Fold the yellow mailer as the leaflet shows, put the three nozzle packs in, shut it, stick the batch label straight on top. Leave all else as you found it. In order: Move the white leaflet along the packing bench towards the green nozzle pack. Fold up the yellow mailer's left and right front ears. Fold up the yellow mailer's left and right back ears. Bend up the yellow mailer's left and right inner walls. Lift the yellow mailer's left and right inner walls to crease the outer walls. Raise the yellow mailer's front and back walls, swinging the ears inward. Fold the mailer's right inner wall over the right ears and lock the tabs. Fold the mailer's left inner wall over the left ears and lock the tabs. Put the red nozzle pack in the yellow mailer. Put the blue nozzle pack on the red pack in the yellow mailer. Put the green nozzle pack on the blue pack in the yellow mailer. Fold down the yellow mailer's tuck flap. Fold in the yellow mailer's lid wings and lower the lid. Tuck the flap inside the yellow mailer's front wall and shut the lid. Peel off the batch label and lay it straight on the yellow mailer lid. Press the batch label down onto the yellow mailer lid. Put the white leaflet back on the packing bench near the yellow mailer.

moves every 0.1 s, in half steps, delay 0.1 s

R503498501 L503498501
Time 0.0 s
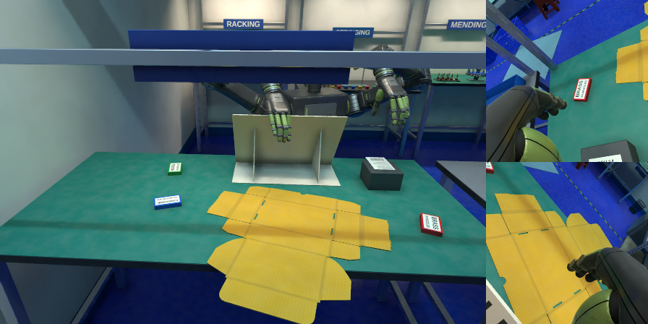C525 R533590508500600499527499404096t515488623i521606624m504606625r487607622l472604602e468555580 L625578512500600500473500596096t515512623i521394624m504394625r487393622l472396602e680554576

hold
Ri501500500r500489501l500498501
Ri502500500m501500500r500458494l502476507
Rm502500500r502436467l506446496
R501498502m502500500r503447447l507438468
Ri501500500r502475452l504460454
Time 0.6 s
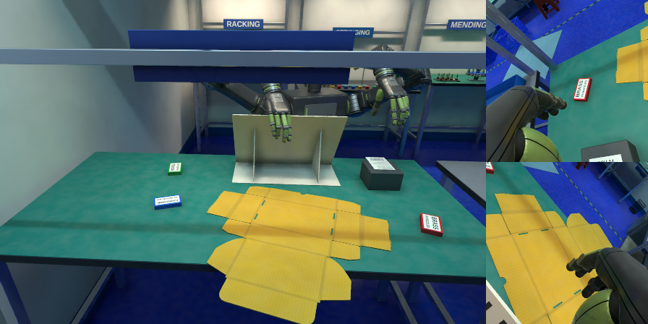C525 R533590508500600499526499404096t515488623i523605624m505606625r488565615l474580609e468554580 L625578512500600500473500596096t515512623i521394624m504394625r487393622l472396602e680554576

Rl502486464
Rr500500493
Rt500501500i500499500m500499500r500500497l501501493
R503494501t500512501i500485501m500488500
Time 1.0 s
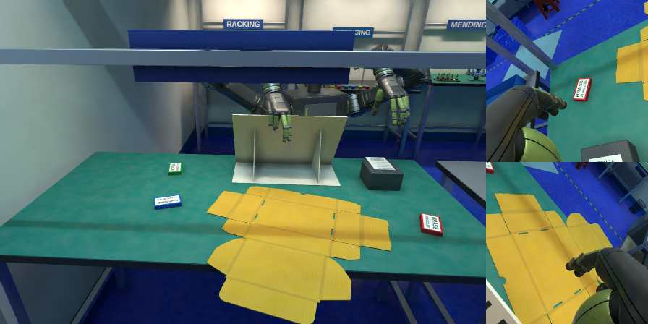C525 R533590508500600499526499404096t515488623i524605624m506606625r490540568l478538564e468555580 L625578512500600500473500596096t515512623i521394624m504394625r487393622l472396602e680554576

R502488499
R503480495502502499500t500514501i500487500m500488500l500500499
R503474491503504497500t500512500i500489500m500488500
R505468488505504496500t500513500i500488500m500488500
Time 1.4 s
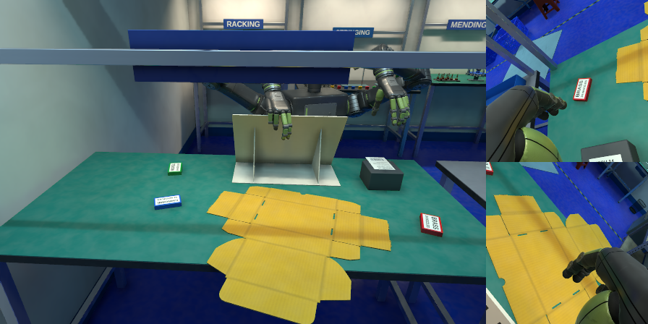C525 R533588507500600500526500403078t515500624i524591625m506595625r490540566l479539560e469553580 L625578513500600500473500596096t515512623i521394624m504394625r487393622l472396602e680554576

R502464487503502497500t500513500i500488500m500488500
R503462489505504496500t500512500i500495500m500488500
R503462491506506494500t500503500i500495500m500495500
R506462494508508493500t500502500m500495500
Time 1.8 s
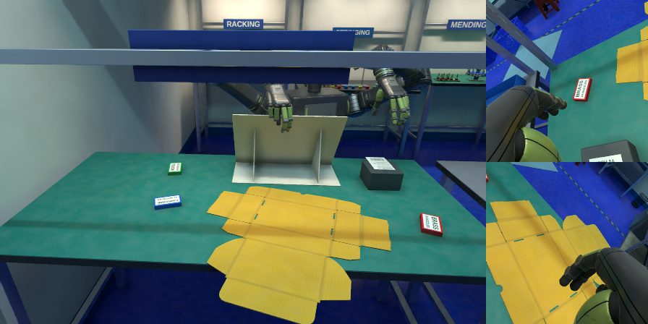C525 R534581504503600504523503403049t515515624i524578625m506580625r490540566l478539559e473549578 L625578512500600500473500596096t515512623i521394624m504394625r487393622l472396602e680554576

R510462499513510489500t500498500i500499500m500499500
R511458501515512487500t500510499i500496500m500494499r500500499l501500499
R511458503517514486500t500503500i500499500m500498500r500500501l501500500
R512460505519516486500t501511498i500494499m500494498r500500499l501500499
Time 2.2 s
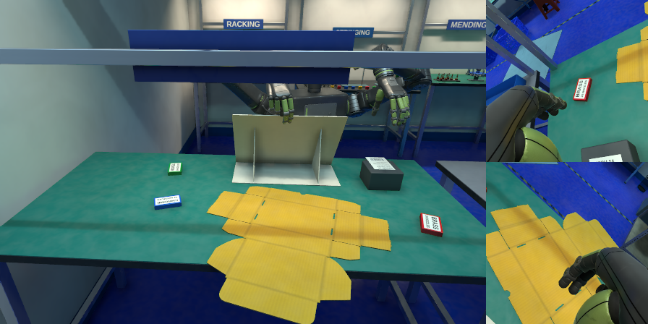C525 R536573504511599512517510402043t515517624i524575625m506575625r490540566l478539559e477545577 L625578512500600500473500596096t515512623i521394624m504394625r487393622l472396602e680554576

R513464508519516486500t500498500i500501500m500501500r500500501l500500501
R515472514519516486500
R519482521520516483500
R523494526522516483500
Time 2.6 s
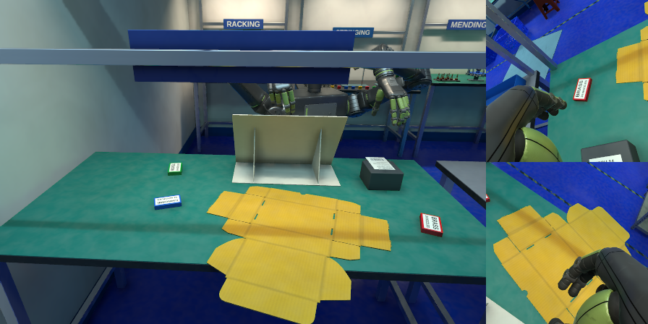C525 R539565506524594524507522403037t515522624i524573625m506573625r490540566l479539560e481541575 L625578512500600500473500596096t515512623i521394624m504394625r487393622l472396602e680554576

R524500530522518483500e491512492
R525502532522518483500e487516492
R522504531522516483500e489512497
R521502527517512486500e492506502
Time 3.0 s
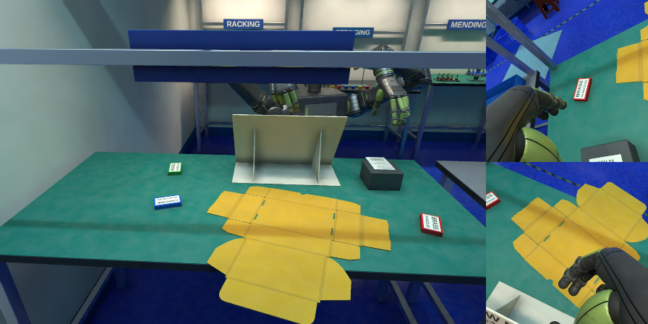C525 R544565512540585534499538407040t515520624i524574625m506574625r490540566l479539560e480543574 L625578512500600500473500596096t515512623i521394624m504394625r487393622l472396602e680554576

R515500520512510492500
R510500512507506496500
hold
hold
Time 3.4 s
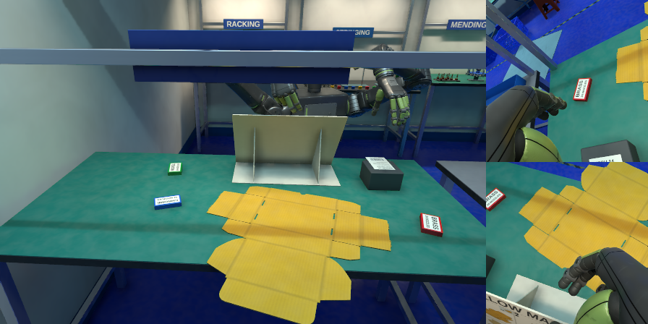C525 R547565516549578539495547412040t515520624i524574625m506574625r490540566l479539560e479544575 L625578512500600500473500596096t515512623i521394624m504394625r487393622l472396602e680554576

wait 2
R503496503
R504496505
R504496505
R503496503
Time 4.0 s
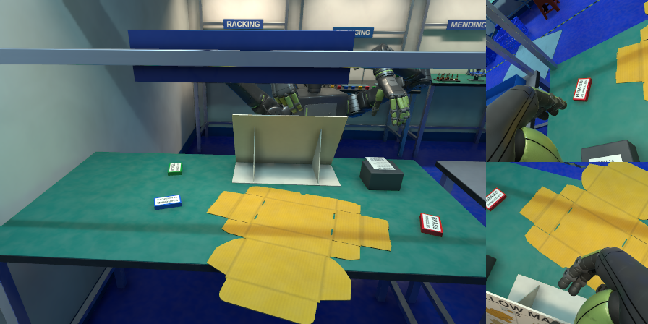C525 R548565516549578539495547412040t515520624i524574625m506574625r490540566l479539560e479544575 L625578512500600500473500596096t515512623i521394624m504394625r487393622l472396602e680554576

hold
hold
R500506506
R499514511
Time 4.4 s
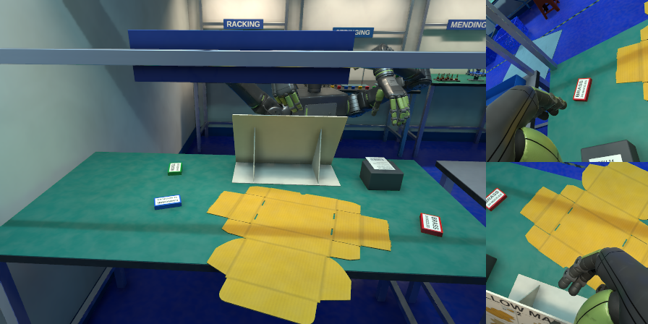C525 R548565516549578539495547412040t515520624i524574625m506574625r490540566l479539560e479543575 L625578512500600500473500596096t515512623i521394624m504394625r487393622l472396602e680554576

R497526518
R495534525
R492540528
R494540527
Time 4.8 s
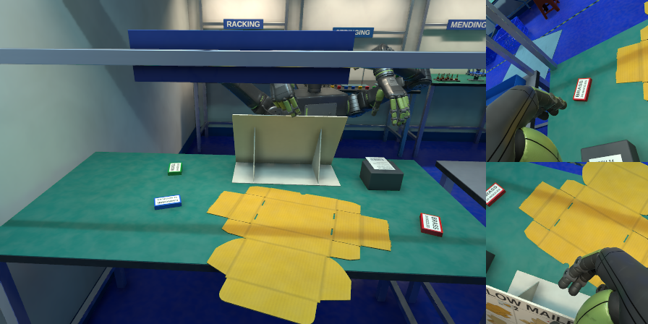C525 R547571520549578539495547412040t515520624i524574625m506574625r490540566l479539560e475547577 L625578512500600500473500596096t515512623i521394624m504394625r487393622l472396602e680554576

R495538525
R496534522
R497524516500500500500
R497516511
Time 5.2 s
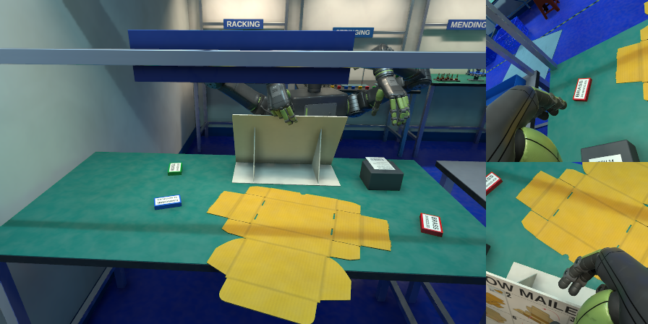C525 R545579524549578539495547412040t515520624i524574625m506574625r490540566l479539560e470553579 L625578512500600500473500596096t515512623i521394624m504394625r487393622l472396602e680554576

R500506506
hold
hold
hold
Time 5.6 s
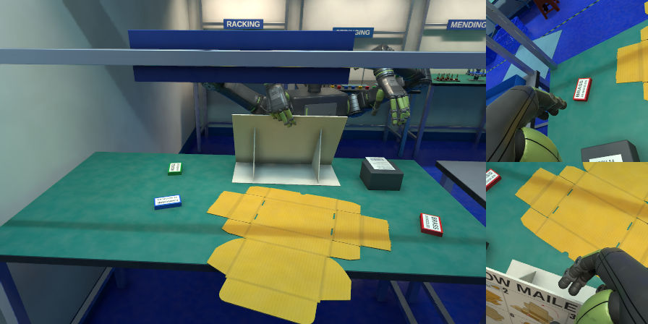C525 R545581525549578539495547412040t515520624i524574625m506574625r490540565l479539560e468555579 L626578512500600500473500596096t515512623i521394624m504394625r487393622l472396602e680554576

R501502504t500504500i500495500m500496500
hold
Rt500504500i500495500m500496500
Rt500503500i500495500m500496500
Rt500503500i500495500m500496500
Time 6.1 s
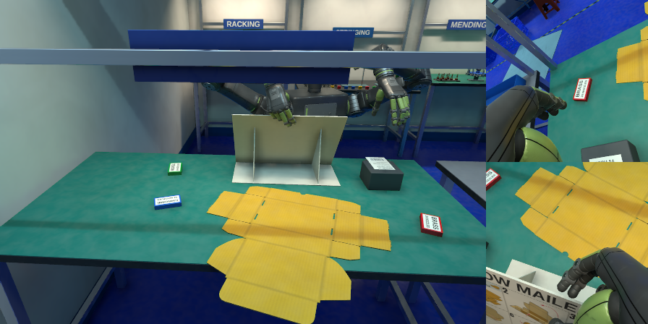C525 R545581525549578539495547412031t515524624i524569625m506570625r490540565l479539560e468555579 L625578512500600500473500596096t515512623i521394624m504394625r487393622l472396602e680554576

R502502506t500503500i500495500m500496500
Rt500503500i500495500m500496500
Rt500503500i500495500m500496500
Rt500503500i500495500m500496500
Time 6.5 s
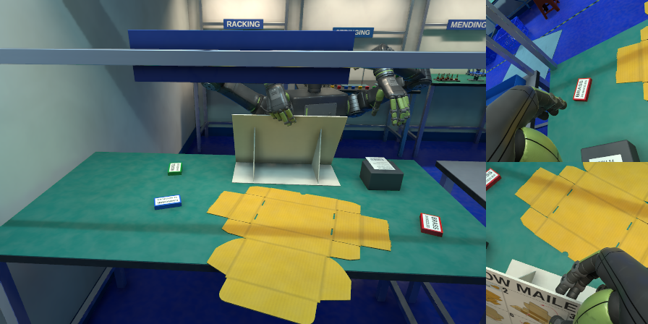C525 R545581525549578539495547412022t515527624i524563626m506565625r490540565l479539560e468555579 L625578512500600500473500596096t515512623i521394624m504394625r487393622l472396602e680554576

Rt500498500i500495500m500496500
Ri500494500m500496500
Ri500494500m500496500
Rt500499500m500496500
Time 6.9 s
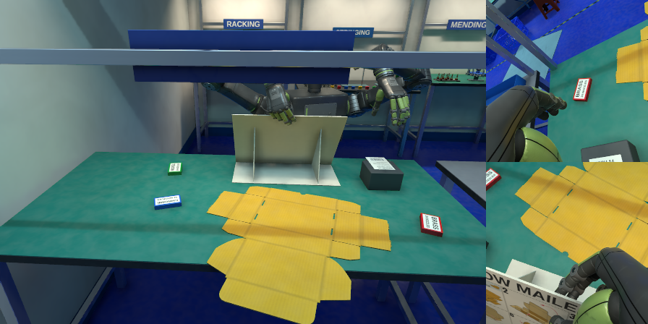C525 R545581525549578539495547412018t515526624i524557626m506560625r490540565l479539560e468555579 L625578512500600500473500596096t515512623i521394624m504394625r487393622l472396602e680554576

Ri500500499m500496500
Rm500496500
Rm500496500
R501502504t500502500i500498500m501500500
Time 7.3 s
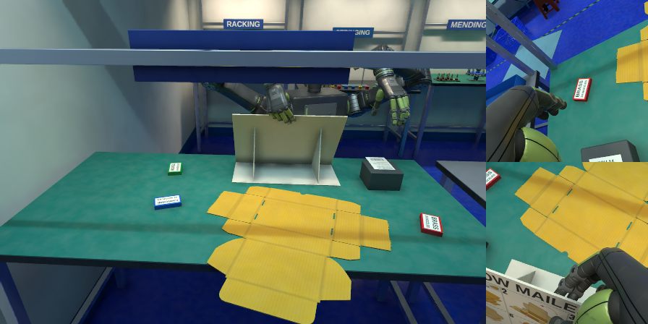C525 R544581525549578539495547412016t515526624i524557625m506556626r490540565l479539560e468555579 L625578512500600500473500596096t515512623i521394624m504394625r487393622l472396602e680554576

Rt501512497i499493498m500496497r500501500l500500499
Rt502525492i497487495m499490494r500501498l501500497
Rt504536484i496481491m498483490r500500497
Rt504530485i496484492m499486492r500500497
Rt504529485i498483492m499486492r500500497l501500497
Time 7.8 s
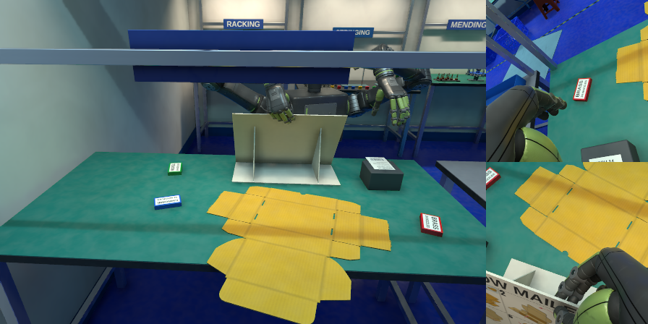C525 R544582526549578539495547412000t516538621i521551623m506551622r490541563l479539558e468555579 L625578512500600500473500596096t515512623i521394624m504394625r487393622l472396602e680554576

Ri500483492r500500497
Rt502522490i497486494m499488494
Rt501518492i498489495m500491495r500501497l500500498
Rt502523490i498487494m500489494l500500498
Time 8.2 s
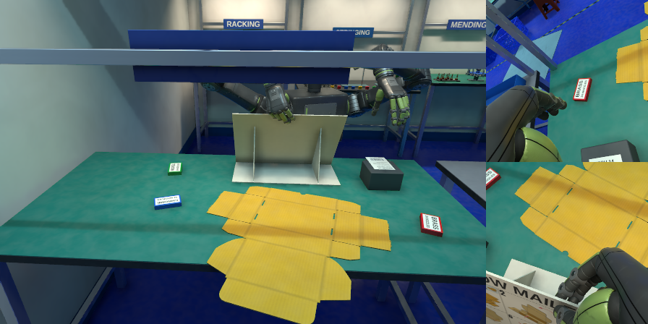C525 R544582526549578539495547412000t516538621i522550624m505550623r490540560l479539555e468555579 L625578512500600500473500596096t515512623i521394624m504394625r487393622l472396602e680554576

Rt503526487i498485493m500487493r500501497l500500498
Ri496486493m499488493l500501498
R503498503t500520491i496490495m498491495r500501498
R502498506t501519492
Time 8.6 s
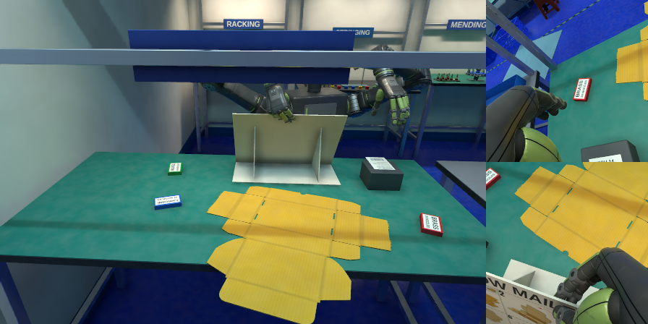C525 R544582526549578539495547412000t517538622i523550624m506550623r490541557l479540552e468555579 L625578512500600500473500596096t515512623i521394624m504394625r487393622l472396602e680554576

R502496508r499501499l500501499
R502492514r499501499
R502488520
R503486522
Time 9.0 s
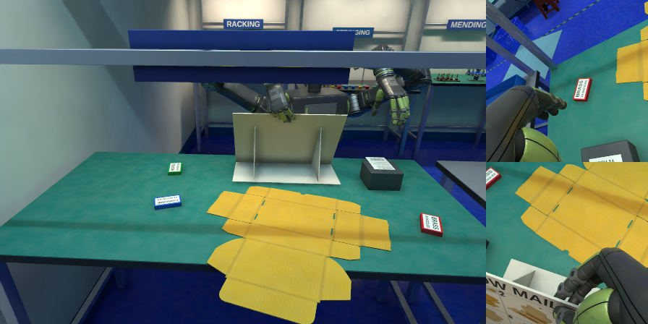C525 R545581527549578539495547412000t516538622i523550624m504550623r490542556l478541551e468555580 L625578512500600500473500596096t515512623i521394624m504394625r487393622l472396602e680554576

R503484522
R504482520
R503478516t501524489i497488494m501489494r500501500l500501500
R502478508t502528486i496486493m501488492
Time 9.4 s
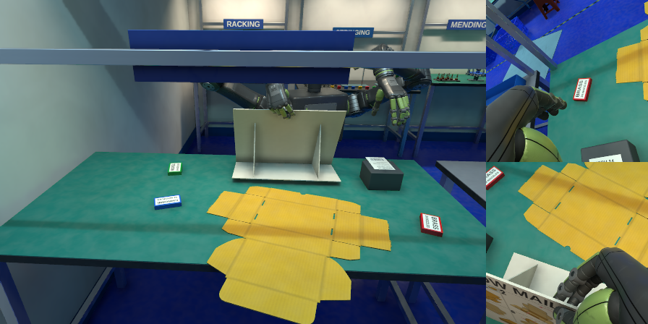C525 R545579531549578539495547412000t516537622i523550624m504550623r490543555l478541551e467555582 L625578513500600500473500596096t515512623i521394624m504394625r487393622l472396602e680554576

R501480502t503531483i495485492m501486491
R503488501
R503494501i494486493
hold
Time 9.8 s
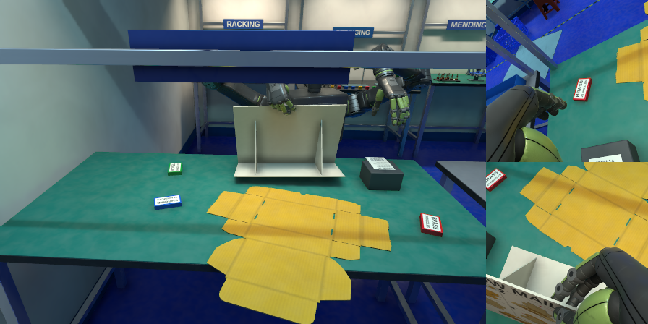C525 R545576532549578538495547412000t516537622i525549624m504550623r490543555l478542551e468554583 L625578513500600500473500596096t515512623i521394624m504394625r487393622l472396602e680554576

hold
R501496502t503530484i497484491 L501498502
R501486502e499492498 L501488502e500490500
R501470502e499474498 L501472502e500474500
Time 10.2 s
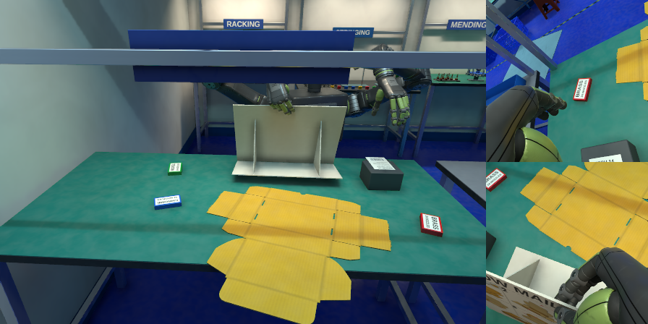C525 R545575532549578539495547412000t515538622i521550624m506550623r490543555l478542551e468554583 L625578512500600500473500596096t515512623i521394624m504394625r487393622l472396602e680554576

R503456501e500460500 L503456503e500460500
R503448501e503454501 L503450503e498454501
R503448501e503454501 L503450501e498456501
R501452502e502456499 L503454501e497458499
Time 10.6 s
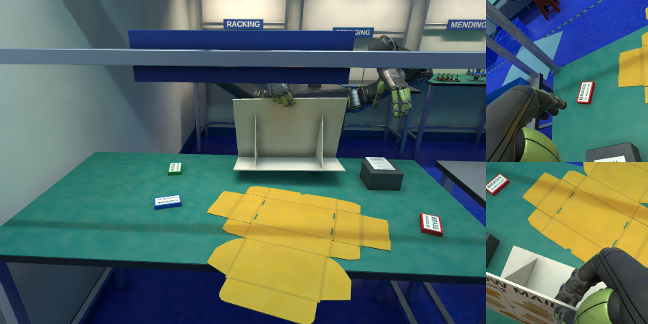C525 R545567532549578539495547412000t515538622i521550624m506550623r490543555l478542551e468546583 L625570513500600500473500596096t515512623i521394624m504394625r487393622l472396602e680546576

R501466502e497464499 L503466501e502462499
R503484501e495482497 Le504478499
Re497496499
hold
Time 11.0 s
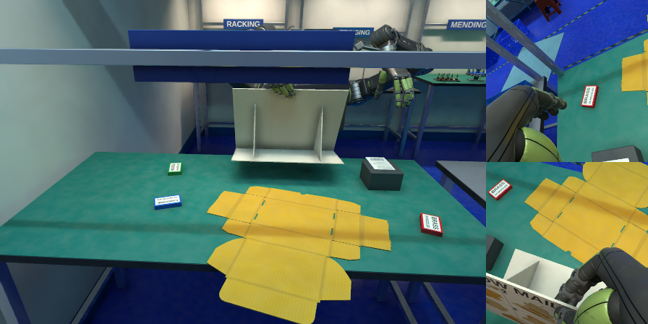C525 R545560532549578538495547412000t515538622i521550624m506550623r490543555l478542551e468539582 L625563513500600500473500596096t515512623i521394624m504394625r487393622l472396602e680539576

hold
R501494504
B500499499
B500494492
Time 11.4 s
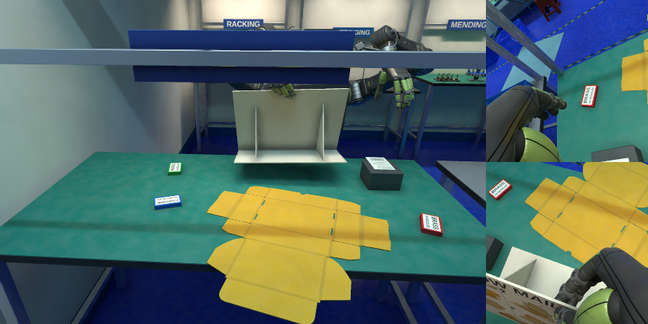C525 R545561532549578539495547412000t515538622i521550624m506550623r490543555l478542551e468539582 L625564512500600500473500596096t515512623i521394624m504394625r487393622l472396602e680539576

B500484478
B499473461
B499463447
Ri498485492 B498456437
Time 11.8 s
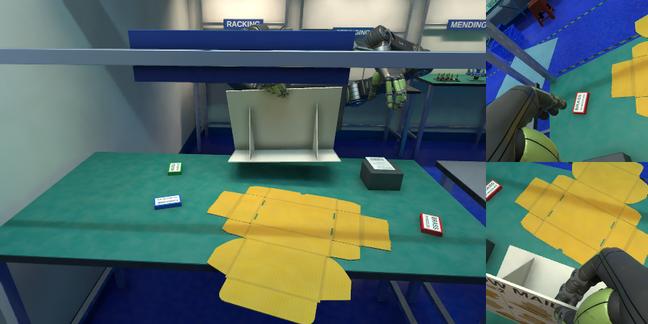C525 R535560533551579535489547412000t515538622i521549624m506551623r490543555l478542551e460539588 L614564509499600500478500598096t515512623i521394624m504394625r487393622l472396602e671539569

B498452432
B497451431
B497453434
B498458439
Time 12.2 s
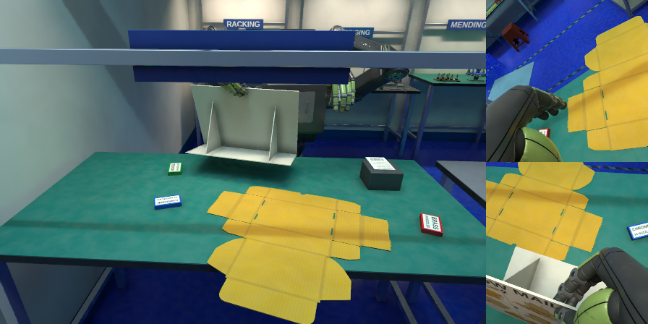C525 R496561541558578525473547416000t515538622i523549624m506550623r490543555l478542551e436539609 L569564501500600500498500600096t515512623i521394624m504394625r487393622l472396602e639539549

B499466450
Rt504531484i497486493 B499475464
B499486480
hold
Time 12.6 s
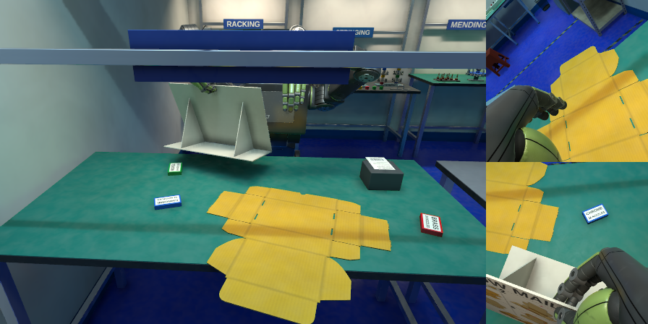C525 R469561552561578515460547421000t515538622i522549624m506550623r490543555l478542551e420539629 L535563502501600500514500599096t515512623i521394624m504394625r487393622l472396602e612539538

Ri499484492
hold
hold
hold
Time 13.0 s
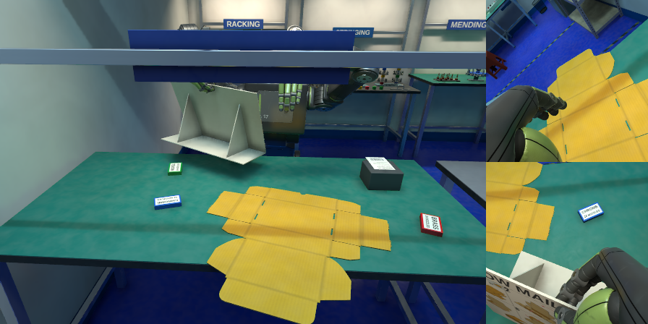C525 R470560553560578515459547422000t515538622i521550624m506550623r490543555l478542551e420539631 L535564502500600500515500599096t515512623i521394624m504394625r487393622l472396602e610539537

hold
hold
hold
hold
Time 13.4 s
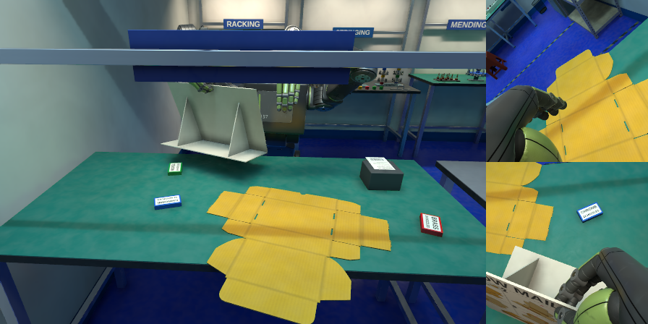C525 R468561553561578515459547422000t515538622i521550624m506551623r490543555l478542551e419539631 L533564502501600500515500599096t515512623i521394624m504394625r487393622l472396602e609539537

L503498501
R496498499500502500500 L504500499500502500500
R483500499500506500500 L510506497500504500500
R465502496500512500500 L520514491498508501500
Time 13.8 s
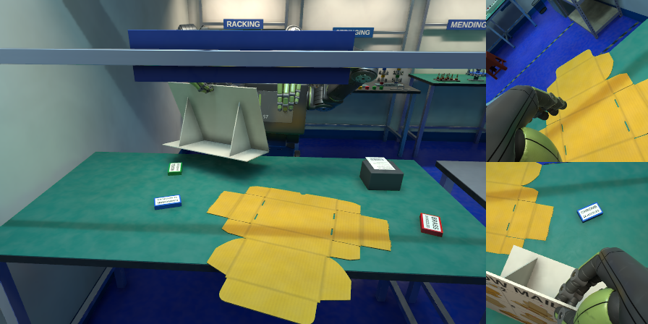C525 R468561553561578514458547422000t515538622i521550624m506551623r490543555l478542551e419539631 L534564502500600500515500599096t515512623i521394624m504394625r487393622l472396602e610539537

R445504492500520500500 L533524483497514503500
R429506489502526499500 L541530477497518503500
R421508489503528501500 L544534474499522503500
R419508488501530502500 L542536474499522503500
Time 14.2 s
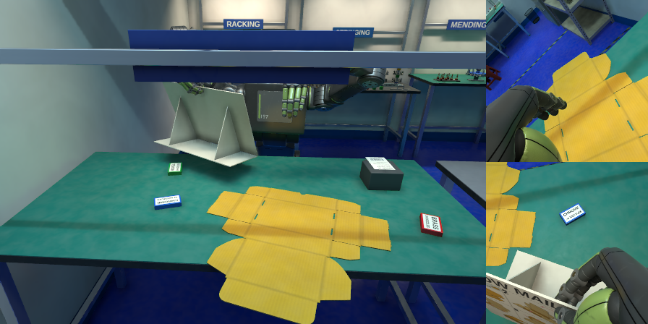C525 R456562551563578506449547428000t515538622i521550624m506550623r490543555l478542551e417544633 L539569499499600499524501597096t515512623i521394624m504394625r487393622l472396602e618545536

R419508488501530502500 L545536475497522503500
R419508488500530500500 L545534475497522503500
R419506488501530502500 L545534475497522503500
R419506488501530502500 L545536475499522503500e546538513
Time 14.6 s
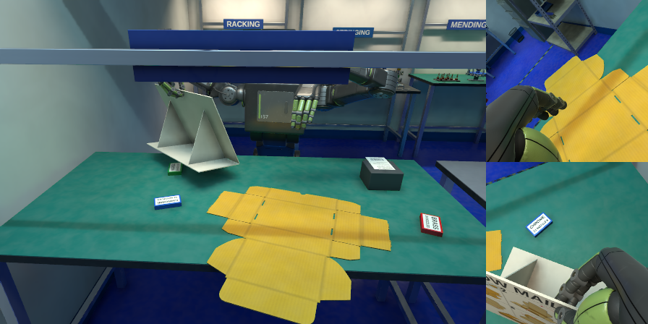C525 R438565548562578492434547442000t515538622i521550624m506550623r490543555l478542551e414550634 L548577493497600497541504591096t515512623i521394624m504394625r487393622l472396602e629555537

R419506488501530502500 L545536475499522503500e543534516
R418508486500530500500 L544536474497522503500
R418508486500530500500 L545536475497524503500
R419508488501530502500 L547536475497524503500
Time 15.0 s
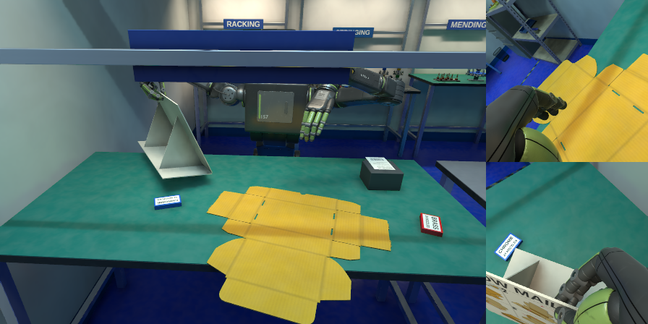C525 R420567544559578479423547458000t515538622i521550624m506550623r490543555l478542551e413552634 L557585487495600496555506583096t515512623i521394624m504394625r487393622l472396602e639563540

R421508487501530502500 L545536475497522503500
R421510487501530502500 L544536474497522503500
R421512487501530502500 L544536474496522501500
R421512487500530500500 L547536475498522501500
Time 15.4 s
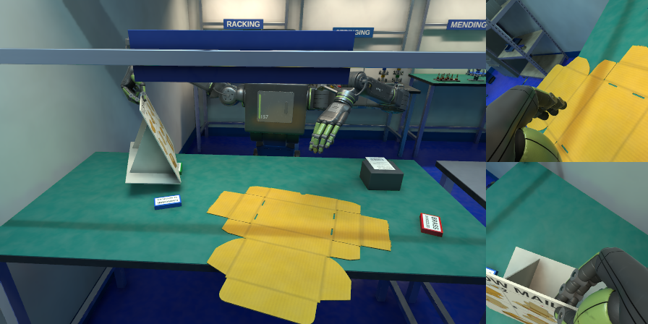C525 R401570540553578466415547476000t515538622i521550624m506550623r490543555l478542551e413551632 L566593482492600495569509572096t515512623i521394624m504394625r487393622l472396602e645571543

R421512487500530500500 L545536475499524503500
R425512488500528500500 L544536474497524503500
R432512490501526502500 L544538474497522503500
R448516493499520503500 L545536475497522503500
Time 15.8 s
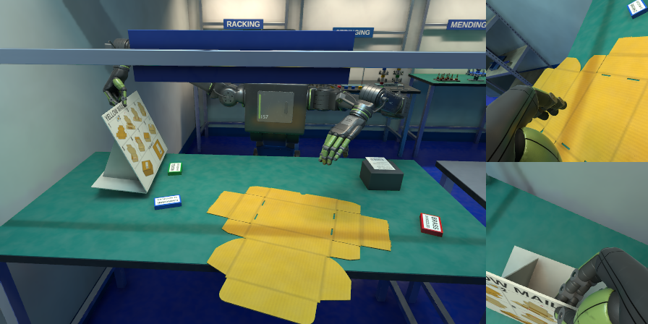C525 R383573537545578456412547495000t515538622i521550624m506550623r490543555l478542551e413548626 L576602476490599496580511559096t515512623i521394624m504394625r487393622l472396602e648577545

R466520498498514501500 L545536475496522501500e500516500
R479520500500508500500 L545536475496522501500e494514494
R484518503 L545536475497522503500e491516490
R484520503 L543536476497522503500
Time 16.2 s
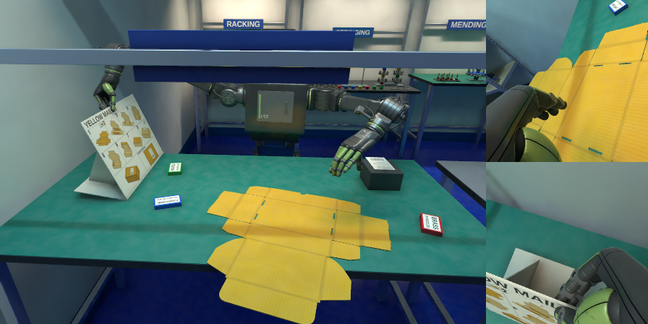C525 R374578535539578451412547505000t515538622i521550624m506550623r490543555l478542551e413549623 L585610470488599495588513545096t515512623i521394624m504394625r487393622l472396602e648582544

R482520502 L540534475496522501500
R482520502 L535530478498518501500
R488516502 L525520486498512501500
R496512501 L515512493498506501500
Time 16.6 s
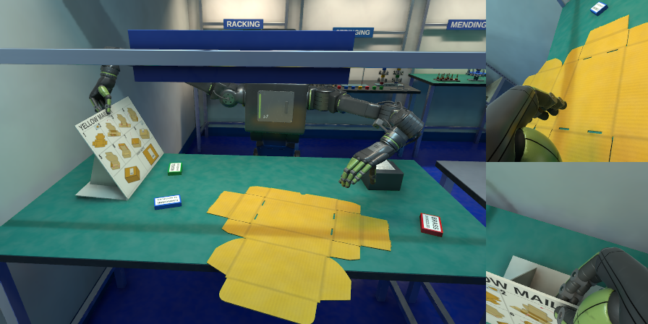C525 R369580536538578451412546505000t515538622i521550624m506550623r490543555l478542551e412550622 L593617465485599496594516530096t515512623i521394624m504394625r487393622l472396602e644585541

L508504498
L504500499500502500500
hold
hold
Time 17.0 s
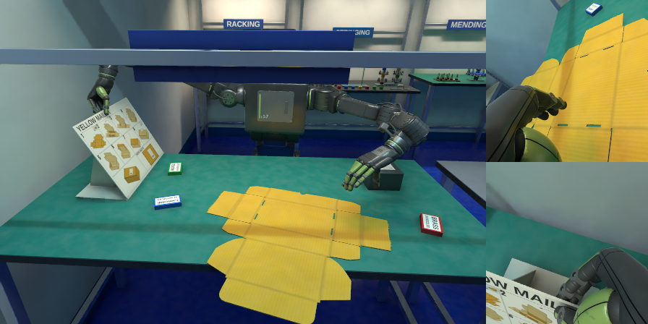C525 R367581536538578451412547505000t515538622i521550624m506550623r490543555l478542551e412550621 L595619464485599496595516527096t515512623i521394624m504394625r487393622l472396602e643586540

R508508500t502518493i499491496m499492496
Rt500502500i500499500m500499500
Rt500498500i500502500m500502500
Rt500496500i500504500m501504500
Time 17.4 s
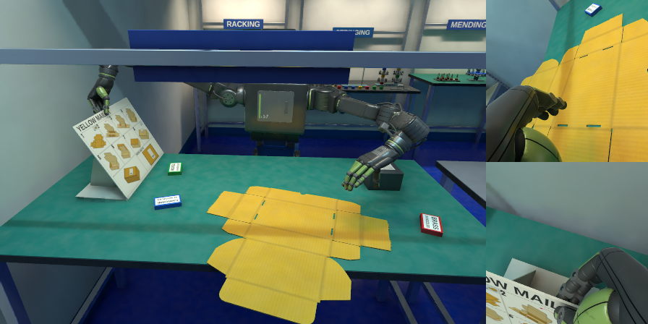C525 R367581536538578450412546505000t515538622i521551624m505550623r490543555l478542551e412550621 L595619464485599496595516527096t515512623i521394624m504394625r487393622l472396602e643586540

Rt500491500i500512500m501512500r500499502l500499501
Rt500480501i501523500m501522501r500498504l500499502
Rt500484502i502519501m500519502r500496506l501498506
Rt500491502m500512502r500498509l501499503
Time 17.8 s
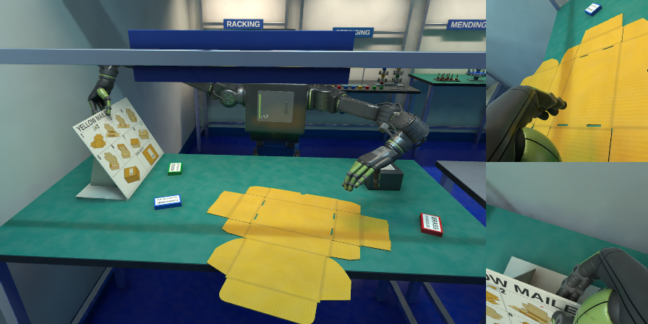C525 R368582535539578451412547505019t515528623i521562625m506562623r490542556l477541552e412551621 L595619464485599496595516527096t515512623i521394624m504394625r487393622l472396602e643586540

Rl501498505
R504504499i501501500r500500508
Rr500500508
Rr500500508l501500502
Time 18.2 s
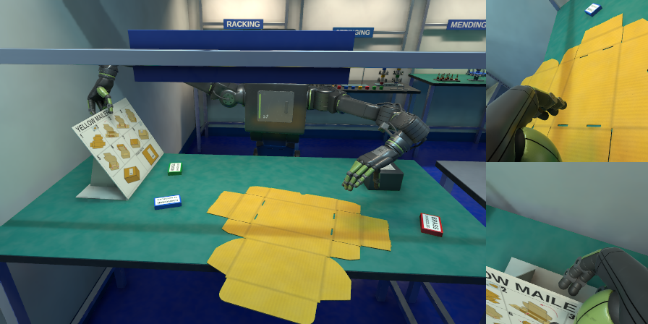C525 R368581536539579452412546505040t515519625i523574625m506574625r490540562l478539557e412550621 L595619464485599496595516527096t515512623i521394624m504394625r487393622l472396602e643586540

R506506498r500501509
R505504496
R501496496
R493484492
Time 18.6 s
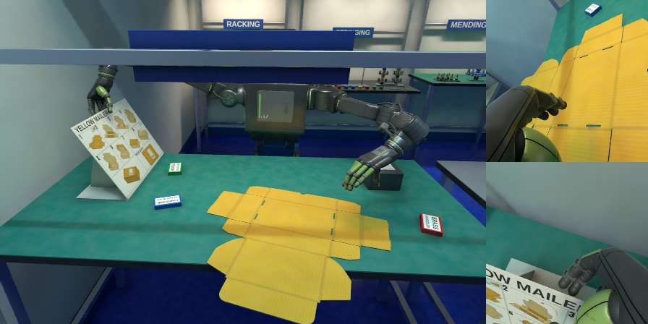C525 R367581536538579452411546505040t515519625i524574625m506574625r490540567l479539559e412550620 L595619464485599496595516527096t515512623i521394624m504394625r487393622l472396602e643586540

R485470492r499502503
R479458494r500500496
R482458497r500500494
R489468497
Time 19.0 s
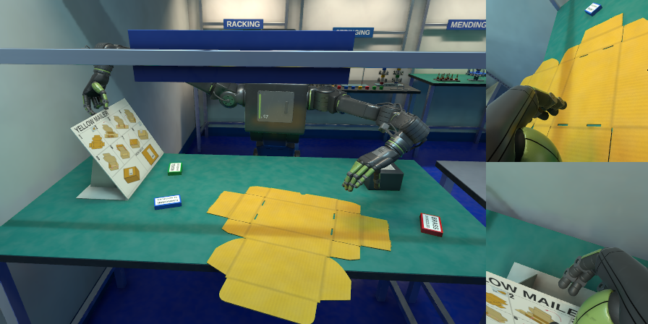C525 R364575534539578452412547505040t515519625i524574625m506574625r490541572l479539559e414547615 L595619464485599496595516527096t515512623i521394624m504394625r487393622l472396602e643586540

R494480500498500501500r500500498
R498490501r500500499
hold
hold
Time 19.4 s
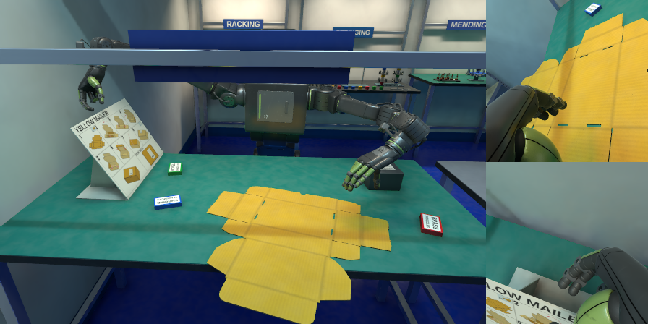C525 R362571533539578451412547505040t515519625i524574625m506574625r490541567l479539559e415545611 L595619464485599496595516527096t515512623i521394624m504394625r487393622l472396602e643586540

R512492498499496503500
R525484494497488505500
R550476493495476510500
R575472491494466514500
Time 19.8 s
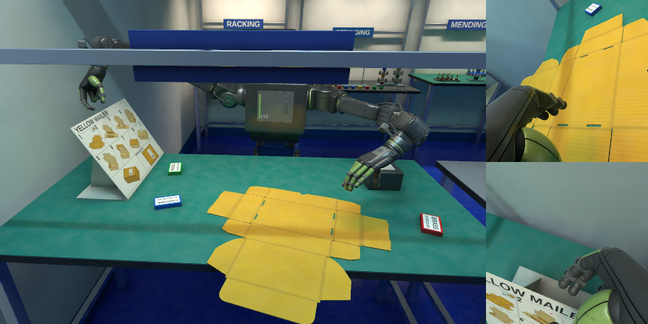C525 R364570533540578452411545501040t515519625i524574625m506574625r490541567l479539559e415545612 L595619464485599496595516527096t515512623i521394624m504394625r487393622l472396602e643586540

R598474492491456519500
R611482492490448520500
R615496493490446520500
R615510493492446521500 L501498502
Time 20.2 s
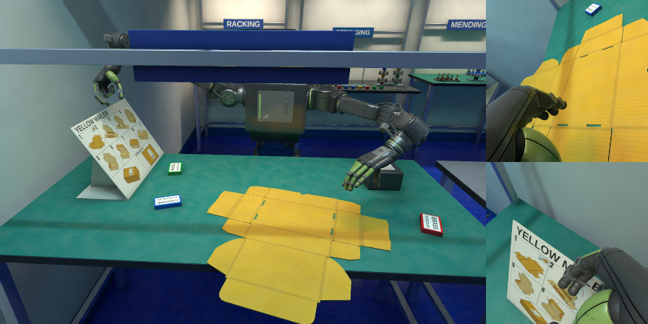C525 R384565531542581460410532470040t515519625i524574625m506574625r490541567l479539559e414547624 L595619464485599496595516527096t515512623i521394624m504394625r487393622l472396602e643586540

R614528496490446522500
R615542498490448520500
R615548498490446520500
R615548498490444522500
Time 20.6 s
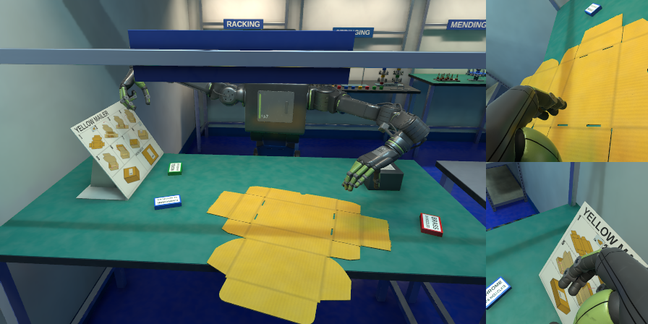C525 R408571530542586471425515436040t515519625i524574625m506574625r490541567l479539559e410559630 L595619464485599496595516527096t515512623i521394624m504394625r487393622l472396602e643586540

R613548498490444522500
R613548498490446522500
R613550498490446520500
R613550500491446519500
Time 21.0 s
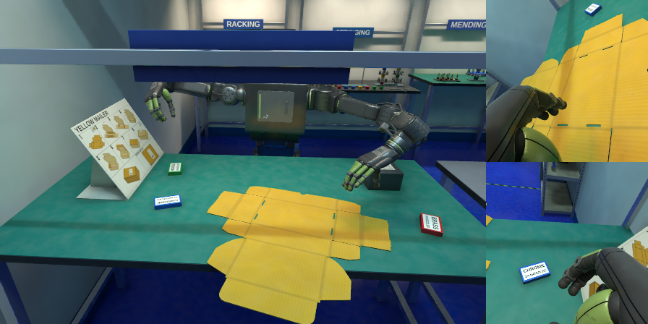C525 R432582529536591481456498410040t515519625i524574625m506574625r490541567l479539559e407570629 L595619464485599496595516527096t515512623i521394624m504394625r487393622l472396602e643586540

R609546499491450519500
R599542500491456518500
R576532501493466513500
R548520500496476508500
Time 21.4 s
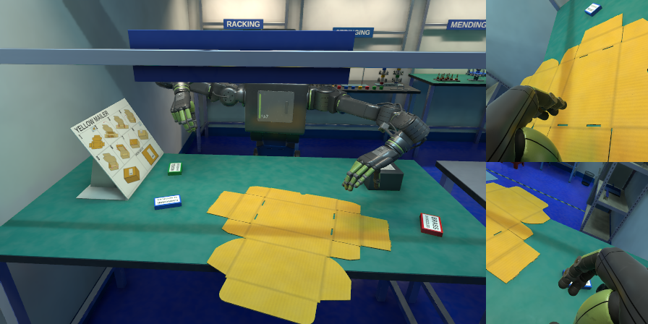C525 R452592529528595486489489401040t515519625i524574625m506574625r490541567l479539559e408563627 L595619464485599496595516527096t515512623i521394624m504394625r487393622l472396602e643586540

R523510499
R507502502498498501500
hold
R499498503
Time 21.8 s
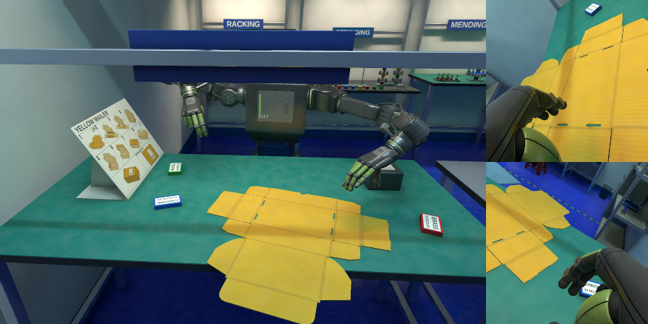C525 R462596529525596488504486401040t515519625i524574625m506574625r490541567l479539559e409559625 L595619464485599496595516527096t515512623i521394624m504394625r487393622l472396602e643586540

hold
hold
R498498501
R496498501
hold
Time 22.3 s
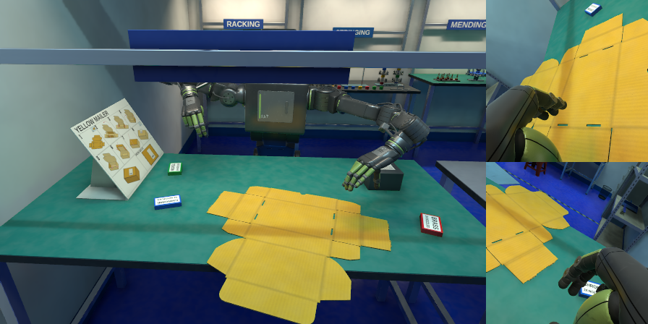C525 R461596529525596487504486401040t515519625i524574625m506574625r490541567l479539559e409559625 L595619464485599496595516527096t515512623i521394624m504394625r487393622l472396602e643586540

hold
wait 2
R494498502
R485500500499502498500
R477504499497506497500e495526510
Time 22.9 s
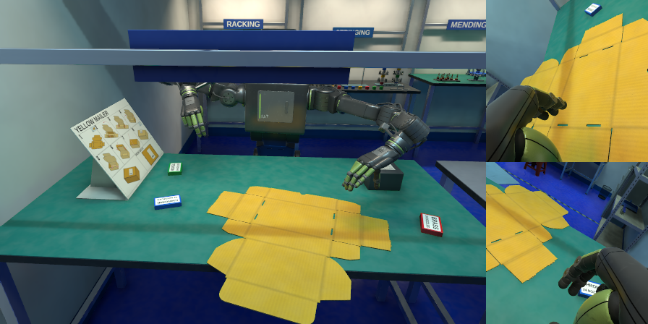C525 R460596529525596487504486401040t515519625i524574625m506574625r490541567l479539559e409560625 L595619464485599496595516527096t515512623i521394624m504394625r487393622l472396602e643586540

R469510495496508495500e492536513
R465514494496508493500e491546511
R464520492496506493500e490556509
R469528487495506491500e492564500
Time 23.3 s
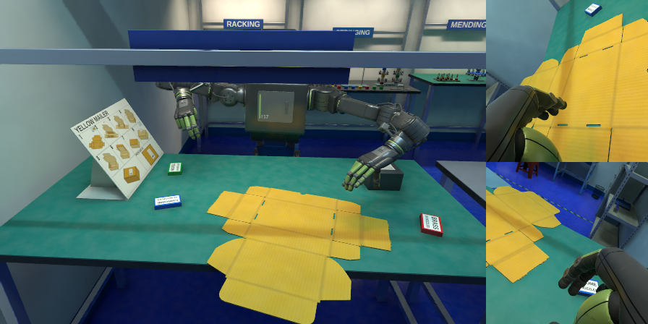C525 R454599528528595484499484401040t515519625i524574625m506574625r490541567l479539559e407568628 L595619464485599496595516527096t515512623i521394624m504394625r487393622l472396602e643586540

R476536483497504490500e493574492
R486542477497500490500e494582481
R499548471498496492500e499582469
R522548464498492492500e504580453
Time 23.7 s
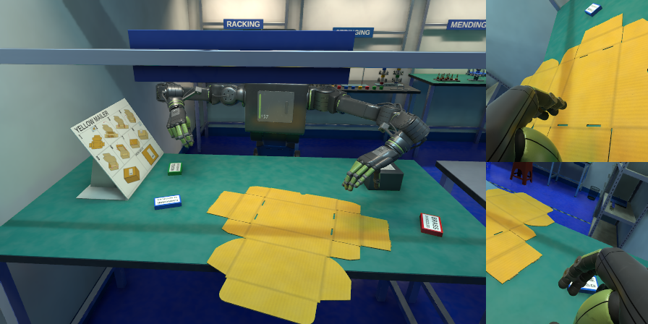C525 R449607523535592481495482402040t515519625i524574625m506574625r490541567l479539559e406584626 L595619464485599496595516527096t515512623i521394624m504394625r487393622l472396602e643586540

R541550458498488494500e509578441
R558546452497482499500e515566426
R576542449499478503500e520558416
R591536450498474507500e526546408
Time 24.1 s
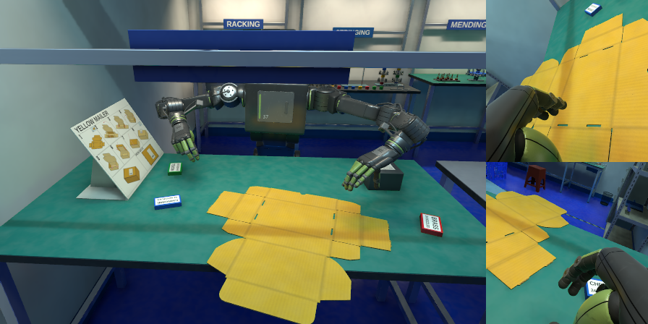C525 R456617514540590483503480402040t515519625i524574625m506574625r490541567l479539559e408600613 L595619464485599496595516527096t515512623i521394624m504394625r487393622l472396602e643586540

R601528454495472512500e530528402
R606520456495470516500e534514401
R604514463494472521500e537500404
R597510469492472521500e539490410
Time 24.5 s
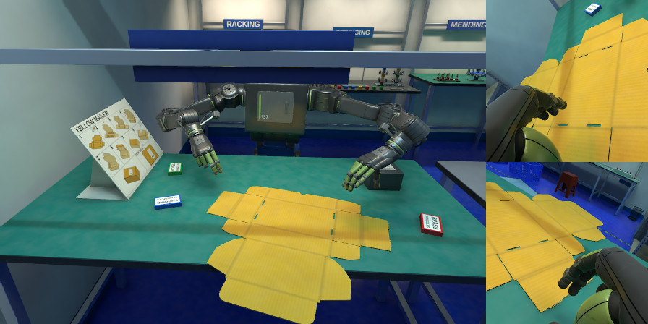C525 R474624505537592489522480405040t515519625i524574625m506574625r490541567l479539559e414607592 L595619464485599496595516527096t515512623i521394624m504394625r487393622l472396602e643586540

R589506476493474523500e537482419
R576504482493476523500e537480430
R565500486492478521500e534478441
R551500490491482519500e529478453
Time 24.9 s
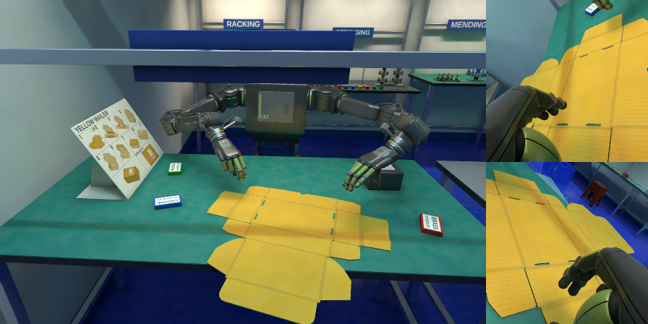C525 R496627497521597491547482413040t515519625i524574625m506574625r490541567l479539559e422603575 L595619464485599496595516527096t515512623i521394624m504394625r487393622l472396602e644586541

R538498494492488515500e523480466
R524498497495492510500e517486476
R512500498498494507500e510494486
R504498501e503496495
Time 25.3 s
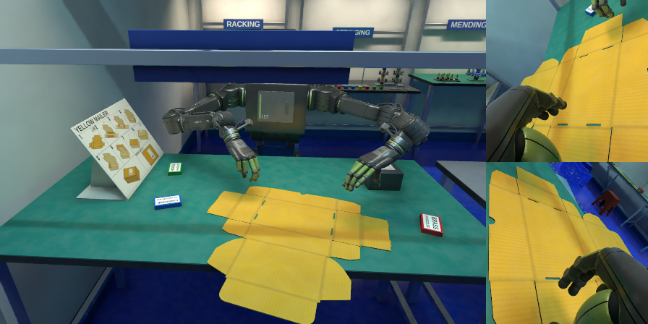C525 R505627495510599488557484420040t515519625i524574625m506574625r490541567l479539559e428599567 L595619464484599496595516527096t515512623i521394624m504394625r487393622l472396602e644586541

hold
hold
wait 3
Li499500500m500507500r500502500
Li497500500m500533494r500520501l501508504
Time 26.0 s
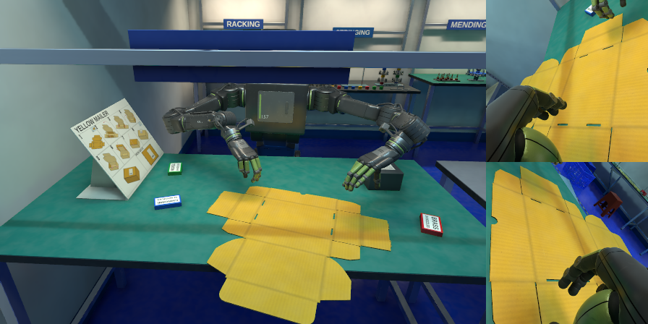C525 R506627495509599488559485420040t515519625i524574625m506574625r490541567l479539559e428599566 L595619464484599496595516527096t515512623i521394624m504394625r487393622l472396602e644586541

Li495500500m501556473r501552487l503537506
Li495500500m502552456r502563458l507561486
Lm502530459r502544447l507556458
Lm501509477r502517459l505529452
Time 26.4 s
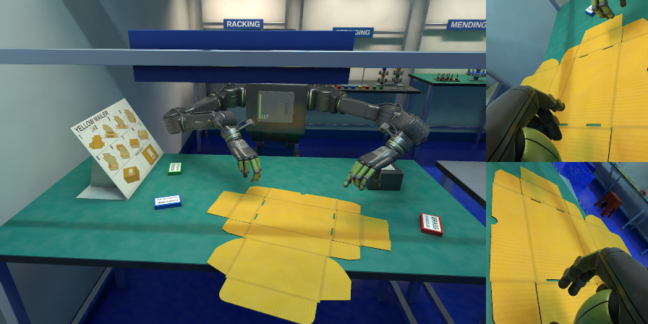C525 R506627495509599488558485420040t515519625i524574625m506574625r490541567l479539559e428599566 L595619464484599496595516527076t515512623i517395624m505447601r488443609l473432608e644586541

Lm501502492r501502485l501505470
Lm500501495r500500498l500499492
Lr500500498l501500498
Lm500500497l500500498
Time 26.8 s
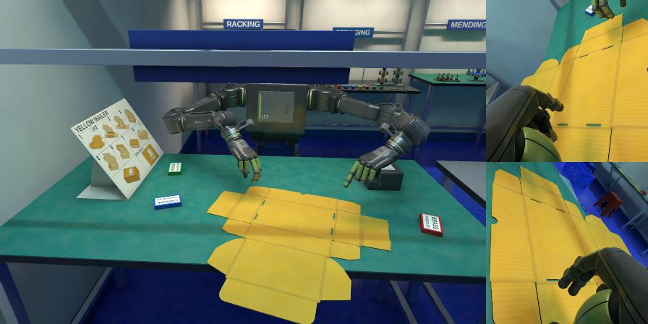C525 R506627495509599488558485420040t515519625i524574625m506574625r490541567l479539559e428599566 L595619464484599496595516527072t515512623i515395624m506456577r490460570l479461562e644586541

Ll500500498
Lr500500498
Rt500498500i500503501m500499499
Rt500491501i498512502m499486491
Rt500479501i496522501m499473473
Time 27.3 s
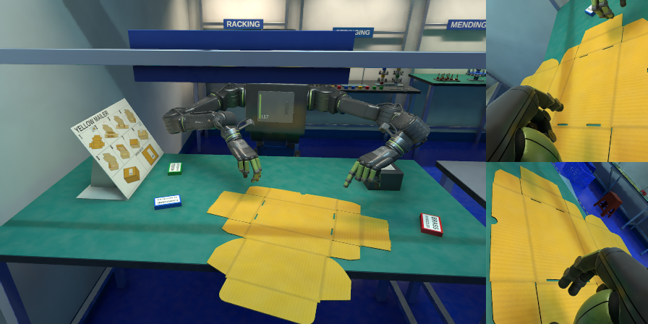C525 R506627495509599488558485420041t515518625i524576626m506573625r490541567l479539559e428599566 L595619464484599496595516527072t515512623i515395624m506456575r490460567l479461560e644586541

Rt500473499i493524499m500472462
Rt500477497i494520496m501485463
Ri495511497
Rm501499490
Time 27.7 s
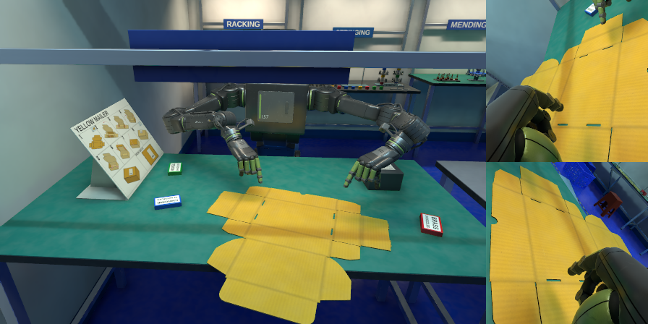C525 R506627495509599488558485420067t515491624i517603625m506544583r490541567l479539559e428599566 L595619464484599496595516527072t515512623i515395624m506456575r490460567l479461560e644586541

Rm500499494
hold
hold
hold
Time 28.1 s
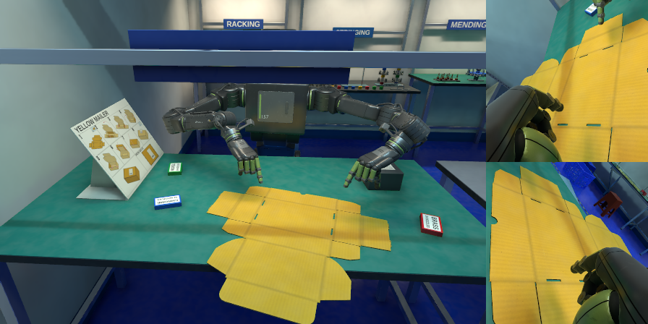C525 R506627495509599488558485420072t515488623i515606624m506544575r490541567l479539559e428599566 L595619464484599496595516527072t515512623i515395624m506456574r490460567l479461560e644586541

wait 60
R499514503t500512502i500493502 L499514503t500494502i500512502
R499532503t500516500i500488502 L501532502t500488501i500517498
R498552501t500516498 L503558503500498500500i500516497
R500562500t500511493i500488496 L503574503t500489499i500513488
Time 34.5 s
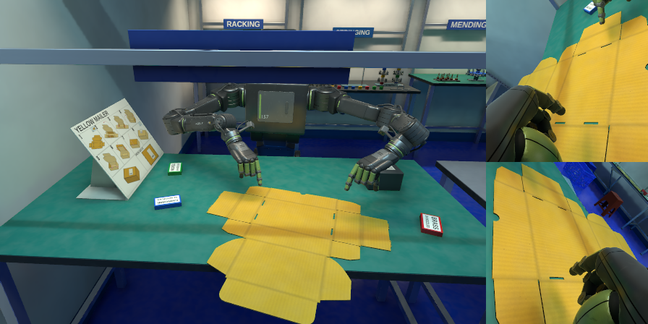C525 R506630495509599488559485420060t515497624i515599625m506543575r490541567l479539559e428600566 L595623464485599496595516527061t515507624i515405625m506456574r490460567l479461560e644588541

R501558502t501512486i500490491 L501576504t500491495i501511484e501524504
R499544503t500510485i500487484 L501566502t500489489i500506490e496522499
R499532503t500505491i501490485 L501550502t500488483i500503493
R499522503t500503495i500496493 L499536503t500492489i499499500
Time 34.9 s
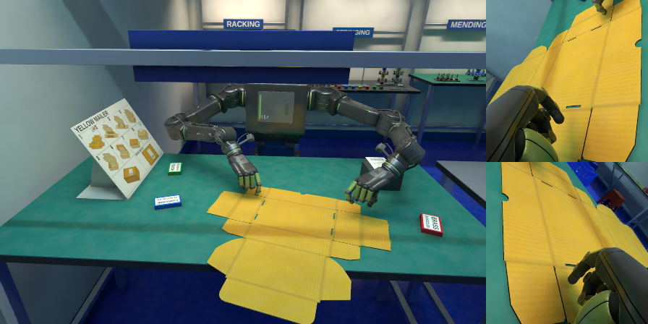C525 R506643495509599488559485420035t516513612i515583617m506543575r490541567l479539559e429606568 L596639464485599496595516528038t516493620i516422609m506456574r490460567l479461560e644594542

R499516503t500501500i500500501 L499526503t500494501i501507496m500500499r500499498l500499499
R499514503t501508498i501495500m500500498r500500497l500500499 L499520503t500501501i500501499m500500499r500500499
Rt501512498i502488497m500500497l500500497 L498514501t499498500i500502500
Rt501513497i502487495m500500497r500500497 L498514501t501491494i501506499m500500498r500500498l500500498
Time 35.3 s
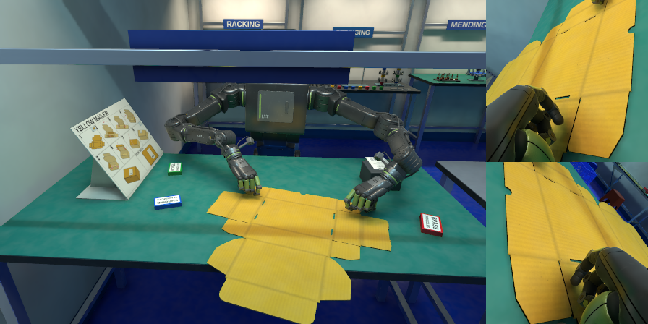C525 R506645495509599487558485420030t515516607i516578611m506543574r490541566l479539559e429607569 L596645464484599495595516528028t516484612i516425607m506456574r490460565l479461559e643597542

R500510500499500498500t501496501i500504499m500500501r500500501l500500501 Lt501486494i502512496m500500497r500500497l500500497
Rt501491502i499509500l500500502 Lt501501498i500497500m500500501r500500501l500500501
Rt501488502 Lt500507499r500500502l500500502
Rt501489502m500500501l500500501 Lt500510500r500500502l500500502
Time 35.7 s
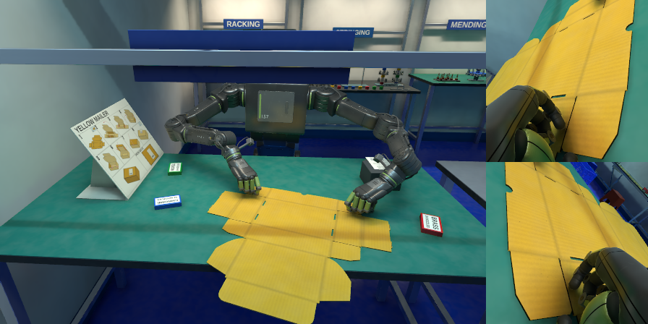C525 R506646495509599487558484420021t516523606i517574608m506543573r490540565l479539558e429608569 L596647464485599496595516528016t516476606i518432605m506456572r490460564l479460557e643597542

Rt501489501 Lt500509500l500500501
Rt501489501 Lt500507500
Lt500506500
Rt501490500 L503506501
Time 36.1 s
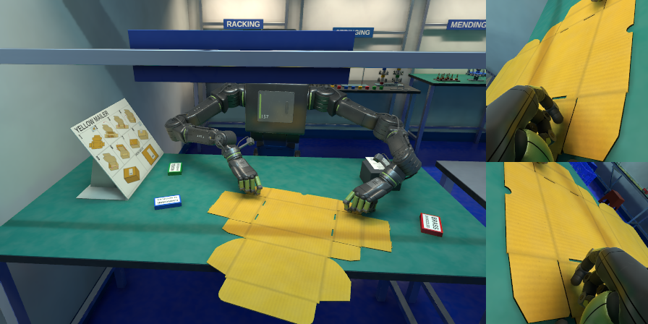C525 R506645494509599487559484421027t516519607i516577607m506543574r490541566l478539559e429607568 L596646464485599496595516527029t516483607i516422608m506456574r490460566l478461559e643597542

L503508501
Rt501491499 L503512503
Rt501491499 L503514503t500503499
hold
Rt501492498
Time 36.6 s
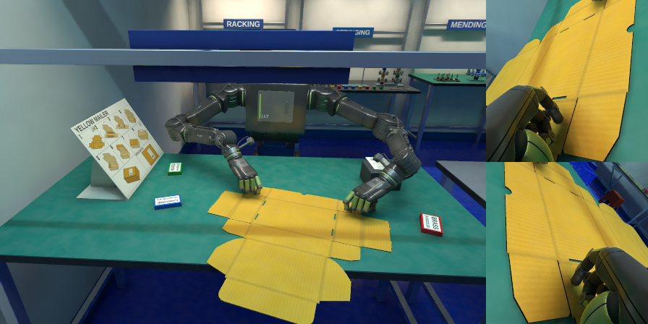C525 R506645494509599487559484420030t516516608i516577607m506543574r490541566l478539559e429607568 L596646464485599495595516528030t516484607i516422608m506456574r490460566l478461560e643597542

hold
L501514502t501503499
Rt501494498
R497514503
R499512503t501495497 L501512504
R501508502 L497508505
R504506501t502497497 L494504506t501502499
R508502500 L490502507
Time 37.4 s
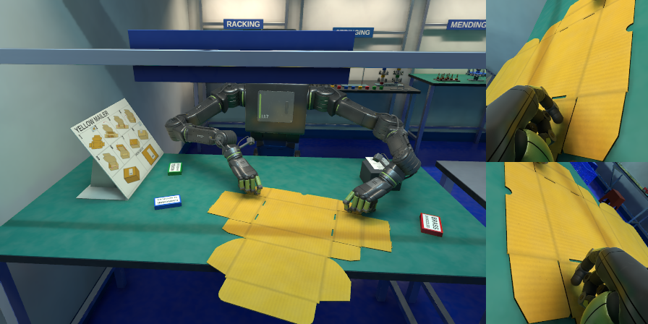C525 R506645494509599488558485420032t516514607i516577607m506543574r490541566l478539559e429607568 L596646464485599495595515528030t515484607i516422608m506456574r490460566l478461560e643597542

R509500501t502498497 L488500510
R506500505t501498497 L489500512
R499498511499498498500t501499497 L490498520501496502500
R490498516499496498500 L489498531
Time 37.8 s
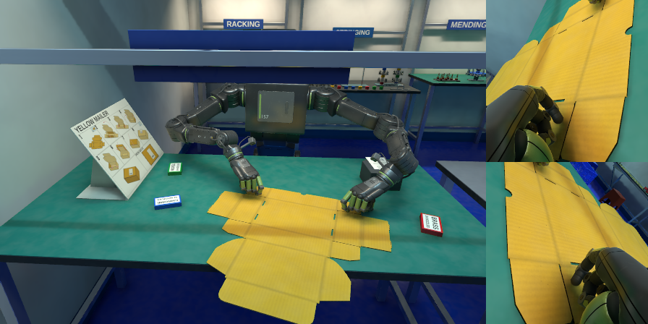C525 R507645494509599488558485420031t516514607i516577607m506543574r490541566l478539559e430608567 L594646465485599496595515528030t515485607i516422608m506456574r490460566l478461560e644597542

R487496519499494498500 L485496540500496500500t502500499
R486496521500494500500t501499496 L484496543500494500500
R486496523500494500500 L483496541501492502500t503499498
R486496523499494498500t501499497 L483496541501494502500e527486527
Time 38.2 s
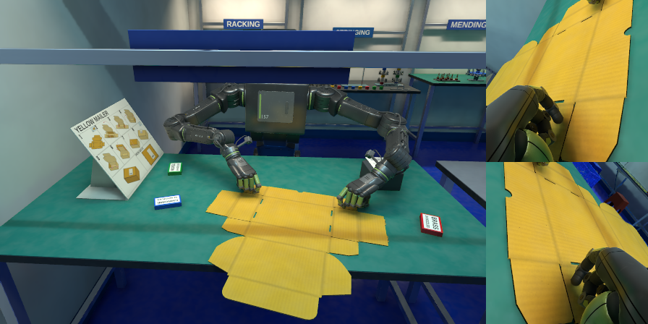C525 R504645497509599488561485422031t516515607i516577607m506543574r490541566l478539559e427607571 L592646472486599495594515531031t515485607i516422608m506456574r490460566l478461560e650597548

R486496521499494498500 L482496543500494500500e524486524
R486496521499494498500 L482496543500494500500
R488496521499494498500 L482496541501494502500
R488496523500494500500 L482498541501494502500t502499498
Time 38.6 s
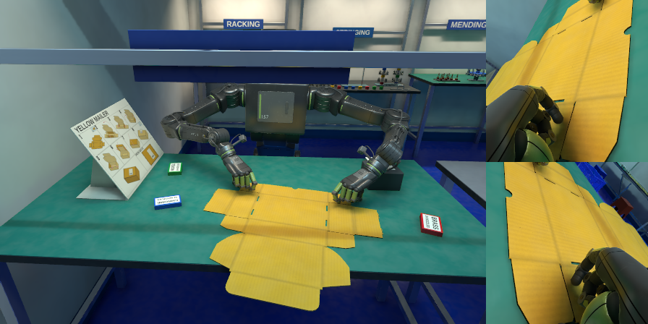C525 R501645502510599488565484425030t515516607i516577607m506543574r490541566l478539559e423606575 L590646480486599494592515535030t516484607i516422608m506456574r490460566l478461560e655595554

R488494523500494500500 L482496541501492502500
R488496521499494498500 L482496541500492500500
R488496521499494498500 L480496542500494500500
R488496521500494500500t503499497 L480496542503494501500
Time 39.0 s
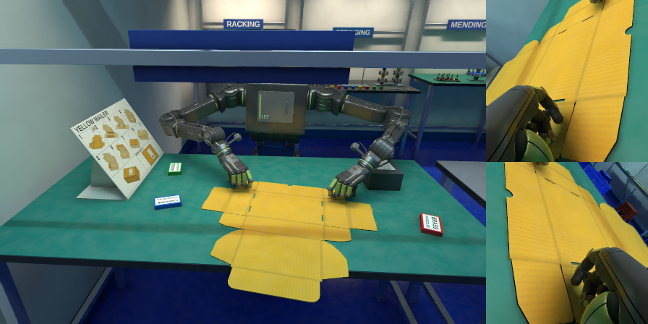C525 R497645506510599488568485428030t515515607i516577607m506543574r490541566l478539559e420605579 L587646488486599493590516540029t516483607i516422608m506456574r490460566l478461560e659593559

R488496521500494500500 L480498544503494501500
R490496520501494497500 L480498544500494500500
R490494522501494497500 L482496541500494500500
R490494522499494498500 L482496541501494502500
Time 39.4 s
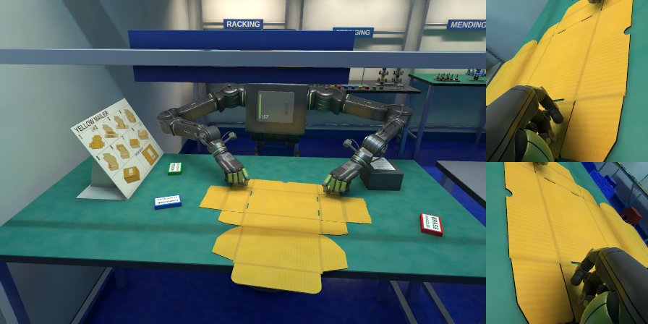C525 R493645510511599489571485432030t516516607i516577607m506543574r490541566l478539559e417604584 L585646496486599493589515543029t516483607i516422608m506456574r490460566l478461560e662592563

R492496521499494498500 L481498540501494502500
R491496519500494500500 L480498538500494500500
R494496514 L484496530500494500500
R499496511499498498500 L488496521t503500499
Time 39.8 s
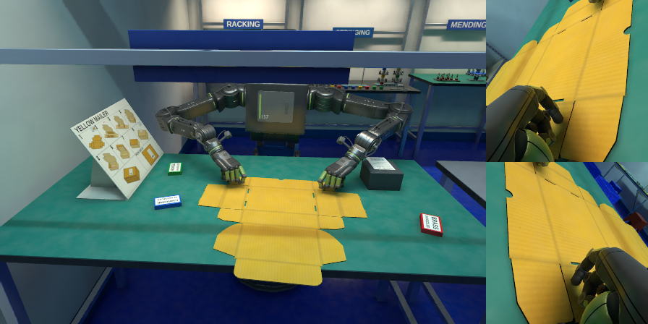C525 R490645514511599490574485435030t516516607i516577607m506543574r490541566l478539559e414602588 L582646503487599492587515547029t516483607i516422608m506456574r490460566l478461560e664591567

L492496513
hold
hold
hold
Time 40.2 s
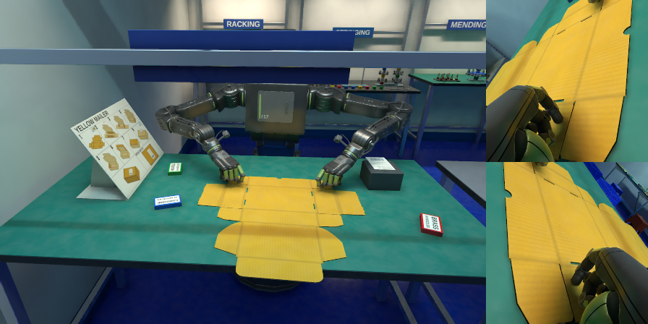C525 R489645515512599489575484436030t516516607i516577607m506543574r490541566l478539559e414602589 L581646506487599492586515548029t516484607i516422608m506456574r490460566l478461560e665590568

R509492501 L494492500
R514484498500500500500 L491484499
R520470496e506488479 L486468496
R525458494 L479456498t504499498
R535450497t503500497 L469448501501500502500
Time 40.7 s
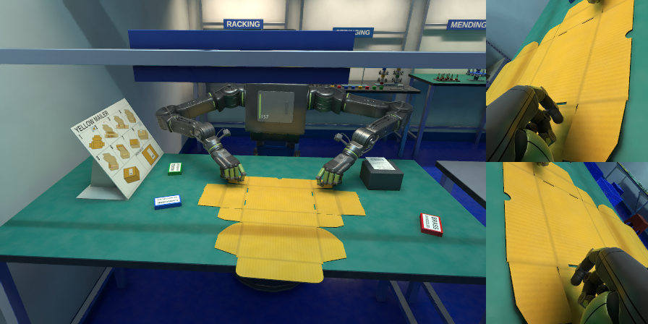C525 R490642514511599490575485436031t516515607i516577607m506543574r490541566l478539559e414601588 L581643505487599492586515548031t515485607i516422608m506456574r490460566l478461560e664590568

R545446496 L458446505e488488474
R555454495 L447454506t505497498
R561466493 L442468508t504497498
R565482494 L437484507
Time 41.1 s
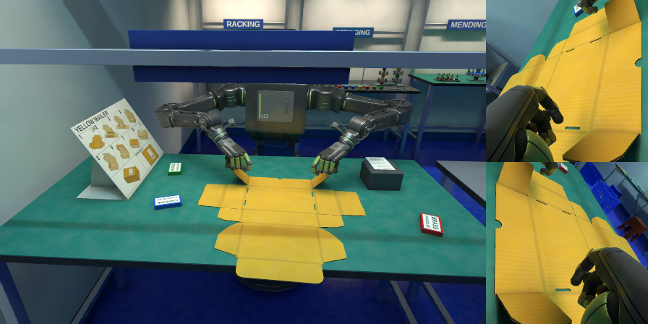C525 R497630513511599489575484436031t515515607i516577607m506543574r490541566l478539559e417597581 L574631505487599492586516548029t516483607i516422608m506456574r490460566l478461560e662588563

R565496492t503498498 L437496505t502501499
R563510495 L437510507t501503500
R561522495 L439522507t500504500
R557536495 L444536507t499505501
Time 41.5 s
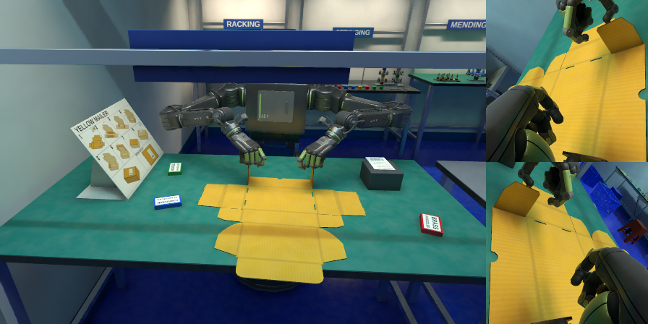C525 R510626512512599489575484436026t518519606i516577607m506543574r490541566l478539559e423598571 L561628507486599492586516548025t519479605i516422608m506456574r490460566l478461560e656589554

R553536494t500496499 L447534506t498504500
R546534498t499496499 L456534507t498503500
R538536501t498496499 L463536508t498502500
R528536502t498497499 L472536505e480514483
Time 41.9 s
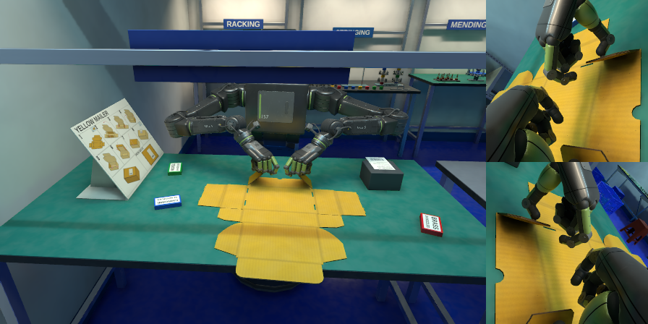C525 R521635510512599490575485436029t518516607i516578607m506543574r490541566l478539559e431603565 L550636508487599493586515548029t518484607i516422608m506456574r490460566l478461560e649593547

R521534502t498498499e516512491 L478534505t499502500i500499500
R525530505e516512491 L477528507t499501499
R523522505i499506500 L478520509t499501499i500493500
R521516508t499499498i499509500 L478516509i499491500
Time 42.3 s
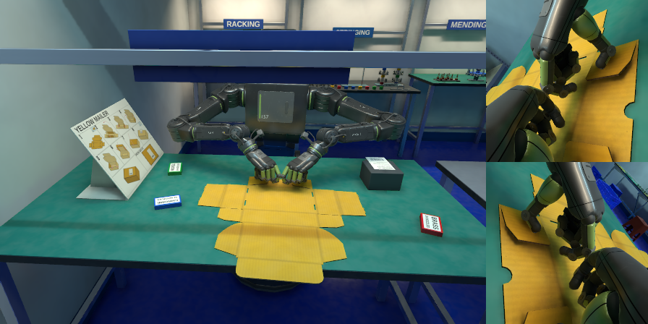C525 R524642509513599489573483434027t516515607i517571607m506543574r490541566l478539559e432607565 L548644507485599492585516550027t516485607i517429608m506456574r490460566l478461560e648596546

R520518504i499510500 L477516507t500501499i499489499
R522518504t502498499i499511500 Li499488499
Rt502498499i499512500 Lt502501499i499487499
Ri499512500 L477516505t502501500i499487500
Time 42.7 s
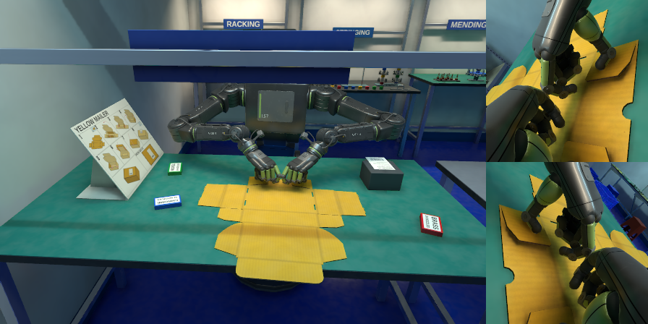C525 R524643510514598488572482433026t514517606i516573607m506543574r490541566l478539559e432608565 L548644508485599492584517551026t514483606i517428607m506456574r490460566l478461560e647597546

Rt503498499i499512499 Li499487500
R522514504i499511499 L477514505t503502500i499487499
R520510504i499511499 L481508506i499487499
R512492505 L489492506
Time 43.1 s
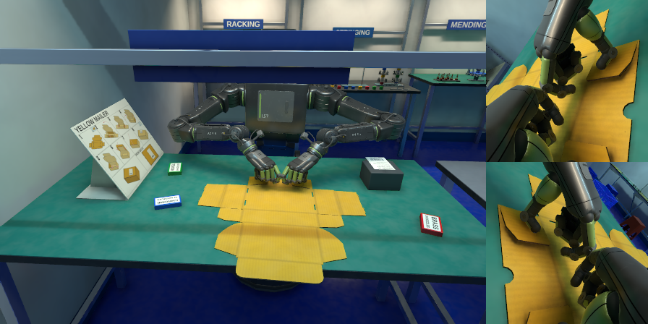C525 R524643510514598488572482433028t515517606i516577608m506543574r490541566l478539559e432608565 L548644508485599492584517552028t515483606i516424608m506456574r490460566l478461560e648597546

R500472506t502497499 L501470504
R480442509t501497499i500506499 L520440504
R457424511i500502499 L542420501i500496499
R438420511t499499499i500495500 L562420497t499500500i500505501
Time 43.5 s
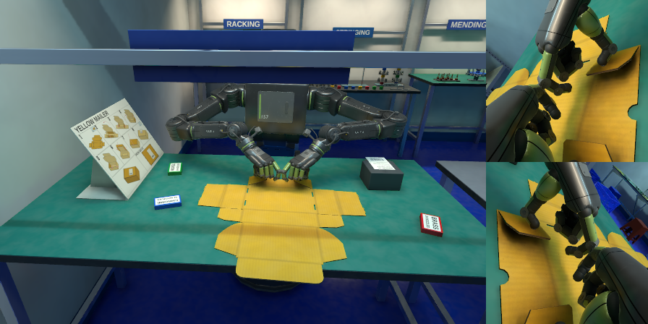C525 R522637510514598490573482434034t517516607i515586607m506543574r490541566l478539559e430605566 L550639507484599493585517549034t517484607i515414607m506456574r490460566l478461560e650594547

R433430508t499500500i501492501 L566432496i501509501
R445450507t499501500 L553452496t499499500i501509501
R461470504 L537468497
R480486502i500498500 L518484498
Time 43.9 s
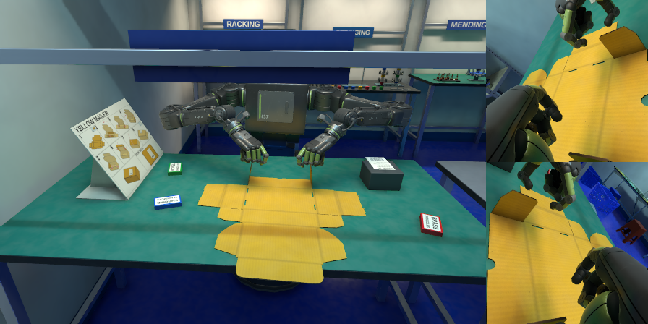C525 R509623512512599489575484436030t517516607i516579608m506543574r490541566l478539559e423596572 L563624506486599492586516548031t516484607i516421608m506456574r490460566l478461560e657587555

R492494502
hold
hold
hold
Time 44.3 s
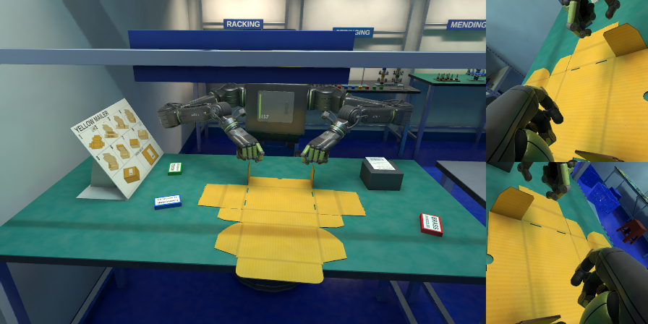C525 R507621512512599490575484436029t516517607i516577608m506543574r490541566l478539559e421595573 L565623506486599492586516548029t516484607i516423608m506456574r490460566l478461560e658586557

R501498502
hold
L499496504
hold
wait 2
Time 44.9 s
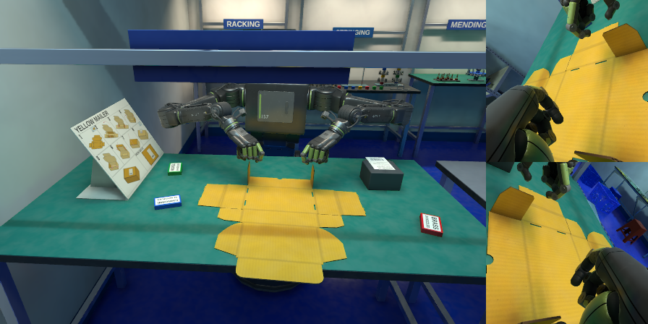C525 R507621512512599490575484436029t516517607i516577608m506543574r490541566l478539559e421595573 L565622506486599492586516548029t516484607i516423608m506456574r490460566l478461560e658586557

R491500486 L503500484
R481502466 L509502462
R468506439 L516506432
R458508415 L524508409
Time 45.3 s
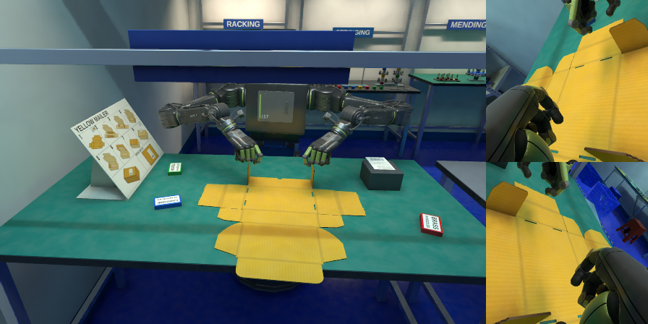C525 R504622507512599490575484436029t516517607i516577608m506543574r490541566l478539559e422595572 L567623501486599493586516548029t516484607i516423608m506456574r490460566l478461560e658587556

R452508400500502500500e524498469 L528508395e470504463
R449510397e530496463 L530508388
R449512399 L528512389
R449520399 L526522389498500501500
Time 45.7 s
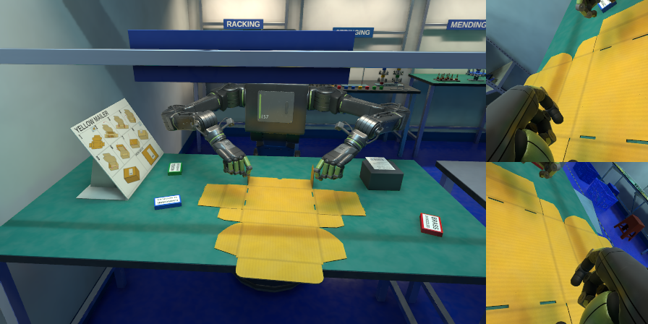C525 R494624485512599491575485435029t516517607i516577608m506543574r490541566l478539559e427595566 L573625477486599493586515548029t516484607i516423608m506456574r490460566l478461560e651588548

R454534401 L521534395
R463546409 L516544403
R471554429 L511554423
R481556452 L507558448
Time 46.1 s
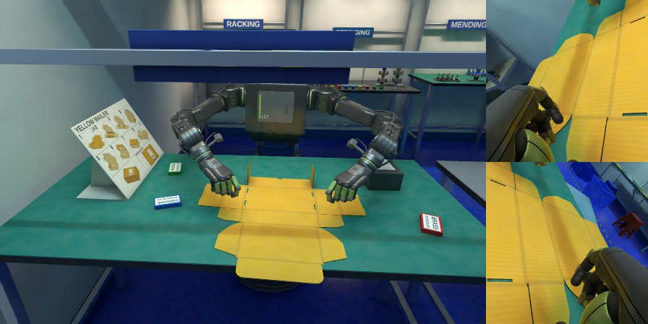C525 R485633464513599491575484435029t516517607i516577608m506543574r490541566l478539559e439597556 L577634455486599493586516548029t516484607i516423608m506456574r490460566l478461560e638593537

R488552476 L504552474
R496542493 L501542491
R498532501 L500532500500500500500e489508497
R501524502 L499524503e491504497
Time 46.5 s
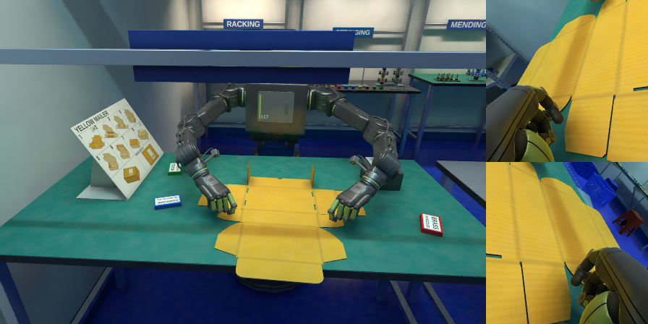C525 R483644459512599491575485435029t516517607i516577608m506543574r490541566l478539559e447601552 L578645449486599493586516548029t516484607i516423608m506456574r490460566l478461560e630598533

R499516503498502501500 L499516503e493508498
R499512503 L499514503
hold
Rt500499500
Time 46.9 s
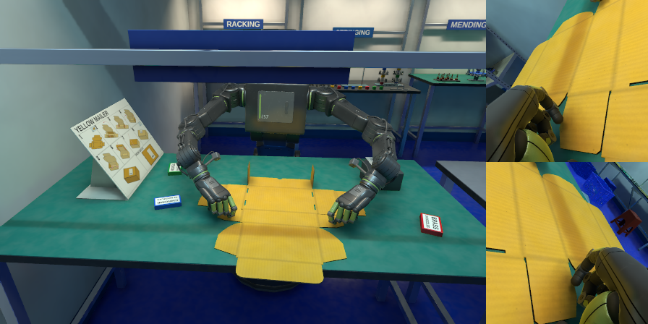C525 R483646460512599489574484435028t516517607i516577608m506543574r490541566l478539559e447603552 L578646450486599492586516548028t516483607i516423608m506456574r490460566l478461560e629598533

L498514501500500500500t500501500
Rt500498500
hold
R501510502 L496510501
R503508501 L492508502
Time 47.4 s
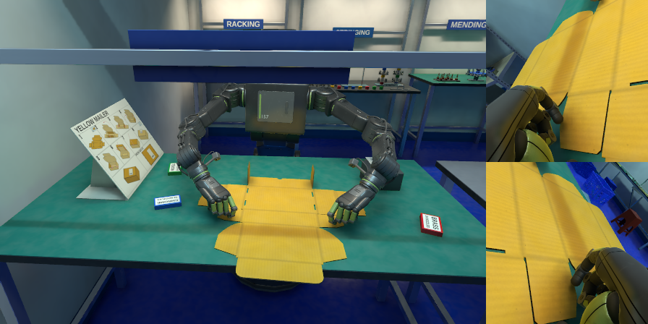C525 R483646460512599490574484435028t516517606i516577608m506543574r490541566l478539559e448603552 L578647450487599492586515548029t516483607i516423608m506456574r490460566l478461560e629598533

R506506500t501498501 L487504504
R511504501 L482502503
R513502502 L480502504t501501500
R513500502 L483498505
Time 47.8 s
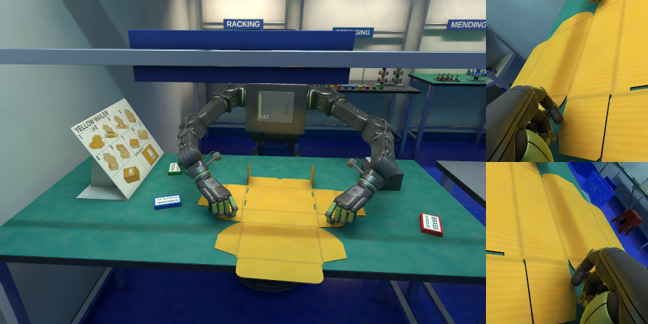C525 R484645459511599490574485434030t515515607i516577608m506543574r490541566l478539559e448603552 L576647449487599493587515548029t515484607i516423608m506456574r490460566l478461560e628598532

R513488502 L485490507t502500500
R515474502t503502499e499484496 L485478507
R521456502 L481460506t504498500
R530444501t504504498 L473446508t505497499
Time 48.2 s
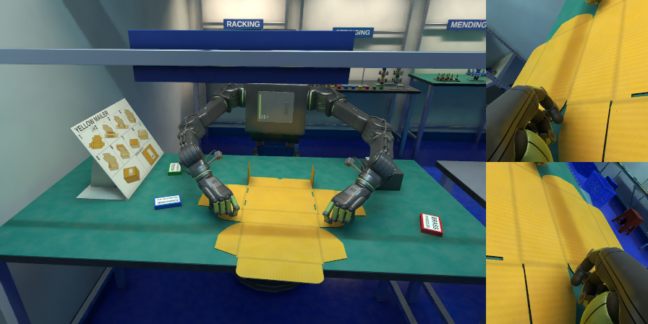C525 R485644459511599490574485435032t514513608i516577608m506543574r490541566l478539559e448601551 L575646450487599493587515548031t513486608i516423608m506456574r490460566l478461560e629598532

R542444501t505505498 L463442509
R552450498t506505497 L452448509t507496498
R562464497t507505498 L442460510t507496498
R565480494t507504498 L436474510t507496498
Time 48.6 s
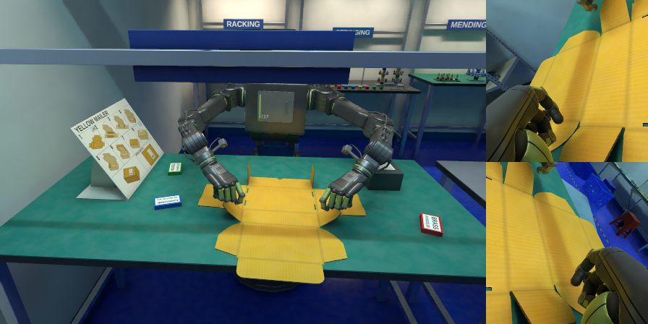C525 R490631459511599489574484435030t513516607i516577608m506543574r490541566l478539559e448595550 L570633450486599492587516548030t513485607i516423608m506456574r490460566l478461560e628593531

R565496494 L432490511t507498499
R561508495t504499500 L435502512t505501500e477490488
R560520498500500500500t502496501 L437514513t503503501e479498492
R556528497t500494502 L441524512t502505502
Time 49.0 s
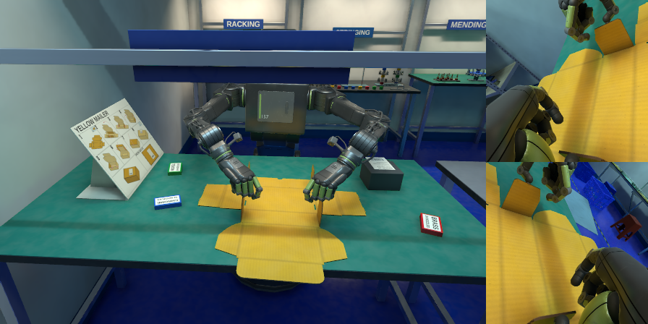C525 R504627457512599490574484435023t519522604i516577608m506543574r490541566l478539559e455593546 L557628451486599492587516548024t519478605i516423608m506456574r490460566l478461560e623589529

R552528498t499496501 L444528509t500504501
R548530500t498496501 L451530509t499503501
R538534501t498497500 L459534509t498502500
R529536499t497498500 L466538506t497501500
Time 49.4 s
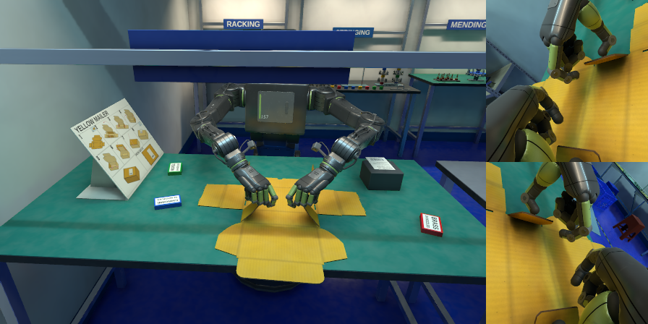C525 R515635456512599490574485435029t519517607i516577608m506543574r490541566l478539559e462596544 L545635453486599493587516548029t520484607i516423608m506456574r490460566l478461560e618592527

R521536500 L477536505t497501500
R524532503i500502500e520510498 L475532508
R525524505t499500499 L474526510t498500500i500496500
R523516505i499506500 L474520510i499494500
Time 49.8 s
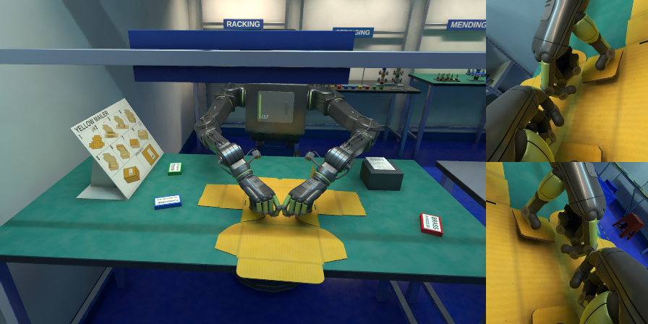C525 R518643455512599490573484433028t516515607i516573608m506543574r490541566l478539559e465600544 L542643453486599492585516550028t517485607i516427608m506456574r490460566l478461560e615596527

R525518505t499499500i499509500 L476518510i499493500
R526518502i499510500 L475518508
Ri499511499 Li499492500
R526518502i499511499
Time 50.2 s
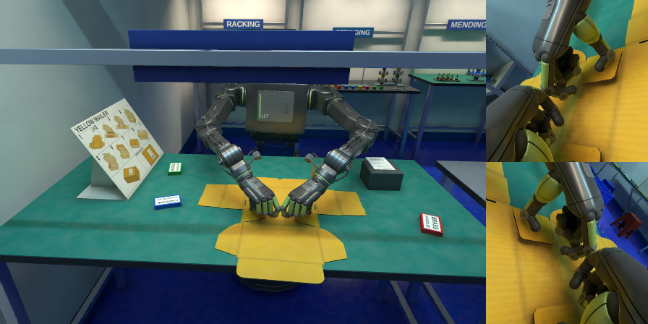C525 R518643455513599489572483433026t515517606i516572608m506543574r490541566l478539559e466600544 L542644453484598491585518550028t515484607i516426608m506456574r490460566l478461560e615598527

Ri499511499 L475518508i499492499
Rt501498500i499511499 Li499492499
R524516503i499511499 L475516508
R522510504i499511499 L480510509i499492500
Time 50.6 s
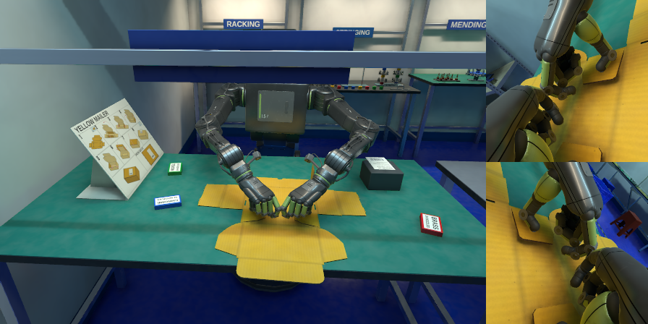C525 R517643455513599490572484432027t516517606i516575607m506543574r490541566l478539559e466600544 L542644453483598491584519551029t516484607i516424607m506456574r490460566l478461560e615598527

R512492505t500497501 L488494508
R500468506 L500470506
R480438509 L520440504i500496499e511462496
R458418513i500503500 L543420503t500500499i500499499e523456501
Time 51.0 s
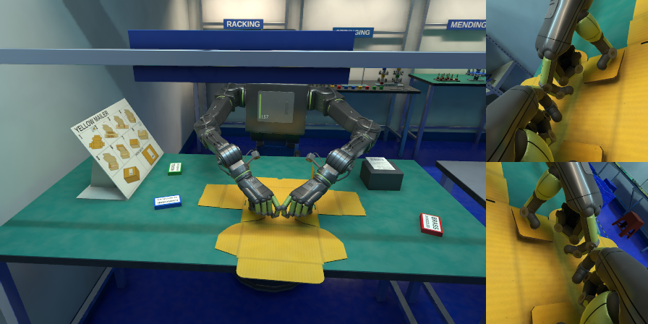C525 R517642455513599490573484433033t516515607i515582607m506543574r490541566l478539559e464599544 L543642452484598493585518550032t516484607i515418608m506456574r490460566l478461560e616597527

R437418513t500501500i500496501 L563420499i501503500e532458507
R435432512i501493501 L565430499t500499500i500505501
R446452509i501493501 L553450496i500505501
R464470505t500501499 L537470497
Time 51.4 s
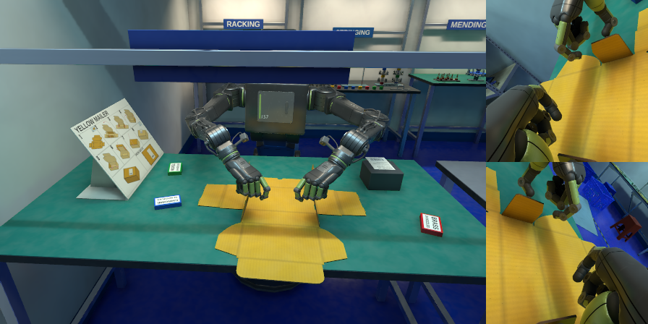C525 R506626457512599489574484435032t516515607i515582607m506543574r490541566l478539559e455592546 L554627452486599492586516548031t516483607i516419607m506456574r490460566l478461560e623588528

R480486502i500498500 L518486498i500502500
Ri500499500 L506494500
hold
hold
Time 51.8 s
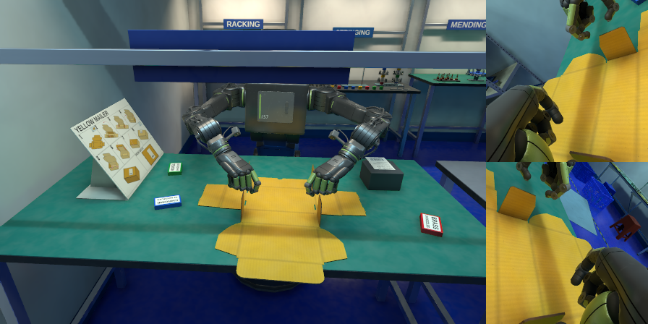C525 R501622457512599490574484435029t516517607i516578608m506543574r490541566l478539559e453591547 L559623451486599493586516548029t516483607i516422608m506456574r490460566l478461560e625587529

hold
hold
R499498504
hold
R499498504
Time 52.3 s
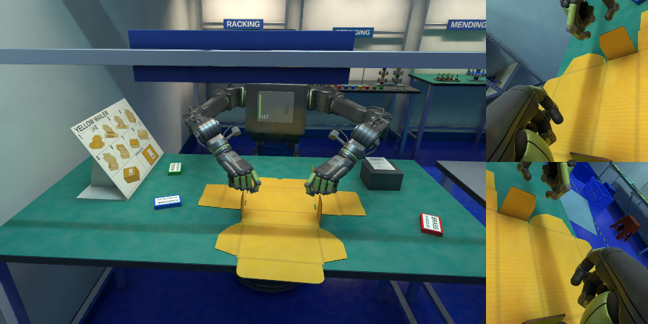C525 R501622458512599490574484435029t516517607i516578608m506543574r490541566l478539559e453591547 L559623451486599493586516548029t516483607i516423608m506456574r490460566l478461560e625587529

hold
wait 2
R486500515 L514500512
R470502530 L535502525
R447504552e431512541 L563502541
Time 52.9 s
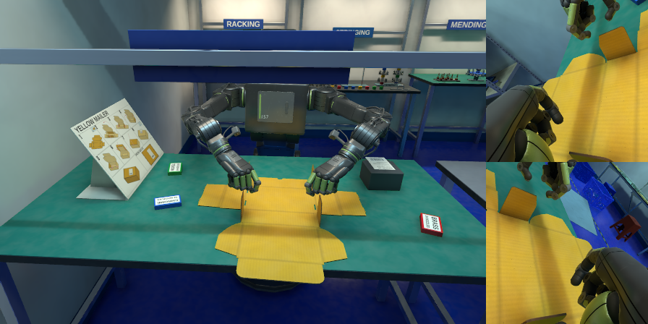C525 R500622459512599490574484435029t516517607i516578608m506543574r490541566l478539559e451591548 L560623452486599493586516548028t516483607i516423608m506456574r490460566l478461560e626587530

R430508570e415514556 L584504553
R416516581e411520570 L596514560
R414524581e419522576 L600524559
R415538575502498499500 L598538553
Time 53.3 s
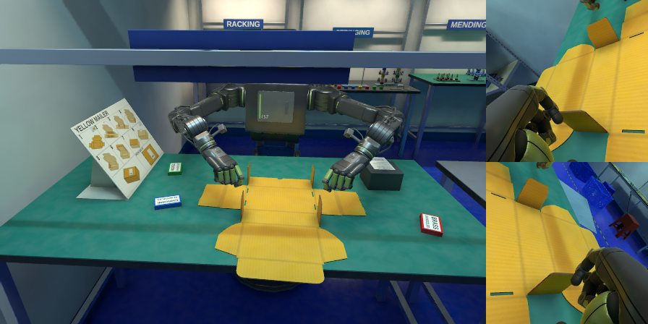C525 R486624472512599489574484435029t516517607i516578608m506543574r490541566l478539559e434594559 L577625462486599492586516548028t516483607i516423608m506456574r490460566l478461560e643589540

R418550566 L590548547
R433560553 L574556535
R451560538 L555560527
R473554521 L530556516
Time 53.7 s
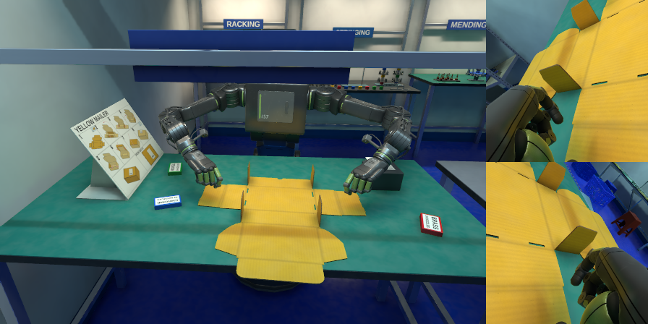C525 R469634486512599489575484435029t516517607i516578608m506543574r490541566l478539559e421600575 L596635473486599492586516548028t516483607i516423608m506456574r490460566l478461560e655592553

R490546507 L512546505
R499536503 L503536501e497506497
R501526502 L499526503
R499516503 L499514503
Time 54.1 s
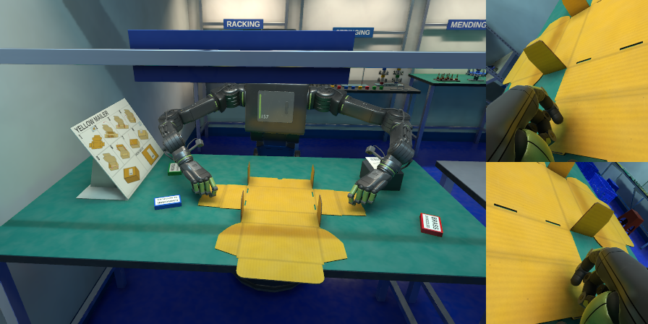C525 R465645488512599490575484435029t516517607i516578608m506543574r490541566l478539559e420604579 L600646474486599493586516548028t516483607i516423608m506456574r490460566l478461560e657595556

R499518503t500499500 L499514503t501501500
L498514501
hold
Lt502503501
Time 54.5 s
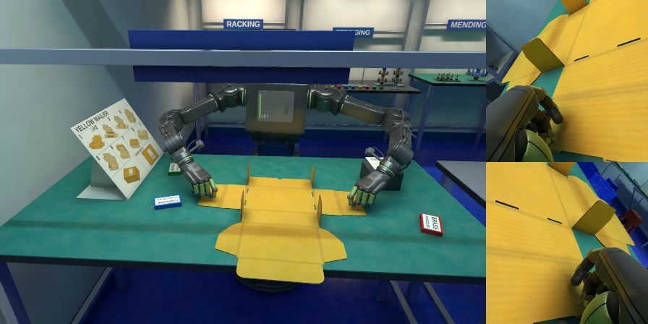C525 R465645488511599489575485435028t516518606i516578608m506543574r490541566l478539559e420605579 L601647475486599492586516548027t515482606i516423608m506456574r490460566l478461560e656595556

Rt500497501 L498514501
hold
R500514500 L496512501t502503501
R503512501 L494508502
R504508501t501497501 L489506504t502503501
R509504501 L484504503t502503501
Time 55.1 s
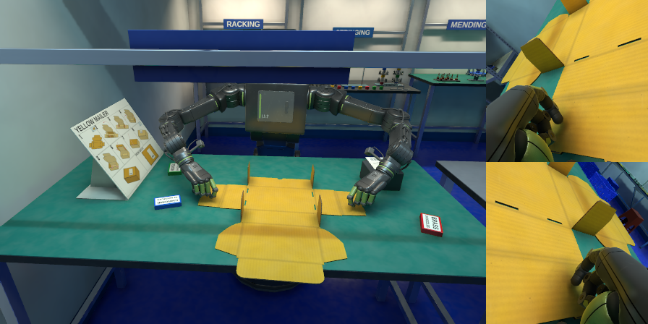C525 R466645488511599490575485435029t515516607i516578608m506543574r490541566l478539559e420605578 L600647474487599492586515548029t515484607i516423608m506456574r490460566l478461560e656595555

R513504500 L482502503t503502500
R515502502 L483500505
R513492502e499494498 L487490504t503500500
R513480502t502501500e499490496 L487478504
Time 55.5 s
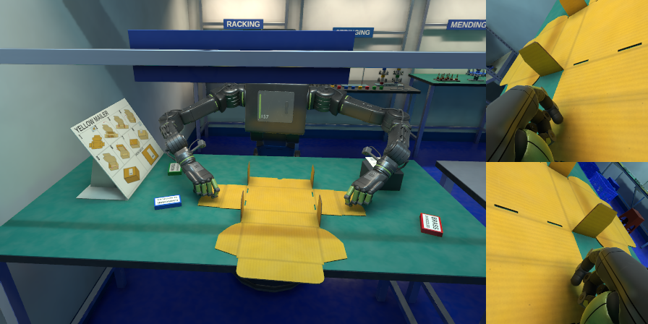C525 R467645488511599490575485435032t514514608i516578608m506543574r490541566l478539559e421605578 L598646475487599493587515548032t515486608i516423608m506456574r490460566l478461560e656595555

R515462502t503502499e498484494 L483462505t503498499
R521450502t504504498 L477450507t503496498
R534448500t505505498 L465446509
R543452497t505505497 L456452507t505495498
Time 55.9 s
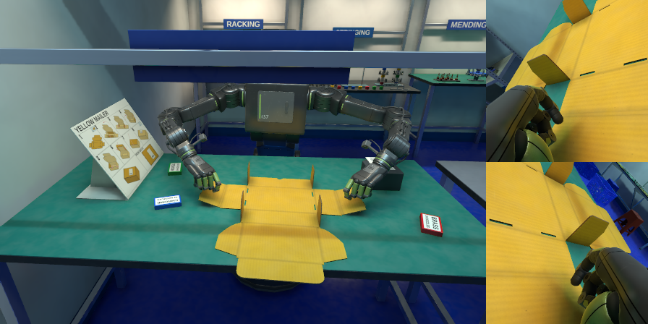C525 R469637488511599490575485435033t513513608i516578608m506543574r490541566l478539559e420601577 L596639475487599493587515548032t514487608i516423608m506456574r490460566l478461560e656593555

R551464496t506506497 L450464507t505495498
R553480496 L450482507t506495498
R543506497501498497500t505504498 L458506505500502500500
R529528499502494499500t504501499 L471526503500506500500
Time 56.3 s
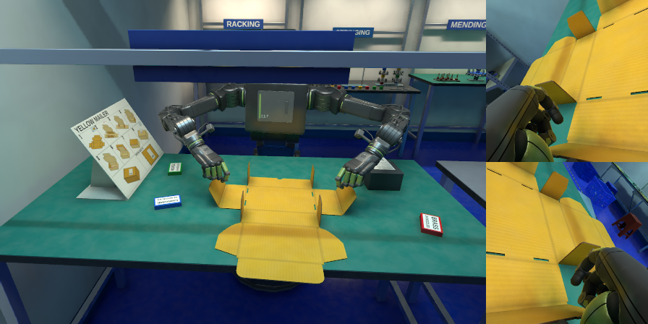C525 R476629487511599489575484436027t516518606i516578608m506543574r490541566l478539559e422598573 L589630476486599492587516548027t516482606i516423608m506456574r490460566l478461560e655591552

R517542501502488499500 L483540505503512501500
R507550502502482499500t502496501 L491550505503518501500t502503501
R503554503502482499500t502493503 L495554504502520499500t502506502
R504556501504484499500t502491504 L492554502504516499500t502509503e495512497
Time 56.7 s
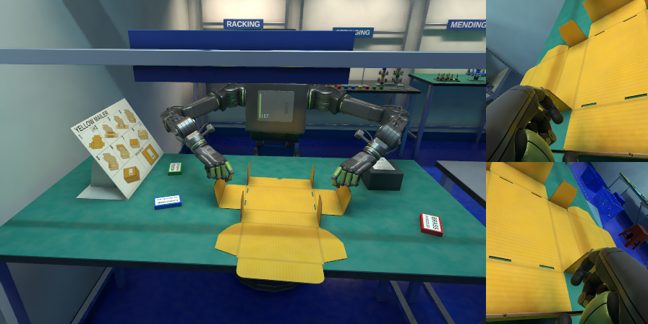C525 R479629488513599489581483443021t517524603i516578608m506543574r490541566l478539559e424599571 L587630477485599492591517539022t517476603i516423608m506456574r490460566l478461560e653592551

R506556500504490501500t502489504 L492554500504510499500t501510504
R500506492502500499500t502488505 L500506492502500499500t501511504i500503500
R501506491t502487505 L498506492t502509504
Rt503491502 Li500502500
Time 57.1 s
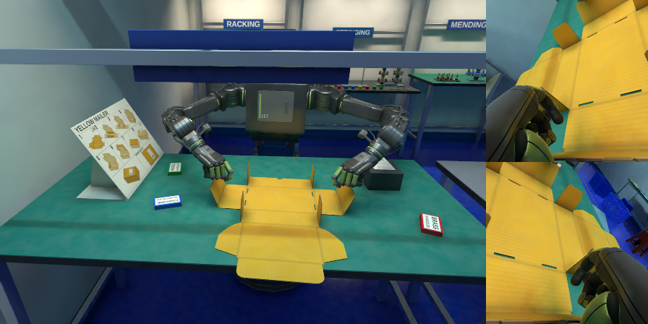C525 R478628487513599491583484446030t518515607i516578608m506543574r490541566l478539559e425599570 L587630476486599495592515535029t517484607i516424608m506456574r490460566l478461560e652591549

Rt500496501
Rt501499500 Lt501499501
Rt501501500 Lt500498500
Rt502503499 Lt500497500
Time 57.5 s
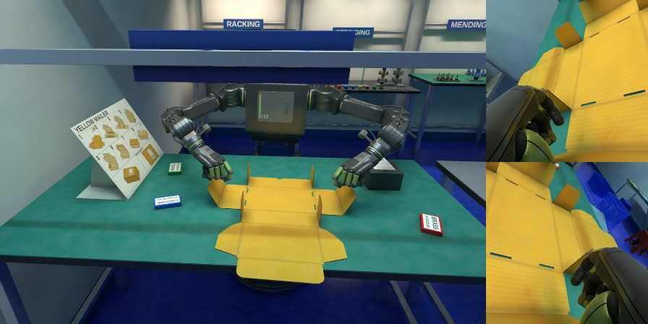C525 R478628487513599491583484446036t516510608i516578608m506543574r490541566l478539559e424599570 L587630476485599494592516535030t518486608i516425608m506456574r490460566l478461560e652591550

Rt502504499 Lt500497500
Rt502505499 Lt500497500
Rt501504499 Lt500497500
Rt501504499
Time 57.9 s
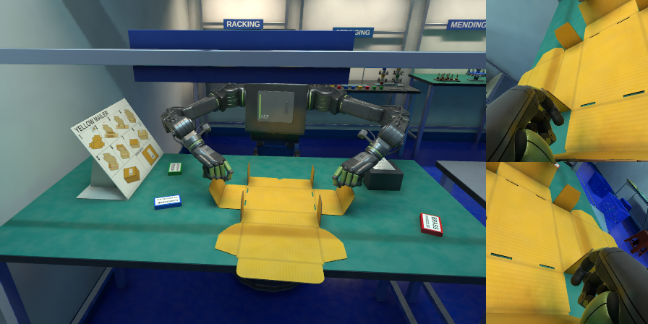C525 R478628487513599491583484446031t517514607i516578608m506543574r490541566l478539559e424599570 L587630476485599494592516535027t518483607i516425608m506456574r490460566l478461560e652591550

Lt500497500
R504512499t500502499
hold
Lt499498501
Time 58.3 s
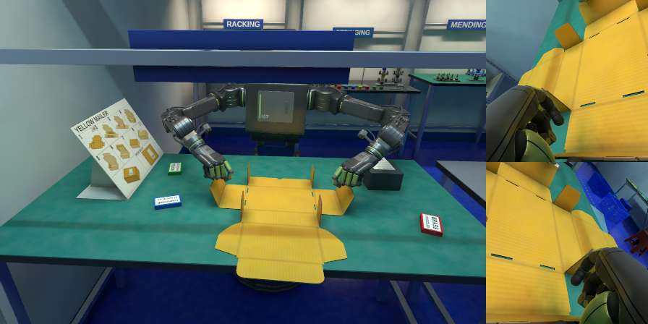C525 R478628487514599491583484446028t517517606i516578608m506543574r490541566l478539559e424599570 L587630476485599494592516536025t518481606i516425608m506456574r490460566l478461560e653591550

Rt499500500
Lt499500500
Rt498499500 Lt500501503i500497504m500500503r500500501
Lt501507512i500488514m499497520r500502510l501501503
Rt498499501 Lt498518518i501477517m498477542r498492536l501501523
Rt498499501 Lt493526516i503475511m498453545r497457554l498480545
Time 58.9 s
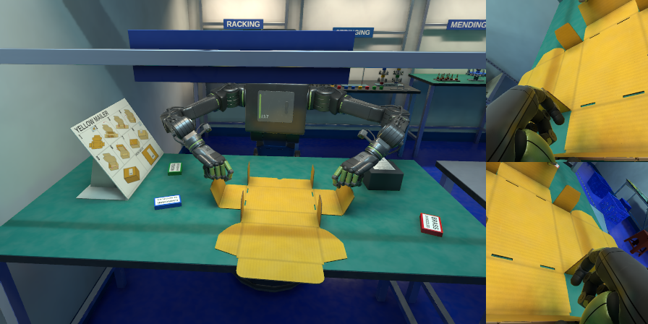C525 R478628488514599491583483446028t517517606i516578608m506543574r490541566l478539559e424599570 L587629476485599493592517536029t518483608i516421613m506457579r490461568l479461560e653591550

Lt500519509i505485504m499441531r496440545l491446543
Rt498499500 Lt505508502i504495500m500462511r497445521l492440523
Lt506505499i502497499m500480500r501472502l494454499
Rt497500500 Lm500492499r501486498l501482494
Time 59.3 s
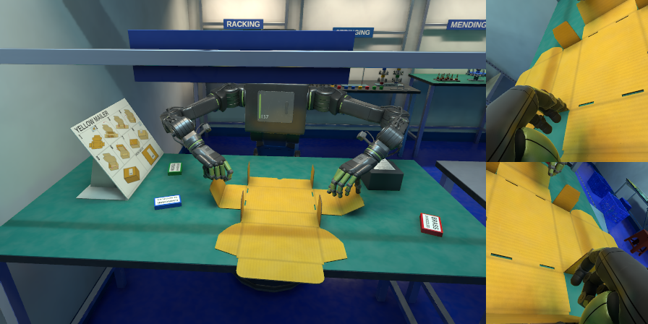C525 R478628487514599491583484446030t517516607i516578608m506543574r490541566l478539559e424599571 L586631476485599494592516535096t512511623i520397625m504401626r486408624l472417610e652592549

Lt501502500r501492499l501491495
hold
hold
Rt500501500
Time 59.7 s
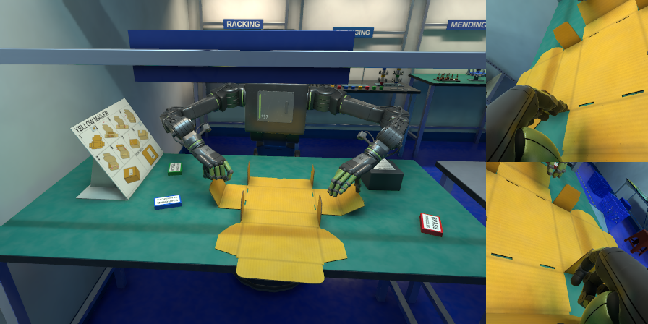C525 R478628487514599491583484446030t516515607i516578608m506543574r490541566l478539559e424599570 L586631476485599494592516535096t516513623i520398625m504394625r487394622l473399604e652592550

Rt500500502i500502504m500500503r500499501
Rt502494510i500511513m499501518r500496510l501499504
Rt497484516i502521516m498520540r499505535l501499523
Rt498476515i504523511m498554546r495543554l497521545
Rt500483508i505513505m499555532r498561546l491555542
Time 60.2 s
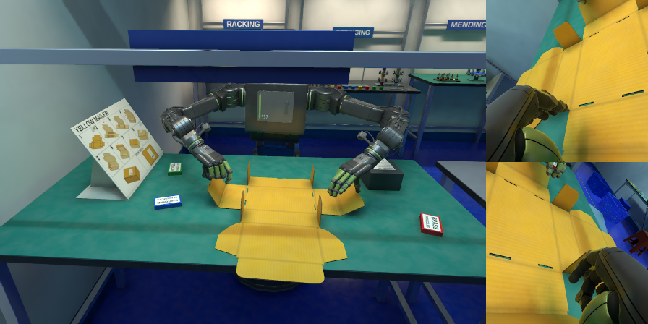C525 R478628487514599490583483446038t516511611i516585617m505543585r490538571l479538562e424599570 L586631476485599494592516536096t515513623i520398625m504394625r487393622l473398603e652592550

Rt498490501r499557522l492560523
Rt501496500i502503500m500519501r500529503l494545500
Rt501498500m500510500r500515497l500520493
Rl501509495
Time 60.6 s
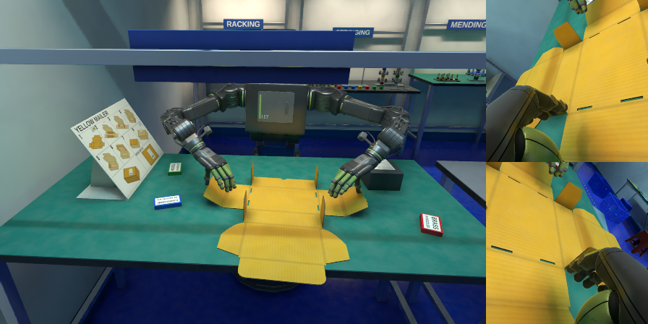C525 R479630487514599491583483446096t513489623i521603625m504600625r488599624l471596607e424600570 L587632476485599494592516536096t515513623i520398625m504394625r487393622l473397603e653592550

Rl501505497
hold
R500498506 L505498503
R498498515 L510496505499502503500
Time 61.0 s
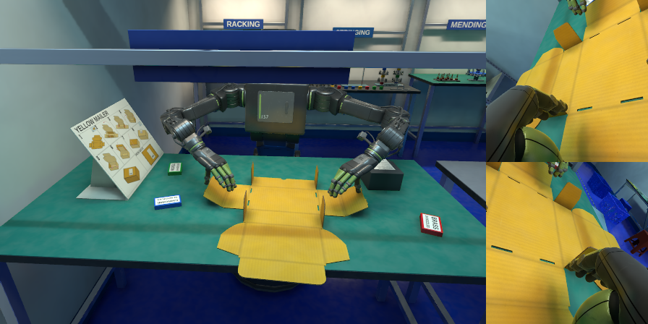C525 R479630487514599491583483446096t515488623i521606624m504606625r487607621l472602604e424600571 L587631476485599494592516536096t515513623i520398625m504394625r487393622l472397603e653591550

R496500520499502498500 L519496507
R495504525499504498500 L525500507499502503500
R494510521 L526510504
R493516513 L524520503500502500500
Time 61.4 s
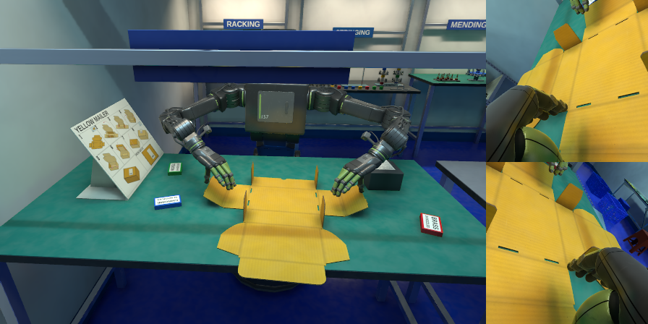C525 R478631490515598490582483445096t515488623i521606624m504606625r487607621l472602604e422600574 L590631477483598493592518534096t515513623i520398625m504394625r487393622l472397603e654592552

R497522505499500498500 L511524503
R506524500 L498524501
R516512499 L484514503501502502500
R523500501499498498500 L475500508499502503500t500498501
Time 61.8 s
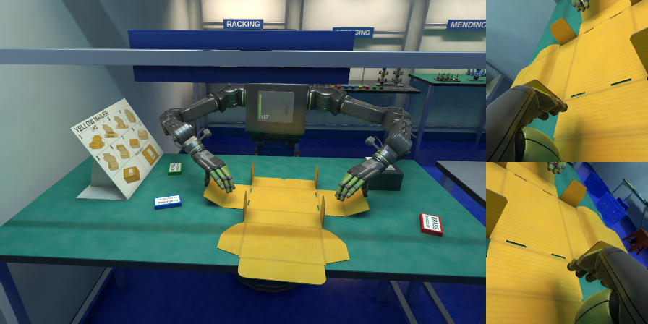C525 R478635492515598490581482445096t515488623i521606624m504606625r487607621l472602604e421603576 L593636477483598494592518533096t515514622i520398625m504394625r487393622l472397603e655594553

R530490501 L469490508499502503500t501495502
R532486501497498499500t504507503 L467484508t504490504
R529488499t506511504 L469486508t506486506
R525494500t507514506 L473492506t509482507
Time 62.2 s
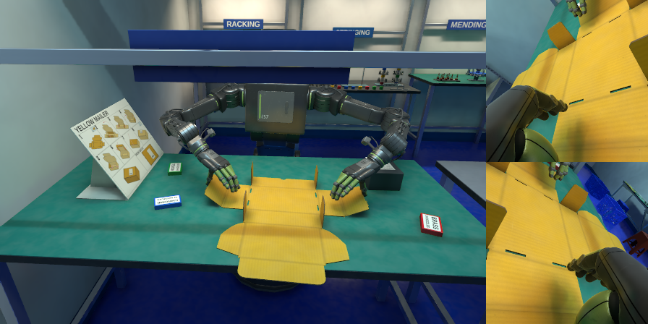C525 R482633491515598489582481446096t510478619i521606624m504606625r487607621l472602604e423602574 L589635478483598493593518532096t509524618i520398625m504394625r487393622l472397603e654594552

Rt508516506 L477500505t510480508
Rt508515506 Lt512476509
Rt509517506 Lt513474509
Rt509517506 L485508505500500506500t514470510
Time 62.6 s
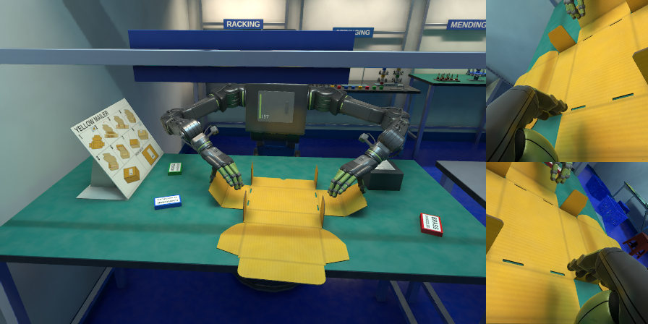C525 R485631491515598489582482446096t511481620i521606624m504606625r487607621l472602603e423602572 L587633478484598493593518532096t509525617i520398625m504394625r487393622l472397603e653593551

Rt510519506 L485508505t515468510
Rt510519506 Lt516467509
Rt510519506 L482510503502500506500t517466509
L482510503t517465509
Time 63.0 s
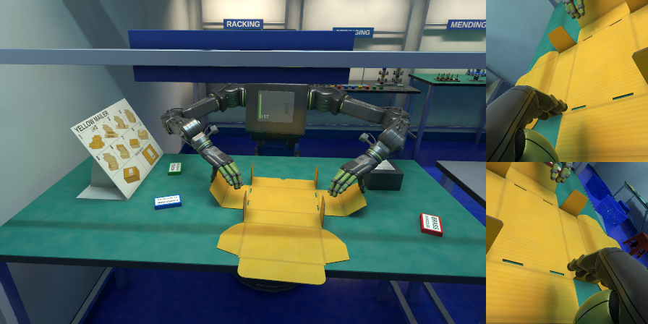C525 R485631491514598489582482446096t514486622i521606624m504606625r487607621l472602603e423601572 L588633478484598493593518532096t510522618i520398625m504394625r487393622l472397603e653593551

Rt509517505 Lt512474505
Lt503492501
Lt499501500
Rt508517504 Lt496508499
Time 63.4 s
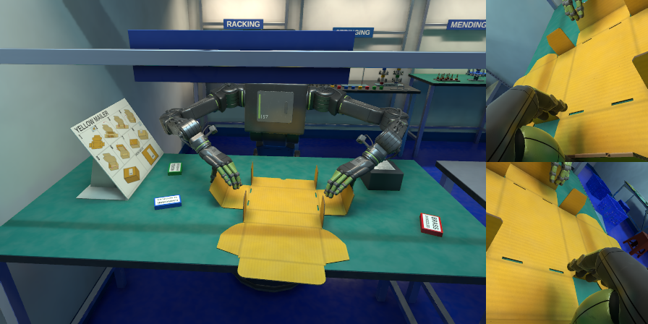C525 R484631491515598489582482446096t516487623i521606624m504606625r487607621l472603603e423601572 L585634478482598494593519531079t526489628i520398625m504394625r487393622l472397603e653594551

R513516502t507516504 Lt495512499
Lt494514498
Rt503508501 Lt494513497
Rt499500500 Lt495511497
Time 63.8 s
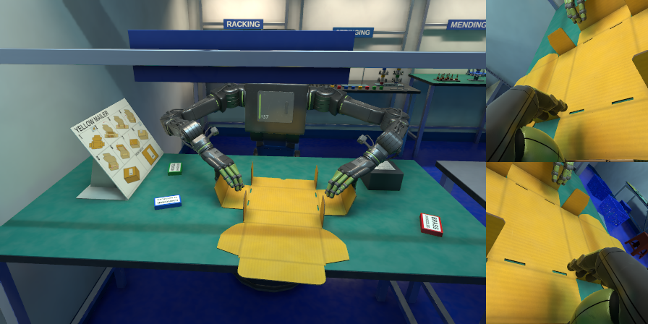C525 R485632491515598490583482446093t521499626i521606624m504606625r487607621l472603603e424602572 L585634478481598494593520532088t522498627i520397625m504394625r487393622l472397603e653594551

Rt498496499 Lt495509497
R499498503499500498500t497493499 Lt497507498
Rt496492498
Rt496492498 Lt499502499
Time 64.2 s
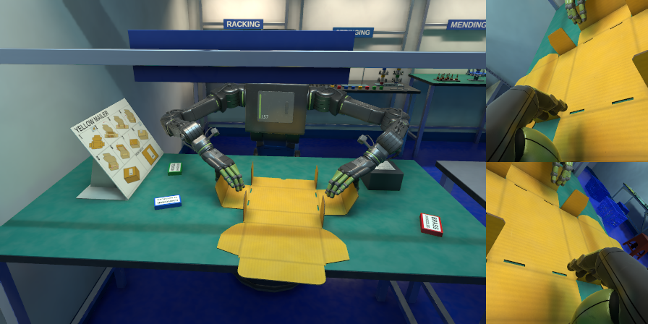C525 R486633491516598489582480446093t520498626i521606624m504606625r487607621l472603603e424603573 L585634478481598493593520532096t515513623i520397625m504394625r487393622l472397603e653594551

R501496502t497497499i500494501m500493500r500492500l500494503 L499498503t500499500i501505500m500508500r500507500l500506503
R503494503500498500500i500488501m500488500r500487500l500490505 L497496503500502500500t501497501i501510500m500512500r500512500l500510505
R508492504499494498500t499501500i500486501m500488500r500487500l500490505 L492492507499506503500m500512500l500510505
R512490505497490497500i500488500m500488500r500488500 L486490509499510503500i500505498m500512500r500511500
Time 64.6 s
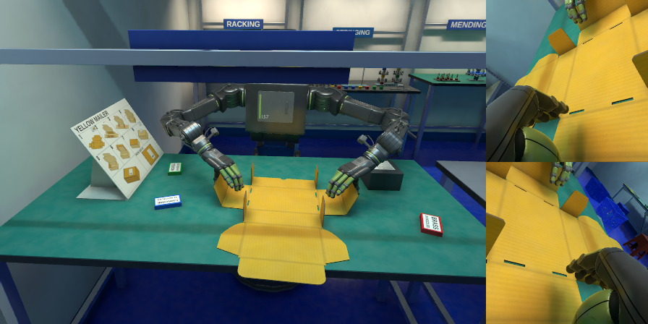C525 R486633491517598489582480447093t516492624i521600625m504600625r487600621l472597606e424603573 L585634478481598494593520531096t514515622i521403627m504400625r487400622l473403606e653594551

R517490507497486497500t500506501i500500501m500501500r500497500l500499500 L481490512499514504500t501498501i500506499m500505500r500504500l500504502
R519494509497484497500t500521503i500496501m500499500l500501499e507496489 L479492513497516505500i500505500m500505500r500504500
R519500509498484494500t501537502i499488501m500497500e508502491 L481498514497516505500t501491502i500503500m500501500r500506500l500504501
R515508508498486494500t502544498i499480500m500491500 L485508513499514504500t501477505i500507501m500504500l500502500
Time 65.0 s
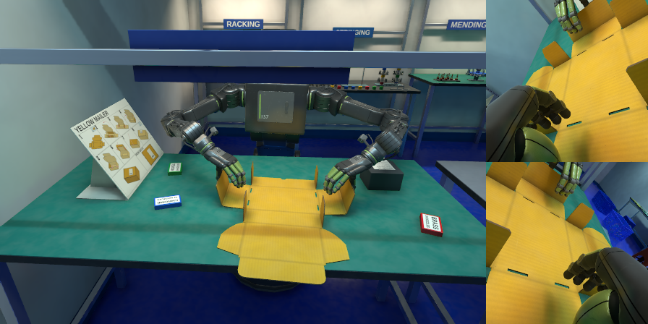C525 R489631492520597489586478454084t515494624i521592626m504593625r487590621l472592608e425603571 L582633480478597495595523523088t514513623i521411625m504410625r487408622l472409609e652595550

R513518508499488496500t503536497l500501500 L489518512499512504500t501462504i499515500m500508500
R511522507499490496500t503531489i500484496m500487498r500493500l500494502 L494524508499510504500t502455500i499520499m500510499
R508522506499492496500t500488498i501502499m500490500r500485500l500486502 L494520506499508504500t502460498
R508510506498490494500t500467498i501516499m500503500r500496500l500497501 L492508507500510506500t502470493i500512497m500510498r500508500l499504499e494504495
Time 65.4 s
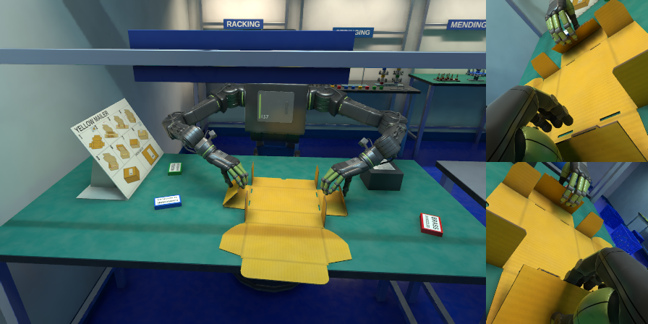C525 R492634494524597490590474464028t515535625i520571626m504584625r487591621l472593608e426605570 L580636482474596496596526513052t515488628i520426626m504418625r487414622l473416611e651597549

R508496506497490490500t501462499i501519500r500502500 L490492507499510509500t502485494i500506498m500507499r500509500l499496499
R508480504496492489500t501469498i500513500 L485480507499508511500t503479490i500521496m500524498r500516500l499495499
R512468505496494487500t502482497i500503500 L482468508500506513500t501492496i500515499m500518500r500524500l500496499
R518458505496496487500t502493499 L478456509500504515500t500503500i500508501m500512501r500522500l500498499
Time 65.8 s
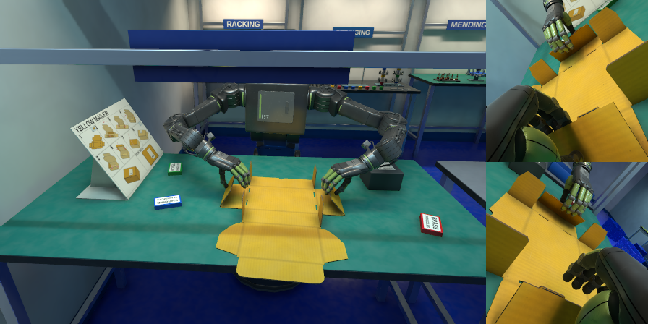C525 R494633494530595490590469471074t514498622i521588625m504586625r487587621l472589609e427607570 L578635483469595498595531506021t515469623i520436624m504430624r487424622l472413610e650598549

R526452502496500487500t502502500 L472452511499502517500t500506502i500501501m500502501l500498499
R534450500495500485500t501509501 L465450509499500517500t501504501i500498501r501504499
R541454498495500483500t501512501 L459452509499500517500t501500500i500498500r501505498
R547464496495500483500t500509501 L451460509500500519500t501499499i500498500m500499500
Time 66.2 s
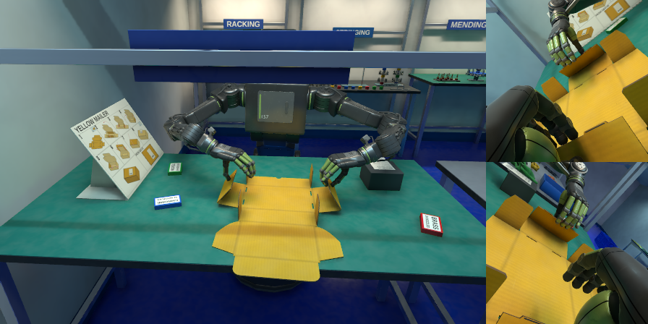C525 R500624494539591488587459473080t516492621i521587625m504587625r487587621l472590609e428607569 L573626485459591498591541504019t514477624i520443625m504442625r487442623l472414610e650598548

R551470496495500485500t500507501e516504484 L449470510499500517500t500507501i501481501m500482501r499480499l500507499e491504492
R545474496496502489500t499506502 L454472508500500513500t500518501i500472501m500475501r498471501l501501500
R527482500t499506502 L473482506i500475501r499474500l501498499
R507494502499500498500 Li500486500m500486500r501487500l500492499
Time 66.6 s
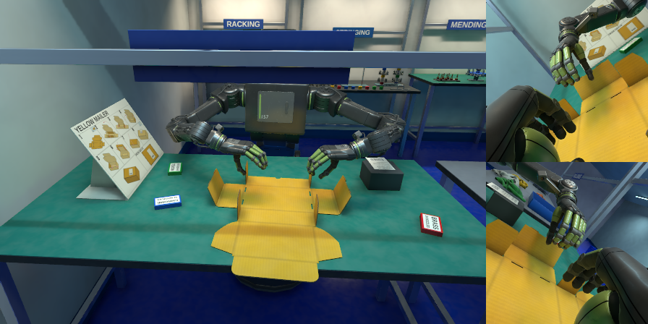C525 R510617493549586485582449475070t516502623i521587625m504587625r487587621l472590609e431608566 L562618486449586498586551504039t515482625i521427626m504427626r487429622l473418610e648598546

Lr501493499
L501498502
R501498502 L499496503
R504488501 L494488502
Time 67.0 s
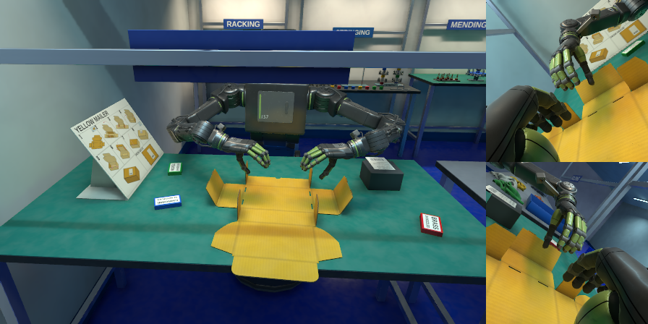C525 R512616493549586485582448475065t515507624i521587625m504587625r487587621l472590609e432608566 L561618486448585498585552504064t515493625i521414626m504414626r487414622l472410609e648598546

R508476500 L489476504
R506460498502500506500 L490460503500500494500
R502450499504500513500 L496448501500500485500
R492446502505500522500 L504444501499500477500
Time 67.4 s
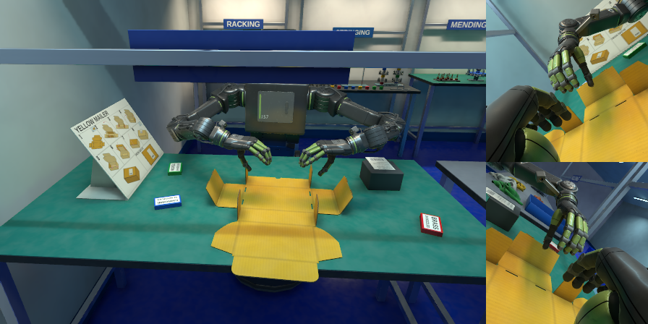C525 R513612492548586485582450474065t515507624i521587625m504587625r487587621l472590609e433605564 L559613486449586498586551504065t515493625i521414626m504414626r487413622l473411609e647596545

R484450503506500525500 L513450500500500473500
R482460503507500523500 L515460500501500477500
R486474502505500517500 L511474501501500483500
R492486502503500510500 L506486500501500489500
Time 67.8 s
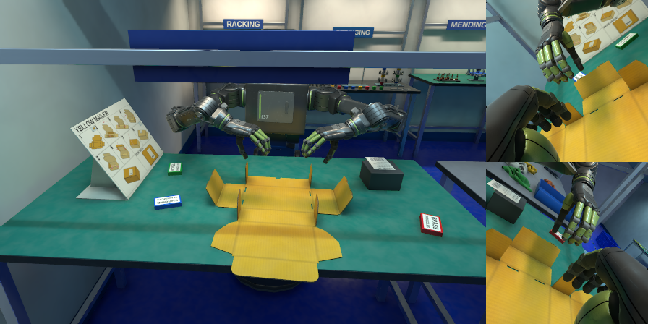C525 R510602492534594490589465472065t515507624i521587625m504587625r487587621l472590609e434594559 L562604486465594498594535504065t515493625i521414626m504413626r487413622l473411609e645587541

hold
hold
R487500504 L513502502
R466502506501500502500 L530506501499498498500
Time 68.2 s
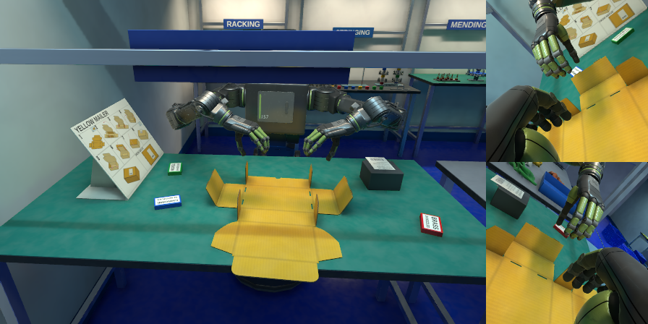C525 R509601493529595491591469472065t515507624i521587625m504587625r487587621l472590609e434591558 L563602486470595499595530505065t515493625i521414626m504413626r487413622l473411609e644586541

R443506512e472498525 L552514500500496494500e526496521
R423510514501500504500 L571522499500496492500e529496526
R411514516502502506500 L575532497500496492500
R409520516502502506500 L570544497500498494500
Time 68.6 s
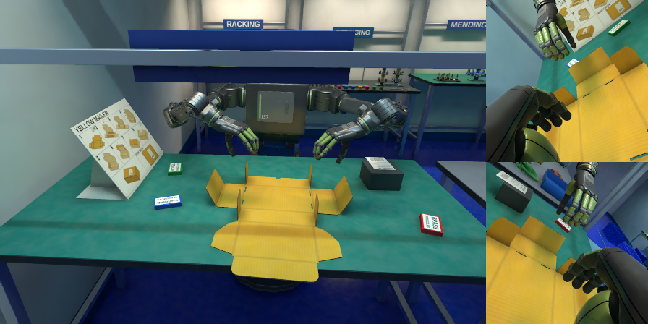C525 R498602494528596491591471472065t515507624i521587625m504587625r487587621l472590609e429591563 L574605485473596498596527507065t515493625i521414626m504413626r487413622l473411609e649585545

R418532513502502506500 L557554495500498494500
R430544511502502506500 L544562494502498493500
R442554510502502506500 L530564497501498496500
R454560506502502506500 L518564498
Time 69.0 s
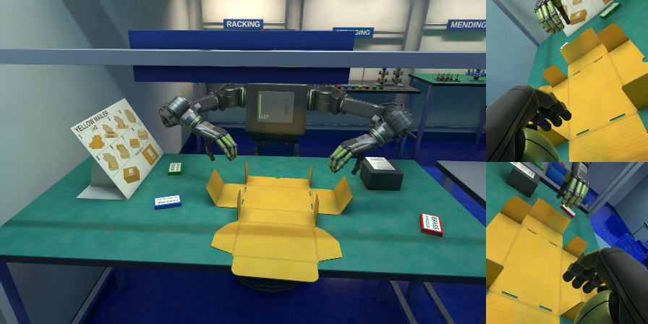C525 R480610497523597492592475470065t515507624i521587625m504587625r487587621l472590609e422594571 L587617484478597498597523509065t515493625i521414626m504413626r487413622l473411609e653589550

R470562503e492516515 L509564501e502516506
R482564503501500502500 L501564502
R493564504 L492554502499500503500
R501562502499500498500 L487542504500500506500
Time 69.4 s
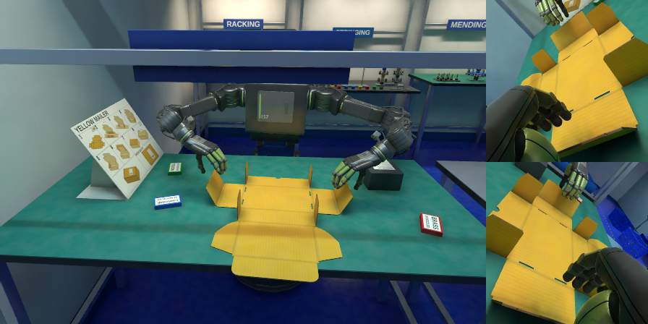C525 R472623498521598493592478469065t515507624i521587625m504587625r487587621l472590609e420598575 L590632484478598498597522509065t515493625i521414626m504413626r487413622l473411609e654593551

R507552502499500496500 L478524505499500509500
R515540500496500495500 L470510505499500509500
R523524499496500493500 L469498508499502509500
R529510499497498490500 L469494508500504508500
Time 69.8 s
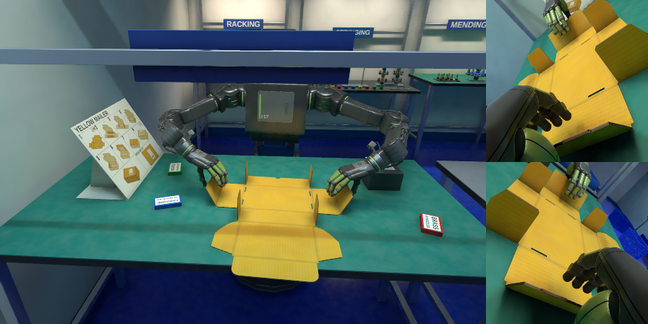C525 R474635497523597492592476469065t515507624i521587625m504587625r487587621l472590609e421604577 L585638484473596498596527509065t515493625i521414626m504413626r487413622l473411609e653597551

R532498501498498492500 L471492507500504506500
R530494501498498494500 L475494506
R529492499498496494500 L480494504499502503500
R527494500 L487496504
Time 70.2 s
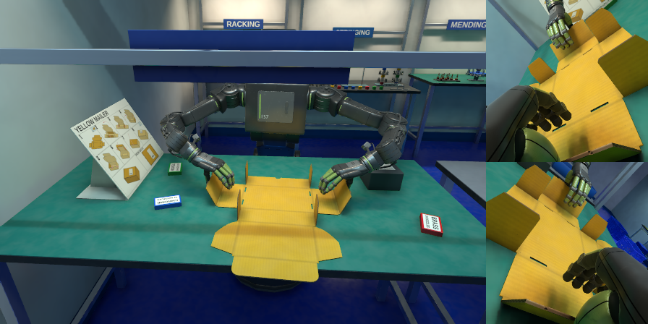C525 R480636497528595491591470471065t515507624i521587625m504587625r487587621l472590609e423607576 L579637485469595498595532506065t515493625i521414626m504413626r487413622l473411609e651598550

R519494500499498496500 Lt500499499
R511496501e501496496 L497498503
R504498501 Le499494496
Rt500502501 Lt501497500
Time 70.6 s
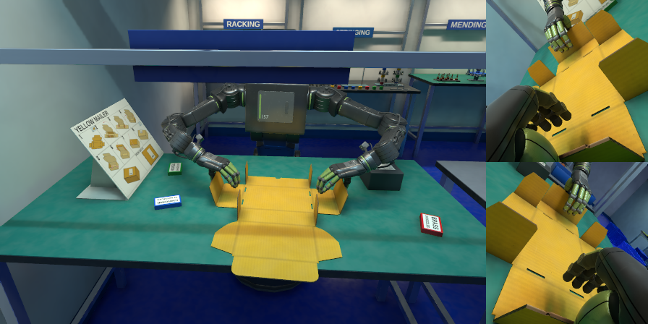C525 R485636497531595491591468473066t515506624i521587625m504587625r487587621l472590609e424607575 L577637486468595498595532506066t515495624i521414626m504413626r487413622l473411609e651598550

R501498502
Rt500503501 Lt501496501
L499496503
R503494501499500498500t501504500 L496494501501500502500
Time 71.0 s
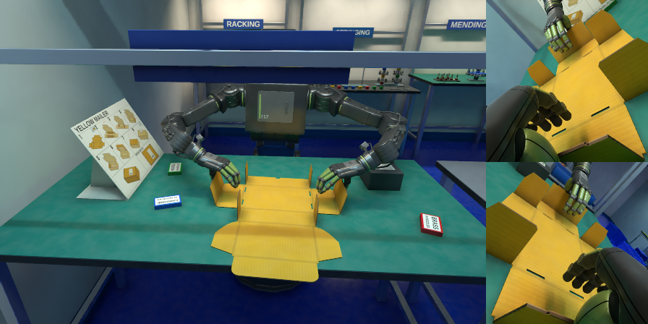C525 R485636497531595491591467473067t515505625i521587625m504587625r487587621l472590609e424607575 L577637486468595498595532506066t515495624i521414626m504413626r487413622l473411609e651597550

R506490500 L492490502499500504500t501496500
R509484501499500496500 L489484504499500504500
R513478502498500494500t500504500 L487478504499500504500
R515470502498500492500 L483470505500500506500t501495500
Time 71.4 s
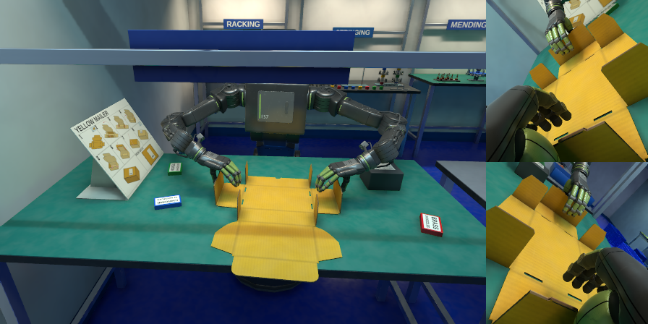C525 R486634496532594490590466473066t515506625i521587625m504587625r487587621l472590609e424607574 L576635486466594498594534506066t515494624i521414626m504413626r487413622l473411609e651598550

R519466500498500492500 L481466506500500508500
R525462499497500490500t501505500 L477462505499500509500
R529460499497498490500 L470460505499500511500
R534460500497498490500t502507500 L466460506499500511500t501494501
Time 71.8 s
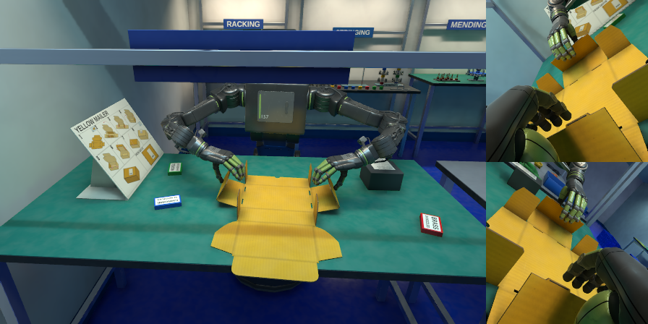C525 R489628496537592489588462473068t514504624i521587625m504587625r487587621l472590609e424606573 L573630486462593498592538506067t515495624i521414626m504413626r487413622l473411609e651597549

R537466499497500490500 L464464507499500511500t501494501
R539470498496502489500 L461470508499500511500
R541474498496500489500 L457476509499500511500
R539482498497500490500 L459482509499500511500t501498500e491500490
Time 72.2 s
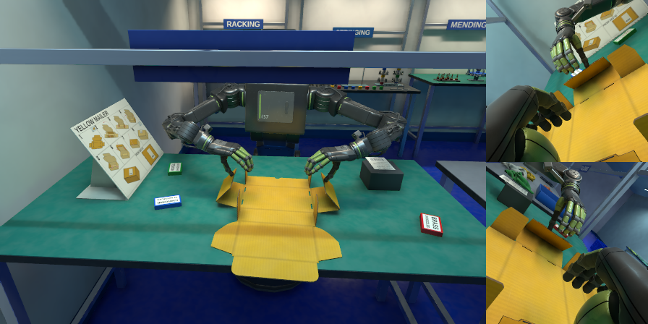C525 R498620495544589487585454474063t515509624i521587625m504587625r487587621l472590609e426606571 L564621487454589497589546505062t515491625i521414626m504413626r487413622l473411609e649597548

R535486497498500492500t500498500 L466484506500500508500t500502499
R523480499t499496500 L476478503t499504499
R511470501501500502500e501478489 L487468504499500498500
R501454502500500508500 L499454503500500492500
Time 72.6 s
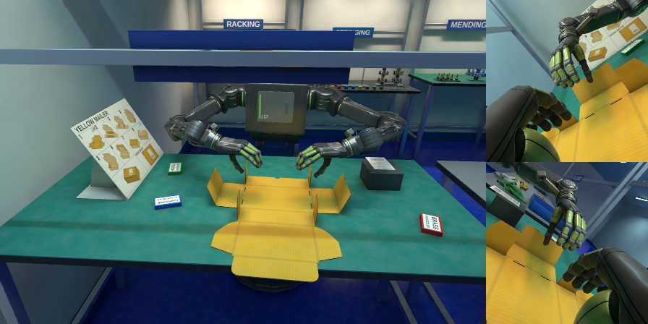C525 R505616494549586486582449475063t516509624i521587625m504587625r487587621l472590609e429607568 L557618488449586498586551505062t516490624i521414626m504413626r487413622l473411609e647597546

R492442502502500514500 L507442502500500485500
R488442502507500521500 L511442501500500479500t500501500
R486450502508500525500 L512450498500500475500
R488464502507500521500 L510464499502500479500
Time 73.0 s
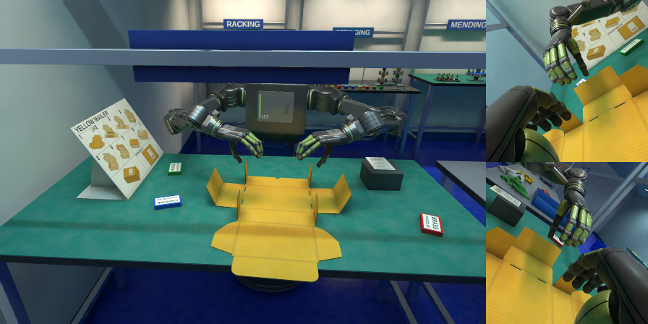C525 R504606494540591488587458474065t515507624i521587625m504587625r487587621l472590609e429598565 L558607488458591497591542505064t515492624i521414626m504413626r487413622l473411609e646590543

R490478501504500513500 L506478500502500485500
L503490501
R499496503501500502500 L501494502
hold
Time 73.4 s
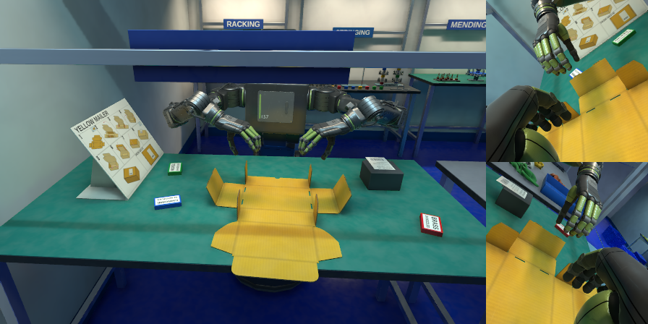C525 R502601494530595491591469473065t515507624i521587625m504587625r487587621l472590609e430591562 L560602488469595499595531506064t515493624i521414626m504413626r487413622l473411609e644584541

hold
R487500504499498503500t500506500i500493500m500494500r500494500l501493501 L511502501499502498500t500493500i500504499m500506499r500506500l500504500
R470506505500496506500t500512500i500487500m500488500r500488500l501486500 L527506498498504494500t500487500i500510499m500512499r500512500l500511500
R449512505502492508500i500488500m500488500r500488500l500487500 L551512495499508490500i500511500m500512500r500512500
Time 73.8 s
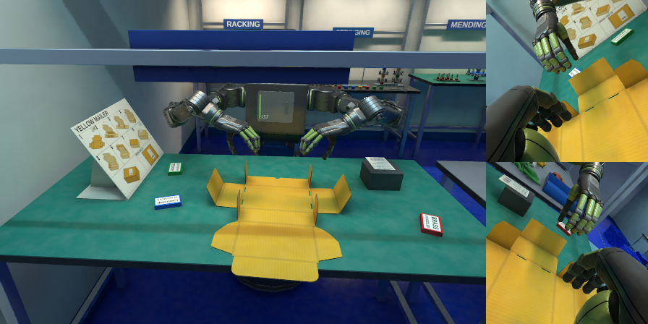C525 R500601495528596492592470474059t515510624i521584625m504584625r487585621l473586609e430591562 L562603487470595499595530505059t515490624i521416625m504416625r487415622l473413610e644584541

R431516507504488511500t500511500i500488500m500488500r500488500l500490500 L568516491500512487500t500489500i500512500m500512500r500512500l500510500e509494508
R418518507502486514500t500510500i500495500m500495500r500493500l500495500 L578520488500512485500t500491500i500511500m500506500r500505500l500510500e509492508
R416520507502486514500i500495500m500495500r500495500l500495500 L581522489500512485500t501492499i500505499m500502499r500505500l500506500e506496505
R423528508502488508500t500503500i500496500m500496500r500496500l500496500 L575528491500512492500t500499500i500504500m500504500r500504500e506506505
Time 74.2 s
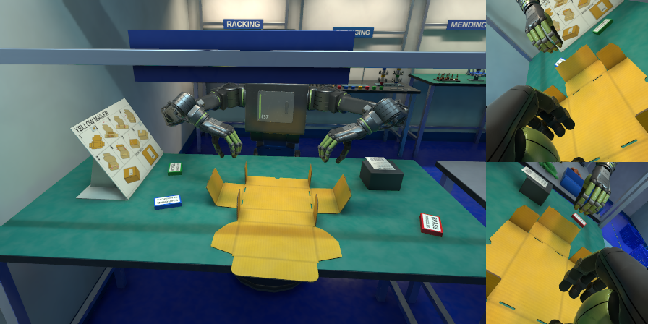C525 R485605496521598496596479482033t515523625i521571625m504571625r487571621l473573609e428590564 L577607485479598500598521497032t515476624i521430625m504429625r487428622l473427610e646583543

R431534507500492500500t500502499i500498500m500498500 L565534492501510502500t500498500m500501500l500502500e509514510
R447542506498494488500t501512497i500493499m500496499e484522524 L551544495502506512500t501485496i500509498m500505499
R464548505497498478500t500505499i500498500m500499500 L534548496502502520500t500499500i500501500m500502500
R478552505497500476500t501511497i500494498m500497499 L520552498503500522500t501490498i500505499m500504500
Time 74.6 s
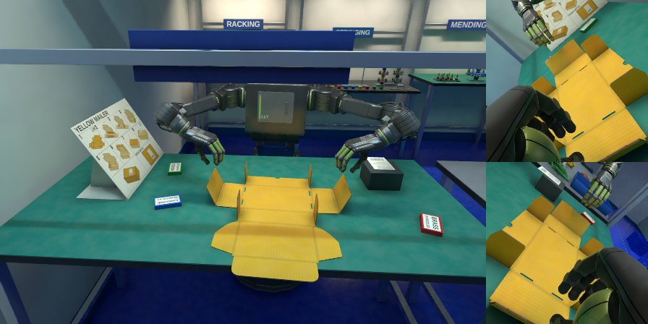C525 R472614497525597497596475487021t516531623i521566625m504567625r487568621l473570609e425593568 L590615484475597502596525491019t516468623i521436624m504432624r487432622l472430609e648586545

R490552503498500482500t499494502i500502501m500501501 L508552500502500520500t499508502i500496501m500500501
R503546501498500488500 L496546501500500513500
R511542501 L489540504500500506500
R513538502499500498500 L485536505m500499500
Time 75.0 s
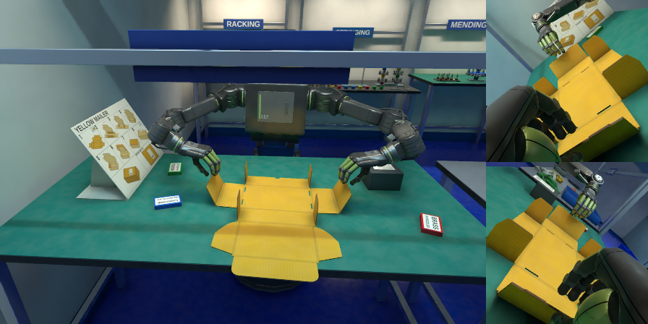C525 R471625497537593495592463488023t515529624i521567626m504567626r487568621l473570609e424601571 L590626483463593503592537491024t515472624i521434625m504433625r487432622l472430609e650593547

R513534502 L487532504
R511524501 L489524504
R506516500 L492514502
R503506501 L496506501
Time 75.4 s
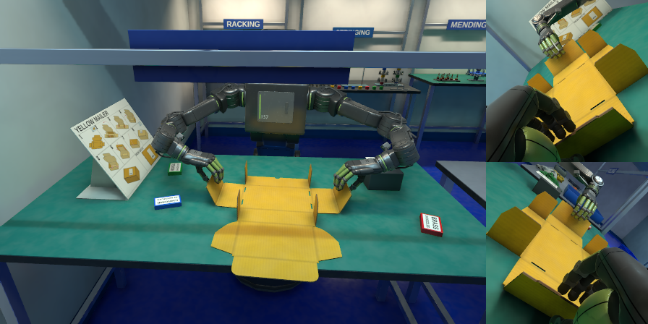C525 R473631497537593495592463488025t515527625i521567626m504568626r487568621l473570609e425605572 L588633484463593504592538491026t515474624i521433625m504433625r487432622l472430609e649597547

L499500503
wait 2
Rt500506500i500493500m500494500r500495500l500495500 Lt500495500i500504500m500505500r500505500l500505500
hold
Rt500506500i500493500m500494500l500495500 Lm500505500r500505500l500505500
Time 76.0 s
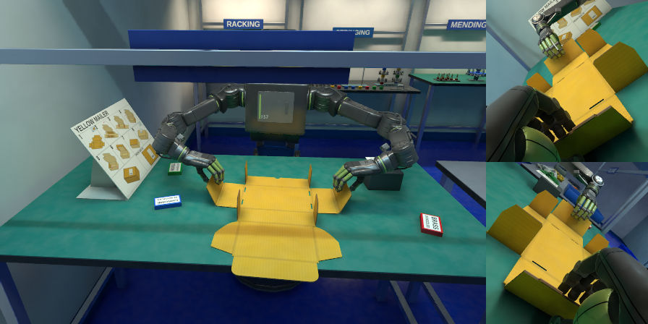C525 R473632497537593495592463488024t515528625i521566626m504567626r487567621l472569609e425605572 L587633484463593503592538491025t515473624i521433625m504433625r487433622l472431609e649597547

Rt500506500i500493500m500494500r500495500l500495500 Lt500496500i500504500m500505500r500505500l500506500
Rt500505500i500493500m500494500r500495500l500495500 Lt500497500i500504500m500505500r500505500l500506500
Rt500506499i500493499m500494499l500495500 Lt500496500m500505500r500505500l500506500
Rt500506499i500494499m500494499r500495500l500494500 Lt500496500i500504500m500505500r500505500l500506500
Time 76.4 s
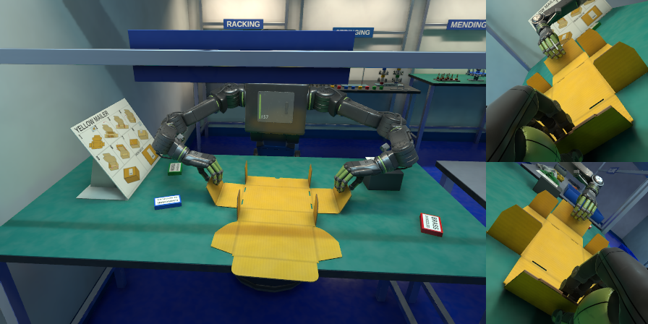C525 R473632497537593495592463488007t515535625i521557626m504559626r487560621l472562609e425605572 L588633484463593503592537491013t515468624i521439625m504440625r487440622l472439610e649597547

Rt500505500m500494500r500495500l500494500 Lt500496500i500504500m500505500r500505500l500506500
Rt500499500i500499500r500495500l500494500 Lt500496500i500504500m500505500r500505500l500505500
Rt501505498i499496498m500500499r500492500l500494500 Lt500496500i500504500m500505500r500505500
R501498502t501511495i499494497m500500498 Lt500499500i500504500
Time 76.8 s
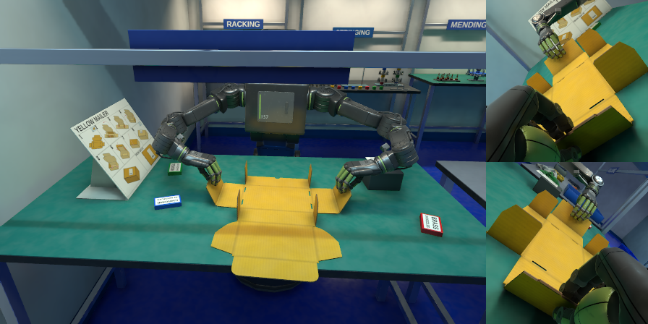C525 R473632497537593495592463488001t515537625i522553626m504553626r487555622l472555609e425605572 L588633484463593503592537491004t515463624i521443625m504446625r487445622l472446610e649597547

Rt502516494i499493497m500499498 Lt500501500i500504501m500500499
Rr501497499 Lt500497499i500501500m500502499l501503500
Rr501496498l501498499 Lt501491498i500502499m500502499
Lt501486496i499505497m500504499r501502499
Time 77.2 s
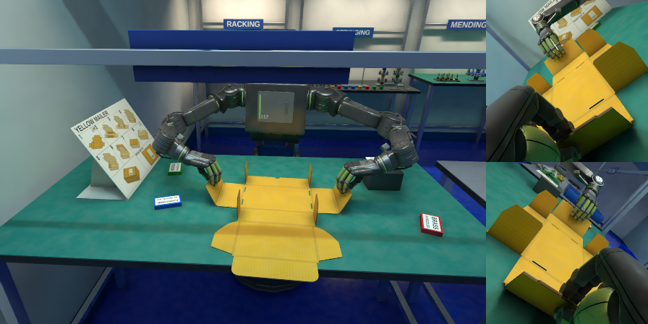C525 R473632497537593495592463488000t515538624i521551625m504553624r487551623l472551610e425605572 L588633484463593503592537491002t515464625i521446627m504448625r487448622l472447610e649597547

Lt502483495i500504497m500505498r501503499
Li500503497l500502499
Rl501500500 Lt502482494i500505497m501507498
Rt501515495
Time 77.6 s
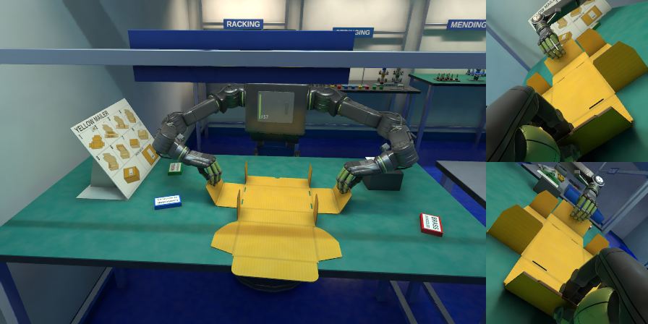C525 R473632497537593495592463488000t515538624i521551625m504553624r487551622l472550609e425605572 L588633484463593503592537491000t515462625i521449625m503449626r488448622l472449610e649597547

Ri500495498 Lm501507497
Rl500499500
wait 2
R501494502501500502500 L499494503501498497500
R504488501502500506500 L494488502500498494500
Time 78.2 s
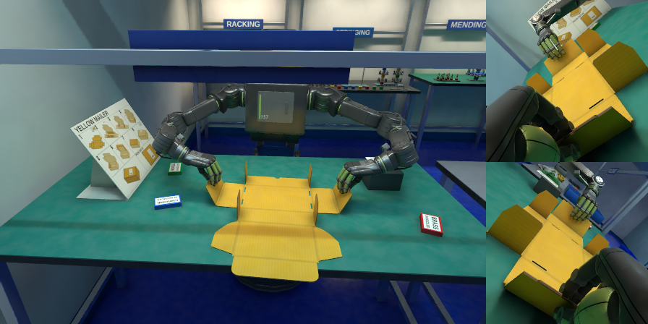C525 R473632497537593495592463488000t515538624i521551625m504553624r487551622l472551610e425605572 L588633484463593503592537491000t515462625i521449625m504449626r488449622l472450609e649597547

R509480501501500510500 L490480503499500490500
R511476501500500515500 L489474504498500486500
R513472500503502516500 L487472504497498484500i499504498l502502499
R515470502503502516500 L485470505499498484500
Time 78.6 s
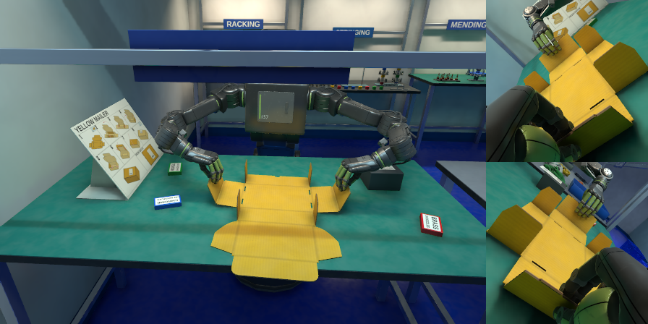C525 R474630497532595496594468488000t515538624i521552625m504553624r487551622l472551610e425602570 L587631484468595503594532491000t515462625i521449625m504449626r488449622l472450609e648595546

R519468500502500518500t501514495e505466484 L481468506498500482500
R523468499502500518500r501495498 L477466505498500480500
R529466497502500520500 L470466505497498478500
R533466498503500524500i499496499 L464464505497498476500e479466479
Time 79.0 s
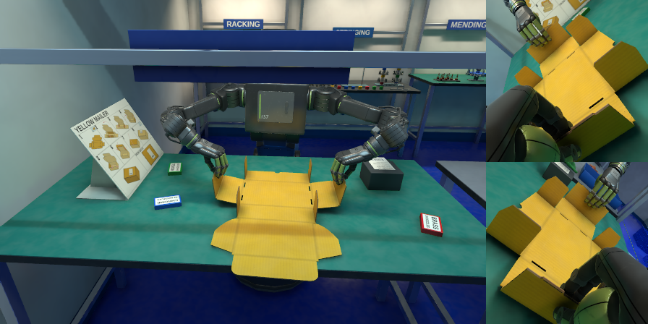C525 R478623496517598498598483488000t515538624i521551625m504553624r487551622l471552610e427596567 L583624484483599502598517490000t515462625i520449624m504449626r488449622l472449609e647590543

R541464498501502525500l501497499 L458464507497498478500t501482494i500503499m500507496l501502499e473464475
R546464498502502520500 L454464508498498480500
R546468498502502512500i500498499 L452468509498500486500
R545472496500502506500 L452472509498500494500i500501500m501506497
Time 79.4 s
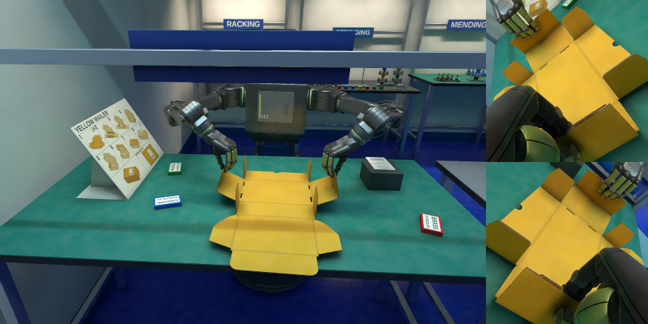C525 R485616496500600500599500488000t514536625i521550625m504552624r487551622l472554610e432588560 L576617485501600500600499490000t515464625i520449624m503450626r488449622l473447610e641583539

R545478496 L452478509
R543482497 L456482507
R533486498 L466488506t502481493i500502499l501503499
R523492499 L477492505
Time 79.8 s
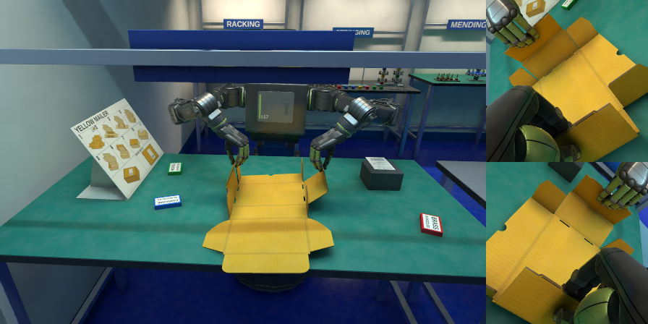C525 R495612495496600501599504488000t514536625i521551625m504552624r487551622l472554610e437585555 L566613486504600500599496490000t515463625i520449625m504450626r488449622l473447610e636580535

L489494504500498500500m501507496
Ll500503499
L499498503
hold
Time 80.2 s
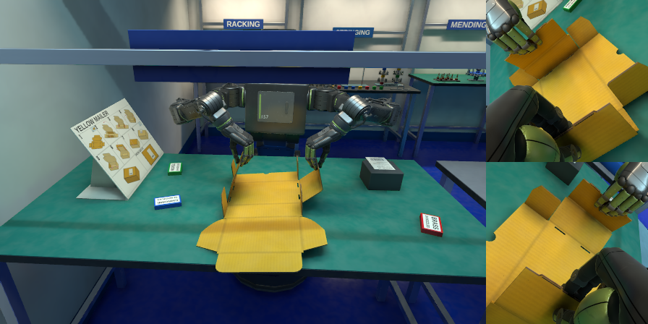C525 R498611494496600501599504488000t514536625i521551625m504552624r487551622l472554610e439585554 L563612487504600500599496490000t515463625i520449625m504450626r488449622l473447610e634580534

Rt501512496i500499499r501497498l500497499
R501498502t500504499i500499500r500499499l500499500 L501500502
R501500502t500499500i500501500m500501500r500501500l500501500 L503504501
Rt500497500i500503500m500504500r500503500l501502500 L504508501499498503500
R499498503t500496499i500506500m500506500r500505500l501504500 L506510500499498504500
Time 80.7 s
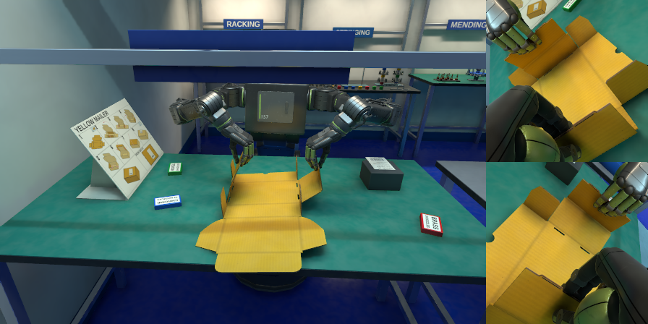C525 R498611494497600501599503487002t514534625i521551625m504552624r487551622l471555611e439585554 L564613487504600500599496490000t515463625i520449625m504450626r488449622l473447610e634580534

R499486503t501491499i500515501m500513501r500518501l501516498 L509514501
R497472503t502492499r500515500l501515498 L509516501501498502500
R499458503m500508501r501510499 L507514502501498502500
R503454501t501498500l500503499e510470493 L507512502501498502500i500503499m500509495
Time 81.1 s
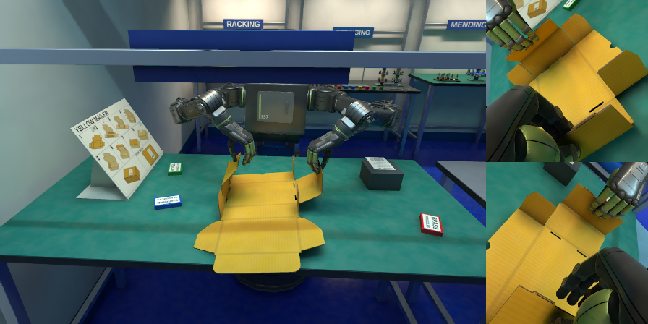C525 R498608494497600501599503487023t514525624i521563626m504563625r487565623l473568610e439584554 L565616486502600500600498490000t515462625i521448625m504449626r488449622l473449609e636582535

R516462499t500502500l500499500 L506510500499498503500e508500504
R529480499t500504500m500501500 L504506501
R537510499499504498500
R537534497499510496500
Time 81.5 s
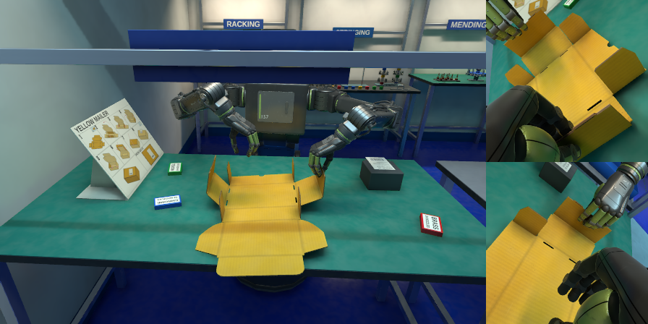C525 R501601494497600501599503487027t515524624i521566626m504566625r488567622l473570609e442579552 L566618486500600500600500491000t515462625i521448625m502450626r488449622l473449609e638583536

R529558499498514492500l499499500
R521572500497516490500
R513578500497514490500
R507576502498510492500
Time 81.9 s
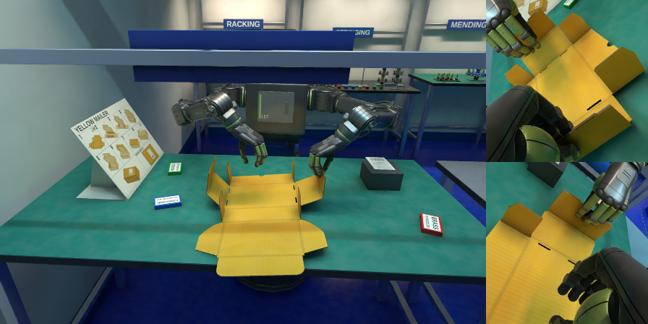C525 R508613493501600500597498478025t515527624i521566626m504567625r488567622l472570609e441587553 L567619486500600500600500491000t515462625i521448625m502450626r488449622l473449609e638583536

R505576503499506496500e490538514
R501574502499504498500 Lm503510494r500502499
R499566503
R499558503
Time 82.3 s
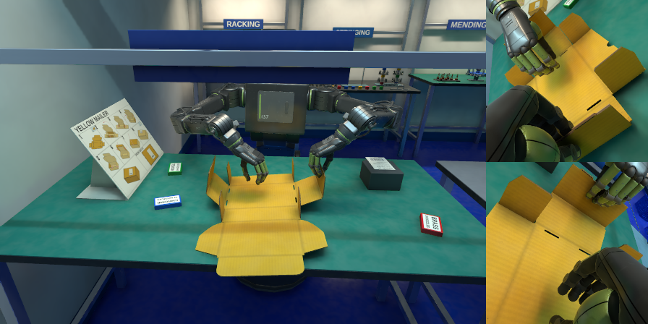C525 R509630493505600499596495472025t515527624i521566626m504567625r488567622l472569609e439596556 L566619486500600500600500491000t515462625i521448625m503450626r488449622l473449609e638583536

R501544502 Lt501482493m499509495
R501532502
R499522503
R497516503i500501500
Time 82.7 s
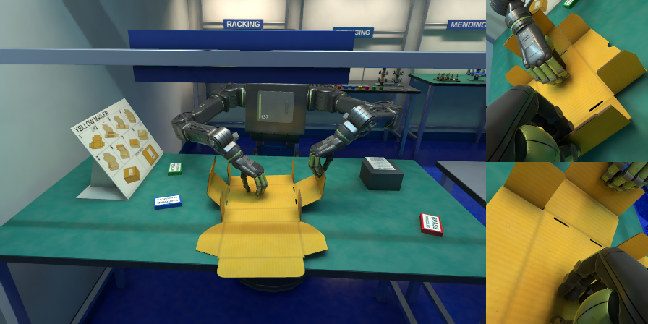C525 R509640493505600498596494472025t515527624i521566626m504567625r488567622l472569609e439601557 L566619486500600500600500491000t515462625i521448625m503449626r488449622l473450609e638583536

R499514503
hold
hold
Rt499499501 L496492501501498502500t502479492i500504498m503511493
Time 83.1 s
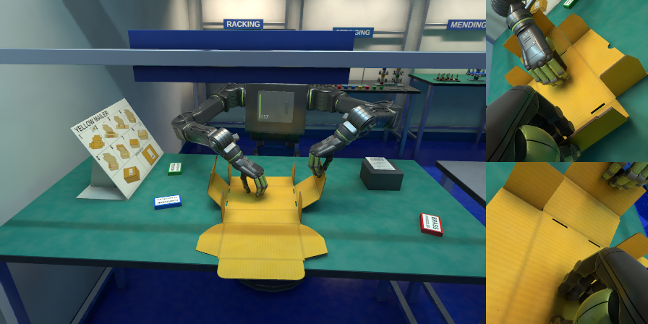C525 R509640493505600498596495472024t515528624i521567626m504567625r488567622l472569609e439601557 L566619487500600500600500491000t515462625i521448625m502449626r487449622l473450609e638583536

L492488502501498504500t503475489i500507497m503513492r500502499
R499512503 L485484505500496506500t503474489r500503499
Rt499498501 L478480509500494506500t502474489m501512493
L471478509500496500500
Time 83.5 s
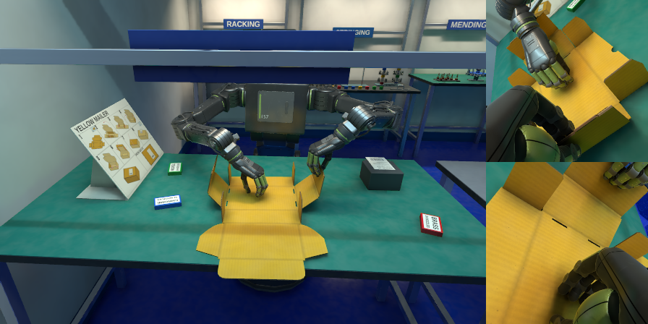C525 R509640493505600498596495472024t516528624i521567626m504567625r488567622l472569609e439601557 L564618487497600500600503492000t515461625i521448625m505449625r487449622l473450609e638583536

Rt498498501 L464476507500498494500i499506498
L458476507498496488500m504513493
L454478506499496484500
Rt497498500 L453482504499498484500
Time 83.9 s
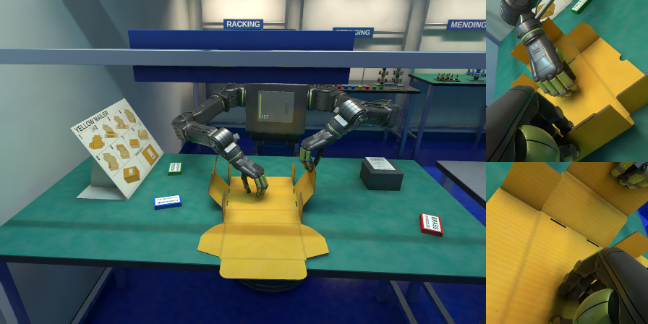C525 R510640493505600498596495472025t516527625i521567626m504567625r488567622l472569609e439601557 L558614488501600500600499495000t514462625i521449625m501450625r487449622l472449609e633581533

L455488504498500488500
L463490503498500494500
Rt496497500 L474492504
L492494502
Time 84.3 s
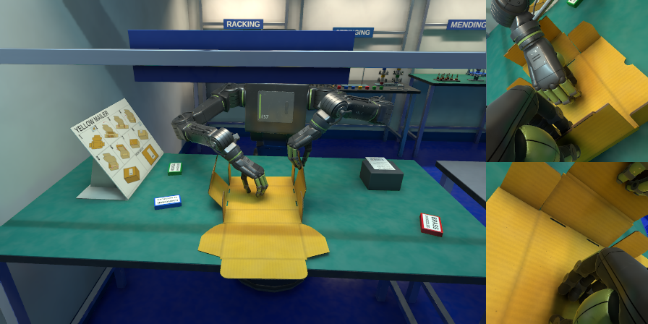C525 R509640493505600498596495472025t516527624i521567626m504567625r488567622l472569609e439601557 L549612488510599500599490494000t514462625i521449625m502450626r487449622l472448609e624577529

L511498501499498504500m504514492r501504498l501502499
Rt496498501 L532500501500498508500e531504513
Rt495497501 L544504499499498511500
L549508497498498515500
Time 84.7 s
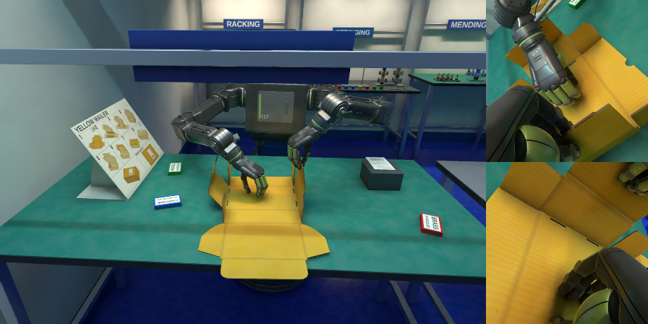C525 R510640493505600498596495472025t516527624i521567626m504567625r488567622l472569609e439601557 L551612489508600500600492495000t514462625i521449625m502450626r487449622l472449609e627578530

L551514496500498519500
L549516497502498520500
L545518496502500518500
L533514498500500515500
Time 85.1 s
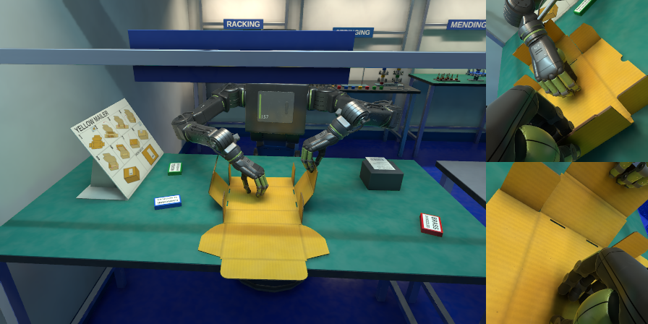C525 R510641493505600498596495472025t515527624i521567626m504567625r488567622l472569609e439602557 L561615488495600500600505495000t515462625i521449625m503450626r487449622l473450609e637583536

L523508499499498511500
L511502501
hold
Rt495496501
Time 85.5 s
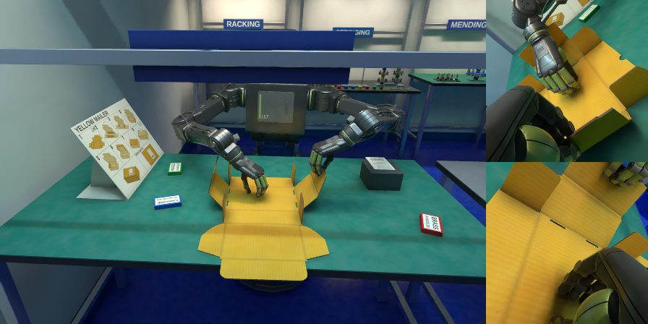C525 R510641493505600498596495472024t515527624i521567626m504567625r488567622l472569609e439602557 L566618488486599500599514495000t515462625i521449625m503450626r487449622l473450608e642587539

hold
hold
R496508501 L504498501501500502500
R498506501t495495500 L509500501501500504500
R507504502t496495500 L517502501501500504500
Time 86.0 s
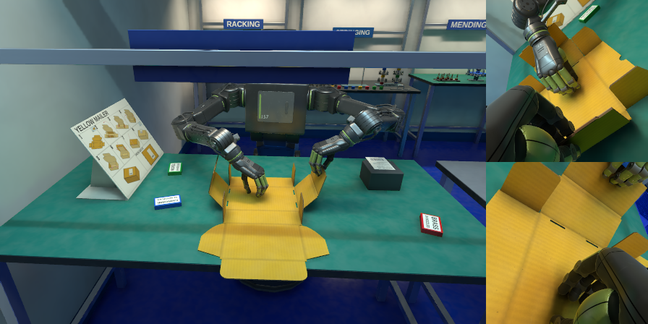C525 R510641493505600499596495472024t515528625i521567626m504567625r488567622l472569609e439602557 L566618488485599500599515495000t515462625i521449625m503450626r487449622l473450608e642587540

R516502503 L523502501
R523502505 L532500501501500502500e514496510
R530504507500502500500 L536498501
R534504508t500499500e512498492 L537498503500500500500
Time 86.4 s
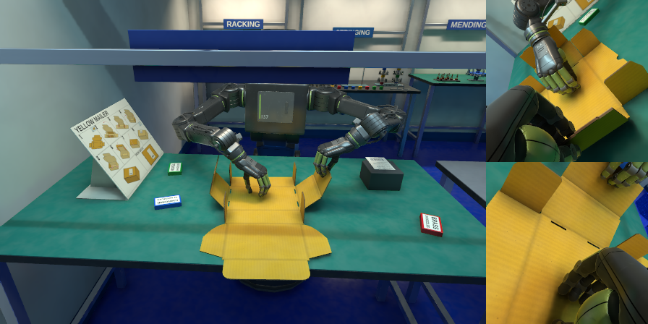C525 R513640493505600498596495472028t511524625i521567626m504567625r488567622l472569609e440602556 L570619488482598501598518494000t515462625i521449625m503450626r487450622l473450608e645588542

R535504510499502498500t502500500e510496493 L535498504499502498500
R532502509499502498500t503500500e512500492 L534496502
R530502509t504500501 L530496503
R523502507502502499500t505499501 L522496504
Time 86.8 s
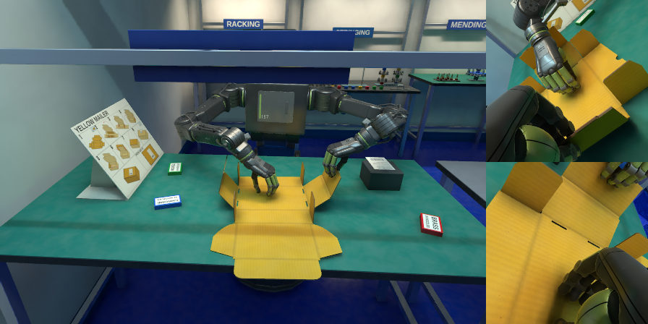C525 R520640494505600498595495470026t511526624i521567626m504567625r488567622l472569609e443601554 L578619488482598501598518493000t515462625i521449625m503450626r487450622l473450608e648588545

R514502506t505499501 L515498502
R508502506t505499501 L509498501500500500500
Rt505499500
Rt505500500
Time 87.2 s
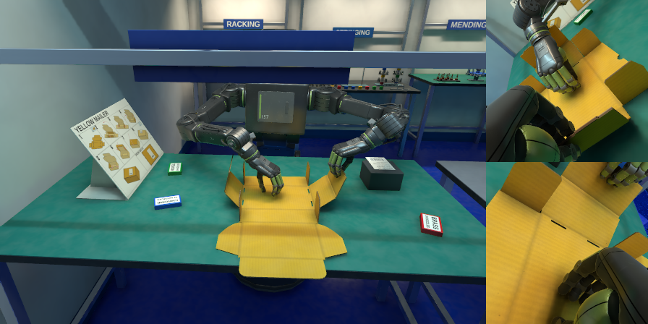C525 R524640495505600499595495469026t513526624i521567626m504567625r488567622l472569609e445601553 L582620488482598501598518492000t515462625i521449625m503450626r487450622l473450608e649588546

Lt502473488m503514491r501502499l500499500
R497502503t504493500i500506500m500506500r500506500l500506500 L498496501
R490498501500496500500t503490500i500507500m500507500r500507500l500508500
R481492500500490500500t503489500
R467484494500484500500t501491500i500503500m500503500
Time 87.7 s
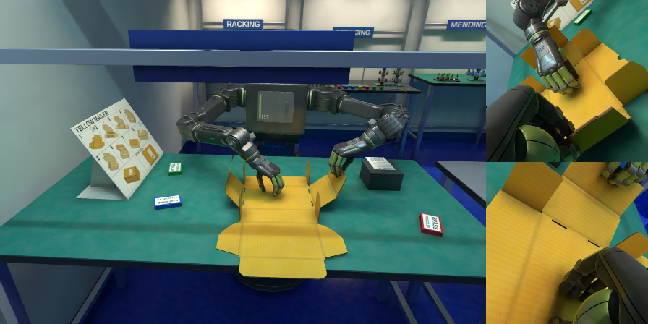C525 R523640495505600499595495470033t518523624i521571626m504571625r488572622l472574609e445601553 L582620488482598501598518492000t515462625i521449625m503450625r488450622l473449608e649588546

R453476490501480502500t498498500
R445474492501480502500t497502500
R440478496501484502500
R437486501500492500500t498503500
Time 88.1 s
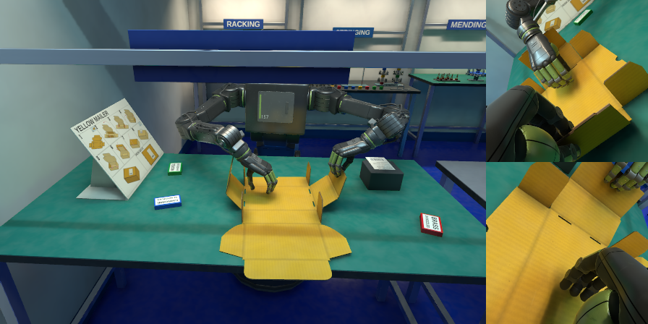C525 R515637493504600500599496483043t517516624i521574626m504574625r488574622l472577609e444599553 L582619488482598501598518492000t515461625i521448625m503450625r488450622l473449608e649588546

R439494505
R445502505
R453506504e480496515
R459512504
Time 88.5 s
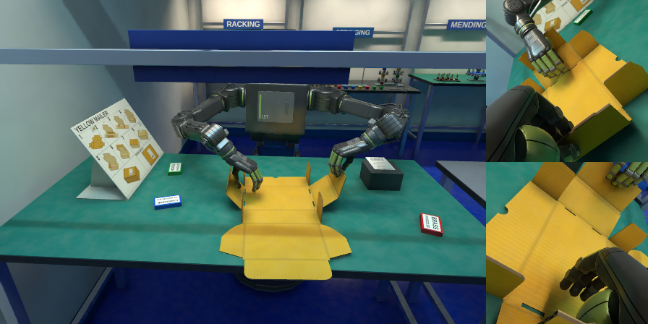C525 R502635493504600500599496487040t515520624i521574626m504574625r488574622l472577609e438599557 L582619488482598501598518492000t515461625i521448625m503450625r488450622l473449608e649588546

R468516504
R480520502
R488516502t500498501
R492510502
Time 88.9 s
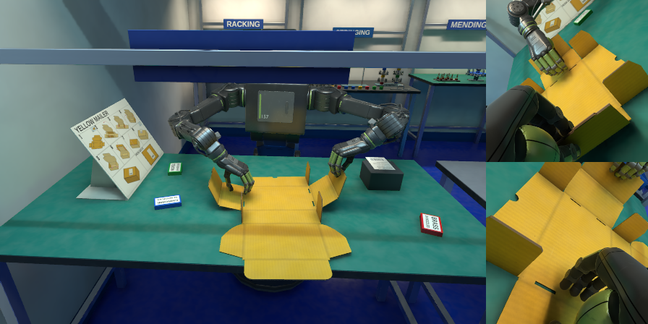C525 R495639493504600500599496487038t515521624i521574626m504574625r488574622l472577609e436600559 L582619488482598501598518492000t515461625i521448625m503450625r488450622l473449608e649588546

R497500503t500497501
R504486501t500498500
R511472501
R519452500
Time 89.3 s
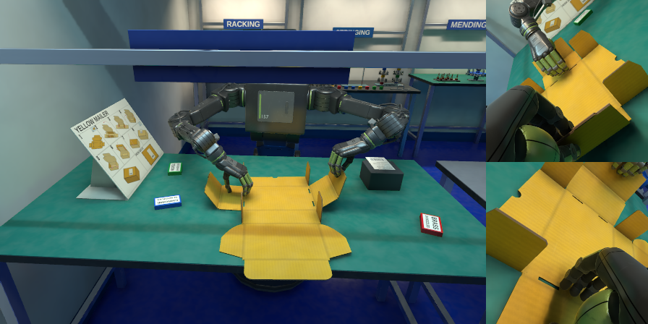C525 R495639493504600500599496487041t515518625i521574626m504574625r488574622l472577609e435600559 L582619488482598501598518492000t515461625i521448625m503450625r488450622l473449608e649588546

R525436500t500501500
R534422500498498501500
R536414501 Lt502473488m503513492r500502499
R532410501500500500500e519448479
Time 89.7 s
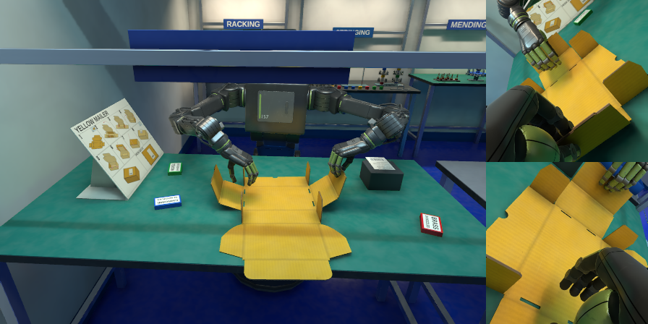C525 R500627493504600499599496487041t515519625i521574626m504574625r488574622l472577609e438595556 L582619488482598501598518492000t515461625i521448625m503450625r488450622l473449608e649588546

R523416501e521450479
R515434502
R509456501
R503476501
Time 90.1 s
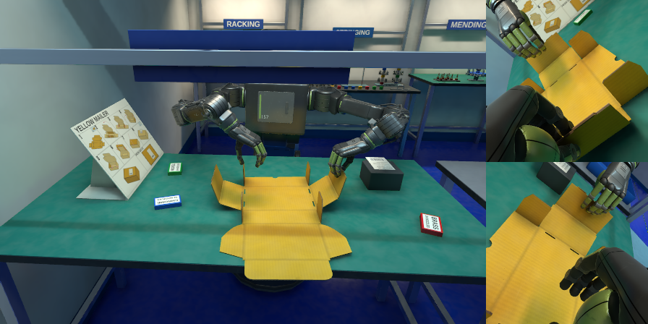C525 R506610493503600500599497488040t515519625i521574626m504574625r488574622l472577609e442585552 L582620488482598501598518492000t515461625i521448625m502450625r487450622l473449608e649588546

hold
hold
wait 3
R496500501
hold
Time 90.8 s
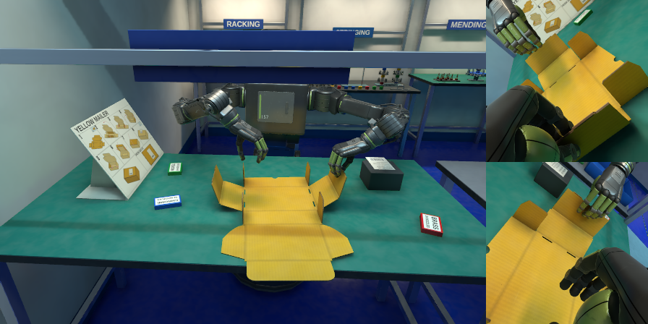C525 R506607493504600500599496487040t515519625i521574626m504574625r488574622l472577609e442584552 L582619488482598501598518492000t515461625i521448625m502450625r487450621l473449608e649588546

hold
hold
L499500503500502500500t501486495i500503499m502507496r500501500
L499502503t500501500i500501500m500501500r500501500
Lt500502500i500498500m500498500r500498500l500498500
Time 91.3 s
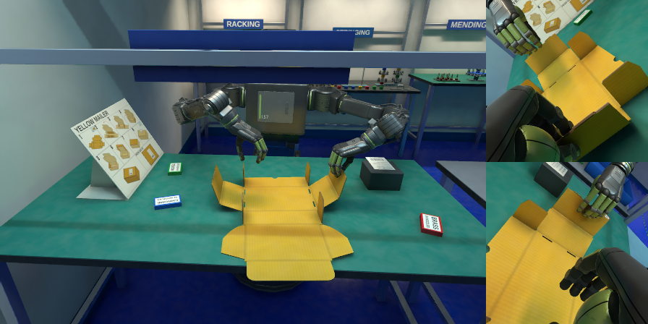C525 R506607493504600500599496487040t515519625i521574626m504574625r488574622l472577609e442584552 L582620488482598501598518492000t515461625i521448625m502450625r487450622l473449608e649588546

Lt500504500i500496500m499496500r500495500l500495500
L499486503t500509500i500488500m499487501r500490500l499488500
L499470503t500512499i500486500m500485500r500488500l499486501
L499452503t500508500i500490500m500489500r500492500
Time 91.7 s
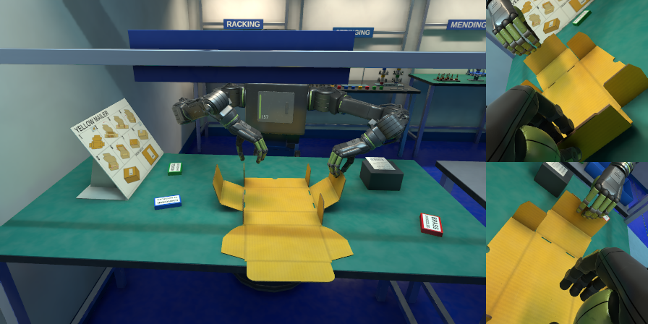C525 R506607493504600500599496487040t515519625i521574626m504574625r488574622l472577609e442584552 L582619488482598501598518491007t515466625i521444625m501445625r487445622l473444608e649588546

L497442503t500503499i500495500m502494499r500495500l500492500
L497450503m502498500r500495500l500496500
L499466503m502499500
L499482503
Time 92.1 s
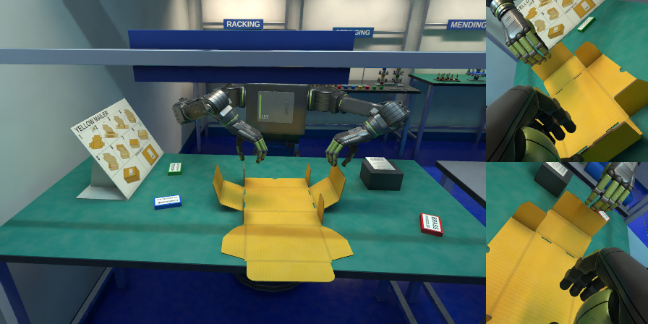C525 R506607493504600500599496487040t515519625i521574626m504574625r488574622l472577609e442584552 L582609488482598501598518491025t515474624i521433625m503433625r487436622l472432609e648585544

hold
L499498503
hold
Rt500506500i500494500m500495500r500495500l500494500 L498498501499500498500
R497498509496500501500 L491498492499498496500
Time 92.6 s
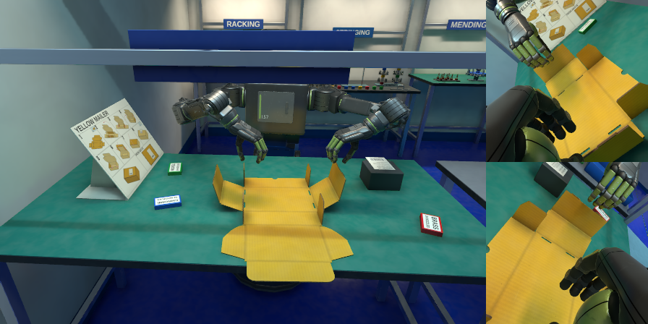C525 R506607493504600500599496487040t515519625i521574626m504574625r488574622l472577609e442584552 L582607488482598501598518491025t515473624i521433625m504433625r487433622l472431609e648584544

R493500519490498501500t500506500i500494500m500495500r500495500 L481498481499498496500e481488481
R491500532480496502500i500498500m500499500r500496500l500496500 L470496463496496495500
R489502543473496502500t500507498i500496499m500498499 L459496448495494491500
R486502548470496503500t500503499i500498500m500499500 L452498440494494489500
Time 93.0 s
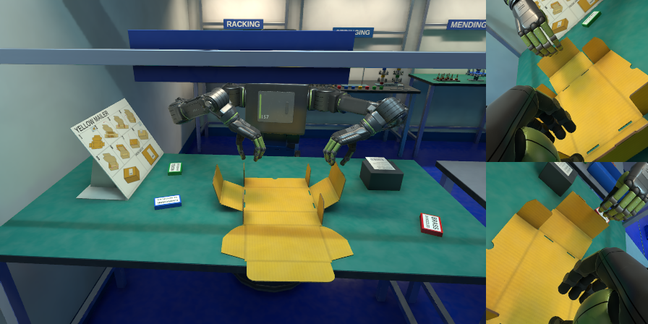C525 R505608497502599489599497490028t515526625i521568626m504569625r488568622l472570609e438585555 L578607481486599499599514493025t515473624i521433625m504433625r487433622l472431609e644582540

R486502550470494503500t500507498i500496499m500498499 L450498436492494488500
R487502552468494504500t500499500i500501500m500501500 L449496432492494488500
R487504552468494504500t500497501m500499500 L450498434493494490500
R488510548471496503500m500499501 L457506444493494492500
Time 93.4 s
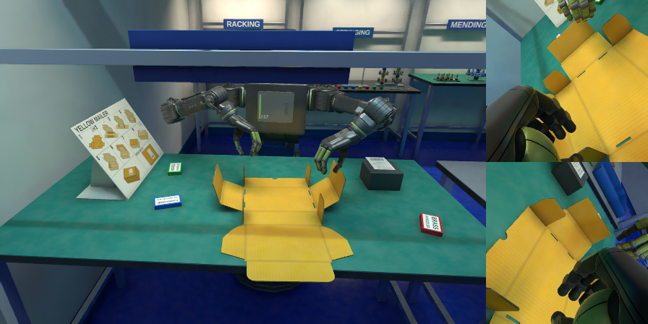C525 R502608506500594465600498494021t515530623i521565625m504568624r488567622l472569609e426588566 L567607466495600495600505497025t515473624i521433625m504433625r487433622l472431609e628579530

R490516541475496501500e465508549 L467518456495494491500
R495526531484496501500 L481530472
R497534518492498500500 L490538488
R500534508496498501500 L499536496
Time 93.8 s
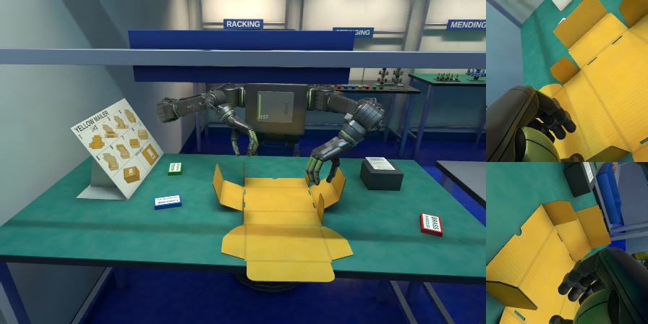C525 R500613513500587451600499497025t515527624i521567625m504567625r488567622l472569609e418590576 L561612458500600492600500500025t515473624i521433625m504433625r487433622l472431609e614577525

R501526504 L500526500498500501500e504506501
R503512501500500500500 L501510502e504500501
R501502502 L501500504
hold
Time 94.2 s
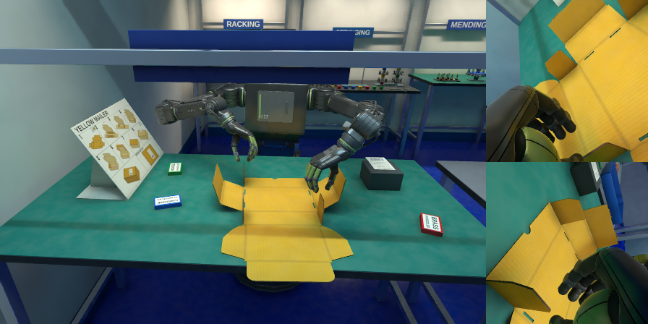C525 R500618513499586450600499497025t515527624i521567625m504567625r488567622l472569609e418593578 L561617457500600492600500500025t515473624i521433625m504433625r487433622l472431609e614580525

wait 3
R503496501
L503498501
hold
hold
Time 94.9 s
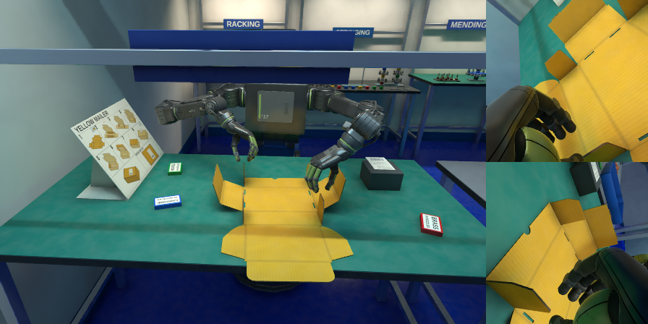C525 R500617513499587450600499497025t515527624i521567625m504567625r488567622l472569609e418593578 L561617457500600492600500500025t515473624i521433625m504433625r487433622l472431609e615580525

R503498501
hold
R501502502 L501502504
R501508502 L501508504
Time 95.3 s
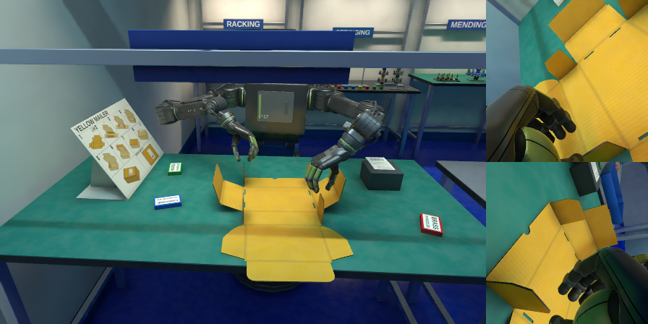C525 R500617513499587450600499497025t515527624i521567625m504567625r488567622l472569609e418593578 L561617457500600492600500500025t515473624i521433625m504433625r487433622l472431609e615580525

R501516502 L501522502
R501526502 L500536500
R503532501 L501544502
R503534501 L499546503
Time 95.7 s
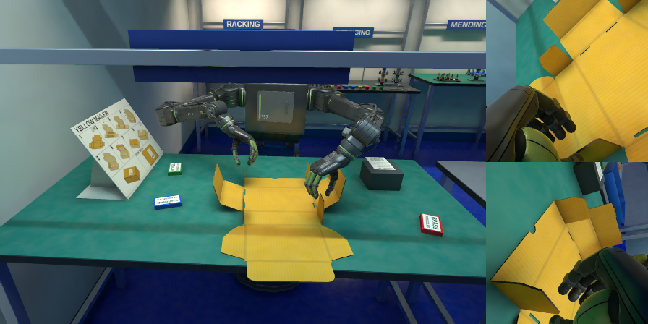C525 R500622513499587450600499497025t515527624i521567625m504567625r488567622l472569609e418595578 L562623457500600492600500500025t515473624i521433625m504433625r487433622l472431609e615583525

R503528503 L499538503
R501520502 L501528502
R501510502 L501514502
hold
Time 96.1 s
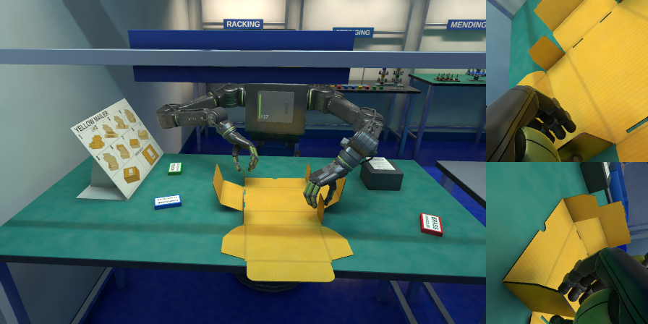C525 R501628513499587450600499497025t515527624i521567625m504567625r488567622l472569609e418597579 L561631457500600492600500500025t515473624i521433625m504433625r487433622l472431609e615587526

hold
R501498502
hold
Rt500505500i500496500m500495500r500495500l500495500 L501498502t500496501i500504500m500505500r500505500l500505500
R501500502
Rt500505500m500495500r500495500l500495500 Lt500496500i500504500m500505500r500505500l500505500
Rt500505500i500496500m500494500r500495500l500495500 Lt500494500i500505500m500505500r500505500l500505500
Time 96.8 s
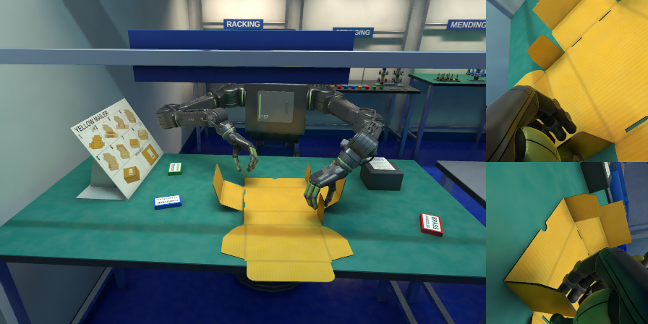C525 R501628513499587450600499497019t515530624i521564625m504563626r488564622l472566609e418598579 L561632457500600492600500500020t515471625i521436625m504437625r487437622l472434609e615588526

Rt500504500i500496500m500495500r500495500l500495500 Lm500505500r500505500l500505500
Rt500504500i500496500m500494500r500495500l500495500 Lt500495500i500505500m500505500r500505500l500505500
Rt500505500i500496500m500494500r500495500l500495500 Lt500495500i500505500m500506500r500505500l500505500
Rt499505500i500496500m500494500r500495500l500495500 Lt500495500i500505500m500506500r500505500l500505500
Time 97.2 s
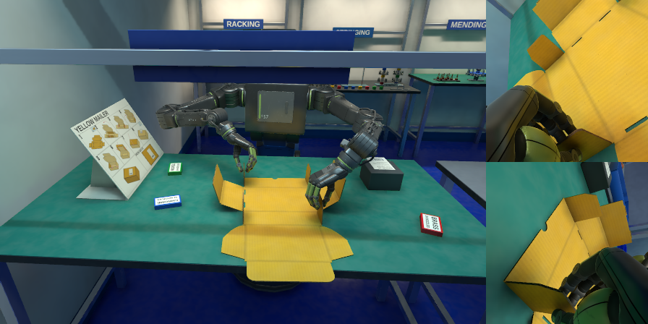C525 R501628513499587450600499497009t516535624i521560625m504557626r488558622l472560609e418598579 L561632457500600492600500500009t515466625i521441625m504442626r487442622l472440609e615588526

Rt499505500i500496500m500495500r500495500l500495500 Lt500495500i500505500m500506500r500505500l500505500
Rt500500499i500495500m500499499r500496500l500496500 Li500505500l500504500
Rt500500499i500495500 L501500502t501495498i500502499m501502499r501501500l500505500
Ri500495500 L501500502t502487495i499504498m501503498r501503499
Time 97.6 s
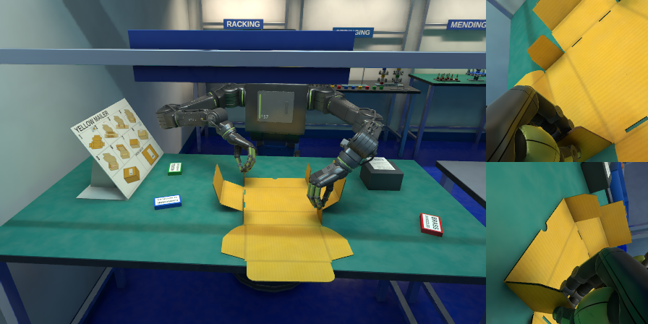C525 R501628513499587450600499497002t515537625i521555625m504553626r488552622l472554609e418598579 L561632457500600492600500500001t515463625i521447626m503447626r487447622l472446609e615588526

Rt500511498i500498499m500496499r500496500l500496500 Lt502480492i499507496m501505497
Rt501519494i499496497m500494498 Lt502479492m500506497
Rt502524492i499493496m501493498r500497499 Li500508497r500504498l500501500
Rt502522491i499492496m501493497r501495498
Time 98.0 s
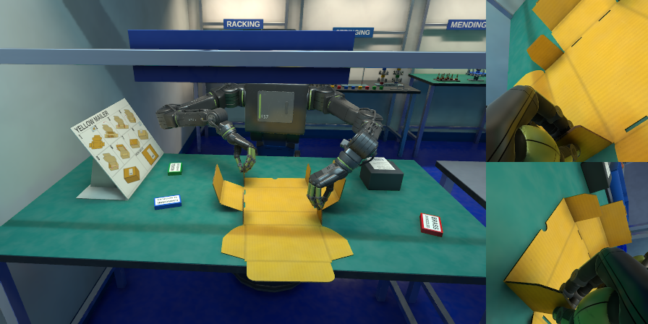C525 R501628513499587450600499497000t515538625i521552625m504552625r487551623l472551609e418598579 L561632457500600491600500500000t515461624i521448624m504447626r487447622l472450609e615588526

Rr501494497
Lr501504498
R501500502 L501500502
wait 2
R499498498506502500500
R500496492515502500500
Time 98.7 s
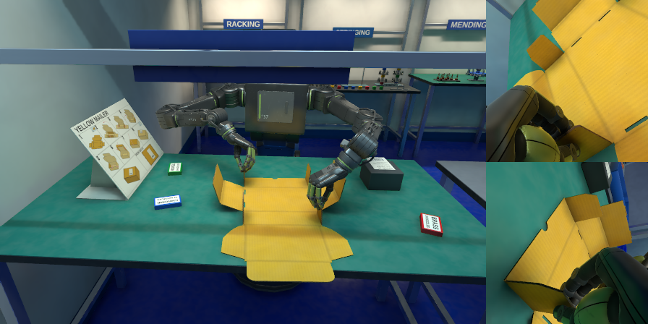C525 R501628513499586450600499497000t515539625i521552625m504552626r487550622l472549609e418598579 L561632457500600491600500500000t515461624i522448625m503447626r487447622l472450609e615588526

R498494482525500499500
R499494475534500500500
R499496471538500501500i500493497m501492496
R499500469538502501500
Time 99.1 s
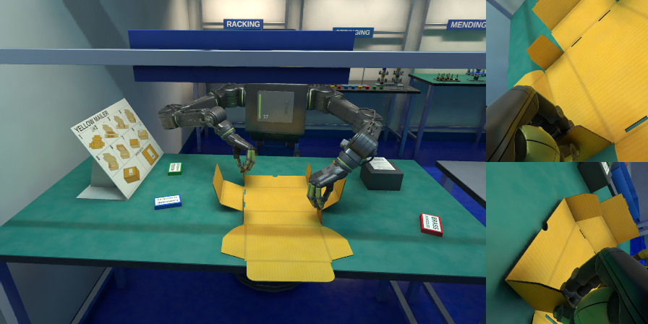C525 R500628510500595469600499497000t516539625i521552624m504552626r487550622l472549609e421596573 L561632457500600491600500500000t515461624i522448625m503447626r487447622l472450609e615588526

R498502467535502499500
R501506468532500501500t500520492m500492496r501496498 Lm501507496
R501510470523500501500
R502514472517502501500
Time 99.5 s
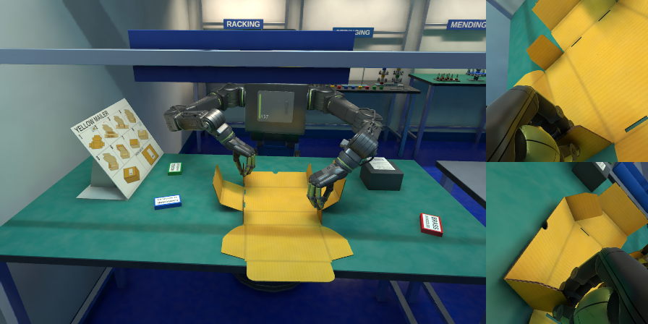C525 R500628505500600493600500498000t516539625i522552624m505552625r487549622l472549609e430595563 L561632457500600491600500500000t515461624i522448625m504448625r487447622l472450609e615588526

R502516474511502501500 L499498504498500501500
R503518476506502500500 L500498506494500500500
R505520477504500501500 L504496511485498500500
R504522478503500501500 L505494517475498500500e564500524
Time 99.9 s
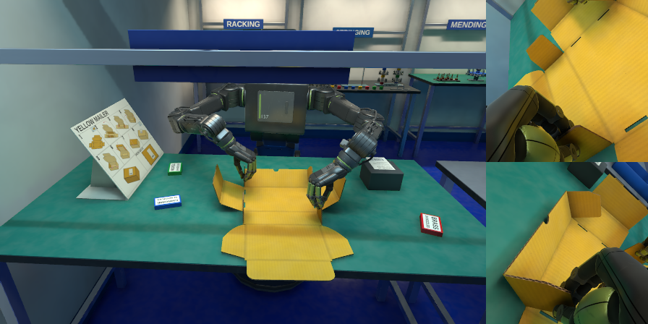C525 R501629500501600501600499497000t516540624i522552624m504553626r487549622l472549609e436595558 L561632458500599488600500500000t515461624i522448625m504448625r487447622l472450609e617588526

R506524479i499494498m500490495 L506494525465498501500
R505524482503502501500 L503492530459500502500
R505524484504502501500t500519493m500488494r500501500e520500485 L502494533454500502500
R505524484504500501500 L499498532454500502500
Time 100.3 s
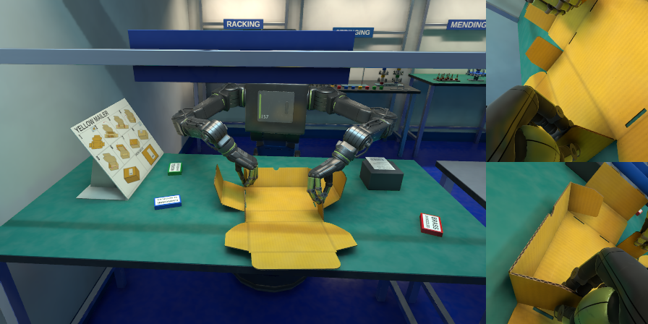C525 R503633496500600505600500497000t514540624i521552625m503554627r488545620l472549609e440596555 L563631462500593463600500500000t515461624i522448625m504448625r487447622l472450609e632589533

R503524484506500500500 L497500530457500503500
R505524484511502501500i499495498m503487492 L497504530461500502500
R503522484515502502500 L497508530467500502500
R504520486517500501500 L497510530475500501500t503480492i499506497r501507497
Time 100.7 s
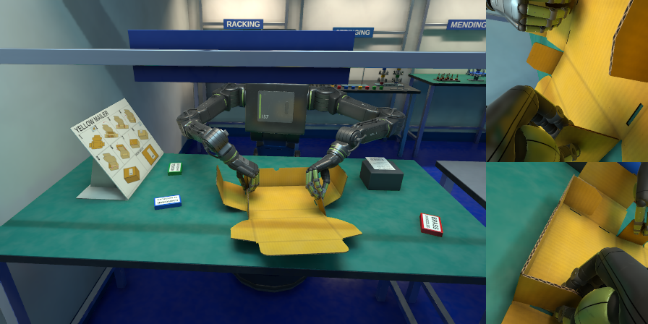C525 R504637493500599513600500497000t513540624i521551624m503555627r488547620l472549609e446596551 L563631467500577436600500500000t514461624i522448625m504447626r487445623l472450609e644591541

R503516489515500500500 L496514528484500501500
R502512493508502500500 L496520528492500500500
R501508496t503519493i500497499m501485492 L498524528
L498526528t507481493
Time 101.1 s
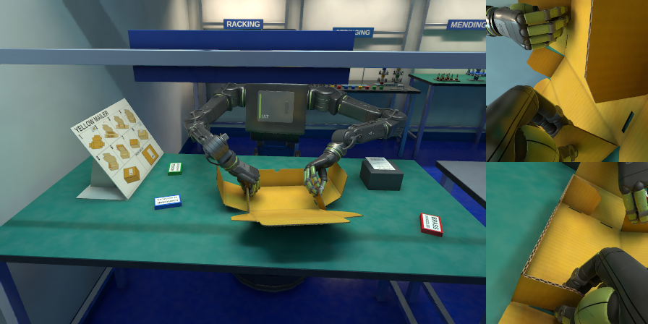C525 R504639492501597523600500497000t514540625i521551624m505555627r488547620l472549609e454596547 L562631471499568427600502500000t511460624i521448625m504447626r487445623l472450609e648593545

L500530525
Rm496485491 L501536525504500499500t512481493
L503540522t509481493i499509497m501507497r501505498
R500506500500500500500 L504546520501498497500
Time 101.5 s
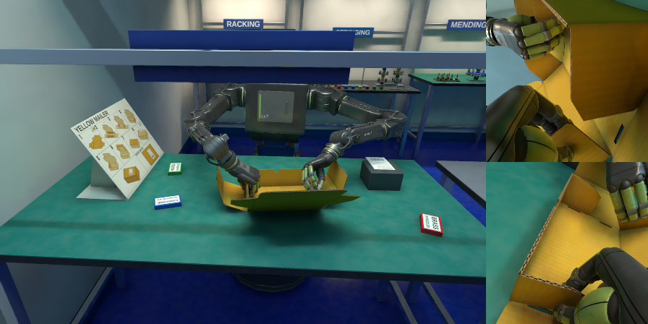C525 R504640492501597522600500497000t516540625i521552625m509554627r488547620l472549609e454596547 L561633475498567426600502499000t507460623i521446625m504447626r487446622l472450609e650595547

L505552517495498497500
L505556517493498498500
L506556513495498497500
L508552506499500498500
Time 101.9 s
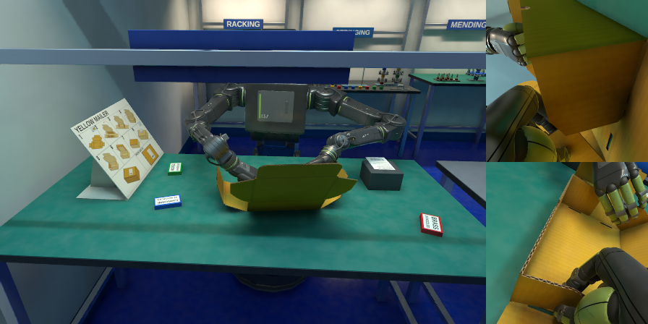C525 R504639492501597523600500497000t515540625i521552625m508554627r488547620l472549609e455596547 L561635479498559419600503500000t502459622i521445626m504447626r487446622l467451609e651599550

hold
L508546498
Rt503519493i500497499
hold
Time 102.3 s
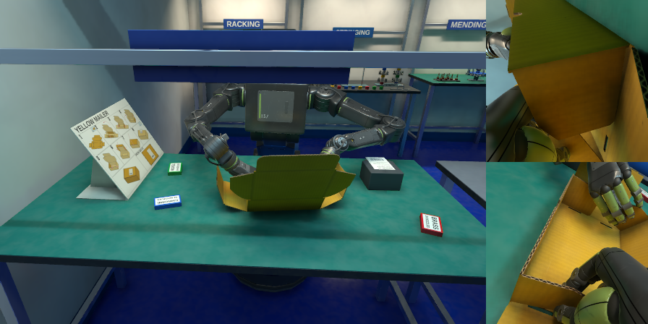C525 R504639492501597522600500497000t515540625i521552625m508554627r488547620l472549609e455596547 L561636480497555417600503499000t502459622i521445626m504447626r487446622l466451609e652602552

L507542496
R499508496 L507538496515498495500
L510530497518494497500
R499510498 L513518496522492497500e499478490
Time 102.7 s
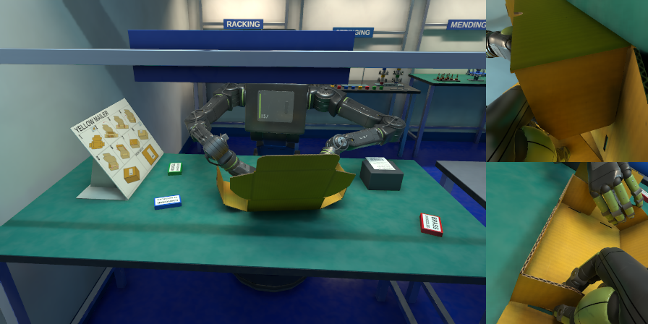C525 R504639492501597523600500497000t516540625i521552625m508554627r488547620l472549609e455596547 L561636480499556417600503500000t502459622i521445626m504447626r487446622l466451609e652602552

Rt504519493i499498499 L516504497527490498500
R499512498 L515498500524490497500
L510500505518492498500
L506506511513496500500t509482493
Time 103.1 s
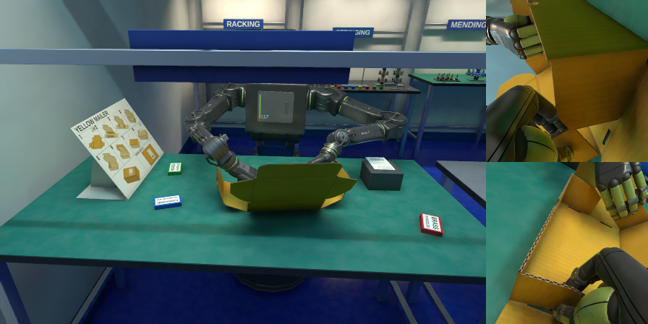C525 R504640491501597523600500497000t517540625i521552625m509554626r488547620l472549609e455596547 L563634480504566425600502507000t507459623i521446625m504446626r487446622l467451609e652597550

L502510514508498500500
L499516517
L498522520t506481493i499509496
L500526519504498499500
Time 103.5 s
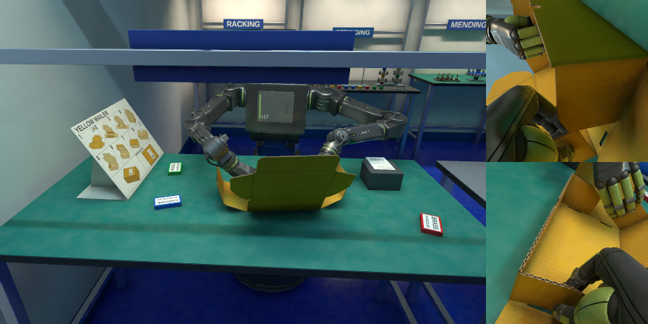C525 R504640491501597523600500497000t517540625i521552625m509554626r488547620l472549609e455596547 L563635481504567426600502508000t508459623i521446625m504446626r487446622l466451609e652597551

L501532516499498498500
L500536515495498497500t505481492r501503499l508499500
L502536514493498498500
L504534511495498497500t510481493r501504499l508499500
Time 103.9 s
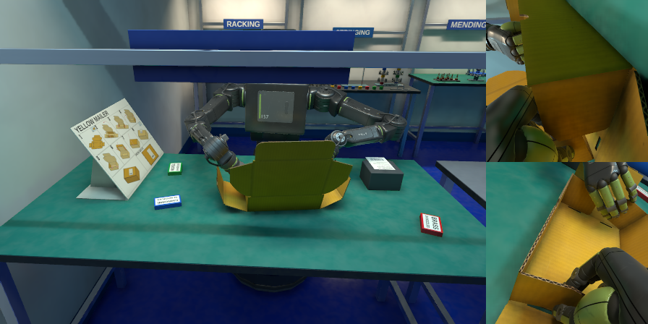C525 R504640491501597523600500497000t517540625i521552625m509554626r488547620l472549609e455596547 L563637484505561421600502508000t507460623i521447625m504447626r487446622l465452608e653600552

L502532508499498498500
hold
Ri500496499
L504524501
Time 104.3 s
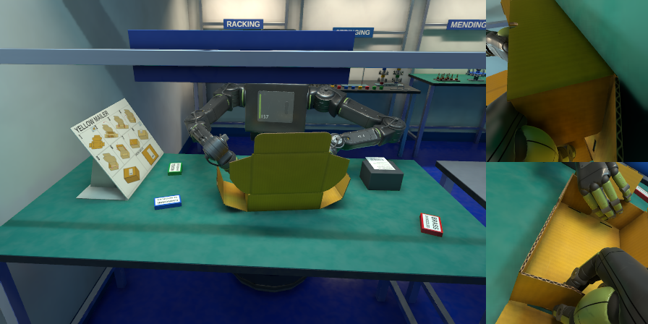C525 R504640491501597523600500497000t517540625i521552625m509554626r488547620l472549609e455596547 L563638485505556417600502507000t509460623i521447625m504447626r487447622l465452608e653603554

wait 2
L504524501510498499500
L504524501512498498500
L503524503515498500500
L503524503515498502500
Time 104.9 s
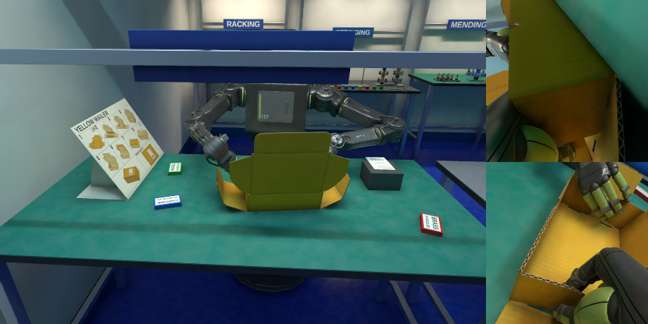C525 R504640491501597523600500497000t517540625i521552625m509554626r488547620l472549609e455596547 L563638485505557418600502507000t509460624i521447625m504447626r487447622l465452608e653603554

L503526503517498501500
L503526503516498499500
L503526501516498499500
L503526501
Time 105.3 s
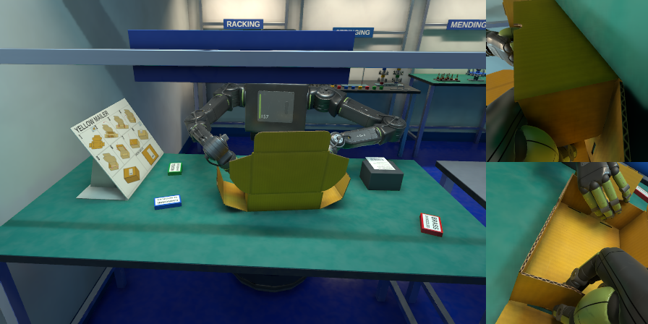C525 R504640491501597523600500497000t517540625i521552625m509554626r488547620l472549609e455596547 L562638486504560420600502507000t510460624i521447625m504447626r487447622l465452607e653602554

hold
Rt504518493
hold
hold
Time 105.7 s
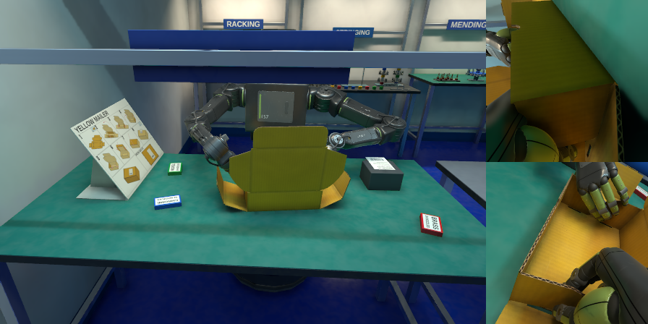C525 R504640491501597523600500497000t517540625i521552625m509554626r488547620l472549609e455596547 L562640486504562422600502507000t511460624i521447625m504448626r488448622l466448609e653602553

L503514497506498500500
Lm500505497l502503499
hold
Rt503514495i500497499m496488494 Ll500502499
R500510500t501505498i500499499m499496498
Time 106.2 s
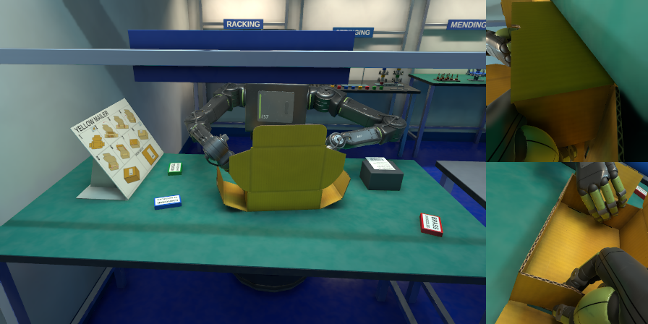C525 R504640491501597523600500497000t517540625i521552625m509554626r488547620l472549609e455596547 L562640486504564423600502507000t511460624i521447625m504448625r488448622l469449609e653601553

R500508500t500499500i500501500m501501500r500501500l500501500 Lm500505498l499502500
R499504498t501497500i500504500m503503500r500504500l500504500 L503512497
R497500499t501496500i500506500m502505500r500506500l500505500
R498496501t499489499i500513500m500510499r500514501l499516500 Lt507481493l498503499
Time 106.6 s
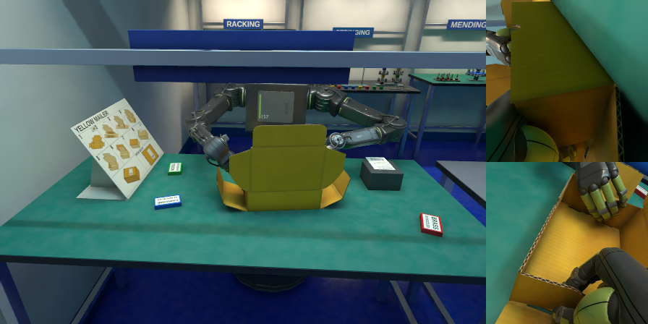C525 R505640491501597523600500497001t516538625i521553625m508555627r488547620l472550609e455597547 L562640486504564423600502507000t511460624i521446625m504447625r488448622l468448610e653601553

R500492500i500511501m498510500r500511501l499513500
R500488500498500501500t498493500m497506499r500510501l500509500 Ll497502499
R499484503496498501500t499498500m497501499r499507501l501506500
R497468505494496500500m497500499
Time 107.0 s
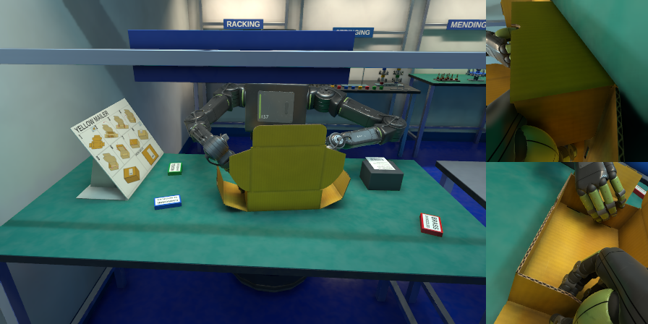C525 R504639491501597522600500497023t516527624i521565625m507566626r488561621l472565609e455596547 L562640486504564423600502507000t511460624i521446625m504447625r488448622l468448610e653601553

R497450505489494499500m498500500 Ll496503499
R497434505485494498500r500502500
R493424504480494498500e470468512
R482422503475498493500e454468521
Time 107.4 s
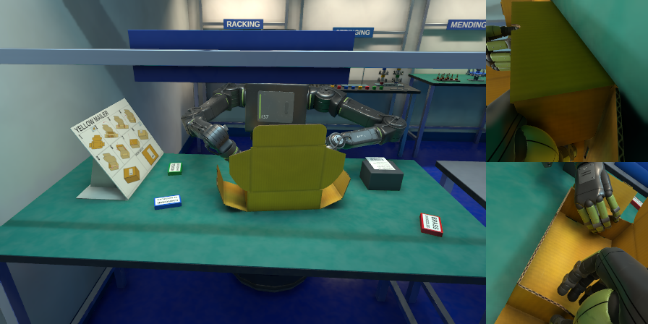C525 R504629491500599515600500501024t515527624i521566626m504566625r487566622l473568609e451592548 L562640486504564423600503507000t511460624i521446625m504447625r488448622l467447609e653601553

R473424500469506487500
R464432499465512482500
R462436499462514480500
R468454499470512484500
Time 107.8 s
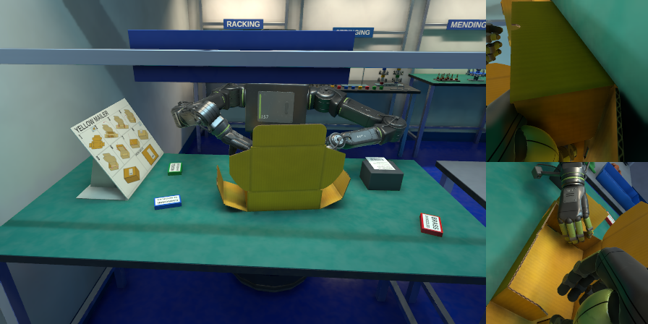C525 R499613490508599492600492498024t515527624i521566626m504566626r487567622l473568609e439588555 L562640486504564423600503507000t511460624i521446625m504447625r488448622l467447609e653601553

R479470500480510490500 Li500510496l505503500
R491486499
hold
Ll501502499
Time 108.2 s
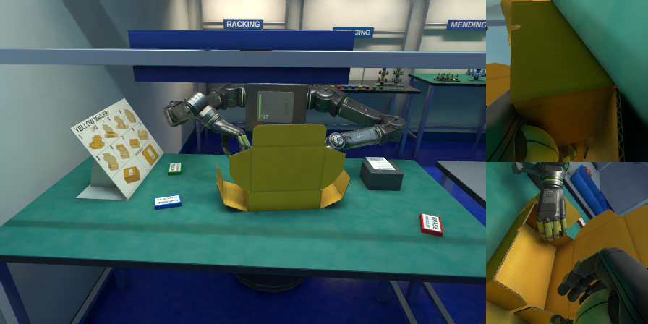C525 R494606490515596475598483493024t515527624i521566626m504566626r487567622l473568609e431589561 L562640486504564423600503507000t511460624i521446625m504447626r488448622l469448610e653601553

R501498502
R501498502499500498500
Rt500496501i500506501m500502500r500499499 Lm501505498l500502500
Rt499484503i501519503m500512502r501488493l501495499
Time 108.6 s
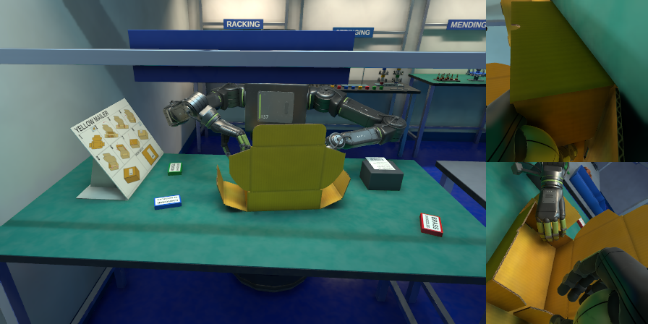C525 R494606490516596475598482493024t515527624i521566626m504566626r487567622l473568609e431590561 L562640486504564423600502507000t511460624i522446625m504447625r488448622l469448610e653601553

Rt500471501i502532501m501526502r502477476l505480488
Rt500466498i502532498m502531501r502474457l507470468 Ll500501499
Rt501474496i501522496m502529498r502487457l505477458
Rt500486497r501496472l502490465
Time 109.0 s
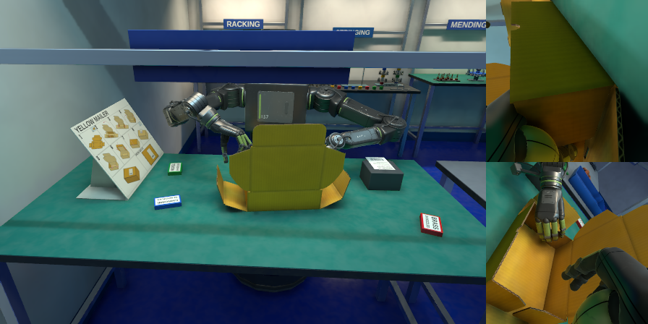C525 R494606490516595475598482493075t515502626i523596627m505589628r489543598l477548597e431590561 L562640486504564423600502507000t511460624i522446625m504447626r488448622l469449610e653601553

Rl500501483
Rl500500495
R498498501t500505501i500493501m500495500r500500495l500501496 Li498511495m500504498l499501500
R488500502500502500500t500511501i500486501m500488500r500501496
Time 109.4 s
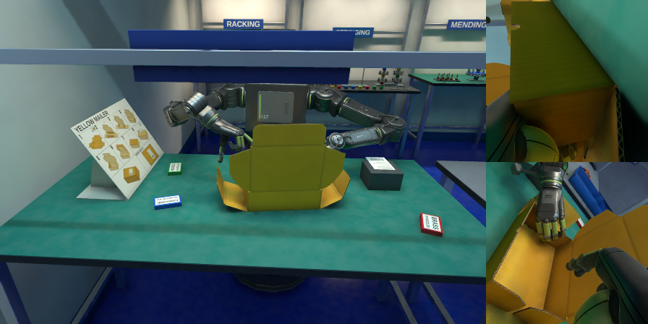C525 R494606490516595475598482493096t515488623i523606624m506606626r490540570l479539563e431590561 L562640486504564423600502507000t511460624i522446625m504447626r488448622l469448610e653601553

R476500503501504496500t500513501i500486501
R458502505503506491500t500513500i500489500m500489500
R440504504505510488500t500512500i500489500m500488500
R430502505505512488500t500513500i500489500m500488500e470508537 Ll498501500
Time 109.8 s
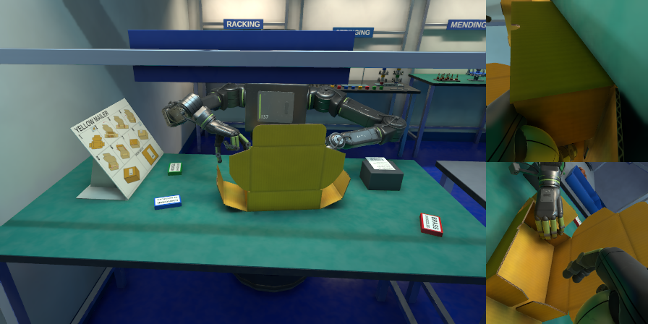C525 R489606490518595475597479490076t515501624i523590626m506594626r490540566l479539560e428591564 L562640486504564424600502507000t511460624i520446625m504447626r488448622l468448610e653601553

R428504506504512486500t500514500i500489500m500488500e470504537
R428504506504512486500t500512500i500490500m500488500
R428508506504512486500t500502500i500499500m500498500
R436514503504512486500t501508499i500495499m500495499r500500498l500500498
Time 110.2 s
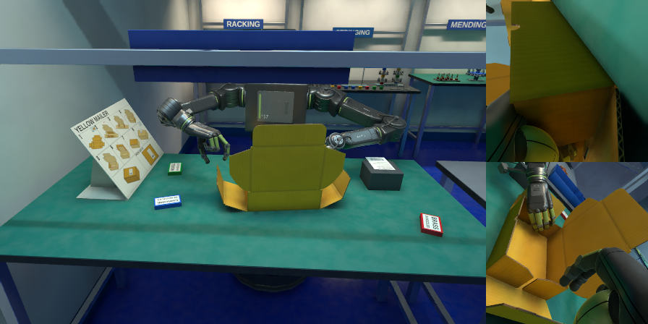C525 R474607491526594476593470481046t515517624i523577626m506579626r490540566l479539560e422593572 L562640486504564423600502507000t511460624i520446625m504447626r488448622l468447610e653601553

R444524503502512487500t500499500i500498500m500498500r499500500l500499500
R459534502498510488500t500508499i500493499m500493499r500500499l500500499
R471544503496510489500t499499500i500499500m500498500r500500501l500500501
R484550501496508489500t500507499i500497499m500497499r500500499l501500500
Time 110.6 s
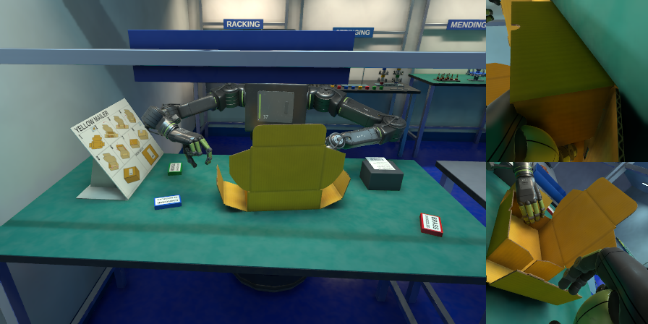C525 R462613492533591475588461473038t515520624i523573625m506574625r490540566l479539559e418597578 L562640486504564423600502507000t511460624i520446625m504447626r488448622l468447610e653601553

R494550500496506489500t500498500i500502500m500501500r500500501l500500501
R506548500497502490500
R516546499497498490500t500496501e504522507 Lm500504499r500502499l497502499
R527540498496494493500e510522497
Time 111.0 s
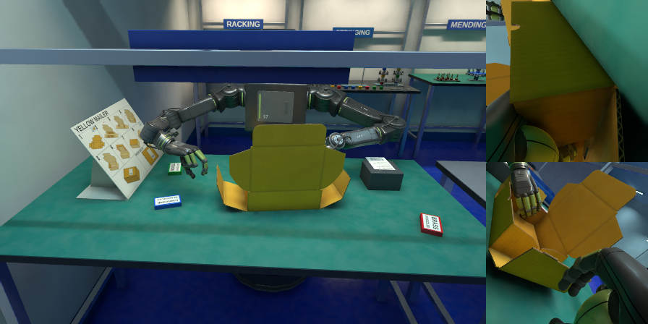C525 R460623491539587471583453470035t515522624i523572625m506573625r490540566l478539560e418604582 L562640486504564423600502507000t511460624i520446625m504447626r488448622l468447610e653601553

R535530497496492493500e514524491
R546518498496488493500e516520484
R552504498496486495500
R556492497499484496500 Lt505481493m501505498l505504499
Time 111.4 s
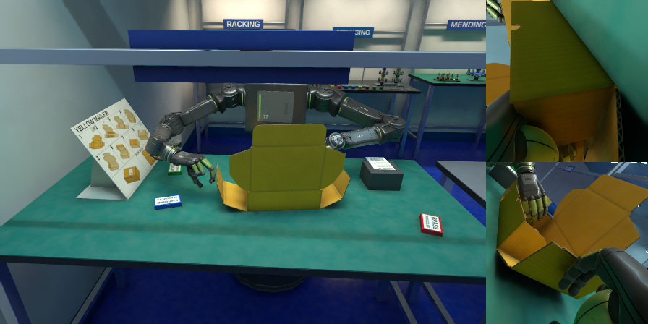C525 R467630491546584471582447477038t515520625i523573625m506573625r490540566l478539560e421609580 L562640486504564424600502507000t511459624i520446625m504447626r487448622l467447610e653601553

R556484497499482498500 Ll503503499
R553482496499482498500
R547482498498484501500 Ll500502500
R537488499498486501500
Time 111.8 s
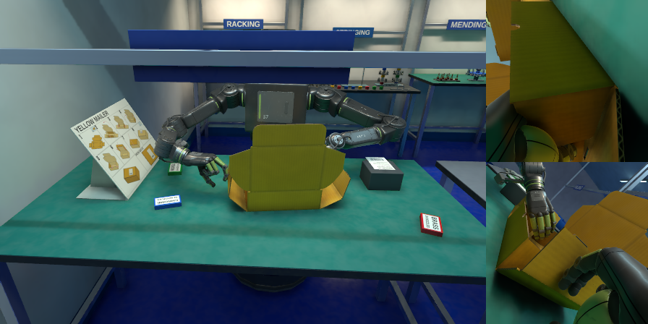C525 R479628490552582477583445488038t515520625i523573625m506574625r490540566l478539560e425610574 L562640486504564424600502507000t511459624i520446625m504447626r487448622l469448610e653601553

R525492500500492500500i501502501
R515498502
R506498500500498500500
hold
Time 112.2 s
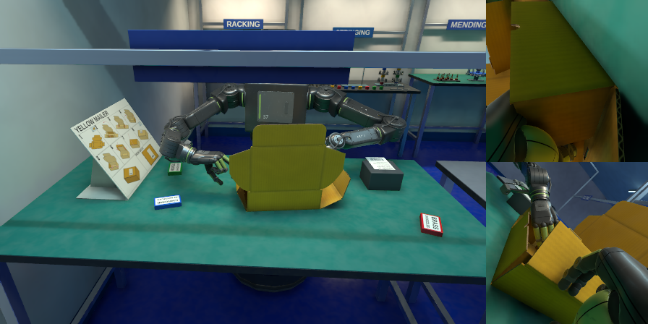C525 R485626490553582480583445494038t515520625i524573625m506574625r490540566l478539560e428610570 L562640486504564424600502507000t511459624i520446625m505447626r487448622l468448610e653601553

hold
R506496500 Lm500504498l500501499
R513492500500496500500
R523488501499492498500
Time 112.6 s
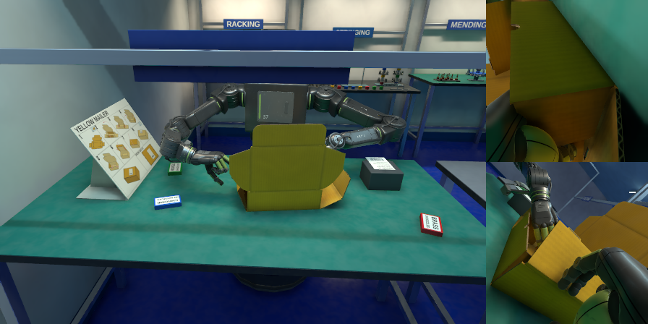C525 R485626490553582480583445494038t515520625i524573625m506574625r490540566l478539560e429610570 L562640486504564424600502507000t511459624i520446625m504447626r487448622l468448610e653601553

R534484500499488498500i500502501
R542484499499486498500
R547488498499484498500i500502500e528492470
R548498500499484498500e527492473
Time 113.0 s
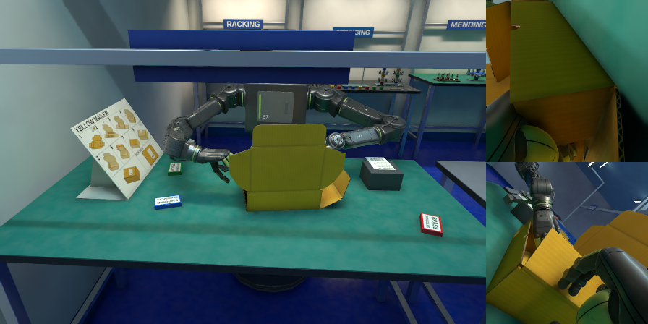C525 R492623490556581484583444501038t515520625i524573626m506574625r490540566l478539560e433609565 L562640486504564424600502507000t511459624i520446625m504447626r487448622l468448610e653601553

R544508499499486498500 Ll499502500
R534522502502490499500i500502500
R525528500503494501500
R513532500503496503500
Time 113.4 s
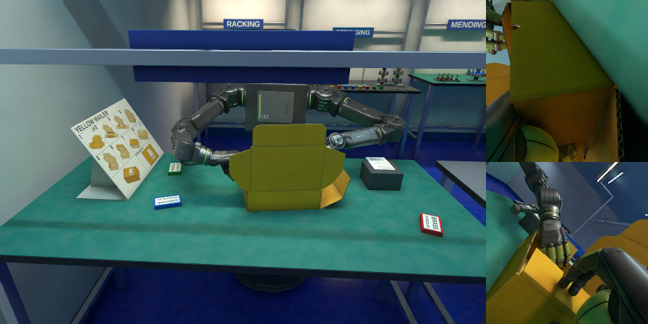C525 R501625490558581490581442509039t515520625i524575626m506574625r490540566l478539560e439609560 L562640486504564424600502507000t511459624i520446625m504447626r487448622l468448610e653601553

R504534501503496503500
R501532502i500499500
R501528502503500501500i500498500m500499501
R498522501501500504500 Lr501502500l498501499
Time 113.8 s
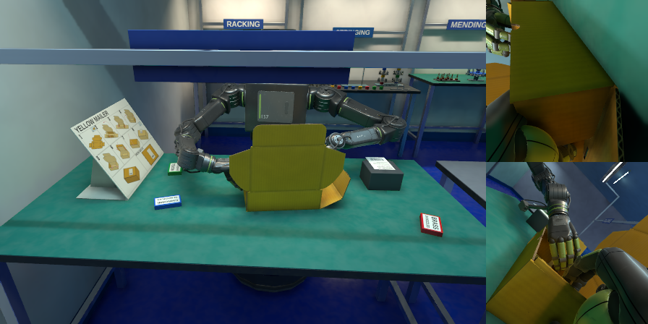C525 R503632490558581494581443511040t515520625i524576626m506574625r490540566l478539560e442611559 L562640487504564424600502507000t511459624i520446625m504447626r487448622l468448610e653601553

R498520501i500497500
R501520502
Ri499497500m500498500r500499500
Ri499497500
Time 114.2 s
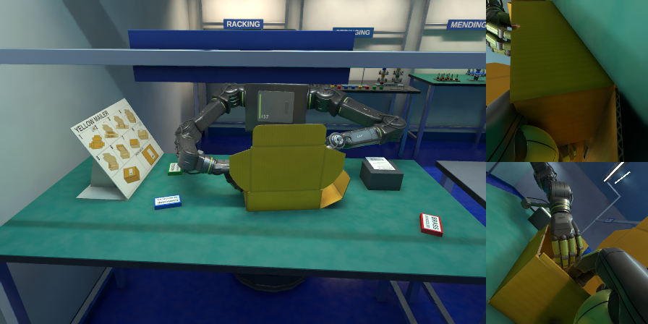C525 R503633490557582493582444511039t515520625i524575626m506574626r490541566l478539560e442611559 L562640487504564424600502507000t511459624i520446625m504447626r488447623l467447610e653601553

Ri499496499m500498499
Rt500505500i500498499
R501520502504502505500t501510498i500494499m500494498r500499500l501500499
R501520502504502511500t502523494i499488498m500488497r500500498l501500497
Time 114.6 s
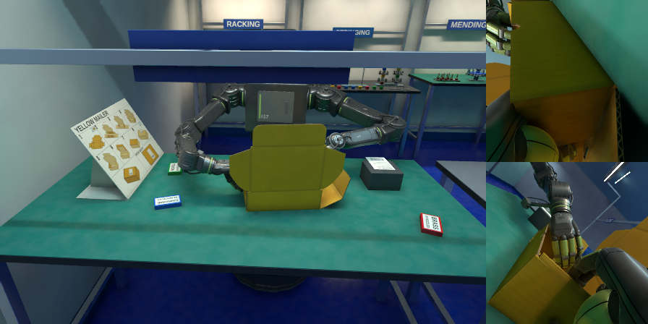C525 R503633490557582493582444511038t515521625i523574625m506573625r490541565l478539560e442611559 L562640487504564424600502507000t511459624i520446625m504447626r488447623l467447610e653601553

R501522502503502518500t503533487i498481495m499482493r500500497
R503524501503502524500t503529489i498485496m499486495r500500497
R505524503503504529500t502524492i499491498m500491497r500501498l501500497
R505524503504504532500t501516495i500495499m500495499r500501498
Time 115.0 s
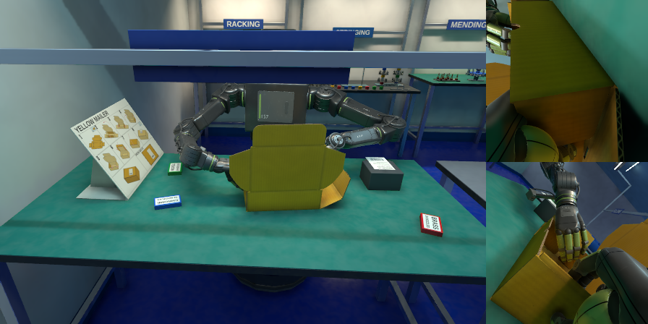C525 R503633490548587491588453511019t516530623i523564624m506563623r490543562l479539557e441609559 L562640487504564424600502507000t511459624i520446625m504447626r488447623l467447610e653601553

R505526503504504534500t501510497i500498500m500498500r500501498e498474492
R506528505504504534500t500505499i500500501m500500501l500500498e500474492
R506528505503504535500t500502500i500502501m500502501r500499499l500500498e503476491
R506530505503504535500t500499500i500502500m500502501r500498499l500501498e507480489
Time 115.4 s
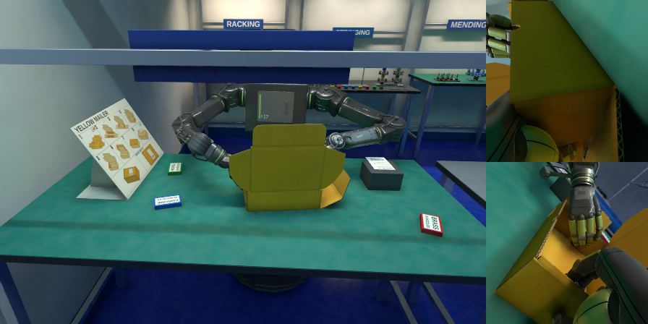C525 R503634490529595489596472508016t516532623i523563624m506563623r490545558l479539554e439602557 L562640487504564424600502507000t511459624i520446625m504447626r488447623l467447610e653601553

R504528505503502529500t500498500i500502500m500502501r500498501e509484489
R502528506504502520500t499497501i500502501m500502501r500498503l500502501
R499526504506502511500t500499501i501500501m500500501r500498505l500501502
R497524503506500506500r500498506l500500503 Lr500503498
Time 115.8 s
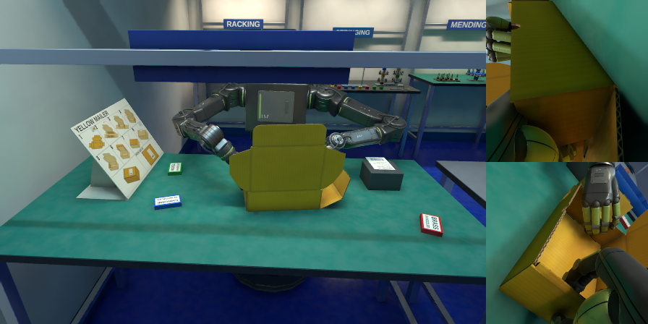C525 R503635490507599487600494506022t515529623i523567625m506566624r490543554l479540552e440597555 L562640487504564424600503507000t511459624i520446625m504447626r488447623l467447610e653601553

R494520502505500503500r500498507l501499503
R494516502t499500500r500498508l501499503
R492508502503500497500t500499500r500499508
R492502502505500496500l500500502
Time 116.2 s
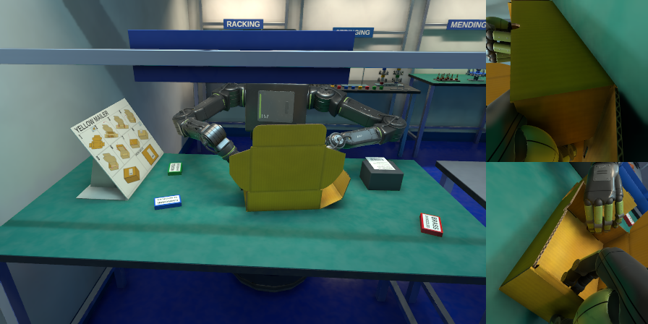C525 R503634490505599488600496506023t515528624i524567626m506566625r490541556l478540555e441597554 L562640487504564424600502508000t511459624i520446625m504447626r487447622l467447610e653601553

R492500500505500496500r500500506
R494498500503500497500t500497500i500502500m500503500r500499508l501499502
Rr500499508l500500502
Ri499501499r500500507
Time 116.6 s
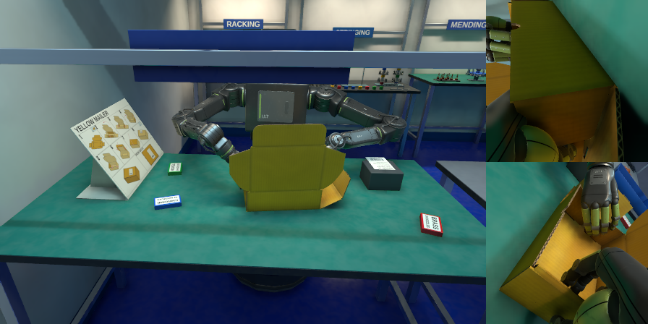C525 R503633490508599489600493506026t515527624i524568626m506568626r490540562l478539558e440597555 L562640487504565424600503507000t511459624i520446625m504447626r487447622l467447610e653601553

R498504501r500500505l500500501
Rm500500499r500501505
Rm500499499r500501505
R498506501502500499500t500504500i500501500r500501503
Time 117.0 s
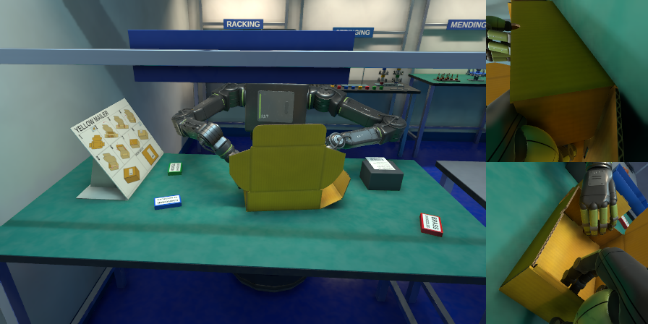C525 R502633490508599489600493506031t515525624i523571625m506571626r490539565l478539559e440597555 L562640487504564424600503507000t511459624i520446625m504447626r487447622l467447610e653601553

R498506501503500495500m500499500r500501501
R496506501503498489500t500504500m501500500
R492504500502498480500t500504500m500499500
R489504499504498472500m500499500
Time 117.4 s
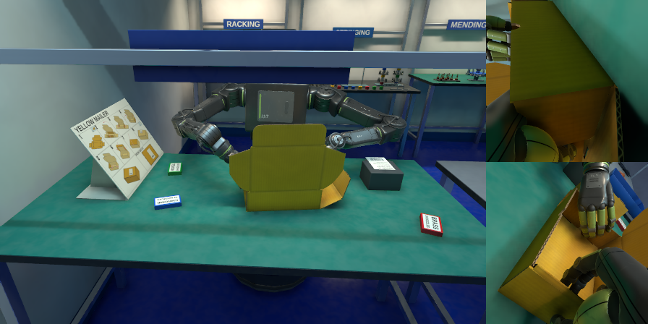C525 R502633490512599489599488506028t515528624i524572625m506571625r490540565l478539560e440598555 L562640487504564424600503507000t511459624i520446625m504447626r487447622l467447610e653601553

R489504499504498472500t500503500i500501500m500499500
R489506499503498476500t500499500
R492506500502498485500t501514496i499492499m500491497r500500499l501500499
R494508500501500491500t503529488i498483496m499483493r500500497l501500497 Lr500502499l498502500
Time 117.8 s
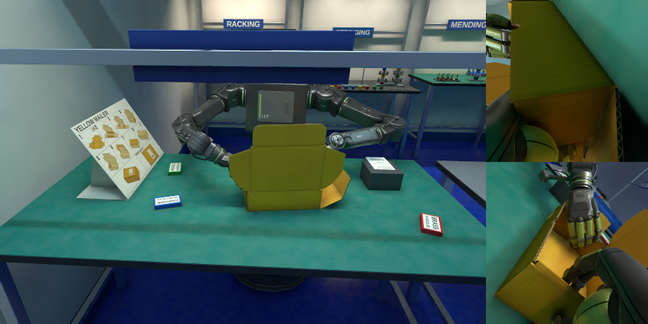C525 R502632490529595491595471508028t515530624i524574625m507572626r490541565l478539560e439603557 L562640487504565424600503507000t511459624i520446625m504447626r487447622l467447610e653601553

Rt505538481i498478493m499477490
R496506501i499483495m499483493r500500497
Rt505533482i499485495m499484493r500500497l501500497
Rt504533483m499485494r500500497
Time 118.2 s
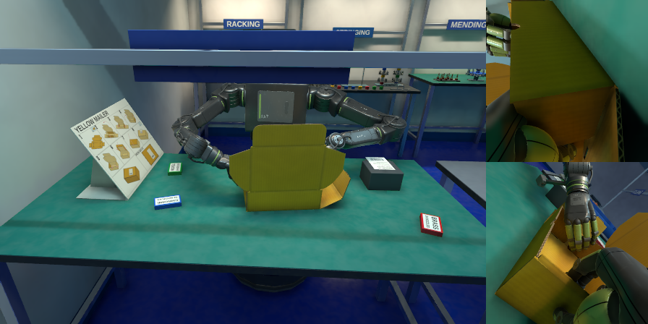C525 R502633490535593491594466509014t515536622i523565624m507565624r490542563l479539557e439605558 L562640486504564424600502507000t511459624i520446625m504447626r487447622l467447610e653601553

Ri498485495m499484493r500500497
Rr500501497l500500498
hold
hold
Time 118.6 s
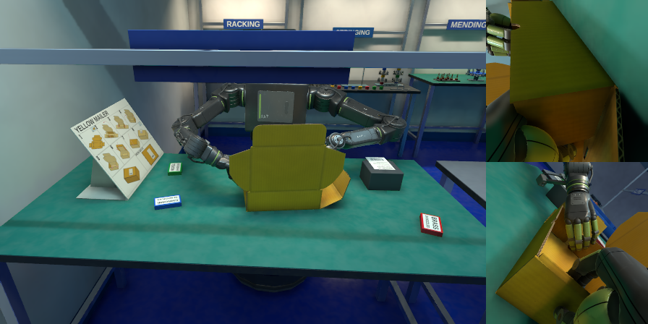C525 R501633490535593491594466509012t515538622i523565624m507565624r490543560l480539554e439605558 L562640486504564424600503507000t511459624i520446625m504447626r487447622l467447610e653601553

Rr500500498l500501499
Rt502517493i499492498m499492497r500500499
Rt501500500i500499500m500499500r500500501l500500501 L506508498
R501500502t500498500i500502500m500502500r500500501l500499501 L504506499502500499500
R501498502t500496500i500504500m500503500 L504504499504500499500
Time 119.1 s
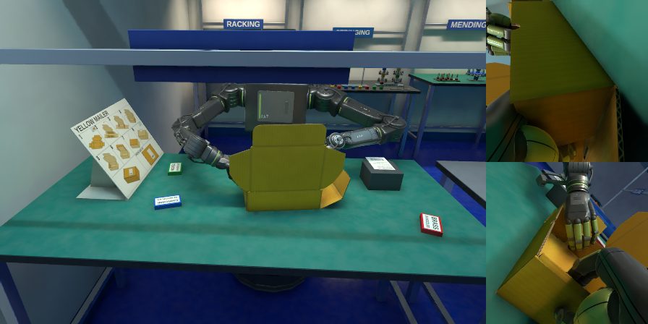C525 R501633490535593491594466508014t515537622i523566625m506566624r490544558l479540553e439605558 L562640487504565424600502507000t511459624i520446625m504447626r487447622l467447610e653601553

R501496502 L502502499
Rm500501500 L503502501
L503502501
R499498503
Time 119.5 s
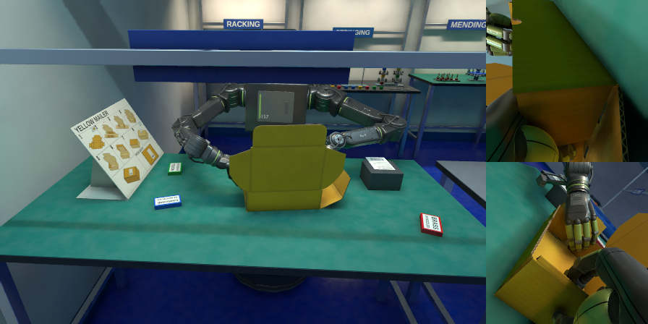C525 R502633490535593492594466508022t515533623i524570625m506569624r490544559l479539554e439605558 L562640486504565424600502507000t511459624i520446625m504446626r487447622l467447610e653601553

Rt500501500i500499500
hold
Rm500499499
Rt501509498i499495499m500495499r500496506l500500505
Rt503523491i499487497m499487496r500497503l500501503
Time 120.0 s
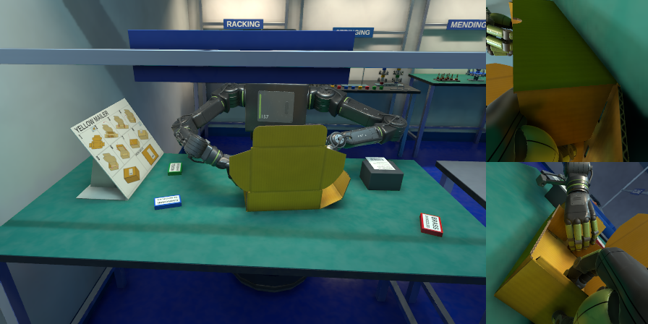C525 R502633490535593492594466508023t515533623i524571625m507570624r490544559l479539554e439605558 L562640486504565424600502507000t511459624i520446625m504446626r487447622l467447610e653600553

Rt505534483i498481494m499481493r500498500l500502500
Rt504531484i498484495m499484493l501501498
Rt504532484i498484495m499484493r500500497l501501498
R501498502r500501497l501501498
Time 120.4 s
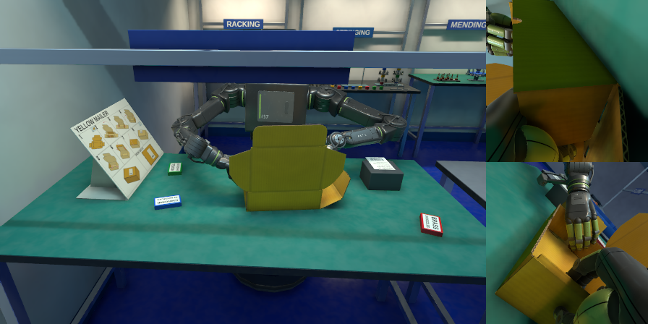C525 R501633490535593492594466508013t515538622i523565624m506565624r490542561l479540555e439605558 L562640487504565424600502507000t511459624i520446625m504446626r487447622l467447610e653600553

Rm499484493
R501500502r500501497l500500498
Rl500500498
hold
R501502502r499501498l500501499
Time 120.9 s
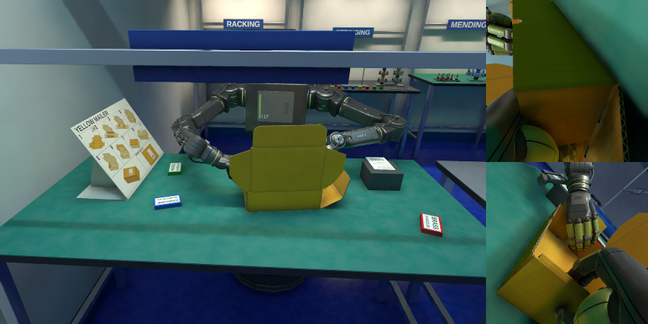C525 R501633490535593492594466508012t515538622i523565624m506565624r490543557l479541552e439605558 L562640487504565424600502507000t511459624i520446625m504446626r487447622l467447610e653600553

hold
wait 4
R503502501501500497500t502516494i499492498m500491497 Lt507472486i500517492m500508496r501503499l498503499
R503502501501500496500t500499500i500499500m500499500 Lt508464479i499522489m500510495r501504499
R503500501500500494500t500498500i500502500m500502500 L500504500t509463479
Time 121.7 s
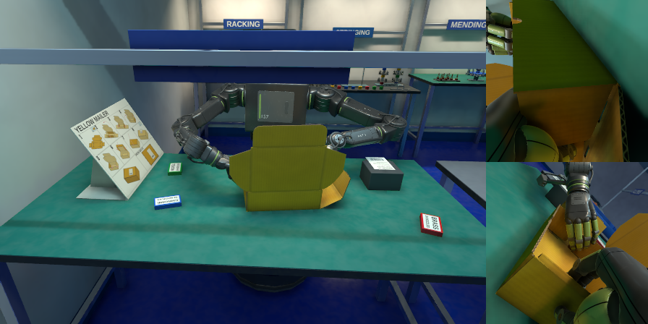C525 R501633490535593492593465508012t515538622i523566624m506565624r489544556l478542551e439605558 L562640486504565424600502507000t511459623i521446625m504447626r487447622l467447610e653600553

R503498501501500491500t500497500i500503500m500503500 Li498522489m501511495r501505498l498504499
R503498501501498489500 Lt508464479i497521489
R503496501501498489500i500501500 L501506502
R503496503501500489500 Li498522489
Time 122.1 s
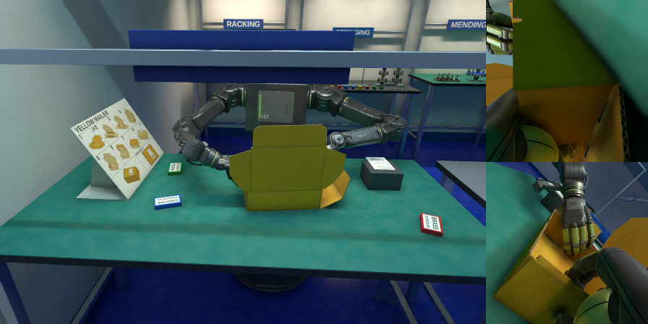C525 R502633490541591493591459509022t515533623i523570625m506569625r489544556l478542551e440606558 L562640486504565424600502507000t511458623i521446625m503447626r488447622l467447610e653601553

R505498503500500492500m500500499 L502506499
R504504501t500504499
R504512501500500500500t500505498m499499499e501498497
R505518503500500508500t500497501i500501500m500501500r501497510l501497508
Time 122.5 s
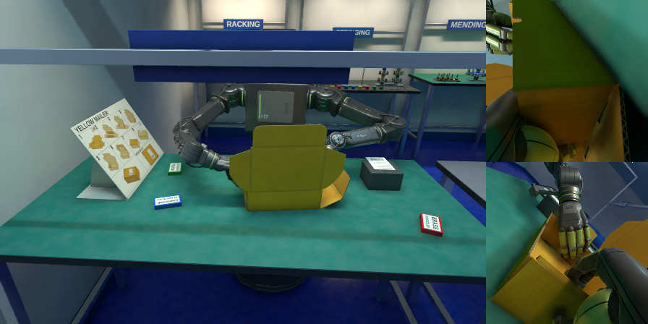C525 R502633490545589493589455509024t515532623i523571625m506570624r489544556l478542551e440608559 L562640486504565424600502507000t511458623i521446625m503447626r488447622l467447610e653601553

R505522503499500517500t500500501i500498500m500499500r501497509
R508524504500502525500t501504500i500495500m501496500r500498506l501499504
R509526503501502531500t501513497i500492499m500493499r500501500l500501498
R511528503503502537500t500493501i500499500m500499501r499501504l500500502
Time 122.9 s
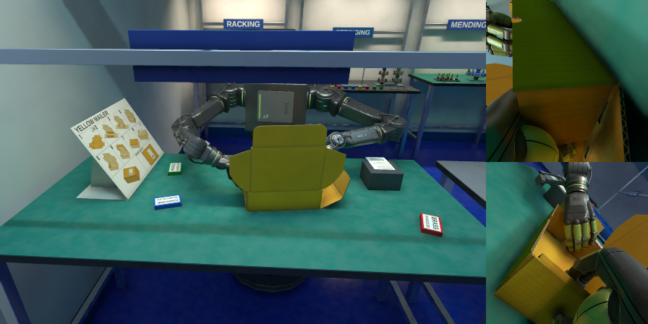C525 R502633490534593489594466508021t515533623i523569625m506569624r490540560l479539557e439605558 L562640486504565424600502507000t511458623i521446625m503447626r488447622l467447610e653601553

R512530505502502539500t499489502r500501506l500500502
R512530505503502535500t499487502m500503502r500499509l500500502
R506530505505502530500t500494501r500499510l500500502
R501528504507500521500t500499500i501500501r500499510
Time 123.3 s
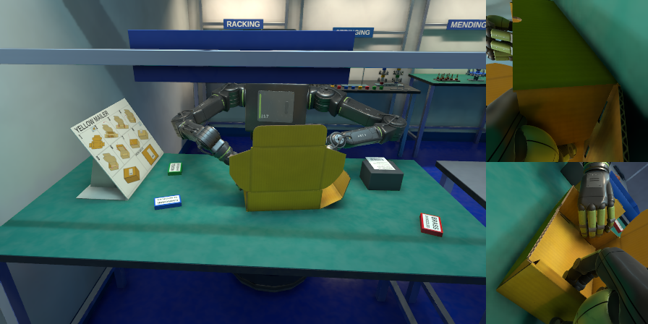C525 R503634490512598487599489506031t515524625i523569625m506569626r490541559l478539558e439599556 L562640486504565424600502507000t511458623i521446625m503447626r488447622l467447610e653601553

R499528504506500513500t500502500r499500511l501500501
Rt500502500r499501511
Ri500499500
Rr500502512
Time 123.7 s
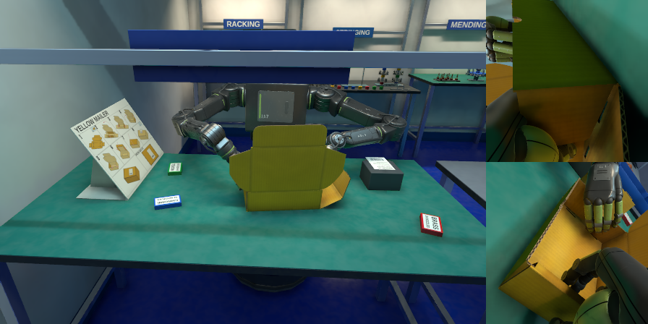C525 R503634490505599487600495505030t515524625i524569626m506569626r490539561l479539560e440597555 L562640486504565424600502507000t511458623i521446625m503447626r488447622l467447610e653601553

hold
hold
R501522502507498502500r500502511
R499518503506498500500r500503511
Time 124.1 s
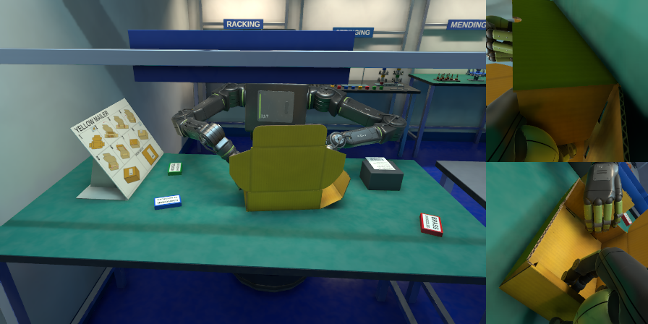C525 R503634490505599487600495505029t515525625i524569626m506569626r490539564l479539560e440597555 L562640486504565424600502507000t511458623i521446625m503447626r488447622l467447610e653601553

R499512503 Lt507465480i498523488m501512494
R499506503506498498500r499504510
R501502502r499503508
R501502502
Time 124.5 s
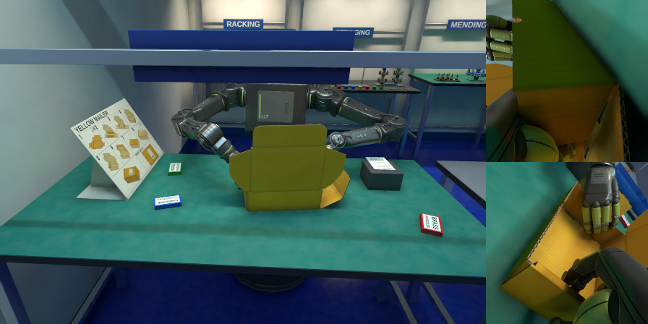C525 R502633490508599488600493505029t515525625i524569626m506569626r490540569l479539559e440597555 L562640486504565424600502507000t511458623i521446625m502447626r488447622l467447610e653601553

Lm503513493
R503504501i499500499m500500499r500501504
hold
Rr500501503 Lm501512494
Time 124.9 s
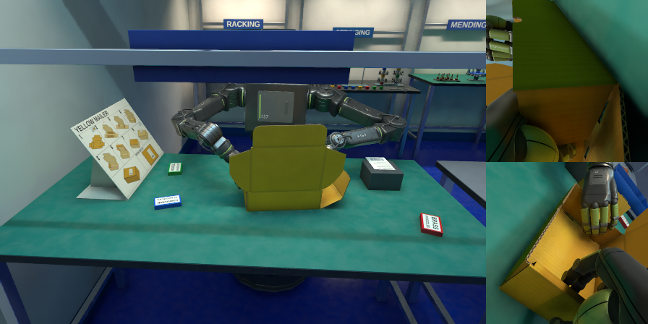C525 R502633490508599489600493505030t515525625i524569626m506569625r490540571l479539559e440597555 L562640486504565424600502507000t511458623i521446625m504447626r488447622l467447610e653601553

Rr499500502 L503506501
Ri500499500r499500501
Lm503513493
Rt500503500i500501500m500498500r500501498
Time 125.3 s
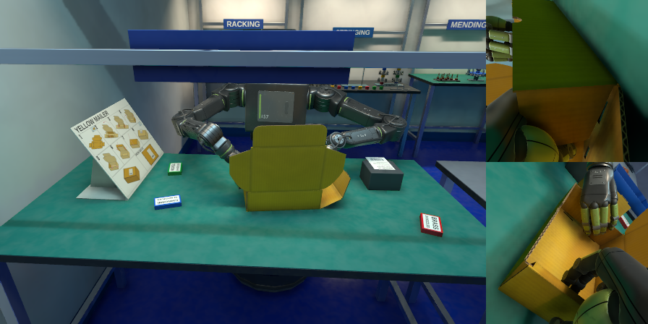C525 R502633490508599489600493506030t515525625i523569625m506569625r490540570l479539559e440597555 L562640486504565424600502507000t511458623i521446625m502447626r488447622l467447610e653601553

R499504503501500497500t500506500m500496500r500500497
R497504503501500491500m500496500r501500497 Lm499510495
R492502502503498482500t500505500m500501500
R490502503502496474500t500505500
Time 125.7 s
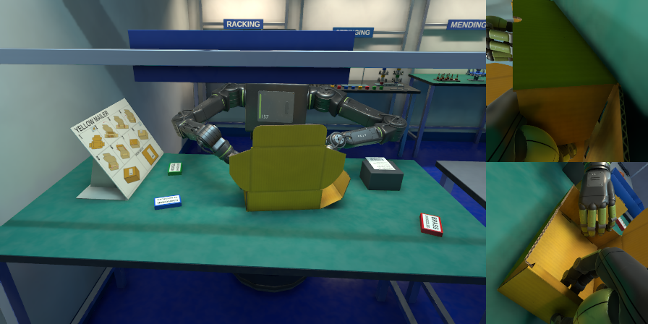C525 R503633490513599490599488506024t515530625i523570625m506567625r490540567l479539559e440598555 L562640486504565424600502507000t511458623i521446625m505447626r488447622l468447610e653601553

R490502501501496470500t500503499i500499500m500498500e495524510 Lm500511494l498504499
R492502500502498472500t502518493i499491498m500488496r500500498l500500499
R494502502502498480500t504531486i498484496m499480493r500500497l500500497
Rt505537481i498481494m499479490 Lm502513493
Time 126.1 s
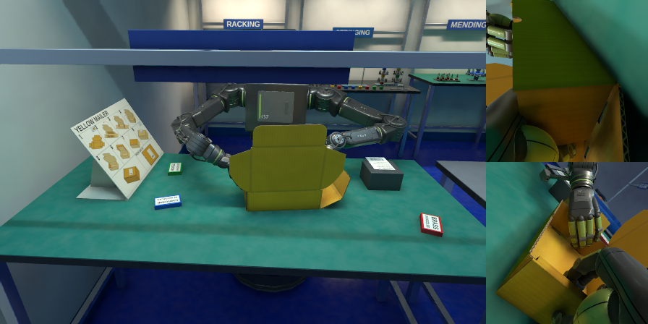C525 R502633490530595491595470508020t515533624i523569625m506567625r490540566l479539559e439603558 L562640486504565424600502507000t511458623i521446625m503447626r488447622l467447610e653601553

R501498502501500496500t504532483i499488496m499486493r500500497
R503498501t504531483i499489496m500486493l501501498
Rt504531483m499485493r500500497l501501498
R503498501i499488496r500500497l501501498 Lm501512494
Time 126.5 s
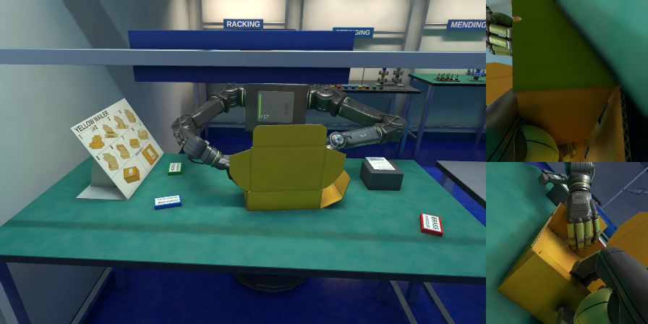C525 R501634490535593492594466508004t516540622i522560623m507559623r490541563l479540556e439604558 L562640486504565424600502507000t511458623i521446625m504447626r488447622l467447610e653601553

Rl500500498
Rr499500497l500500498
hold
Rt504531483i498488495r500501497l500500498
Rt503530484m501486493l500501498 Li498524488m502513493
R504500501t502524489i499492497m501489495r500501497
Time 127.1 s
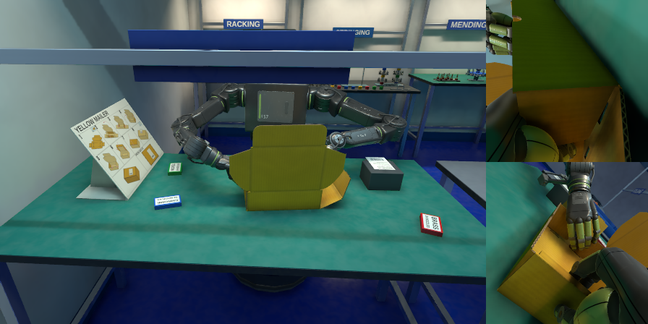C525 R501634490535593492594466508004t515540622i523559623m504559623r490542559l479540552e439604558 L562640486504565424600502507000t511458623i521446625m503447626r488447622l467447610e653601553

R504502501t501519492i500494498m501492497
R504506501501500502500t501515494i500496498m500493497r499501498
R504512501499500504500t500513496i500498499m500494498
R506518500499502511500t500511496m500495498
R507520502500502519500t499510497i499498500m500496499 Lm503514492
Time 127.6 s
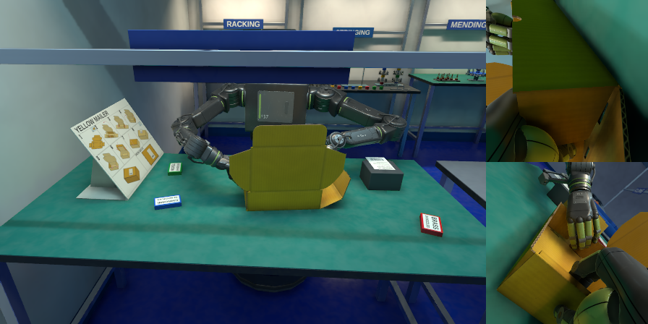C525 R501634490534594491594467509005t516539622i523560623m506559624r490543557l478541551e439604558 L562640487504565424600502507000t511458623i521446625m502447626r488447622l467447610e653601553

R507522502501502525500t499509497
R509524501503502529500t501510496i499500500m500496498
R509526501502502527500t501509497m500496498
R507526502502502520500i501500500
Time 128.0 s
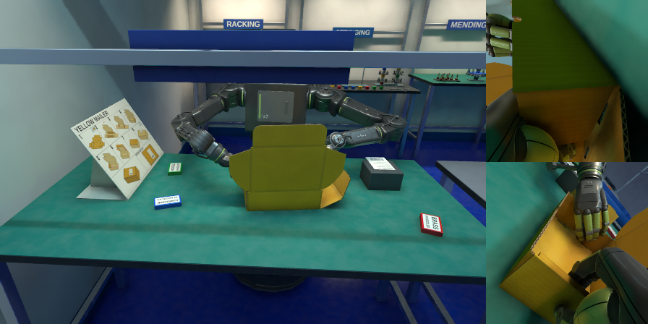C525 R501634490519598489598481507006t516540623i522560624m506560624r490543555l478541551e439600557 L562640487504565424600502507000t511458623i521446625m502447626r488448622l467448610e653601553

R505526503504502513500t500509497m500497499
R503526503504500507500
hold
hold
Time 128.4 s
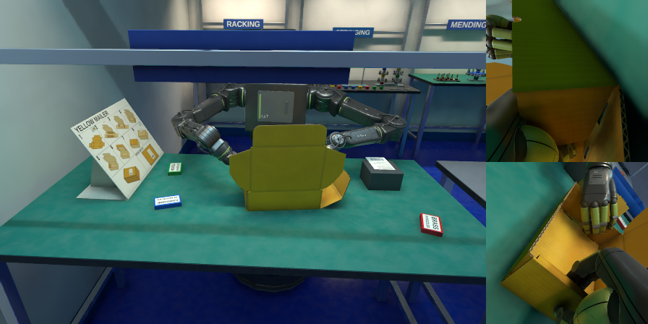C525 R501634490511599488599490506006t516539623i523561624m506559624r490543555l478541551e439598556 L562640487504565425600502507000t511458623i521446625m502447626r488448622l467448610e653601553

R505526503504500505500t500506498m500498499
R507526502505500509500t500501500m500499500
R509526503505500509500t500498500i500502500m500502500r500500501
R509524503505500509500t500497500i500504500m500504500r500500501 Lt507465481m503515492l498503499
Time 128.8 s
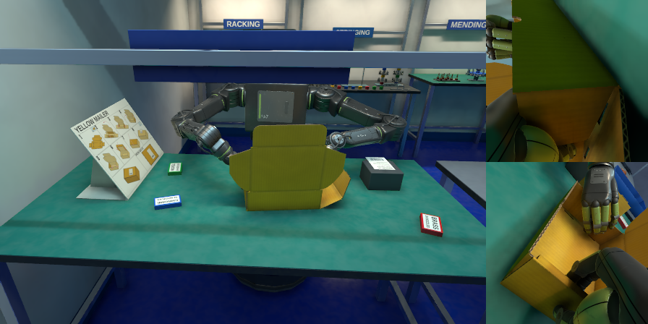C525 R502634490509599488600492506007t516538623i523561624m506559623r489543555l478541551e440598555 L562640487504565425600502507000t511458623i521446625m502448626r488448622l467448610e653601553

R505522503504500507500t500493500i500507501m500507501r500499502l500500501
Rt500492500i500505501m500507501r501496504l500499504 Li498524487m502514492
Rt499491500i500504501r500499507l500499503 Lm499509496
Rt499493501m500504501r500498512l501498506 Li498523488m497507497
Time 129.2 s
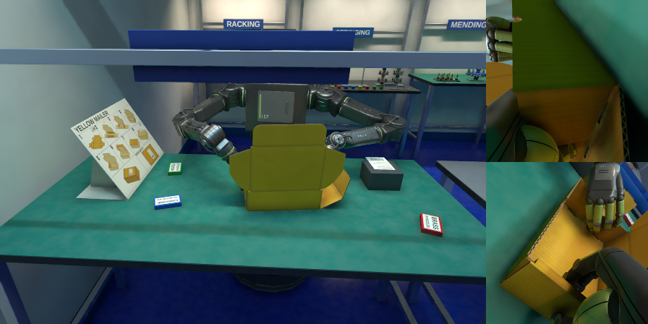C525 R503635490505599488600495506021t516530623i523566624m506565624r490542554l478541552e441597555 L562640487504565424600502507000t512459624i521447625m508448626r488448622l468448610e653601553

Rt499497501i500502501r500499514l501500503
R495516504r500499513l500501503 Lm499510495
R495516504r500500512l501500502 Lm500512494
R496516501r500501511l500500502
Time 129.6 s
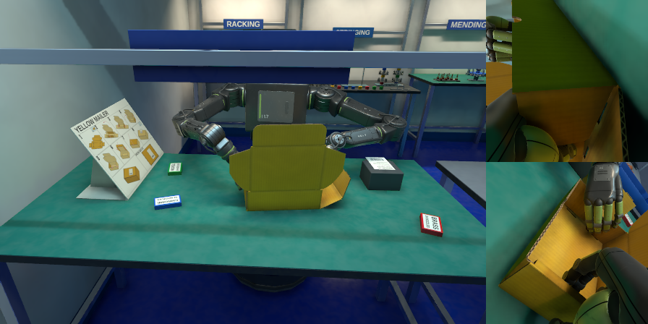C525 R503634490506599487600495505031t515524624i523569626m506569625r490539561l478540557e440597555 L562640487504566425600502507000t511459623i521446625m505447627r488448622l468447610e653601553

R496516501r500501511
R498516501r499502511l500499501
Rr499503510l501499501
Rr499504510
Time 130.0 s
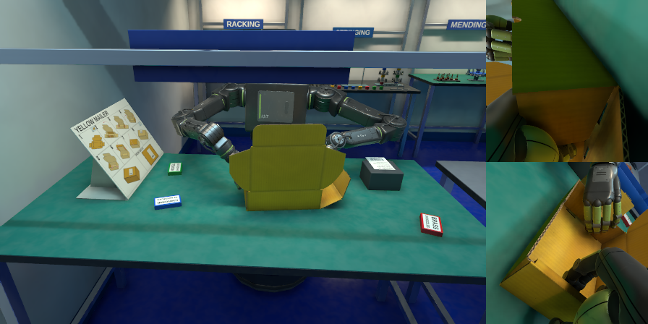C525 R502634490506599487600495505030t515524625i523569626m506569625r491538566l478540559e440597555 L562640487504566425600502507000t511459623i521446625m504447626r488448622l468447610e653601553

R501518502
R501518502506500505500
Rr500503507
hold
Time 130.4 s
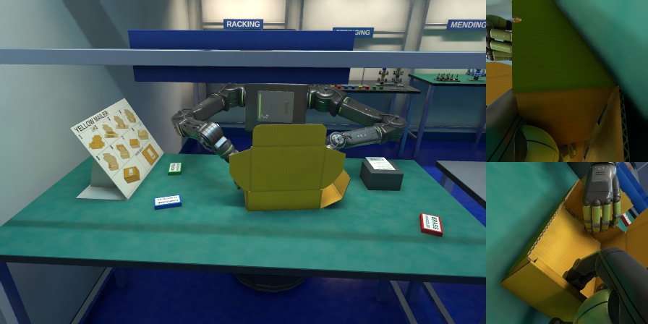C525 R502633490506599487600495505030t515524625i523569626m506569625r490539568l479539560e440597555 L562640487504566425600502507000t511459623i521446625m504447626r488448622l468447610e653601553

R503520501r500503506 Lt505473487i499518491m500509495r500503499l499502500
Lt501490497i500506498m500503499r500501500l500501500
Rr499502505 L502500499t500501500i501499500m500499500r500499500l500499500
Rr499502505 L501496497t501503500i502497500m500497500r500497500l500497500
Rr499502505 L501494497t501504500i501495500m500495500r500495500l500495500
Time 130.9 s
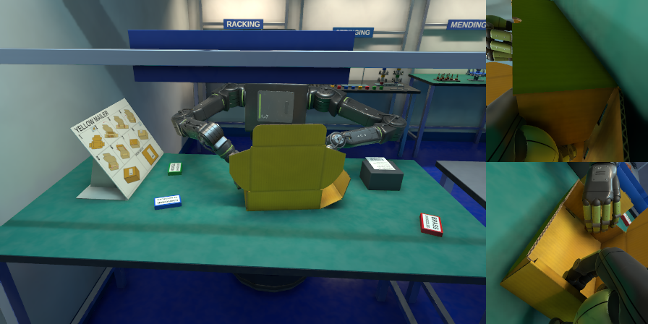C525 R502633490506599487600495505030t515524625i523569626m506569625r491540567l479539560e440597555 L562640487504566425600502507000t510460624i519446625m504447627r487447622l467447610e653601553

L501492497t502513500i500487500m501487500r500487500l501485500
Rr500501505 L503492497t503512500i500490500m500489499r500489499l503487500
L502484493504500501500t503508500i500494500l505492499
Rr500501504 L501470489513500500500m500498499l503496499
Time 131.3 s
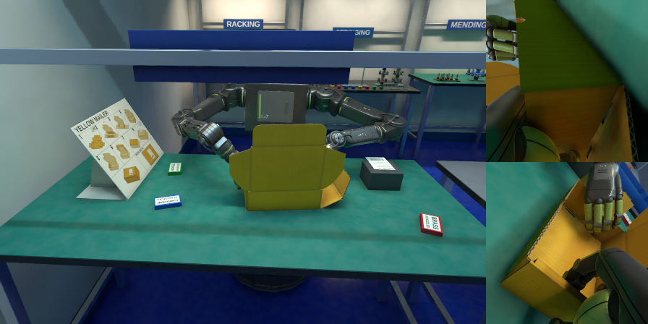C525 R502633490506599488600495505030t515524625i523569626m506569625r490540567l479539560e440597555 L562639487504566425600502507015t512468624i521437626m504438627r487439622l468438610e653600553

L499446484525498499500r500499500l502499499
L499422484534498502500
L507408496542498508500
L517406514547498515500
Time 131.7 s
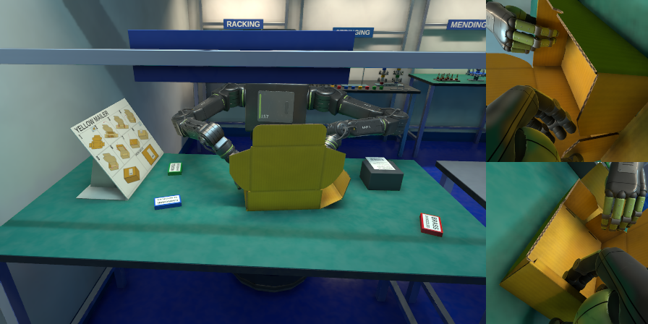C525 R502634490505599488600495505030t515524625i523569626m506569625r490540566l479539559e440597555 L563628484505577437600501509024t514473624i521434626m504434625r487434621l472432609e651592548

L529414533546494521500
L537428543541490525500
Rr500500505 L532450540530490522500
L521468527519494515500
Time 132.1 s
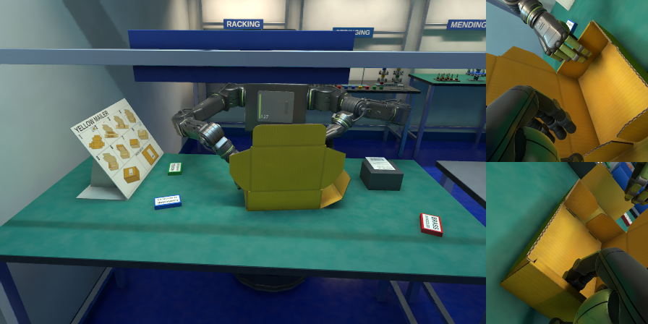C525 R502634490505599488600495505030t515524625i523569626m506569625r490540566l479539559e440597555 L568611491494593464598512515024t514473624i521434626m504434625r487434621l472432609e654584551

L511486513511496507500
L503496503505498503500
Rr499501505 L498500501
hold
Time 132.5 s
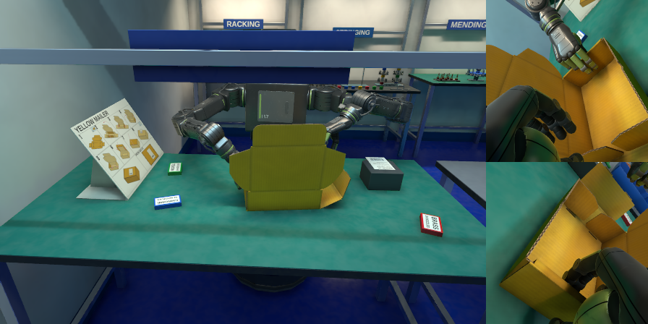C525 R502634490505599488600495505030t515524625i523569626m506569625r490540565l479539559e440597555 L571607495488596473596518520024t514473624i521434626m504434625r487434621l472432609e657584554

hold
hold
Rr500501506 L497500499
L497502499
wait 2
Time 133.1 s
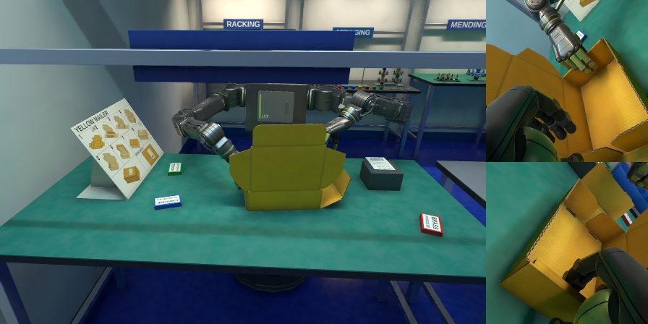C525 R502634490505599488600495505030t515524625i523569626m506569625r490540565l479539559e440597555 L570607494488596473596517520024t514473624i521434626m504434625r487434621l472432609e656584554

hold
Lt501501501i500498501
Lt500509502i501488502m500494501r500505498l501501500
Lt500523502i501478502m500481502r501518485l503513495
Lt500533500i502467499m501469502r503528463l507527479
Lt501531497i502471497m502467499r503520453l507528460
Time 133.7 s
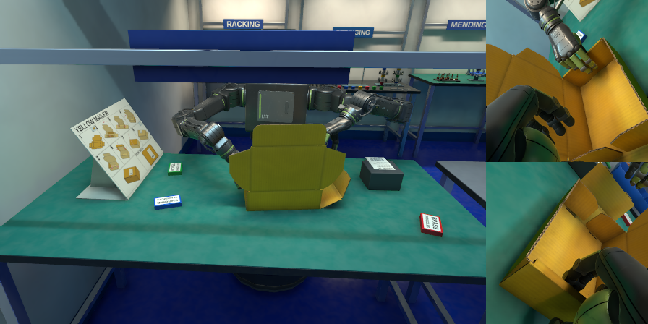C525 R502634490505599488600495505030t515524625i523569626m506569625r490540565l479539559e440597555 L570607495488596473596517520051t514487626i522418628m504423627r488446613l474439606e656584554

Lm502477497r502508464l504515459
Rr500502506 Lr500499480l500503475
Lm500496499r500500495l499499488
Lr500500498
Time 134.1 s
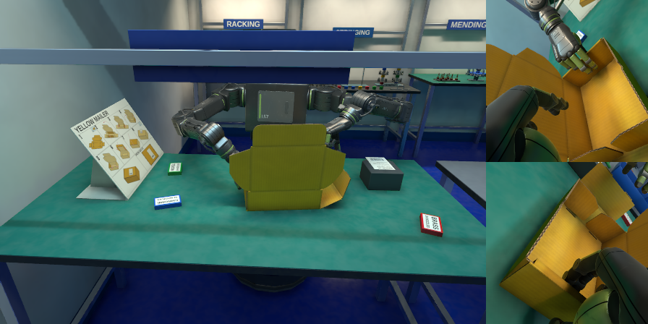C525 R502634490505599488600495505030t515524625i523569626m506569625r490540565l479539559e440597555 L570607495488596473596517520096t515512623i523396625m506394625r490460569l479461564e656584554

Lr500500498l500499497
Lr500499497l500500499
Lr500500498
Lr500500499
hold
hold
hold
hold
hold
hold
hold
hold
hold
Rr500501505
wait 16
Rr499501505
hold
hold
hold
hold
hold
hold
hold
hold
hold
hold
hold
Rr500501506
hold
hold
Rr500501505
hold
hold
hold
hold
hold
Rr500501505
hold
hold
hold
L510498499t500488501i500507500m500507500
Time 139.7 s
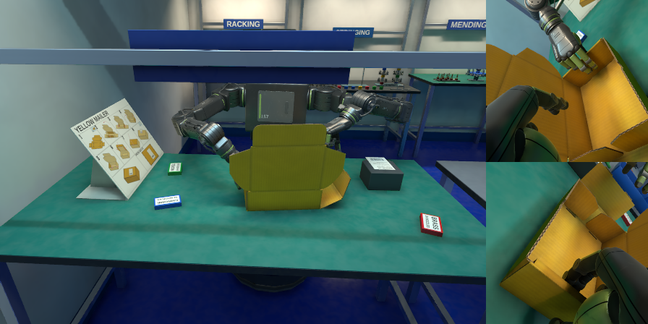C525 R502634490505599488600495505030t515524625i523569626m506569625r490540566l479539559e440597555 L570607495488596473596517520096t515512623i523396625m506394625r490460566l478461560e656584554

L522498497501502502500t500483501i500512500m500512500
L541500498504502505500i500512500m500512500
L556502497504502507500t499487500i500511500m500512500e527498538
L566502496504502507500t499485500i500513500m500512500
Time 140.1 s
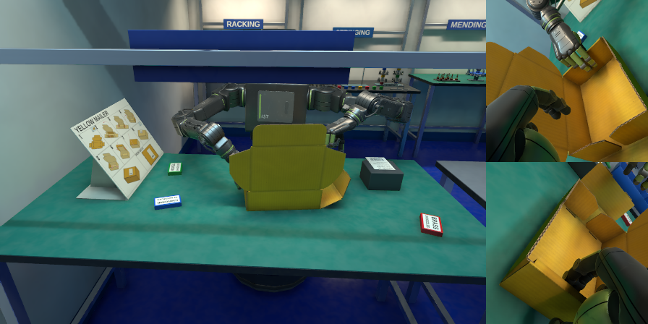C525 R502634490505599488600495505030t515524625i523569626m506569625r490540566l479539559e440597555 L575607494486596474596519519076t516497624i523407625m506404625r490460566l478461560e659584557

L568500497506502506500t500485500i500512500m500512500
L570502497506502506500t500494500i500512500m500512500
L568502495506502506500t500497500i500505500m500512500
L563508493504502507500t500498500i500505500m500505500
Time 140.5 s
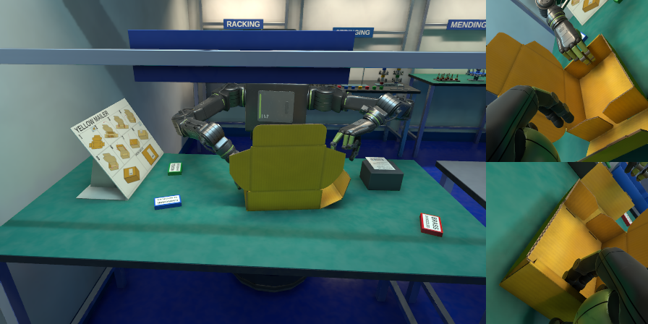C525 R502634490505599488600495505030t515524625i523569626m506569625r490540566l479539559e440597555 L590608494481596478595523519048t515482624i523421625m506418625r490460566l478461560e664584565

L555512489502504506500t500498500i500503500m500505500
L543524484502508506500t500501500i501500500m501500500
L531532480502512506500t501494499i500504499m500505499r500499499l501500499
L520540477500512506500t500498500i500501500m500501500r500499500
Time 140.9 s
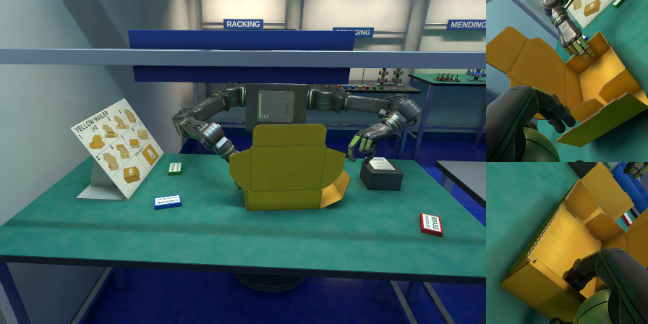C525 R502634490505599488600495505030t515524625i523569626m506569625r490540566l479539559e440597555 L602611492475595481595528516041t515481624i523426625m506426625r490460566l478461560e665585569

L510544480499510509500t500492499i499504499m500504499r500500499
Rr500501506 L500546487499506509500t500501501i500499501m500499501r500500501
L493548492499504509500m500499500l500500501
L484546495499502511500
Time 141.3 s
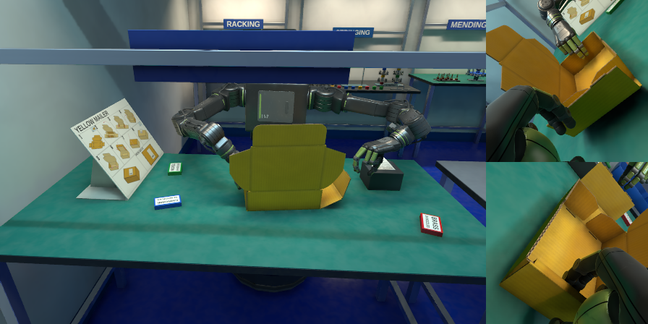C525 R502634490505599488600495505030t515524625i523569626m506569625r490540565l479539559e440597555 L605619488469593482594533509034t515477624i523428625m506428625r490460565l479461559e664589566

L475542500497502511500e497512499
Rr499501506 L466530504498500513500e501504502
Re503498497 L457520511498498515500e502508506
L452508515498496515500
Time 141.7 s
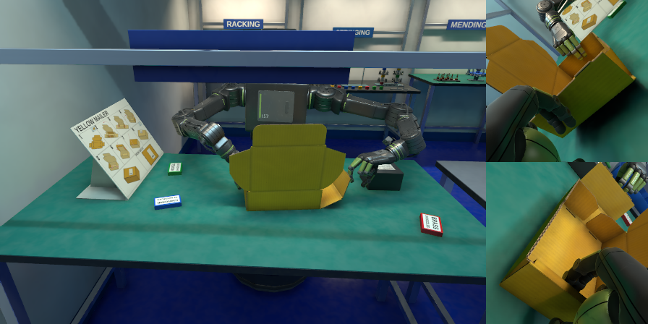C525 R502634490505599488600495505030t515524625i523569626m506569625r490540565l479539559e440597555 L600629488459590482590542507038t515479625i524426626m506427625r490460566l479461560e663591565

L450498520498494513500
L446492521497494511500
L445488524499494509500
L448486521498496507500
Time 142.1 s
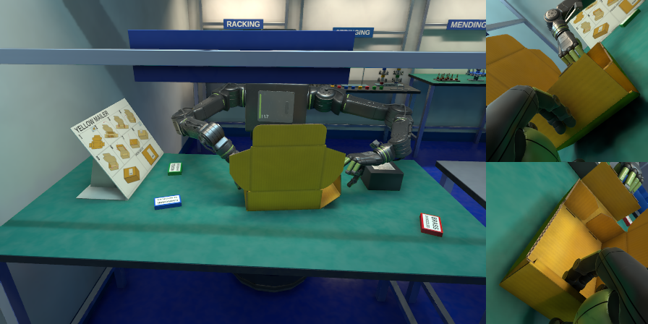C525 R502634490505599488600495505030t515524625i523569626m506569625r490540566l479539559e440596555 L590630491452585479586550509038t515479625i524426626m506427625r490460566l479461560e664593567

L449486518499496504500
L449486512499500504500i501498500
L452484507499504504500
L454486500499508503500
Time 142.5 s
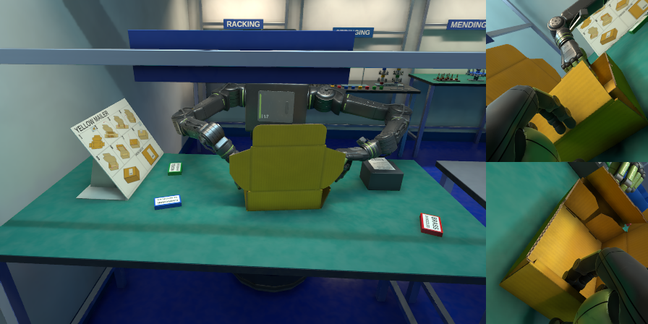C525 R502634490505599488600495505030t515524625i523569626m506569625r490540566l479539560e440596555 L578626495448582476583555511037t515479625i523428626m506427625r490460566l479461560e664593567

L453488496499512503500e478510463
L451500492499514503500i500498500e475510460
L454510494501514502500i500498500
L465520494502510499500
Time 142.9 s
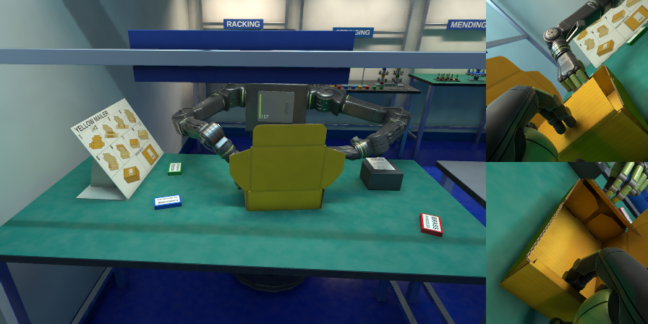C525 R502634490505599488600495505030t515524625i523569626m506569625r490540566l479539559e440596555 L568624495445581480582557504038t515480625i524427625m506427625r490460566l479461560e660596560

L476528497502508499500
L489532499504506499500
L496534499
Rr500502505 L496532499504500499500t500500499i500501500
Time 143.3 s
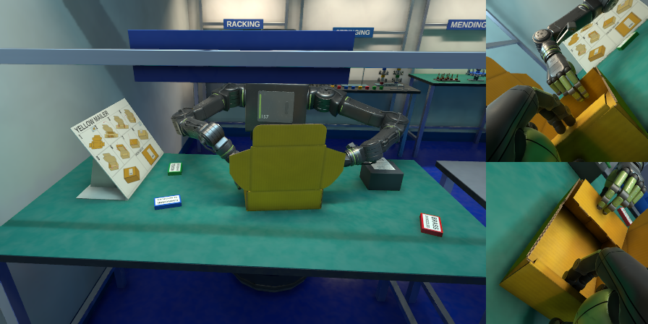C525 R502634490505599488600495505030t515524625i523569626m506569625r490540566l479539559e440596555 L563630494444581485582557500039t515480625i524425625m506427625r490460566l479461560e655599555

L496528499503500497500
L498522501i500502500
Rr500501505 L498522501t500499500i500501500
Lt500493500i499503500m500503500r500501499l500500499
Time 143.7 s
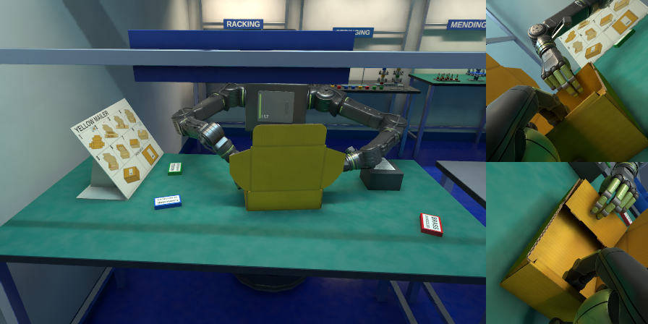C525 R502634490505599488600496505030t515524625i523569626m506569625r490540566l479539559e440596555 L562633494444582486583556500040t515480624i524425625m506426625r490459566l479461560e655601555

Lt500493499r500500498l500500498
Lt500493499i499504499l500500497
Lr500500498
Lm500502499r500500498l501500497
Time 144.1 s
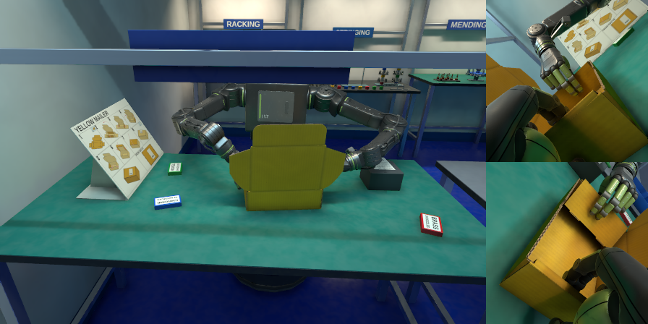C525 R502634490505599488600495505030t515524625i523569626m506569625r490540566l479539559e440596555 L563634494444582486583556500036t515478624i523426625m506428625r490458564l479461558e655601555

Li500502500
Lt500496499i500501500r500500498l501499498
Lt500497500m500500501
L496518501503500497500t500495500i500502500m500501500r500502499l500499499
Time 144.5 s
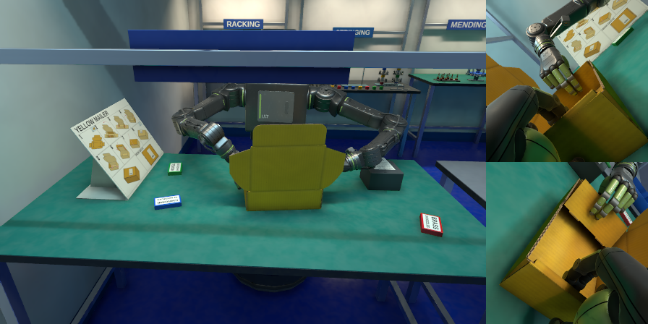C525 R502634490505599488600495505030t515524625i523569626m506569625r490540566l479539559e440596555 L563634494445582486583556500035t515478624i523427625m506428624r490456562l479461555e655601555

L496518501505500494500r500503500l499500500
L496518501505498488500m500502499l500500501
Rr500500505 L494520502505498482500r500503501
L492522502505498475500l500500502
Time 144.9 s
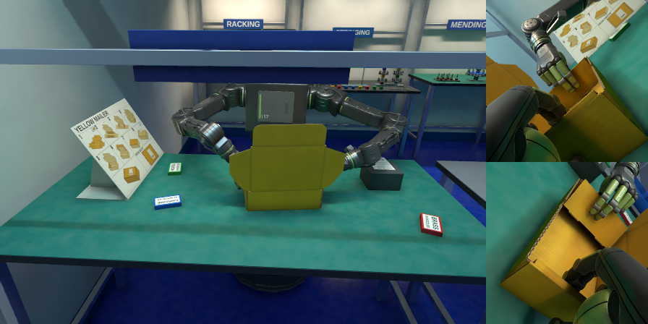C525 R502634490505599488600496505030t515524625i523569626m506569625r490540566l479539559e440596555 L563634494450586486586550501034t515477624i524427625m506429625r490457561l479460555e655599554

L492524502506498471500t500494499i500504500m500503500r500502502
L490526503506498467500e486468475
Rr499501505 L489526504508496464500t500495499m500503500
L489528504508496464500t500494499i500504500m500503500
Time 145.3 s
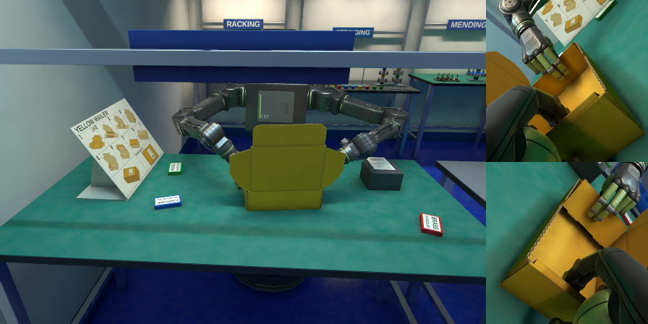C525 R502633490505599488600496505030t515524625i523569626m506569625r491540566l479539559e440596555 L563635493470594485595531504028t515474624i524430625m506431624r490459558l478460557e653593551

L490528503508498464500t500493499m500503500r500500504l501500500
L491528505509498468500t500492498i500504499m500504499r500500504l501500499
L493528504509498474500t501490498i499504499m500504499r500500503l501499498
L495526504505500484500t501489497i499505499m500504499r500499502
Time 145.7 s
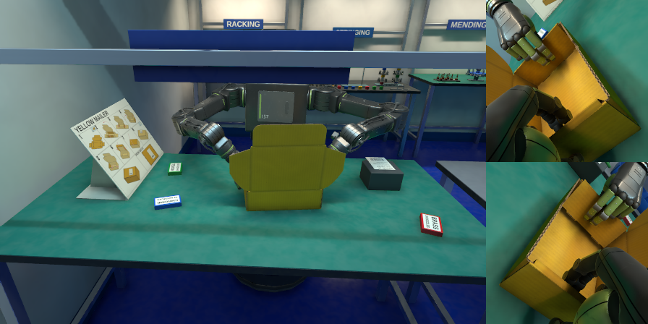C525 R502633490505599488600495505030t515524625i523569626m506569625r490540566l479539560e440596555 L562636493492599487599509507024t515473624i524433625m506434624r490459557l479460556e649586545

L497524503506500492500t501491498i500502500m500502500r500499501l500499498
L497520505t501494499i500499500m500499501l500500498
L497516505t501496500m500498501l500499498
L499510504503502501500t501498500i500498500m500498501r500501503l501500499
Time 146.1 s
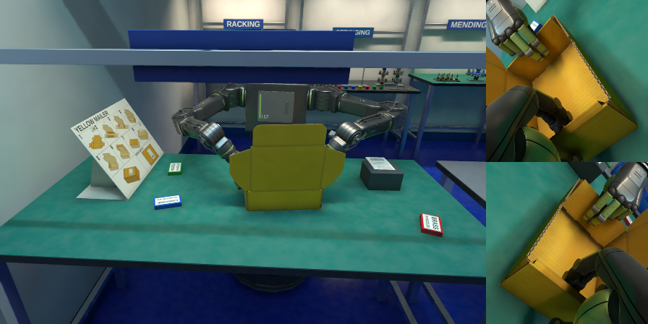C525 R502634490505599488600496505030t515524625i523569626m506569625r490540566l479539560e440596555 L562636493497599488600504507022t515472624i523435625m506436624r490457555l478459554e647585543

L501502504503502503500t501498500i500498501m500498501r500501505l501500501
L503496503504500505500t501498500l501501502
L503492503t501499500r500501505l501501502
Rr500502505 L501492502501500504500r500501505l500501502
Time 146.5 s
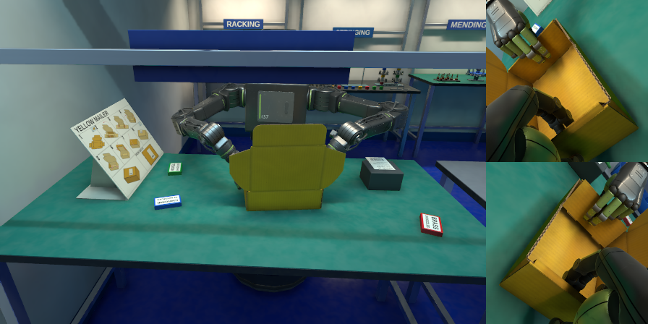C525 R502634490505599488600495505030t515524625i523569626m506569625r490540566l479539560e440596555 L563635494495599489600506507026t515473624i523432626m506433625r490458558l479460555e647585544

Ll500501502
Lr500501503
Rr500501505 Lt500499500l501500502
Li500500499
Lr500500502
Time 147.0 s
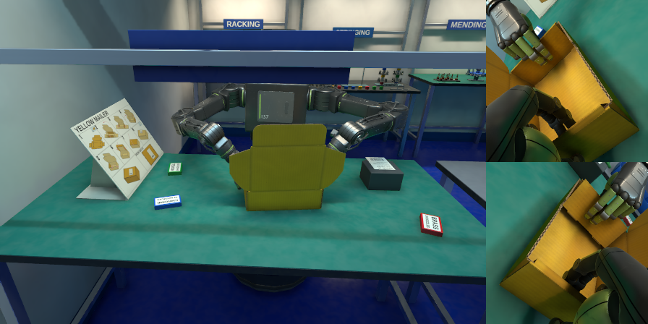C525 R502634490505599488600495505030t515524625i523569626m506569625r490540565l479539560e440596555 L563635494493599489600507507027t515474624i523431626m506432626r490460562l478461557e648585544

Lt500499500
Li500501500m500501499
Lt500496499i500503500m500503499
L503502501499500504500t501484495i499509498m500509496r500499500l500500499
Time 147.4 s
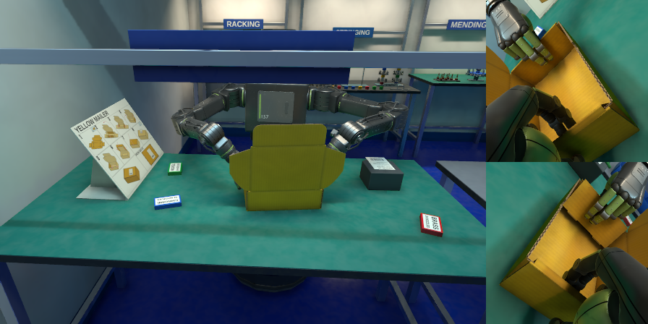C525 R502634490505599488600495505030t515524625i523569626m506569625r490540565l479539559e440596555 L563634494493599489600507507028t515474625i523431625m506432626r490460563l479461558e648585544

L503500501499502511500t502474491i499514496m499514494r500499498l500500498
L506500500500502521500t502474491i499513496r500500497
L506500500499502530500t502475491i499510498m499509497r500500498l500500498
L506498500497502530500t503474490m500508497r500500498l500499498e520522525
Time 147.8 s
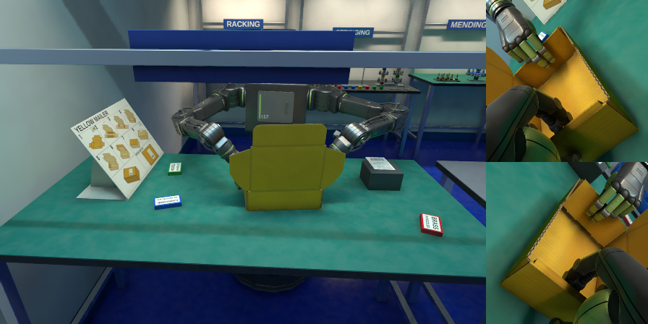C525 R502634490505599488600495505030t515524625i523569626m506569625r490540565l479539559e440596555 L563635494486598489599515506016t515469623i523438623m506439622r490458561l479460556e650588547

L504500501498502526500t503474490i499510497m500510496r500500498l500499498
L502500499500502519500t503473489i499512496m500512495l501499498
Lt503472489i498514495m499514494r500500498l500499498
L497500499501500504500t503472488
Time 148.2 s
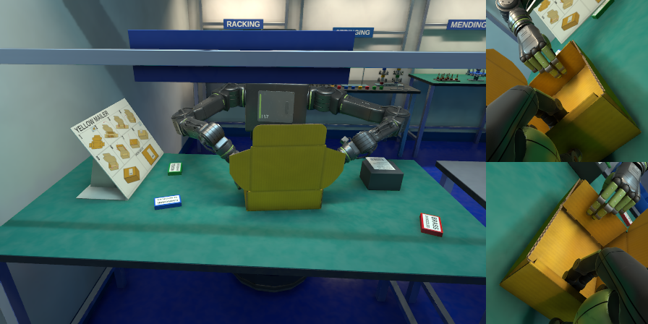C525 R502634490505599488600495505030t515524625i523569626m506569625r490540565l479539559e440596555 L564634494468594487595532503014t515467623i524438625m506438624r490458559l478460554e653592551

Rr500500506 Lt503471488i498514495
L497500499t503470487m500514493
Lt504469486i498515494m500515492r500500499l501500499
hold
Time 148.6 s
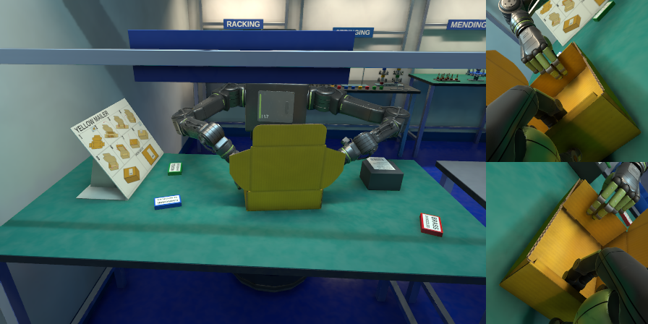C525 R502634490505599488600495505030t515524625i523569626m506569625r490540566l479539559e440596555 L564634494467594487594533503013t515466623i524439625m505439624r490457558l478459553e654592551

Lt504468485i497516494m499516492
Lt504467484i497516493m499516491r500500499
Rr499501505
Lt504466483i498517493m501517491r500500498l500499499
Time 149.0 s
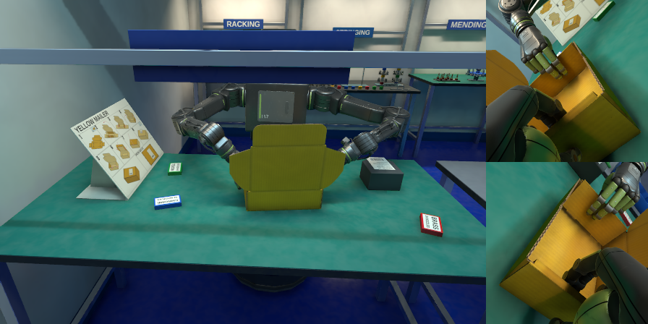C525 R502633490505599488600495505030t515524625i523569626m506569625r490539566l479539560e440596555 L564635494467594488594533503012t515466623i523439625m505439624r490457557l479459552e654592551

L496502499t504469485i499515494m501515492
Lt503475490i499511496m501512494
Rr500502505 L496506499t502480493i499509497m499509496
L496512499502500499500t501483494i499508497
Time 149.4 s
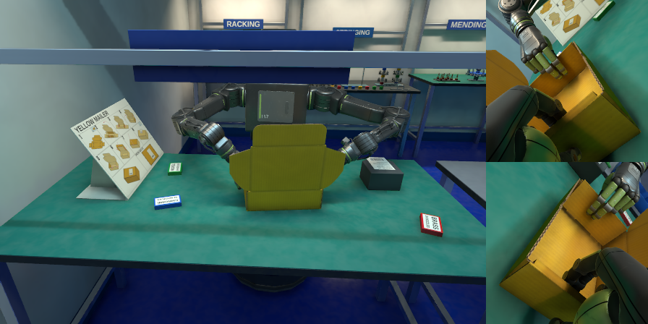C525 R502633490505599488600496505030t515524625i523569626m506569625r490539566l479539560e440596555 L564635494467594487594533503012t515466623i523439625m506439624r490457556l478458551e654592551

L494516500501500496500t501485495i499507497m499508496
L493520498502498487500t500486496i499506498m499507497
L491524499504498480500t500488497i499505498
L490526501505498475500t502487496m500504498
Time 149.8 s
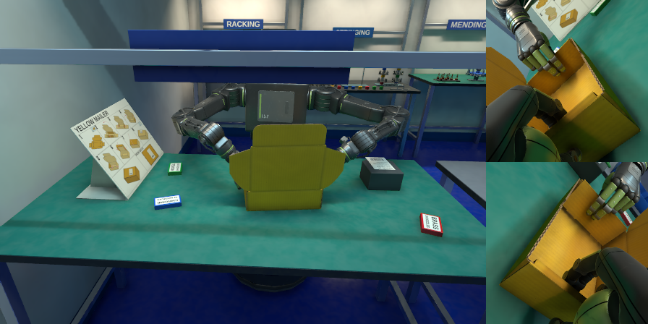C525 R502633490505599488600496505030t515524625i523569626m506569625r490540566l479539560e440596555 L564635494473595487596527504012t515467623i523439624m506439624r490457555l478458551e653591550

L490528501504498474500i499504499
L491528499505498475500t502488496m500503499
L493526498505498482500t501488497
Rr500501504 L496526499t501489497i500502499m500502500
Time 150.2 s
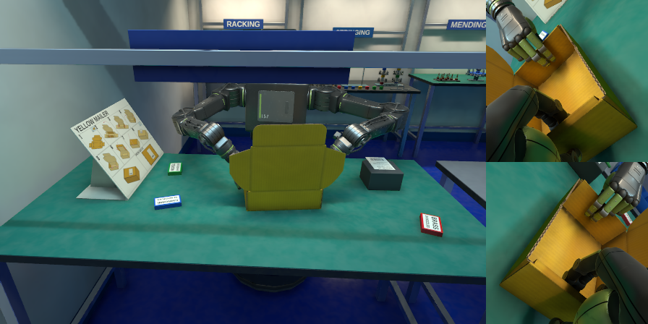C525 R502633490505599488600496505030t515524625i523569626m506569625r490540566l479539560e440596555 L564635494489599487599512506012t515467623i523440624m506440623r490457555l478458551e650587546

hold
hold
L496524499505500494500t501494499i500501500m500501500
L492524500504500492500t500499500i500500501m500501500r500500501e491496490
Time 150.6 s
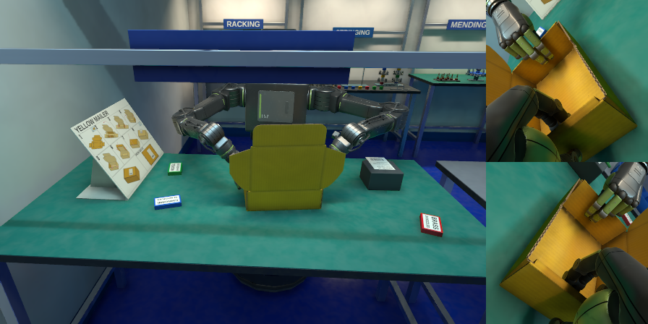C525 R502633490505599488600496505030t515524625i523569626m506569625r490540566l479539560e440596555 L564636494491599487599510507012t515467623i523440624m506440623r490457554l478458551e649586546

L492524500504500492500t500502500i500498500m500498500e491494490
L492522500504500492500t500503499i500496500m500495500r500500501
L494520502505500494500t500501499i500496500
hold
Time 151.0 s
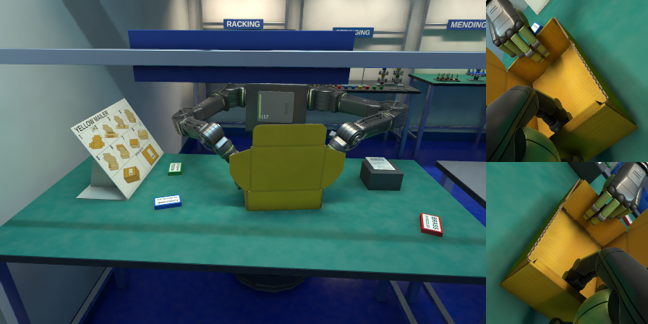C525 R502634490505599488600495505030t515524625i523569626m506569625r490540565l479539559e440596555 L562636494496599487600505507022t514474624i523437624m506437623r490457554l478458551e647585544

Li500499500
Lt501497500
Lt501496500i499499500r500500502
L501514502
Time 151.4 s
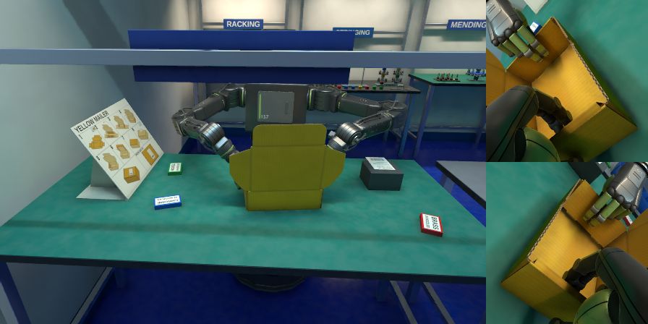C525 R502634490505599488600496505030t515524625i523569626m506569625r490540565l479539559e440596555 L562637494496599488600505507025t514475623i523435624m506435623r490457553l478458551e647584543

L503508501t501495499
L504502501504500499500t501495499r500500503
L504494501t501494499i500501500
Rr499500505 L504486501
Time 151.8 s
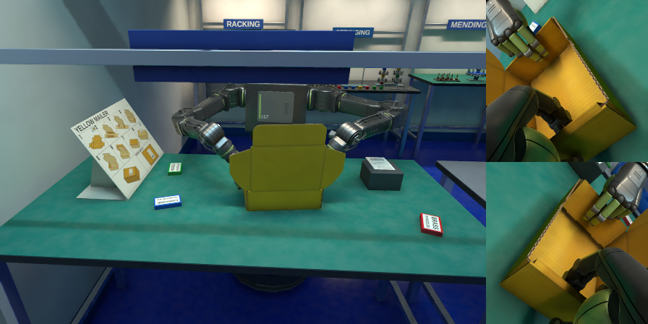C525 R502634490505599488600495505030t515524625i523569626m506569625r490540565l479539559e440596555 L562636494497599489600504507025t514474624i522433624m506434624r490457554l478458551e647584543

L504482501t501495499m500502499
L504484501i501503499r500500499
hold
L500496500i500504499m500503499
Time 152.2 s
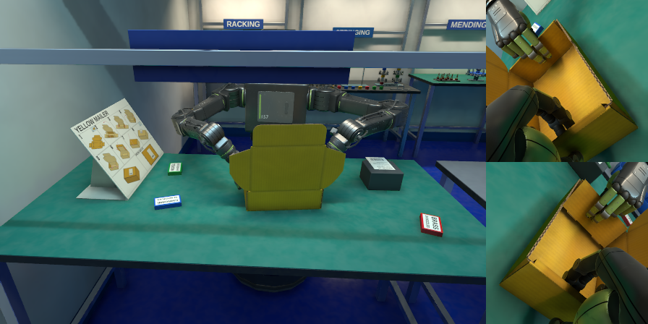C525 R502634490505599488600495505030t515524625i523569626m506569625r489540565l479539560e440596555 L563634494497599489600504507021t515470623i523433625m506434624r491457556l478458551e647584544

Rr500501505 Lt500499499
hold
Rr501501506 Li500504499m499503499
L500498500499500504500t500499500
L503498501499502509500i500504499
L503498501499502517500
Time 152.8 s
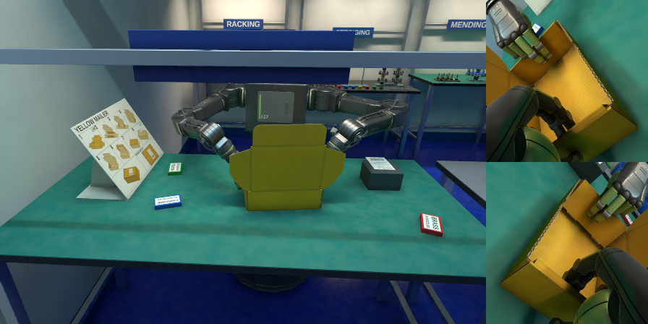C525 R502634490505599488600495505030t515524625i523569626m506569625r490540565l479539559e440596555 L563633494496599489600505507021t515471623i523435624m506436623r491457555l478458551e648584544

L503500501500502525500
L502500499499504530500m501502500
L502500499497504530500i499503500
Rr499501505 L500502500498502528500t500498500
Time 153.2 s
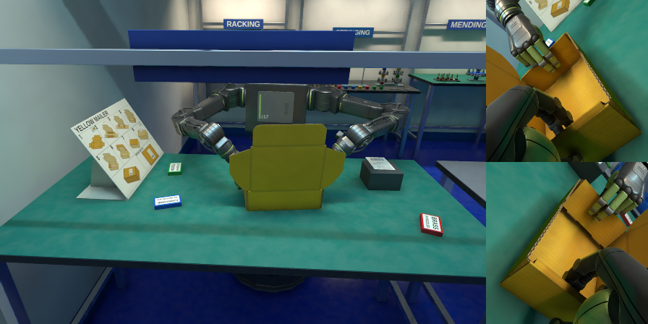C525 R502634490505599488600496505030t515524625i523569626m506569625r491540566l479539559e440596555 L563633494479597488597522505021t515472623i523436624m506436623r491457555l478458551e651588548

L500506500499502523500
L497512499498502515500m500501499
L496518499m500500499
L494520500501500496500t500496500
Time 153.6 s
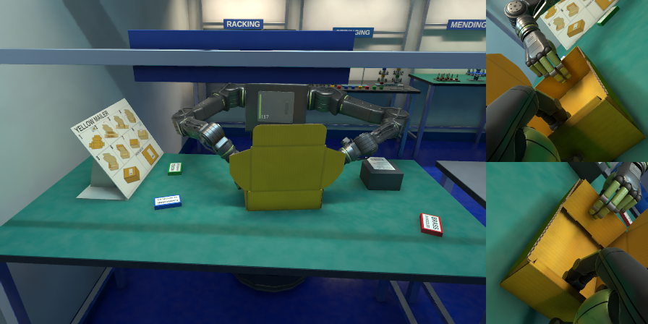C525 R502634490505599488600496505030t515524625i523569626m506569625r490540566l479539560e440596555 L563634494463592487593538503021t515473623i522437625m506437623r491457555l478458551e654593552

L492520500502500487500i500501499
L492522500504498478500e488480483
L490524503504498474500t500496499i500500499m500499501e482476476
L489526504506498471500e476476472
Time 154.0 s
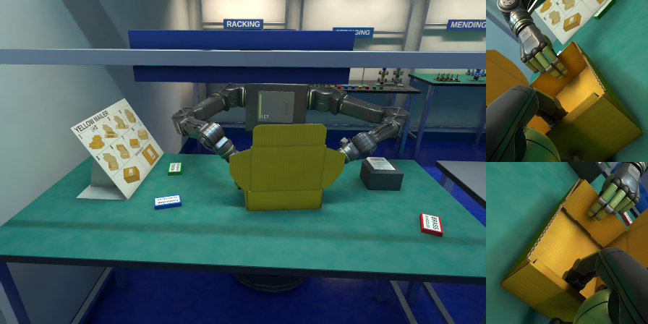C525 R502634490505599488600496505030t515524625i523569626m506569625r490540566l479539560e440596555 L563635494470594486595531504020t515472624i522437624m506437622r491457554l478458551e653591550

L490526503507498468500t500496499
L492524502506498471500i500499500r499500501
L494524502505498475500t500495499r499500502
L496522501505498484500i500500501
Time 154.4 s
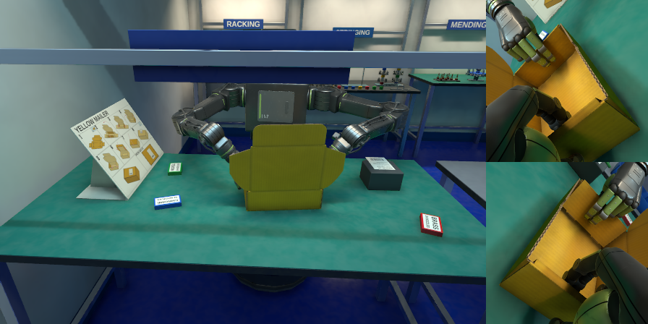C525 R502634490505599488600496505030t515524625i523569626m506569625r490540566l479539560e440596555 L563636494488598487599513506022t515473624i522436623m506436623r491457553l478458551e649586545

Lt500494499i500500501
L499518503
Lt500493498r500500503
Lt501493498m499500500
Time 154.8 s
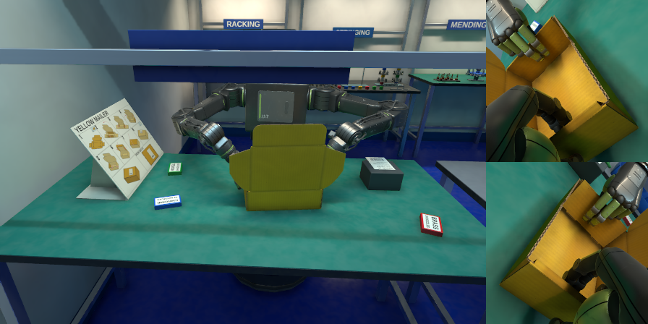C525 R502634490505599488600496505030t515524625i523569626m506569625r490540566l479539560e440596555 L562636494497599488600504507023t514473623i522435625m506436623r490457554l478458551e647584543

hold
Lr500500503
hold
Lt501492499
L501514502503502503500r500500504
L503512503502502508500t501492498i501501499m501500500
L505506503503502516500
L507500502503504524500t501492498
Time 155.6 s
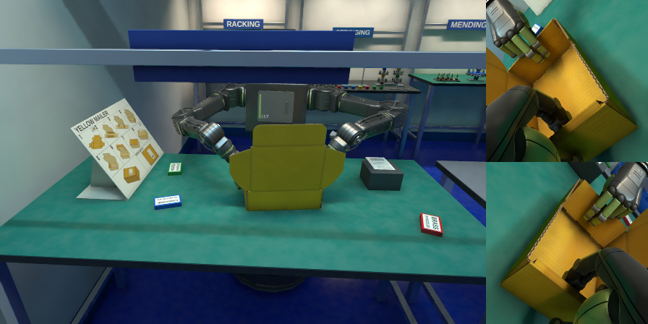C525 R502634490505599488600495505030t515524625i523569626m506569625r490540566l479539560e440596555 L563636494494599487600507507023t514473624i523435625m506435624r490457555l478458551e648585544

L509496501503504529500
L511492501501502529500t502491498i499503500
L511496501499502523500t502491498m500502499r500501501
L506500500499500517500
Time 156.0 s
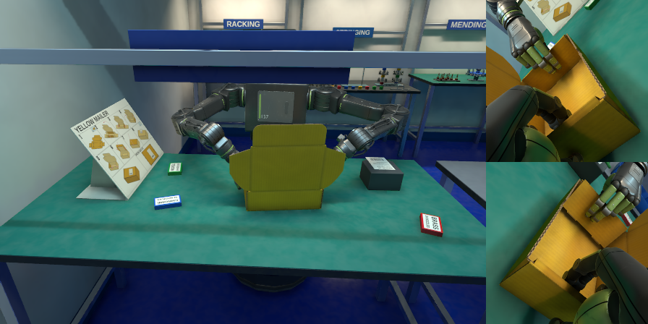C525 R502634490505599488600495505030t515524625i523569626m506569625r490540566l479539560e440596555 L563635494475596488597526504023t515472623i524434624m507434624r490456558l478458551e652590549

L502508499500500508500i499504499m499503499r500501500
L500516500502500499500m499503499r500500499
L500520500503498489500t501495498i499504498
L498522501504498480500r500501498
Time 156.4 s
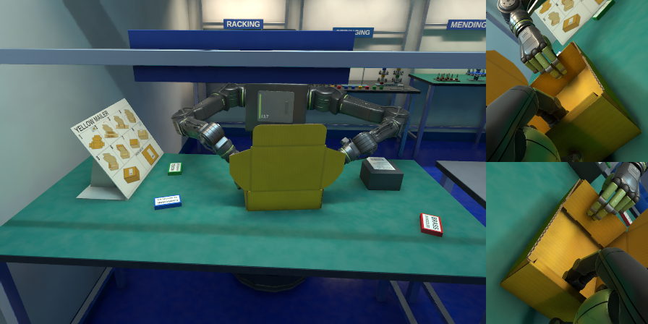C525 R502633490505599488600496505030t515524625i523569626m506569625r490540566l479539560e440596555 L564635494468594486595532503020t515470623i523434625m506435624r490456557l478458551e653592551

L496524501506498473500t500496499i500504499m500503499e482476476
L496526501507496468500m500502499r500502498
Rr500501505 L496526501506496471500t500497500
L497524503505496477500t500498500r501501499
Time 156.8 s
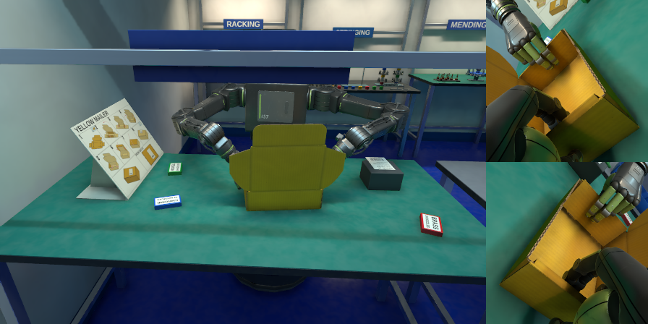C525 R502633490505599488600496505030t515524625i523569626m506569625r490540566l479539560e440596555 L564635494485598487599516505017t516469622i523437624m506437623r490457554l478458551e650586547

L499522503505498484500i500501500m500499500
L501522504t499499500i499500500m500499501
Li500499500m500498501r500501501
Lt499499500
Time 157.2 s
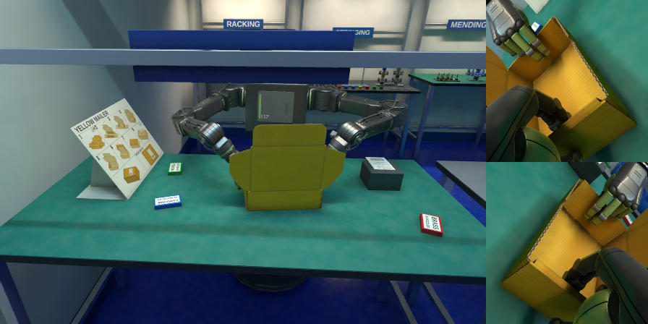C525 R502633490505599488600495505030t515524625i523569626m506569625r490540566l479539560e440596555 L563636493496599487600505507017t516469623i523438624m506437622r491457552l478458551e648584544

Lt499500500r499501502
hold
Li500500501r499500503
Lr500500504
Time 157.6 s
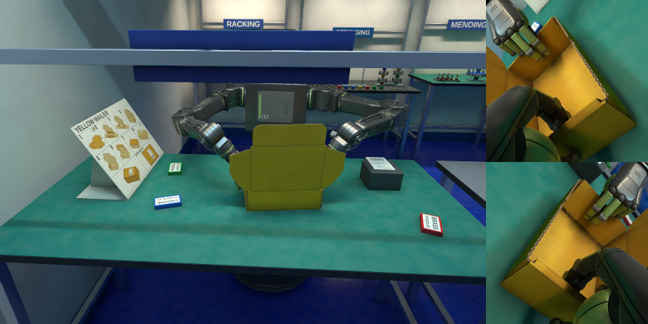C525 R502633490505599488600495505030t515524625i523569626m506569625r490540566l479539560e440596555 L563636494496599487600505507020t515470623i523436624m506436623r490458551l478458551e648584544

Rr500501504
L503520503t500500499r500500504
L501522502r500500504
Li500500499r500500505
L501522502505500496500
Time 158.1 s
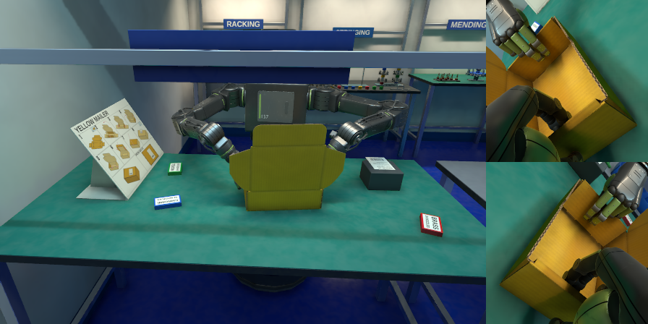C525 R502634490505599488600496505030t515524625i523569626m506569625r490540566l479539560e440596555 L563636494496599487600505507021t515471623i523435625m506435623r490457553l478458551e648584544

L499524503t500499500r500500505
Lr499499505
L501524502
Lt501498500
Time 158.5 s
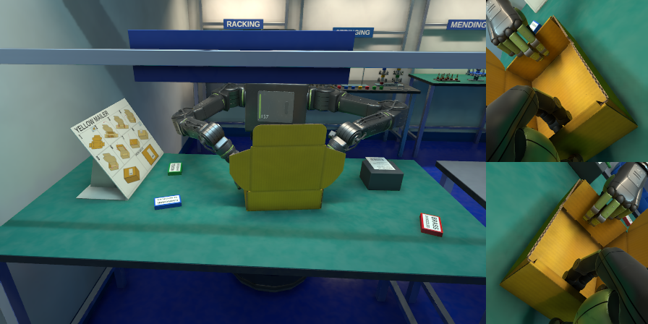C525 R502634490505599488600496505030t515524625i523569626m506569625r490540566l479539560e440596555 L563636494497599487600504507023t514473623i523435624m506435623r490457554l478458551e647584543

Lt501497500r500500505
Rr499500504
Lt501496500i500501500
hold
Lt501495500
Rr500500505
hold
L503518501506500500500t501495499r500500504
L503512503505500503500
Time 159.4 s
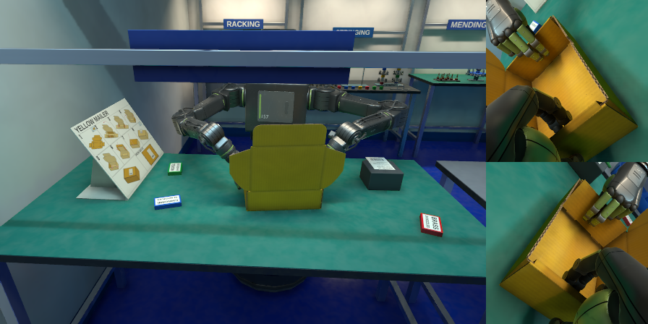C525 R502633490505599488600496505030t515524625i523569626m506569625r490540566l479539560e440596555 L562636494497599487600504507023t515473624i523435624m506435623r490457555l478458551e647584543

L505502503504500507500t501495499
L505492503504502511500t501495499
L507486502502502520500t501495498i499502500
L509484501500502527500t501495498m500502499
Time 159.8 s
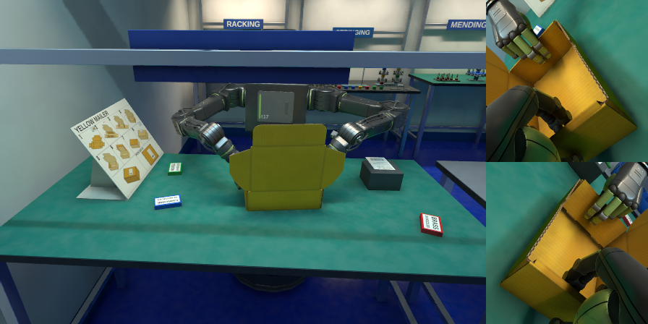C525 R502634490505599488600495505030t515524625i523569626m506569625r490540566l479539560e440596555 L563636494493599488599507507023t515472624i523434624m506435624r490456557l478458551e648585545

L509486501499504530500r500500498
L508490500499504532500i500503499r500500497
L508494500499504530500r500500497
L508498500498502526500i500504499
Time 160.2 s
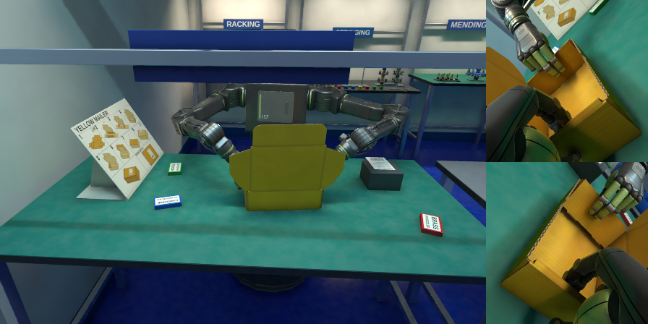C525 R502634490505599488600496505030t515524625i523569626m506569625r490539566l479539560e440596555 L564633494471595488595530504020t515470623i522434625m506435623r490457557l478458551e653590550

Rr500501505 L506506500497502518500t500499500m501502499e509516514
L504514501499500511500m501503499r500500499
L502518499
L498520501t500501501i500504499
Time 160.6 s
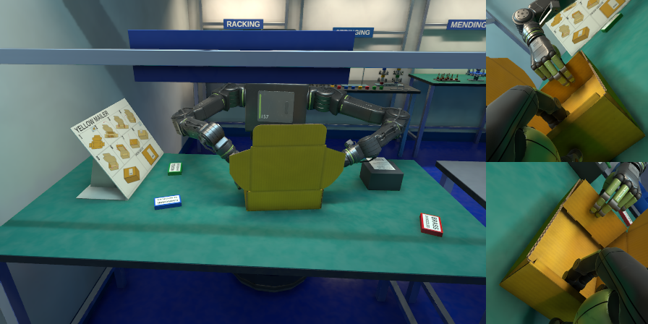C525 R502634490505599488600496505030t515524625i523569626m506569625r490540566l479539560e440596555 L565634494457589487590543502019t516469622i523435625m507435623r490457555l478458551e655594554

L496520501t499502501
L498524501t499503500m499502500
L498526501
Rr500501504 Lt500501500
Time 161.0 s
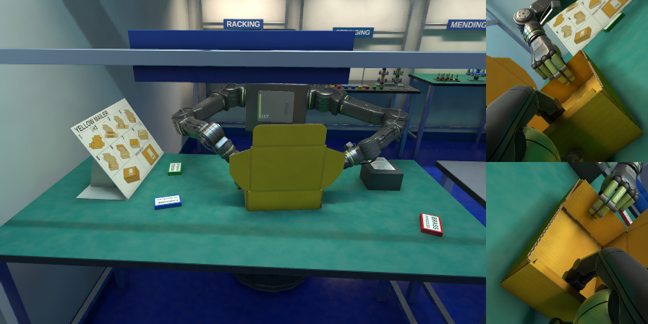C525 R502633490505599488600496505030t515524625i523569626m506569625r490540566l479539560e440596555 L564635494456589485589545502019t515470623i523437624m507436623r490457555l478458551e655595554

L498526501i500501499
hold
hold
Li500501500m500501500
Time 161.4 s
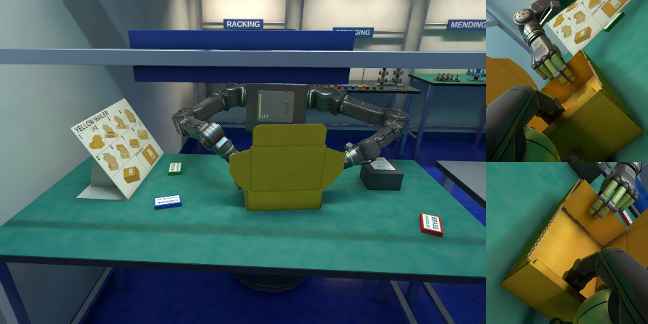C525 R502634490505599488600496505030t515524625i523569626m506569625r490540566l479539560e440596555 L564635494456588485589545502020t515472623i523437624m506437623r490457555l478458551e655595554

L498526501507502496500i500500501m499500500
L496526501506502492500m499500500
L494526502508500485500m500500499r500500499
L492526502508498479500
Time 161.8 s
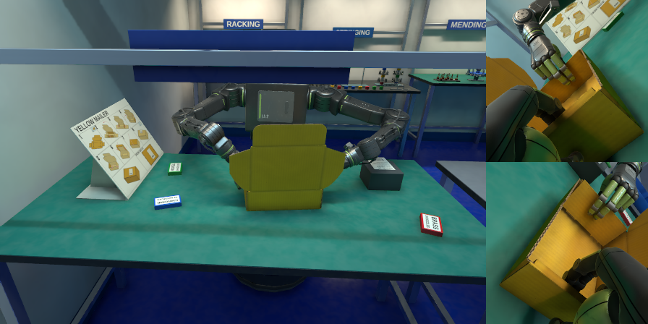C525 R502633490505599488600496505030t515524625i523569626m506569625r490540566l479539560e440596555 L564635494457589484590544502021t515471623i523436625m505436624r490457555l478458551e655595554

L492526502509498474500i499501499
L492526502509500474500r499500500
L492526502508500479500m500501500r499500501e485480480
L495526504507500483500
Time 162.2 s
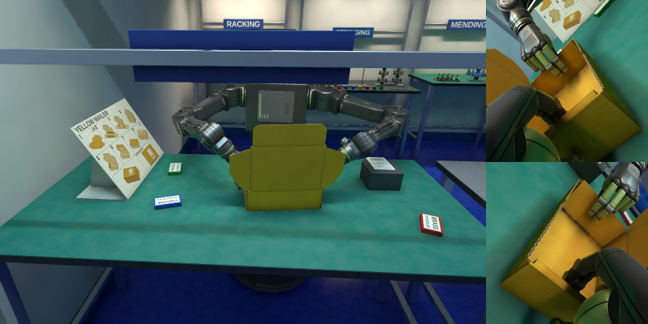C525 R502634490505599488600496505030t515524625i523569626m506569625r490540566l479539560e440596555 L564635494471594485595530504021t515472623i522436624m506436623r490457553l478458551e653591551

L497524503507500487500
Lm500500501r500500502
hold
Li501500500
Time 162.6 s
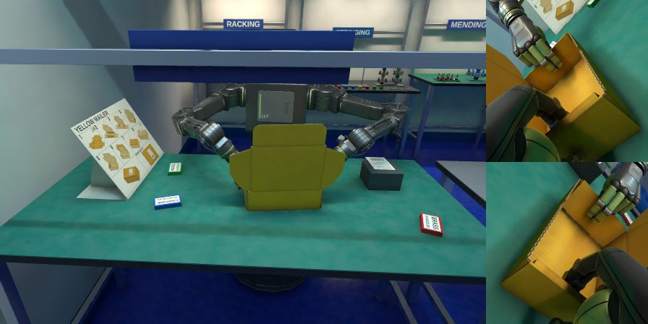C525 R502634490505599488600496505030t515524625i523569626m506569625r490540566l479539560e440596555 L564635493477596485597524505020t515472623i522436624m506436623r490457553l478458551e652588549

Lr500500503
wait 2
L499524503r500500503
L499526503506502494500m501500499
Rr500501505 L499526503507500489500i500500501
L497528503507500487500r500500504
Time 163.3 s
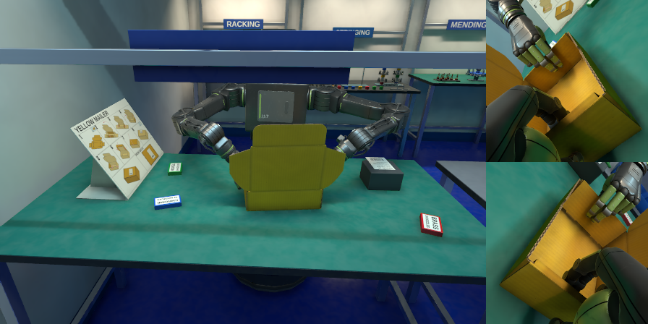C525 R502634490505599488600496505030t515524625i523569626m506569625r490540566l479539560e440596555 L563635493478596485597523505021t515472623i523435624m506436624r490457554l478458551e652588549

L497530503507500487500m500501500
L499530504507500487500i499501500
L499528504507500487500
L499528504i499501499m499501500
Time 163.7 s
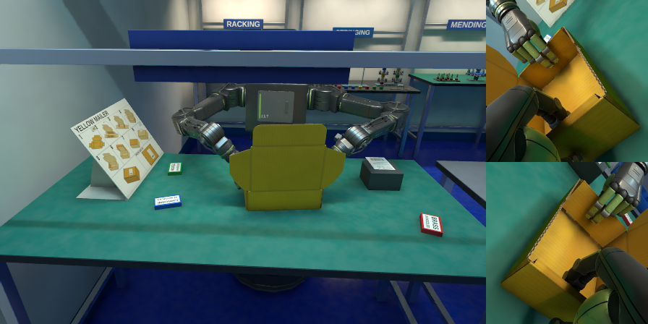C525 R502633490505599488600496505030t515524625i523569626m506569625r490540566l479539560e440596555 L563636493484598485598517506021t515472623i523435625m507436623r490457554l478458551e651586547

L499528504
L501528504507500496500
Rr499500504
hold
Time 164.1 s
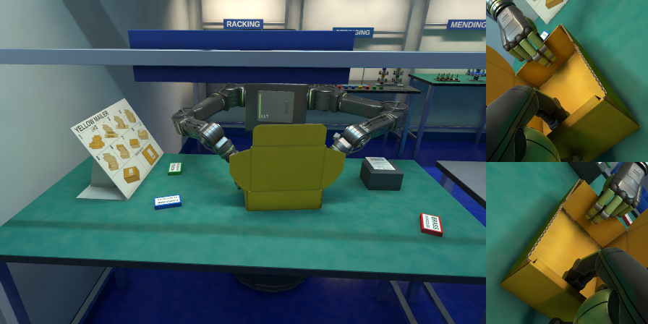C525 R502633490505599488600496505030t515524625i523569626m506569625r490540566l479539560e440596555 L563636493487598486599514506021t515472623i522435624m506436623r490457554l478458551e650585546

Li501501500r499500504
Lm500499500
Lt500505500i501494500m500493500r499501506l500501501
L501526504506502500500t500516500i501483500m500482501r500501509l501502503
L499526503506502505500t500518501i501480501m500484502r500501515l501502506
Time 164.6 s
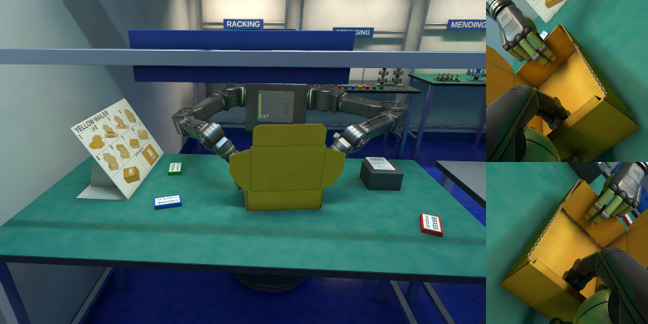C525 R502633490505599488600496505030t515524625i523569626m506569625r490540566l479539560e440596555 L563636493487598486599514506027t515474623i523433624m506433623r490457554l478458551e650585546

L499526503506500511500t500511501i501482500r500501513l500501503
L497526503507500517500i500495501r500502515l501502503
L492528502507502521500i500502500r500500515l501501503
L490528501505502522500i500505500r500499516l501501503
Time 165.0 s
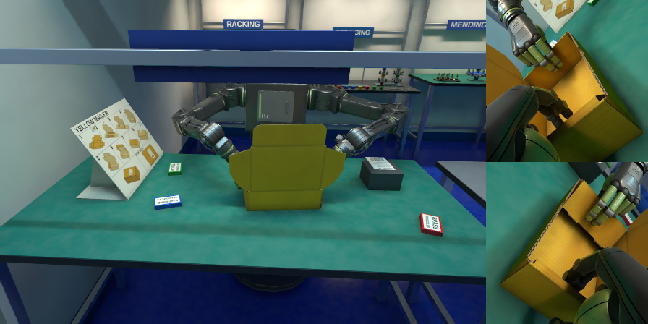C525 R502633490505599488600496505030t515524625i523569626m506569625r490540566l479539560e440596555 L562635494476596485597525506057t515488624i524414625m506419625r490460561l478461556e652588548

L490530501505502522500
Rr500501505 L487528500507502521500r499496514l500500501
L485530500507504517500l500500501
L483532499508504512500
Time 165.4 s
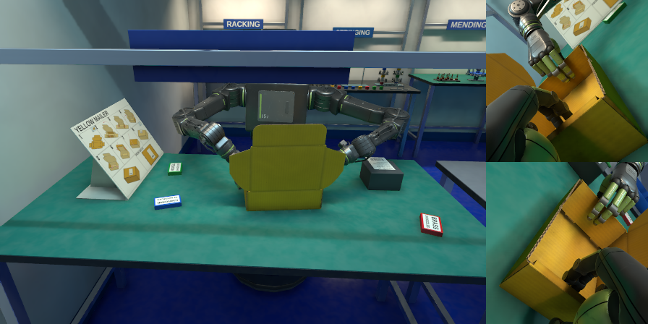C525 R502634490505599488600496505030t515524625i523569626m506569625r490540566l479539560e440596555 L561635494460590483591542506054t515488624i524418625m506419625r490461565l479461559e654593552

Rr500501505 L481534500508504506500
L481536500r499497512
L481538500
L481538500510504497500
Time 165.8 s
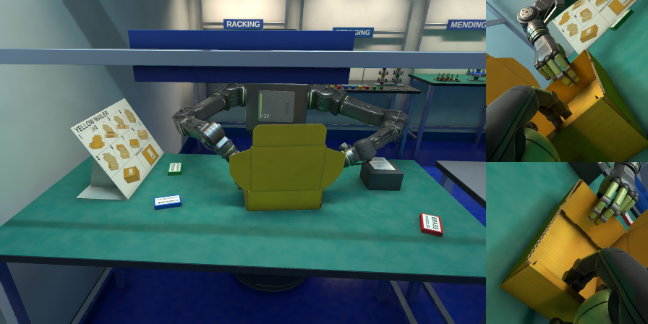C525 R503633490505599488600496505030t515524625i523569626m506569625r490540566l479539560e440596555 L561635494455587482588547505054t515488624i524418625m506419625r490460565l479461559e654596553

hold
Rr500501504
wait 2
L484534501t500488500i500512500m500512500r500499505
L485532500510506493500r500499503
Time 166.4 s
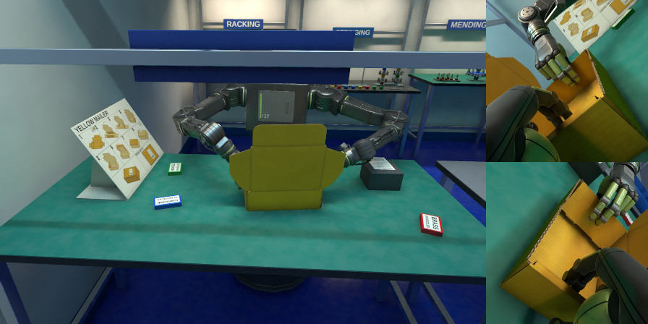C525 R503634490505599488600496505030t515524625i523569626m506569625r490540566l479539560e440596555 L561635494454587482588547506054t515488624i524418625m506419625r490461564l478461559e654596553

L487530500509506489500t500499500i500505501m500505500r500500502
L492526500508504487500t501493499i499497500m500496499r500500502l501500499
L494522502510504484500r500500502
L496522501509504482500t501488498i499502499m500502499r500500502l500499498e488484483
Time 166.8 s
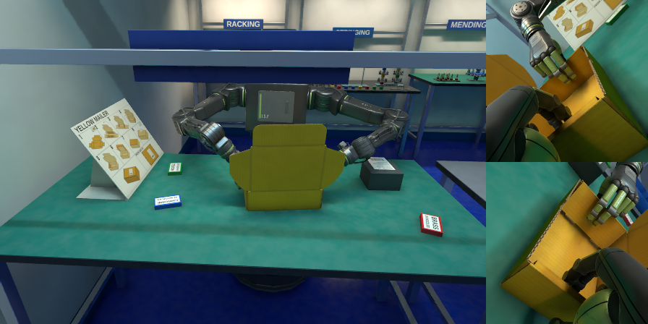C525 R502633490505599488600496505030t515524625i523569626m506569625r490540566l479539560e440596555 L561635493460590483591541506045t515485625i524425625m506425625r490459561l479461559e654595552

L501518502507504483500t501490499e491480486
L503514503506502486500r500501502
L507508502507502487500t500493499i500502500
L509504501506504492500t500494499i500502500m500502500
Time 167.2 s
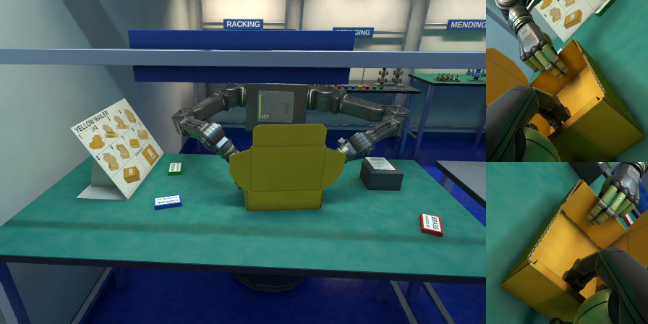C525 R502634490505599488600496505030t515524625i523569626m506569625r490540566l479539560e440596555 L562635494470594485595531505036t515479624i523428625m506428624r490458561l478460557e653590550

Rr500500504 L507504502505502494500t500494499i500502500
L505504503i500504500m500503500
L504504501i500505500l501500499
Lt500496500m500504500
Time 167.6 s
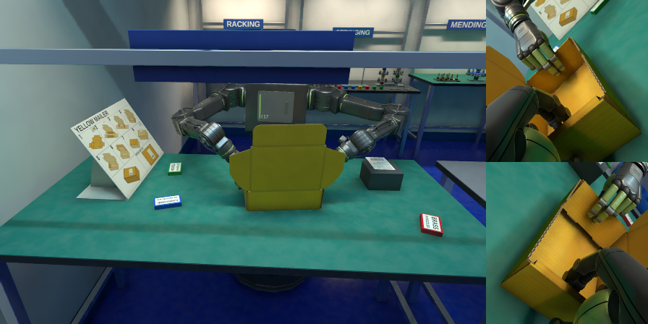C525 R502634490505599488600496505030t515524625i523569626m506569625r490540565l479539559e440596555 L563635494473595487596528505029t515474623i523429625m506430624r490459562l478460557e653589550

Lt500494499i500505499m500504499
Lt500493499i500505499m500505499r500500499
Lt500492498i500506499m500505499l500500499
Lt501491498r500500498l500499498
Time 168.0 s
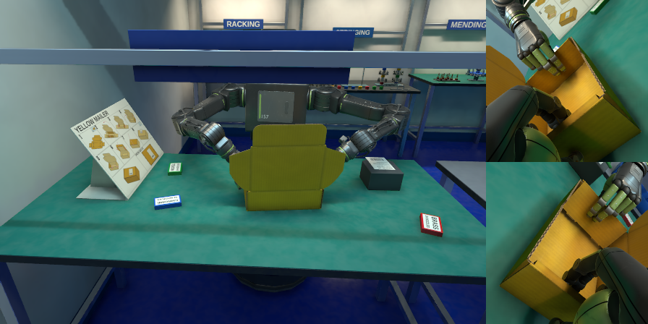C525 R503634490505599488600496505030t515524625i523569626m506569625r490540565l479539559e440596555 L564635494473595487596528505022t515471623i523433625m506434624r490459562l479460557e653589550

Rr500500505 Lt501490498i499505499m500505499r500499497
Lt501492498m500503499l501499498
Lt501488497i499505499m500505499r500499498l500500498
L501502502500502500500t501487496r500500499
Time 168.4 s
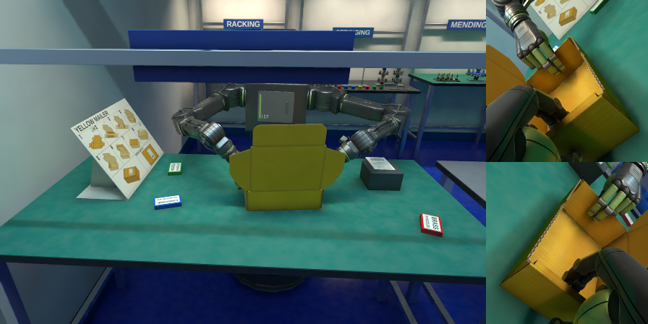C525 R503634490505599488600496505030t515524625i523569626m506569625r490540565l479539559e440596555 L564635494473595487596528505016t516468623i523437624m506437624r490458560l479459554e653589550

L501500502501502504500t501485496i500506499m500506499r500501500
L503498501500500506500t501485495i500506499m500506498l501500501
L504496501500500508500t502483495i500506499m500506498
Rr499500505 L503494501500500508500t502482494i499506499m500506498
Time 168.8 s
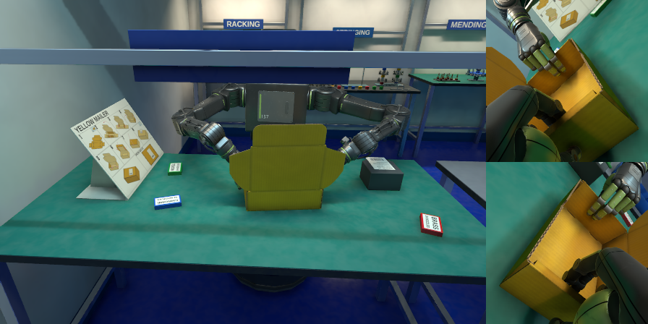C525 R503634490505599488600496505030t515524625i523569626m506569625r490540565l479539559e440596555 L565635494470594487595531504007t515464622i523441624m506441623r490458560l478460554e654590551

Lt502483493i499506498m500507497
L500498500501500502500t502482493i499508497m499509497l500500499
Lt502481492i499510497m499510496r500500499
Lt502480492m499511496
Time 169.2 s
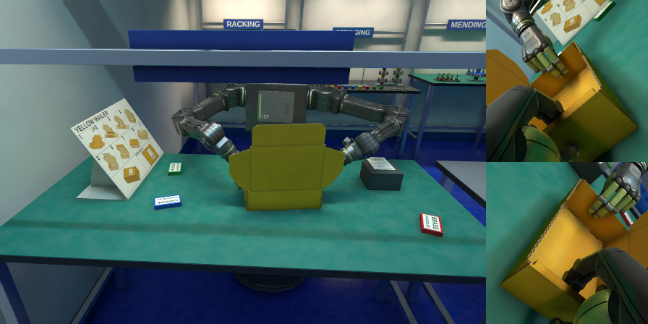C525 R503634490505599488600496505030t515524625i523569626m506569625r490539565l479539559e440596555 L565635494467594487594534504005t515462622i523442624m506441624r490458560l479460554e654591552

Rr500501506 L498500501t503478490i498511496m500511495
Lt503476490i498512496m500512495r500500499
Lt503476489m499513494r500499498l500499499
Ll500499498
Li498512495r500499498
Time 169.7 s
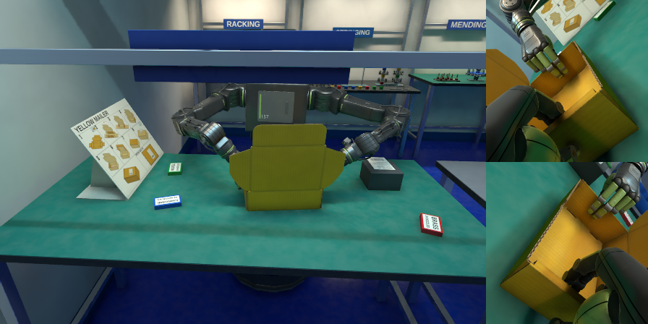C525 R503634490505599488600496505030t515524625i523569626m506569625r490539565l479539560e440596555 L565635494467594487594534504004t516461623i524443625m506442625r490458558l478459553e654591552

hold
Rr500501506
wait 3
L498496501
Rr500501505
hold
hold
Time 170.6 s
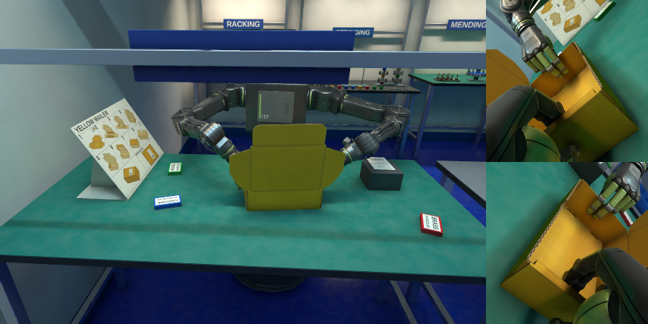C525 R502634490505599488600496505030t515524625i523569626m506569625r490540566l479539560e440596555 L565635494467594487594534504004t515462623i524443625m505442624r490457557l478459551e654591552

L498502501t503480492i498509496m500510495r500500499
L498504501t502484494i498507497m500508496
L498508501499500498500t502487495i499505498m500507497
L496512501500500494500i499506498
Rr500502505 L494516500502498487500t502486495
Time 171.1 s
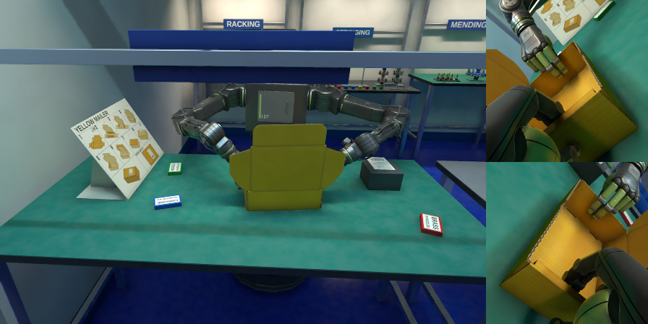C525 R503634490505599488600496505030t515524625i523569626m506569625r490540566l479539560e440596555 L565635494467594487594533504005t515462623i523442625m506442625r490457556l478459551e654591552

L494520500504498480500
L492522500504498474500
L492522500506498471500t502488496i499506498m500507497
Rr500501505 L494524500505498475500
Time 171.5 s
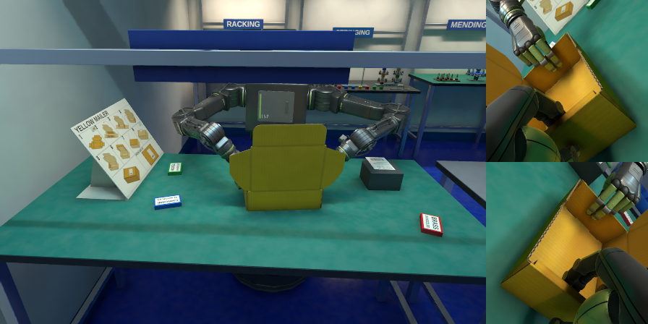C525 R502634490505599488600496505030t515524625i523569626m506569625r490540566l479539560e440596555 L565635494479597487598522505005t515462623i523443625m506442624r490457556l478459551e652588549

L496524499503498482500t501489496m500505498
Rr500500505 L498522501503500491500
hold
Lt501489497
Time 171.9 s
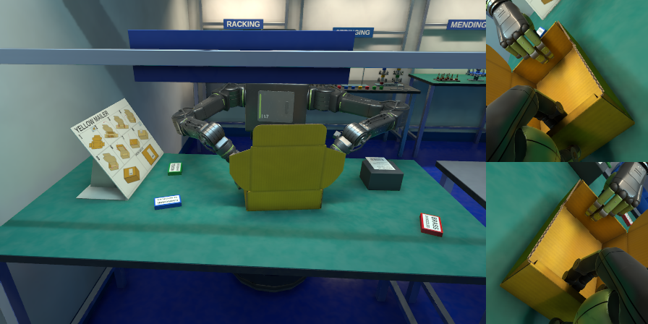C525 R502634490505599488600496505030t515524625i523569626m506569625r491541566l479539560e440596555 L565635494491599487599510507005t515463623i523443624m506443624r490457555l478459551e650585546

Rr499500505
L498522501503500497500t501492498i499503499m500504499
L498522501503500495500t500497499i500501500m500501500
L496522501504500492500t500501500i500499500m500499500
L494522500504500492500t500503500i500497500m500497500
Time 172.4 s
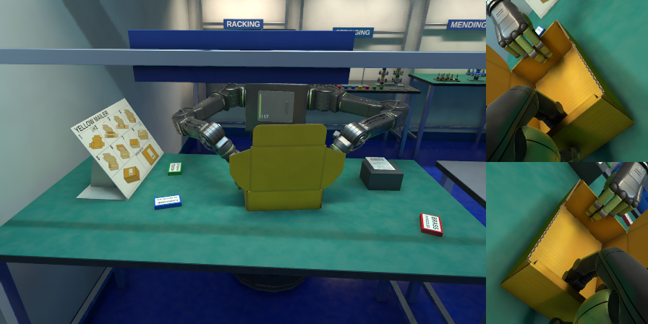C525 R502633490505599488600496505030t515524625i523569626m506569625r490540566l479539560e440596555 L565636494492599487599509507006t515464623i523443625m507443624r490457555l478459551e649585546

L494520500504500492500t500504500i500494500m500494500
L496518501504500492500t500509500i500490501m500490501r500501504l501501504
Rr500500504 Lt500510500i501491501m500491501r500504507l500501503
Lt500510501r500502509l501502506
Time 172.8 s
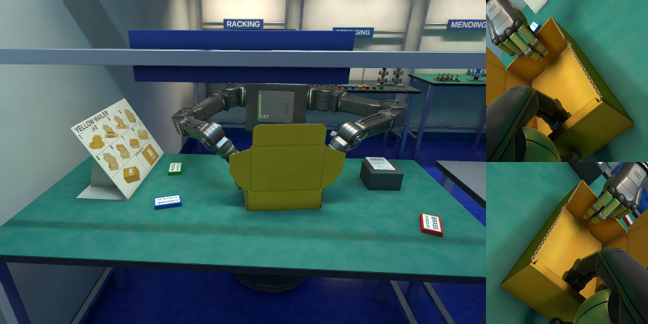C525 R502634490505599488600496505030t515524625i523569626m506569625r490540566l479539560e440596555 L563636494497599487600504507021t515472624i523436625m507435625r490457555l478459553e648584544

Lt500503500r500502510l500501503
Lt500499500i500499500m500499500r500501510l500500503
L502516499r499500514l500500502
L502514499i500499500r499498513
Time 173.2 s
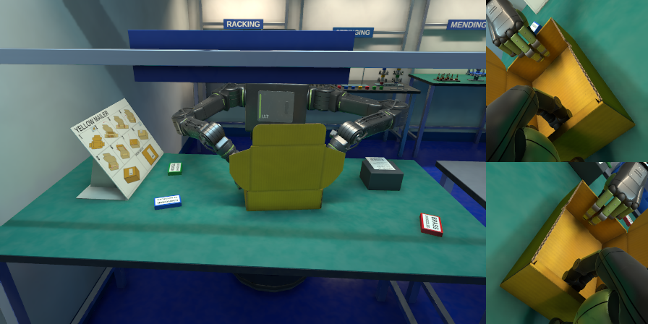C525 R502634490505599488600496505030t515524625i523569626m506569625r490540566l479539560e440596555 L564636494496599487600504507030t515477624i524431625m507431625r490461560l478460557e648583544

L504508501r499498513
L504502501r500497511l501500501
L504496499l501500501e499492498
L502494499r500498507e497492499
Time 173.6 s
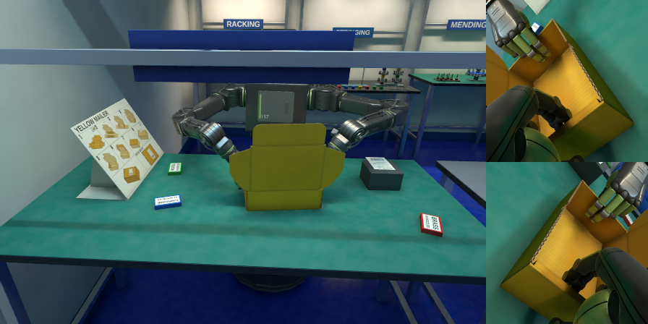C525 R503634490505599488600496505030t515524625i523569626m506569625r490540565l479539559e440596555 L565634494497599488600504507030t515476624i524431626m507431625r490460570l478461559e648583545

L502494499r500499505e498492501
L500496500r500499500
Lr500500497
Lr500500496
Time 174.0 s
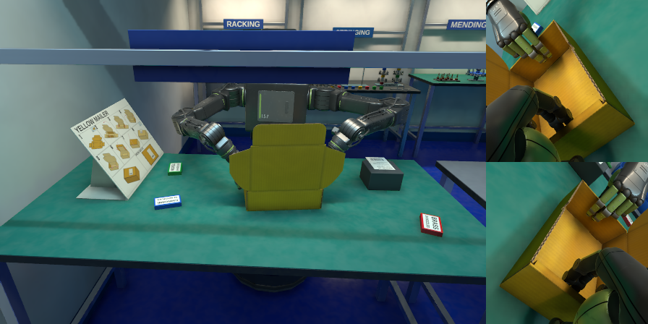C525 R503634490505599488600496505030t515524625i523569626m506569625r490540565l479539559e440596555 L565633494497599489600504507030t515476624i524431626m507431625r490459575l479461559e648581545

Lr500501494
R496516501 L500498500t500507501i500494500m500493500r500501494
R494510502 L500490500t500518501i500482500m500481500r500502496
R494500502504500501500 L502480499501500502500t500523500i500477500m500477500r500500498
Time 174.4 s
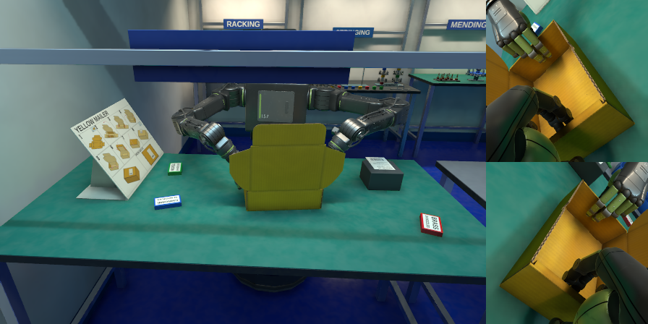C525 R503634490505599488600496505030t515524625i523569626m506569625r490540566l479539559e440596555 L565633494497599489600503507036t515479624i524428626m507428625r490460568l479461559e648581545

R492482502504500499500 L504464501500500506500r500500499
R493462504503502497500 L509450501499498509500
R495444506502502493500r501500500 L518444505500488506500
R497440505500500492500r500501497 L532446507500476506500
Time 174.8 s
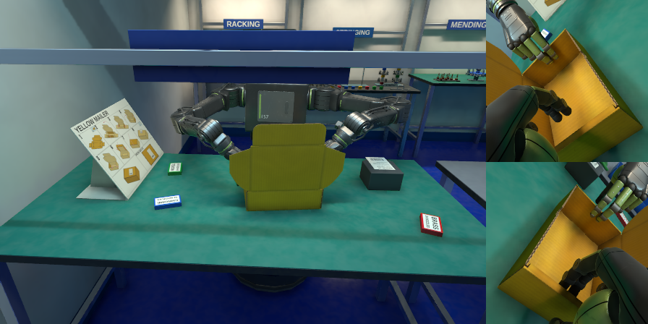C525 R501628490507599490600494505030t515524625i523569626m506569625r490540570l479539560e439594555 L566625494493599489599508509077t515499624i524407626m507407625r490460567l479461559e650580546

R497452503500498494500 L550458505500462506500
R498468501501500496500r500500498 L566468504501450504500
R501484502r500500499 L573472504503442501500
R499494503 L575474504503438501500
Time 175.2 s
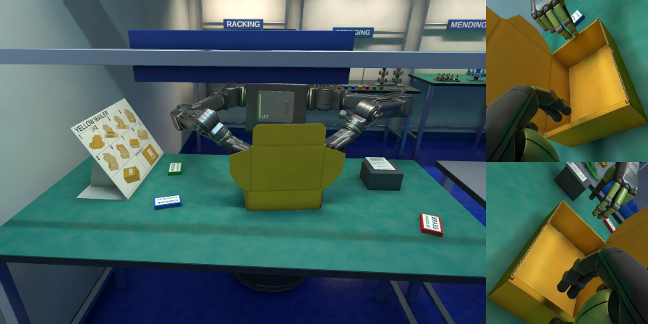C525 R501620491511599490599490505030t515524625i523569626m506569625r490541567l479539559e439591555 L576617494493599487594511534078t515500624i524407626m507407625r490460567l479461559e658578556

Rr500500499 L575474504503438501500
L574474502503438501500
L572478494504440501500
L570482484505440503500
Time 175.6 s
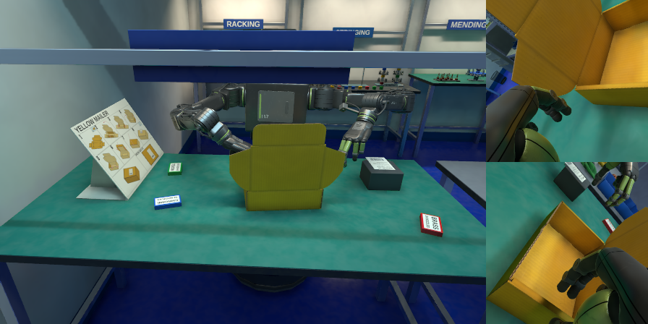C525 R501619491511599490599489505030t515524625i523569626m506569625r490540566l479539559e439591555 L595612495498599487564511576078t515500624i524407626m507407625r490460567l479461559e665578569

L568488470506440505500
L566494458506440505500
L565498452506440505500
L564498450504440507500e490488482
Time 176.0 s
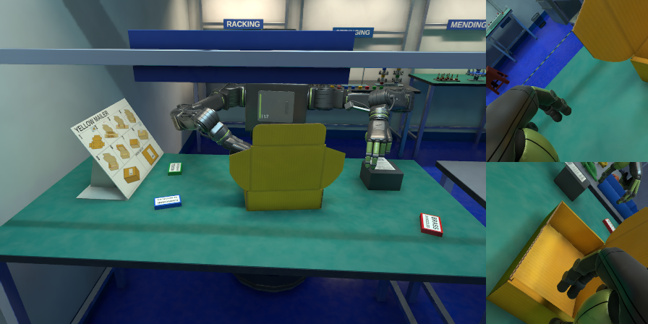C525 R501620491511599490599489505030t515524625i523569626m506569625r490540566l479539559e439591555 L610610487500600491524509597078t515500624i524407626m507407625r490460567l479461559e667578572

L563498449504440507500
L563494449504440505500
L560492450506440505500
L557488448505440503500
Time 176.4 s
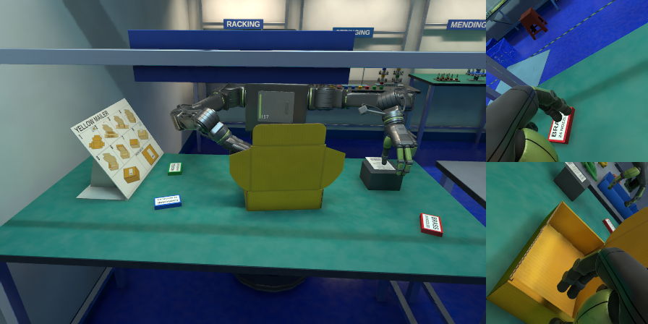C525 R501620491511599490599489505030t515524625i523569626m506569625r490540566l479539559e439591555 L625610476498600494479505598078t515500624i524407626m507407625r490460567l479461559e664576567

L553482450504440501500
L549476449504440501500
L547472450504438501500e449472438
L545472450504440499500
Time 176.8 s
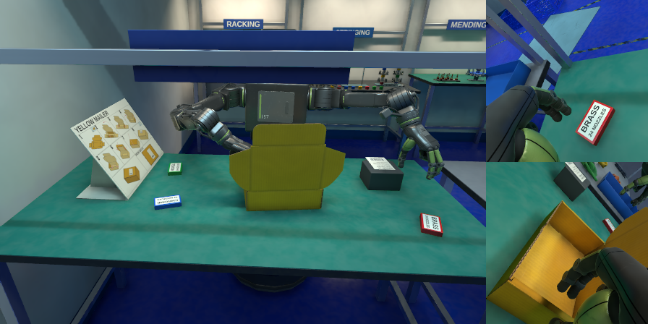C525 R501620491511599490599489505030t515524625i523569626m506569625r490540566l479539559e439591555 L637606465498600497438501579078t515500624i524407626m507407625r490460567l479461559e657573556

L544480453504444499500
L539494456504450499500
L528522468502462499500
L515550483502478499500
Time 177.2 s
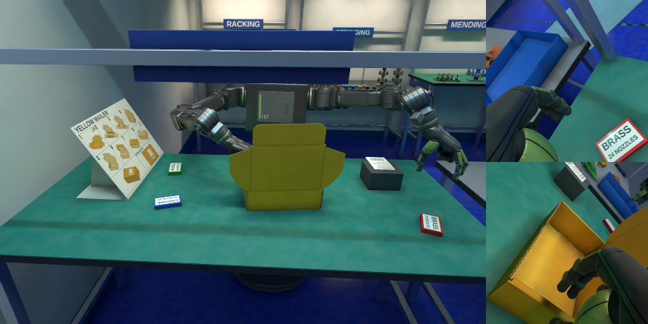C525 R501620491511599490599489505030t515524625i523569626m506569625r490540566l479539559e439591555 L646603456499600500414500551078t515500624i524407626m507407625r490460567l479461559e644568543

L506570494499490498500
L502576499
L499562503e503520497
L497540503
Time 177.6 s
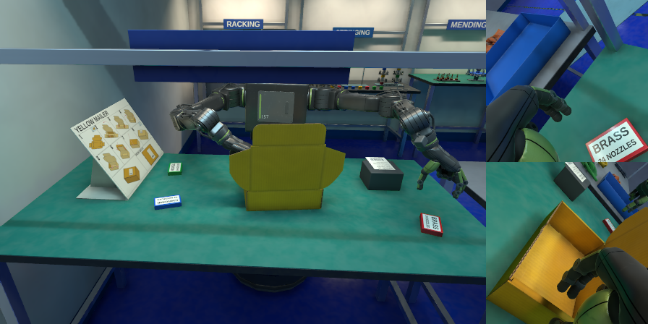C525 R501620491511599490599489505030t515524625i523569626m506569625r490540566l479539559e439591555 L649619453500600500409500542078t515500624i524407626m507407625r490460567l479461559e641574539

L497516503
hold
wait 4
R497498503 L497496505
hold
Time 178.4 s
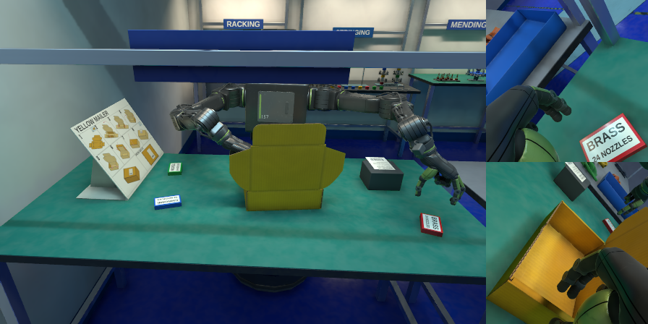C525 R501620491511599490599489505030t515524625i523569626m506569625r490540566l479539559e439591555 L648622453500600500409500542078t515500624i524407626m507407625r490460567l479461559e642575540

hold
hold
L499506498
L500518494
L498534488
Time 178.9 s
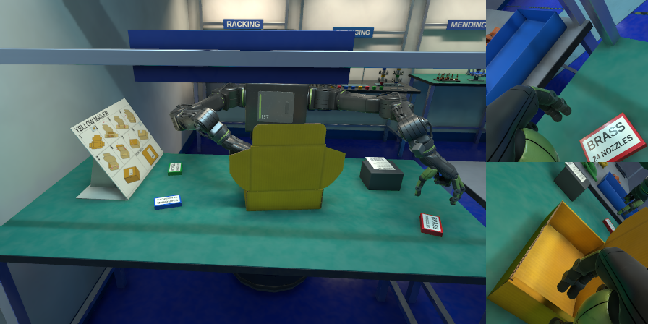C525 R501620491511599490599489505030t515524625i523569626m506569625r490540566l479539559e439591555 L648623453500600500409500542078t515500624i524407626m507407625r490460567l479461559e642575540

L499546484
L498550482500500500500
L497550484
L497544490
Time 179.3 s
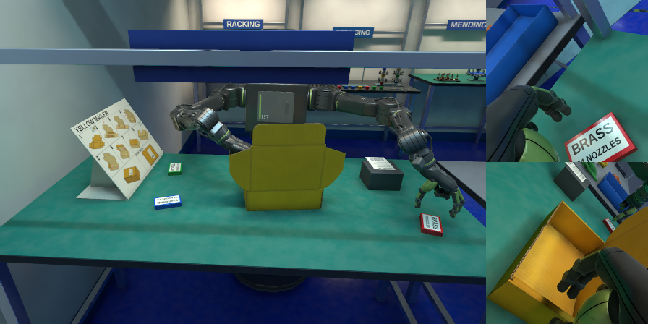C525 R501620491511599490599489505030t515524625i523569626m506569625r490540566l479539559e439591555 L648633450500600500409500542078t515500624i524407626m507407625r490460567l479461559e638580537

L496538495
R499498503 L497528499
L498522501
L499514503
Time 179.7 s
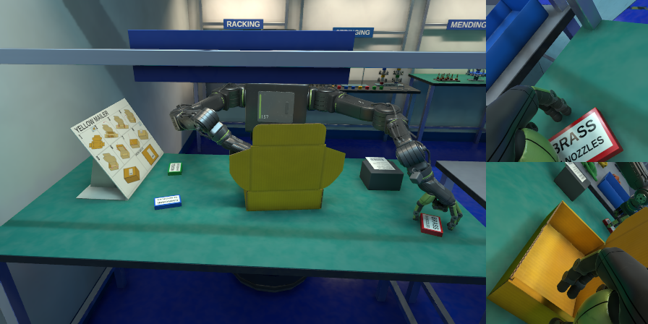C525 R501620491511599490599489505030t515524625i523569626m506569625r490540566l479539559e439591555 L648642448500600500409500542078t515500624i524407626m507407625r490460567l479461559e636584535

L499510503
Lm500499501
hold
hold
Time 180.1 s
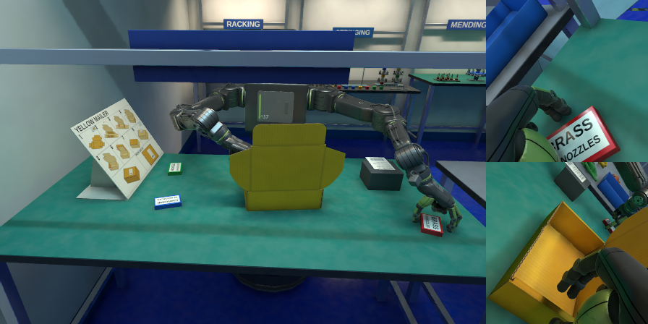C525 R501619491511599490599489505030t515524625i523569626m506569625r490540566l479539559e439591555 L648643447501600499409501542078t515500624i524407626m506407624r490460567l479461559e635585534

L499504503t500493500i500504500m500506501
L499500504
L499496504i500504500
L497494505t500494501i500504500
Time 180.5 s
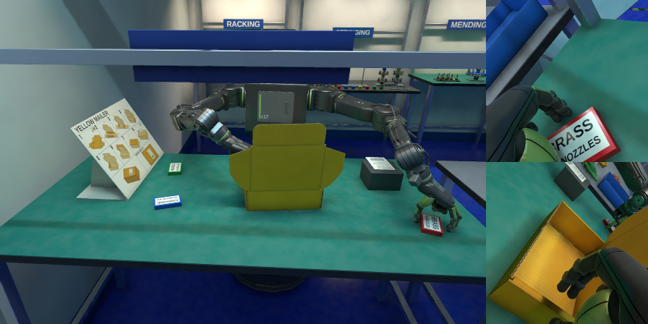C525 R501620491511599490599489505030t515524625i523569626m506569625r490540566l479539559e439591555 L648643447501600500409501542070t515494624i524410626m506409625r490460567l479461559e635585534

L497494503t500494500i500504500m500505500
Li500504500m500505500
Lt500501500i500504500m500505500
Li500504500m500505500
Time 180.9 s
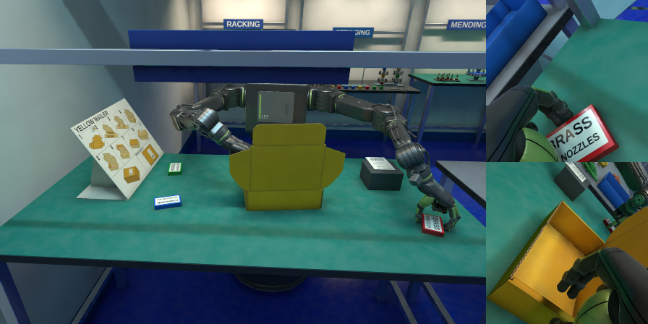C525 R501620491511599490599489505030t515524625i523569626m506569625r490540566l479539559e439591555 L648642447500600500409500542059t515489624i524415626m506415625r490460567l479461559e635585535

Li500505500m500505500
Li500505500m500505500
Li500505500m500505500
Li500505500m500505500
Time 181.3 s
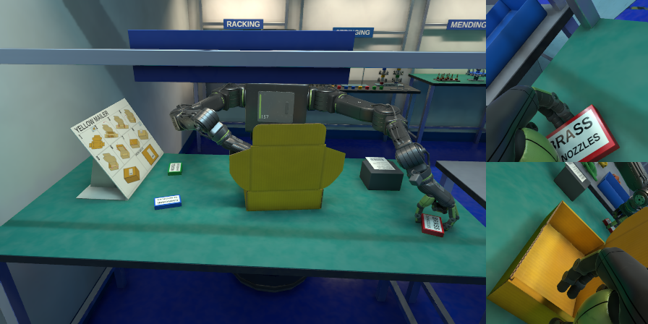C525 R501620491511599490599489505030t515524625i523569626m506569625r490540566l479539559e439591555 L648642447500600500409500542056t515492625i524420626m506421625r490460567l479461559e635585535

Li500505500m500505500
R496498501t500495500i500506500m500506500 Li500505500m500505500
R483494499500508500500t500483500i500518500m500518500 L499490504i500502500m500499500
R463488497502518499500t500477500i500523500m500523500 L499480504t501494500m500501500r500500499
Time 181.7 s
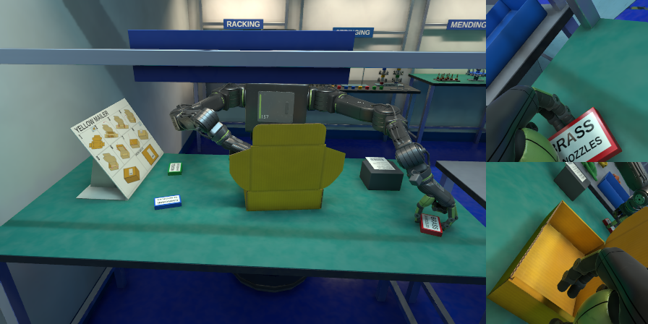C525 R501620490511599490599489504035t515522625i523572626m506572625r490540566l479539559e439591555 L648642447500600500409500542053t515493624i524425626m506426626r490460567l479461559e635585535

R436480491504530501500e467484527 L500464508t501488500i499502499m500503499r500500497l500500498
R412474486504544501500e458476532 L502452512t501486499i499505499m500506498
R398468484504552501500 L507438521i499506499r500500497l501500497
R392468484507556502500 L511426528t500488499i500508499m500507498r500500497e524462517
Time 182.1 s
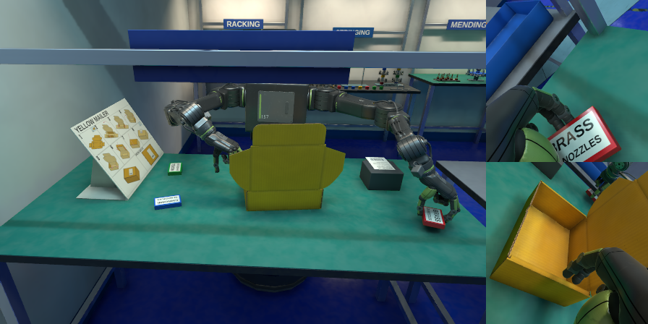C525 R485615488508599490597490478077t515501625i523593626m506593625r490540566l479539559e432588560 L649635449500600500409500542051t515490624i524424625m506425625r490460564l479461557e637582536

R392466482507558502500 L513416527r500500497l501499498
R392468482507558502500 L509412522r500500497l500500498
R390468478507560502500e477472526 L505410515r500500497l500500498
R391470480507558502500e485468519 L500414508
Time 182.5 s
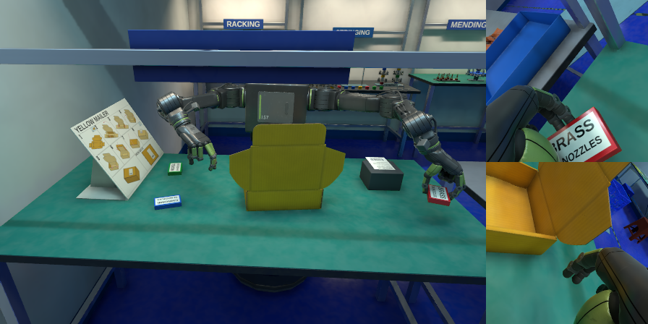C525 R462609483504600494579493438078t515500624i523593626m506593625r490540566l479539559e424584568 L651617454500600500409500542050t515491624i524425625m507425625r490460561l479460555e643574540

R391466480505558503500e490472514 L499432504t501487499r500499497l500499498
R392470482505556503500e495474510 L499456503
R402478483505552503500 L501476502
R414492485505544503500 L501490502r500499498l500499498
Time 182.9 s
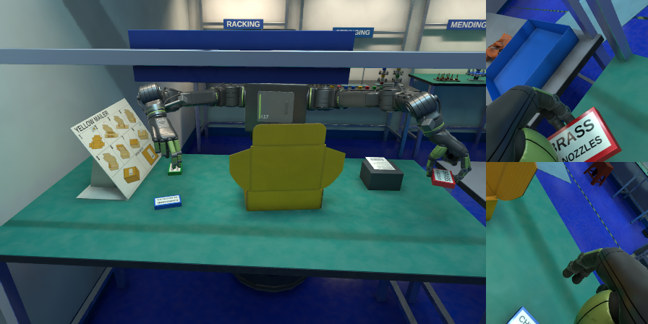C525 R438602479501600498546497411078t515500624i523593626m506593625r490540566l479539559e421578571 L651605454500600500409500542050t515491624i524425625m507425625r490459558l478459553e642568540

R442524489503530501500
R467550494501516502500
R485572500501508502500 Lr499498499
R497574503
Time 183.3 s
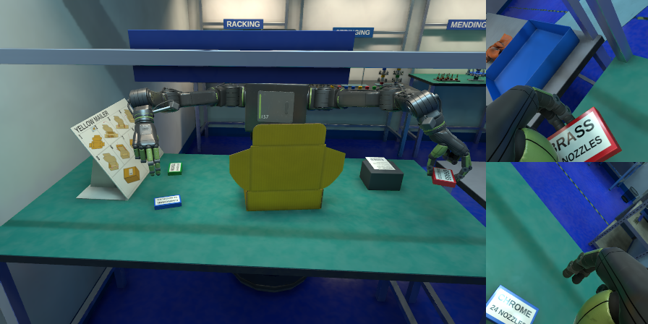C525 R427609476500600500527500404078t515500624i523593626m506593625r490540566l479539559e421578572 L651605454500600500409500542050t515491624i524425625m507425625r490459556l478458551e641568540

R501560502
R501538502
R501518502
hold
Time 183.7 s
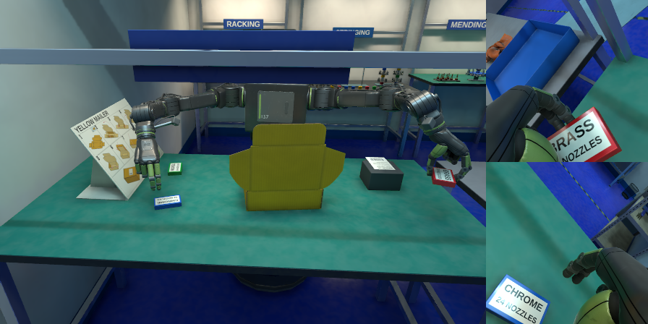C525 R427621477500600500526500404078t515500624i523593626m506593625r490540566l479539559e420584573 L651605454500600500409500542050t515491624i524425625m507425625r490457556l478458551e641568540

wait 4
L501498502
R501496504
hold
R501498502
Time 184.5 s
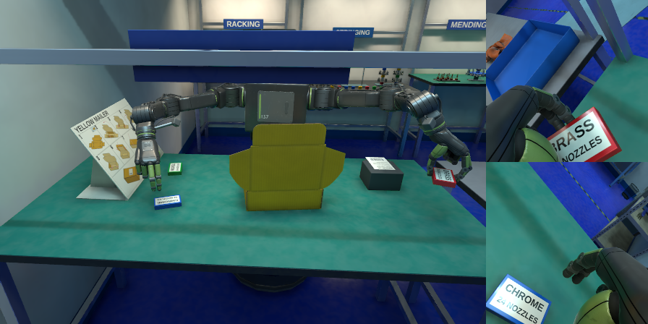C525 R427621477500600500527500404078t515500624i523593626m506593625r490540566l479539559e420585574 L651605454500600500409500542050t515491624i524425625m507425625r490457556l478458551e641568540

hold
R501500502
R505506503
R510518505
R516534505
R523546505e497514505
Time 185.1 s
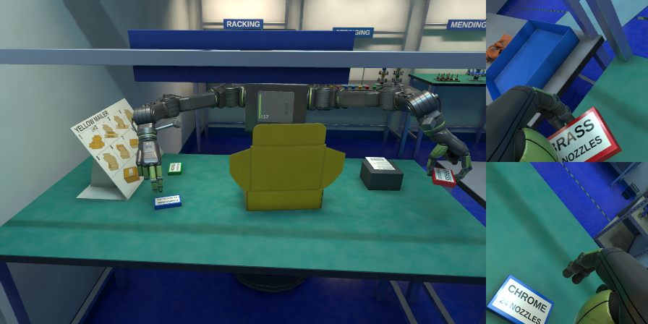C525 R428623477500600500527500404078t515500624i523593626m506593625r490540566l479539559e420586574 L651605454500600500409500542050t515491624i524425625m507425625r490457556l478458551e641568540

R525552505e499512503
R523550505e499518504
R516546505
R510540505
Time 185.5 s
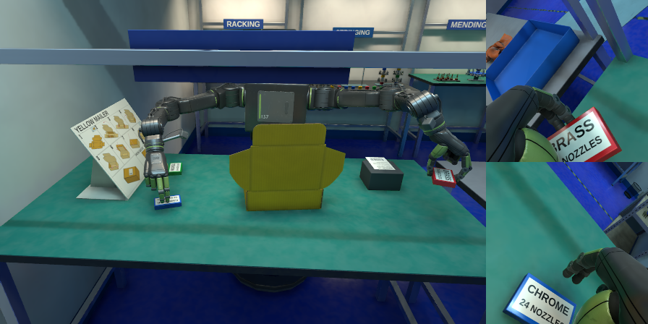C525 R433634477500600500527500404078t515500624i523593626m506593625r490540566l479539559e419589575 L651605454500600500409500542050t515491624i524425625m507425625r490457556l478458551e641568540

R506532505
R503524503
R501514502
R499510503
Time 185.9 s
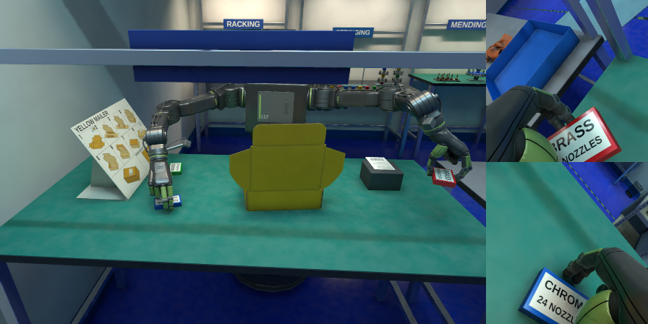C525 R434642478500600500526500404077t515500624i523593626m506593625r490540566l479539559e419592576 L651605454500600500409500542050t515491624i524425625m507425625r490457556l478458551e641568540

R499510503
Rm500502501
Ri501501499
L498498501
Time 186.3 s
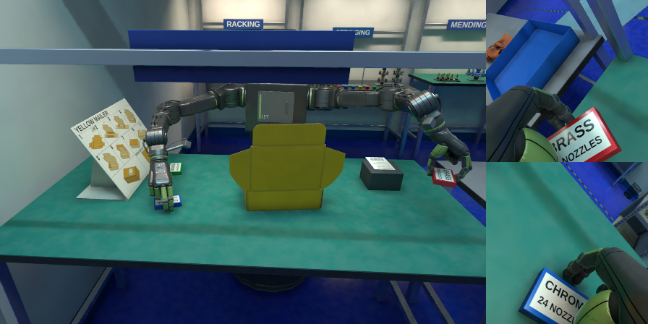C525 R435642478500600499526499404078t515500624i524593625m506592625r490540566l479539559e419593576 L651605454500600500409500542050t515491624i524425625m507425625r490457556l478458551e641568540

Rt500505500i500496500m500495501
R499506503i500494500
R499502504i500493500
R499500504t500505500i500495500m500495500
R497498505t500505500i500494500m500495500
Rt500505500i500494500m500495500
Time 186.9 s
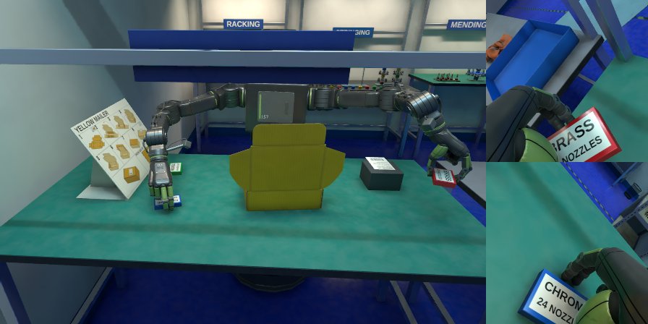C525 R435642477500600499527499404069t515505624i524586625m506590625r490540566l479539559e419593576 L651605454500600500409500542050t515491624i524425625m507425625r490457556l478458551e641568540

R499498504502500499500t500505500i500494500m500495500
Rt500504500i500495500m500495500
Rt500504500i500495500m500495500 Lt502487499i499507499m499506499
Rt500504500i500495500m500495500
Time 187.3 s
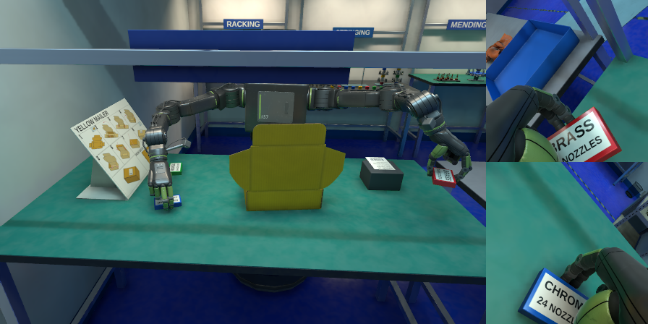C525 R434642478500600500527500404057t515510624i524580625m506584625r490540566l479539559e419592576 L651605454500600500409500542050t515491624i524425625m507425625r490457556l478458551e641568540

Rt500499500i500501500m500495500
Ri500501500m500495500
Rm500495500
R499496503m500495500 L497498505500502500500
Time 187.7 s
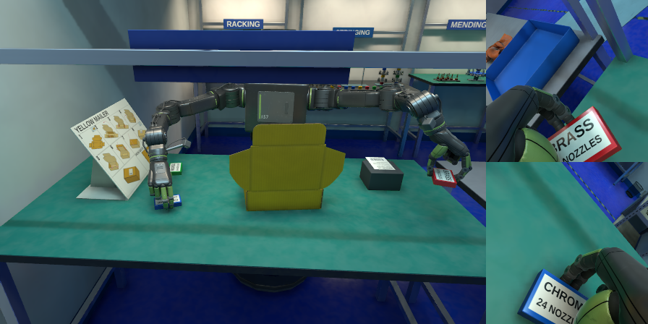C525 R434642478500600500527500404054t515510624i524579625m506579625r490540566l479539559e419592576 L651605454500600500409500542050t516491624i524425625m506426625r490457556l478458551e641568540

R499492503t500503500i500499500m500499500 L483498514498506501500
R498482501t500508500i499497500m500499500r500500498l500500499 L464498526496510501500
R496466499t501513499i499495500m500497499r500500497l500500497 L438498543496518501500
R489452499t500513499i499495500m500495499 L416500558495526504500
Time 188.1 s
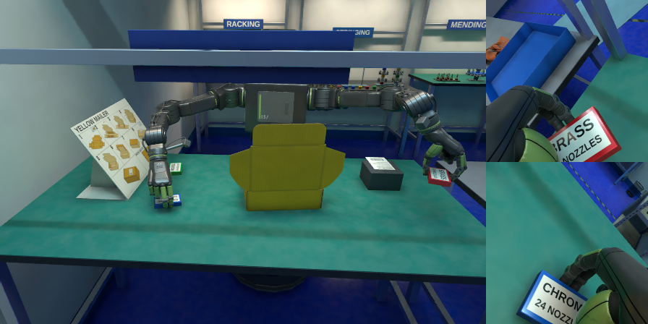C525 R434640478500600500527500404053t515510624i524578625m506578626r490540566l479539559e419592576 L648605457500600499411500546050t516491624i524425625m506426625r490457556l478458551e645568543

R480440498t500512499i500493499m500493498r500500497 L400502567493532504500t500487499m500506499
R475426493t500512499i500492499m500492498r500500497l501501498 L393504572493534504500e531506532
R475418493l501501498 L392506570495532504500e519502521
R477412495r500500497l501501498 L389506568495532506500e510502512
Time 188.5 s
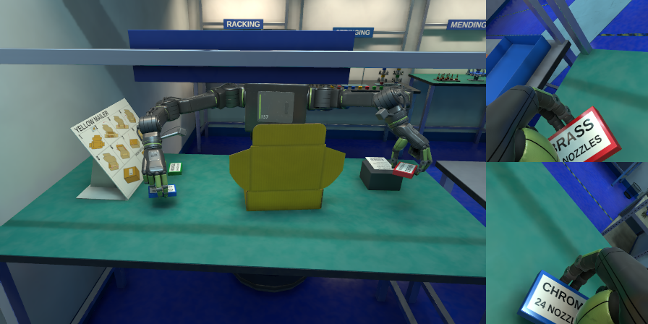C525 R431628477500600500527500404050t515512624i524577625m506578625r490540562l479539556e419587574 L627606469497600494423501564050t515491624i524425625m506426626r490457556l478458551e653571551

R485410498r500500497l500500498 L388508563500530506500e494500494
R494412500 L384508557504528505500e481494479
R498430501r500501497l500500498 L382510552507526502500e466488465
R498456501 L381510548507526502500e458488459
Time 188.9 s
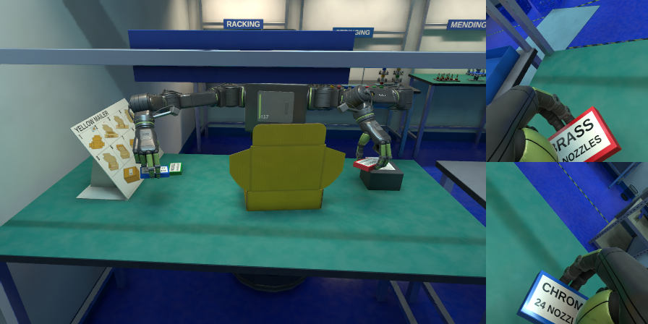C525 R427610476500600500527500404050t515512624i524577625m506577625r491540559l479540554e422579571 L603608483492600494439500579050t515491624i524425625m506426626r490457556l478458551e652570550

R501478502 L381510548509526503500e450490455
R501490502r499501499l500501499 L383510547509524503500t499487499e443490453
L382508544507526502500e432488450
L378508538504528499500e421488449
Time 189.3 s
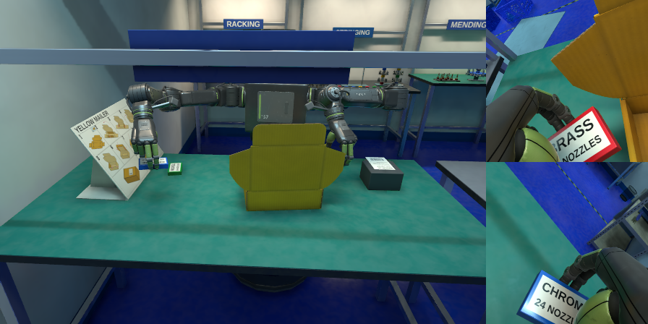C525 R427604476500600500527500404050t515512624i524577625m506577625r490541557l479540552e423577570 L577611493490600501455495589050t515491624i524425625m506426626r490457556l478458551e642568541

Rr500501499l500501499 L377504528499532496500e414488452
L378502518496536493500e402488455
L384504505495534491500e406492462
L401512491493530492500e411500471
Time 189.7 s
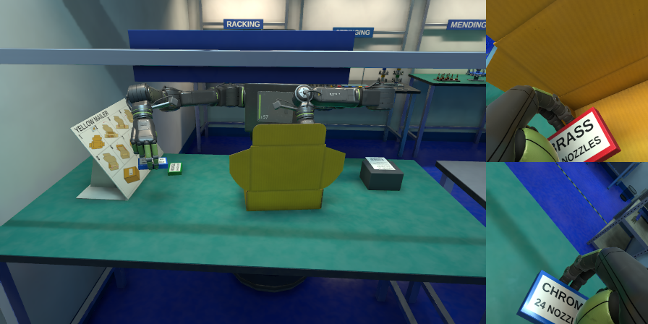C525 R427604476500600500527500404050t515512624i524577625m506577625r490542556l478542551e423576570 L550612498495600503477496597050t514490624i524425625m506425626r490457556l478458551e623565530

R503498503 L433522475494522495500e440512481
L465528463497512499500e469518489
L490526461498504501500
L503520470
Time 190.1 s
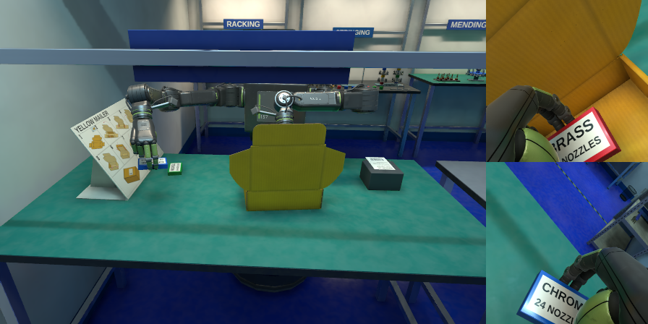C525 R427604476500600500527500404050t515512624i524577625m506577625r490542556l478542551e422577570 L534617493500600501493499600050t514490624i524425625m506425626r490457556l478458551e609566526

L506510486
Lt502488499
hold
hold
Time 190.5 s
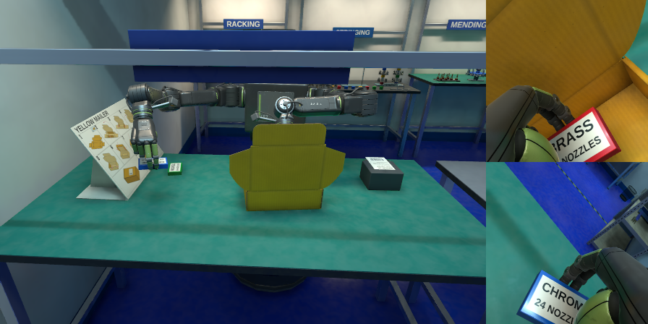C525 R427604476500600500527500404050t515512624i524577625m506577625r490542556l478542551e422577570 L534620489500600500494500600050t514491624i524425625m506425626r490457556l478458551e609568525

hold
hold
R504496501
L504498501
hold
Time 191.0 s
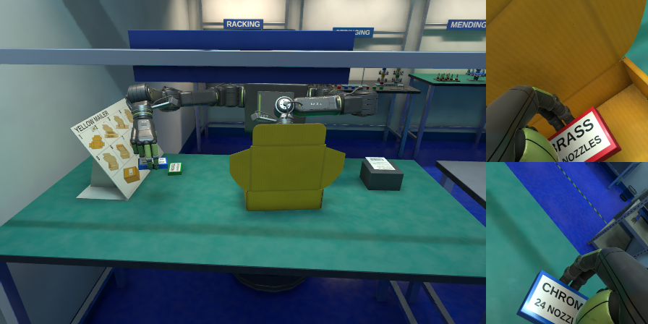C525 R427604476500600500527500404050t515512624i524577625m506577625r490542556l478542551e422577570 L534620489500600500494500600050t515491624i524426625m506426626r490457556l478458551e609568525

hold
hold
L503506501
L503516501
L503532501t500487499
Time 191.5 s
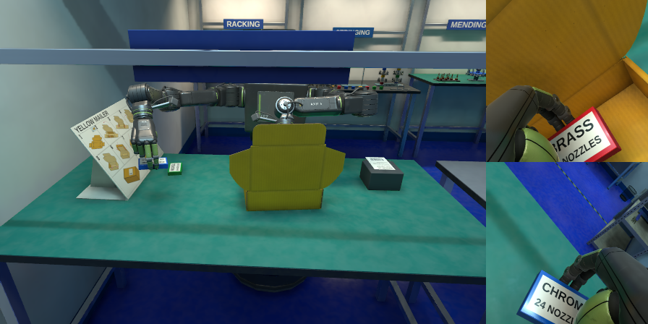C525 R427604476500600500527500404050t515512624i524577625m506577625r490542556l478542551e423577570 L534621489500600500494500600050t515491624i524426625m506426626r490457556l478458551e609569525

L504544501
L503552501
L503554501e497522497
L501550502e497524497
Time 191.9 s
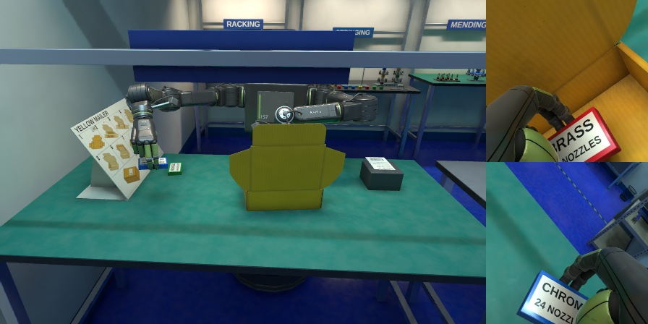C525 R427604476500600500527500404050t515512624i524577625m506577625r490542556l478542551e423577570 L535630489500600500494500600050t514491624i524426625m506426626r490457556l478458551e609574524

L501540502e495520497
L503532501e493516498
L503524501e497514499
Rt502513499i499494499r500501500 L503516501e497516499
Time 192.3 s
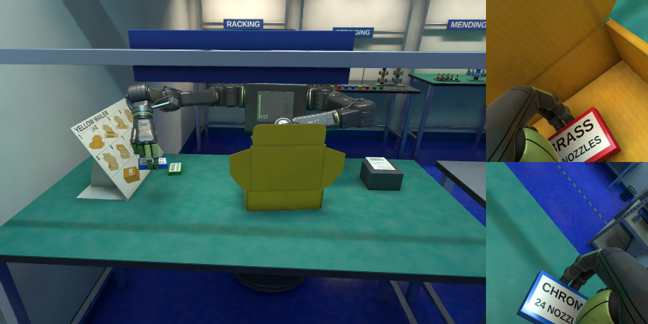C525 R427604476500600500527500404050t515512624i524577625m506577625r490542556l478542551e423577570 L535640489500600500494500600050t514491624i524426625m506426626r490457556l478458551e608578524

L503510501e496506499
Le496502499
hold
hold
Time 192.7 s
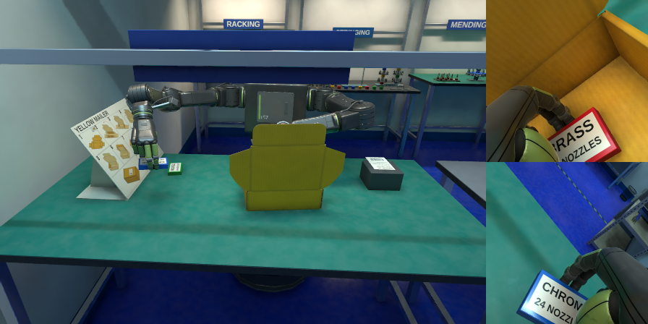C525 R427604476500600500527500404050t516512625i524577625m506577625r490543556l478542551e423577570 L535642489500600500494500600050t514491624i524426625m506426626r490457556l478458551e608579524

hold
Lt500490500i499504499m500504499
Rt500513499 Lt500497500i500501500m500501500
Lt500501500i500499500m500499500
Lt500503500i500497500m500497500
L503500503t500505500i500495500m500495500
Lt501510500i500485500m500483500r500502504l500501504
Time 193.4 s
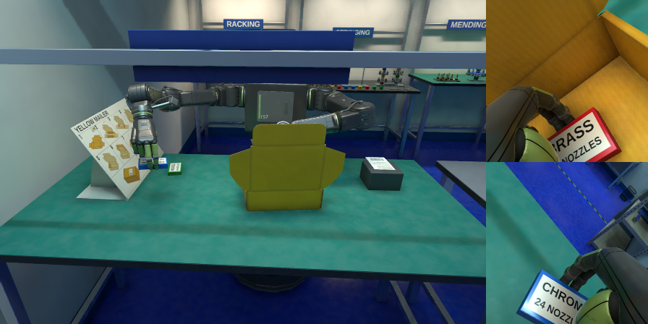C525 R427604476500600500527500404050t516512625i524577625m506577625r490543556l478542551e423576570 L535642489500600500494500600054t514493624i524424625m506425625r490457556l478458551e608579524

Lt501506500m500481500r500501504l500501503
Lt501499500i500487499m500481499r500502507l501502506
Li500497500m500488499l500500503
L503496501r500500504l500500503
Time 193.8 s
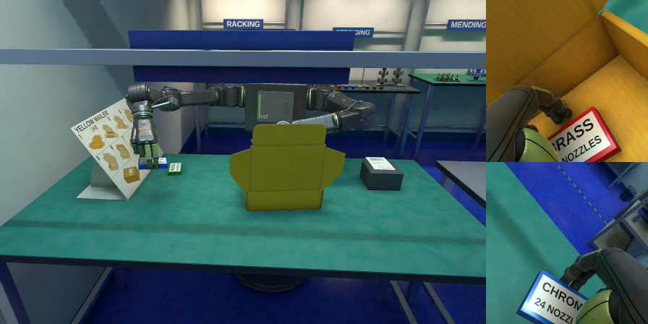C525 R427604476500600500527500404050t516512625i524577625m506577625r490543556l478542551e423576570 L535642489500600500494500600076t515500624i524410625m506408625r490459560l478460554e608579524

Rt499513499m500494499 L501490502t500498500i500502500m500498500r500500502l500500502
L501480502i500502500m500504501r500500502
L501472502m500507501
L503472501m500507501r500500502l501500501
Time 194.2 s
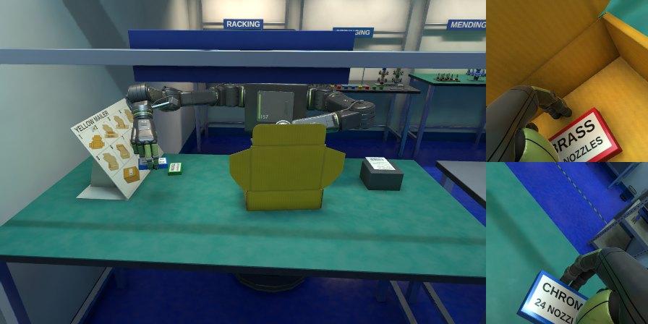C525 R427604476500600500527500404050t515512625i524577625m506577625r490543556l478542551e423576570 L535641489500600500494500600074t515496624i524410625m506403624r490459564l478460558e608579524

L503476501m500505500
L503486501
Ll500501501
hold
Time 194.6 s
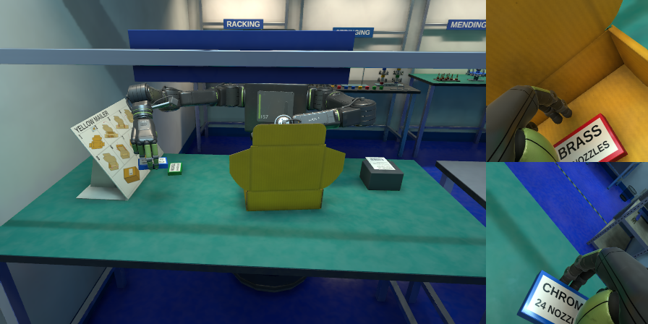C525 R427604476500600500527500404050t514512625i524577625m506577625r490543556l478542551e423576570 L535636489500600500494500600070t515496624i524411625m506410625r490459566l479460559e609577524

hold
R521498506 L503484501
R543500511500502500500 L503468501
R573504519500504500500 L505444503
R598506524500506500500e491496511 L512428505498502501500
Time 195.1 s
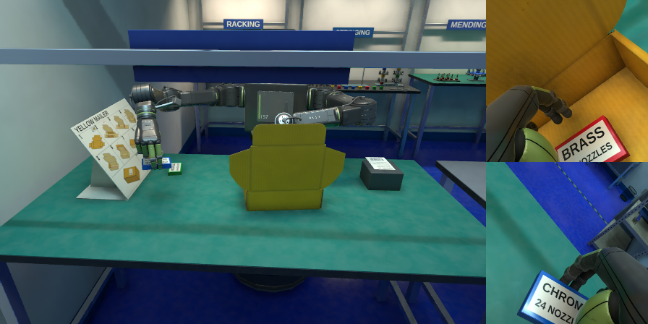C525 R431604477500600500526500403050t514512625i524577625m506577625r490543556l478542551e422577571 L535633489500600500494500600070t515496624i524411625m506410625r490459566l478461560e609575524

R613506527500506500500t502513499 L532422509496504499500
R620504527500506500500 L555424514496506499500e555458522
R620504529500508500500 L581430518493508498500
R622504529500508500500 L600432523489510499500
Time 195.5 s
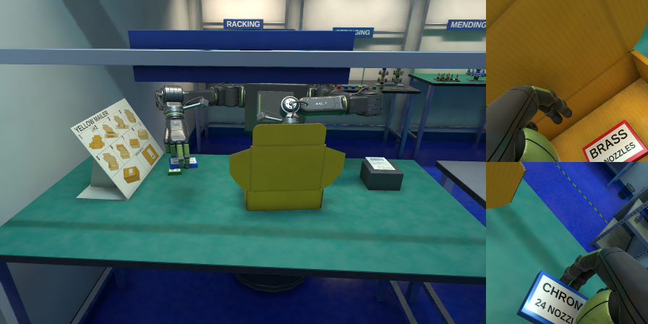C525 R454606482500600500522500402050t515512625i524577625m506577625r490543556l478542551e420577573 L541618490500600498496502600070t515496624i524411625m506410625r490459566l478461560e616567527

R622506529502506499500 L609436527489510499500
R620506527502506499500 L609438527489512499500
R618506528500506500500e539488458 L608440525489512499500e605498580
R618506528500506500500e546486454 L610442522489510499500
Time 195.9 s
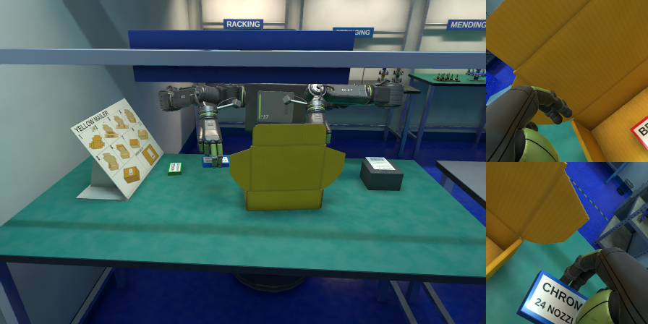C525 R480608487500600500517500401050t515512625i524577625m506577625r490543556l478542551e425576567 L563604495500599490504510599070t515496624i524411625m506410625r490459566l478461560e639564540

R618506528500508500500e557486448 L614452515491508499500
R618506528500508500500e563486449 L614466504496506499500
R618506528500506500500 L615480493497504499500
R615508527500506500500 L607492487
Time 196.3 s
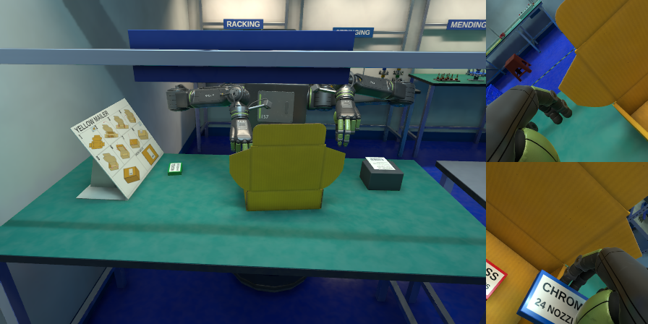C525 R502609492500600500512500401050t515512625i524577625m506577625r490543556l478542551e437573556 L584594498500599483510516598070t515496624i524411625m506410625r490459566l478461560e659568560

R604510518499506498500 L582496489
R588516506499506498500 L552498492
R558526484 L524498497
R532532467500502500500
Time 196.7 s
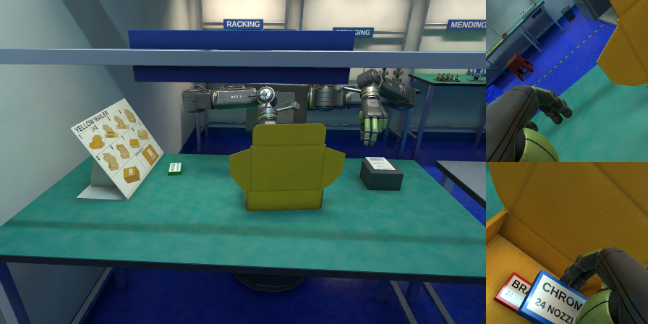C525 R527611497500600500508500400050t515512625i524577625m506577625r490543556l478542551e454572547 L605593496499599483512517598070t515496624i524411625m506410625r490459566l478461560e666574572

R513528467
R503518476
R498508488
Re504496499
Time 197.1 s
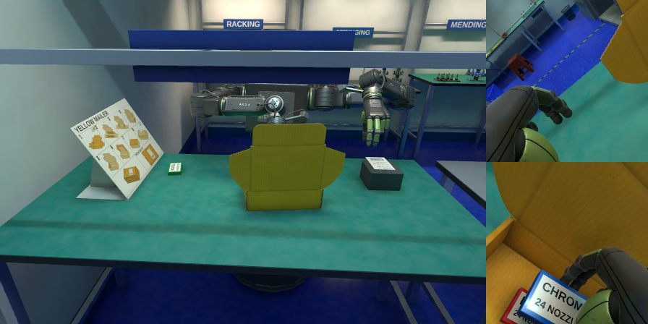C525 R533618490500600501506501400050t515512625i524577625m506577625r490543556l478542551e460576544 L607593495500599483512517598070t515496624i524411625m506410625r490459566l478461560e666575572

hold
R499496503
Rt500513499i500495500m499493499
hold
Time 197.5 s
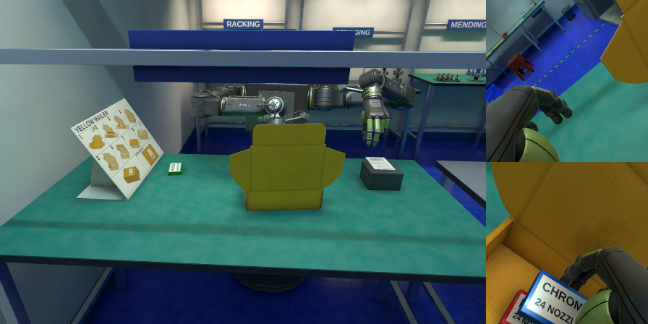C525 R533619489500600500506500400050t515512625i524577625m506577625r490543556l478542551e460575544 L607593495500599483512517598070t515496624i524411625m506410625r490459566l478461560e666575572

L497496503
R495496504 L494496502
L494496502
R496498501
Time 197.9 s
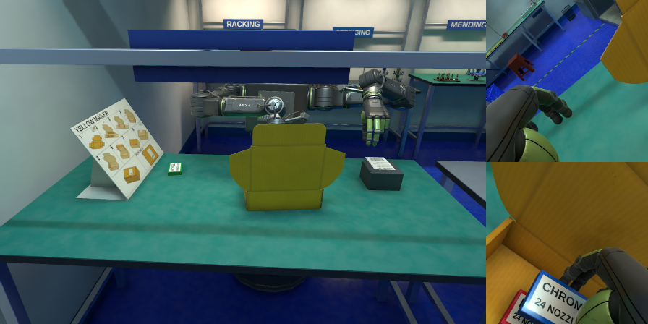C525 R533619489500600500506500400050t515512625i524577626m506577626r490543556l478542551e460575544 L606593495500599483512517598070t515496624i524411625m506410625r490459566l478461560e666574572

hold
hold
R499506503
R499520503
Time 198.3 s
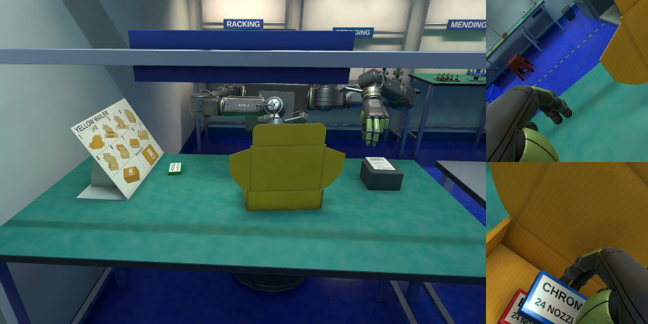C525 R533619489500600500506500400050t515512625i524577626m506577626r490543556l478542551e460575544 L606593495500599483512517598070t515496624i524411625m506410625r490459566l478461560e666574572

R497536503
R497548503
R499554503 L497498503
R499550503
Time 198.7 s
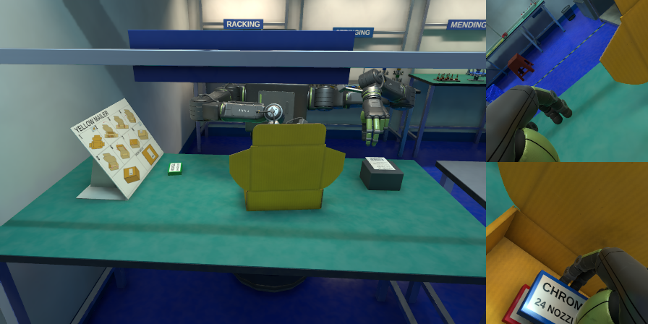C525 R533626489500600500506500400050t515512625i524577626m506577626r490543556l478542551e460580544 L606593495500599483512517598070t515496624i524411625m506410625r490459566l478461560e666574572

R499538503e500516500
R499530503
R499518503 L499496503
R499512503
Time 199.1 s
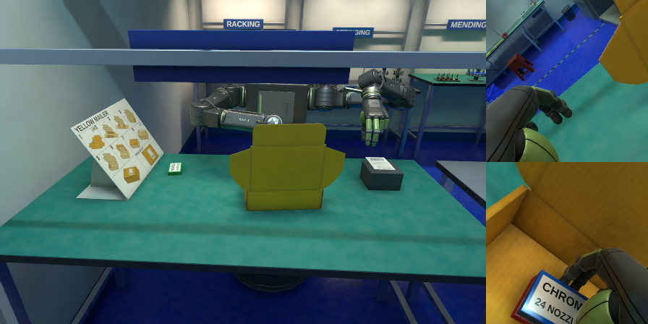C525 R533636489500600500506500400050t515512625i524577626m506577626r490543556l478542551e460584544 L606593495500599483512517598070t515496624i524411625m506410625r490459566l478461560e666574572

hold
hold
hold
Rt500506499i500497499m500497499
Rt500501500i500501500m500500501
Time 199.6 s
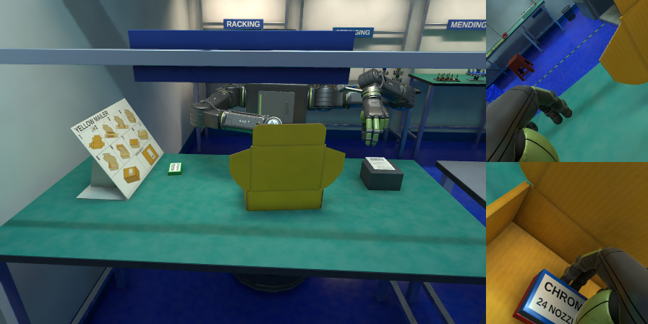C525 R533637489500600500506500400050t515512625i524577626m506577626r490543556l478542551e460585544 L606593496500599483512517598070t515496624i524411625m506410625r490459566l478461560e666574572

Rt500498500i500503500m500502500
Rt500496500i500505500m500504500
Rt500490500i500512500m500512499r500499502l500499501
Rt500491500i500510500m500512499r500500504l501497503
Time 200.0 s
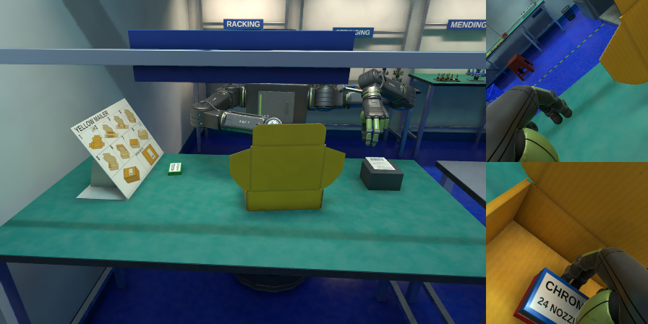C525 R533638489500600500506500400057t515509624i524581625m506580626r490543556l478542551e460585544 L606593495500599483512517598070t515496624i524411625m506410625r490459566l478461560e666574572

Rt500497500m500508500r500499505l500499504
Rr500497505l500499503
R499496503m501499500r500497504l500501504
R499492503r500498503l501499504
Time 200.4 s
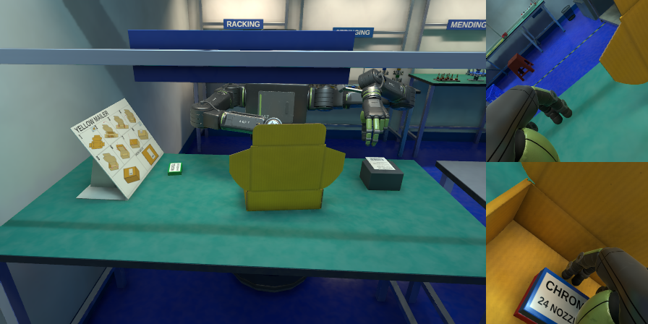C525 R533637489500600500506500400072t515503624i524590626m506590626r490541562l478540555e460585544 L606593495500599483512517598070t515496624i524411625m506410625r490459566l478461560e666574572

R499484503r500500502l501499504
R499476503r500500502
R499472503
R498474501r500500502
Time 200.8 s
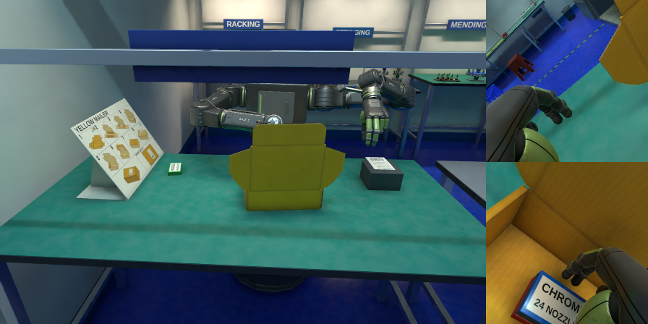C525 R533634489500600500506500400071t515504624i524590626m507589625r490540565l479539559e460584544 L606593495500599483512517598070t515496624i524411625m506410625r490459566l478461560e666574572

R498482501
R499490503
R499496503
hold
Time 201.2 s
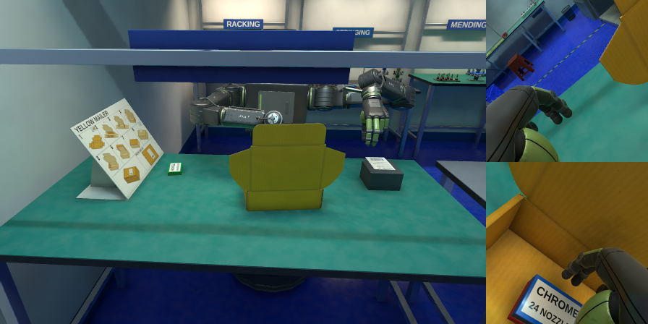C525 R533631489500600500506500400071t515504624i524590626m507589625r490540566l479539559e460582544 L606593495500599483512517598070t515496624i524411625m506410625r490459566l478461560e666574572

hold
R499486503
R497470503
R490448503
R478432503497498499500e483464507
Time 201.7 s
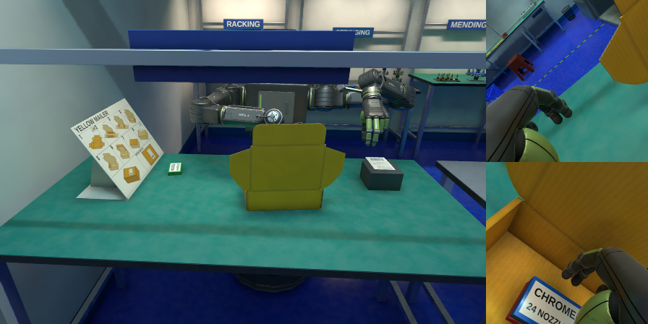C525 R533628489500600500506500400071t515504624i524590626m507589625r490540566l479539559e460581544 L606593495500599483512517598070t515496624i524411625m506410625r490459566l478461560e666574572

R454428506496494499500e458460520
R430432510492492500500
R410436514491492499500
R397436513489490499500
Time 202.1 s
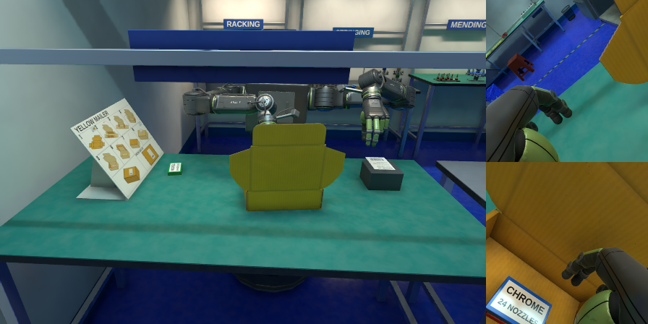C525 R524614490500600497510497401071t515504624i524590626m507589625r490540566l479539559e451574548 L606593495500599483512517598070t515496624i524411625m506410625r490459566l478461560e666575572

R393440513489488499500
R395440514489488499500e419490568
R399442513491490499500e429488568
R407446512491490499500
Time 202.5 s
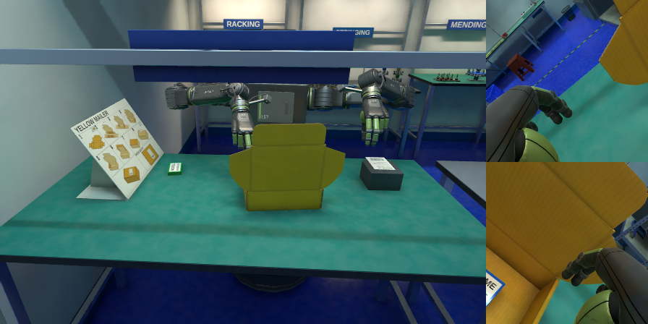C525 R501601492501599488518488402071t515504624i524590626m507589625r490540566l479539559e432571561 L606593495500599483512517598070t515496624i524411625m506410625r490459566l478461560e666575572

R428460510494492500500
R452472507496496499500
R478486503
R494494502
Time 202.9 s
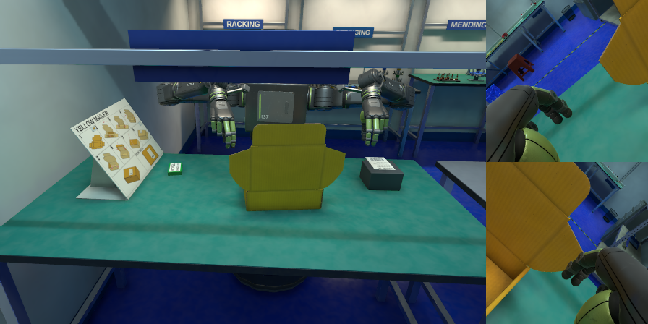C525 R486592494503599483523483404071t515504624i524590626m507589625r490540566l479539559e422571572 L606593496500599483512517598070t515496624i524411625m506410625r490459566l478461560e666575572

hold
hold
hold
hold
R499496503 L499494503
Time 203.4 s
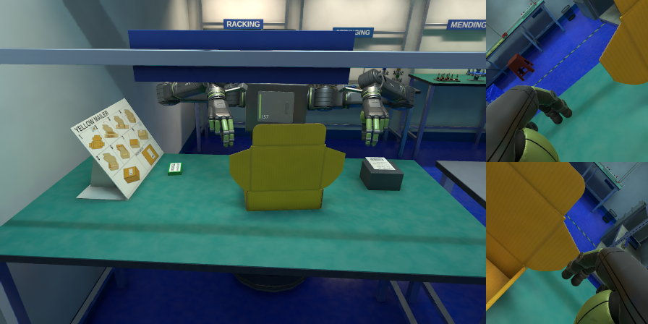C525 R485592494503599483523483404071t515504624i524590626m507589625r490540566l479539559e422571572 L606593495500599483512517598070t515496624i524411625m506410625r490459566l478461560e666575572

R499486503e499486503 L499486503e501486502
R499474503e499472503 L499474503e501472502
R499460503e500462500 L499460503e500462500
R499452503e500458500 L499452503e499458498
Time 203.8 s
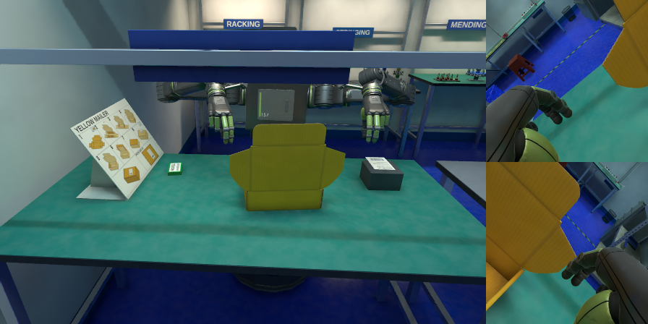C525 R485589494503599483523483404071t515504624i524590626m507589625r490540566l479539559e422568573 L606590495500599483512517598070t515496624i524411625m506410625r490459566l478461560e666572572

R499446503e502456499 L499446503e499456498
R499458503e500462500 L499456503e500462500
R501462502e500464500 L501462504e500464500
R499460503e500462500 L501460502e500464500
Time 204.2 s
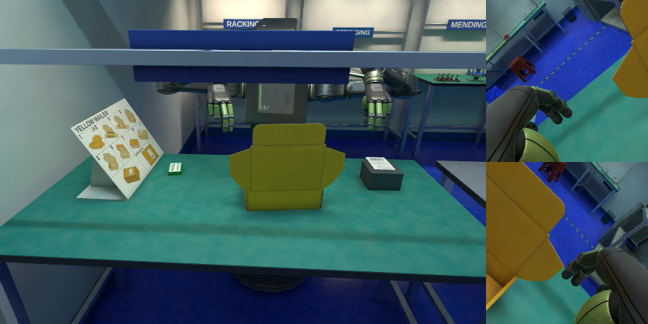C525 R485579494503599483523483404071t515504624i524590626m507589625r490540566l479539559e422559572 L606580495500599483512517598070t515496624i524411625m506410625r490459566l478461560e666563572

R499458503e500464500 L499460503e500462500
R499464503e500466500 L499462503e500464500
R499468503e500468500 L499466503e500466500
R499466503e500468500 L499466503e500468500
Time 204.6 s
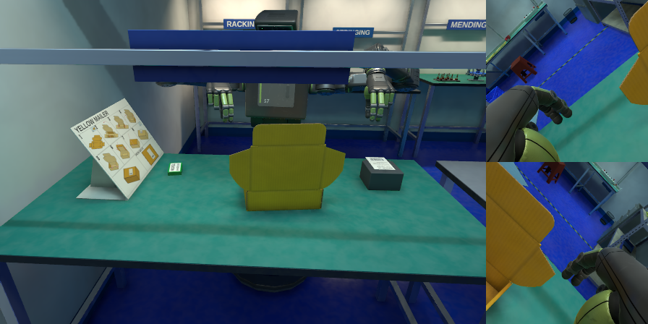C525 R485570494503599483523483404071t515504624i524590626m507589625r490540566l479539559e422551572 L606571495500599483512517598070t515496624i524411625m506410625r490459566l478461560e666555572

R499468503e500470500 L499468503e500470500
R499466503e500470500 L499466503e499470498
R499468503e500470500 L499466503e501470497
R499462503e500464500 L499462503e500464500
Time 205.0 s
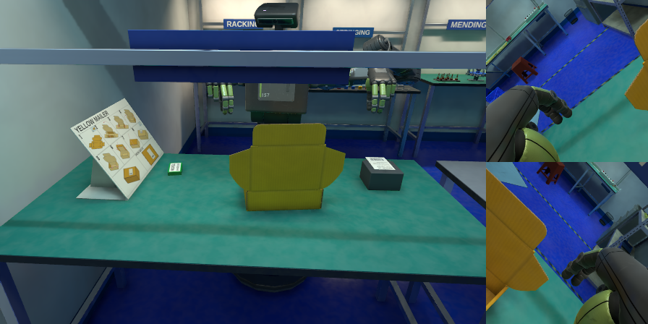C525 R485564494503599483523483404071t515504624i524590626m507589625r490540566l479539559e422544572 L606565495500599483512517598070t515496624i524411625m506410625r490459566l478461560e666548572

R499466503e500466500 L501466502e501466502
R499466503e500468500 L499464503e500468500
R499468504e500470500 L499468503e500470500
R499470503e500472500 L499470503e501472497
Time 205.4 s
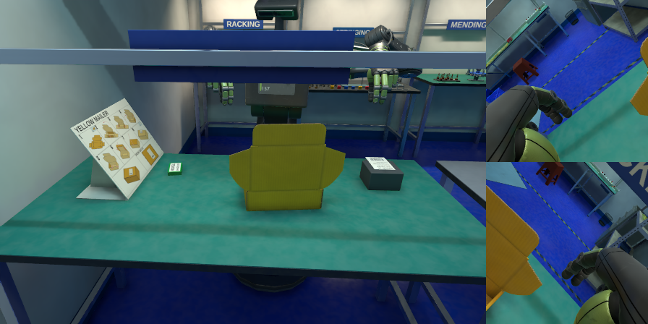C525 R485556494503599483523483404071t515504624i524590626m507589625r490540566l479539559e422537573 L606557495500599483512517598070t515496624i524411625m506410625r490459566l478461560e666541572

R499474503e498472501 L499474504e503470501
R499484503e498478501 L499484503e501476504
hold
hold
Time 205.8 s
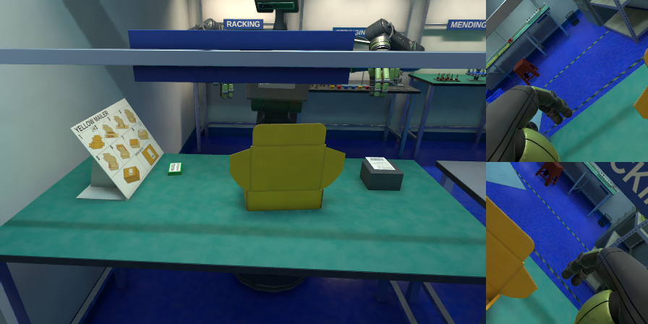C525 R485553494502599483523483404071t515504624i524590626m507589625r490540566l479539559e421531573 L606554495500599483512517598070t515496624i524411625m506410625r490459566l478461560e666535572

hold
hold
hold
L499496503 B499496504
B496485514
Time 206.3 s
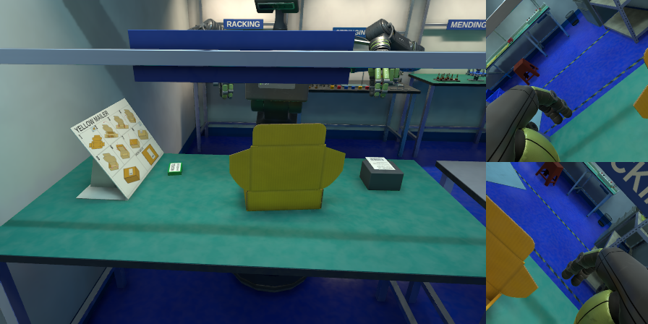C525 R485553494503599483523483404071t515504624i524590626m507589625r490540566l479539559e421531573 L606554495500599483512517598070t515496624i524411625m506410625r490459566l478461560e666535572

B493471529
B491458541
R486496509 B489450548
B488448550
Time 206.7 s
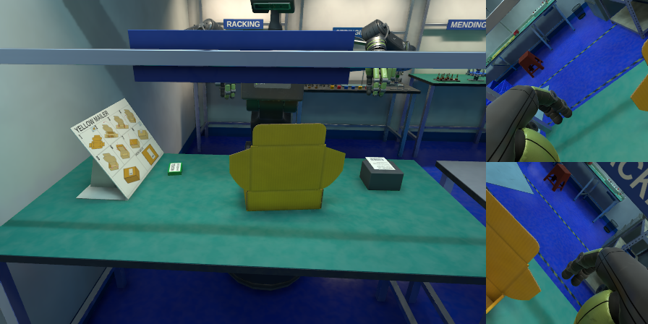C525 R486553494503599484529483406071t515504624i524590626m507589625r490540566l479539559e414531569 L607554502500599483506517598070t515496624i524411625m506410625r490459566l478461560e659534586

B489453546
B492464535
B495479521
hold
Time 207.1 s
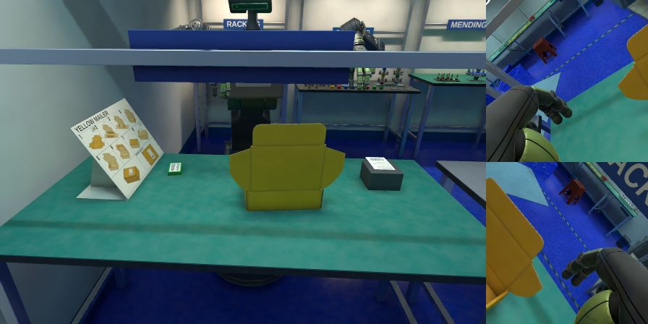C525 R480552496507598484542483411071t515504624i524590626m507589625r490540566l479539559e404531559 L598553522504598483491517598070t515496624i524411625m506410625r490459566l478461560e643535609

hold
hold
hold
hold
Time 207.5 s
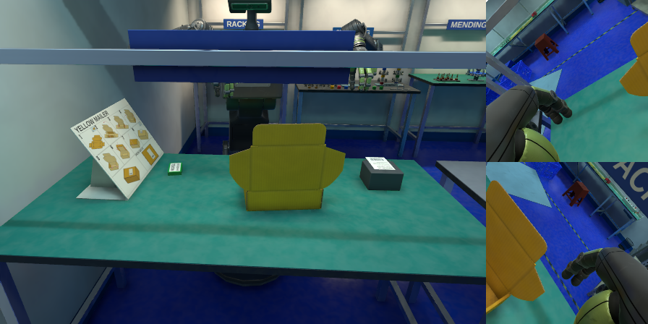C525 R484552494506599484544483412071t515504624i524590626m507589625r490540566l479539559e404531557 L601554523503599484489517598070t515496624i524411625m506410625r490459566l478461560e642535612

hold
hold
hold
hold
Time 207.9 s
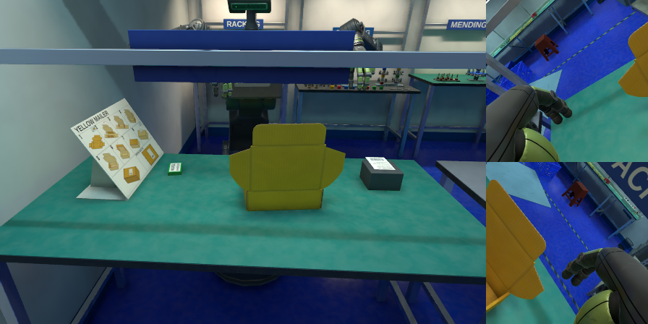C525 R482552495506599484543483411071t515504624i524590626m507589625r490540566l479539559e403531558 L600553523504599483490517598070t515496624i524411625m506410625r490459566l478461560e642535611

hold
R487508512500492500500t500496500i500504500m500504500
R472520524501484502500
R451538536503472503500
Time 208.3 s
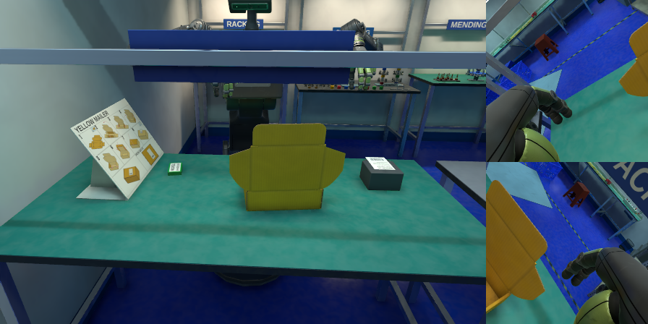C525 R482553496506599484546483413072t515503624i524590626m507590625r490540566l479539559e402532559 L600554523503599483490517598070t515496624i524411625m506410625r490459566l478461560e642535611

R436552550503458503500
R424562558504450505500
R421564561504448505500
R422564560506446505500
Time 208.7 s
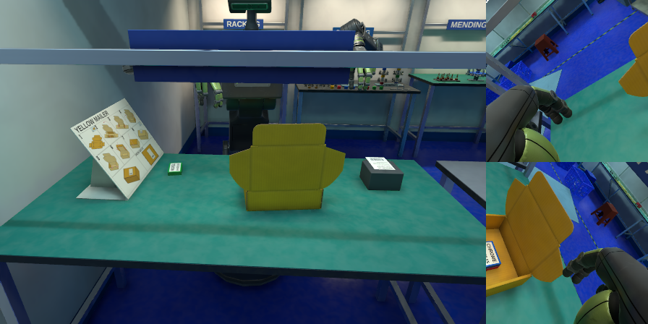C525 R469564505507599488568487428078t515500624i524593626m507593625r490540566l479539559e390539571 L600553523503599483490517598070t515496624i524411625m506410625r490459566l478461560e642535611

R423566562506444506500
R424566559504444507500
R422566560504444507500
R422566560504446507500
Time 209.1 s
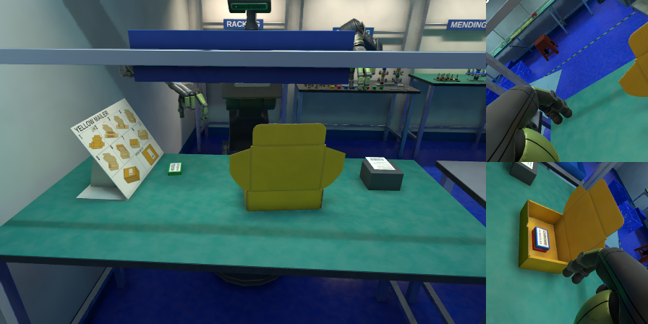C525 R452579518505600494592493461078t515500624i524594626m507593625r490540566l479539559e381545586 L600553523503599483490517598070t515496624i524411625m506410625r490459566l478461560e642535611

R424566559504446507500
R430568558504450505500
R440572550504458505500
R458578534502470506500
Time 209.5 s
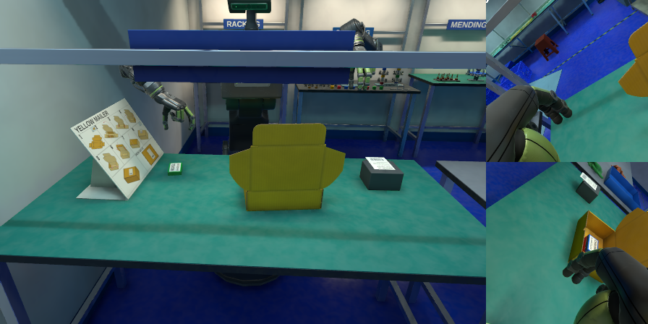C525 R436594531502600498600498498078t515500624i524594626m507593625r490540566l479539559e378547595 L600553523503599483490517598070t515496624i524411625m506410625r490459566l478461560e642535611

R475582520501482504500
R489584512
R497578505500498500500
R501560502e504508486
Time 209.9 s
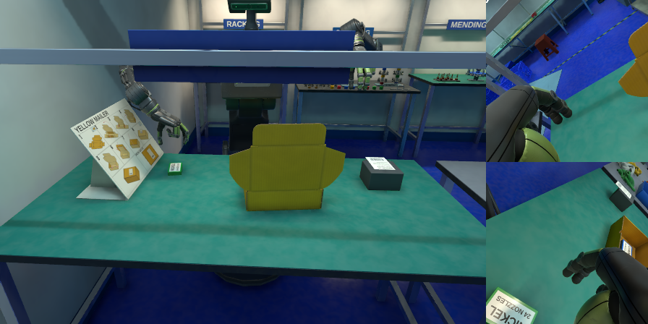C525 R430612536500600500599500513078t515500624i524594626m507593625r490540566l479539559e378549596 L600553523503599483490517598070t515496624i524411625m506410625r490459566l478461560e642535611

R501538502
R501516502
hold
hold
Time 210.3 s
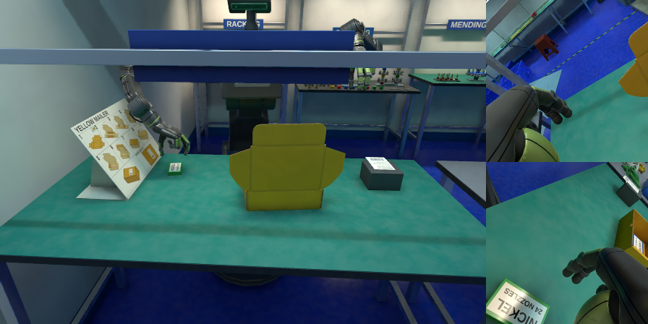C525 R430621536500600500599500514078t515500624i524594626m507593625r490540566l479539559e379551594 L600554523504599483490517598070t515496624i524411625m506410625r490459566l478461560e642535611

hold
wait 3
R503498501
hold
R501498502
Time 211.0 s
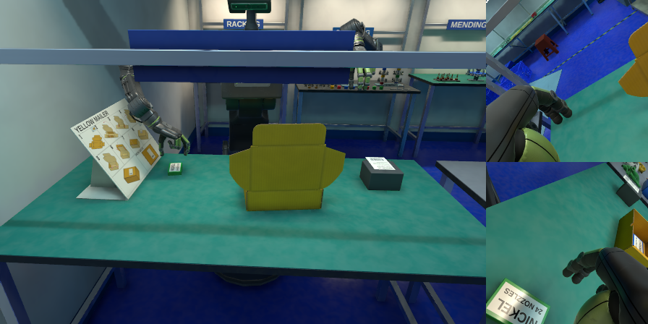C525 R430621536500600500599500514078t515500624i524594626m507593625r490540566l479539559e379551594 L600553523504599483490517598070t515496624i524411625m506410625r490459566l478461560e642535611

hold
R499500503
R498506507
R498516513
R496532522
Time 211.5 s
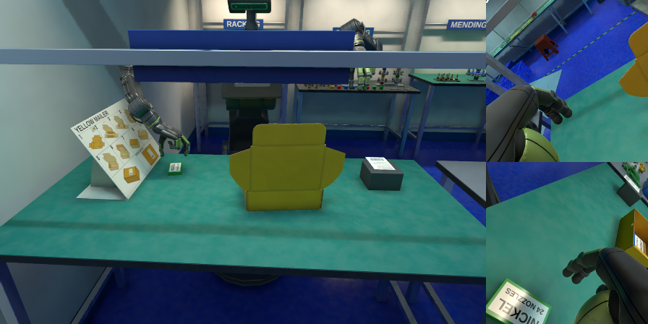C525 R430623537500600500599500514078t515500624i524594626m507593625r490540566l479539559e379551594 L600553523504599483490517598070t515496624i524411625m506410625r490459566l478461560e642535611

R494546527
R493552530
R494552527
R496546520
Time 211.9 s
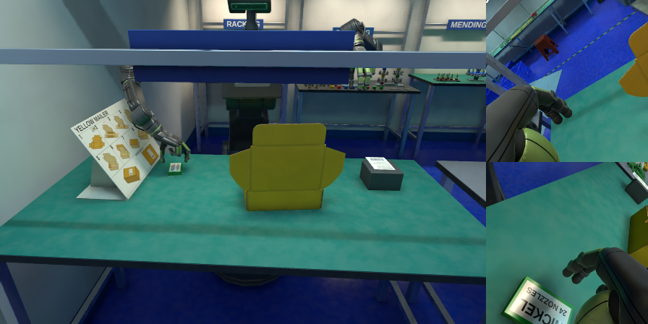C525 R428633542500600500599500514078t515500624i524594626m507593625r490540566l479539559e379552596 L600553523503599483490517598070t515496624i524411625m506410625r490459566l478461560e642535611

R498540513
R498532507500502500500
R499524504
R501516502
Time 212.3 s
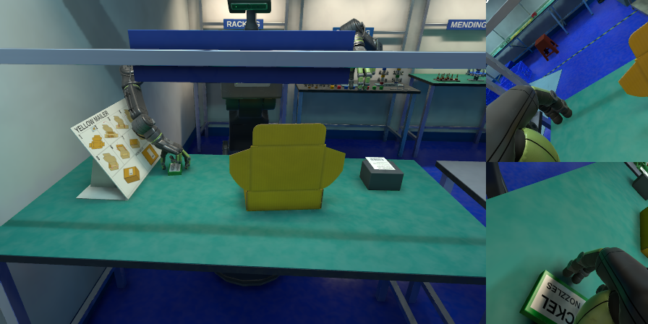C525 R428641544500600500599500513078t515500624i524594626m507593625r490540566l479539559e379554595 L600553523504599483490517598070t515496624i524411625m506410625r490459566l478461560e642535611

R501508502
R499508503
R499508503t500501500m499501501
Rm499502501
Rt500502500
Rt500506500i500496500m499495501
R498506501
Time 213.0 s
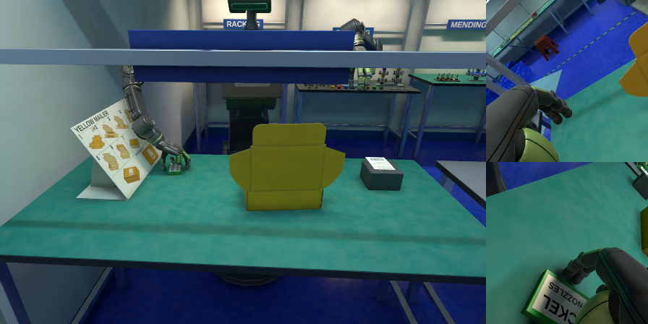C525 R428642544501600500599499513078t515499624i524593626m507592625r490540566l479539559e379555595 L600553523503599483490517598070t515496624i524411625m506410625r490459566l478461560e642535611

R498502501i500496500
R498500501t500507500i500496500m500495500
R498498501t500507500i500496500m500495500
Rt500506500i500496500m500495500
Rt500506500i500495500m500495500
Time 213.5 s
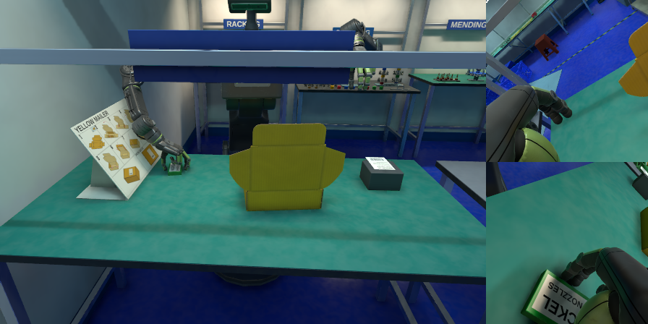C525 R428642544501600500599499513067t515505624i524587626m506588625r490540566l479539559e379555595 L600554523503599483490517598070t515496624i524411625m506410625r490459566l478461560e642535611

Rt500506500i500495500m500495500
Rt500506500i500495500m500495500
Ri500495500m500495500
Rt500505500i500495500m500495500
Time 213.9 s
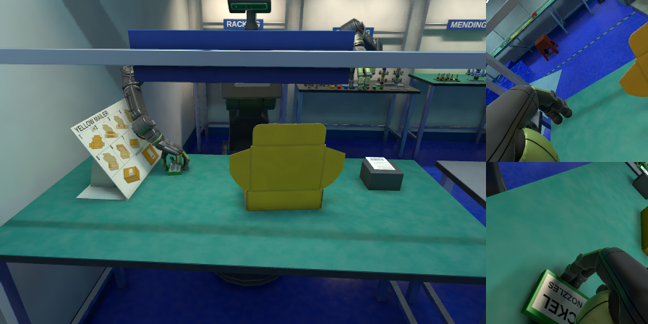C525 R428642544500600500599500513057t515511624i524582626m506583625r490540566l479539559e379555595 L600553523504599483490517598070t515496624i524411625m506410625r490459566l478461560e642535611

Rt500499500i499500500m500495500
Rt500500501i500499500m501500500
Rt500505500i500498500m500499500r500501499
R501492502t501511499i500495499m500497499r500500497l500501498
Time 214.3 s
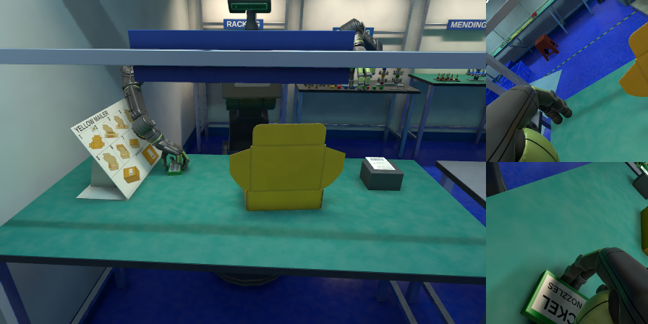C525 R428642544500600500599500513054t515511624i524580626m507580625r490540566l479539559e379555595 L600553523503599483490517598070t515496624i524411625m506410625r490459566l478461560e642535611

R500480500t501514499i499494499m499495499l501500497
R500462494t501512499r500500497
R502446487t501512499i499493500m500494499r500500497l501500498
R504428478r500500497l500500498
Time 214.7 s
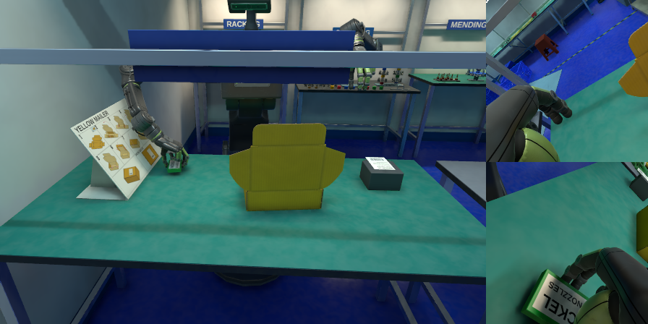C525 R428637543500600500599500513051t515514624i523579625m506579625r490540563l479539556e379554596 L600553523504599483490517598070t515496624i524411625m506410625r490459566l478461560e642535611

R504412472r500500497l500500498
R505402475t500512499i500493499r500500497l500500498
R509396481
R522408485501510502500r500501497l500501498
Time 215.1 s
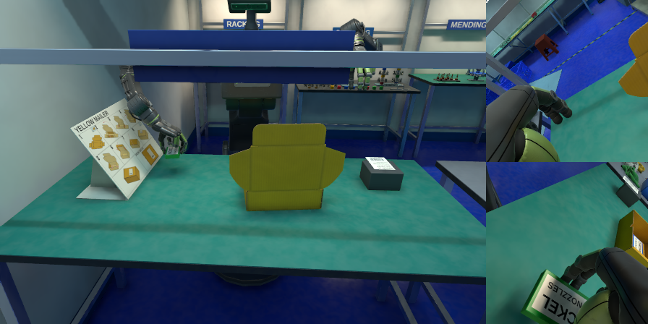C525 R429618537500600500599500513050t515514624i524579626m506579625r491540560l479539554e378550597 L600553523504599483490517598070t515496624i524411625m506410625r490459566l478461560e642535611

R543424484503522501500
R572452477503536501500e505494477
R599474469503546501500r499501499l500501499e511496461
R613488465505554503500e519506446
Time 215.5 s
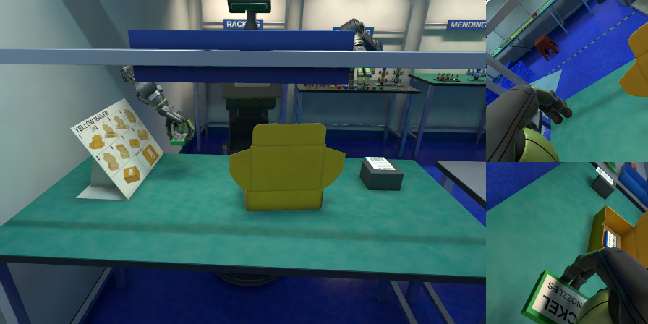C525 R441604533499600501600501493050t515513625i524578625m507579625r491541557l479540552e378548595 L600553523504599483490517598070t515496624i524411625m506410625r490459566l478461560e642535611

R615494460504556501500e527512433
R616500455500554500500t502512498r500501499l500501499
R615504451498552501500
R612506448496550499500
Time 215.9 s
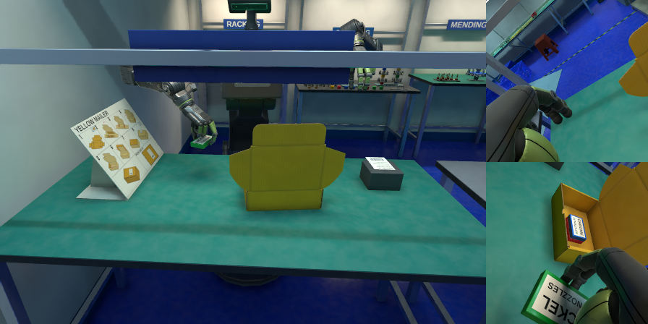C525 R465603523499600504589503455050t515513624i524578625m507579625r490542556l478542551e384550581 L600554523504599483490517598070t515496624i524411625m506410625r490459566l478461560e642535611

R610508444496548499500
R611510446496548499500
R612512448496548499500
R616514455496550501500e615524413
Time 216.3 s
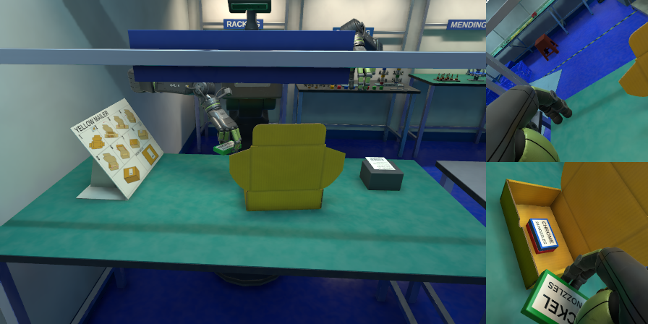C525 R486605513500600502571501430050t515513624i524579625m507579625r490542556l478542551e399554561 L600554523504599483490517598070t515496624i524411625m506410625r490459566l478461560e642535611

R616514463496552501500e628520422
R618516469496554501500
R617516472497554503500
R608520470499550503500
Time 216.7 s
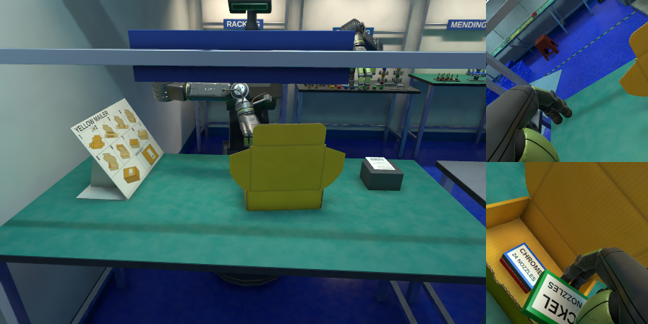C525 R515608503501600500535500406050t515513624i524579625m507579625r490542556l478542551e426558544 L600554523503599483490517598070t515496624i524411625m506410625r490459566l478461560e642535611

R594524466498544501500
R564532457498530501500e601512495
R536536453498516501500
R512532458500508500500
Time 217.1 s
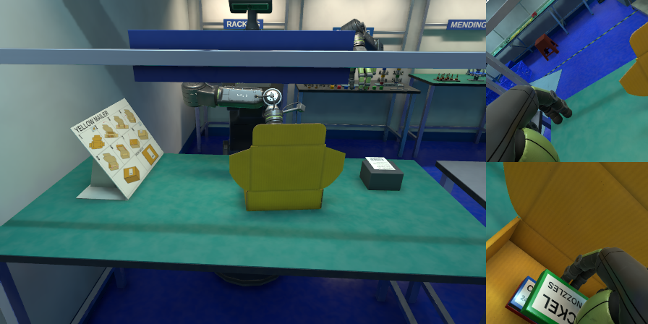C525 R533614494500600500509500400050t516513624i524579625m507579625r490542556l478542551e454562540 L601554523503599483490517598070t515496624i524411625m506410625r490459566l478461560e642535611

R500526473
R496514487
hold
hold
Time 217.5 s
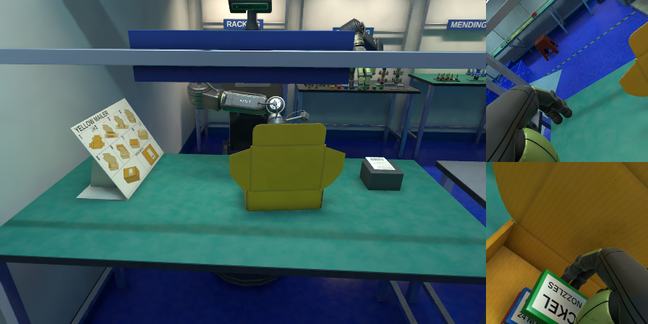C525 R534619489500600500506500400050t516513624i524579625m507579625r490542556l478542551e459564540 L600554523503599483490517598070t515496624i524411625m506410625r490459566l478461560e642535611

R499498503498500501500
hold
hold
Rt500512499r500501500
hold
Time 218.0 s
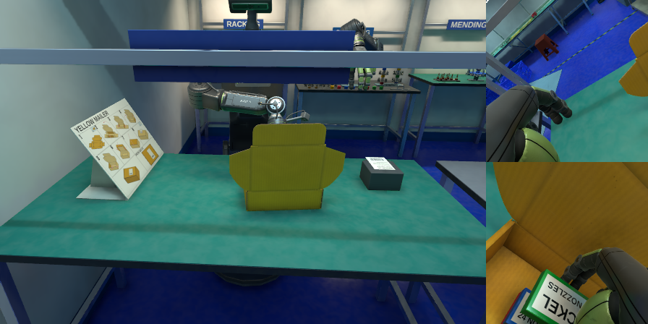C525 R534619489500600500506500400050t515513624i524579625m507579625r490542556l478542551e460564540 L600554523503599483490517598070t515496624i524411625m506410625r490459566l478461560e642535611

hold
R494498502
hold
hold
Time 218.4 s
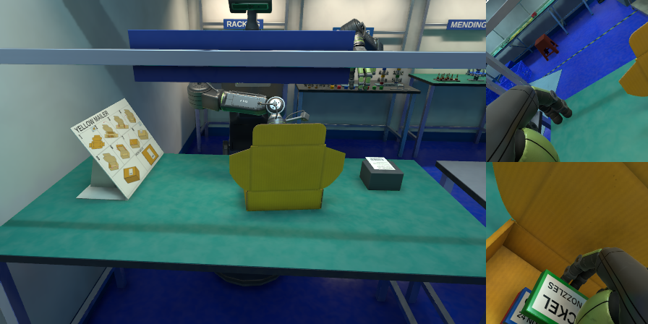C525 R534619489500600500506500400050t515513624i524578625m507579625r490543556l478542551e459564540 L600554523503599483490517598070t515496624i524411625m506410625r490459566l478461560e642535611

R499496503
hold
R499502503
R497510503
R497522503
R497536503
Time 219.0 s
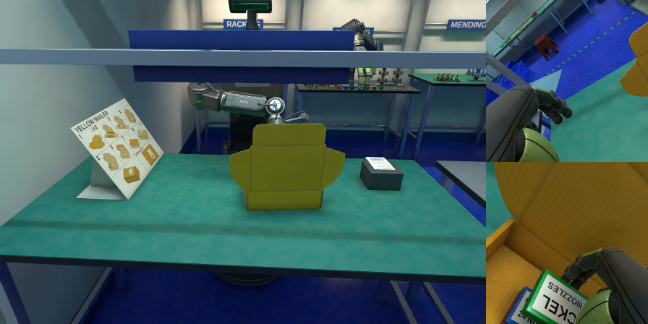C525 R534620489500600500506500400050t515513624i524578625m507579625r490543556l478542551e459565541 L600554523503599483490517598070t515496624i524411625m506410625r490459566l478461560e642535611

R497542503
R499538503
R499532503
R499526503
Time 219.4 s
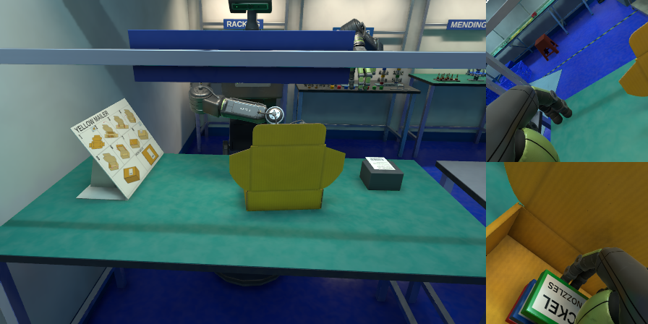C525 R533629489500600500506500400050t515513624i524578625m507579625r490543556l478542551e460570542 L600554523503599483490517598070t515496624i524411625m506410625r490459566l478461560e642535611

R496518501
R496510501
R499504503
R497502503
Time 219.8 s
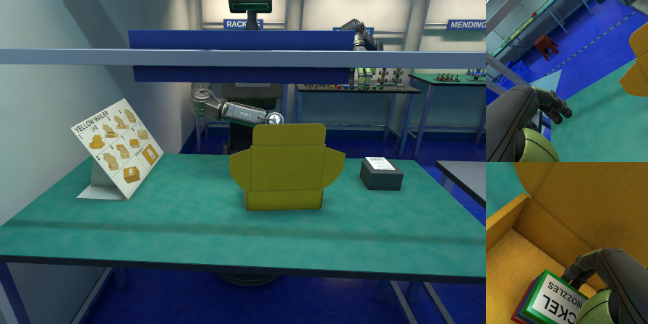C525 R534633489500600500507500400050t515513624i524578625m507579625r490543556l478542551e461572543 L600554523503599483490517598070t515496624i524411625m506410625r490459566l478461560e642535611

Re504496499
hold
hold
hold
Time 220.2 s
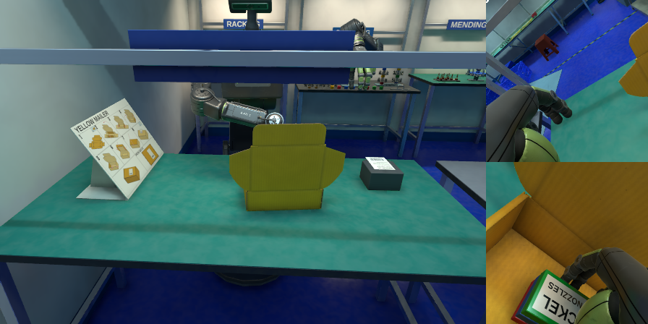C525 R534633489500600499506499400050t515513624i524578625m507579625r490543556l478542551e461571543 L600553523503599483490517598070t515496624i524411625m506410625r490459566l478461560e642534611

Rt501506500i500497500m500497500
Rt501500500i500500501m500499500
Rt500498500i500502500m500502500
Rt500496500i500504500m500504500
Rt500491500i500511499m500510500r500499502l500499501
Rm500510500r500497503l500500503
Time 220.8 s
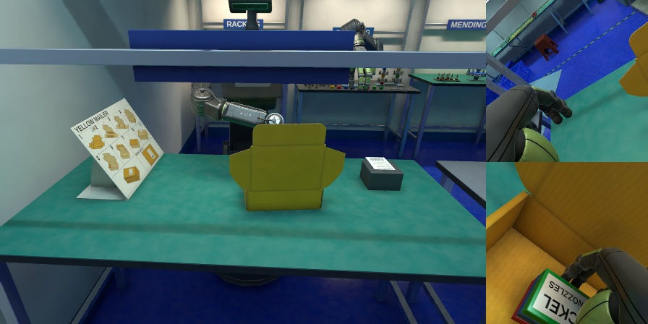C525 R533634489500600500506500400056t515510624i524581626m507582625r490543556l478542551e461571543 L600554523503599483490517598070t515496624i524411625m506410625r490459566l478461560e642535611

Rt500495500i500506500m500506500r500498506l500499504
Rt500499500r500499504l501497504
R498496501r500500503l501498505
R498494501r500500502
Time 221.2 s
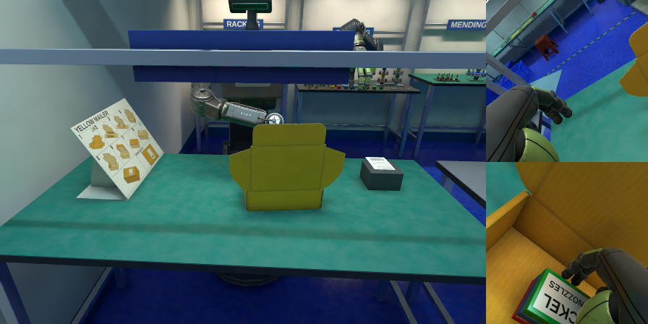C525 R533634489500600500506500400071t515504624i524590626m507589625r490540561l478540555e461572543 L600554523503599483490517598070t515496624i524411625m506410625r490459566l478461560e642535611

R499486503r500500502
R499474503r500500502l500500502
R498470501r500500502
R498474501r500500502
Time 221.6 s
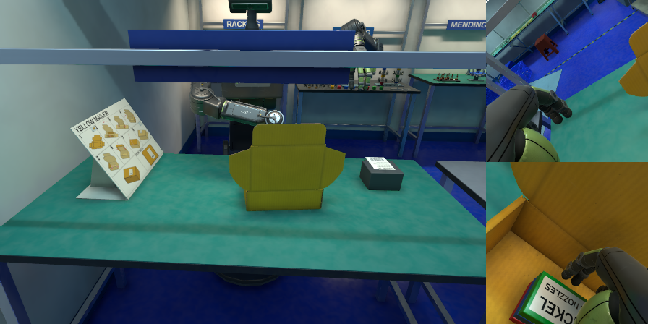C525 R534630489500600500506500400071t515504624i524589626m507589625r490540564l479539559e460570542 L600554523503599483490517598070t515496624i524411625m506410625r490459566l478461560e642535611

R497482503r500500502
hold
hold
hold
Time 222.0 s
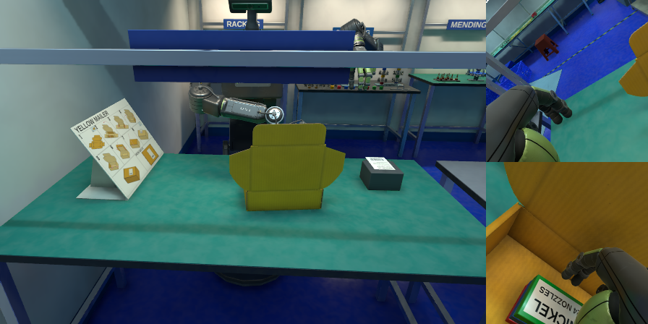C525 R533627489500600500506500400071t515504624i524589626m507589625r490540566l479539560e460569542 L600554523503599483490517598070t515496624i524411625m506410625r490459566l478461560e642535611

R499484503t500512500i499489500m500488500 L483500493501500502500t500487500i500512500m500512500
R496470501t500513500 L464502480500502506500
R480452502499498498500t500512500i500489500m500488500 L439506460500504513500t500488500i500512500m500512500
R460440506497496499500t500508500e453468490 L420510446502504518500t500490500m500506500
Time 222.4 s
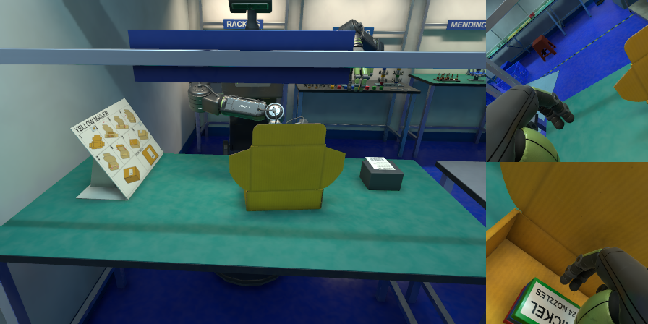C525 R533623489500600500507500400051t515514624i523580626m507579625r490540566l479539560e459568541 L595554520500599483490516598049t515485624i524421625m506421625r490459566l478461560e641533608

R432436509494492500500t500502500i500495500m500495500e424464492 L405512438502504520500t500498500i500505500m500505500
R411438511492490500500t500502500i500496500e402468501 L400514435501506523500t500498500i500505500m500505500
R397440513489490499500i500498500m500499500e390472511 L399514433501506523500t500501500i500501500m501500500
R395440514489490499500t500506499i500496499m500497499r500500499l500500499 L402514434501504523500t500495500i500502500m500502500r500500499l501500499
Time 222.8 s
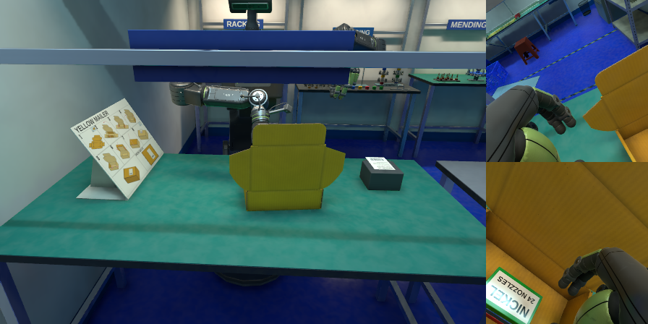C525 R518610491501600494512494401041t515518624i524574626m507573625r490540566l479539560e443561540 L575558505484598486491513599038t515481624i524428625m506427625r490459566l478461560e635530592

R395440514491488499500t500501500i500498500m500499500r499500500l501500500 L404514434501504523500t500497500m500501500r500501500l501500500
R395440514491488499500t500501500i500499500m499500500 L408514433500504521500i500503500m500503500r500500499e445498425
R404448514493484498500i500501500m500501500r500500501l500500501 L423510428499504517500i500501500m501500500r501500500
R418456513494478495500m500501500 L442506422498504513500m500501500r501500500
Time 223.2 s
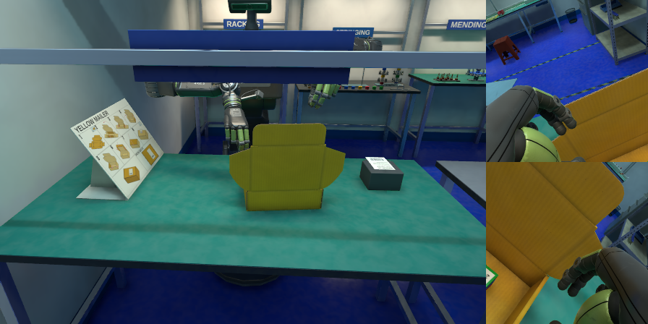C525 R495598493502599486521486403037t515521624i524572625m506573625r490540566l479539559e418555547 L554561490469594488493511599034t515478624i524429625m506429625r490460566l479461559e625529575

R443470514497466490500 L468504420499502509500i500499500r500500501
R468482512500456487500e438482549 L490500421499500504500r499500500
R487496511502450487500e459488536 L504496438
R501504510500446487500 L506496460m500499500
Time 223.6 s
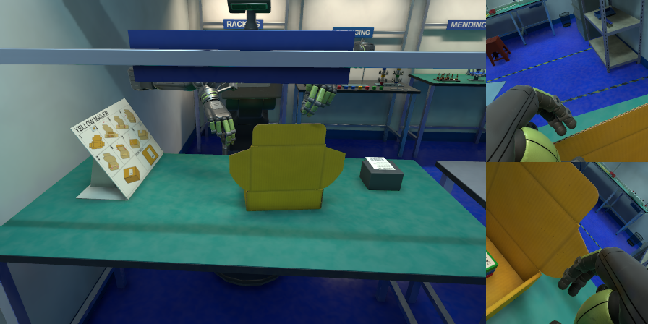C525 R485592495513598487545482413038t515521624i524573625m506573625r490540566l478539560e401551559 L548562473463592489494510599034t515478624i524429625m506429625r490460566l479461560e614531563

R514514510497444490500 L507496481
R521524508491442492500
R527532506488442495500
R533538504486442496500
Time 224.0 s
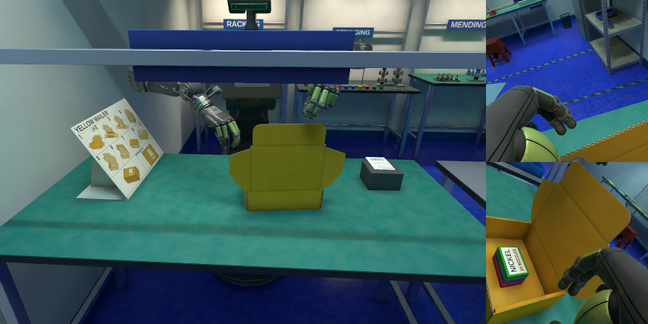C525 R488597497524597491576476439038t515521624i524573625m506573625r490540566l478539560e398553562 L549562469463592488494510599034t515478624i524429625m506428625r490460566l479461560e610532561

R538546501483444493500
R541552496481446487500
R543556491478450484500 L501498502
R543554489478454484500
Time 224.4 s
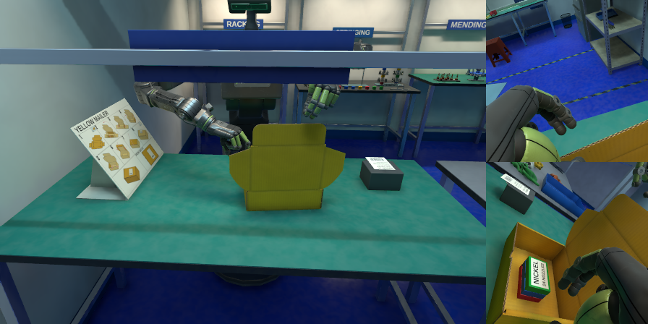C525 R497607496534594491591465477038t515521624i524573625m506573625r490540566l478539560e405564558 L549562469463592488493511599034t515478624i524429625m506428625r490460566l479461560e610532561

R534544494483466486500
R522528497488478489500
R510512499492488494500
hold
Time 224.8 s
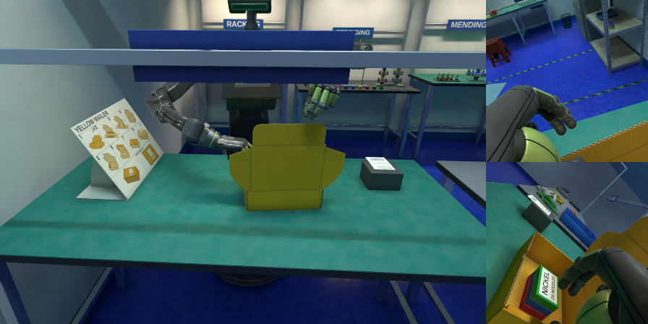C525 R503616494545589490589455502038t515521624i524573625m506573625r490540566l478539560e416577556 L549562469463592488493511599034t515478624i524429625m506428625r490460566l479461560e610532561

hold
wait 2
R501498502
R503498501 L501498504
hold
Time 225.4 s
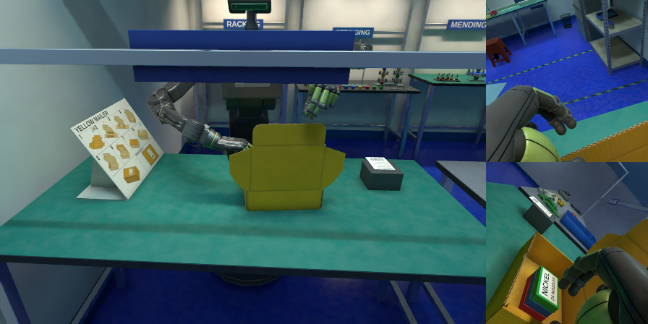C525 R503616494545589490589455503038t515521624i524573625m506573625r490540566l478539560e417577555 L549562469463592488493511599034t515478624i524429625m506428625r490460566l479461560e610532561

hold
hold
R499506503 L497506503
R499514503 L492514502
R501528502 L488526502
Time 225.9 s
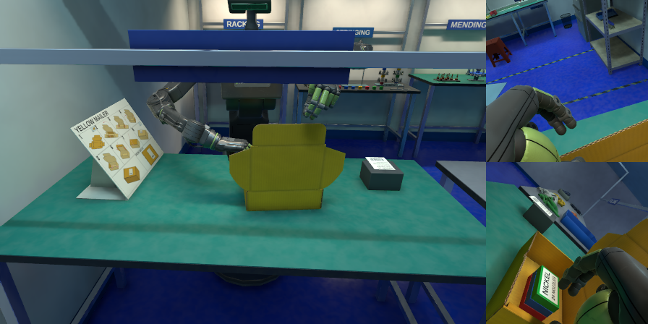C525 R504617494545589490589455503038t515521624i524573625m506573625r490540566l478539560e418578555 L549563469463592488493511599034t515478624i524429625m506428625r490460566l479461560e611532561

R501536502 L485534500
R501538502e515512500 L485536498
R499534503 L485532498
R499526503 L487524500
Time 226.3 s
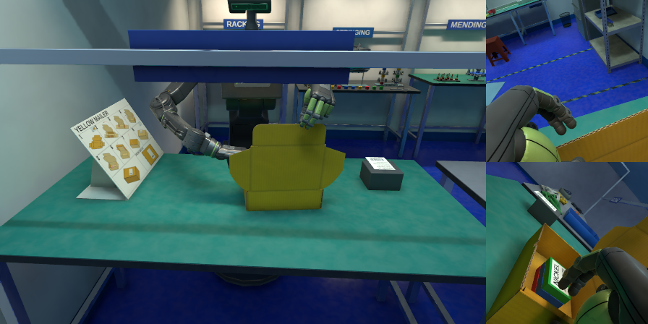C525 R504625493545589490589455503038t515521624i524573625m506573625r490540566l478539560e420581556 L546570468463592488493511599034t515478624i524429625m506428625r490460566l479461560e609535559

R501516504 L492516502
R501504502 L497506503
hold
R499498503
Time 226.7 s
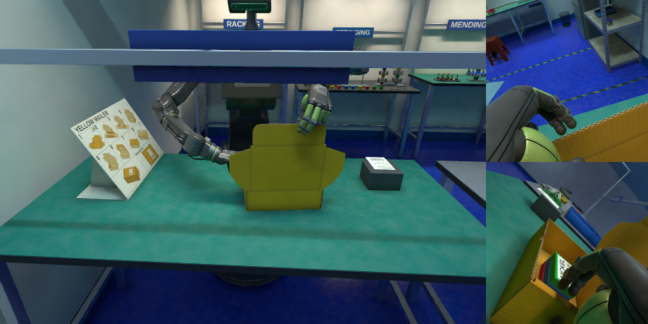C525 R504628493545589490589455503038t515521624i524573625m506573625r490540566l478539560e421582556 L544574468463592488493511599034t515478624i524429625m506428625r490460566l479461560e609537559

hold
Lt500495500i500505500m500505500
R501500502
R501504502 Li500505500m500505500
R501510502 Lt500496500i500506500m500505500
R499512503 Lt499496500i500505500m500505500
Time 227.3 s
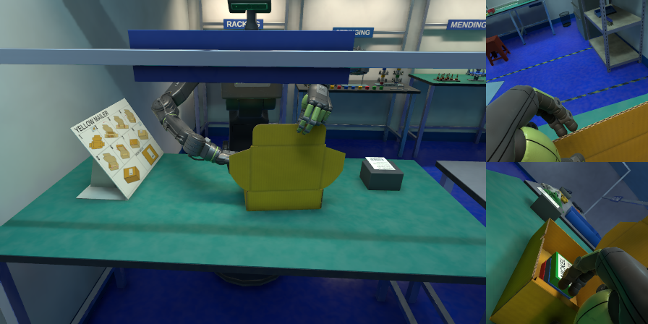C525 R504629493545589490589455503038t515521624i524573625m506573625r490540566l478539560e421583556 L544574468463592488493511599026t515474624i524433626m506432625r490460566l479461560e609537559

R499514503 Lt499496500i500506500m500505500
R501512502 Lt500496500i500506500m500505500
R501508502 Lt500496500i500506500m500505500
R501504502 Lt500496500i500506500m500505500
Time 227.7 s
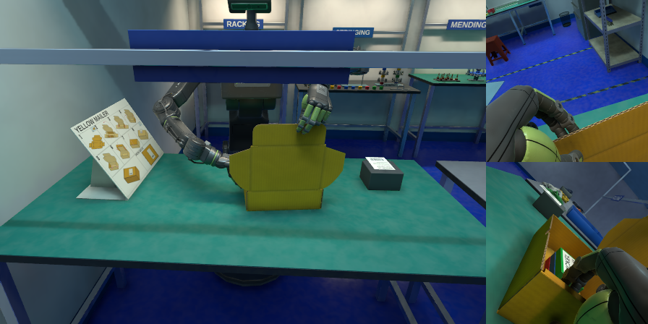C525 R504632493545589490589455503038t515521624i524573625m506573625r490540566l478539560e423584557 L544574468463592488493511599014t515469624i524440626m506439625r490460566l479461560e609537559

R501502502 Lt500496500i500506500m500505500
Lt500495500i500506500m500505500
Lt500495500m500505500
Lt500495500m500505500
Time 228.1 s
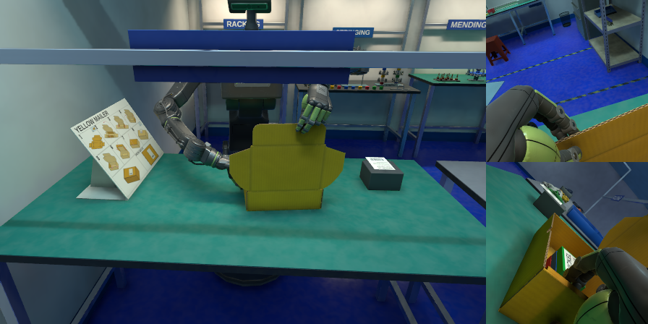C525 R504633493545589490589455503038t515521624i524573625m506573625r490540566l478539560e423585557 L544574468463592488494511599005t515465624i524446626m506444625r490460566l479461560e609537559

Lt500495498i499505498m500501499
L500500508494500500500t501488495i498508497m500504497r500500498l500499498e505498503
L499500517483500499500t502481492i497511495m499507495r500500497l501500497e519500513
Rr500500499 L500500527470500497500t502481492i496511495l501500497
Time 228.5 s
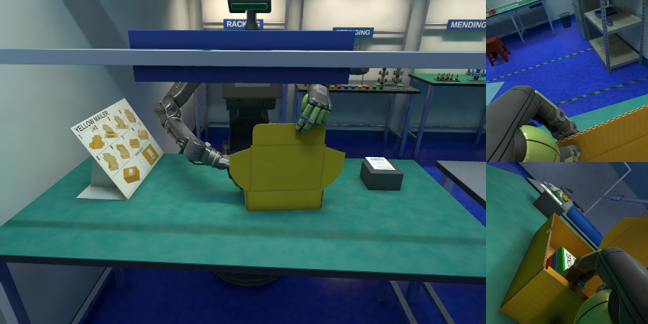C525 R504633493545589490589455503038t515521624i524573625m506573625r490540566l478539560e423585557 L544574469464592486493512599000t515462624i524448626m506448625r490460566l479461559e609536559

L499504538460500498500i496512495m499507496r500500497l501500497
Rr499500500 L501508542453500498500r500500497
L500514540449500497500i497513495l500500498
R501498502 L501520535449498497500i497514494r500500497l500500498
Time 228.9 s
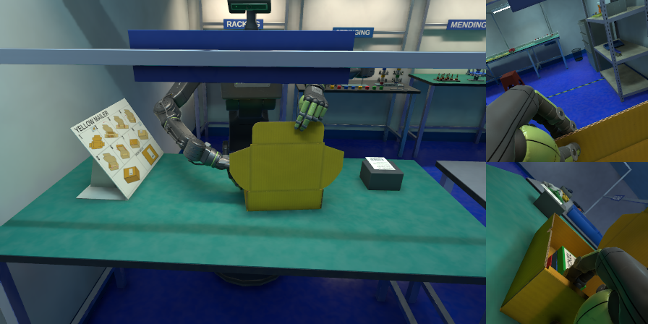C525 R504633493545589490589455503038t515521624i524573625m506573625r490540566l478539560e423585557 L544574474465585461494539592000t516460623i524447626m506448624r490460562l479461556e618542566

L499526532451498499500
L501532525455500497500t500483494i496515494r500499497l500499498
Rr501500500 L500540521457500497500e500582527
L500548513463498497500e495572523
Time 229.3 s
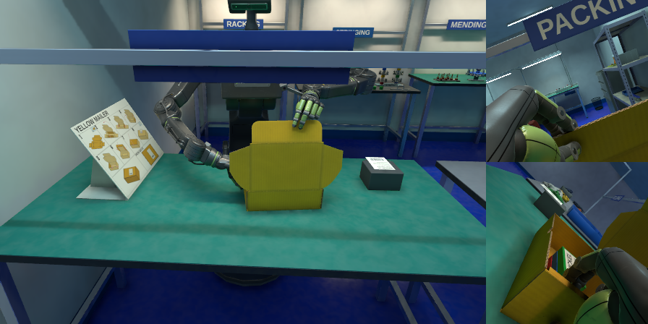C525 R504633494545589490589455503038t515521624i524573625m506573625r489540566l478539560e423585557 L543576481467566433495570571000t517460623i526446626m506448624r490460559l479460553e622559572

L502554506470498499500t500484493i495515494r500499498l500499498
L503556501479498498500
L502552499482500497500
L504538499487500498500t502482493i496511496m500510496r500498499l500499499
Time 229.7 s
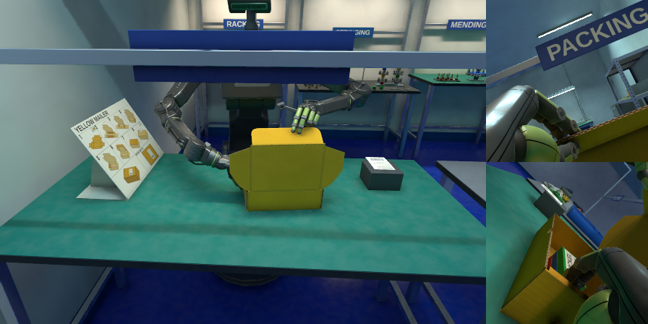C525 R504633494545589490589455503038t515521624i524573625m506573625r490540566l478539560e424585557 L543583483467549419496585553000t516460623i526447626m506446625r490459557l478459551e621573577

L502528499
L502522499499498498500
hold
hold
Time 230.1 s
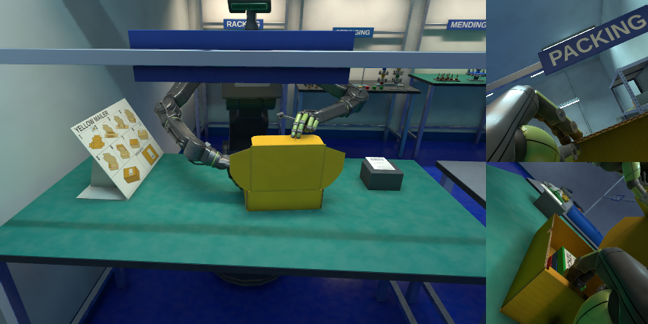C525 R504633494545589490589455503038t515521624i524573625m506573625r490540566l478539560e424585557 L543586483468542415497589545000t516461624i525448626m508445625r490457556l478458550e619577578

Rr499500501
Rt500501500 L501514497506500500500t502485494i497508497m498509496
Rt501506500i500498500m500498500r500500499l501500499 L501516497508500500500t501495498i499503499m499503499
R500500500t501510498i499496499m500496499r500500497l501500497 L503520497511500501500t500501500i500499500m500499500
R500502500t500499500i500499500m500499500r501500500l501500500 L503524497516500499500t500503500i500497500m501497500
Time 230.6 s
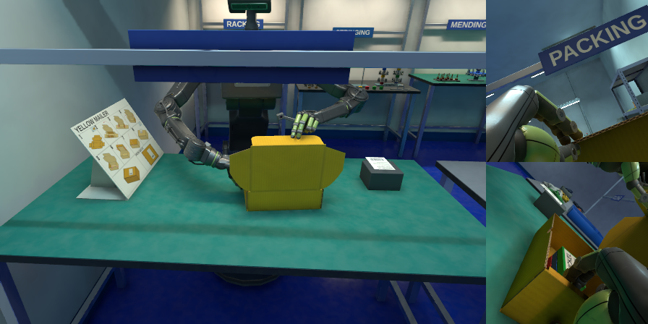C525 R504633494545589490589455503036t515522624i524573625m506573625r490540566l479539560e424585557 L543587483468542415497589546000t515461624i525447626m507444625r490457556l478458550e619578578

R503502501i500501500r500500501 L503526497521498500500t501505500i500495500m501496500
R503502501l500500501 L501526497523500501500t500517500i499482498m500487499r500502504l501502504
Rr500500502 L499526498525500500500t500521499i498479497m498486498r500501504l500501503
L499524496525500500500t500514500i498485498m498488497r500502507l501502506
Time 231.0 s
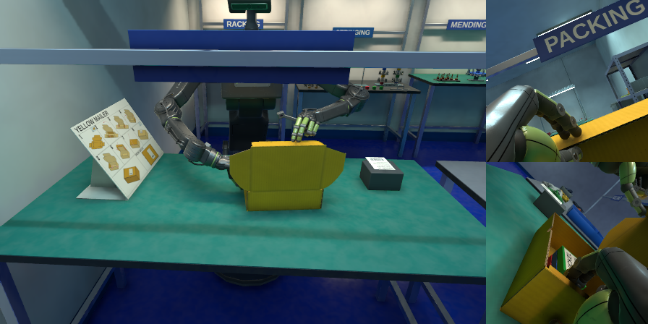C525 R504634493545589489589455503035t515522624i524572625m506572625r490540565l479539560e424585557 L544591483467551421496583555016t516468624i525440627m509433627r490457556l478459551e620576578

L500524494523500501500t500504500i499496500m497496498l500501503
Rr500501502 L502524493523500501500t500497501i500502501r500500504l501502503
Rr499501502 L503522495523498501500t500497500m497507499r500500502l501501503e500476485
L503516497519498500500i500502500m498510499r500500502
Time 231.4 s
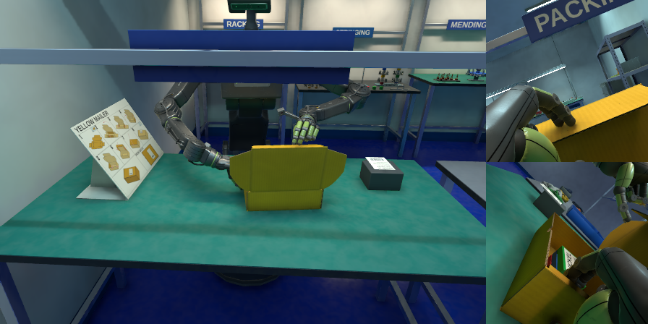C525 R503634493545589489589455503036t515521624i524572625m506572625r490540565l479539559e424585557 L543595482467563430496574568045t515481624i524426625m507416624r490459563l478461556e620573576

Rr499501502 L503512501517500501500m498512500
L504500505519500500500m499512500r500500502
R501500504 L503488510519500500500m500510500r500501501l500499501
R501488504r500500502 L501474510521498500500m500507500
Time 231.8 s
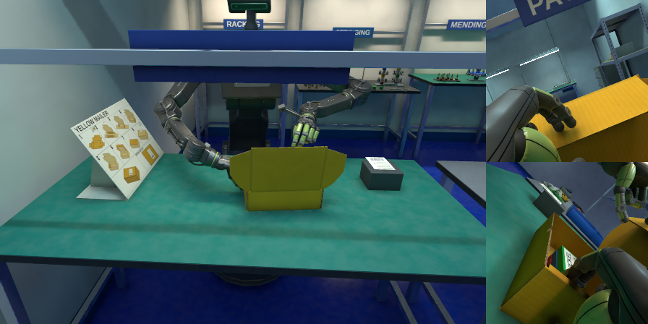C525 R503634493545589489589455503036t515521624i524572625m506572625r490540566l479539559e424585557 L543596483466570438495565576037t516479624i524428625m505425624r490459565l479461559e621568574

R501472504 L501462510523498501500
R499444503501502502500 L502454508523500501500m500502501
R494422502504506501500r500500499e470460491 L506450505523502501500m500500501
R487416500510514499500 L513440500525502505500m501498501e509426495
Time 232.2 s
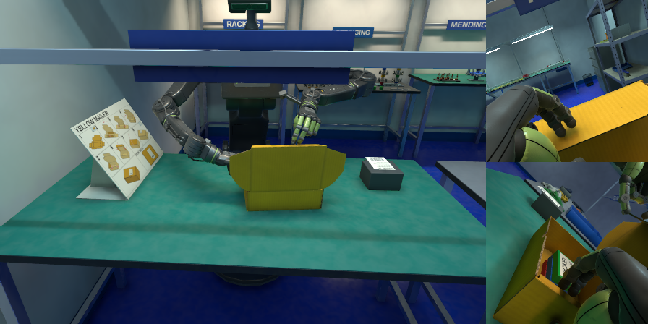C525 R504628493544589490590456502036t515521624i524572625m506572625r490540568l479539559e421583557 L544589485466579449494552585034t515479624i524428625m505432624r490460566l479461560e623558572

R479422498516526499500 L525432499525504507500
R468432498525538500500 L547430498526504511500m501497500
R459438496532548501500 L566440498528506516500
R456442495535552499500 L590464493527506521500m500498500
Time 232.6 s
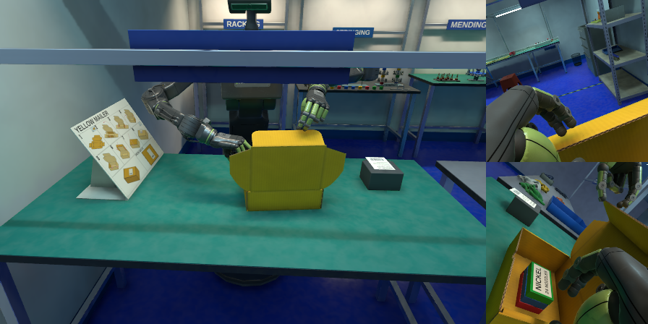C525 R499612493543590492588457481036t515521624i524572625m506572625r490540567l479539559e411573557 L549576485461585465494535593035t515479624i524428625m506430625r490460566l479461560e626543574

R458446494535552497500 L603490487527504521500e523500535
R461448489535552497500e477466507 L607514479527502521500e514522519
R463448482535552497500e475430506 L600532473526502521500
R471456469534552494500 L582548462520498517500
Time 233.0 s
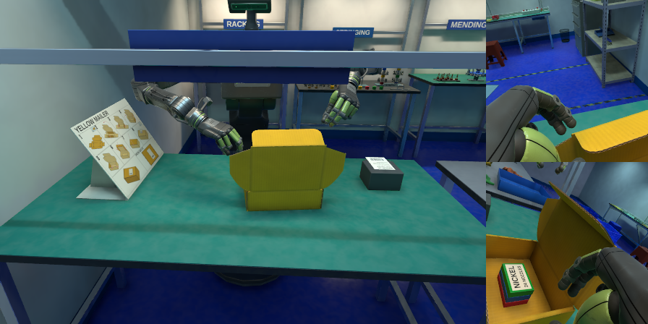C525 R490600491542591499572466439036t515521624i524572625m506572625r490540567l479539559e401562561 L570573482447583484492514599036t515479624i524428625m506428625r490460566l479461560e631541581

R479458452532552490500 L558558457516496512500
R490468440533552485500 L534552462511496507500
R495470430533552483500 L519536473506496505500
R500474433531550484500 L508518487
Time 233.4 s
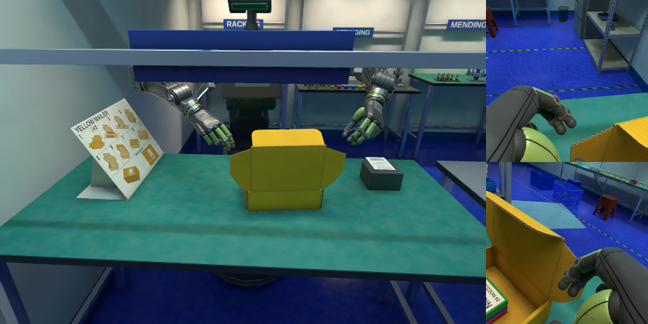C525 R486591481549587504541481411036t515521624i524572625m506572625r490540567l479539559e402549558 L584584474439579493489501599036t515479624i524428625m506428625r490460566l479461560e627548576

R499474437527548485500e540472467
R500478452519538488500
R499484469512526492500
R500492485507514496500
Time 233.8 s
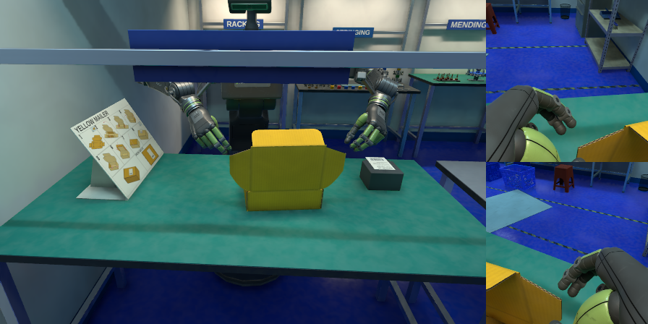C525 R486586467560580502507497400036t515521624i524572625m506572625r490540567l479539559e409544552 L585587472439579493488500599036t515479624i524428625m506428625r490460566l479461560e626549575

R499496496 L499498503502500499500
hold
hold
hold
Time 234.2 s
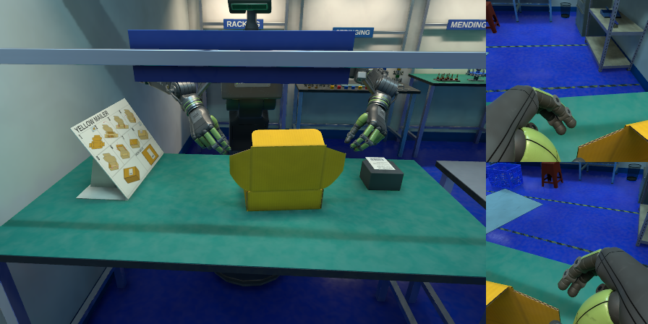C525 R486585465561579501501501400036t515521624i524572625m506572625r490540567l479539559e410543551 L585587472439579493488499599036t515479624i524428625m506428625r490460566l479461560e626549575

L499496503
R499498504
L496494501
R499498504
L499496503
hold
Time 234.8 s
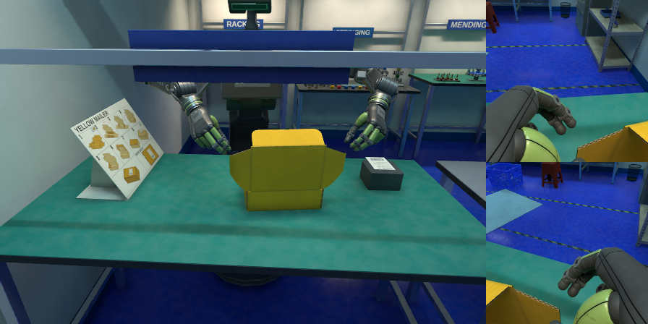C525 R486585466561579501501501400036t515521624i524572625m506572625r490540567l479539559e410543551 L585587472439579493488499599036t515479624i524428625m506428625r490460566l479461560e626549574

hold
hold
Re504524499 Le497502497
Re504540499
R499500503e506540498
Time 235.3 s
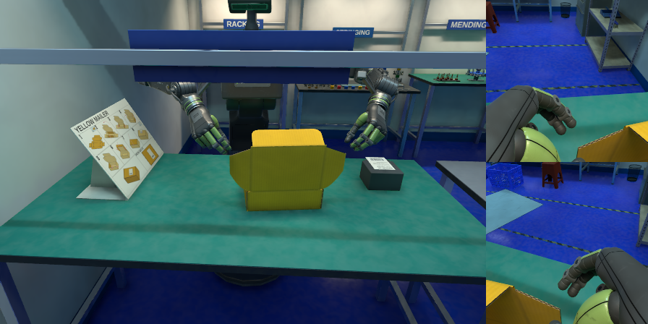C525 R486585466561579501501501400036t515521624i524572625m506572625r490540567l479539559e410545551 L585586472439579493488499599036t515479624i524428625m506428625r490460566l479461560e626549574

Re506540500
R501498504e508540500
R501496504e510536499
Re510522497
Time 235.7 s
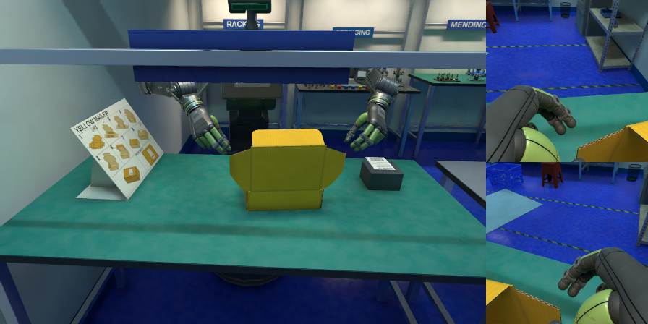C525 R486585466561579501501501400036t515521624i524572625m506572625r490540567l479539559e411554552 L585587472439579493488499599036t515479624i524428625m506428625r490460566l479461560e626549574

hold
hold
hold
Le495512497
Le495522497
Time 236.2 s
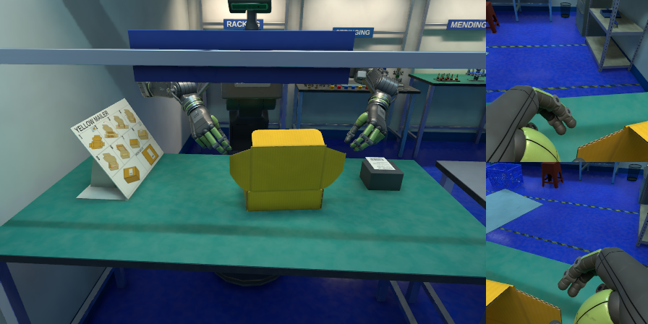C525 R486585466561579501501501400036t515521624i524572625m506572625r490540567l479539559e411556552 L585587472439579493488499599036t515479624i524428625m506428625r490460566l479461560e626549574

Le492530496
Le491536497
Le488536495
Le488534495
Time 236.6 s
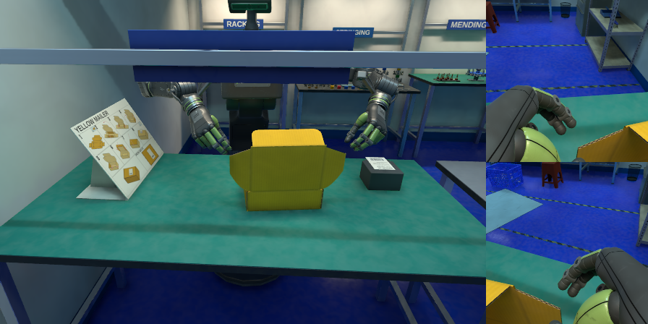C525 R486585466561579501501501400036t515521624i524572625m506572625r490540567l479539559e411556552 L585586472439579493488499599036t515479624i524428625m506428625r490460566l479461560e625554574

Le486534494
Le484536495
L499498503e481536493
Le484528495
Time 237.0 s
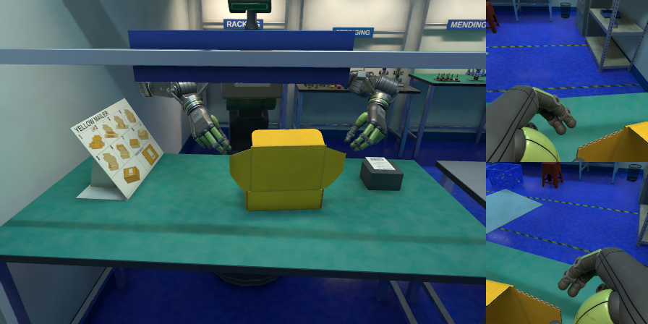C525 R486585466561579501501501400036t515521624i524572625m506572625r490540567l479539559e411556552 L585586472439579493488499599036t515479624i524428625m506428625r490460566l479461560e623562574

L501498502
hold
hold
hold
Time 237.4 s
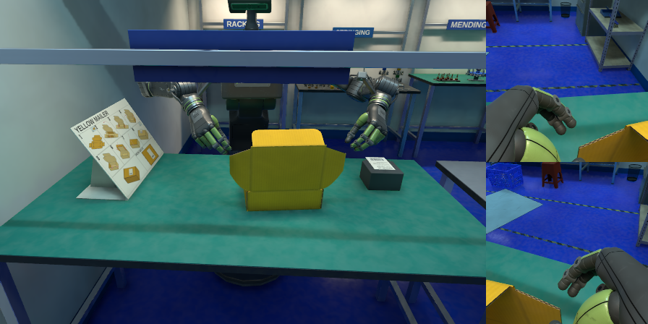C525 R486585466561579501501501400036t515521624i524572625m506572625r490540567l479539559e411556552 L585587472439579494488499599036t515479624i524428625m506428625r490460566l479461560e621565573

R504504501t500504500i500496500m500497500 L492504500t500496500i500504500m500504500
R511514496502498499500t500505500i500499500m500498500r500500499 L486512496t500495500i500502500m500502500
R522526495t500504500i500497500m500497500 L477526495503500501500t500497500i500503500m500503500
R528532495502500499500t500505499i500498500m500498499 L472534492t500494499i500503499m500503499l500500499
R529536499t501512497i499494499m500494498r500500497l500500498 L469536495502500499500t500501500i499500500m500499500l500501500
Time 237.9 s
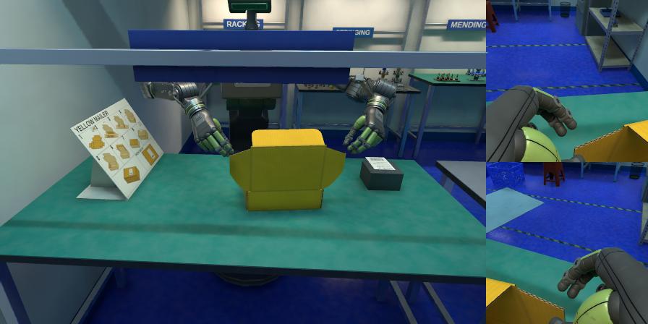C525 R489589465562579503502502400030t515525624i524570625m506570625r490540566l479539559e414558550 L582590471439579494488498599029t516475624i524430625m506430625r490460566l479461560e620567572

R528534504t500502500i500499500m500499500r501500500l500500501 L470534499t500494499i499503500m500503500r500500499l500500499
R520526504t500507499i500497500m500497500r500500498l500500499 L478526503t499502501i500498501m500499501r500499500l500500501
R514516504t499493502i501502501m500503502r500500501l500500501 L484514503t500495499i500502499m500503499r500499499l500500499
Rm500502501r500500501 L490506503t500503501i501499500m500499500r500500501l500500501
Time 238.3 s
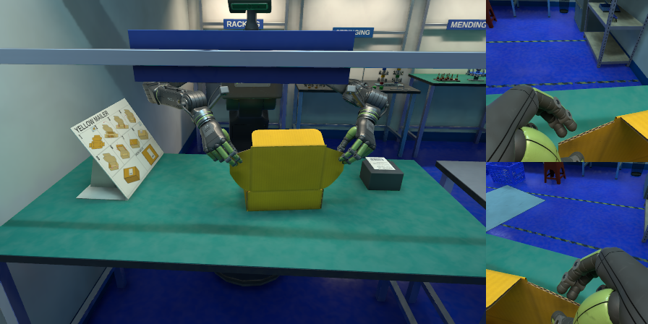C525 R495596464562579503502502400021t515531623i523567625m506566624r490540565l478539559e418561549 L577597470439579495488498599024t515471624i523432625m506432625r490460565l479461559e617570571

R501500504
Ri500501500
hold
Rt500506500i500495500m500495500 L501496502t500494500i500504500m500504500
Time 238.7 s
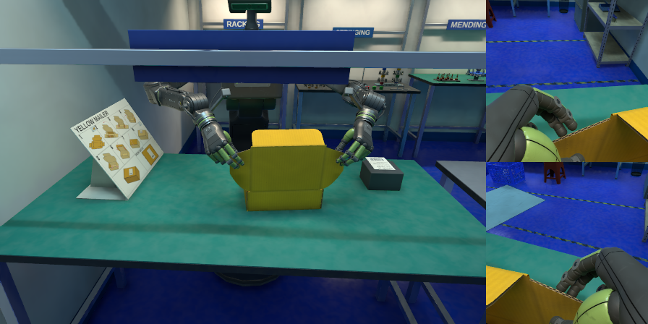C525 R496597465562579503502502400027t515526625i524568625m506568625r490540566l478539559e418562549 L576599470439579495488498599027t515474625i524432625m506432625r490460566l479461560e617571571

hold
Rt500506500i500495500m500495500 Li500505500m500504500
Rt500505500i500494500m500495500 Lt500495500i500505500m500504500
Rt500505500i500495500m500495500 Lt500496500i500505500m500504500
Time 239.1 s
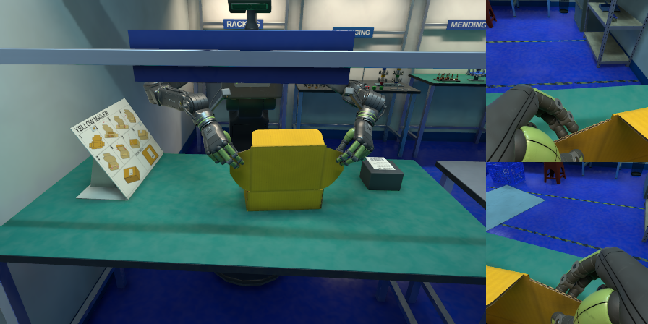C525 R496597465562579503502502400016t515532625i524563625m506563625r490540566l478539559e418562549 L576599470439579495488498599017t515468625i524436625m506436625r490460566l479461560e617571571

Rt500505500i500494500m500495500 Lt500495500i500505500m500504500
Rt500505500i500494500m500494500 Lt500495500i500505500m500505500
Rt500505500i500494500m500495500 Lt499495500i500505500m500504500
Rt500505500i500494500m500494500 Lt499495500i500505500m500505500
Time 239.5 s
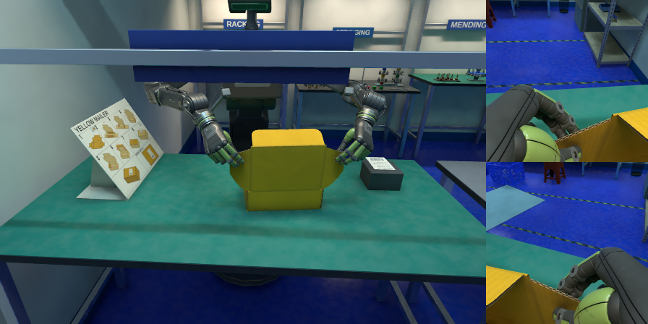C525 R496597465562579503501502400004t515537625i524556626m506557626r490540566l478539559e418562549 L576598470439579495488498599007t516463625i524442625m506441625r490460566l479461560e617571571

Rm500497500 Lt500501499i500505500m500505500
Rt501509497i498495498m500496498r500500499 Li500505500m500505500
Rt502517493i497492496m499493496r500500497l501500497 Lm500505500
Rt503524489i497490495m499490494 Lt500492498i499502499m500501499l500500499
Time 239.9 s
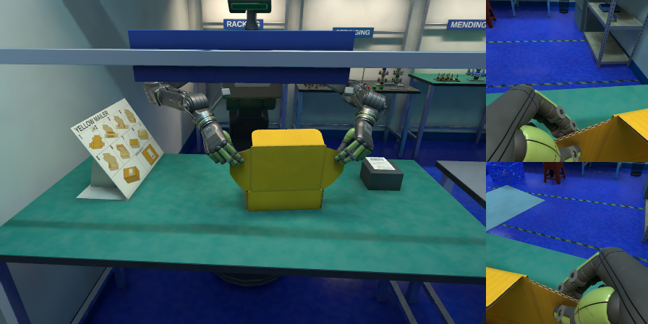C525 R496597464562579503501502400000t515539625i524553626m507554626r490540566l478539559e418562549 L576598470439579495488498599002t515464624i524447626m506446625r490460566l479461560e617571571

Rt503522490r500500497 Lt501483495i498504497m500503497r500500497l500500498
Rt503523490i497488495m499489494r500500497l501501498 Lt502475491i497507496m499506495l501500497
Rr500500497l501501498 Lt502477491i497510496m499509495
Rr500500497l500501498 Li497511496m499510495r500500497l501499497
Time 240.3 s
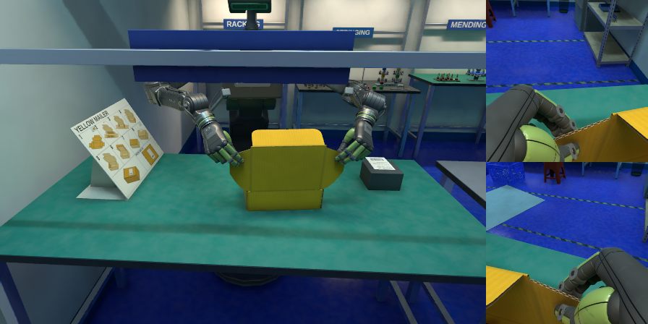C525 R496597465562579503501502400000t515541624i523553626m507554625r490540562l479540556e418562549 L576599470439579495489498599000t515459624i523447625m506446625r490460564l479461558e617571571

Li498512495
Rr500500497l500500498 Lr500500497l500500498
Li498511495r500500497l500500498
hold
Rr499501498l500501498 Lr500500497l500499498
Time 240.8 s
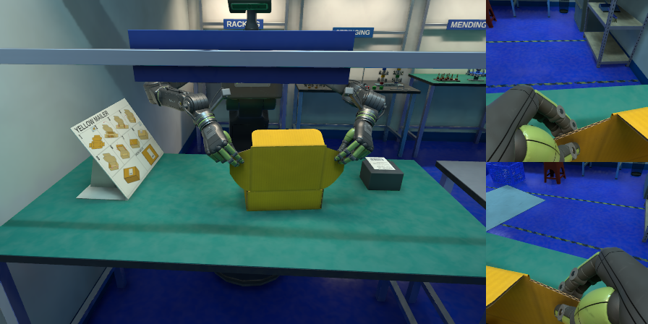C525 R496597465562579503502502400000t515541624i523553626m506554625r491540558l479540553e418562549 L576599470439579495488498599000t515459624i524447625m507446625r491460560l479460554e617571571

hold
hold
R498498507498504501500r500502499 L500496506498494501500r499499499l500499498
R498498513498510501500 L500498513497488499500
R496500522496518501500 L498498521496482499500
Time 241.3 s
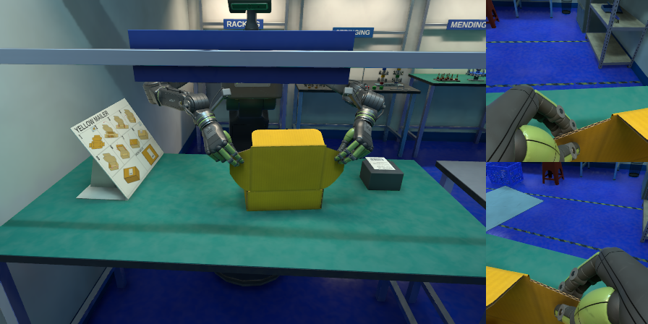C525 R496597465562579501499502400000t515541624i523553626m506554625r490542556l478541551e418562549 L576599470439579492486498599000t515459624i524447625m507446625r490460557l479459552e617571572

R498500528496526499500 L498498528496474499500r500499499
R499500532496532499500 L497498530496468499500
R501500529497536499500 L494500529496464501500
R502500527498538501500e506514500 L491500526499462503500t503480492i498509496m499512494r500498499
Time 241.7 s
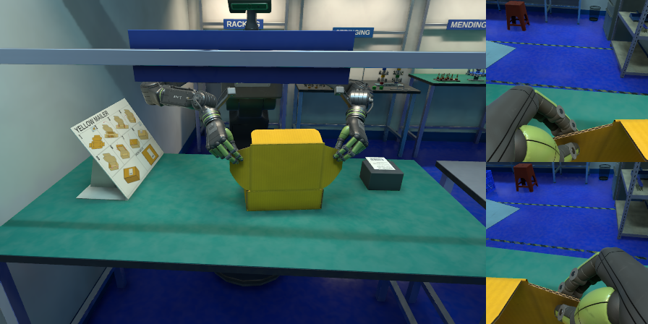C525 R496597470560579486479498402000t514541624i523552625m507554625r490542556l478541551e414563552 L575599475443579478466502594000t514459624i523448625m507445625r490459556l478459551e623572579

R506500525500538500500e515514495 L491498524501460502500
R510500524502538499500t504522491i499490496m499486493e526514490 L486498521503462501500
R514498523501536497500e533514485 L481498521501464502500m497514493
R520498523501534497500 L477498520501464502500
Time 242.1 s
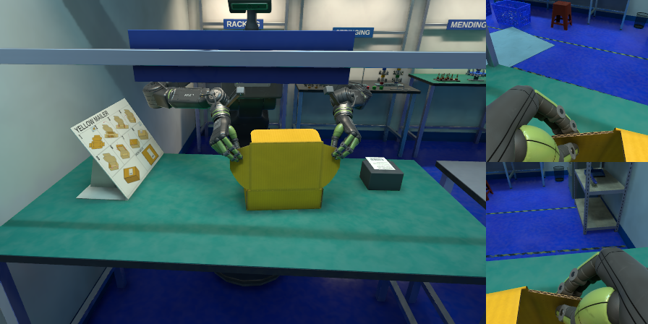C525 R496598474553579469452498412000t513541624i524551625m509556626r490542556l478541551e416567551 L574599479451579462441502581000t513459624i524449624m508444626r490457556l478458551e623575582

R527498525501532497500i497492497m496484492 L471498520501466502500
R531498524499528498500 L468500518501470502500t507481492m501515492
R534498523499524498500t505520491m495483490 L465502515501474502500
R538500520500520500500i497489496 L464502513501480502500i496512495m501510494
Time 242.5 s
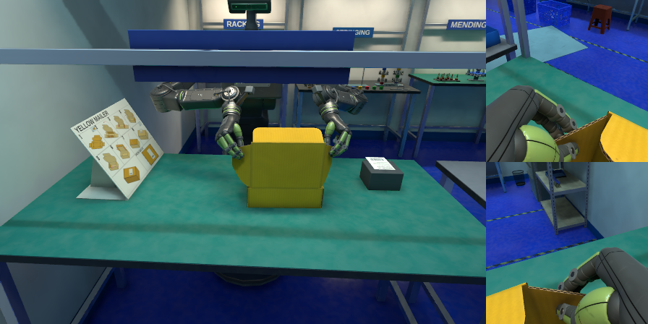C525 R498597477545578456432498427000t513543624i524553626m510556626r490542556l478541551e423570549 L571598482462578450423502563000t515459624i525446626m505447624r490457556l478458551e619580579

R539502517500516500500 L464502511501484502500e470512478
R538506515499512498500t506520492i497487495m499485493 L464504511501486502500t501480492i496516494e471510480
R538508515497510499500i497486494m501487494 L464508511498490501500i498515494m500507496e472512484
R535512518496504499500t505521491i497486494m501490495 L463512516496498501500
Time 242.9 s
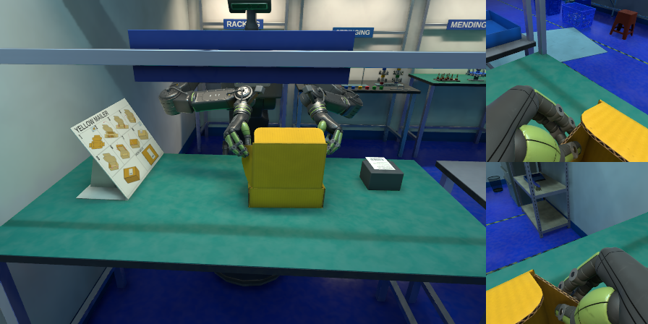C525 R502597480539577450423498436000t514542624i524555627m504553624r490542556l478541551e432571546 L567598484468577445415503552000t517459624i523442626m505448624r490457556l478458551e613583575

R530516522493498498500m501494497 L462518520494504502500
R525520528491494497500t500523490i495484494m499492496 L465524528492508500500t496482492
R524526530489490497500 L466528532490512501500t498479491
R521528527491488499500e496514508 L469528527492512502500
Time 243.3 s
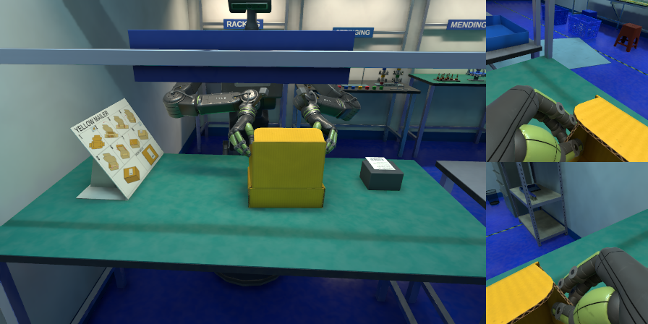C525 R505599485537572442420493440000t518541624i525559627m505552625r490542556l478541551e435575547 L564600488473573437412508547001t520458624i525438627m507446624r490457556l478458551e611586577

R519524519496488499500 L470526518496512501500
R518520511 L471520509501514502500
hold
hold
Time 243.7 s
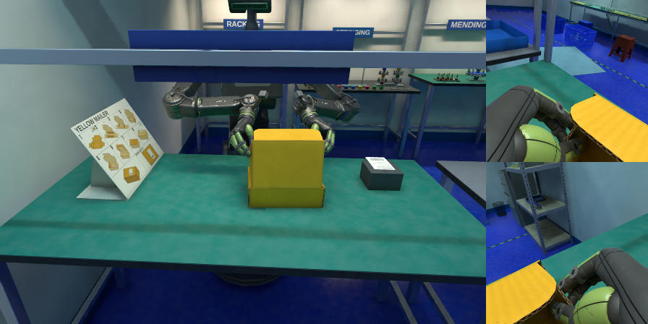C525 R506600488537569438421488440000t519541624i524560628m506553625r490542556l478541551e434576548 L564602491472569433413512548001t521457624i526437627m507445625r490457556l478458551e613589581

hold
R520514504508492498500 L473512500
R523512505508494498500 L475512501507514502500
R526510511508496498500 L480510504509518501500
R530508516510496499500 L484508509509520503500
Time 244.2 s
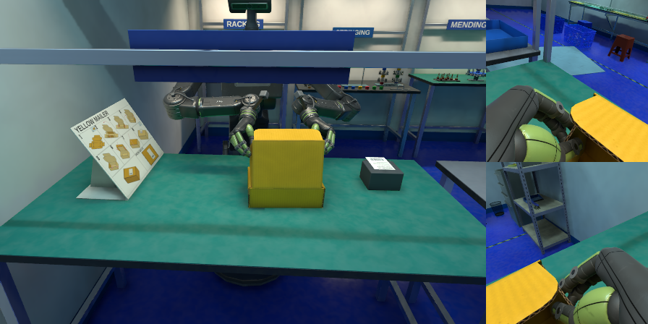C525 R506601488536569437420489441000t519542624i524560628m506553625r490542556l478541551e435577548 L564602491472569433413512549001t521457624i526437627m507445625r490457556l478458551e613589581

R529510518508496498500 L485510513508520504500
R528514523504492499500 L486512517503518503500
R527518527499488498500 L483518520500518500500
R524524528497484499500 L482522522496518499500
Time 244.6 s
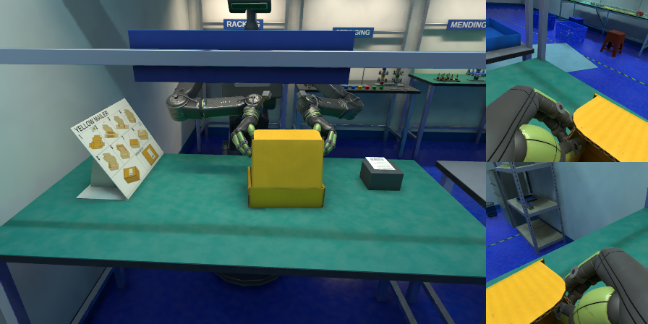C525 R507601490534569436418488444001t519543624i524563628m506555626r490542556l478541551e438578547 L565603493468569436417511554001t520457624i526437627m507445625r490457556l478458551e617587585

R521528527496482499500 L482526522494516500500
R521530527496482499500 L481528521494516502500
R520532525496482501500 L483528518494518500500e516500524
R522532523498480501500 L483530518496518499500
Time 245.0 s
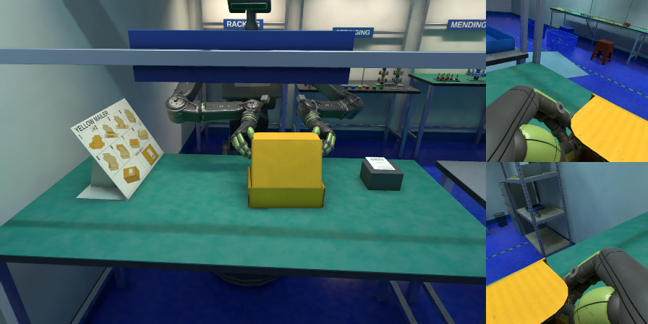C525 R507605494536564432420483442002t519543624i525564628m506556627r490542556l478541551e436581549 L565606497465565432420517557001t520457624i526436628m507446625r490457556l478458551e620589591

R522528518500480500500e491502505 L481526514498516501500
R521522514 L480520509500514500500
R521516508504486501500 L480514504
hold
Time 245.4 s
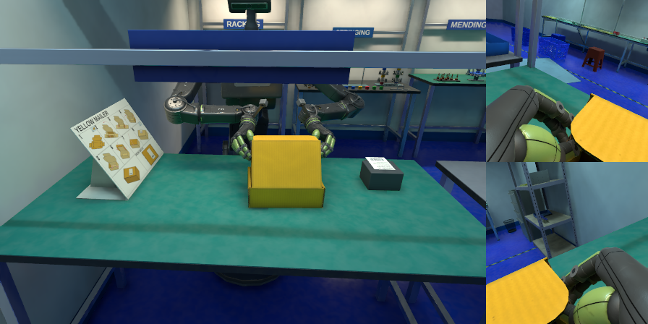C525 R507607496538561430423479440002t520544623i525565629m506557627r490542556l478541551e434582551 L566609500463561430422521559002t520458624i526436628m507446624r490457556l478458551e623588595

hold
R523518507506486498500 L480516504504512501500
R523524512504484499500 L479522507502514499500
R522532516501482502500 L480530510497516499500
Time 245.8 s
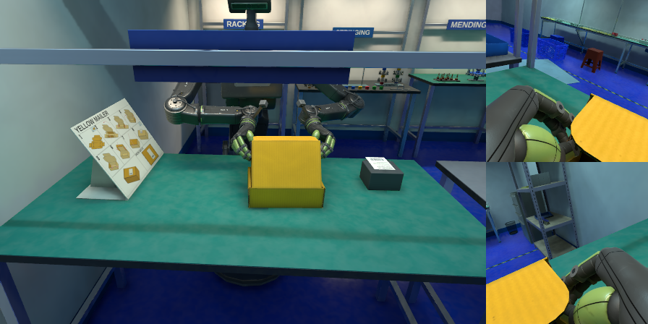C525 R507608497538560429423478440003t520544623i525565629m506557627r490542556l478541551e434582551 L566609500463561430423522560002t520458624i526436628m507446624r490457556l478458551e623589596

R522540518497480503500e493524517 L481538512494516500500
R522546518496480501500e493536525 L481542512493516498500
R522546516496482501500e495532523 L482544510493516498500
R518542511496484501500e495522518 L483538507496514499500
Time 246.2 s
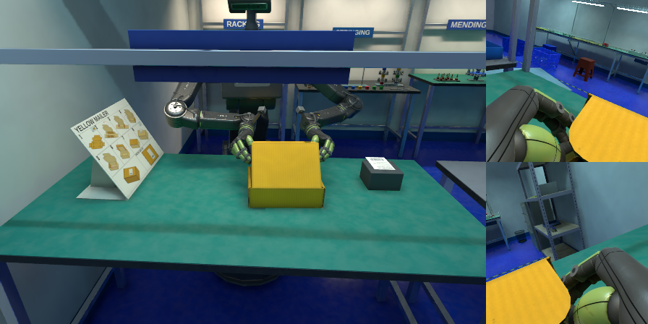C525 R507613500540554426426471439004t520544623i525567629m506558627r490542556l478541551e432587555 L566615503461555426426529561002t520458624i526435628m507446624r490457556l478458551e624591601

R518538509498484501500e493518519 L485534505498514501500
R513530507e491516518 L487528504500512500500
R510524505506486500500e490512514 L488522502
R509518501e490506507 L490516501
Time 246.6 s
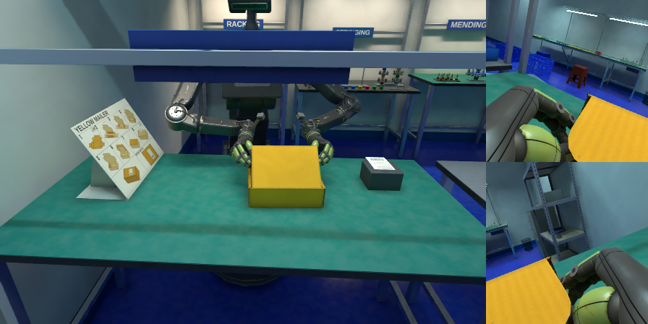C525 R507617501541550424427468439004t522543623i525567629m506556627r490542556l478541551e432592559 L566619504459551424427532561003t520459624i526435628m507446624r490457556l478458551e623593605

R509516501507488502500 L492514500506510498500
hold
hold
Rt495520492 Lt497483493i496517495m499505498
Rt495518492m499488494 L494508500t499494498i499506499m500502499
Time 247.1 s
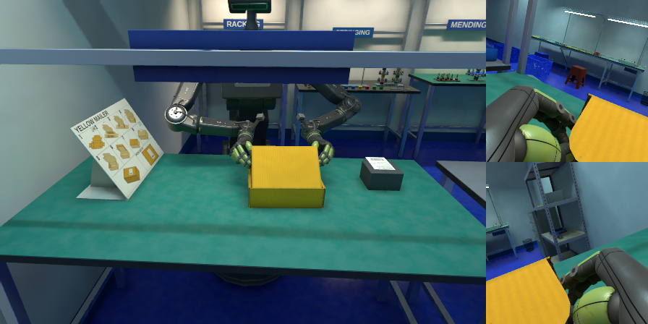C525 R507618502541550424428467439004t522543624i525567629m506556626r490542556l478541551e431594560 L566619504458550424428533561003t521459624i526435628m507447624r490457556l478458551e624593605

R507514502t495517493i496475493m499489495 L498504501t500501500i500499500m500499500
Rt495517493i496476493m500490495 L503500501t500503500i500497500m501496500
R505512503t495517494 L511494509508510498500t500505500i500495499m500494500
Rt494517494m500493497 L522488516510514493500t496518499i499488498m500483501r500502504l500500503
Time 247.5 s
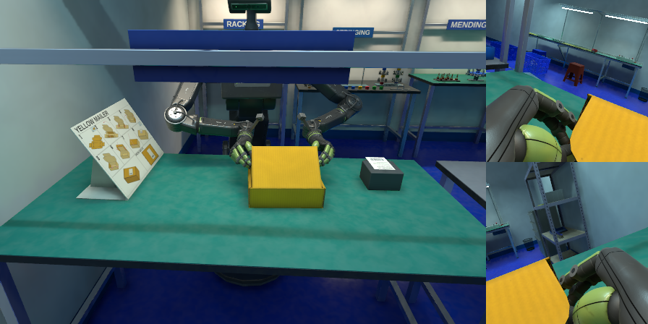C525 R507618502542550424428467439005t522541624i526567629m506555626r490542556l478541551e431594560 L567619505456552427430531564008t522462625i526433628m507445624r490457556l478458551e625592606

R503510501t493516494 L535480518515522487500t494529498i498481496m500478501r500501504l500501503
L546472519521528479500t493527496i498488498m500480501r500502507l501502506
Ri496480494m500495498 L550464512525532471500t491518496i499495499l500501504
Ri496484495m500498499 L547456504528536464500t491504497i499502500r500500504l500500503
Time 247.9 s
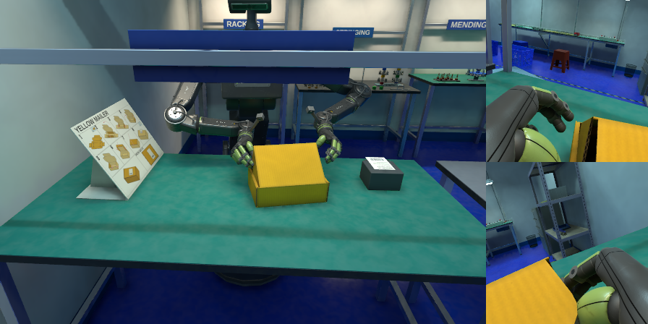C525 R508618502544551426430468436000t522541624i526562628m506551625r490542556l478541551e431593560 L573616509452566442445529578064t522498623i524417625m507422625r490459561l479460555e634579609

L530444497528536462500t492495499r500500502l500500502
L503436491525532461500t500490502r500500502
L479430488525530459500t502489503
L463428489526530456500r500500502l500500501
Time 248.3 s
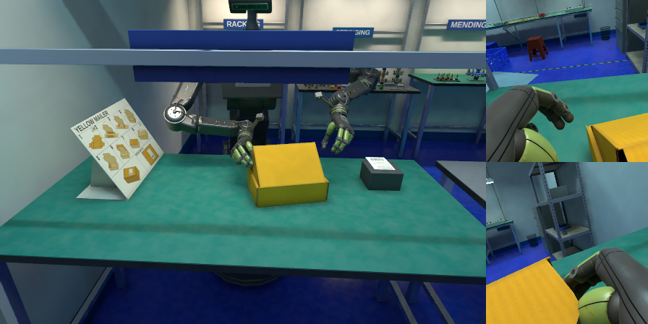C525 R508618502544551426430468436000t521542624i525562628m506552625r490542556l478541551e430593560 L579606509460585464470525592061t513496621i523419625m507420625r490459564l478460558e640560606

R496508501 L439442492525526461500e472480412
L416462493521520466500e454488395
L393482492516512472500l501501501e436502384
L376496493514506477500e415506378
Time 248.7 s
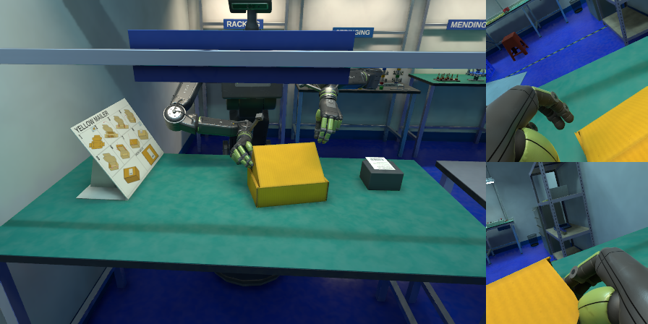C525 R508618502544551427430469436000t521542624i525562628m506552625r490542556l478541551e430593560 L566595507484598488494511599053t515487624i523419625m507420625r490459566l478460559e634556588

L379508496510504480500
L392512496509504482500
Rt495516493m500499499 L422522497507504487500
L452530500504502492500
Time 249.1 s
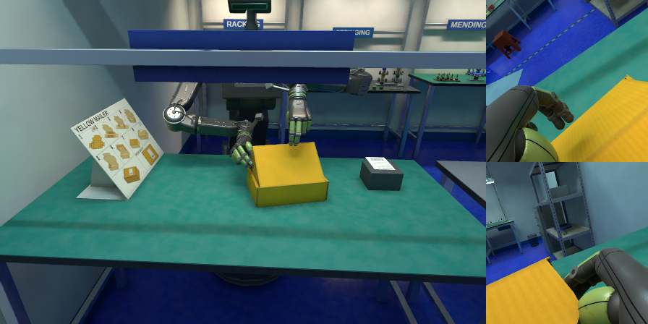C525 R507618502545551427430469436000t521542624i525562628m506552625r490542556l478541551e430593560 L542597506498600496499504600052t515487624i523419625m507420625r490459566l479461560e615557565

L479530500
L494522502
L499512503
hold
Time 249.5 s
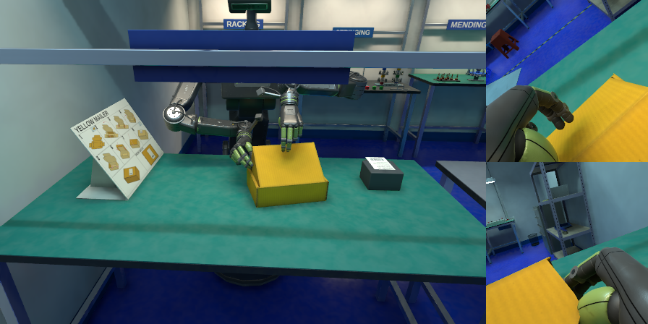C525 R507619502545551427431469435000t521542624i525562628m506552625r490542556l478541551e429593560 L538602505500600498500502600053t514488624i523419625m507420625r490459566l479461560e609560560

Lt501498501
hold
Lt502497501
Rt494517493m500499500 L503502501
L503500501t502496500
L501496504498498501500t502496500
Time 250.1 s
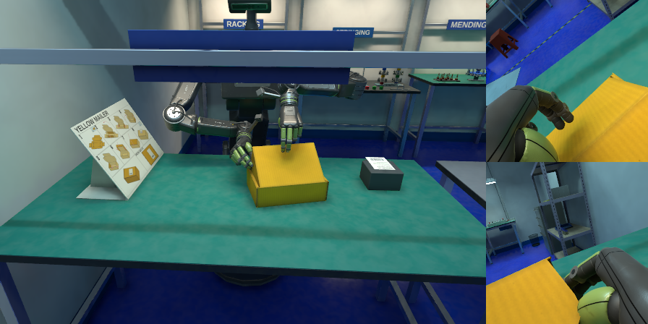C525 R507619502545551427431468435000t521542624i525562628m506552625r490542556l478541551e429593560 L538602506500600498500502600053t514488625i523419625m507420625r490459566l479461560e609560560

L500490506498494501500
L500492513497488499500
L498496521496482499500t500499500e492498494
L498504526496480499500t499501500
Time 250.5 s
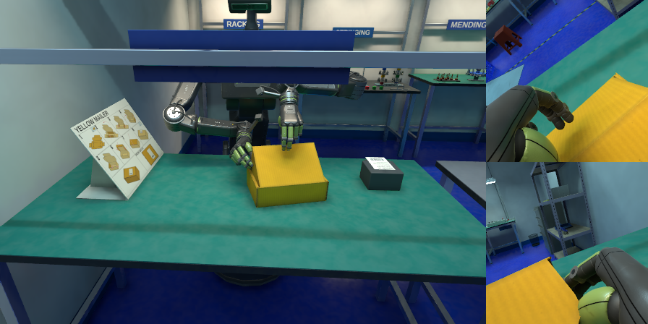C525 R507619502545551427431468435000t521542624i525562628m506552625r490542556l478541551e429593560 L538601507500600497495503600050t516485625i523419625m507420625r490459566l479461560e608560560

L499508523498482501500t499502500
L499512517500486500500
L499510509
L497508503
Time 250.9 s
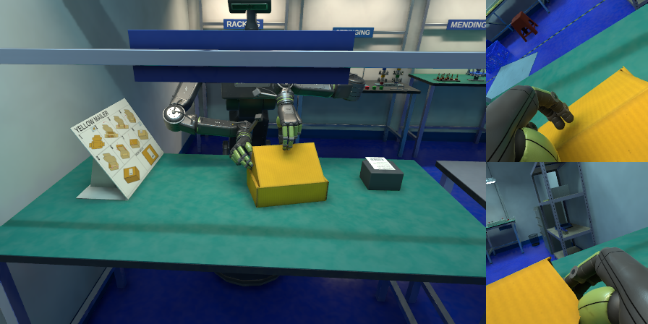C525 R507619502545551427431468435000t521542624i525562628m506552625r490542556l478541551e429593560 L538603511501600495482505598051t515486625i523419625m507420625r490459566l479461560e606561559

L499506503
hold
hold
hold
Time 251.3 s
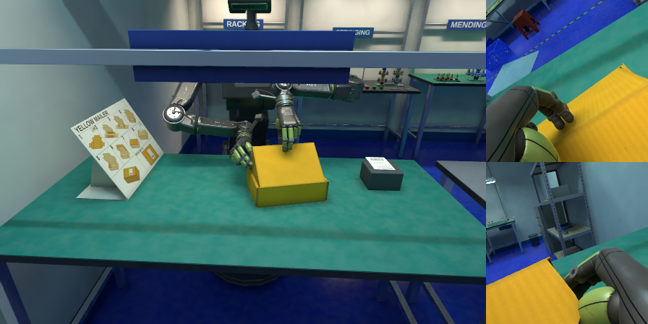C525 R507619502545551427431468435000t521542624i525562628m506552625r490542556l478541551e429593560 L538604511501600495481505598052t515486625i523419625m507420625r490459566l479461560e606562559

hold
L500500500
L500502500
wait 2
Rt495515494i498486496
R498500501t498506498i499494499m500500501 L499500503498498501500
Rt500499500i500501500m500501500
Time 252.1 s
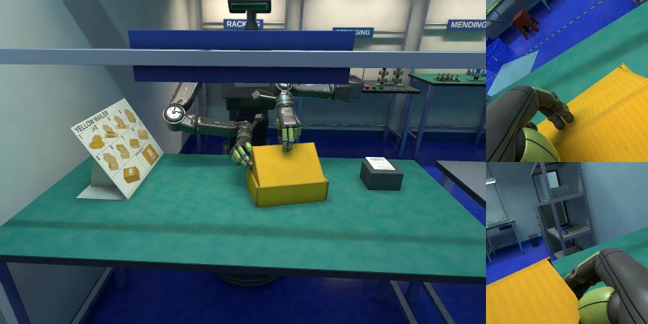C525 R507619502545551427431468435000t521542624i525562628m506552625r490542556l478541551e429593560 L538605511501600496481504598052t515487625i523419625m507420625r490459566l479461560e606562559

R497498503503498501500t500497500i499502500m500503500 L499502503497500499500t499500499
R494494508505492503500t499495500i499506500m500505500
R492490513505486503500t496485500i499513498m500515500r500500503l500500502 L499502503
R483486520506478505500t493476499i499517498m500519500r500499504l500499503 L499502504m499500500
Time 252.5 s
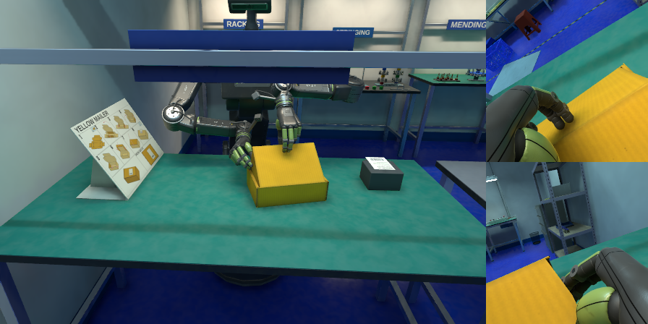C525 R507619502546553429433469433006t522538624i525565628m506555625r490542556l478541551e428592560 L538605511501600494481506598052t515487624i523419625m507420625r490459566l479461560e606563559

R479484526506470506500t493478500i499508498m500516500r500498507l501498506
R473480521510466512500t496490500i500501498e427442506 L499502504498500501500
R467478515514464517500t498500501r500500504l500500503e426428504 Lt500501501
R462474506516464524500r500500502l500500502e428416504
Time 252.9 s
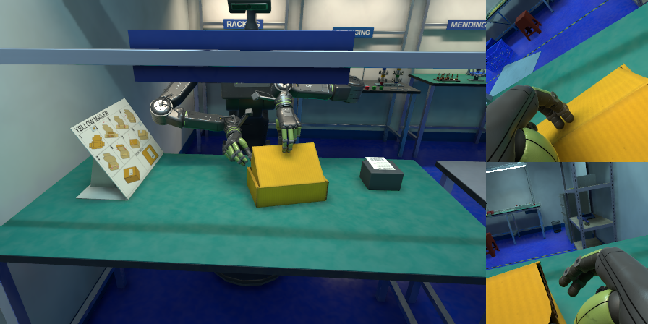C525 R503616507556559442449469419044t515516624i524577626m506573625r490541562l479539556e415584562 L538606512501600494481506598052t514487624i523419625m506419625r490459566l479461560e606563560

R460474500517466528500i500499500r500500502l500500502
R468474498515474522500t500501500r500500502 Lm500501501
R477482499512482517500r500500502 Lt501500500
R489490499l500500501
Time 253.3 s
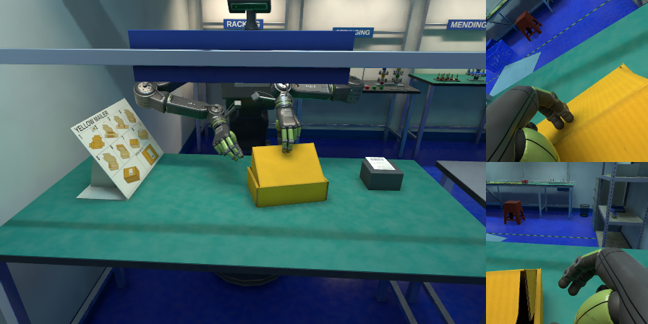C525 R495612508555575464475473407040t515519625i524575625m506574625r490541565l479539559e401568563 L538606512501600493481507598053t514487624i523419625m506419625r490459566l479461560e606563560

Lt501499500
hold
Lm500501500
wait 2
Lm500501499
R502498499
Lt500499500
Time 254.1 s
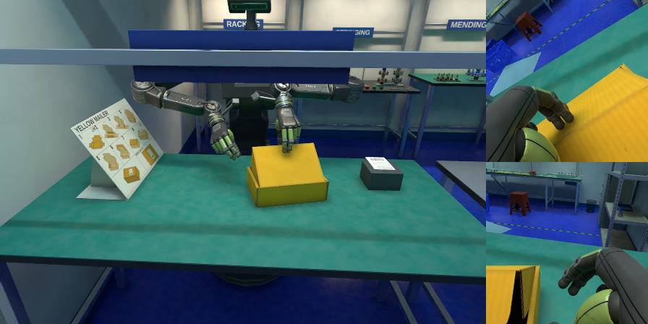C525 R493611508554578468480475405040t515519625i524574625m506574625r490541566l478539560e400565563 L538606512501600493481507598053t515487624i523419625m506419626r490459566l479461560e606563560

Lm501501500
hold
hold
L501500502493500498500t500495500i500505501m499500500
L501504502487500498500
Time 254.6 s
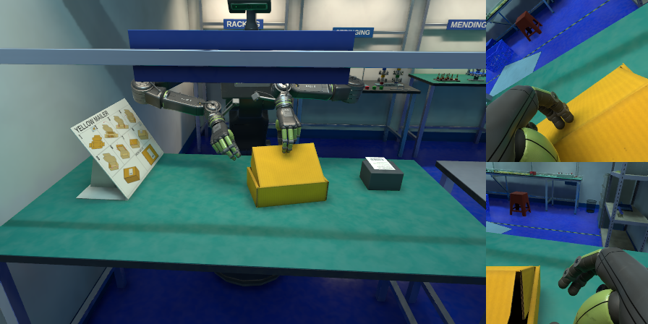C525 R494611507554578468480475405040t515519625i524574625m506574625r490541566l478539560e400565563 L538606512501600493481507598053t515487624i523419625m507420625r490459566l479461560e606563560

L499508504478500496500i500505500
L501510504471500494500t500499500i500501500
L501512504466500492500t501493499i500503499m500504499r500500499l500500499
L501514504464500492500r500500498l500499498e495518504
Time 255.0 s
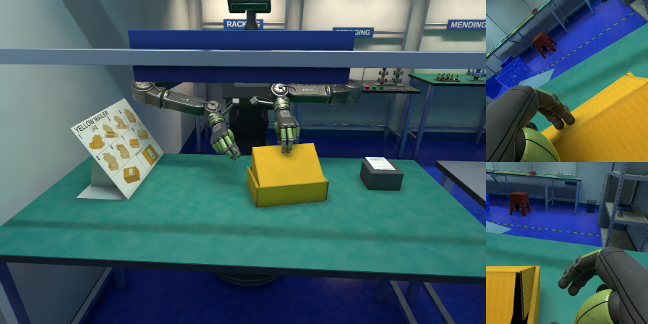C525 R494611507554578468480475405040t515519625i524574625m506574625r490541566l478539560e400565563 L538607511505597475481525595048t515485625i523423625m506420625r490459566l479461560e606566561

L499516504465500494500t500493499i500504499m500504499r500500497
L501514504465500494500i500504500m500503500l500499498
L501516504467500494500i500505500
L501516504469500495500t501497500m500502500r500500499
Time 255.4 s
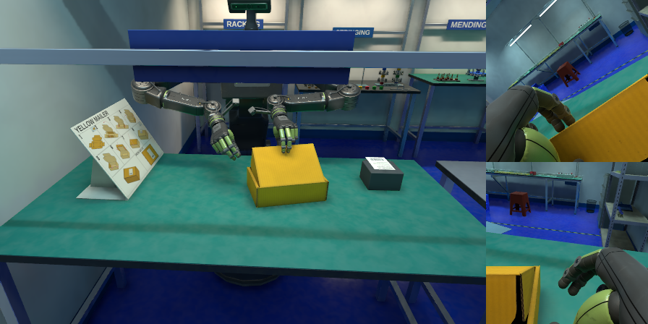C525 R494611507554578468480475405040t515519625i524574625m506574625r490541566l478539560e400565563 L538610511509587451484549585040t515480624i523426625m506424624r490459564l479460557e605570562

L501514502475500495500t501496500i500504500m500502500
L501510502484500497500
hold
L502502499497498499500
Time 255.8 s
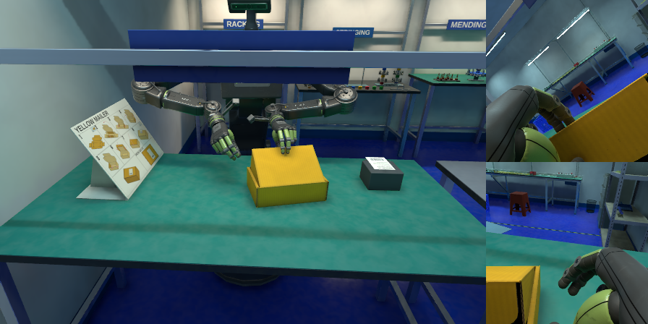C525 R494611508554578468480475405040t515519625i524574625m506574625r490541566l478539560e400565563 L537612511511578439486562577036t515478624i524428625m506426624r490459563l479460557e604575563

hold
hold
R491494497501496504500 L502504499497500499500r500500499l500500499
R478488490503492510500 L503508501496500499500
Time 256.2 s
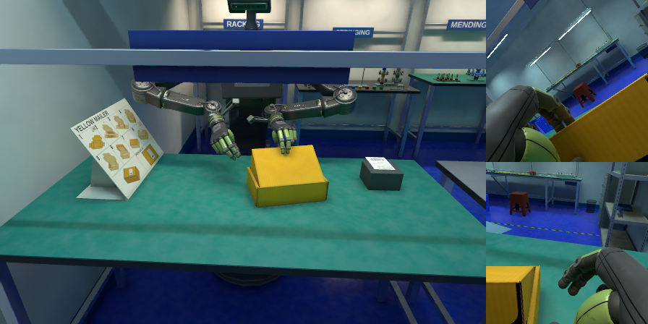C525 R493611507554578468480475405040t515519625i524574625m506574625r490541566l478539560e400565563 L537612511512578438485563577035t515478624i524428625m506427624r490459563l479460557e603575563

R460478481507486515500 L501512504491500499500e494506500
R447472473510482518500 L499516504489500497500e491508499
R440468469510482520500 L500518506489498497500t501495500i500504499m500502500
R443468472508482518500 L500518506489498497500
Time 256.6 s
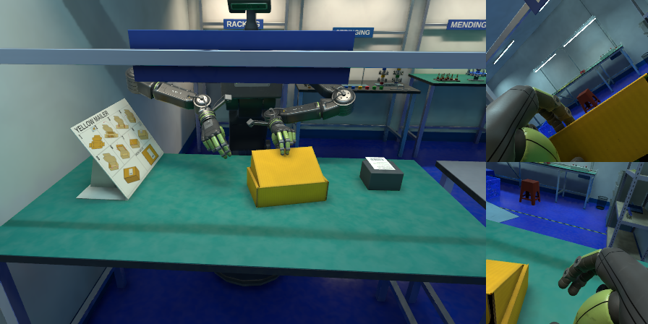C525 R484607503547585478493478403040t515519625i524574625m506574625r490541566l478539560e395555566 L537614512513574433486568572035t515478624i524428625m506427624r490459562l478460556e602577563

R455472478507486515500 L500518506489500499500m500503500
R471482486505490509500 L502516506491500499500i499505500
R487490493 L502512506493500498500t501495499r499499499
R496496499501498502500 L501508504i499504500l500500499
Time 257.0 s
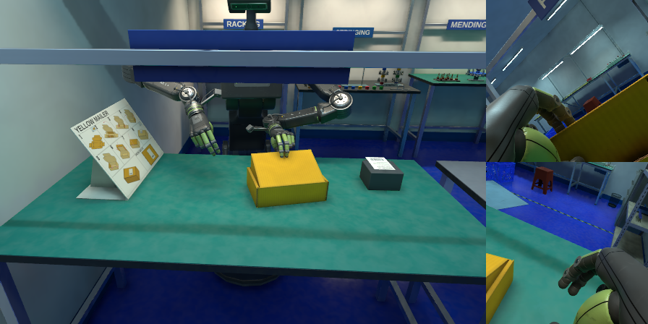C525 R475602499541590486504483402040t515519625i524574625m506574625r490541566l478539560e391546569 L537617513514569428487573567034t515477624i524429625m506428625r490459562l478460556e600580564

Li500504499r500499498
Lr500499498l500499498
L502502499t501497500i500503500m500501500
Lt501498500i500502500r500500499l501500499
Lt501499500m501500500
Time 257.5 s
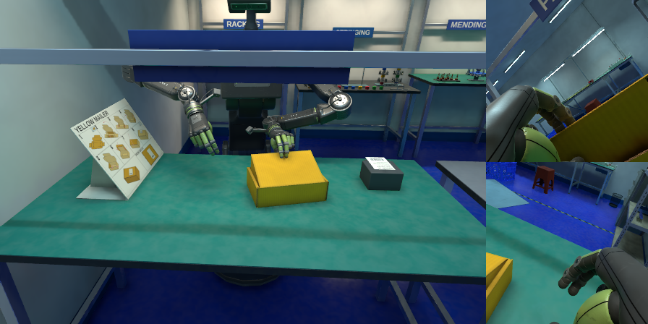C525 R475602499541590486505483402040t515519625i524574625m506574625r490541566l478539560e391545570 L537618514514568428487574566034t515478624i524429626m506428625r490458560l478459554e600581564

R503498501 L503502501504500501500t500499500i500501500m500501500l500500501
L501502504511500503500t500501500i500499500m500499500
L501502504522500504500t500502500i500497500m499497500
L500502506531500505500t500504500i500495500m500495500e510484497
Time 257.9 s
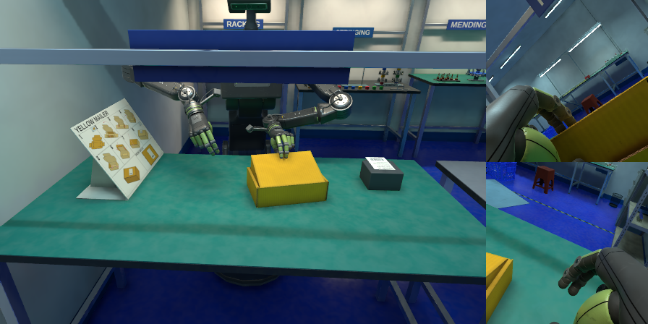C525 R475602499541590486505483402040t515519625i524574625m506574625r490541566l478539560e391545569 L537618514513572432486569571038t514480624i524427626m506427625r490458559l478459555e601581564

L501504510535500506500t500506500i500493500m500493500r500500502l500500501
L500504513536500508500i500494499m501493500l500500502
L500506513538500507500
L499506511538500507500t501501500r500500502e509482495
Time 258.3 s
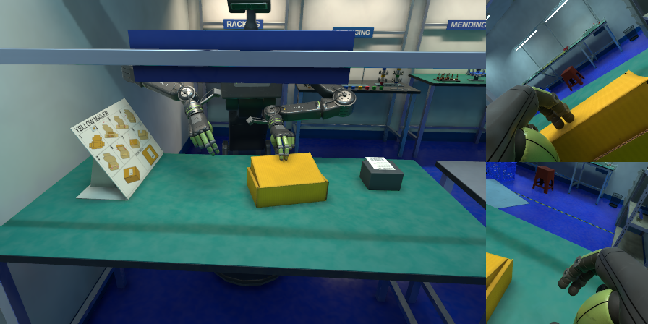C525 R475602499541590486505483402040t515519625i524574625m506574625r490541566l478539560e391545569 L536620517509587452483548586052t514485624i524419625m506418625r490458561l478459556e603578564

L499510511538500507500r500500502l500500501
L500512513536502508500i500502500l500500501
L498514513532502507500m500504500r500500502
L499516511525500505500i500502500m500505500
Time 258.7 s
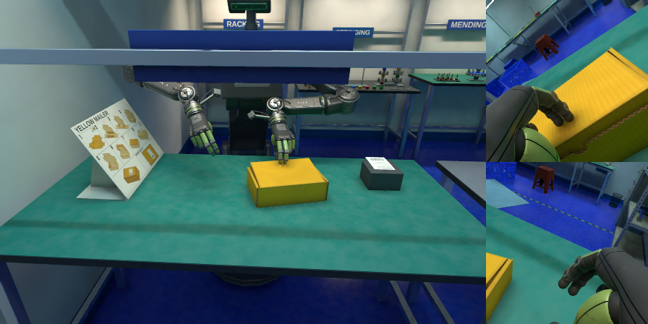C525 R475602498541590486505483402040t515519625i524574625m506574625r490541566l478539560e391545569 L536622520504597477482523596054t515486624i524419625m507415625r490458563l478459557e605575564

L500522506516500503500m500506500l501501501
L501524504511500501500r500501501
L503518503506500500500m500505500
L502518506504500501500i500501501r500501501l500501501
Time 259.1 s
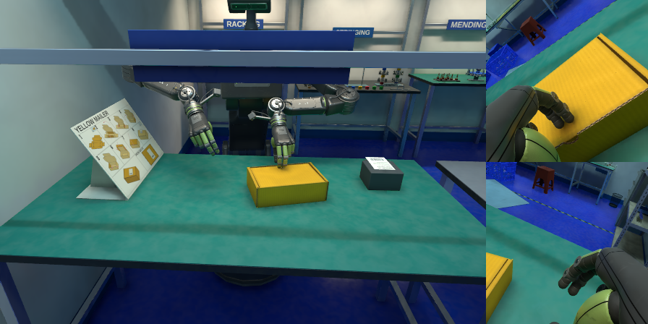C525 R475602499541590486505483402040t515519625i524574625m506574625r490541566l478539560e391545570 L535626521503599487481513597052t515486624i524420625m507418624r490459565l478460558e605575564

Lr500501501
L502520506
L504520505506500500500m500504501l501500501
Lm500504501
hold
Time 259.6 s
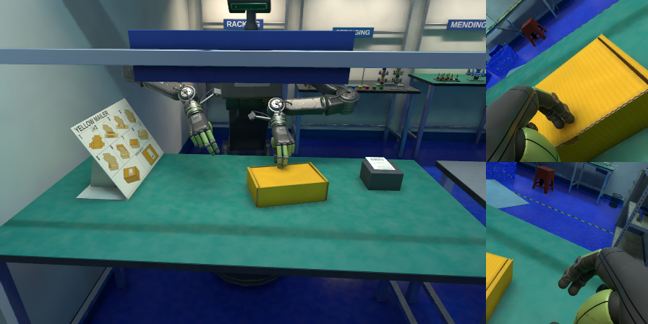C525 R475602499541590486505483402040t515519625i524574625m506574625r490541566l478539560e391545569 L535626521502599486481514597051t515486624i524421625m506419625r490460566l479461560e605576564

Lm500504501
hold
L504514507504500499500
L506508506499500498500e504498501
L512496505491500497500m499505501e507494502
L518488503482500497500e513496507
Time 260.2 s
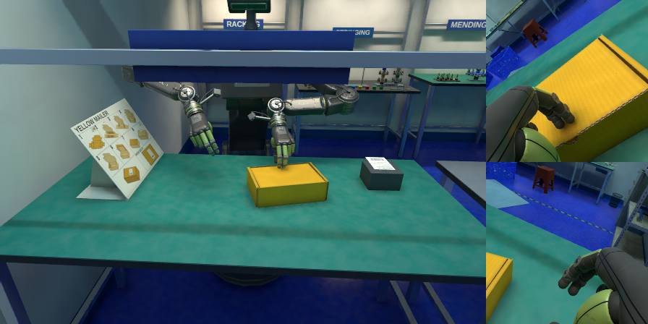C525 R475602499541590486505483402040t515519625i524574625m506574625r490541566l478539560e391545569 L535626521503599485481516597051t515486624i524421626m507419625r490460566l479461560e605576564

L521484502472502496500m499502501e514502512
L522490504467504496500m500498500e518508517
L526500504463504495500e519512521
Re503494497 L529508506461504496500m501498499e520514525
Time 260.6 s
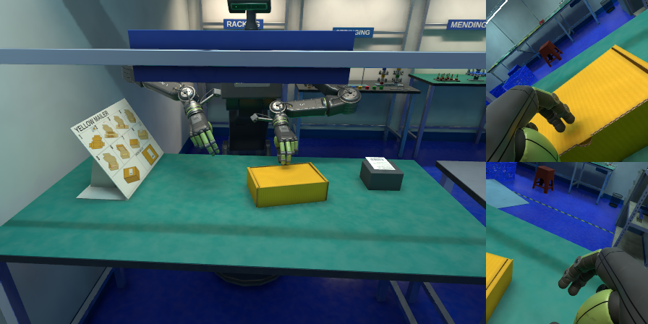C525 R475602499541590486505483402040t515519625i524574625m506574625r490541566l478539560e391545570 L540624520506594467484534593049t515486624i524421626m506423626r490460566l479461560e608576567

L529510506463504495500
L528510504465504494500
L524510497469504495500
L520508490478504496500
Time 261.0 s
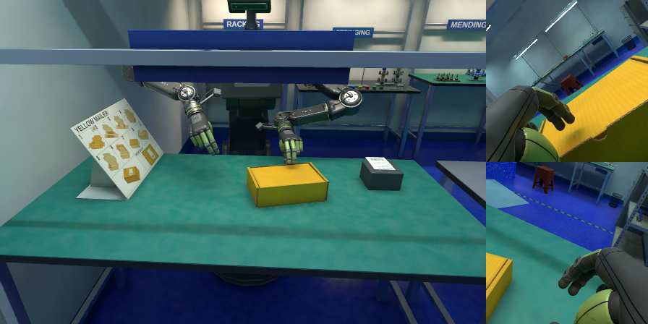C525 R475602499541590486505483402040t515519625i524574625m506574625r490541566l478539560e391544569 L546626520508581442489558580050t515486624i524421626m507421625r490460566l479461560e612579572

L514504479487504498500
L512500471
L508498466498504501500e501484491
L506500460500504500500t500498500e501482489
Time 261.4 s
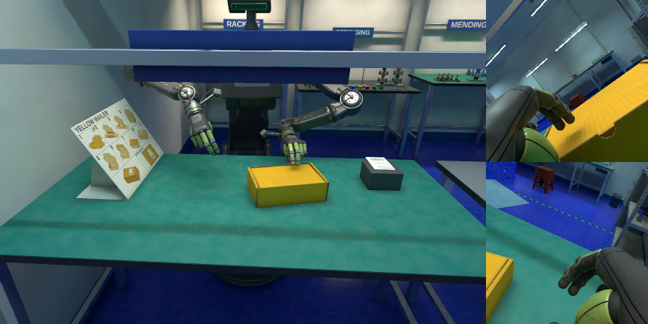C525 R475602499541590486505483402040t515519625i524574625m506574625r490541566l478539560e391544569 L548627517507574433492567574051t515487624i524421626m507421625r490460566l479461560e614580574

L505500463500504500500t500497500e501486491
L504496467500504500500e502488493
L505496475e501492496
L503496484498502501500t501496500e499494496
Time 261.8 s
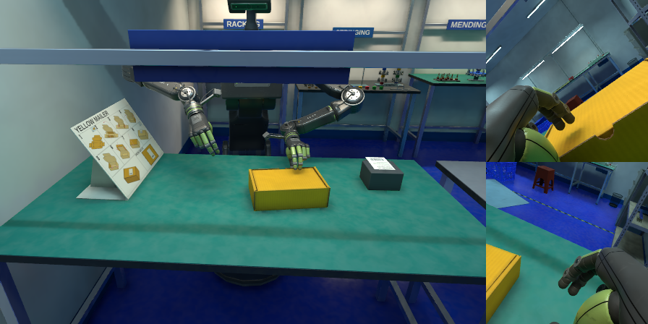C525 R475602498541590486505483402040t515519625i524574625m506574625r490541566l478539560e391545569 L550627508505575434495567574052t514488624i524421626m507421625r490460566l479461560e614576572

L500498494t501496500
L499498498
Lt501496500
hold
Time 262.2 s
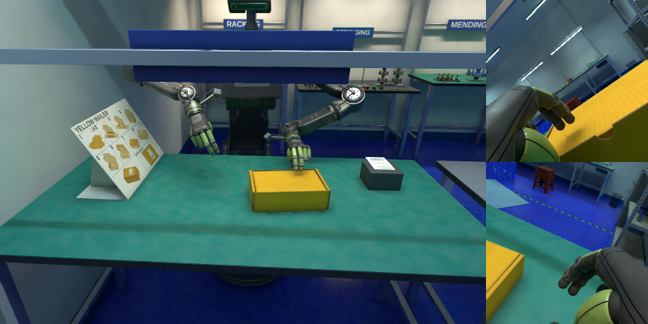C525 R475602499541590486505483402040t515519625i524574625m506574625r490541566l478539560e391544569 L550627506504574433495567574050t514486624i524421626m507421625r490460566l479461560e614576572

L501496504
L502490508504500501500t501497500
L506484511508500500500
L510472518513502500500t500501500
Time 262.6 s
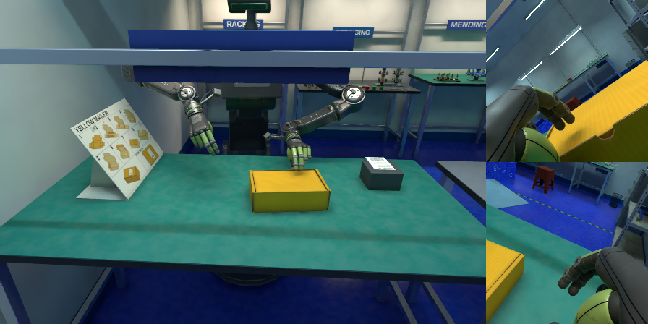C525 R475602499541590486505483402040t515519625i524574625m506574625r490541566l478539560e391544569 L550626506504575434495566575048t515484624i524421626m507421625r490460566l479461560e615575572

L513460521517502501500t500502500
L512450517523500501500t500503500
L509446510526500502500e522444497
L508446504526500502500
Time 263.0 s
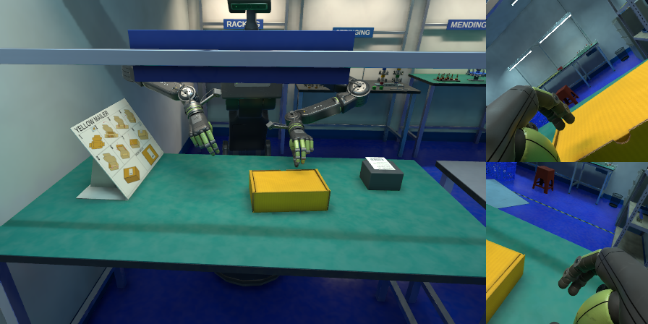C525 R475602499541590486505483402040t515519625i524574625m506574625r490541566l478539560e391544569 L552619510504583444495556583048t515485624i524421626m507421625r490460566l479461560e620568574

L506448500525500500500
L504460501521502500500
L503472501513502500500
L501486502506500500500
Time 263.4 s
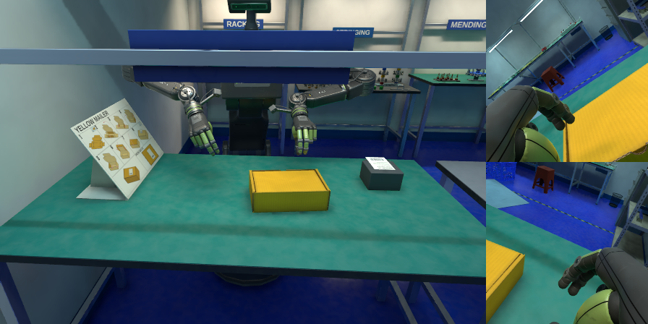C525 R475602499541590486505483402040t515519625i524574625m506574625r490541566l478539560e391545569 L553609510503591460495540591050t515486624i524421626m507421625r490460566l479461560e623558573

hold
L501498502
hold
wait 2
B500504503
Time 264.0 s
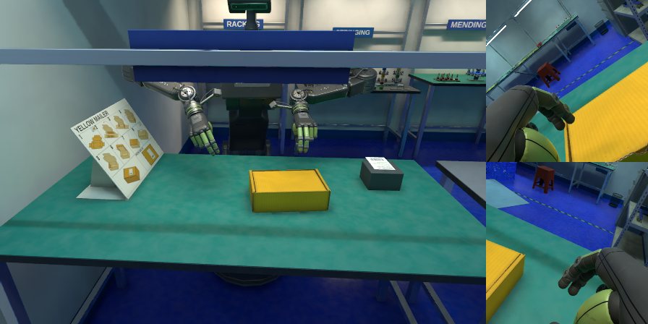C525 R475602499541590486505483402040t515519625i524574625m506574625r490541566l478539560e391545569 L553607510503593462495538592050t515486624i524421626m507421625r490460566l479461560e623556573

B499515511
B497530523
B496542532
B496548537
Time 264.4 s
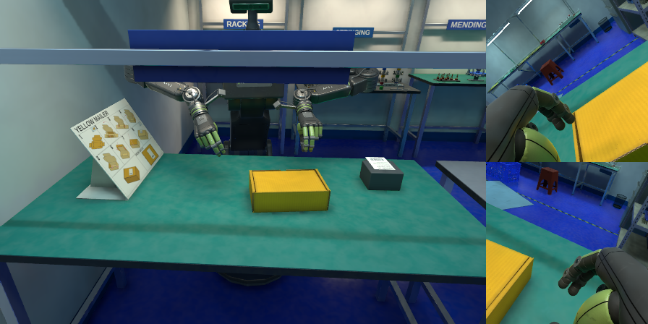C525 R483603498542590488508483402040t515519625i524574625m506574625r490541566l478539560e399545566 L562607513505593463492538592050t515486624i524421626m507421625r490460566l479461560e632556578

B496547536
B497539530
L485496500500500500500 B498526519
hold
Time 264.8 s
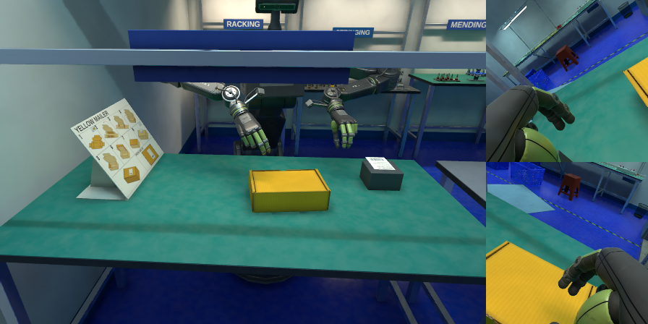C525 R521602500541591492519483403040t515519625i524574625m506574625r490541566l478539560e426545559 L597608523507593463482538591050t515486624i524421626m507421625r490460566l479461560e656556594

hold
hold
hold
hold
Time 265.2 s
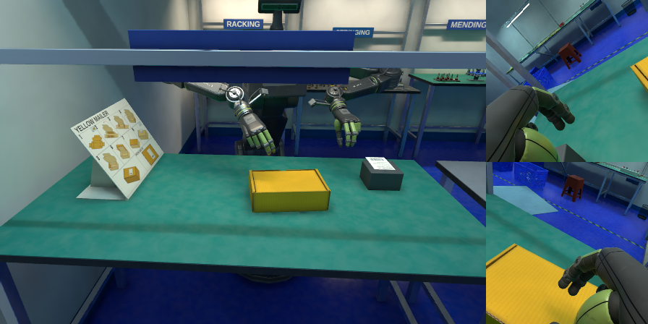C525 R521603500543590492519483403040t515519625i524574625m506574625r490541566l478539560e429545559 L597607524508593463481538591050t515486624i524421626m507421625r490460566l479461560e658557595

hold
hold
hold
hold
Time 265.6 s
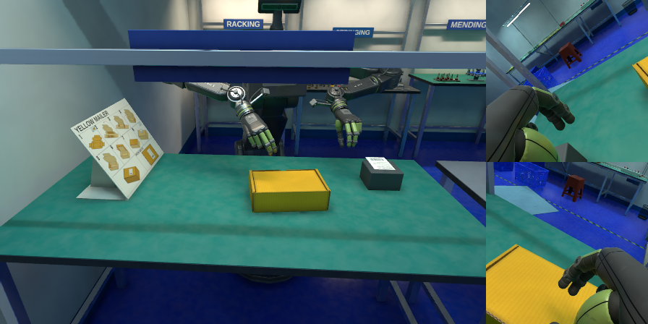C525 R523602501542590492520483403040t515519625i524574625m506574625r490541566l478539560e429545558 L599608524508593463481538591050t515486624i524421626m507421625r490460566l479461560e658556596

hold
R501498502
Re499520503
Re494540508
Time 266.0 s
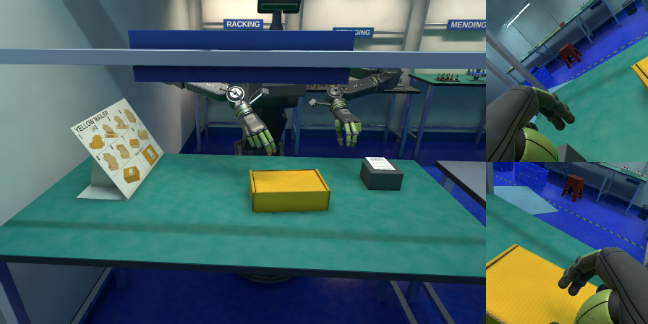C525 R522602500542590492519483403040t515519625i524574625m506574625r490541566l478539560e429545558 L598608524508593463481538591050t515486624i524421626m507421625r490460566l479461560e658556596

Re495546510
R501496502e497544509
Re499544509
Re501548510
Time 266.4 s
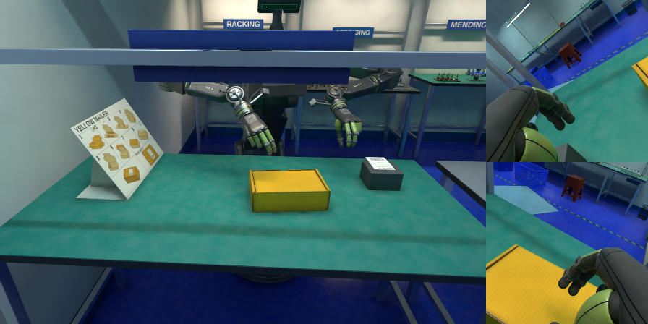C525 R523602501542590492519483403040t515519625i524574625m506574625r490541566l478539560e428553560 L598608524508593463481538591050t515486624i524421626m507421625r490460566l479461560e658556596

Re505546509
R503498503e504550511
Re507548510
Re510550512
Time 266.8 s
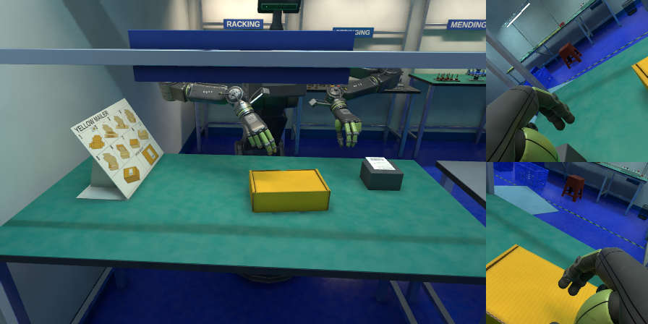C525 R523602501542590492519483403040t515519625i524574625m506574625r490541566l478539560e428563562 L598608524508593463481538591050t515486624i524421626m507421625r490460566l479461560e658556596

Re512552513
R501498502e515554514
Re519556515
R503496501e524560516
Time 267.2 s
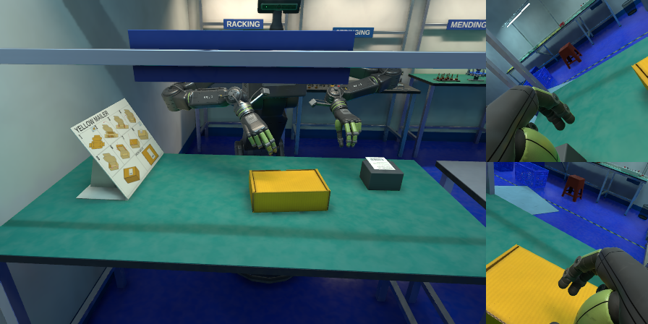C525 R523602501542590493519483403040t515519625i524574625m506574625r490541566l478539560e431574565 L598607524508593463481538591050t515486624i524421626m507421625r490460566l479461560e658556596

R503496501497498499500e528560516
Re535562518
Re541564518
Re550562518
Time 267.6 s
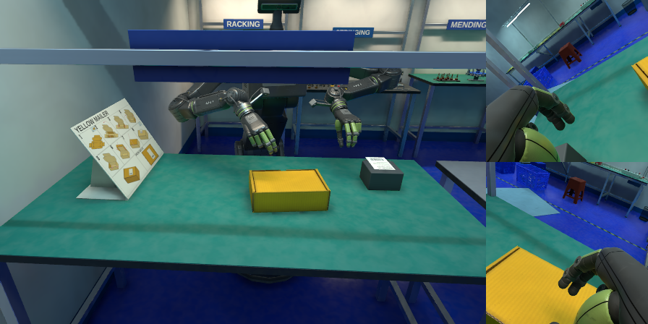C525 R523602501543590492520483404040t515519625i524574625m506574625r490541566l478539560e437587569 L598608524508593463481538591050t515486624i524421626m507421625r490460566l479461560e658556596

R501498502e556562518
Re543542511
R501498502
hold
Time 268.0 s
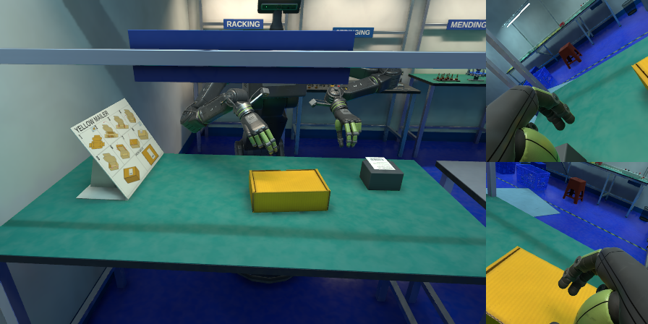C525 R523602501543590493520483404040t515519625i524574625m506574625r490541566l478539560e446599573 L598608524508593463481538591050t515486624i524421626m507421625r490460566l479461560e658557596

hold
L516506505495506497500t500495500i500506500m500505500
L538516513488512495500
L567526527478516496500t500495500i500506500m500505500
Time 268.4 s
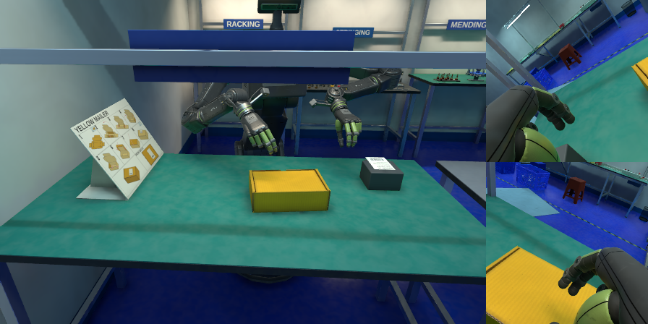C525 R522602501542590493520483404040t515519625i524574625m506574625r490541566l478539560e447600573 L600608524508592462483539590048t515485624i524422626m507422625r490460566l479461560e659557598

L588528541470518499500t500499500m500501500
L598520564470514503500t500492499i499505499m500504499r500500499l500500499e542490642
L596506579470510505500t500498500i500500499m500501500r500499500l500500499
L583488583473512502500t500494499i500503499m500504499r500500499
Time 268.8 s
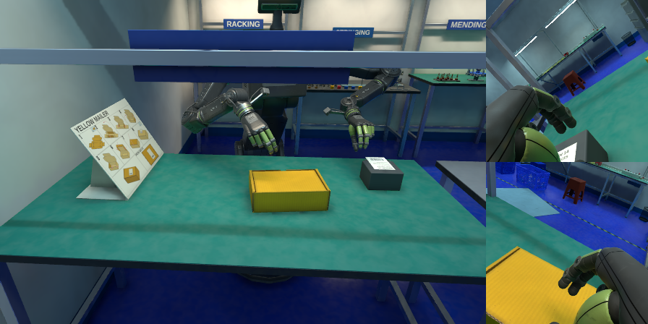C525 R523602501542590493520483404040t515519625i524574625m506574625r490541566l478539560e447599573 L617613532503583445493555583038t515480624i524428626m507426625r490460566l479461560e669557623

L571482578478514496500t500502500i500498500m500499500r500500501l500500501
L550496560482512495500
L529518539482508495500m500499501
L512530519484506497500
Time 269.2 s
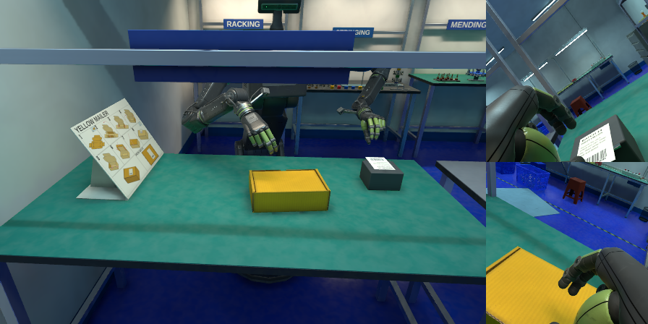C525 R523602501542590492520483404040t515519625i524574625m506574625r490541566l478539560e447599573 L632612548498573432500568573034t515478624i523429625m507428625r490460566l479461560e671550647

L502530506489502499500
L496518501494500502500
hold
hold
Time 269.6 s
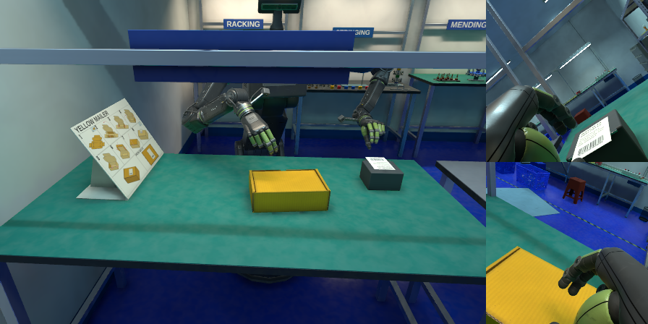C525 R523602501542590493520483404040t515519625i524574625m506574625r490541566l478539560e447599573 L634617550497567426502574567036t515479624i523428625m507428626r490460566l479461560e671552645

hold
hold
hold
L500504500496500499500
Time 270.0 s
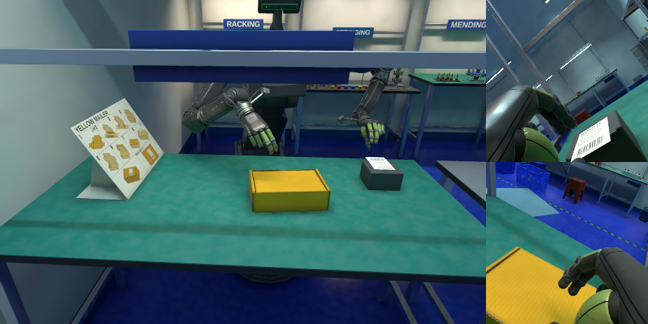C525 R523602501542590493520483404040t515519625i524574625m506574625r490541566l478539560e447599573 L633617550497567426502574567036t515479624i523428625m507428626r490460566l479461560e671552645

L501514497489500499500
L501528496481500500500
L501538491477500501500
L500536485479502500500
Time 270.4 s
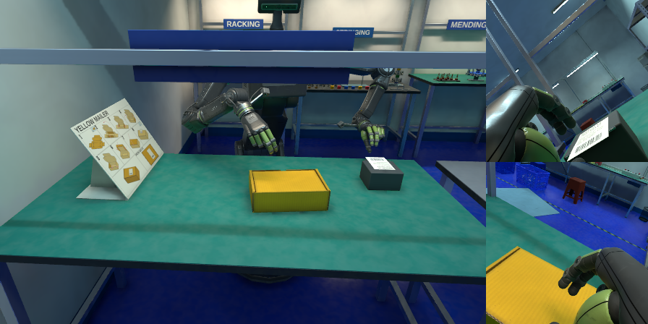C525 R523602501542590492520483404040t515519625i524574625m506574625r490541566l478539560e447599573 L634622549497559420502580559036t515479624i523428625m507428626r490460566l479461560e670556641

L499528477482502502500e489540451
L497516470490500501500
L496504461496498499500
L496500461
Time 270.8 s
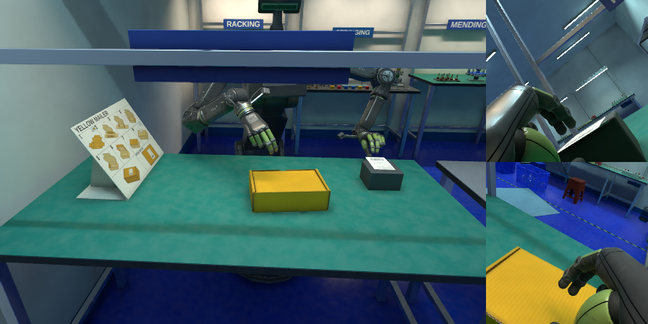C525 R523602501542590493520483404040t515519625i524574625m506574625r490541566l478539560e447599573 L634627543496550414502586550036t515479624i523428625m507428626r490460566l479461560e668565631

L497498463500500500500
L498498473
L497496484
L498498492
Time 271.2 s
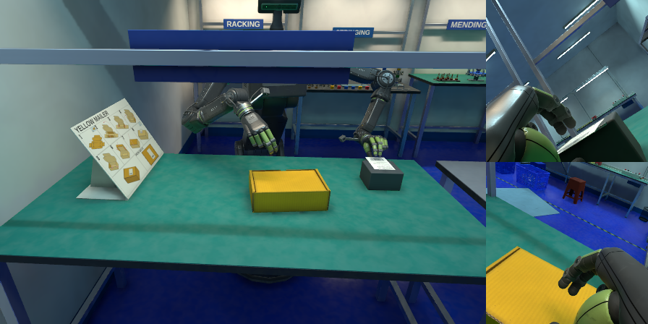C525 R523602501542590492520483404040t515519625i524574625m506574625r490541566l478539560e447599573 L634627536496550414502586550036t515479624i523428625m507428626r490460566l479461560e667567627

hold
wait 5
L499498504
hold
hold
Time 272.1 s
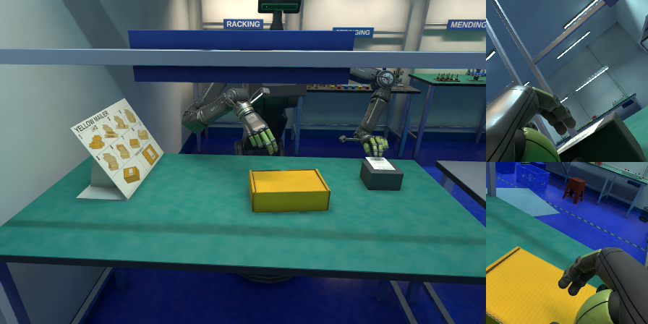C525 R523602501542590493520483404040t515519625i524574625m506574625r490541566l478539560e447599573 L634627535496550414502586550036t515479624i523428625m507428626r490460566l479461560e667568627

L498496501
Lt500495500i500504500m500506499
hold
Lm500505500
Lt500497500i500504500m500504500
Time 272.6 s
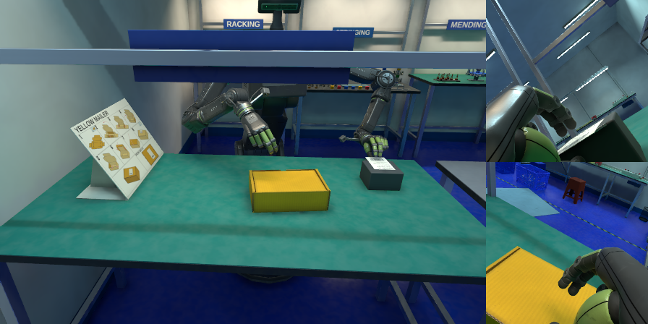C525 R523602501542590493520483404040t515519625i524574625m506574625r490541566l478539560e447599573 L634627535496550414502586550029t515476624i523431625m507432625r490460566l479461560e667567627

Lt500497500i500504500m500504500
Lm500505500
Lt500497500i500504500m500505500
Lt499497500i500504500m500505500
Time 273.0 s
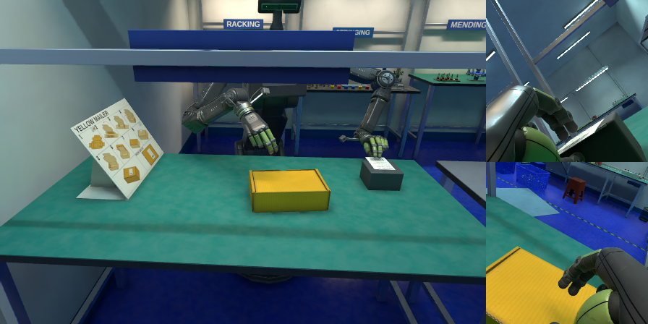C525 R523602501542590492520483404040t515519625i524574625m506574625r490541566l478539560e447599573 L634627535496550414502586550021t516472624i523435625m507437625r490460566l479461560e667567627

Lt499496500i500504500m500505500
Lt500496500i500504500m500505500
Lt500496500i500504500m500505500
Lt500496500i500504500m500505500
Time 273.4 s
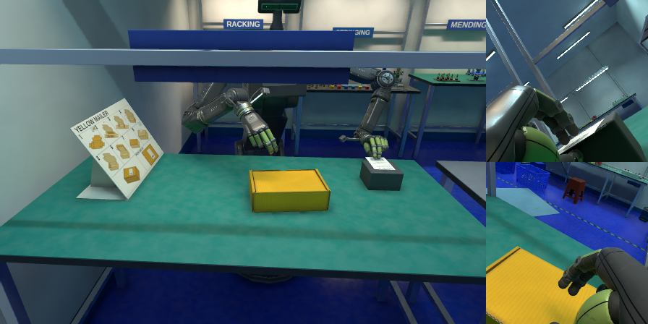C525 R523602501542590493520483404040t515519625i524574625m506574625r490541566l478539560e447599573 L634627535496550414502586550012t515468624i523440625m507443625r490460566l479461560e667567627

Lt500496500i500504500m500505500
Lt500496500i500504500m500501500
Lt500496500i500505500
Lt500495500i500505500
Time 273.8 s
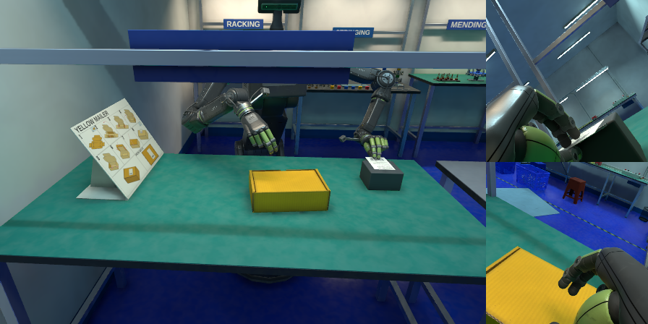C525 R523602501542590492520483404040t515519625i524574625m506574625r490541566l478539560e447599573 L634627535496550414502587550004t515465624i523444625m507447626r490460566l479461560e667567627

Lt500499500i500502500m499502499
Lt501494498i499502499m499506498r500500499l500500499
Lt501487495i499505497m499509496r500500497l500500497
L498500501t502483493i498507496m499510495l501500497
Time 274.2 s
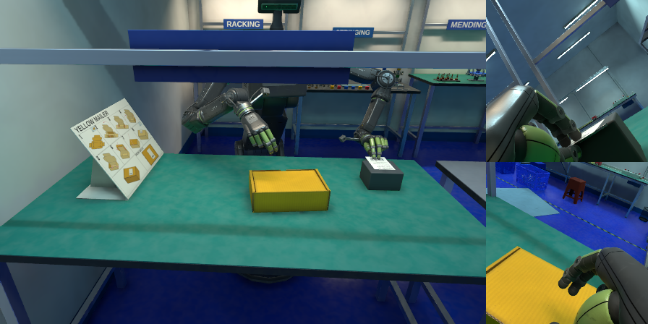C525 R523602501542590492520483404040t515519625i524574625m506574625r490541566l478539560e447599573 L634627535496550414502587550001t515463625i524447626m506446626r490460566l479461560e667567627

Lt501486494r500500497
Lt501487495i498508497m499511495r500500497l501499497
hold
Lr500500497
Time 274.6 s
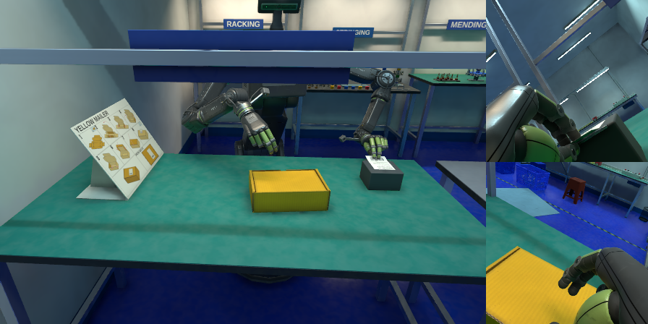C525 R523602501542590492520483404040t515519625i524574625m506574625r490541566l478539560e447599573 L634626535496550413502587550000t515460623i523447624m506447625r490460563l479461557e667567627

Lr500500497l500500498
hold
Lr500499497l500500498
R498498501t500507500i500494500m500494500 L499502503
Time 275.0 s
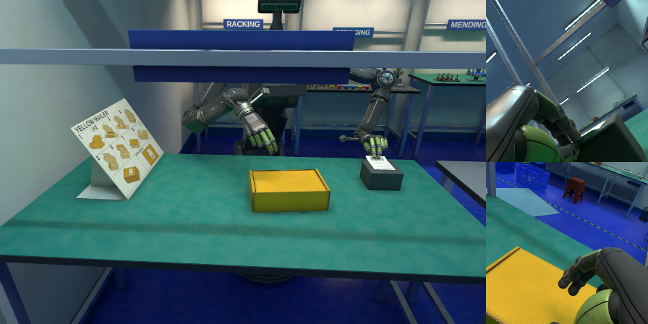C525 R523602501542590493520483404040t515519625i524574625m506574625r490541566l478539560e447599573 L634626535496549413502587549000t515460623i523448625m506447626r491460559l479460554e667568627

R496498493496494501500t500503500i500499500m500499500 L499498504l500499498
R490498482495484504500t501512497i499495499m500494498r500500498l501500499 L499492504
R482498468492468507500t500505500i500495500m500495500r500499500l501500500 L499480509r499499499
R474498456486456509500i500496500m500495500 L498466513
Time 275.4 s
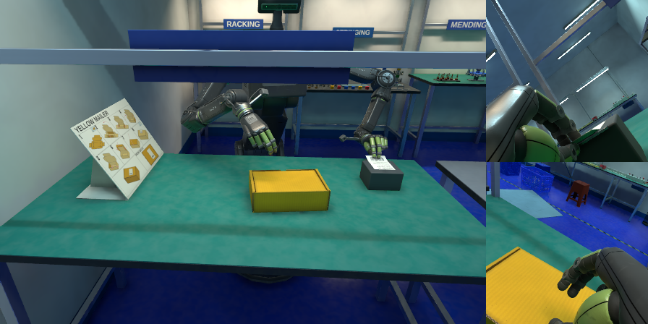C525 R522602499541591493525481405032t515524624i524571625m506571625r490541566l478539560e446598572 L634626535496550413502587550000t515460623i523448625m506448625r491459557l479459552e667567627

R469496449482448510500i500497501m500497501r500500501 L499450517
R468496445482446510500i500498500 L501438516r500499499l500499499
R467496441480444509500t501511497i499494499m500495498r500501499l500500499 L501430516
R469498443480444509500t500502500i500497500m500498500r499500500l500499500 L497426518
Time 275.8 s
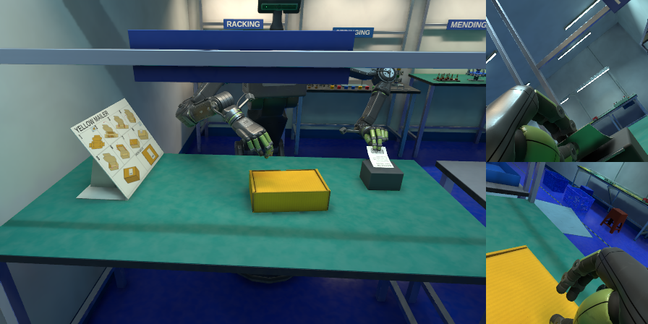C525 R516602488536593497559475423023t515528625i524566626m506566625r490540566l479539560e443589565 L634616538496550414502586550000t515459623i523448625m506449625r490458557l478459551e669561633

R469498443480444510500t500509498i500496499m500496499r500500499l500500499 L487430512
R469498443479444513500t499496501i501502500m500502501r500500501l500500501 L475440501
R471496448480448510500i500500501m500500501 L453460485
R472498452484454509500i500501501m500501501 L437478474498498501500e498518453
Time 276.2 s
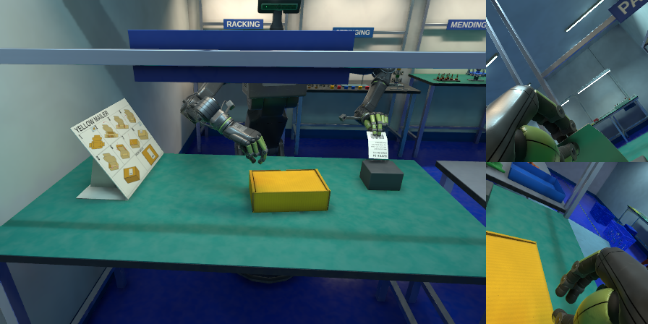C525 R509602475530595498586472458012t515535623i524562625m506562624r490540566l479539559e452581553 L631602540496550414502586550000t515459623i523448625m506449625r490458556l478458551e671554641

R478500463488464508500 L422490464
R483498474491474505500 L411494457499498498500
R488498487493486504500 L404496455500496500500
L402496455e464548400
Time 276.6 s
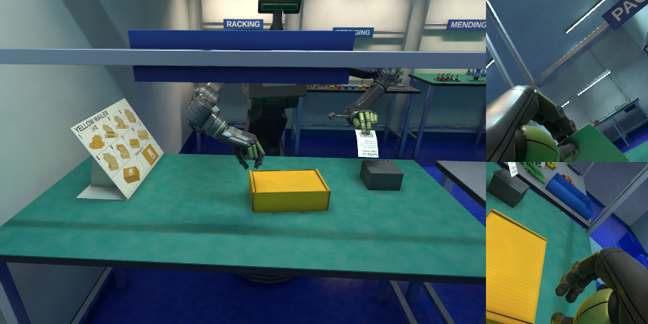C525 R505602467527596498595473486018t515530624i524563626m506563625r490540566l479539560e465567541 L616600532498550413501587550000t515459623i523448625m506449625r490458556l478458551e669560628

L404496455500498500500e456542401
L404494455500498500500e447542404
L403496453500496500500e439542406
L406496454e433538412
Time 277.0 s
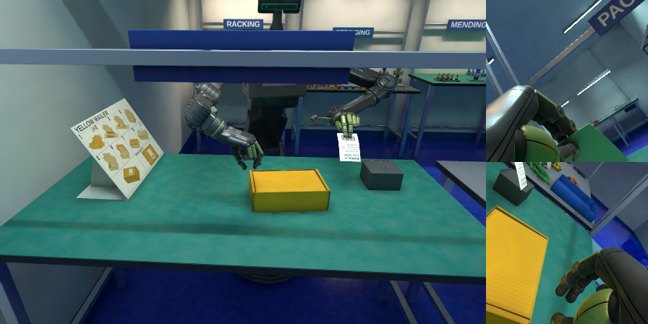C525 R505602466526597497596474489018t515530624i524563626m506563625r490540566l479539560e466565541 L595599521499550413500587550000t515459623i523448625m506449625r490458556l478458551e660570607

L406496454500498500500e427534420
L406496454500496500500t500488495r500499500e420530425
L406496454e413526429
L406496454500498500500e411520436
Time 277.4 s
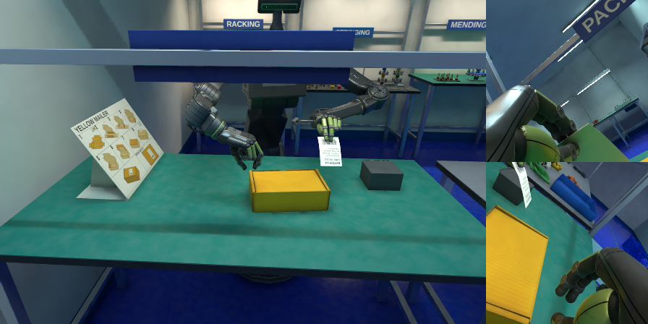C525 R504602466526597497596474489018t515530624i524563626m506563625r490540566l479539560e466565541 L575599510502550413499587550000t515459623i523448625m506449625r490458556l478458551e644578589

L406494454500498500500e409516443
L406494454500498500500e405514450
L410496455500498500500e403510459
L413500458501498502500e403506465
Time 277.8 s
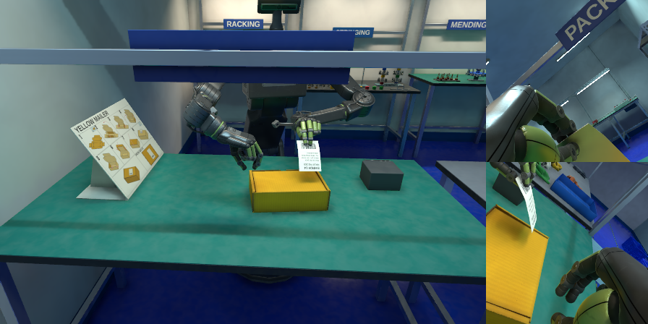C525 R504602466526597497596474489018t515530624i524563626m506563625r490540566l479539560e465566541 L554599499504550413498587550000t515460623i523449625m506450625r490457556l478458551e624582576

L428506466501498502500
L449514476500498500500
L473518488
L491518497
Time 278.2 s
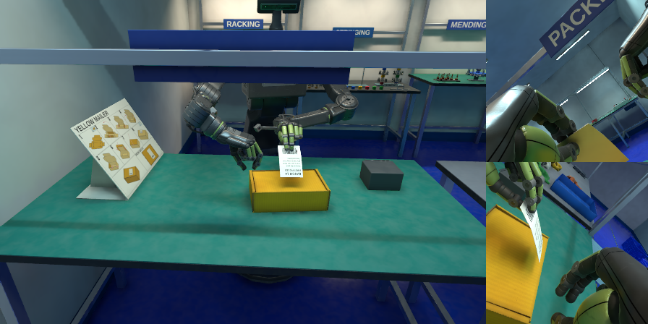C525 R504602466526597497596474489018t515530624i524563626m506563625r490540566l479539560e466566541 L538600491505550414497586550000t515460623i523448625m506450625r490457556l478458551e606584571

L501512502
hold
hold
hold
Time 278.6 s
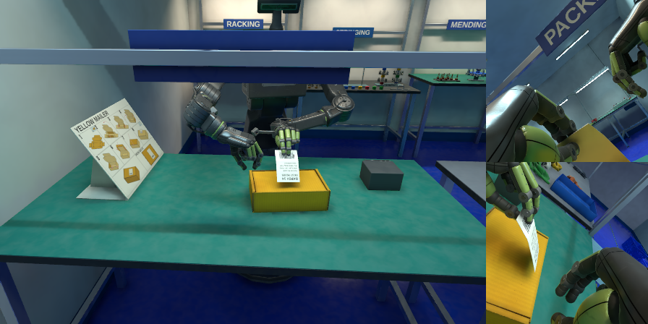C525 R504602466526597497596474489018t515530624i524563626m506563625r490540566l479539560e466566541 L537603490505550414497586550000t515460623i523449625m506450625r490457556l478458551e604585571

hold
hold
R504496507 L505496503
hold
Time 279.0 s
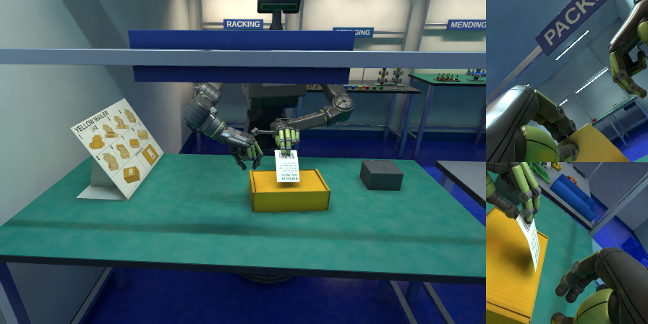C525 R504602466526597497596474489018t515530624i524563626m506563625r490540566l479539560e466566541 L536603490505550414497586550000t515460623i523449625m506450625r490457556l478458551e604585571

R502496506 Lt499488496
hold
hold
R504500507 L501502502499502498500
R507504510500502500500 L501508502499504496500
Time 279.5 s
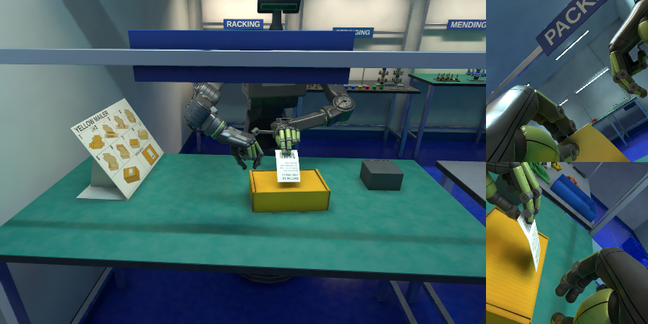C525 R505602466526597497596474489018t515530624i524563626m506563625r490540566l479539560e465566541 L537603490505550414498587550000t514460623i523449625m506449625r490457556l478458551e604585571

R511510515 L501518504501504496500
R514516519500504500500 L501526504501504497500
R517518520 L500528508e497506503
R517520522500504500500 L500528515
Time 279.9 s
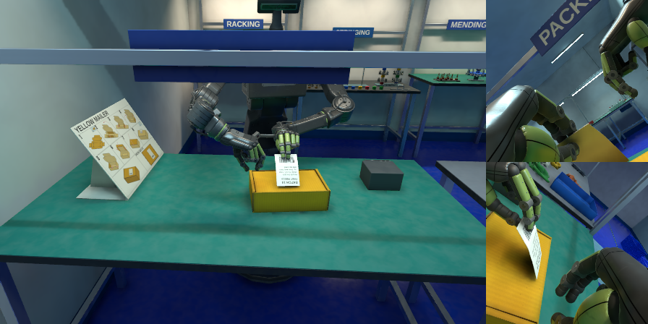C525 R506605468526597496596474487018t515530624i524563626m506563626r490540566l479539560e463571543 L537607490504550414501586550000t514460623i523449625m506449625r490457556l478458551e605586572

R517520522500504500500 L501526516
R517522522500504500500 L502528520
R519520519500504500500 L500526521
R519520519500504500500 L502528518
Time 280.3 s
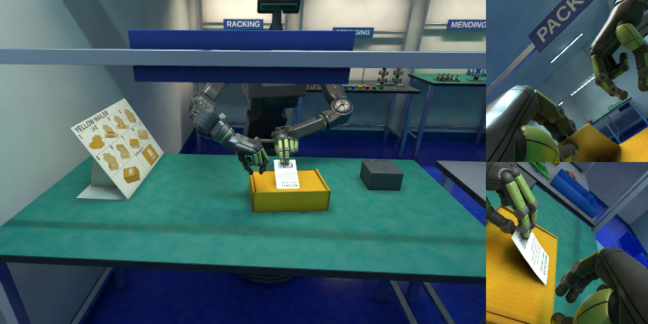C525 R510610473525597496595474484018t515530624i524563626m506563625r490540566l479539560e460578547 L536614494503550414501586550000t514460623i523449625m506449625r490457556l478458551e604589574

R517520520500504500500 L500528515
R514518519499504498500 L500526513
R511512515 L500520508
R507506510500502500500 L500512506
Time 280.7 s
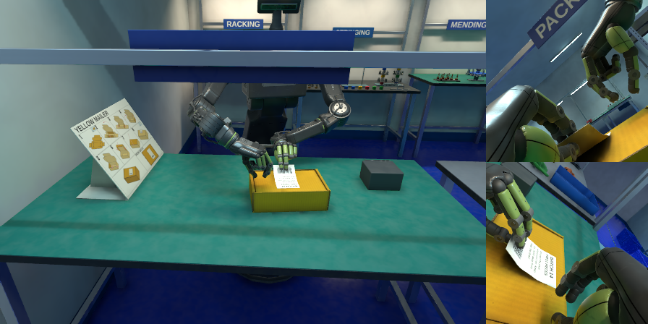C525 R513614475525597495595474481018t515530624i524563626m506563625r490540566l479539560e459583551 L536620496503550414501586550000t514460623i523449625m506449625r490457556l478458551e603592576

R504502507 L502504506e497496497
L501500504
hold
hold
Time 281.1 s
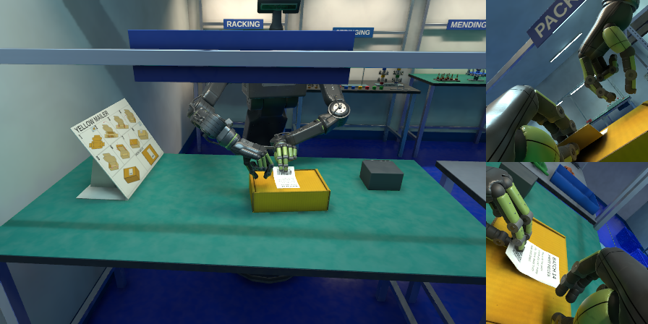C525 R514616477525597495595474480018t515530624i524563626m506563626r490540566l479539560e458584552 L536622497503550414501586550000t514460623i523449625m506449625r490457556l478458551e603592576

hold
hold
R502496499
hold
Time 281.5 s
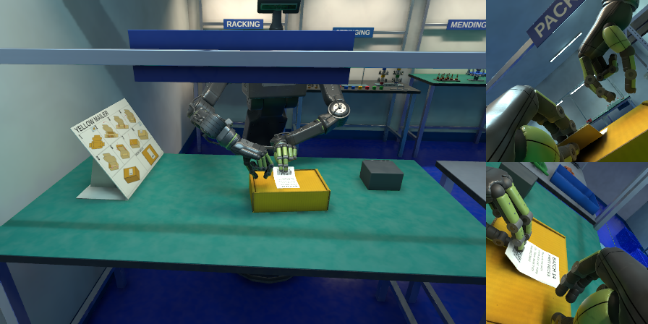C525 R514616477525597495595474480018t515530624i524563626m506563625r490540566l479539560e458584552 L536622497503550414501586550000t514460623i523449625m506449625r490457556l478458551e602592576

hold
R501498504
hold
hold
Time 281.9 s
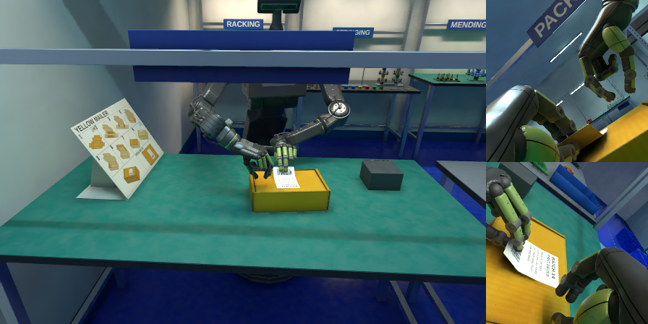C525 R514616476525597495595474480018t515530624i524563626m506563625r490540566l479539560e458584552 L536622497503550414501586550000t514460623i523449625m506449625r490457556l478458551e602592576

R513498502501500504500
R528498504500500508500
R550498505502500514500
R567500506504500520500
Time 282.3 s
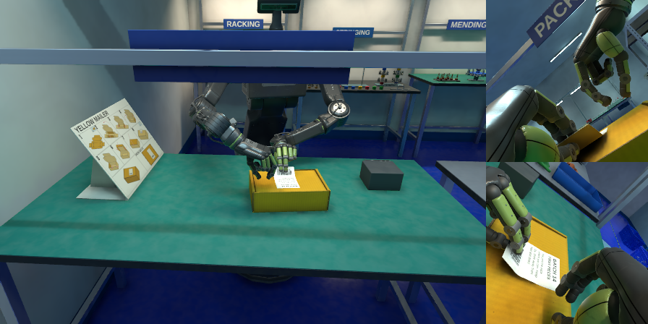C525 R517616476521598496596478480018t515530624i524563626m506563625r490540566l479539560e460584551 L536622497503550414501586550000t514460623i523449625m506449625r490457556l478458551e602592576

R573504506505500522500
R571508505502500520500
R558514505502500514500
R542520506501500510500
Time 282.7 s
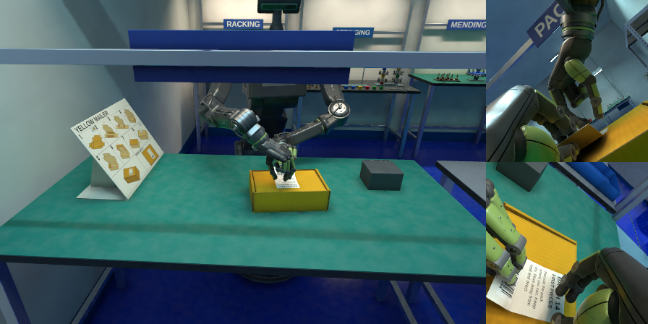C525 R532618477507600499598493480018t515530624i524563626m506563626r490540566l479539560e470581546 L536622497503550414501586550000t514460623i523449625m506449625r490457556l478458551e602592576

R525522505
R512520505
R503516503
R503510503
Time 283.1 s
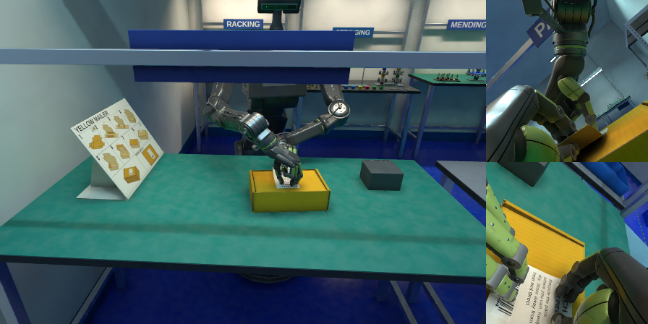C525 R536622477504600499598496480019t515530624i524563626m506563625r490540566l479539560e475581545 L536622497503550414501586550000t514460623i523449625m506449625r490457556l478458551e602592576

hold
R501510504
Rt500501501
hold
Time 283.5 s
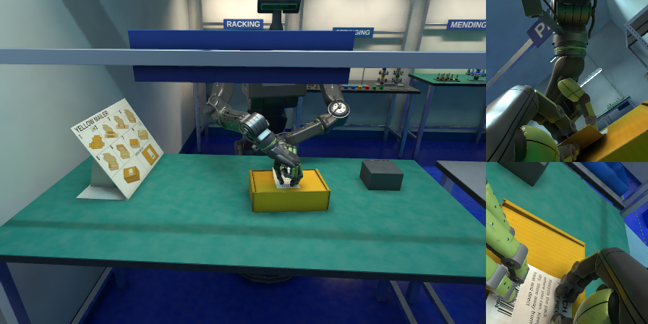C525 R536623477504600499598496480019t515529624i524563626m506563625r490540566l479539560e476581545 L536622497503550414501586550000t514460623i523449625m506449625r490457556l478458551e602592576

Lt500491497i499506498m500506497
Rt500501500 Lt500497499i500502499m500502499
Rt500501500 Lt500501500i500499500m500499500
Lt500503500i500496500m500497500
R501510504 Lt500505500i500495500m500495500
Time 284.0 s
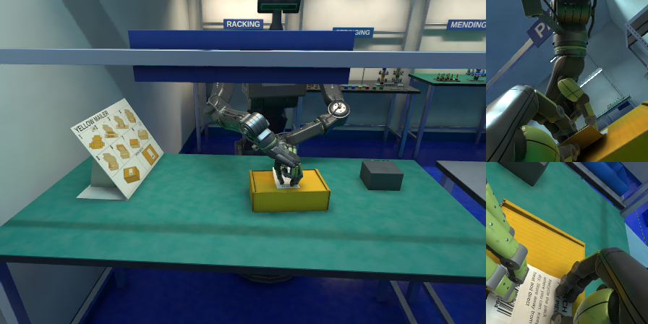C525 R536623477504600499598496480018t515530625i524563626m506563625r490540566l479539560e476581545 L536622497503550414501586550000t515461624i523448625m506449626r490457556l478458551e602592576

Lt500514500i500487500m500484499r500502504l500502504
Rt500502499 Lt500516501i500488501m500486500r500501504l500501503
Lt501515500m500490500r500502507l501502506
R501510504500500500500 L501498504t500513500l500501503
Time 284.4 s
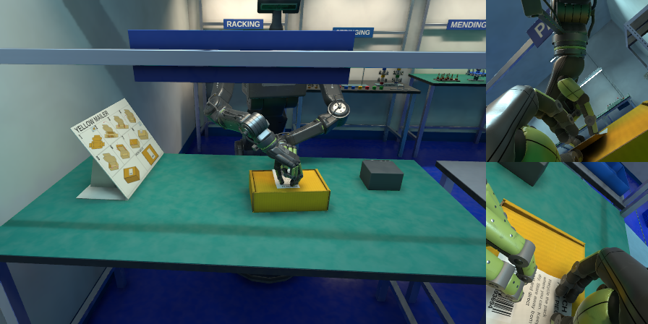C525 R536623477503600499598496480018t515530625i524563626m506563625r490540566l479539560e476581545 L536622497503550414501586550018t515470624i523437625m506436625r490459559l478459553e602592576

Lt500513500i501499500r500500504l500500503
Lt500512501r500500502l500500502
Lt500512502r500500502
L500500508t500512502
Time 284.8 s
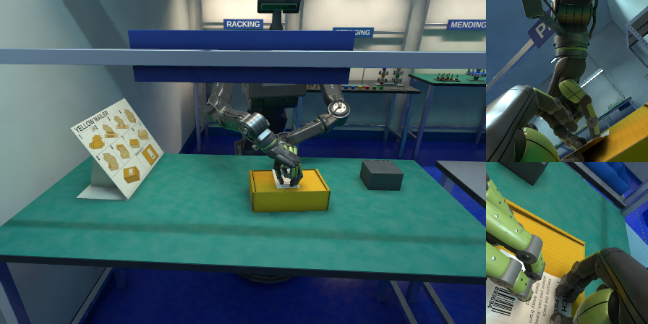C525 R536623477503600499598497479018t516530624i524563626m506563625r490540566l479539560e476581545 L536621496504550413501587550025t515473622i524434625m506433625r490459564l478460557e602592576

Rt499502500 L500498508t500512502r500500502l500500501
L500498508
L499498511
Rt498503500 L500498515
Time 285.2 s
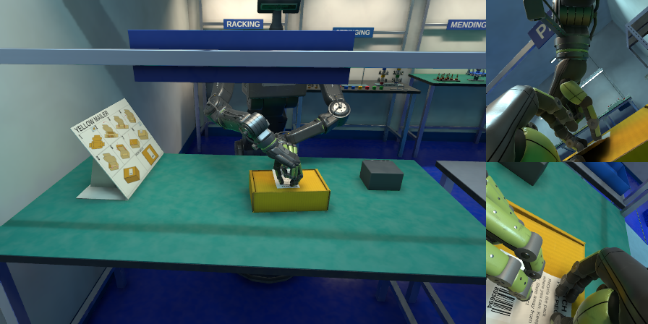C525 R536623477503600499598497479019t516530624i524563626m506563625r490540566l479539560e476581545 L536620497504550413501587550028t515476624i524434625m506433625r490459566l478460559e603592576

L499498517t499509501r500501500l501501501
L498498521t499508501
Rt497503499 L501498523t499506501
L501498523t499504501
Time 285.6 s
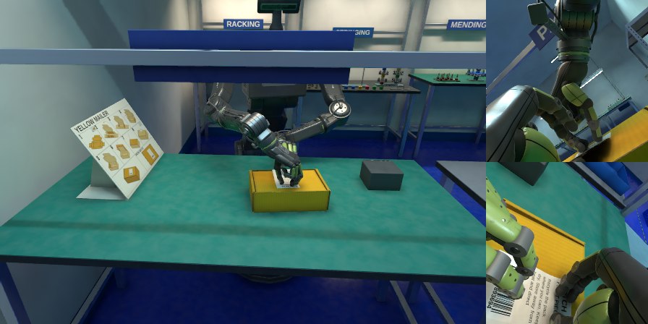C525 R536623477503600499598497480018t516530625i524563626m506563625r490540566l479539560e476581545 L536620499503550413501587550031t515480625i524434625m506433625r490460566l479461559e604592576

L501498529t499502501
L501496535t499501501
L499494532t500500501
L500494525t500500499
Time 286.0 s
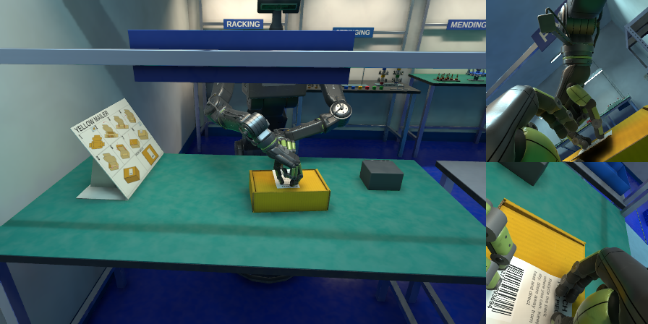C525 R536623477503600499598497479018t515530624i524563626m506563626r490540566l479539560e476581545 L536619505503550414501586550031t514480625i524434625m506433625r490460566l479461560e605594578

Lt500499499
Lt500495499
Lt500494499
hold
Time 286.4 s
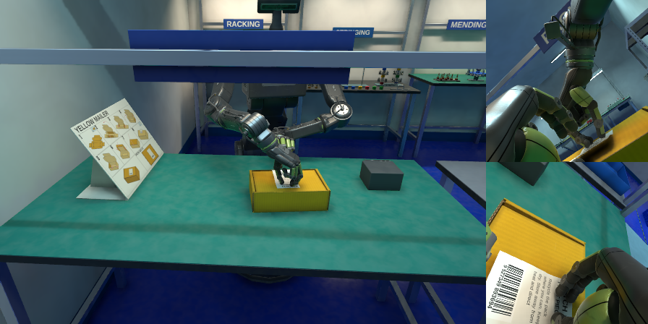C525 R536623477503600499598497479018t515530624i524563626m506563625r490540566l479539560e476581545 L535619509503550414501586550030t515478625i524434625m506433625r490460566l479461560e606595579

L503498501
hold
L502498506502500499500
R501506504 L502500512506500500500e503496497
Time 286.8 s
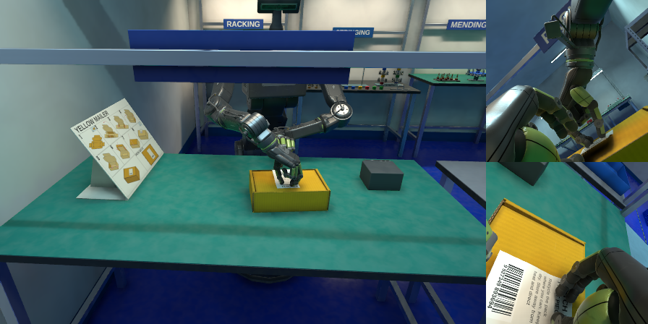C525 R536623477503600499598497479018t515530624i524563626m506563625r490540566l479539560e476581545 L536619508503550414501586551025t515474624i524434625m506433625r490460566l479461560e606595579

L500500521513498502500e506496498
R501504502t498502500 L499500532522498504500
R501502502 L500502540526498504500
L501506542528496504500
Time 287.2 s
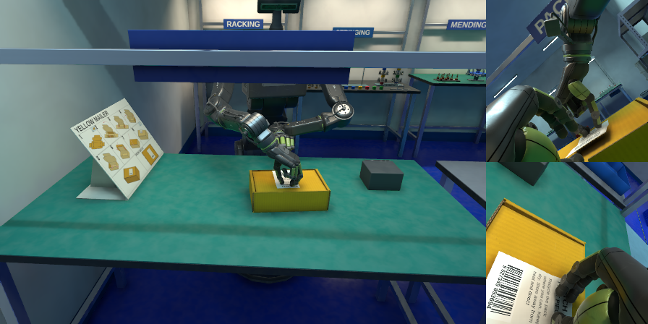C525 R536623477503600499598497480017t515531624i524563626m506563626r490540566l479539560e476581545 L535620514503561421499579561025t515474624i524434625m506433625r490460566l479461560e608594579

L501514535526496502500
L501526525520498502500
L502536512513498502500e498508507
Rt499501500 L503542497e495506504
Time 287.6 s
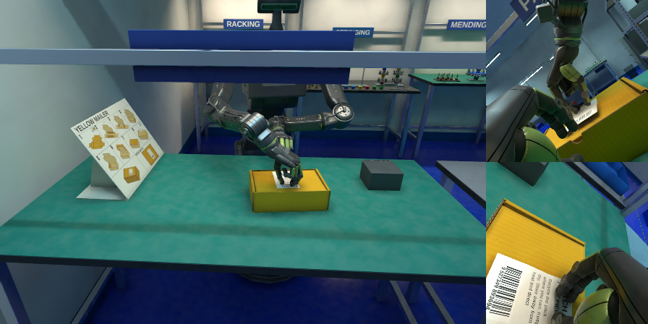C525 R536623477503600499598497480017t514531624i524563626m506563625r490540566l479539560e476581545 L535625521504574432496568574025t515474624i524434625m506433625r490460566l479461560e608597581

R502502506 L502538485
R502502512 L502530479
R500502521 L502516480
R500504534t502500500 L502508487
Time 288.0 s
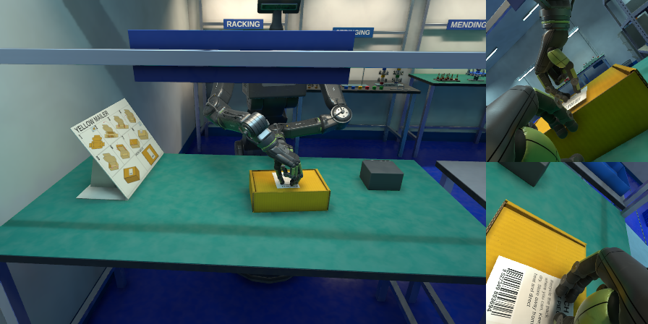C525 R536623479503600499598497480016t512532624i524563626m506563625r490540566l479539560e475582546 L536633517504574433496567574025t515474624i524434625m506433625r490460566l479461560e607598582

R499504542 L502502493
R498504547t503498501
R496504547502500499500t504497501
R498504547t504496501
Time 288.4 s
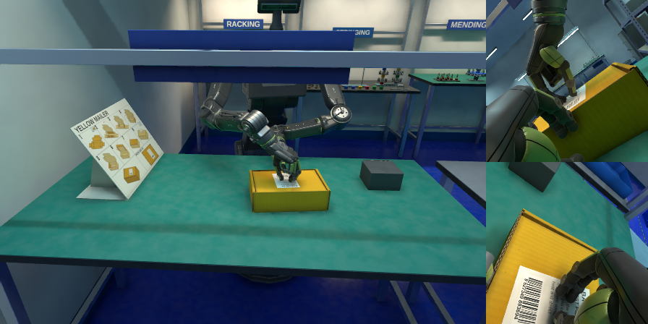C525 R536623486503600498598496480015t513533624i524563626m506563625r490540566l479539560e469586549 L536633515504574433496567574025t515474624i524434625m506433625r490460566l479461560e606598582

R497504545t504496501
R499504542
R497504537
R499504530t502497500
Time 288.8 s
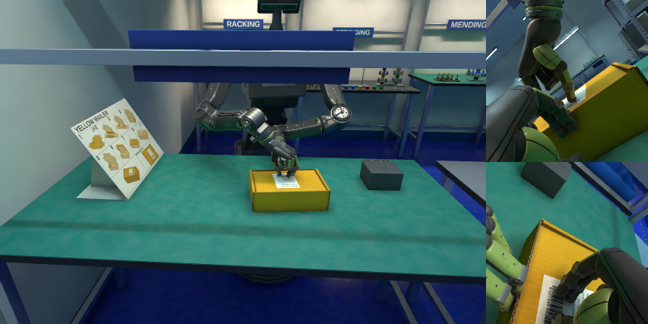C525 R536623495504600499598496479017t515531624i524563626m506563625r490540566l479539560e464590553 L536633515504574433496567574025t515474624i524434625m506433625r490460566l479461560e606598582

R500504519
Rt502497500
R500504506
Rt502497501
hold
R499498504t502485501i500511500m500511500 L500496506t500512500i500487500m500487500
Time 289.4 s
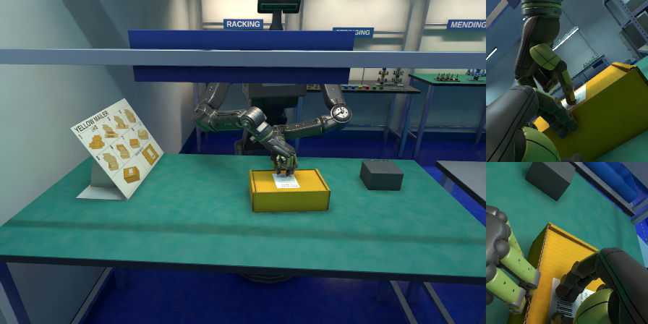C525 R535623497504600499598496479018t516530624i524563626m506563625r490540566l479539560e462591555 L536633515504574433496567574025t515474624i524434625m506433625r490460566l479461560e606598582

R497490505t502483500 L500494515t500522500i500477500m500477500
R487476506501504497500t501483500 L502488527
R471458507503510495500t499496500 L504480541i500486500
R445452513506522492500t498503500 L516472543e524496503
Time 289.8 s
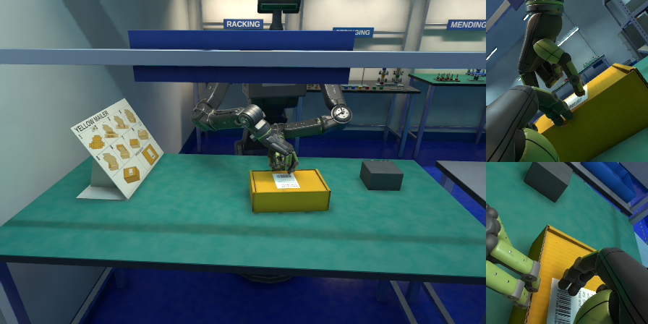C525 R533620498505600500597495477045t517514624i524574626m506574626r490540566l479539560e460590555 L536632519504574433496567574065t515493624i524413626m506412625r490460566l479461560e607599583

R417454518509538489500t498506500e416490539 L535462539i500499500e542486501
R398456522512548484500e401488558 L559450528e564478505
R388458523513554481500 L581444518e583470510
R384460524513556481500 L594438512e592460513
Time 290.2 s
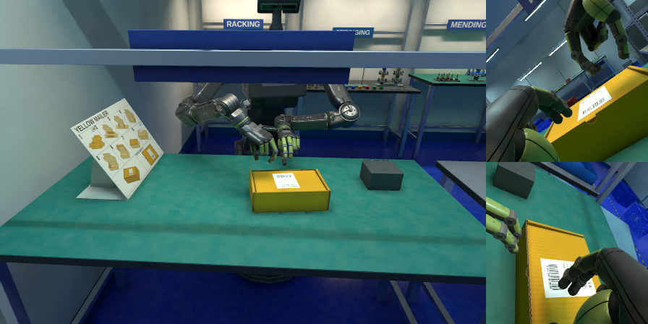C525 R515610501515599503586489450040t515519625i524574626m506574626r490540566l479539560e444588564 L545623526504575433496567574070t515496624i524410626m506410625r490460566l479461560e616597584

R384462524513558481500 L597438509e595456521
R386462525515556481500 L595442508e593452528
R388462525513554481500 L594450504e588448533
R396462522512550484500e438444584 L592458500e584446541
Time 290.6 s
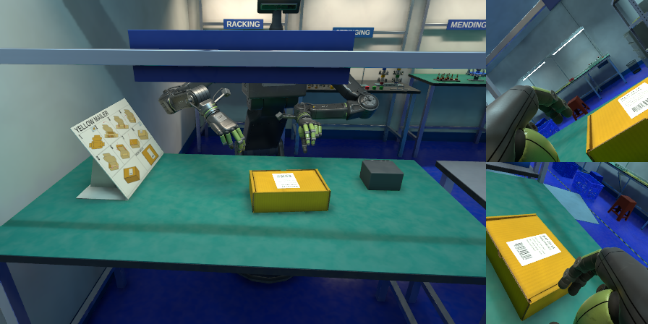C525 R490602506531595503555484418040t515519625i524574626m506574626r490540566l479539560e423581583 L565611528504575434496567575070t515496624i524411626m506410625r490460566l479461560e636587588

R399458519512546486500e459462576 L596466497e581444550
R403454518512544486500e479492567 L596470493e575446558
R398448517512546486500e495516558 L602472491498500501500e572440568
R392442517512548486500 L608472491
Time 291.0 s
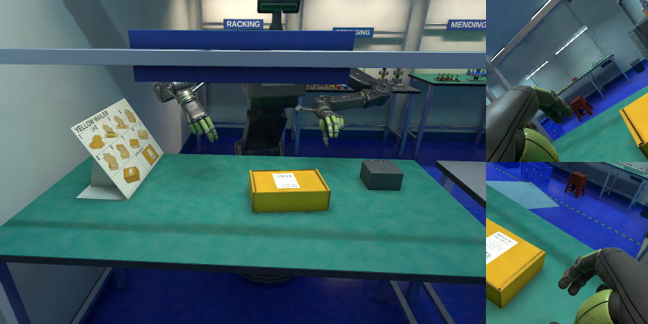C525 R469592510542591497521487403040t515519625i524574626m506574626r490540566l479539560e413573599 L586604527504575434495566575070t515496624i524411626m506410625r490460566l479461560e654575599

R390438518513550488500 L611470492
R390438518513550488500 L611470492499502498500
R390440518512550486500 L608470491
R388440518514550485500 L610470490
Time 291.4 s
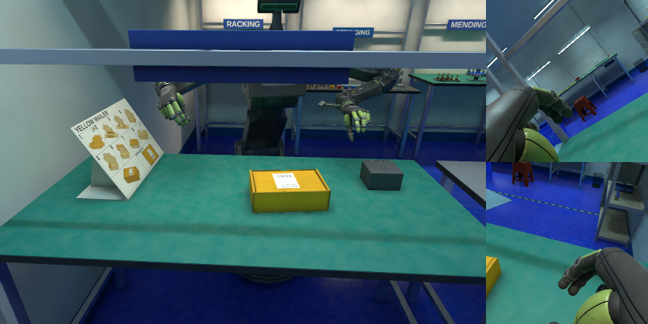C525 R446578513549586487484494401040t515519625i524574626m506574626r490540566l479539560e413577608 L610598525504574433496567574070t515496624i524411626m506410625r490460566l479461560e666562617

R388440518514550485500 L606472492
R391440520512550486500 L596474493
R391446520512550486500 L573478494
R390454522514552485500 L549486495
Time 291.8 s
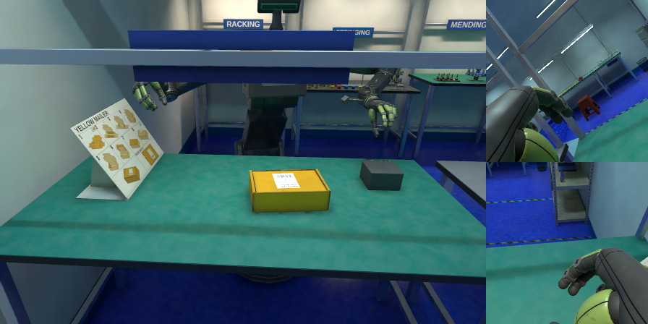C525 R423565516552582475449506414040t515519625i524574626m506574626r490540566l479539560e412575608 L631592523504574433496567574070t515496624i524411626m506410625r490460566l479461560e671553633

R388474525516552484500 L525492499
R388494529518554484500
R387508533517556482500e493482504
R386516536519558481500
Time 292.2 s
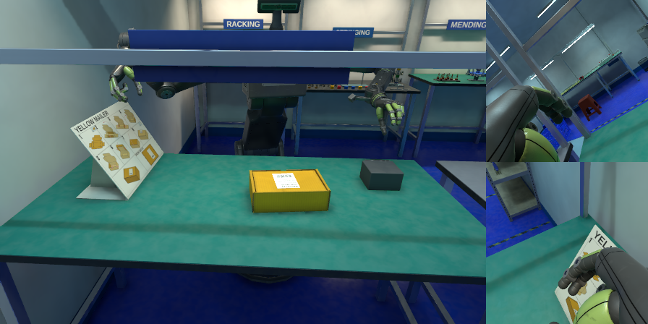C525 R399560521550578463422522441040t515519625i524574626m506574626r490540566l479539560e410570606 L636591522503574433496567574070t515496624i524411626m506410625r490460566l479461560e671551636

R386520536519558481500
R389520535520558483500
R394522536520556483500
R401518533516550484500
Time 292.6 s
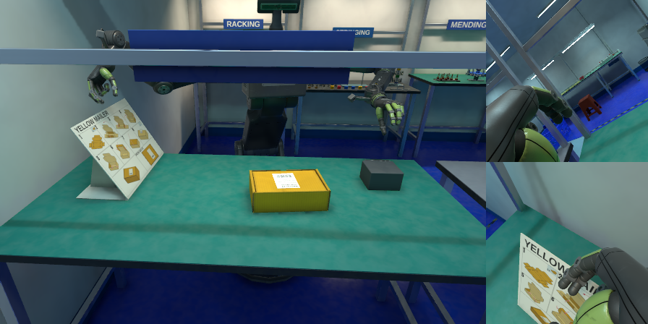C525 R375563527543577454410539481040t515519625i524574626m506574626r490540566l479539560e409564606 L635591523504574433496567574070t515496624i524411626m506410625r490460566l479461560e671552636

R425516528513538488500
R452512519510526493500
R477508514507514496500
R494504506
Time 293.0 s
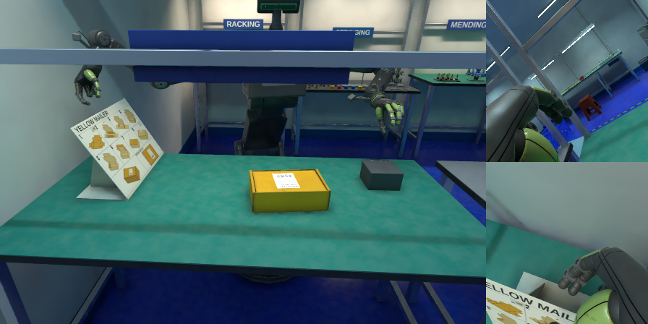C525 R360565531538578450412547506040t515519625i524574626m506574626r490540566l479539560e408558603 L635591522504574433496567574070t515496624i524411626m506410625r490460566l479461560e671552636

hold
hold
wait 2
L502500499
R503498501
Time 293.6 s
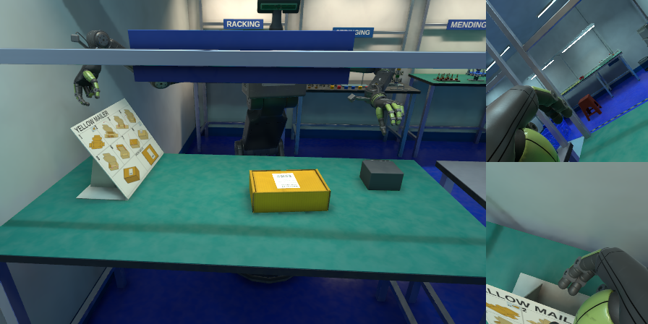C525 R360566531538578450412547507040t515519625i524574626m506574626r490540566l479539560e408557602 L635591522504574433496567574070t515496624i524411626m506410625r490460566l479461560e671552636

hold
R503498501 L503500501
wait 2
R504506505
R505514509
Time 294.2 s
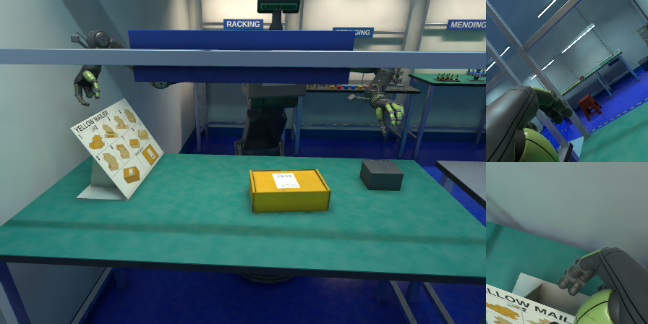C525 R360566531538578450412547507040t515519625i524574626m506574626r490540566l479539560e408557602 L635591522504574433496567574070t515496624i524411626m506410625r490460566l479461560e671552636

R507526515500498500500
R510536518e505534523
R514544517500498500500e506538527 Le499494498
R517544515
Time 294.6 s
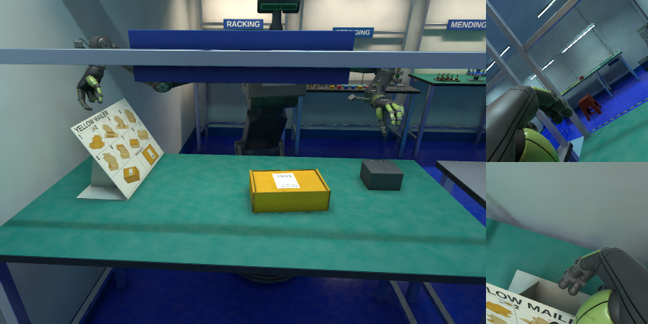C525 R361572534538578450412547507040t515519625i524574626m506574626r490540566l479539560e408563605 L635591522504574433496567574070t515496624i524411626m506410625r490460566l479461560e671552636

R522540510500498500500
R521534508
R517524507
R512516505
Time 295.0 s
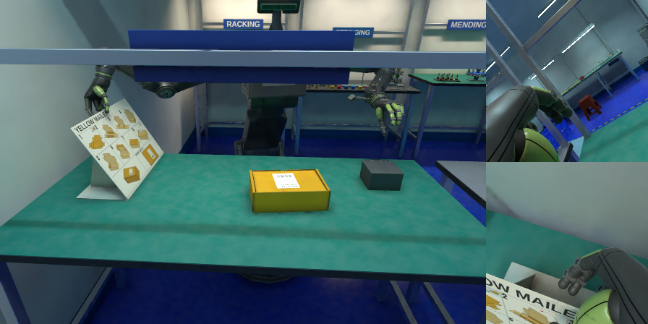C525 R365581536538578451412547506040t515519625i524574626m506574626r490540566l479539560e410571610 L635591522504574433496567574070t515496624i524411626m506410625r490460566l479461560e671551635

L501500502
R508508504
hold
hold
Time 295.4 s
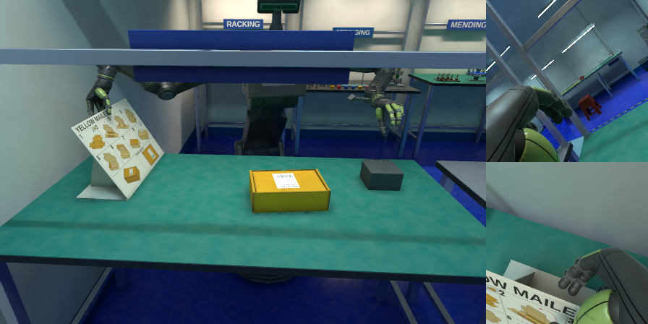C525 R366583536538578451412547505040t515519625i524574626m506574626r490540564l479539560e411572611 L635591522504574433496567574070t515496624i524411626m506410625r490460566l479461560e671551635

Rt500505500i500494500m500494500
hold
Ri500494500
Rt500505500i500494500m500494500
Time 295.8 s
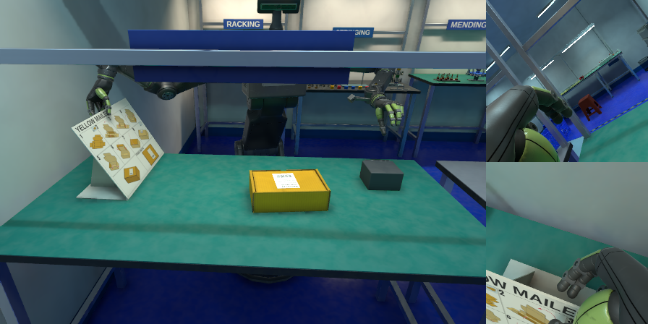C525 R366583536539578451412547505031t515523625i524569626m506569626r490540564l479539560e411572611 L635591522504574433496567574070t515496624i524411626m506410625r490460566l479461560e671551635

Ri500494500m500494500
Rt499505500i500494500m500494500
Rt499505500i500494500m500494500
Rt500505500i500494500m500494500
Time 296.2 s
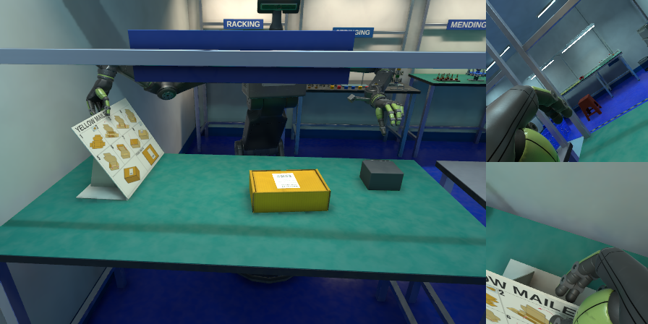C525 R366583536539578452412547505020t515528625i524562626m506563626r490540564l479539560e411572611 L635591522504574433496567574070t515496624i524411626m506410625r490460566l479461560e671551635

Rt500505500i500494500m500494500
Rt500505500i500494500m500494500
Rt500505500i500494500m500494500
Rt500505500i500494500m500494500
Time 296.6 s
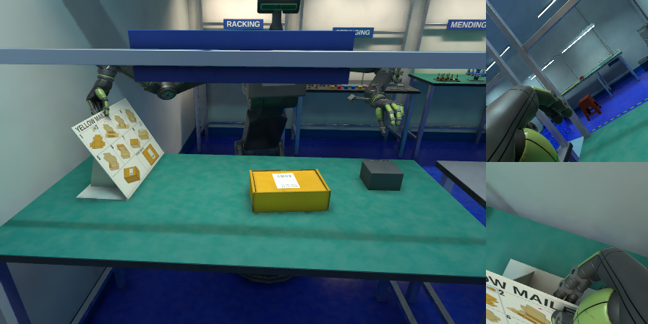C525 R366583536539578452412547505007t515534625i524555626m506556626r490540564l479539560e411572611 L635591522504574433496567574070t515496624i524411626m506410625r490460566l479461560e671551635

Rt500502499i500497499m500498499
Rt501511496i499495497m500496497r500500501l500500499
Rt503524490i497489495m499491494r500500499l500500497
R505508503t505537481i495483491m498485490r500500497
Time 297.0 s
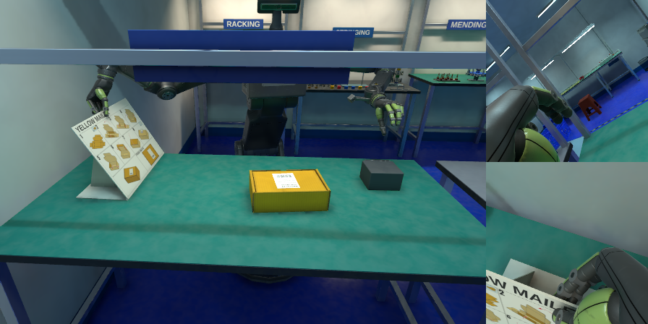C525 R366583536539578452412547505000t515536624i524550625m506551624r491541563l479539559e411572611 L635591522504574433496567574070t515496624i524411626m506410625r490460566l479461560e671551635

Rt505539478i495483491m498485490r499500497l501500497
Rt505539478i495483491r499500497l501501497
Rm498486491r500501497
Rt505538479m498485491l501501498
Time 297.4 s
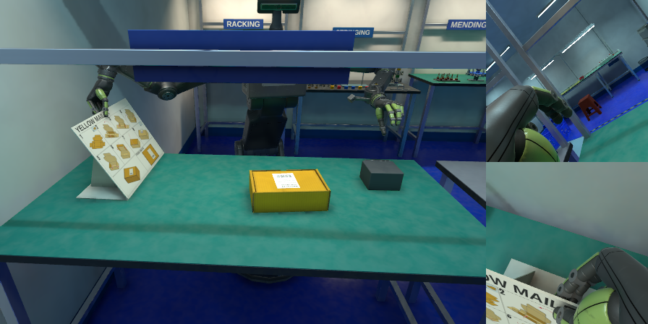C525 R366583536539578451412547505000t516538623i523550625m506549623r490541560l479540556e411572611 L635591522504574433496567574070t515496624i524411626m506410625r490460566l479461560e671551635

Rr500501497l500500498
hold
R509502501i495481490l500500498
R513500502
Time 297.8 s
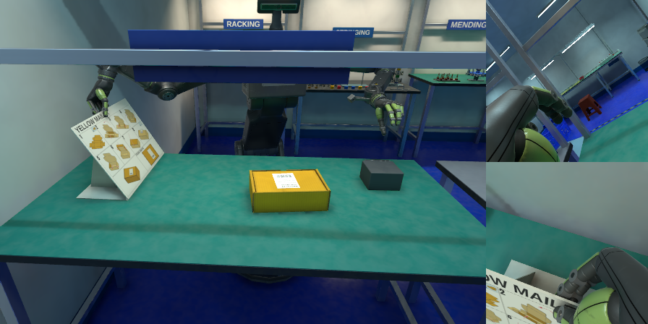C525 R366583536538578450412547505000t516538623i523550625m506550623r490542557l479540553e411573611 L635591522504574433496567574070t515496624i524411626m506410625r490460566l479461560e671551635

R520496502
R525494500t504537480r500501499l500501499
R527490500
R525486500
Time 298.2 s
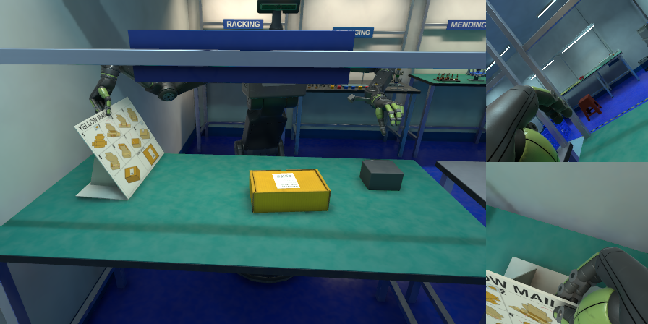C525 R369581536538578450412547506000t515538623i523550625m506550623r490543556l478541552e411574611 L635591522504574433496567574070t515496624i524411626m506410625r490460566l479461560e671551635

R520482502
R513476502
R506476500t504534482i496484492m498485491l500501499
R503480501t505537479i495483491m498483490
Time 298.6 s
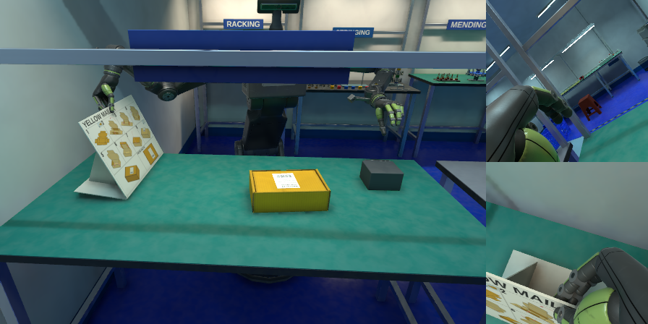C525 R372578536538578451412547506000t514538624i523549625m506550624r490543556l478541552e411573611 L635591522504574433496567574070t515496624i524411626m506410625r490460566l479461560e671551635

R501486502
Ri495483491
Ri494484492m498483489
hold
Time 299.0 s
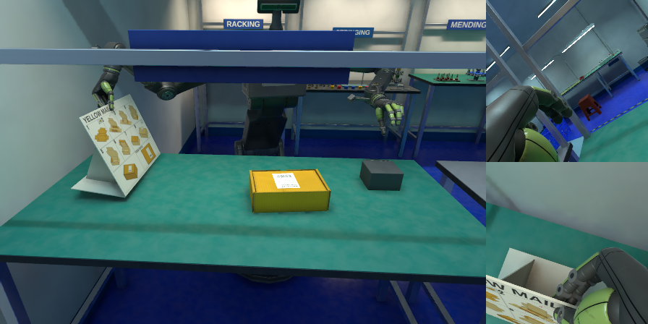C525 R372576536538578451412547506000t515538624i524549624m507550624r490543555l478542551e411572610 L635591522504574433496567574070t515496624i524411626m506410625r490460566l479461560e671551635

hold
hold
R503494501
hold
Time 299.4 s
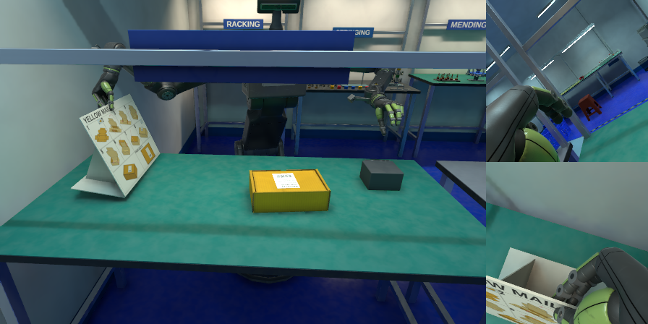C525 R372576536538578451412547506000t514538624i524549625m506550624r490543555l478542551e411572610 L635591522504574433496567574070t515496624i524411626m506410625r490460566l479461560e671551635

R503494501
hold
hold
R513494500500494500500
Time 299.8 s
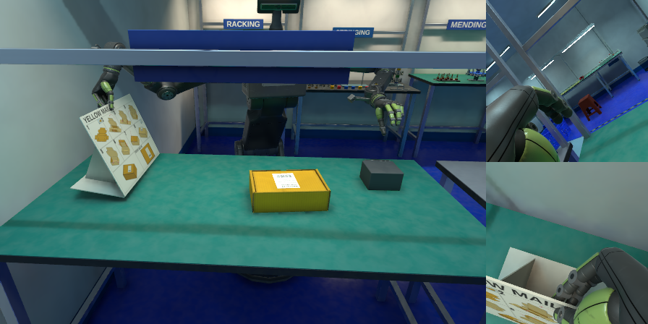C525 R372576536538578451412547506000t514538624i524548625m506550624r490543555l478542551e411572610 L635591522504574433496567574070t515496624i524411626m506410625r490460566l479461560e671551635

R524494497500488500500
R539494492500478500500e500500506
R551494490499470498500
R559494488499466498500
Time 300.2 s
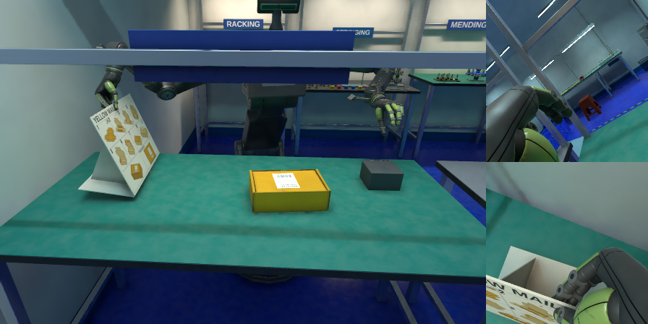C525 R379576535544578456412547495000t514538624i524548625m506550624r490543555l478542551e411572611 L635591522504574433496567574070t515496624i524411626m506410625r490460566l479461560e671551635

R563494487499464498500
R563494487500464500500
R562494489500464500500e497492505
R560494496499464498500e495488512
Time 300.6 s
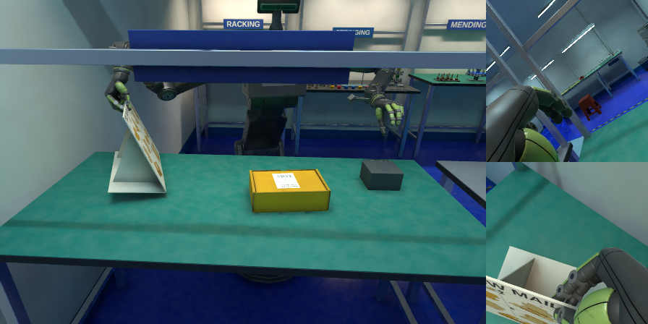C525 R392575532554578469416547472000t514538624i524548625m506550624r490543555l478542551e411573610 L635591522504574433496567574070t515496624i524411626m506410625r490460566l479461560e671551635

R555494502499462498500e497492509
R552494505499462498500e497494505
R552494507500464500500t506538479i494484491m499482488e497492505
R552496507500464500500e497490509 L503498501
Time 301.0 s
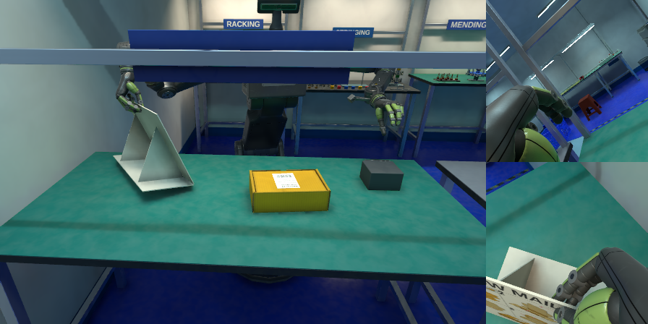C525 R404575532561578485427547450000t514538624i524548624m506550624r490543555l478542551e410571612 L635591522504574433496567574070t515496624i524411626m506410625r490460566l479461560e671551635

R552496507499464498500e495490506
R553496508499464498500
R555496510500464500500
R563496514500464500500
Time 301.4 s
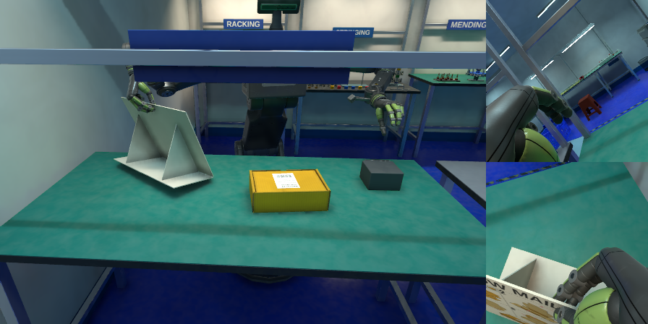C525 R414575534563578499441547434000t514537624i523549624m505550624r490543555l478542551e410569613 L635591522504574433496567574070t515496624i524411626m506410625r490460566l479461560e671551635

R573496519499466498500e498494507
R583496524501468497500e496488514
R589494529502470499500e498492507
R594494531500470500500e501500502
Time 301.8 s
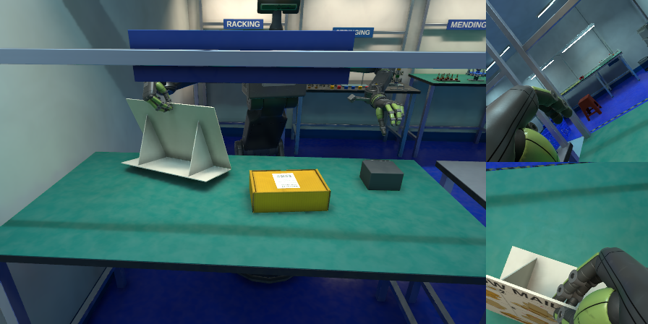C525 R432575539560578517462547420000t514537624i523548624m505550624r490543555l478542551e409568614 L635591522504574433496567574070t515496624i524411626m506410625r490460566l479461560e671551635

R596496531499468498500
R595496529501470497500
R594496525502474499500
R594496519500480500500
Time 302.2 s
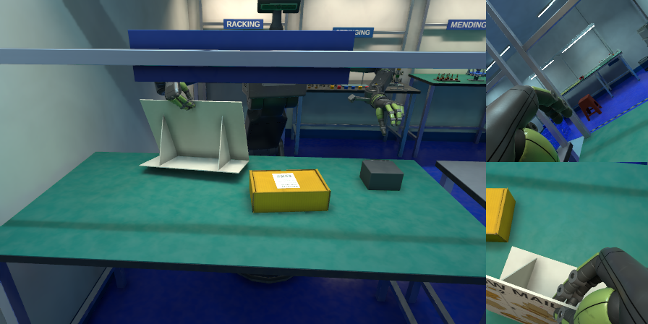C525 R452575546555578530481547414000t514537624i523548624m505550624r490543555l478542551e409568613 L635591522504574433496567574070t515496624i524411626m506410625r490460566l479461560e671551635

R596496512499486498500
R598496505501492497500
R599496500502494499500
R599496500500496500500
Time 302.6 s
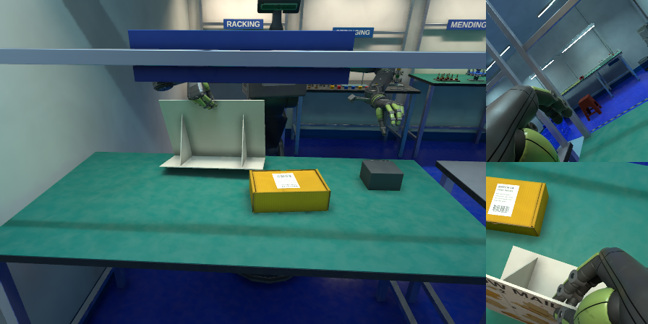C525 R473575548551578536490547412000t514537624i523549624m505550624r490543555l478542551e408562607 L635591522504574433496567574070t515496624i524411626m506410625r490460566l479461560e671551635

R596496499499498498500
R596496499499498498500
R596496499500498500500
R596496497500498500500
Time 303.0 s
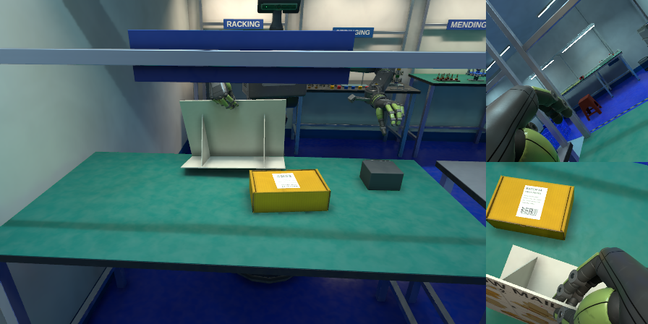C525 R494575548550578538493547412000t514537624i523548624m505550624r490543555l478542551e408545595 L635591522504574433496567574070t515496624i524411626m506410625r490460566l479461560e671551635

R592496494499498498500e545398423
R587496491e552412427
R583496491e564420430
R579496490e571430434
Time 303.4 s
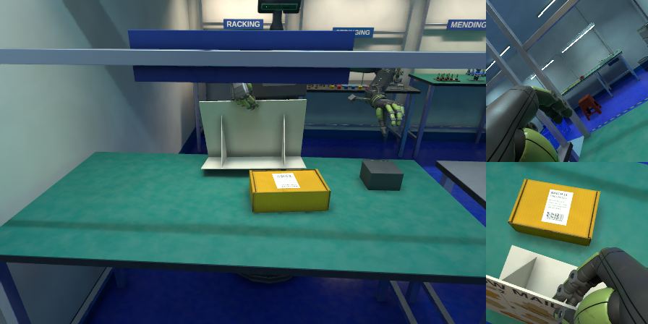C525 R514575547549578539495547412000t514537624i523548624m505550624r490543555l478542551e417523579 L636591522504574433496567574070t515496624i524411626m506410625r490460566l479461560e671551635

R577496491e574444437
R574496489e576454442
R569498487e575460451
R560500483e566472458
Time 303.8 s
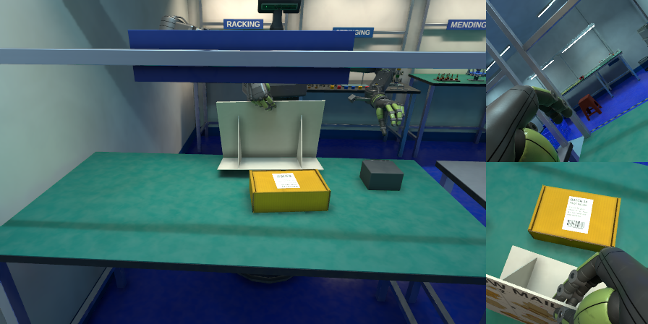C525 R531575545549578539495547412000t514537624i523548624m505550624r490543555l478542551e432510565 L636591522504574433496567574070t515496624i524411626m506410625r490460566l479461560e671551635

R548500479500500500500e554484464
R536498476e543492472
R529498478e535496478
R520498485
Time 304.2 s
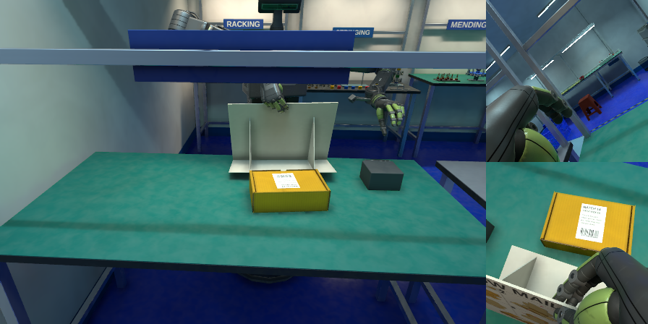C525 R541576540549578539495547412000t514537624i523548624m505550624r490543555l478542551e445505558 L636591522504574433496567574070t515496624i524411626m506410625r490460566l479461560e671551635

R512498490
R503498497
hold
hold
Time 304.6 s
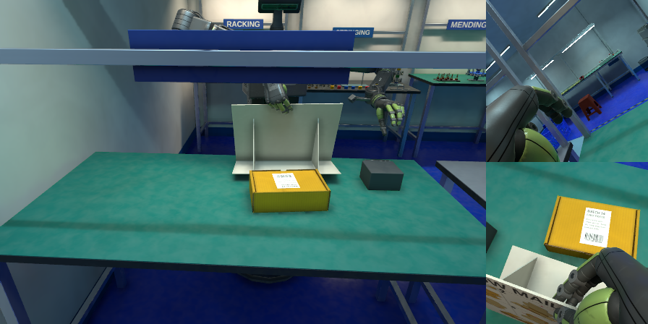C525 R544576538549578539495547412000t514537624i523548624m505550624r490543555l478542551e449505555 L636591522503574433496567574070t515496624i524411626m506410625r490460566l479461560e671551635

hold
hold
R496498501
R494498500
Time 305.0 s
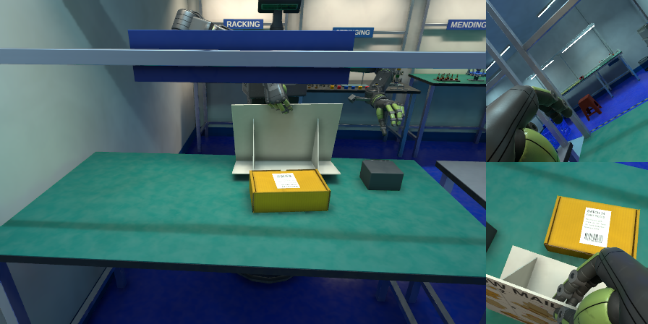C525 R544576538549578539495547412000t514537624i523548624m505550624r490543555l478542551e449505555 L636591522503574433496567574070t515496624i524411626m506410625r490460566l479461560e671551635

R492498502
hold
hold
hold
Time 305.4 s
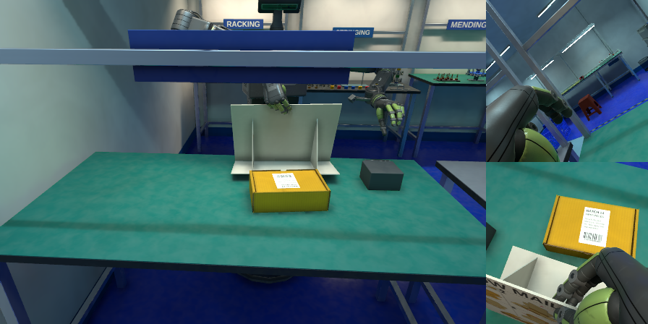C525 R543577538549578539495547412000t514537624i523548624m505550624r490543555l478542551e448505556 L636591522503574433496567574070t515496624i524411626m506410625r490460566l479461560e671551635

R498500501
R498506501t507538479m499482488
R497512499
R497516497
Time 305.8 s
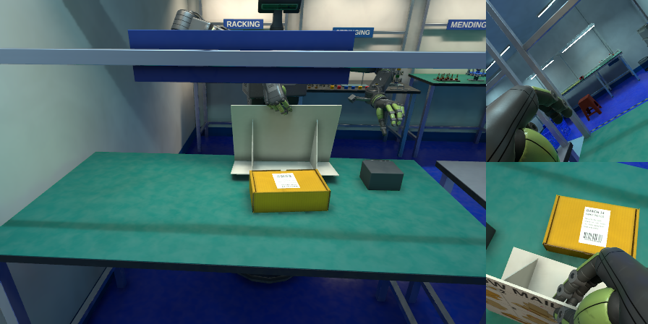C525 R543578538549578539495547412000t514537624i523549624m506550623r490543555l478542551e448505555 L636591522503574433496567574070t515496624i524411626m506410625r490460566l479461560e671551635

R497514490
R498516486
R497516484
R498516482501500502500
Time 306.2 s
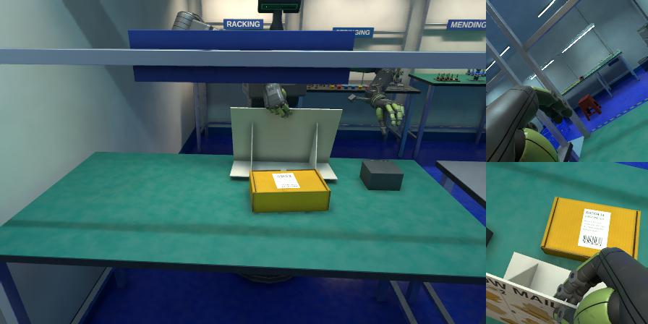C525 R543580535550578539496547412000t515537624i524549624m506549623r490543555l478542551e449507554 L636591522504574433496567574070t515496624i524411626m506410625r490460566l479461560e671551635

R499516484
R500514485
R499512490
R501508496
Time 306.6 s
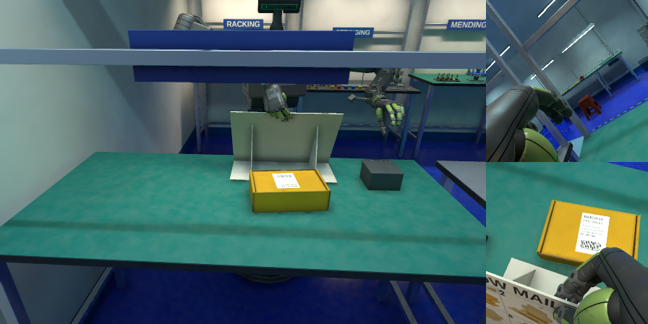C525 R543582530549578539495547412000t515538624i524549625m506549623r490543555l478542551e450508553 L636591522504574433496567574070t515496624i524411626m506410625r490460566l479461560e671551635

R501504502
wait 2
R500504506t503520492i497491496m499491495
Rt499500500i500499500m500499500
Rt500498500i500502500m500502500
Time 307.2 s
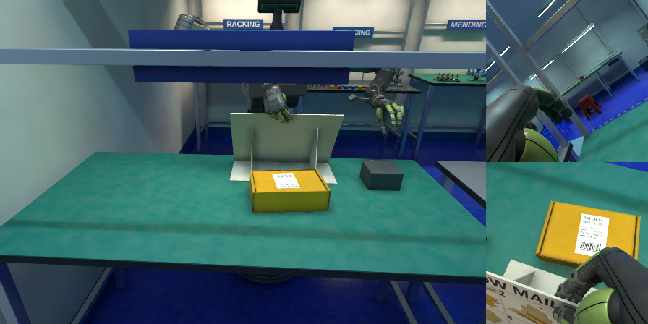C525 R543583529549578539495547412000t515538624i524549625m505549623r490543555l478542551e450509552 L636591522504574433496567574070t515496624i524411626m506410625r490460566l479461560e671551635

R500504506t500496500i501504500m502504500
Rt500491500i502513500m501512501r500499502l500499501
Rt501480500i500524500m501523501r500496504l501497503
Rt500485500i500521500m501520501r500499506l501497507
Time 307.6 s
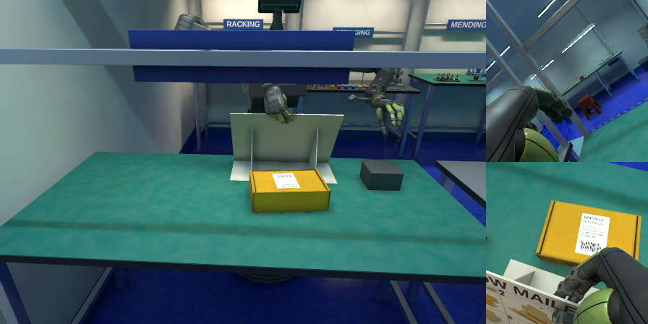C525 R543583529549578539495547412006t515533624i524554625m505554623r490543555l478542551e450509552 L636591522504574433496567574070t515496624i524411626m506410625r490460566l479461560e671551635

Rt500491500i499513500m501513501r500498507l501499505
Rt500499500r500500512l500500503
Rl500500503
R500502506t500501500r499500510
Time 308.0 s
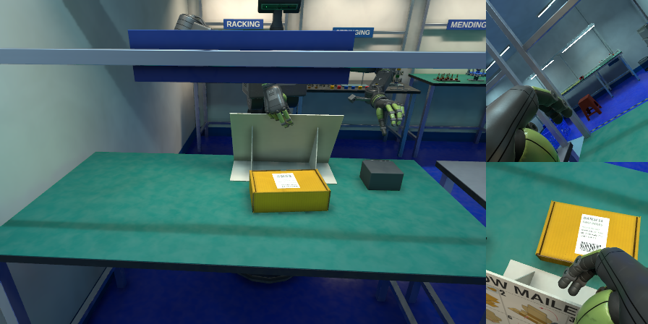C525 R543583529549578539495547412041t515518624i524574625m506574625r491540561l478540556e450509552 L636591522504574433496567574070t515496624i524411626m506410625r490460566l479461560e671551635

R501500504r499501509
R502494499r499501508l501500502
R504482492
R506468486r500501504
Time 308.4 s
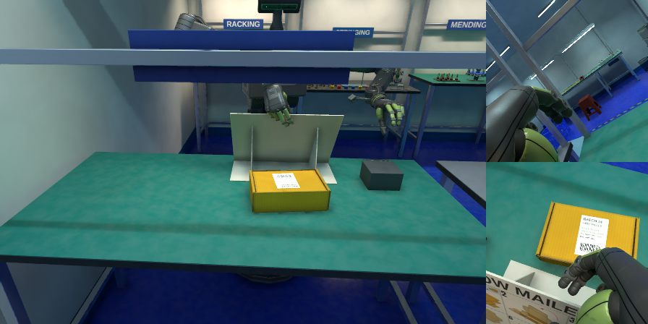C525 R543582528548578539495547412040t515519624i524575625m507574625r490540569l478539559e451508552 L636591522504574433496567574070t515496624i524411626m506410625r490460566l479461560e671551635

R506458479r500499499
R505462482r501498496e502500499
R502472487
R498484494r500500498
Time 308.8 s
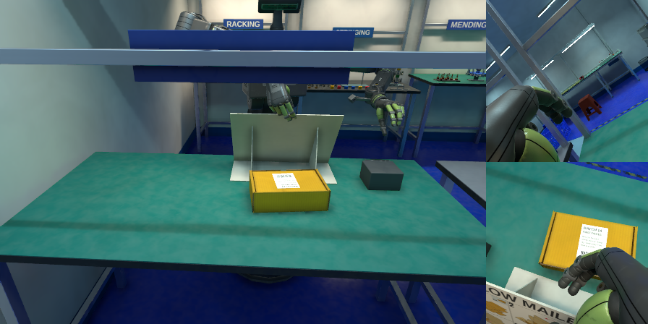C525 R545574524549578539495547412040t515519624i524575625m507574625r490540571l479539560e451507552 L636591522503574433496567574070t515496624i524411626m506410625r490460566l479461560e671551635

R497492499r500500498
Rr500501497
hold
Rr500501499
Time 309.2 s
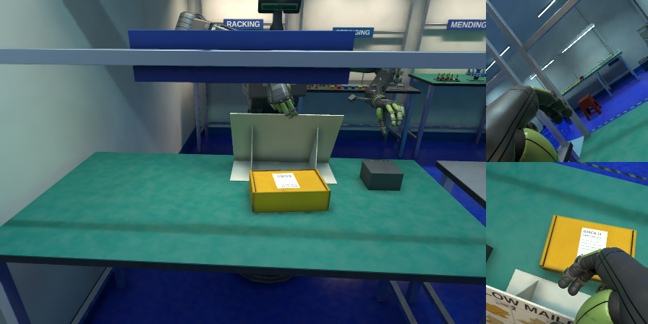C525 R545572523549578539495547412040t515519624i524575625m507574625r490539568l479539560e451507552 L636591522503574433496567574070t515496624i524411626m506410625r490460566l479461560e671551635

R500492500t500488500i500512500m500513500r500501500
R501482496t500485500i500515500m500515500
R497468490
R490456488
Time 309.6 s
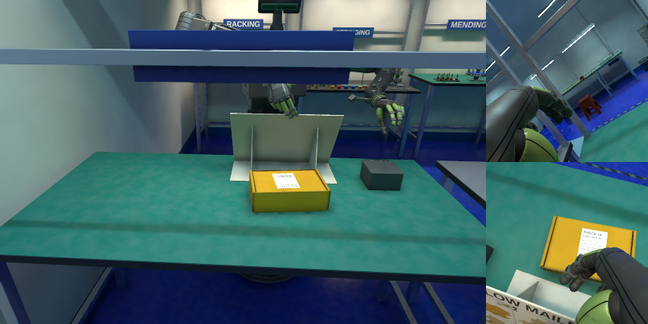C525 R546571523549578539495547412058t515511624i524584625m507584625r491540567l479539560e452507553 L636591522503574433496567574070t515496624i524411626m506410625r490460566l479461560e671551635

R472454490
R446462494
R418472501
R399482507
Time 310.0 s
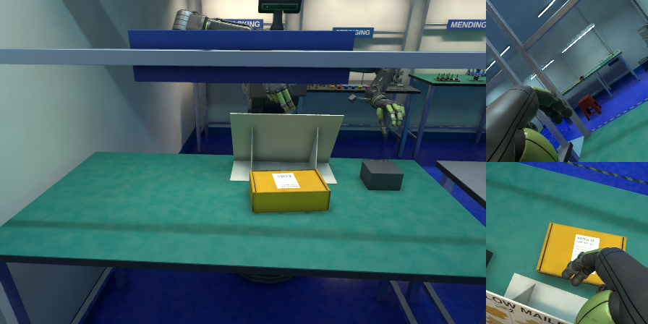C525 R540562520549578539495547412070t515504624i524589625m507589625r491540567l479539560e447506556 L636591522503574433496567574070t515496624i524411626m506410625r490460566l479461560e671551635

R392488509e417540549
R390490510
R392490509
R392488509
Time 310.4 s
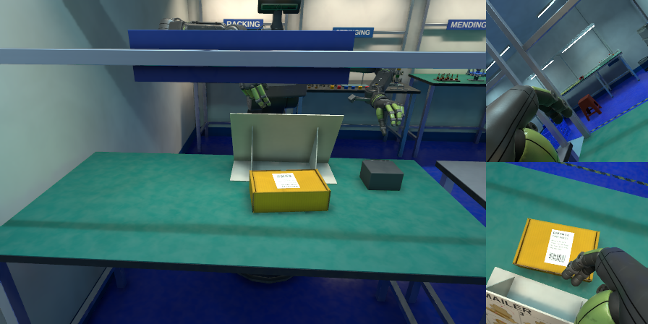C525 R517560521549578539495547412070t515504624i524589625m507589625r491540567l479539560e429513567 L636591522503574433496567574070t515496624i524411626m506410625r490460566l479461560e671551636

R394490508500498500500
R392490509
R394490508
R399490507
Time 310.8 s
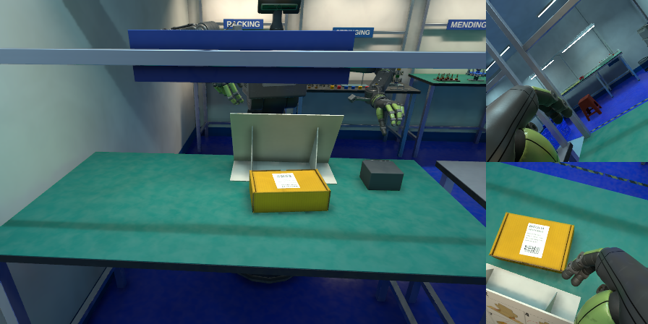C525 R494558523549578539495547412070t515504624i524589625m507589625r491540567l479539560e417524579 L636591522503574433496567574070t515496624i524411626m506410625r490460566l479461560e671551635

R418490505
R440492504
R468494504
R489496504
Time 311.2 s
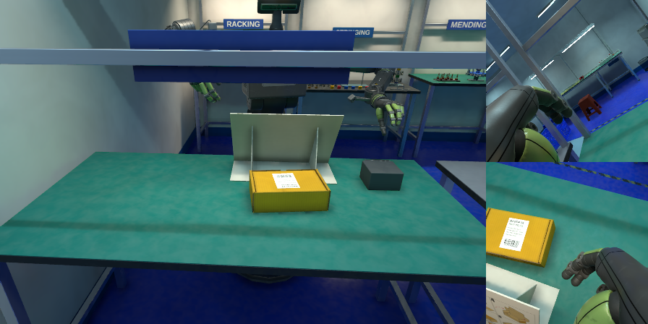C525 R475556524549578539495547412070t515504624i524589625m507589625r491540567l479539560e411532587 L635591522504574433496567574070t515496624i524411626m506410625r490460566l479461560e671551635

R499498503
hold
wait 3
R503496503
hold
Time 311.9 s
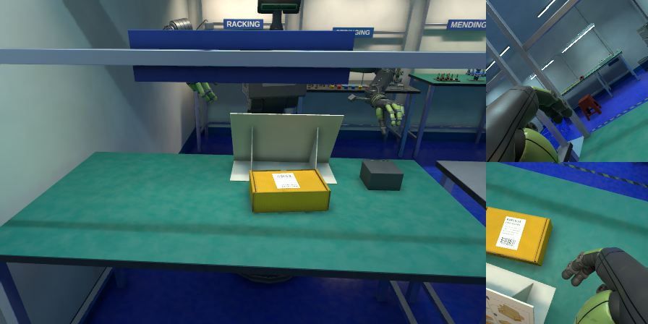C525 R474556524549578539495547412070t515504624i524589625m507589625r491540567l479539560e411533587 L635591522504574433496567574070t515496624i524411626m506410625r490460566l479461560e671551635

hold
hold
hold
hold
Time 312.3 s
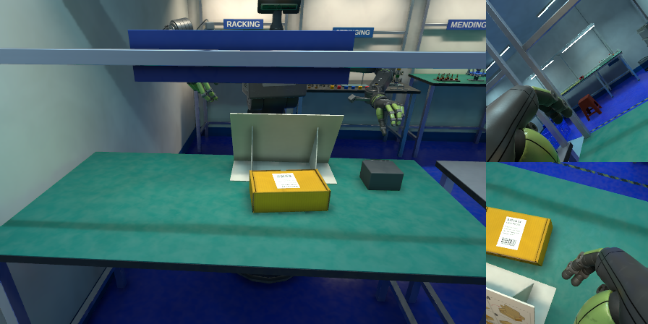C525 R474556524549578539495547412070t515504624i524589625m507589625r491540567l479539560e411532587 L636591522504574433496567574070t515496624i524411626m506410625r490460566l479461560e671551635

hold
hold
hold
hold
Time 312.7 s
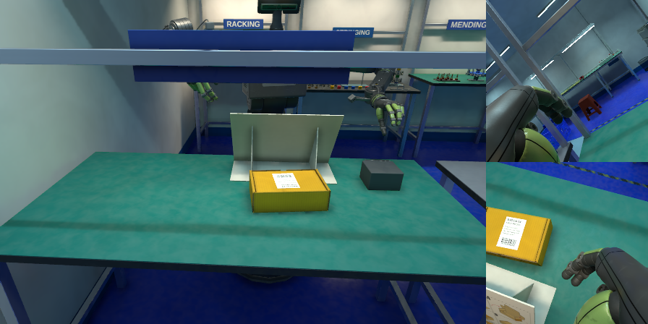C525 R474556524549578539495547412070t515504624i524589625m507589625r491540567l479539560e411532587 L636591522504574433496567574070t515496624i524411626m506410625r490460566l479461560e671551635

hold
hold
hold
hold
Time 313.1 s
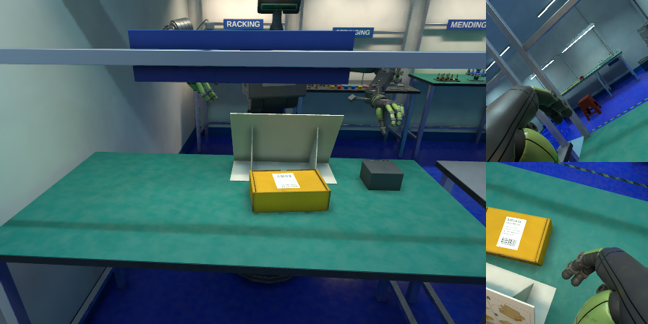C525 R474556524549578539495547412070t515504624i524589625m507589625r491540567l479539560e411532587 L636591522504574433496567574070t515496624i524411626m506410625r490460566l479461560e671551635

done
